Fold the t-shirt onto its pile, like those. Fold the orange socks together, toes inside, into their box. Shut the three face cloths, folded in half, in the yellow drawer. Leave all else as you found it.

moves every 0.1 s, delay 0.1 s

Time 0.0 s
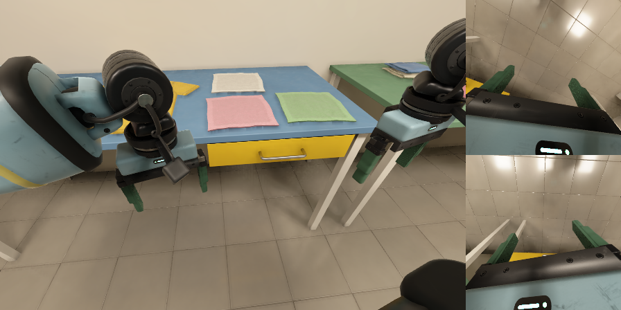C541 R572573318500600501408500462110e634524272 L468581306500600500407500462110e408541261 E478541

hold
E490496
E464484
E431470
E401457
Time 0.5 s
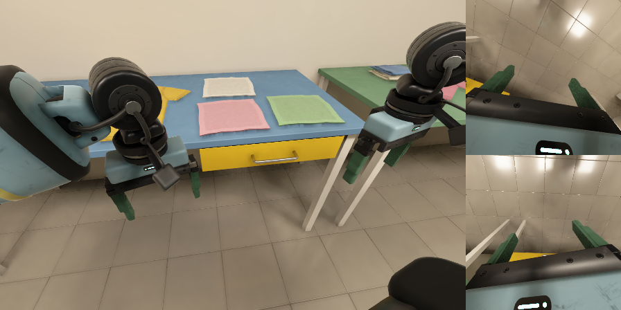C539 R565574323500600501411500455110e631525283 L462582303500600500411500455110e406542254 E474539

E388451
E394454
E420465
hold
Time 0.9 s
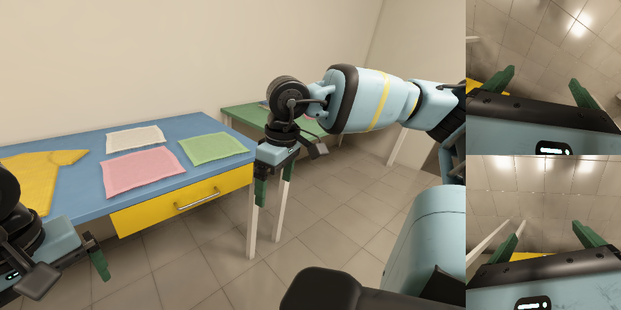C528 R516579341500600501439501421110e593529334 L433586279500600500439500421110e403547210 E448528

hold
hold
hold
hold
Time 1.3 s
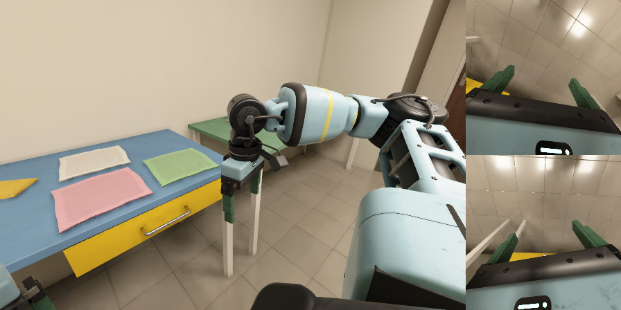C525 R504580342500600501448501414110e581530343 L427588272500600500448500415110e406548200 E442525

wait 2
L495499478e491489478
L490497457e483487456
L488496447
L489497447
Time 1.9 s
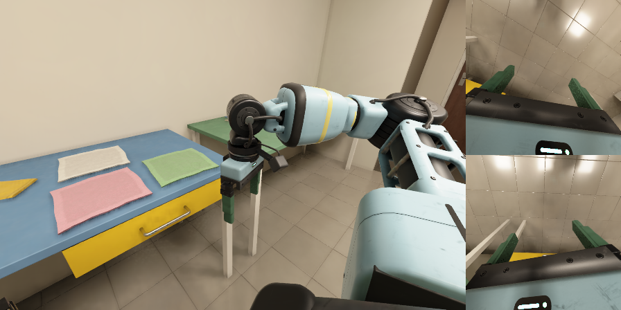C525 R503580342500600501448500414110e581531343 L425587263500600500448500415110e402545190 E442525

L489497448
L489497447
L489497447
L489497448
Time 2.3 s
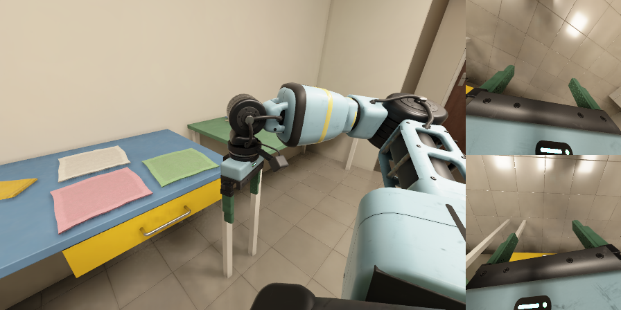C525 R504580342500600501448500414110e581531343 L421586240500600500448500415110e398546168 E442525

L489497448e505498446
L489497448
L489496448
L489497448
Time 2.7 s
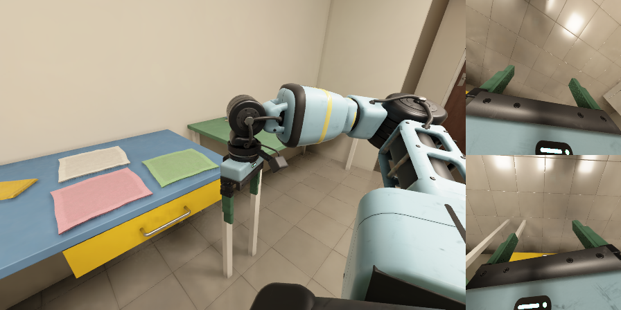C525 R503580343500600501448500414110e581531343 L416585218500600501448500415110e399547144 E442525

L488497449
L488497448
L489497448
L489497448
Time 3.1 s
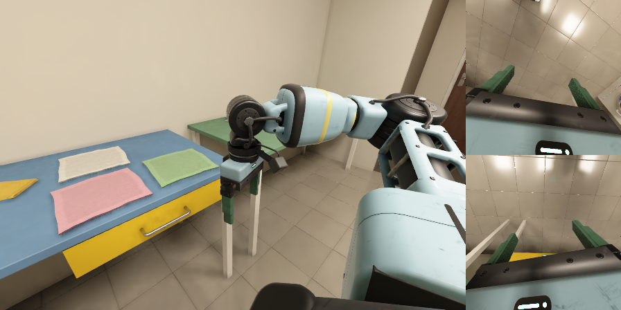C525 R503580343500600501448500414110e581531343 L412584195500600500448500415110e409549121 E442525

L489497449
L489496452
L493498470
L498499490
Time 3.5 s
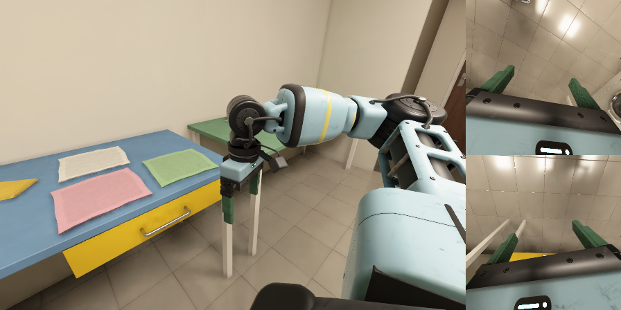C525 R503580343500600501448500414110e581531344 L407582174500600500448501415110e424550102 E442525

hold
hold
hold
hold
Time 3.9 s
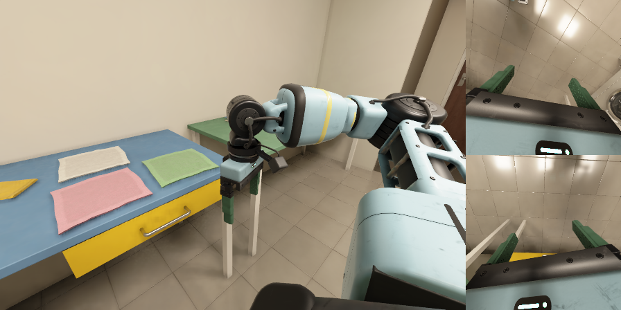C525 R503580343500600501448500414110e581531343 L407582171500600500448500415110e426550100 E442525

hold
R500501500 L499501500
hold
Re500496500 L500501500e502494499
Re500492500 Le503490498
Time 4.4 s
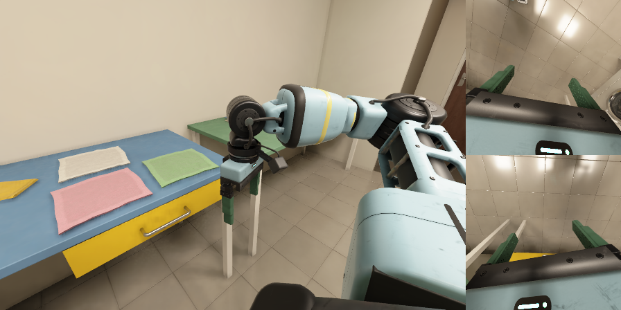C525 R503581343500600501448501414110e581531344 L406583171500600500448500415110e426550100 E442525

Re500490500 Le503489498
Re500490500 Le503490498
R500501500e500488500 Le503488498
Re500487501 Le503487498
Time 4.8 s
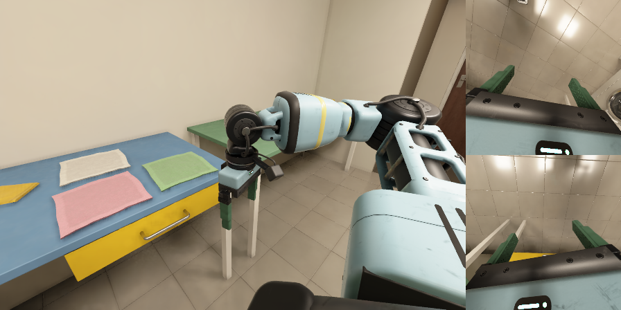C525 R502586343500600501448501414110e579532344 L405588172500600500448500415110e426551100 E442525

Re500485501 Le503486498
Re499484500 Le503484498
Re499483500 L500501500e503484498
Re499484500 Le503485498
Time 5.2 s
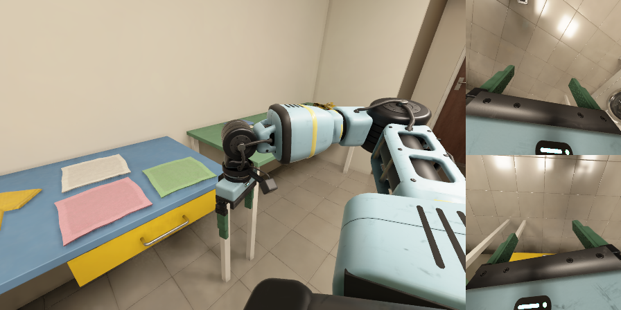C525 R500594345500600501448501414110e577534346 L403596173500600500448500415110e425553100 E442525

Re498484501 Le502486499
R501501500e498483501 Le502485499
R501500500e497480501 Le501483499
Re495478501 Le501482500
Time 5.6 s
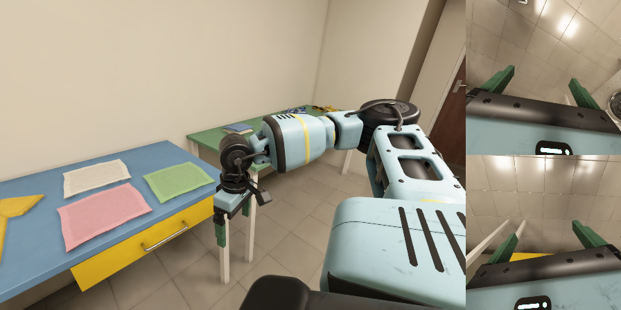C525 R498603346500600501448501414110e575535347 L401604174500600500448500415110e424555101 E442525

Re494477501 Le501481500
Re493477501 L501501500e501481500
Re493477501 Le500482501
Re492478501 Le500483501
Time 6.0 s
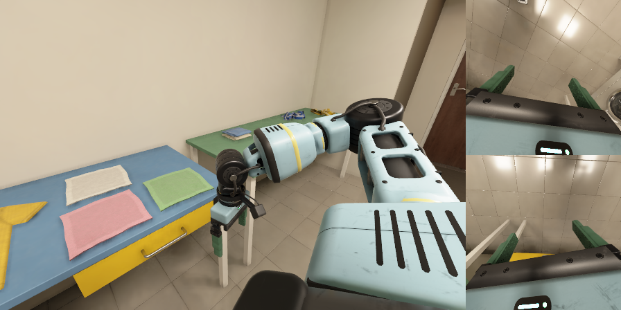C525 R496612347500600501448501414110e570535349 L399614176500600500448500415110e422557102 E442525

Re492479501 Le500483501
Re492480501 Le500484502
R501499500e491480501 L500499500e500484502
Re489478501 Le499482502
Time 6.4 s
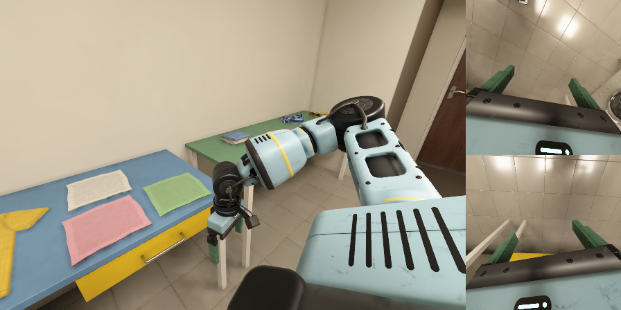C525 R493621349500600501448501414110e563535351 L396623177500600500448500415110e419559105 E442525

Re488477501 Le499482503
Re490483501 Le499486503
R500499500e493487500 L500499500e500489502
Re495492500 Le500492501
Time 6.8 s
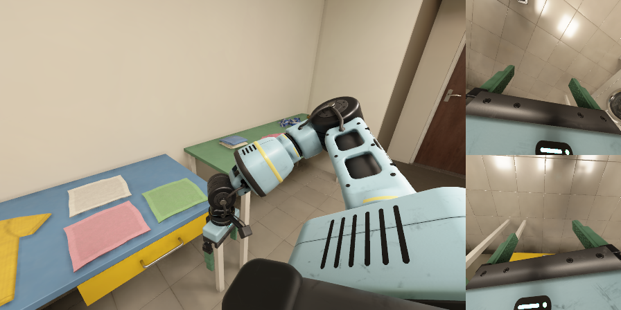C525 R490631351500600501449501414110e555535354 L393633179500600500448500415110e415561108 E442525

L500498500
R500498500e499497500
Re499496499
R499498500
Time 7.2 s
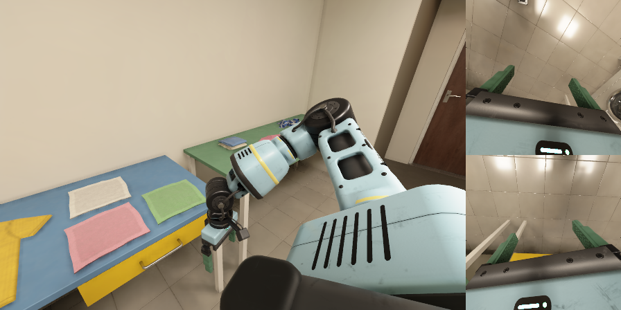C525 R488634352500600501449501414110e552536355 L391636180500600500448500415110e414562110 E442525

hold
hold
hold
E501500
E512501
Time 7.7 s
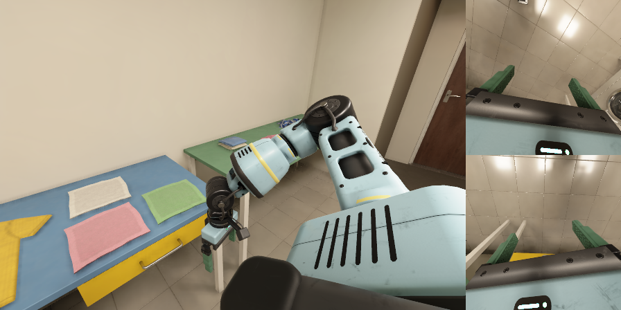C525 R488633352500600501449500414110e552534354 L392635180500600500448500415110e414561109 E442525

E536504
E569507
E602511
E627514
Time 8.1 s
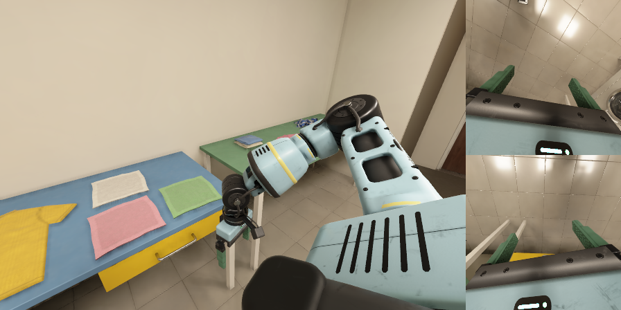C526 R504632352500600501438501421110e567534346 L387634194500600500438500422110e400561120 E449526

E643515
E647515
E638514
E617513
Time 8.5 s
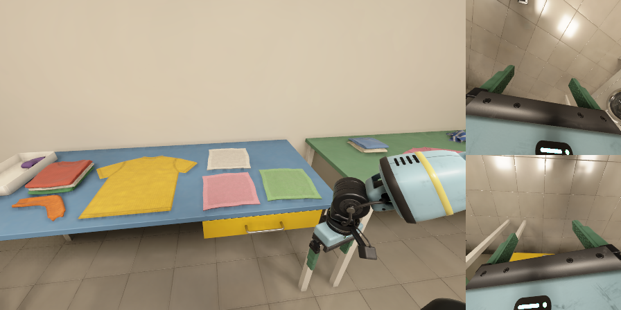C529 R572631329500600501406501467110e622532290 L387633259500600500405500468110e359559191 E482529

E586509
E551506
hold
hold
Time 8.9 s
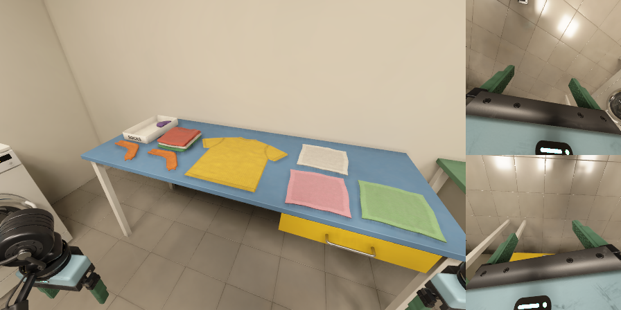C532 R608630290501600501400501509110e637531233 L411632303500600500400500510110e357558252 E506532

hold
hold
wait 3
B503502499
B507506498
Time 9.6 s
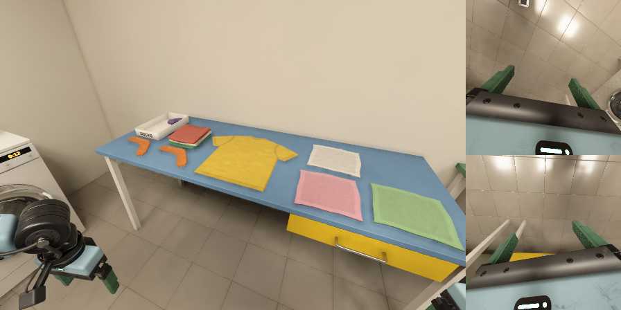C532 R610630286501600501401501512110e637531229 L413632305500600500401500513110e358558256 E508532

B511509496
B515513494
B520517492
B524520491
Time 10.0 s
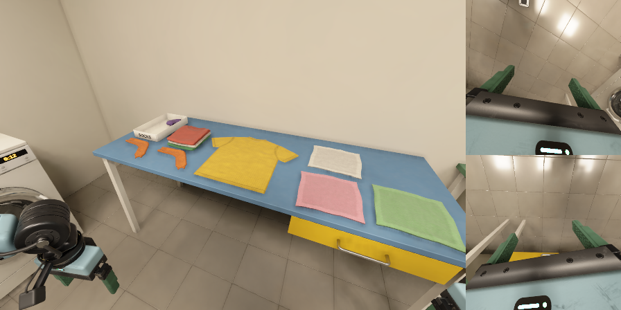C532 R609630286501600501401500512110e637531229 L413631305500600500401500513110e358558256 E508532

B528523490
B532526489
B535528488
B538530486
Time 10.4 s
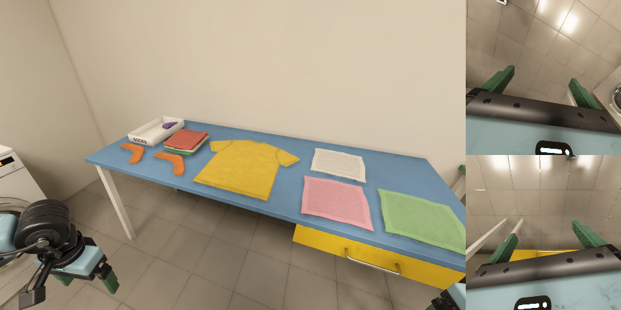C532 R609630286501600501401500512110e637531229 L413631305500600500401500513110e358558256 E508532

B540533485
B542535484
B545536484
B546537484
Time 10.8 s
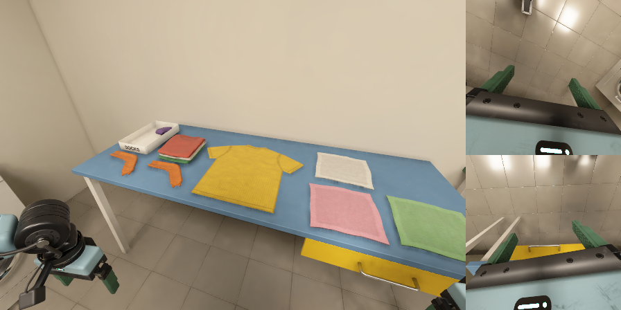C532 R609630286501600501401500512110e637531229 L413631305500600500401500513110e357558256 E508532

B547538483
B547538483
B547538483
B547538483
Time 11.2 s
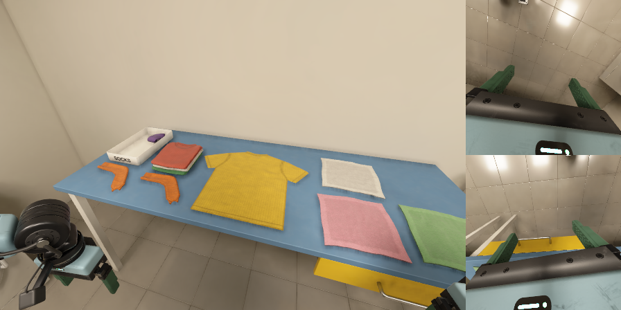C532 R610630286501600501401500512110e637531229 L413632305500600500401500513110e358558256 E508532

B547538483
B545537483
B543535484
B541533485
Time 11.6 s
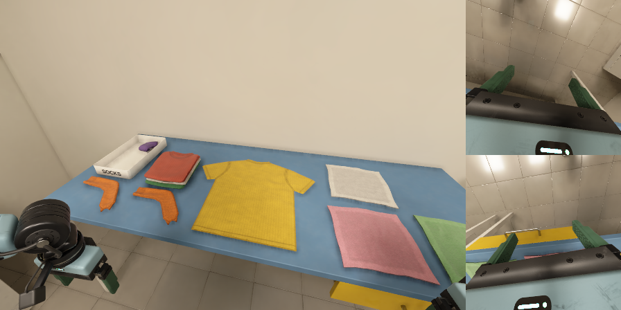C532 R610630286501600501401501512110e637531229 L413632305500600500401500513110e358558256 E508532

B539532486
B537530487
B534527488
B530524489
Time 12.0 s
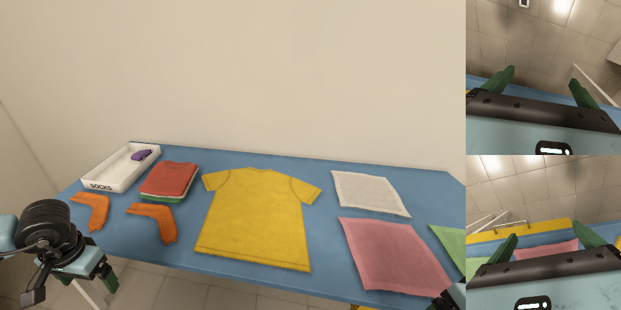C532 R610630286501600501401501512110e637531229 L413632305500600500401500513110e358558256 E508532

B525521490
B521518492
B518515494
B514511495
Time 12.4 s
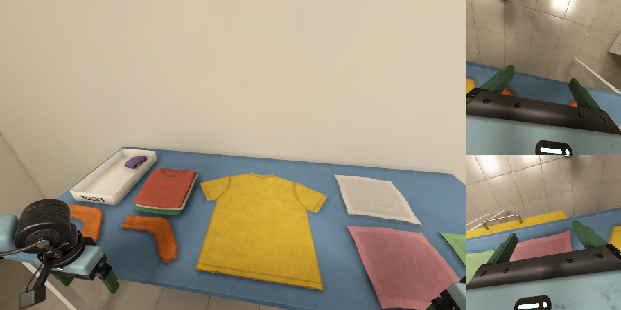C532 R610630286501600501401501512110e637531229 L413632305500600500401500513110e358558256 E508532

B509507497
B504504498
hold
hold
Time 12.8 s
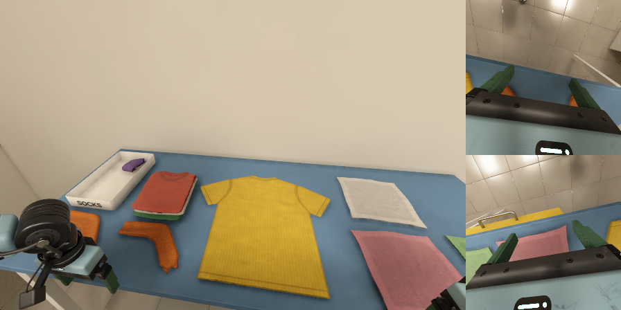C532 R610630286501600500401501512110e637531229 L413632305500600500401500513110e358558256 E508532

hold
hold
E499503
E494521
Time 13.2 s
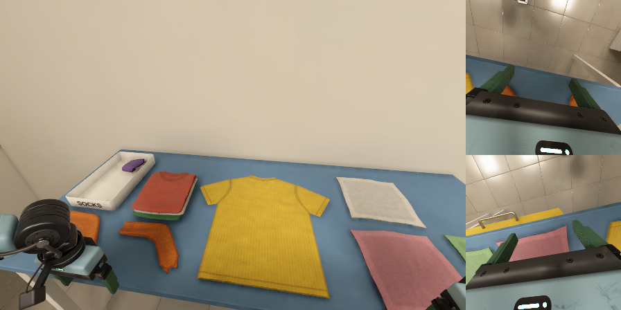C532 R609630286501600501401501512110e637531229 L413632305500600500401500513110e358558256 E508532

E486551
E478581
E474598
E475595
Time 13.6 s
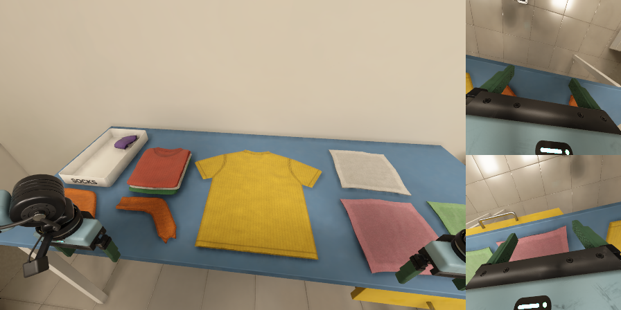C542 R607626292501600501400501508110e637527236 L410628302500600500400500508110e356554250 E505542

E481570
hold
hold
hold
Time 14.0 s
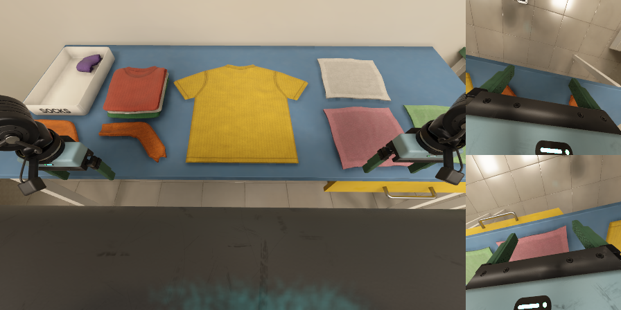C561 R600618305500600501400501499110e636520252 L403620298500600500400500499110e355547241 E500561

hold
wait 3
R500499500 L500499500
Re502504497 Le499503499
R500499500e503508494 L500499500e499507498
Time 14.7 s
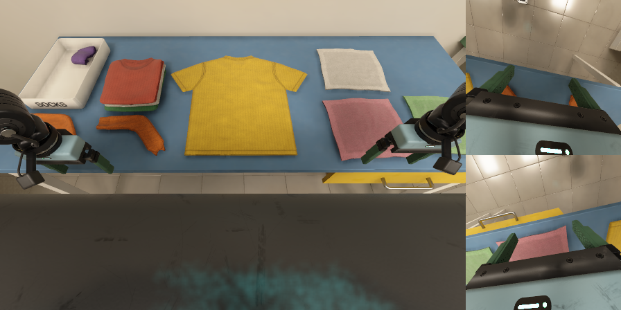C562 R600618306501600501400501498110e636519253 L403620297500600500400500499110e355547241 E500562

Re504513492 L500499500e498511498
R500498501e505515491 Le498513498
Re505518490 Le498515498
Re505519490 Le498516498
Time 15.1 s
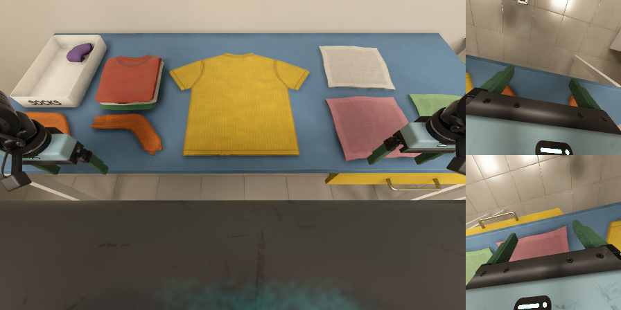C562 R600612303501600500400501498110e637518247 L403614294500600500400500499110e354545237 E500562

Re505522490 Le498518498
R499499501e504522491 Le499518498
Re503521492 L500500500e499517499
R500500500e503520493 Le499516499
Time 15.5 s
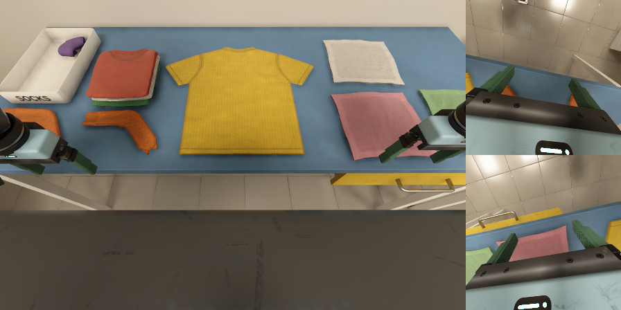C562 R600602299501600501400501498110e639518239 L403604290500600500400500499110e353543232 E500562

R500500500e502517494 Le499514500
R500501500e501513496 L500501500e500512501
Re501511498 Le500510501
L500501500
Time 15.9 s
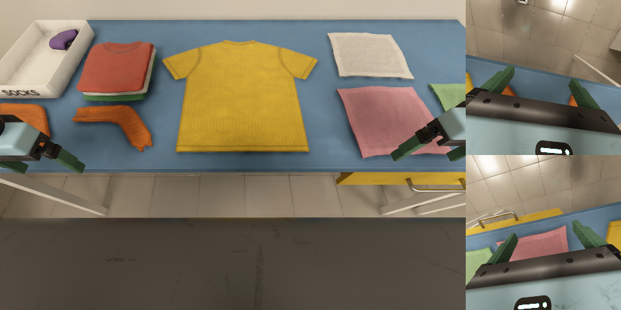C562 R600594296500600501400500498110e640517234 L403596288500600500400500499110e353540229 E500562

R500501501e500503500 Le500503500
hold
hold
hold
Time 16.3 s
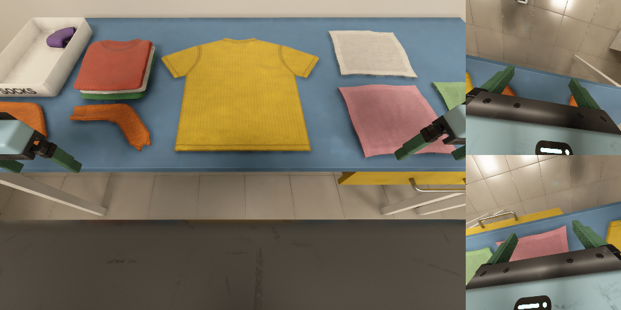C562 R600592296501600501400501498110e640517233 L403594287500600500400500499110e353540229 E500562

hold
hold
R500501499499501501500
R500502497499503502500
R500504494498506504500
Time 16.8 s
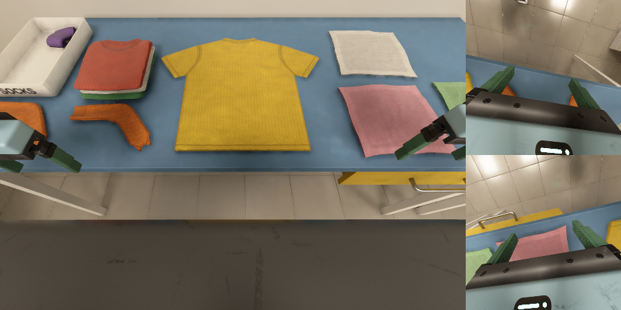C562 R600593296500600500400500500110e640517233 L403594287500600500400500499110e353540229 E500562

R499506492496510506500 L500500500
R497508490495513508500e504511492
R495509488493515510500e505515490
R492510487492517511500
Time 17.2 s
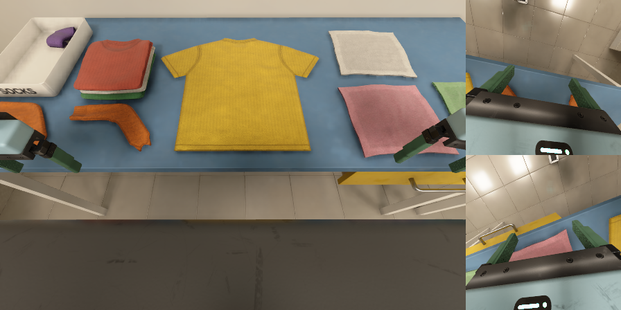C562 R599595292489599495402490516110e642522230 L403594287500600500400500499110e353540229 E500562

R488512486490519513500
R483512486487520516500
R478511486485520518500e503534494
R472510487483519519500e502539494
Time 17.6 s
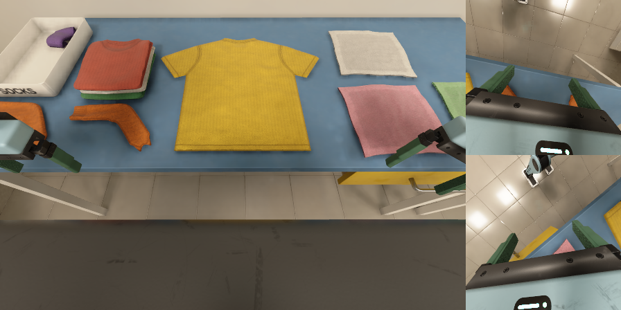C562 R593600286466593485414475545110e644533226 L403594287500600500400500499110e353541229 E500562

R466508488481518520500e499542498 Le500502500
R460505490479516521500e496545503
R457499493478512520500e493545507
R454499493479506518500e489546514
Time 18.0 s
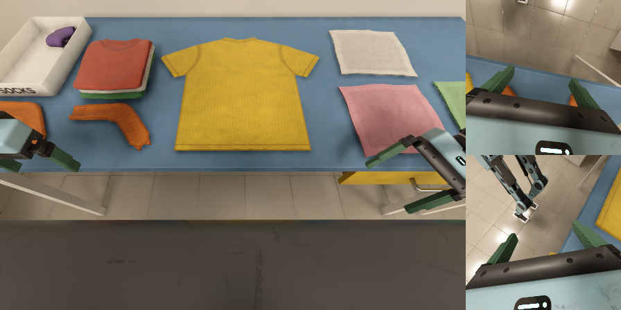C562 R578603281435571473438471573110e644550225 L403594287500600500400500499110e353540229 E500562

R454499494484500513500e485544520
R455500495490494507500e483538525
R456501496497489502500e481532531
R458501496502486498500e479526535
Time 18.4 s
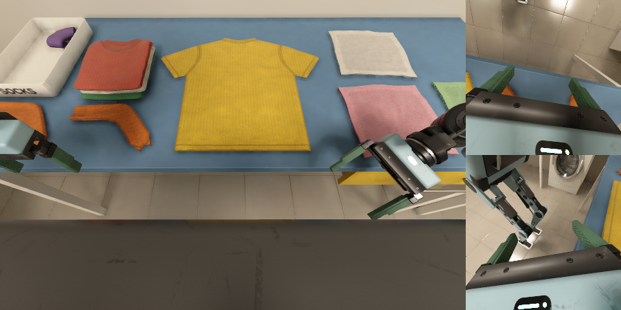C562 R558603279426553458440478577110e638569233 L403594287500600500400500499110e353540229 E500562

R460501497506485495500e477522537
R462499498508484494500e475517540
R463498498510484493500e473511542
R465497499512485492500e471505543
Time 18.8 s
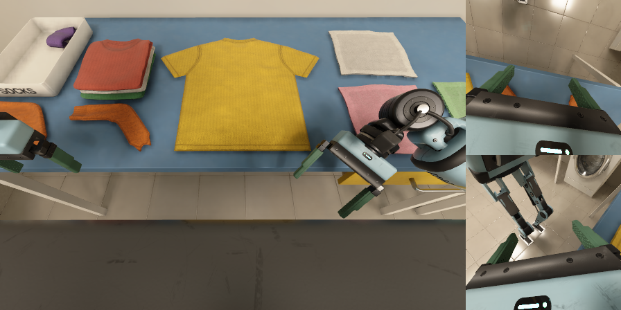C562 R541603277442562447422477559110e628579249 L403594287500600500400500499110e353540229 E500562

R467496500513485491500e470500542
R470495501514486490500e469495542
R473495501516487490500e469490540
R476494502516488490500e470487537
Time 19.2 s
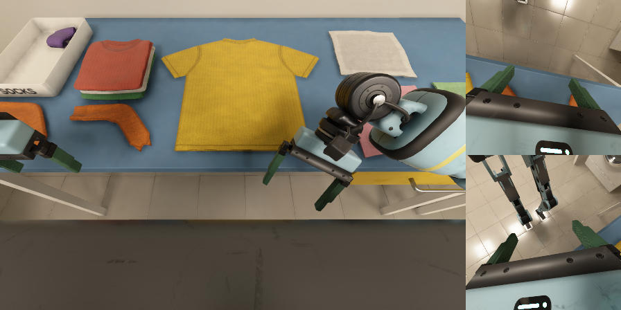C562 R527601277463579451409480536110e615579267 L403594287500600500400500499110e353540229 E500562

R479493503516489491500e470483534
R481494503517490491500e471481530
R483494503516491491500e472480527
R486494503515492492500e474479523
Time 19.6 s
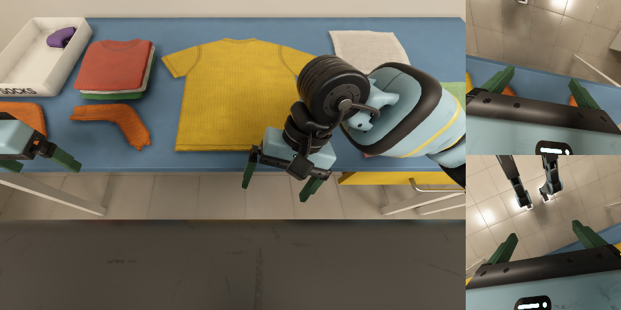C562 R518599278482593468402487516110e602573282 L403594287500600500400500499110e353540229 E500562

R488494503515493493500e477480520
R490494504514494494500e479480517
R492495504512495495500e482483513
R493496503510496496500e485486510
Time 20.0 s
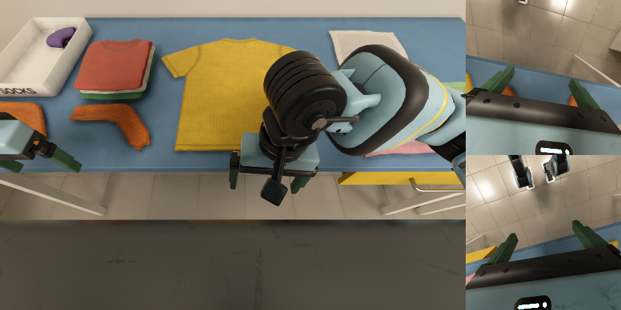C562 R513596280495599488400495504110e591564291 L403594287500600500400500499110e353540229 E500562

R495496502508497497500e487488507
R497497502506498498500e491490505
R498498502504499498500
R499499501502499499500
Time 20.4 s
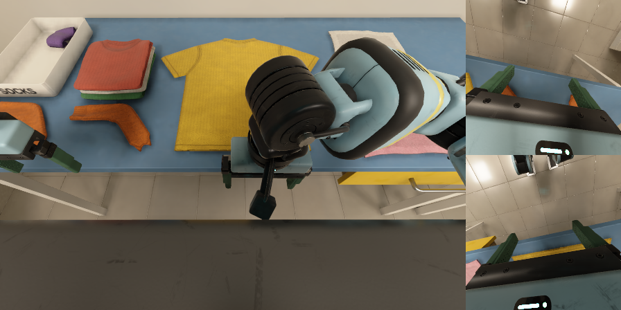C562 R512595281499600499400499500110e586558295 L403594287500600500400500499110e353540229 E500562

hold
hold
R500500500500500500460 L519499512503503499460
R499500500500500500460 L538497523506506499460
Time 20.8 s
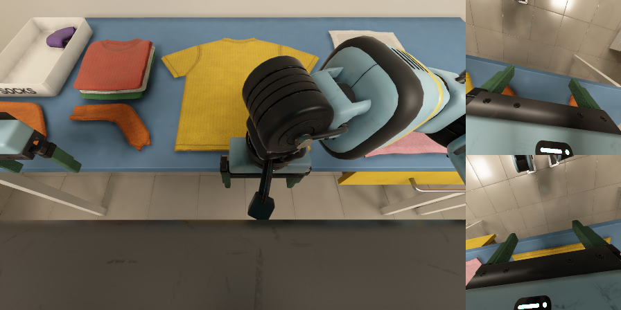C562 R511594281500600500400500499110e585557295 L404594287500600500400500499110e353540229 E500562

R500500501500500500460 L546496528507507499460e513505546
R501500501500500500460 L546496528507507498460e516506545
R500500500500500500469 L546496527507507498465e519503545
R500501499 L545496527508508498500
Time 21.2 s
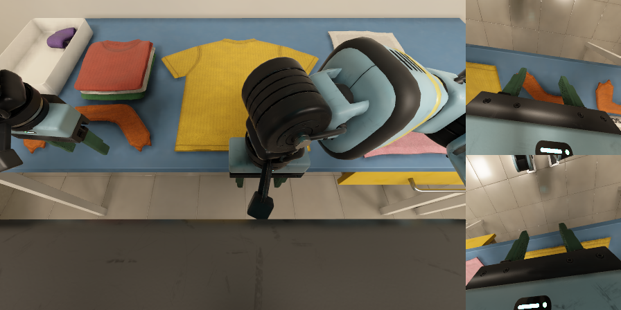C562 R511595281500600500400500499054e585558295 L423593300503599510400502510059e358542247 E500562

L545496527508508498500
L545495527508507498500
L546495527507507498500
L545496526507507498500e530499535
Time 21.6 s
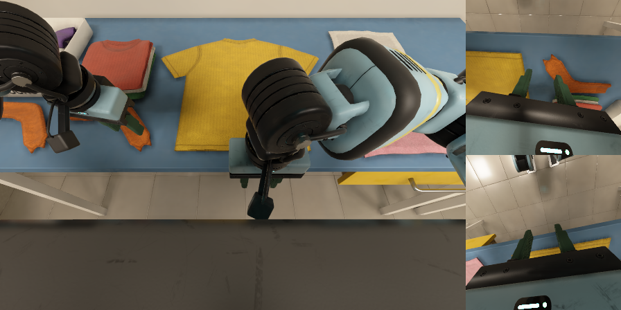C562 R511595281500600500400500499045e585558295 L442591311507598521402502521045e368543265 E500562

L545496526508507498500e531498532
L545495527508507498500e533499530
L546495527507508498500
L545496527507508498500
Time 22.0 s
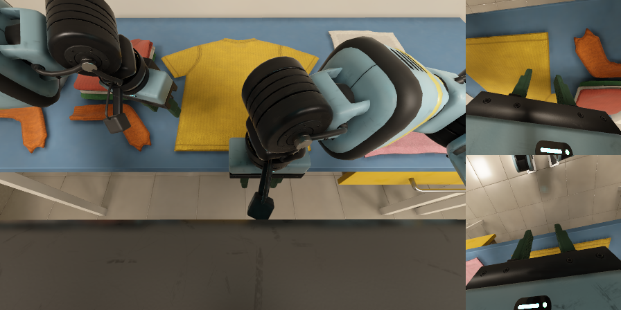C562 R511594281500600500400500499045e585557295 L462589323512595530405502532045e382542280 E500562

L545495527508507498500
L542496524507506498500
L526498515505504499500
L509499505
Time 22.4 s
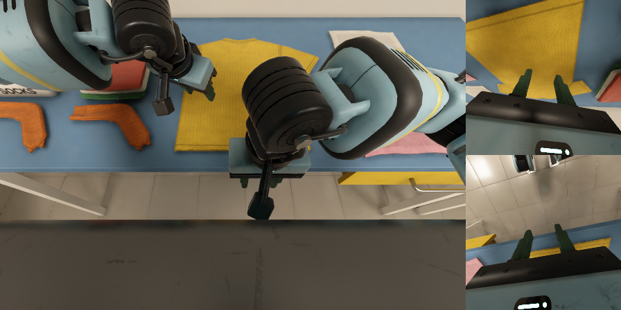C562 R511594281500600500400500499045e584557295 L480587334517591537409500541045e397543289 E500562

hold
hold
R500500500
hold
B501498500
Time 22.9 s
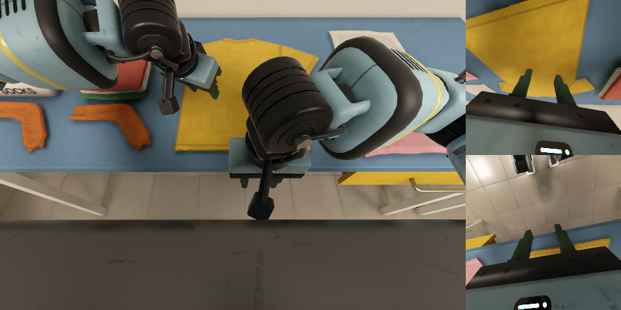C562 R511594281500600500400500499045e585557295 L481587335517591539409500541045e398543290 E500562

B505494500
B512488500
B518481499
B524475499
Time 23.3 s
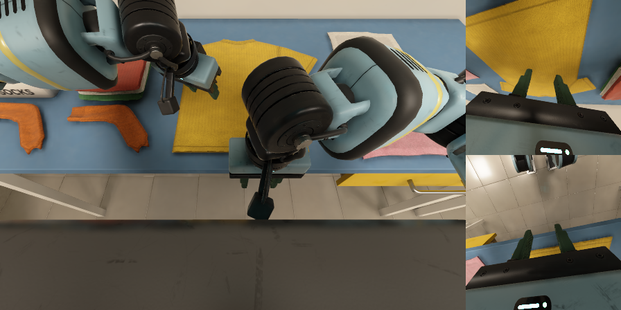C562 R511594281500600500400500499045e585557296 L481587335518590539409500542045e399543291 E500562

B528471499
B531468499
B532466499
B533465499
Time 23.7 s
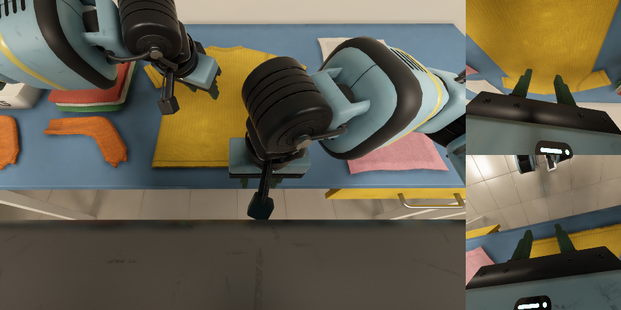C562 R511594281500600500400500499045e585557295 L481587335518591539409500541045e399543291 E500562

B533466499
B531468499
B528471499
B524475499
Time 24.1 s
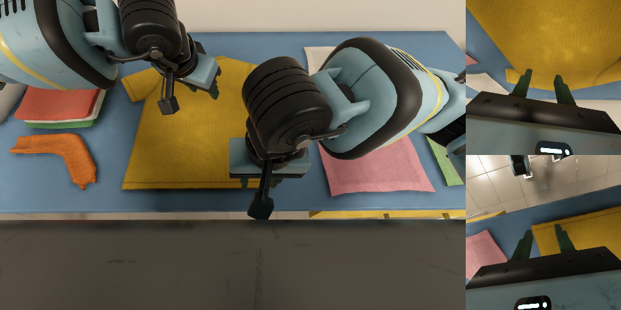C562 R511594281500600500400500499045e584557295 L481587334517591539409500541045e398543290 E500562

B519480499
B513486500
B507493500
hold
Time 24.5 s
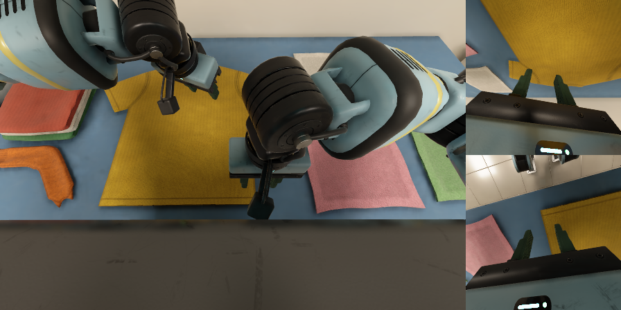C562 R511594281500600500400500499045e584557295 L481587334517591538409500541045e398543290 E500562

hold
hold
hold
hold
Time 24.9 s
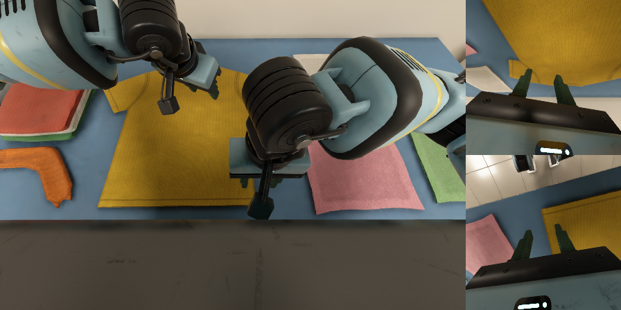C562 R511594281500600500400500499045e585557295 L481587335517591539409500541045e399543291 E500562

R498503500500500500491e499498501 L513505509500501500491
R497505499e499495501 L525510518
R497507500e498495501 L531512522500502500500
R497507500e498496501 L531511522500502500500
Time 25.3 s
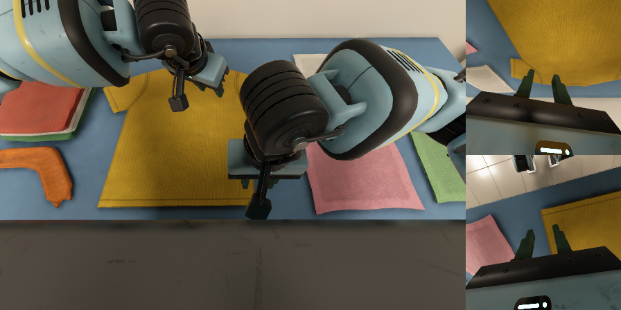C562 R511596281500600500400500499036e584556296 L486589338518591538409500542036e404544293 E500562

R496507499e498498501 L531512521500502500500
R496506500 L530511521501502500500
R496506500 L530511521501502500500
R496507500 L531512521500502500500
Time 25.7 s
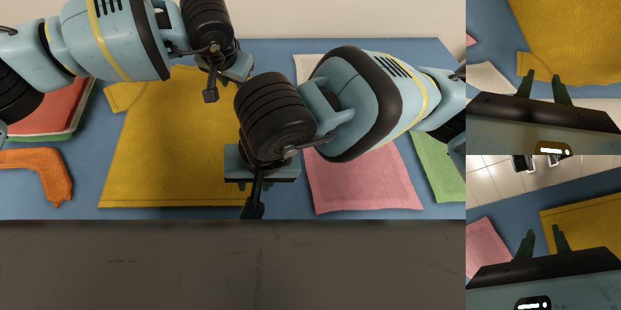C562 R509599281500600500400500499036e583556296 L499594348519591538411500545036e418546297 E500562

R497507500 L531512521
R497506499 L531511521500502499500
R496506499500499500500 L530510521501502499500
R496507500 L530511522501502500500
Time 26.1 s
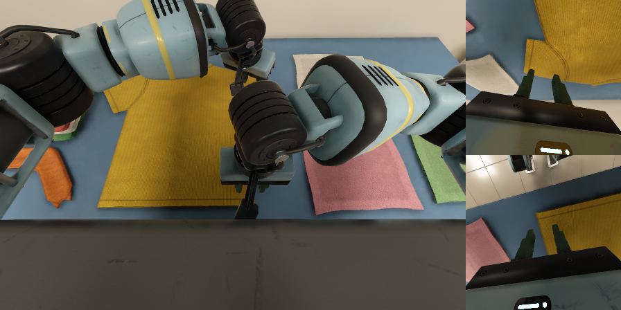C562 R508601281500600500400500499036e582557296 L512599357520591536412500548036e435549299 E500562

R497507500 L530511522
R497507500 L529511520500502500500
R498512500 L519514512
R499519500 L506518504
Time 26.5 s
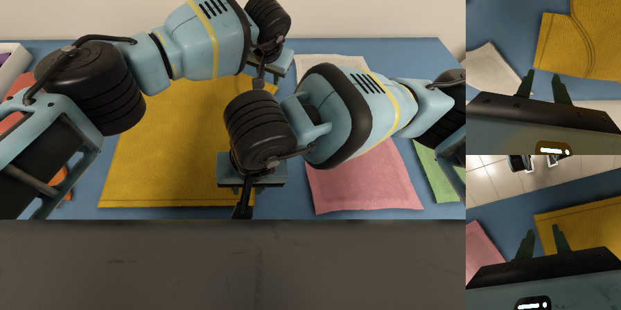C562 R506604281500600500400500498036e580559296 L525604366521591536413500550036e456551296 E500562

R499523499 L499520501
R500522500 L500520501
R500514500 L501513500
hold
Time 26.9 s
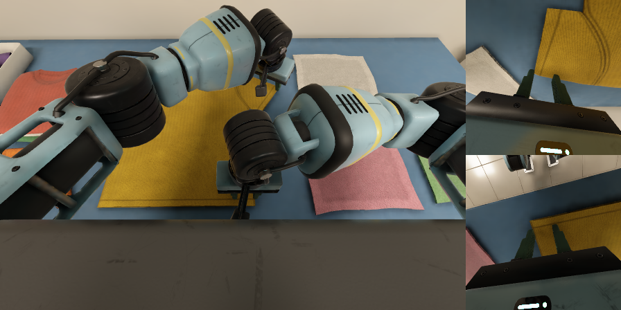C562 R506613281501600500400501498036e581564294 L527612368521591536414500550036e460554294 E500562

hold
hold
hold
hold
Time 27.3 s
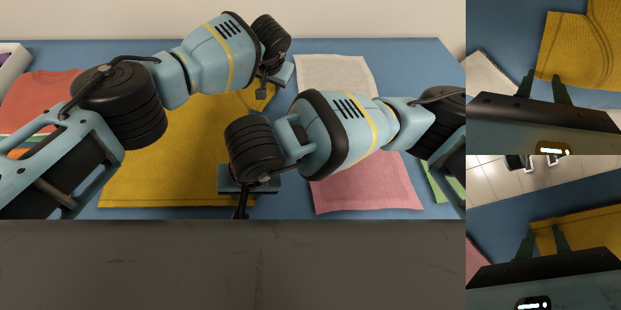C562 R506615281500600500400500498036e581565294 L527614367521591536414500550036e460555294 E500562

R500503500 L500503500
R500505500 L499505500
R500504500 L500504500
hold
R500501500 L500501500
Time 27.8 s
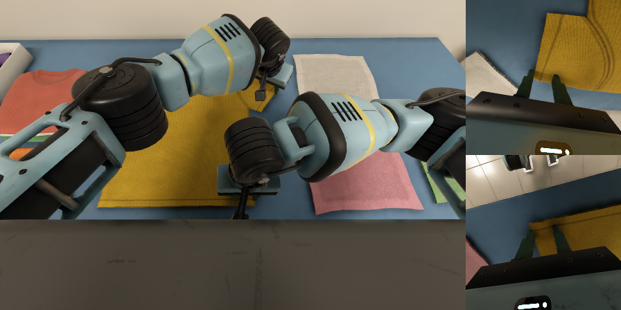C562 R506616281500600500400500498036e581565294 L527615367521591536414500550036e461556294 E500562

hold
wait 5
R500502500 L499502500
R500503500 L499503500
L500503500
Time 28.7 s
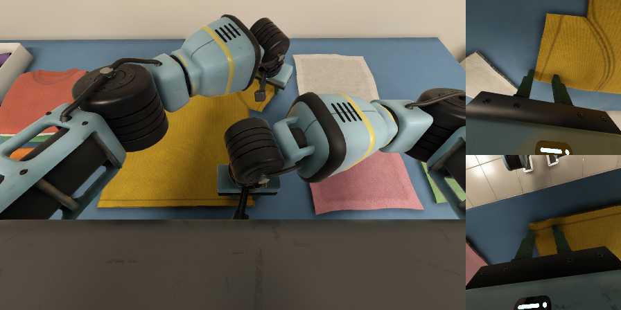C562 R506616281500600500400500498036e581566294 L526615367521591536414500550036e461556294 E500562

hold
hold
R500504500 L500504500500500500500
R500505500 L500506500
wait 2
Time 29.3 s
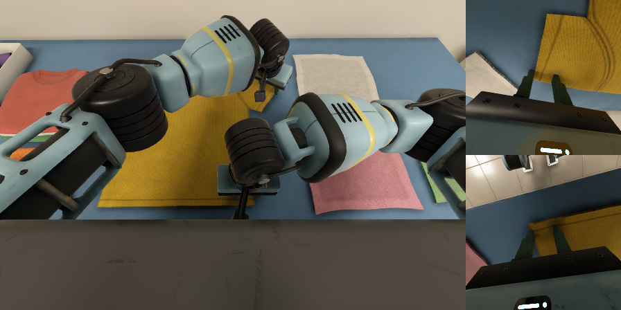C562 R506616281500600500400500498035e581566294 L527615368521590537414500550036e460556294 E500562

R499504500499500500496 L498504501499500500496
R498502500 L497503501
R497502500500500499496 L497503502500500501496
R496502500 L497503502
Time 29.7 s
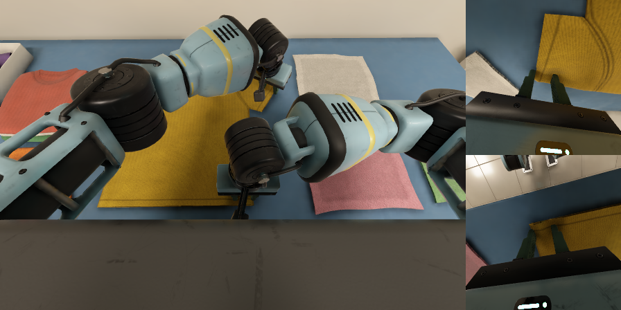C562 R505616281500600500400500498031e581566294 L526615368522591536414501550032e460556294 E500562

R497502500500500500496 L496503502500500500496
R497502500 L496503503
R497502500499500500496 L496503503500500500496
R496502500 L496503502
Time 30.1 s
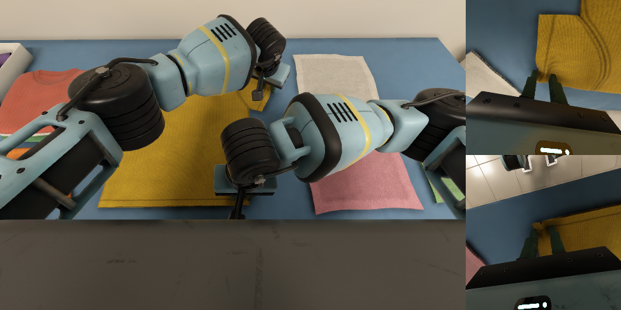C562 R504616281500600500400500499023e579566294 L525615368522590537414500550024e459556295 E500562

R496502500500500500496 L496503502500500501496
R496502500 L497503502
R498502500500500500496 L498503501499500500496
hold
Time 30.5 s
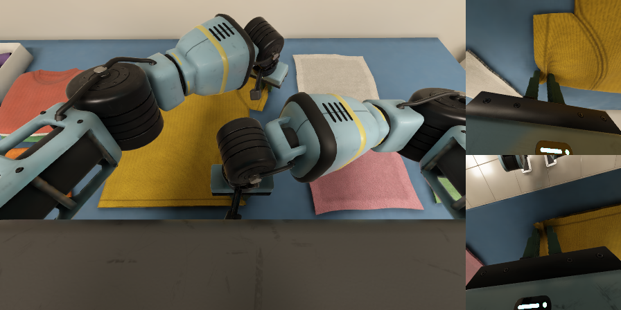C562 R502616281500600500400500498015e578566295 L524615369521590537414500551016e458556295 E500562

R500502500500500500497 L499503501500499500497
hold
R500502500500500499497 L499503500500500501497
hold
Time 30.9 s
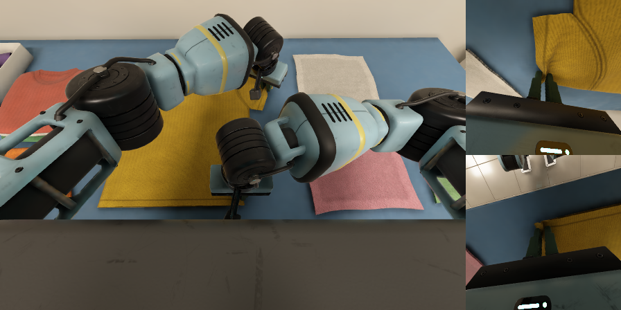C562 R502616281499600500400499498008e578566295 L524615369521590537413500550010e458556295 E500562

L500503500500500500497
hold
hold
R500496501 L498490500499498499500
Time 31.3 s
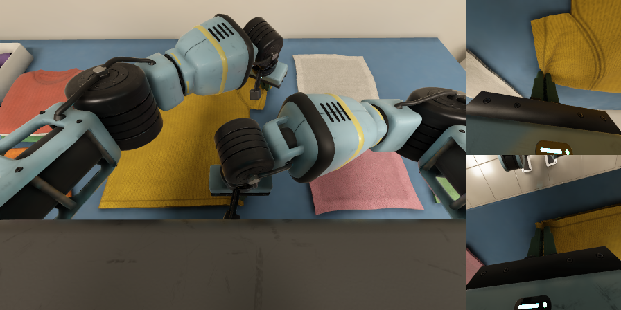C562 R502616281500600500400500498004e577566295 L523615369521590537413500550003e458556295 E500562

R499490501499500499500 L497478500498495499500
R498487500500500498500 L495472501498494498505
R497488499500500498500 L493474499498494498500
R496490500500500498500 L490476500498494497500
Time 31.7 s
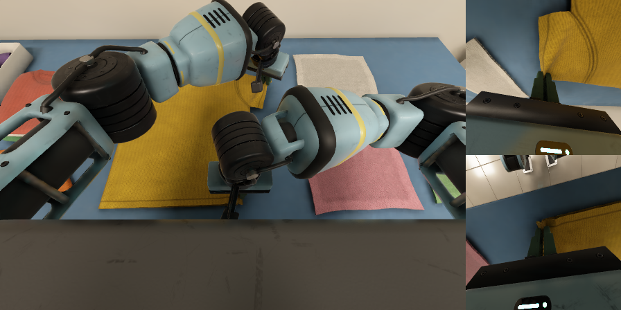C562 R502613281502600500400502498004e576564295 L522608369521591536411502545003e456552296 E500562

R496491500500500498500 L489478500498494497500
R495491500500500498500 L486478500498494498500
R494491500 L484479500498494498500
R493492500500500498500e489491504 L482480500498494498500
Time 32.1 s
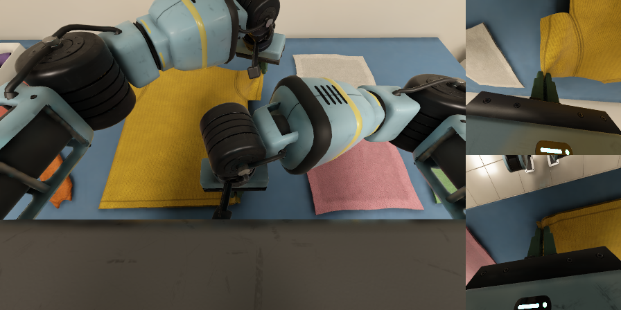C562 R500609280504600500400504498004e572561297 L517598369521591536407507537003e449548298 E500562

R492493500e489486505 L480483500498494498500
R492493500500500498500e489485505 L478484500498494497500
R491493500e489485504 L476485500499494497500
R491495500500500498500 L475487500499494498500
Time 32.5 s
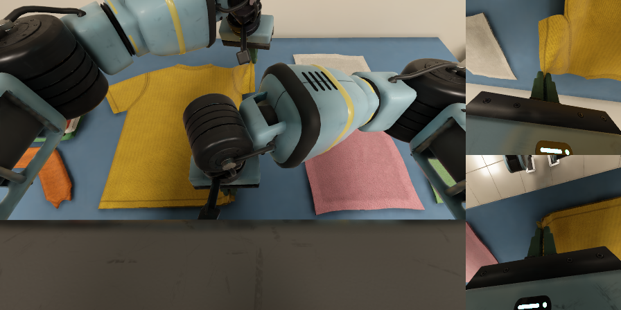C562 R497605280507600500400507498004e567556298 L509590369521591535405511528003e439544299 E500562

R490496499 L474489500499494498500
R490496500500500498500 L473491500498494497500
R490496500 L472493500498494497500
R490498500500500498500e487494501 L472495500499494497500
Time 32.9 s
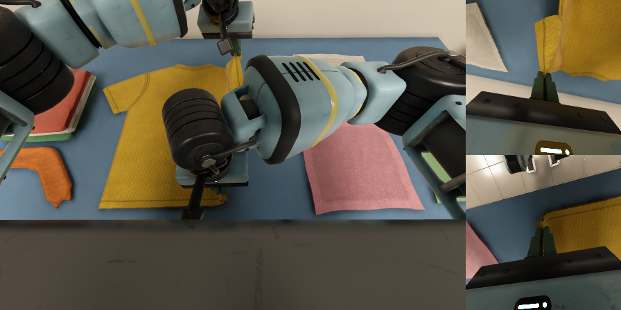C562 R493603280509600500400509498004e562553299 L497585369521591536403515519003e428542299 E500562

R490499499e487491501 L474497500499495498500
R493499500 L483499500499497499500
hold
hold
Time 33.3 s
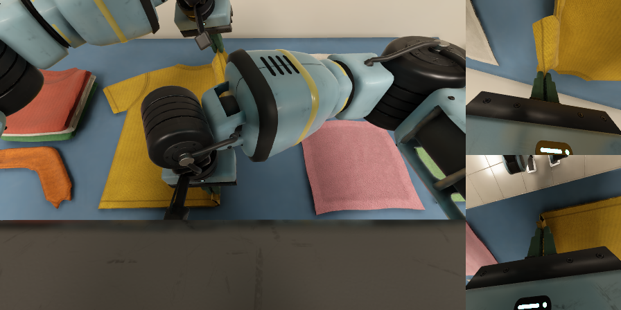C562 R489602280511599500401511498004e557550300 L487583368522591536402518512003e419542297 E500562

hold
hold
hold
hold
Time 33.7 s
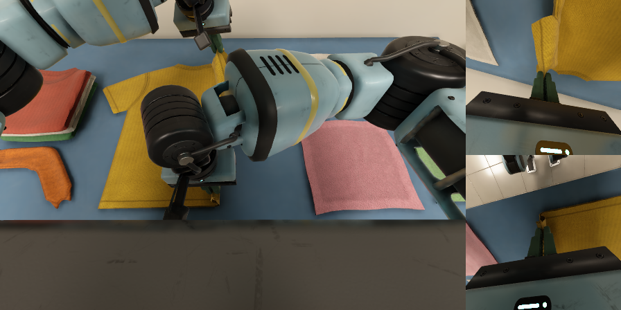C562 R489602280511599500401511498004e557550299 L487583368521591536402518512003e419542297 E500562

hold
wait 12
R496500500500500499500 L488500500500497498500
R491500500500500498500 L475501500500495497500
R488501499500500498500 L469504500499494497500
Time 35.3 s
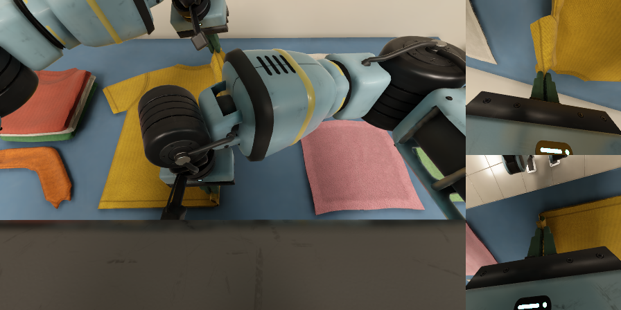C562 R487602280511599500401511498004e556550299 L484583368522590537402520510003e417543297 E500562

R489502500500500498500 L471506500499494497500
R491503500 L473508500499494497500
R491503500500500499500 L474509500499494497500
R490504499500500498500 L475511500499494497500
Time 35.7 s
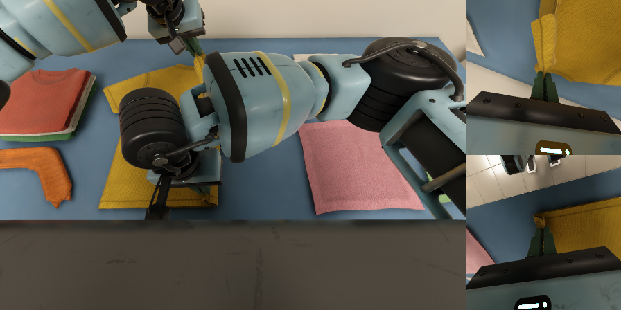C562 R483603280514599500401514498004e550550299 L472586368523590538403524501003e406545294 E500562

R490505500 L476513500500494498500
R491506500500500498500 L477515500500494498500
R493506500 L479517500500494497500
R493507499501500499500 L481518500500494497500
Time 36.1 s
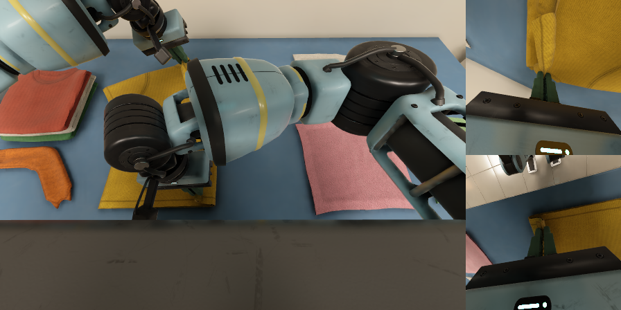C562 R479605280517599500401517498004e545551298 L461592368523589539404528492003e399549290 E500562

R494507500501500498500 L483519500500493497500
R494507500500500498500 L486521500500493497500
R495508500 L487522500500494497500
R496509500500500499500 L490522500500494497500
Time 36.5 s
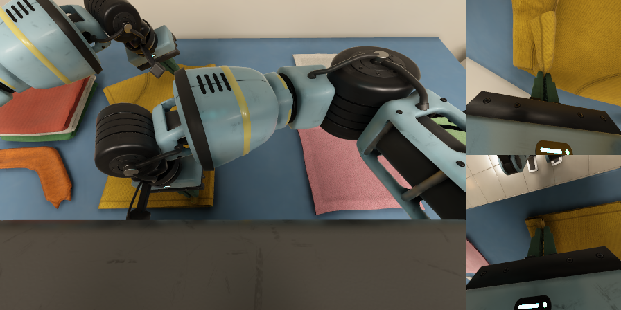C562 R476608280519598500402519499004e541552297 L455600368523588542407532483003e393553286 E500562

R497508500500500498500 L492521499500494497500
R498505500 L496514500
hold
hold
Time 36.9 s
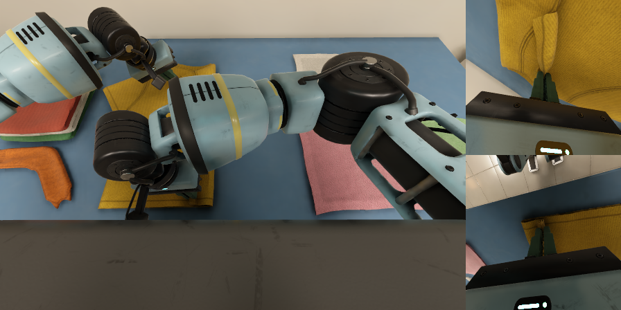C562 R475611280521598500402521499004e539553296 L452607368523587543409535477003e391558284 E500562

hold
hold
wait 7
R500502500 L497507500
R499504500 L494513500
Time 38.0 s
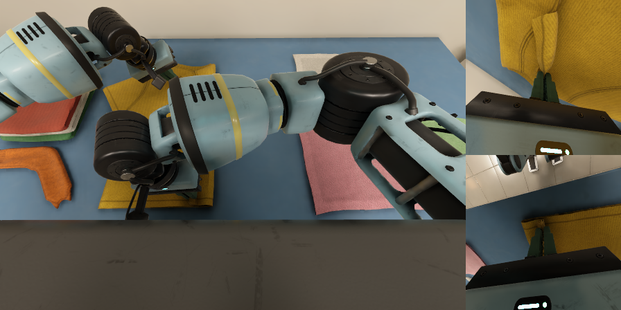C562 R475611280521598500402521499004e539553296 L452607368523587543409535477003e391558284 E500562

L495512500
R499501500 L498504500
hold
hold
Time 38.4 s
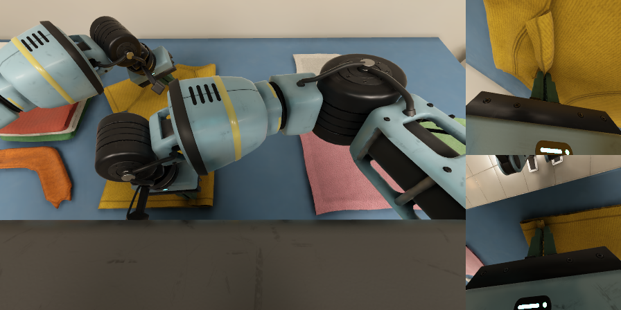C562 R475612280521598500402521499004e539554296 L450611368523587543409535478003e391559283 E500562

hold
hold
R496501500500500500532 L494501500500500500533
R491501500 L488501500
R488501499 L485501500
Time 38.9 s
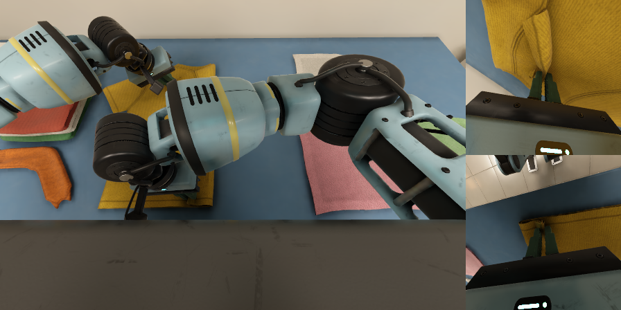C562 R474612280521598500402521499016e538554296 L448611368523587543409535477015e390559283 E500562

R487500499 L484500500
R488499500 L483500500
R488499500 L484499500
R491498500 L484497500
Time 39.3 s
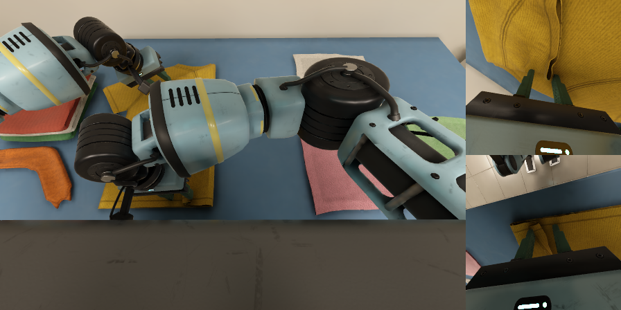C562 R469612280521598500402521499036e533554294 L442611368523587543409535478036e387559281 E500562

R494498500 L485495500
L491496500
R499500500 L497499500
hold
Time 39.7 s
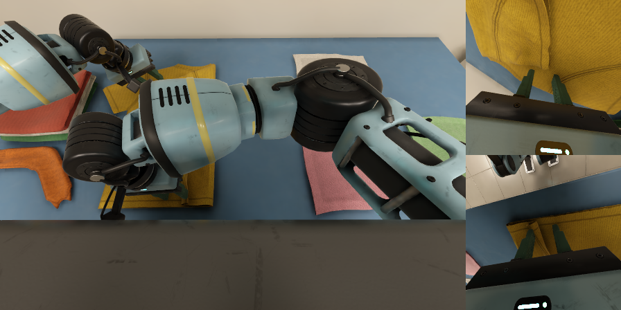C562 R466611280521598500402521499036e530553293 L437610368523587543409535478036e384558279 E500562

hold
hold
R492502505503499506500 L495489498
R485503511506499511500 L491478495499500501500
R482500514507499514500 L488469488496500505500
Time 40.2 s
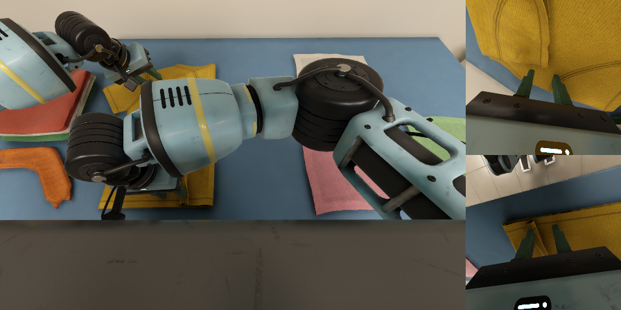C562 R464612281515599503401515498036e531553293 L435607367523587543409535477036e383557278 E500562

R483494514507499513500 L488468480493501510500
R491480514506500509500 L489470475492503510500
R500467514505500503500 L489475472493504508500
R504462515505500500500 L488478471494504507500
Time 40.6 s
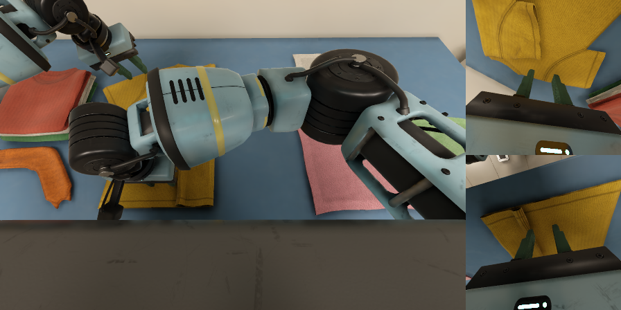C562 R459606287500599513400500498036e534551295 L430594358513593534405522477036e380550277 E500562

R504464514504500500500 L489479473495504506500
R503478509502500500500 L493487483496503504500
R501492503
hold
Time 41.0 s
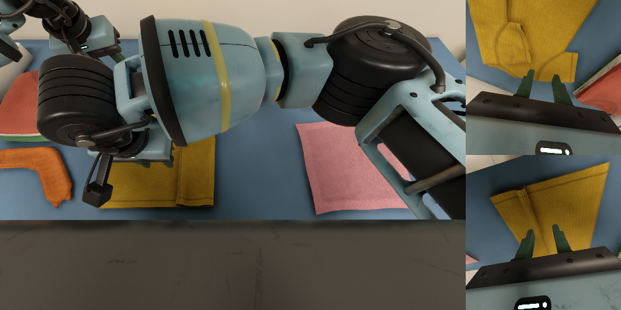C562 R460594292500599517400500498036e536543296 L427587349508596528403514481036e376545274 E500562

L500500500
hold
hold
hold
R500501500 L501499500
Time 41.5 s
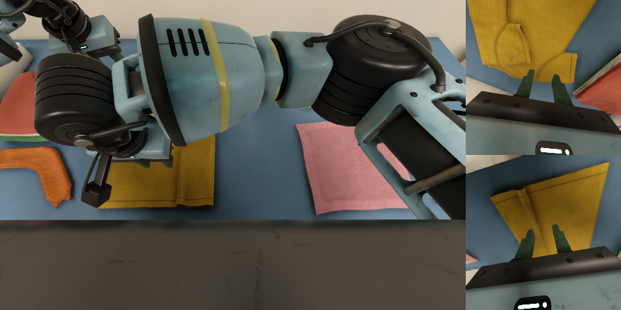C562 R460594292500599517400500498036e536543296 L427587349508596528403513481036e376545274 E500562

hold
hold
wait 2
R501500500 L501500500 B500501500
R502500500 L502500500 B500502500
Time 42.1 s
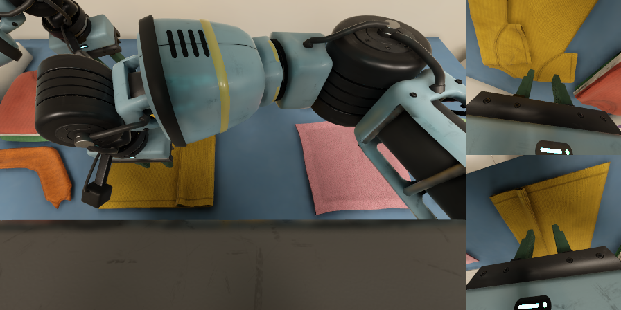C562 R460594292500599517400500498036e536543296 L427586349508596528403513481036e376545274 E500562

R503500500 L503500500 B500503500
R504500500 L504500500 B500504500
R505500500 L505500500 B500505500
R506500500 L505500500 B500506500
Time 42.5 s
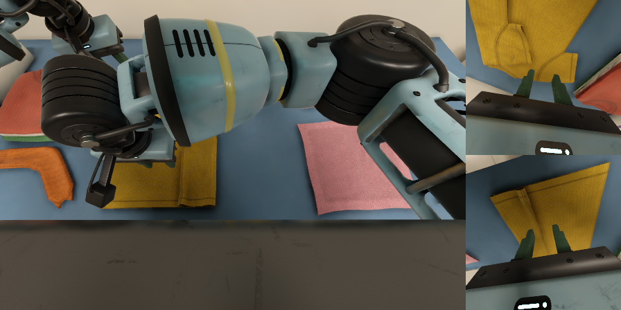C562 R462594292500599517400500498036e537543296 L429586349508596528403513481036e377545274 E500562

R507500500 L506500501 B500507500
R508500500 L508500501 B500508500
R508500500 L509500500 B500508500
R509500500 L510500500 B500509501
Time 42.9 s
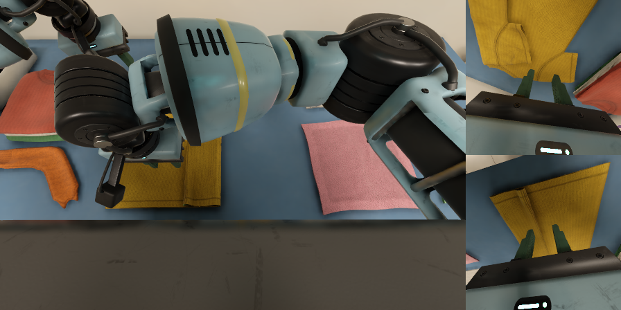C562 R465594292500599517400500498036e540543297 L432586349508596528403513481036e378545276 E500562

R511500500 L510500500 B500510501
R511500501 L511500500 B500511500
R512500501 L512501500 B499512500
R513500500 L513500500 B499512500
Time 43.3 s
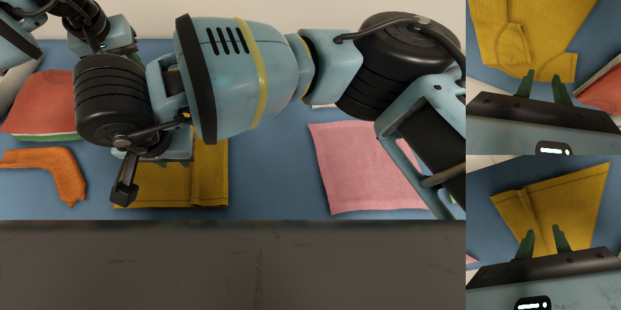C562 R469594292500599517400500498036e544543298 L437586349508596528403513481036e381545278 E500562

R513500499 L513500499 B500513500
R514500500 L514500500 B500514500
R514501501 L514501501 B500514500
R515500500 L515500500 B500515501
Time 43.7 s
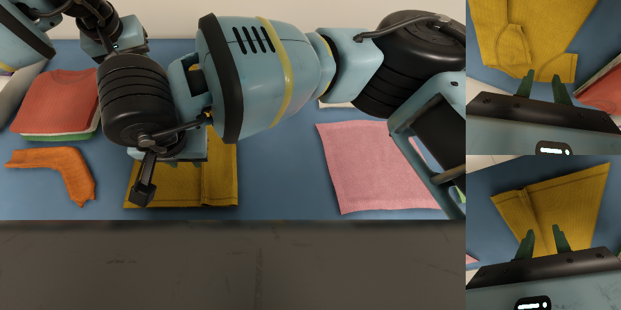C562 R475594292500599517400500498036e550543299 L442587349508596528403513481036e384545280 E500562

R516500500 L517499500 B500515501
R516500501 L516500500 B500516500
R516500500 L516500500 B500516500
R517500500 L517500500 B500516500
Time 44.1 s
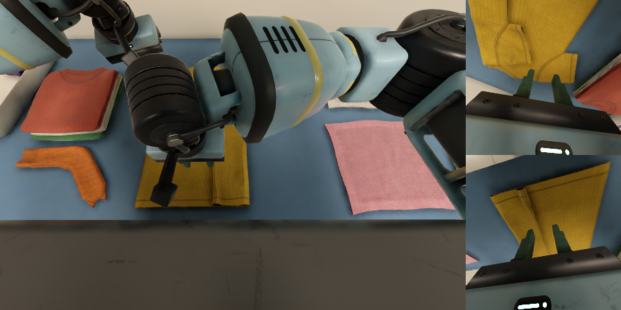C562 R482594292500598517400500498036e557543300 L449587349508596528403513481036e388545284 E500562

R517500500 L517500500 B500517500
R518500500 L518500500500501500500 B500517500
R517500500 L517500501 B500517501
R518500501 L518500500 B500517501
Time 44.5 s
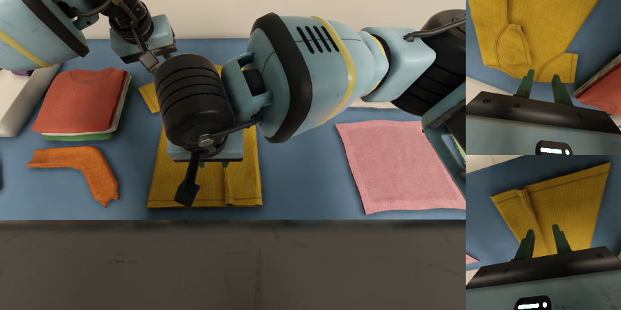C562 R490594292500598517400500498036e564543300 L457587350508596528403513482036e393545287 E500562

R518500501 L518500500 B500518500
R517500500 L518500500 B500518500
R517500500 L517500500 B500518500
R518500500 L518500500 B500517501
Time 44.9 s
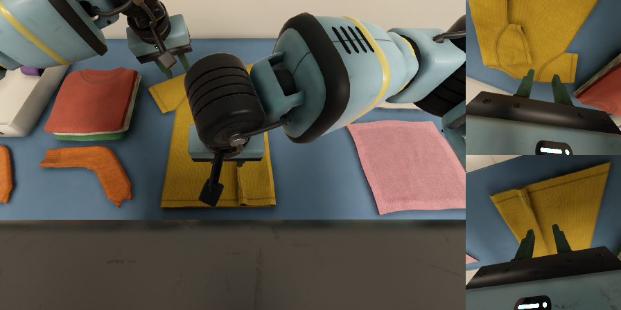C562 R497594292500598517400500498036e572543300 L464586350508596528403513482036e399545290 E500562

R518500500 L518500500 B500517501
R518500500 L518500500 B500517500
R516500500500501500500 L517500500 B500517500
R516500500 L516500500 B500516500
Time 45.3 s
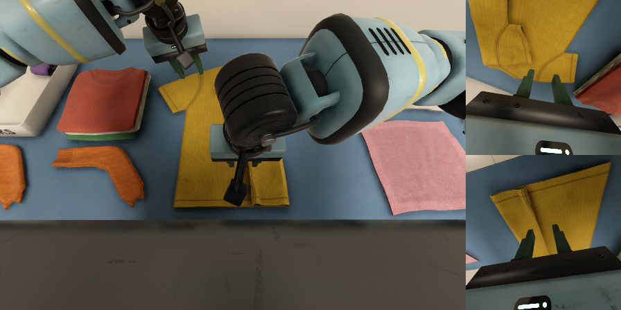C562 R505594292500598517400500498036e580543298 L472587350508596528403513482036e404545293 E500562

R517500501 L516500500 B500516500
R516500500 L517500500 B500515500
R515500500 L516500500 B500515501
R515500500 L515500500 B500515501
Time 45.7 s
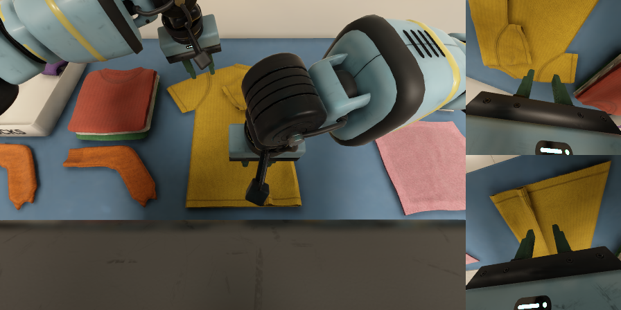C562 R512594293500598517400500499036e587544296 L479587350508596527403513482036e410545295 E500562

R514500500 L514500500 B500514500
R513500500 L514500500 B500513500
R514500501 L514499500 B500513500
R513500500 L513499500 B499513500
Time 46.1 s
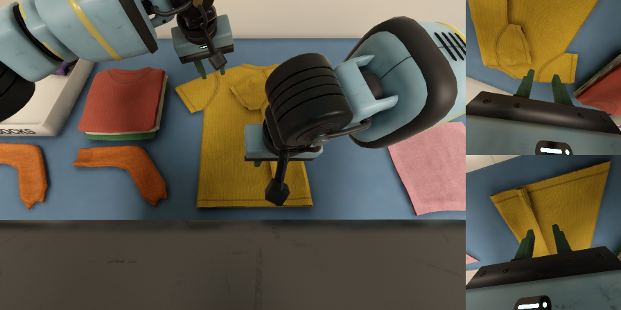C562 R518594293500598517400500499036e594544294 L485587350508596528403513482036e415545296 E500562

R511500500 L511500500 B499512500
R510500500 L511500500 B500511500
R510500500 L510500500 B500510500
R510500500 L510501501 B500509500
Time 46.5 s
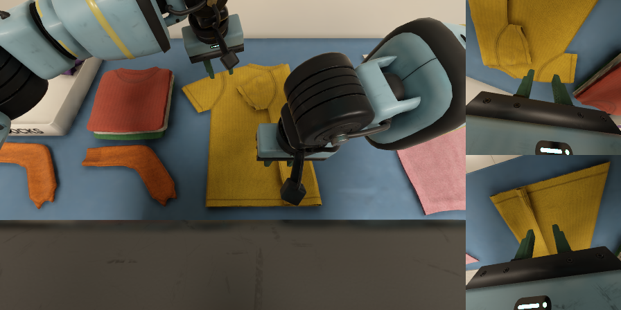C562 R523594293500598517400500499036e599544292 L490586350508596528403513482036e420544298 E500562

R508500500 L508500500 B500508501
R507500500 L508499499 B500507501
R507500500 L507500500 B500506500
R506500500 L506501500 B500505500
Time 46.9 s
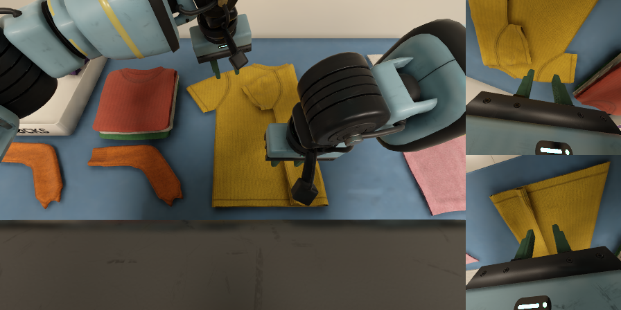C562 R526594293500598517400500499036e603544290 L494586350508596528403513482036e423544298 E500562

R505500500 L505500500 B500505500
R503500500 L503500500 B500504500
R502500500 L502500500 B500503500
R502501500
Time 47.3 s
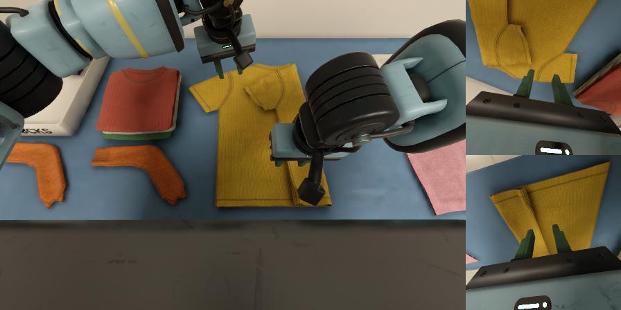C562 R528594293500598517400500499036e605544288 L496587350508596528403513482036e425544298 E500562

L502500500
R501500500 L501500500
hold
hold
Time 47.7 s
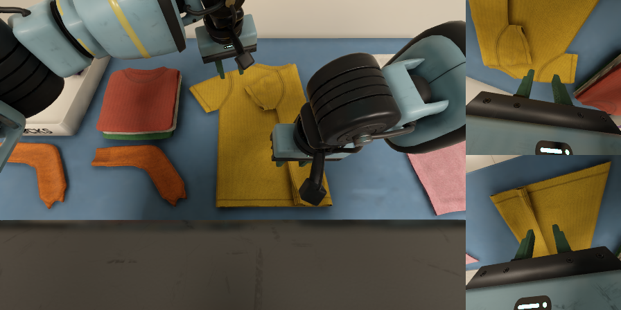C562 R528594293500598517400500499036e605544288 L496587350508596528403513482036e425544298 E500562

hold
hold
R504498514502497500500 L488500485498501501500
R507496528504494501500 L476500470496502502500
R509495534505493501500 L470500463495503503500
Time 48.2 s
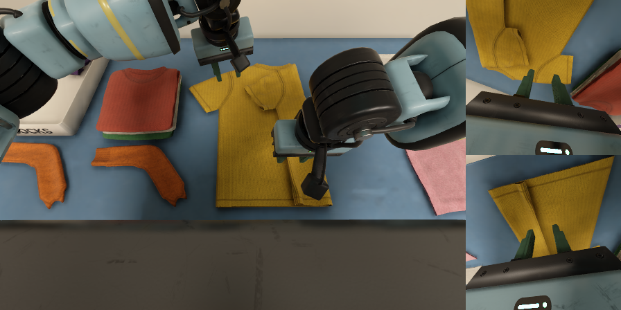C562 R529594297499598519400500496036e606544287 L493587346507596526402512482036e422544298 E500562

R509496534505493501500 L471500463494503503500
R509496534505493500500 L472500463494503503500
R509495534505493500500 L471500463494503503500
R508495533505493501500 L470500463495503504500
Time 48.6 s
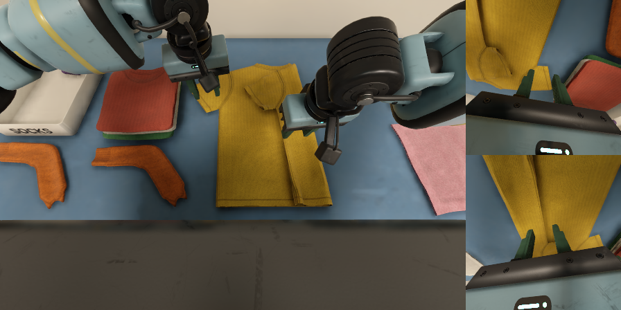C562 R533592311496597526401500485036e611543284 L481587330504598518401507486036e409545295 E500562

R508495533505493501500 L471500463495503504500
R509496533505493501500 L471500463494502503500
R505496533505494501500e501496499 L474501464494502503500
R486500529504494501500 L491504468495502502500
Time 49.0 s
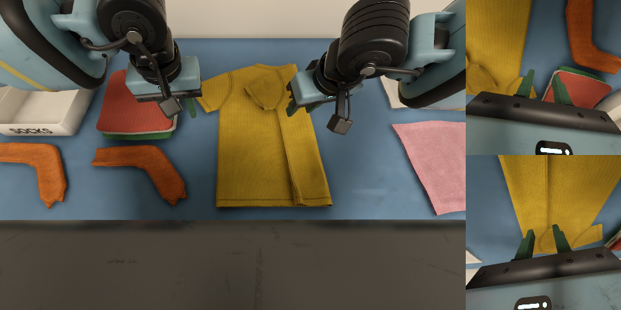C562 R537590326491595531403500475036e613543282 L468587314500599511401502489036e397545289 E500562

R466503525503494501500 L509508473497502501500
R456507523502494501500 L518510476497502500500
R455506523502494500500 L520510477497502500500
R455506522502494500500 L519510476498502500500
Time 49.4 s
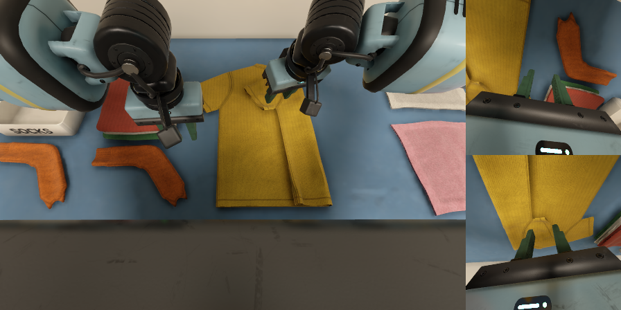C562 R523591337488593534406500467036e603543289 L472590303500600506400500492036e396547289 E500562

R455506522502494501500 L519510476498502500500
R455506522502494501500 L519509477498502500500
R455506522502493501500 L520509477498502500500
R455506522502493501500 L519509477498502499500
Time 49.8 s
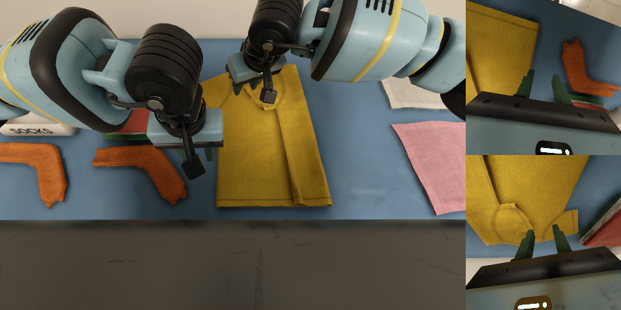C562 R504594346484592535409500458036e585545297 L480594293499600504400500495036e404550292 E500562

R455505523502494502500 L519510477498502499500
R455505523502494502500 L519510477498502500500
R458505521502494501500 L518509478498502500500
R474504512 L511505486
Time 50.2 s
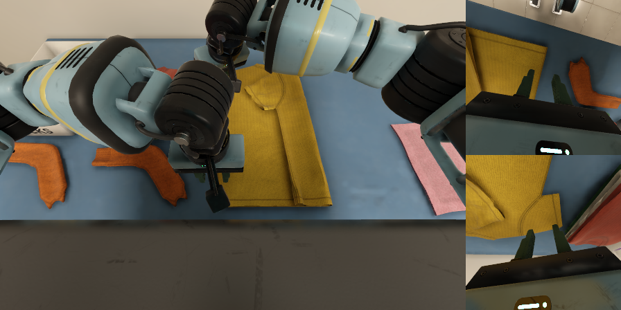C562 R484596356479591535414499449036e566547300 L489598283500600501400500498036e413554295 E500562

R491501504
R500500501501500501500
L501500500
hold
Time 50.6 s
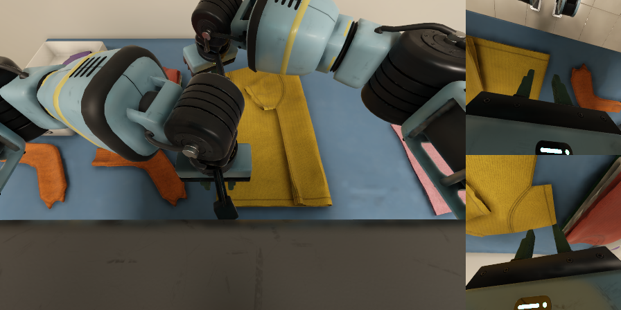C562 R480597358478591536415500448036e558548300 L491599281500600500400500499036e416555296 E500562

R498501501 L500501500
R493506505 L501506499
R487512510 L503511499
R484516513 L504513499
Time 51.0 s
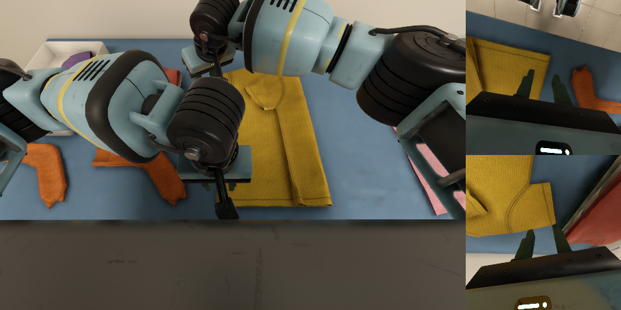C562 R478599360478591536415500448036e557548300 L491601281500600500400500499036e416556296 E500562

R484515514 L504513498
R484515514 L505513498
R485516512 L504514498
R490521507 L502520499
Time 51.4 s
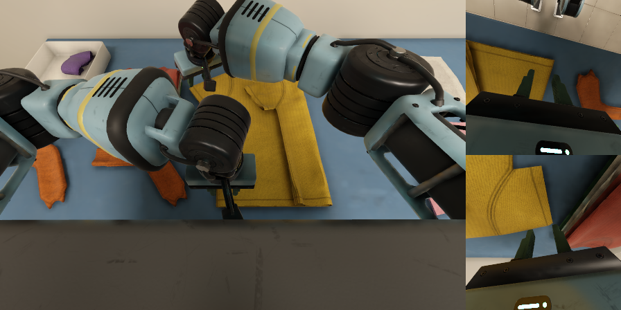C562 R471605366478591535415499448036e545551298 L493607280500600500400500499036e418559295 E500562

R497526503 L501525499
R500522501 L501521500
R500513500 L500513500
R500505499 L500506500
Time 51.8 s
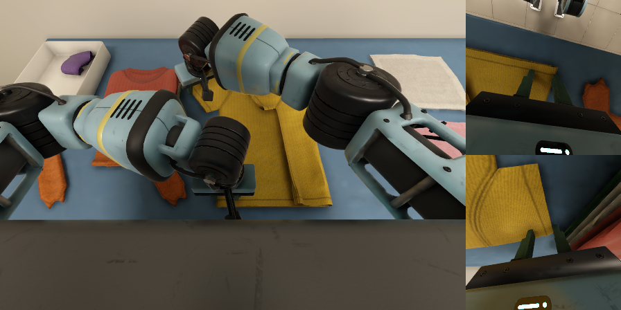C562 R470614367478591536415500448036e538556295 L494616280500600500400500499036e418564294 E500562

hold
hold
R501504500499500499496 L501501500499501500496
R502502501 L502502500
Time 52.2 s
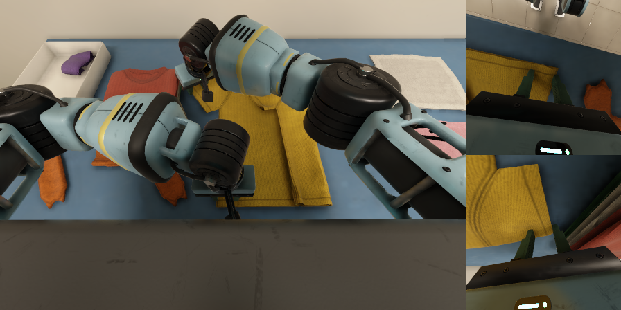C562 R470614367477590536415500448036e538556295 L494616280500600500400500499036e418565294 E500562

R504502502500500500496 L503502500500500500496
R504502502500500500496 L504502500
R504502502500500500496 L504502500500500501496
R504502502499500500496 L503502500
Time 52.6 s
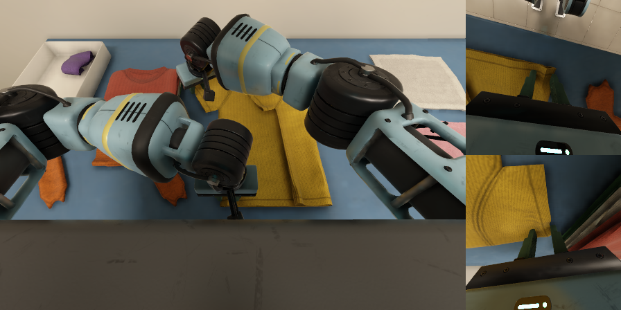C562 R471614368478590536415500447026e539556296 L495616280501600500400501499025e419565294 E500562

R504502502499500500496 L503502500500500500496e503497502
R504502502500501499496 L503502500
R504502502500501499496 L503502500500500500496
R504502502500500500496 L503502500
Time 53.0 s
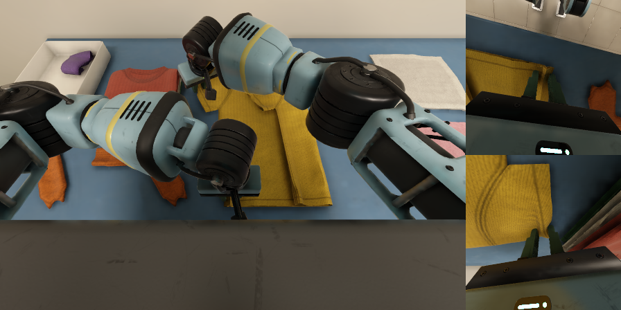C562 R472614368478591536415500448018e539556296 L497616280501600500400501499017e421564295 E500562

R503502501499500500496 L502502500499500501496
R502502501499500500496
R501502500500500500496 L500502500500500500497
R501502500500500500497
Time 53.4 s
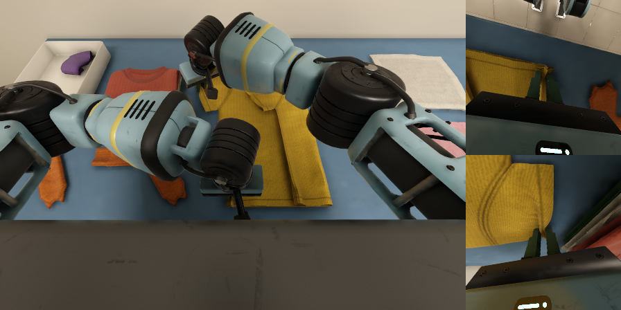C562 R473614369478591536415500448010e539556296 L497616280500600500400500499009e422564295 E500562

R501502500500500500497 L499502501500500500497
hold
R500502500499500500497 L499502500500500500497
hold
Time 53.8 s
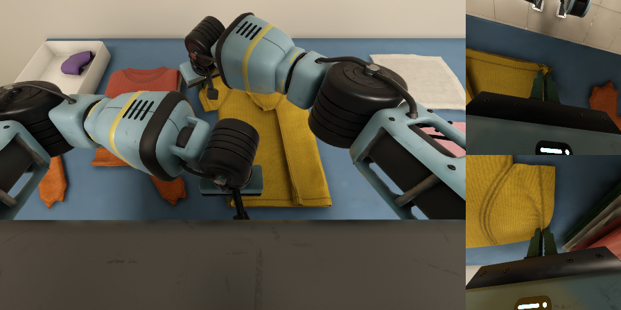C562 R473614369478590537415500448003e540556296 L497616280501600500400501499003e422564295 E500562

hold
R501490500499503501500 L500496500500500501500
R503478500498505501500 L500490500
R505473500498506502505 L502488500500500501505
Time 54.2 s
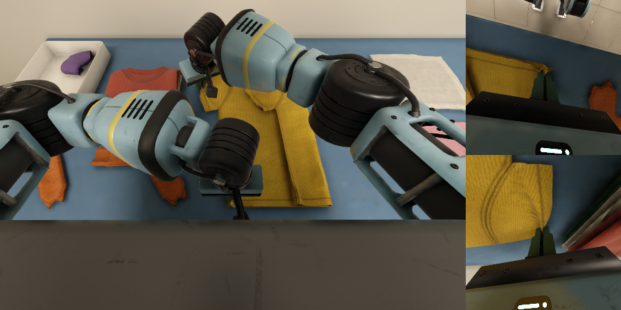C562 R473611369478591536413499450003e540555296 L497615280500600500400500499003e422563295 E500562

R507475499498506502500 L502490500
R510477500498506502500 L503491500500500501500
R511478501498506502500 L504492500
R514479501498506502500 L504492500500500501500
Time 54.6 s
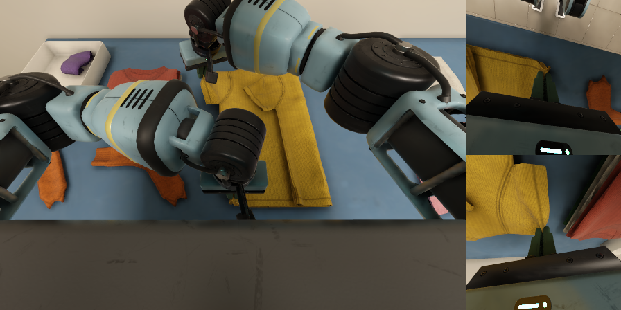C562 R476601369478591535410495458003e545550298 L498610280499600500400499499003e424561296 E500562

R515480500498506503500 L505492500500500501505
R518481500498506503500 L506493500
R520483500499506502500 L506494500
R521484500499506502500 L507494500500500501500
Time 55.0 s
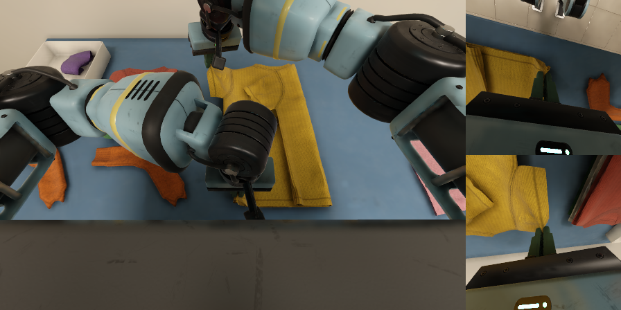C562 R483592369478591535406490466003e553546300 L500607280498600500400498499004e427559296 E500562

R522486500498506503500 L507494500
R524488501498506503500 L508495500
R525490501499506502500 L508496500
R526491500499506502500 L509497500
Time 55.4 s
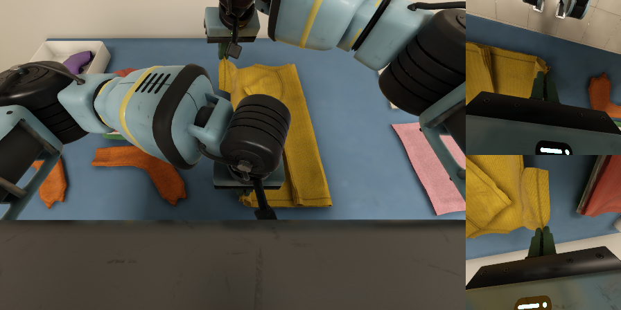C562 R493586369478591535404486475003e563543300 L504605280497600500400497499004e430558297 E500562

R526493500499506503500 L509497500500500501500
R527495500498506503500 L509498500
R528498500498506503500 L509499500
R528500500499506503500 L509500500
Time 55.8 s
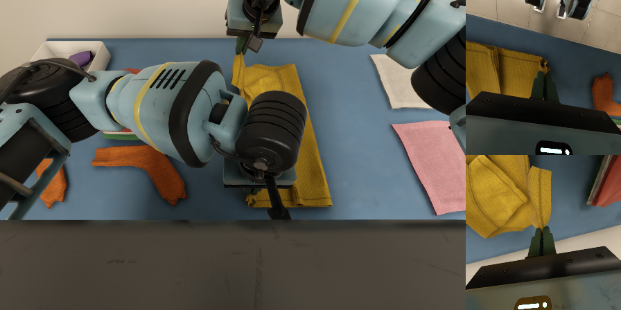C562 R505583369477591536403482484003e573542299 L508604280496600500400497499004e435557298 E500562

R528502500499506502500 L509500500500500501500
R527503501499506502500 L509501500
R527505501499506503500 L508501500
R526508500499506503500 L508502500
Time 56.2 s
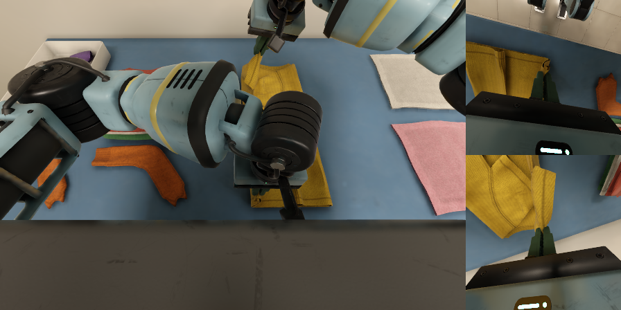C562 R517584369477590537403478493003e584544297 L511604280496600500400496499004e439556297 E500562

R526510500499506503500 L509503499
R524511500500506503500 L508504500500500501500
R523513500500506503500 L507505500
R521515500500506503500 L507505500
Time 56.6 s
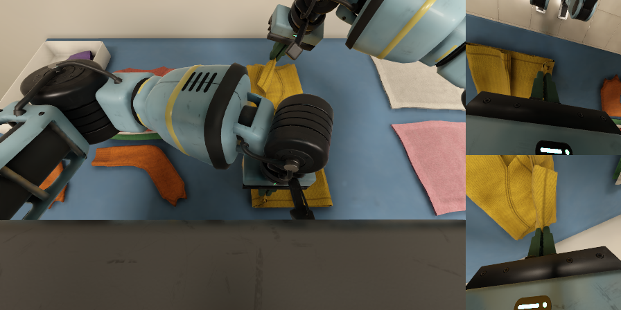C562 R528589369476589538404474501003e593547294 L515605280495600500400495499004e443557297 E500562

R520516500500506503500 L506505500
R519518500500506503500 L506506500500500501500
R517518500499506503500 L506507499
R514520500500506503500 L505507500
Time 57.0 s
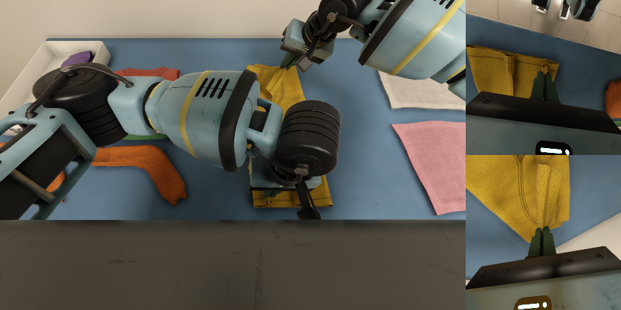C562 R536596369476588540405469510003e600551290 L518608280494600500400494499004e446558297 E500562

R512521500500506502500 L504507500
R509522500500506502500 L503507500
R508521500500506503500 L502507500500500501500
R508518500 L502505500
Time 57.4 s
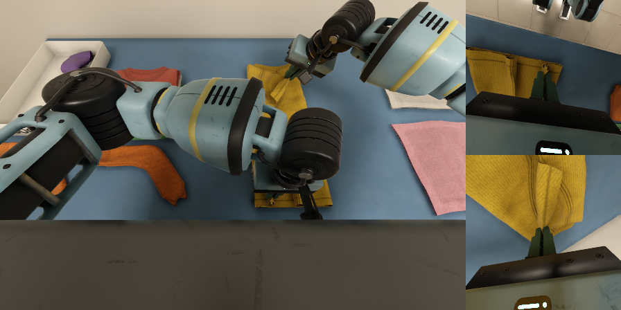C562 R541605369476588542408466518003e603555288 L519611280494600500400494499004e448559296 E500562

R507513500 L503503500
R504507500500501500500 L502502500
hold
hold
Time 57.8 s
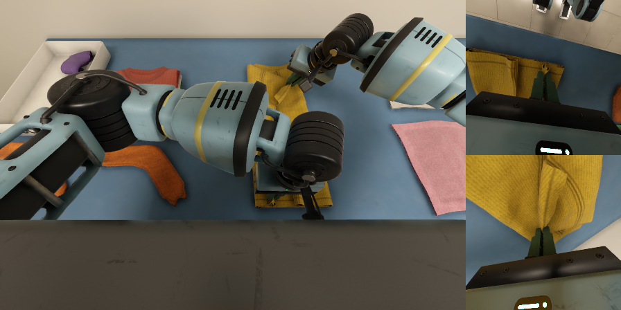C562 R543610369476587543409465521003e604558286 L520612280493600500400493499004e449560296 E500562

hold
hold
hold
R500500501
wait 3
R506500500500500500533 L505501501500500499526
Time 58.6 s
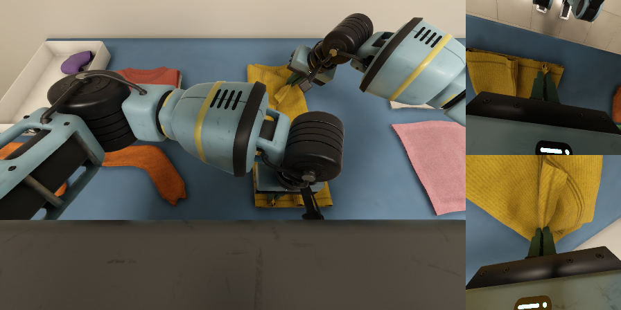C562 R543610370476587543409465521003e604558286 L520612280493600500400493499004e449560296 E500562

R512500500 L510501500500500498500
R516501500 L513501500500500498500
R516501500 L514500500500500497500
R516500500 L514500500500500496500
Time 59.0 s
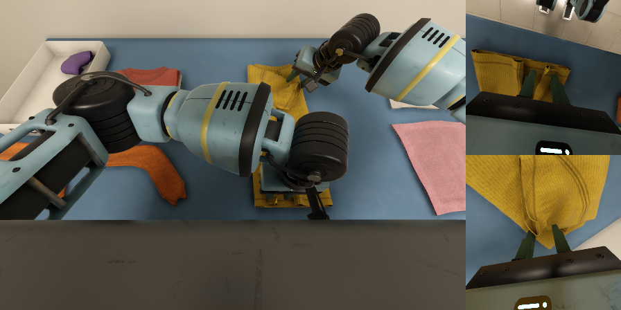C562 R548610370476587543409465521036e607558285 L524613280495600500400495499030e451560295 E500562

R516499500 L514500500500500496500
R516498500 L514499500
R516498500 L514498501
R516496500 L513496501
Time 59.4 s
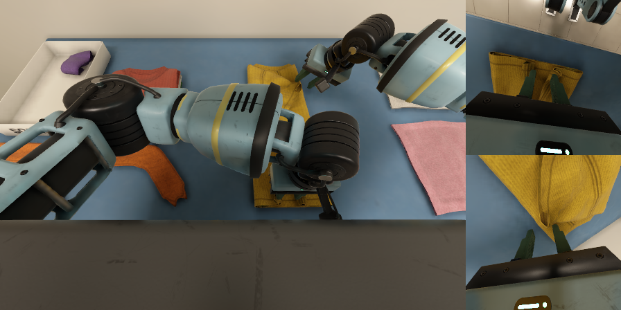C562 R554609370476587543409465521036e610558282 L530613280500600500400500499030e454561294 E500562

R515494500 L510494502
R514489501 L506488503
R512484501 L503482503
R511476500 L497474504
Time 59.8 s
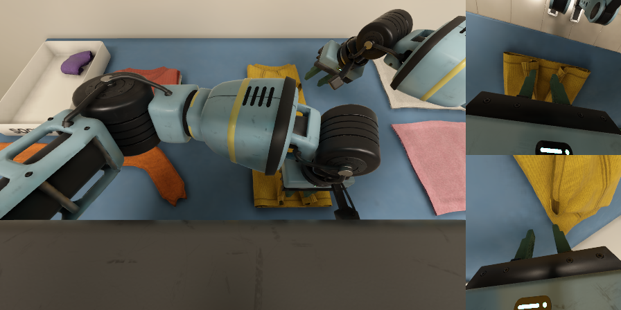C562 R561607370476587543409465521036e613557280 L534610281500600500400500499030e459559294 E500562

R511471500 L493471505
R507479500 L494480503
R502493500
hold
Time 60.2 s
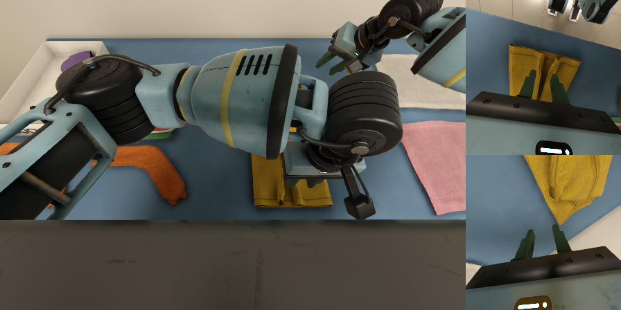C562 R565597370476587543409465521036e616552279 L532599283500600500400500499030e457553295 E500562

hold
R504499493499498497500 L484497510501500500500
R508497486498496494500 L467493519503500500500
R510496483497495493500 L460492523504500500500
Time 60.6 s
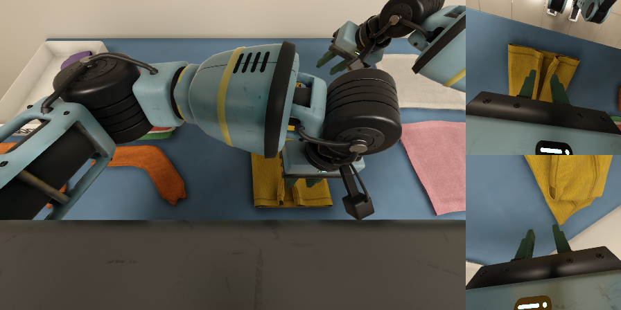C562 R565596369477588542408466520036e616552279 L530599284500600501400500499030e454553296 E500562

R509497483497495494500 L461492522503500500500
R511497483497495494500 L461492523503500500500
R510497484497495493500 L461492523503500500500
R510497483497495493500 L461492523503500500500
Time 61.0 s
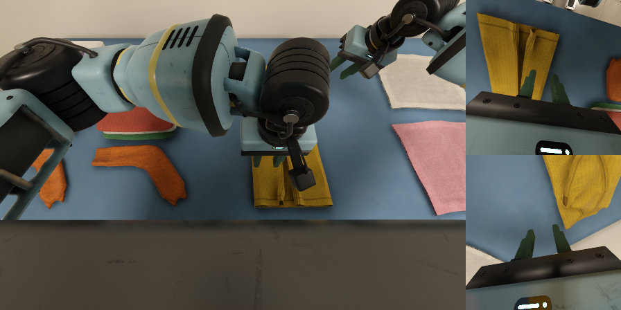C562 R570595361483591537404476514036e620550276 L513595294500600506400500499030e437550299 E500562

R510497483497495493500 L461492522503500501500
R510497483497496494500 L462492522503500501500
R510496484497496494500 L462492522504500500500
R510497484497495493500 L461492523504500500500
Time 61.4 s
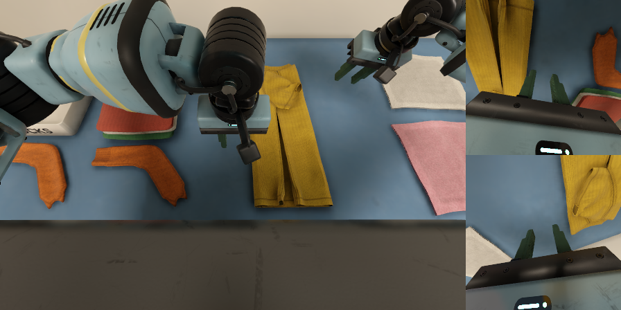C562 R574594354490594532401486508036e623548273 L496592303500599510400500499030e420548297 E500562

R510497483497495493500 L461492523503500500500
R510497483497495493500 L461492523503500501500
R510496485497496494500 L464492521503500501500
R506497491e503493497 L478495513502500500500
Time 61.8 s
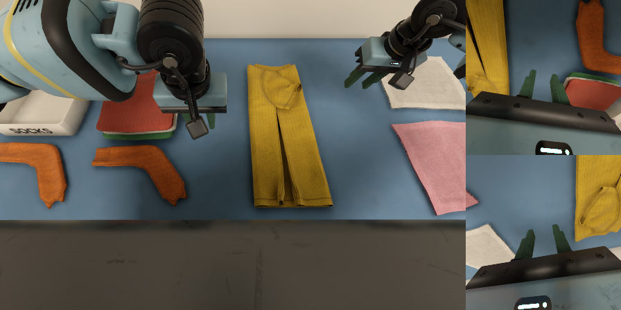C562 R579592347497596528400497501036e626546270 L479588313500599515400500499030e404546293 E500562

R502499496499499499500
hold
R501501500
L500500500
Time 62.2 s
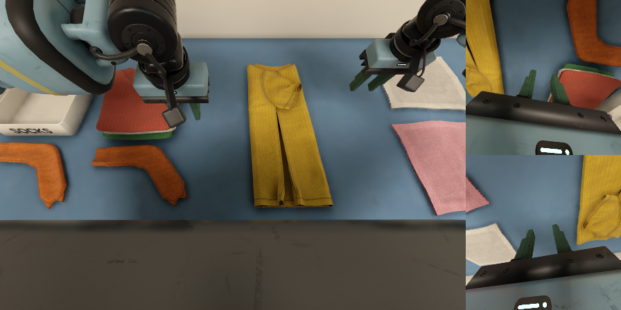C562 R580591344500597526400500499036e627544269 L473587316500599517400500499030e399545291 E500562

hold
B500498500
B499494500
B498487500
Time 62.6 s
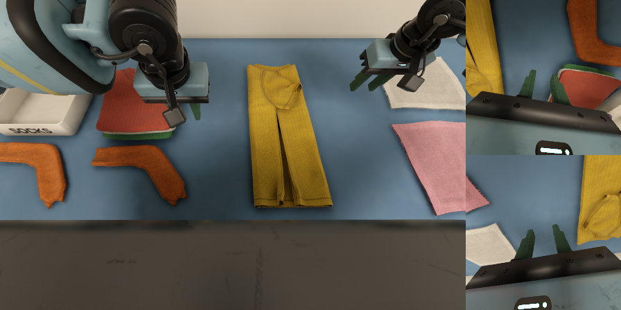C562 R581591344500597526400500499036e627544269 L473587316500599517400500499030e399545291 E500562

B497480500
B497474500
B496470500
B496467500
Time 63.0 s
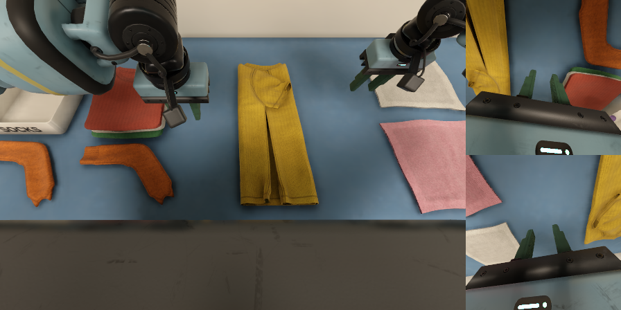C562 R580591344500597526400500499036e625544269 L473587316500599517400500499030e397545291 E500562

R500500500 B496466500
B496466500
B496468500
B496472500
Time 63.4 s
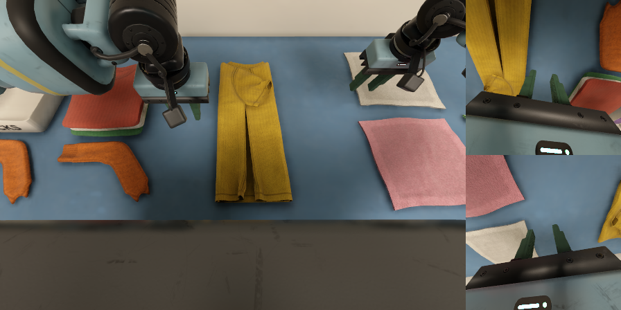C562 R580592344499597526400500499036e625544269 L473587316500599517400500499030e397545291 E500562

B497478500
B498484500
B499490500
hold
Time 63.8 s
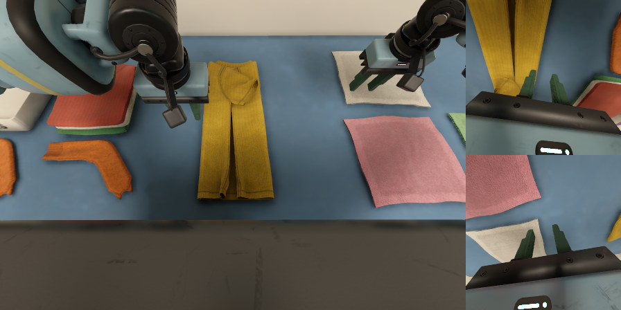C562 R580592344499597526400500499036e626544269 L473587316500599517400500499030e398545291 E500562

hold
hold
hold
hold
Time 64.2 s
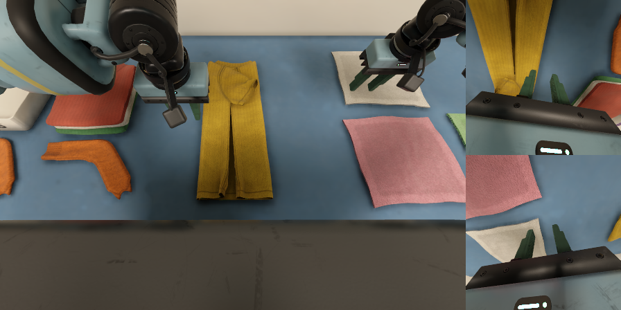C562 R580591344500597526400500499036e627544269 L473587316500599517400500499030e399545291 E500562

R489501490497507501500 L499502496497493499506
R478502480493514503500 L497504491495486498500
R473502476492516504500 L496505489494484497500
R473501476492516504500 L497505489494484497500
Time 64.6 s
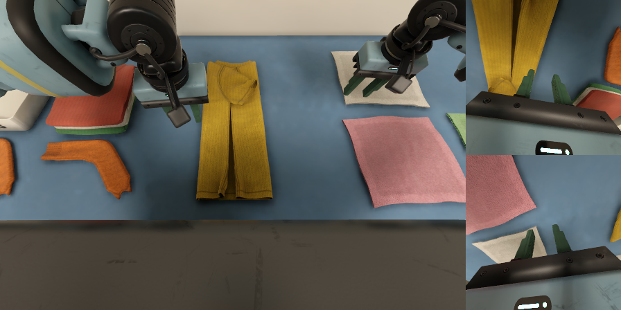C562 R574592339500598520401497512036e626544270 L472588313500599512401502486036e399546290 E500562

R473501475492516503500 L497505489494483497500
R473502475492516503500 L497505489493483497500
R473502476492516503500 L497505490493483497500
R473502476492517504500 L498505490494484497500
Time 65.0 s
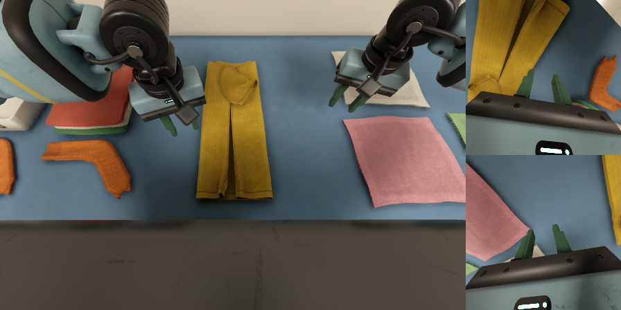C562 R563593328498600509407495536036e623545274 L471590309503600503408504462036e397549289 E500562

R473502476492517504500 L498505489494484497500
R472501476492516504500 L497505489494484497500
R472501476492516504500e491502508 L497505490494484497500
R472501476492516504500e492501507 L498505489493483498500
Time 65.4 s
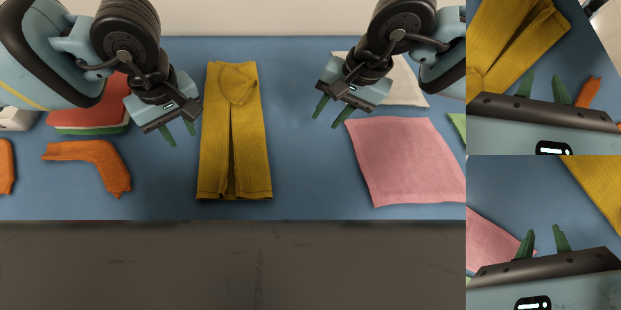C562 R551593318493600498419496558036e619547277 L470592304508600496420504440036e394552287 E500562

R472501476492516504500e492502507 L498504490493483498500
R473502477492516504500 L499505490494484497500
R476504479494516504500 L502506488496485496500
R480506480496516505500 L506507487497484495500
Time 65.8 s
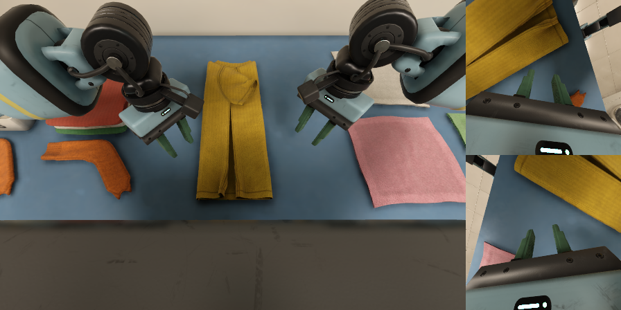C562 R539594308486598489435499576036e615548280 L470594300514598489437500422036e391554284 E500562

R481508480497516506500 L509508487498484494500
R482508481498516506500 L510508487498485495500
R481507482498515505500 L509507487498485495500
R481507482498515505500 L509507488498485495500e492507493
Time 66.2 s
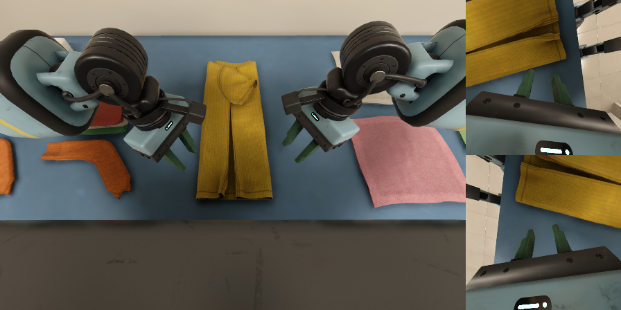C562 R531598300476597490455498589036e616552279 L473598294523597490457501410036e388558281 E500562

R481508481498515505500 L508508488498485494500e492506492
R482507481498516505500 L508508488498485494500
R481507481498516506500 L509508487498485495500
R481507482498515506500 L509507487498485495500
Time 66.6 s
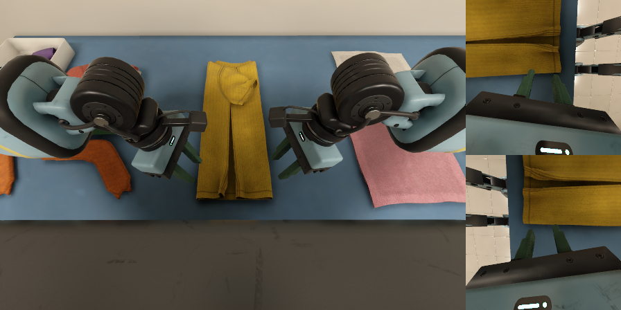C562 R523601292467594494477498597036e615556279 L477601289533594494479502402036e385562278 E500562

R482508482498515505500e496509501 L508507488498485495500
R483507484498514504500 L507506489498485495500
R489504490499509503500 L505504493499491497500
R496501496
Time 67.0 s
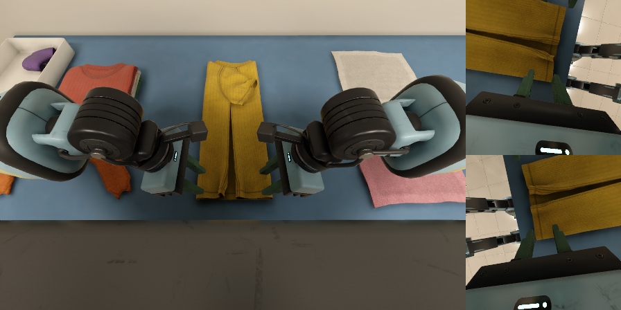C562 R515604284460592499497500600036e614560279 L481604284540592500500500400036e383566275 E500562

hold
L500500500500500500500
hold
R500502500 L500501500
R501508499 L501509499
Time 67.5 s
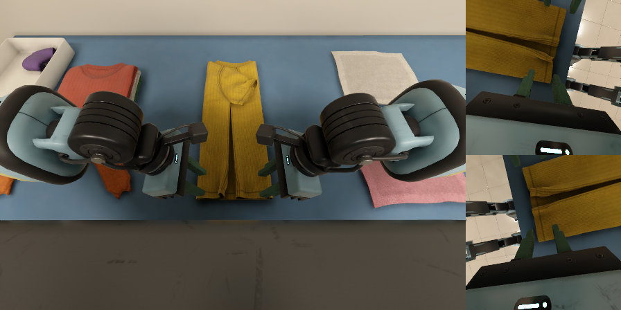C562 R515604284459591500499500600036e614561279 L481604284540591500501500400036e383567275 E500562

R501515498 L502517498
R501519497 L502521497
R500520497 L502520497
R500516498 L501516498
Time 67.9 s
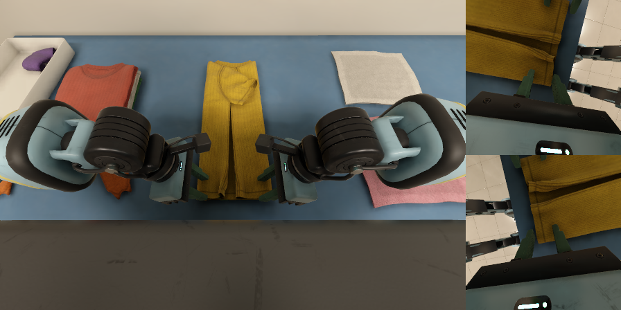C562 R515610283459591500499500600036e614564277 L481611283540591500501500400036e384570274 E500562

R500512500 L501512499
L500507500
R500502500
R500502500
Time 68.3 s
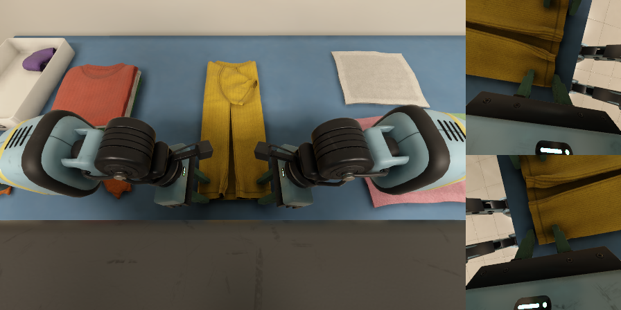C562 R515614283459591500499499600036e614567276 L482615283541591500501500400036e384573272 E500562

hold
R500502500499500500496 L500503500500500500496
R500502501 L500502501
R500502503499501500496 L500502503
R500502504499501500496 L499502504500500501496
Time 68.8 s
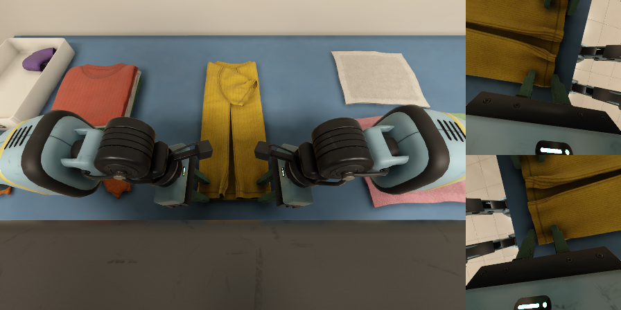C562 R515614283459591500499499600031e614567276 L482614283541591500501500400032e384573272 E500562

R500502504 L499502505
R500502504500500500496 L500502504500500500496
R500502504 L500502504
R500502504499500499496 L500502504500499500496
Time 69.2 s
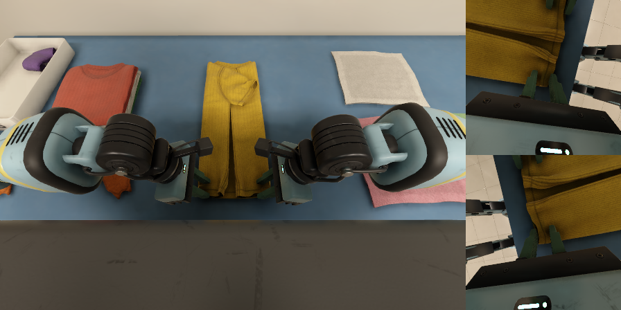C562 R515614285459591500499499600024e614567276 L482614284541591500501500400024e384573273 E500562

R500502504 L499502505
R500502504500500500496 L499503505500500501496
R501502504500500500500 L500502504
R501502503500500500496 L500502502500500500496
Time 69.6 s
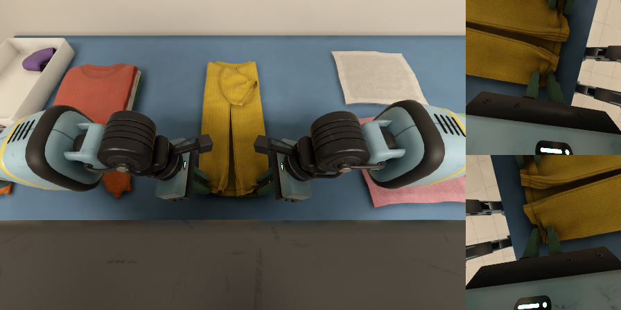C562 R515614286459591500499500600016e614566277 L482614286541591500501500400017e384573273 E500562

hold
R500502500499500500497 L499502501500500501496
L499503501500500501500
R500502500500500499497 L500503501500500500497
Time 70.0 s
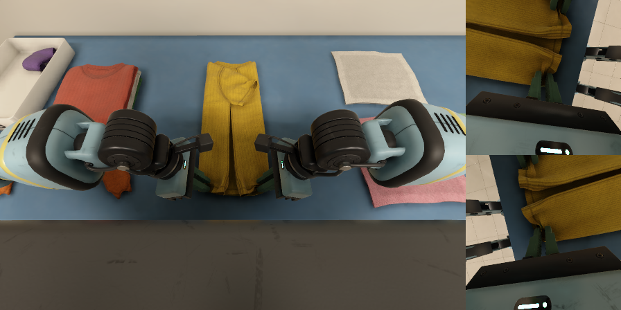C562 R515614287459591500499500600009e614566276 L482614286541591500501500400010e384573273 E500562

R500502500500500499500
hold
hold
R500502500500500500497 L499503500500500501497
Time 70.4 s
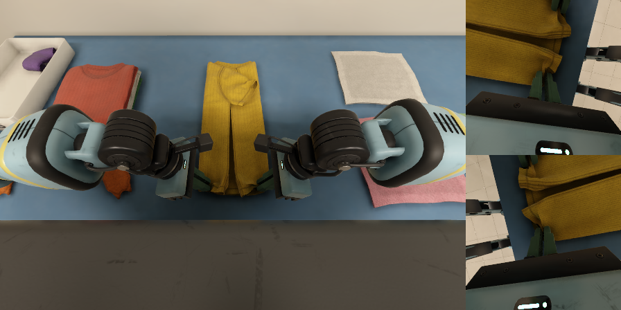C562 R515614287459591500499500600005e614566277 L482614286541591501501500400007e384573273 E500562

R500495500 L499496500
R499484500e499489505 L499484501e500488506
R498476502 L499475503
R499474505 L499473505
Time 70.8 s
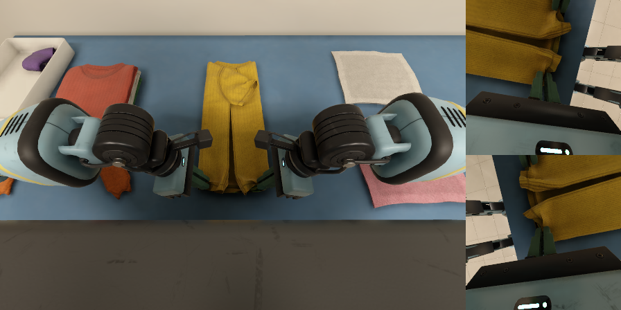C562 R515610287459591500499500600004e614565277 L482610286541591501501500400006e384571274 E500562

R500475507499500500505 L500475507
R500476510 L500476510
R500477512 L500476512
R500477514500500500505 L500477514
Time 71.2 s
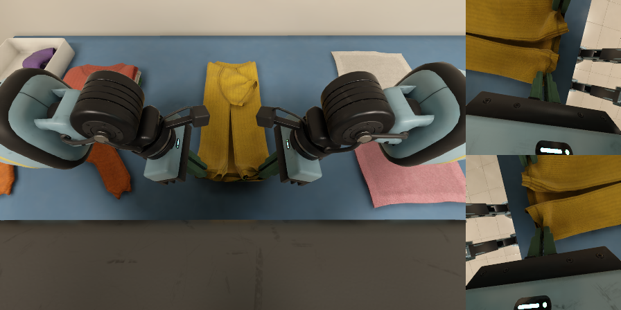C562 R515599290459591499499500600004e613559280 L481599290540591501501500400006e385565277 E500562

R500478516 L500479516
R500480518 L500479518
R500485515 L500484515
R500493507
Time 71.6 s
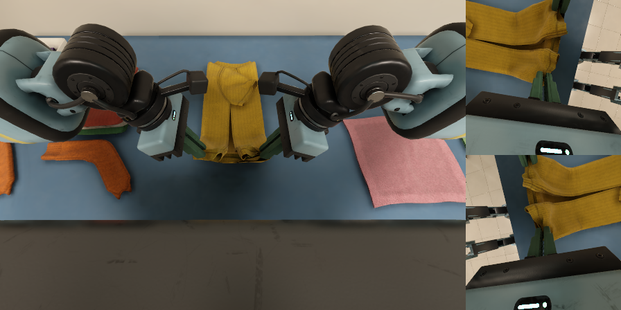C562 R515590297459591499499500600004e612554282 L481590297541591500501500400006e386560280 E500562

hold
L500500500
L500500500
hold
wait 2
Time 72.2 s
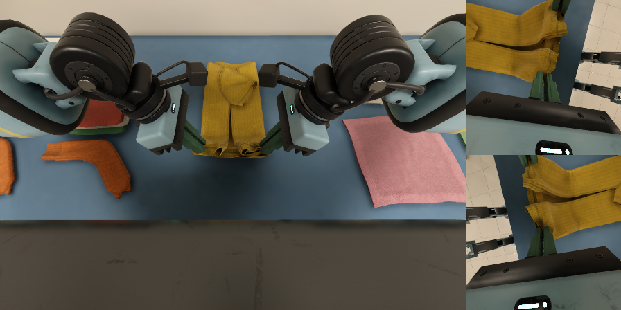C562 R515589298459591499499500600004e611553283 L481589298541591500501500400006e387559281 E500562

R500493510 L500493510
R500485520e494487506 L500485520
R500483525e493487507 L500482525
R500485526501500499500 L500484525
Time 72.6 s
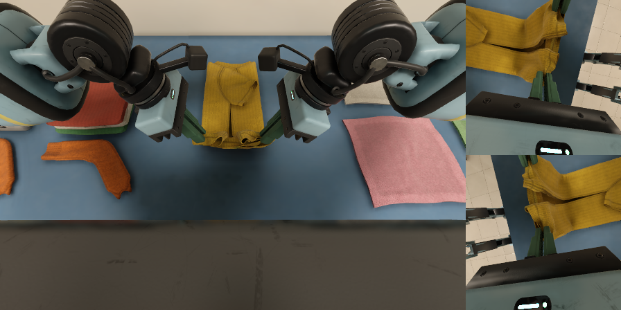C562 R514585303459591499499501600004e610551284 L481585303541591500501500400006e388557282 E500562

R500486527 L500486527501499500500
R500486528502500500500 L500487529502499500500
R500488530504500500500 L499489530503500500500
R499490531505500500500 L500490530505500500500e507490506
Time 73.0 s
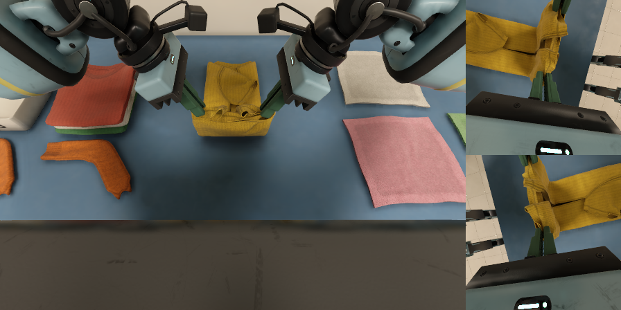C562 R515579315459591501499499600004e607547287 L481579315541591502501502400006e391554285 E500562

R499492532505500500500 L500491531505500500500
R500493532505500500500 L500493532505500500500
R500495533506501500500 L500495533505500500500
R500497533506501500500 L500496533506499500500
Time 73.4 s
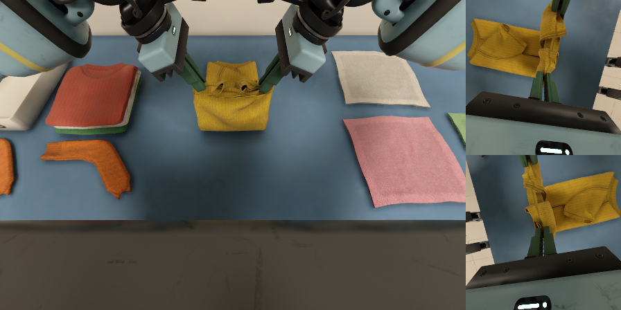C562 R514575329459591507499491600004e602545289 L481575328541591508501508400006e395550288 E500562

R500498533505500500500 L500498533506499500500
R500500533505500500500 L500500533505500500500
R499502533505500500500 L500501533505500500505
R500503533506500500500 L500503533506500500500
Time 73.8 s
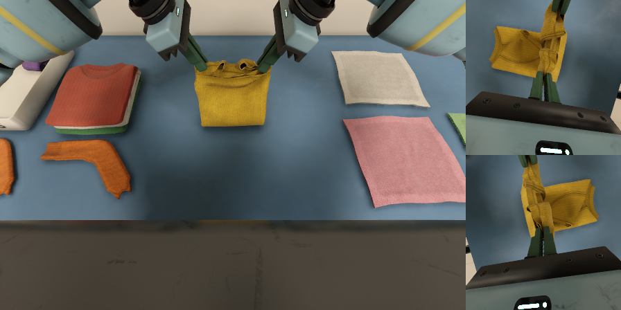C562 R514575343459590514499484599004e598545292 L481575343541590515501516401006e400549290 E500562

R500504532506500500500 L500505533506500500500
R500506532505500500500 L500506532505500500500
R499509532505501500500 L500507531505500500500
R499510530506501500500 L500509531506499500500
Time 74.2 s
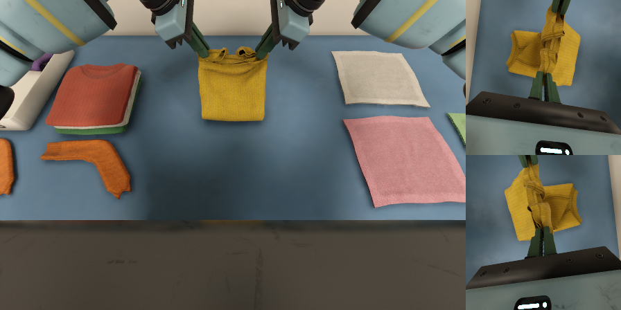C562 R514577357459589520499477597004e592545294 L481577357541589521501523403006e405549293 E500562

R500511529506500500500 L500511529506499500500
R500511528505500500500 L500512528505500500500
R500513527505500500500 L500514527505500500500
R500515526506500500500 L500515525506500500500
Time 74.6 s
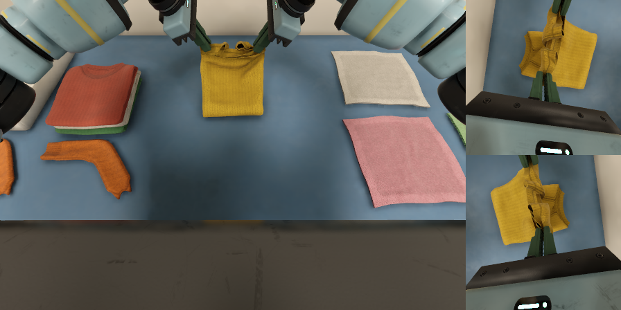C562 R514581370459587527499470595004e586547296 L481581369541587528501530405006e411550295 E500562

R500517524506500500500 L499516524506500501500
R500517522506500500500 L500517522505500500500
R500518520505500500500 L500519520505499500500
R500520518505500500500 L500520519506499500500
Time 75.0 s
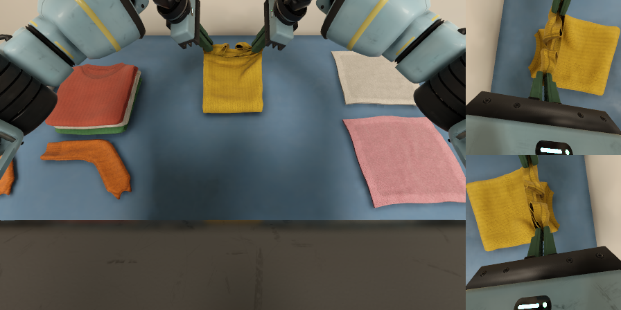C562 R514589380459585534499462593004e580550298 L481589379540585534501537407006e417552296 E500562

R500521516505501500500 L500519517506500500500
R499520515506501500500 L500520514505500500500
R499521513506500500500 L500522512505500500500
R500522510505500500500 L500522511505500500500
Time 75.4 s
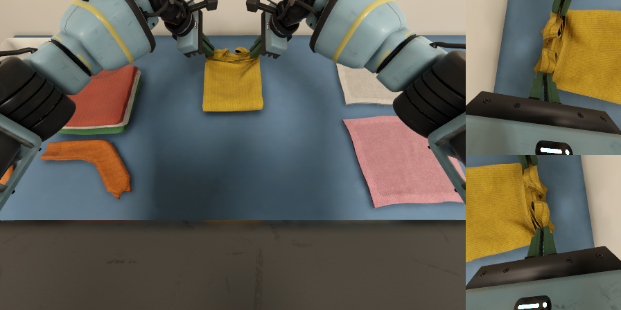C562 R514598387459582540499455590004e575554298 L480598386540582541501544410006e421556296 E500562

R500523508505500500500 L500522508505500500500
R500522506505500501500 L500521506505500500500
R500513503 L500514503
R500504501501500500500
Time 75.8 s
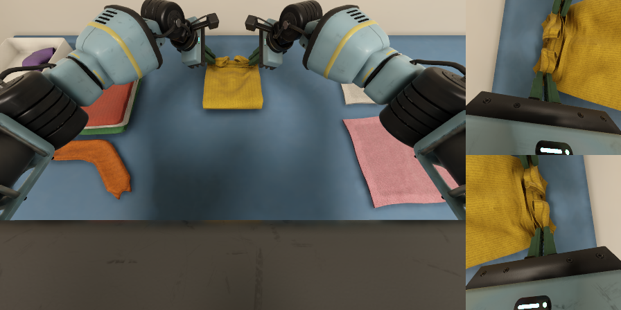C562 R514607390459579546499450586004e573560297 L480607390540579546501550414006e424561295 E500562

L500500500501500500500
L500500500
L500500500
R500500501500500500522 L500500501500500500520
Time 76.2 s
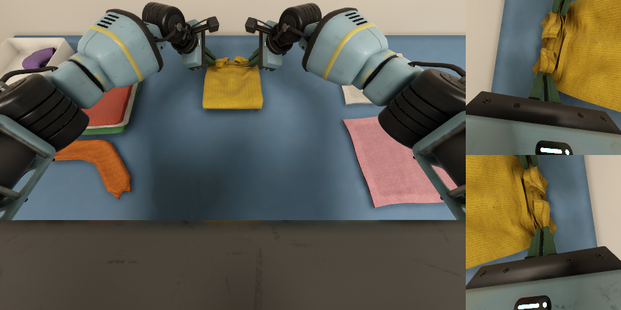C562 R514607390459579546499449586004e573560297 L480607390540579547501551414006e423562295 E500562

R500501504502500500500 L500500505501500500500
R500501508503500500500 L500501509503500500500
R500501512505500500500 L500501512505500500500
R500500514506500500500 L500500513506500500500
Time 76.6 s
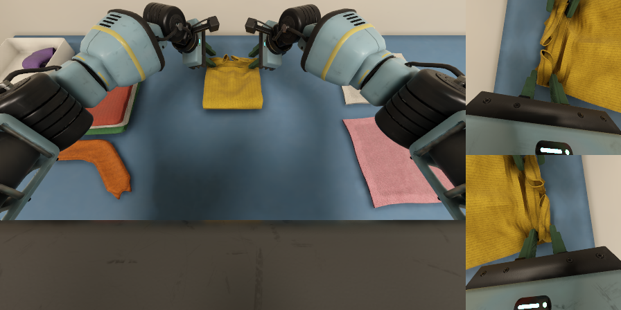C562 R514608392459577548499447585026e571560297 L480608392540577549501553415026e425562296 E500562

R500501514507500500500 L500500514507500500500
R499501514507500500500 L500501514507500500500
R500501513506500500500 L500501513506500500500
R500500512505500500500 L501500512505500500500
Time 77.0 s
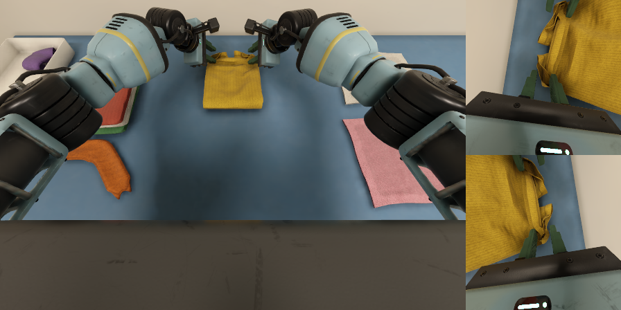C562 R513608398459572556499439579026e567561297 L480608398540572556501561421026e429562296 E500562

R500499511505501500500 L500499511505500500500
R500497509505501500500 L500496509505499500500
R500491505503500500500 L499491505
R500485501 L500484501
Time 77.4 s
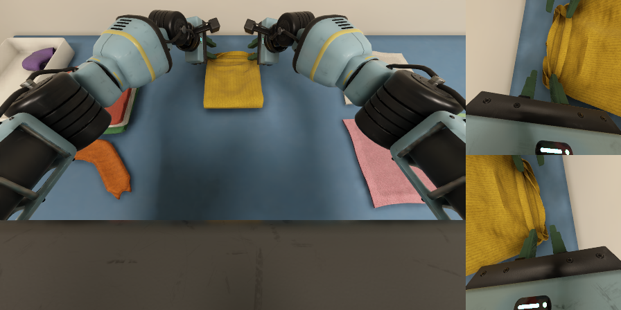C562 R513607402459568561499433575026e563561297 L480607402540568561501567425026e433562296 E500562

R501478494497500500500 L499478493497500500500
R501477487495500500500 L500477487495500500500
R501484490496500500500 L500485490496500500500
R500495496
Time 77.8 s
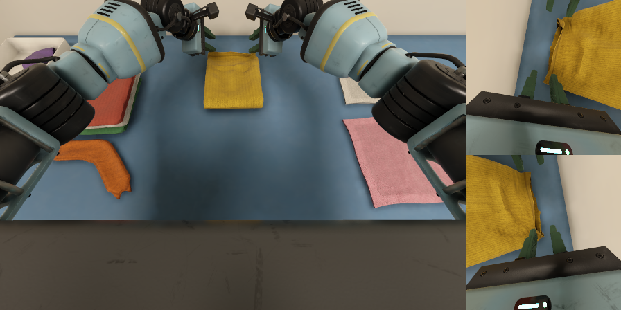C562 R514598399459570558499436577026e569557298 L480598399540571559501564423026e427559297 E500562

hold
L500500500
hold
hold
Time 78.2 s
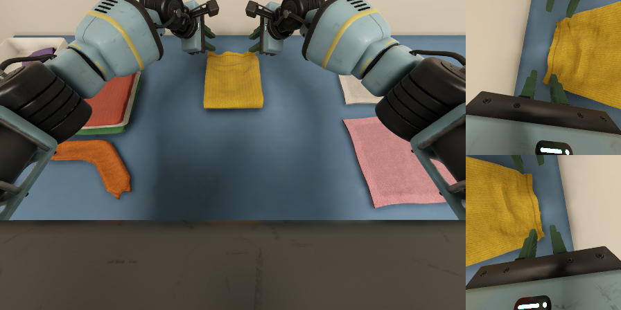C562 R514598399459571557499437578026e569557298 L480598399540571558501563422026e427558297 E500562

R500498485494500500516 L500498485494500500516
R500496469488500500500 L499496470488500500500
R502494463485500500500 L498494463485500500500
R502494462485500500500 L499495462485501500500
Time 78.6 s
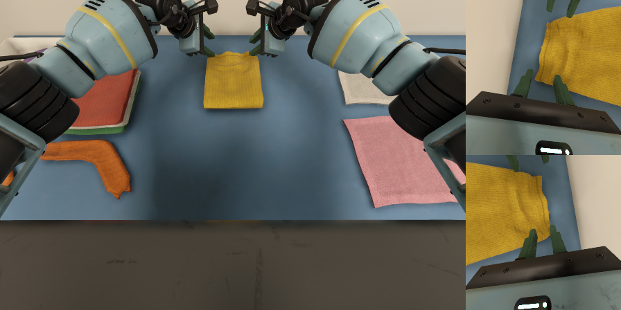C562 R514596391459577549499446584026e574556298 L480596391540577550501554416042e422558296 E500562

R501494463485500500500 L500495463485501500500
R501495462484500500500 L500495462484500500500
R501499460484500500500e513495498 L499499460484500500500
R501505458484499500500e514496497 L499504458484500500500
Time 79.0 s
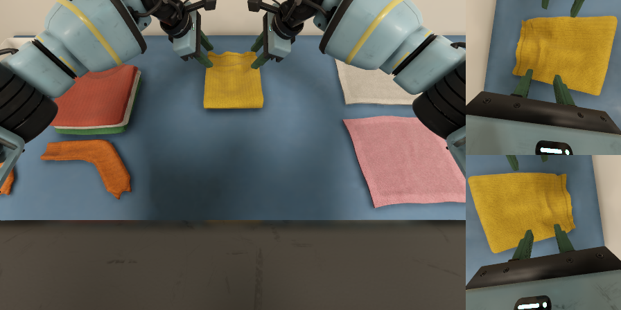C562 R514594375459586531500466594042e582554297 L480594374540586532501534406042e415556295 E500562

R500508457484499500500e513501496 L500508457484500500500
R501508457483500500500 L500509457483500500500
R501508457483500500500 L500508457483500500500
R500507460485500500500 L500507460485500500500
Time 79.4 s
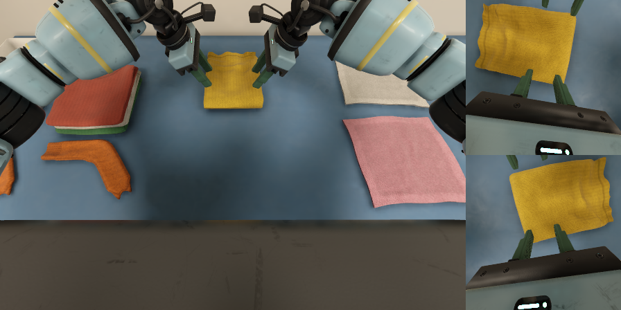C562 R514597357459591510499489599042e588554295 L480598356540591511502511401042e409558293 E500562

R500504474490500499500 L501504474490501500500
hold
L500500499
hold
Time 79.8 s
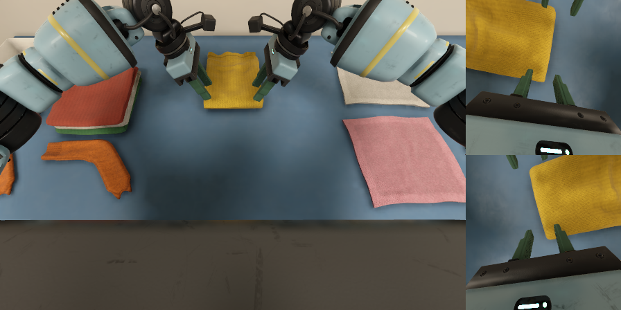C562 R514599348460591500499500600042e590555294 L480599348540592500501500400042e407559292 E500562

R500502500 L500502500
R500513503 L501513502
R500525506 L502526503
R500531508 L502532504
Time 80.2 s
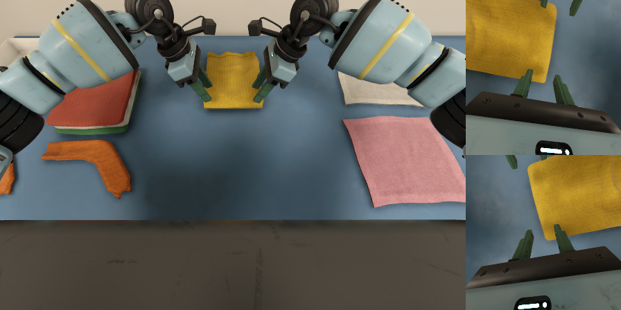C562 R514603349460592499499500600042e590556294 L481603348540592500501500400042e407560292 E500562

R500529507 L501530503
R500523504 L501522502
R500515501 L501514500
R500507500 L500507500
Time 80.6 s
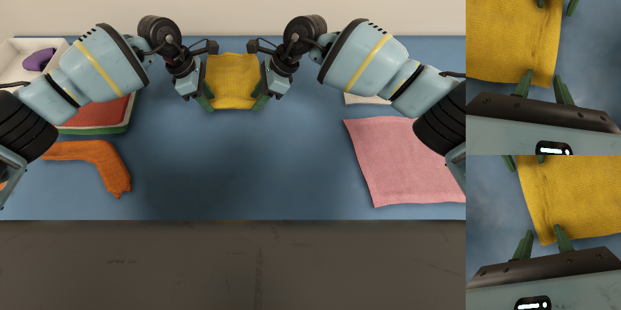C562 R514613351459591500499500600042e587562293 L481613349540591500501500400042e409566291 E500562

R500507500500500500500
hold
hold
hold
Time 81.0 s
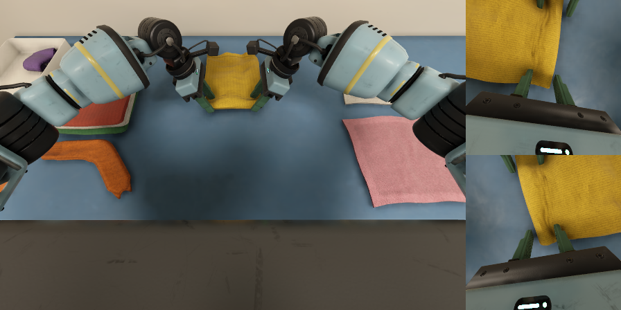C562 R514613352459591501499498600042e587562294 L481614350541591501501501400042e409566291 E500562

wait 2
R500504501498500500494 L499504501499500500494
R500502503 L499503503
R500503503498500499494 L500503504498500500494
R500503504 L500502504
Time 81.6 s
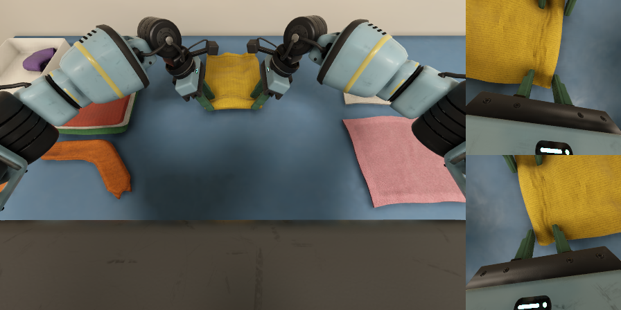C562 R514613352459591500499499600031e587562294 L481614350541591501501501400031e409566291 E500562

R500503503499500500494 L500503503499500501494
R501503504 L499503504
R501503504499500500494 L499503504500500500494
R501503504 L500503505
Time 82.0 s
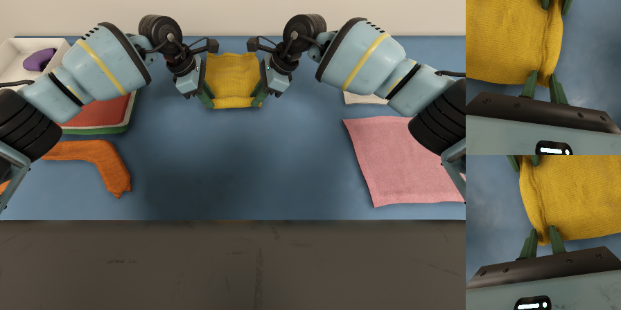C562 R514613354459591500499500600019e585562294 L481613352541591501501500400020e411566292 E500562

R500503504500500499494 L500503505499499500494
R500503504 L499503504
R500503503500500499495 L499503503500500501495
R501503501
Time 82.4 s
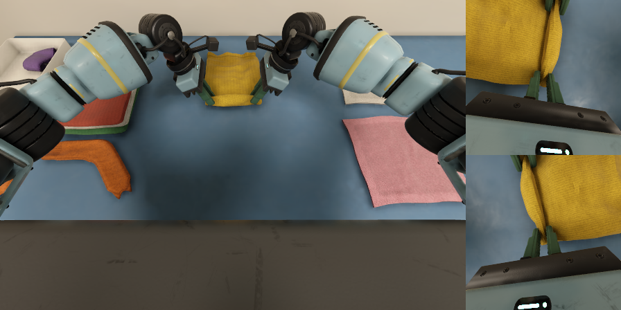C562 R514613355459591500499499600009e584561295 L481613353541591500501500400011e412565292 E500562

R501504501499500500497 L499503501500500500497
hold
L499503501499500501497
R501503500 L499503501
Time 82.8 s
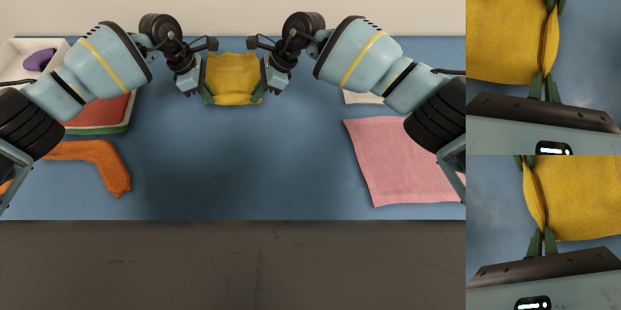C562 R514613355459591500499500600007e583561295 L481613353541591501501501400007e412565292 E500562

R502503500500500499497
hold
hold
R501494501 L498494501
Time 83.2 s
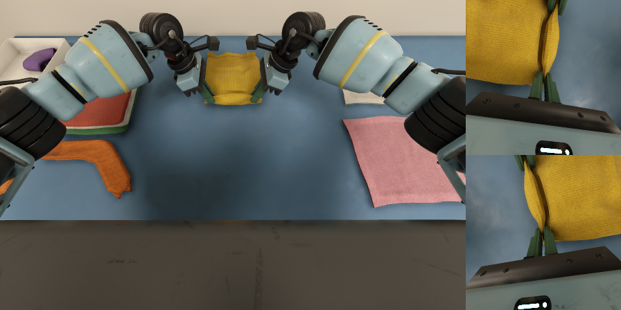C562 R514613355459591500498500600006e584561295 L481613353541591500501500400007e413565292 E500562

R501485501 L498484502
R501479502 L499478503
R501477501 L500476503
R501476502 L500476503
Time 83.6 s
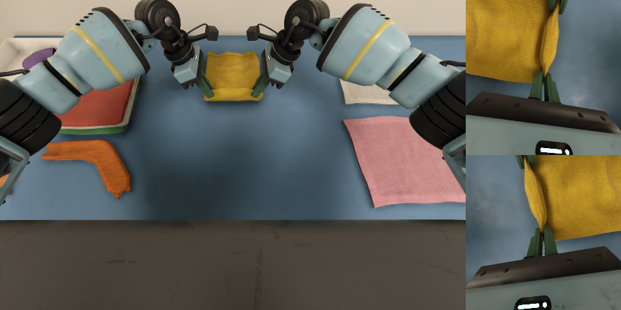C562 R514606355459591500499500600006e584559295 L481606354540591500501500400006e412562293 E500562

R500477503 L500476505
R500477504 L500476506
R500477504 L500477505
R500477504 L500477505
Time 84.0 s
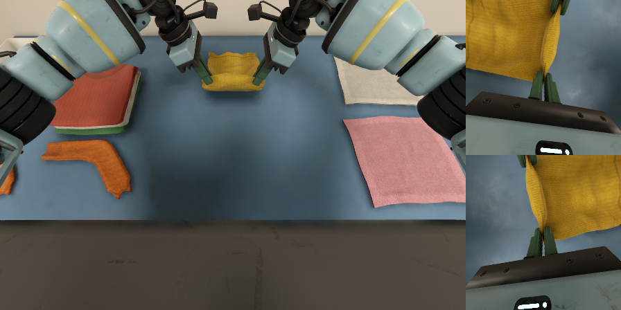C562 R514596357459591500499500600006e584554296 L481596356540591500501500400006e413557294 E500562

R500478504 L500478505
R500486502 L500487503
hold
hold
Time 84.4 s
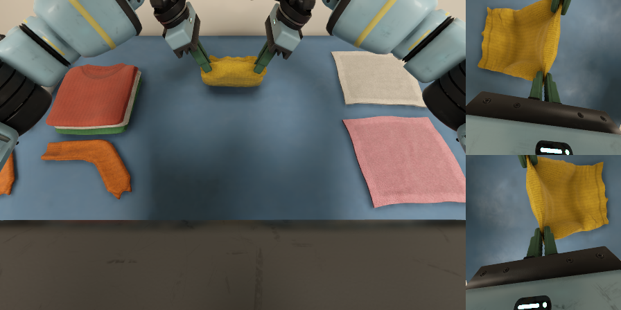C562 R514589358459591500499500600006e582549297 L481589358540591500501500400006e415552296 E500562

L500500500
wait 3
R500488500 L500488500
R501476501 L499476500
R500469501 L499470500
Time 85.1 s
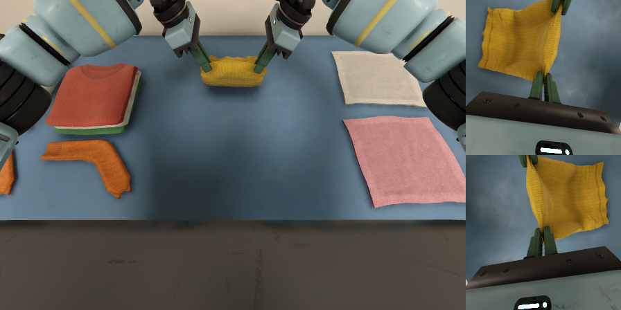C562 R514587358459591499499500600006e582549297 L481587357540591500501500400006e415551296 E500562

R500471500 L500471500
R500471500 L500471500
R501474500 L500473500
R501483500 L500483500
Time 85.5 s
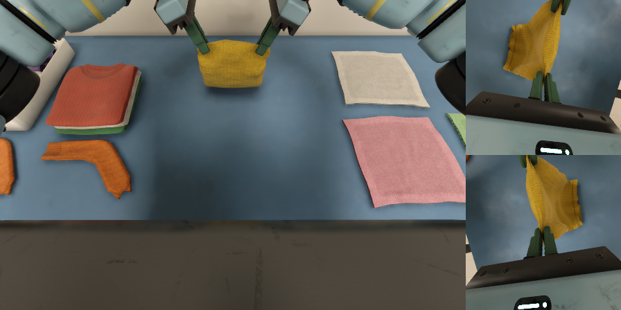C562 R514575358459591500499500600006e581542298 L481575358541591500501500400006e416545297 E500562

hold
hold
hold
hold
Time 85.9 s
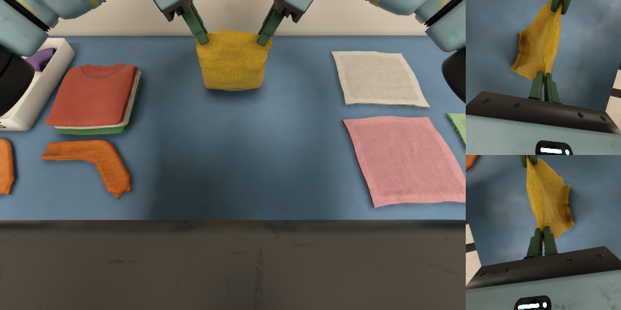C562 R514570358459591499499500600006e581540298 L481570358540591500501500400006e417542297 E500562

hold
L499500500
hold
hold
R500500500
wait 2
R500497500 L499497500
R500490500e499491499 L499490500501500500500e499490499
R500480500501500500500e498483498 L500480500e500481498
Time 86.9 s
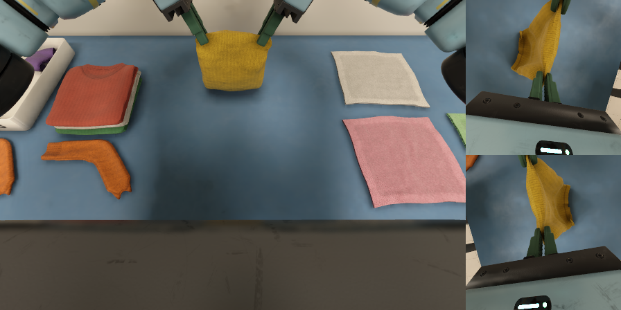C562 R514570358459591499499500600006e580540298 L481570357540591500501500400006e417542297 E500562

R500473500e497478497 L500472499e502476497
R500477499e496480497 L500477499e503478497
R500480500e496481497 L500480500e503479497
R501484500e497483497 L500484500500500500500e502481497
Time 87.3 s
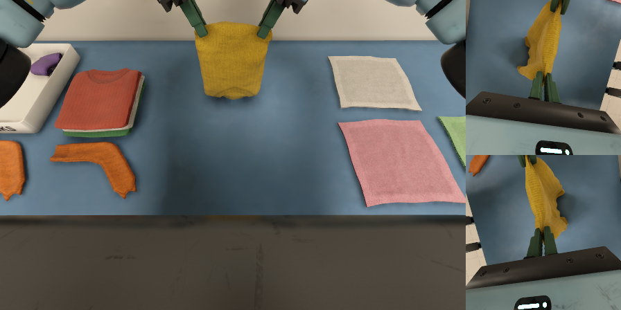C562 R514567360459591500499499600006e579538299 L481567360541591501501501400006e417540298 E500562

R501483500e497482497 L500483500e502481496
R500482500e496481496 L500482500e504480496
R500482500e495480496 L500483500e505479496
R500485500e495481495 L500485500e505480495
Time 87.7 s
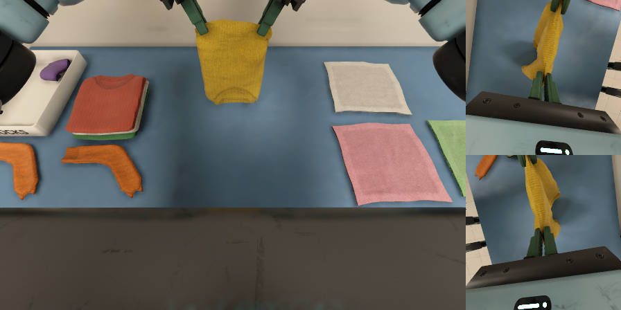C562 R514568363459591500499499600006e577539301 L481568363541591501501501400006e419540300 E500562

R500494500e494484495 Le505483494
R500501500499500500500 L499501501499500500500
hold
L500505500
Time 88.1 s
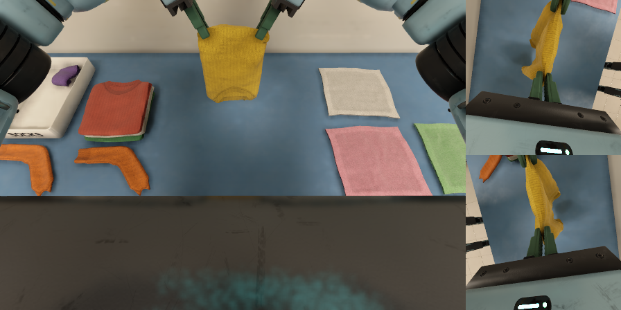C562 R514573368459591500498499600006e575541304 L481573367541591501501501400006e421542302 E500562

hold
hold
R500499500
hold
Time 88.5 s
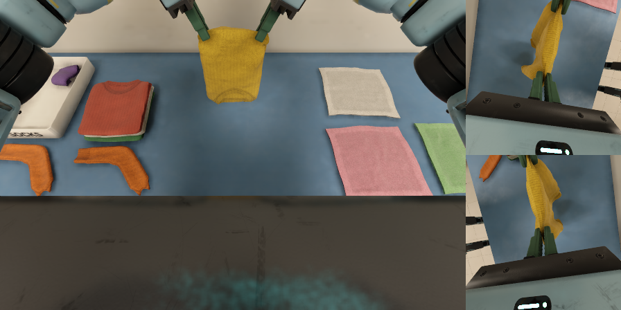C562 R514574367459591499499500600006e575542304 L481574367541591500501500400006e421542302 E500562

hold
hold
hold
hold
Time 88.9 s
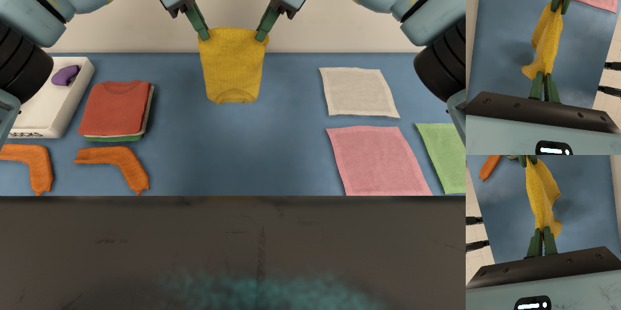C562 R514574367459591499499500600006e575542303 L481574367541591500501500400006e421542302 E500562

hold
hold
hold
hold
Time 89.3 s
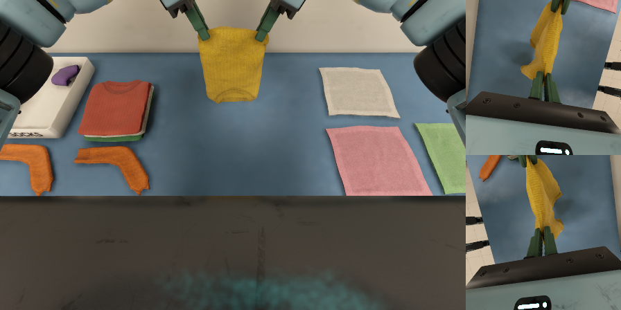C562 R514574367459591499499500600006e575542303 L481574367541591500501500400006e421542302 E500562

hold
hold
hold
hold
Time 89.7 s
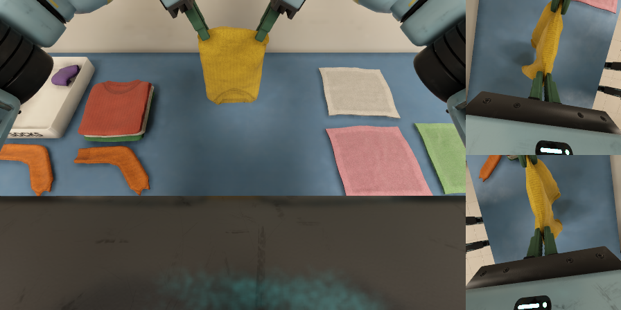C562 R514574367459591499499500600006e575542303 L481574367541591500501500400006e421542302 E500562

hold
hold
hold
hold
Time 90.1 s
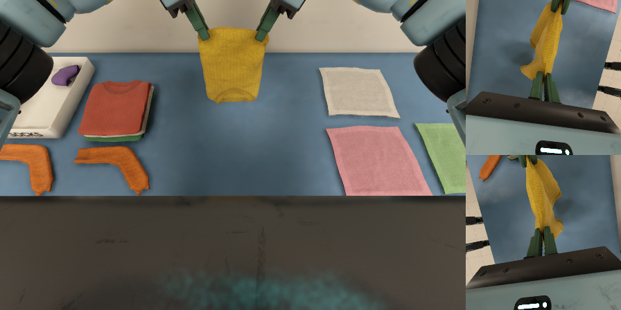C562 R514573367459591499499500600006e575542303 L481574367541591500501500400006e421542302 E500562

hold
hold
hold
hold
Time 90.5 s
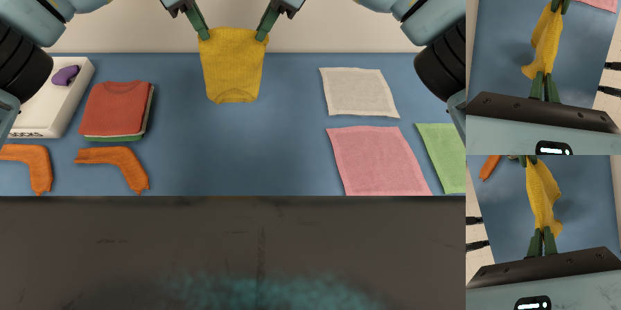C562 R514573367459591499499500600006e575542303 L481574367541591500501500400006e421542302 E500562

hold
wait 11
R493500489500507500500 L493499496500506501500
R486500478499514500500 L486499492499512502500
R483500472499516500500 L483499490499515503500
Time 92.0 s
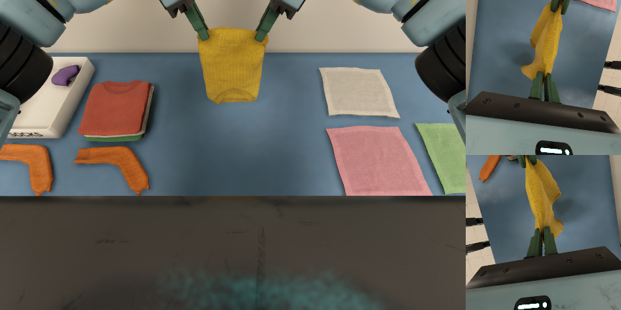C562 R513573366459591501502500600006e577542303 L480574366540592499498500400006e421542302 E500562

R483500472498516500500 L484499491499516503500
R482500473498516500500 L485500491499516503500
R481500474498515501500 L485500491499516503500
R481500474498515501500 L485500492499516503500
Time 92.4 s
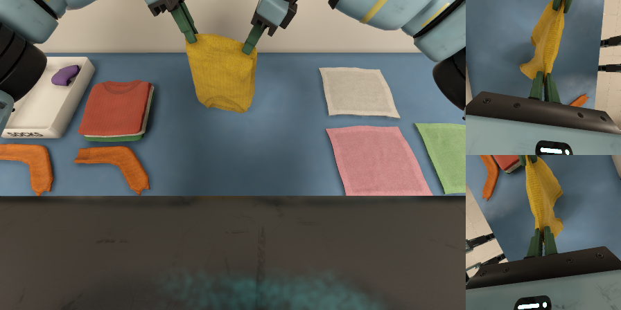C562 R505574354461591509526502597006e584544302 L473573362535593489475498403006e420541302 E500562

R481500474498516500500 L486499492499515503500
R480499474498516501500 L487500491499515503500
R480499474498516501500 L487500491500516503500
R480500475498516501500 L488500490500516503500
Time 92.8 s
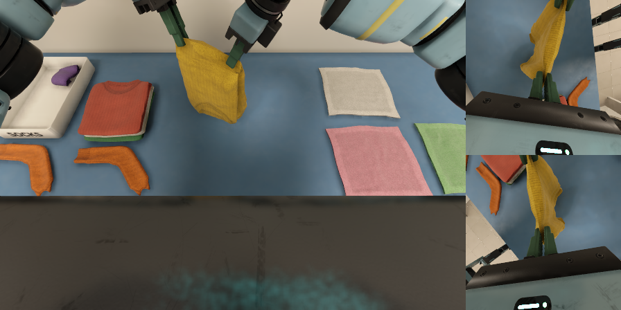C562 R497574343462591516547504588006e584544301 L467573358528594480453495412006e419540302 E500562

R479500476499515501500 L488500491500515504500e495491499
R479500479499515501500 L489500494500515504500e499487500
R480500483499515502500 L490500497500515504500e504487500
R480500486499515503500 L492500499500515503500e506488500
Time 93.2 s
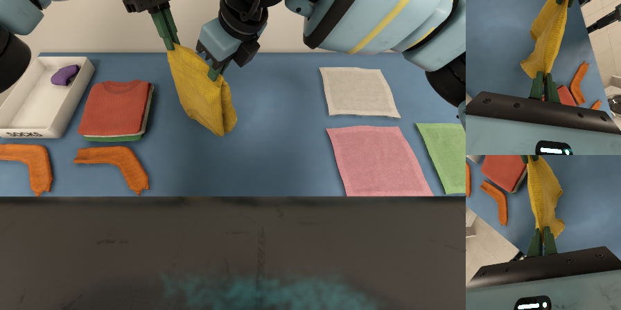C562 R488574333465591523566507575006e579543303 L462573354518595475435492425006e418537301 E500562

R480502487498515503500 L493501499500515503500e506489500
R479502487498515502504 L492502499500515504500e505489499
R478500488499515502500 L492501499501515504500e503489499
R478501488500515502500 L492501498501515503500e501491499
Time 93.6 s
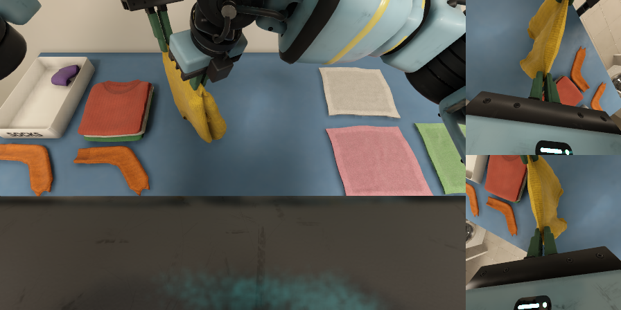C562 R479574327467590529580511558006e571542304 L459574354507596472420489441006e420532301 E500562

R478501488500515503500 L493500498502515503500e499492499
R478501488500515503500 L493500498502515503500e498492499
R478502488500515502500 L493502497502515504500e496493498
R477501489500515502500 L494501497502515504500e497491498
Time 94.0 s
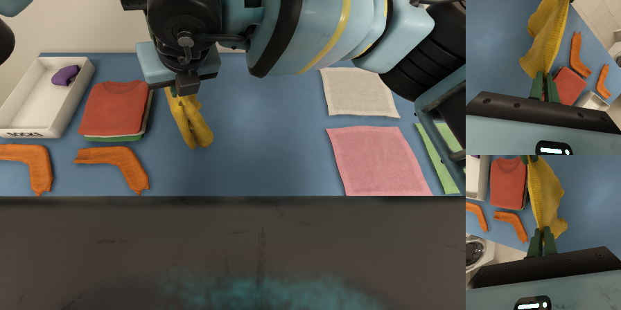C562 R469575322471589536591514539006e561541305 L456574352497596473409486460006e420529301 E500562

R477500489500515503500 L494501496502515503500e495489497
R478501489500514503500 L494501495502515503500e493491497
R477500490500515503500 L494501495502515503500e492494497
R476501491500515502500 L494501495503515502500
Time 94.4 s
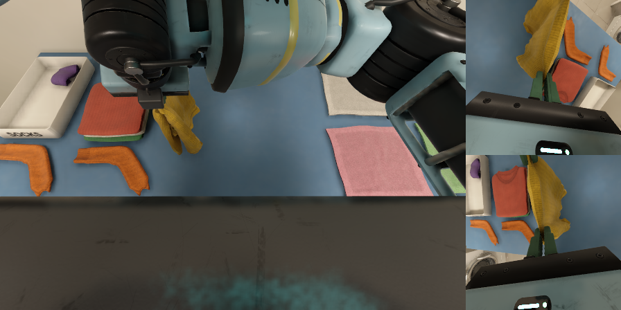C562 R460575318476587542597518519006e548540303 L453575350486596476404482481006e417525300 E500562

R477501491501514502500 L495501496503514502500
R486501494501509501500 L497501498502509501500
L500500500
hold
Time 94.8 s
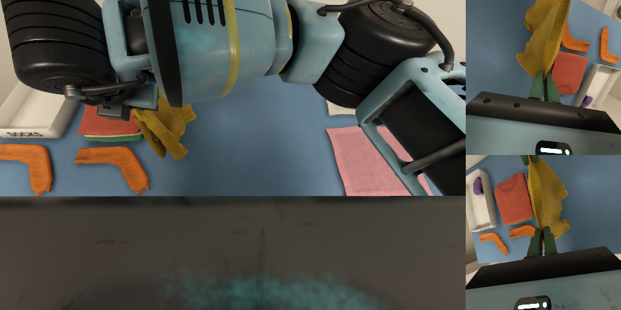C562 R452576315482586548598520501006e537540301 L451575348480596482402479499006e414524299 E500562

hold
hold
hold
hold
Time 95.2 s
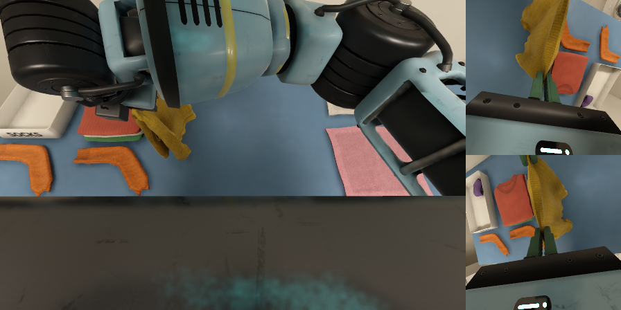C562 R451576315482586548598520500006e536540300 L451575348480596482402479499006e413524298 E500562

hold
hold
hold
hold
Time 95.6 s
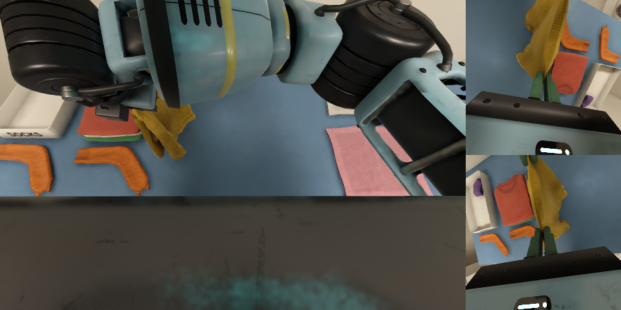C562 R451576315482586548598520500006e536540300 L451575348480596482402479499006e413524298 E500562

hold
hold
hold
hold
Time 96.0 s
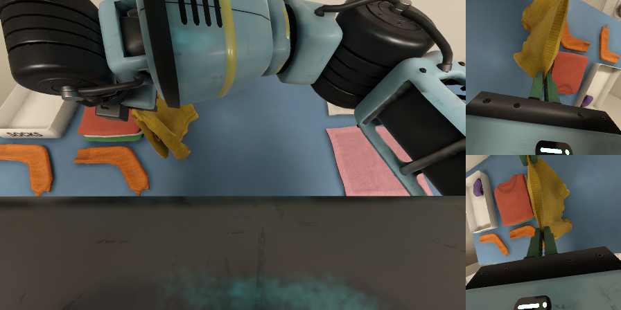C562 R451576315482586548598520500006e536540301 L451575348480596482402479499006e413524298 E500562

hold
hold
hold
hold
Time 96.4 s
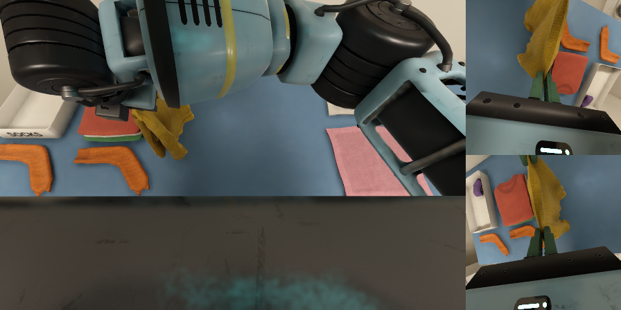C562 R451576315482586548598520500006e536540301 L451575348480596482402479499006e413524298 E500562

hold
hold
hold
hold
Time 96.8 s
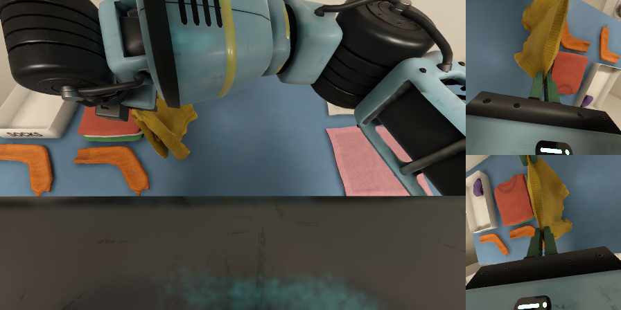C562 R451576315482586548598520500006e536540301 L451575348480596482402479499006e413524298 E500562

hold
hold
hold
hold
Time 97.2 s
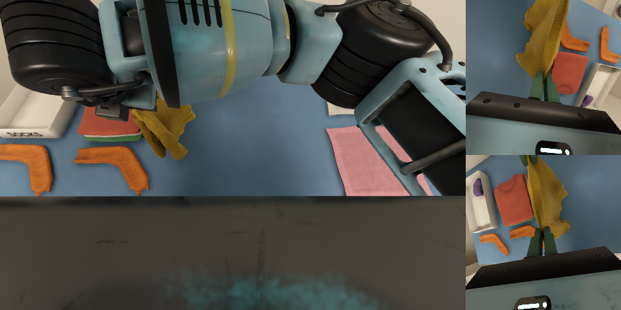C562 R451576315482586548598520500006e536540301 L451575348480596482402479499006e413524298 E500562

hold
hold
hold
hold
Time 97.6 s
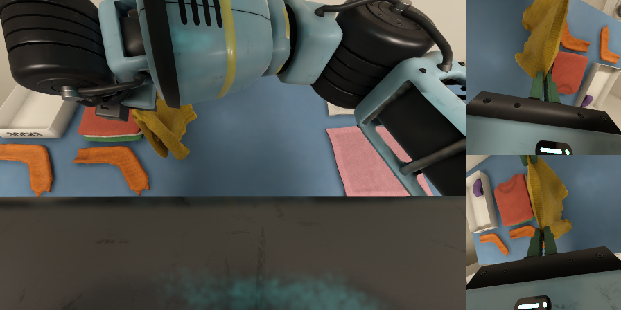C562 R451576315482586548598520500006e536540301 L451575348480596482402479499006e413524298 E500562

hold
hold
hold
R508505498499499499500 L510505501501500499500
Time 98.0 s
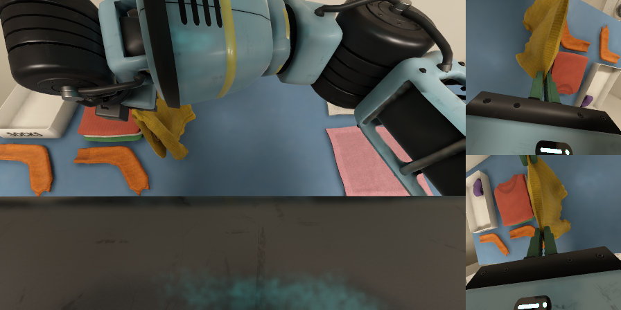C562 R451576315482586548598520500006e536540301 L451575348480596482402479499006e413524298 E500562

R517510498499499498500 L518511501501500498500
R521513498499500498500 L522514500501500498500
R521513498499500498500 L522513500501500498500
R520512497499500497500 L522512500501500497500
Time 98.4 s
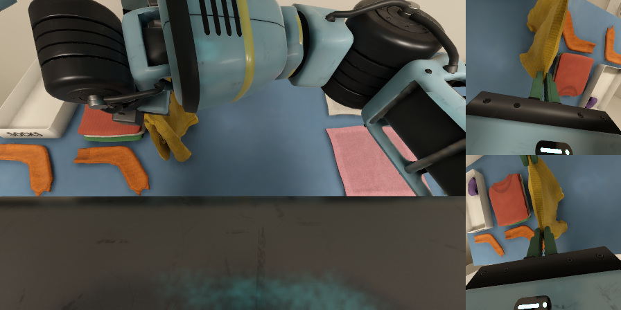C562 R457579315483586548598519501006e541542302 L456579347481597482402481499006e416526299 E500562

R519511498500500496500 L521512500500499496500
R519511498500500496500 L520511500500499496500
R520512497500500496500 L520511500500500496500
R520512497501500496500 L521511500500500496500
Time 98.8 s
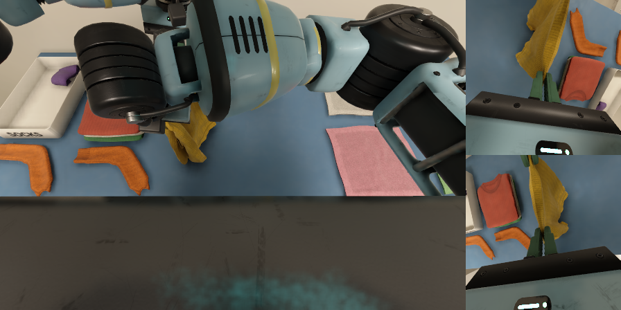C562 R465584314487586549599514501006e547544303 L465584347485597481401485499006e421529301 E500562

R519511497501500496500 L521511500499499496500
R519511498500500496500 L521511500499499496500
R519512498500500496500 L521512500500500495500
R519514497500500495500e511501501 L520514500500500495500
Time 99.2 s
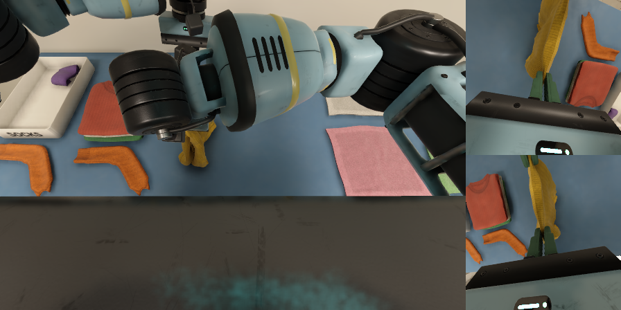C562 R473589314492586550600509501006e552545304 L473588346491597479401490499006e426533302 E500562

R518515496500500495500 L519516499500500495500
R518516497500500495500 L519516499501500496500
R518517497500500496500 L519516500501499496500
R518517497500500496500 L519516500500499495500
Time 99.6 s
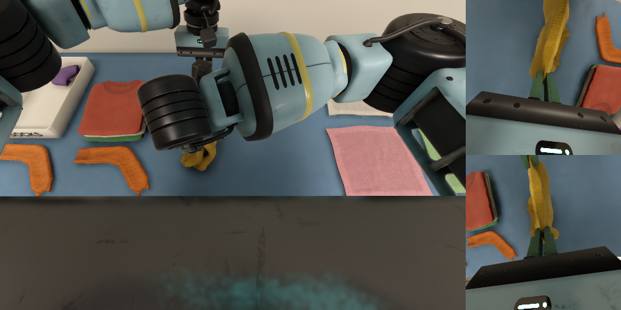C562 R481595313497586551600503500006e557546304 L481595346496598478400496499006e429537303 E500562

R518516497500500495500 L519516500500500495500
R518516496499499495500 L519516499500500495500
R518516497499499495500 L519516499501499495500
R518518497500500495500 L518517500501499495500
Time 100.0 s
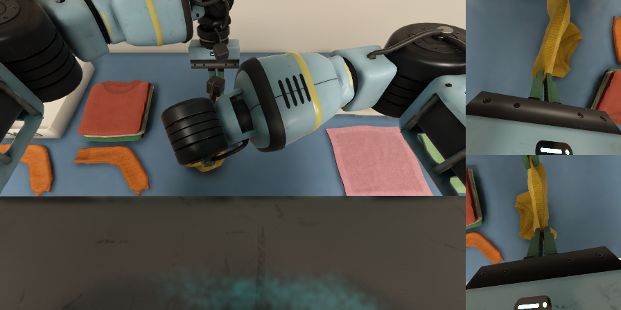C562 R489602312502585552600497500006e561549304 L488601345502597477400502499006e433542303 E500562

R517518497500500495500 L518517500500500496500
R516518497500500495500 L518518499500500496500
R517518497500500496500 L518518500500499495500
R516518497500500496500 L517518500500499495500
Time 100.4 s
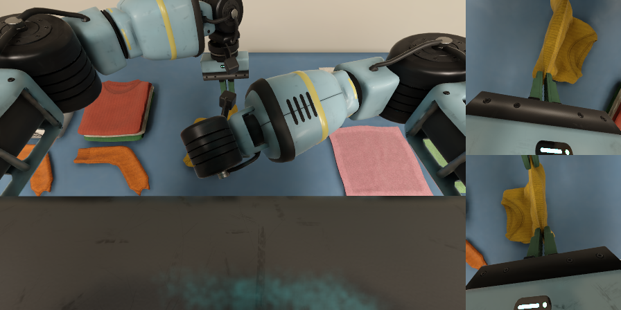C562 R496609311508585553600491500006e564552304 L495609344508597476400508499006e437547303 E500562

R517518497500500495500 L517517500501500495500
R517518497500500495500 L517517500501500495500
R516518497499499495500e506504499 L518517500500499495500
R515518497499499495500e505504499 L517518500500499496500
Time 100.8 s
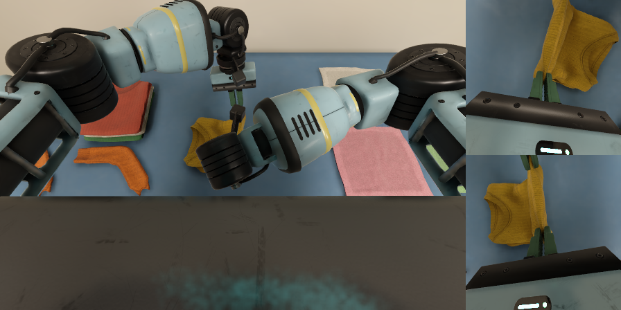C562 R503616311513583554599485500006e568555303 L502616344514596476401515500006e441552303 E500562

R515517497499500495500e504506499 L516517500501499496500
R515517497499500496500e504507498 L515516500501499495500
R514517498500500496500 L515516500501500495500
R514517498500500495500 L515516501501500495500
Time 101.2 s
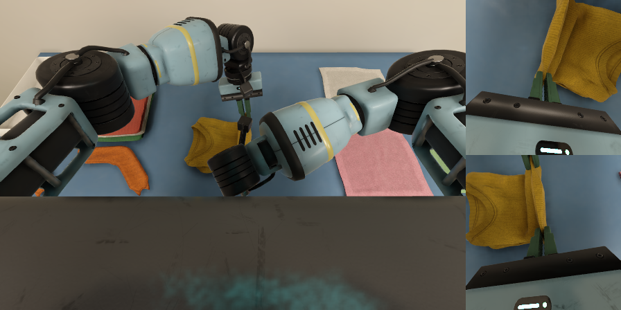C562 R509624310517583554598479500006e570557303 L508624343520595475402520499006e446557301 E500562

R515517497499500495500 L515517501501499495500
R518517498499500494500 L519517501501499494500
R521517498499500493500 L521516501501499494500
R515511499 L515510501501499496500
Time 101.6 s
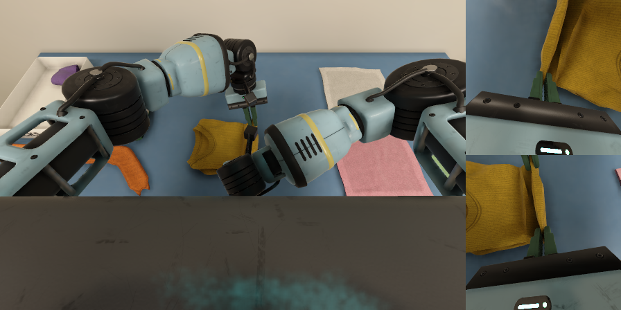C562 R515631310523581554596473500006e572560302 L515631343526593476404527499006e452562299 E500562

hold
hold
R500501498
hold
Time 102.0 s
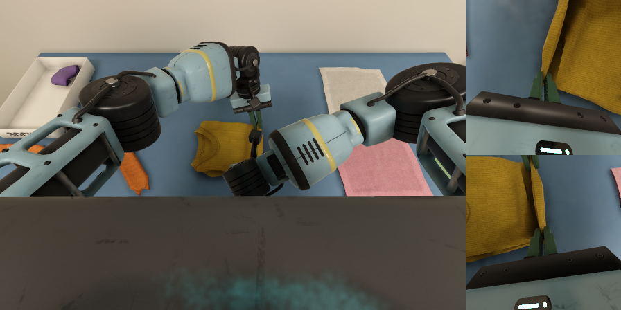C562 R519633310525580554595470500006e573561301 L518633343529593476405530499006e455564298 E500562

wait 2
L501500502
hold
R501501499499500499530 L502500501500499499530
R502501499 L502500502
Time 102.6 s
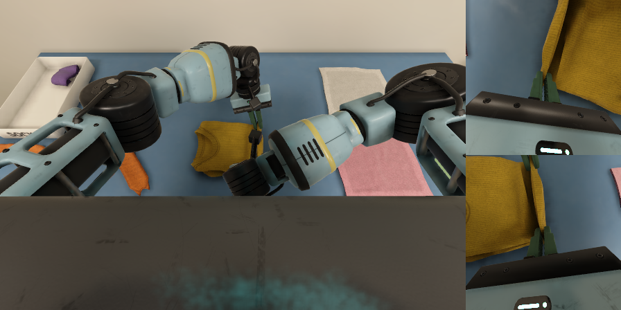C562 R519633310525580554595470500006e573561301 L518633343529592476405530499008e455564298 E500562

R503500499 L504499501
hold
L502499500
R501493501 L501493500
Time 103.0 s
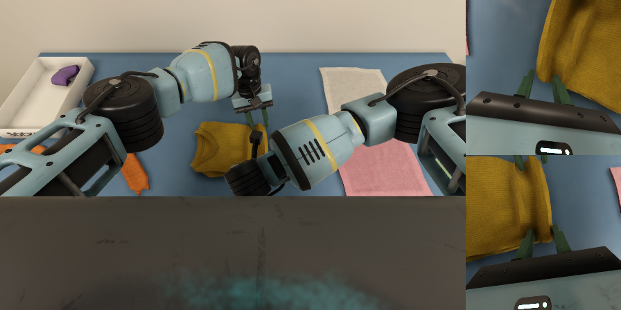C562 R520633309526580553595469500036e573561301 L519633343530592476405531499036e456564298 E500562

R502482501 L502483500
R501470498500499504500 L499470503500499504500
R499461494500497510500e522475500 L494461506500497510500
R501467496499492510500 L490466508499492510500
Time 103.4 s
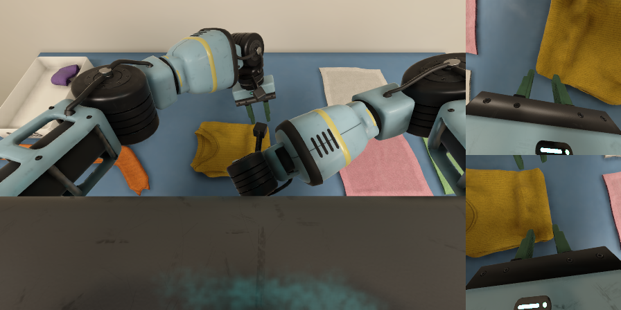C562 R520624309522582554596473502036e576558302 L519624344527593477404527497036e455560299 E500562

R504482499497487506500 L486482508498487507500
R505493503496485503500 L482494509498484504500
R505494505496484502500 L481494510498484503500
R507494505496483502500 L481494509498484502500
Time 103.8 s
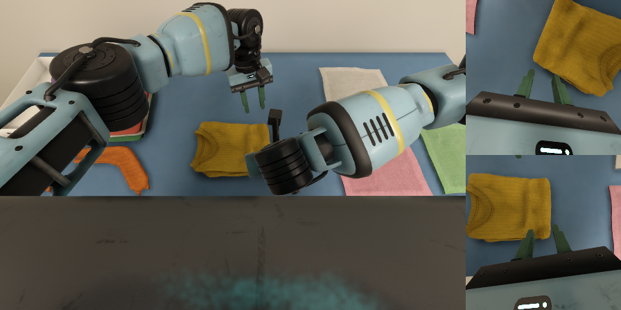C562 R521616309504585552596482521036e588549300 L512616348522595479404517478036e453553301 E500562

R508495505496484502500 L482494507498484502500e479492505
R508495507496484502500e529485486 L481494506497483502500
R508495507496484502500e527485485 L480494505497483502500
R508494509496484501500 L480494504497484502500
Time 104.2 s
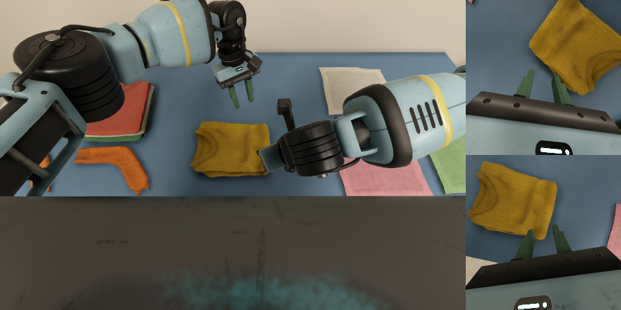C562 R525614311490588547588487545036e601543295 L504613351524595481412513454036e444551303 E500562

R508495509495484501500 L480495503497484502500
R508494511495484501500 L481494502497484501500
R509495512496483500500 L480495501497484501500
R509496513496483500500 L483496498497483501500
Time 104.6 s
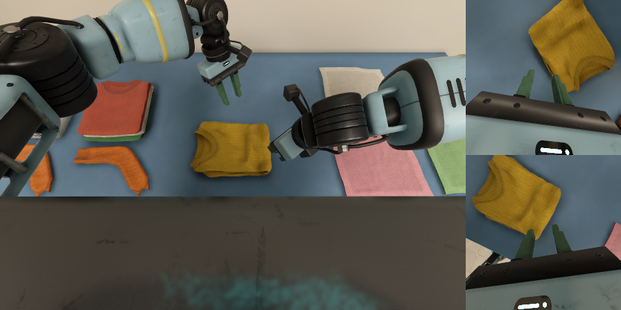C562 R528611315479591537575491565036e611537288 L496611352526595483425508434036e434548303 E500562

R510498514497483500500e511489490 L486498496498483501500
R511500514497483499500 L488500494499483501500
R511500515498482499500 L489500493499483501500
R510500516498482499500 L491500491498483501500
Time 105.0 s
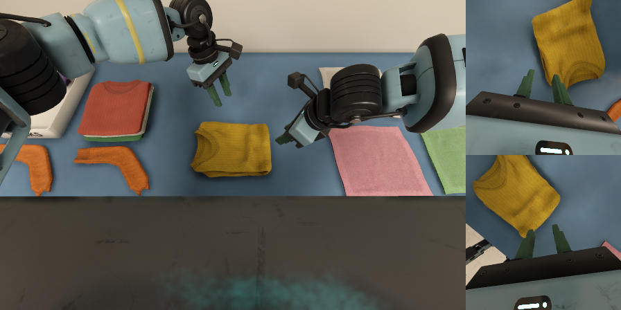C562 R532610321471592526556495582036e616533284 L490610350528595488445506417036e423547302 E500562

R510500517498483498500 L492500491498483501500
R508500518498483498500 L492500490499482500500
R507501518497482498500 L492500490499482500500
R506500519498482498500 L493500489498483500500
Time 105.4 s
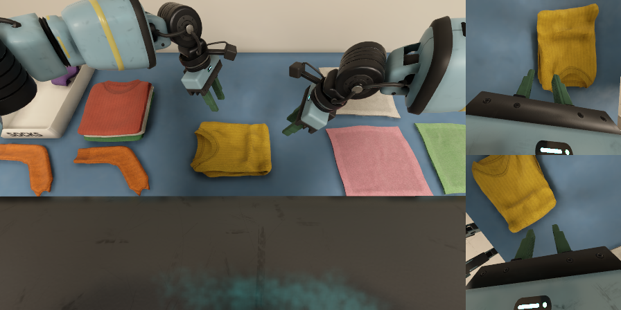C562 R536610329468594515534497594036e616533284 L486610346530595494468504405036e413545300 E500562

R505500519498482498500 L495500489498483500500
R505501519498482498500 L495500488498482500500
R504500520499482498500e485503512 L496500487498482500500
R501500518499482498500 L499500485499483500500e489491496
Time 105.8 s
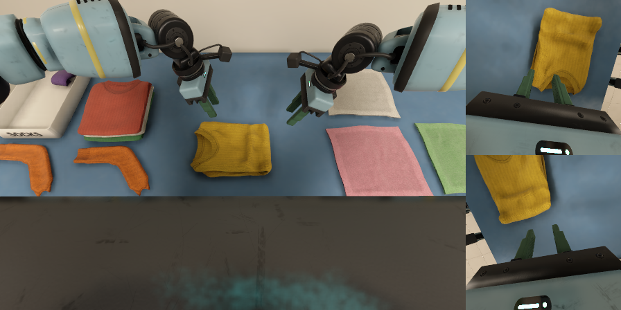C562 R539610337468595503508499600036e612535287 L484610341531595499494501400036e406543298 E500562

R499501515500482499500 L503501482500483499500e490491496
R499501509500488500500 L503501486500488498500e493495497
R500501503500495500500
L501500499
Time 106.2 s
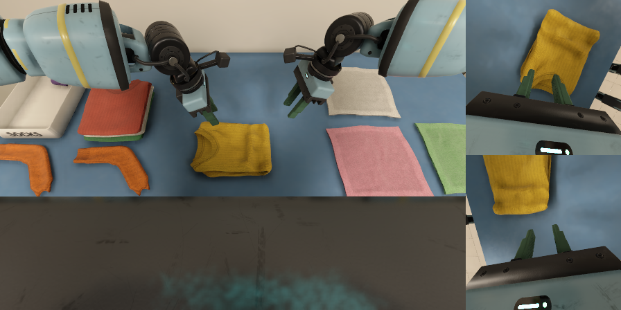C562 R538610342470595496487500599036e606537291 L485610335532595505514501401036e402540296 E500562

hold
L500500500
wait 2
L500500501
hold
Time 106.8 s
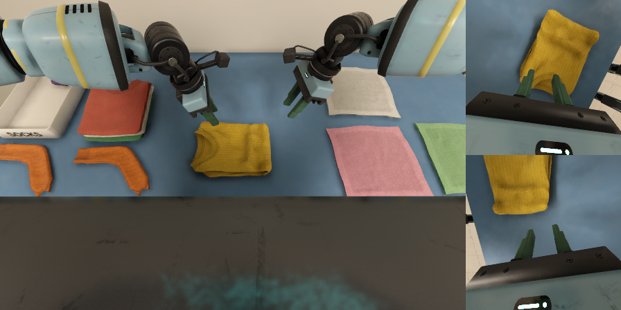C562 R538611342470595496486500599036e606537292 L485610335532595505514500401036e402540296 E500562

hold
R500501505500493500500 L503501492500492499500
R499502510500486500500 L507502484500485498500
R497503511500482500500 L509502480501483498500
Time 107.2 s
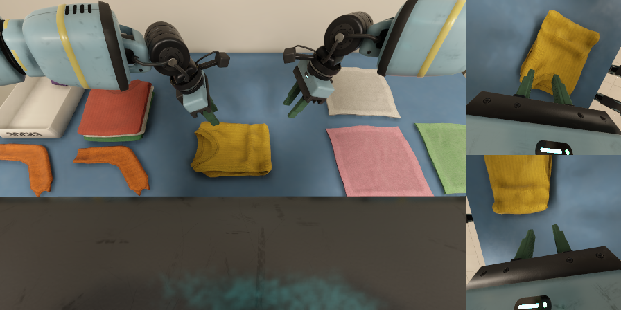C562 R538611343470595495483500598036e605538292 L485611334532594506518500402036e401540296 E500562

R496502510500482500500 L510502481501483498500
R495502510500483500500 L511501482501482498500
R494502510500483500500 L512502483501482497500
R494502509500482500500 L512502483501483497500e508499503
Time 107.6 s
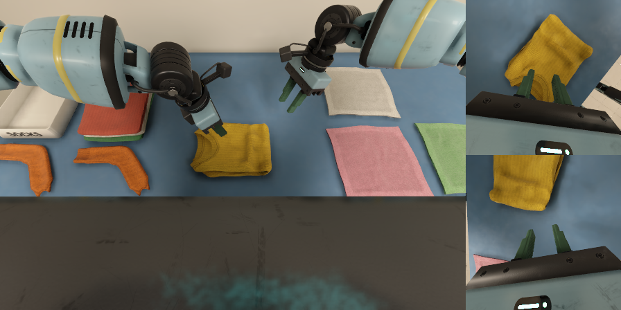C562 R537611348472595487458500591036e598541296 L489611326532593516543501410036e401538296 E500562

R493502509500483500500 L513503484500483498500
R492502508500483500500 L514502485501482499500
R492503506500483500500 L515503486501482499500
R491504503501482500500 L517503487502482498500
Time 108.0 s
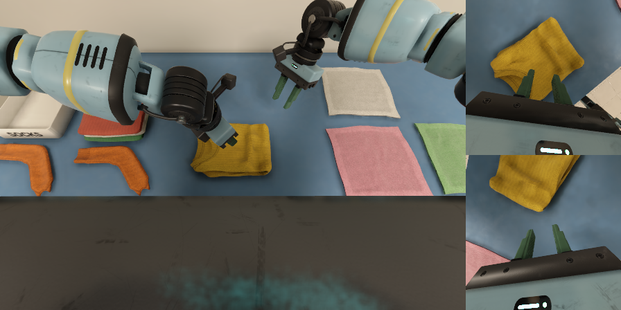C562 R534613352476595480436500577036e588544300 L495613319529592526565501424036e406539298 E500562

R490507499501482499500 L519506487502482497500
R490508496501483499500 L520508488502482498500e530512508
R491507495502483499500 L521508489503482498500e533511507
R492508494502483499500 L521508491503483498500
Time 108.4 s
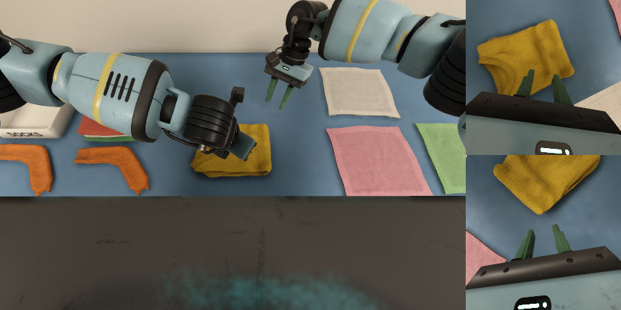C562 R530615351483596476418500557036e580546302 L503615313524590536583500444036e417544301 E500562

R491507493502483499500 L520508492503483498500
R491509491501483499500 L519508493503482499500
R491507490501482499500 L520507494503482499500
R493508490501482500500 L519508495503483499500
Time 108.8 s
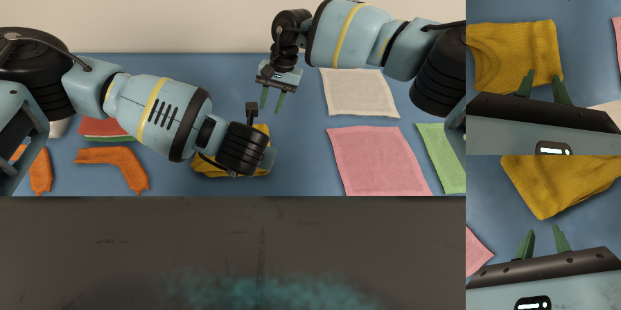C562 R526618349491596475406500534036e576547303 L512619310515588545594501467036e431551303 E500562

R493508489501483500500 L518508496503483499500e535511497
R494508488502483500500e498498501 L517507497503483499500
R494506488502484500500 L515507497503484500500
R497503492501490500500 L510504498502490500500
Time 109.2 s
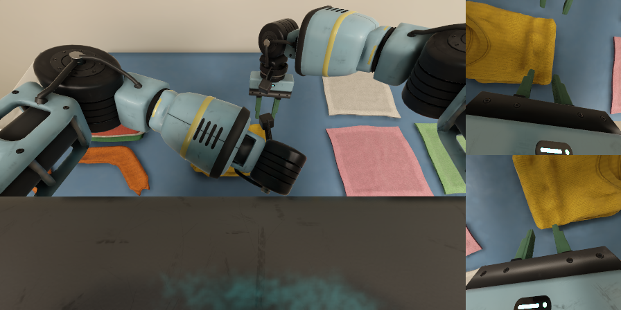C562 R523622344498597475400500508036e574548303 L520622308504586552600500492036e446556301 E500562

hold
L500500501500499500500
hold
hold
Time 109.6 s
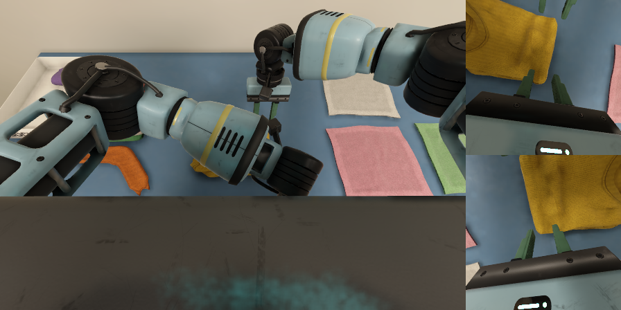C562 R522623342500597476400500499036e574547303 L522623308499585553600500502036e452558300 E500562

hold
hold
L500500499
hold
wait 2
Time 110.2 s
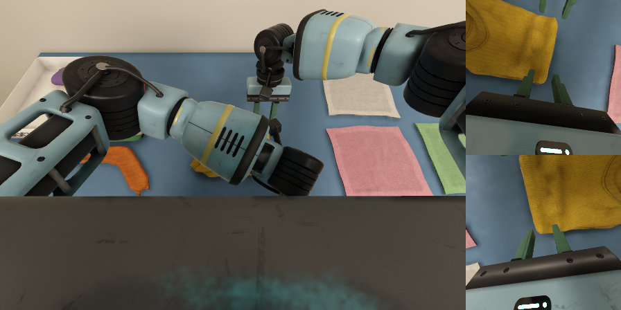C562 R522623342500597476400500500036e574547303 L522623308499585553600500502036e452558300 E500562

R502513500 L500512501
R504525499 L501525502
R506531498 L502530502
R506528499 L501527502
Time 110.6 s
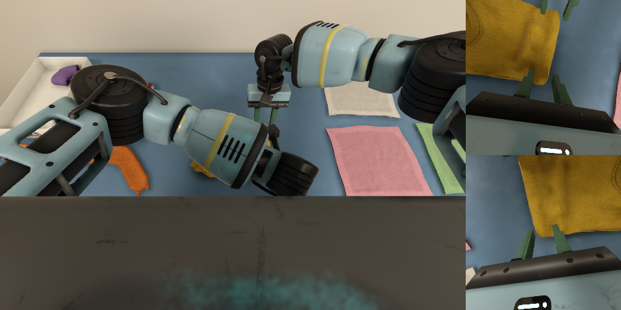C562 R523630341500597476400500500036e574551303 L522630308498585553600501502036e452561299 E500562

R504522499 L501521501
R500514500 L500514501
R500507500 L500507500
hold
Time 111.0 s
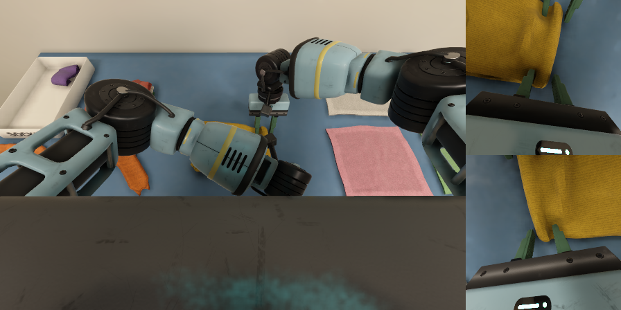C562 R524638342500597476400500500036e573556303 L523638309499585553600501502036e453567298 E500562

hold
hold
hold
R499502500500500499494 L499501500500500500494
R498501500 L497501501
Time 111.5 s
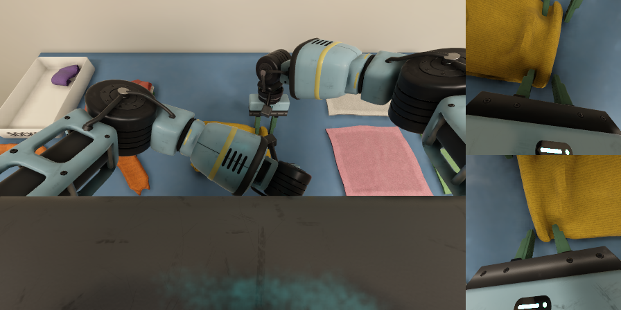C562 R524638342500597476400500500036e573556303 L523638309499584554600501502036e453567298 E500562

R497501500 L496501501499500499494
R498501500500500500494 L496501501499500499494
R497501499 L496501500
R497502499500500499494 L497501500500500500494
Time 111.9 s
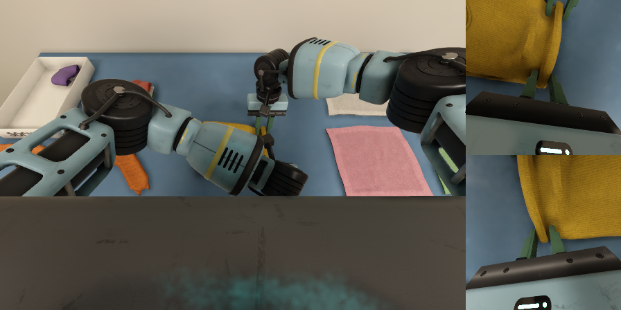C562 R523637342500597477400500499024e573556303 L522637309499585553600500502024e452567298 E500562

R496502500 L497501501
R497502500499500500494 L497501501500500500494
R497501499 L496501501
R497502499500500500496 L496501500500500500496
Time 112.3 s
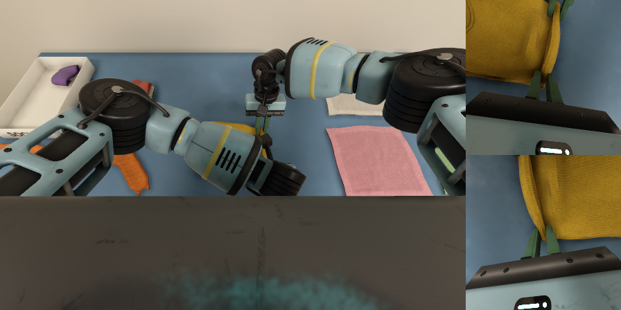C562 R522637342500597476400500500013e571556303 L520637309499585553600500502013e451567298 E500562

L497501500
R499502500500500500497 L498501500500500500497
hold
hold
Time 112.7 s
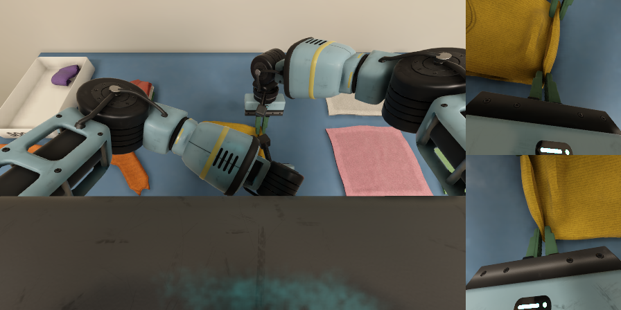C562 R521637342500597476400500500008e571556303 L520638309499584554600500502007e450567299 E500562

hold
R500503500500500500497 L499501501499500501497
R500500500 L499498501
R499491500 L500489500
R499483500 L500481500
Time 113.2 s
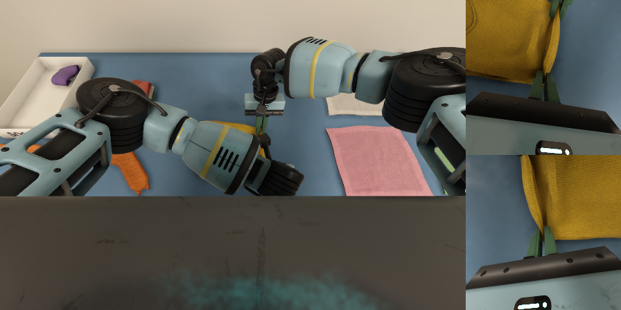C562 R521636341500597476400500500006e571556303 L519637309499585553600501502006e450566299 E500562

R498478500 L500478500e498485504
R498477500 L500477500e498484504
R497477501 L499477501e497486504
R496477502 L498477502e495487504
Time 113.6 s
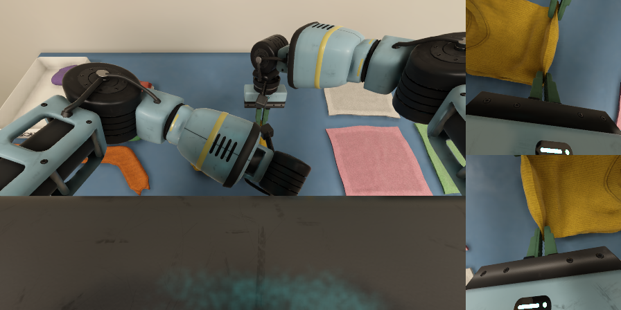C562 R520627341500597476400500500006e572551303 L519627309499585553600500501006e449561300 E500562

R495476502 L497477502e495487504
R495476502 L497477501e495486503
R495478502 L497478501
R496480502 L498480501
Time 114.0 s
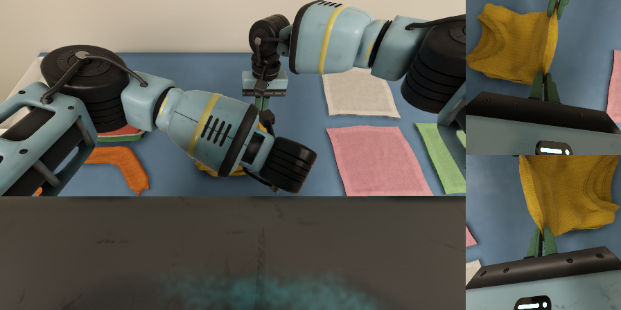C562 R518617342500597476400500500006e572546304 L518617310499585553600500502006e447555302 E500562

R498490501 L499489501
hold
R500500500
hold
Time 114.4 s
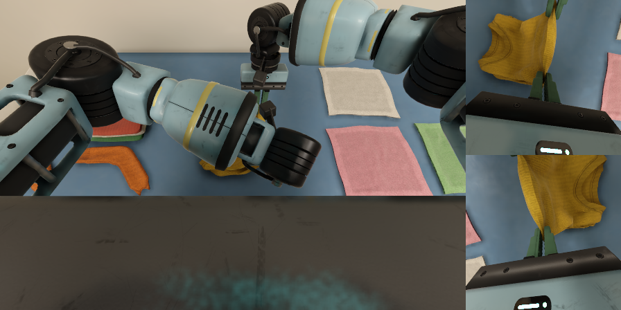C562 R518613342500597476400500500006e572543304 L518613310499585553600500502006e446552302 E500562

hold
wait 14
R501485503501500499500 L500486502500500499500
R501471505501500498500 L501471504499500499500
R501464506501500498500 L502464505498500498500
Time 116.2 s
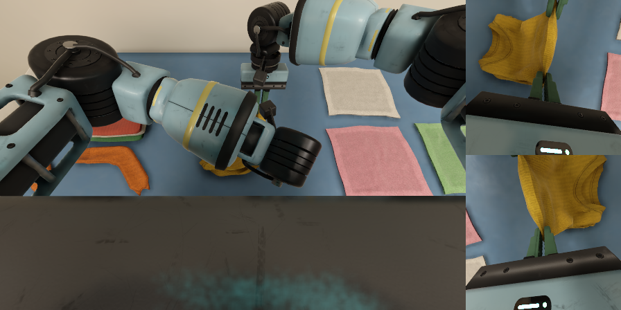C562 R518611343501597477400500500006e572542304 L518611310499585553600500502006e446551302 E500562

R502466506501500498500e497478499 L502466505
R502465507502500499500 L502465506499500499500
R502466506502501499500 L502466506498501499500
R504473507501505499500 L497473507498506499500
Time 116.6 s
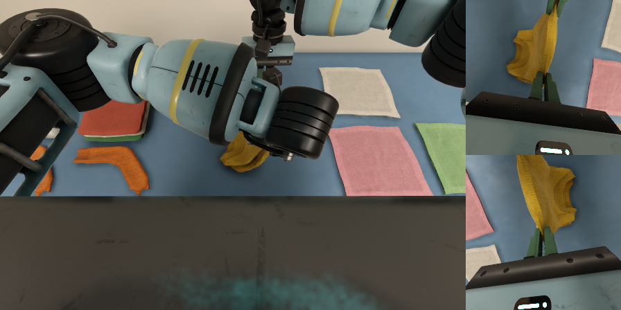C562 R518595345503598479400503500006e571533303 L519596312501586551600498502006e444544303 E500562

R504480508500510500500 L492480508498510501500
R504483509499512501500 L490482509499513501504e477486501
R504483508499513501500 L490483509499513501500
R505483507500513501500 L490482510498513501500
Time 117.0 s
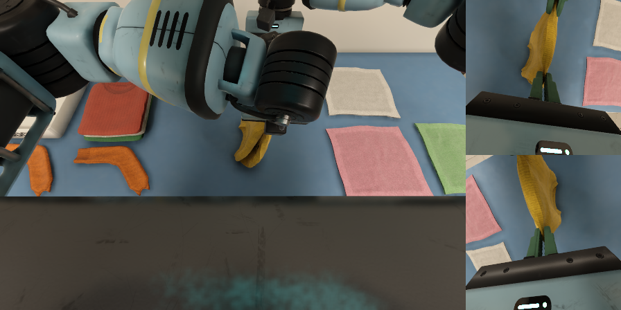C562 R520585348500598479401503512006e571529303 L516585316507587548599498489006e437538303 E500562

R505482507500513502500 L490482510498513502500
R504482507500513502500 L490483511499513502500
R503483507500513501500 L490484511499513502500
R502487508499513502500 L487487512499513502500
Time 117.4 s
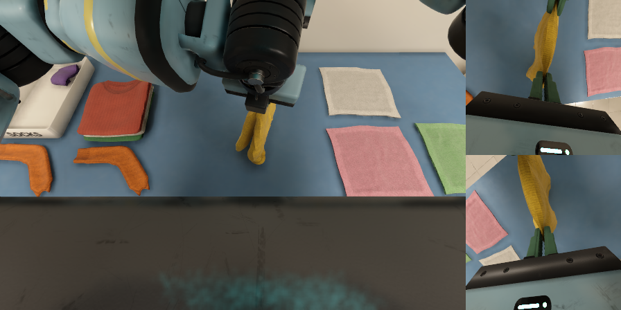C562 R522578351494598479405500531006e572526302 L512578320514589544595500470006e428534303 E500562

R500491508499514503500 L485490514500514503500
R499493508499515504500 L484493516500514503500
R499492508499515504500 L485493516500514503500
R499493507499514504500 L485492516501514503500
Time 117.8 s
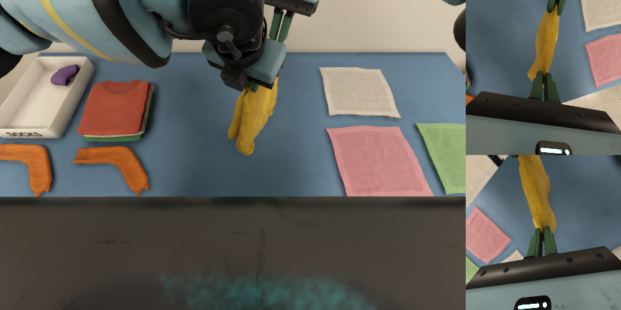C562 R522573354485597480413497550006e573525302 L506573326519590540587503451006e419532301 E500562

R498493507499514504500 L485492516501515503500
R498493507500514504500 L485493517501515503500
R498493506500514504500 L485493517501514503500
R498492505500514504500e508493497 L486492517501514502500
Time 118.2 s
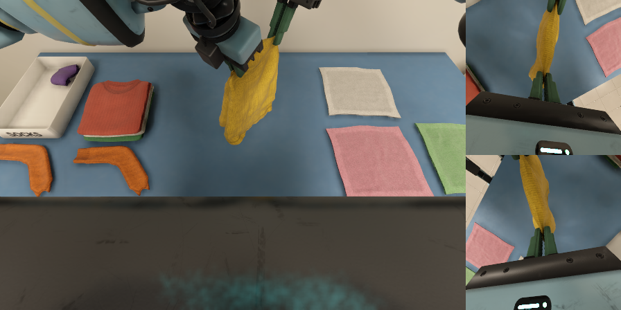C562 R521570358476595483426493567006e574525302 L499570333524590536575507434006e412532299 E500562

R497492505500514504500e508495497 L487492518502514502500
R497492505500514504500e509497497 L486493518502514503500
R496494505500514504500e509499498 L487494518502515503500
R496493505501514504500e510495497 L487492519502515503500
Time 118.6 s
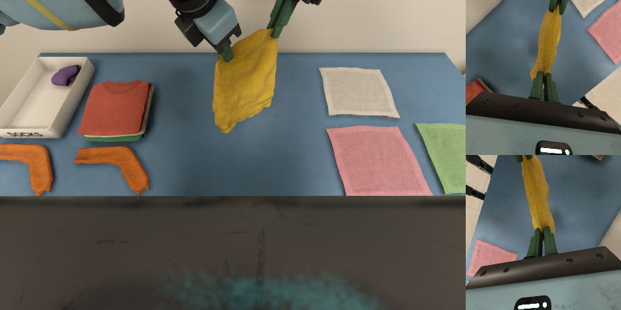C562 R520567360467594488442489581006e578523301 L493567340528590533559511420006e407533298 E500562

R496492505502514504500e512496496 L488492519502514502500
R496490505503514504500e513495495 L489491520503514502500
R496492506504515504500e513493495 L489492521505515503500
R496493506505515503500e513492494 L489492522506515503500
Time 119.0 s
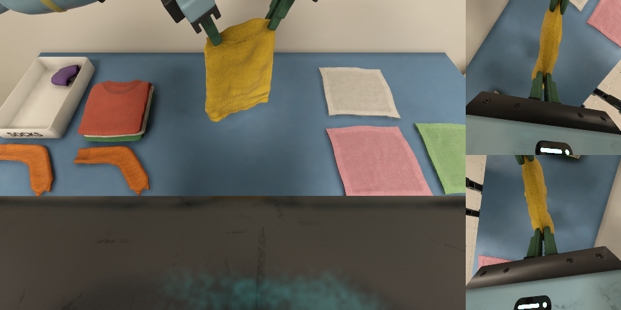C562 R518563362460592498460484590006e582522299 L488563349532590529540515410006e405532297 E500562

R495491506505514503500 L490491523506514502500
R494489506506514503500 L491490523506514501500
R495492507506514502500 L491493522506515501500
R494491506506514502500 L492491523506515501500
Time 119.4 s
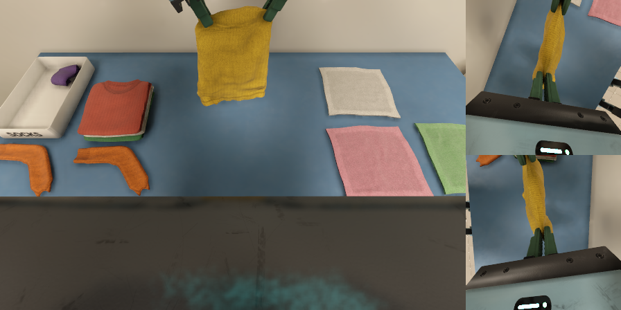C562 R516560365457589514482476595006e587518297 L483559358535589530520524405006e405532297 E500562

R494492505505513502500 L493492521506514501500
R496494504503509501500 L496495513504509501500
hold
hold
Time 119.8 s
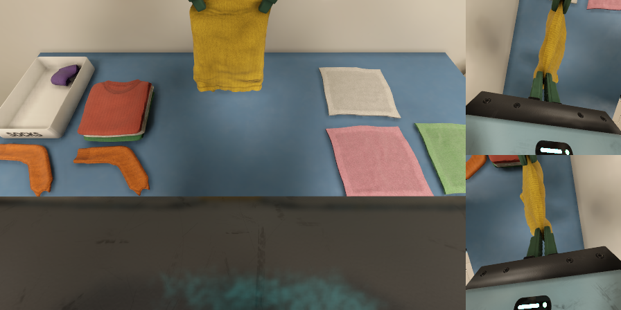C562 R514556367459587528499469595006e588514295 L480556366540587529501531405006e408532298 E500562

hold
hold
hold
hold
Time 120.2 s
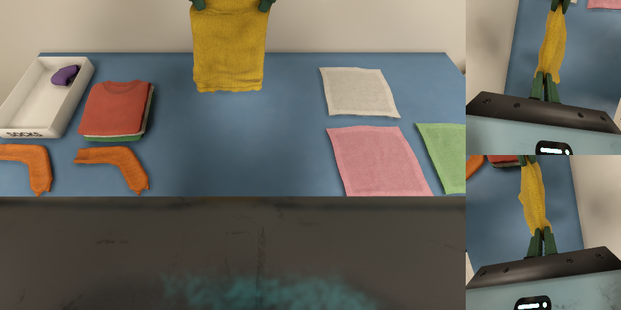C562 R514556367459587528500469595006e588514295 L480556366540587529501531405006e408532298 E500562

hold
hold
hold
hold
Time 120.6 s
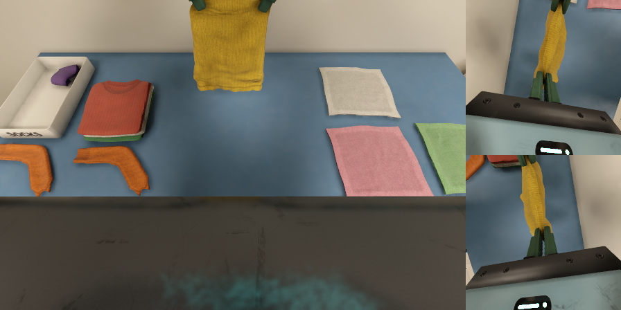C562 R514556367459587528500469595006e588514295 L480556366540587529501531405006e408532298 E500562

hold
hold
hold
hold
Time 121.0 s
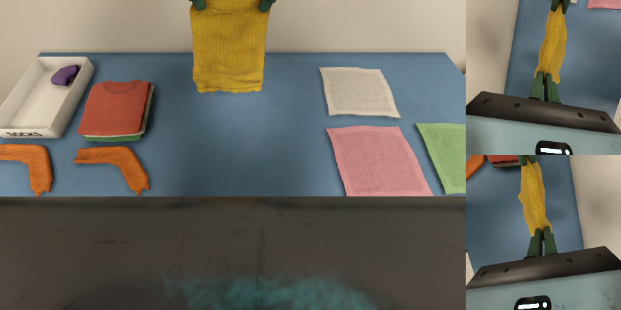C562 R514556367459587528500469595006e588514295 L480556366540587529501531405006e408532298 E500562

B500502500
B500504500
B501507500
B501511500
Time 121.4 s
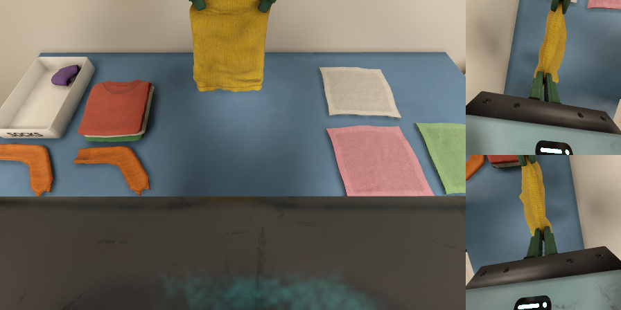C562 R514556367459587528500469595006e588514295 L480556366540587529501531405006e407532298 E500562

B501515500
B502518500
R499500499501500500500 B502520500
B502523500
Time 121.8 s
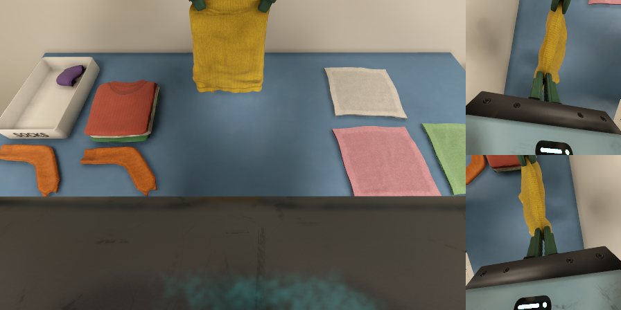C562 R514556367459587528499469595006e588514295 L480556366540587529501531405006e407532298 E500562

B502526500
B503528501
B503531501
L499500501 B503533500
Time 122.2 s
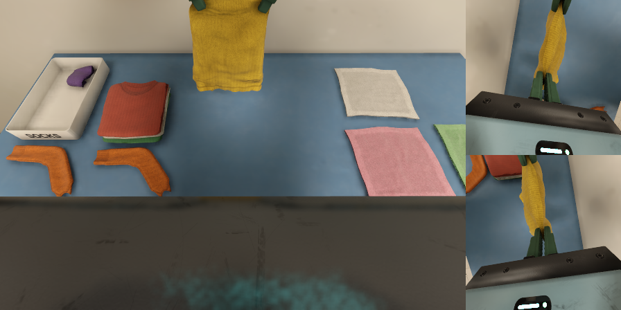C562 R514556367459587528499469595006e588514295 L480556366540587529501531405006e408532298 E500562

B503534500
B503536500
B504538500
B504539500
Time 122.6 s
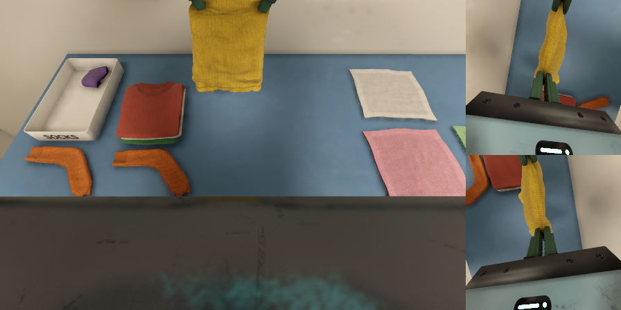C562 R514556367459587528499469595006e588514295 L480556366540587529501531405006e407532298 E500562

B504539501
B503539501
B503539500
B504539500
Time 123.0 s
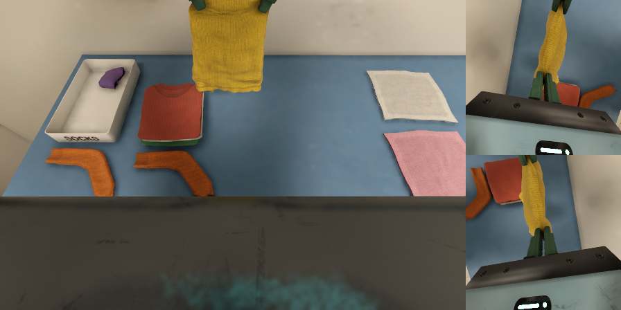C562 R514556367459587528499469595006e588514295 L480556366540587529501531405006e408532298 E500562

B504539500
B504539500
B503537500
B503535501
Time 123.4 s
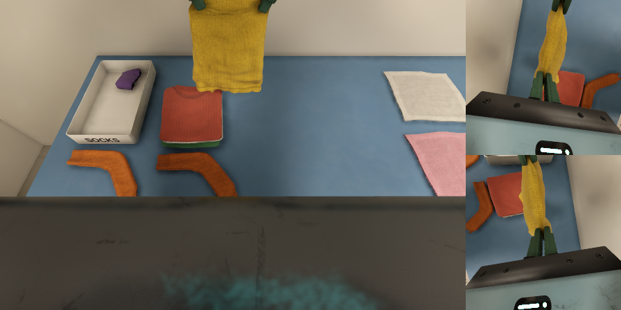C562 R514556367459587528499469595006e588514295 L480556366540587529501531405006e408532298 E500562

B503534501
B503532500
L500500500 B503530500
B503528500
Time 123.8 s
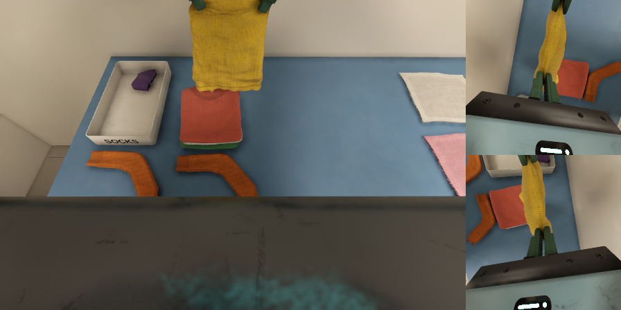C562 R514556367459587528499469595006e588514295 L480556366540587529501531405006e408532298 E500562

B502525500
B502522500
B502519500
B502517500
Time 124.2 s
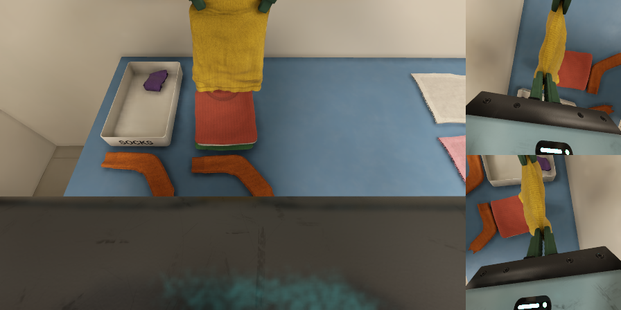C562 R514556367459587528499469595006e589514295 L480556366540587529501531405006e408532298 E500562

B501514500
B501510500
B501506500
hold
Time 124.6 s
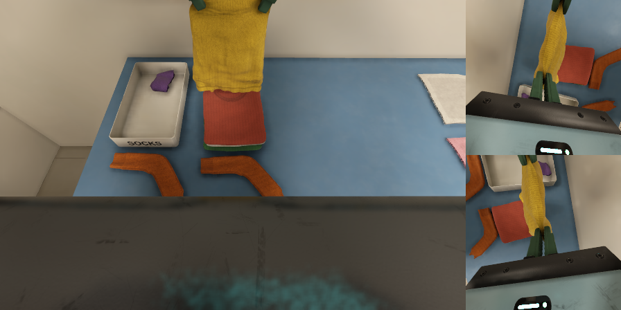C562 R514556367459587528499469595006e589514295 L480556366540587529501531405006e408532298 E500562

hold
hold
hold
hold
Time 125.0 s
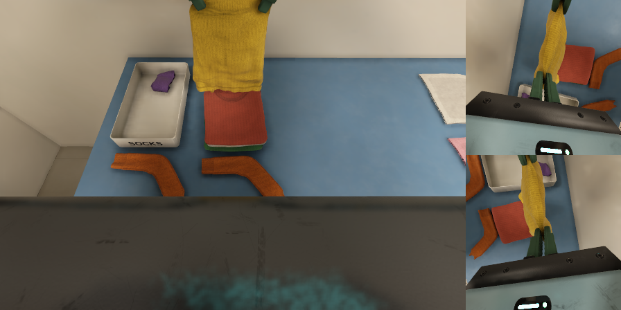C562 R514556367459587528499469595006e588514295 L480556366540587529501531405006e408532298 E500562

hold
hold
hold
hold
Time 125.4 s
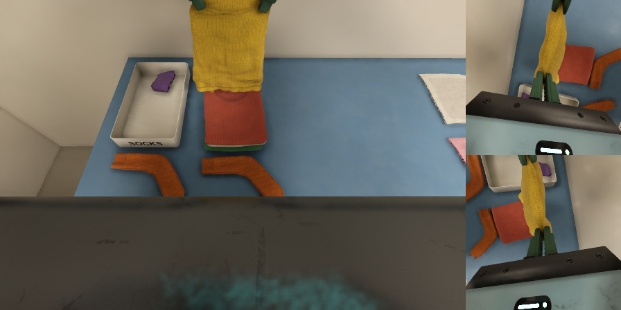C562 R514556367459587528499469595006e588514295 L480556366540587529501531405006e408532298 E500562

hold
hold
hold
hold
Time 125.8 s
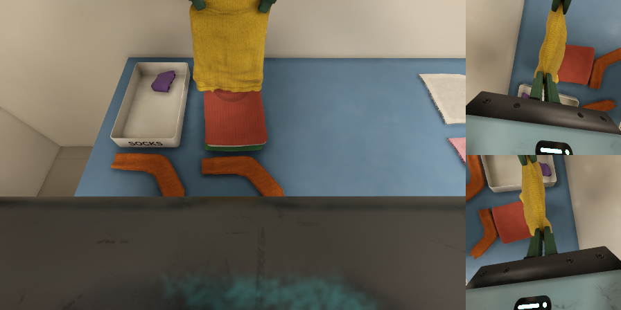C562 R514556367459587528499469595006e588514295 L480556366540587529501531405006e408532298 E500562

hold
hold
R501501511503499500500 L501501510503500500500
R501502521506498500500 L502503520506499500500
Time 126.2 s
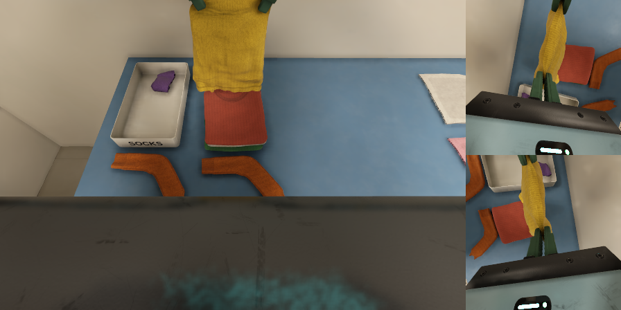C562 R514556367459587529499468595006e588514295 L480556367540587530501532405006e408532298 E500562

R501504526507498500500 L502504524508499500500
R502503526508499501500 L502503524508499500500
R502502525508499501500 L501502524508498500500
R502503524508499500500 L502503523508498500500
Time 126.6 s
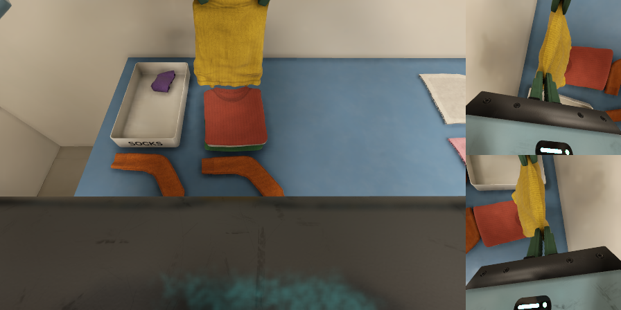C562 R515558378458583537497458591006e585517297 L481558377539583539503541409006e411533299 E500562

R501508523507499500500 L502508522507499500500
R501511522506500500500 L501512521506500500500
R500514521505500501500 L501514520506500500500
R500515519505500501500 L500515518505500500500
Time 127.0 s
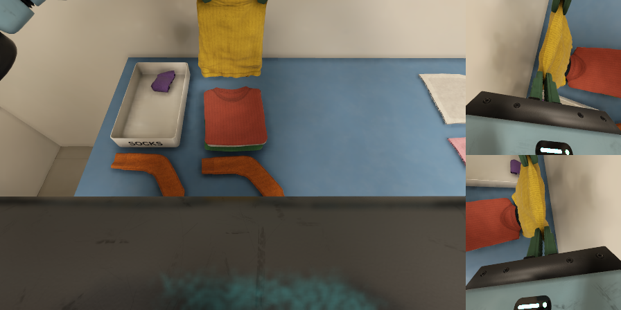C562 R515561388457579544496450587006e581522300 L482561386539579548504550414006e415535300 E500562

R500521511 L500520511
R500524501 L500523501
R500518490499501500500 L500519490499500500500
R501509482498501500500 L500510483498500500500
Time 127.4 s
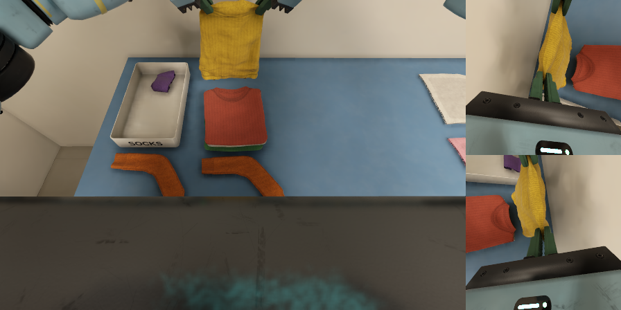C562 R515571391457578546496448585006e580528301 L482570389538578550504552415006e416540301 E500562

R501504479498500500500 L501505479497500500500
R502506478497500500500e515492494 L501506478497500500500
R502506480497500500500 L501506480497500500500
R501506480497500500500 L500507480497500500500
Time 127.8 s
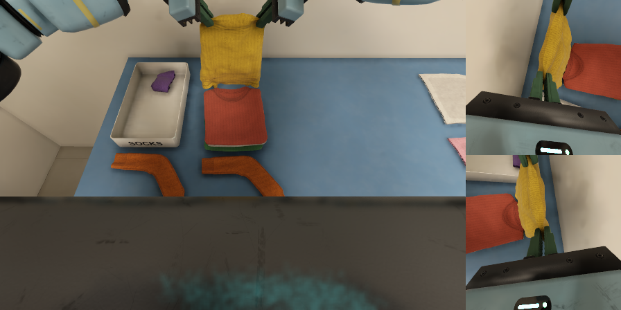C562 R516573382457579543496451587006e586526299 L482573381538580547504549413006e410542300 E500562

R501510478497500500500 L500510478497500500500
R501514477497500500500 L501514477497500500500
R501516476497499500500 L501516477497500500500
R501516477 L501516477
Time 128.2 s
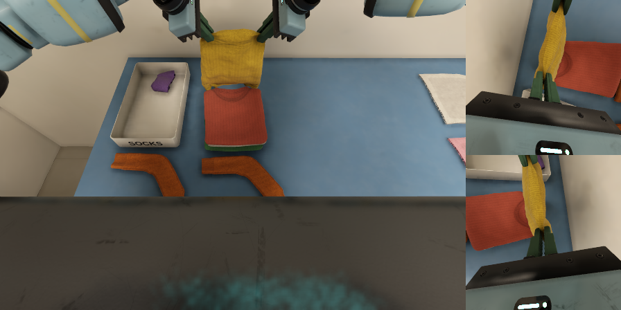C562 R516578373457581540496454589006e592524297 L483578371538581544504546411006e405544298 E500562

R501516477498500500500 L501516477498501500500
R501516477497500500500 L501516477498501500500
R501516479 L501517479498500500500
R501516481e507498496 L500516481
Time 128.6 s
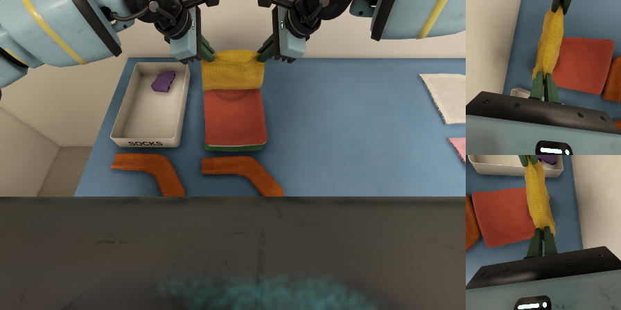C562 R516585363457583537496457590006e597525295 L483585361539583541504543410006e400547295 E500562

R501517482 L500516482
R501516483 L501517482
R501517483 L501517483
R501516483 L501516483e493505496
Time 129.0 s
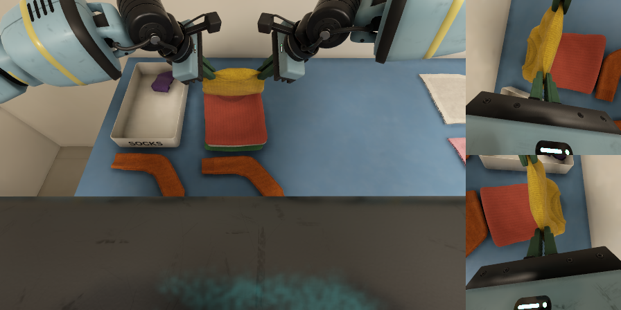C562 R517592356457583537496457590006e600525293 L483592354538583541504543410006e396551293 E500562

R501517482 L500517483e493505495
R501517482 L500517483e493507495
R501518483 L501518483
R501521482 L501522482
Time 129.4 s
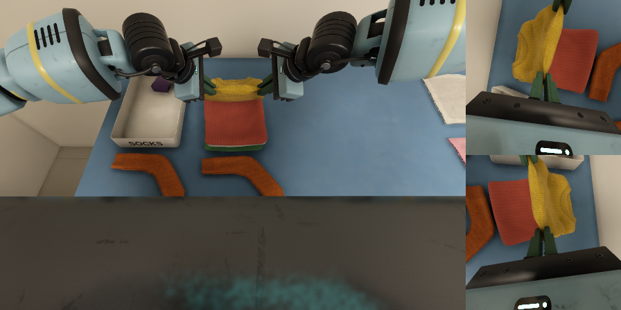C562 R517600348457583537496457590006e602526292 L484600347538583541504543410006e394554291 E500562

R500520483 L500520483
R500521482e502508500 L500521482
R501521482 L500521483
R501520483 L501521483
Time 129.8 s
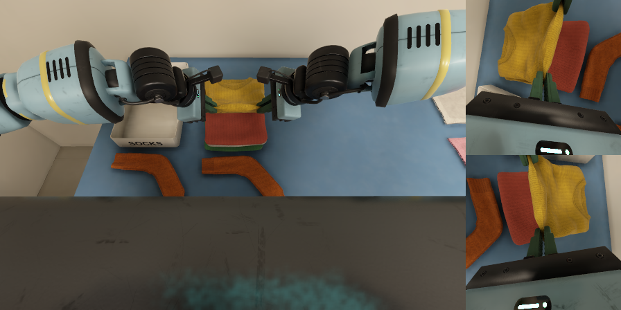C562 R517609341457583537496457590006e604530292 L484609339538583541504543410006e392559289 E500562

R501520483 L501520484
R500517485 L500517485
R501517486 L500517485
R501516486 L500516486
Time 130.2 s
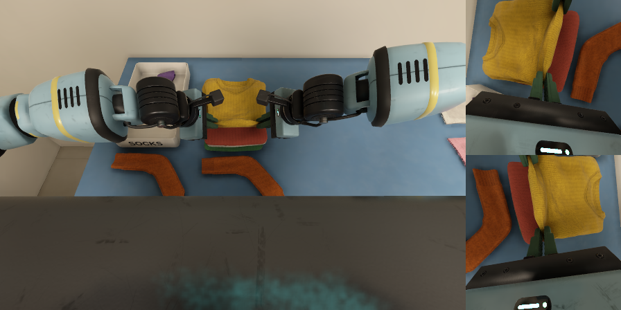C562 R518617334457583537496457590006e606537292 L484617332538583541504543410006e391564287 E500562

R501510491 L501510492
L500504497
hold
hold
hold
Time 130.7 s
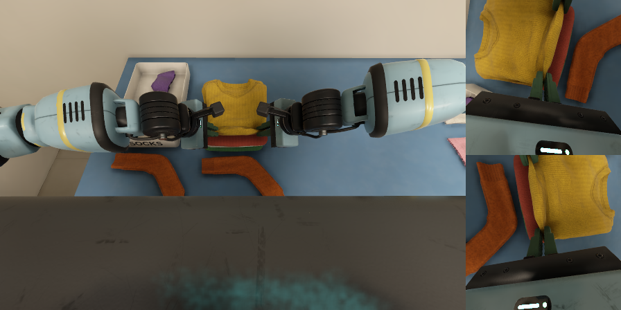C562 R518621331458583537496457590006e607541291 L484621329538583541504543410006e390567285 E500562

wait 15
R499502495498500500500 L500502496498500499500
R499504491497500500500e499498501 L499504491497500499500
R499505489497500500500e499498501 L499505489497500500500
R499504490497500500500 L499504490497500500500
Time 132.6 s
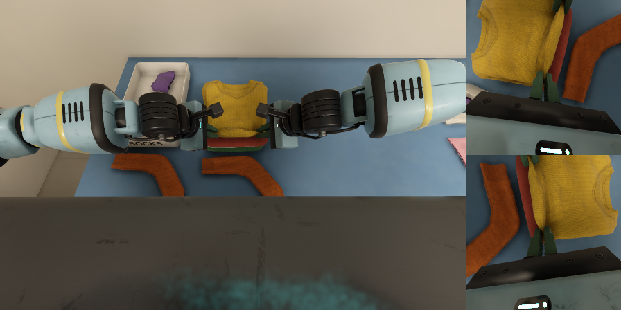C562 R518622329458584535496460591006e606540291 L484621328539583539505540409006e389568285 E500562

L499502494497500500500
R500501498
R500501499499500500500
hold
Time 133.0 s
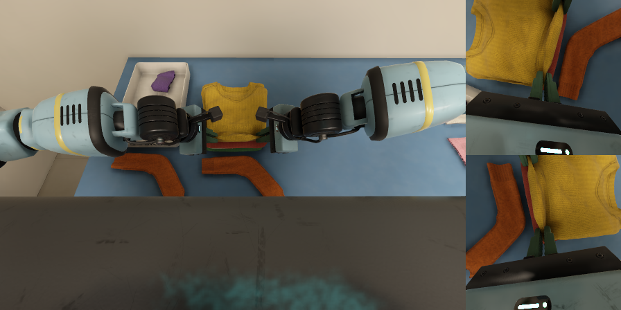C562 R517622326458584533496462592006e606540292 L484622325539585536505537407006e389568284 E500562

R500500500
hold
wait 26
R500499498500500500528 L500500498500500500528
R500499497 L500500497
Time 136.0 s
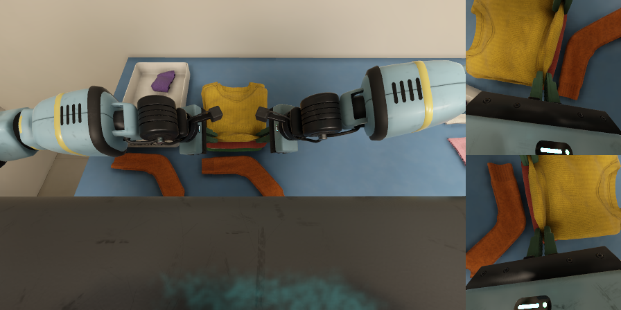C562 R517623326458585532496463593006e606540292 L484622325539585536505537407006e389568284 E500562

R502498496 L498498496
R504496496 L496496495
R508488496498500500500 L493488494498500500500e492489498
R511482495496500499500 L489482494496500500500e489483498
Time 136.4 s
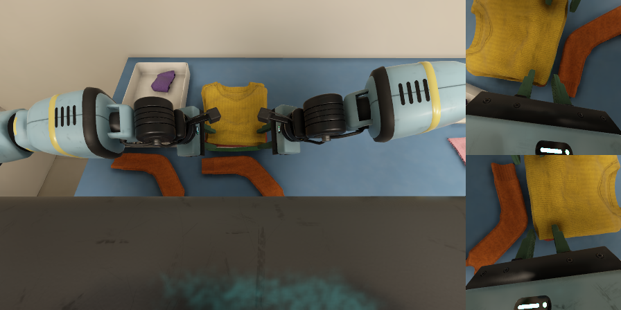C562 R519621324457585532496463593034e607540291 L483621323539585536505537407034e388568283 E500562

R512480494495500499500 L484480494495500501500
R511483493494501498500 L482483492494500501500
R511482493494501498500 L481482492494500501500
R511483493494500498500 L481482492494500501500
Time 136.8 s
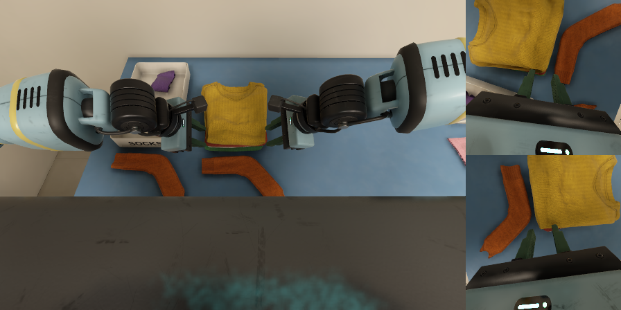C562 R523613322459588526496470595034e611532288 L476613320538588529505530405034e382561281 E500562

R511483493494500498500 L481483492493500502500
R511484493493500498500 L480484491493500502500
R514488489494501497500 L475488487494499503500
R517493484495501495500e509489490 L469494482494499504500
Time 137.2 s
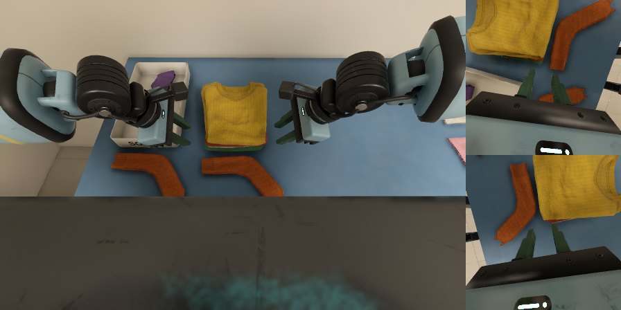C562 R528606318462591517495479598034e614526284 L467606316536591521504521402034e376555277 E500562

R519496482495501494500e507490491 L466496480494499505500
R519496482494501494500 L465496480494499506500
R520496482494501494500e512500489 L465496480495499506500
R519498483495500494500e514507489 L468498481495499505500
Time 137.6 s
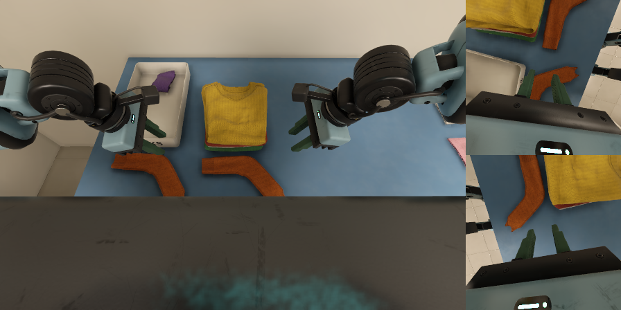C562 R537604311470595511496487599034e618522279 L453604307529595513505513401034e368551268 E500562

R511498490 L480498488496500503500
hold
L499500501
R500500501
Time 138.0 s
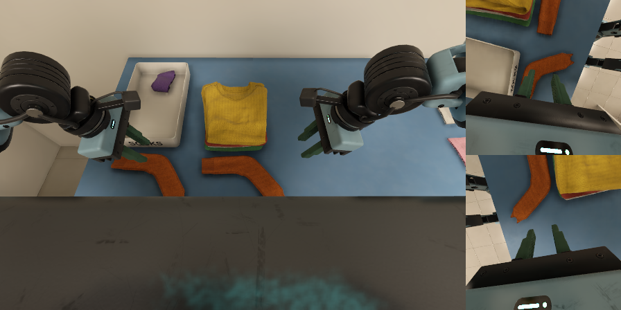C562 R540603307474596508495491599034e622524276 L446603303526596509504509400034e364549262 E500562

hold
B498504500
B495512500
R499500499 B492520501
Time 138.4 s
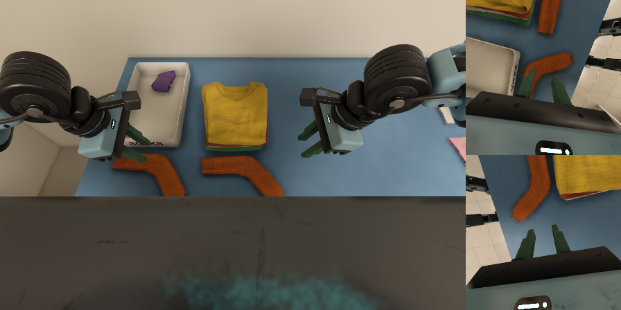C562 R540603307473596508495491599034e622524276 L445603303525596509504508400034e363549262 E500562

B490526501
B488530501
B487531501
B488530501
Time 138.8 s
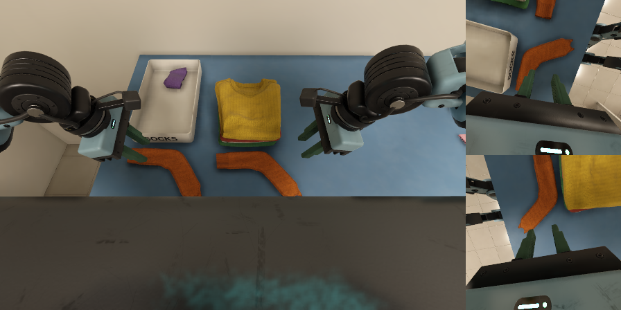C562 R541603307474596508495491599034e624524277 L446603303526596509505508400034e366549263 E500562

B489527501
B492521501
R501500501499500500500 B495513501
B498505500
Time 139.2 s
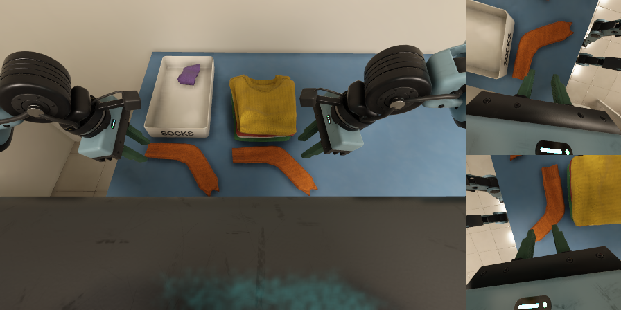C562 R541603307474596508495491599034e623524277 L446603303526596510504509400034e365549262 E500562

hold
hold
hold
hold
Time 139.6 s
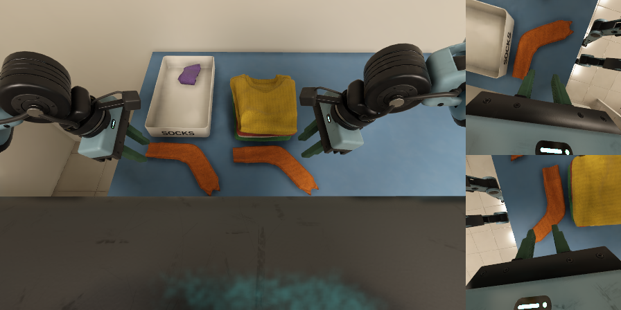C562 R540603307474596507495492600034e621524276 L446603303525596509505508400034e363549262 E500562

hold
hold
hold
R494502498501493498506 L501502503500506502503
R489504496502486495500 L502504506500512504500
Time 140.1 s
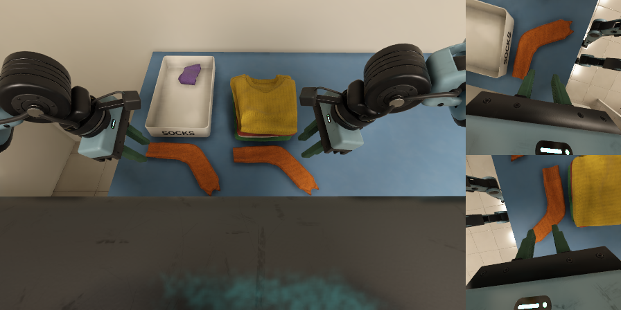C562 R540603307474596507495492600034e622524276 L446603303526596509504509400034e364549262 E500562

R486505495502483494500 L503505508501515505500
R486504495502483494500 L503504508501515505500
R487504495502483494500 L503504507500515505500
R487504495502483494500e477494516 L502505507500515505500
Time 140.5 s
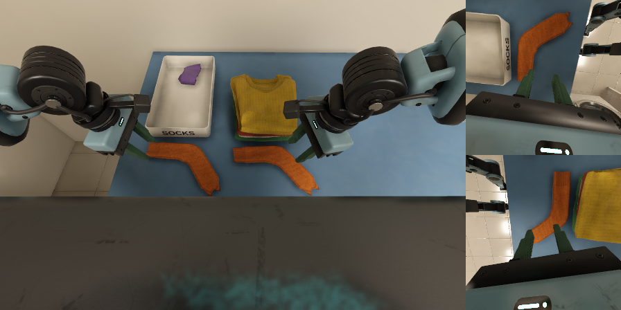C562 R535605305480598504472490596040e614523283 L447605306521598506484509402037e367550267 E500562

R486505495502483494500e478494515 L502505508501515504500
R486505496502483494500e476495515 L502504508501515504500
R487504496502483495500 L502504508501515505500
R487504496502483495500 L503504508500515505500
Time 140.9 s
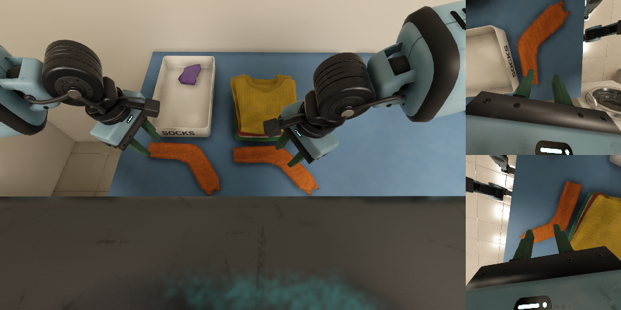C562 R529607303488599503448491585040e604520289 L448607309515599502462508408037e371550273 E500562

R487504496502483494500 L503504508500515505500
R487505496502484494500 L502504508501514505500
R486504496502484494500 L502504508501514505500
R487504496502483494500 L503504508501515504500
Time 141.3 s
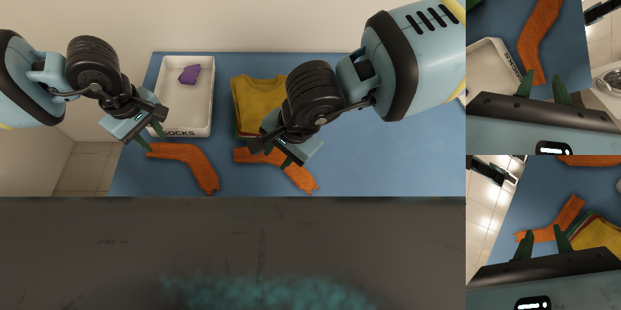C562 R524609301496600505428494569040e594520294 L449608312507600500442504419037e376550278 E500562

R487504496502483495500e473496508 L502504509501515504500e511497510
R486504496502483495500 L502505508501515505500e511496510
R484506497504483497500 L503506506501514503500
R482508497505483499500 L504507504501513501500
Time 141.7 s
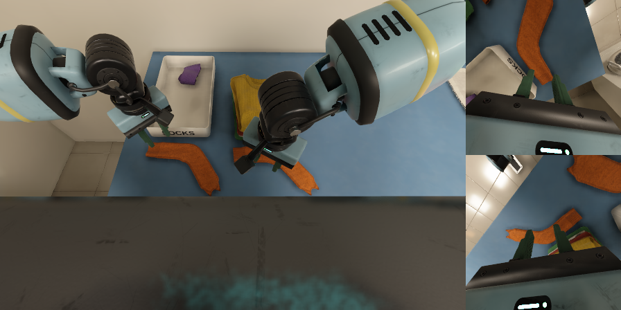C562 R518610300503600508412499548040e583518298 L450610316501600500425501434037e381550282 E500562

R482509497506484500500 L504507503502513501500
R481509497506484500500 L505507503502513501500
R481509497506484501500 L505507502502513500500
R480508497506483501500 L504507503502513500500
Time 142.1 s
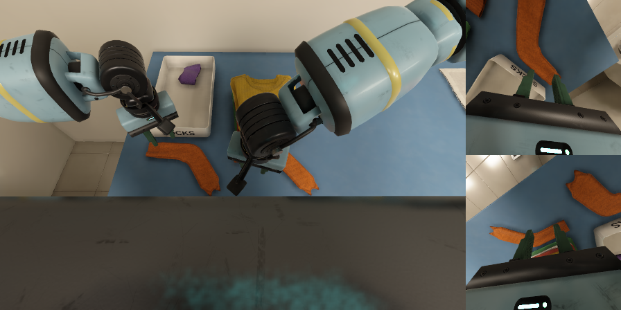C562 R510614299502599517403497525040e573520301 L451613318499600502414500450037e383551284 E500562

R481508497506483500500 L504507503502513500500
R481509497506483500500 L504507503502513501500
R480509497506484501500 L504507502502513501500
R480508497506484501500e479503501 L505507502501513500500
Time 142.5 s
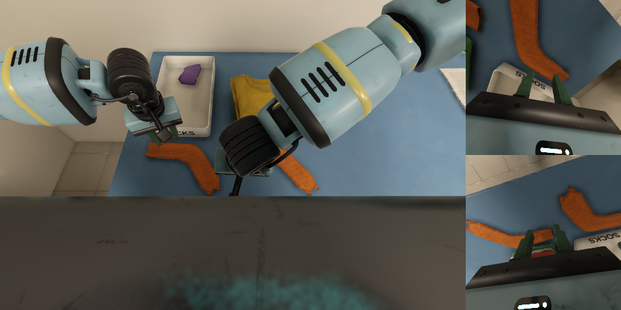C562 R502618297496597525400496500040e565523302 L453617319499600505405501468037e384552285 E500562

R481508497506483500500 L505507503501512500500
R481508497506483500500 L504507503502512501500
R480508496506484501500 L504507503502513501500
R480509496506484501500 L505508503502513500500
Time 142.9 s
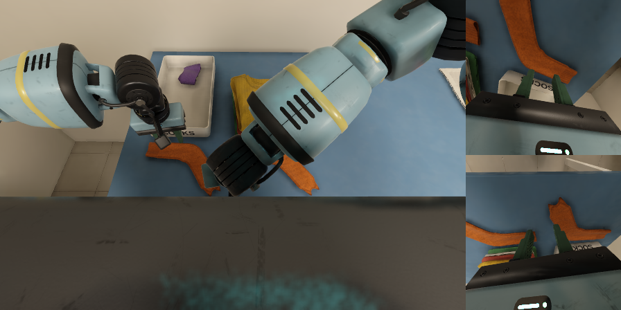C562 R493621296489594532403497475040e556524302 L455619320500600507401501486037e386553286 E500562

R480509496506483500500 L505508503502513500500
R482508497506484500500 L504507503502512500500
R488505498503490501500 L502504502501508500500
L501501500
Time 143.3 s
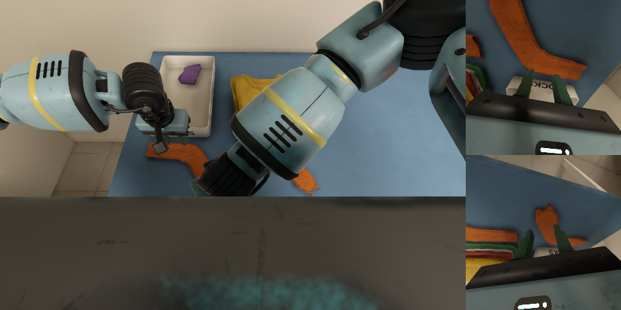C562 R485625294480591536412500452040e549527302 L457623321501599510400500505037e387554287 E500562

R500500500500500500500
hold
hold
hold
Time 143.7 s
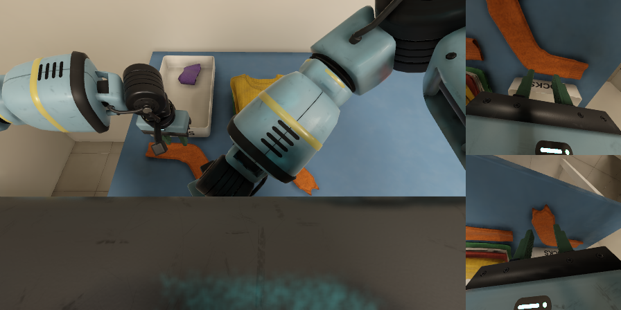C562 R483626294478591536414500449040e548528302 L457623321501599510400500508037e387555287 E500562

hold
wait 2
R498510503 L502514501
R495520506 L503528501e507510502
R493526507 L502535501
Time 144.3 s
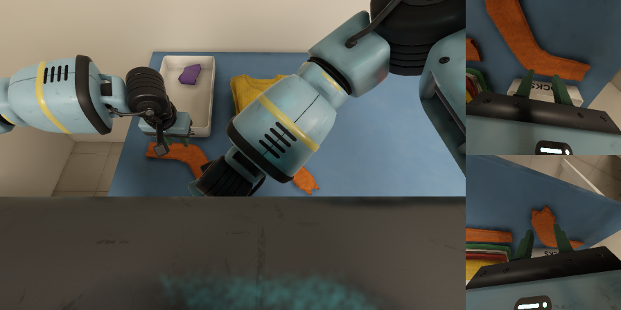C562 R483628295479591536414500449040e547529302 L458627322501599510400500508037e387556287 E500562

R492524506e495524501 L502531502
R495519503e501525502 L501525501
R499512501e505518502 L501514501
R500506500e503510501 L500506500
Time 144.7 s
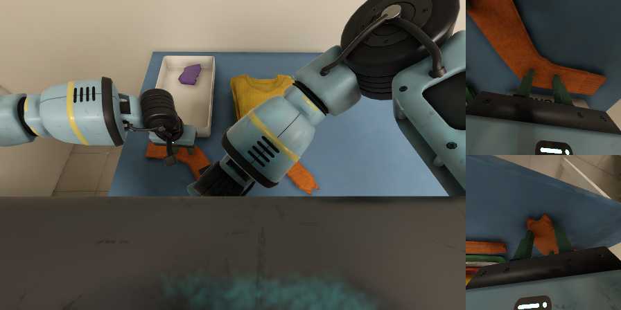C562 R481638297479591536414500449040e546539303 L458639322501599510400500508037e391561287 E500562

L500502500500500500497
L500501500500500500509
L500501500
hold
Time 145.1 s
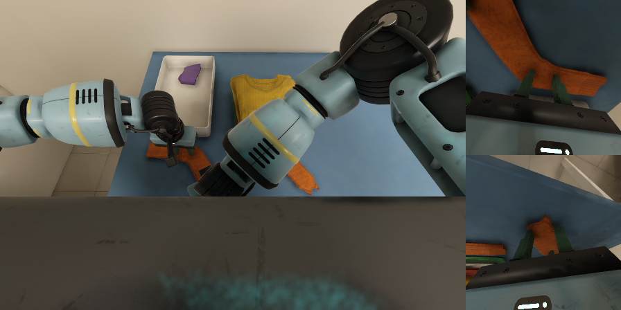C562 R481638297479591537414500449040e546541303 L459639322501599510400500508036e391562287 E500562

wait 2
R500502500500500500496 L501502500500500500496
L502502500
R500502500500500500496 L503502499500500500496
R500502500499500501496 L503502499
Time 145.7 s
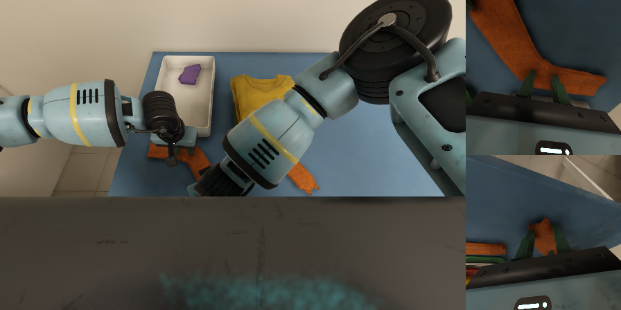C562 R481638297479590537414501449036e546541303 L459639322501599511400500508032e391562288 E500562

R500502500499500501496 L503502499500500500496
R500502500499500500496 L503502500
R500502500500500500496 L504502500500500500496
R500502499500500500496 L504502500
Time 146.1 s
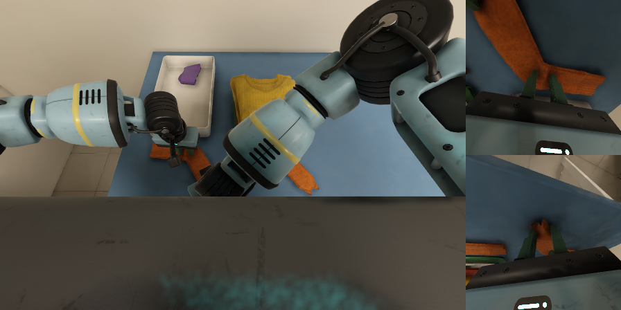C562 R481638297479591537414500449028e546541303 L460639322501599511400500508024e392562288 E500562

R500502499499500500496 L503502500500500500496
R500502499499500500496 L503502499
R500502500499500501496 L502502499499500500496
R500502500500500501496
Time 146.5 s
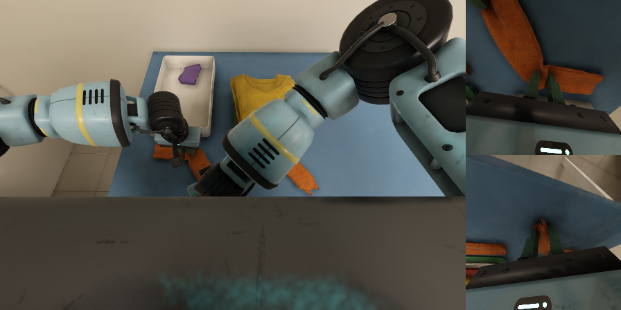C562 R481638297479591537414501449021e546541303 L462639322501599511400500508017e393563289 E500562

R500502500500500500496 L500502500500500500497
R500502500499500500496
R499502499499500500496 L499502500500500500497
R500502500500500500496
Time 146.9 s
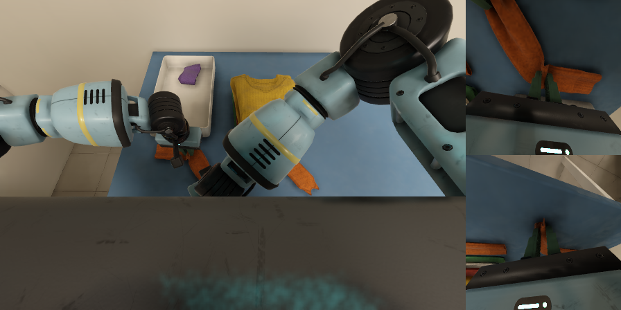C562 R481638297479590537414500449013e547541303 L462639322501599511400500508010e393563289 E500562

R500502500500500500497 L499502500500500500497
R500502500499500500497
hold
hold
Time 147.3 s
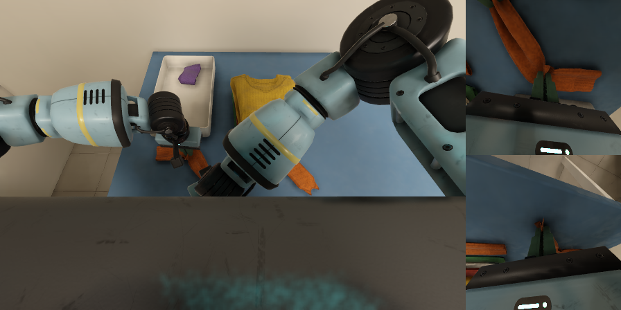C562 R481638297479590537414500450004e546541303 L462639322501599511400500508003e393563289 E500562

R500488500 L499488500
R500475500500500500497 L499474501500500500505
R500467500 L500465501500500500500
R501468499 L501467499
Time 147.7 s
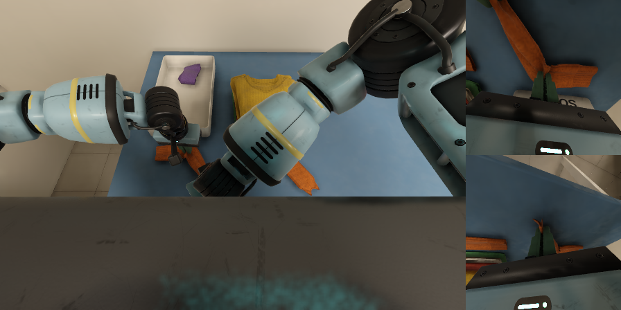C562 R481633297479591537414500449003e548537303 L462634322501599511400500508004e392560289 E500562

R503470500500500500505 L503469499
R505473499 L505472499
R506475499 L506474499
R507475499e510476496 L506475499
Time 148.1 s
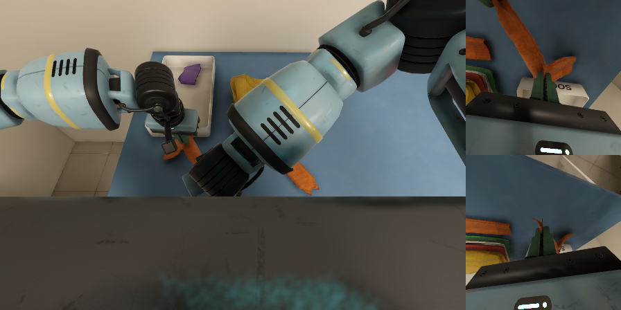C562 R482620297478590537414500449003e551527302 L463621322501599510400500508003e391554290 E500562

R507474499 L507474499
R506474499 L507474499
R506475498 L506475498
R506476499 L506477499
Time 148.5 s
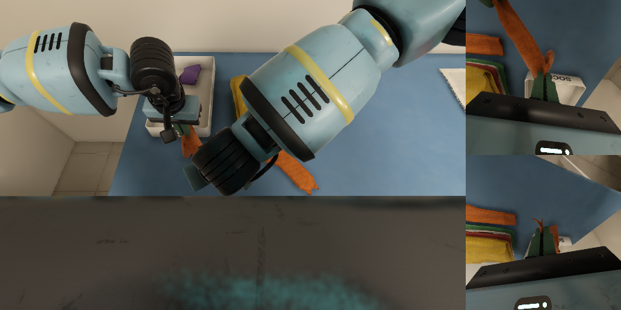C562 R484609297478590537414500449003e556518301 L466610321501599511400500508003e393549291 E500562

R504485499 L504485499
hold
hold
L499500501
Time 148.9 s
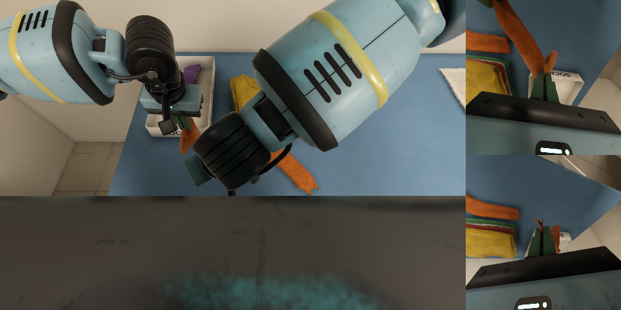C562 R486602296478590537414500449003e559513299 L467603321501599510400500508003e394546292 E500562

hold
hold
hold
hold
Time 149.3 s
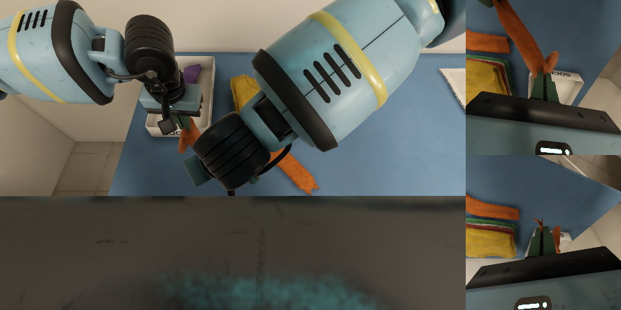C562 R486602296478590537414500449003e559513299 L467603321501599510400500508003e394546292 E500562

hold
hold
R511500500500499500500 L510500499501499500500
R521500500500498500500 L519500498501498500500
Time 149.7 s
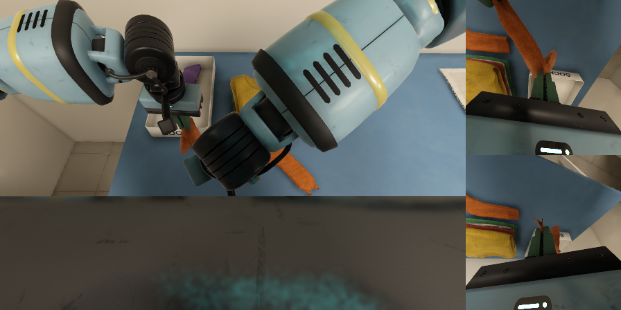C562 R486603296478590537414500449003e559513299 L467603321501599510400500508003e394546292 E500562

R526500501500497500500 L525500498501498500500
R526500501 L524500499501498500500e521497510
R525500500500498500500 L523500499502498500500
R525500500500497500500 L522500498
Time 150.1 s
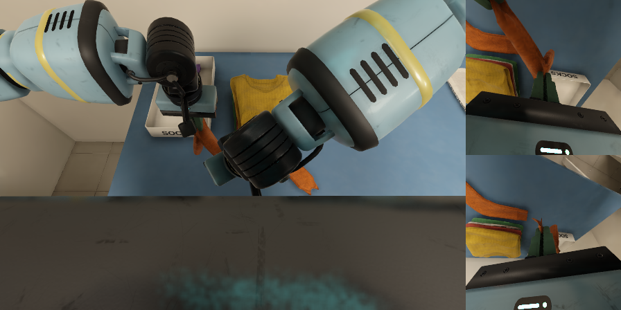C562 R496603296477590536415500447003e569512299 L476603320501599512400500505003e401546296 E500562

R525501500499497499500e525495493 L522502498501498500500
R525502501500497499500e525497493 L523504498501498500500
R524505501500497500500e525500493 L522505499502498499500
R524506501500497500500e527503493 L522506499502498499500
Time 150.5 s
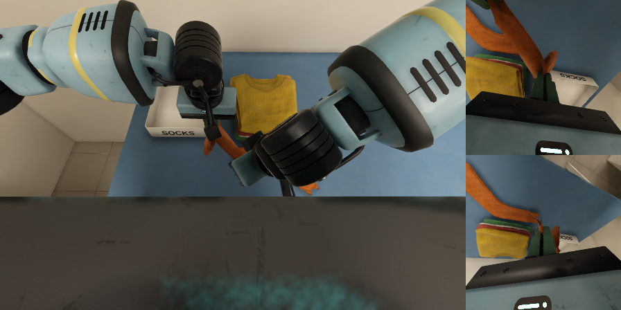C562 R507603296476591535418500443003e581511296 L486604319500599514400500502003e411546299 E500562

R523508501500497500500e526505493 L521508499502498500500
R523509501500498500500e527509493 L521509499502498500500
R522511501500499500500e529517494 L521511499
R520514500e529524496 L520514499
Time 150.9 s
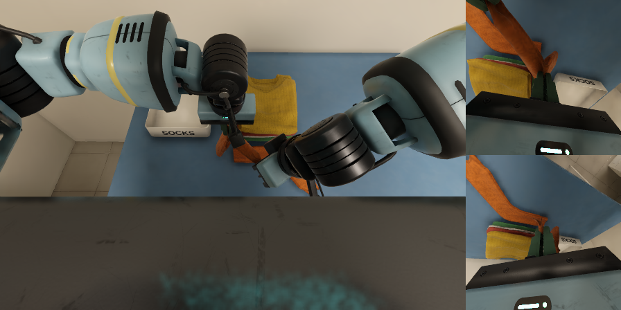C562 R517606297474591534420500440003e593513293 L495607319500599517400500499003e419548302 E500562

R519517500e528529494 L519517500e511506502
R519517500e529530491 L519517500e520511501
R519514500e530527487 L520513501e522509500
R520516500e528527486 L521516499
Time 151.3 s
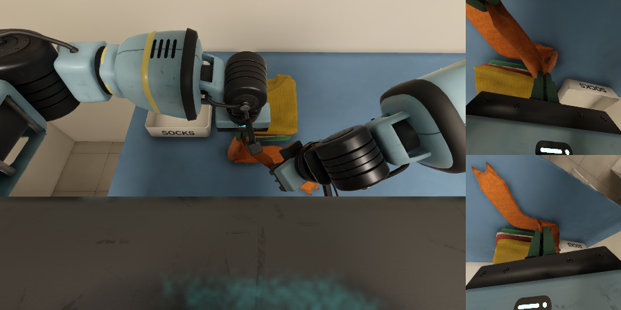C562 R525612297474591534420500439003e605525290 L504613320500599517400500499003e428551302 E500562

R520516500e527525484 L520516500
R519515500e527526481 L520516500
R518516500e525525480 L519516500
R518517500e522522480 L519517500
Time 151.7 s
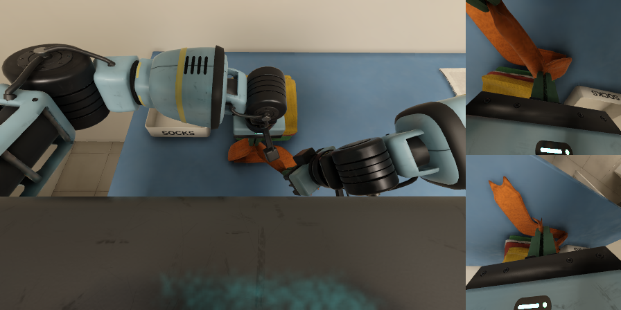C562 R534619297475591534420500439003e617536283 L513620319500599517400500499003e437556302 E500562

R519517500e521520478 L518517499
R518517500e520519478 L518517499
R518517500e518518477 L519516500
R518518500e517517477 L519518500
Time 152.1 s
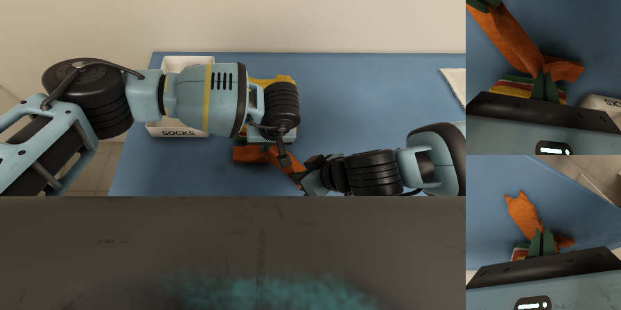C562 R542627297475591534420500440003e626546274 L521628320500599517400500499003e446560301 E500562

R518517500500500501500e515514476 L519517500
R517516500e513512478 L517516499
R511509500 L511509500
hold
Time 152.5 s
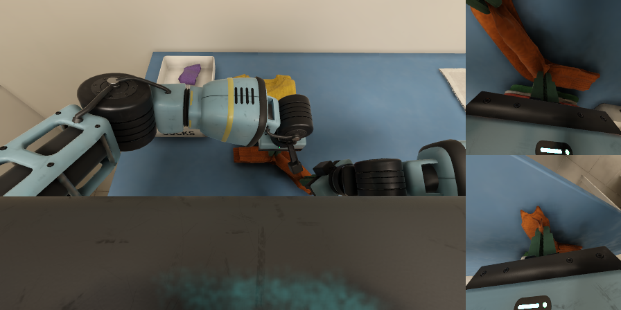C562 R550634297474591533420500439003e632552264 L528635320500599517400500499003e455564298 E500562

hold
hold
hold
hold
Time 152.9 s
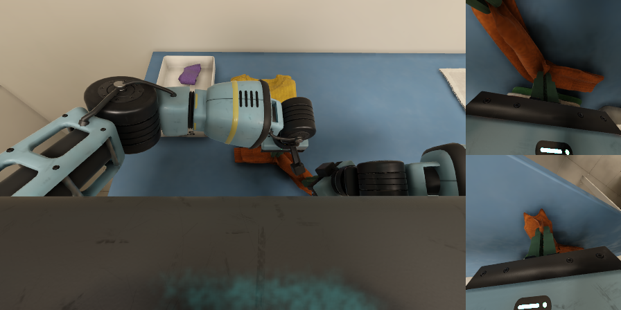C562 R551635297474591534420500440003e633552263 L529636319500599517400500499003e456565298 E500562

R500501500
R503503497 L501503501
R505505493e505506490 L502505501
R504504494 L502504500
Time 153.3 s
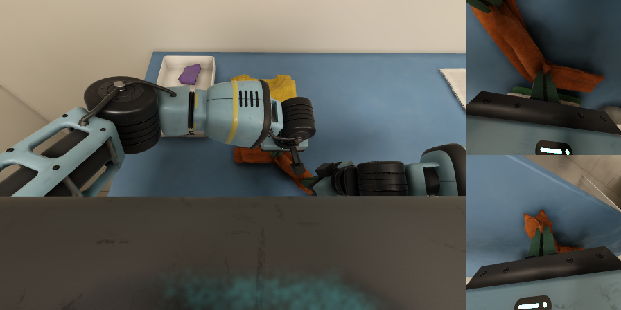C562 R552636297474591533420500440003e633553263 L530636320500599517400500499003e456565298 E500562

hold
L500500500
hold
hold
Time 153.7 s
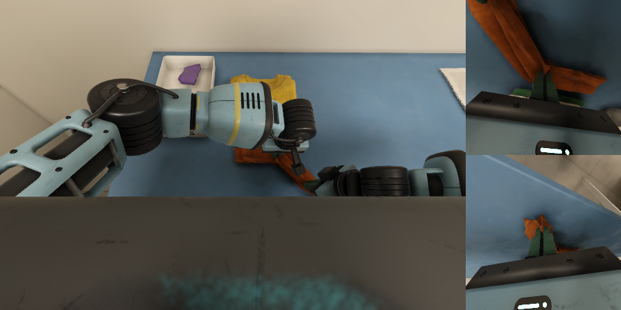C562 R553636295474591534420500440003e634554261 L530637320500599517400500499003e457565297 E500562

R501500500500500500540 L498500500500500500533
R500500500500500500540 L496500500
R500500500500500500535 L495500501
L496500500
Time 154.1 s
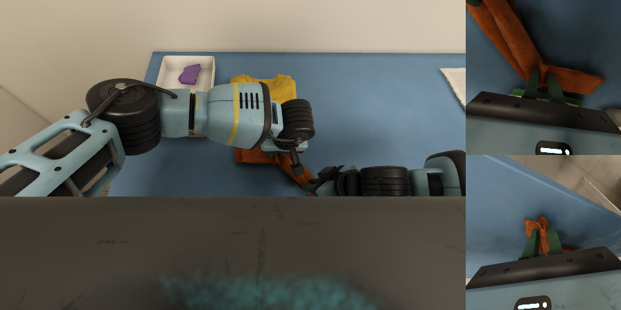C562 R553636295474591534420500440025e634554260 L529637319500599517400500499027e456565297 E500562

L496499500
R500498500 L496498500
R500492500 L497492500
R501485499 L496485500
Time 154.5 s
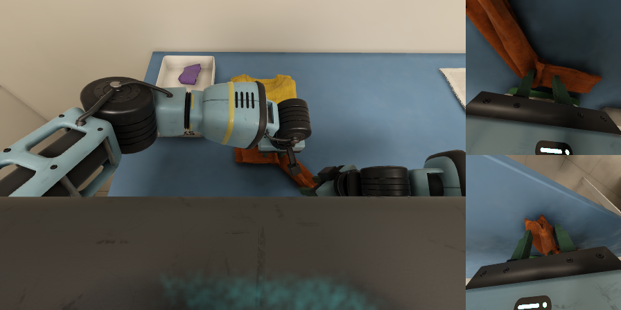C562 R553636295474591534420500439046e634554260 L527637320500599517400500499036e454565298 E500562

R503479497 L490477500
R503476496 L482474500
R503479497 L471476500
R502489499 L466482500
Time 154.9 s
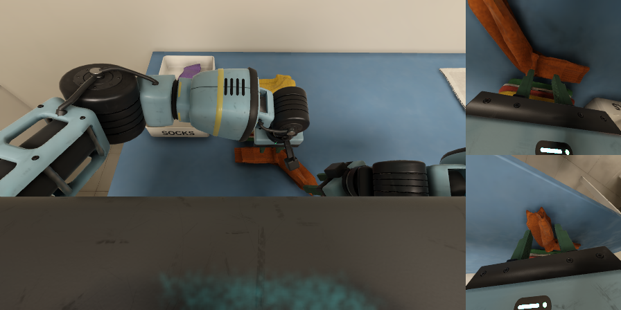C562 R553628294474591534420500440046e637550257 L523628320500598517400500499036e448560300 E500562

L476490501
hold
L500500500
hold
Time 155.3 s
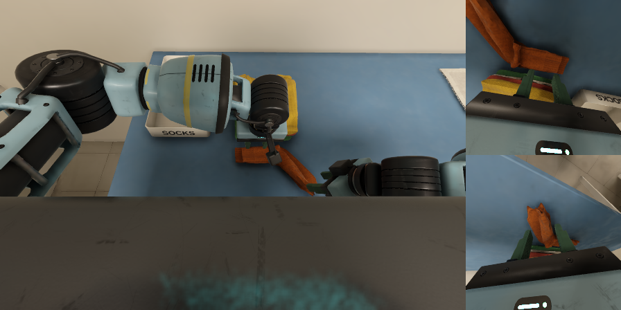C562 R554625294474591534420500440046e638549255 L514623319500599517400500499036e438557302 E500562

R500500500500499500510 L497500500
R500504500499499499500 L482498499
R501507500 L466495499
R501509500499500499500 L458494499499500500500
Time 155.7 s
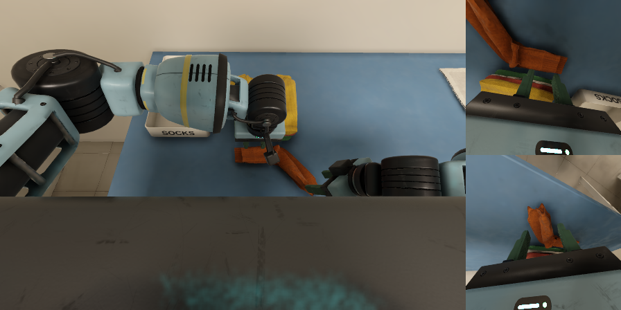C562 R554626294474591533421500439056e637549256 L511623319500599517400500499036e435556302 E500562

R501509500499499499500 L457494499498500501500
R501510500499499499500 L458494498
R501510500499499499500 L458494498499500500500
R501509500498500498500 L458495498499500500500
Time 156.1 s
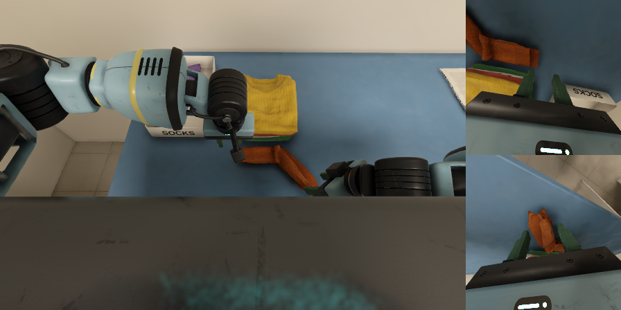C562 R555630294475592531422500438056e637550257 L493620318500599516400500499036e418554301 E500562

R501509500 L458494499498500500500
R501512500 L461492500
R501515500500499500500 L466490500
R500515500e496504506 L475493500
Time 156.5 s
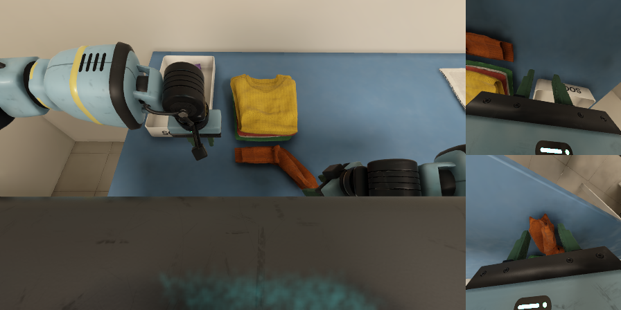C562 R555634294477593530421500438056e636552259 L475617318500599514400500500036e401551295 E500562

R500512500 L485498500
R500507500 L493501500
hold
hold
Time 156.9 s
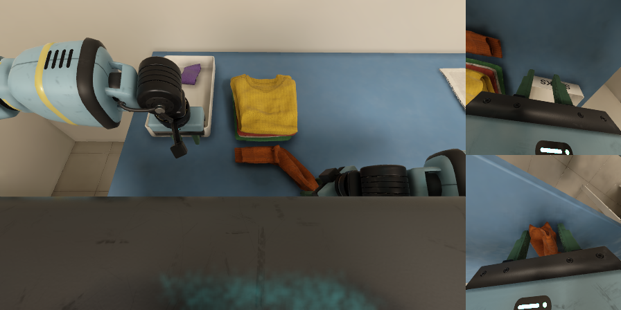C562 R555639294477593530422500437056e634554260 L467615317500599514400500499036e394550292 E500562

hold
R500502500499500500496
R500503500
R499504499499500501496
hold
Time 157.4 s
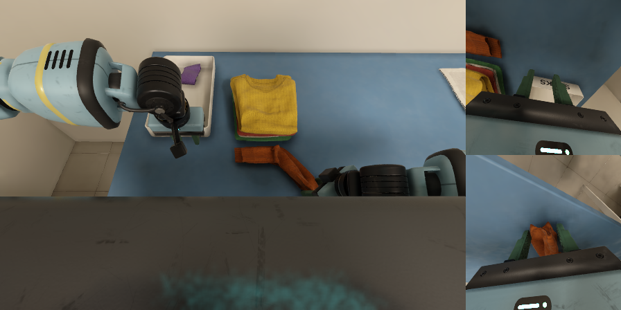C562 R555639294477593530422501437052e634554261 L467615318500599514400500499036e394550292 E500562

R499504498499500501496
hold
R499504499499500501496
hold
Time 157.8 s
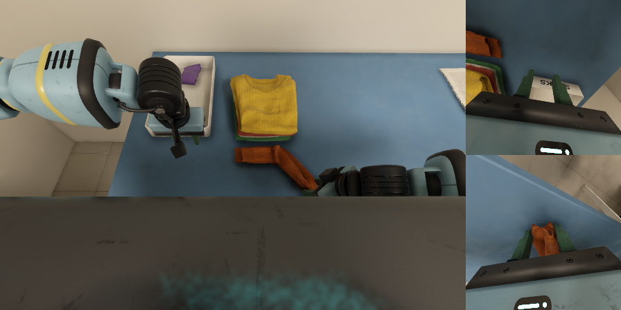C562 R556639294477593530422501437045e634554260 L467615318500599514400500499036e394550292 E500562

R498504499499500500496
hold
R499504499499500501496
hold
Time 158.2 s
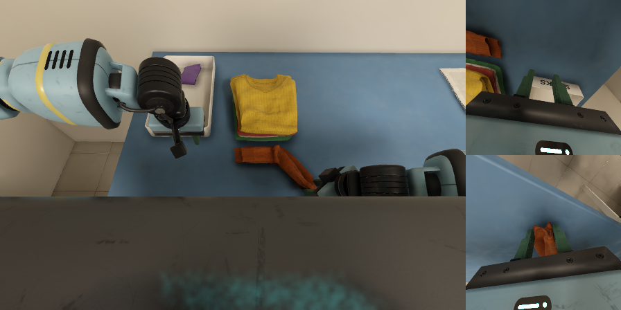C562 R555639294477593530422501437037e634554261 L467615318500599514400500499036e394550292 E500562

R498504499499500501496
hold
R498504499499500501496
hold
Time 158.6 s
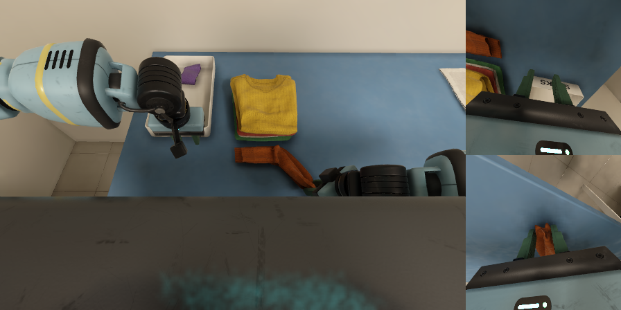C562 R555639294477593530422501438030e634554261 L467615318500599514400500499036e394550292 E500562

R498504499499500501496
hold
R498504499499500501496
hold
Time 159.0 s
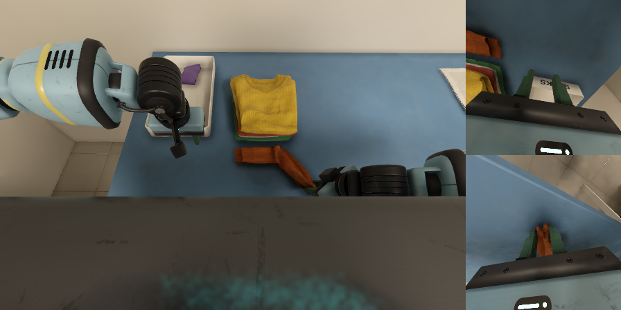C562 R556639294477593530422501438025e634554261 L467615318500599514400500499036e394550292 E500562

R498504498499500501496
hold
R497504498499500501496
hold
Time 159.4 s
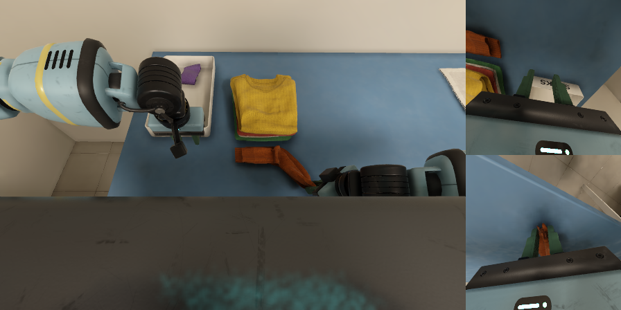C562 R556639294477593530422501438018e634554260 L467615318500599514400500499036e394550292 E500562

R498504498499500501496
R498503498
R498502498499500501496
R498501498
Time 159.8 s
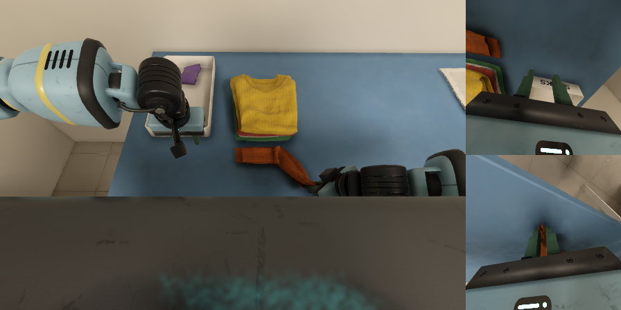C562 R556639294477593530422501438012e634554260 L467615318500599514400500499036e394550292 E500562

R498500499499499500497
hold
hold
hold
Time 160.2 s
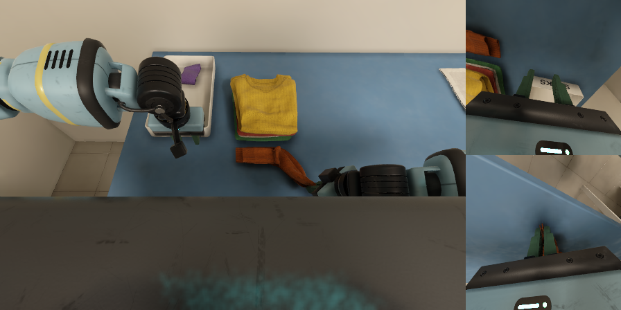C562 R555639294477593529422501437005e634554261 L467615317500599514400500499036e394550292 E500562

hold
R500500500500500501504 L500500500
hold
hold
hold
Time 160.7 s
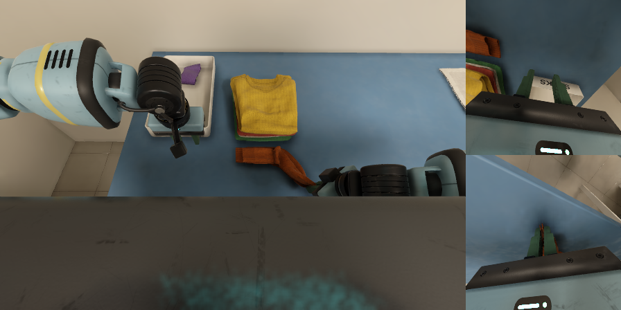C562 R555639294476593529422500437005e634553260 L467615318500599514400500499036e394550292 E500562

hold
R499491501498499497500
R499481502495497495500
R497478504494496495500
R495481505494495495500
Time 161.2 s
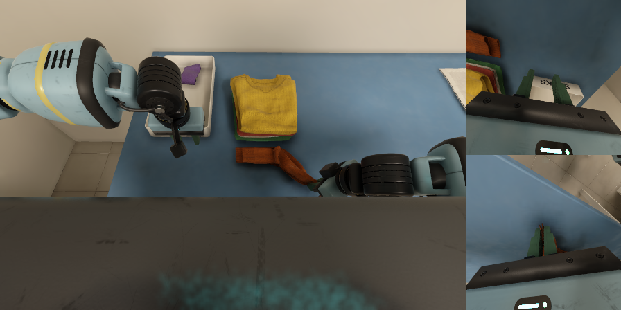C562 R555634295480595524424500435005e634551262 L467615318500599514400500499036e394550292 E500562

R494484508494495494500
R492485510494496494500
R490486512494496495500
R489487513495495495500e481485524
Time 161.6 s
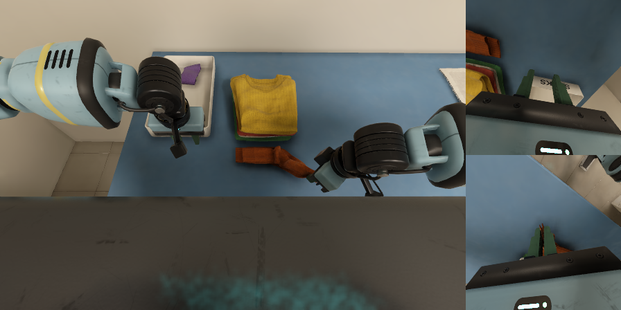C562 R552627298486598515428500431005e629546270 L467615318500599514400500499036e394550292 E500562

R489489515495495494500
R488491516495496494500
R486494517495496494500
R486495517495496494500
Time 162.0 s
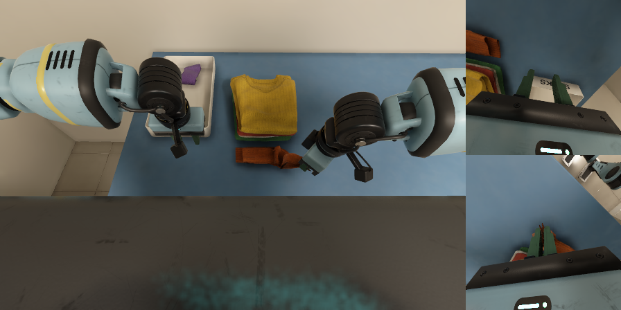C562 R546622305494600506433500426005e620540281 L467616318500599514400500499036e394550292 E500562

R486497515495496494500
R486499512495495494500
R485501510495495494500
R485503509496496494500
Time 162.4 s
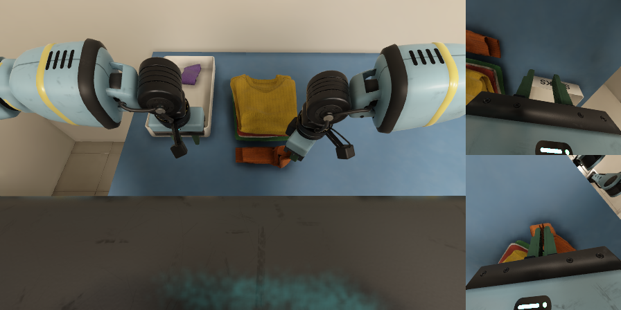C562 R540621311503600498438500421005e609539290 L467616318500599514400500499036e394550292 E500562

R486506508496496494500
R487508507496496494500
R488509506496495494500
R489510506496495494500
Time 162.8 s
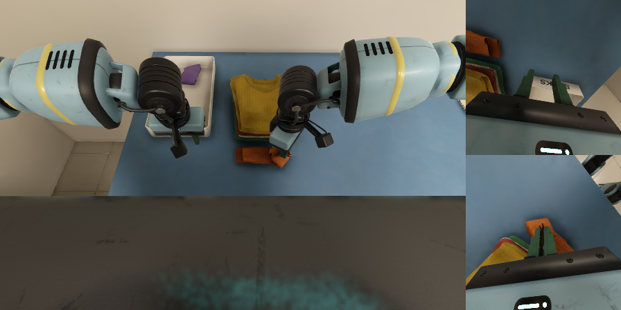C562 R534624314512599492443500418005e597540297 L467616318500599514400500499036e394550292 E500562

R491513506495496494500
R492514505496496493500
R494515504496496493500
R496514502496496494500
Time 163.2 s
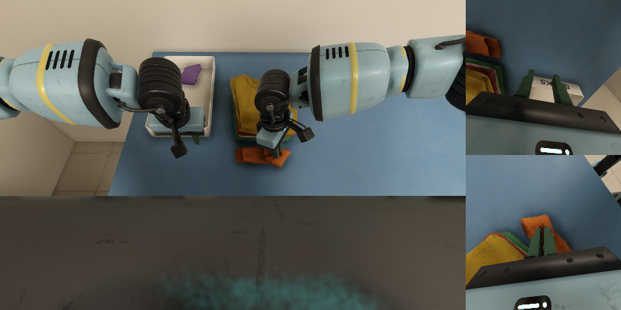C562 R530629316522597487448500414005e585544301 L467616318500599514400500499036e394550292 E500562

R498509501498497496500
hold
R500501500
hold
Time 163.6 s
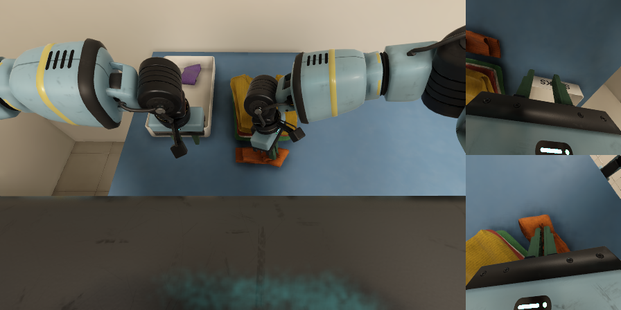C562 R530633317528595485451500413005e579547303 L467616318500599514400500499036e394550292 E500562

hold
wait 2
R504495496500502501500
R509491492501504501500e514490497
R511489491501504502500e517488496
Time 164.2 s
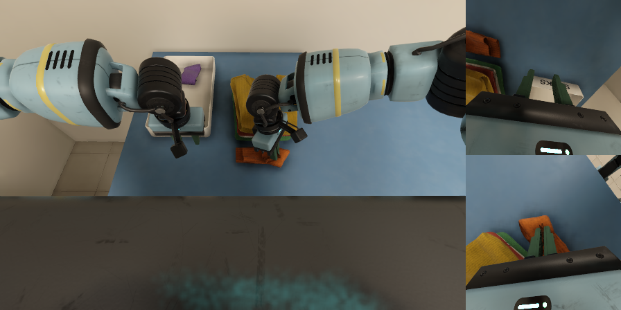C562 R531631316526595485449500414005e581546302 L467616318500599514400500499036e394550292 E500562

R511489491501504501500
R511490491500505501500
R511490492501505501500
R511494491501505502500
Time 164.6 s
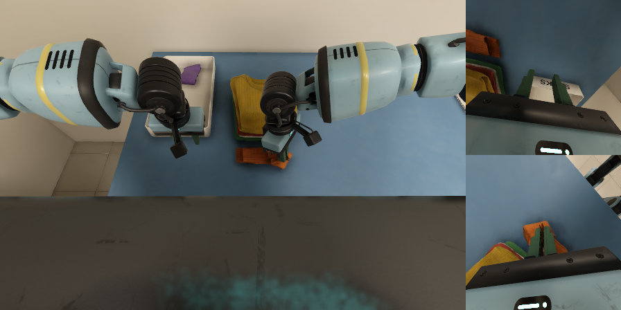C562 R536627312523596484443500418005e588542300 L467616318500599514400500499036e394550292 E500562

R512497490502506502500
R513499490502506502500
R513499490502505503500
R513499490502506503500
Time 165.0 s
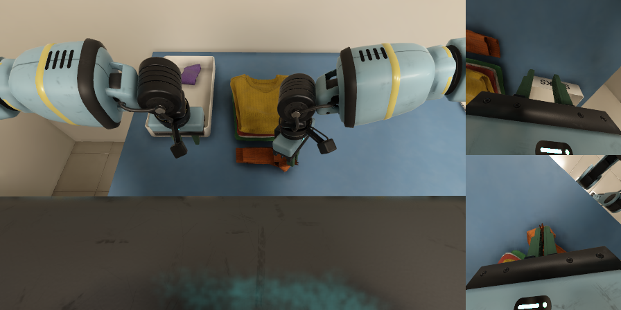C562 R541625307519597485437501423005e596540297 L467616318500599514400500499036e394550292 E500562

R514499490502506503500
R513499490502506502500
R513500490502506502500
R512504489503506503500
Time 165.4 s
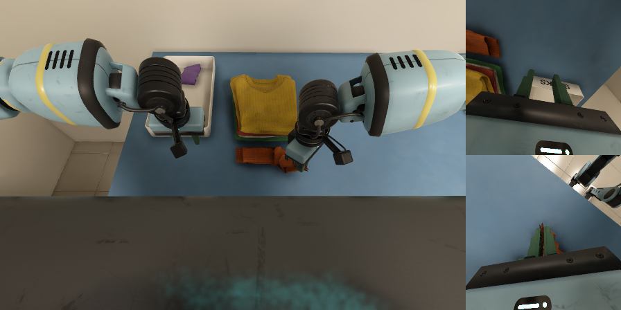C562 R546625303514598487430501428005e605540292 L467616318500599514400500499036e394550292 E500562

R511508488504507504500
R510510487504507504500
R509508489503507503500
R505501495499504499500
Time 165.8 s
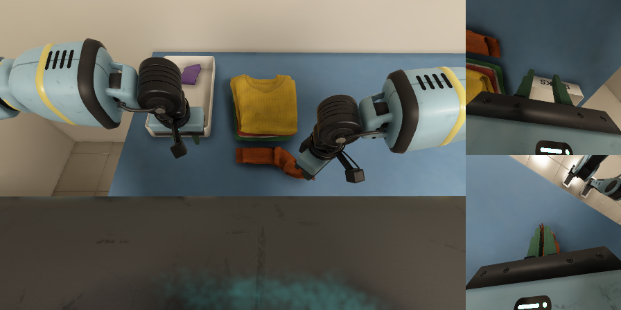C562 R551628298507599492423500436005e614541286 L467616318500599514400500499036e394550292 E500562

R499494501495501496500
R496490505492500494500e482491514
R496491505492500494500
R498494502495500496500
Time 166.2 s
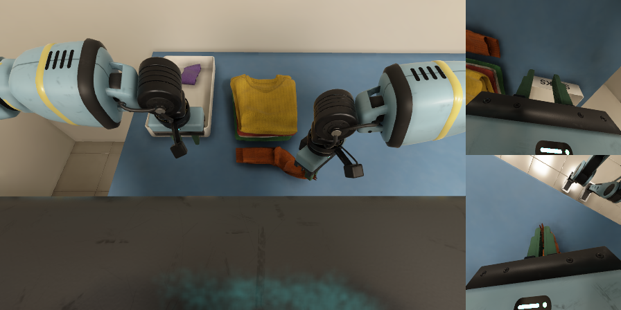C562 R551626298513598484422500438005e612540288 L467616318500599514400500499036e394550292 E500562

hold
hold
hold
R498499500500508500500
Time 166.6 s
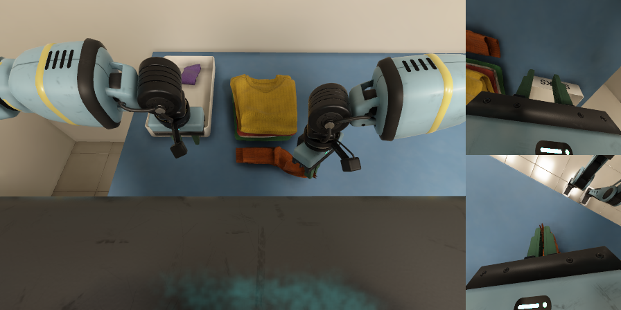C562 R551625299515597481422500437005e609539290 L467615318500599514400500499036e394550292 E500562

R496498499500516499500
R495498498500519500500
R495499498500519500500
R495500498500519500500
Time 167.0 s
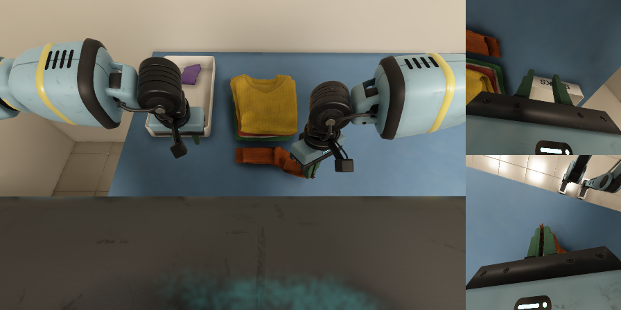C562 R549624298511597478410500456005e610539289 L467615318500599514400500499036e394550292 E500562

R495501498500519500500
R494500498500519500500
R494500499500519500500e501500499
R494500500500519500500e502498499
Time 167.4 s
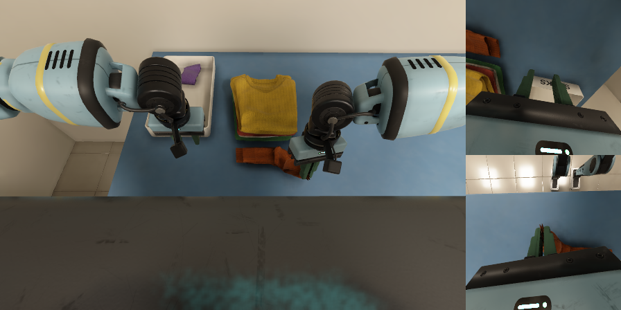C562 R547624297504597476401500483005e611541288 L467615318500599514400500499036e394550292 E500562

R494500500500519500500
R495500499500519500500
R495500500500519500500
R494500501500519500500
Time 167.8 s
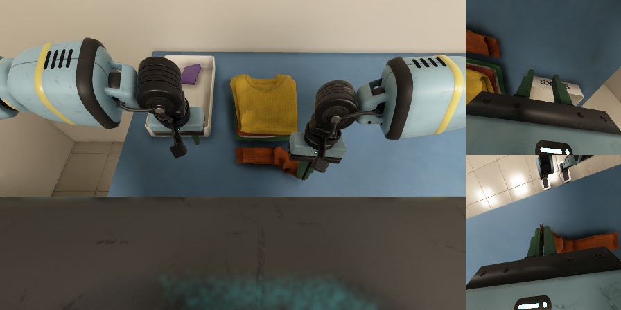C562 R544624297497597476401500511005e612540287 L467615317500599514400500499036e394550292 E500562

R494500502500518500500
R494500502500518500500
R495500502500519500500
R495500502500519500500e502498498
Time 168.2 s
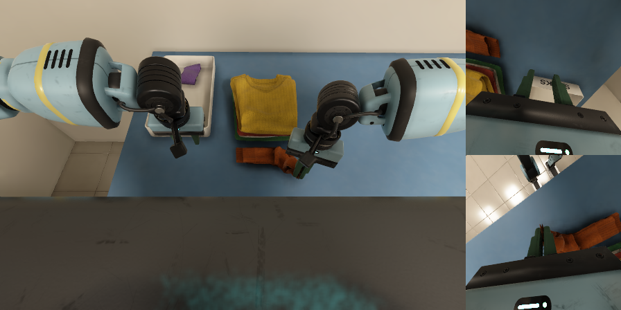C562 R542624298491597478408500538005e613542286 L467615317500599514400500499036e394550292 E500562

R495500502500519500500
R495500503500519500500
R496500503500519500500
R496500504500519500500
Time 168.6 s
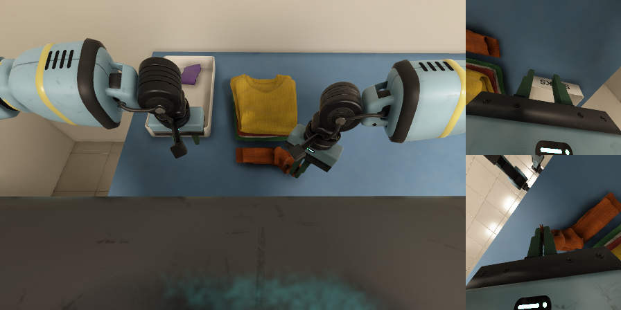C562 R540624299485597481422500563005e614542286 L467616318500599514400500499036e394550292 E500562

R496500504500519500500
R496500504500519500500
R496500505501519500500
R497500505501519500500e501497499
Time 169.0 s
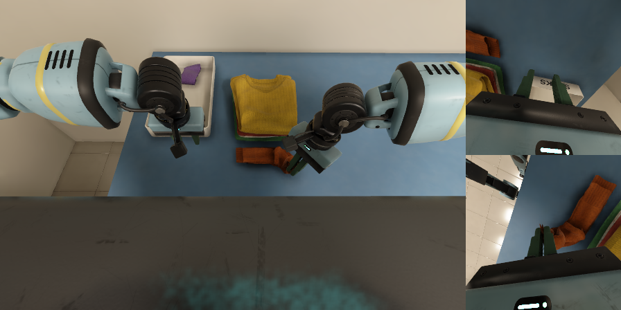C562 R538624301480597486443500582004e616542285 L467615318500599514400500499036e394550292 E500562

R498500505500519500500
R498500505500519500500
R498500506500518500500
R498500506500518500500
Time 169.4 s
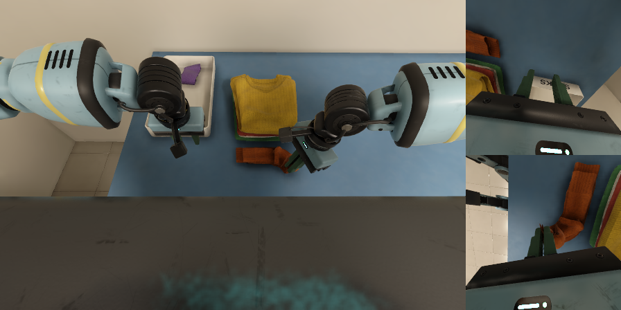C562 R537624303477597493468500595004e617542284 L467615318500599514400500499036e394550292 E500562

R499500506500519500500
R499500505500519500500
R499500505500519500500
R500500506500519500500e500499500
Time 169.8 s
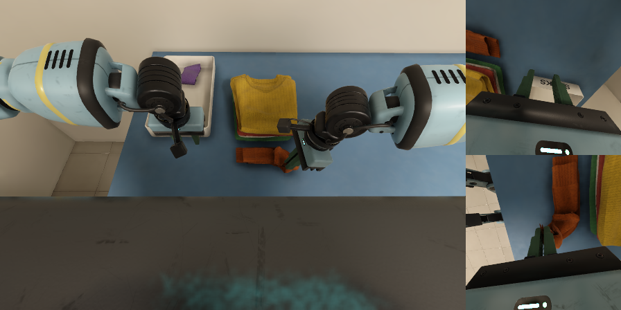C562 R536624305476597499495500600004e617543283 L467615318500599514400500499036e394550292 E500562

R501500506500519500500e500498500
R501500505500519500500
R501500505500519500500
R502500506500519499500
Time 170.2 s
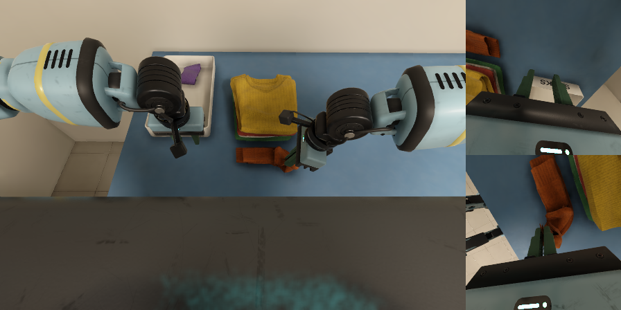C562 R537624308476597506523500597004e618543283 L467615317500599514400500499036e394550292 E500562

R502500506500519499500
R502500505500519500500
R502501505500517500500
R498504506498511496500
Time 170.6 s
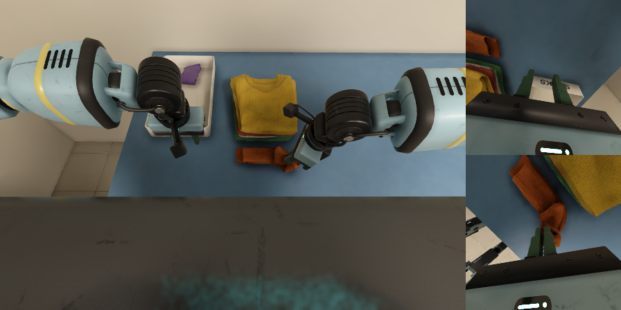C562 R538624310479597512550500587004e618544283 L467615317500599514400500499036e394550292 E500562

R492509508495504492500e474498521
R489513509493501489500
R490514508493500488500
R492515505492500488500
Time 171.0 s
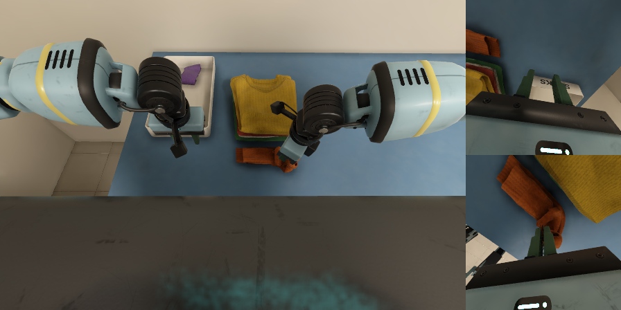C562 R534629314492600506555500583004e609544290 L467616318500599514400500499036e394550292 E500562

R494512504493500489500
R496508502496500494500
hold
R500500500500500500500
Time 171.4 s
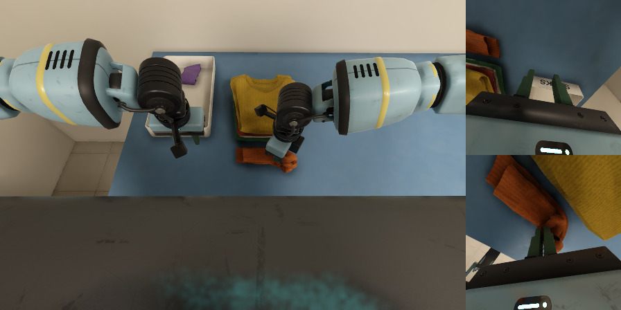C562 R532633315504600497555500583004e597547297 L467616318500599514400500499036e394550292 E500562

hold
hold
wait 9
R500501500
R500505501
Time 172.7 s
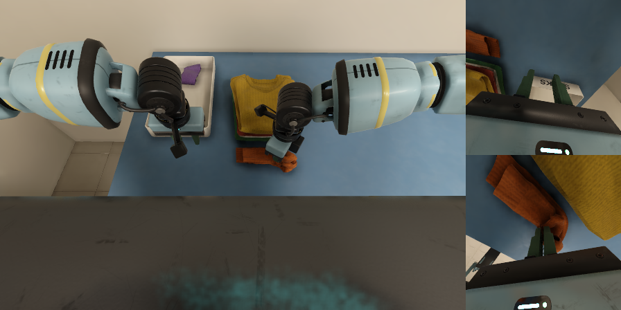C562 R532633315504600497555500583004e597547297 L467616318500599514400500499036e394550292 E500562

R499509502
hold
R500502500
hold
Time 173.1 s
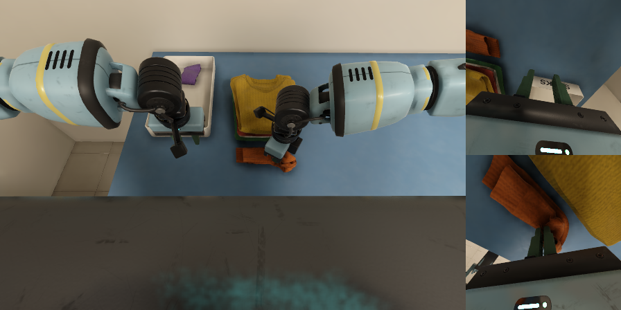C562 R532635316504600497555500583004e596548297 L467616318500599514400500499036e394550292 E500562

hold
hold
R500501500500500500524
hold
R500500500
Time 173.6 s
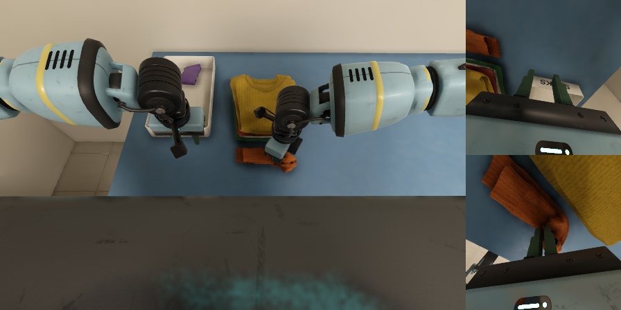C562 R532635315504600498555500583013e596548297 L467616318500599514400500499036e394550292 E500562

hold
hold
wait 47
R500499500
R500491500
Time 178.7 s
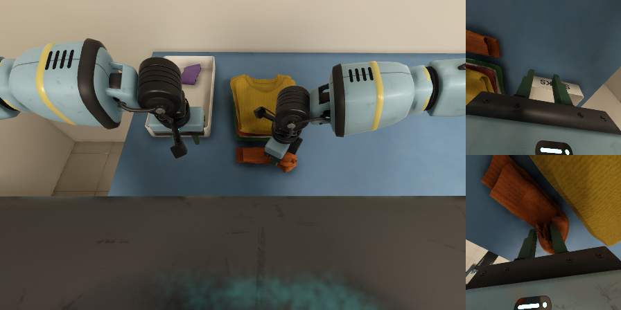C562 R532635315504600498555500583028e596548297 L467616318500599514400500499036e394550292 E500562

R501482499
R504474498
R507471498e509481496
R505480499
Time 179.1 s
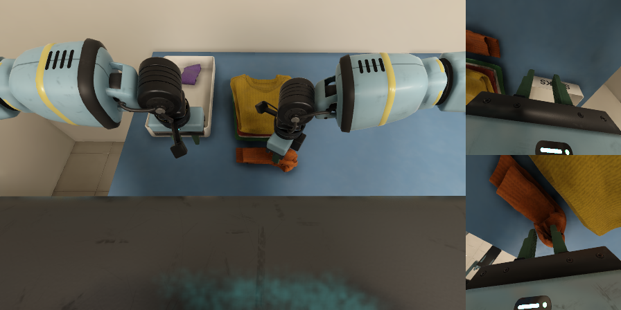C562 R533628315504600498555500583028e598544296 L467616318500599514400500499036e394550292 E500562

R502493499
hold
hold
R500500500
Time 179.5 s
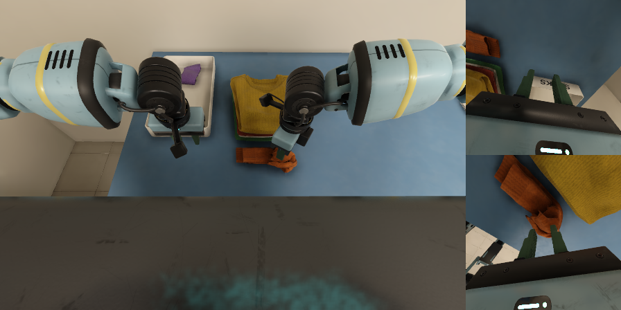C562 R534623314504600498555500583028e600541295 L467615318500599514400500499036e394550292 E500562

R504498499500499500500 L502500500
R516494496500495501500 L510502500501500500500
R527490494501492502500 L517504500
R532489493501491502500 L520504500502500501500
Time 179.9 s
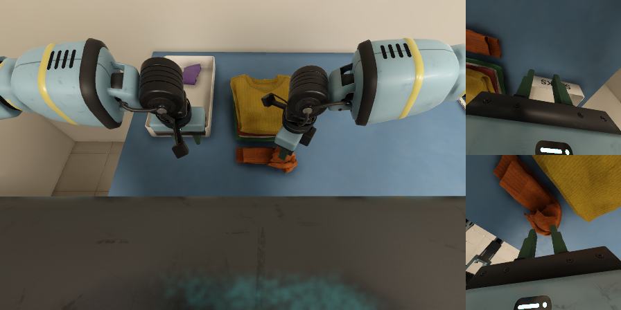C562 R537622314504600498552500585028e603540293 L469616318500599514400500499036e396550292 E500562

R533489493501491502500 L520504500
R532488493501491502500 L519504501502500500500
R531489493501490502500 L520504501
R529493496500489502500e523495476 L523506500
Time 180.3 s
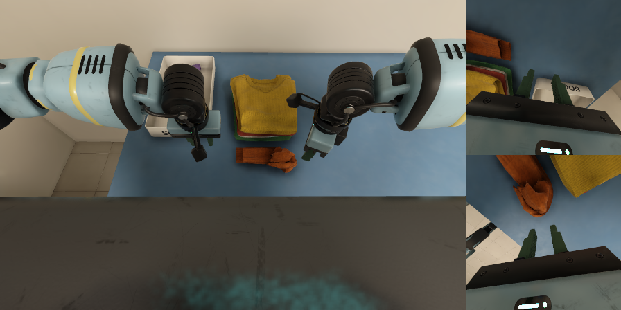C562 R551617311501600500540500591028e617537283 L477618318499599517400499499036e403552296 E500562

R527496499500488502500 L525508500
R526497501500487503500 L526509501
R526497501500487503500 L526509501
R526497501501488503500 L526508500
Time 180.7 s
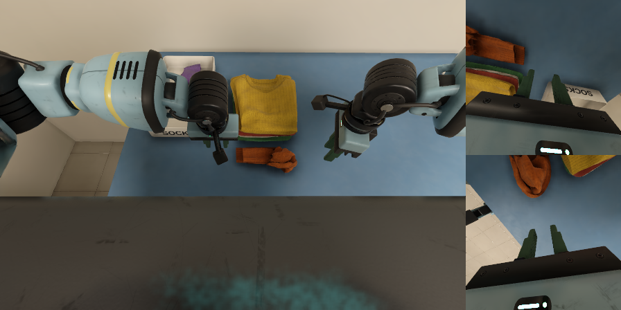C562 R563615310497600500523500597028e627536272 L488621318499599517400499499036e413555299 E500562

R526498500501488503500 L526508500
R526498500500487503500 L526509500
R523497500500488502500 L523508500
R513498500 L513504500
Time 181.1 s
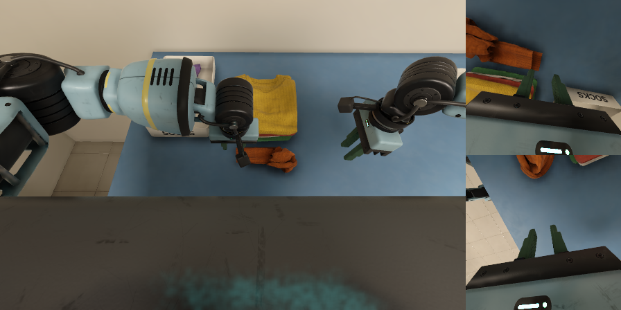C562 R574614310492600500505500600028e634538262 L499625319499599517400499499036e424558301 E500562

hold
R499500500500500500500
hold
hold
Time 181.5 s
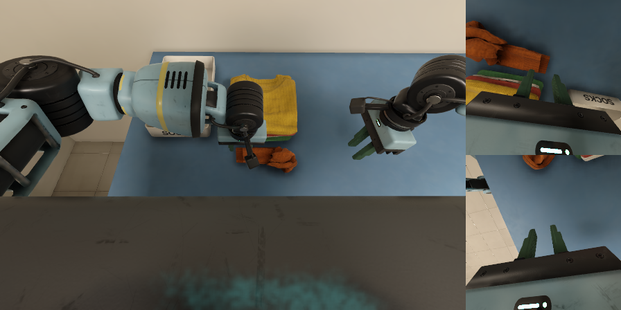C562 R577613310491600500499500600028e636538259 L502626319499599517400499499036e428559301 E500562

R484503501500500501540 L486495500
R468505502500501502540e486498524 L471490500
R460505502500501502540e483496528 L463488500
R460505502500501502540e483497527 L464489500
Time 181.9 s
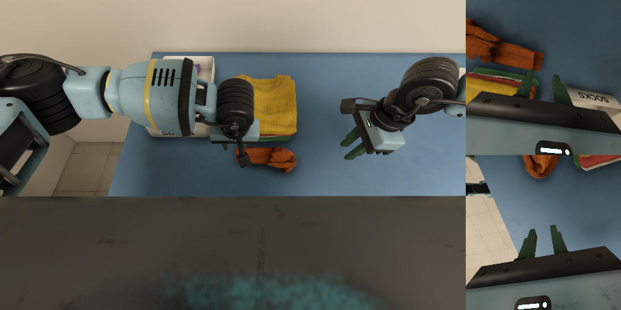C562 R570614310490599500499500600028e633538264 L496623319499598517400499499036e421557301 E500562

R461507501500501502540 L466489499
R462507501500501503540 L467489499e468489491
R462506502500500503534 L474491500e475489492
R463509502500500503500 L480495500
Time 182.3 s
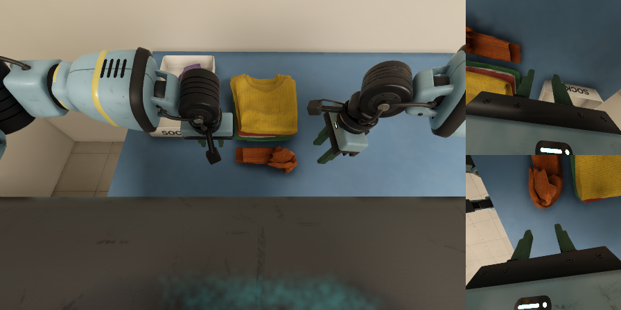C562 R554617311487599500501500600052e624538276 L481618318500598517400500500036e406553297 E500562

R463510502500501503500 L484497499
R463509503501501504500 L485495500
R463509502501501504500 L485496500
R466511502500501503500 L485497500
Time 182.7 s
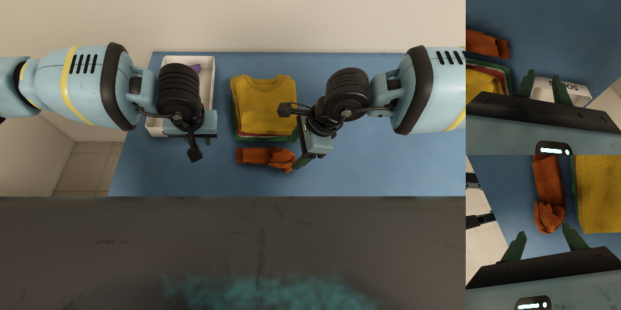C562 R538621312482598500502500600072e614541286 L474616318499598517400499500036e399551295 E500562

R478516501e481509513 L489498499
R492523500500500501500e490510506 L493499500
R499526500 L495500500
R500524500 L495501500
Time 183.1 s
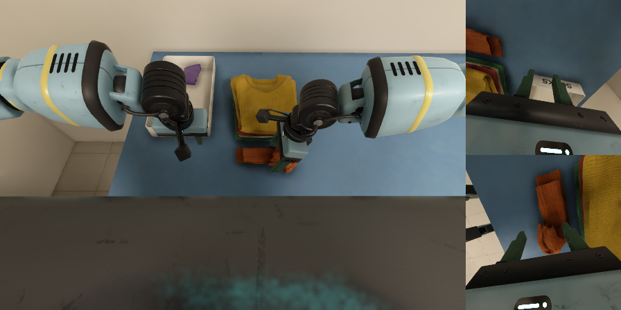C562 R528628312480598500503500600072e607545291 L469615318499598517400500499036e395550292 E500562

R499515499
R500505500
L500499500
hold
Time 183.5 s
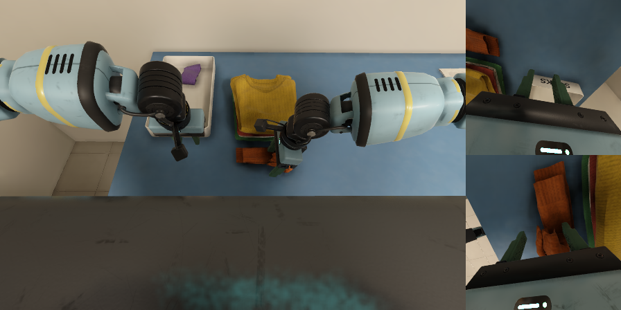C562 R528635312480598500502500600072e606549292 L467616318499599517400499499036e394550292 E500562

L500500500
R500500500
R500500500500500500497
hold
R500500500500500500497
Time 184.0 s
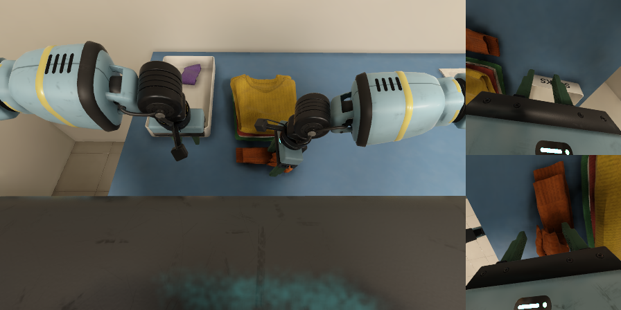C562 R528635312479598500502500600069e606549292 L467616318499599517400499499036e394550292 E500562

R500500500500500500497
hold
R500500500500500500497
hold
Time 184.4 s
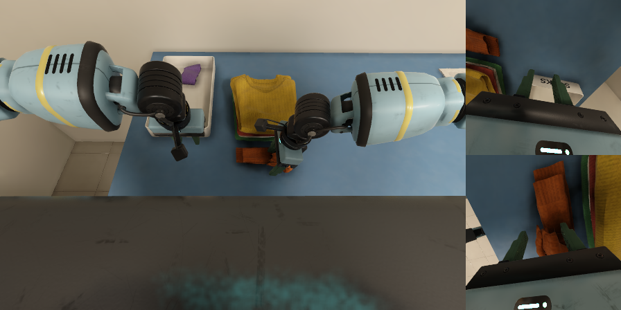C562 R528635312479598500502500600063e606549292 L467616318499599517400499499036e394550292 E500562

R500500500500500500497
hold
R500500500500500500497
hold
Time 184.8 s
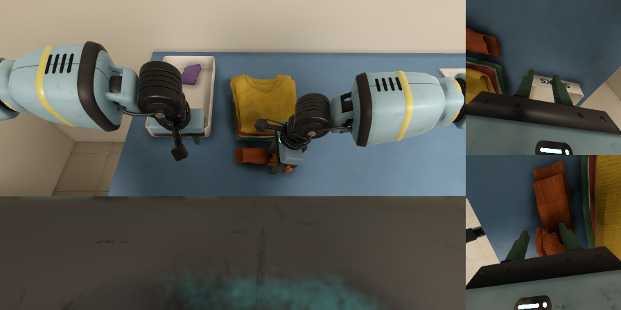C562 R528635312479598500502500600057e606549292 L467616318499599517400499499036e394550292 E500562

R500500500500500500497
hold
R500500500500500500497
hold
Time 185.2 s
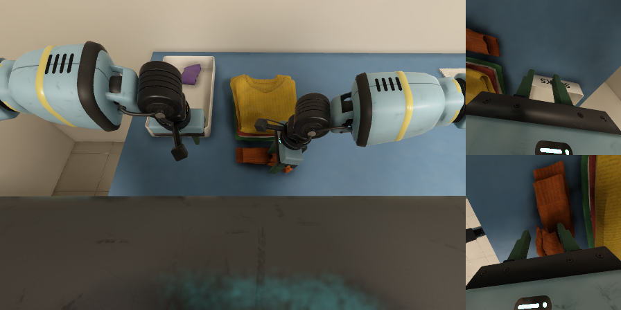C562 R528635312479598500502500600051e606549292 L467616318499599517400499499036e394550292 E500562

R500500500500500500497
hold
R500500500500500500497
hold
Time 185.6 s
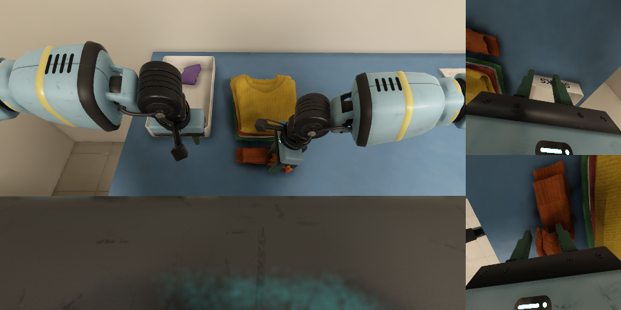C562 R528635312479598500502500600045e606549292 L467616318499599517400499499036e394550292 E500562

R500500500500500500497
hold
R500500500500500500497
hold
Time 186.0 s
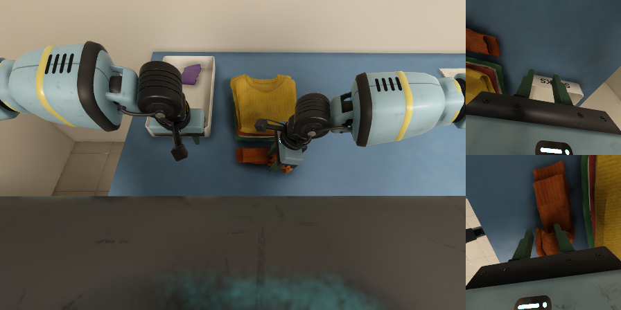C562 R528635312479598500502500600039e606549292 L467616318499599517400499499036e394550292 E500562

R500500500500500500497
hold
R500500500500500500497
hold
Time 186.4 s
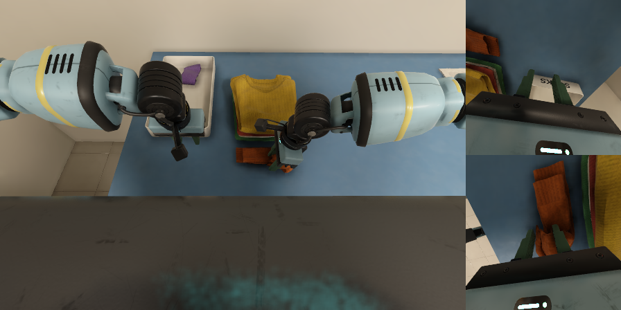C562 R528635312479598500502500600033e606549292 L467616318499599517400499499036e394550292 E500562

R500500500500500500497
hold
R500500500500500500497
hold
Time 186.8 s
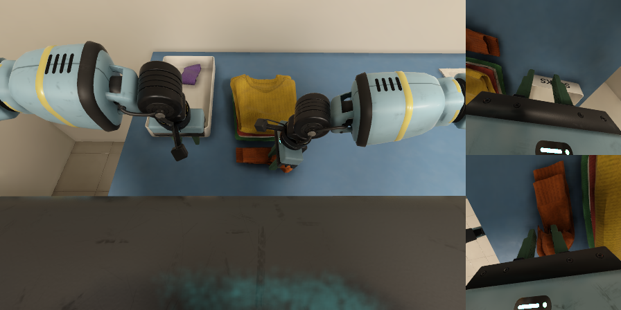C562 R528635312479598500502500600027e606549292 L467616318499599517400499499036e394550292 E500562

R500500500500500500497
hold
R500500500500500500497
hold
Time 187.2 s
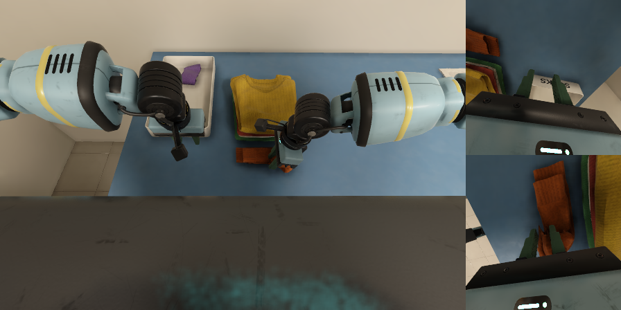C562 R528635312479598500502500600021e606549292 L467616318499599517400499499036e394550292 E500562

R500500500500500500497
hold
R500500500500500500497
hold
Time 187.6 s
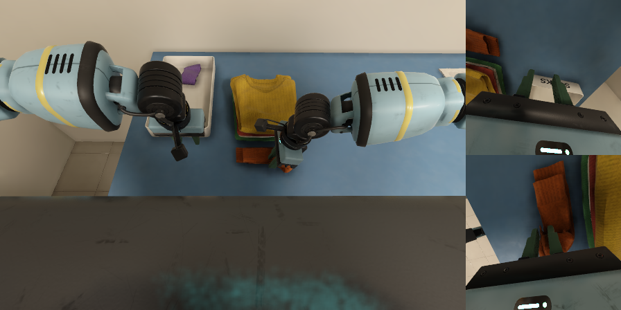C562 R528635312479598500502500600015e606549292 L467616318499599517400499499036e394550292 E500562

R500500500500500500497
hold
R500500500500500500497
hold
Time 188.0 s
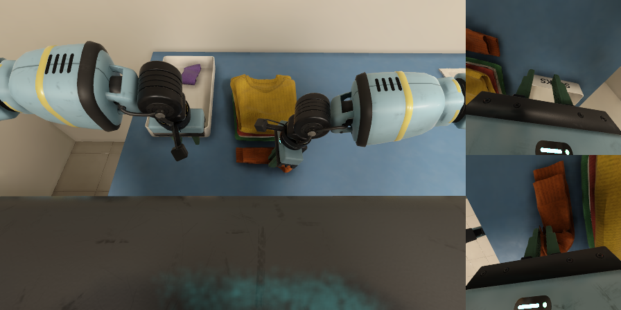C562 R528635312479598500502500600008e606549292 L467616318499599517400499499036e394550292 E500562

R500500500500500500497
hold
hold
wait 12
R502491500
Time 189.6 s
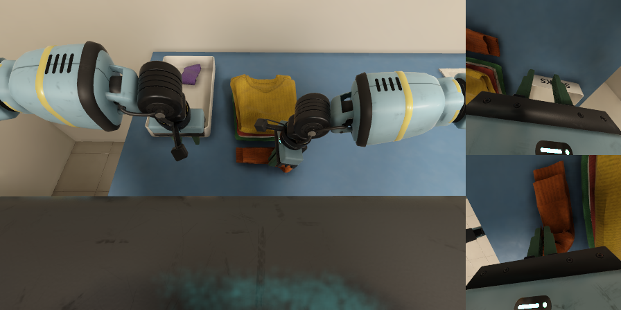C562 R528635312479598500502500600005e606549292 L467616318499599517400499499036e394550292 E500562

R504482500500501500500
R508478498500505500500
R510480494500509500500
R510483493500509500500
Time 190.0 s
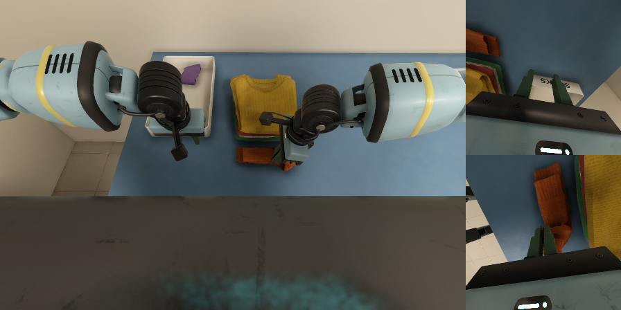C562 R530627312479598502507500600005e609546290 L467616318499599517400499499036e394550292 E500562

R508487493500506500500
R504493494500497500500
R501498493500488500500e500495500
R500500493500483500500
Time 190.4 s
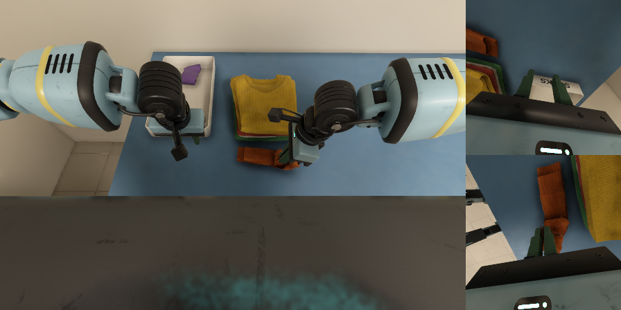C562 R533623309479598502509500600005e613543287 L467616318499599517400499499036e394550292 E500562

R500500493500482500500
R501500493500482500500
R501500492500482500500
R502500493499482500500
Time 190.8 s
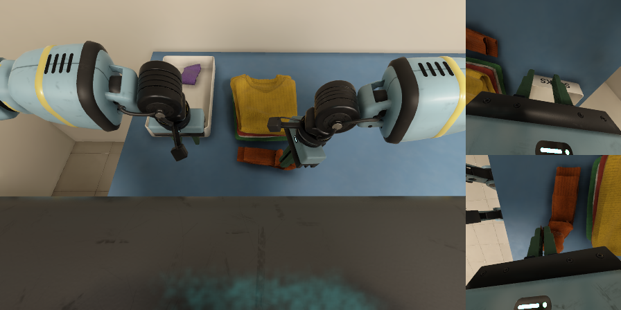C562 R533623306479598497483499598005e613542287 L467615318499599517400499499036e394550292 E500562

R502500493499482500500
R502500493500482500500
R503500493500482500500
R503500494500482500500e497496502
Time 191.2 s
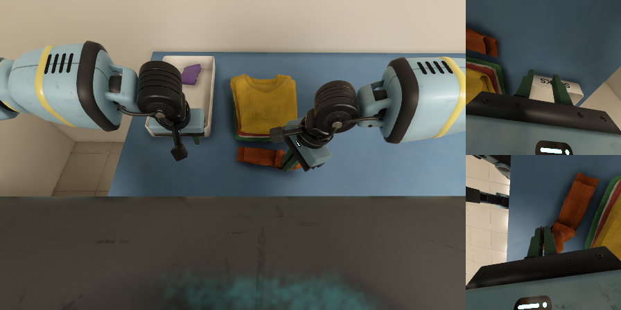C562 R534623303481598491457500590005e613542287 L467615318499599517400499499036e394550292 E500562

R504500495500482500500
R504500495500482500500
R505500494500482500500
R505500495500482500500
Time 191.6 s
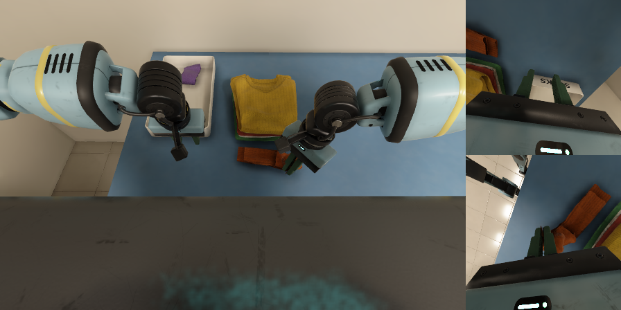C562 R536623300484598486434500576005e613541287 L467615318499599517400499499036e394550292 E500562

R505500495500482500500
R505500496500482500500
R506500496500482500500
R506500496500483500500
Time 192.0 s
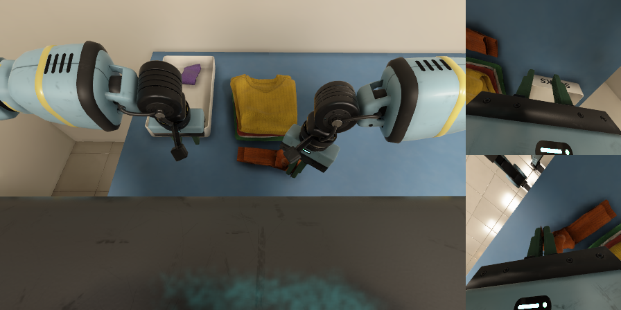C562 R538623298489598483417500555005e613541287 L467615318499599517400499499036e394550292 E500562

R506500496500483500500e499496501
R507500497500482500500
R507500498500482500500
R507500498500482500500
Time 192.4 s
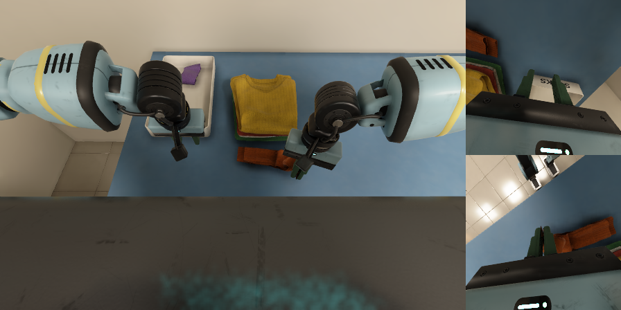C562 R541622297493598481405500531005e612540287 L467615318499599517400499499036e394550292 E500562

R507500499500482500500
R507500499500482500500
R507500500500482499500
R507500500500482499500
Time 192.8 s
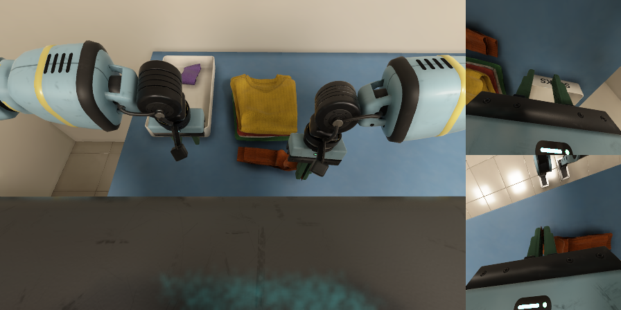C562 R544622296499598479400500505005e612540287 L467615318499599517400499499036e394550292 E500562

R507500500500483500500e498496501
R507500501500483500500
R507500502500482500500
R507500502500482500500
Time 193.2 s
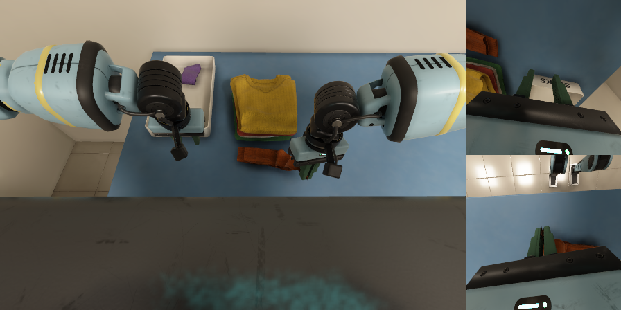C562 R547623296505598480402500479005e612539288 L467615318499598517400499499036e394550292 E500562

R507500502500482500500
R507500502500482500500
R506500503500482500500
R506500504500482500500
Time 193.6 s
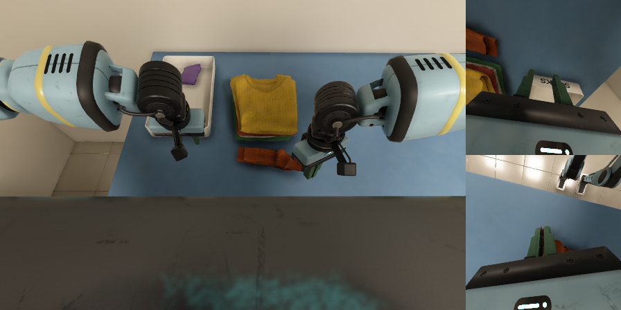C562 R550623297510598482411500454005e612539288 L467615318499599517400499499036e394550292 E500562

R506501503500484500500
R507507498504490503500e507499494
R509513492508496506500
R509517489509500507500
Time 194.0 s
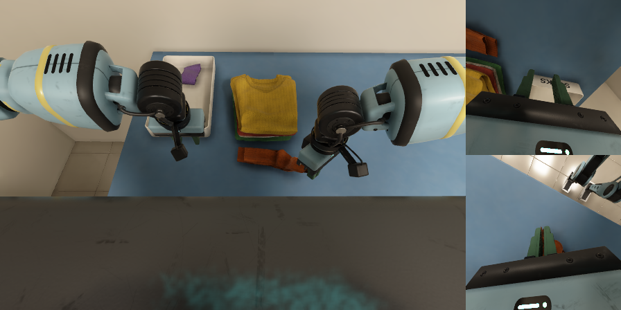C562 R553625297510599488422501437005e613539287 L467615318499599517400499499036e394550292 E500562

R508520489509500508500
R506521491508500507500
R504519493507500506500
R502511496
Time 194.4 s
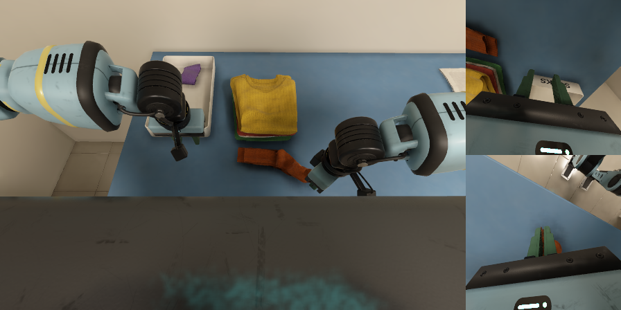C562 R556633293500600500422500437005e622543279 L467615318499599517400499499036e394550292 E500562

R501504499
hold
R500500501500500500500
hold
hold
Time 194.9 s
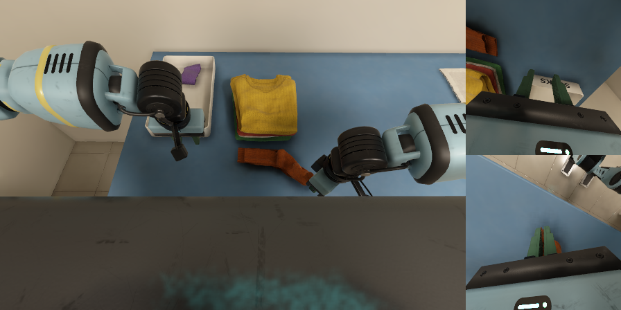C562 R556635293498600502422500437005e624546277 L467615318499599517400499499036e394550292 E500562

R500500500
L508502500
L522505500500501500500
L532508500
L535509500500501500500
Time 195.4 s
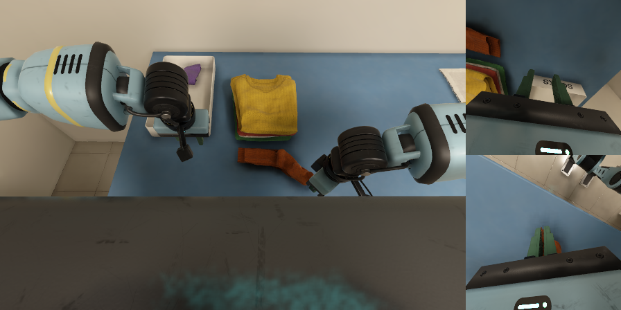C562 R556635293498600503422500438005e624545277 L472616318499599517400499500036e398551294 E500562

L535509500500502500500
L535509500
L534509499501502499500
L535508499501502499500
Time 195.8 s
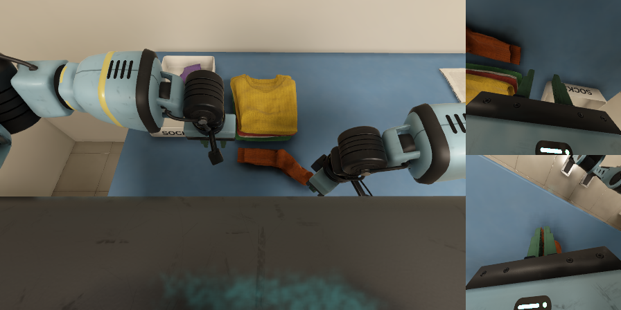C562 R556635293498600502422500438005e624546277 L486620318499599517400499502036e412554299 E500562

L533509500500502500500
L530512500
L526514500
L526513499
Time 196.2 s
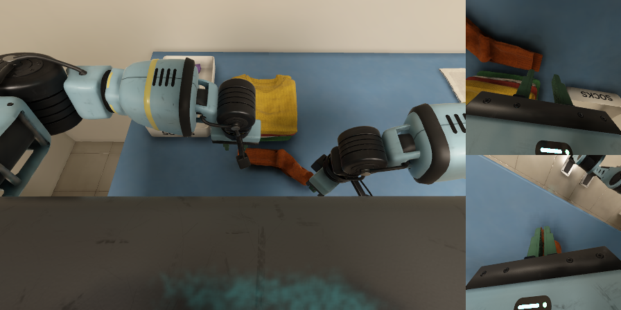C562 R556635293498600502422500438005e624545277 L500625318500599517400499505036e425558301 E500562

L526513499
L526514499
L520517500
L510524500
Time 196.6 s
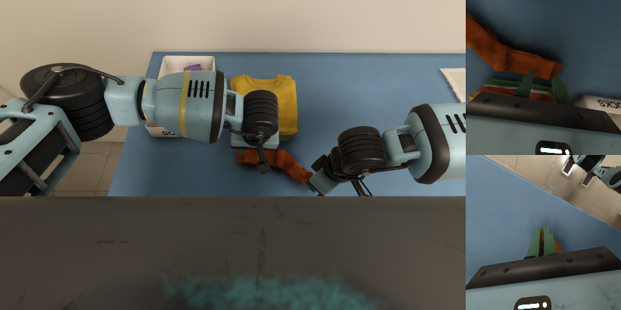C562 R556635293498600502422500438005e624546277 L512631318500599517400499505036e437562301 E500562

L500523500
L495512500
L493502501
L493500501
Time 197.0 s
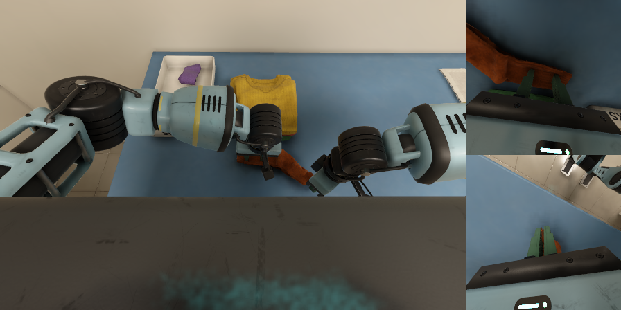C562 R556635293498600502422500438005e624545277 L513639318500599517400499505036e440566300 E500562

L493500501
L492500501
L492500501
L493500501
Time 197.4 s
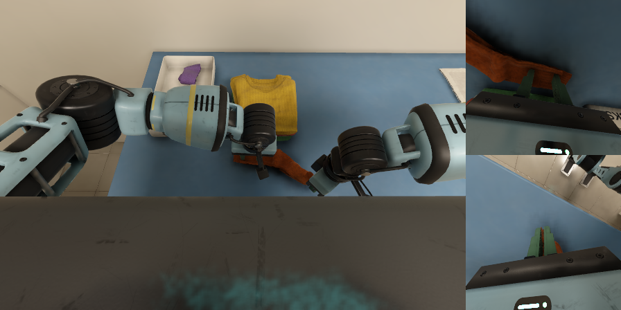C562 R556635293498600503422500437005e624546277 L510639318500598517400499505036e436566300 E500562

L495500500
hold
L499500500
hold
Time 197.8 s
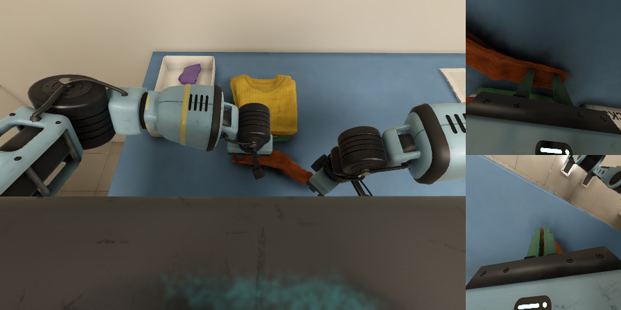C562 R556635293498600502422500438005e624546277 L508639318500598517400499505036e434566300 E500562

hold
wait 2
R500505500
R500510500
R500508500
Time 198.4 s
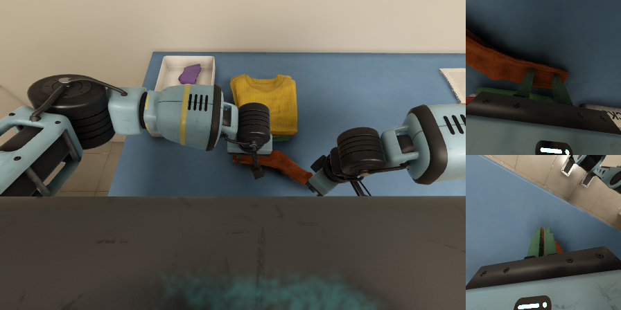C562 R556637293498600502422500437005e624546277 L508639318500598517400499505036e434566300 E500562

hold
R500500499
hold
hold
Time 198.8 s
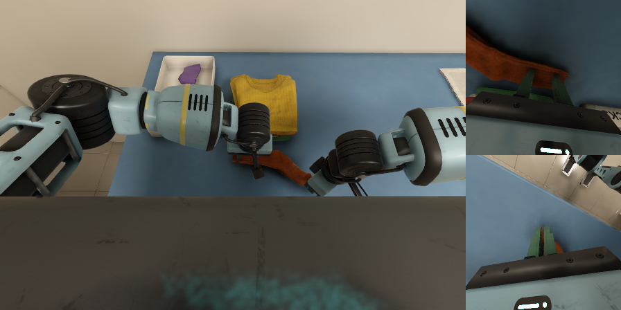C562 R556638293498600503422500437005e623547277 L508639318500598517400499505036e434566300 E500562

hold
R500500500500500500540 L500498500
R500500500500500500540 L500495500
R500500500500500500540 L500490500
R500500500500500500530 L500487500
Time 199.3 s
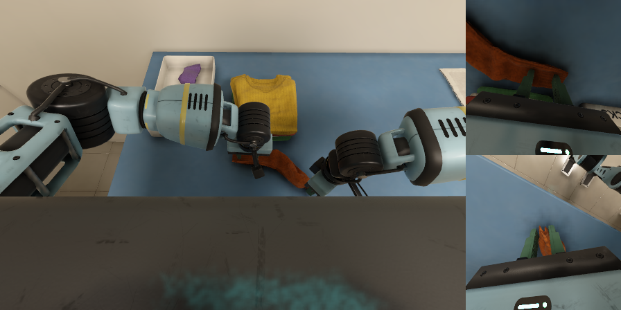C562 R556638293498600503422500438029e623547277 L508638318500598517400499505036e434565300 E500562

L500484500
R500498500 L500483500
R500491500 L500481500
R500484501 L500480501
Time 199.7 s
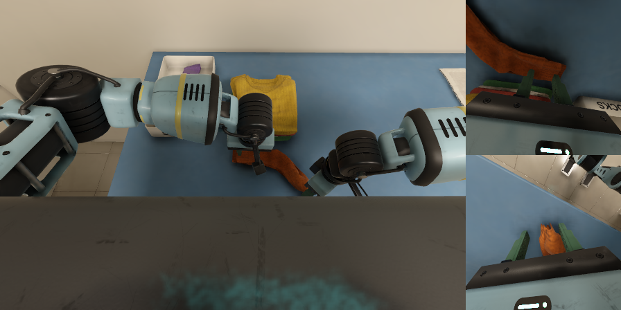C562 R556638293498600502422500438059e623547277 L508631318500598517400499505036e433562301 E500562

R500487501 L500486501
R500495500
hold
hold
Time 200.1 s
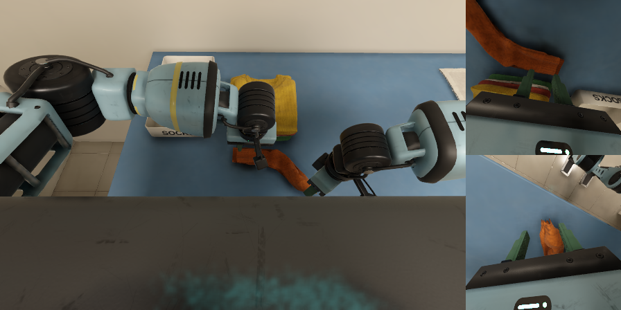C562 R556633293498600503422500438059e624545276 L508626318500598517400499505036e433559302 E500562

R500497500500506500475 L488495500
R500494500499512499500 L476490499
R500492500499514499500 L471488500
R500492501499514499500e499495501 L471489500
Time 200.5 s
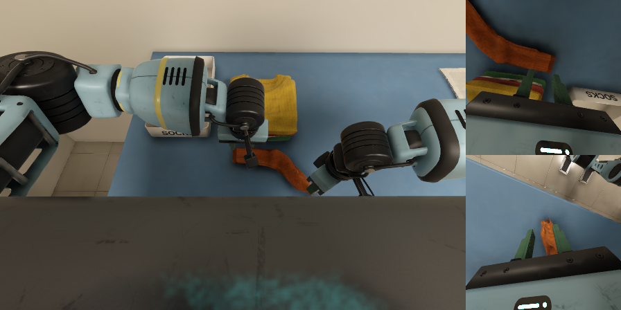C562 R556631293499600502415500447034e625545276 L502623318500598518400499505036e428557302 E500562

R500492501499514499500e500495501 L472489500
R500493500499514499500e499496501 L473489500
R499495500499516500500 L479493499
R499497500499518500500 L486496500
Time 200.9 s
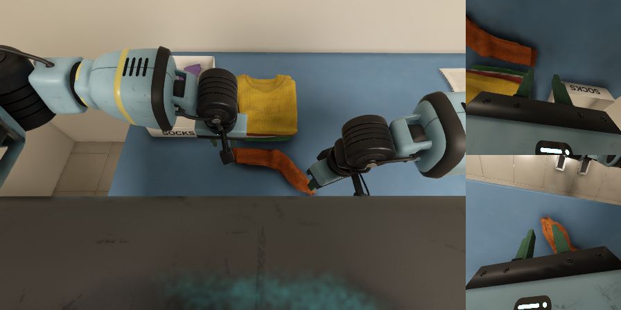C562 R556628293500600501406501466034e624543276 L490618318500598518400500505036e415554300 E500562

R500499500499519500500 L490499500
R500498501500519500500 L490499500
R499497501500518500500 L490499500
R499498500500518500500 L490499500
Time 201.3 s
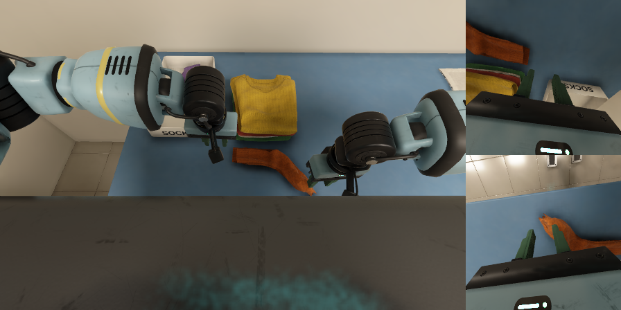C562 R556627293500600500400500493034e625544276 L485618318500598517400499505036e410553299 E500562

R499498500500519500500 L490498500
R499498500500519500500 L490498500
R499498501500519500500e500498501 L490499500
R499498501500519500500 L490499500
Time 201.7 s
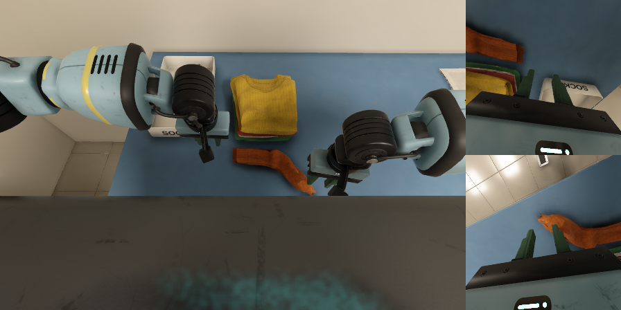C562 R555626293500600500402500521034e625545275 L481617318500598517400499505036e406552297 E500562

R499497501500519500500 L490498500
R500497500500518499500 L490498501
R500498500500518499500 L490499500
R499499500500519500500 L489499500
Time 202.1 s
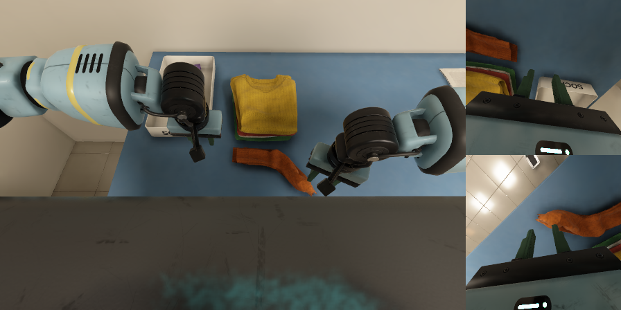C562 R555625293501600500412501548034e625544275 L477616318500598517400499505036e402551296 E500562

R499498501500519500500 L490499500
R499498501500517500500 L491499500
R500499500500511500500 L494499500
hold
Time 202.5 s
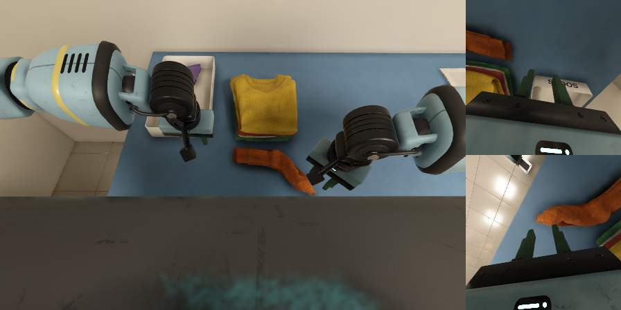C562 R555624293500600500428500569034e625546275 L472615318500598517400499505036e398551294 E500562

R500500500 L500500500
hold
R499501500500500500500
R497507500500504500500
R494514499500507500500e494505507
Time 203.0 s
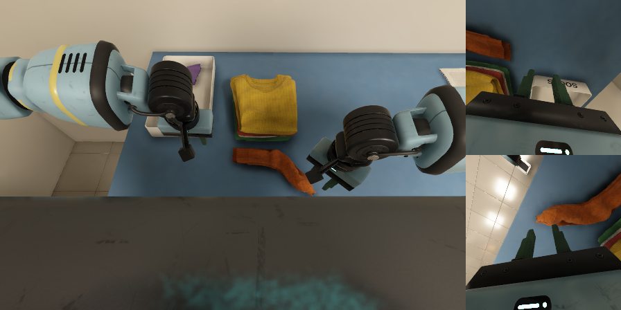C562 R555624293500600500429500570034e625546275 L472615318500598517400499505036e398551294 E500562

R492517499500509500500
R492516499500509500500
R495510499
R499503500501502500500
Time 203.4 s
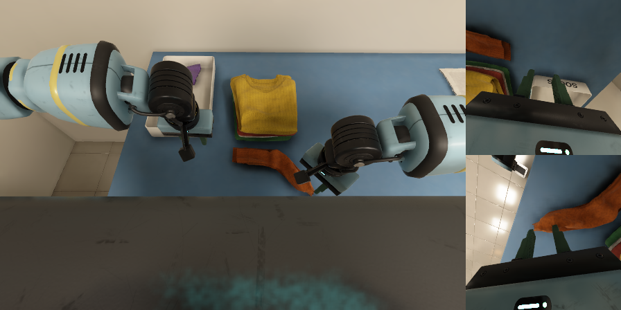C562 R552631293500600500438501578034e622549278 L472616318500598517400499505036e398551294 E500562

hold
R500500500500500500500
R500502500
R500511500
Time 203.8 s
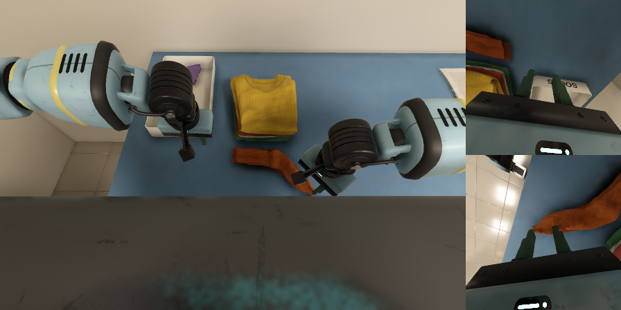C562 R551632293500600500439500579034e622550279 L472615318500598517400499505036e398551294 E500562

R500520500
R500519500
R500513500
R500507500
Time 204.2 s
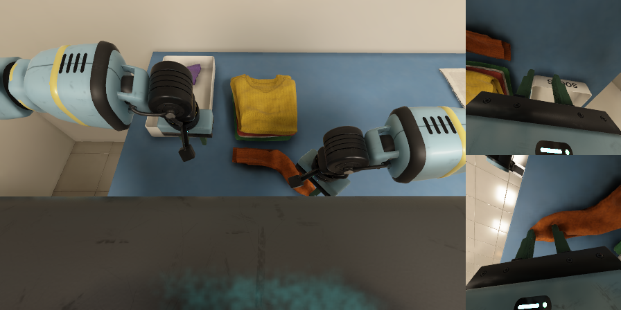C562 R552638293500600500439500579034e620553279 L472616318500598517400499505036e398551294 E500562

hold
hold
hold
R499502501499500500494
hold
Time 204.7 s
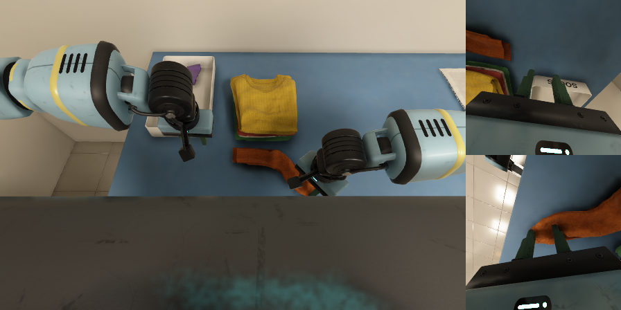C562 R552639293500600501439500579034e620554279 L472616318500598517400499505036e398551294 E500562

R498502502500500500494
R498502502
R499502502500500500494
R499502503
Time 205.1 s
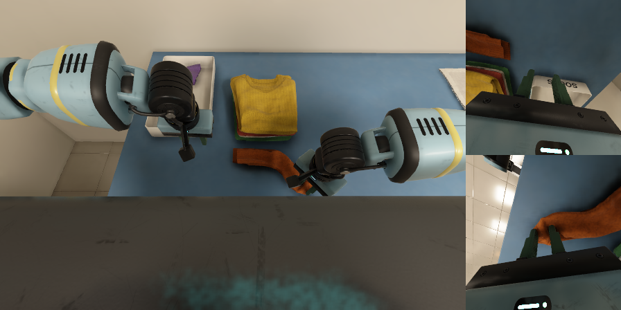C562 R551639294500600501439500579023e620554280 L472616318500598517400499505036e398551294 E500562

R498502503499500500494
R498502503
R498502503500500500496
R498502503
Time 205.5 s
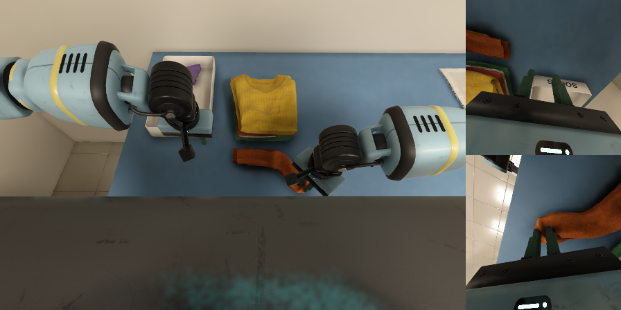C562 R550639295500600500439500579012e619554281 L472615318500598517400499505036e398551294 E500562

R499502502500500500497
R500502501
hold
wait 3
R500494501499498498500
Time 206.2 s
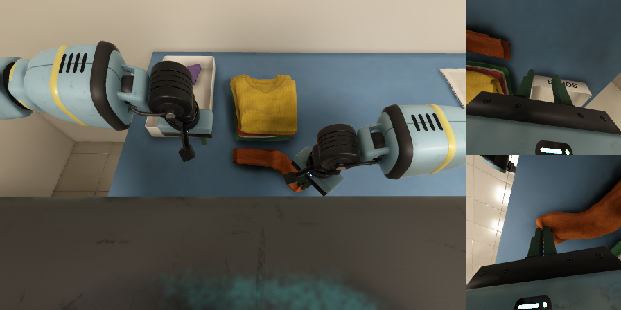C562 R549639296500600500439500579004e618554281 L472615318500598517400499505036e398551294 E500562

R499487502498496496500
R497484504498495495500e489487512
R496485505498495495500
R495487507498495495500
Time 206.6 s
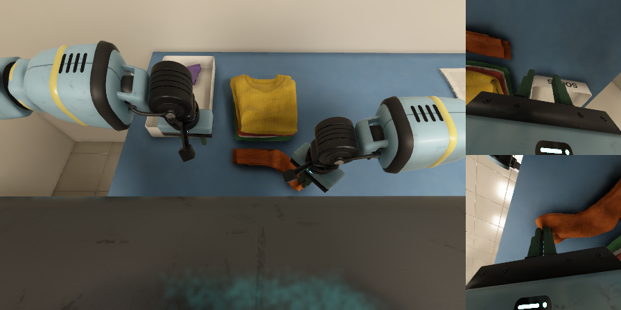C562 R549635296504600498435504576004e616551284 L472615318500598517400499505036e398551294 E500562

R494489508498496495500
R493490509498496495500
R492492510498495495500
R491494511498495495500
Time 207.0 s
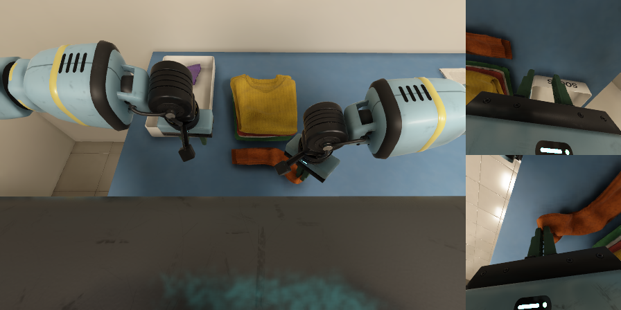C562 R546630300512599496431511572004e610548289 L472615318500598517400499505036e398551294 E500562

R491495512499495495500
R491497511499495495500
R490499509499496495500
R490501508499496495500
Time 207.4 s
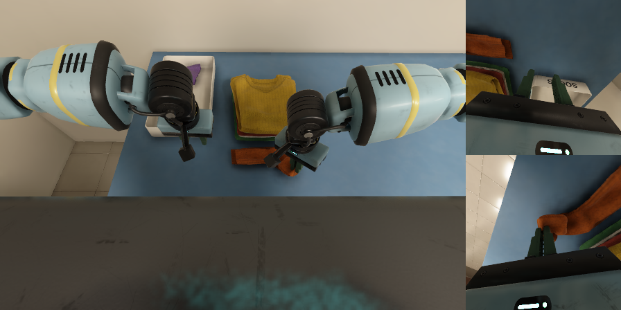C562 R542627304520598495427518566004e602546294 L472615318500598517400499505036e398551294 E500562

R490503507499495495500
R491505506499495495500
R491506505499496495500
R492507504499496495500
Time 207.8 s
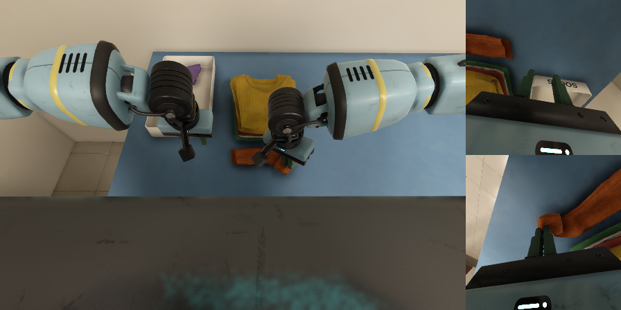C562 R538628308527596495424525561004e593547298 L472615318500598517400499505036e398551294 E500562

R493509504500496495500
R495510503500495494500
R497510502500496495500
R498506501500498497500
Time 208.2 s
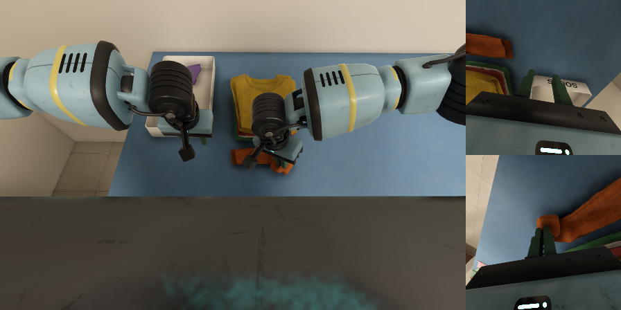C562 R535632309536593496423532556004e585549301 L472615318500598517400499505036e398551294 E500562

hold
hold
hold
hold
hold
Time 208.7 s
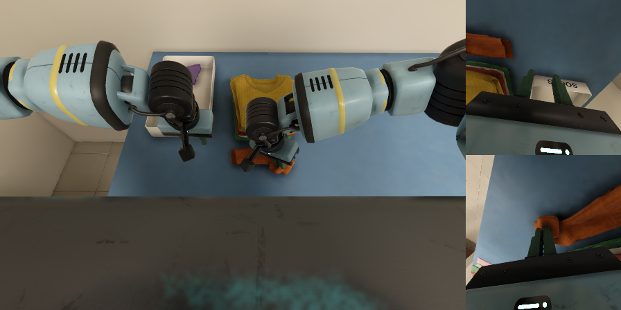C562 R535634310538592497423534554004e582550301 L472615318500598517400499505036e398551294 E500562

R496497502500498498500 L487497500
R493495504500496496500 L474493500
R490493505501496495500 L468492500e472490484
R490493505501496495500 L468492500
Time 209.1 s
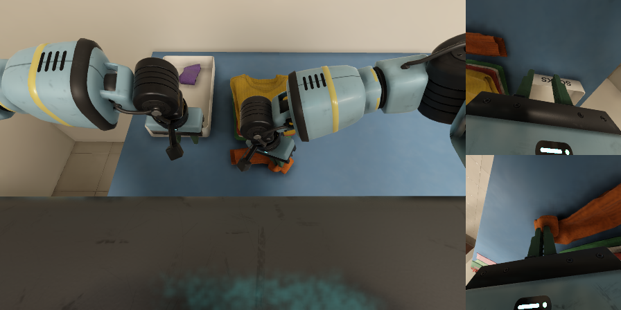C562 R533632311541591498423536552004e579550302 L465614318500598517400500505036e393550291 E500562

R491493505501496495500 L469492501
R492494505501496495500 L471493500
R490496505501496496500 L476494500
R489499505501496497500 L482496500
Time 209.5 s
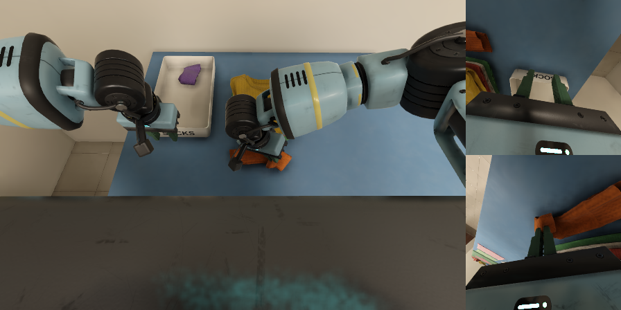C562 R529629313548588502423541548004e572548304 L452611318500598517400500505036e381547283 E500562

R490501504501496497500 L486497500
R490501505501496496500 L486497500
R489501505501496496500 L486497500
R489500505501496497500 L485497500
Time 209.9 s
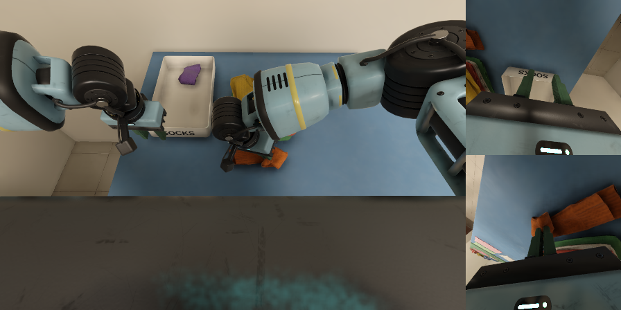C562 R524630315552585506422545544004e564549304 L446609317500598517400500505036e376546278 E500562

R489500505501496497500 L486497500
R490501504501496497500 L487497501
R494501502501498498500 L492499501
R498500501 L497500500
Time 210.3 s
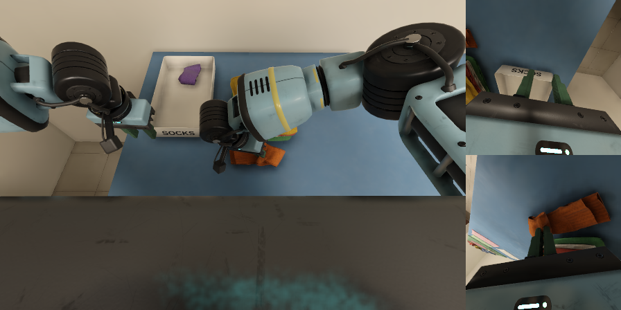C562 R520630317556582510422547541004e557550304 L440608318500598517400500505036e372545274 E500562

hold
L500500500
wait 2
R505500498499502499500
R510500496498504498500
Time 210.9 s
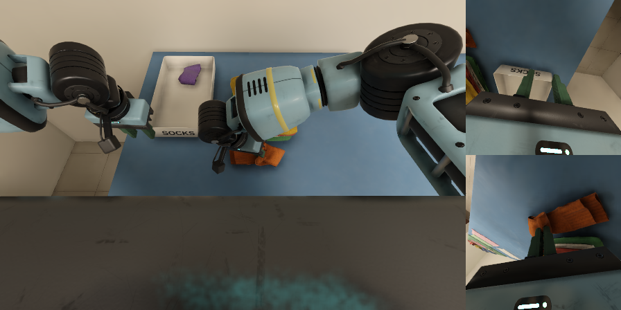C562 R520630317556582511422547541004e557550304 L440608318500598517400500505036e372545273 E500562

R512501495498505498500
R512501496498505499500
R512501496497505499500
R512500495497506498500
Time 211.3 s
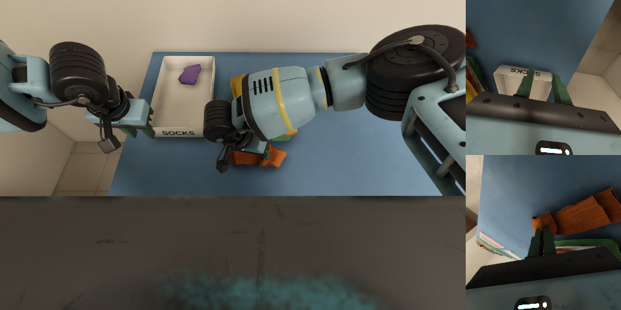C562 R524630315558581505426550545004e560550304 L440608318500598517400500505036e372545273 E500562

R512500495498506498500
R512501495498505499500
R512501494498505499500
R513501494498505499500
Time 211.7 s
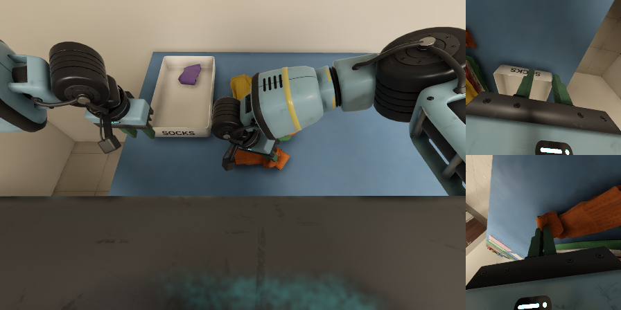C562 R529630313560580497431553549004e564551304 L440608318500598517400500505036e372545274 E500562

R513501494498505499500
R511501495498505500500
R507501497
R502501499499501500500
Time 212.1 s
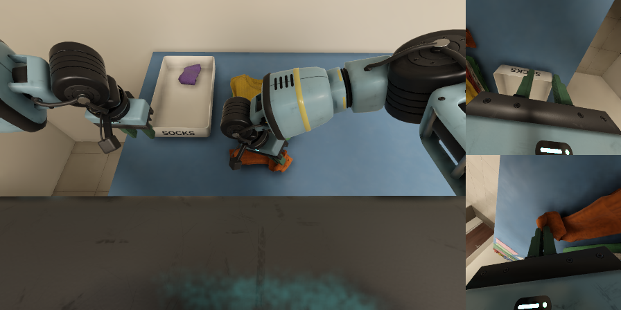C562 R535631311560580490435555552004e568551304 L440608318500598517400500505036e372545274 E500562

hold
hold
R505498497501502505500
R509496494502504510500
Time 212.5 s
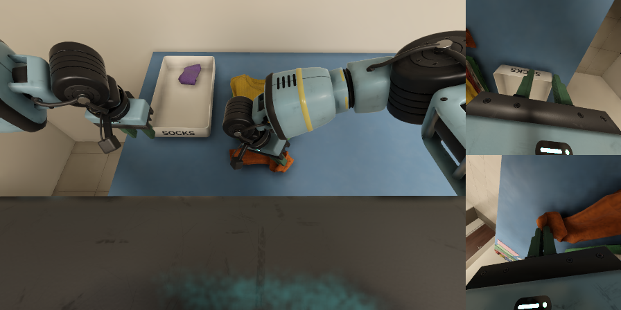C562 R535631310560580489435556552004e569552304 L440608318500598517400500505036e372545274 E500562

R511495492503506512500
R510495492503506512500
R510495492502506512500e533490492
R510495492502506511500e533492490
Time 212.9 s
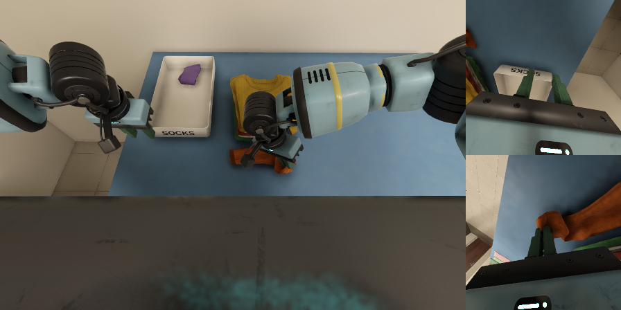C562 R539629307545589489431542559004e583549301 L440608318500598517400500505036e371545273 E500562

R509499491503506511500
R509503490504505511500
R509505489504505510500
R508504490504505510500
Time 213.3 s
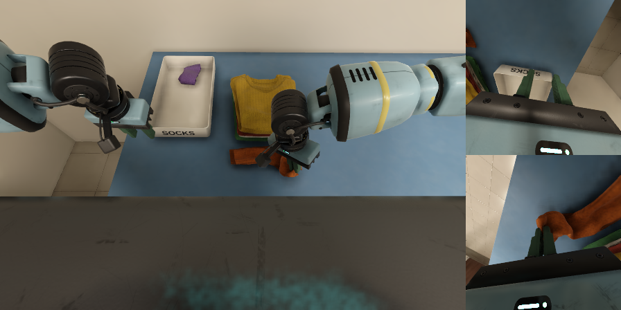C562 R543628303529595490430528566004e597547296 L440608317500598517400500505036e372545273 E500562

R508504490504505510500
R509505490504506510500
R509508490504506509500
R508511490504505508500
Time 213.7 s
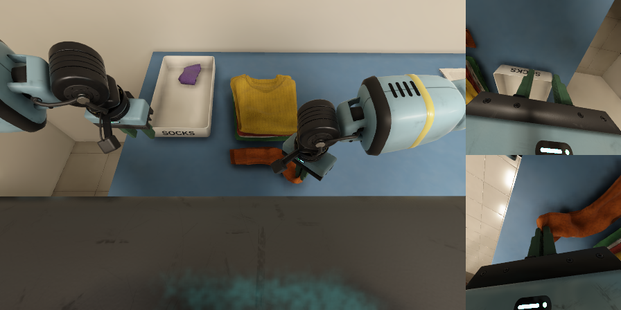C562 R547630299514599494433513573004e610548289 L440608317500598517400500505036e372545273 E500562

R507511490504505508500
R507511490503505507500
R505511493502504505500
R503511496
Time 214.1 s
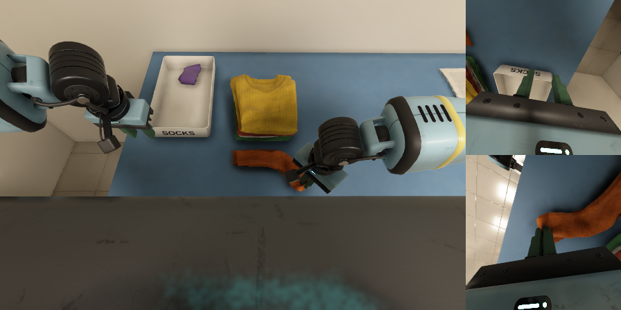C562 R550635295502600499438502578004e619552281 L440608317500598517400500505036e372545273 E500562

R502507498
hold
hold
R500501500
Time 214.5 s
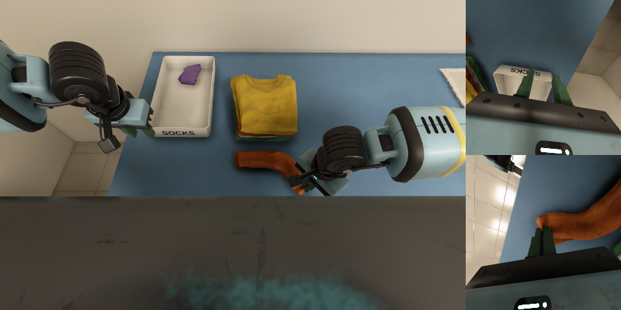C562 R551638294500600500439500579004e620553279 L440608317500598517400500505036e372545273 E500562

R500501500500500500530
R501501498
R503501496
R504501495
R504500495
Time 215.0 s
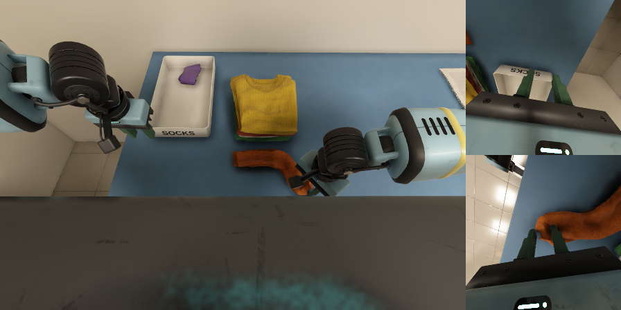C562 R552638293500600500439500579034e621553279 L440608317500598517400500505036e372545273 E500562

R504500495
R504500495
R504500494
R504498494
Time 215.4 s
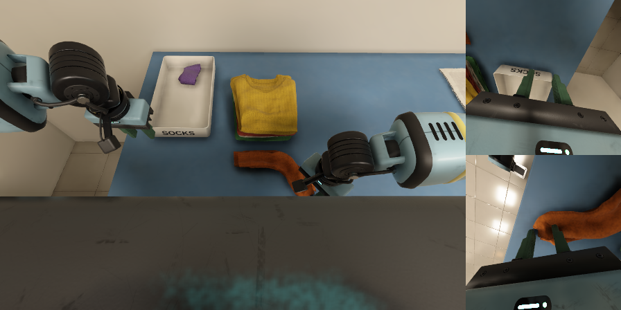C562 R554638291500600500439500579034e623553277 L440608317500598517400500505036e372545273 E500562

R504492496e504493497
R503485498
R499478501
R496474505
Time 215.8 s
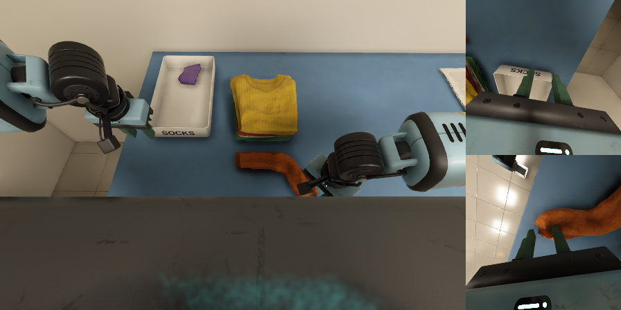C562 R555635289500600500439500579034e625551275 L440608317500598517400500505036e372545273 E500562

R492474511
R488477516
R483484522
R481491525
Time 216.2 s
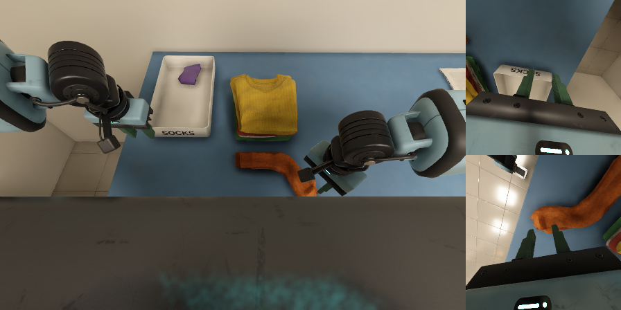C562 R552624293500600500439500579034e623546277 L440608317500598517400500505036e372545273 E500562

R487497516
hold
R500500500
Re498496501
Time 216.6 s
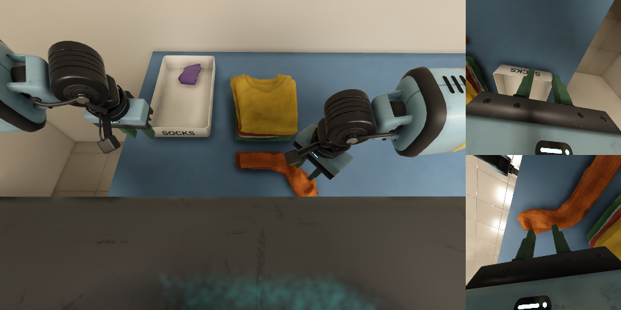C562 R546622299500600500439500579034e618545282 L440608317500598517400500505036e372545273 E500562

hold
hold
R500509502500504500512
R500517503500509500500
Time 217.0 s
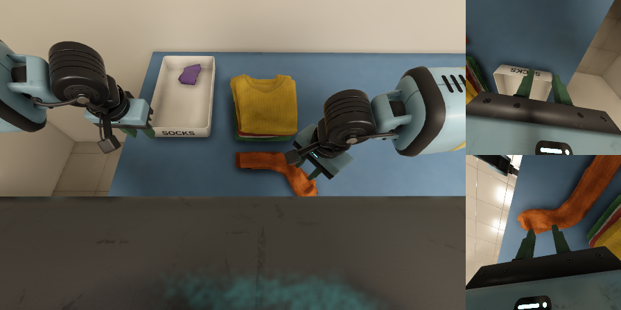C562 R546622300500600500439500579034e618544283 L440608317500598517400500505036e372545273 E500562

R500521504500511500500
R499519504500510500500
R500512502
hold
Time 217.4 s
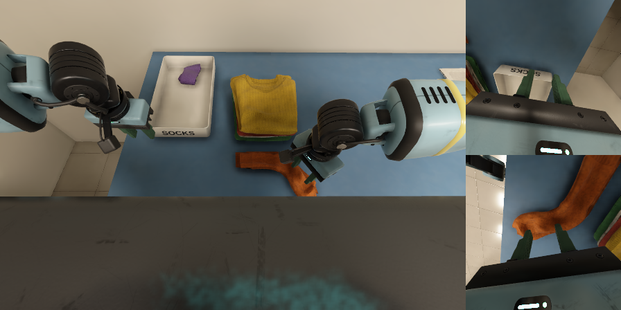C562 R546630301500600500451500587046e616549284 L440608317500598517400500505036e372545273 E500562

hold
hold
R500513500
R499525500
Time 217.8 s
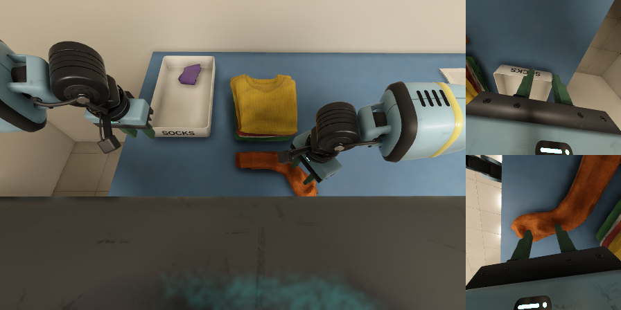C562 R546631301500600500452500588046e616550284 L440608317500598517400500505036e372545273 E500562

R500524500
R500514500
R500506500
hold
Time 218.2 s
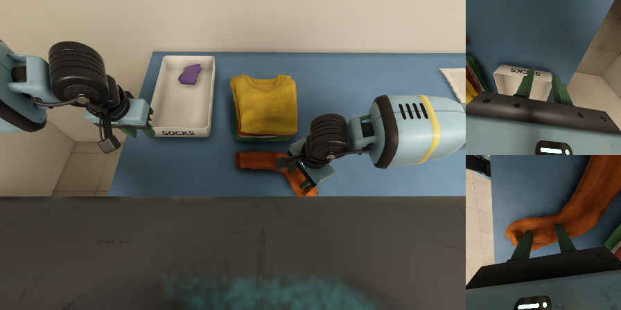C562 R546639301500600500452500588046e615554284 L440608317500598517400500505036e372545273 E500562

hold
hold
R500503500500501500494
R500502500
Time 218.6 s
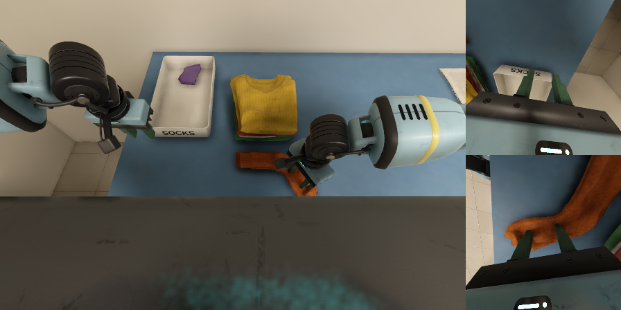C562 R546639302500600500452500588044e615554284 L440608317500598517400500505036e372545274 E500562

R500502499500500500494
hold
R500502499500500500494
hold
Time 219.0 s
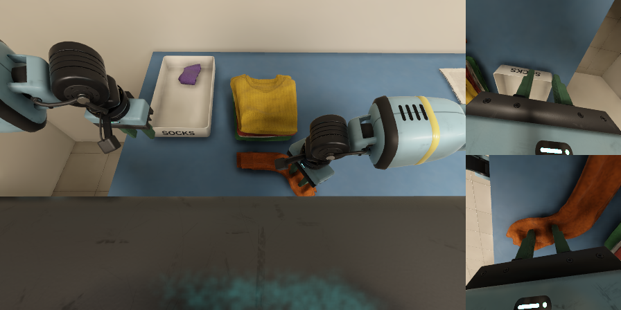C562 R546639302500600501452499588028e615554284 L440608317500598517400500505036e372545274 E500562

R500502500499500500494
hold
R500502500500500500494
hold
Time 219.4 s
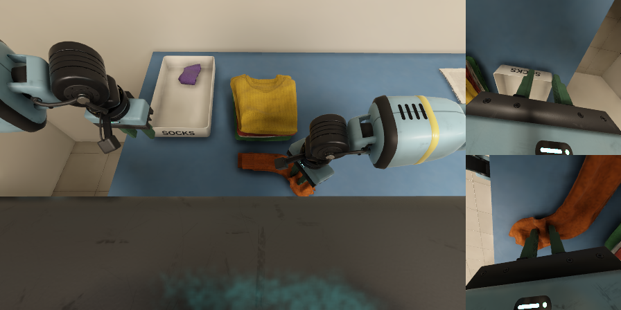C562 R546639302500600500452500588017e615554284 L440608317500598517400500505036e372545274 E500562

R501502499500500500494
hold
R500502500499500500496
hold
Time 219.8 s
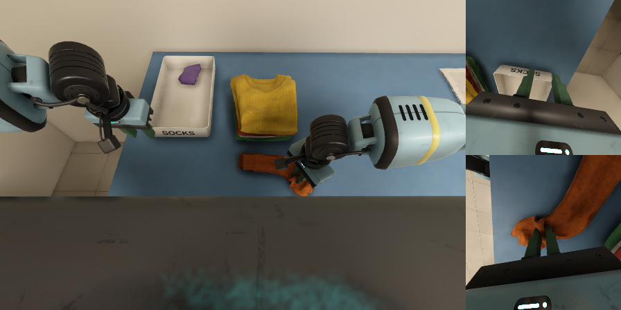C562 R546639302500600500452499588007e615554284 L440608317500598517400500505036e372545274 E500562

R500502500500500499497
hold
R500502499500500500500
hold
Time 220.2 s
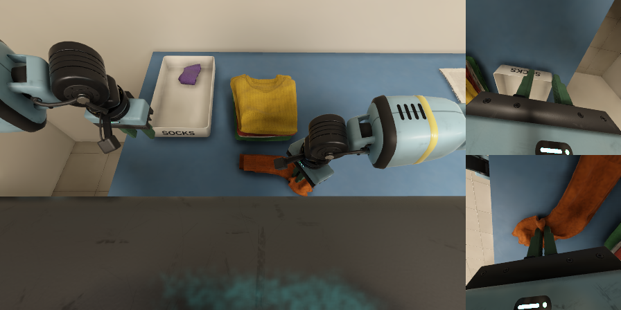C562 R546639302500600500452500588005e614554285 L440608317500598517400500505036e372545273 E500562

hold
R499491501500500500504
R498480502e500487502
R497474504
R496474504
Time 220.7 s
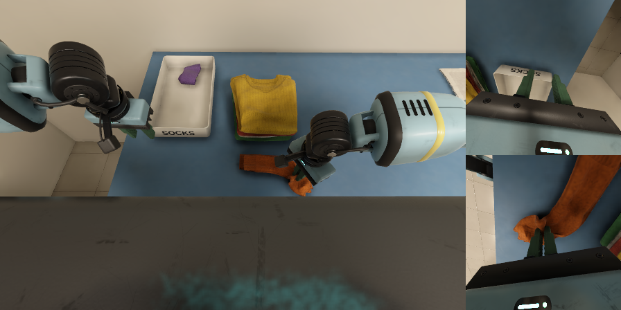C562 R546635302500600501452500588006e615552284 L440608317500598517400500505036e372545273 E500562

R496476503
R496479503
R496481503
R496481502
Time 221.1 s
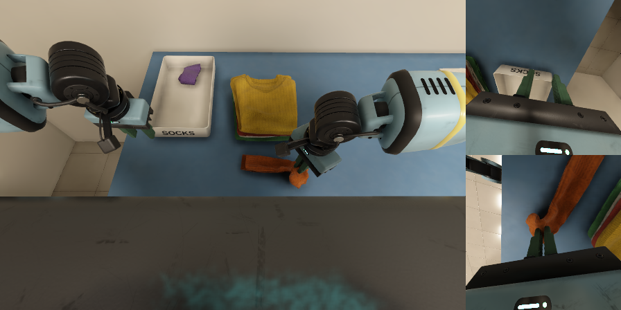C562 R544625303500600500452500588006e615547285 L440608317500598517400500505036e372545273 E500562

R496480503
R497482503
R498489502
hold
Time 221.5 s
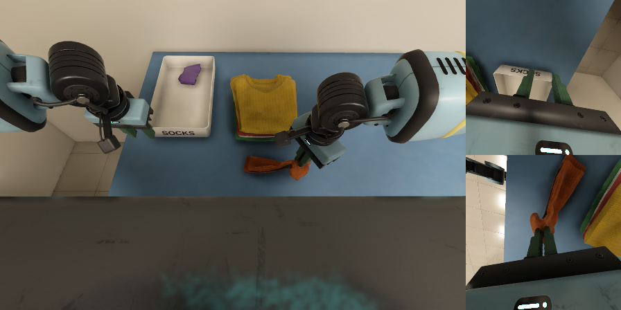C562 R542616305500600501452500588006e614543286 L440608317500598517400500505036e372545273 E500562

hold
hold
hold
hold
R498491501500496500500e499492501
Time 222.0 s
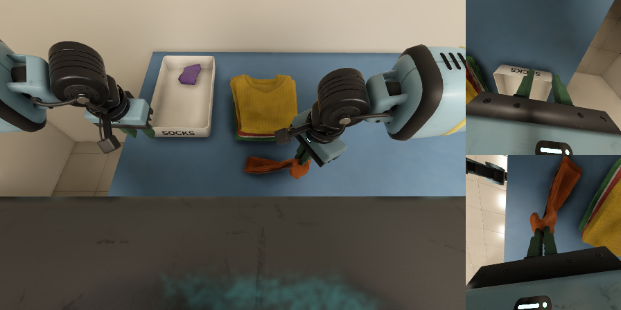C562 R542615305500600500452500588006e614543286 L440608317500598517400500505036e372545273 E500562

R497481502500492500500e499486501
R496476502500490500500
R496477502499491500500
R496477502500491500500
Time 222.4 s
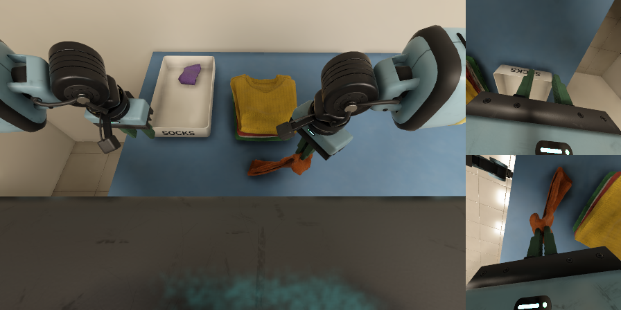C562 R541608305500600500443500582006e614538286 L440608317500598517400500505036e372545273 E500562

R497477502500490500500
R499480502501488499500
R502484502501487498500
R502486501502486499500
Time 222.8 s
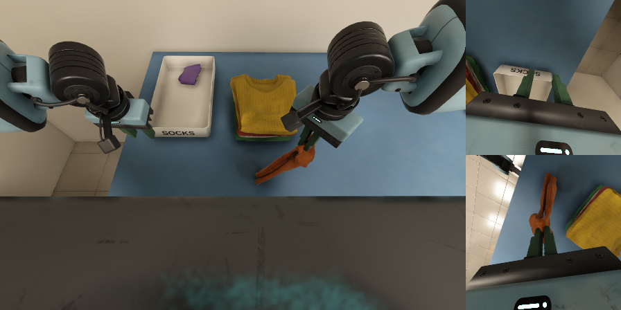C562 R540599306501600501430500572006e613534286 L440608317500598517400500505036e372545273 E500562

R503486501502485499500
R503486502502485498500
R503486502501485498500
R503486502501485499500e500489497
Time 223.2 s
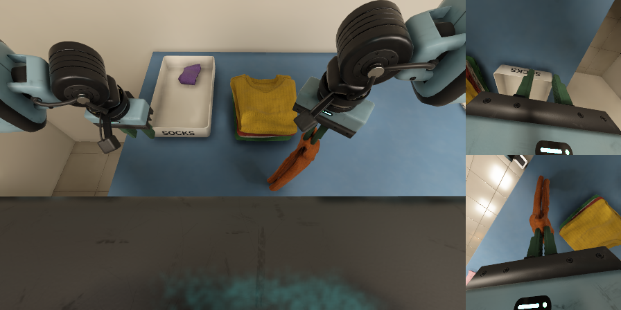C562 R541593307503600504416500555006e614531285 L440608317500598517400500505036e372545273 E500562

R503486502502486499500e502489496
R504490501502486499500
R505494500502485499500
R506495500502485500500
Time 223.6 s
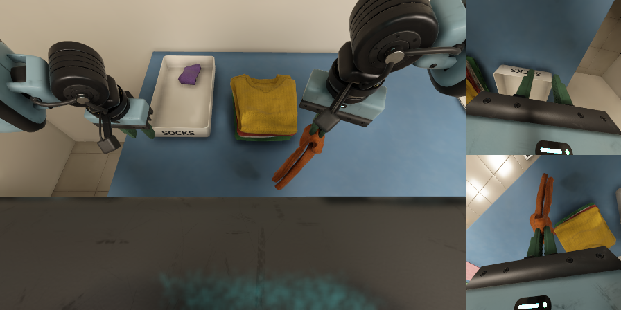C562 R543587307503600507407500536006e615527284 L440608317500598517400500505036e372545273 E500562

R506496500502485500500
R506496500502485500500
R505496500503486499500
R506495500503486499500
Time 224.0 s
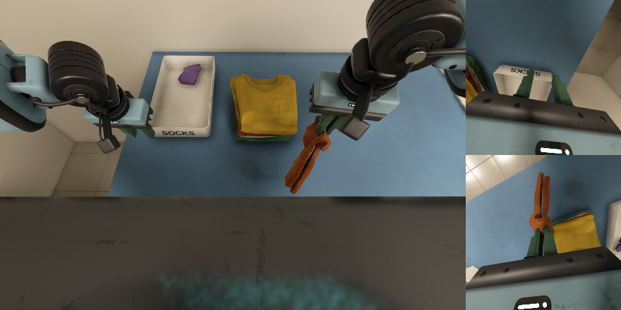C562 R545585307501599511401500514006e618527281 L440608317500598517400500505036e372545273 E500562

R505496500502486500500
R503498500501491500500
R501500500
hold
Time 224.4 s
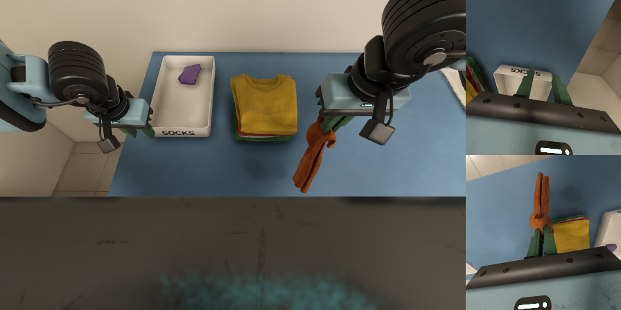C562 R547584307500599514400500499006e621528278 L440608317500598517400500505036e371545273 E500562

hold
hold
hold
hold
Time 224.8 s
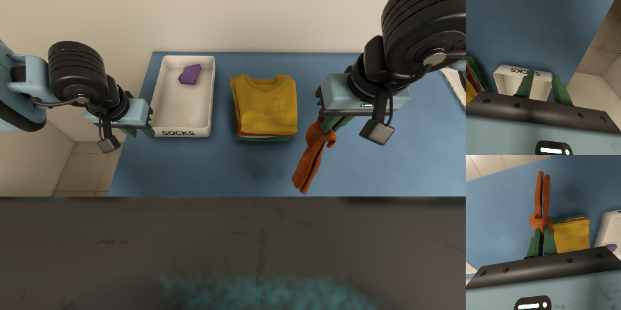C562 R547584307500599514400500499006e621528278 L440608317500598517400500505036e372545273 E500562

hold
R510501505
R519503510
R523505511e514502485
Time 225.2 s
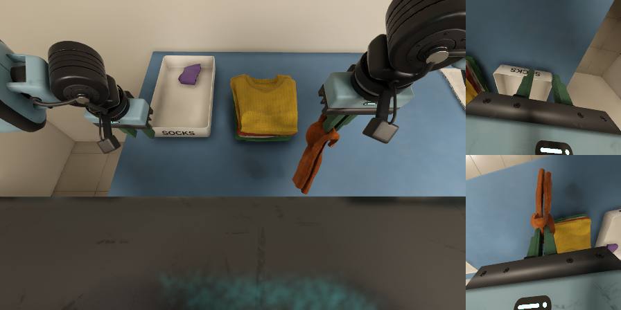C562 R550584308500599514400500499006e622528277 L440608317500598517400500505036e372545273 E500562

R523505511e512503486
R523504512e512505486
R523504512
R523504512
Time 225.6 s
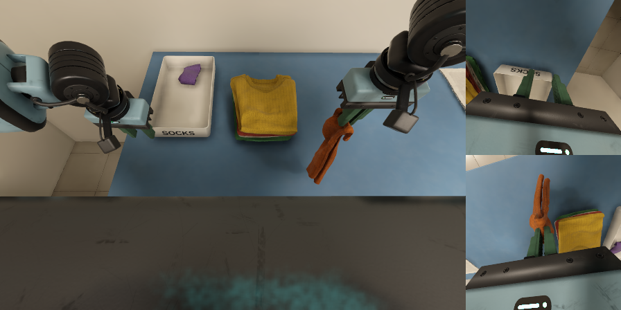C562 R560587314500599514400500499006e627530271 L440608318500598517400500505036e372545273 E500562

R520505511
R506509508500500499500
R491514504500500498500
R482516502501500497500
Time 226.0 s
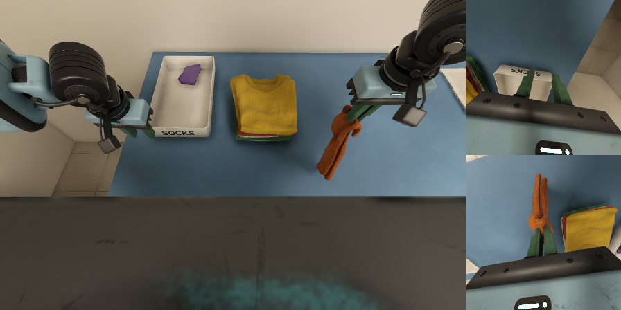C562 R565590318501599514400501499006e630533268 L440608318500598517400499505036e371545274 E500562

R480516501500500497500
R479513500500499497500
R478511500500498497500
R476510500500498498500e481499520
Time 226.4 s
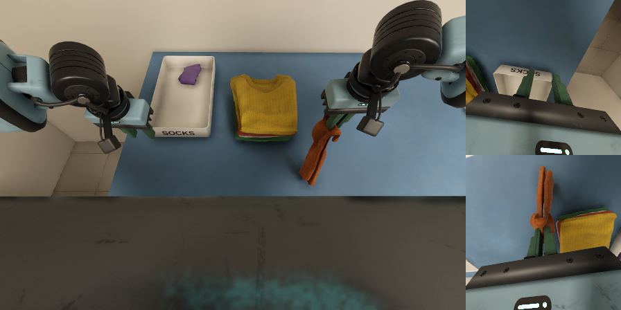C562 R556596318505599514400506499006e623534277 L440608317500598517400499505036e372545273 E500562

R476509500500498498500e478497520
R477509500501498497500
R477510499501498497500
R478511499500498497500
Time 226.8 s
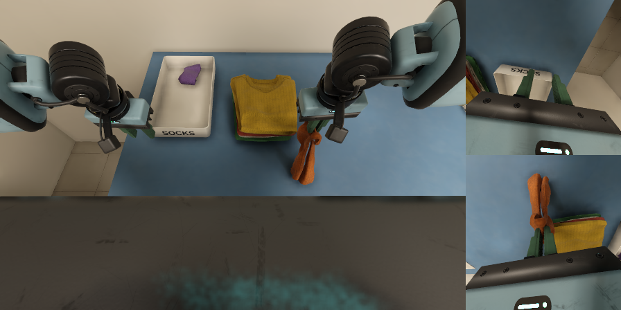C562 R546601318509598515401510496006e614534285 L440608318500598517400500505036e372545274 E500562

R478511500500498497500
R478512499500498496500
R478512499500498496500
R478512499500498497500
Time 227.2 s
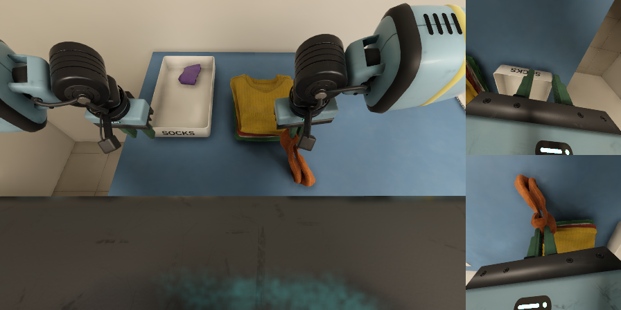C562 R537606318514598515401515493006e604536293 L440608318500598517400499505036e372545273 E500562

R479512499501498497500
R479513499501498496500
R479514499501498495500
R480514499501499495500
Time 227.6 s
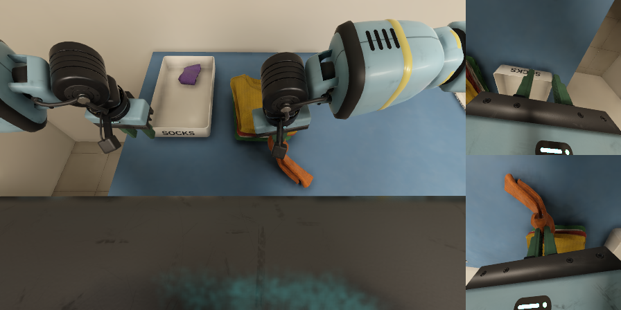C562 R527611317519597516403521491006e592539299 L440608318500598517400499505036e372545274 E500562

R480514499501499496500
R480514499500499496500
R480513499500499495500
R480514499501499495500
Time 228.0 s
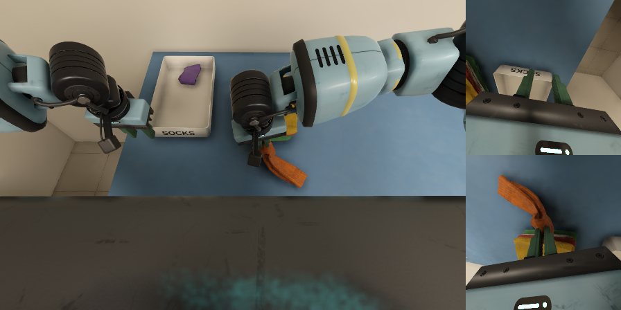C562 R519617317526595517404527490006e579542303 L440608318500598517400499505036e372545274 E500562

R480515499501499495500
R481515499501499494500
R482515498501499494500
R482515498501499494500
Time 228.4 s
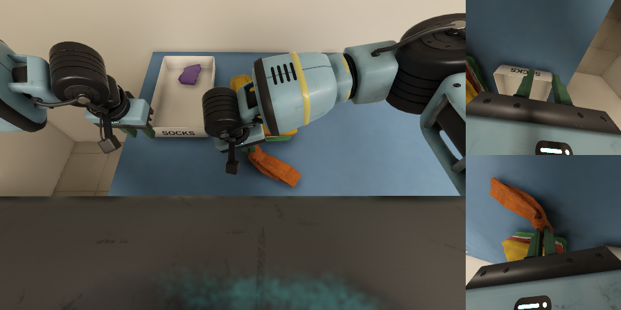C562 R510624316533592519407536489005e566547304 L440608318500598517400499505036e372545273 E500562

R482515498501499493500
R481515498502500493500
R481514498502500493500
R481514498502501492500
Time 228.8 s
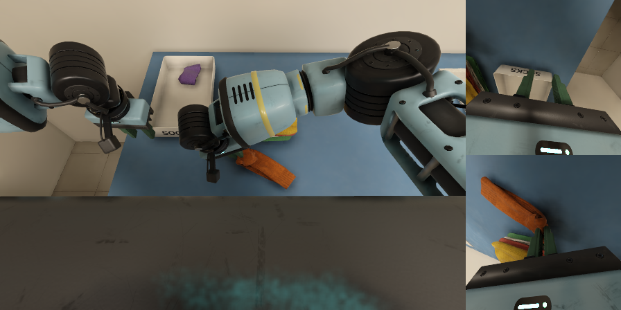C562 R502630316542588520411545490005e551552303 L440608318500598517400499505036e372545273 E500562

R482513499502501493500
R489508499501500495500
hold
R500500500
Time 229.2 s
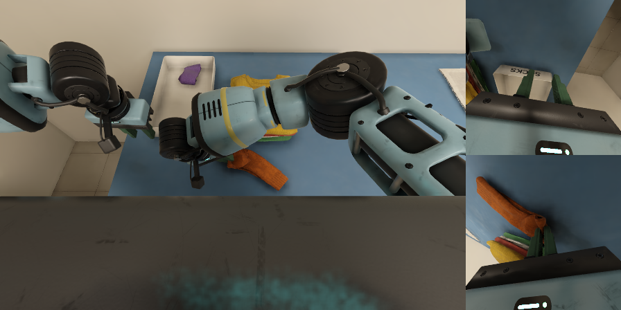C562 R496635315550584522416553492005e539557300 L440608318500598517400500505036e372545274 E500562

hold
hold
R497503499
R496505499
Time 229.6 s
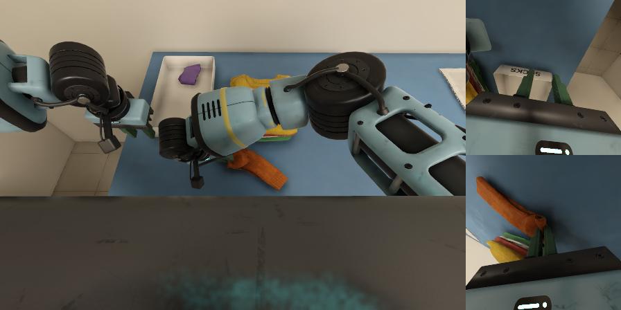C562 R496635315550584522415553492005e538557300 L440608318500598517400500505036e372545274 E500562

R497504499
hold
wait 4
R498500500500500501520
R496499500499500502500
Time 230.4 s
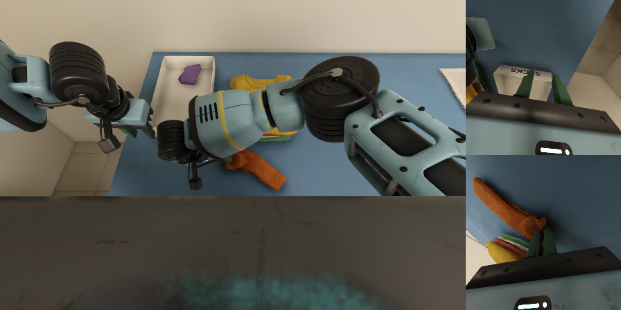C562 R495636315550584522415553492005e537558299 L440608318500598517400500505036e372545273 E500562

R494499499499500503500
R493499500499499504500
R493498500499499505500
R495496500499499505500
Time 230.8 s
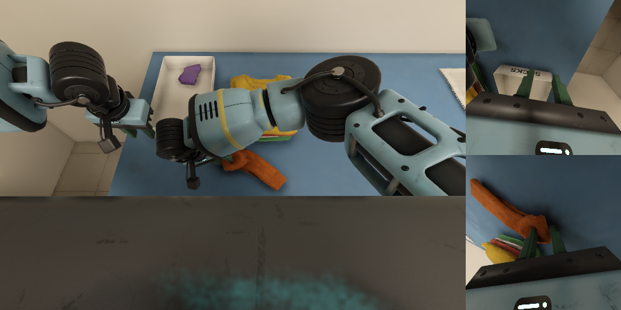C562 R493636315546586521413549490025e537557299 L440608318500598517400500505036e372545273 E500562

R496492500499499505500
R497487500499499506500
R500482500499499508500
R503481500499499508500
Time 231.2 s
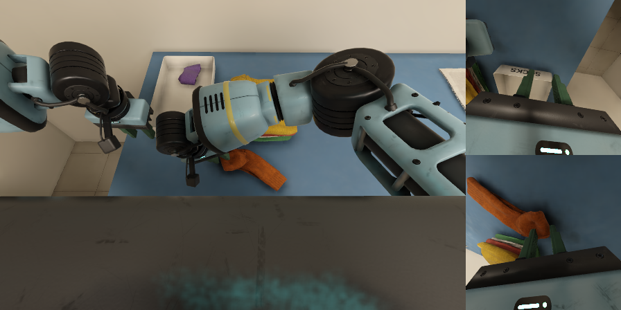C562 R491632315539590520410542489025e541555301 L440608318500598517400500505036e372545273 E500562

R502487500499500505500
hold
hold
R500500500500500500500
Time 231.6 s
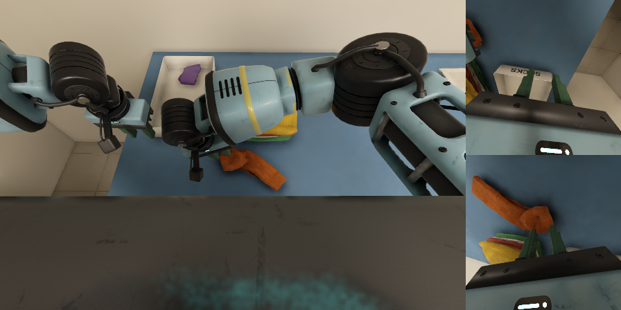C562 R491627315532593519407534487025e547552303 L440608318500598517400500505036e371545273 E500562

hold
R502499500500501501510
R509494497499504503500
R516488493497508506500
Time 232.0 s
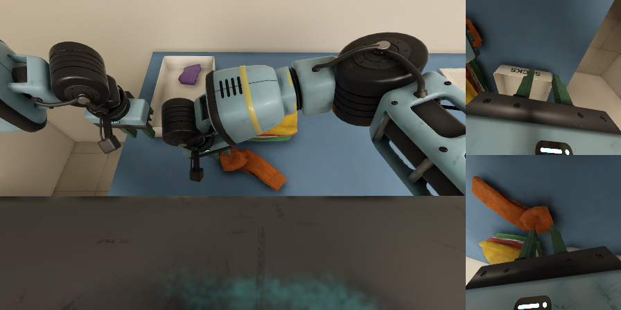C562 R492627315531593519407534488034e547552303 L440608318500598517400500505036e372545273 E500562

R520485492497511507500
R521485492497511508500
R520485492497511508500
R520486492497511507500
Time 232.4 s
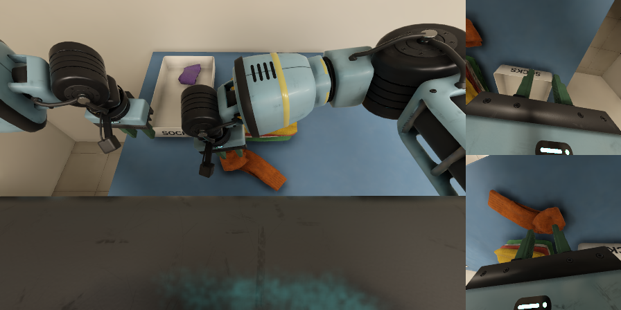C562 R499621311524596512403524500035e561549304 L440608318500598517400500505036e372545273 E500562

R521493490498512506500e532496498
R523501490499513505500
R524505489499514505500
R523505490499514505500
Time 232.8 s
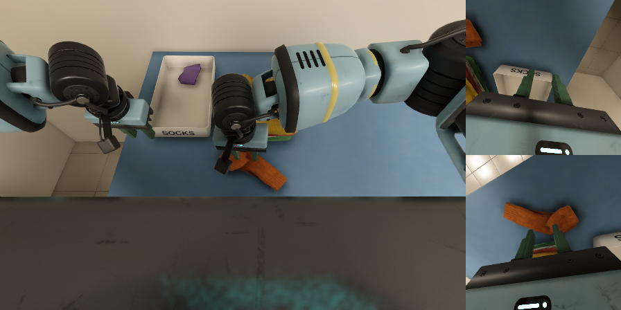C562 R509617307515599506403514517035e575547303 L440608317500599517400500505036e372545273 E500562

R523505490499514505500
R523505490499513505500
R523505489499513505500
R523504490499514505500
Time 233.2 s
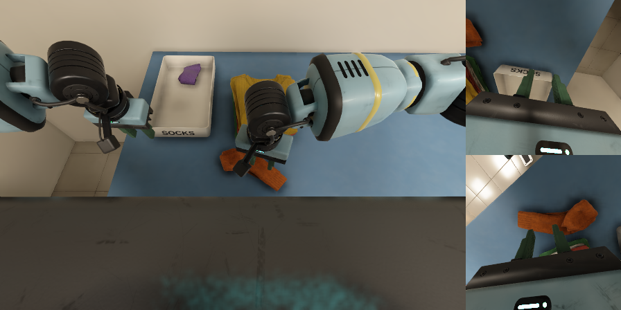C562 R519619303508600502407507537035e589550299 L440607317500598517400500505036e372545273 E500562

R523504490499514505500
R522504490499513505500
R513503494500508503500
hold
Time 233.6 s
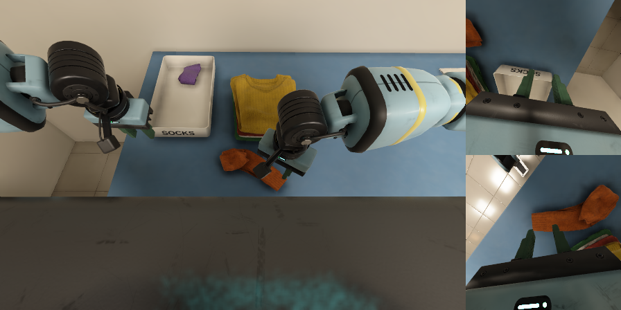C562 R529621298501600500416501555035e603552293 L440608317500598517400500505036e372545273 E500562

R500500500
hold
hold
hold
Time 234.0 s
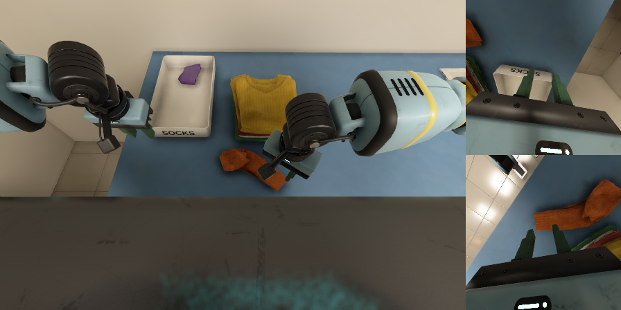C562 R530621298500600501418500557035e605553291 L440608317500598517400500505036e372545273 E500562

hold
R500500501
hold
hold
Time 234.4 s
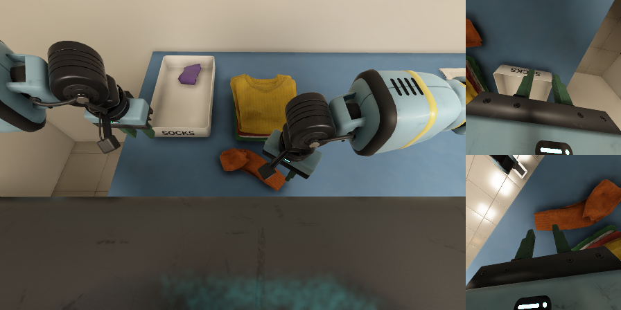C562 R530622298500600500417500556035e605553292 L440608317500598517400500505036e372545273 E500562

R501500500
hold
R501506500500502500492
R502515499500505500500
R503521498499506500500
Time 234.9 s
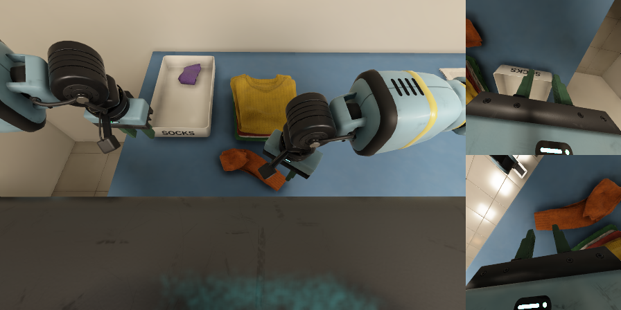C562 R530622298500600501418500557033e605553291 L440608317500598517400500505036e372545273 E500562

R503523498500507500500e500510497
R503518499500506500500
R501509499
hold
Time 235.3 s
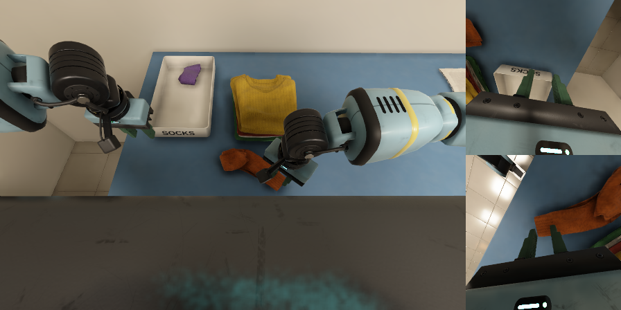C562 R531632298500600500424500565027e605558291 L440608318500598518400500505036e372545274 E500562

hold
hold
hold
R500511500
R500521500
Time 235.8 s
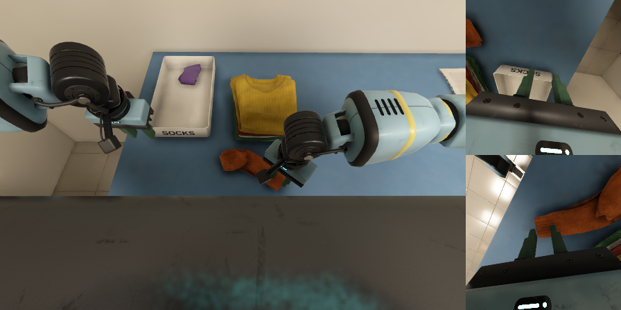C562 R531632298500600500424500565027e605558290 L440608318500598517400500505036e372545274 E500562

R500521500
R500514501
R500507500
hold
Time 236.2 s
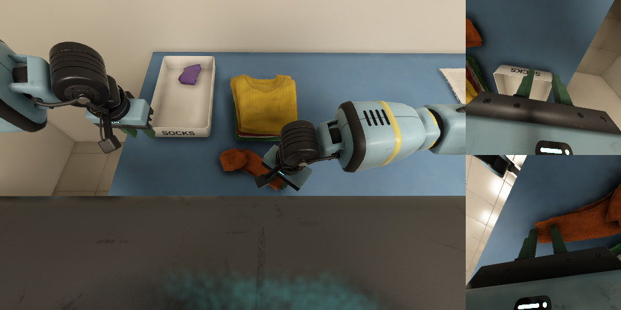C562 R531639298500600500424500565027e604562290 L440608318500598517400500505036e372545274 E500562

hold
hold
R500503500500500500494
R499502501
R498502502
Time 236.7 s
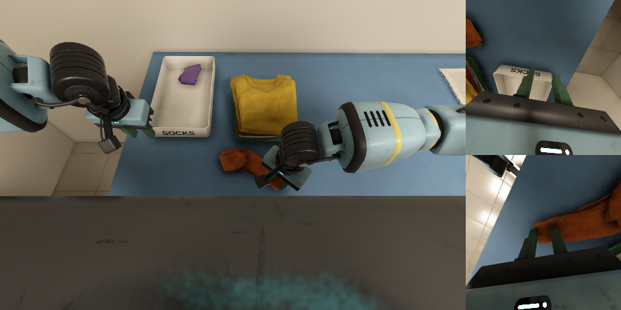C562 R531639298500600501424499565027e604562290 L440608318500598517400500505036e372545274 E500562

R498502502
R498502502
R498502501
R499502501499500499494
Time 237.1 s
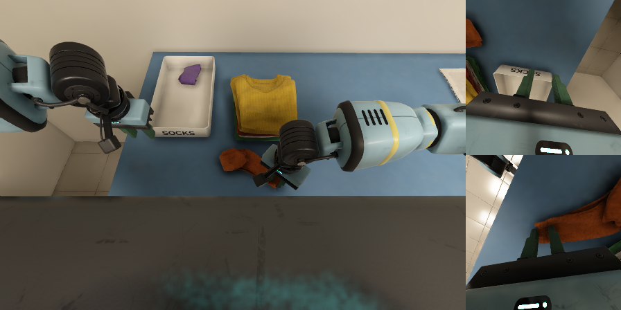C562 R530639299500600501424499565021e604562290 L440608318500598517400500505036e372545274 E500562

R498502501
R498502501500500500495
R499502502500500500500
R500502501499500500497
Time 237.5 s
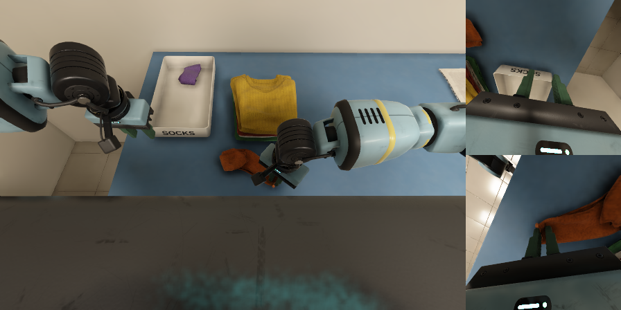C562 R530639299500600501424499565010e603563291 L440608318500598517400500505036e372545274 E500562

hold
R500503500500500500497
hold
hold
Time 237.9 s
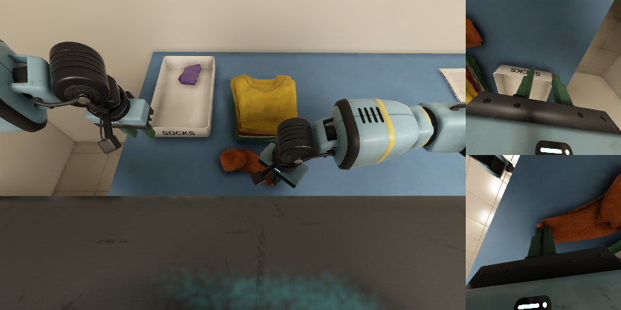C562 R529639300500600500424500565003e602563291 L440608318500598517400500505036e372545274 E500562

hold
R499490500498497496500
R498479502497494493504
R495475504497493493500
R494478505497494493500
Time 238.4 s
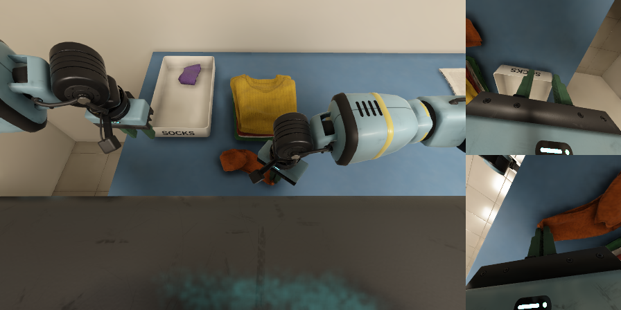C562 R529635300505600499421505562004e600560293 L440608318500598517400499505036e372545273 E500562

R493480507497494493500
R491481508498494494500
R489483509498494494500
R487484511498494493500
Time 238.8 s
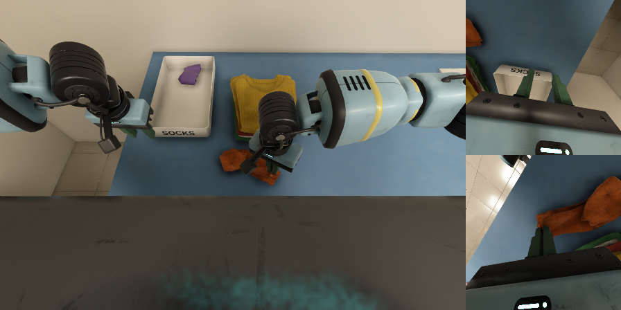C562 R526626303514599495417515554004e592554298 L440608318500598517400499505036e372545274 E500562

R486486512498494493500
R485488513499494493500
R484490513499494493500
R483492514499494493500
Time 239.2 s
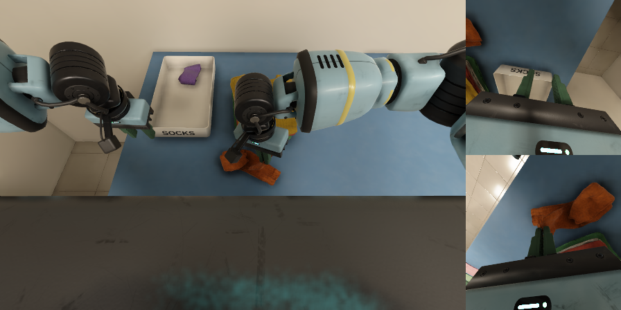C562 R520620308525597494415525546004e581551302 L440608318500598517400499505036e372545274 E500562

R483497513499494493500
R483501511499494493500
R482502507499494493500
R482502503500494493500
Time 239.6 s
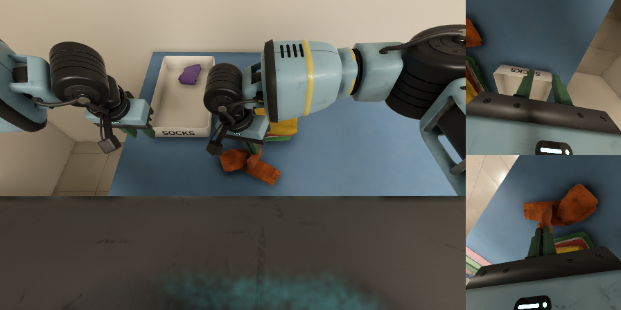C562 R512618313535593495414534538003e567549304 L440608318500598517400499505036e372545274 E500562

R483504502500494493500
R483505502500495494500
R484507501500494496500
R485508501501494497500
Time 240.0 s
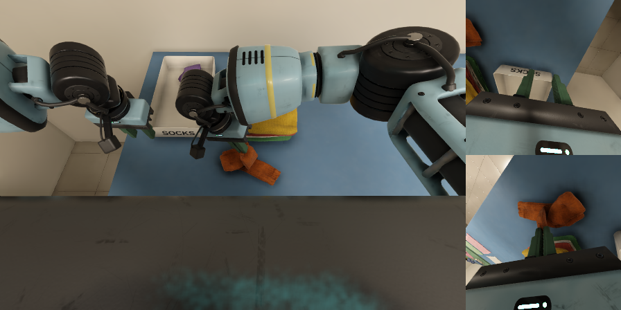C562 R505619314545589498415543531003e553550304 L440608318500598517400499505036e372545274 E500562

R486510501502494499500
R488511501502494500500
R490512501502493500500
R491512501502493500500
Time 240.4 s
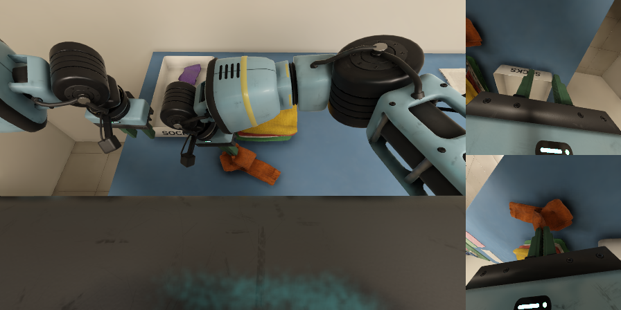C562 R499624315547588504414545524003e545552302 L440608318500598517400500505036e372545274 E500562

R493513501502494500500
R495513500501494500500
R497508500501496500500
hold
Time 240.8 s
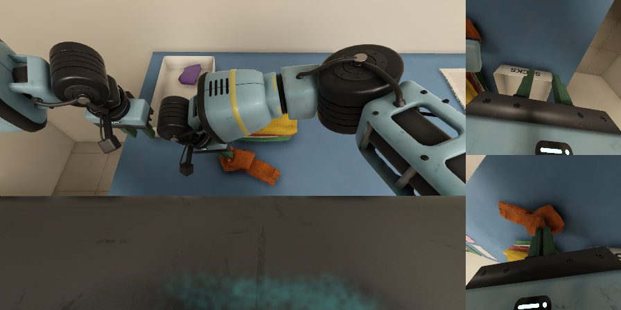C562 R496629315547588510412545517003e542555301 L440608318500598517400500505036e372545274 E500562

hold
hold
R499504499500500502518
R497507499500500504500
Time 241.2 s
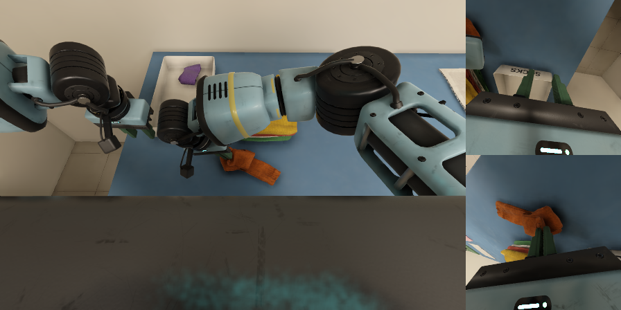C562 R495630315546588512412544516004e541555301 L440608318500598517400500505036e372545274 E500562

R494506499500499505500
R491504499500499506500
R489503499501499508500
R488503499501498509500
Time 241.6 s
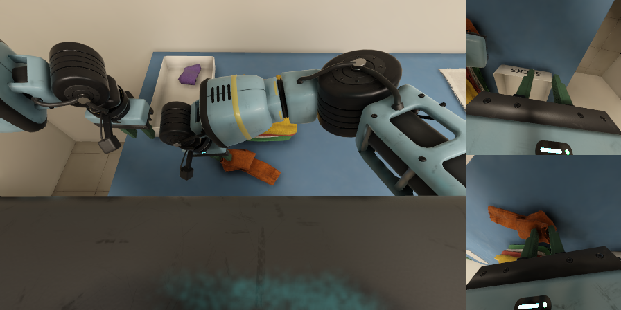C562 R492632315539591512408537515021e543556301 L440608318500598517400500505036e372545274 E500562

R487502499501498509500
R487501499501499509500
R488499500501499508500
R489497500500498508500
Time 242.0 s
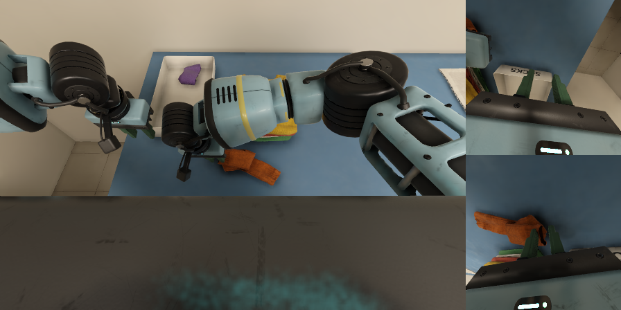C562 R487633314526595515404524514021e545557301 L440608318500598517400500505036e372545274 E500562

R490492500500498507500
R494486500501499507500
R502480499501500506500
R509478498500499505500
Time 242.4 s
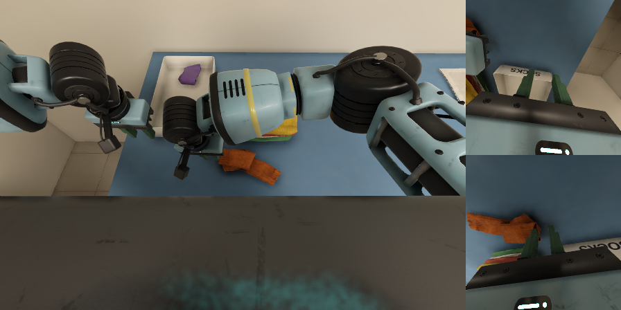C562 R484628314516597516402514512021e548556302 L440608318500598517400500505036e372545273 E500562

R508486498
R503495499
hold
hold
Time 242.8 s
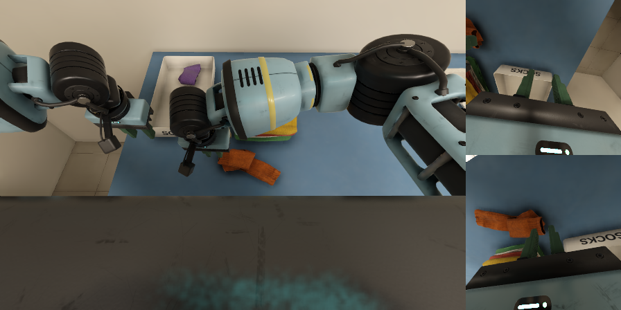C562 R486623313512598516401511511021e554552304 L440608318500598517400500505036e372545273 E500562

hold
hold
R512497497499504501506
R524494493497508503500e527494502
R530492492497509503500
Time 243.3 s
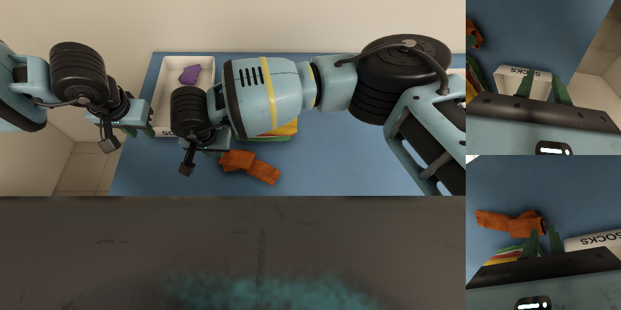C562 R488623313512598515401510513024e556552304 L440608318500598517400500505036e372545274 E500562

R530492492497509503500
R529492492496509503500
R529493491496510503500
R531499490497510503500
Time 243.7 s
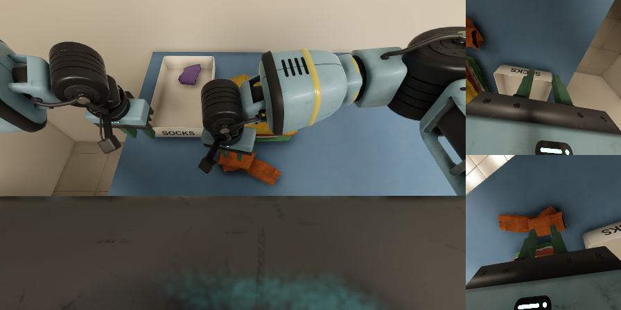C562 R501620309509599509404506526027e571550304 L440608318500598517400500505036e372545273 E500562

R534505490497511503500
R535508489497512503500
R535508489497512504500
R535508488497511504500
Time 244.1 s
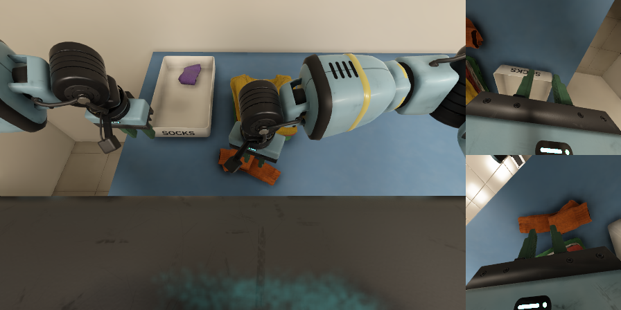C562 R515621305505600504409503541027e587551300 L440608318500598517400500505036e372545273 E500562

R532507489497510503500
R520504493499507502500
hold
R500500500
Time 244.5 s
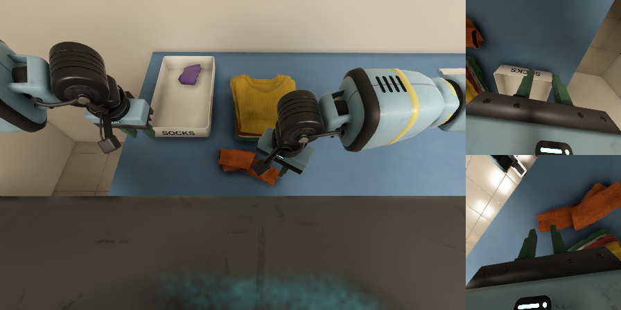C562 R527623301500600501416500554027e602553293 L440608318500598517400500505036e371545274 E500562

hold
R500503501
R500517504
R499530506
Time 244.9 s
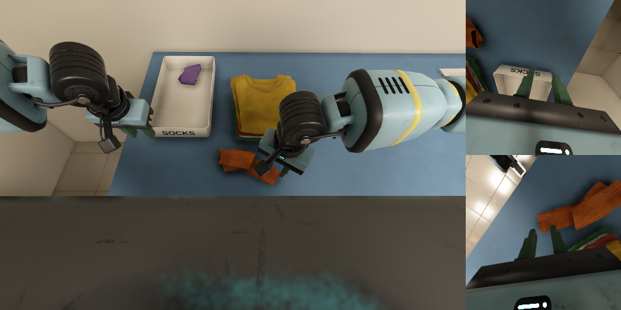C562 R528624301500600501416500554027e602554293 L440608318500598517400500505036e372545274 E500562

R500523505
R500508502500500500500
hold
hold
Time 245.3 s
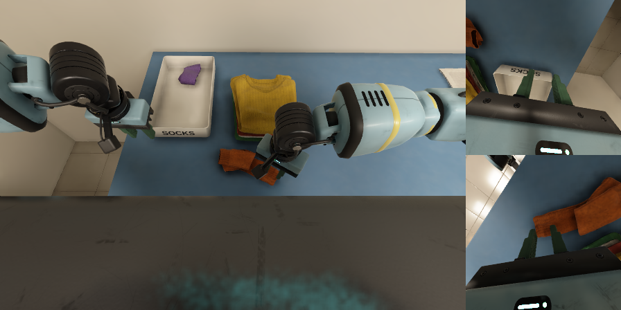C562 R527632303500600500416500554027e601558293 L440608318500598517400500505036e372545273 E500562

hold
hold
R500512500
R500522500e496509501
R500522500
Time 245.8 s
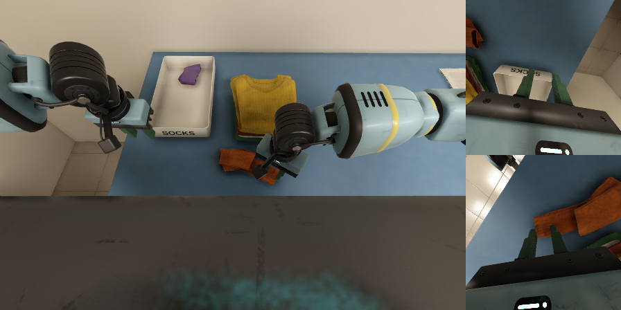C562 R527634303500600500416500554027e601559293 L440608318500598517400500505036e372545274 E500562

R500513501
R500506500
hold
hold
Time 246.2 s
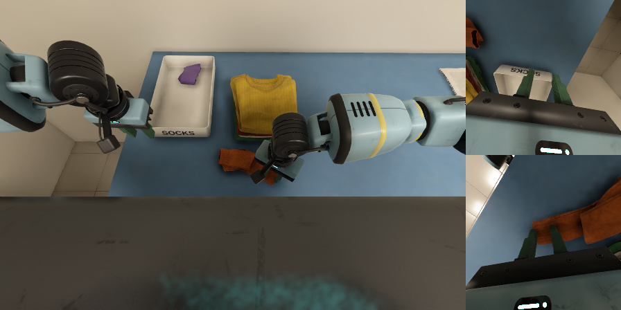C562 R527639303500600501416500554028e600561293 L440607317500598517400500505036e372545273 E500562

hold
R499503500500500500494
R498502501
R498502501499500500494
R498502501
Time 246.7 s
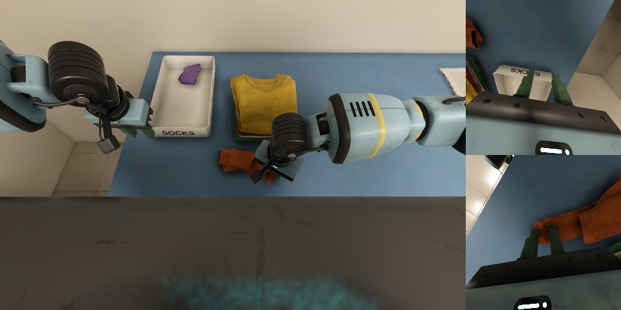C562 R527639303500600501416500554022e599561293 L440608317500598517400500505036e372545273 E500562

R498502501500500500494
R498502501
R498502501500500500496
R498502501
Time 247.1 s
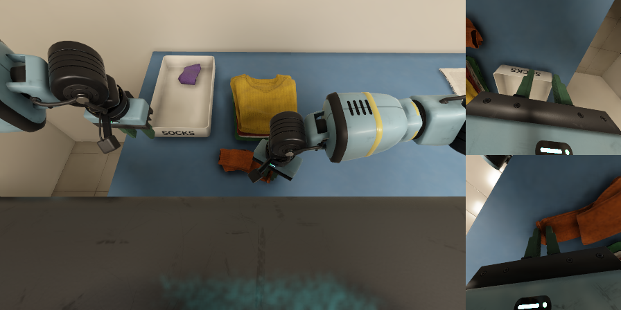C562 R526639303500600500416500554012e598561293 L440608317500598517400500505036e372545273 E500562

R498502501500500500497
R498502501
R498502501
hold
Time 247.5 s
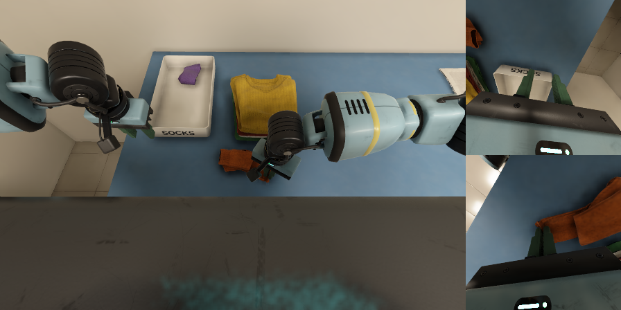C562 R525639304500600500416500554004e597561294 L440608317500598517400500505036e372545273 E500562

hold
R500502500500500500504
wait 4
R499492500499498497500
R498483501498496494500
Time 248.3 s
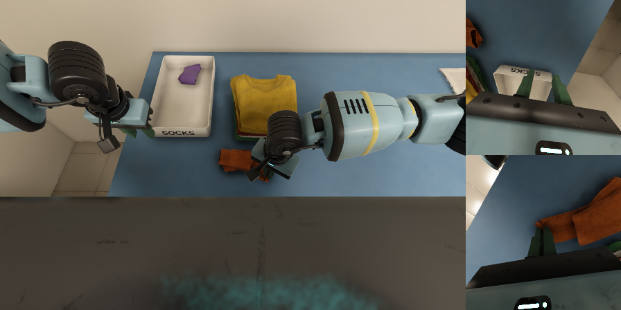C562 R525639304501600500416501554004e597561294 L440608317500598517400500505036e372545273 E500562

R497480502498495493500
R496483503498496493500
R494485504498496493500
R493486505498496493500
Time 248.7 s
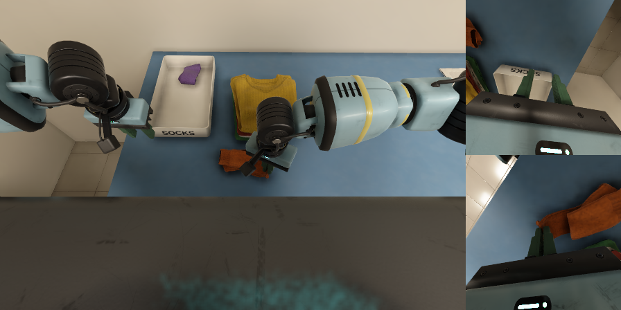C562 R524631305511599498413511548004e592557297 L440607317500598517400500505036e372545273 E500562

R492487506498495493500
R491488506499496493500
R490489507499496493500
R489490508499496493500
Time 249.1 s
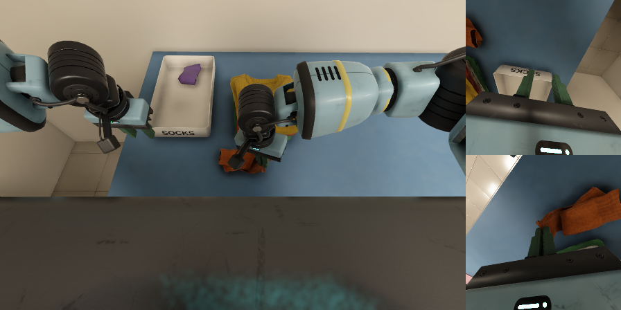C562 R520626307521598496412521542004e583553301 L440607317500598517400499505036e372545273 E500562

R488492508499496493500
R488494508499496493500
R488497508500496493500
R488501507500496493500
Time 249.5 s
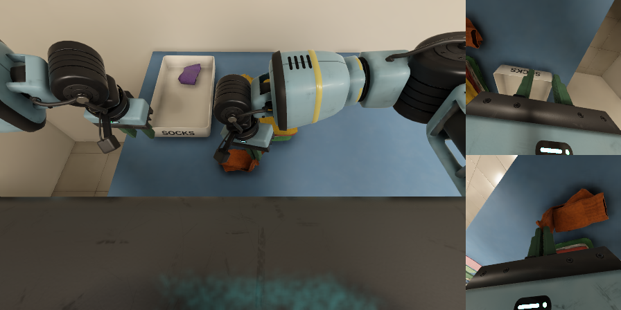C562 R515622311532595496412531537004e572551303 L440608317500598517400499505036e372545273 E500562

R490502504500496493500
R491501502499496493500
R491501501500496493500
R492502501500496494500
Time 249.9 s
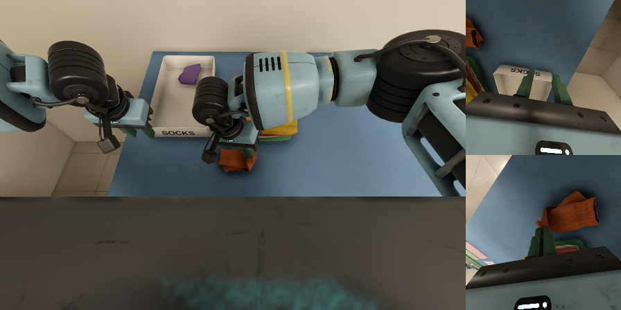C562 R510623313542591498414540531004e561551304 L440608317500598517400499505036e372545273 E500562

R493503501501496495500
R493504501501496497500
R493505501501496499500
R494506501501496500500
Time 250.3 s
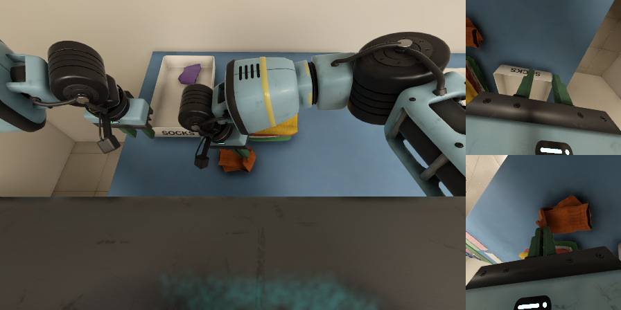C562 R507624313547588501415545527004e554552303 L440608317500598517400500505036e372545273 E500562

R495507501502495500500
R496507501502495499500
R496507500502496499500
R497507500502496500500
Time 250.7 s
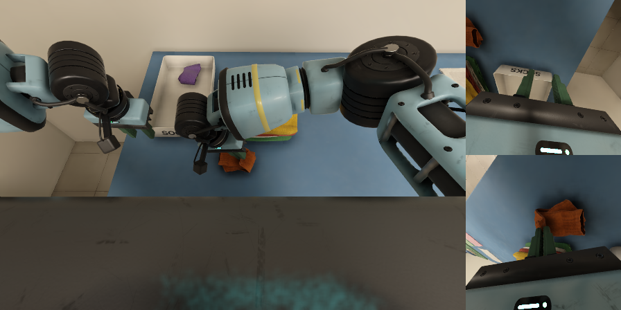C562 R505627313548588507414545522004e551553303 L440608317500598517400500505036e372545273 E500562

hold
hold
R500500500
hold
hold
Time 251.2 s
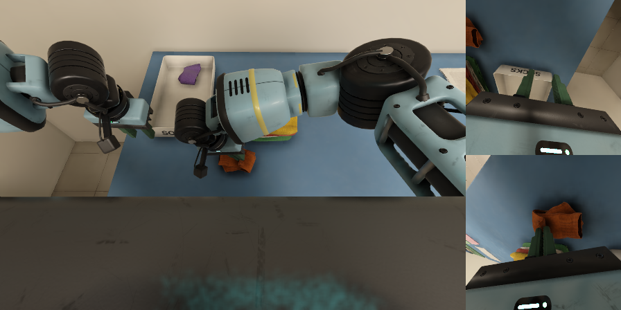C562 R504628313547588509413545520004e550553303 L440608317500598517400500505036e372545273 E500562

hold
R497501501
R495503501
R494503501
R495502501
R497501501
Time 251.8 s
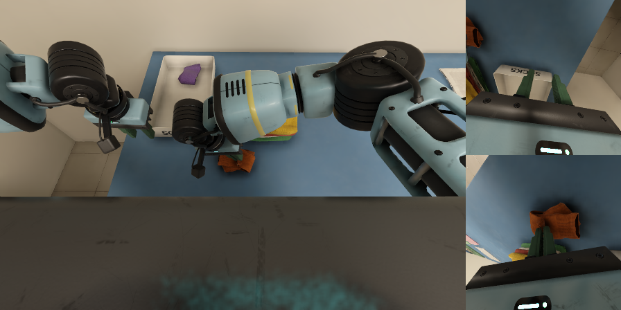C562 R503629314547588509413545520004e548554302 L440608317500598517400500505036e372545273 E500562

hold
hold
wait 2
R500500500500500500518
hold
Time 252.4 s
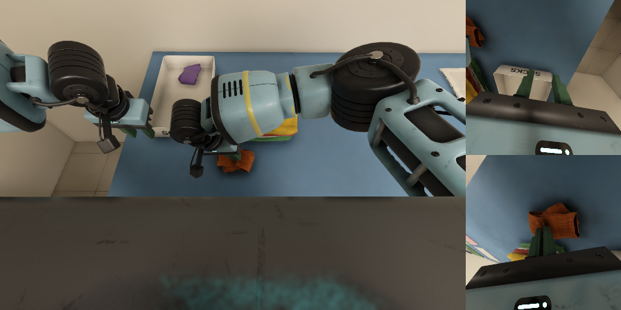C562 R502630314547588509413545520004e547554302 L440608317500598517400500505036e372545273 E500562

hold
hold
R499500500500500501500
R497500500500499503500
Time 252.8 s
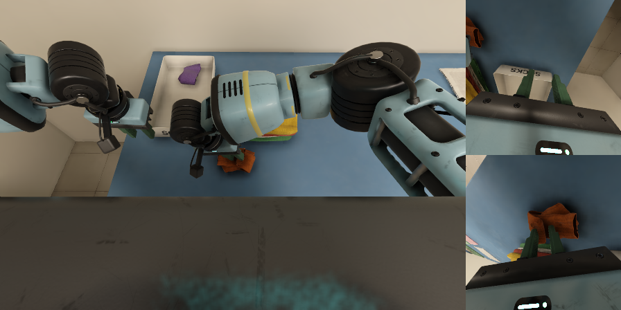C562 R502630314547588509413545520022e547554302 L440608317500598517400500505036e372545273 E500562

R494500501501499505500
R491500502501499507500
R489500501501498509500
R489500501501498509500
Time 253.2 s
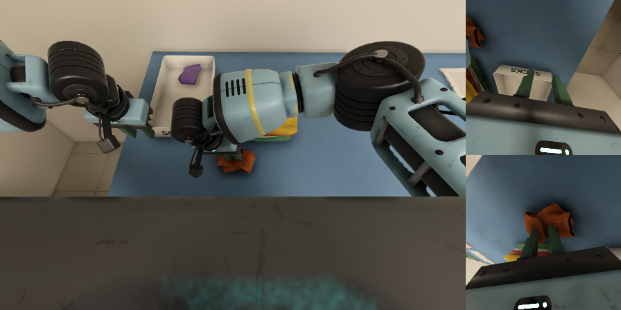C562 R500630314541591511410538520022e549554302 L440608317500598517400500505036e372545273 E500562

R489500502501499509500
R488500502501499509500
R489498501501498509500
R490496501502498509500
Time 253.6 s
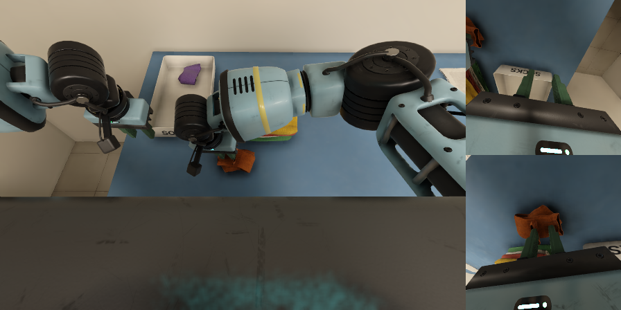C562 R495630315528595513405526518022e552554303 L440608317500598517400500505036e372545273 E500562

R492492501501498510500
R494486501499498511500
R499478500497499512500
R504471499496499511500
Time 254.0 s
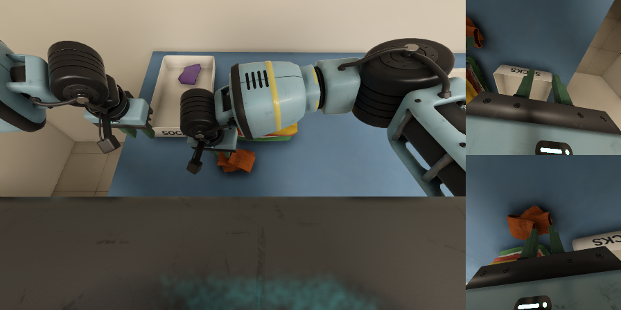C562 R491626315513598514402511515022e558553304 L440608317500598517400500505036e372545273 E500562

R505475499497499508500
R502487499
hold
hold
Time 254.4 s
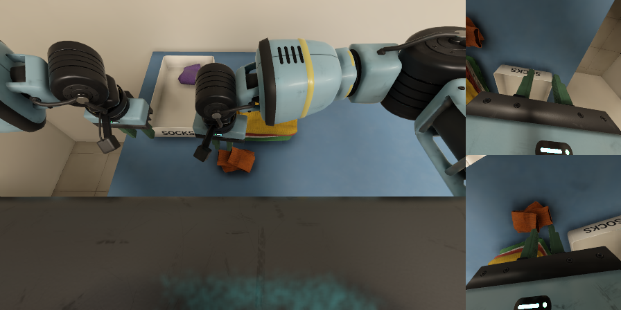C562 R492617315501599511401500514022e567550304 L440607317500598517400500505036e371545273 E500562

hold
hold
R515497496500500500514 L509501498499493500540e507497508
R529495492 L518502497498486499540
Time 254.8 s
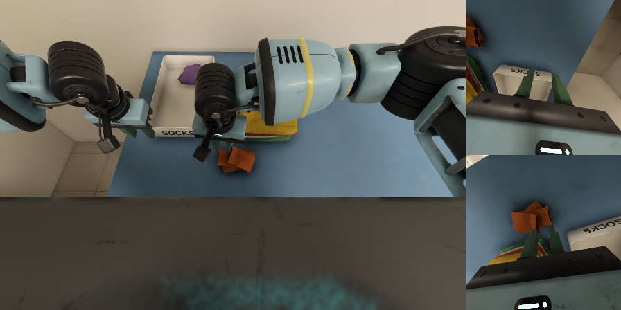C562 R492617315502599511401500514022e567550304 L440608317500598517400500505036e371545273 E500562

R537493490501500500500 L523501497498484499540
R536494489 L522502496498484500535
R535493490 L521502495498484499500
R535493490 L520502495498484499500
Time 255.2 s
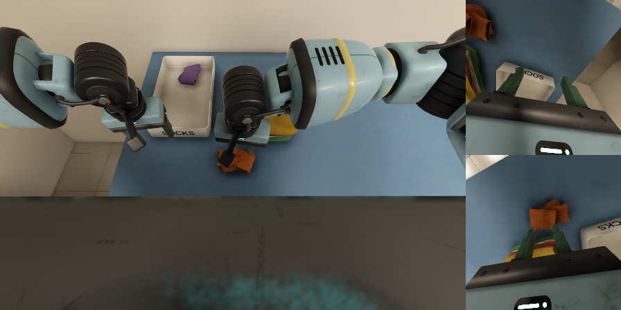C562 R506614311501599512401500514036e580548302 L448609316498599515402500483082e378545281 E500562

R535493490501500499500e534490489 L521502496498484499500
R535493490 L522502496497485499500
R534493490501499500500 L522502496497485499500
R534494490 L521502496498484499500
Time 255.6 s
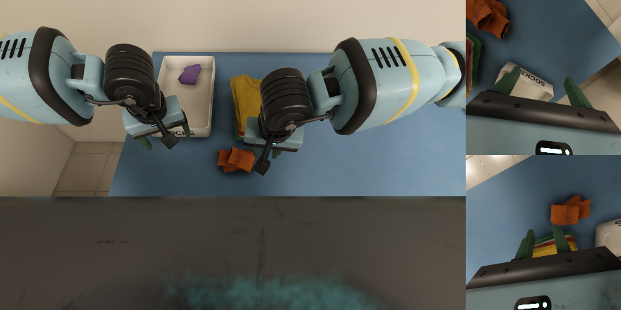C562 R521611307502599513401500514036e595544297 L457609314496599510408501460088e386547287 E500562

R535493490 L521502496498484499500
R535493491 L522503497498484499500
R530495492501500499500 L523505499498484499500e522503512
R525498493 L525507500499484499500
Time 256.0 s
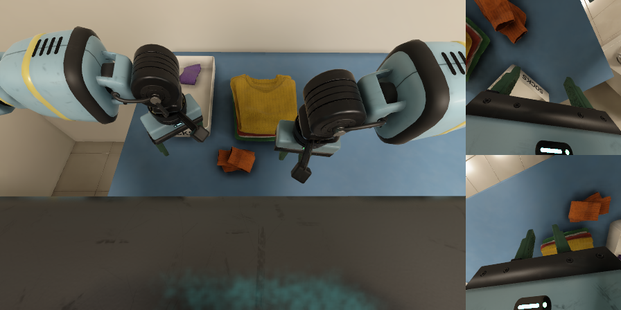C562 R536608303501599514401500513036e611542289 L467610313496600506421500439088e395549292 E500562

R523498494 L525508501499484499500
R523498495e520495481 L526509502499484498500
R523498495501500500500 L526509502500484498500
R523498495 L526509502500484499500
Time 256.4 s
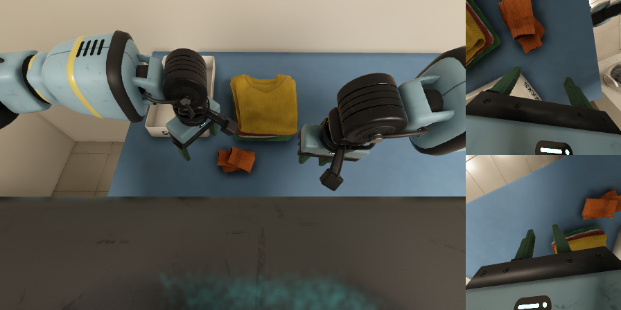C562 R547607300502599515401500513036e620541280 L477614313496600503438500422088e405552297 E500562

R523498495 L526509502499484499500
R523498495501500500500 L526509502499484498500
R523498494 L526508502500484498500
R523498494 L525508501500484498500
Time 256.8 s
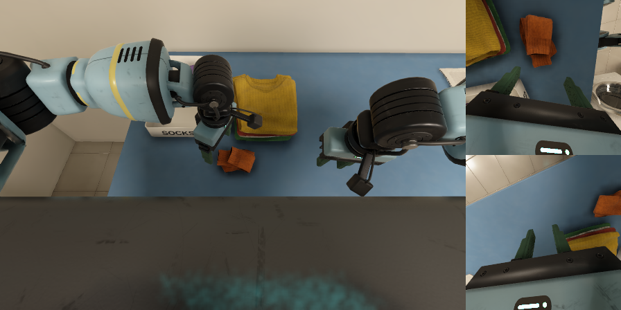C562 R557606297502599516401500513036e629541270 L489618314497600501459500409088e415556299 E500562

R523498495501500499500 L526508502500484498500
R521498495 L524508502499486499500
R513499497 L515505501499491499500
L505502500
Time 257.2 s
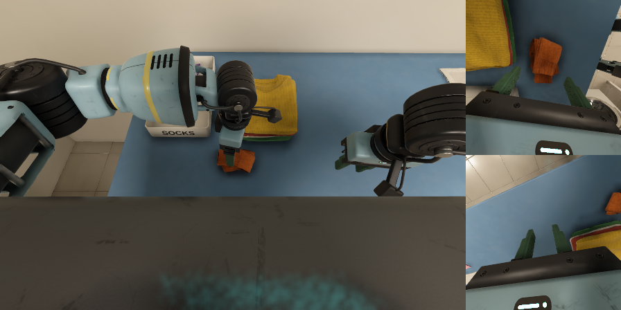C562 R566606295502598517401500512036e636541259 L499621315499600500481500402088e425560301 E500562

hold
hold
L500511499500499500500
R501500500 L501521498
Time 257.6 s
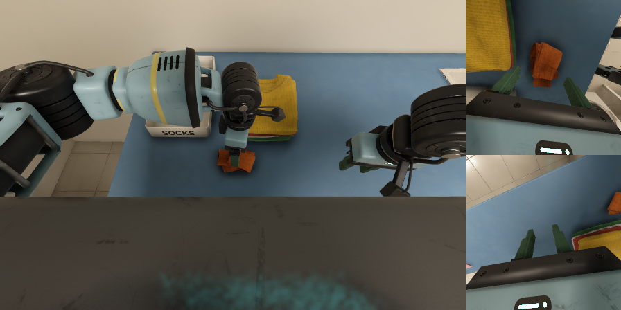C562 R567605295503598517401500512036e637541257 L501622315500600500484500401088e426560301 E500562

L501526497500498500500
L501526498501498500500
L501529499
L501527500
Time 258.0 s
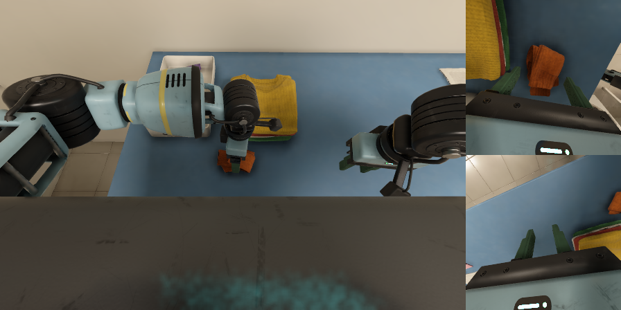C562 R568605295503598517401500513036e637541257 L501632314500600500487500401088e427566299 E500562

L500518500
hold
hold
hold
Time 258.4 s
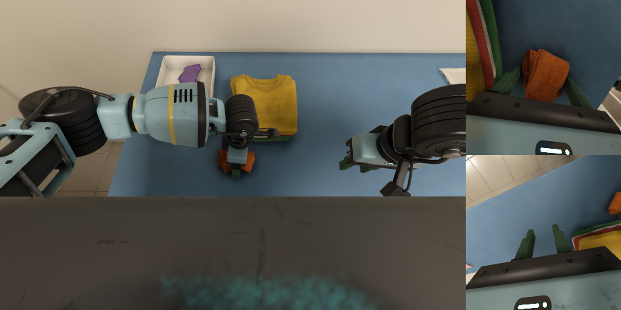C562 R568605295503598517401500513036e637541257 L501640315500600500487500401088e428570298 E500562

L499500500500500500497
L500500500500500500496
hold
L500500500500500500497
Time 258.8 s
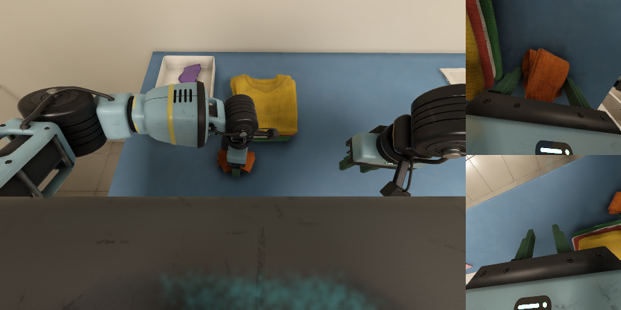C562 R568605295503598517401500513036e637541257 L501640314500600500486500401084e428570298 E500562

hold
L500500500500500500497
hold
L500500500500500500497
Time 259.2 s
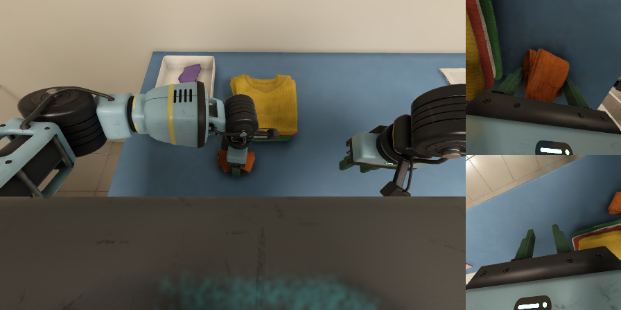C562 R568605295503598517401500513036e637541257 L501640314500600501487500401078e428570298 E500562

hold
L500500500500500500497
hold
L500500500500500500497
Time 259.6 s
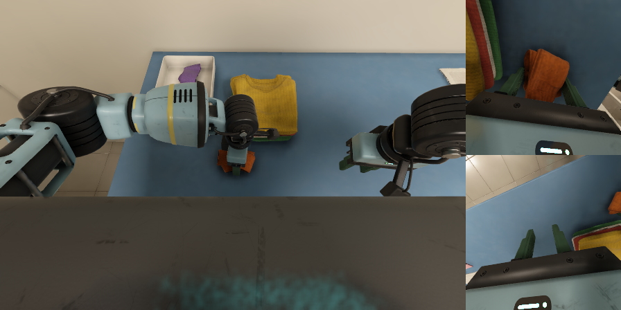C562 R568605295503598517401500513036e637541257 L501640315500600501487500401072e428570298 E500562

hold
L500500500500500500497
hold
L500500500500499500497
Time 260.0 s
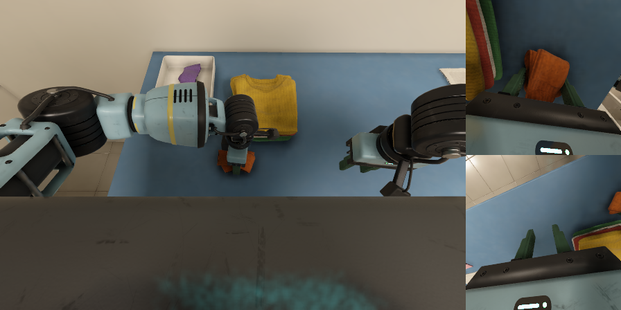C562 R568605295503598517401500513036e637541257 L501640315500600501487500401066e428570298 E500562

hold
L500500500500500500497
hold
L500500500499500500497
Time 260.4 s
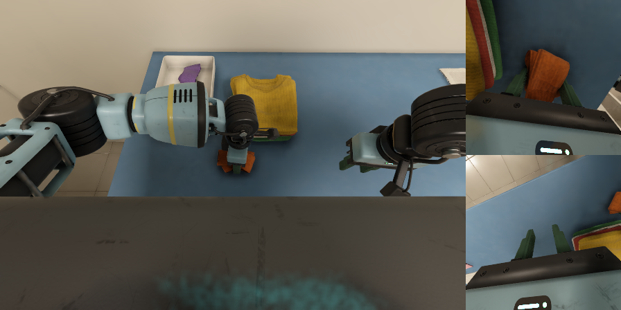C562 R568605295503598517401500513036e637541257 L501640315500600501487500401061e428570298 E500562

hold
L500500500500500500497
hold
L500500500500500500497
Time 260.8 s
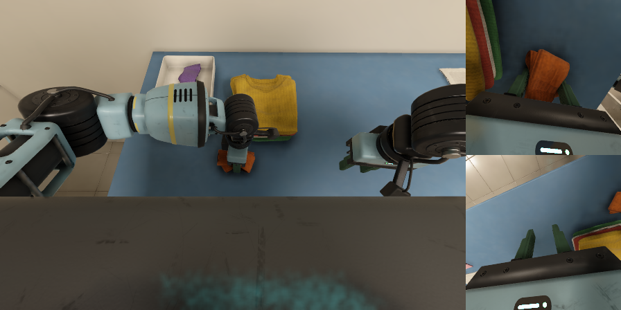C562 R568605295503598517401500513036e637541257 L501640314500600500487500401055e428570298 E500562

hold
L500500500500500500497
hold
L500500500500500500497
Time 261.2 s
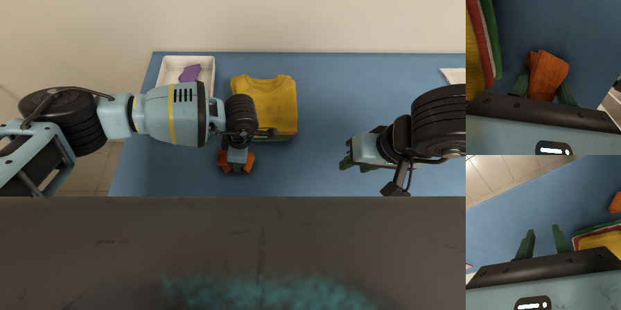C562 R568605295503598517401500513036e637541257 L501640314500600500487500401049e428570298 E500562

hold
L500500500500500500497
hold
L500500500500500500497
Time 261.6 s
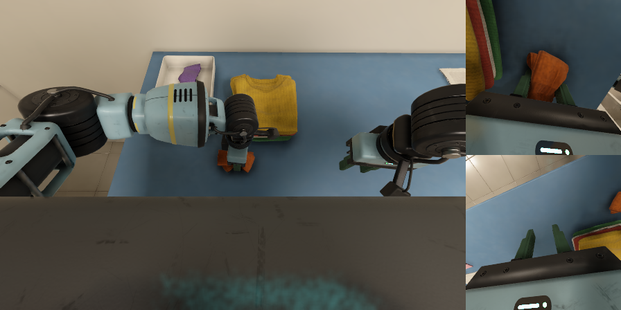C562 R568605295503598517401500513036e637541257 L501640314500600500487500401043e428570298 E500562

hold
L500500500500500500497
hold
hold
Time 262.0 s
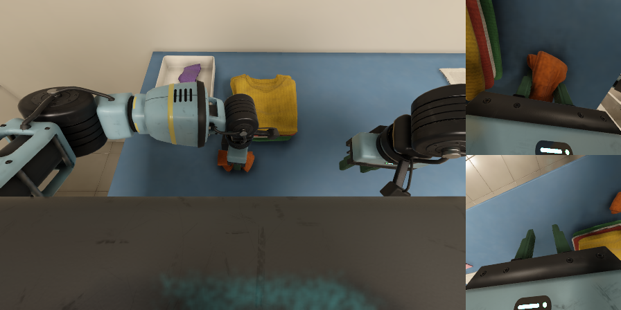C562 R568605295503598517401500513036e637541257 L501640314500600500487500401037e428570298 E500562

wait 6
L500500500500500500497
L500500500500500500496
L500500500500500500508
L500500500500500500497
hold
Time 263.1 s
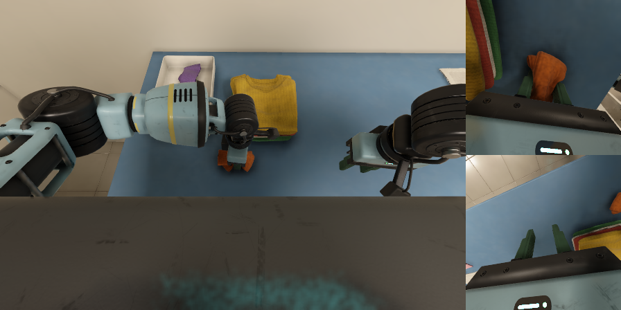C562 R568605295503598517401500513036e637541257 L501640314500600500487500401034e428570298 E500562

hold
L500500500500500500497
hold
L500500500500500500497
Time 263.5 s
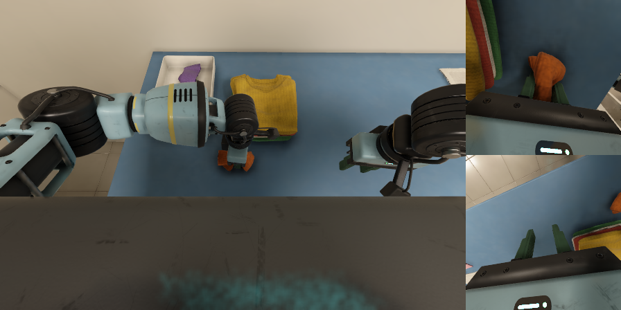C562 R568605295503598517401500513036e637541257 L501640314500600500487500401027e428570298 E500562

hold
L500500500500500500497
hold
hold
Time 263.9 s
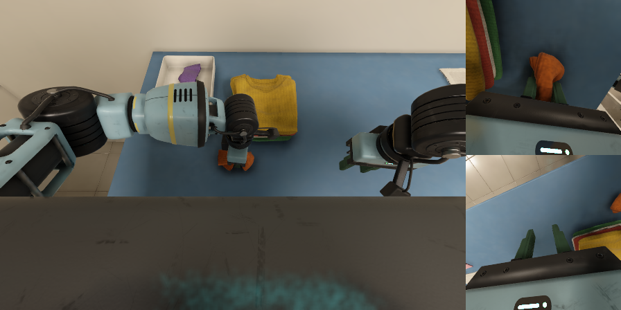C562 R568605295503598517401500513036e637541257 L501639314500600500487500401022e428570298 E500562

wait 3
L500500500500500500503
L500498500
L499493500500500500497
L499488500
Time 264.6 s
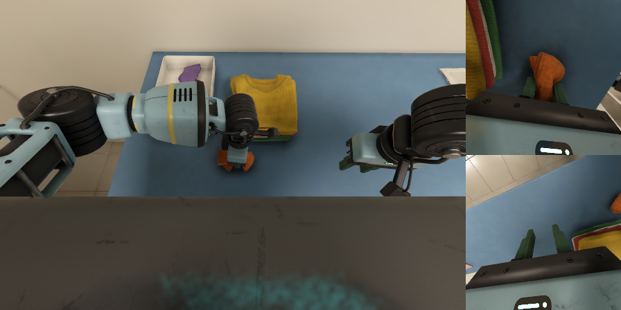C562 R568605295503598517401500513036e637541257 L501639314500600500487500401023e428570298 E500562

L499486500
L499485500
L499485500
L500488500
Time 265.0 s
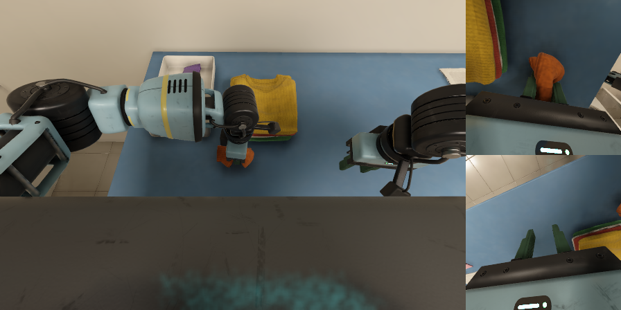C562 R568605295503598517401500513036e637541257 L501633315500600500487500401022e427567299 E500562

hold
hold
L500500500
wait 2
L494488502
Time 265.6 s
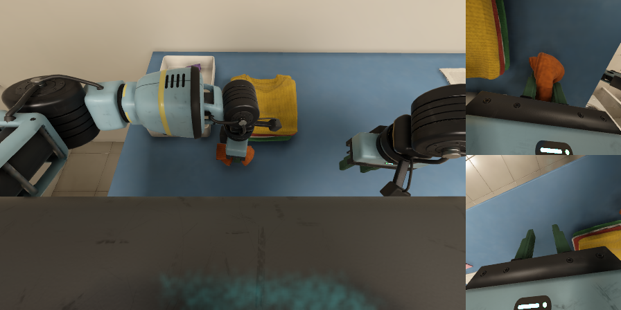C562 R568605295503598517401500513036e637541257 L501630314500600500487500401022e426565299 E500562

L488476505
L483473508
L481477509
L477482512
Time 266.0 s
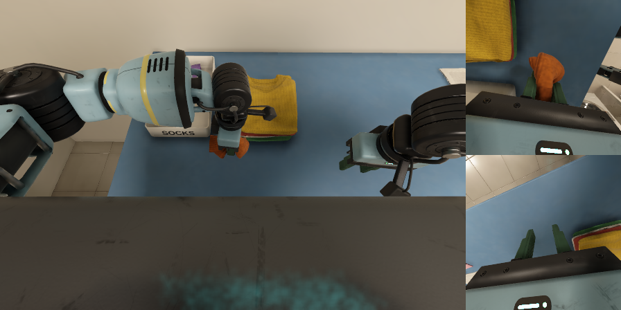C562 R568605295503598517401500513036e637541257 L495621317500600500487500401022e422561300 E500562

L475486514
L474488515
L474489516
L474493519
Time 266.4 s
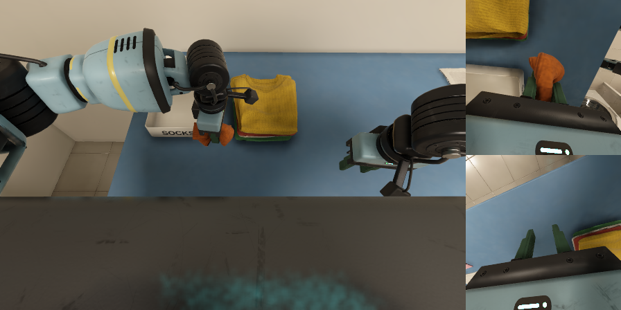C562 R568605295503598517401500513036e637541257 L485615323500600500487500401022e413557299 E500562

L475496522500499501500e486492496
L476498523e488493497
L477499523500499500500e489495497
L476500522500498500500
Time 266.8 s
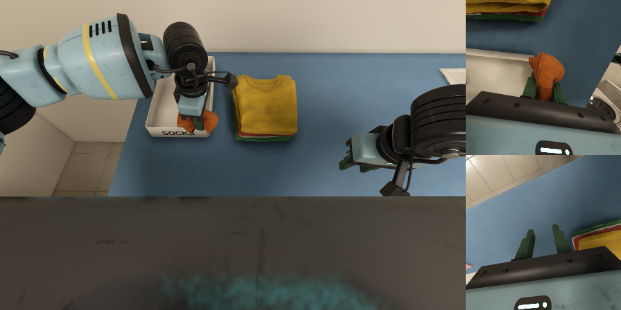C562 R568606295503598517401500513036e637541257 L474613332499600500488500401022e407554297 E500562

L476497523
L477500524
L480502525500499500500
L482504526
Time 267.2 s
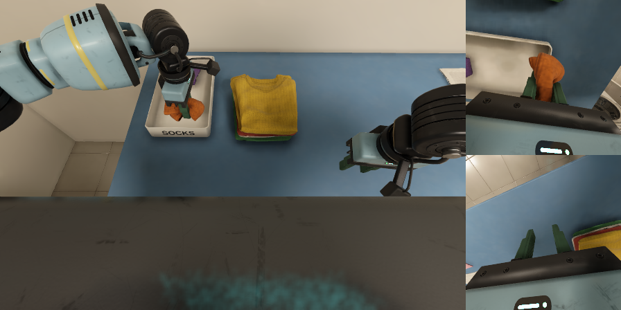C562 R568605295503598517401500513036e637541257 L464613342500600500490500401022e403553296 E500562

L484506527
L485507528
L486509528
L488516524
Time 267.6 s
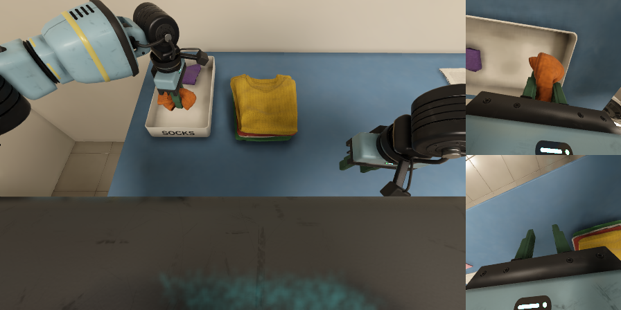C562 R568605295503598517401500513036e637541257 L457616353500600499491499400022e405553297 E500562

L492524518
L495529512
L498530509
L498531505
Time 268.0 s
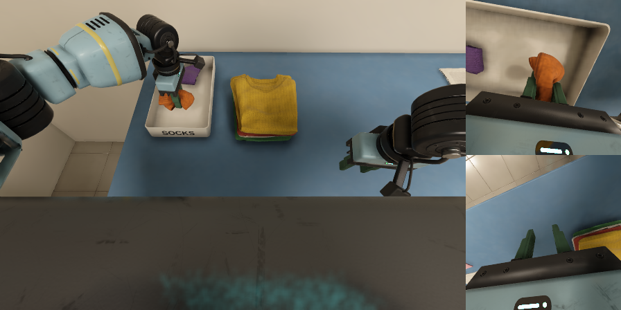C562 R568605295503598517401500513036e637541257 L453626360500600499491499400022e411558298 E500562

L499530501
L500519500
L501506500
L500500500
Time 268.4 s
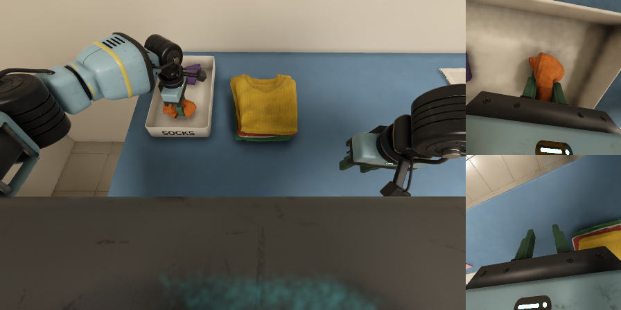C562 R568605295503598517401500513036e637541257 L453636361500600500491500400022e414563298 E500562

hold
hold
L500504500
L500507500
L500506500
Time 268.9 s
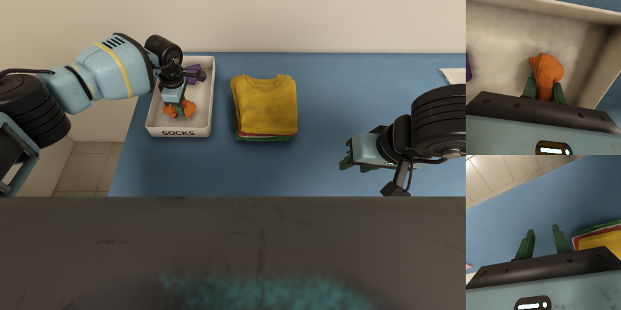C562 R568605295503598517401500513036e637541257 L453637361500600500491500400022e414564298 E500562

L500502500
hold
L500500500
L500500500500500500528
hold
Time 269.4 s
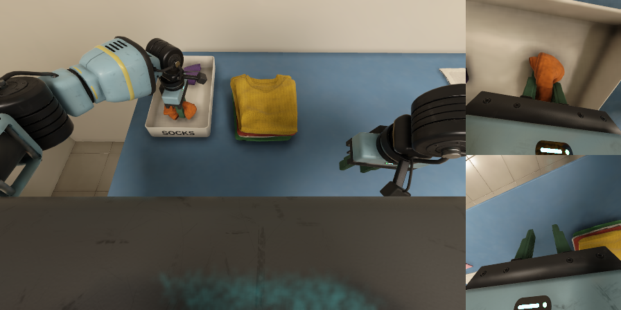C562 R568605295503598517401500513036e637541257 L453638361500600500491500400022e415564298 E500562

hold
hold
hold
hold
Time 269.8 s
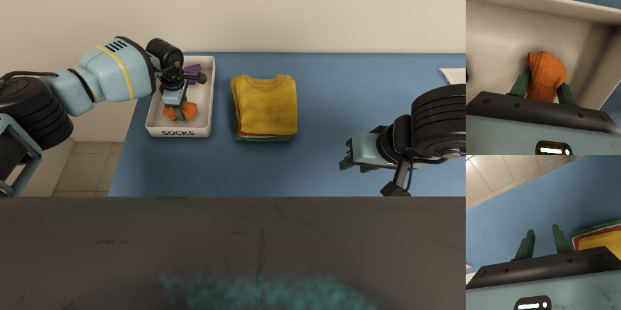C562 R568605295503598517401500513036e637541257 L453638361500600500491500400050e415564298 E500562

hold
hold
L500499500500500500538
hold
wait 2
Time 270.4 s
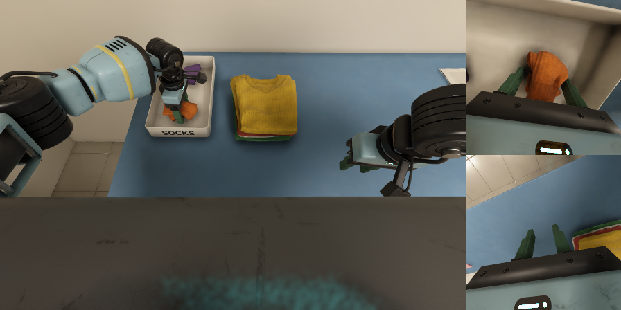C562 R568605295503598517401500513036e637541257 L453638361500600500491500400082e415564298 E500562

hold
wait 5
L500490500
L500480499
L500475499
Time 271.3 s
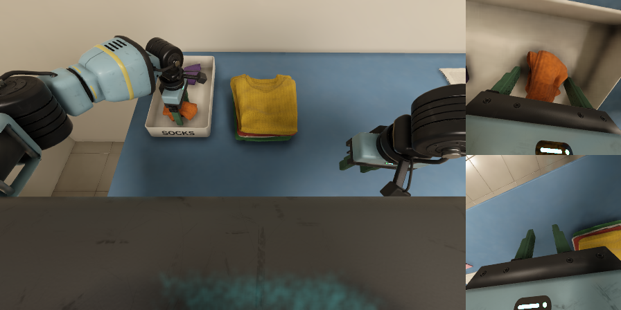C562 R568605295503598517401500513036e637541257 L453637361500600500491500400088e414564298 E500562

L500476498
L499475498
L498475496
L497474495
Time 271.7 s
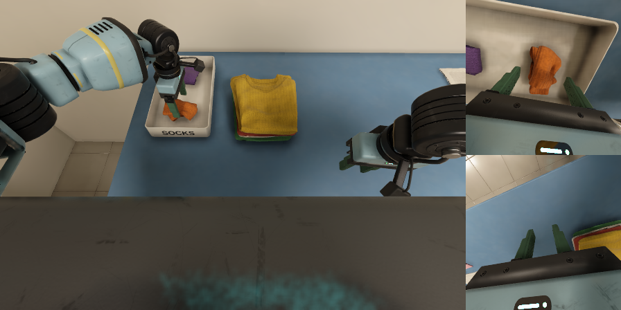C562 R568605295503598517401500513036e637541257 L453626360500600500491500400088e410558298 E500562

L497476496
L499485498
L499495499
hold
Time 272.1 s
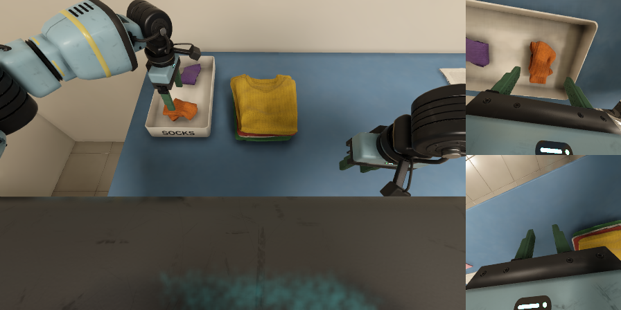C562 R568605295503598517401500513036e637541257 L452617359500600500490500400088e407554297 E500562

L500500500
L500501500500500500460
L500504502500500500460
L500507504500500500460
L500509504500500500460
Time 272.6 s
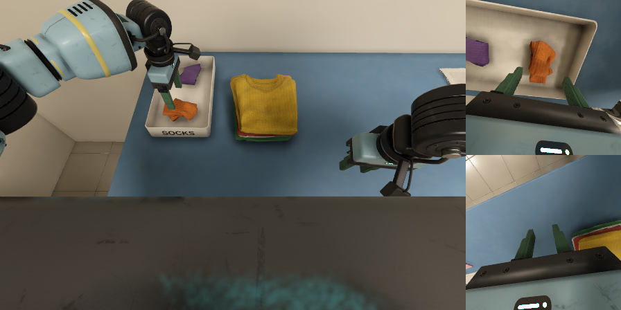C562 R568605295503598517401500513036e637541257 L452617359500600500491500400073e407554297 E500562

L500509504500500500460
L500509505500500500472
L501509505
L500511503
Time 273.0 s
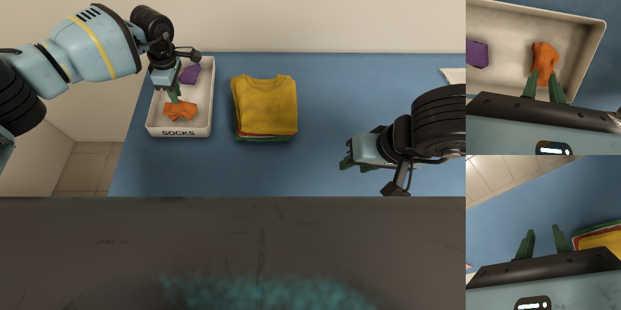C562 R568605295503598517401500513036e637541257 L452621361500600500491500400016e410556298 E500562

L500511501
L500512500
L500513500
L500514500
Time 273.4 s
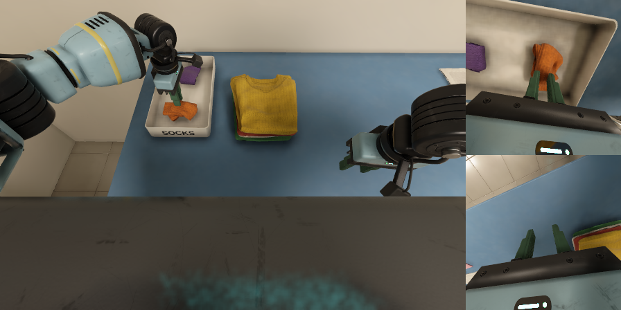C562 R568605295503598517401500513036e637541257 L452625362500600500491500400016e411558298 E500562

L500514500
L500513500
L500511500
L500508500
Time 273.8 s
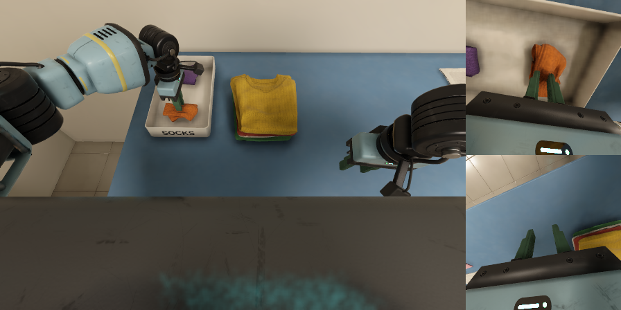C562 R568605295503598517401500513036e637541257 L452631362500600500491500400016e413561298 E500562

L500506500
L500504500
hold
hold
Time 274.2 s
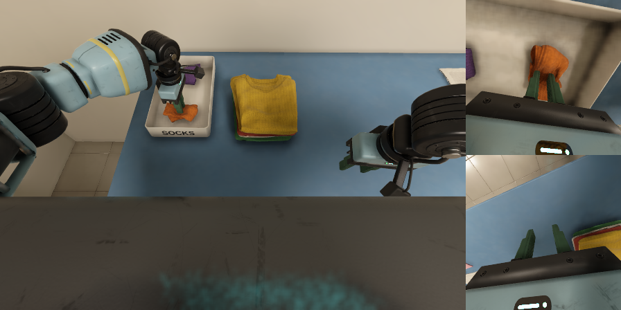C562 R568605295503598517401500513036e637541257 L452634362500600500491500400016e413562298 E500562

hold
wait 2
L500483499
L499466498
L497461494
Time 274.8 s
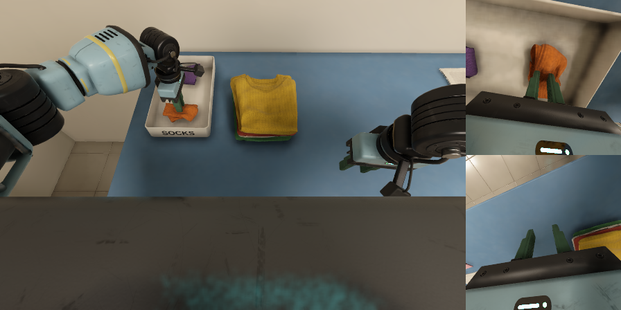C562 R568605295503598517401500513036e637541257 L452629361500600500491500400016e412561298 E500562

L496468487
L494471485
L494473486
L496484491
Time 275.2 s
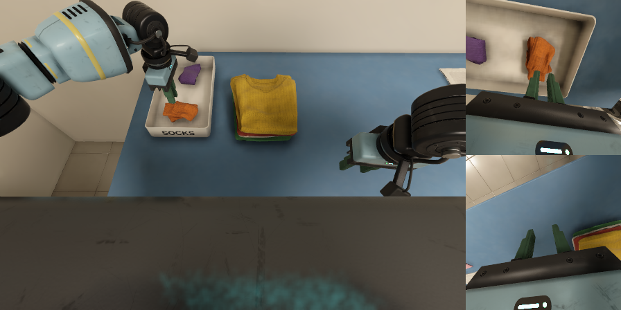C562 R568605295503598517401500513036e637541257 L450615356500600500491500400016e404554296 E500562

hold
hold
hold
R494500501498507503500 L502499490500500498520
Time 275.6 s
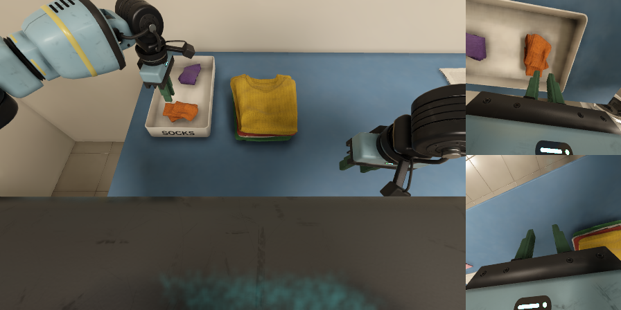C562 R568605295503598517401500513036e637541257 L449613355500600500491500400016e401552295 E500562

R489500502496514505500 L504497481500499496500
R486501502495517506500e493497513 L504497477500499495500
R486501502494517506500 L504497478500499495500
R487500502494517505500 L504497478499499495500e483499490
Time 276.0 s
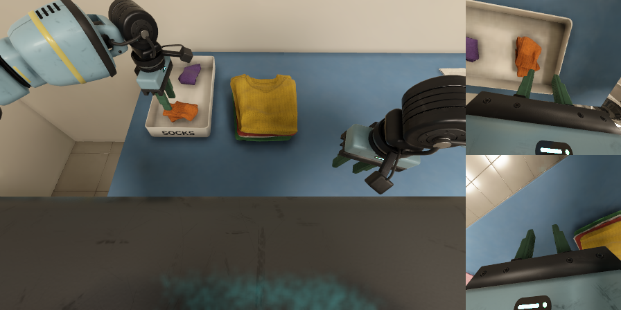C562 R563606296498599512405495532036e635541261 L451612347505600500492501400036e396553292 E500562

R487500502495517506500 L504497477499499494500e483498490
R487501502495517506500 L504497477499498495500
R487500502495517506500 L504497477499498495500
R486499503495516506500 L504497478500499495500
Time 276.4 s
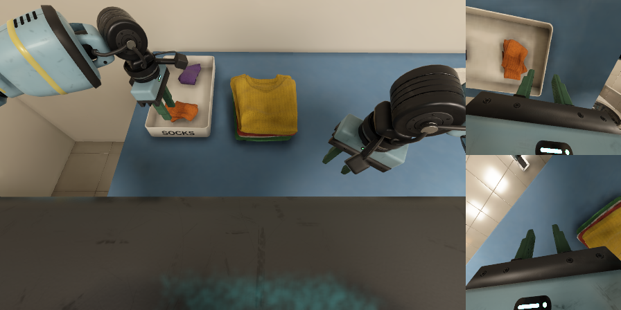C562 R557606297492600504417491555036e633541265 L453610337513599500494501400036e389553288 E500562

R486500503495516506500 L504498477500499494500
R486501503495517506500 L505497477499499494500
R486500503495517506500 L504496478499499495500
R486500503495517506500 L504497478499499495500
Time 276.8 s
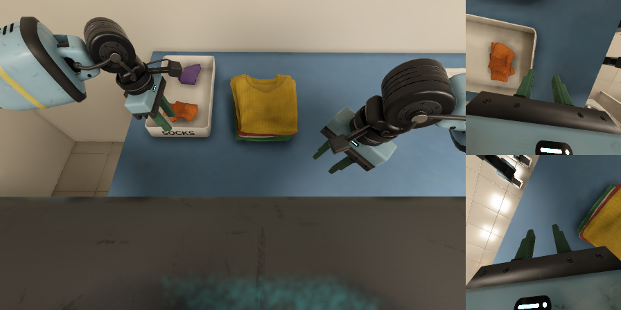C562 R551606298483599500435489575036e631542268 L455609328521598500496501400036e382554283 E500562

R486500503495517505500 L504497477499499495500
R486500503495516505500 L504497477500499495500
R486500504495516506500e497500504 L504497477500498495500
R487500503495517506500 L505497478499498495500
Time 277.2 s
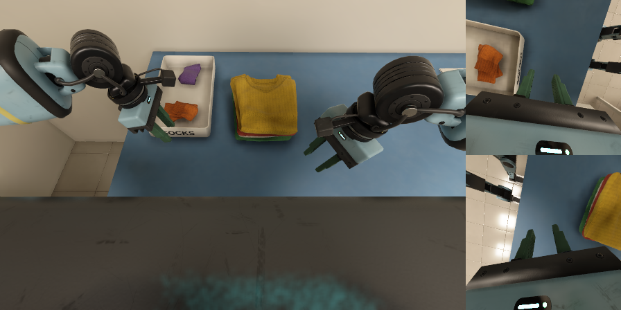C562 R545606299475597498456491589036e629544270 L457608318528596500497501400036e377555278 E500562

R487500503495517506500 L504496478499499495500
R486500503495517506500 L504497477500499495500
R486499504495516506500 L504497477500499494500
R486499504495516506500 L504497478499499494500
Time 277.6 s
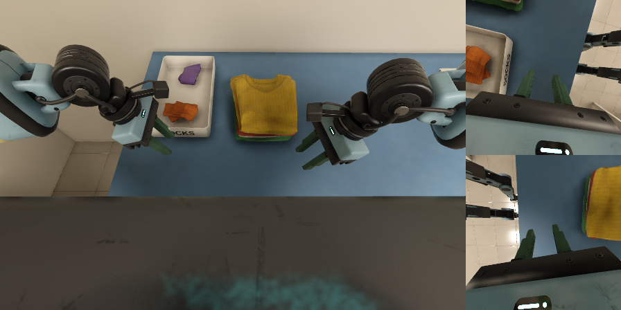C562 R539606301466594498481495598036e628545272 L459606308535594501500501400036e372555272 E500562

R487500504495516506500 L504497480499499495500
R492500503497510504500 L503498487
hold
hold
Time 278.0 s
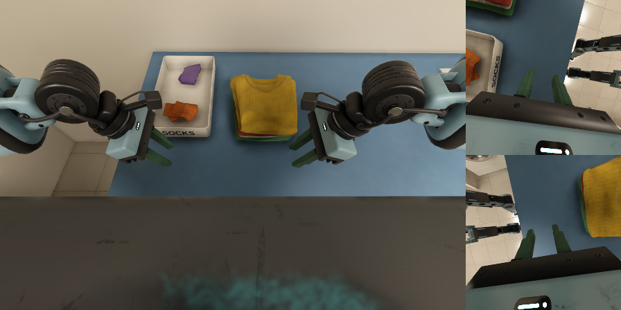C562 R535606302459591499499500600036e627547272 L460605301540592500501500400036e369556268 E500562

hold
L500500500
hold
R500500499
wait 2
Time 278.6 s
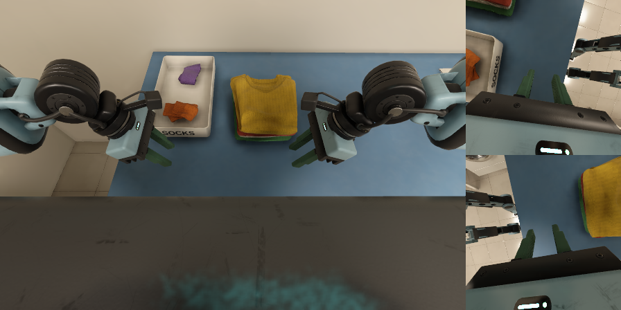C562 R535606302459591499499500600036e627547272 L460605301540592500501500400036e369556268 E500562

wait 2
B500499500
B499497500
B499495500
B499494500
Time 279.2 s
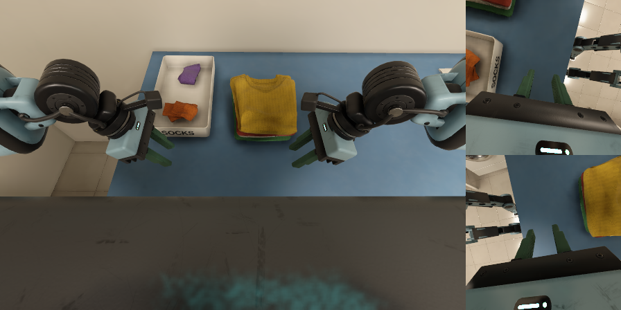C562 R535606302459591499499500600036e627547272 L460605301540592500501500400036e369556268 E500562

R500500500 B498493500
B498492500
B497491500
B497489500
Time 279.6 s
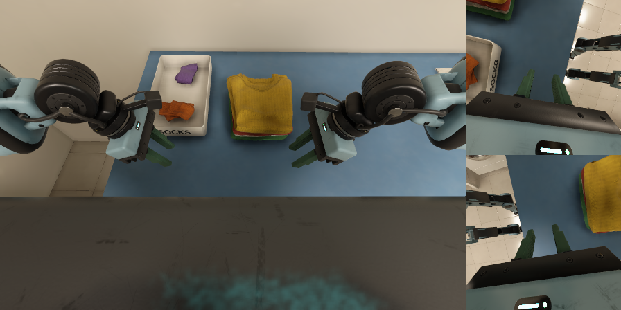C562 R535606302459591499499500600036e627547272 L460605301540592500501500400036e368556268 E500562

B497487500
B497486500
B496485500
B495484500
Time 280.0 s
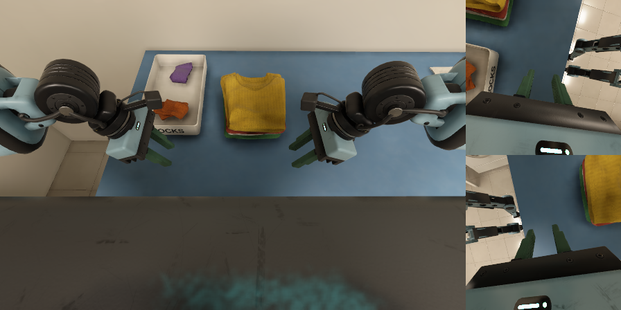C562 R535606302459591499499500600036e626547272 L460605301540592500501500400036e368556268 E500562

B495482500
B495481499
B495480499
B495479500
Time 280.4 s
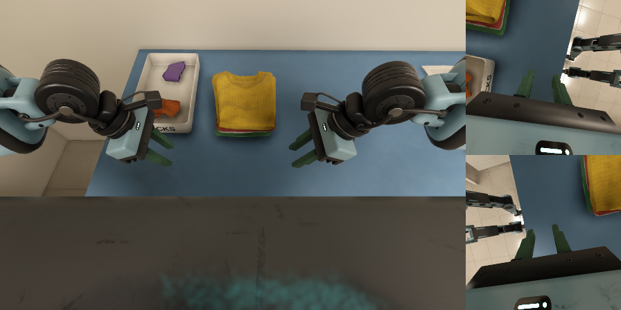C562 R535606302459591499499500600036e626547273 L460605301540592500501500400036e368556268 E500562

B494477500
B494476500
B493475500
B493474500
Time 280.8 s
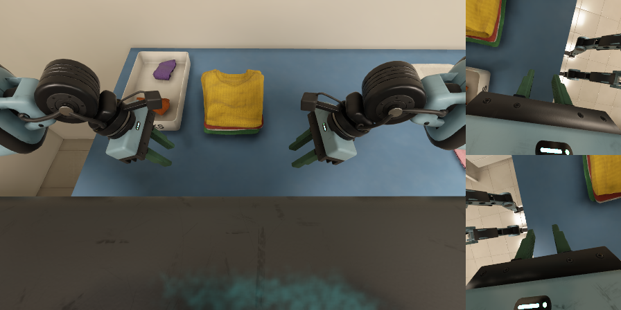C562 R535606302459591499499500600036e626547273 L460605301540592500501500400036e367556268 E500562

B493473500
B493472500
B492471499
B492470499
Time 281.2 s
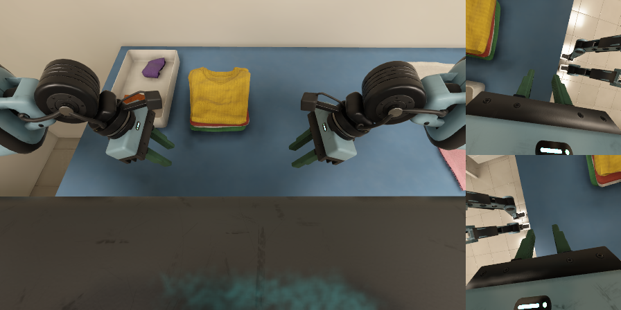C562 R535606302459591499499500600036e626547273 L460605301540592500501500400036e367556268 E500562

B492469500
B492468500
B491467500
B491466500
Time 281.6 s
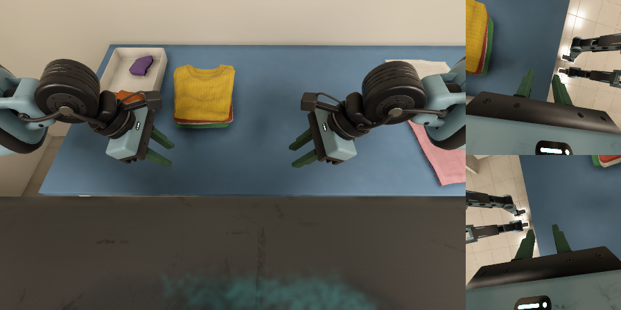C562 R535606302459591499499500600036e626547273 L460605301540592500501500400036e367556268 E500562

B491465500
B491465499
B491464499
B490463500
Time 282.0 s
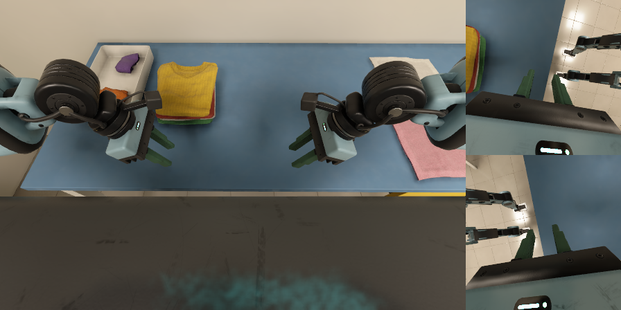C562 R535606302459591499499500600036e625547273 L460605301540592500501500400036e367556268 E500562

B490462500
B490462500
B490462499
B490461499
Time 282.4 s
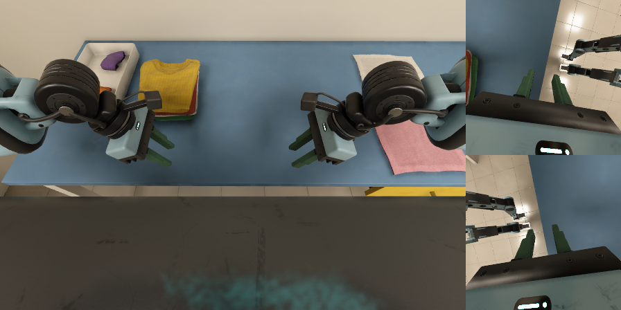C562 R535606302459591499499500600036e625547273 L460605301540592500501500400036e366556268 E500562

B490461500
B489460500
B489459500
B489459499
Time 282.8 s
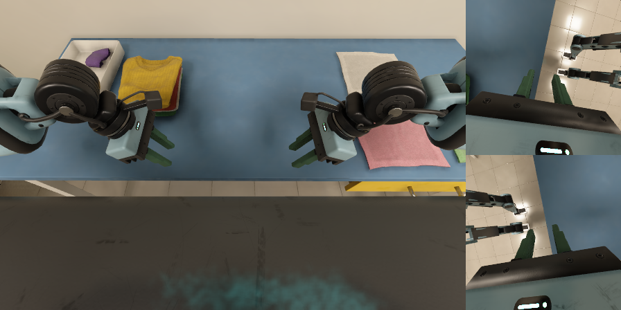C562 R535606302459591499499500600036e625547273 L460605301540592500501500400036e367556268 E500562

B489459500
B489459500
B489458500
B489458499
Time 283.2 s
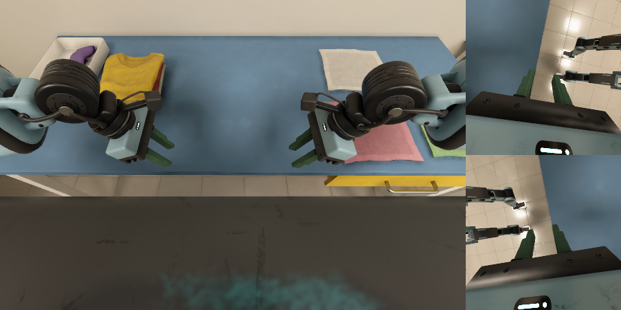C562 R535606302459591499499500600036e625547273 L460605301540592500501500400036e367556268 E500562

B489458499
B489458500
B489458500
B490459500
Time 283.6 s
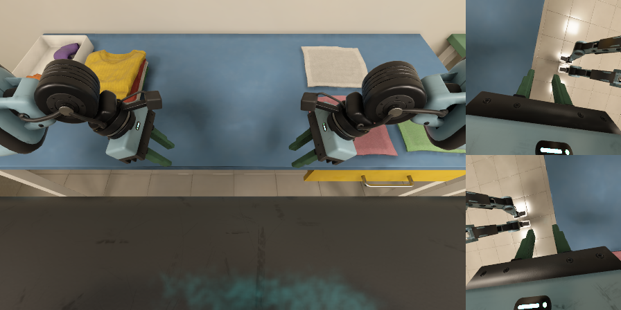C562 R535606302459591499499500600036e625547273 L460605301540592500501500400036e366556268 E500562

B490459499
B489459499
B489458500
B489459500
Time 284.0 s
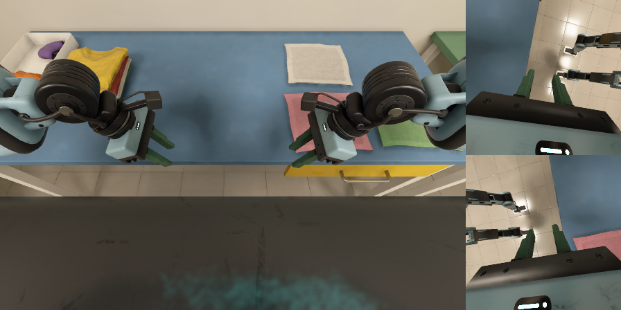C562 R535606302459591499499500600036e625547273 L460605301540592500501500400036e367556268 E500562

B489459500
B489459499
B490460499
B490461500
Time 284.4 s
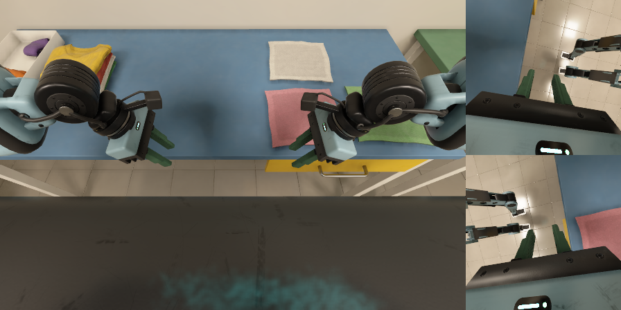C562 R535606302459591499499500600036e625547273 L460605301540592500501500400036e367556268 E500562

B490461500
B490461500
B490462499
B490462500
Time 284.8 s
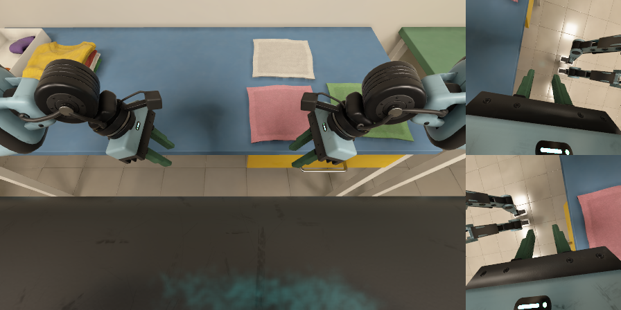C562 R535606302459591499499500600036e625547273 L460605301540592500501500400036e367556268 E500562

B490463500
B490464500
B491464499
B491465499
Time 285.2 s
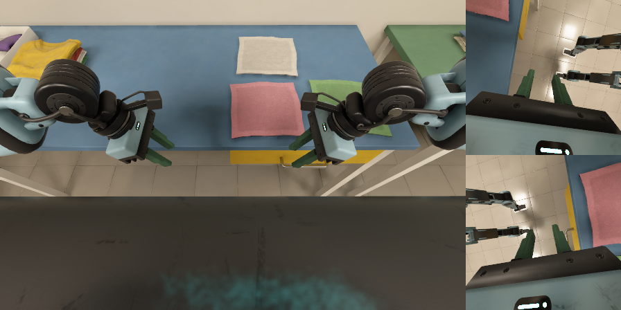C562 R535606302459591499499500600036e625547273 L460605301540592500501500400036e367556268 E500562

B491466500
B491467500
B492468500
B492469500
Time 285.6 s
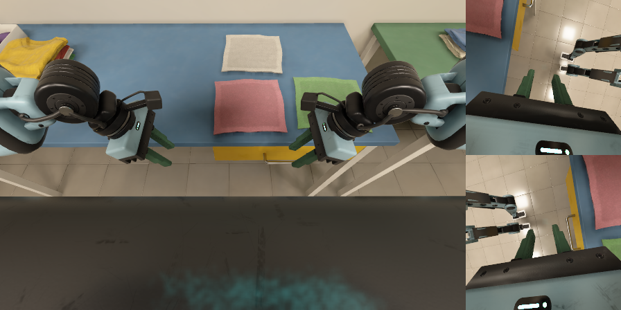C562 R535606302459591499499500600036e626547273 L460605301540592500501500400036e367556268 E500562

B492469500
B492470499
B492472499
B493473500
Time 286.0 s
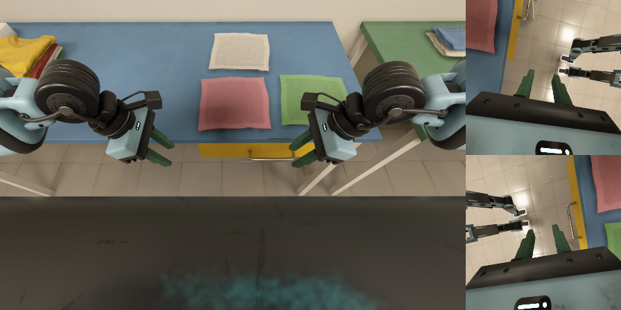C562 R535606302459591499499500600036e626547273 L460605301540592500501500400036e367556268 E500562

B493474500
B494475500
B494476500
B494477500
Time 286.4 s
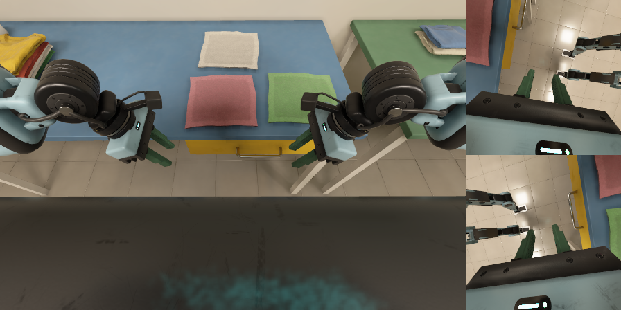C562 R535606302459591499499500600036e626547273 L460605301540592500501500400036e367556268 E500562

B494478500
B495480500
B495481500
B495482499
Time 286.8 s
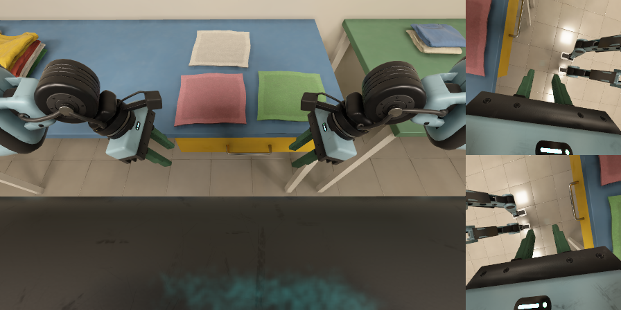C562 R535606302459591499499500600036e626547273 L460605301540592500501500400036e368556268 E500562

B495483499
B496485500
B497486500
B497487500
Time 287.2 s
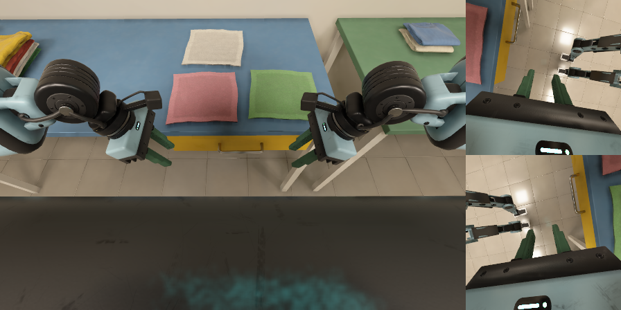C562 R535606302459591499499500600036e626547273 L460605301540592500501500400036e368556268 E500562

B497489500
B497490500
B498491500
B498493500
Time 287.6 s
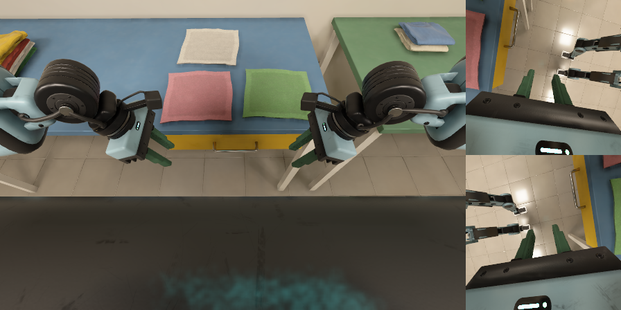C562 R535606302459591499499500600036e627547273 L460605301540592500501500400036e368556268 E500562

B498495500
B499496500
B500497500
hold
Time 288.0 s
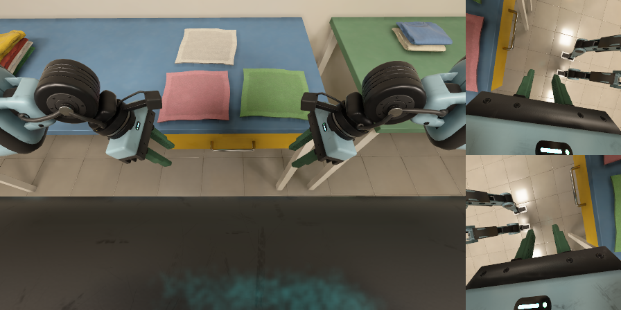C562 R535606302459591499499500600036e627547272 L460605301540592500501500400036e369556268 E500562

hold
hold
hold
hold
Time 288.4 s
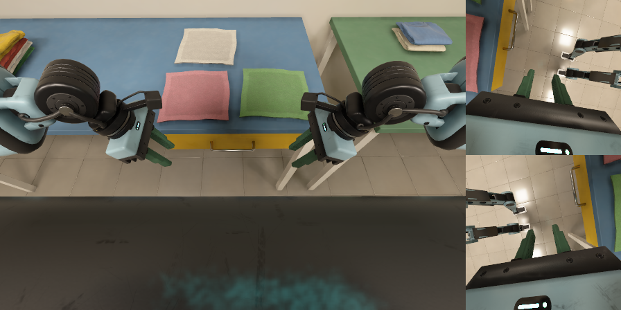C562 R535606302459591499499500600036e627547272 L460605301540592500501500400036e369556268 E500562

hold
R500503500e500509500 L500503500e500508499
R500511499499500500500e501528499 L500511499499500500500e501524499
R500520499e501545499 L500520498e502539500
R500525499e500552499 L500525499499500500500e502546500
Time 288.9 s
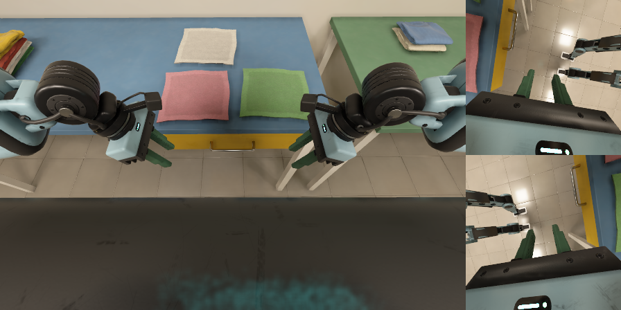C562 R535606301459591499499501600036e628550271 L460606300540592500501500400036e369559267 E500562

R499526500e499552498 L500527500e503547499
R499522501e499543499 L500522501e503539500
R500519501e499537499 L500519501e502533500
R500517501e499535499 L500518501501500500500e502531500
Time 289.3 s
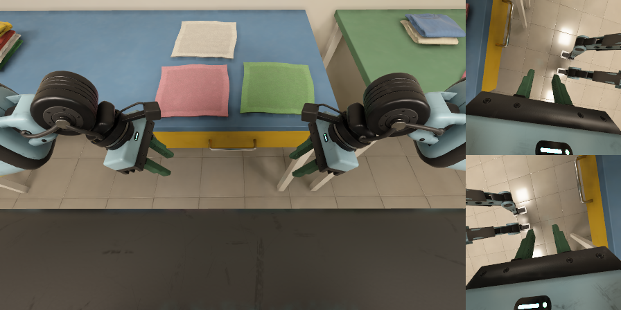C562 R535607296459591498499501600036e627561266 L460606295540592499501498400036e370567262 E500562

R500517500e498536499 L501517500e503532500
R500514500501500500500e497535499 L500514500e504532501
R500508501e497530499 L500507501501500500500e504526501
R500502501e497518500 Le503514501
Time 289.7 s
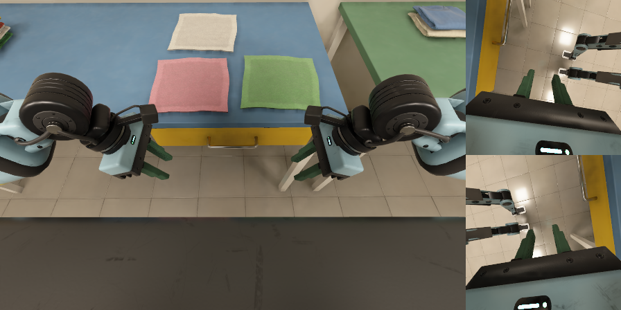C562 R535604293459591499499501600036e626567263 L460604293540592500501499400036e371572259 E500562

hold
hold
hold
R498502501501500500496
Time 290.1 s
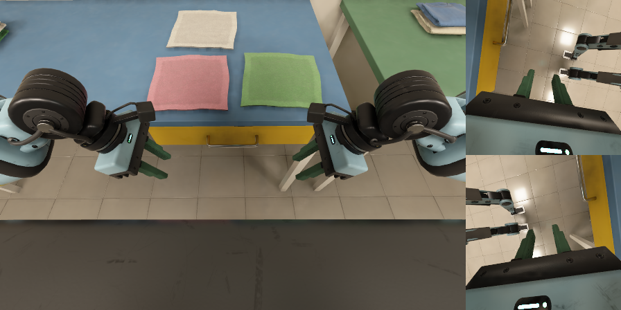C562 R535603293459591499499500600036e626569262 L460602292540592500501500400036e372573259 E500562

R489508508506501498500
R479516515511502496500
R474519519513502495500
R474519519514503494500
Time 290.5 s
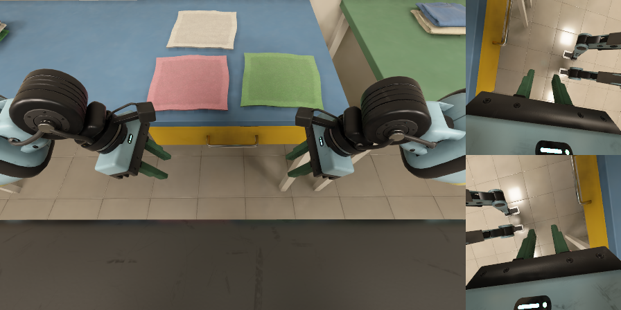C562 R530606296462592507500492600032e621572266 L460602292540592500501500400036e372573259 E500562

R475519519515503494500
R475519519515503494500
R474518519514502495500
R474518519514502495500
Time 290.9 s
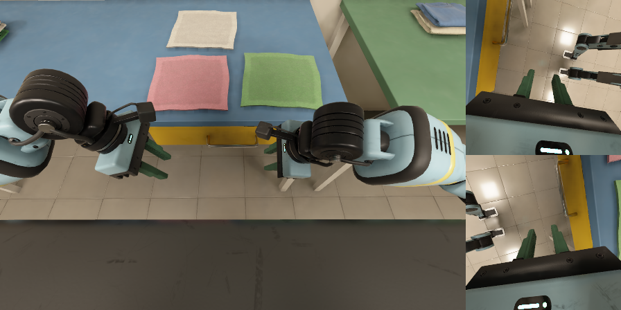C562 R519614304471591528502471596032e609580273 L460603292540592500501500400036e372573259 E500562

R475518519514503494500
R475517519514503494500
R474517519514503494500
R475517518514502495500
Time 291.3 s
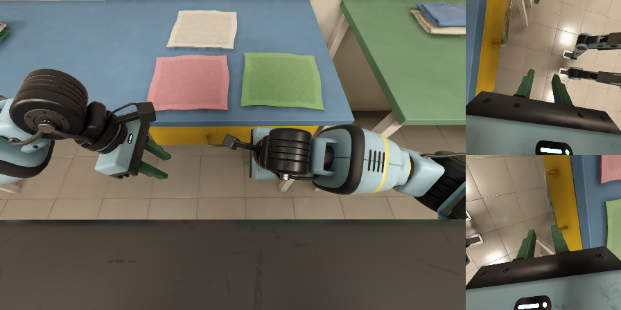C562 R508622313480586547502452588032e595587278 L460603292540592500501500400036e372573259 E500562

R476516517513502495500e471499513
R478515515512502495500e470475528
R485510512509501497500e477469527
R495505506504501499500e490482513
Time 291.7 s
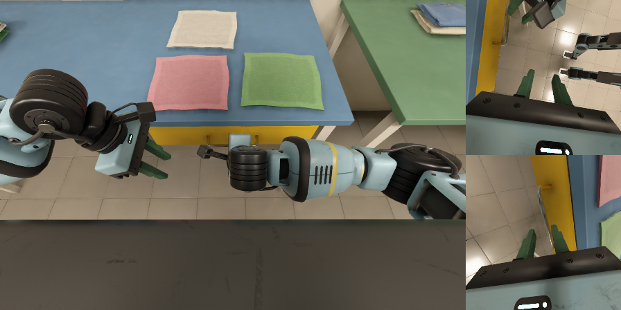C562 R498629320488576564500436577032e581585285 L460603292540592500501500400036e372573259 E500562

hold
R501500499500500500500
hold
hold
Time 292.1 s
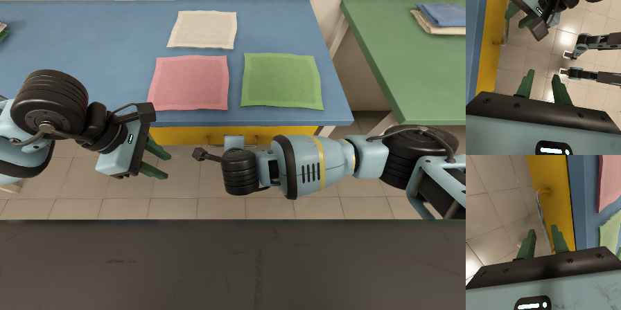C562 R496630322489574567501433574032e578580288 L460603292540592500501500400036e372573259 E500562

R500503504
R499509509
R498512512
R497513513
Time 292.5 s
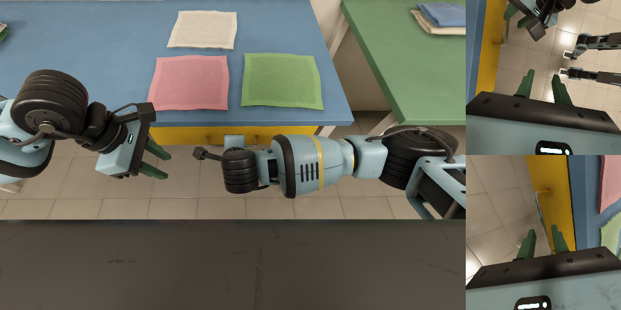C562 R496632323489574567500433574032e578581288 L460603292540592500501500400036e372573259 E500562

R497513514e495498502
R498513513e495498503
R499508510
R500504504
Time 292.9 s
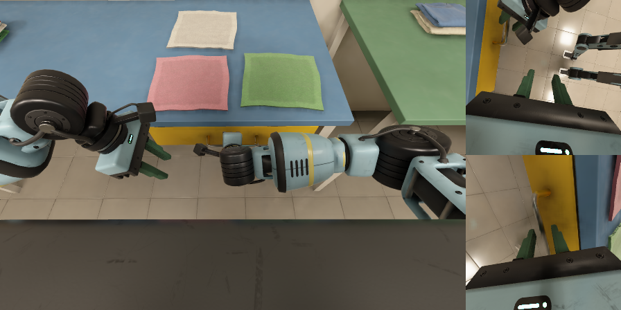C562 R495637329489574567500433574032e576581288 L460603292540592500501500400036e372573259 E500562

R500500501
hold
R500501499500500500468
hold
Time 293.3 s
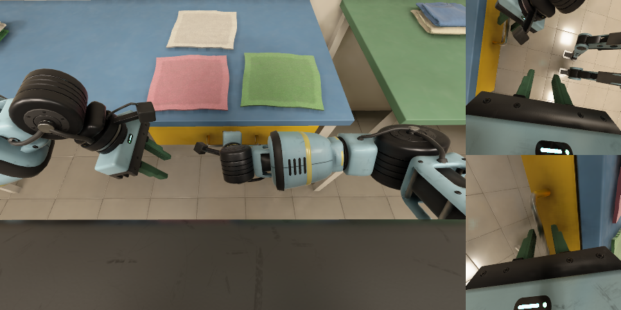C562 R495638330489574567500433574032e575581288 L460602292540592500501500400036e372573259 E500562

R500500500
hold
hold
hold
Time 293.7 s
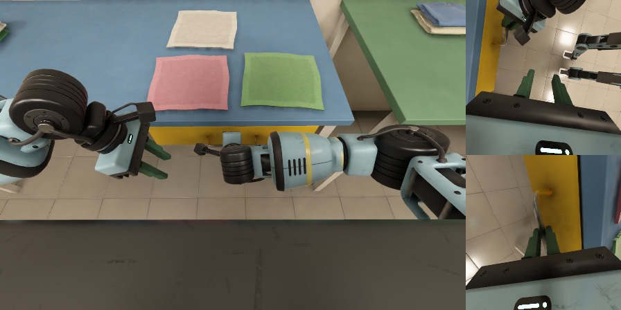C562 R495639330489574566499433574012e575581288 L460602292540592500501500400036e372573259 E500562

R500499497
R500500493e500497502
R500500489e499495502
R500500486e499497501
R500500487
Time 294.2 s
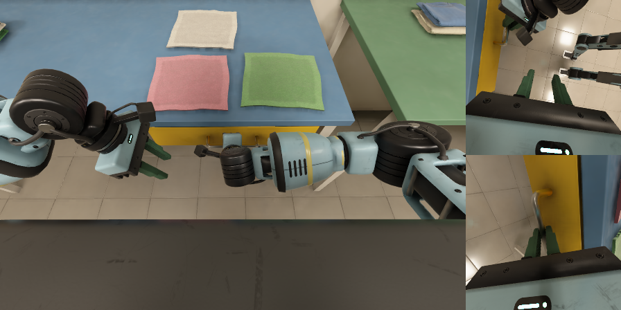C562 R495639329489573567499432574012e575579289 L460603292540592500501500400036e372573258 E500562

hold
hold
hold
R500500486e499499501
R500500478e498497502
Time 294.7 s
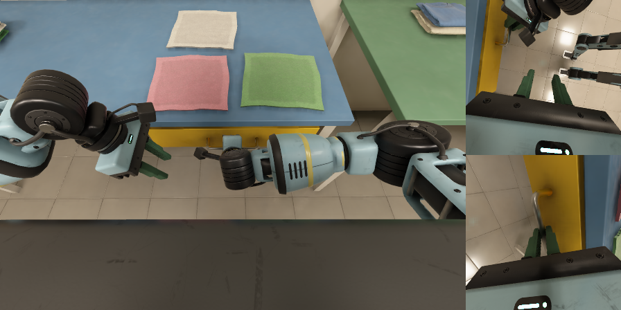C562 R495639328489573567499432573012e575579289 L460603292540592500501500400036e372573258 E500562

R500500472e497496503
R500500470e495495503
R500500467e494495504
R500500465e492495504
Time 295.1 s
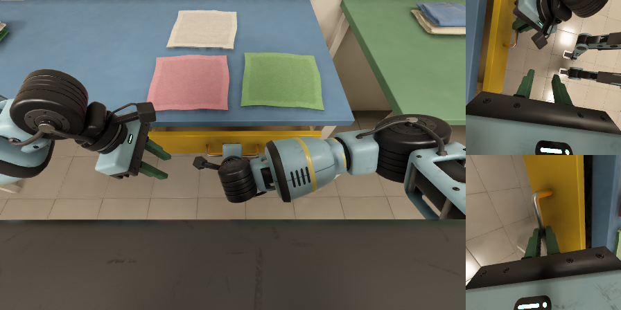C562 R495639320489573568499432573012e574577290 L460603292540592500501500400036e372573258 E500562

R500500463e490497503
R500500464e489498502
R500500463e488499502
R500500464e487500501
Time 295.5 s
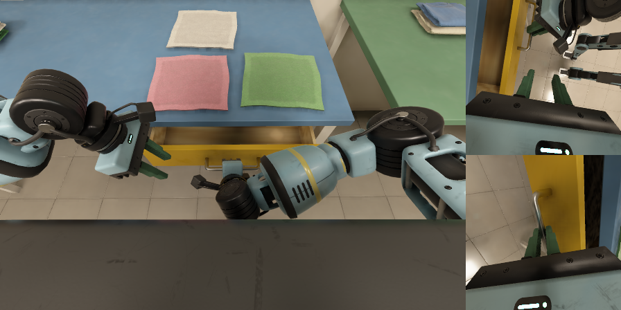C562 R495639308489573568499432573012e570574292 L460603292540592500501500400036e372573258 E500562

R500500463e486502500
R499499464e485503500
R499499465e486504499
R499499468e487505498
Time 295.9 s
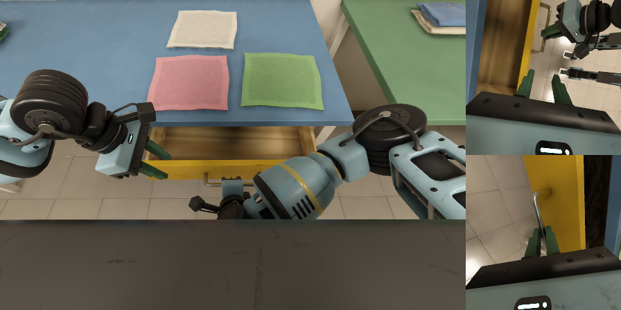C562 R495639295490573568499432573012e565574293 L460603292540592500501500400036e372573258 E500562

R499499471e488506497
R499499475e490506498
R499499482
hold
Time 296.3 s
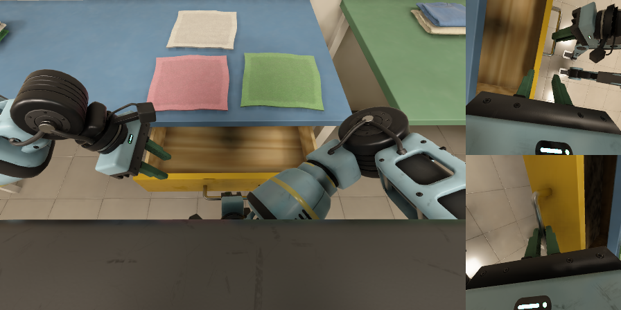C562 R495639286490573568499432573012e560576292 L460603292540592500501500400036e372573258 E500562

hold
hold
R499499487
R499499481e493504498
R499499477e490505497
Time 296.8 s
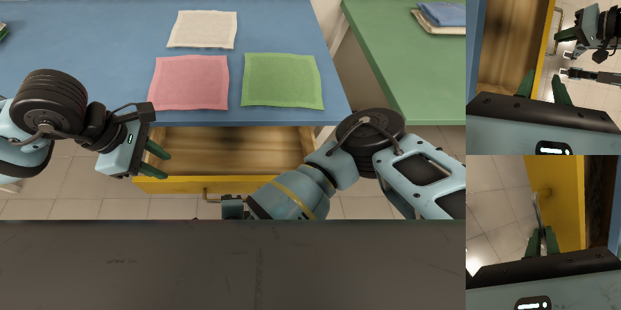C562 R495639284490573568499432573012e559576292 L460603292540592500501500400036e372573258 E500562

R499499479e491506496
R499499484
hold
hold
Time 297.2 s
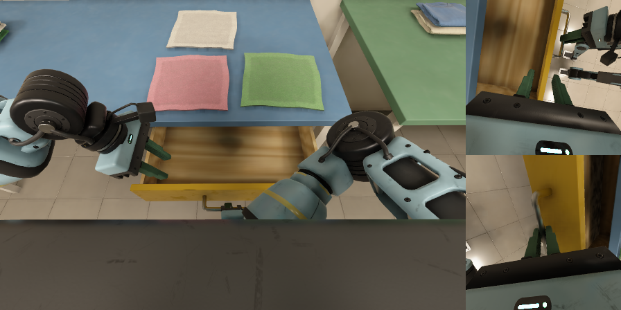C562 R496639279490573568499432573012e555577291 L460603292540592500501500400036e372573258 E500562

hold
R498499487e494502499
R498499481e489502498
R498499477e486503497
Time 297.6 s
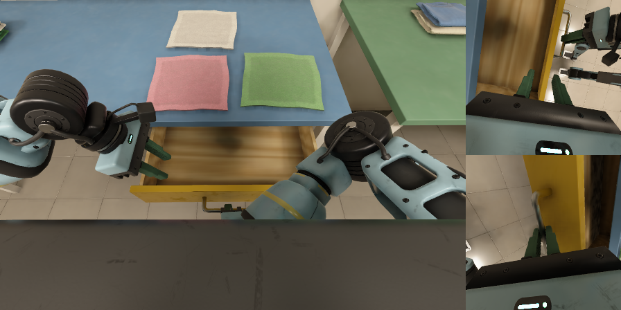C562 R495639278490573568499432573012e554577291 L460603292540592500501500400036e372573258 E500562

R499499478e487503497
R499499483e491502498
Re497502499
hold
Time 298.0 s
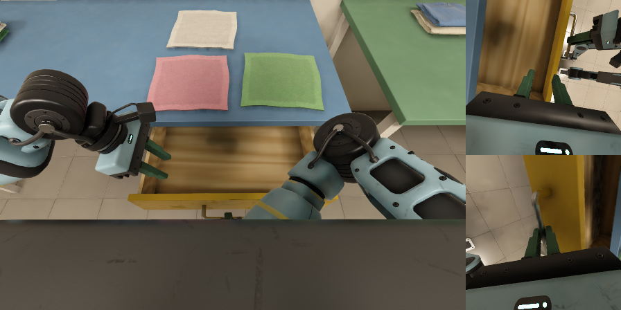C562 R496639273490573568499432573012e550577290 L460603292540592500501500400036e372573258 E500562

hold
R498499487e494502498
R498499481e489502498
R498499477e486503497
R498499479e487503496
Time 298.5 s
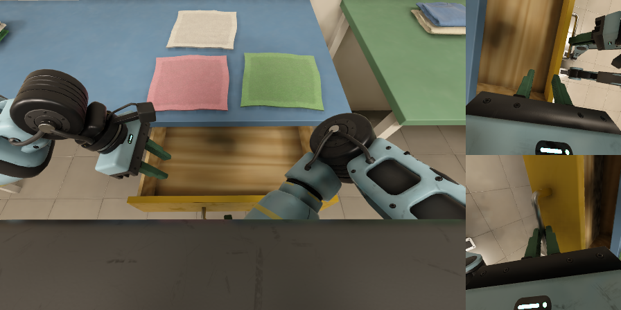C562 R495639270490573568499432573012e547577290 L460603292540592500501500400036e372573258 E500562

R498499484e492503497
hold
hold
hold
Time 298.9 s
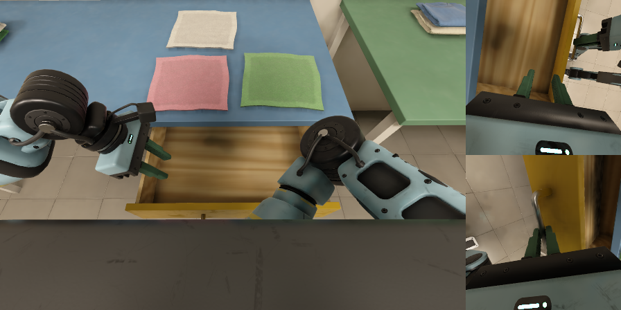C562 R496639267490573568499432573012e543578289 L460603292540592500501500400036e372573258 E500562

R499499496498500501514e499497502
R499500500e499493504
Re500494503
R500500502499501501500
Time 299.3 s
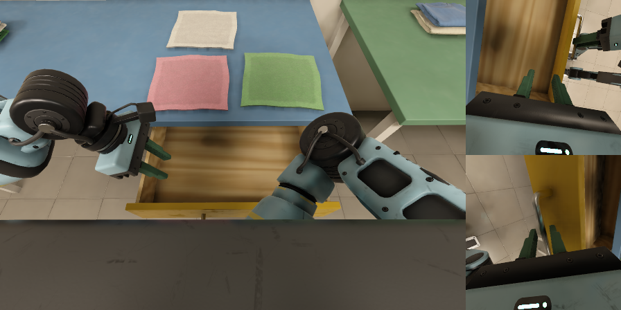C562 R495639267490574567499433574026e543576290 L460603292540592500501500400036e372573259 E500562

hold
hold
hold
R500500500499500500500e498496502
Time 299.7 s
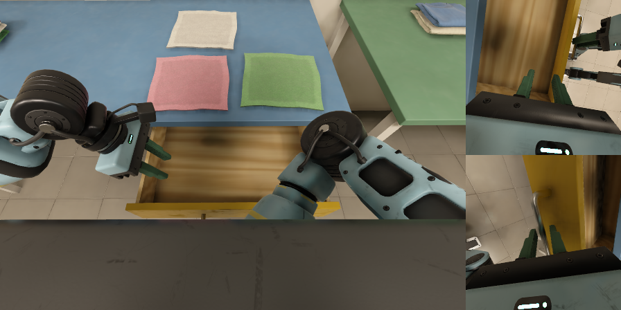C562 R495639267490574566500433574026e543576290 L460603292540592500501500400036e372573259 E500562

R500500500498500500500e497492503
R501499498495500500500e500489505
R501497496492500500500e504488506
R501494495489500500500e511488508
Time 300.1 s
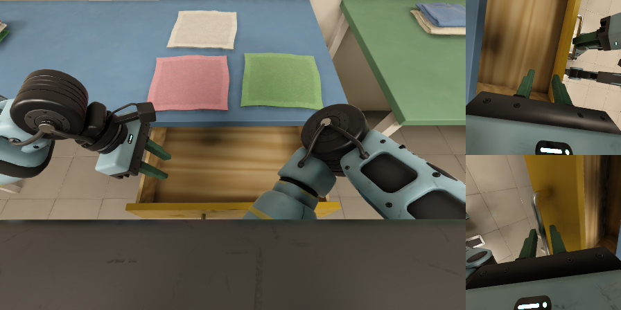C562 R496639266489577562500437578026e543573291 L460603292540592500501500400036e372573259 E500562

R501492494487500500500
R501489493486500500500
R502484492486500500500
R503479493486500500500
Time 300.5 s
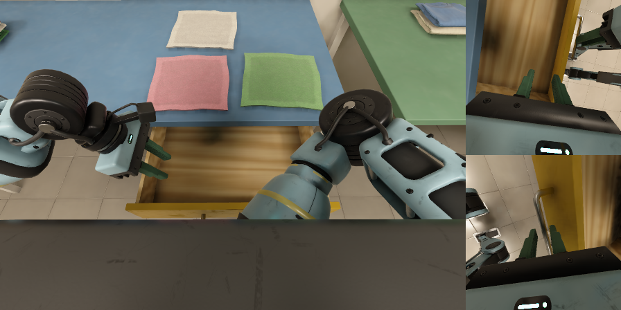C562 R496635264489588546500453588026e549568294 L460603292540592500501500400036e372573258 E500562

R503474493486500500500
R504470495486499502500
R505468499486498504500 L498500501
R503473511489499504500e538485503 L491498505
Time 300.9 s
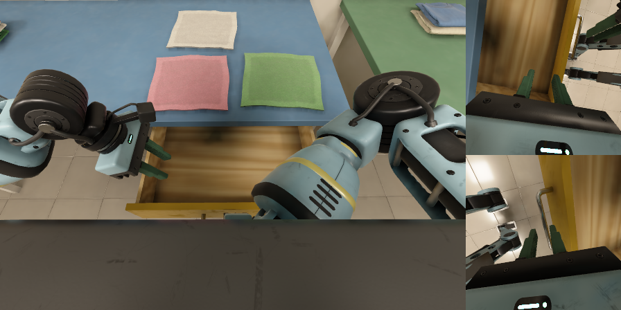C562 R498623261487595527500473596026e559562297 L460603292540592500501500400036e372573259 E500562

R500479523492499504500 L483496509500500501500
R498482529494499505500 L478496511500500502500
R498482530494499505500 L477496512
R498482530494500504500 L478496511500500501500
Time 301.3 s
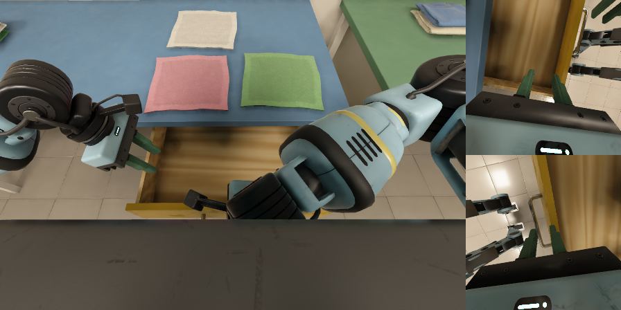C562 R498613270480597515500485599026e574555298 L453601296539592500501500400036e369570256 E500562

R497482531494500504500 L479496512500500501500
R495487534496500504500 L483498517500500502500
R492491539497500503500 L488499521
R491494542498500503500 L491500523
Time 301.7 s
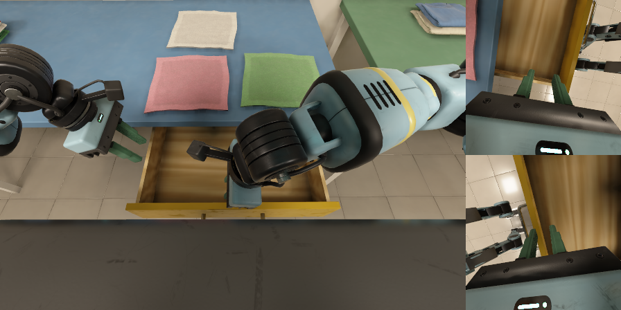C562 R496607285475596508500492600026e584551297 L444600302537593500501500400036e366567254 E500562

R490494542498500503500e501494501 L492501523500500501500
R491494541498500503500 L492501523
R491493542498500503500 L491500523500500501500
R491493542498500503500 L491499524500500501500
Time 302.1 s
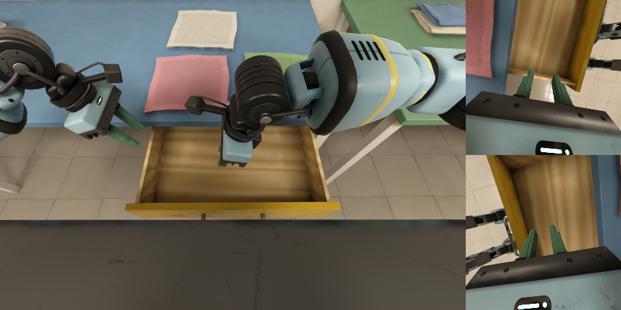C562 R492603303471595504500496600026e585548297 L441600312536593500500500400036e369567258 E500562

R490494541498500503500 L491500523500500501500
R491493542498500503500 L491501523500500502500
R491494539498500503500 L492500522
R495496524 L495500513
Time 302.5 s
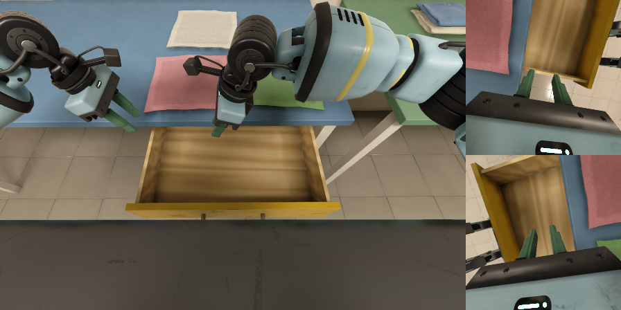C562 R488600321466594500500500600026e580549298 L437600322534594499500499400036e372567263 E500562

R498499508
L500500500
hold
B501500500
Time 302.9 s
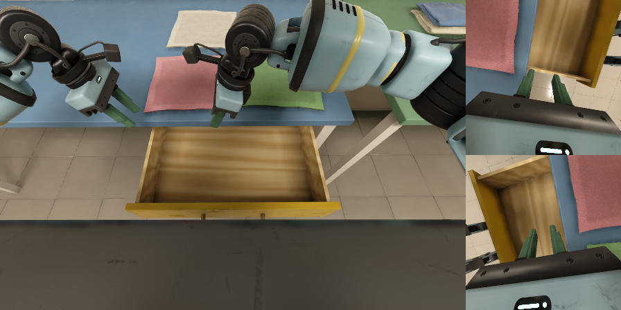C562 R487599325465594500500500600026e578549298 L436599324534594500500500400036e373567264 E500562

B509500500
B523501501
B539501501
B550502501
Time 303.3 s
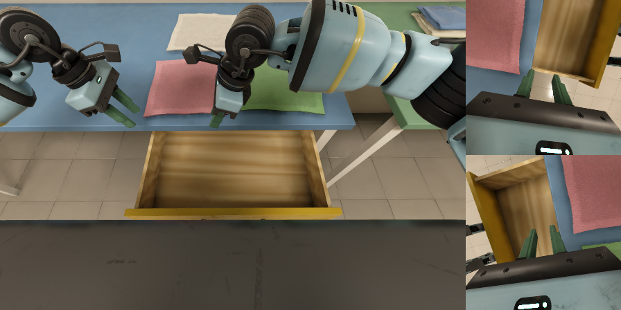C562 R487599325465594501500500600026e578549297 L436599325534594500500500400036e373568263 E500562

B554502501
B550501502
B539501502
B524501501
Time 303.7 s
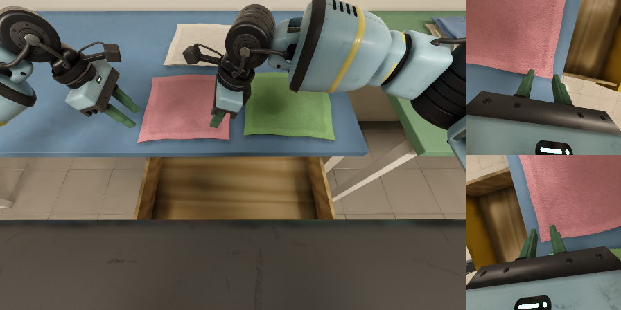C562 R487600324466594500500500600026e578549295 L436600324534594499500499400036e374567261 E500562

hold
hold
hold
hold
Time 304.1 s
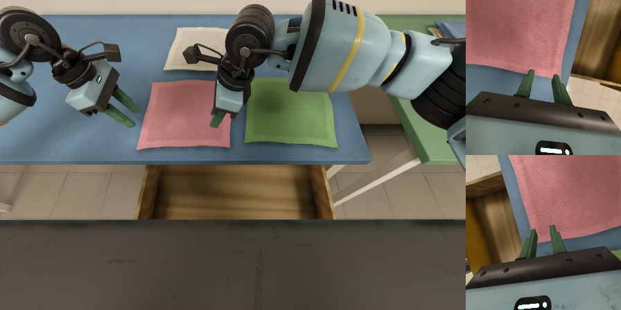C562 R487599325466594500500500600026e578549299 L436599324534594500500500400036e373567265 E500562

hold
hold
hold
R502504512500499500514 L503504510500499500504
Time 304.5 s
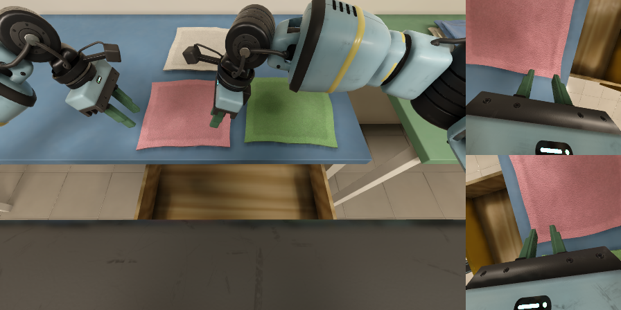C562 R487599325466594500500500600026e578549298 L436600324534594500500500400036e373567264 E500562

R505510525500498500500 L505509520
R506513531500498500500 L507512525500498500500
R505512530500498500500 L507512524
R505510530500498500500 L507511524501498500500
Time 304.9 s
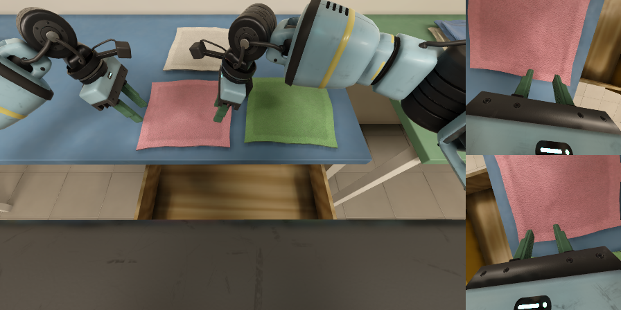C562 R489603335466594499498500600040e576551298 L438603332534594500503499400040e378569268 E500562

R505512528500498500500 L506511523501498500500
R504518522501498500500 L504518519
R501522515 L502524513
R500520507 L500522506
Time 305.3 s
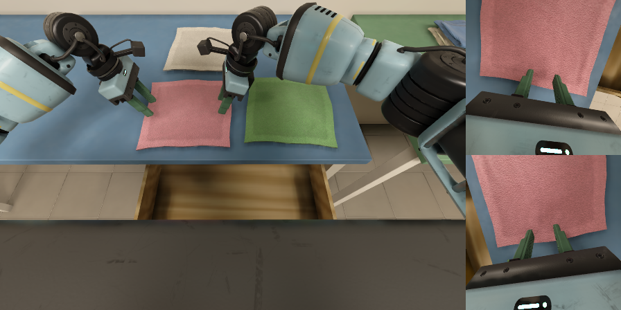C562 R490610345466594498495500600040e570554299 L440610341534594501505500400040e384571274 E500562

R499515502 L499515502
R500508500 L499507500
L499503500
hold
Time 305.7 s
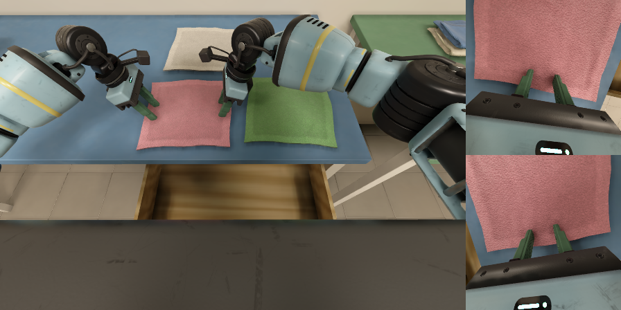C562 R490614347465594499495499600040e568557299 L440615343535594502505500400040e386573274 E500562

hold
R501503500499500499496 L499502500500500501496
R501502500
R500502500500501500496 L500502500500500500496
R500502500500501500500
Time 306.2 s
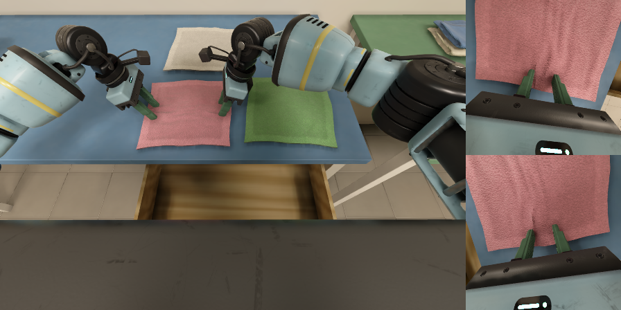C562 R490614347466594498495500600036e568557299 L440615343534594502504500400036e386573274 E500562

R501502500500500500496 L500502500499500500496
hold
R500502500499500500496 L499502500500500500496
hold
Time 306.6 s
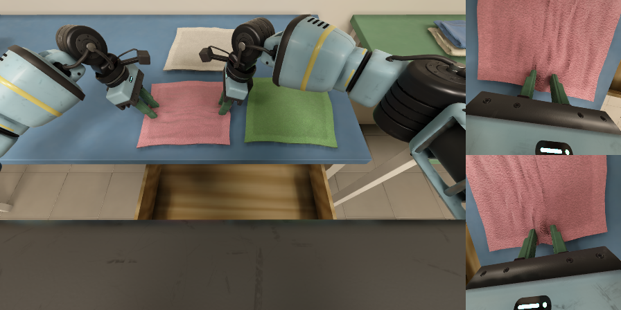C562 R490614347465594499495499600028e568557298 L440615343534594501504500400028e386573274 E500562

R500502499500500499496 L499502500500500500496
hold
R501502500500500500496 L500502500500500501496
hold
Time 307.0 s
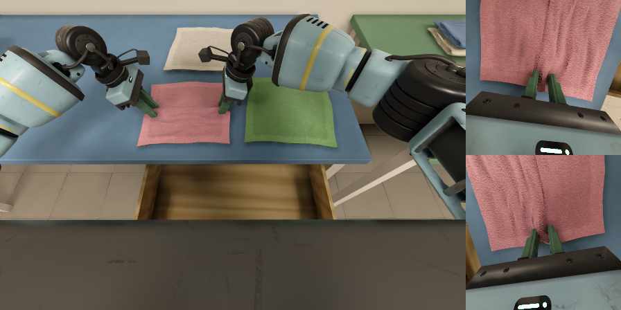C562 R490614347466594499495499600020e568557299 L440615343535594502504500400021e386573274 E500562

R501502500499500500496 L500502500500500500496
hold
R500502500500500499497 L499502500499499500496
hold
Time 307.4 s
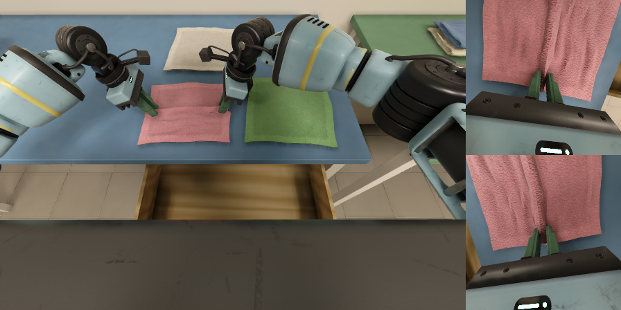C562 R490614347465594498495500600013e568557298 L440615343534594502504501400013e386573274 E500562

R501502500500500500497 L499502500500500500497
hold
R501503500499501500497
R501501500 L499500500
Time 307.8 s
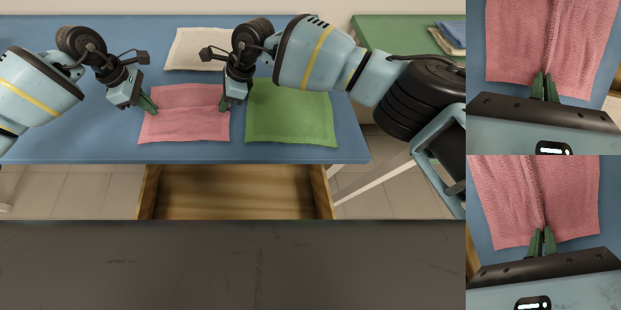C562 R490614347465594499495499600007e568557299 L440615343535594502505500400005e386573274 E500562

R501491499 L499490500500500501497
R501479499500500499500 L500478500
R501472500 L500471500
R501472500500500500505 L500471499500500500505
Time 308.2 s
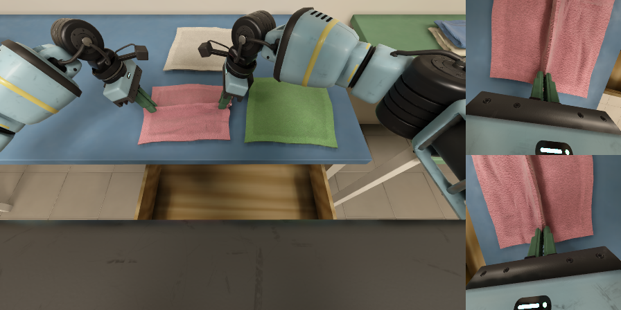C562 R490610346466594499495500600004e569554299 L440610343534594502505500400004e385571274 E500562

R501473499 L500473498
R501473497 L501474497
R502473496 L502473496
R504474494 L503473494
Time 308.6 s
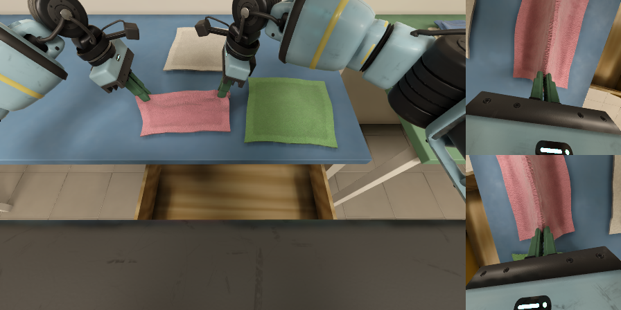C562 R490598346465594499495500600004e570549299 L440599342534594502505500400004e385567276 E500562

R507471489 L506471489
R510471483 L510471484
R513476479 L512477480
R516484476499501499500 L514484477499501500500
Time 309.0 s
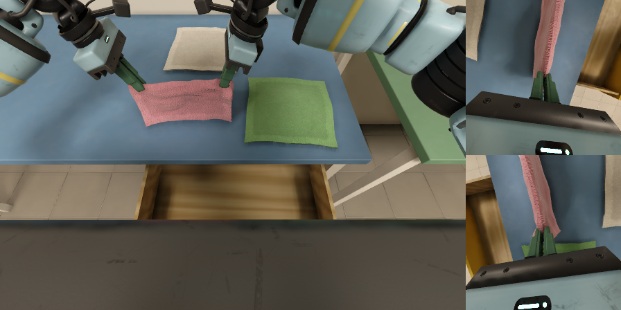C562 R493586341465594499495499600004e576543299 L443586337534594502505501400004e384562277 E500562

R518490474e528492493 L517490474
R520494471 L519494472500501500500
R522496470500501500500 L521496471
R522497469 L521497470
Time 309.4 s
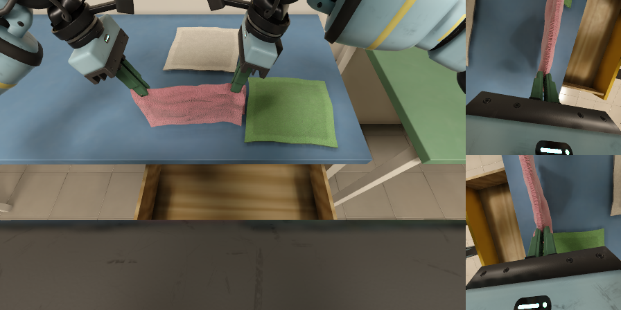C562 R501580330466594499496500600004e587539296 L450581326534594501504500400004e383562276 E500562

R522499469 L521499470499501500500
R522501468 L521501469
R522503468499501500500 L522502469500501500500
R522504468 L521504469
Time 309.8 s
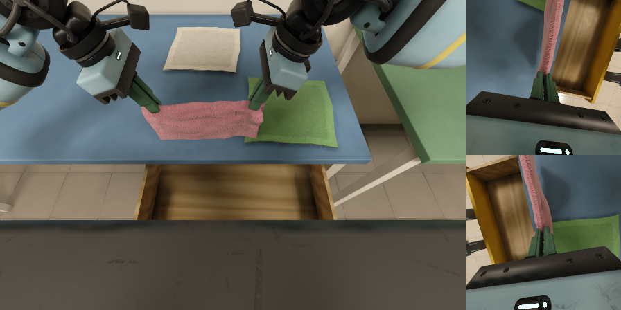C562 R510579316466594500497499600004e600540291 L459580313534594501503500400004e383564276 E500562

R521505469 L520506470500501500500
R519507471 L518508472
R515513475e518502486 L514512475
R512519478 L511518477499501500500
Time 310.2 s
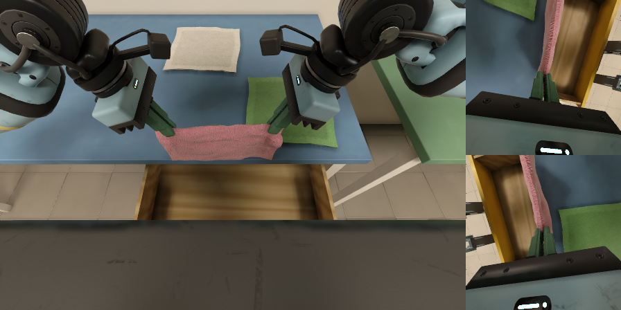C562 R519582303465594500498499600004e611541284 L468582301534594501502501400004e385566277 E500562

R509527482500501499500 L509527482
R507534485 L507535486
R505536491 L504536492
R502536496499500500500 L501536496
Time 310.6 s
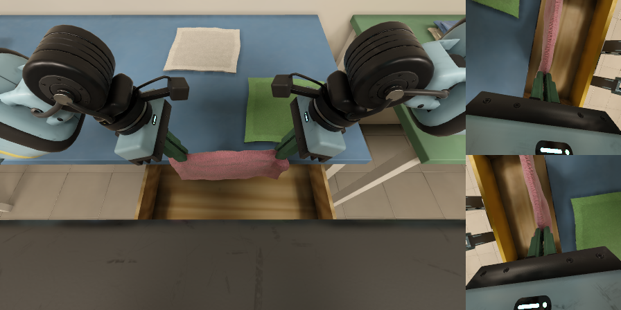C562 R523593295466594500499499600004e616546280 L472593293534594500501500400004e386573274 E500562

R501536499 L500537498
R501534500 L500535499
R501522500 L500523500
hold
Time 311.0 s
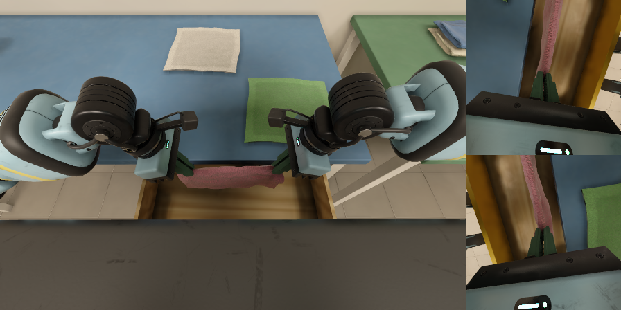C562 R523608294466594499499500600004e617554278 L473608292534594500501500400004e385580269 E500562

hold
hold
hold
hold
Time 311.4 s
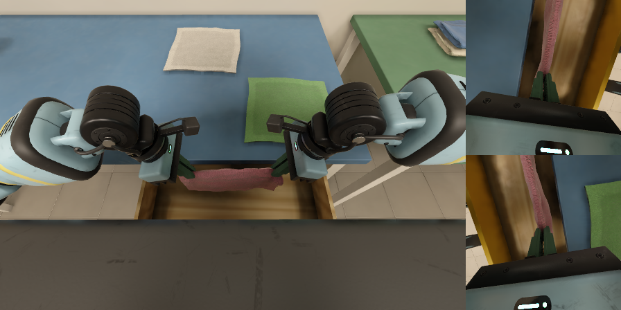C562 R524610294466594499499500600004e617555277 L473611292534594500501500400004e385581268 E500562

hold
hold
hold
hold
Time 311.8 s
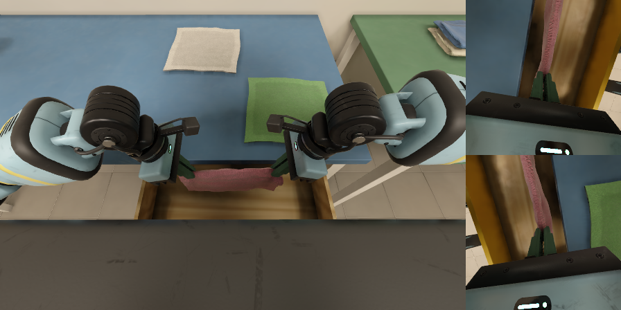C562 R523610294466594499499500600004e617555277 L473611292534594500501500400004e385581268 E500562

hold
hold
R500506512e497499503 L499506511
R500511520e494501505 L499511520
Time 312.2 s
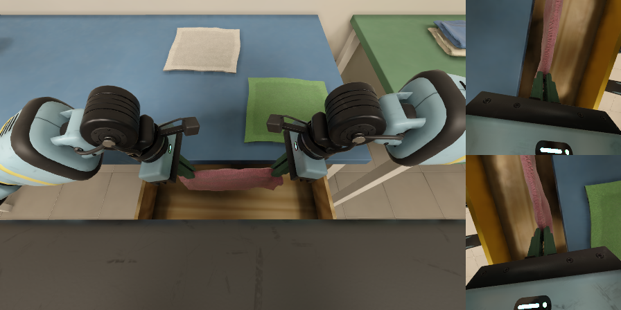C562 R523610294466594499499500600004e617555277 L473611292534594500501500400004e385581268 E500562

R500515513 L500515513
R500516498 L500516499
R500514488 L500514488501500500500
R501511484 L499511484
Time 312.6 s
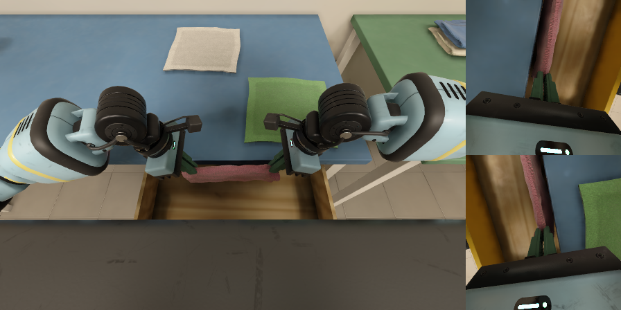C562 R523615298466594499499500600004e616557278 L473616296534594500501499400004e385582267 E500562

R501509483 L499510483
R500509483500500500500 L499509483
R500509483 L499509482
R500508483 L499509483
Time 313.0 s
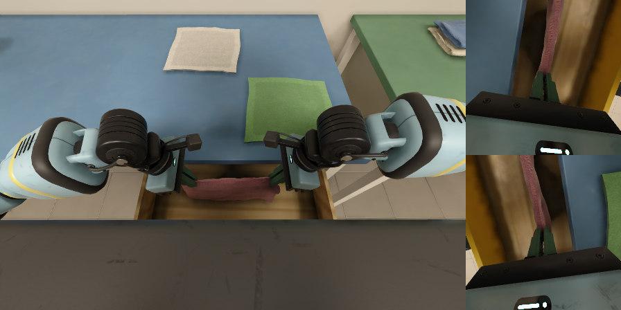C562 R523620291466594500499500600004e617560276 L473620289534594500501500400004e383585263 E500562

R500509483 L500510483
R500511484 L500511484
R501512485e501505497 L499512485
R500513485 L499513486
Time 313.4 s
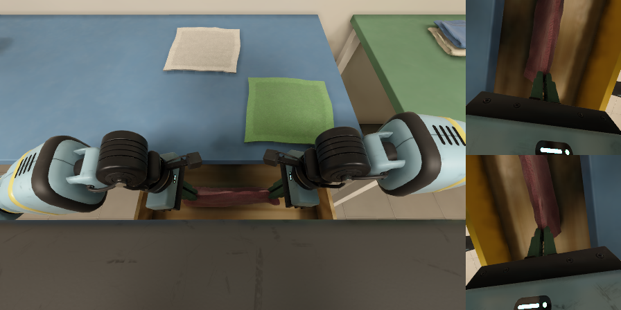C562 R523624284466594500499500600004e618563274 L473625281534594500501500400004e382587259 E500562

R500514487 L500514487
R500514488 L500514487
R501515488 L499515488
R500516488 L499516489
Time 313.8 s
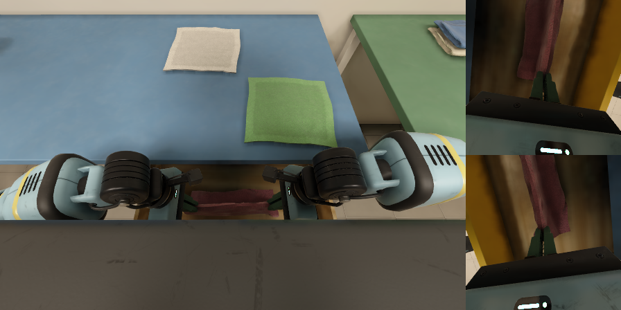C562 R523630278466594500499500600004e618567273 L473631276534594500501500400004e381589255 E500562

R500516489 L499517490500500500500
R500517490 L500517491
R500517492 L500517492
R500516493 L500516492
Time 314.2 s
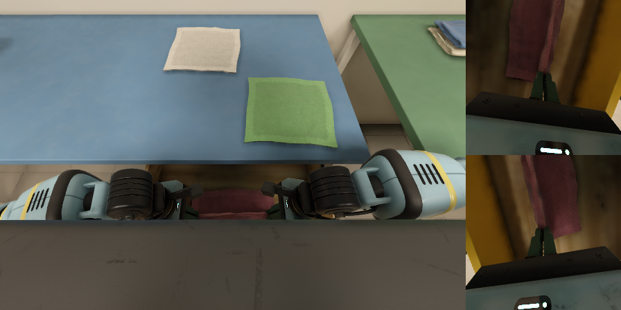C562 R523637273466594499499500600004e617572270 L473638271534594500501500400004e380592250 E500562

R500510495 L499510495
hold
hold
hold
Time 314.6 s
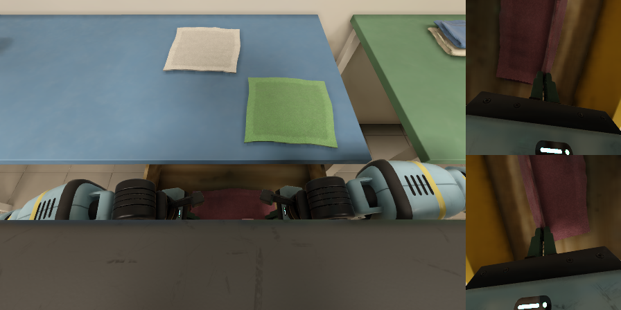C562 R523642271466594500499500600004e617575269 L473642269534594500501500400004e380593248 E500562

R501500500500500500518 L500500500500500500518
hold
hold
hold
R500500499499500500500 L500500499499500500500
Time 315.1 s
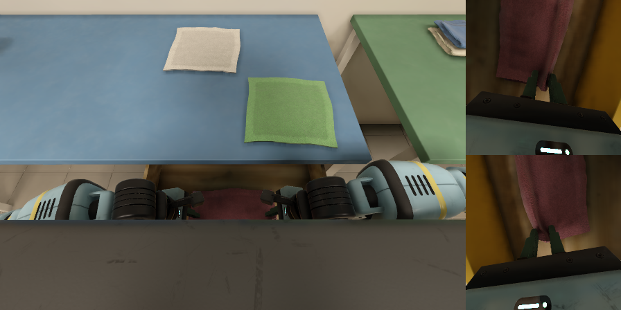C562 R523642271466594500499500600022e617574269 L473642269534594500501500400022e380593248 E500562

R500500498497500500500 L500500498497500500500
R500499496495500500500 L500499496495500500500
R499499493492500500500e498496504 L500499492493500500500e500497505
R500499490491500500500e498496504 L500499490491500500500
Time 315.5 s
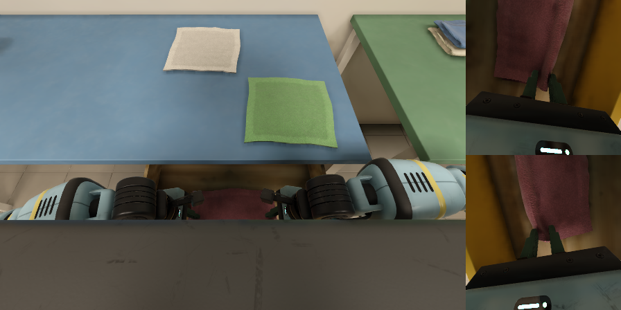C562 R523641270466594496499504600022e617574269 L473642268534594496501496400022e380593248 E500562

R500499489491500500500e499497503 L500499490490500500500
R500499490491500500500 L500499489490500500500
R500499490490500500500 L500499489491500500500
R500498490491500500500 L500498490492500500500
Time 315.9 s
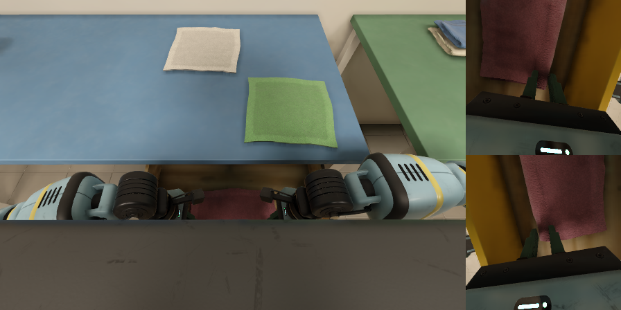C562 R523641266466593483499518598022e617573270 L473642264534592484501482402022e380592250 E500562

R500497491492500500500 L500497491492500500500
R500491495 L500491495
R500481500501500500500 L500481500500500500500
R500472508505500500500 L499472508505500500500
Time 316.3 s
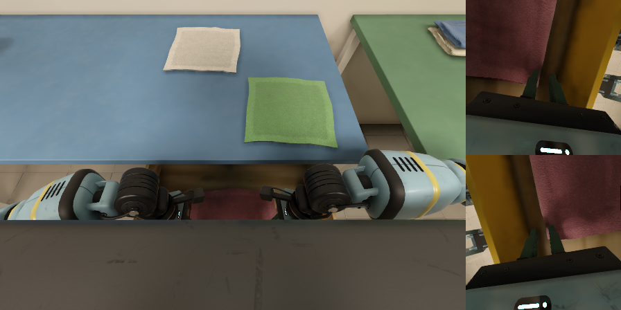C562 R523639262466590473499528596022e617572271 L473640260535590474501472404022e381592251 E500562

R500467516507500500500 L500467516507500500500
R500465525508500500500e502477509 L500465525509500500500
R501465533509500500500e501474510 L501465533509501500500
R501467538510500500500 L501466537509501500500
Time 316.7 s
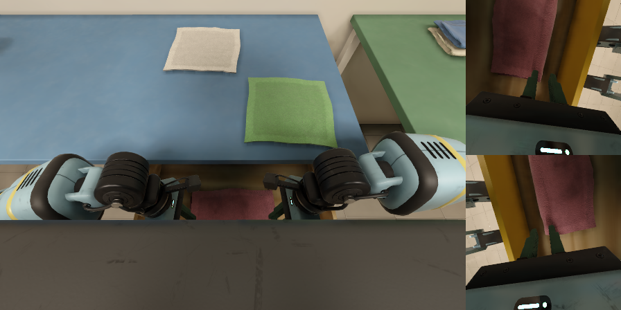C562 R523625269466592482499519598022e618565273 L473626267534592483501482402022e380588256 E500562

R500468539509500500500 L501467538509500500500
R500475530507500500500 L500475530507500500500
R500487514 L500488515504500500500
hold
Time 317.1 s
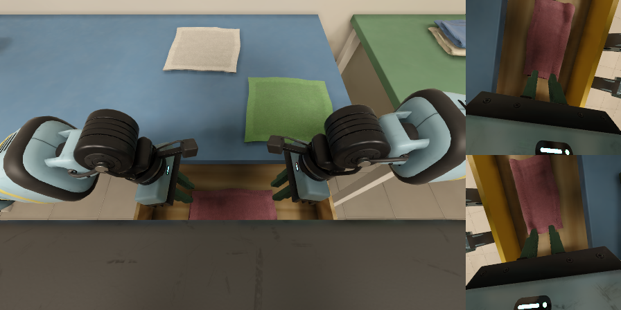C562 R523612284466594494499506600022e618556276 L473613281534594494501494400022e383582265 E500562

R500500500
hold
hold
R507490514503500500518 L507489514502500500518
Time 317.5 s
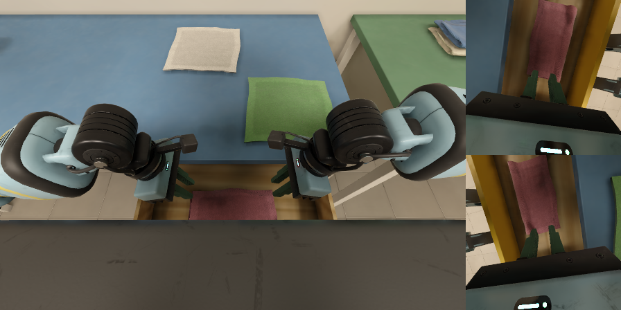C562 R523611284466594495499505600022e618556276 L473612282534594496501495400022e383582265 E500562

R515480528505501500500 L515479529504501500500
R520480534 L520479536504501500500
R521485534502501500500 L521485536502501500500
R522489534e508488493 L523489536501501500500
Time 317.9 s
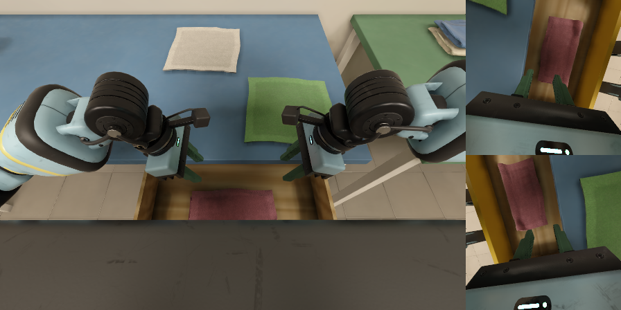C562 R530604295465594499500501600040e621552274 L479605294534594499500499400040e389580273 E500562

R524491534501502499500 L525491536
R527494535 L527494536501501500500
R528496535500501500500 L528495536
R528497535500501500500 L528496537500502500500
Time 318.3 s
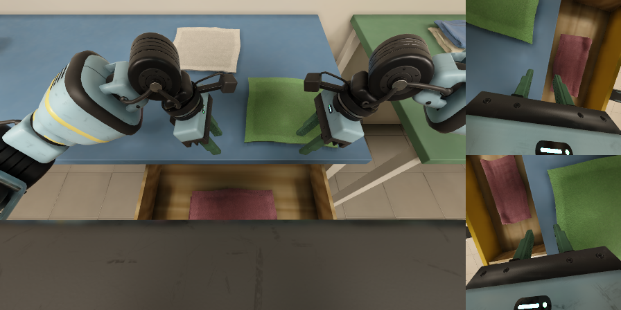C562 R541600311466594501502500600040e625548271 L490601310534594499498500400040e402577283 E500562

R527498534500502500500 L527497537
R525500535 L526500537501501500500
R524503535500501500500 L525502538501501500500
R523507535500501500500 L524506538
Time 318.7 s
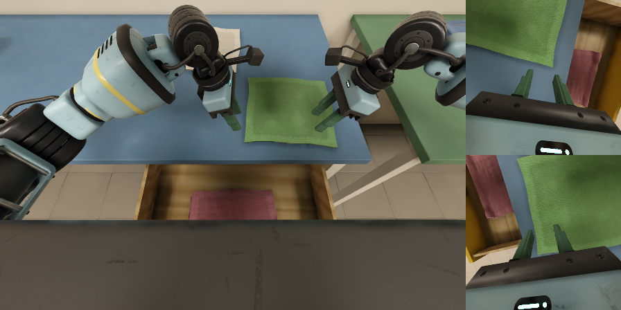C562 R552600326466594501504500600040e625548270 L501601326534594498496500400040e417573290 E500562

R523510536501502500500e492501509 L524510538501501500500
R522513537 L523513538501501500500
R520513534501501499500 L520514535
R513509520500501499500 L512510522
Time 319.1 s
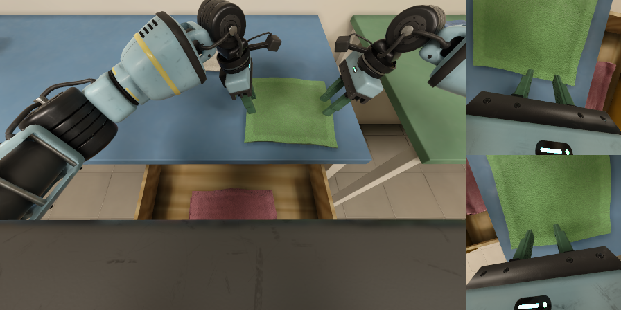C562 R562604341465594502506500600040e622549274 L511605342534594497494499400040e433568294 E500562

R505503507 L504504508
R500500500 L500500501501500500500
hold
hold
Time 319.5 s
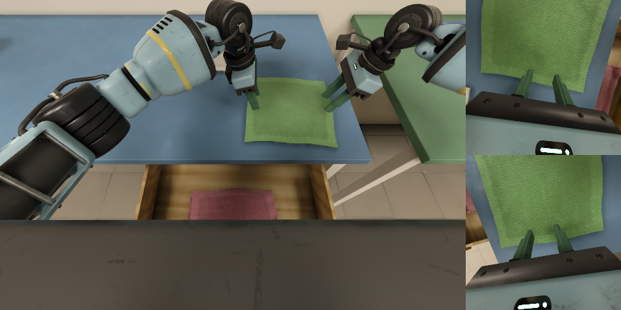C562 R564606345466594502506500600040e620550276 L513607346534594498494500400040e439566295 E500562

R503512504 L502512507500501500500
R505523508500501500500 L504522512
R503523506 L504523509
R501515502 L502515503
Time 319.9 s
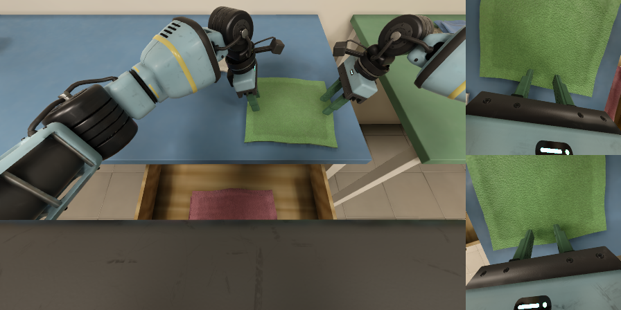C562 R565612346466594502507500600040e618552277 L515613349534594497493500400040e443566295 E500562

R500507500 L499507500
R500503500
hold
hold
R500502500500500500496 L500502500500500500496
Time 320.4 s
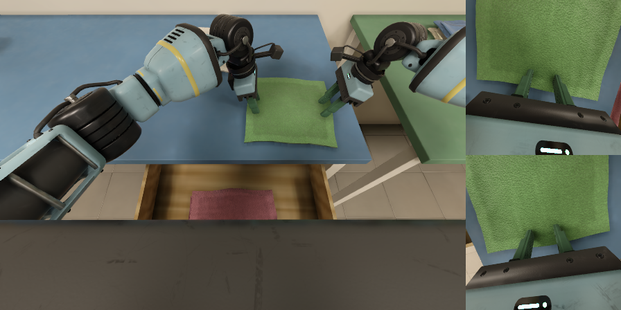C562 R565614347466594503507500600040e618554277 L515615349534594498493500400040e444567294 E500562

hold
R500502499499500500496 L500502500500500500496
hold
R500502500500500500496 L500502501499500500496
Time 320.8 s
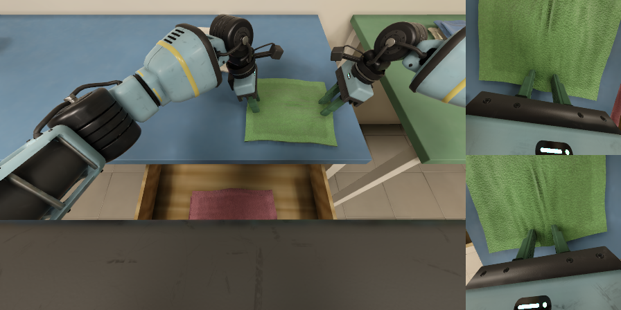C562 R565614347466594503507500600032e618554277 L515615349534594498493501400033e444567294 E500562

hold
R500502499500500500496 L500502500500500500496
hold
R500502500499500500496 L500502500500500500496
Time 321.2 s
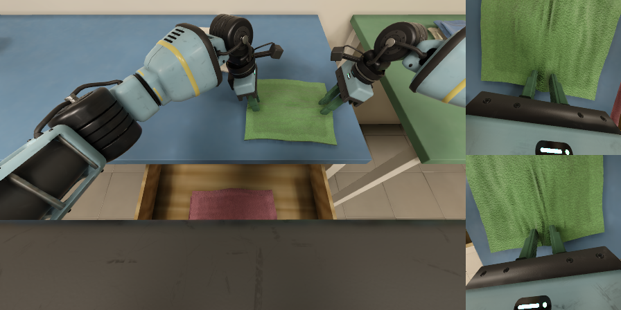C562 R565614347466594503507499600025e618554277 L515615350534594498493500400025e444567294 E500562

hold
R500502500499500500496 L500502500500500500496
hold
R500502499500500500496 L499502500499500500496
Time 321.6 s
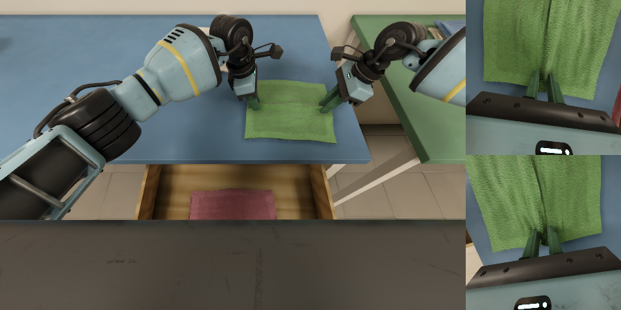C562 R565614347466594503507500600017e618554277 L515615350534594498493501400017e444567294 E500562

hold
R501503500500500499496 L500502500500500501496
hold
R501502499499500500497 L500502500500500500497
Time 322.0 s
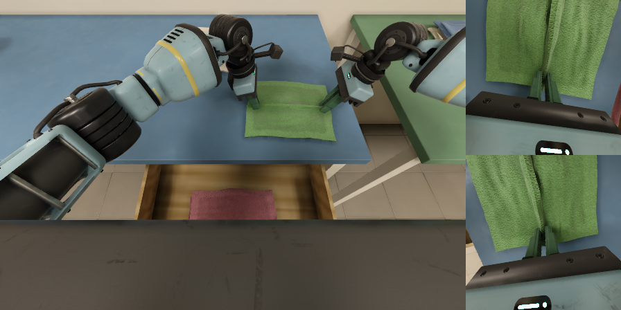C562 R565614347466594503507499600009e618554277 L515615349534594498492500400009e444567294 E500562

hold
R501503500500500500497
hold
L499502500500500500497
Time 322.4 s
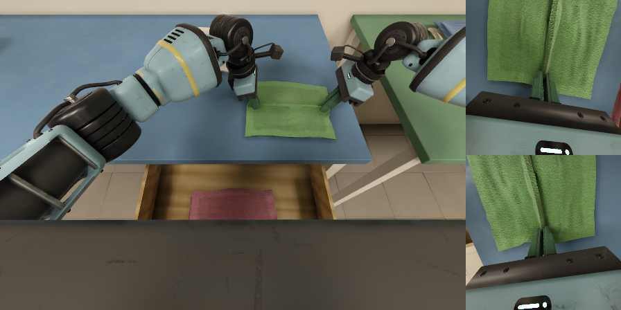C562 R565614347465594503507500600004e618554277 L515615349534594498492500400005e444567294 E500562

hold
hold
R501490499499501499505 L500489500499500501505
R500478500 L500477500
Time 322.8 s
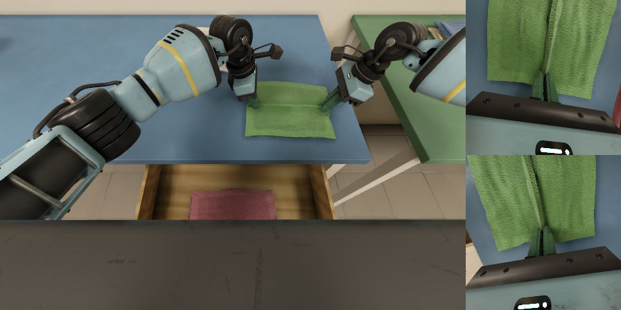C562 R565614347465594503507499600004e618554277 L515615349535594498492501400004e443568294 E500562

R500471501500501500500 L500470500500501500505
R500472499 L499472500
R500472498 L498473499
R499473497e503486499 L498473498
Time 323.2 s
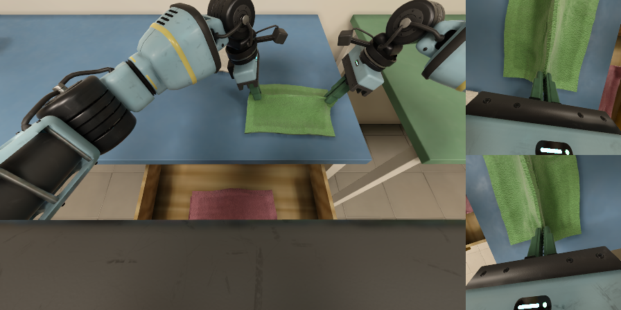C562 R565604347466594503508500600004e619550277 L515604349534594497491500400004e443562296 E500562

R498474496 L497474496
R497473494 L496473493
R493471489 L492471487500499500500
R487470484500499500500 L487470482500498500500
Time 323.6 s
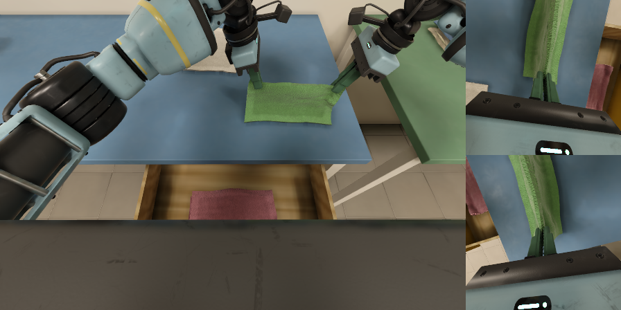C562 R564592345466594503508500600004e620544276 L514593347534594497491500400004e440558297 E500562

R483476481500498500500 L482477478
R481484478 L480484475499498501500
R479490476500498500500 L478491473499498501500
R477493474 L476493471e470511494
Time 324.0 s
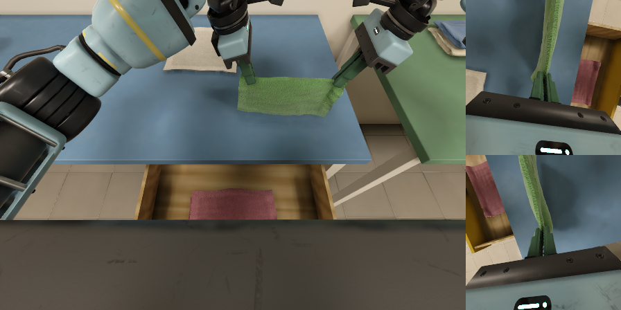C562 R557582337466594502506500600004e622541275 L507582338534594498494501400004e430557297 E500562

R474495472499498500500 L473495470499499500500e469513492
R474497471 L472497469499498500500
R474498472500498500500e499495501 L473499470
R474500472 L473501469499499500500
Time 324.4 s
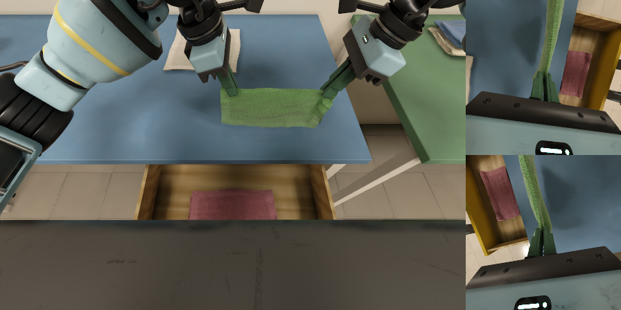C562 R547579325466594501504500600004e622540274 L496580325534594499496501400004e416562294 E500562

R473502471500498500500 L472502469499498500500
R473504471 L472504468e463497486
R474505471499498500500 L473505469499499501500e463495485
R476507473 L475507471500499501500
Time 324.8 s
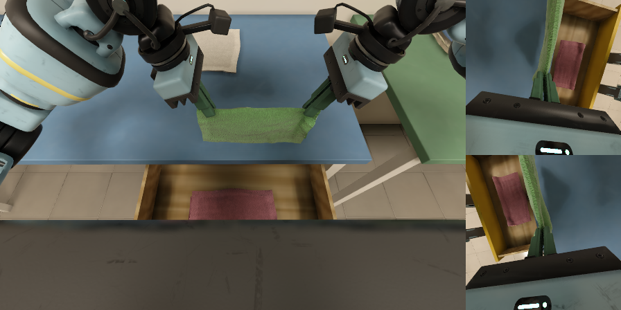C562 R535580313466594501502499600004e621539276 L485581312535594500498500400004e402564288 E500562

R480512476 L479512474500499500500
R484518478500499500500 L482518477499499500500
R487527481 L486527481
R490535485e496514503 L489535485499499501500
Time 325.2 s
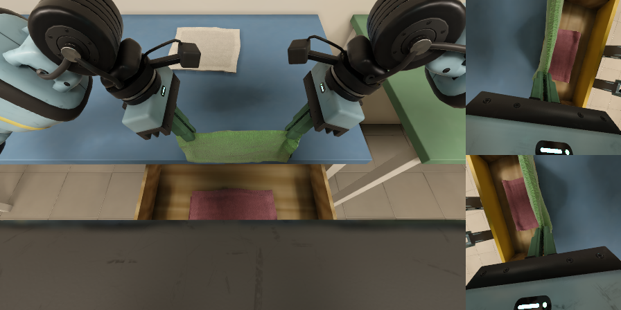C562 R526585302465594500500500600004e618541279 L476585300535594501500501400004e390566280 E500562

R494538491500499500500e498515501 L494538491
R498538496 L497538497
R500539499 L499539500500500500500
R501539499 L500539500e499522485
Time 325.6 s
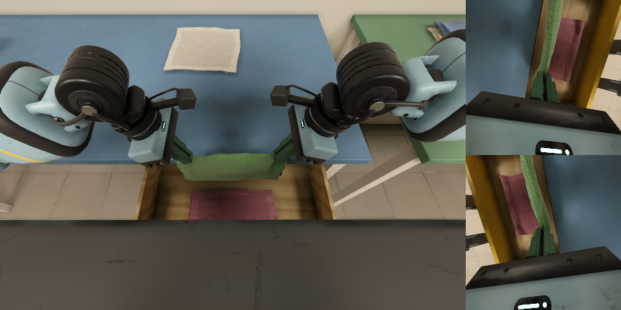C562 R523600298465594500499500600004e617548279 L473601296534594500501500400004e385574273 E500562

R501532496 L500532497
R501524493 L500523493
R501517488 L500517488
R500514484 L499514484
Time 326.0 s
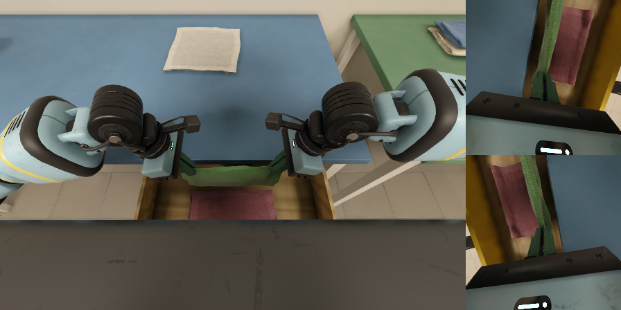C562 R523613296465594500499500600004e617555278 L473614294534594500501500400004e384581268 E500562

R500512482 L499512483
R501512482 L499512482
R501512482e502505497 L500512483
R501512482 L500513483
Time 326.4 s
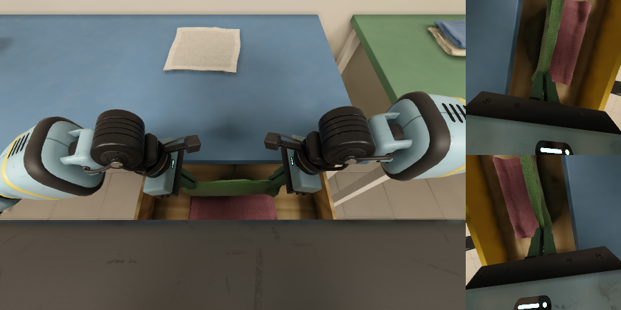C562 R523618289465594500499500600004e617558276 L473619287534594500501500400004e383583263 E500562

R501513484 L499513484
R500514484 L499514484
R501516485 L500515486
R501516485 L500517486
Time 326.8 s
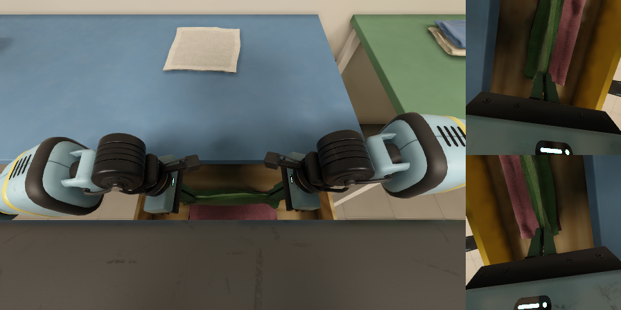C562 R523623282465594500499500600004e618561275 L473624279534594500501500400004e381586259 E500562

R501517486 L500518487
R500517487 L499517488
R500518488 L499518488
R501519489 L500519489
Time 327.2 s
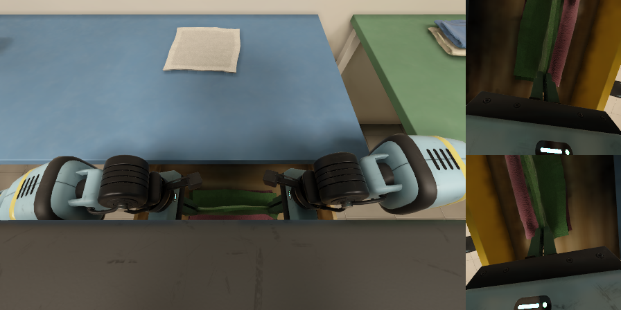C562 R523630276466594500499500600004e618566273 L473631274534594500501500400004e380589255 E500562

R501520490e499509496 L500520491
R501519491 L499519491
R500512494 L499512495
hold
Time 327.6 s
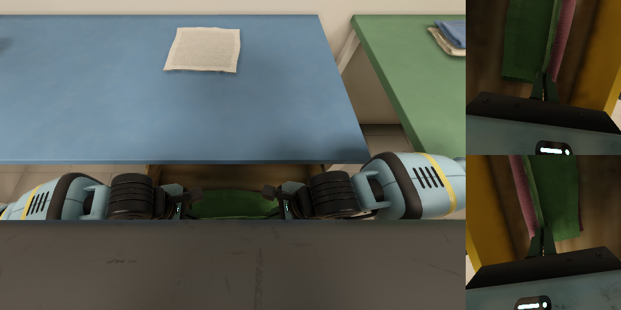C562 R523638272466594500499500600004e617571271 L473639269534594500501500400004e380592250 E500562

hold
R501501500
R501501500500500500518 L500501500500500500518
hold
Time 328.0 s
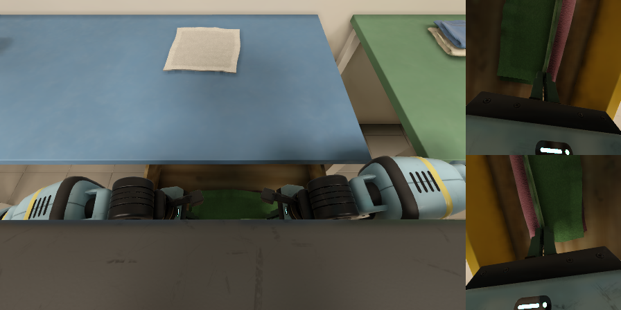C562 R523639271466594500499500600006e617571271 L473640269534594500501500400006e380592250 E500562

R500500500
hold
hold
R500500499498500500500 L500500499498500500500
R500500497495500500500 L500499497496500500500
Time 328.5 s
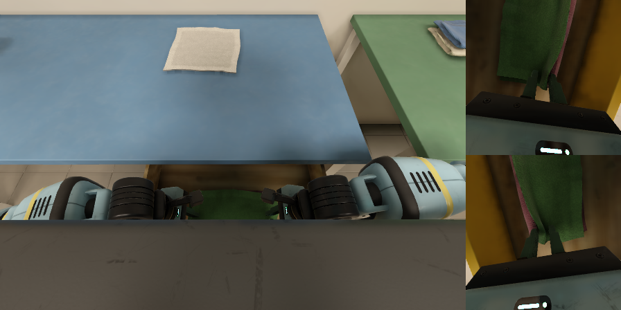C562 R523639271466594500499500600022e617571271 L473640269534594500501500400022e380592249 E500562

R500500494493500500500 L500499494494500500500
R500500491492500500500 L500500491492500500500
R500499489491500500500 L500500490490500500500
R500499489491500500500 L500499490490500500500
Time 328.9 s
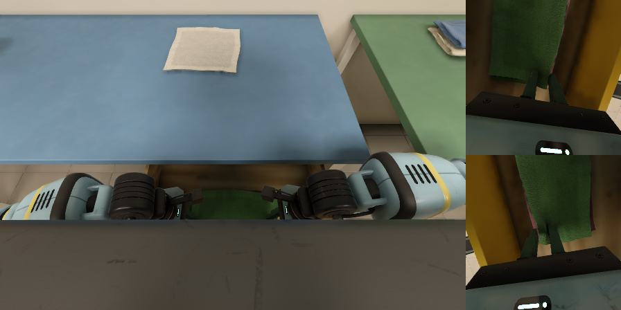C562 R523639268466593490499511599022e617571271 L473640266534593490501489401022e380592250 E500562

R500498490490500499500 L500498490491500500500
R500498490490499500500 L500498490491500500500
R500497491492499500500 L500498491492500500500
R500495492494500500500 L500495492493500500500
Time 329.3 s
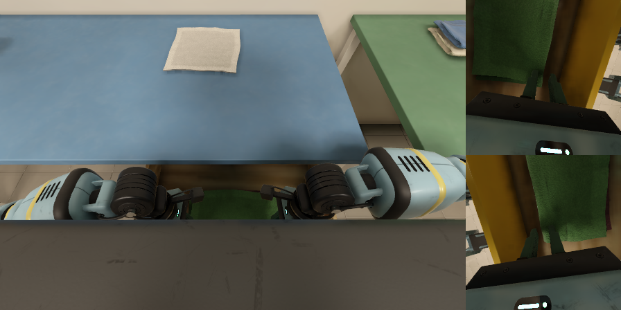C562 R523638264466591477499524597022e617571272 L473639262534591477501476403022e381592251 E500562

R500486497498500500500 L499486497497500500500
R500477504502500500500e503486505 L499477503503500500500
R500470513506500500500e503480507 L500469512507500500500
R501466521508500500500 L501465521508500500500
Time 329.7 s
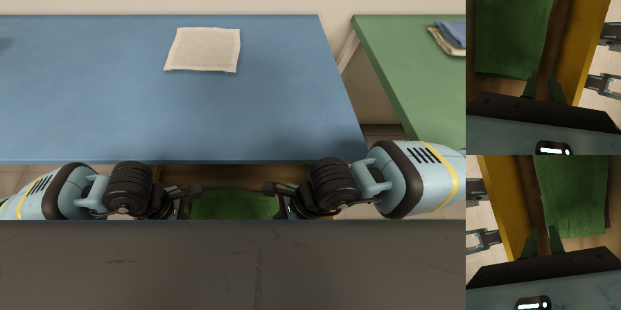C562 R523631264466591476499525597022e617568273 L472632261534591477501475403022e380590252 E500562

R501464529509500500500 L501464529509500500500
R500466535509500500500 L500466535509500500500e504482523
R500467538510500500500 L500467538509500500500
R500470536509500500500 L501470536509500500500
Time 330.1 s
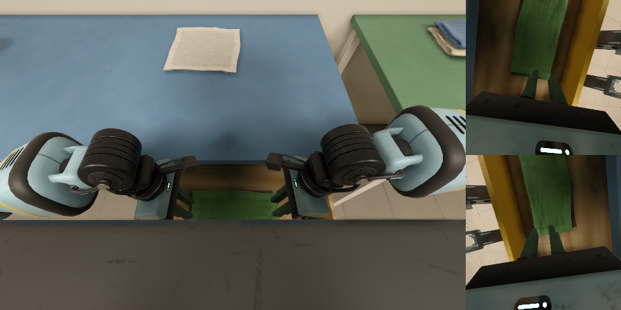C562 R523616277466593488499512599022e618558276 L473616274534593489501488401022e381584261 E500562

R500481523505500500500 L501481522
L500493508
hold
hold
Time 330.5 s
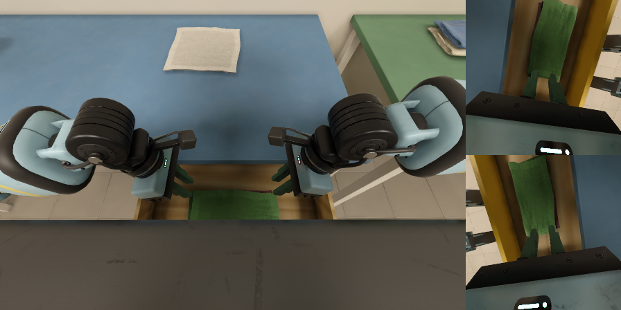C562 R523609285466594494499506600022e618553277 L473609282534594495501494400022e383580266 E500562

hold
hold
L500501499
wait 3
L499496517502494499540
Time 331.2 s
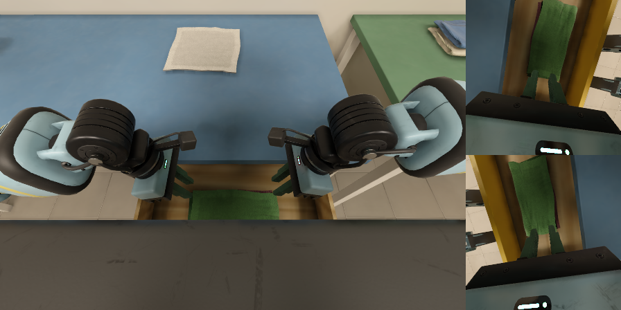C562 R523609284466594494499506600022e618553277 L473610282534594495501494400022e383580266 E500562

L497493534504488498540
L495491542504486497537
L495491542504486497500
L496490541505486497500
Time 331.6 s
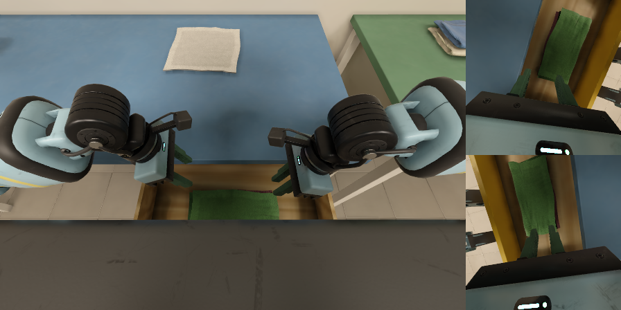C562 R523609284466594494499506600022e618553277 L471607294537593504515498401057e382579267 E500562

L496491541505486497500
L496491542505486497500
L496492542504486497500
L498496545504485497500
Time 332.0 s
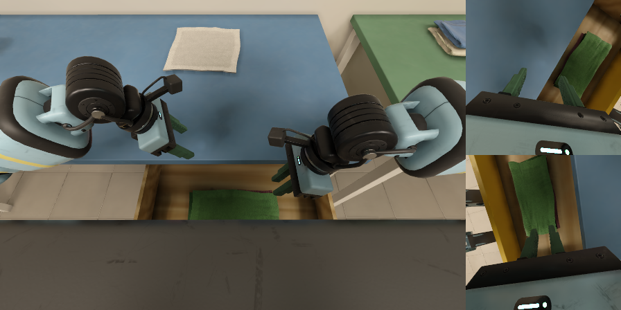C562 R523609284466594494499506600022e618553277 L470603311539590518535504406065e383578269 E500562

L500501548503484497500
L502503549503484496500
L502504550504483496500
L501504550504483496500
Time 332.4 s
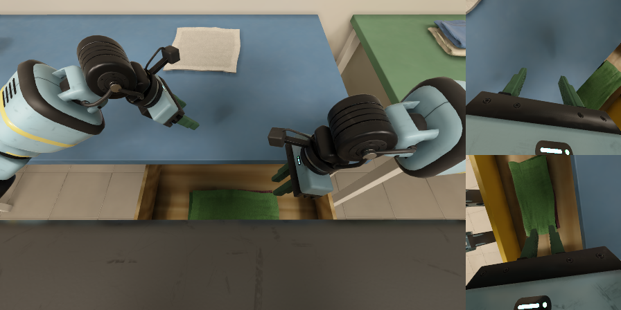C562 R523609284466594494499506600022e618553277 L469603332538587531555505417065e388578273 E500562

L501504550503483496500
L501504550503483496500
L502504550503484497500
L501503550504484497500
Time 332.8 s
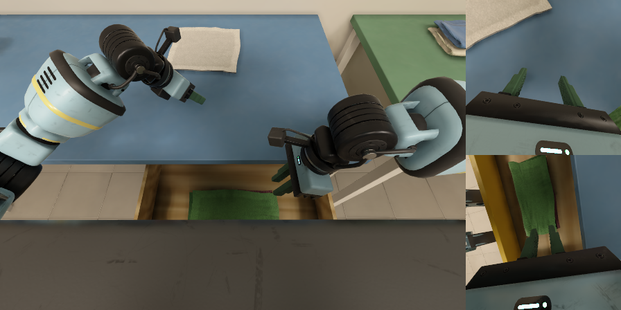C562 R523609284466594494499506600022e618553277 L469605353533584543575505434065e397580278 E500562

L501503550504483496500
L501504549504483496500
L501504549503483496500
L501503549503483497500
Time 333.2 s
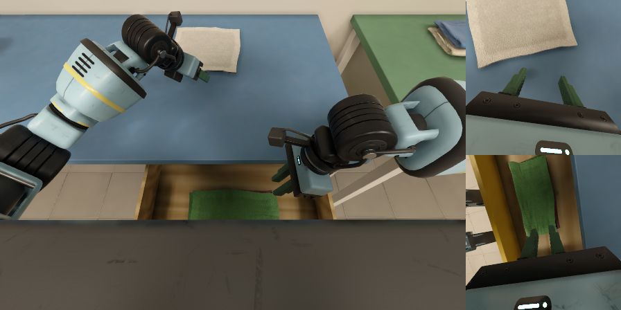C562 R523609284466594494499506600022e618553277 L469606375526580554589503454065e410579285 E500562

L501505547503485497500
L501512536503490498500
L500518522
L500517510
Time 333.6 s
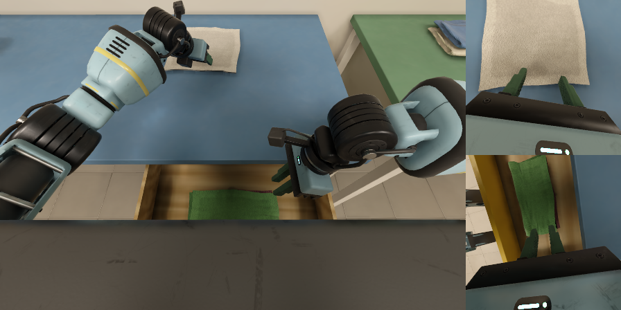C562 R523609284466594494499506600022e618553277 L469609393517577561596500473065e425573291 E500562

L500513503
L501508500
hold
hold
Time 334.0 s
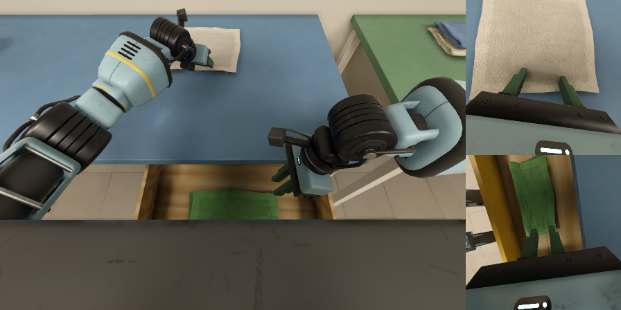C562 R523609284466594494499506600022e618553277 L469614396517576563597500474065e428574292 E500562

L500503496
L500503491
L500503487
L499503484
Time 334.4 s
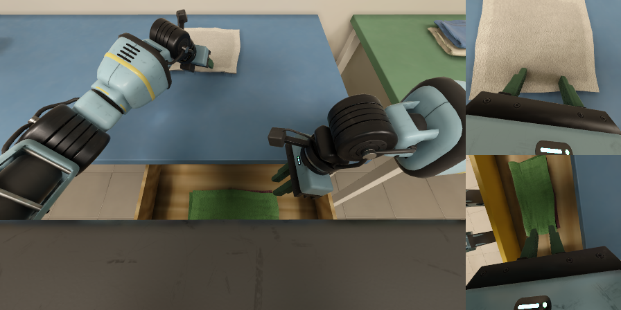C562 R523609284466594494499506600022e618553277 L469614395517576563597500474065e426575291 E500562

L499503480
L499503476
L499503473
L499503472
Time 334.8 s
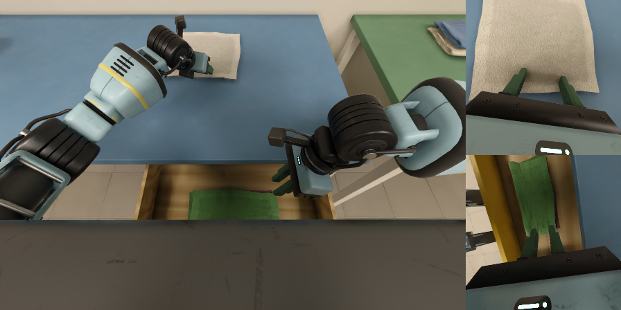C562 R523609284466594494499506600022e618553277 L469614387517576563597500474065e419580287 E500562

L499503470
L499503469
L499503468
L499503469
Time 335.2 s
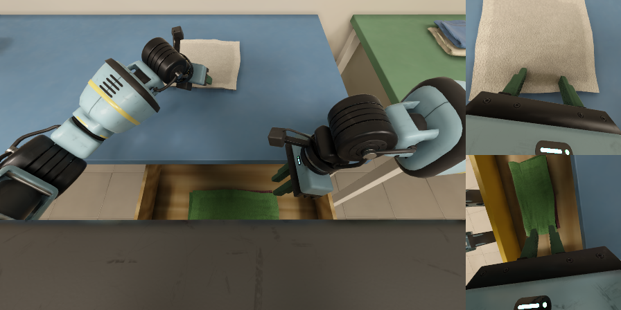C562 R523609284466594494499506600022e618553277 L469614375517576563597500474065e411585282 E500562

L500503468
L499503468
L499503468
L499503469
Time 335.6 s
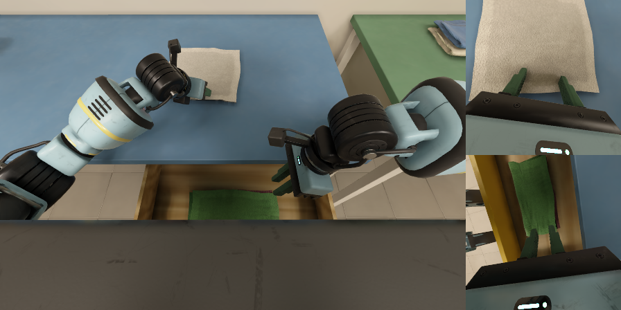C562 R523609284466594494499506600022e618553277 L469614362517576563596500474065e405589276 E500562

L499503469
L500503469e487503489
L499502470
L499503471
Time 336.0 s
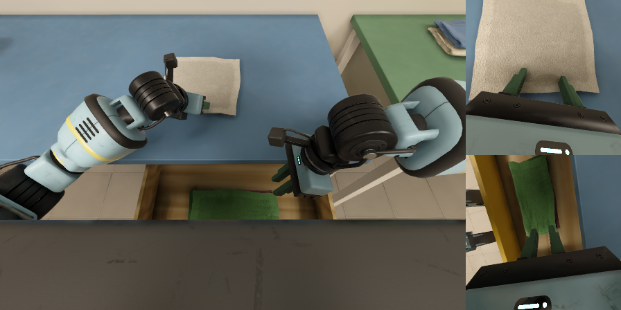C562 R523609284466594494499506600022e618553277 L469614349517576563597500474065e399591271 E500562

L499503473
L500502475
L500502477
L499503480499500500500
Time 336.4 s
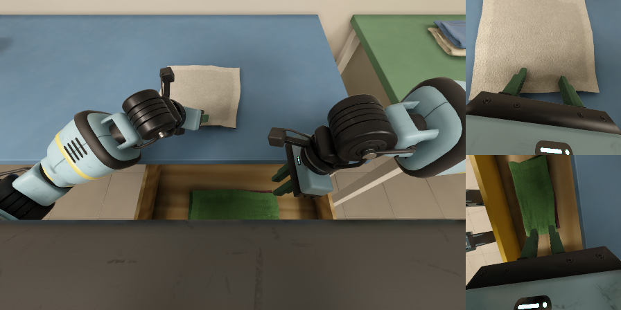C562 R523609284466594494499506600022e618553277 L469614338517576563596501474065e396593266 E500562

L499503482
L499502485
L500502488
L500503492
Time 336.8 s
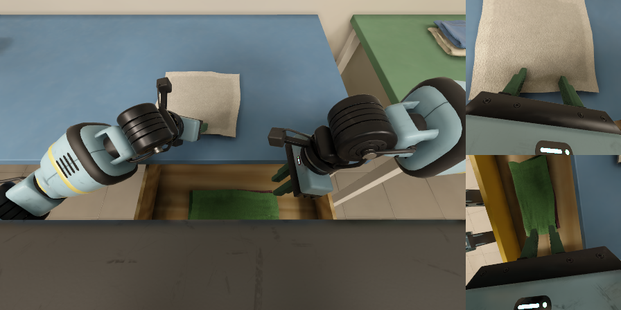C562 R523609284466594494499506600022e618553277 L469614331517576563597500474065e394594263 E500562

L500502495
hold
hold
hold
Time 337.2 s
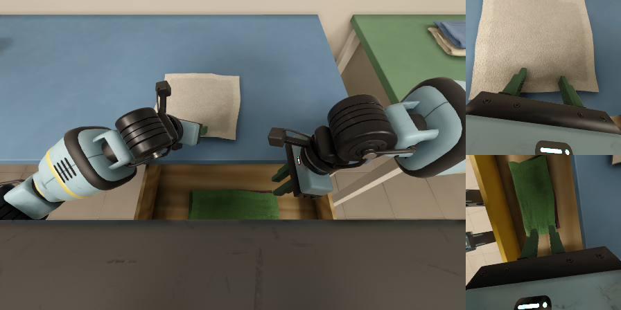C562 R523609284466594494499506600022e618553277 L469614329517576563596500474065e393595263 E500562

R498491509502501500518 L500489499499500500490
R496483517503502500500 L499478500499501500490
R493487523e490489510 L497481504498507502490
R490496525501501500500 L493494508497513503485
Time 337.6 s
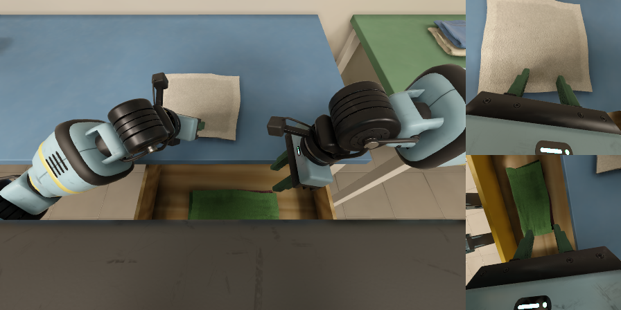C562 R522605289466594497501503600040e617551278 L469609329518577562596500472054e393593264 E500562

R489501526 L491500510497516504500
R489501526 L491500510498517504500
R489501526 L491499510498517504500
R489501526501501500500 L491499510497516503500
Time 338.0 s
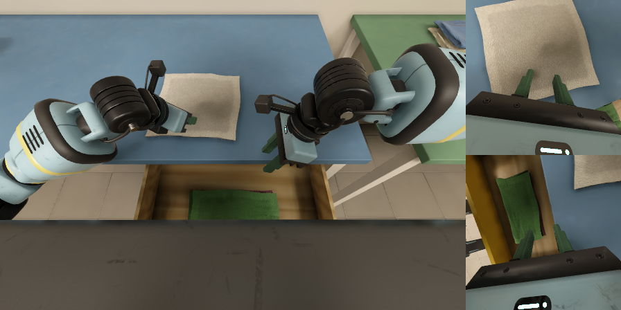C562 R517604300465594498501503600040e612550283 L465608333527580553587504450040e388587266 E500562

R489502526 L490500510497516503500
R489501526 L491500509498516504500
R489501526501501500500 L491499510498516504500
R489501526 L491499509497516504500
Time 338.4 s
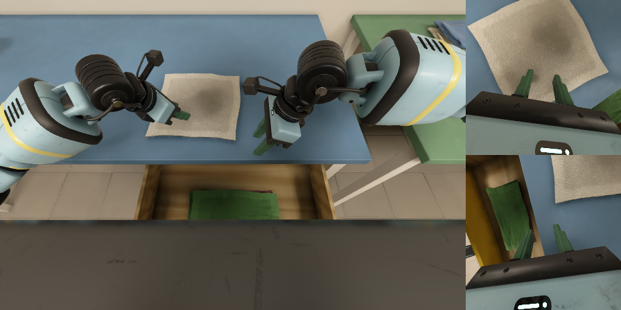C562 R513605311466594499502502600040e605551287 L461608337534584543572506431040e385581267 E500562

R489501526 L490499509497517503500
R489501525e484496509 L490500509498517503500
R489501525501501500500e482497509 L490500510498516504500
R489500526 L490500510497516504500
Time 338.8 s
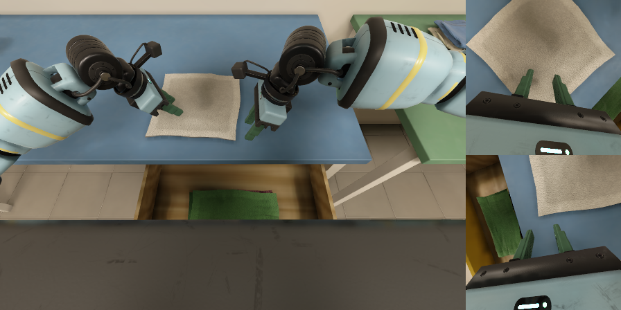C562 R508605322466594500503501600040e598551291 L457607341539587530552506415040e384577270 E500562

R489501526 L490500509497516504500
R489501526500501500500 L490500509498516504500
R489501526 L490499509498516504500
R489501526501501500500 L489500509497517504500
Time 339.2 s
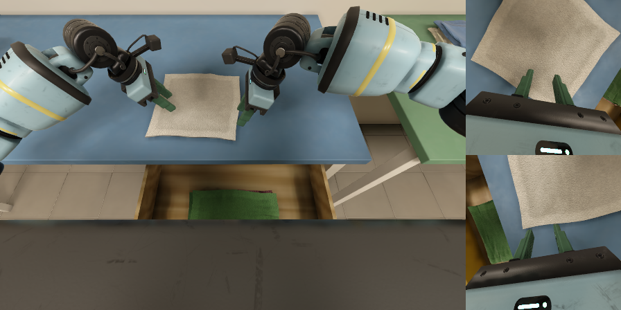C562 R503606334466594500504501600040e589551295 L452607345539590517530505405040e386573274 E500562

R489501526 L489500509497517504500
R489501526501501500500 L489499510498516504500
R489501526 L489499510498516504500
R490501524 L490500509498515504500
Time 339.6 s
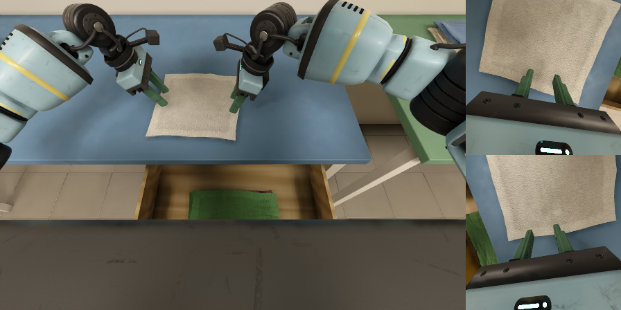C562 R498606345466594501505501600040e579552298 L448607349537593504506502400040e391569280 E500562

R494500515 L494500505499509503500
hold
hold
L500500500500500500500
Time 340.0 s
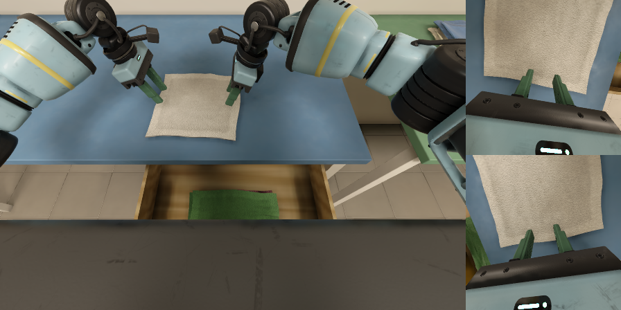C562 R496606350466594501505500600040e573552299 L446607351534594498494500400040e394567283 E500562

hold
hold
R500512504 L500512503
R501523507 L501522506
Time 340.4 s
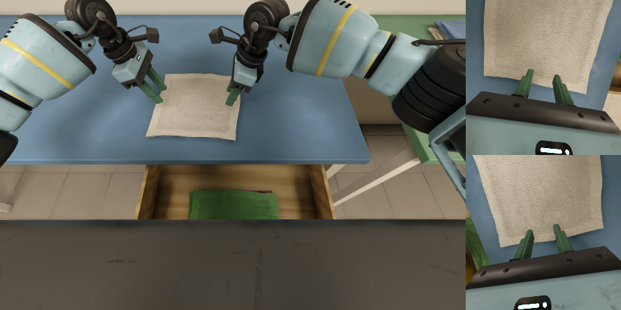C562 R496606350466594502505500600040e573552299 L446607351534594498494500400040e395567283 E500562

R501524505 L501523504
R500515502 L500515502
R500507500 L499507500
hold
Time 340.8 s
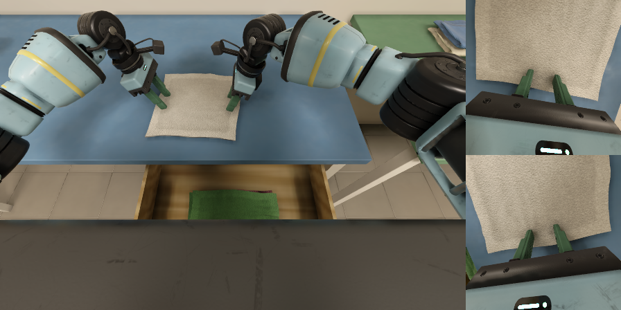C562 R496614352465594502505500600040e570556298 L446615353534594498494500400040e397569284 E500562

L500504500
hold
R500503500500501500496 L500503500500500500496
hold
R500502500500500499496 L500503500499500500496
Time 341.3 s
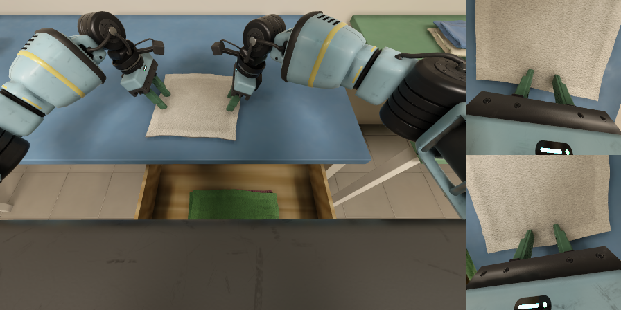C562 R496614352465594502506500600038e571556298 L446615353534594499494501400036e397569284 E500562

R500502500499500499496
R500502500499500500496 L500503500500500501496
R500502500500500500496
R500502500500500500496 L499502500500500500496
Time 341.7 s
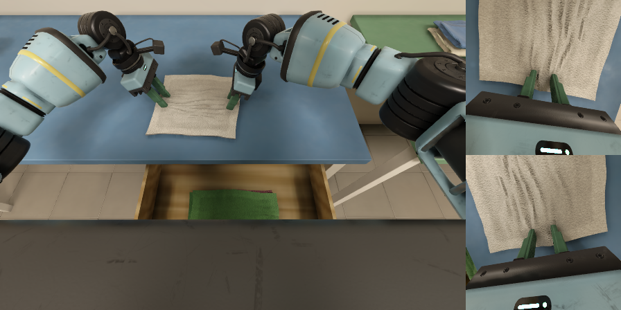C562 R496614352466594502506500600030e570556298 L446615353534594498494500400028e397569284 E500562

R500502500500500500496
R500502500500500500496 L500503500499500500496
R500502500500500500496
R500502500499500500496 L500503499500500500496
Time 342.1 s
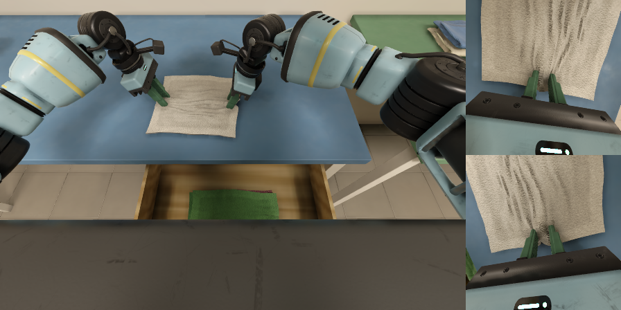C562 R496614352466594502506499600022e571556298 L446615353534594498494500400021e397569284 E500562

R500502500499500500496
R500502500500500500496 L499503500500500500496
R500502500500500500496
R501502500500500500496 L500503500499500500497
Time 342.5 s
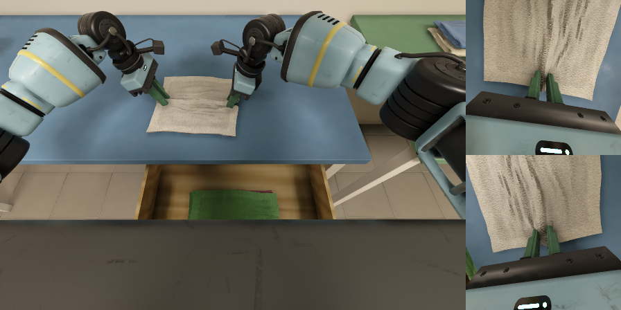C562 R496614352466594502505500600015e570556298 L446615353535594499494501400013e397569284 E500562

R501502500500500500496
R500503500499500499497 L500503499500500501497
hold
R500502500500500500497 L499503500500500500497
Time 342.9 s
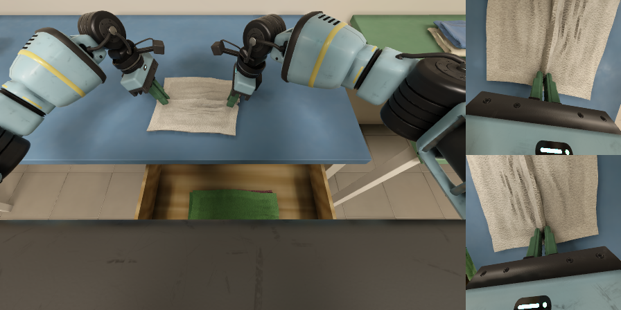C562 R496614352466594502505500600007e570556298 L446615353534594498494500400006e397569284 E500562

hold
R501503500
hold
hold
R501503500499500499505 L499503500499499500505
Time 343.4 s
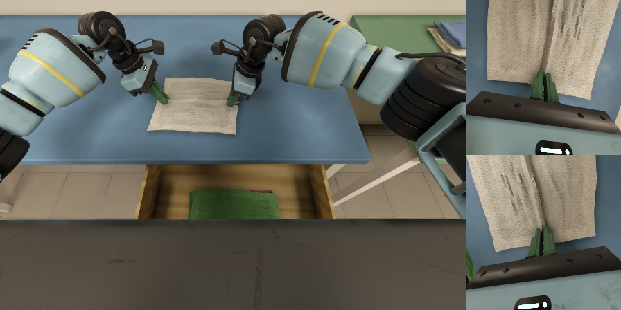C562 R496614352465594502505500600004e571556298 L446615353535594499494501400004e397569284 E500562

hold
L499503500500500501500
R501503500500501500500
hold
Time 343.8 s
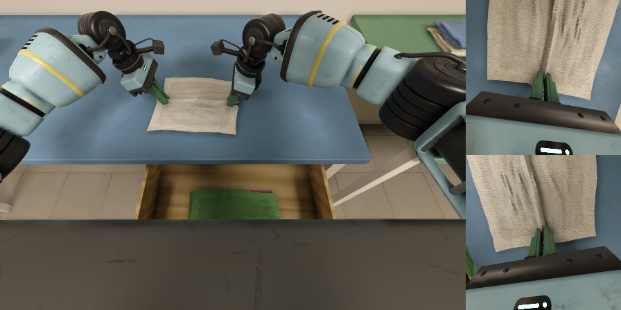C562 R496614352466594502505500600004e570556299 L446615353535594498494500400004e397569284 E500562

hold
hold
R501490500 L499490500
R501478500500499499500 L499478500499499500500
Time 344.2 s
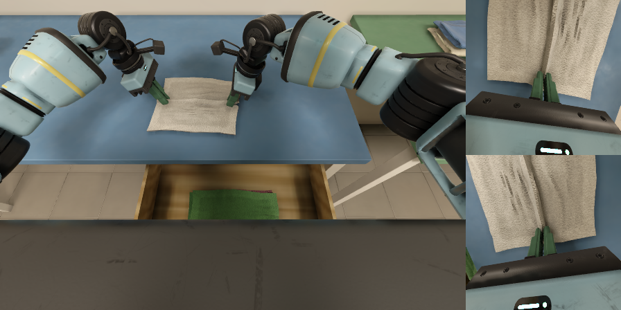C562 R496614352465594502506500600004e571556298 L446615353534594498494501400004e397569284 E500562

R500471501 L500471500
R500472499 L500472499
R501473498 L500473498
R501473498 L501473497
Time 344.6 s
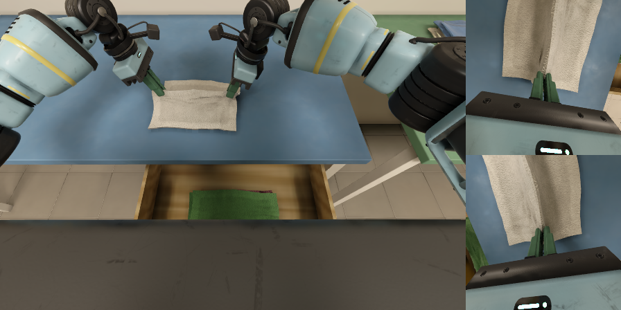C562 R496604352466594502505500600004e571551299 L446605353534594498495500400004e396565285 E500562

R502474496 L501473496
R503473494 L502473494
R505471488 L504471487
R507470483 L506471481500499500500
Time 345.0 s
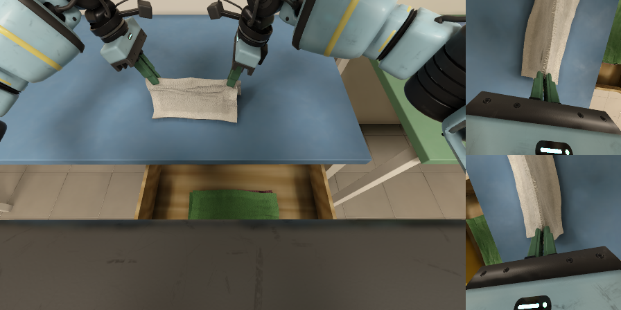C562 R497592350466594502505500600004e574545299 L447593351534594498495500400004e395561285 E500562

R509476478499499500500e522485495 L508476476
R511484476499498500500 L510484474500499500500
R513491473 L512490471
R515493470500499500500 L514494469499499500500
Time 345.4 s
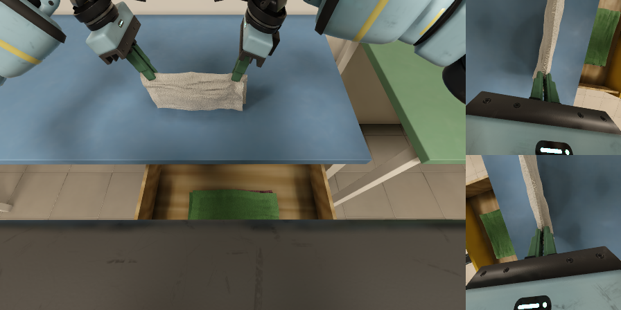C562 R501582341466594501504500600004e582539298 L450583341534594499496501400004e390559283 E500562

R517495468500499500500 L515496466499499500500
R517496468 L516497465
R517499468499499500500 L516498466500499500500
R518500468 L517500466
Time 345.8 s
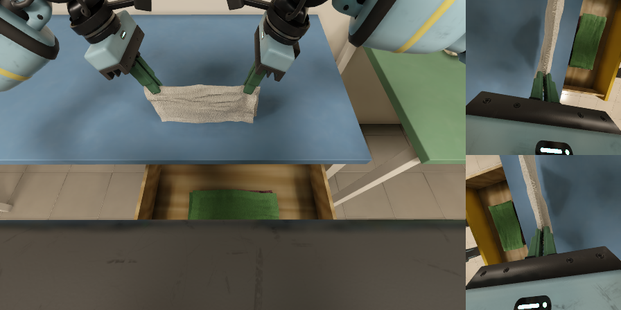C562 R507579328465594502503499600004e594538294 L457580327534594499497500400004e386560280 E500562

R519502468499498499500 L518502465499499500500
R519503468 L518503465499498500500
R519505468 L518505466
R518507470500499500500 L516507468
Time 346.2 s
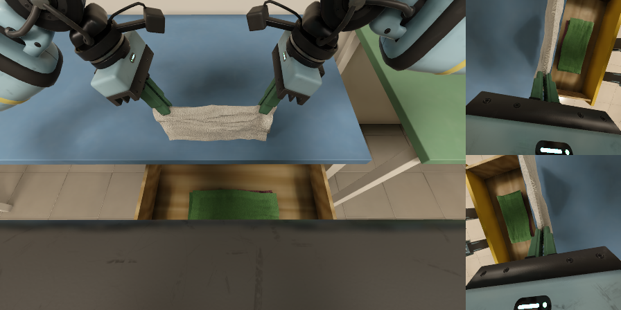C562 R515580314466594500501500600004e605539288 L465581313534594500499500400004e385562279 E500562

R515511474e519502486 L514511472500499500500
R512515477 L511516476
R510524481500499499500 L509525479
R508533484 L507532483
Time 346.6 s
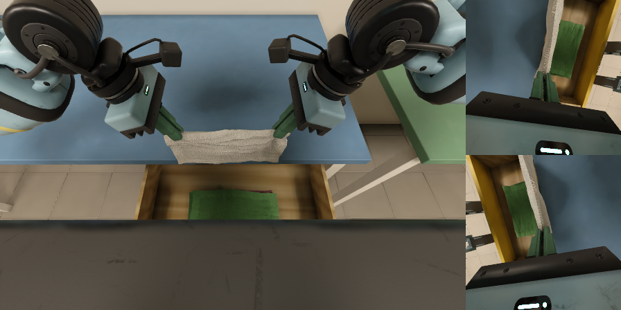C562 R521584303465594501500500600004e614541282 L471585301534594501500501400004e386566278 E500562

R505536490499499500500 L504536490
R502536496 L501536496
R500537499 L499537499
R500537499e499515499 L499536500
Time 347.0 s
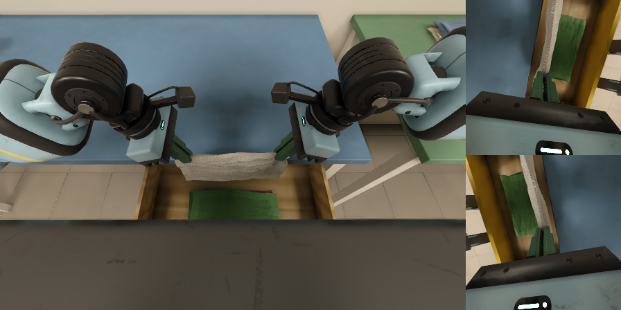C562 R523598298465594499499500600004e617548279 L473599296534594500500500400004e385573273 E500562

R500530497 L499531497
R500522494 L499523493500499500500
R500517488 L499517488e495504491
R500514484 L499514484
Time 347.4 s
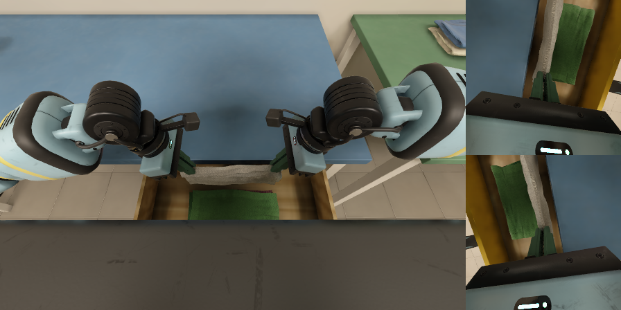C562 R523611296466594499499500600004e616553278 L473611294534594500501500400004e384579268 E500562

R501512482 L500512482
R501512482 L500512482
R500512482 L499512482
R500512483 L499512483
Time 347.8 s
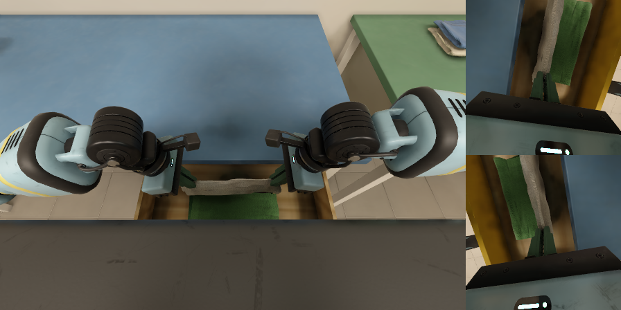C562 R523616289466594500499500600004e618557276 L473617287534594501501500400004e382581265 E500562

R500513484 L499514483
R500514485 L499515483
R500515485 L499515485
R501516486 L499516486
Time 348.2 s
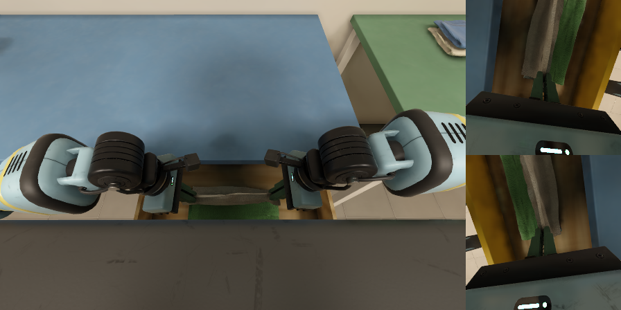C562 R523621282466594499499500600004e618561275 L473622279534594501501500400004e380584261 E500562

R501517487 L500517487
R500518487e500509497 L500518487
R500518488 L499518488
R500518489 L499519489
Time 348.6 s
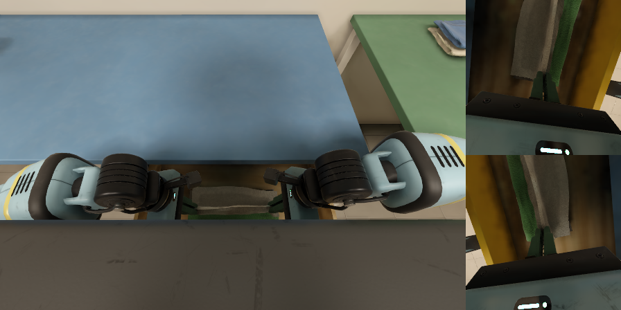C562 R523628276466594500499500600004e618566273 L473629274534594501501500400004e380587256 E500562

R500519490 L499520490
R500518491 L499518491
R501512494 L500512494
hold
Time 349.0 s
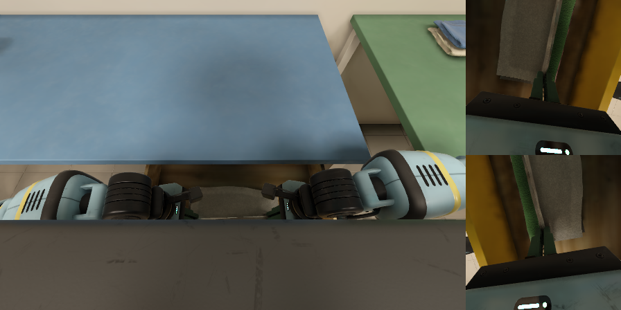C562 R523636272466594499499500600004e617571271 L473637269534594501501500400004e379590252 E500562

hold
hold
R500500501500500500518 L499500501500500500518
hold
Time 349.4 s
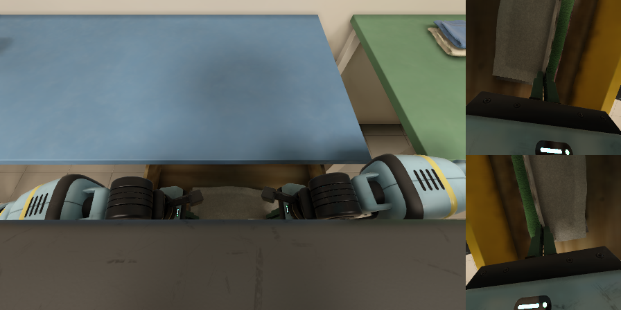C562 R523637271466594499499500600004e617571271 L473638269534594501501500400004e379590251 E500562

L500499500
R500499500
hold
hold
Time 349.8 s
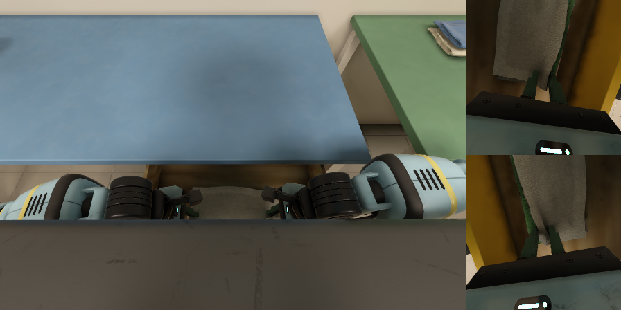C562 R523637271466594499499500600022e617571271 L473638269534594501501500400022e379590251 E500562

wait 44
R500500499499500500500 L500500499499500500500
R500500498497500500500 L500500498497500500500
R500500496495500500500 L500500496495500500500
R500500493493500500500 L500500492492500500500
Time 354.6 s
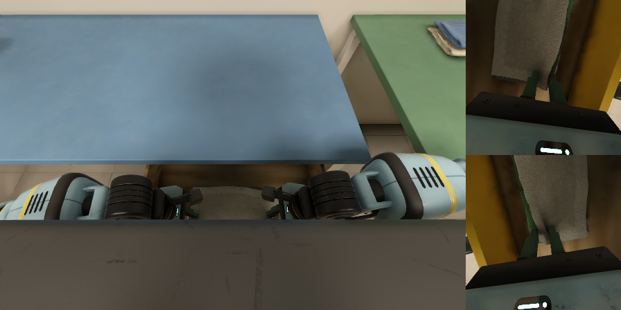C562 R523637271466594497499503600022e617571271 L473638268534594498501497400022e379590252 E500562

R500500490491500500500 L500499490491500500500
R500499489491500500500 L500499490491500500500
R500498489491500500500 L500499490490500500500
R500498490490500500500e498496504 L500499489490500500500
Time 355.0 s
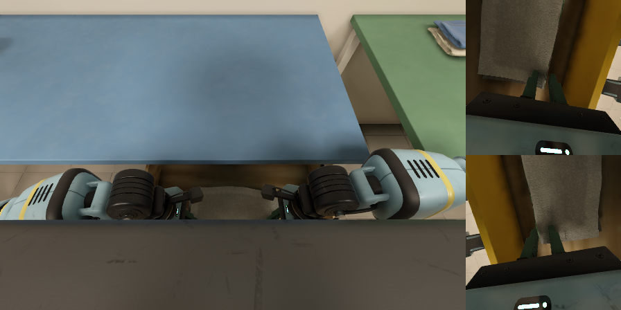C562 R523637266466593485499516599022e617571271 L473637264534593486501484401022e380590252 E500562

R500498491491500500500 L500498490491500500500
R500497491492500500500 L499497491492500500500
R500491494 L499491495
R500482500500500500500 L500481500500500500500
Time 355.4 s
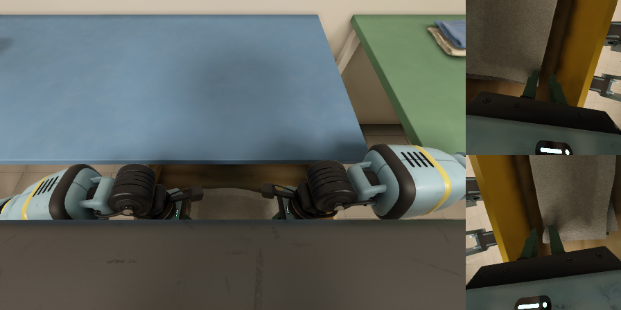C562 R523635262466590474499528596022e617569272 L473636260535590474501472404022e380590253 E500562

R500472508504500500500 L500472507505500500500e500489512
R500467516508500500500 L500467516508500500500e500485517
R501465525509500500500 L500465525509500500500
R501465533509500500500 L501465533509500500500
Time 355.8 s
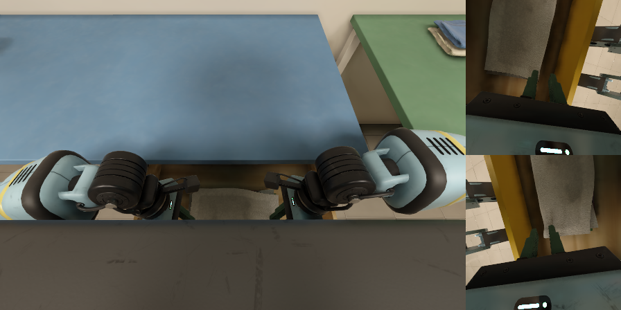C562 R523623267466592481499520598022e618564274 L473624265535592482501480402022e379586257 E500562

R500466538509500499500e499475509 L501465537509500500500
R500468539509499499500e498475509 L500467539509500500500
R500475530507500500500 L500475530507500500500
R500488514504500500500 L500488514
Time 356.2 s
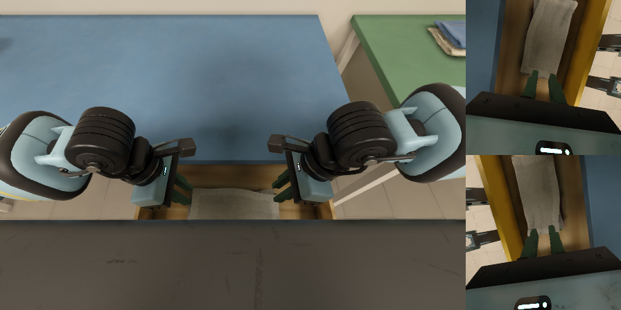C562 R523608283466594493499507600022e618554277 L473609280535594494501493400022e381579266 E500562

hold
hold
L500501500
B496500500
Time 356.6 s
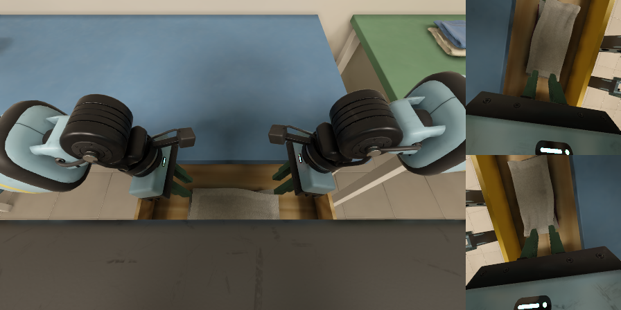C562 R523607284466594495499505600022e618552277 L473608282534594495501494400022e382577268 E500562

B484500500
B468500500
B455500500
B447501500
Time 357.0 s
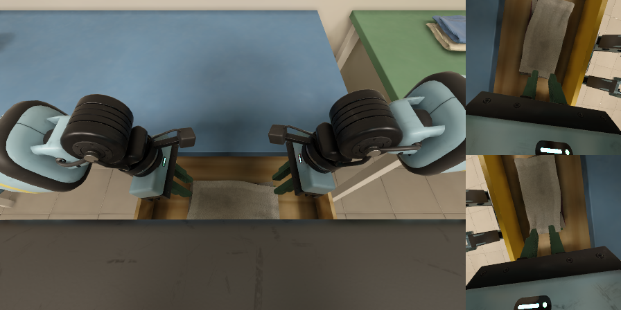C562 R523607284466594494499505600022e618552279 L473608282534594495501494400022e382577269 E500562

L500499499501500500500 B447501500
B453500500
B466500500
B482500500
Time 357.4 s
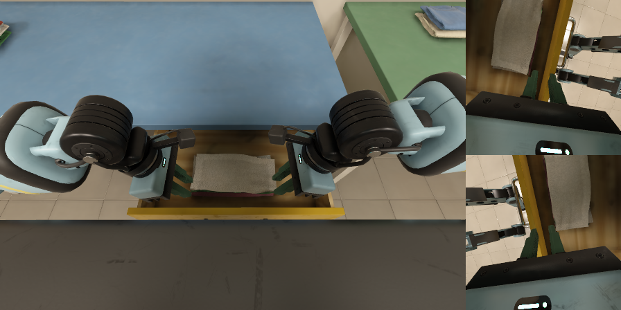C562 R523607285466594495499505600022e618552280 L473608282535594496501495400022e382577270 E500562

hold
hold
hold
hold
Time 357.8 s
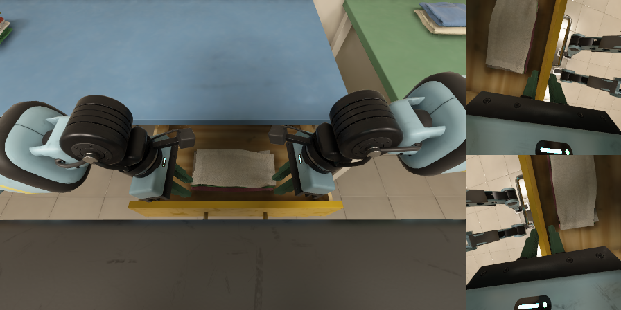C562 R523607284466594495499505600022e618552277 L473608282534594496501495400022e382577267 E500562

hold
hold
hold
R489502490503500498505 L485493503501500500540
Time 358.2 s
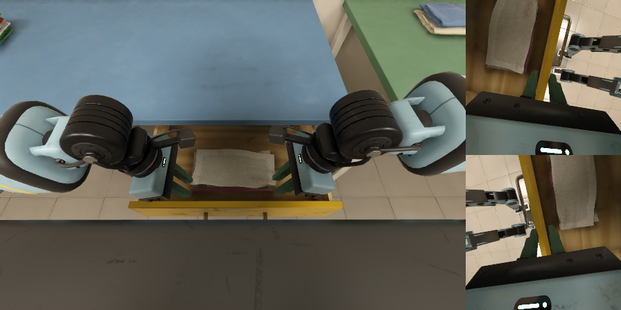C562 R523607284466594495499505600022e618552277 L473608282534594496501495400022e382577268 E500562

R479505480506501496500 L470486506502501499540
R473506476507501495500 L463483508502501499540
R474505477507501495500 L464484509502500499540
R475505477507500495500 L464484509502500500540
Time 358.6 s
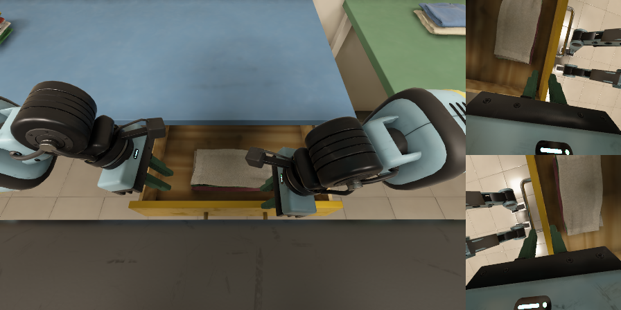C562 R515609277472596503500497600027e609554284 L461602285535594498500497400022e373571261 E500562

R476507477507500494500 L464484508502501500540
R478512479507501494500e446511519 L467486507502501499540
R481518481508501495500e447513513 L470488507501500499540
R482522482509501495500 L471489506500500499540
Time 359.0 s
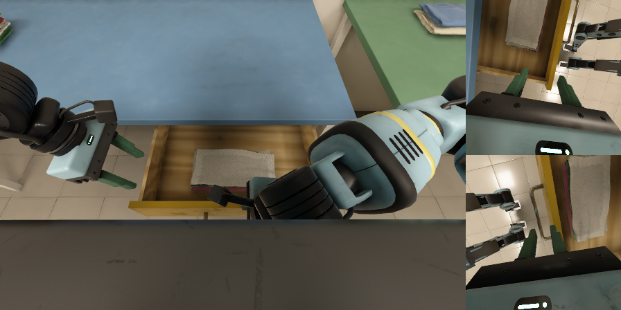C562 R505613267480597514500486599027e587559294 L446596288536593500500500400067e363562250 E500562

R484523483510501494500 L473490506499500499536
R488525490511501495500 L483493504
R492527499511501496500
R496528505512501497500
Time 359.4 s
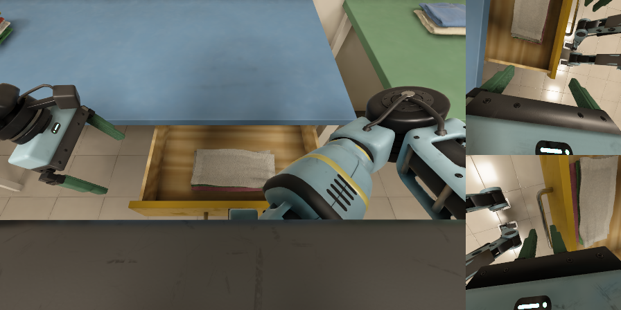C562 R499624262488595529500471596027e566567296 L437592290538593500500500400110e358555242 E500562

R497527506513501499500e479511495
R497523507514500500500e477503497
R498518507514500500500e473497499
R498513507514500500500e470493500
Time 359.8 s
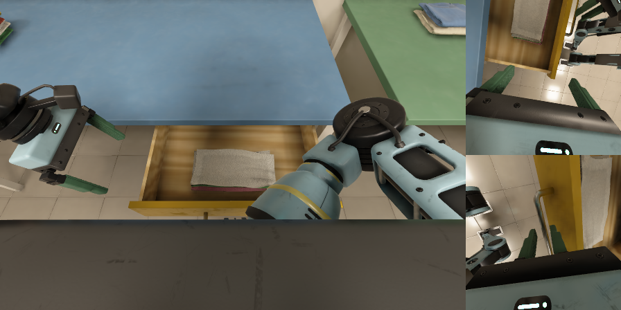C562 R497635265490587547500452588027e556572294 L437592290537593500500500400110e358556242 E500562

R499510507513500500500e470493498
R499507506512500500500e477498497
R500504504510500500500
R500502502
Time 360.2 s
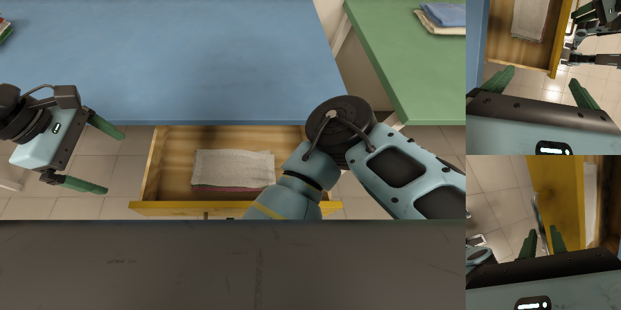C562 R497639268489577563500437577027e544570293 L437592290537593500500500400110e358555242 E500562

hold
hold
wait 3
L499500501
hold
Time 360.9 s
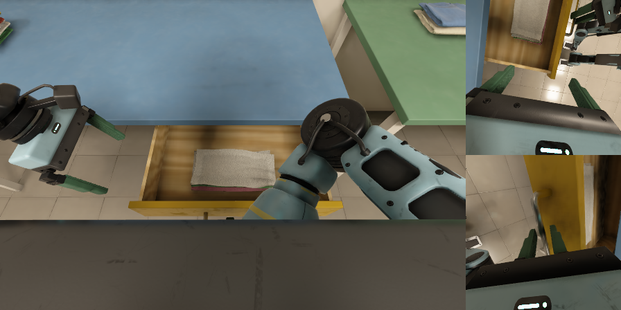C562 R497639268490575565500435576027e542570292 L437592290537593500500500400110e358555242 E500562

hold
hold
R500500500500500500473
hold
hold
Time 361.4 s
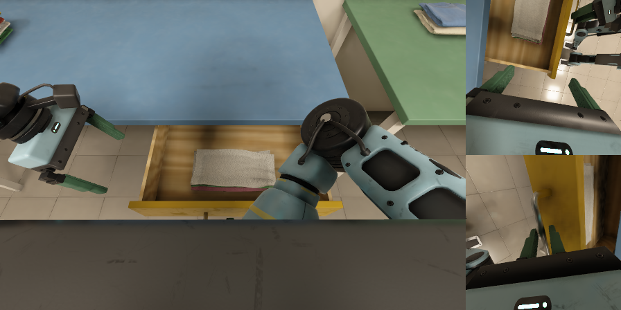C562 R497639268490575565500435576016e542570292 L437592290537593500500500400110e358555242 E500562

hold
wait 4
R500499505
R500499511
R500499518
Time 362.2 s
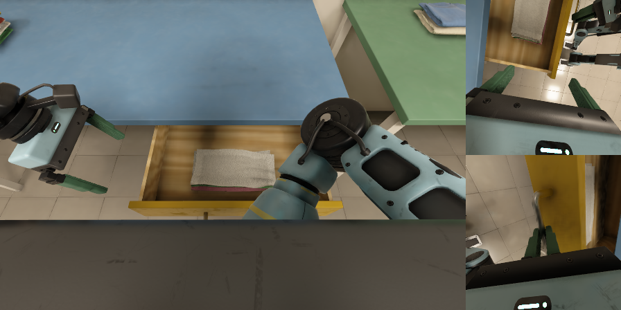C562 R497639268489576564499435576012e542570292 L437592290537593500500500400110e358555242 E500562

R500499524
R500499529
R500499532
R500500534
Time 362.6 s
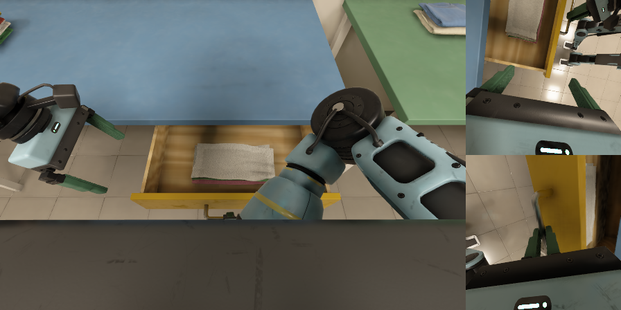C562 R497639274489577563499436577012e546566295 L437592290537593500500500400110e358556242 E500562

R500500536
R500500537
R500500537e510484505
R500500537e509486504
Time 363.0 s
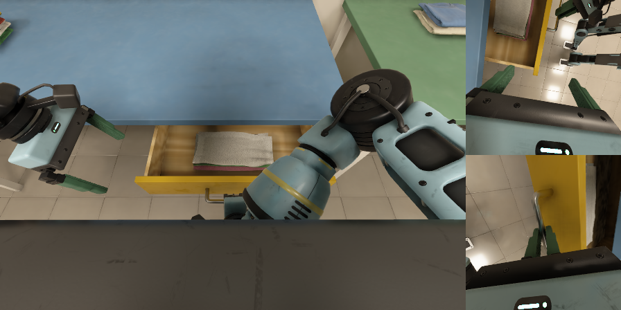C562 R497639286489577563499436577012e552561298 L437592290537593500500500400110e358556243 E500562

R500500537
R500501537
R500501537
R500501537
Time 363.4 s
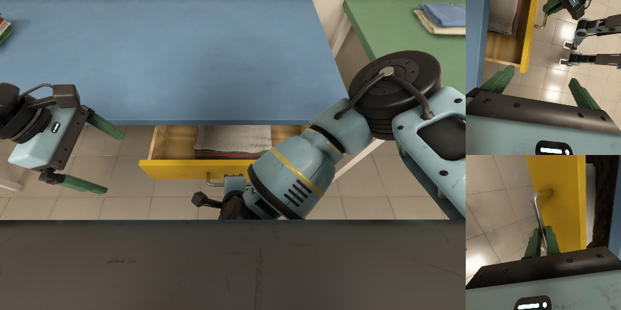C562 R497639299489577563499436577012e556555299 L437592290537593500500500400110e358556243 E500562

R500501537
R500501537e504493501
R500501535e502493501
R500501533
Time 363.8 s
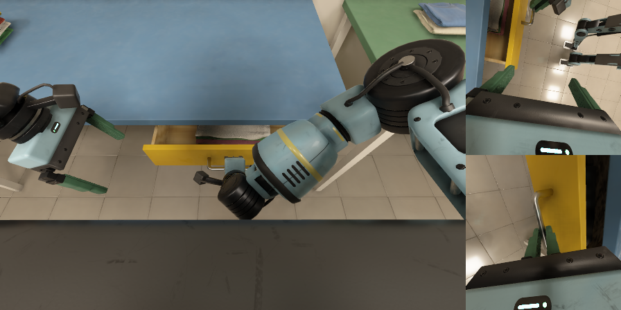C562 R496639311489577563499436577012e560552300 L437592290537593500500500400110e358556243 E500562

R500501531
R499501529
R499502527
R499502524
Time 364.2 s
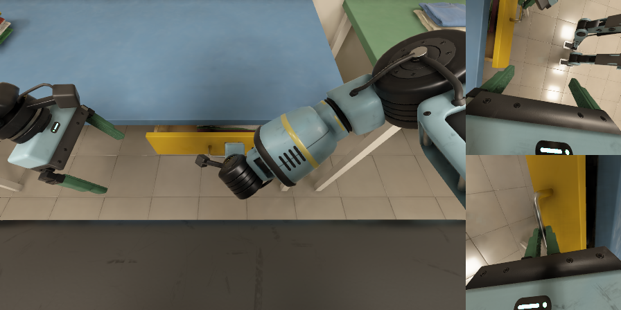C562 R496638322489576564499436577012e561549300 L437591290537593500500500400110e358555243 E500562

R499502522502501500500
R499502519
R499502517
R499502515
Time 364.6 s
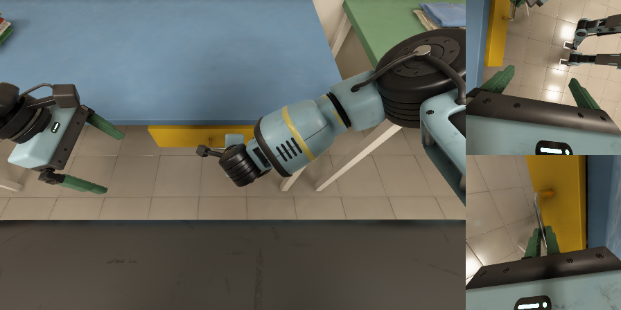C562 R496638328489576564499435576012e562549300 L437591290537593500500500400110e358555243 E500562

R499502515
R499502514e497499500
R499502513
hold
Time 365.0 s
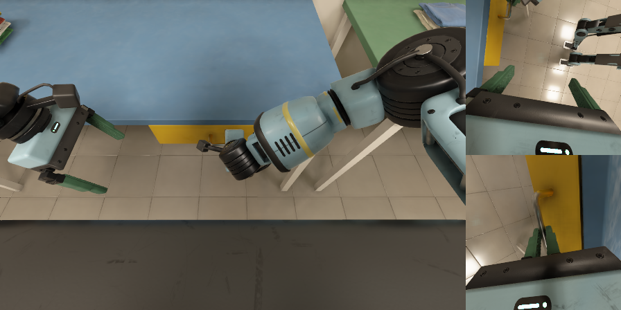C562 R496638331489576564499436576012e562549300 L437592290537593500500500400110e358555243 E500562

hold
hold
R499501506502501501516
R500501503
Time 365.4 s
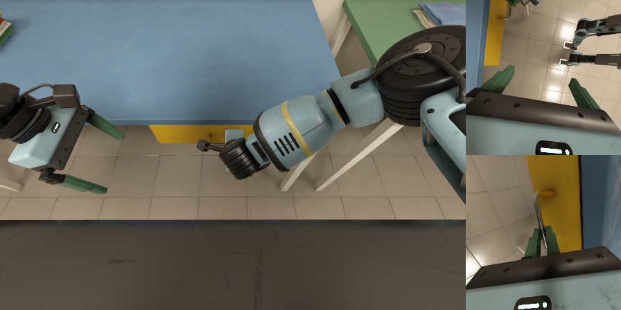C562 R496638332489576564499435576012e561548300 L437592290537593500500500400110e358556243 E500562

R500502498
hold
R500500498
hold
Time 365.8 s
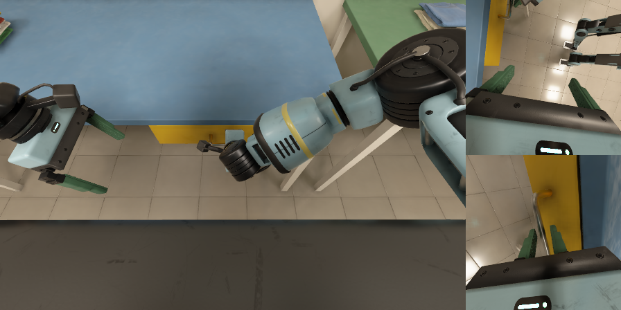C562 R497638331489575565500434575028e562549300 L437592290537593500500500400110e358555242 E500562

hold
hold
R501495494
R502489489
R503483486
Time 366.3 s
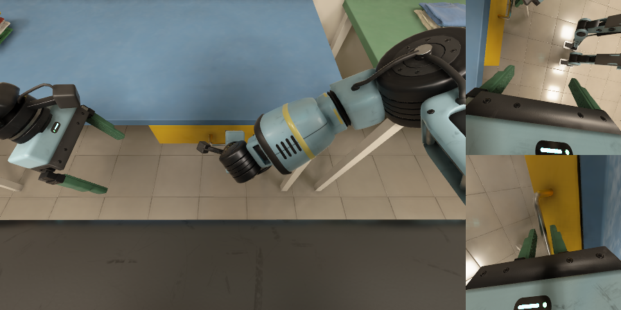C562 R497637329489575565500434575028e562549300 L437592290537593500500500400110e358555242 E500562

R503479483
R503476480e503481501
R503476480
R502485487
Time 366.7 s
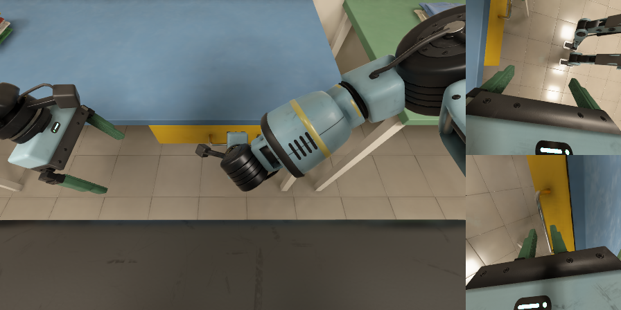C562 R498628322489575565500434575028e564543300 L437592290537593500500500400110e358555242 E500562

hold
hold
hold
hold
hold
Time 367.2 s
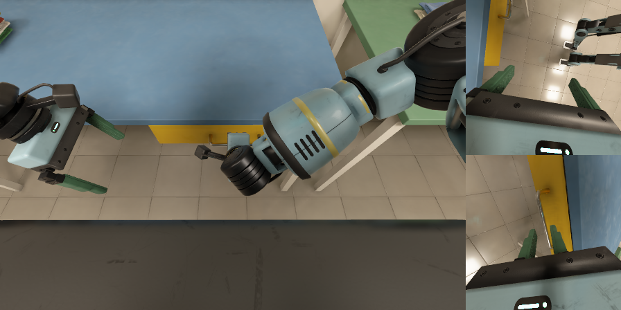C562 R498625320489575565500434575028e565540300 L437592290537593500500500400110e358555242 E500562

hold
R499500501
hold
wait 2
R514490491494499502540
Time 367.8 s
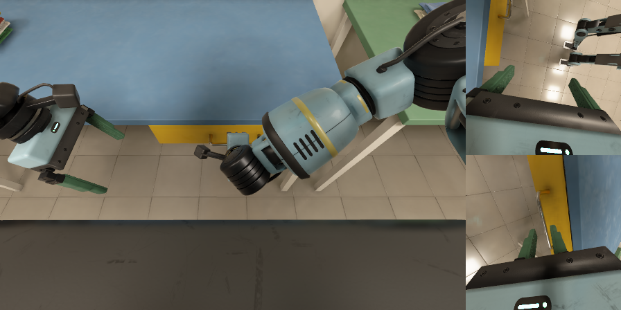C562 R498625320489575565500434575028e564540300 L437592290537593500500500400110e358555242 E500562

R529481481489498504540
R536476477487498505540e553470490
R534477477487498505540e550471485 Le499497499
R533476478487498505540
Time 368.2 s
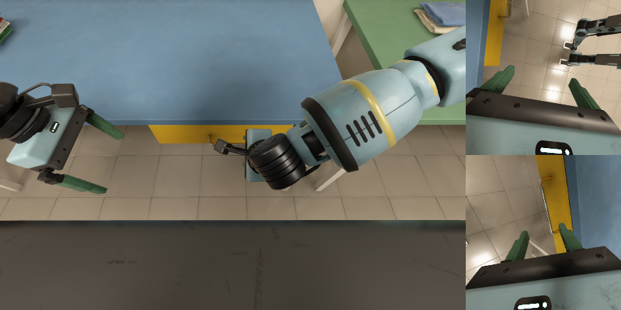C562 R509617312483583553502446584068e579532298 L437591289537593499500500400110e358555242 E500562

R534476478487498505535
R535477477487498504500e556481469 L501501499500500500500
R534475478487498504500e558489463
R534476478487498505500e558499457 L500500500
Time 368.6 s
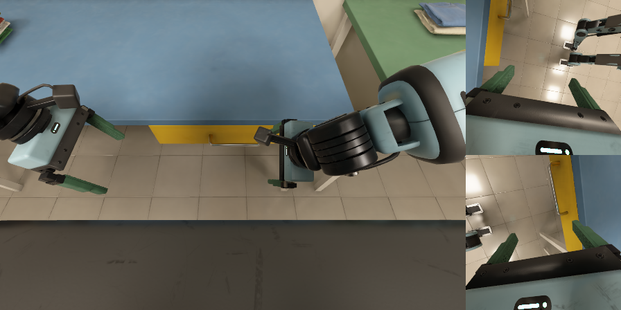C562 R524607302475590536502463593110e602522287 L437591289537593500500500400110e358554242 E500562

R534475478487498505500e554500453
R534476478487498505500e549507450
R531477479488498504500e541510452
R520486486492498503500e522506469
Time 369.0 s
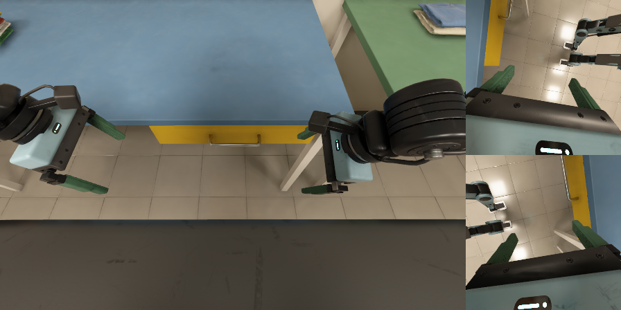C562 R539597293467593518501481598110e625523268 L437592290537593500500500400110e358555242 E500562

R506495495e506501490
hold
hold
hold
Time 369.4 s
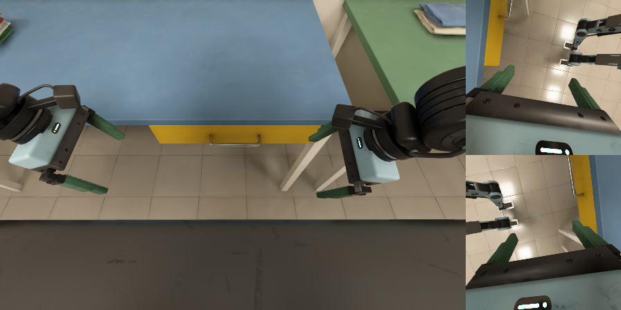C562 R542594291465593513500486599110e632525260 L437592290537593500500500400110e358555242 E500562

R501500500
E508493
E532474
E565448
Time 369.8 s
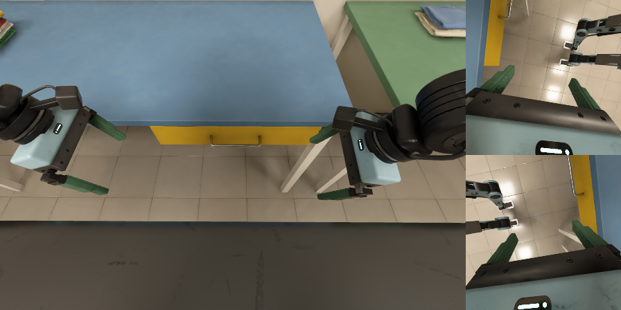C561 R543595290466593514502486599110e632525258 L438592291537593499498500400110e358555244 E501561

E597422
E617406
E619403
E604416
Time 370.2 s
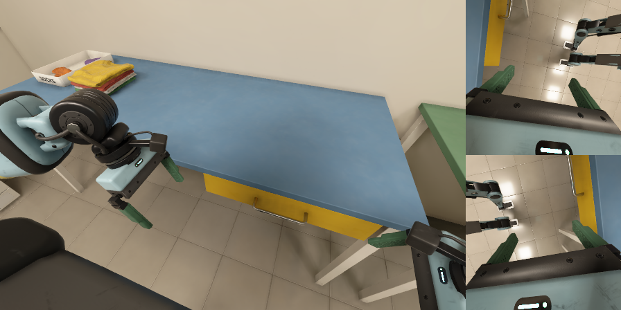C543 R562601264474593526540486591110e632532200 L466599306534593485460500409110e374562294 E524543

E572441
hold
hold
hold
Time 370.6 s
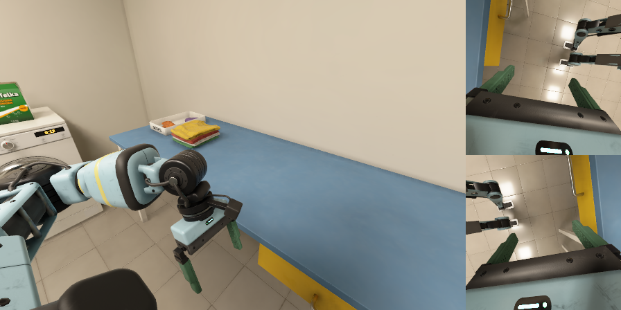C529 R571607242483593533565486574110e618538160 L491605311528593475434500425110e400568327 E541528

hold
hold
hold
hold
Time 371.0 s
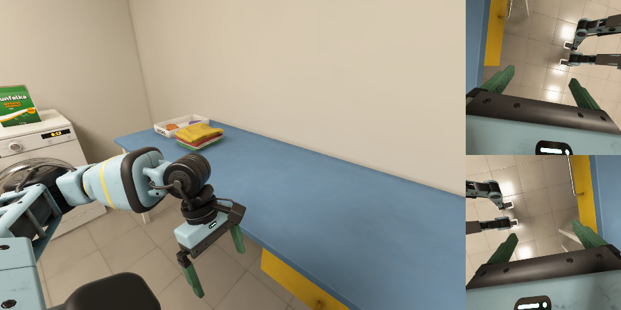C528 R571608242483593533566486574110e617538159 L492605311528593475433500426110e401568328 E542528

hold
hold
hold
hold
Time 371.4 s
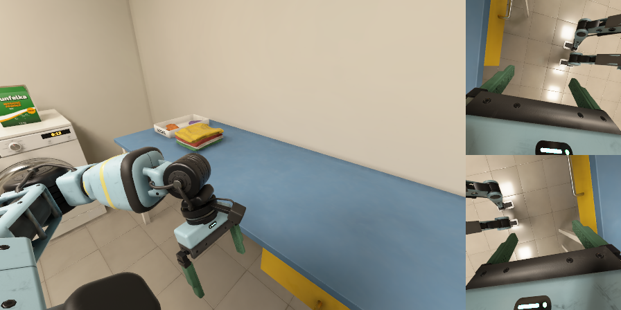C528 R571608242483593533566486574110e617538159 L492605311528593475433500426110e401568328 E542528

done
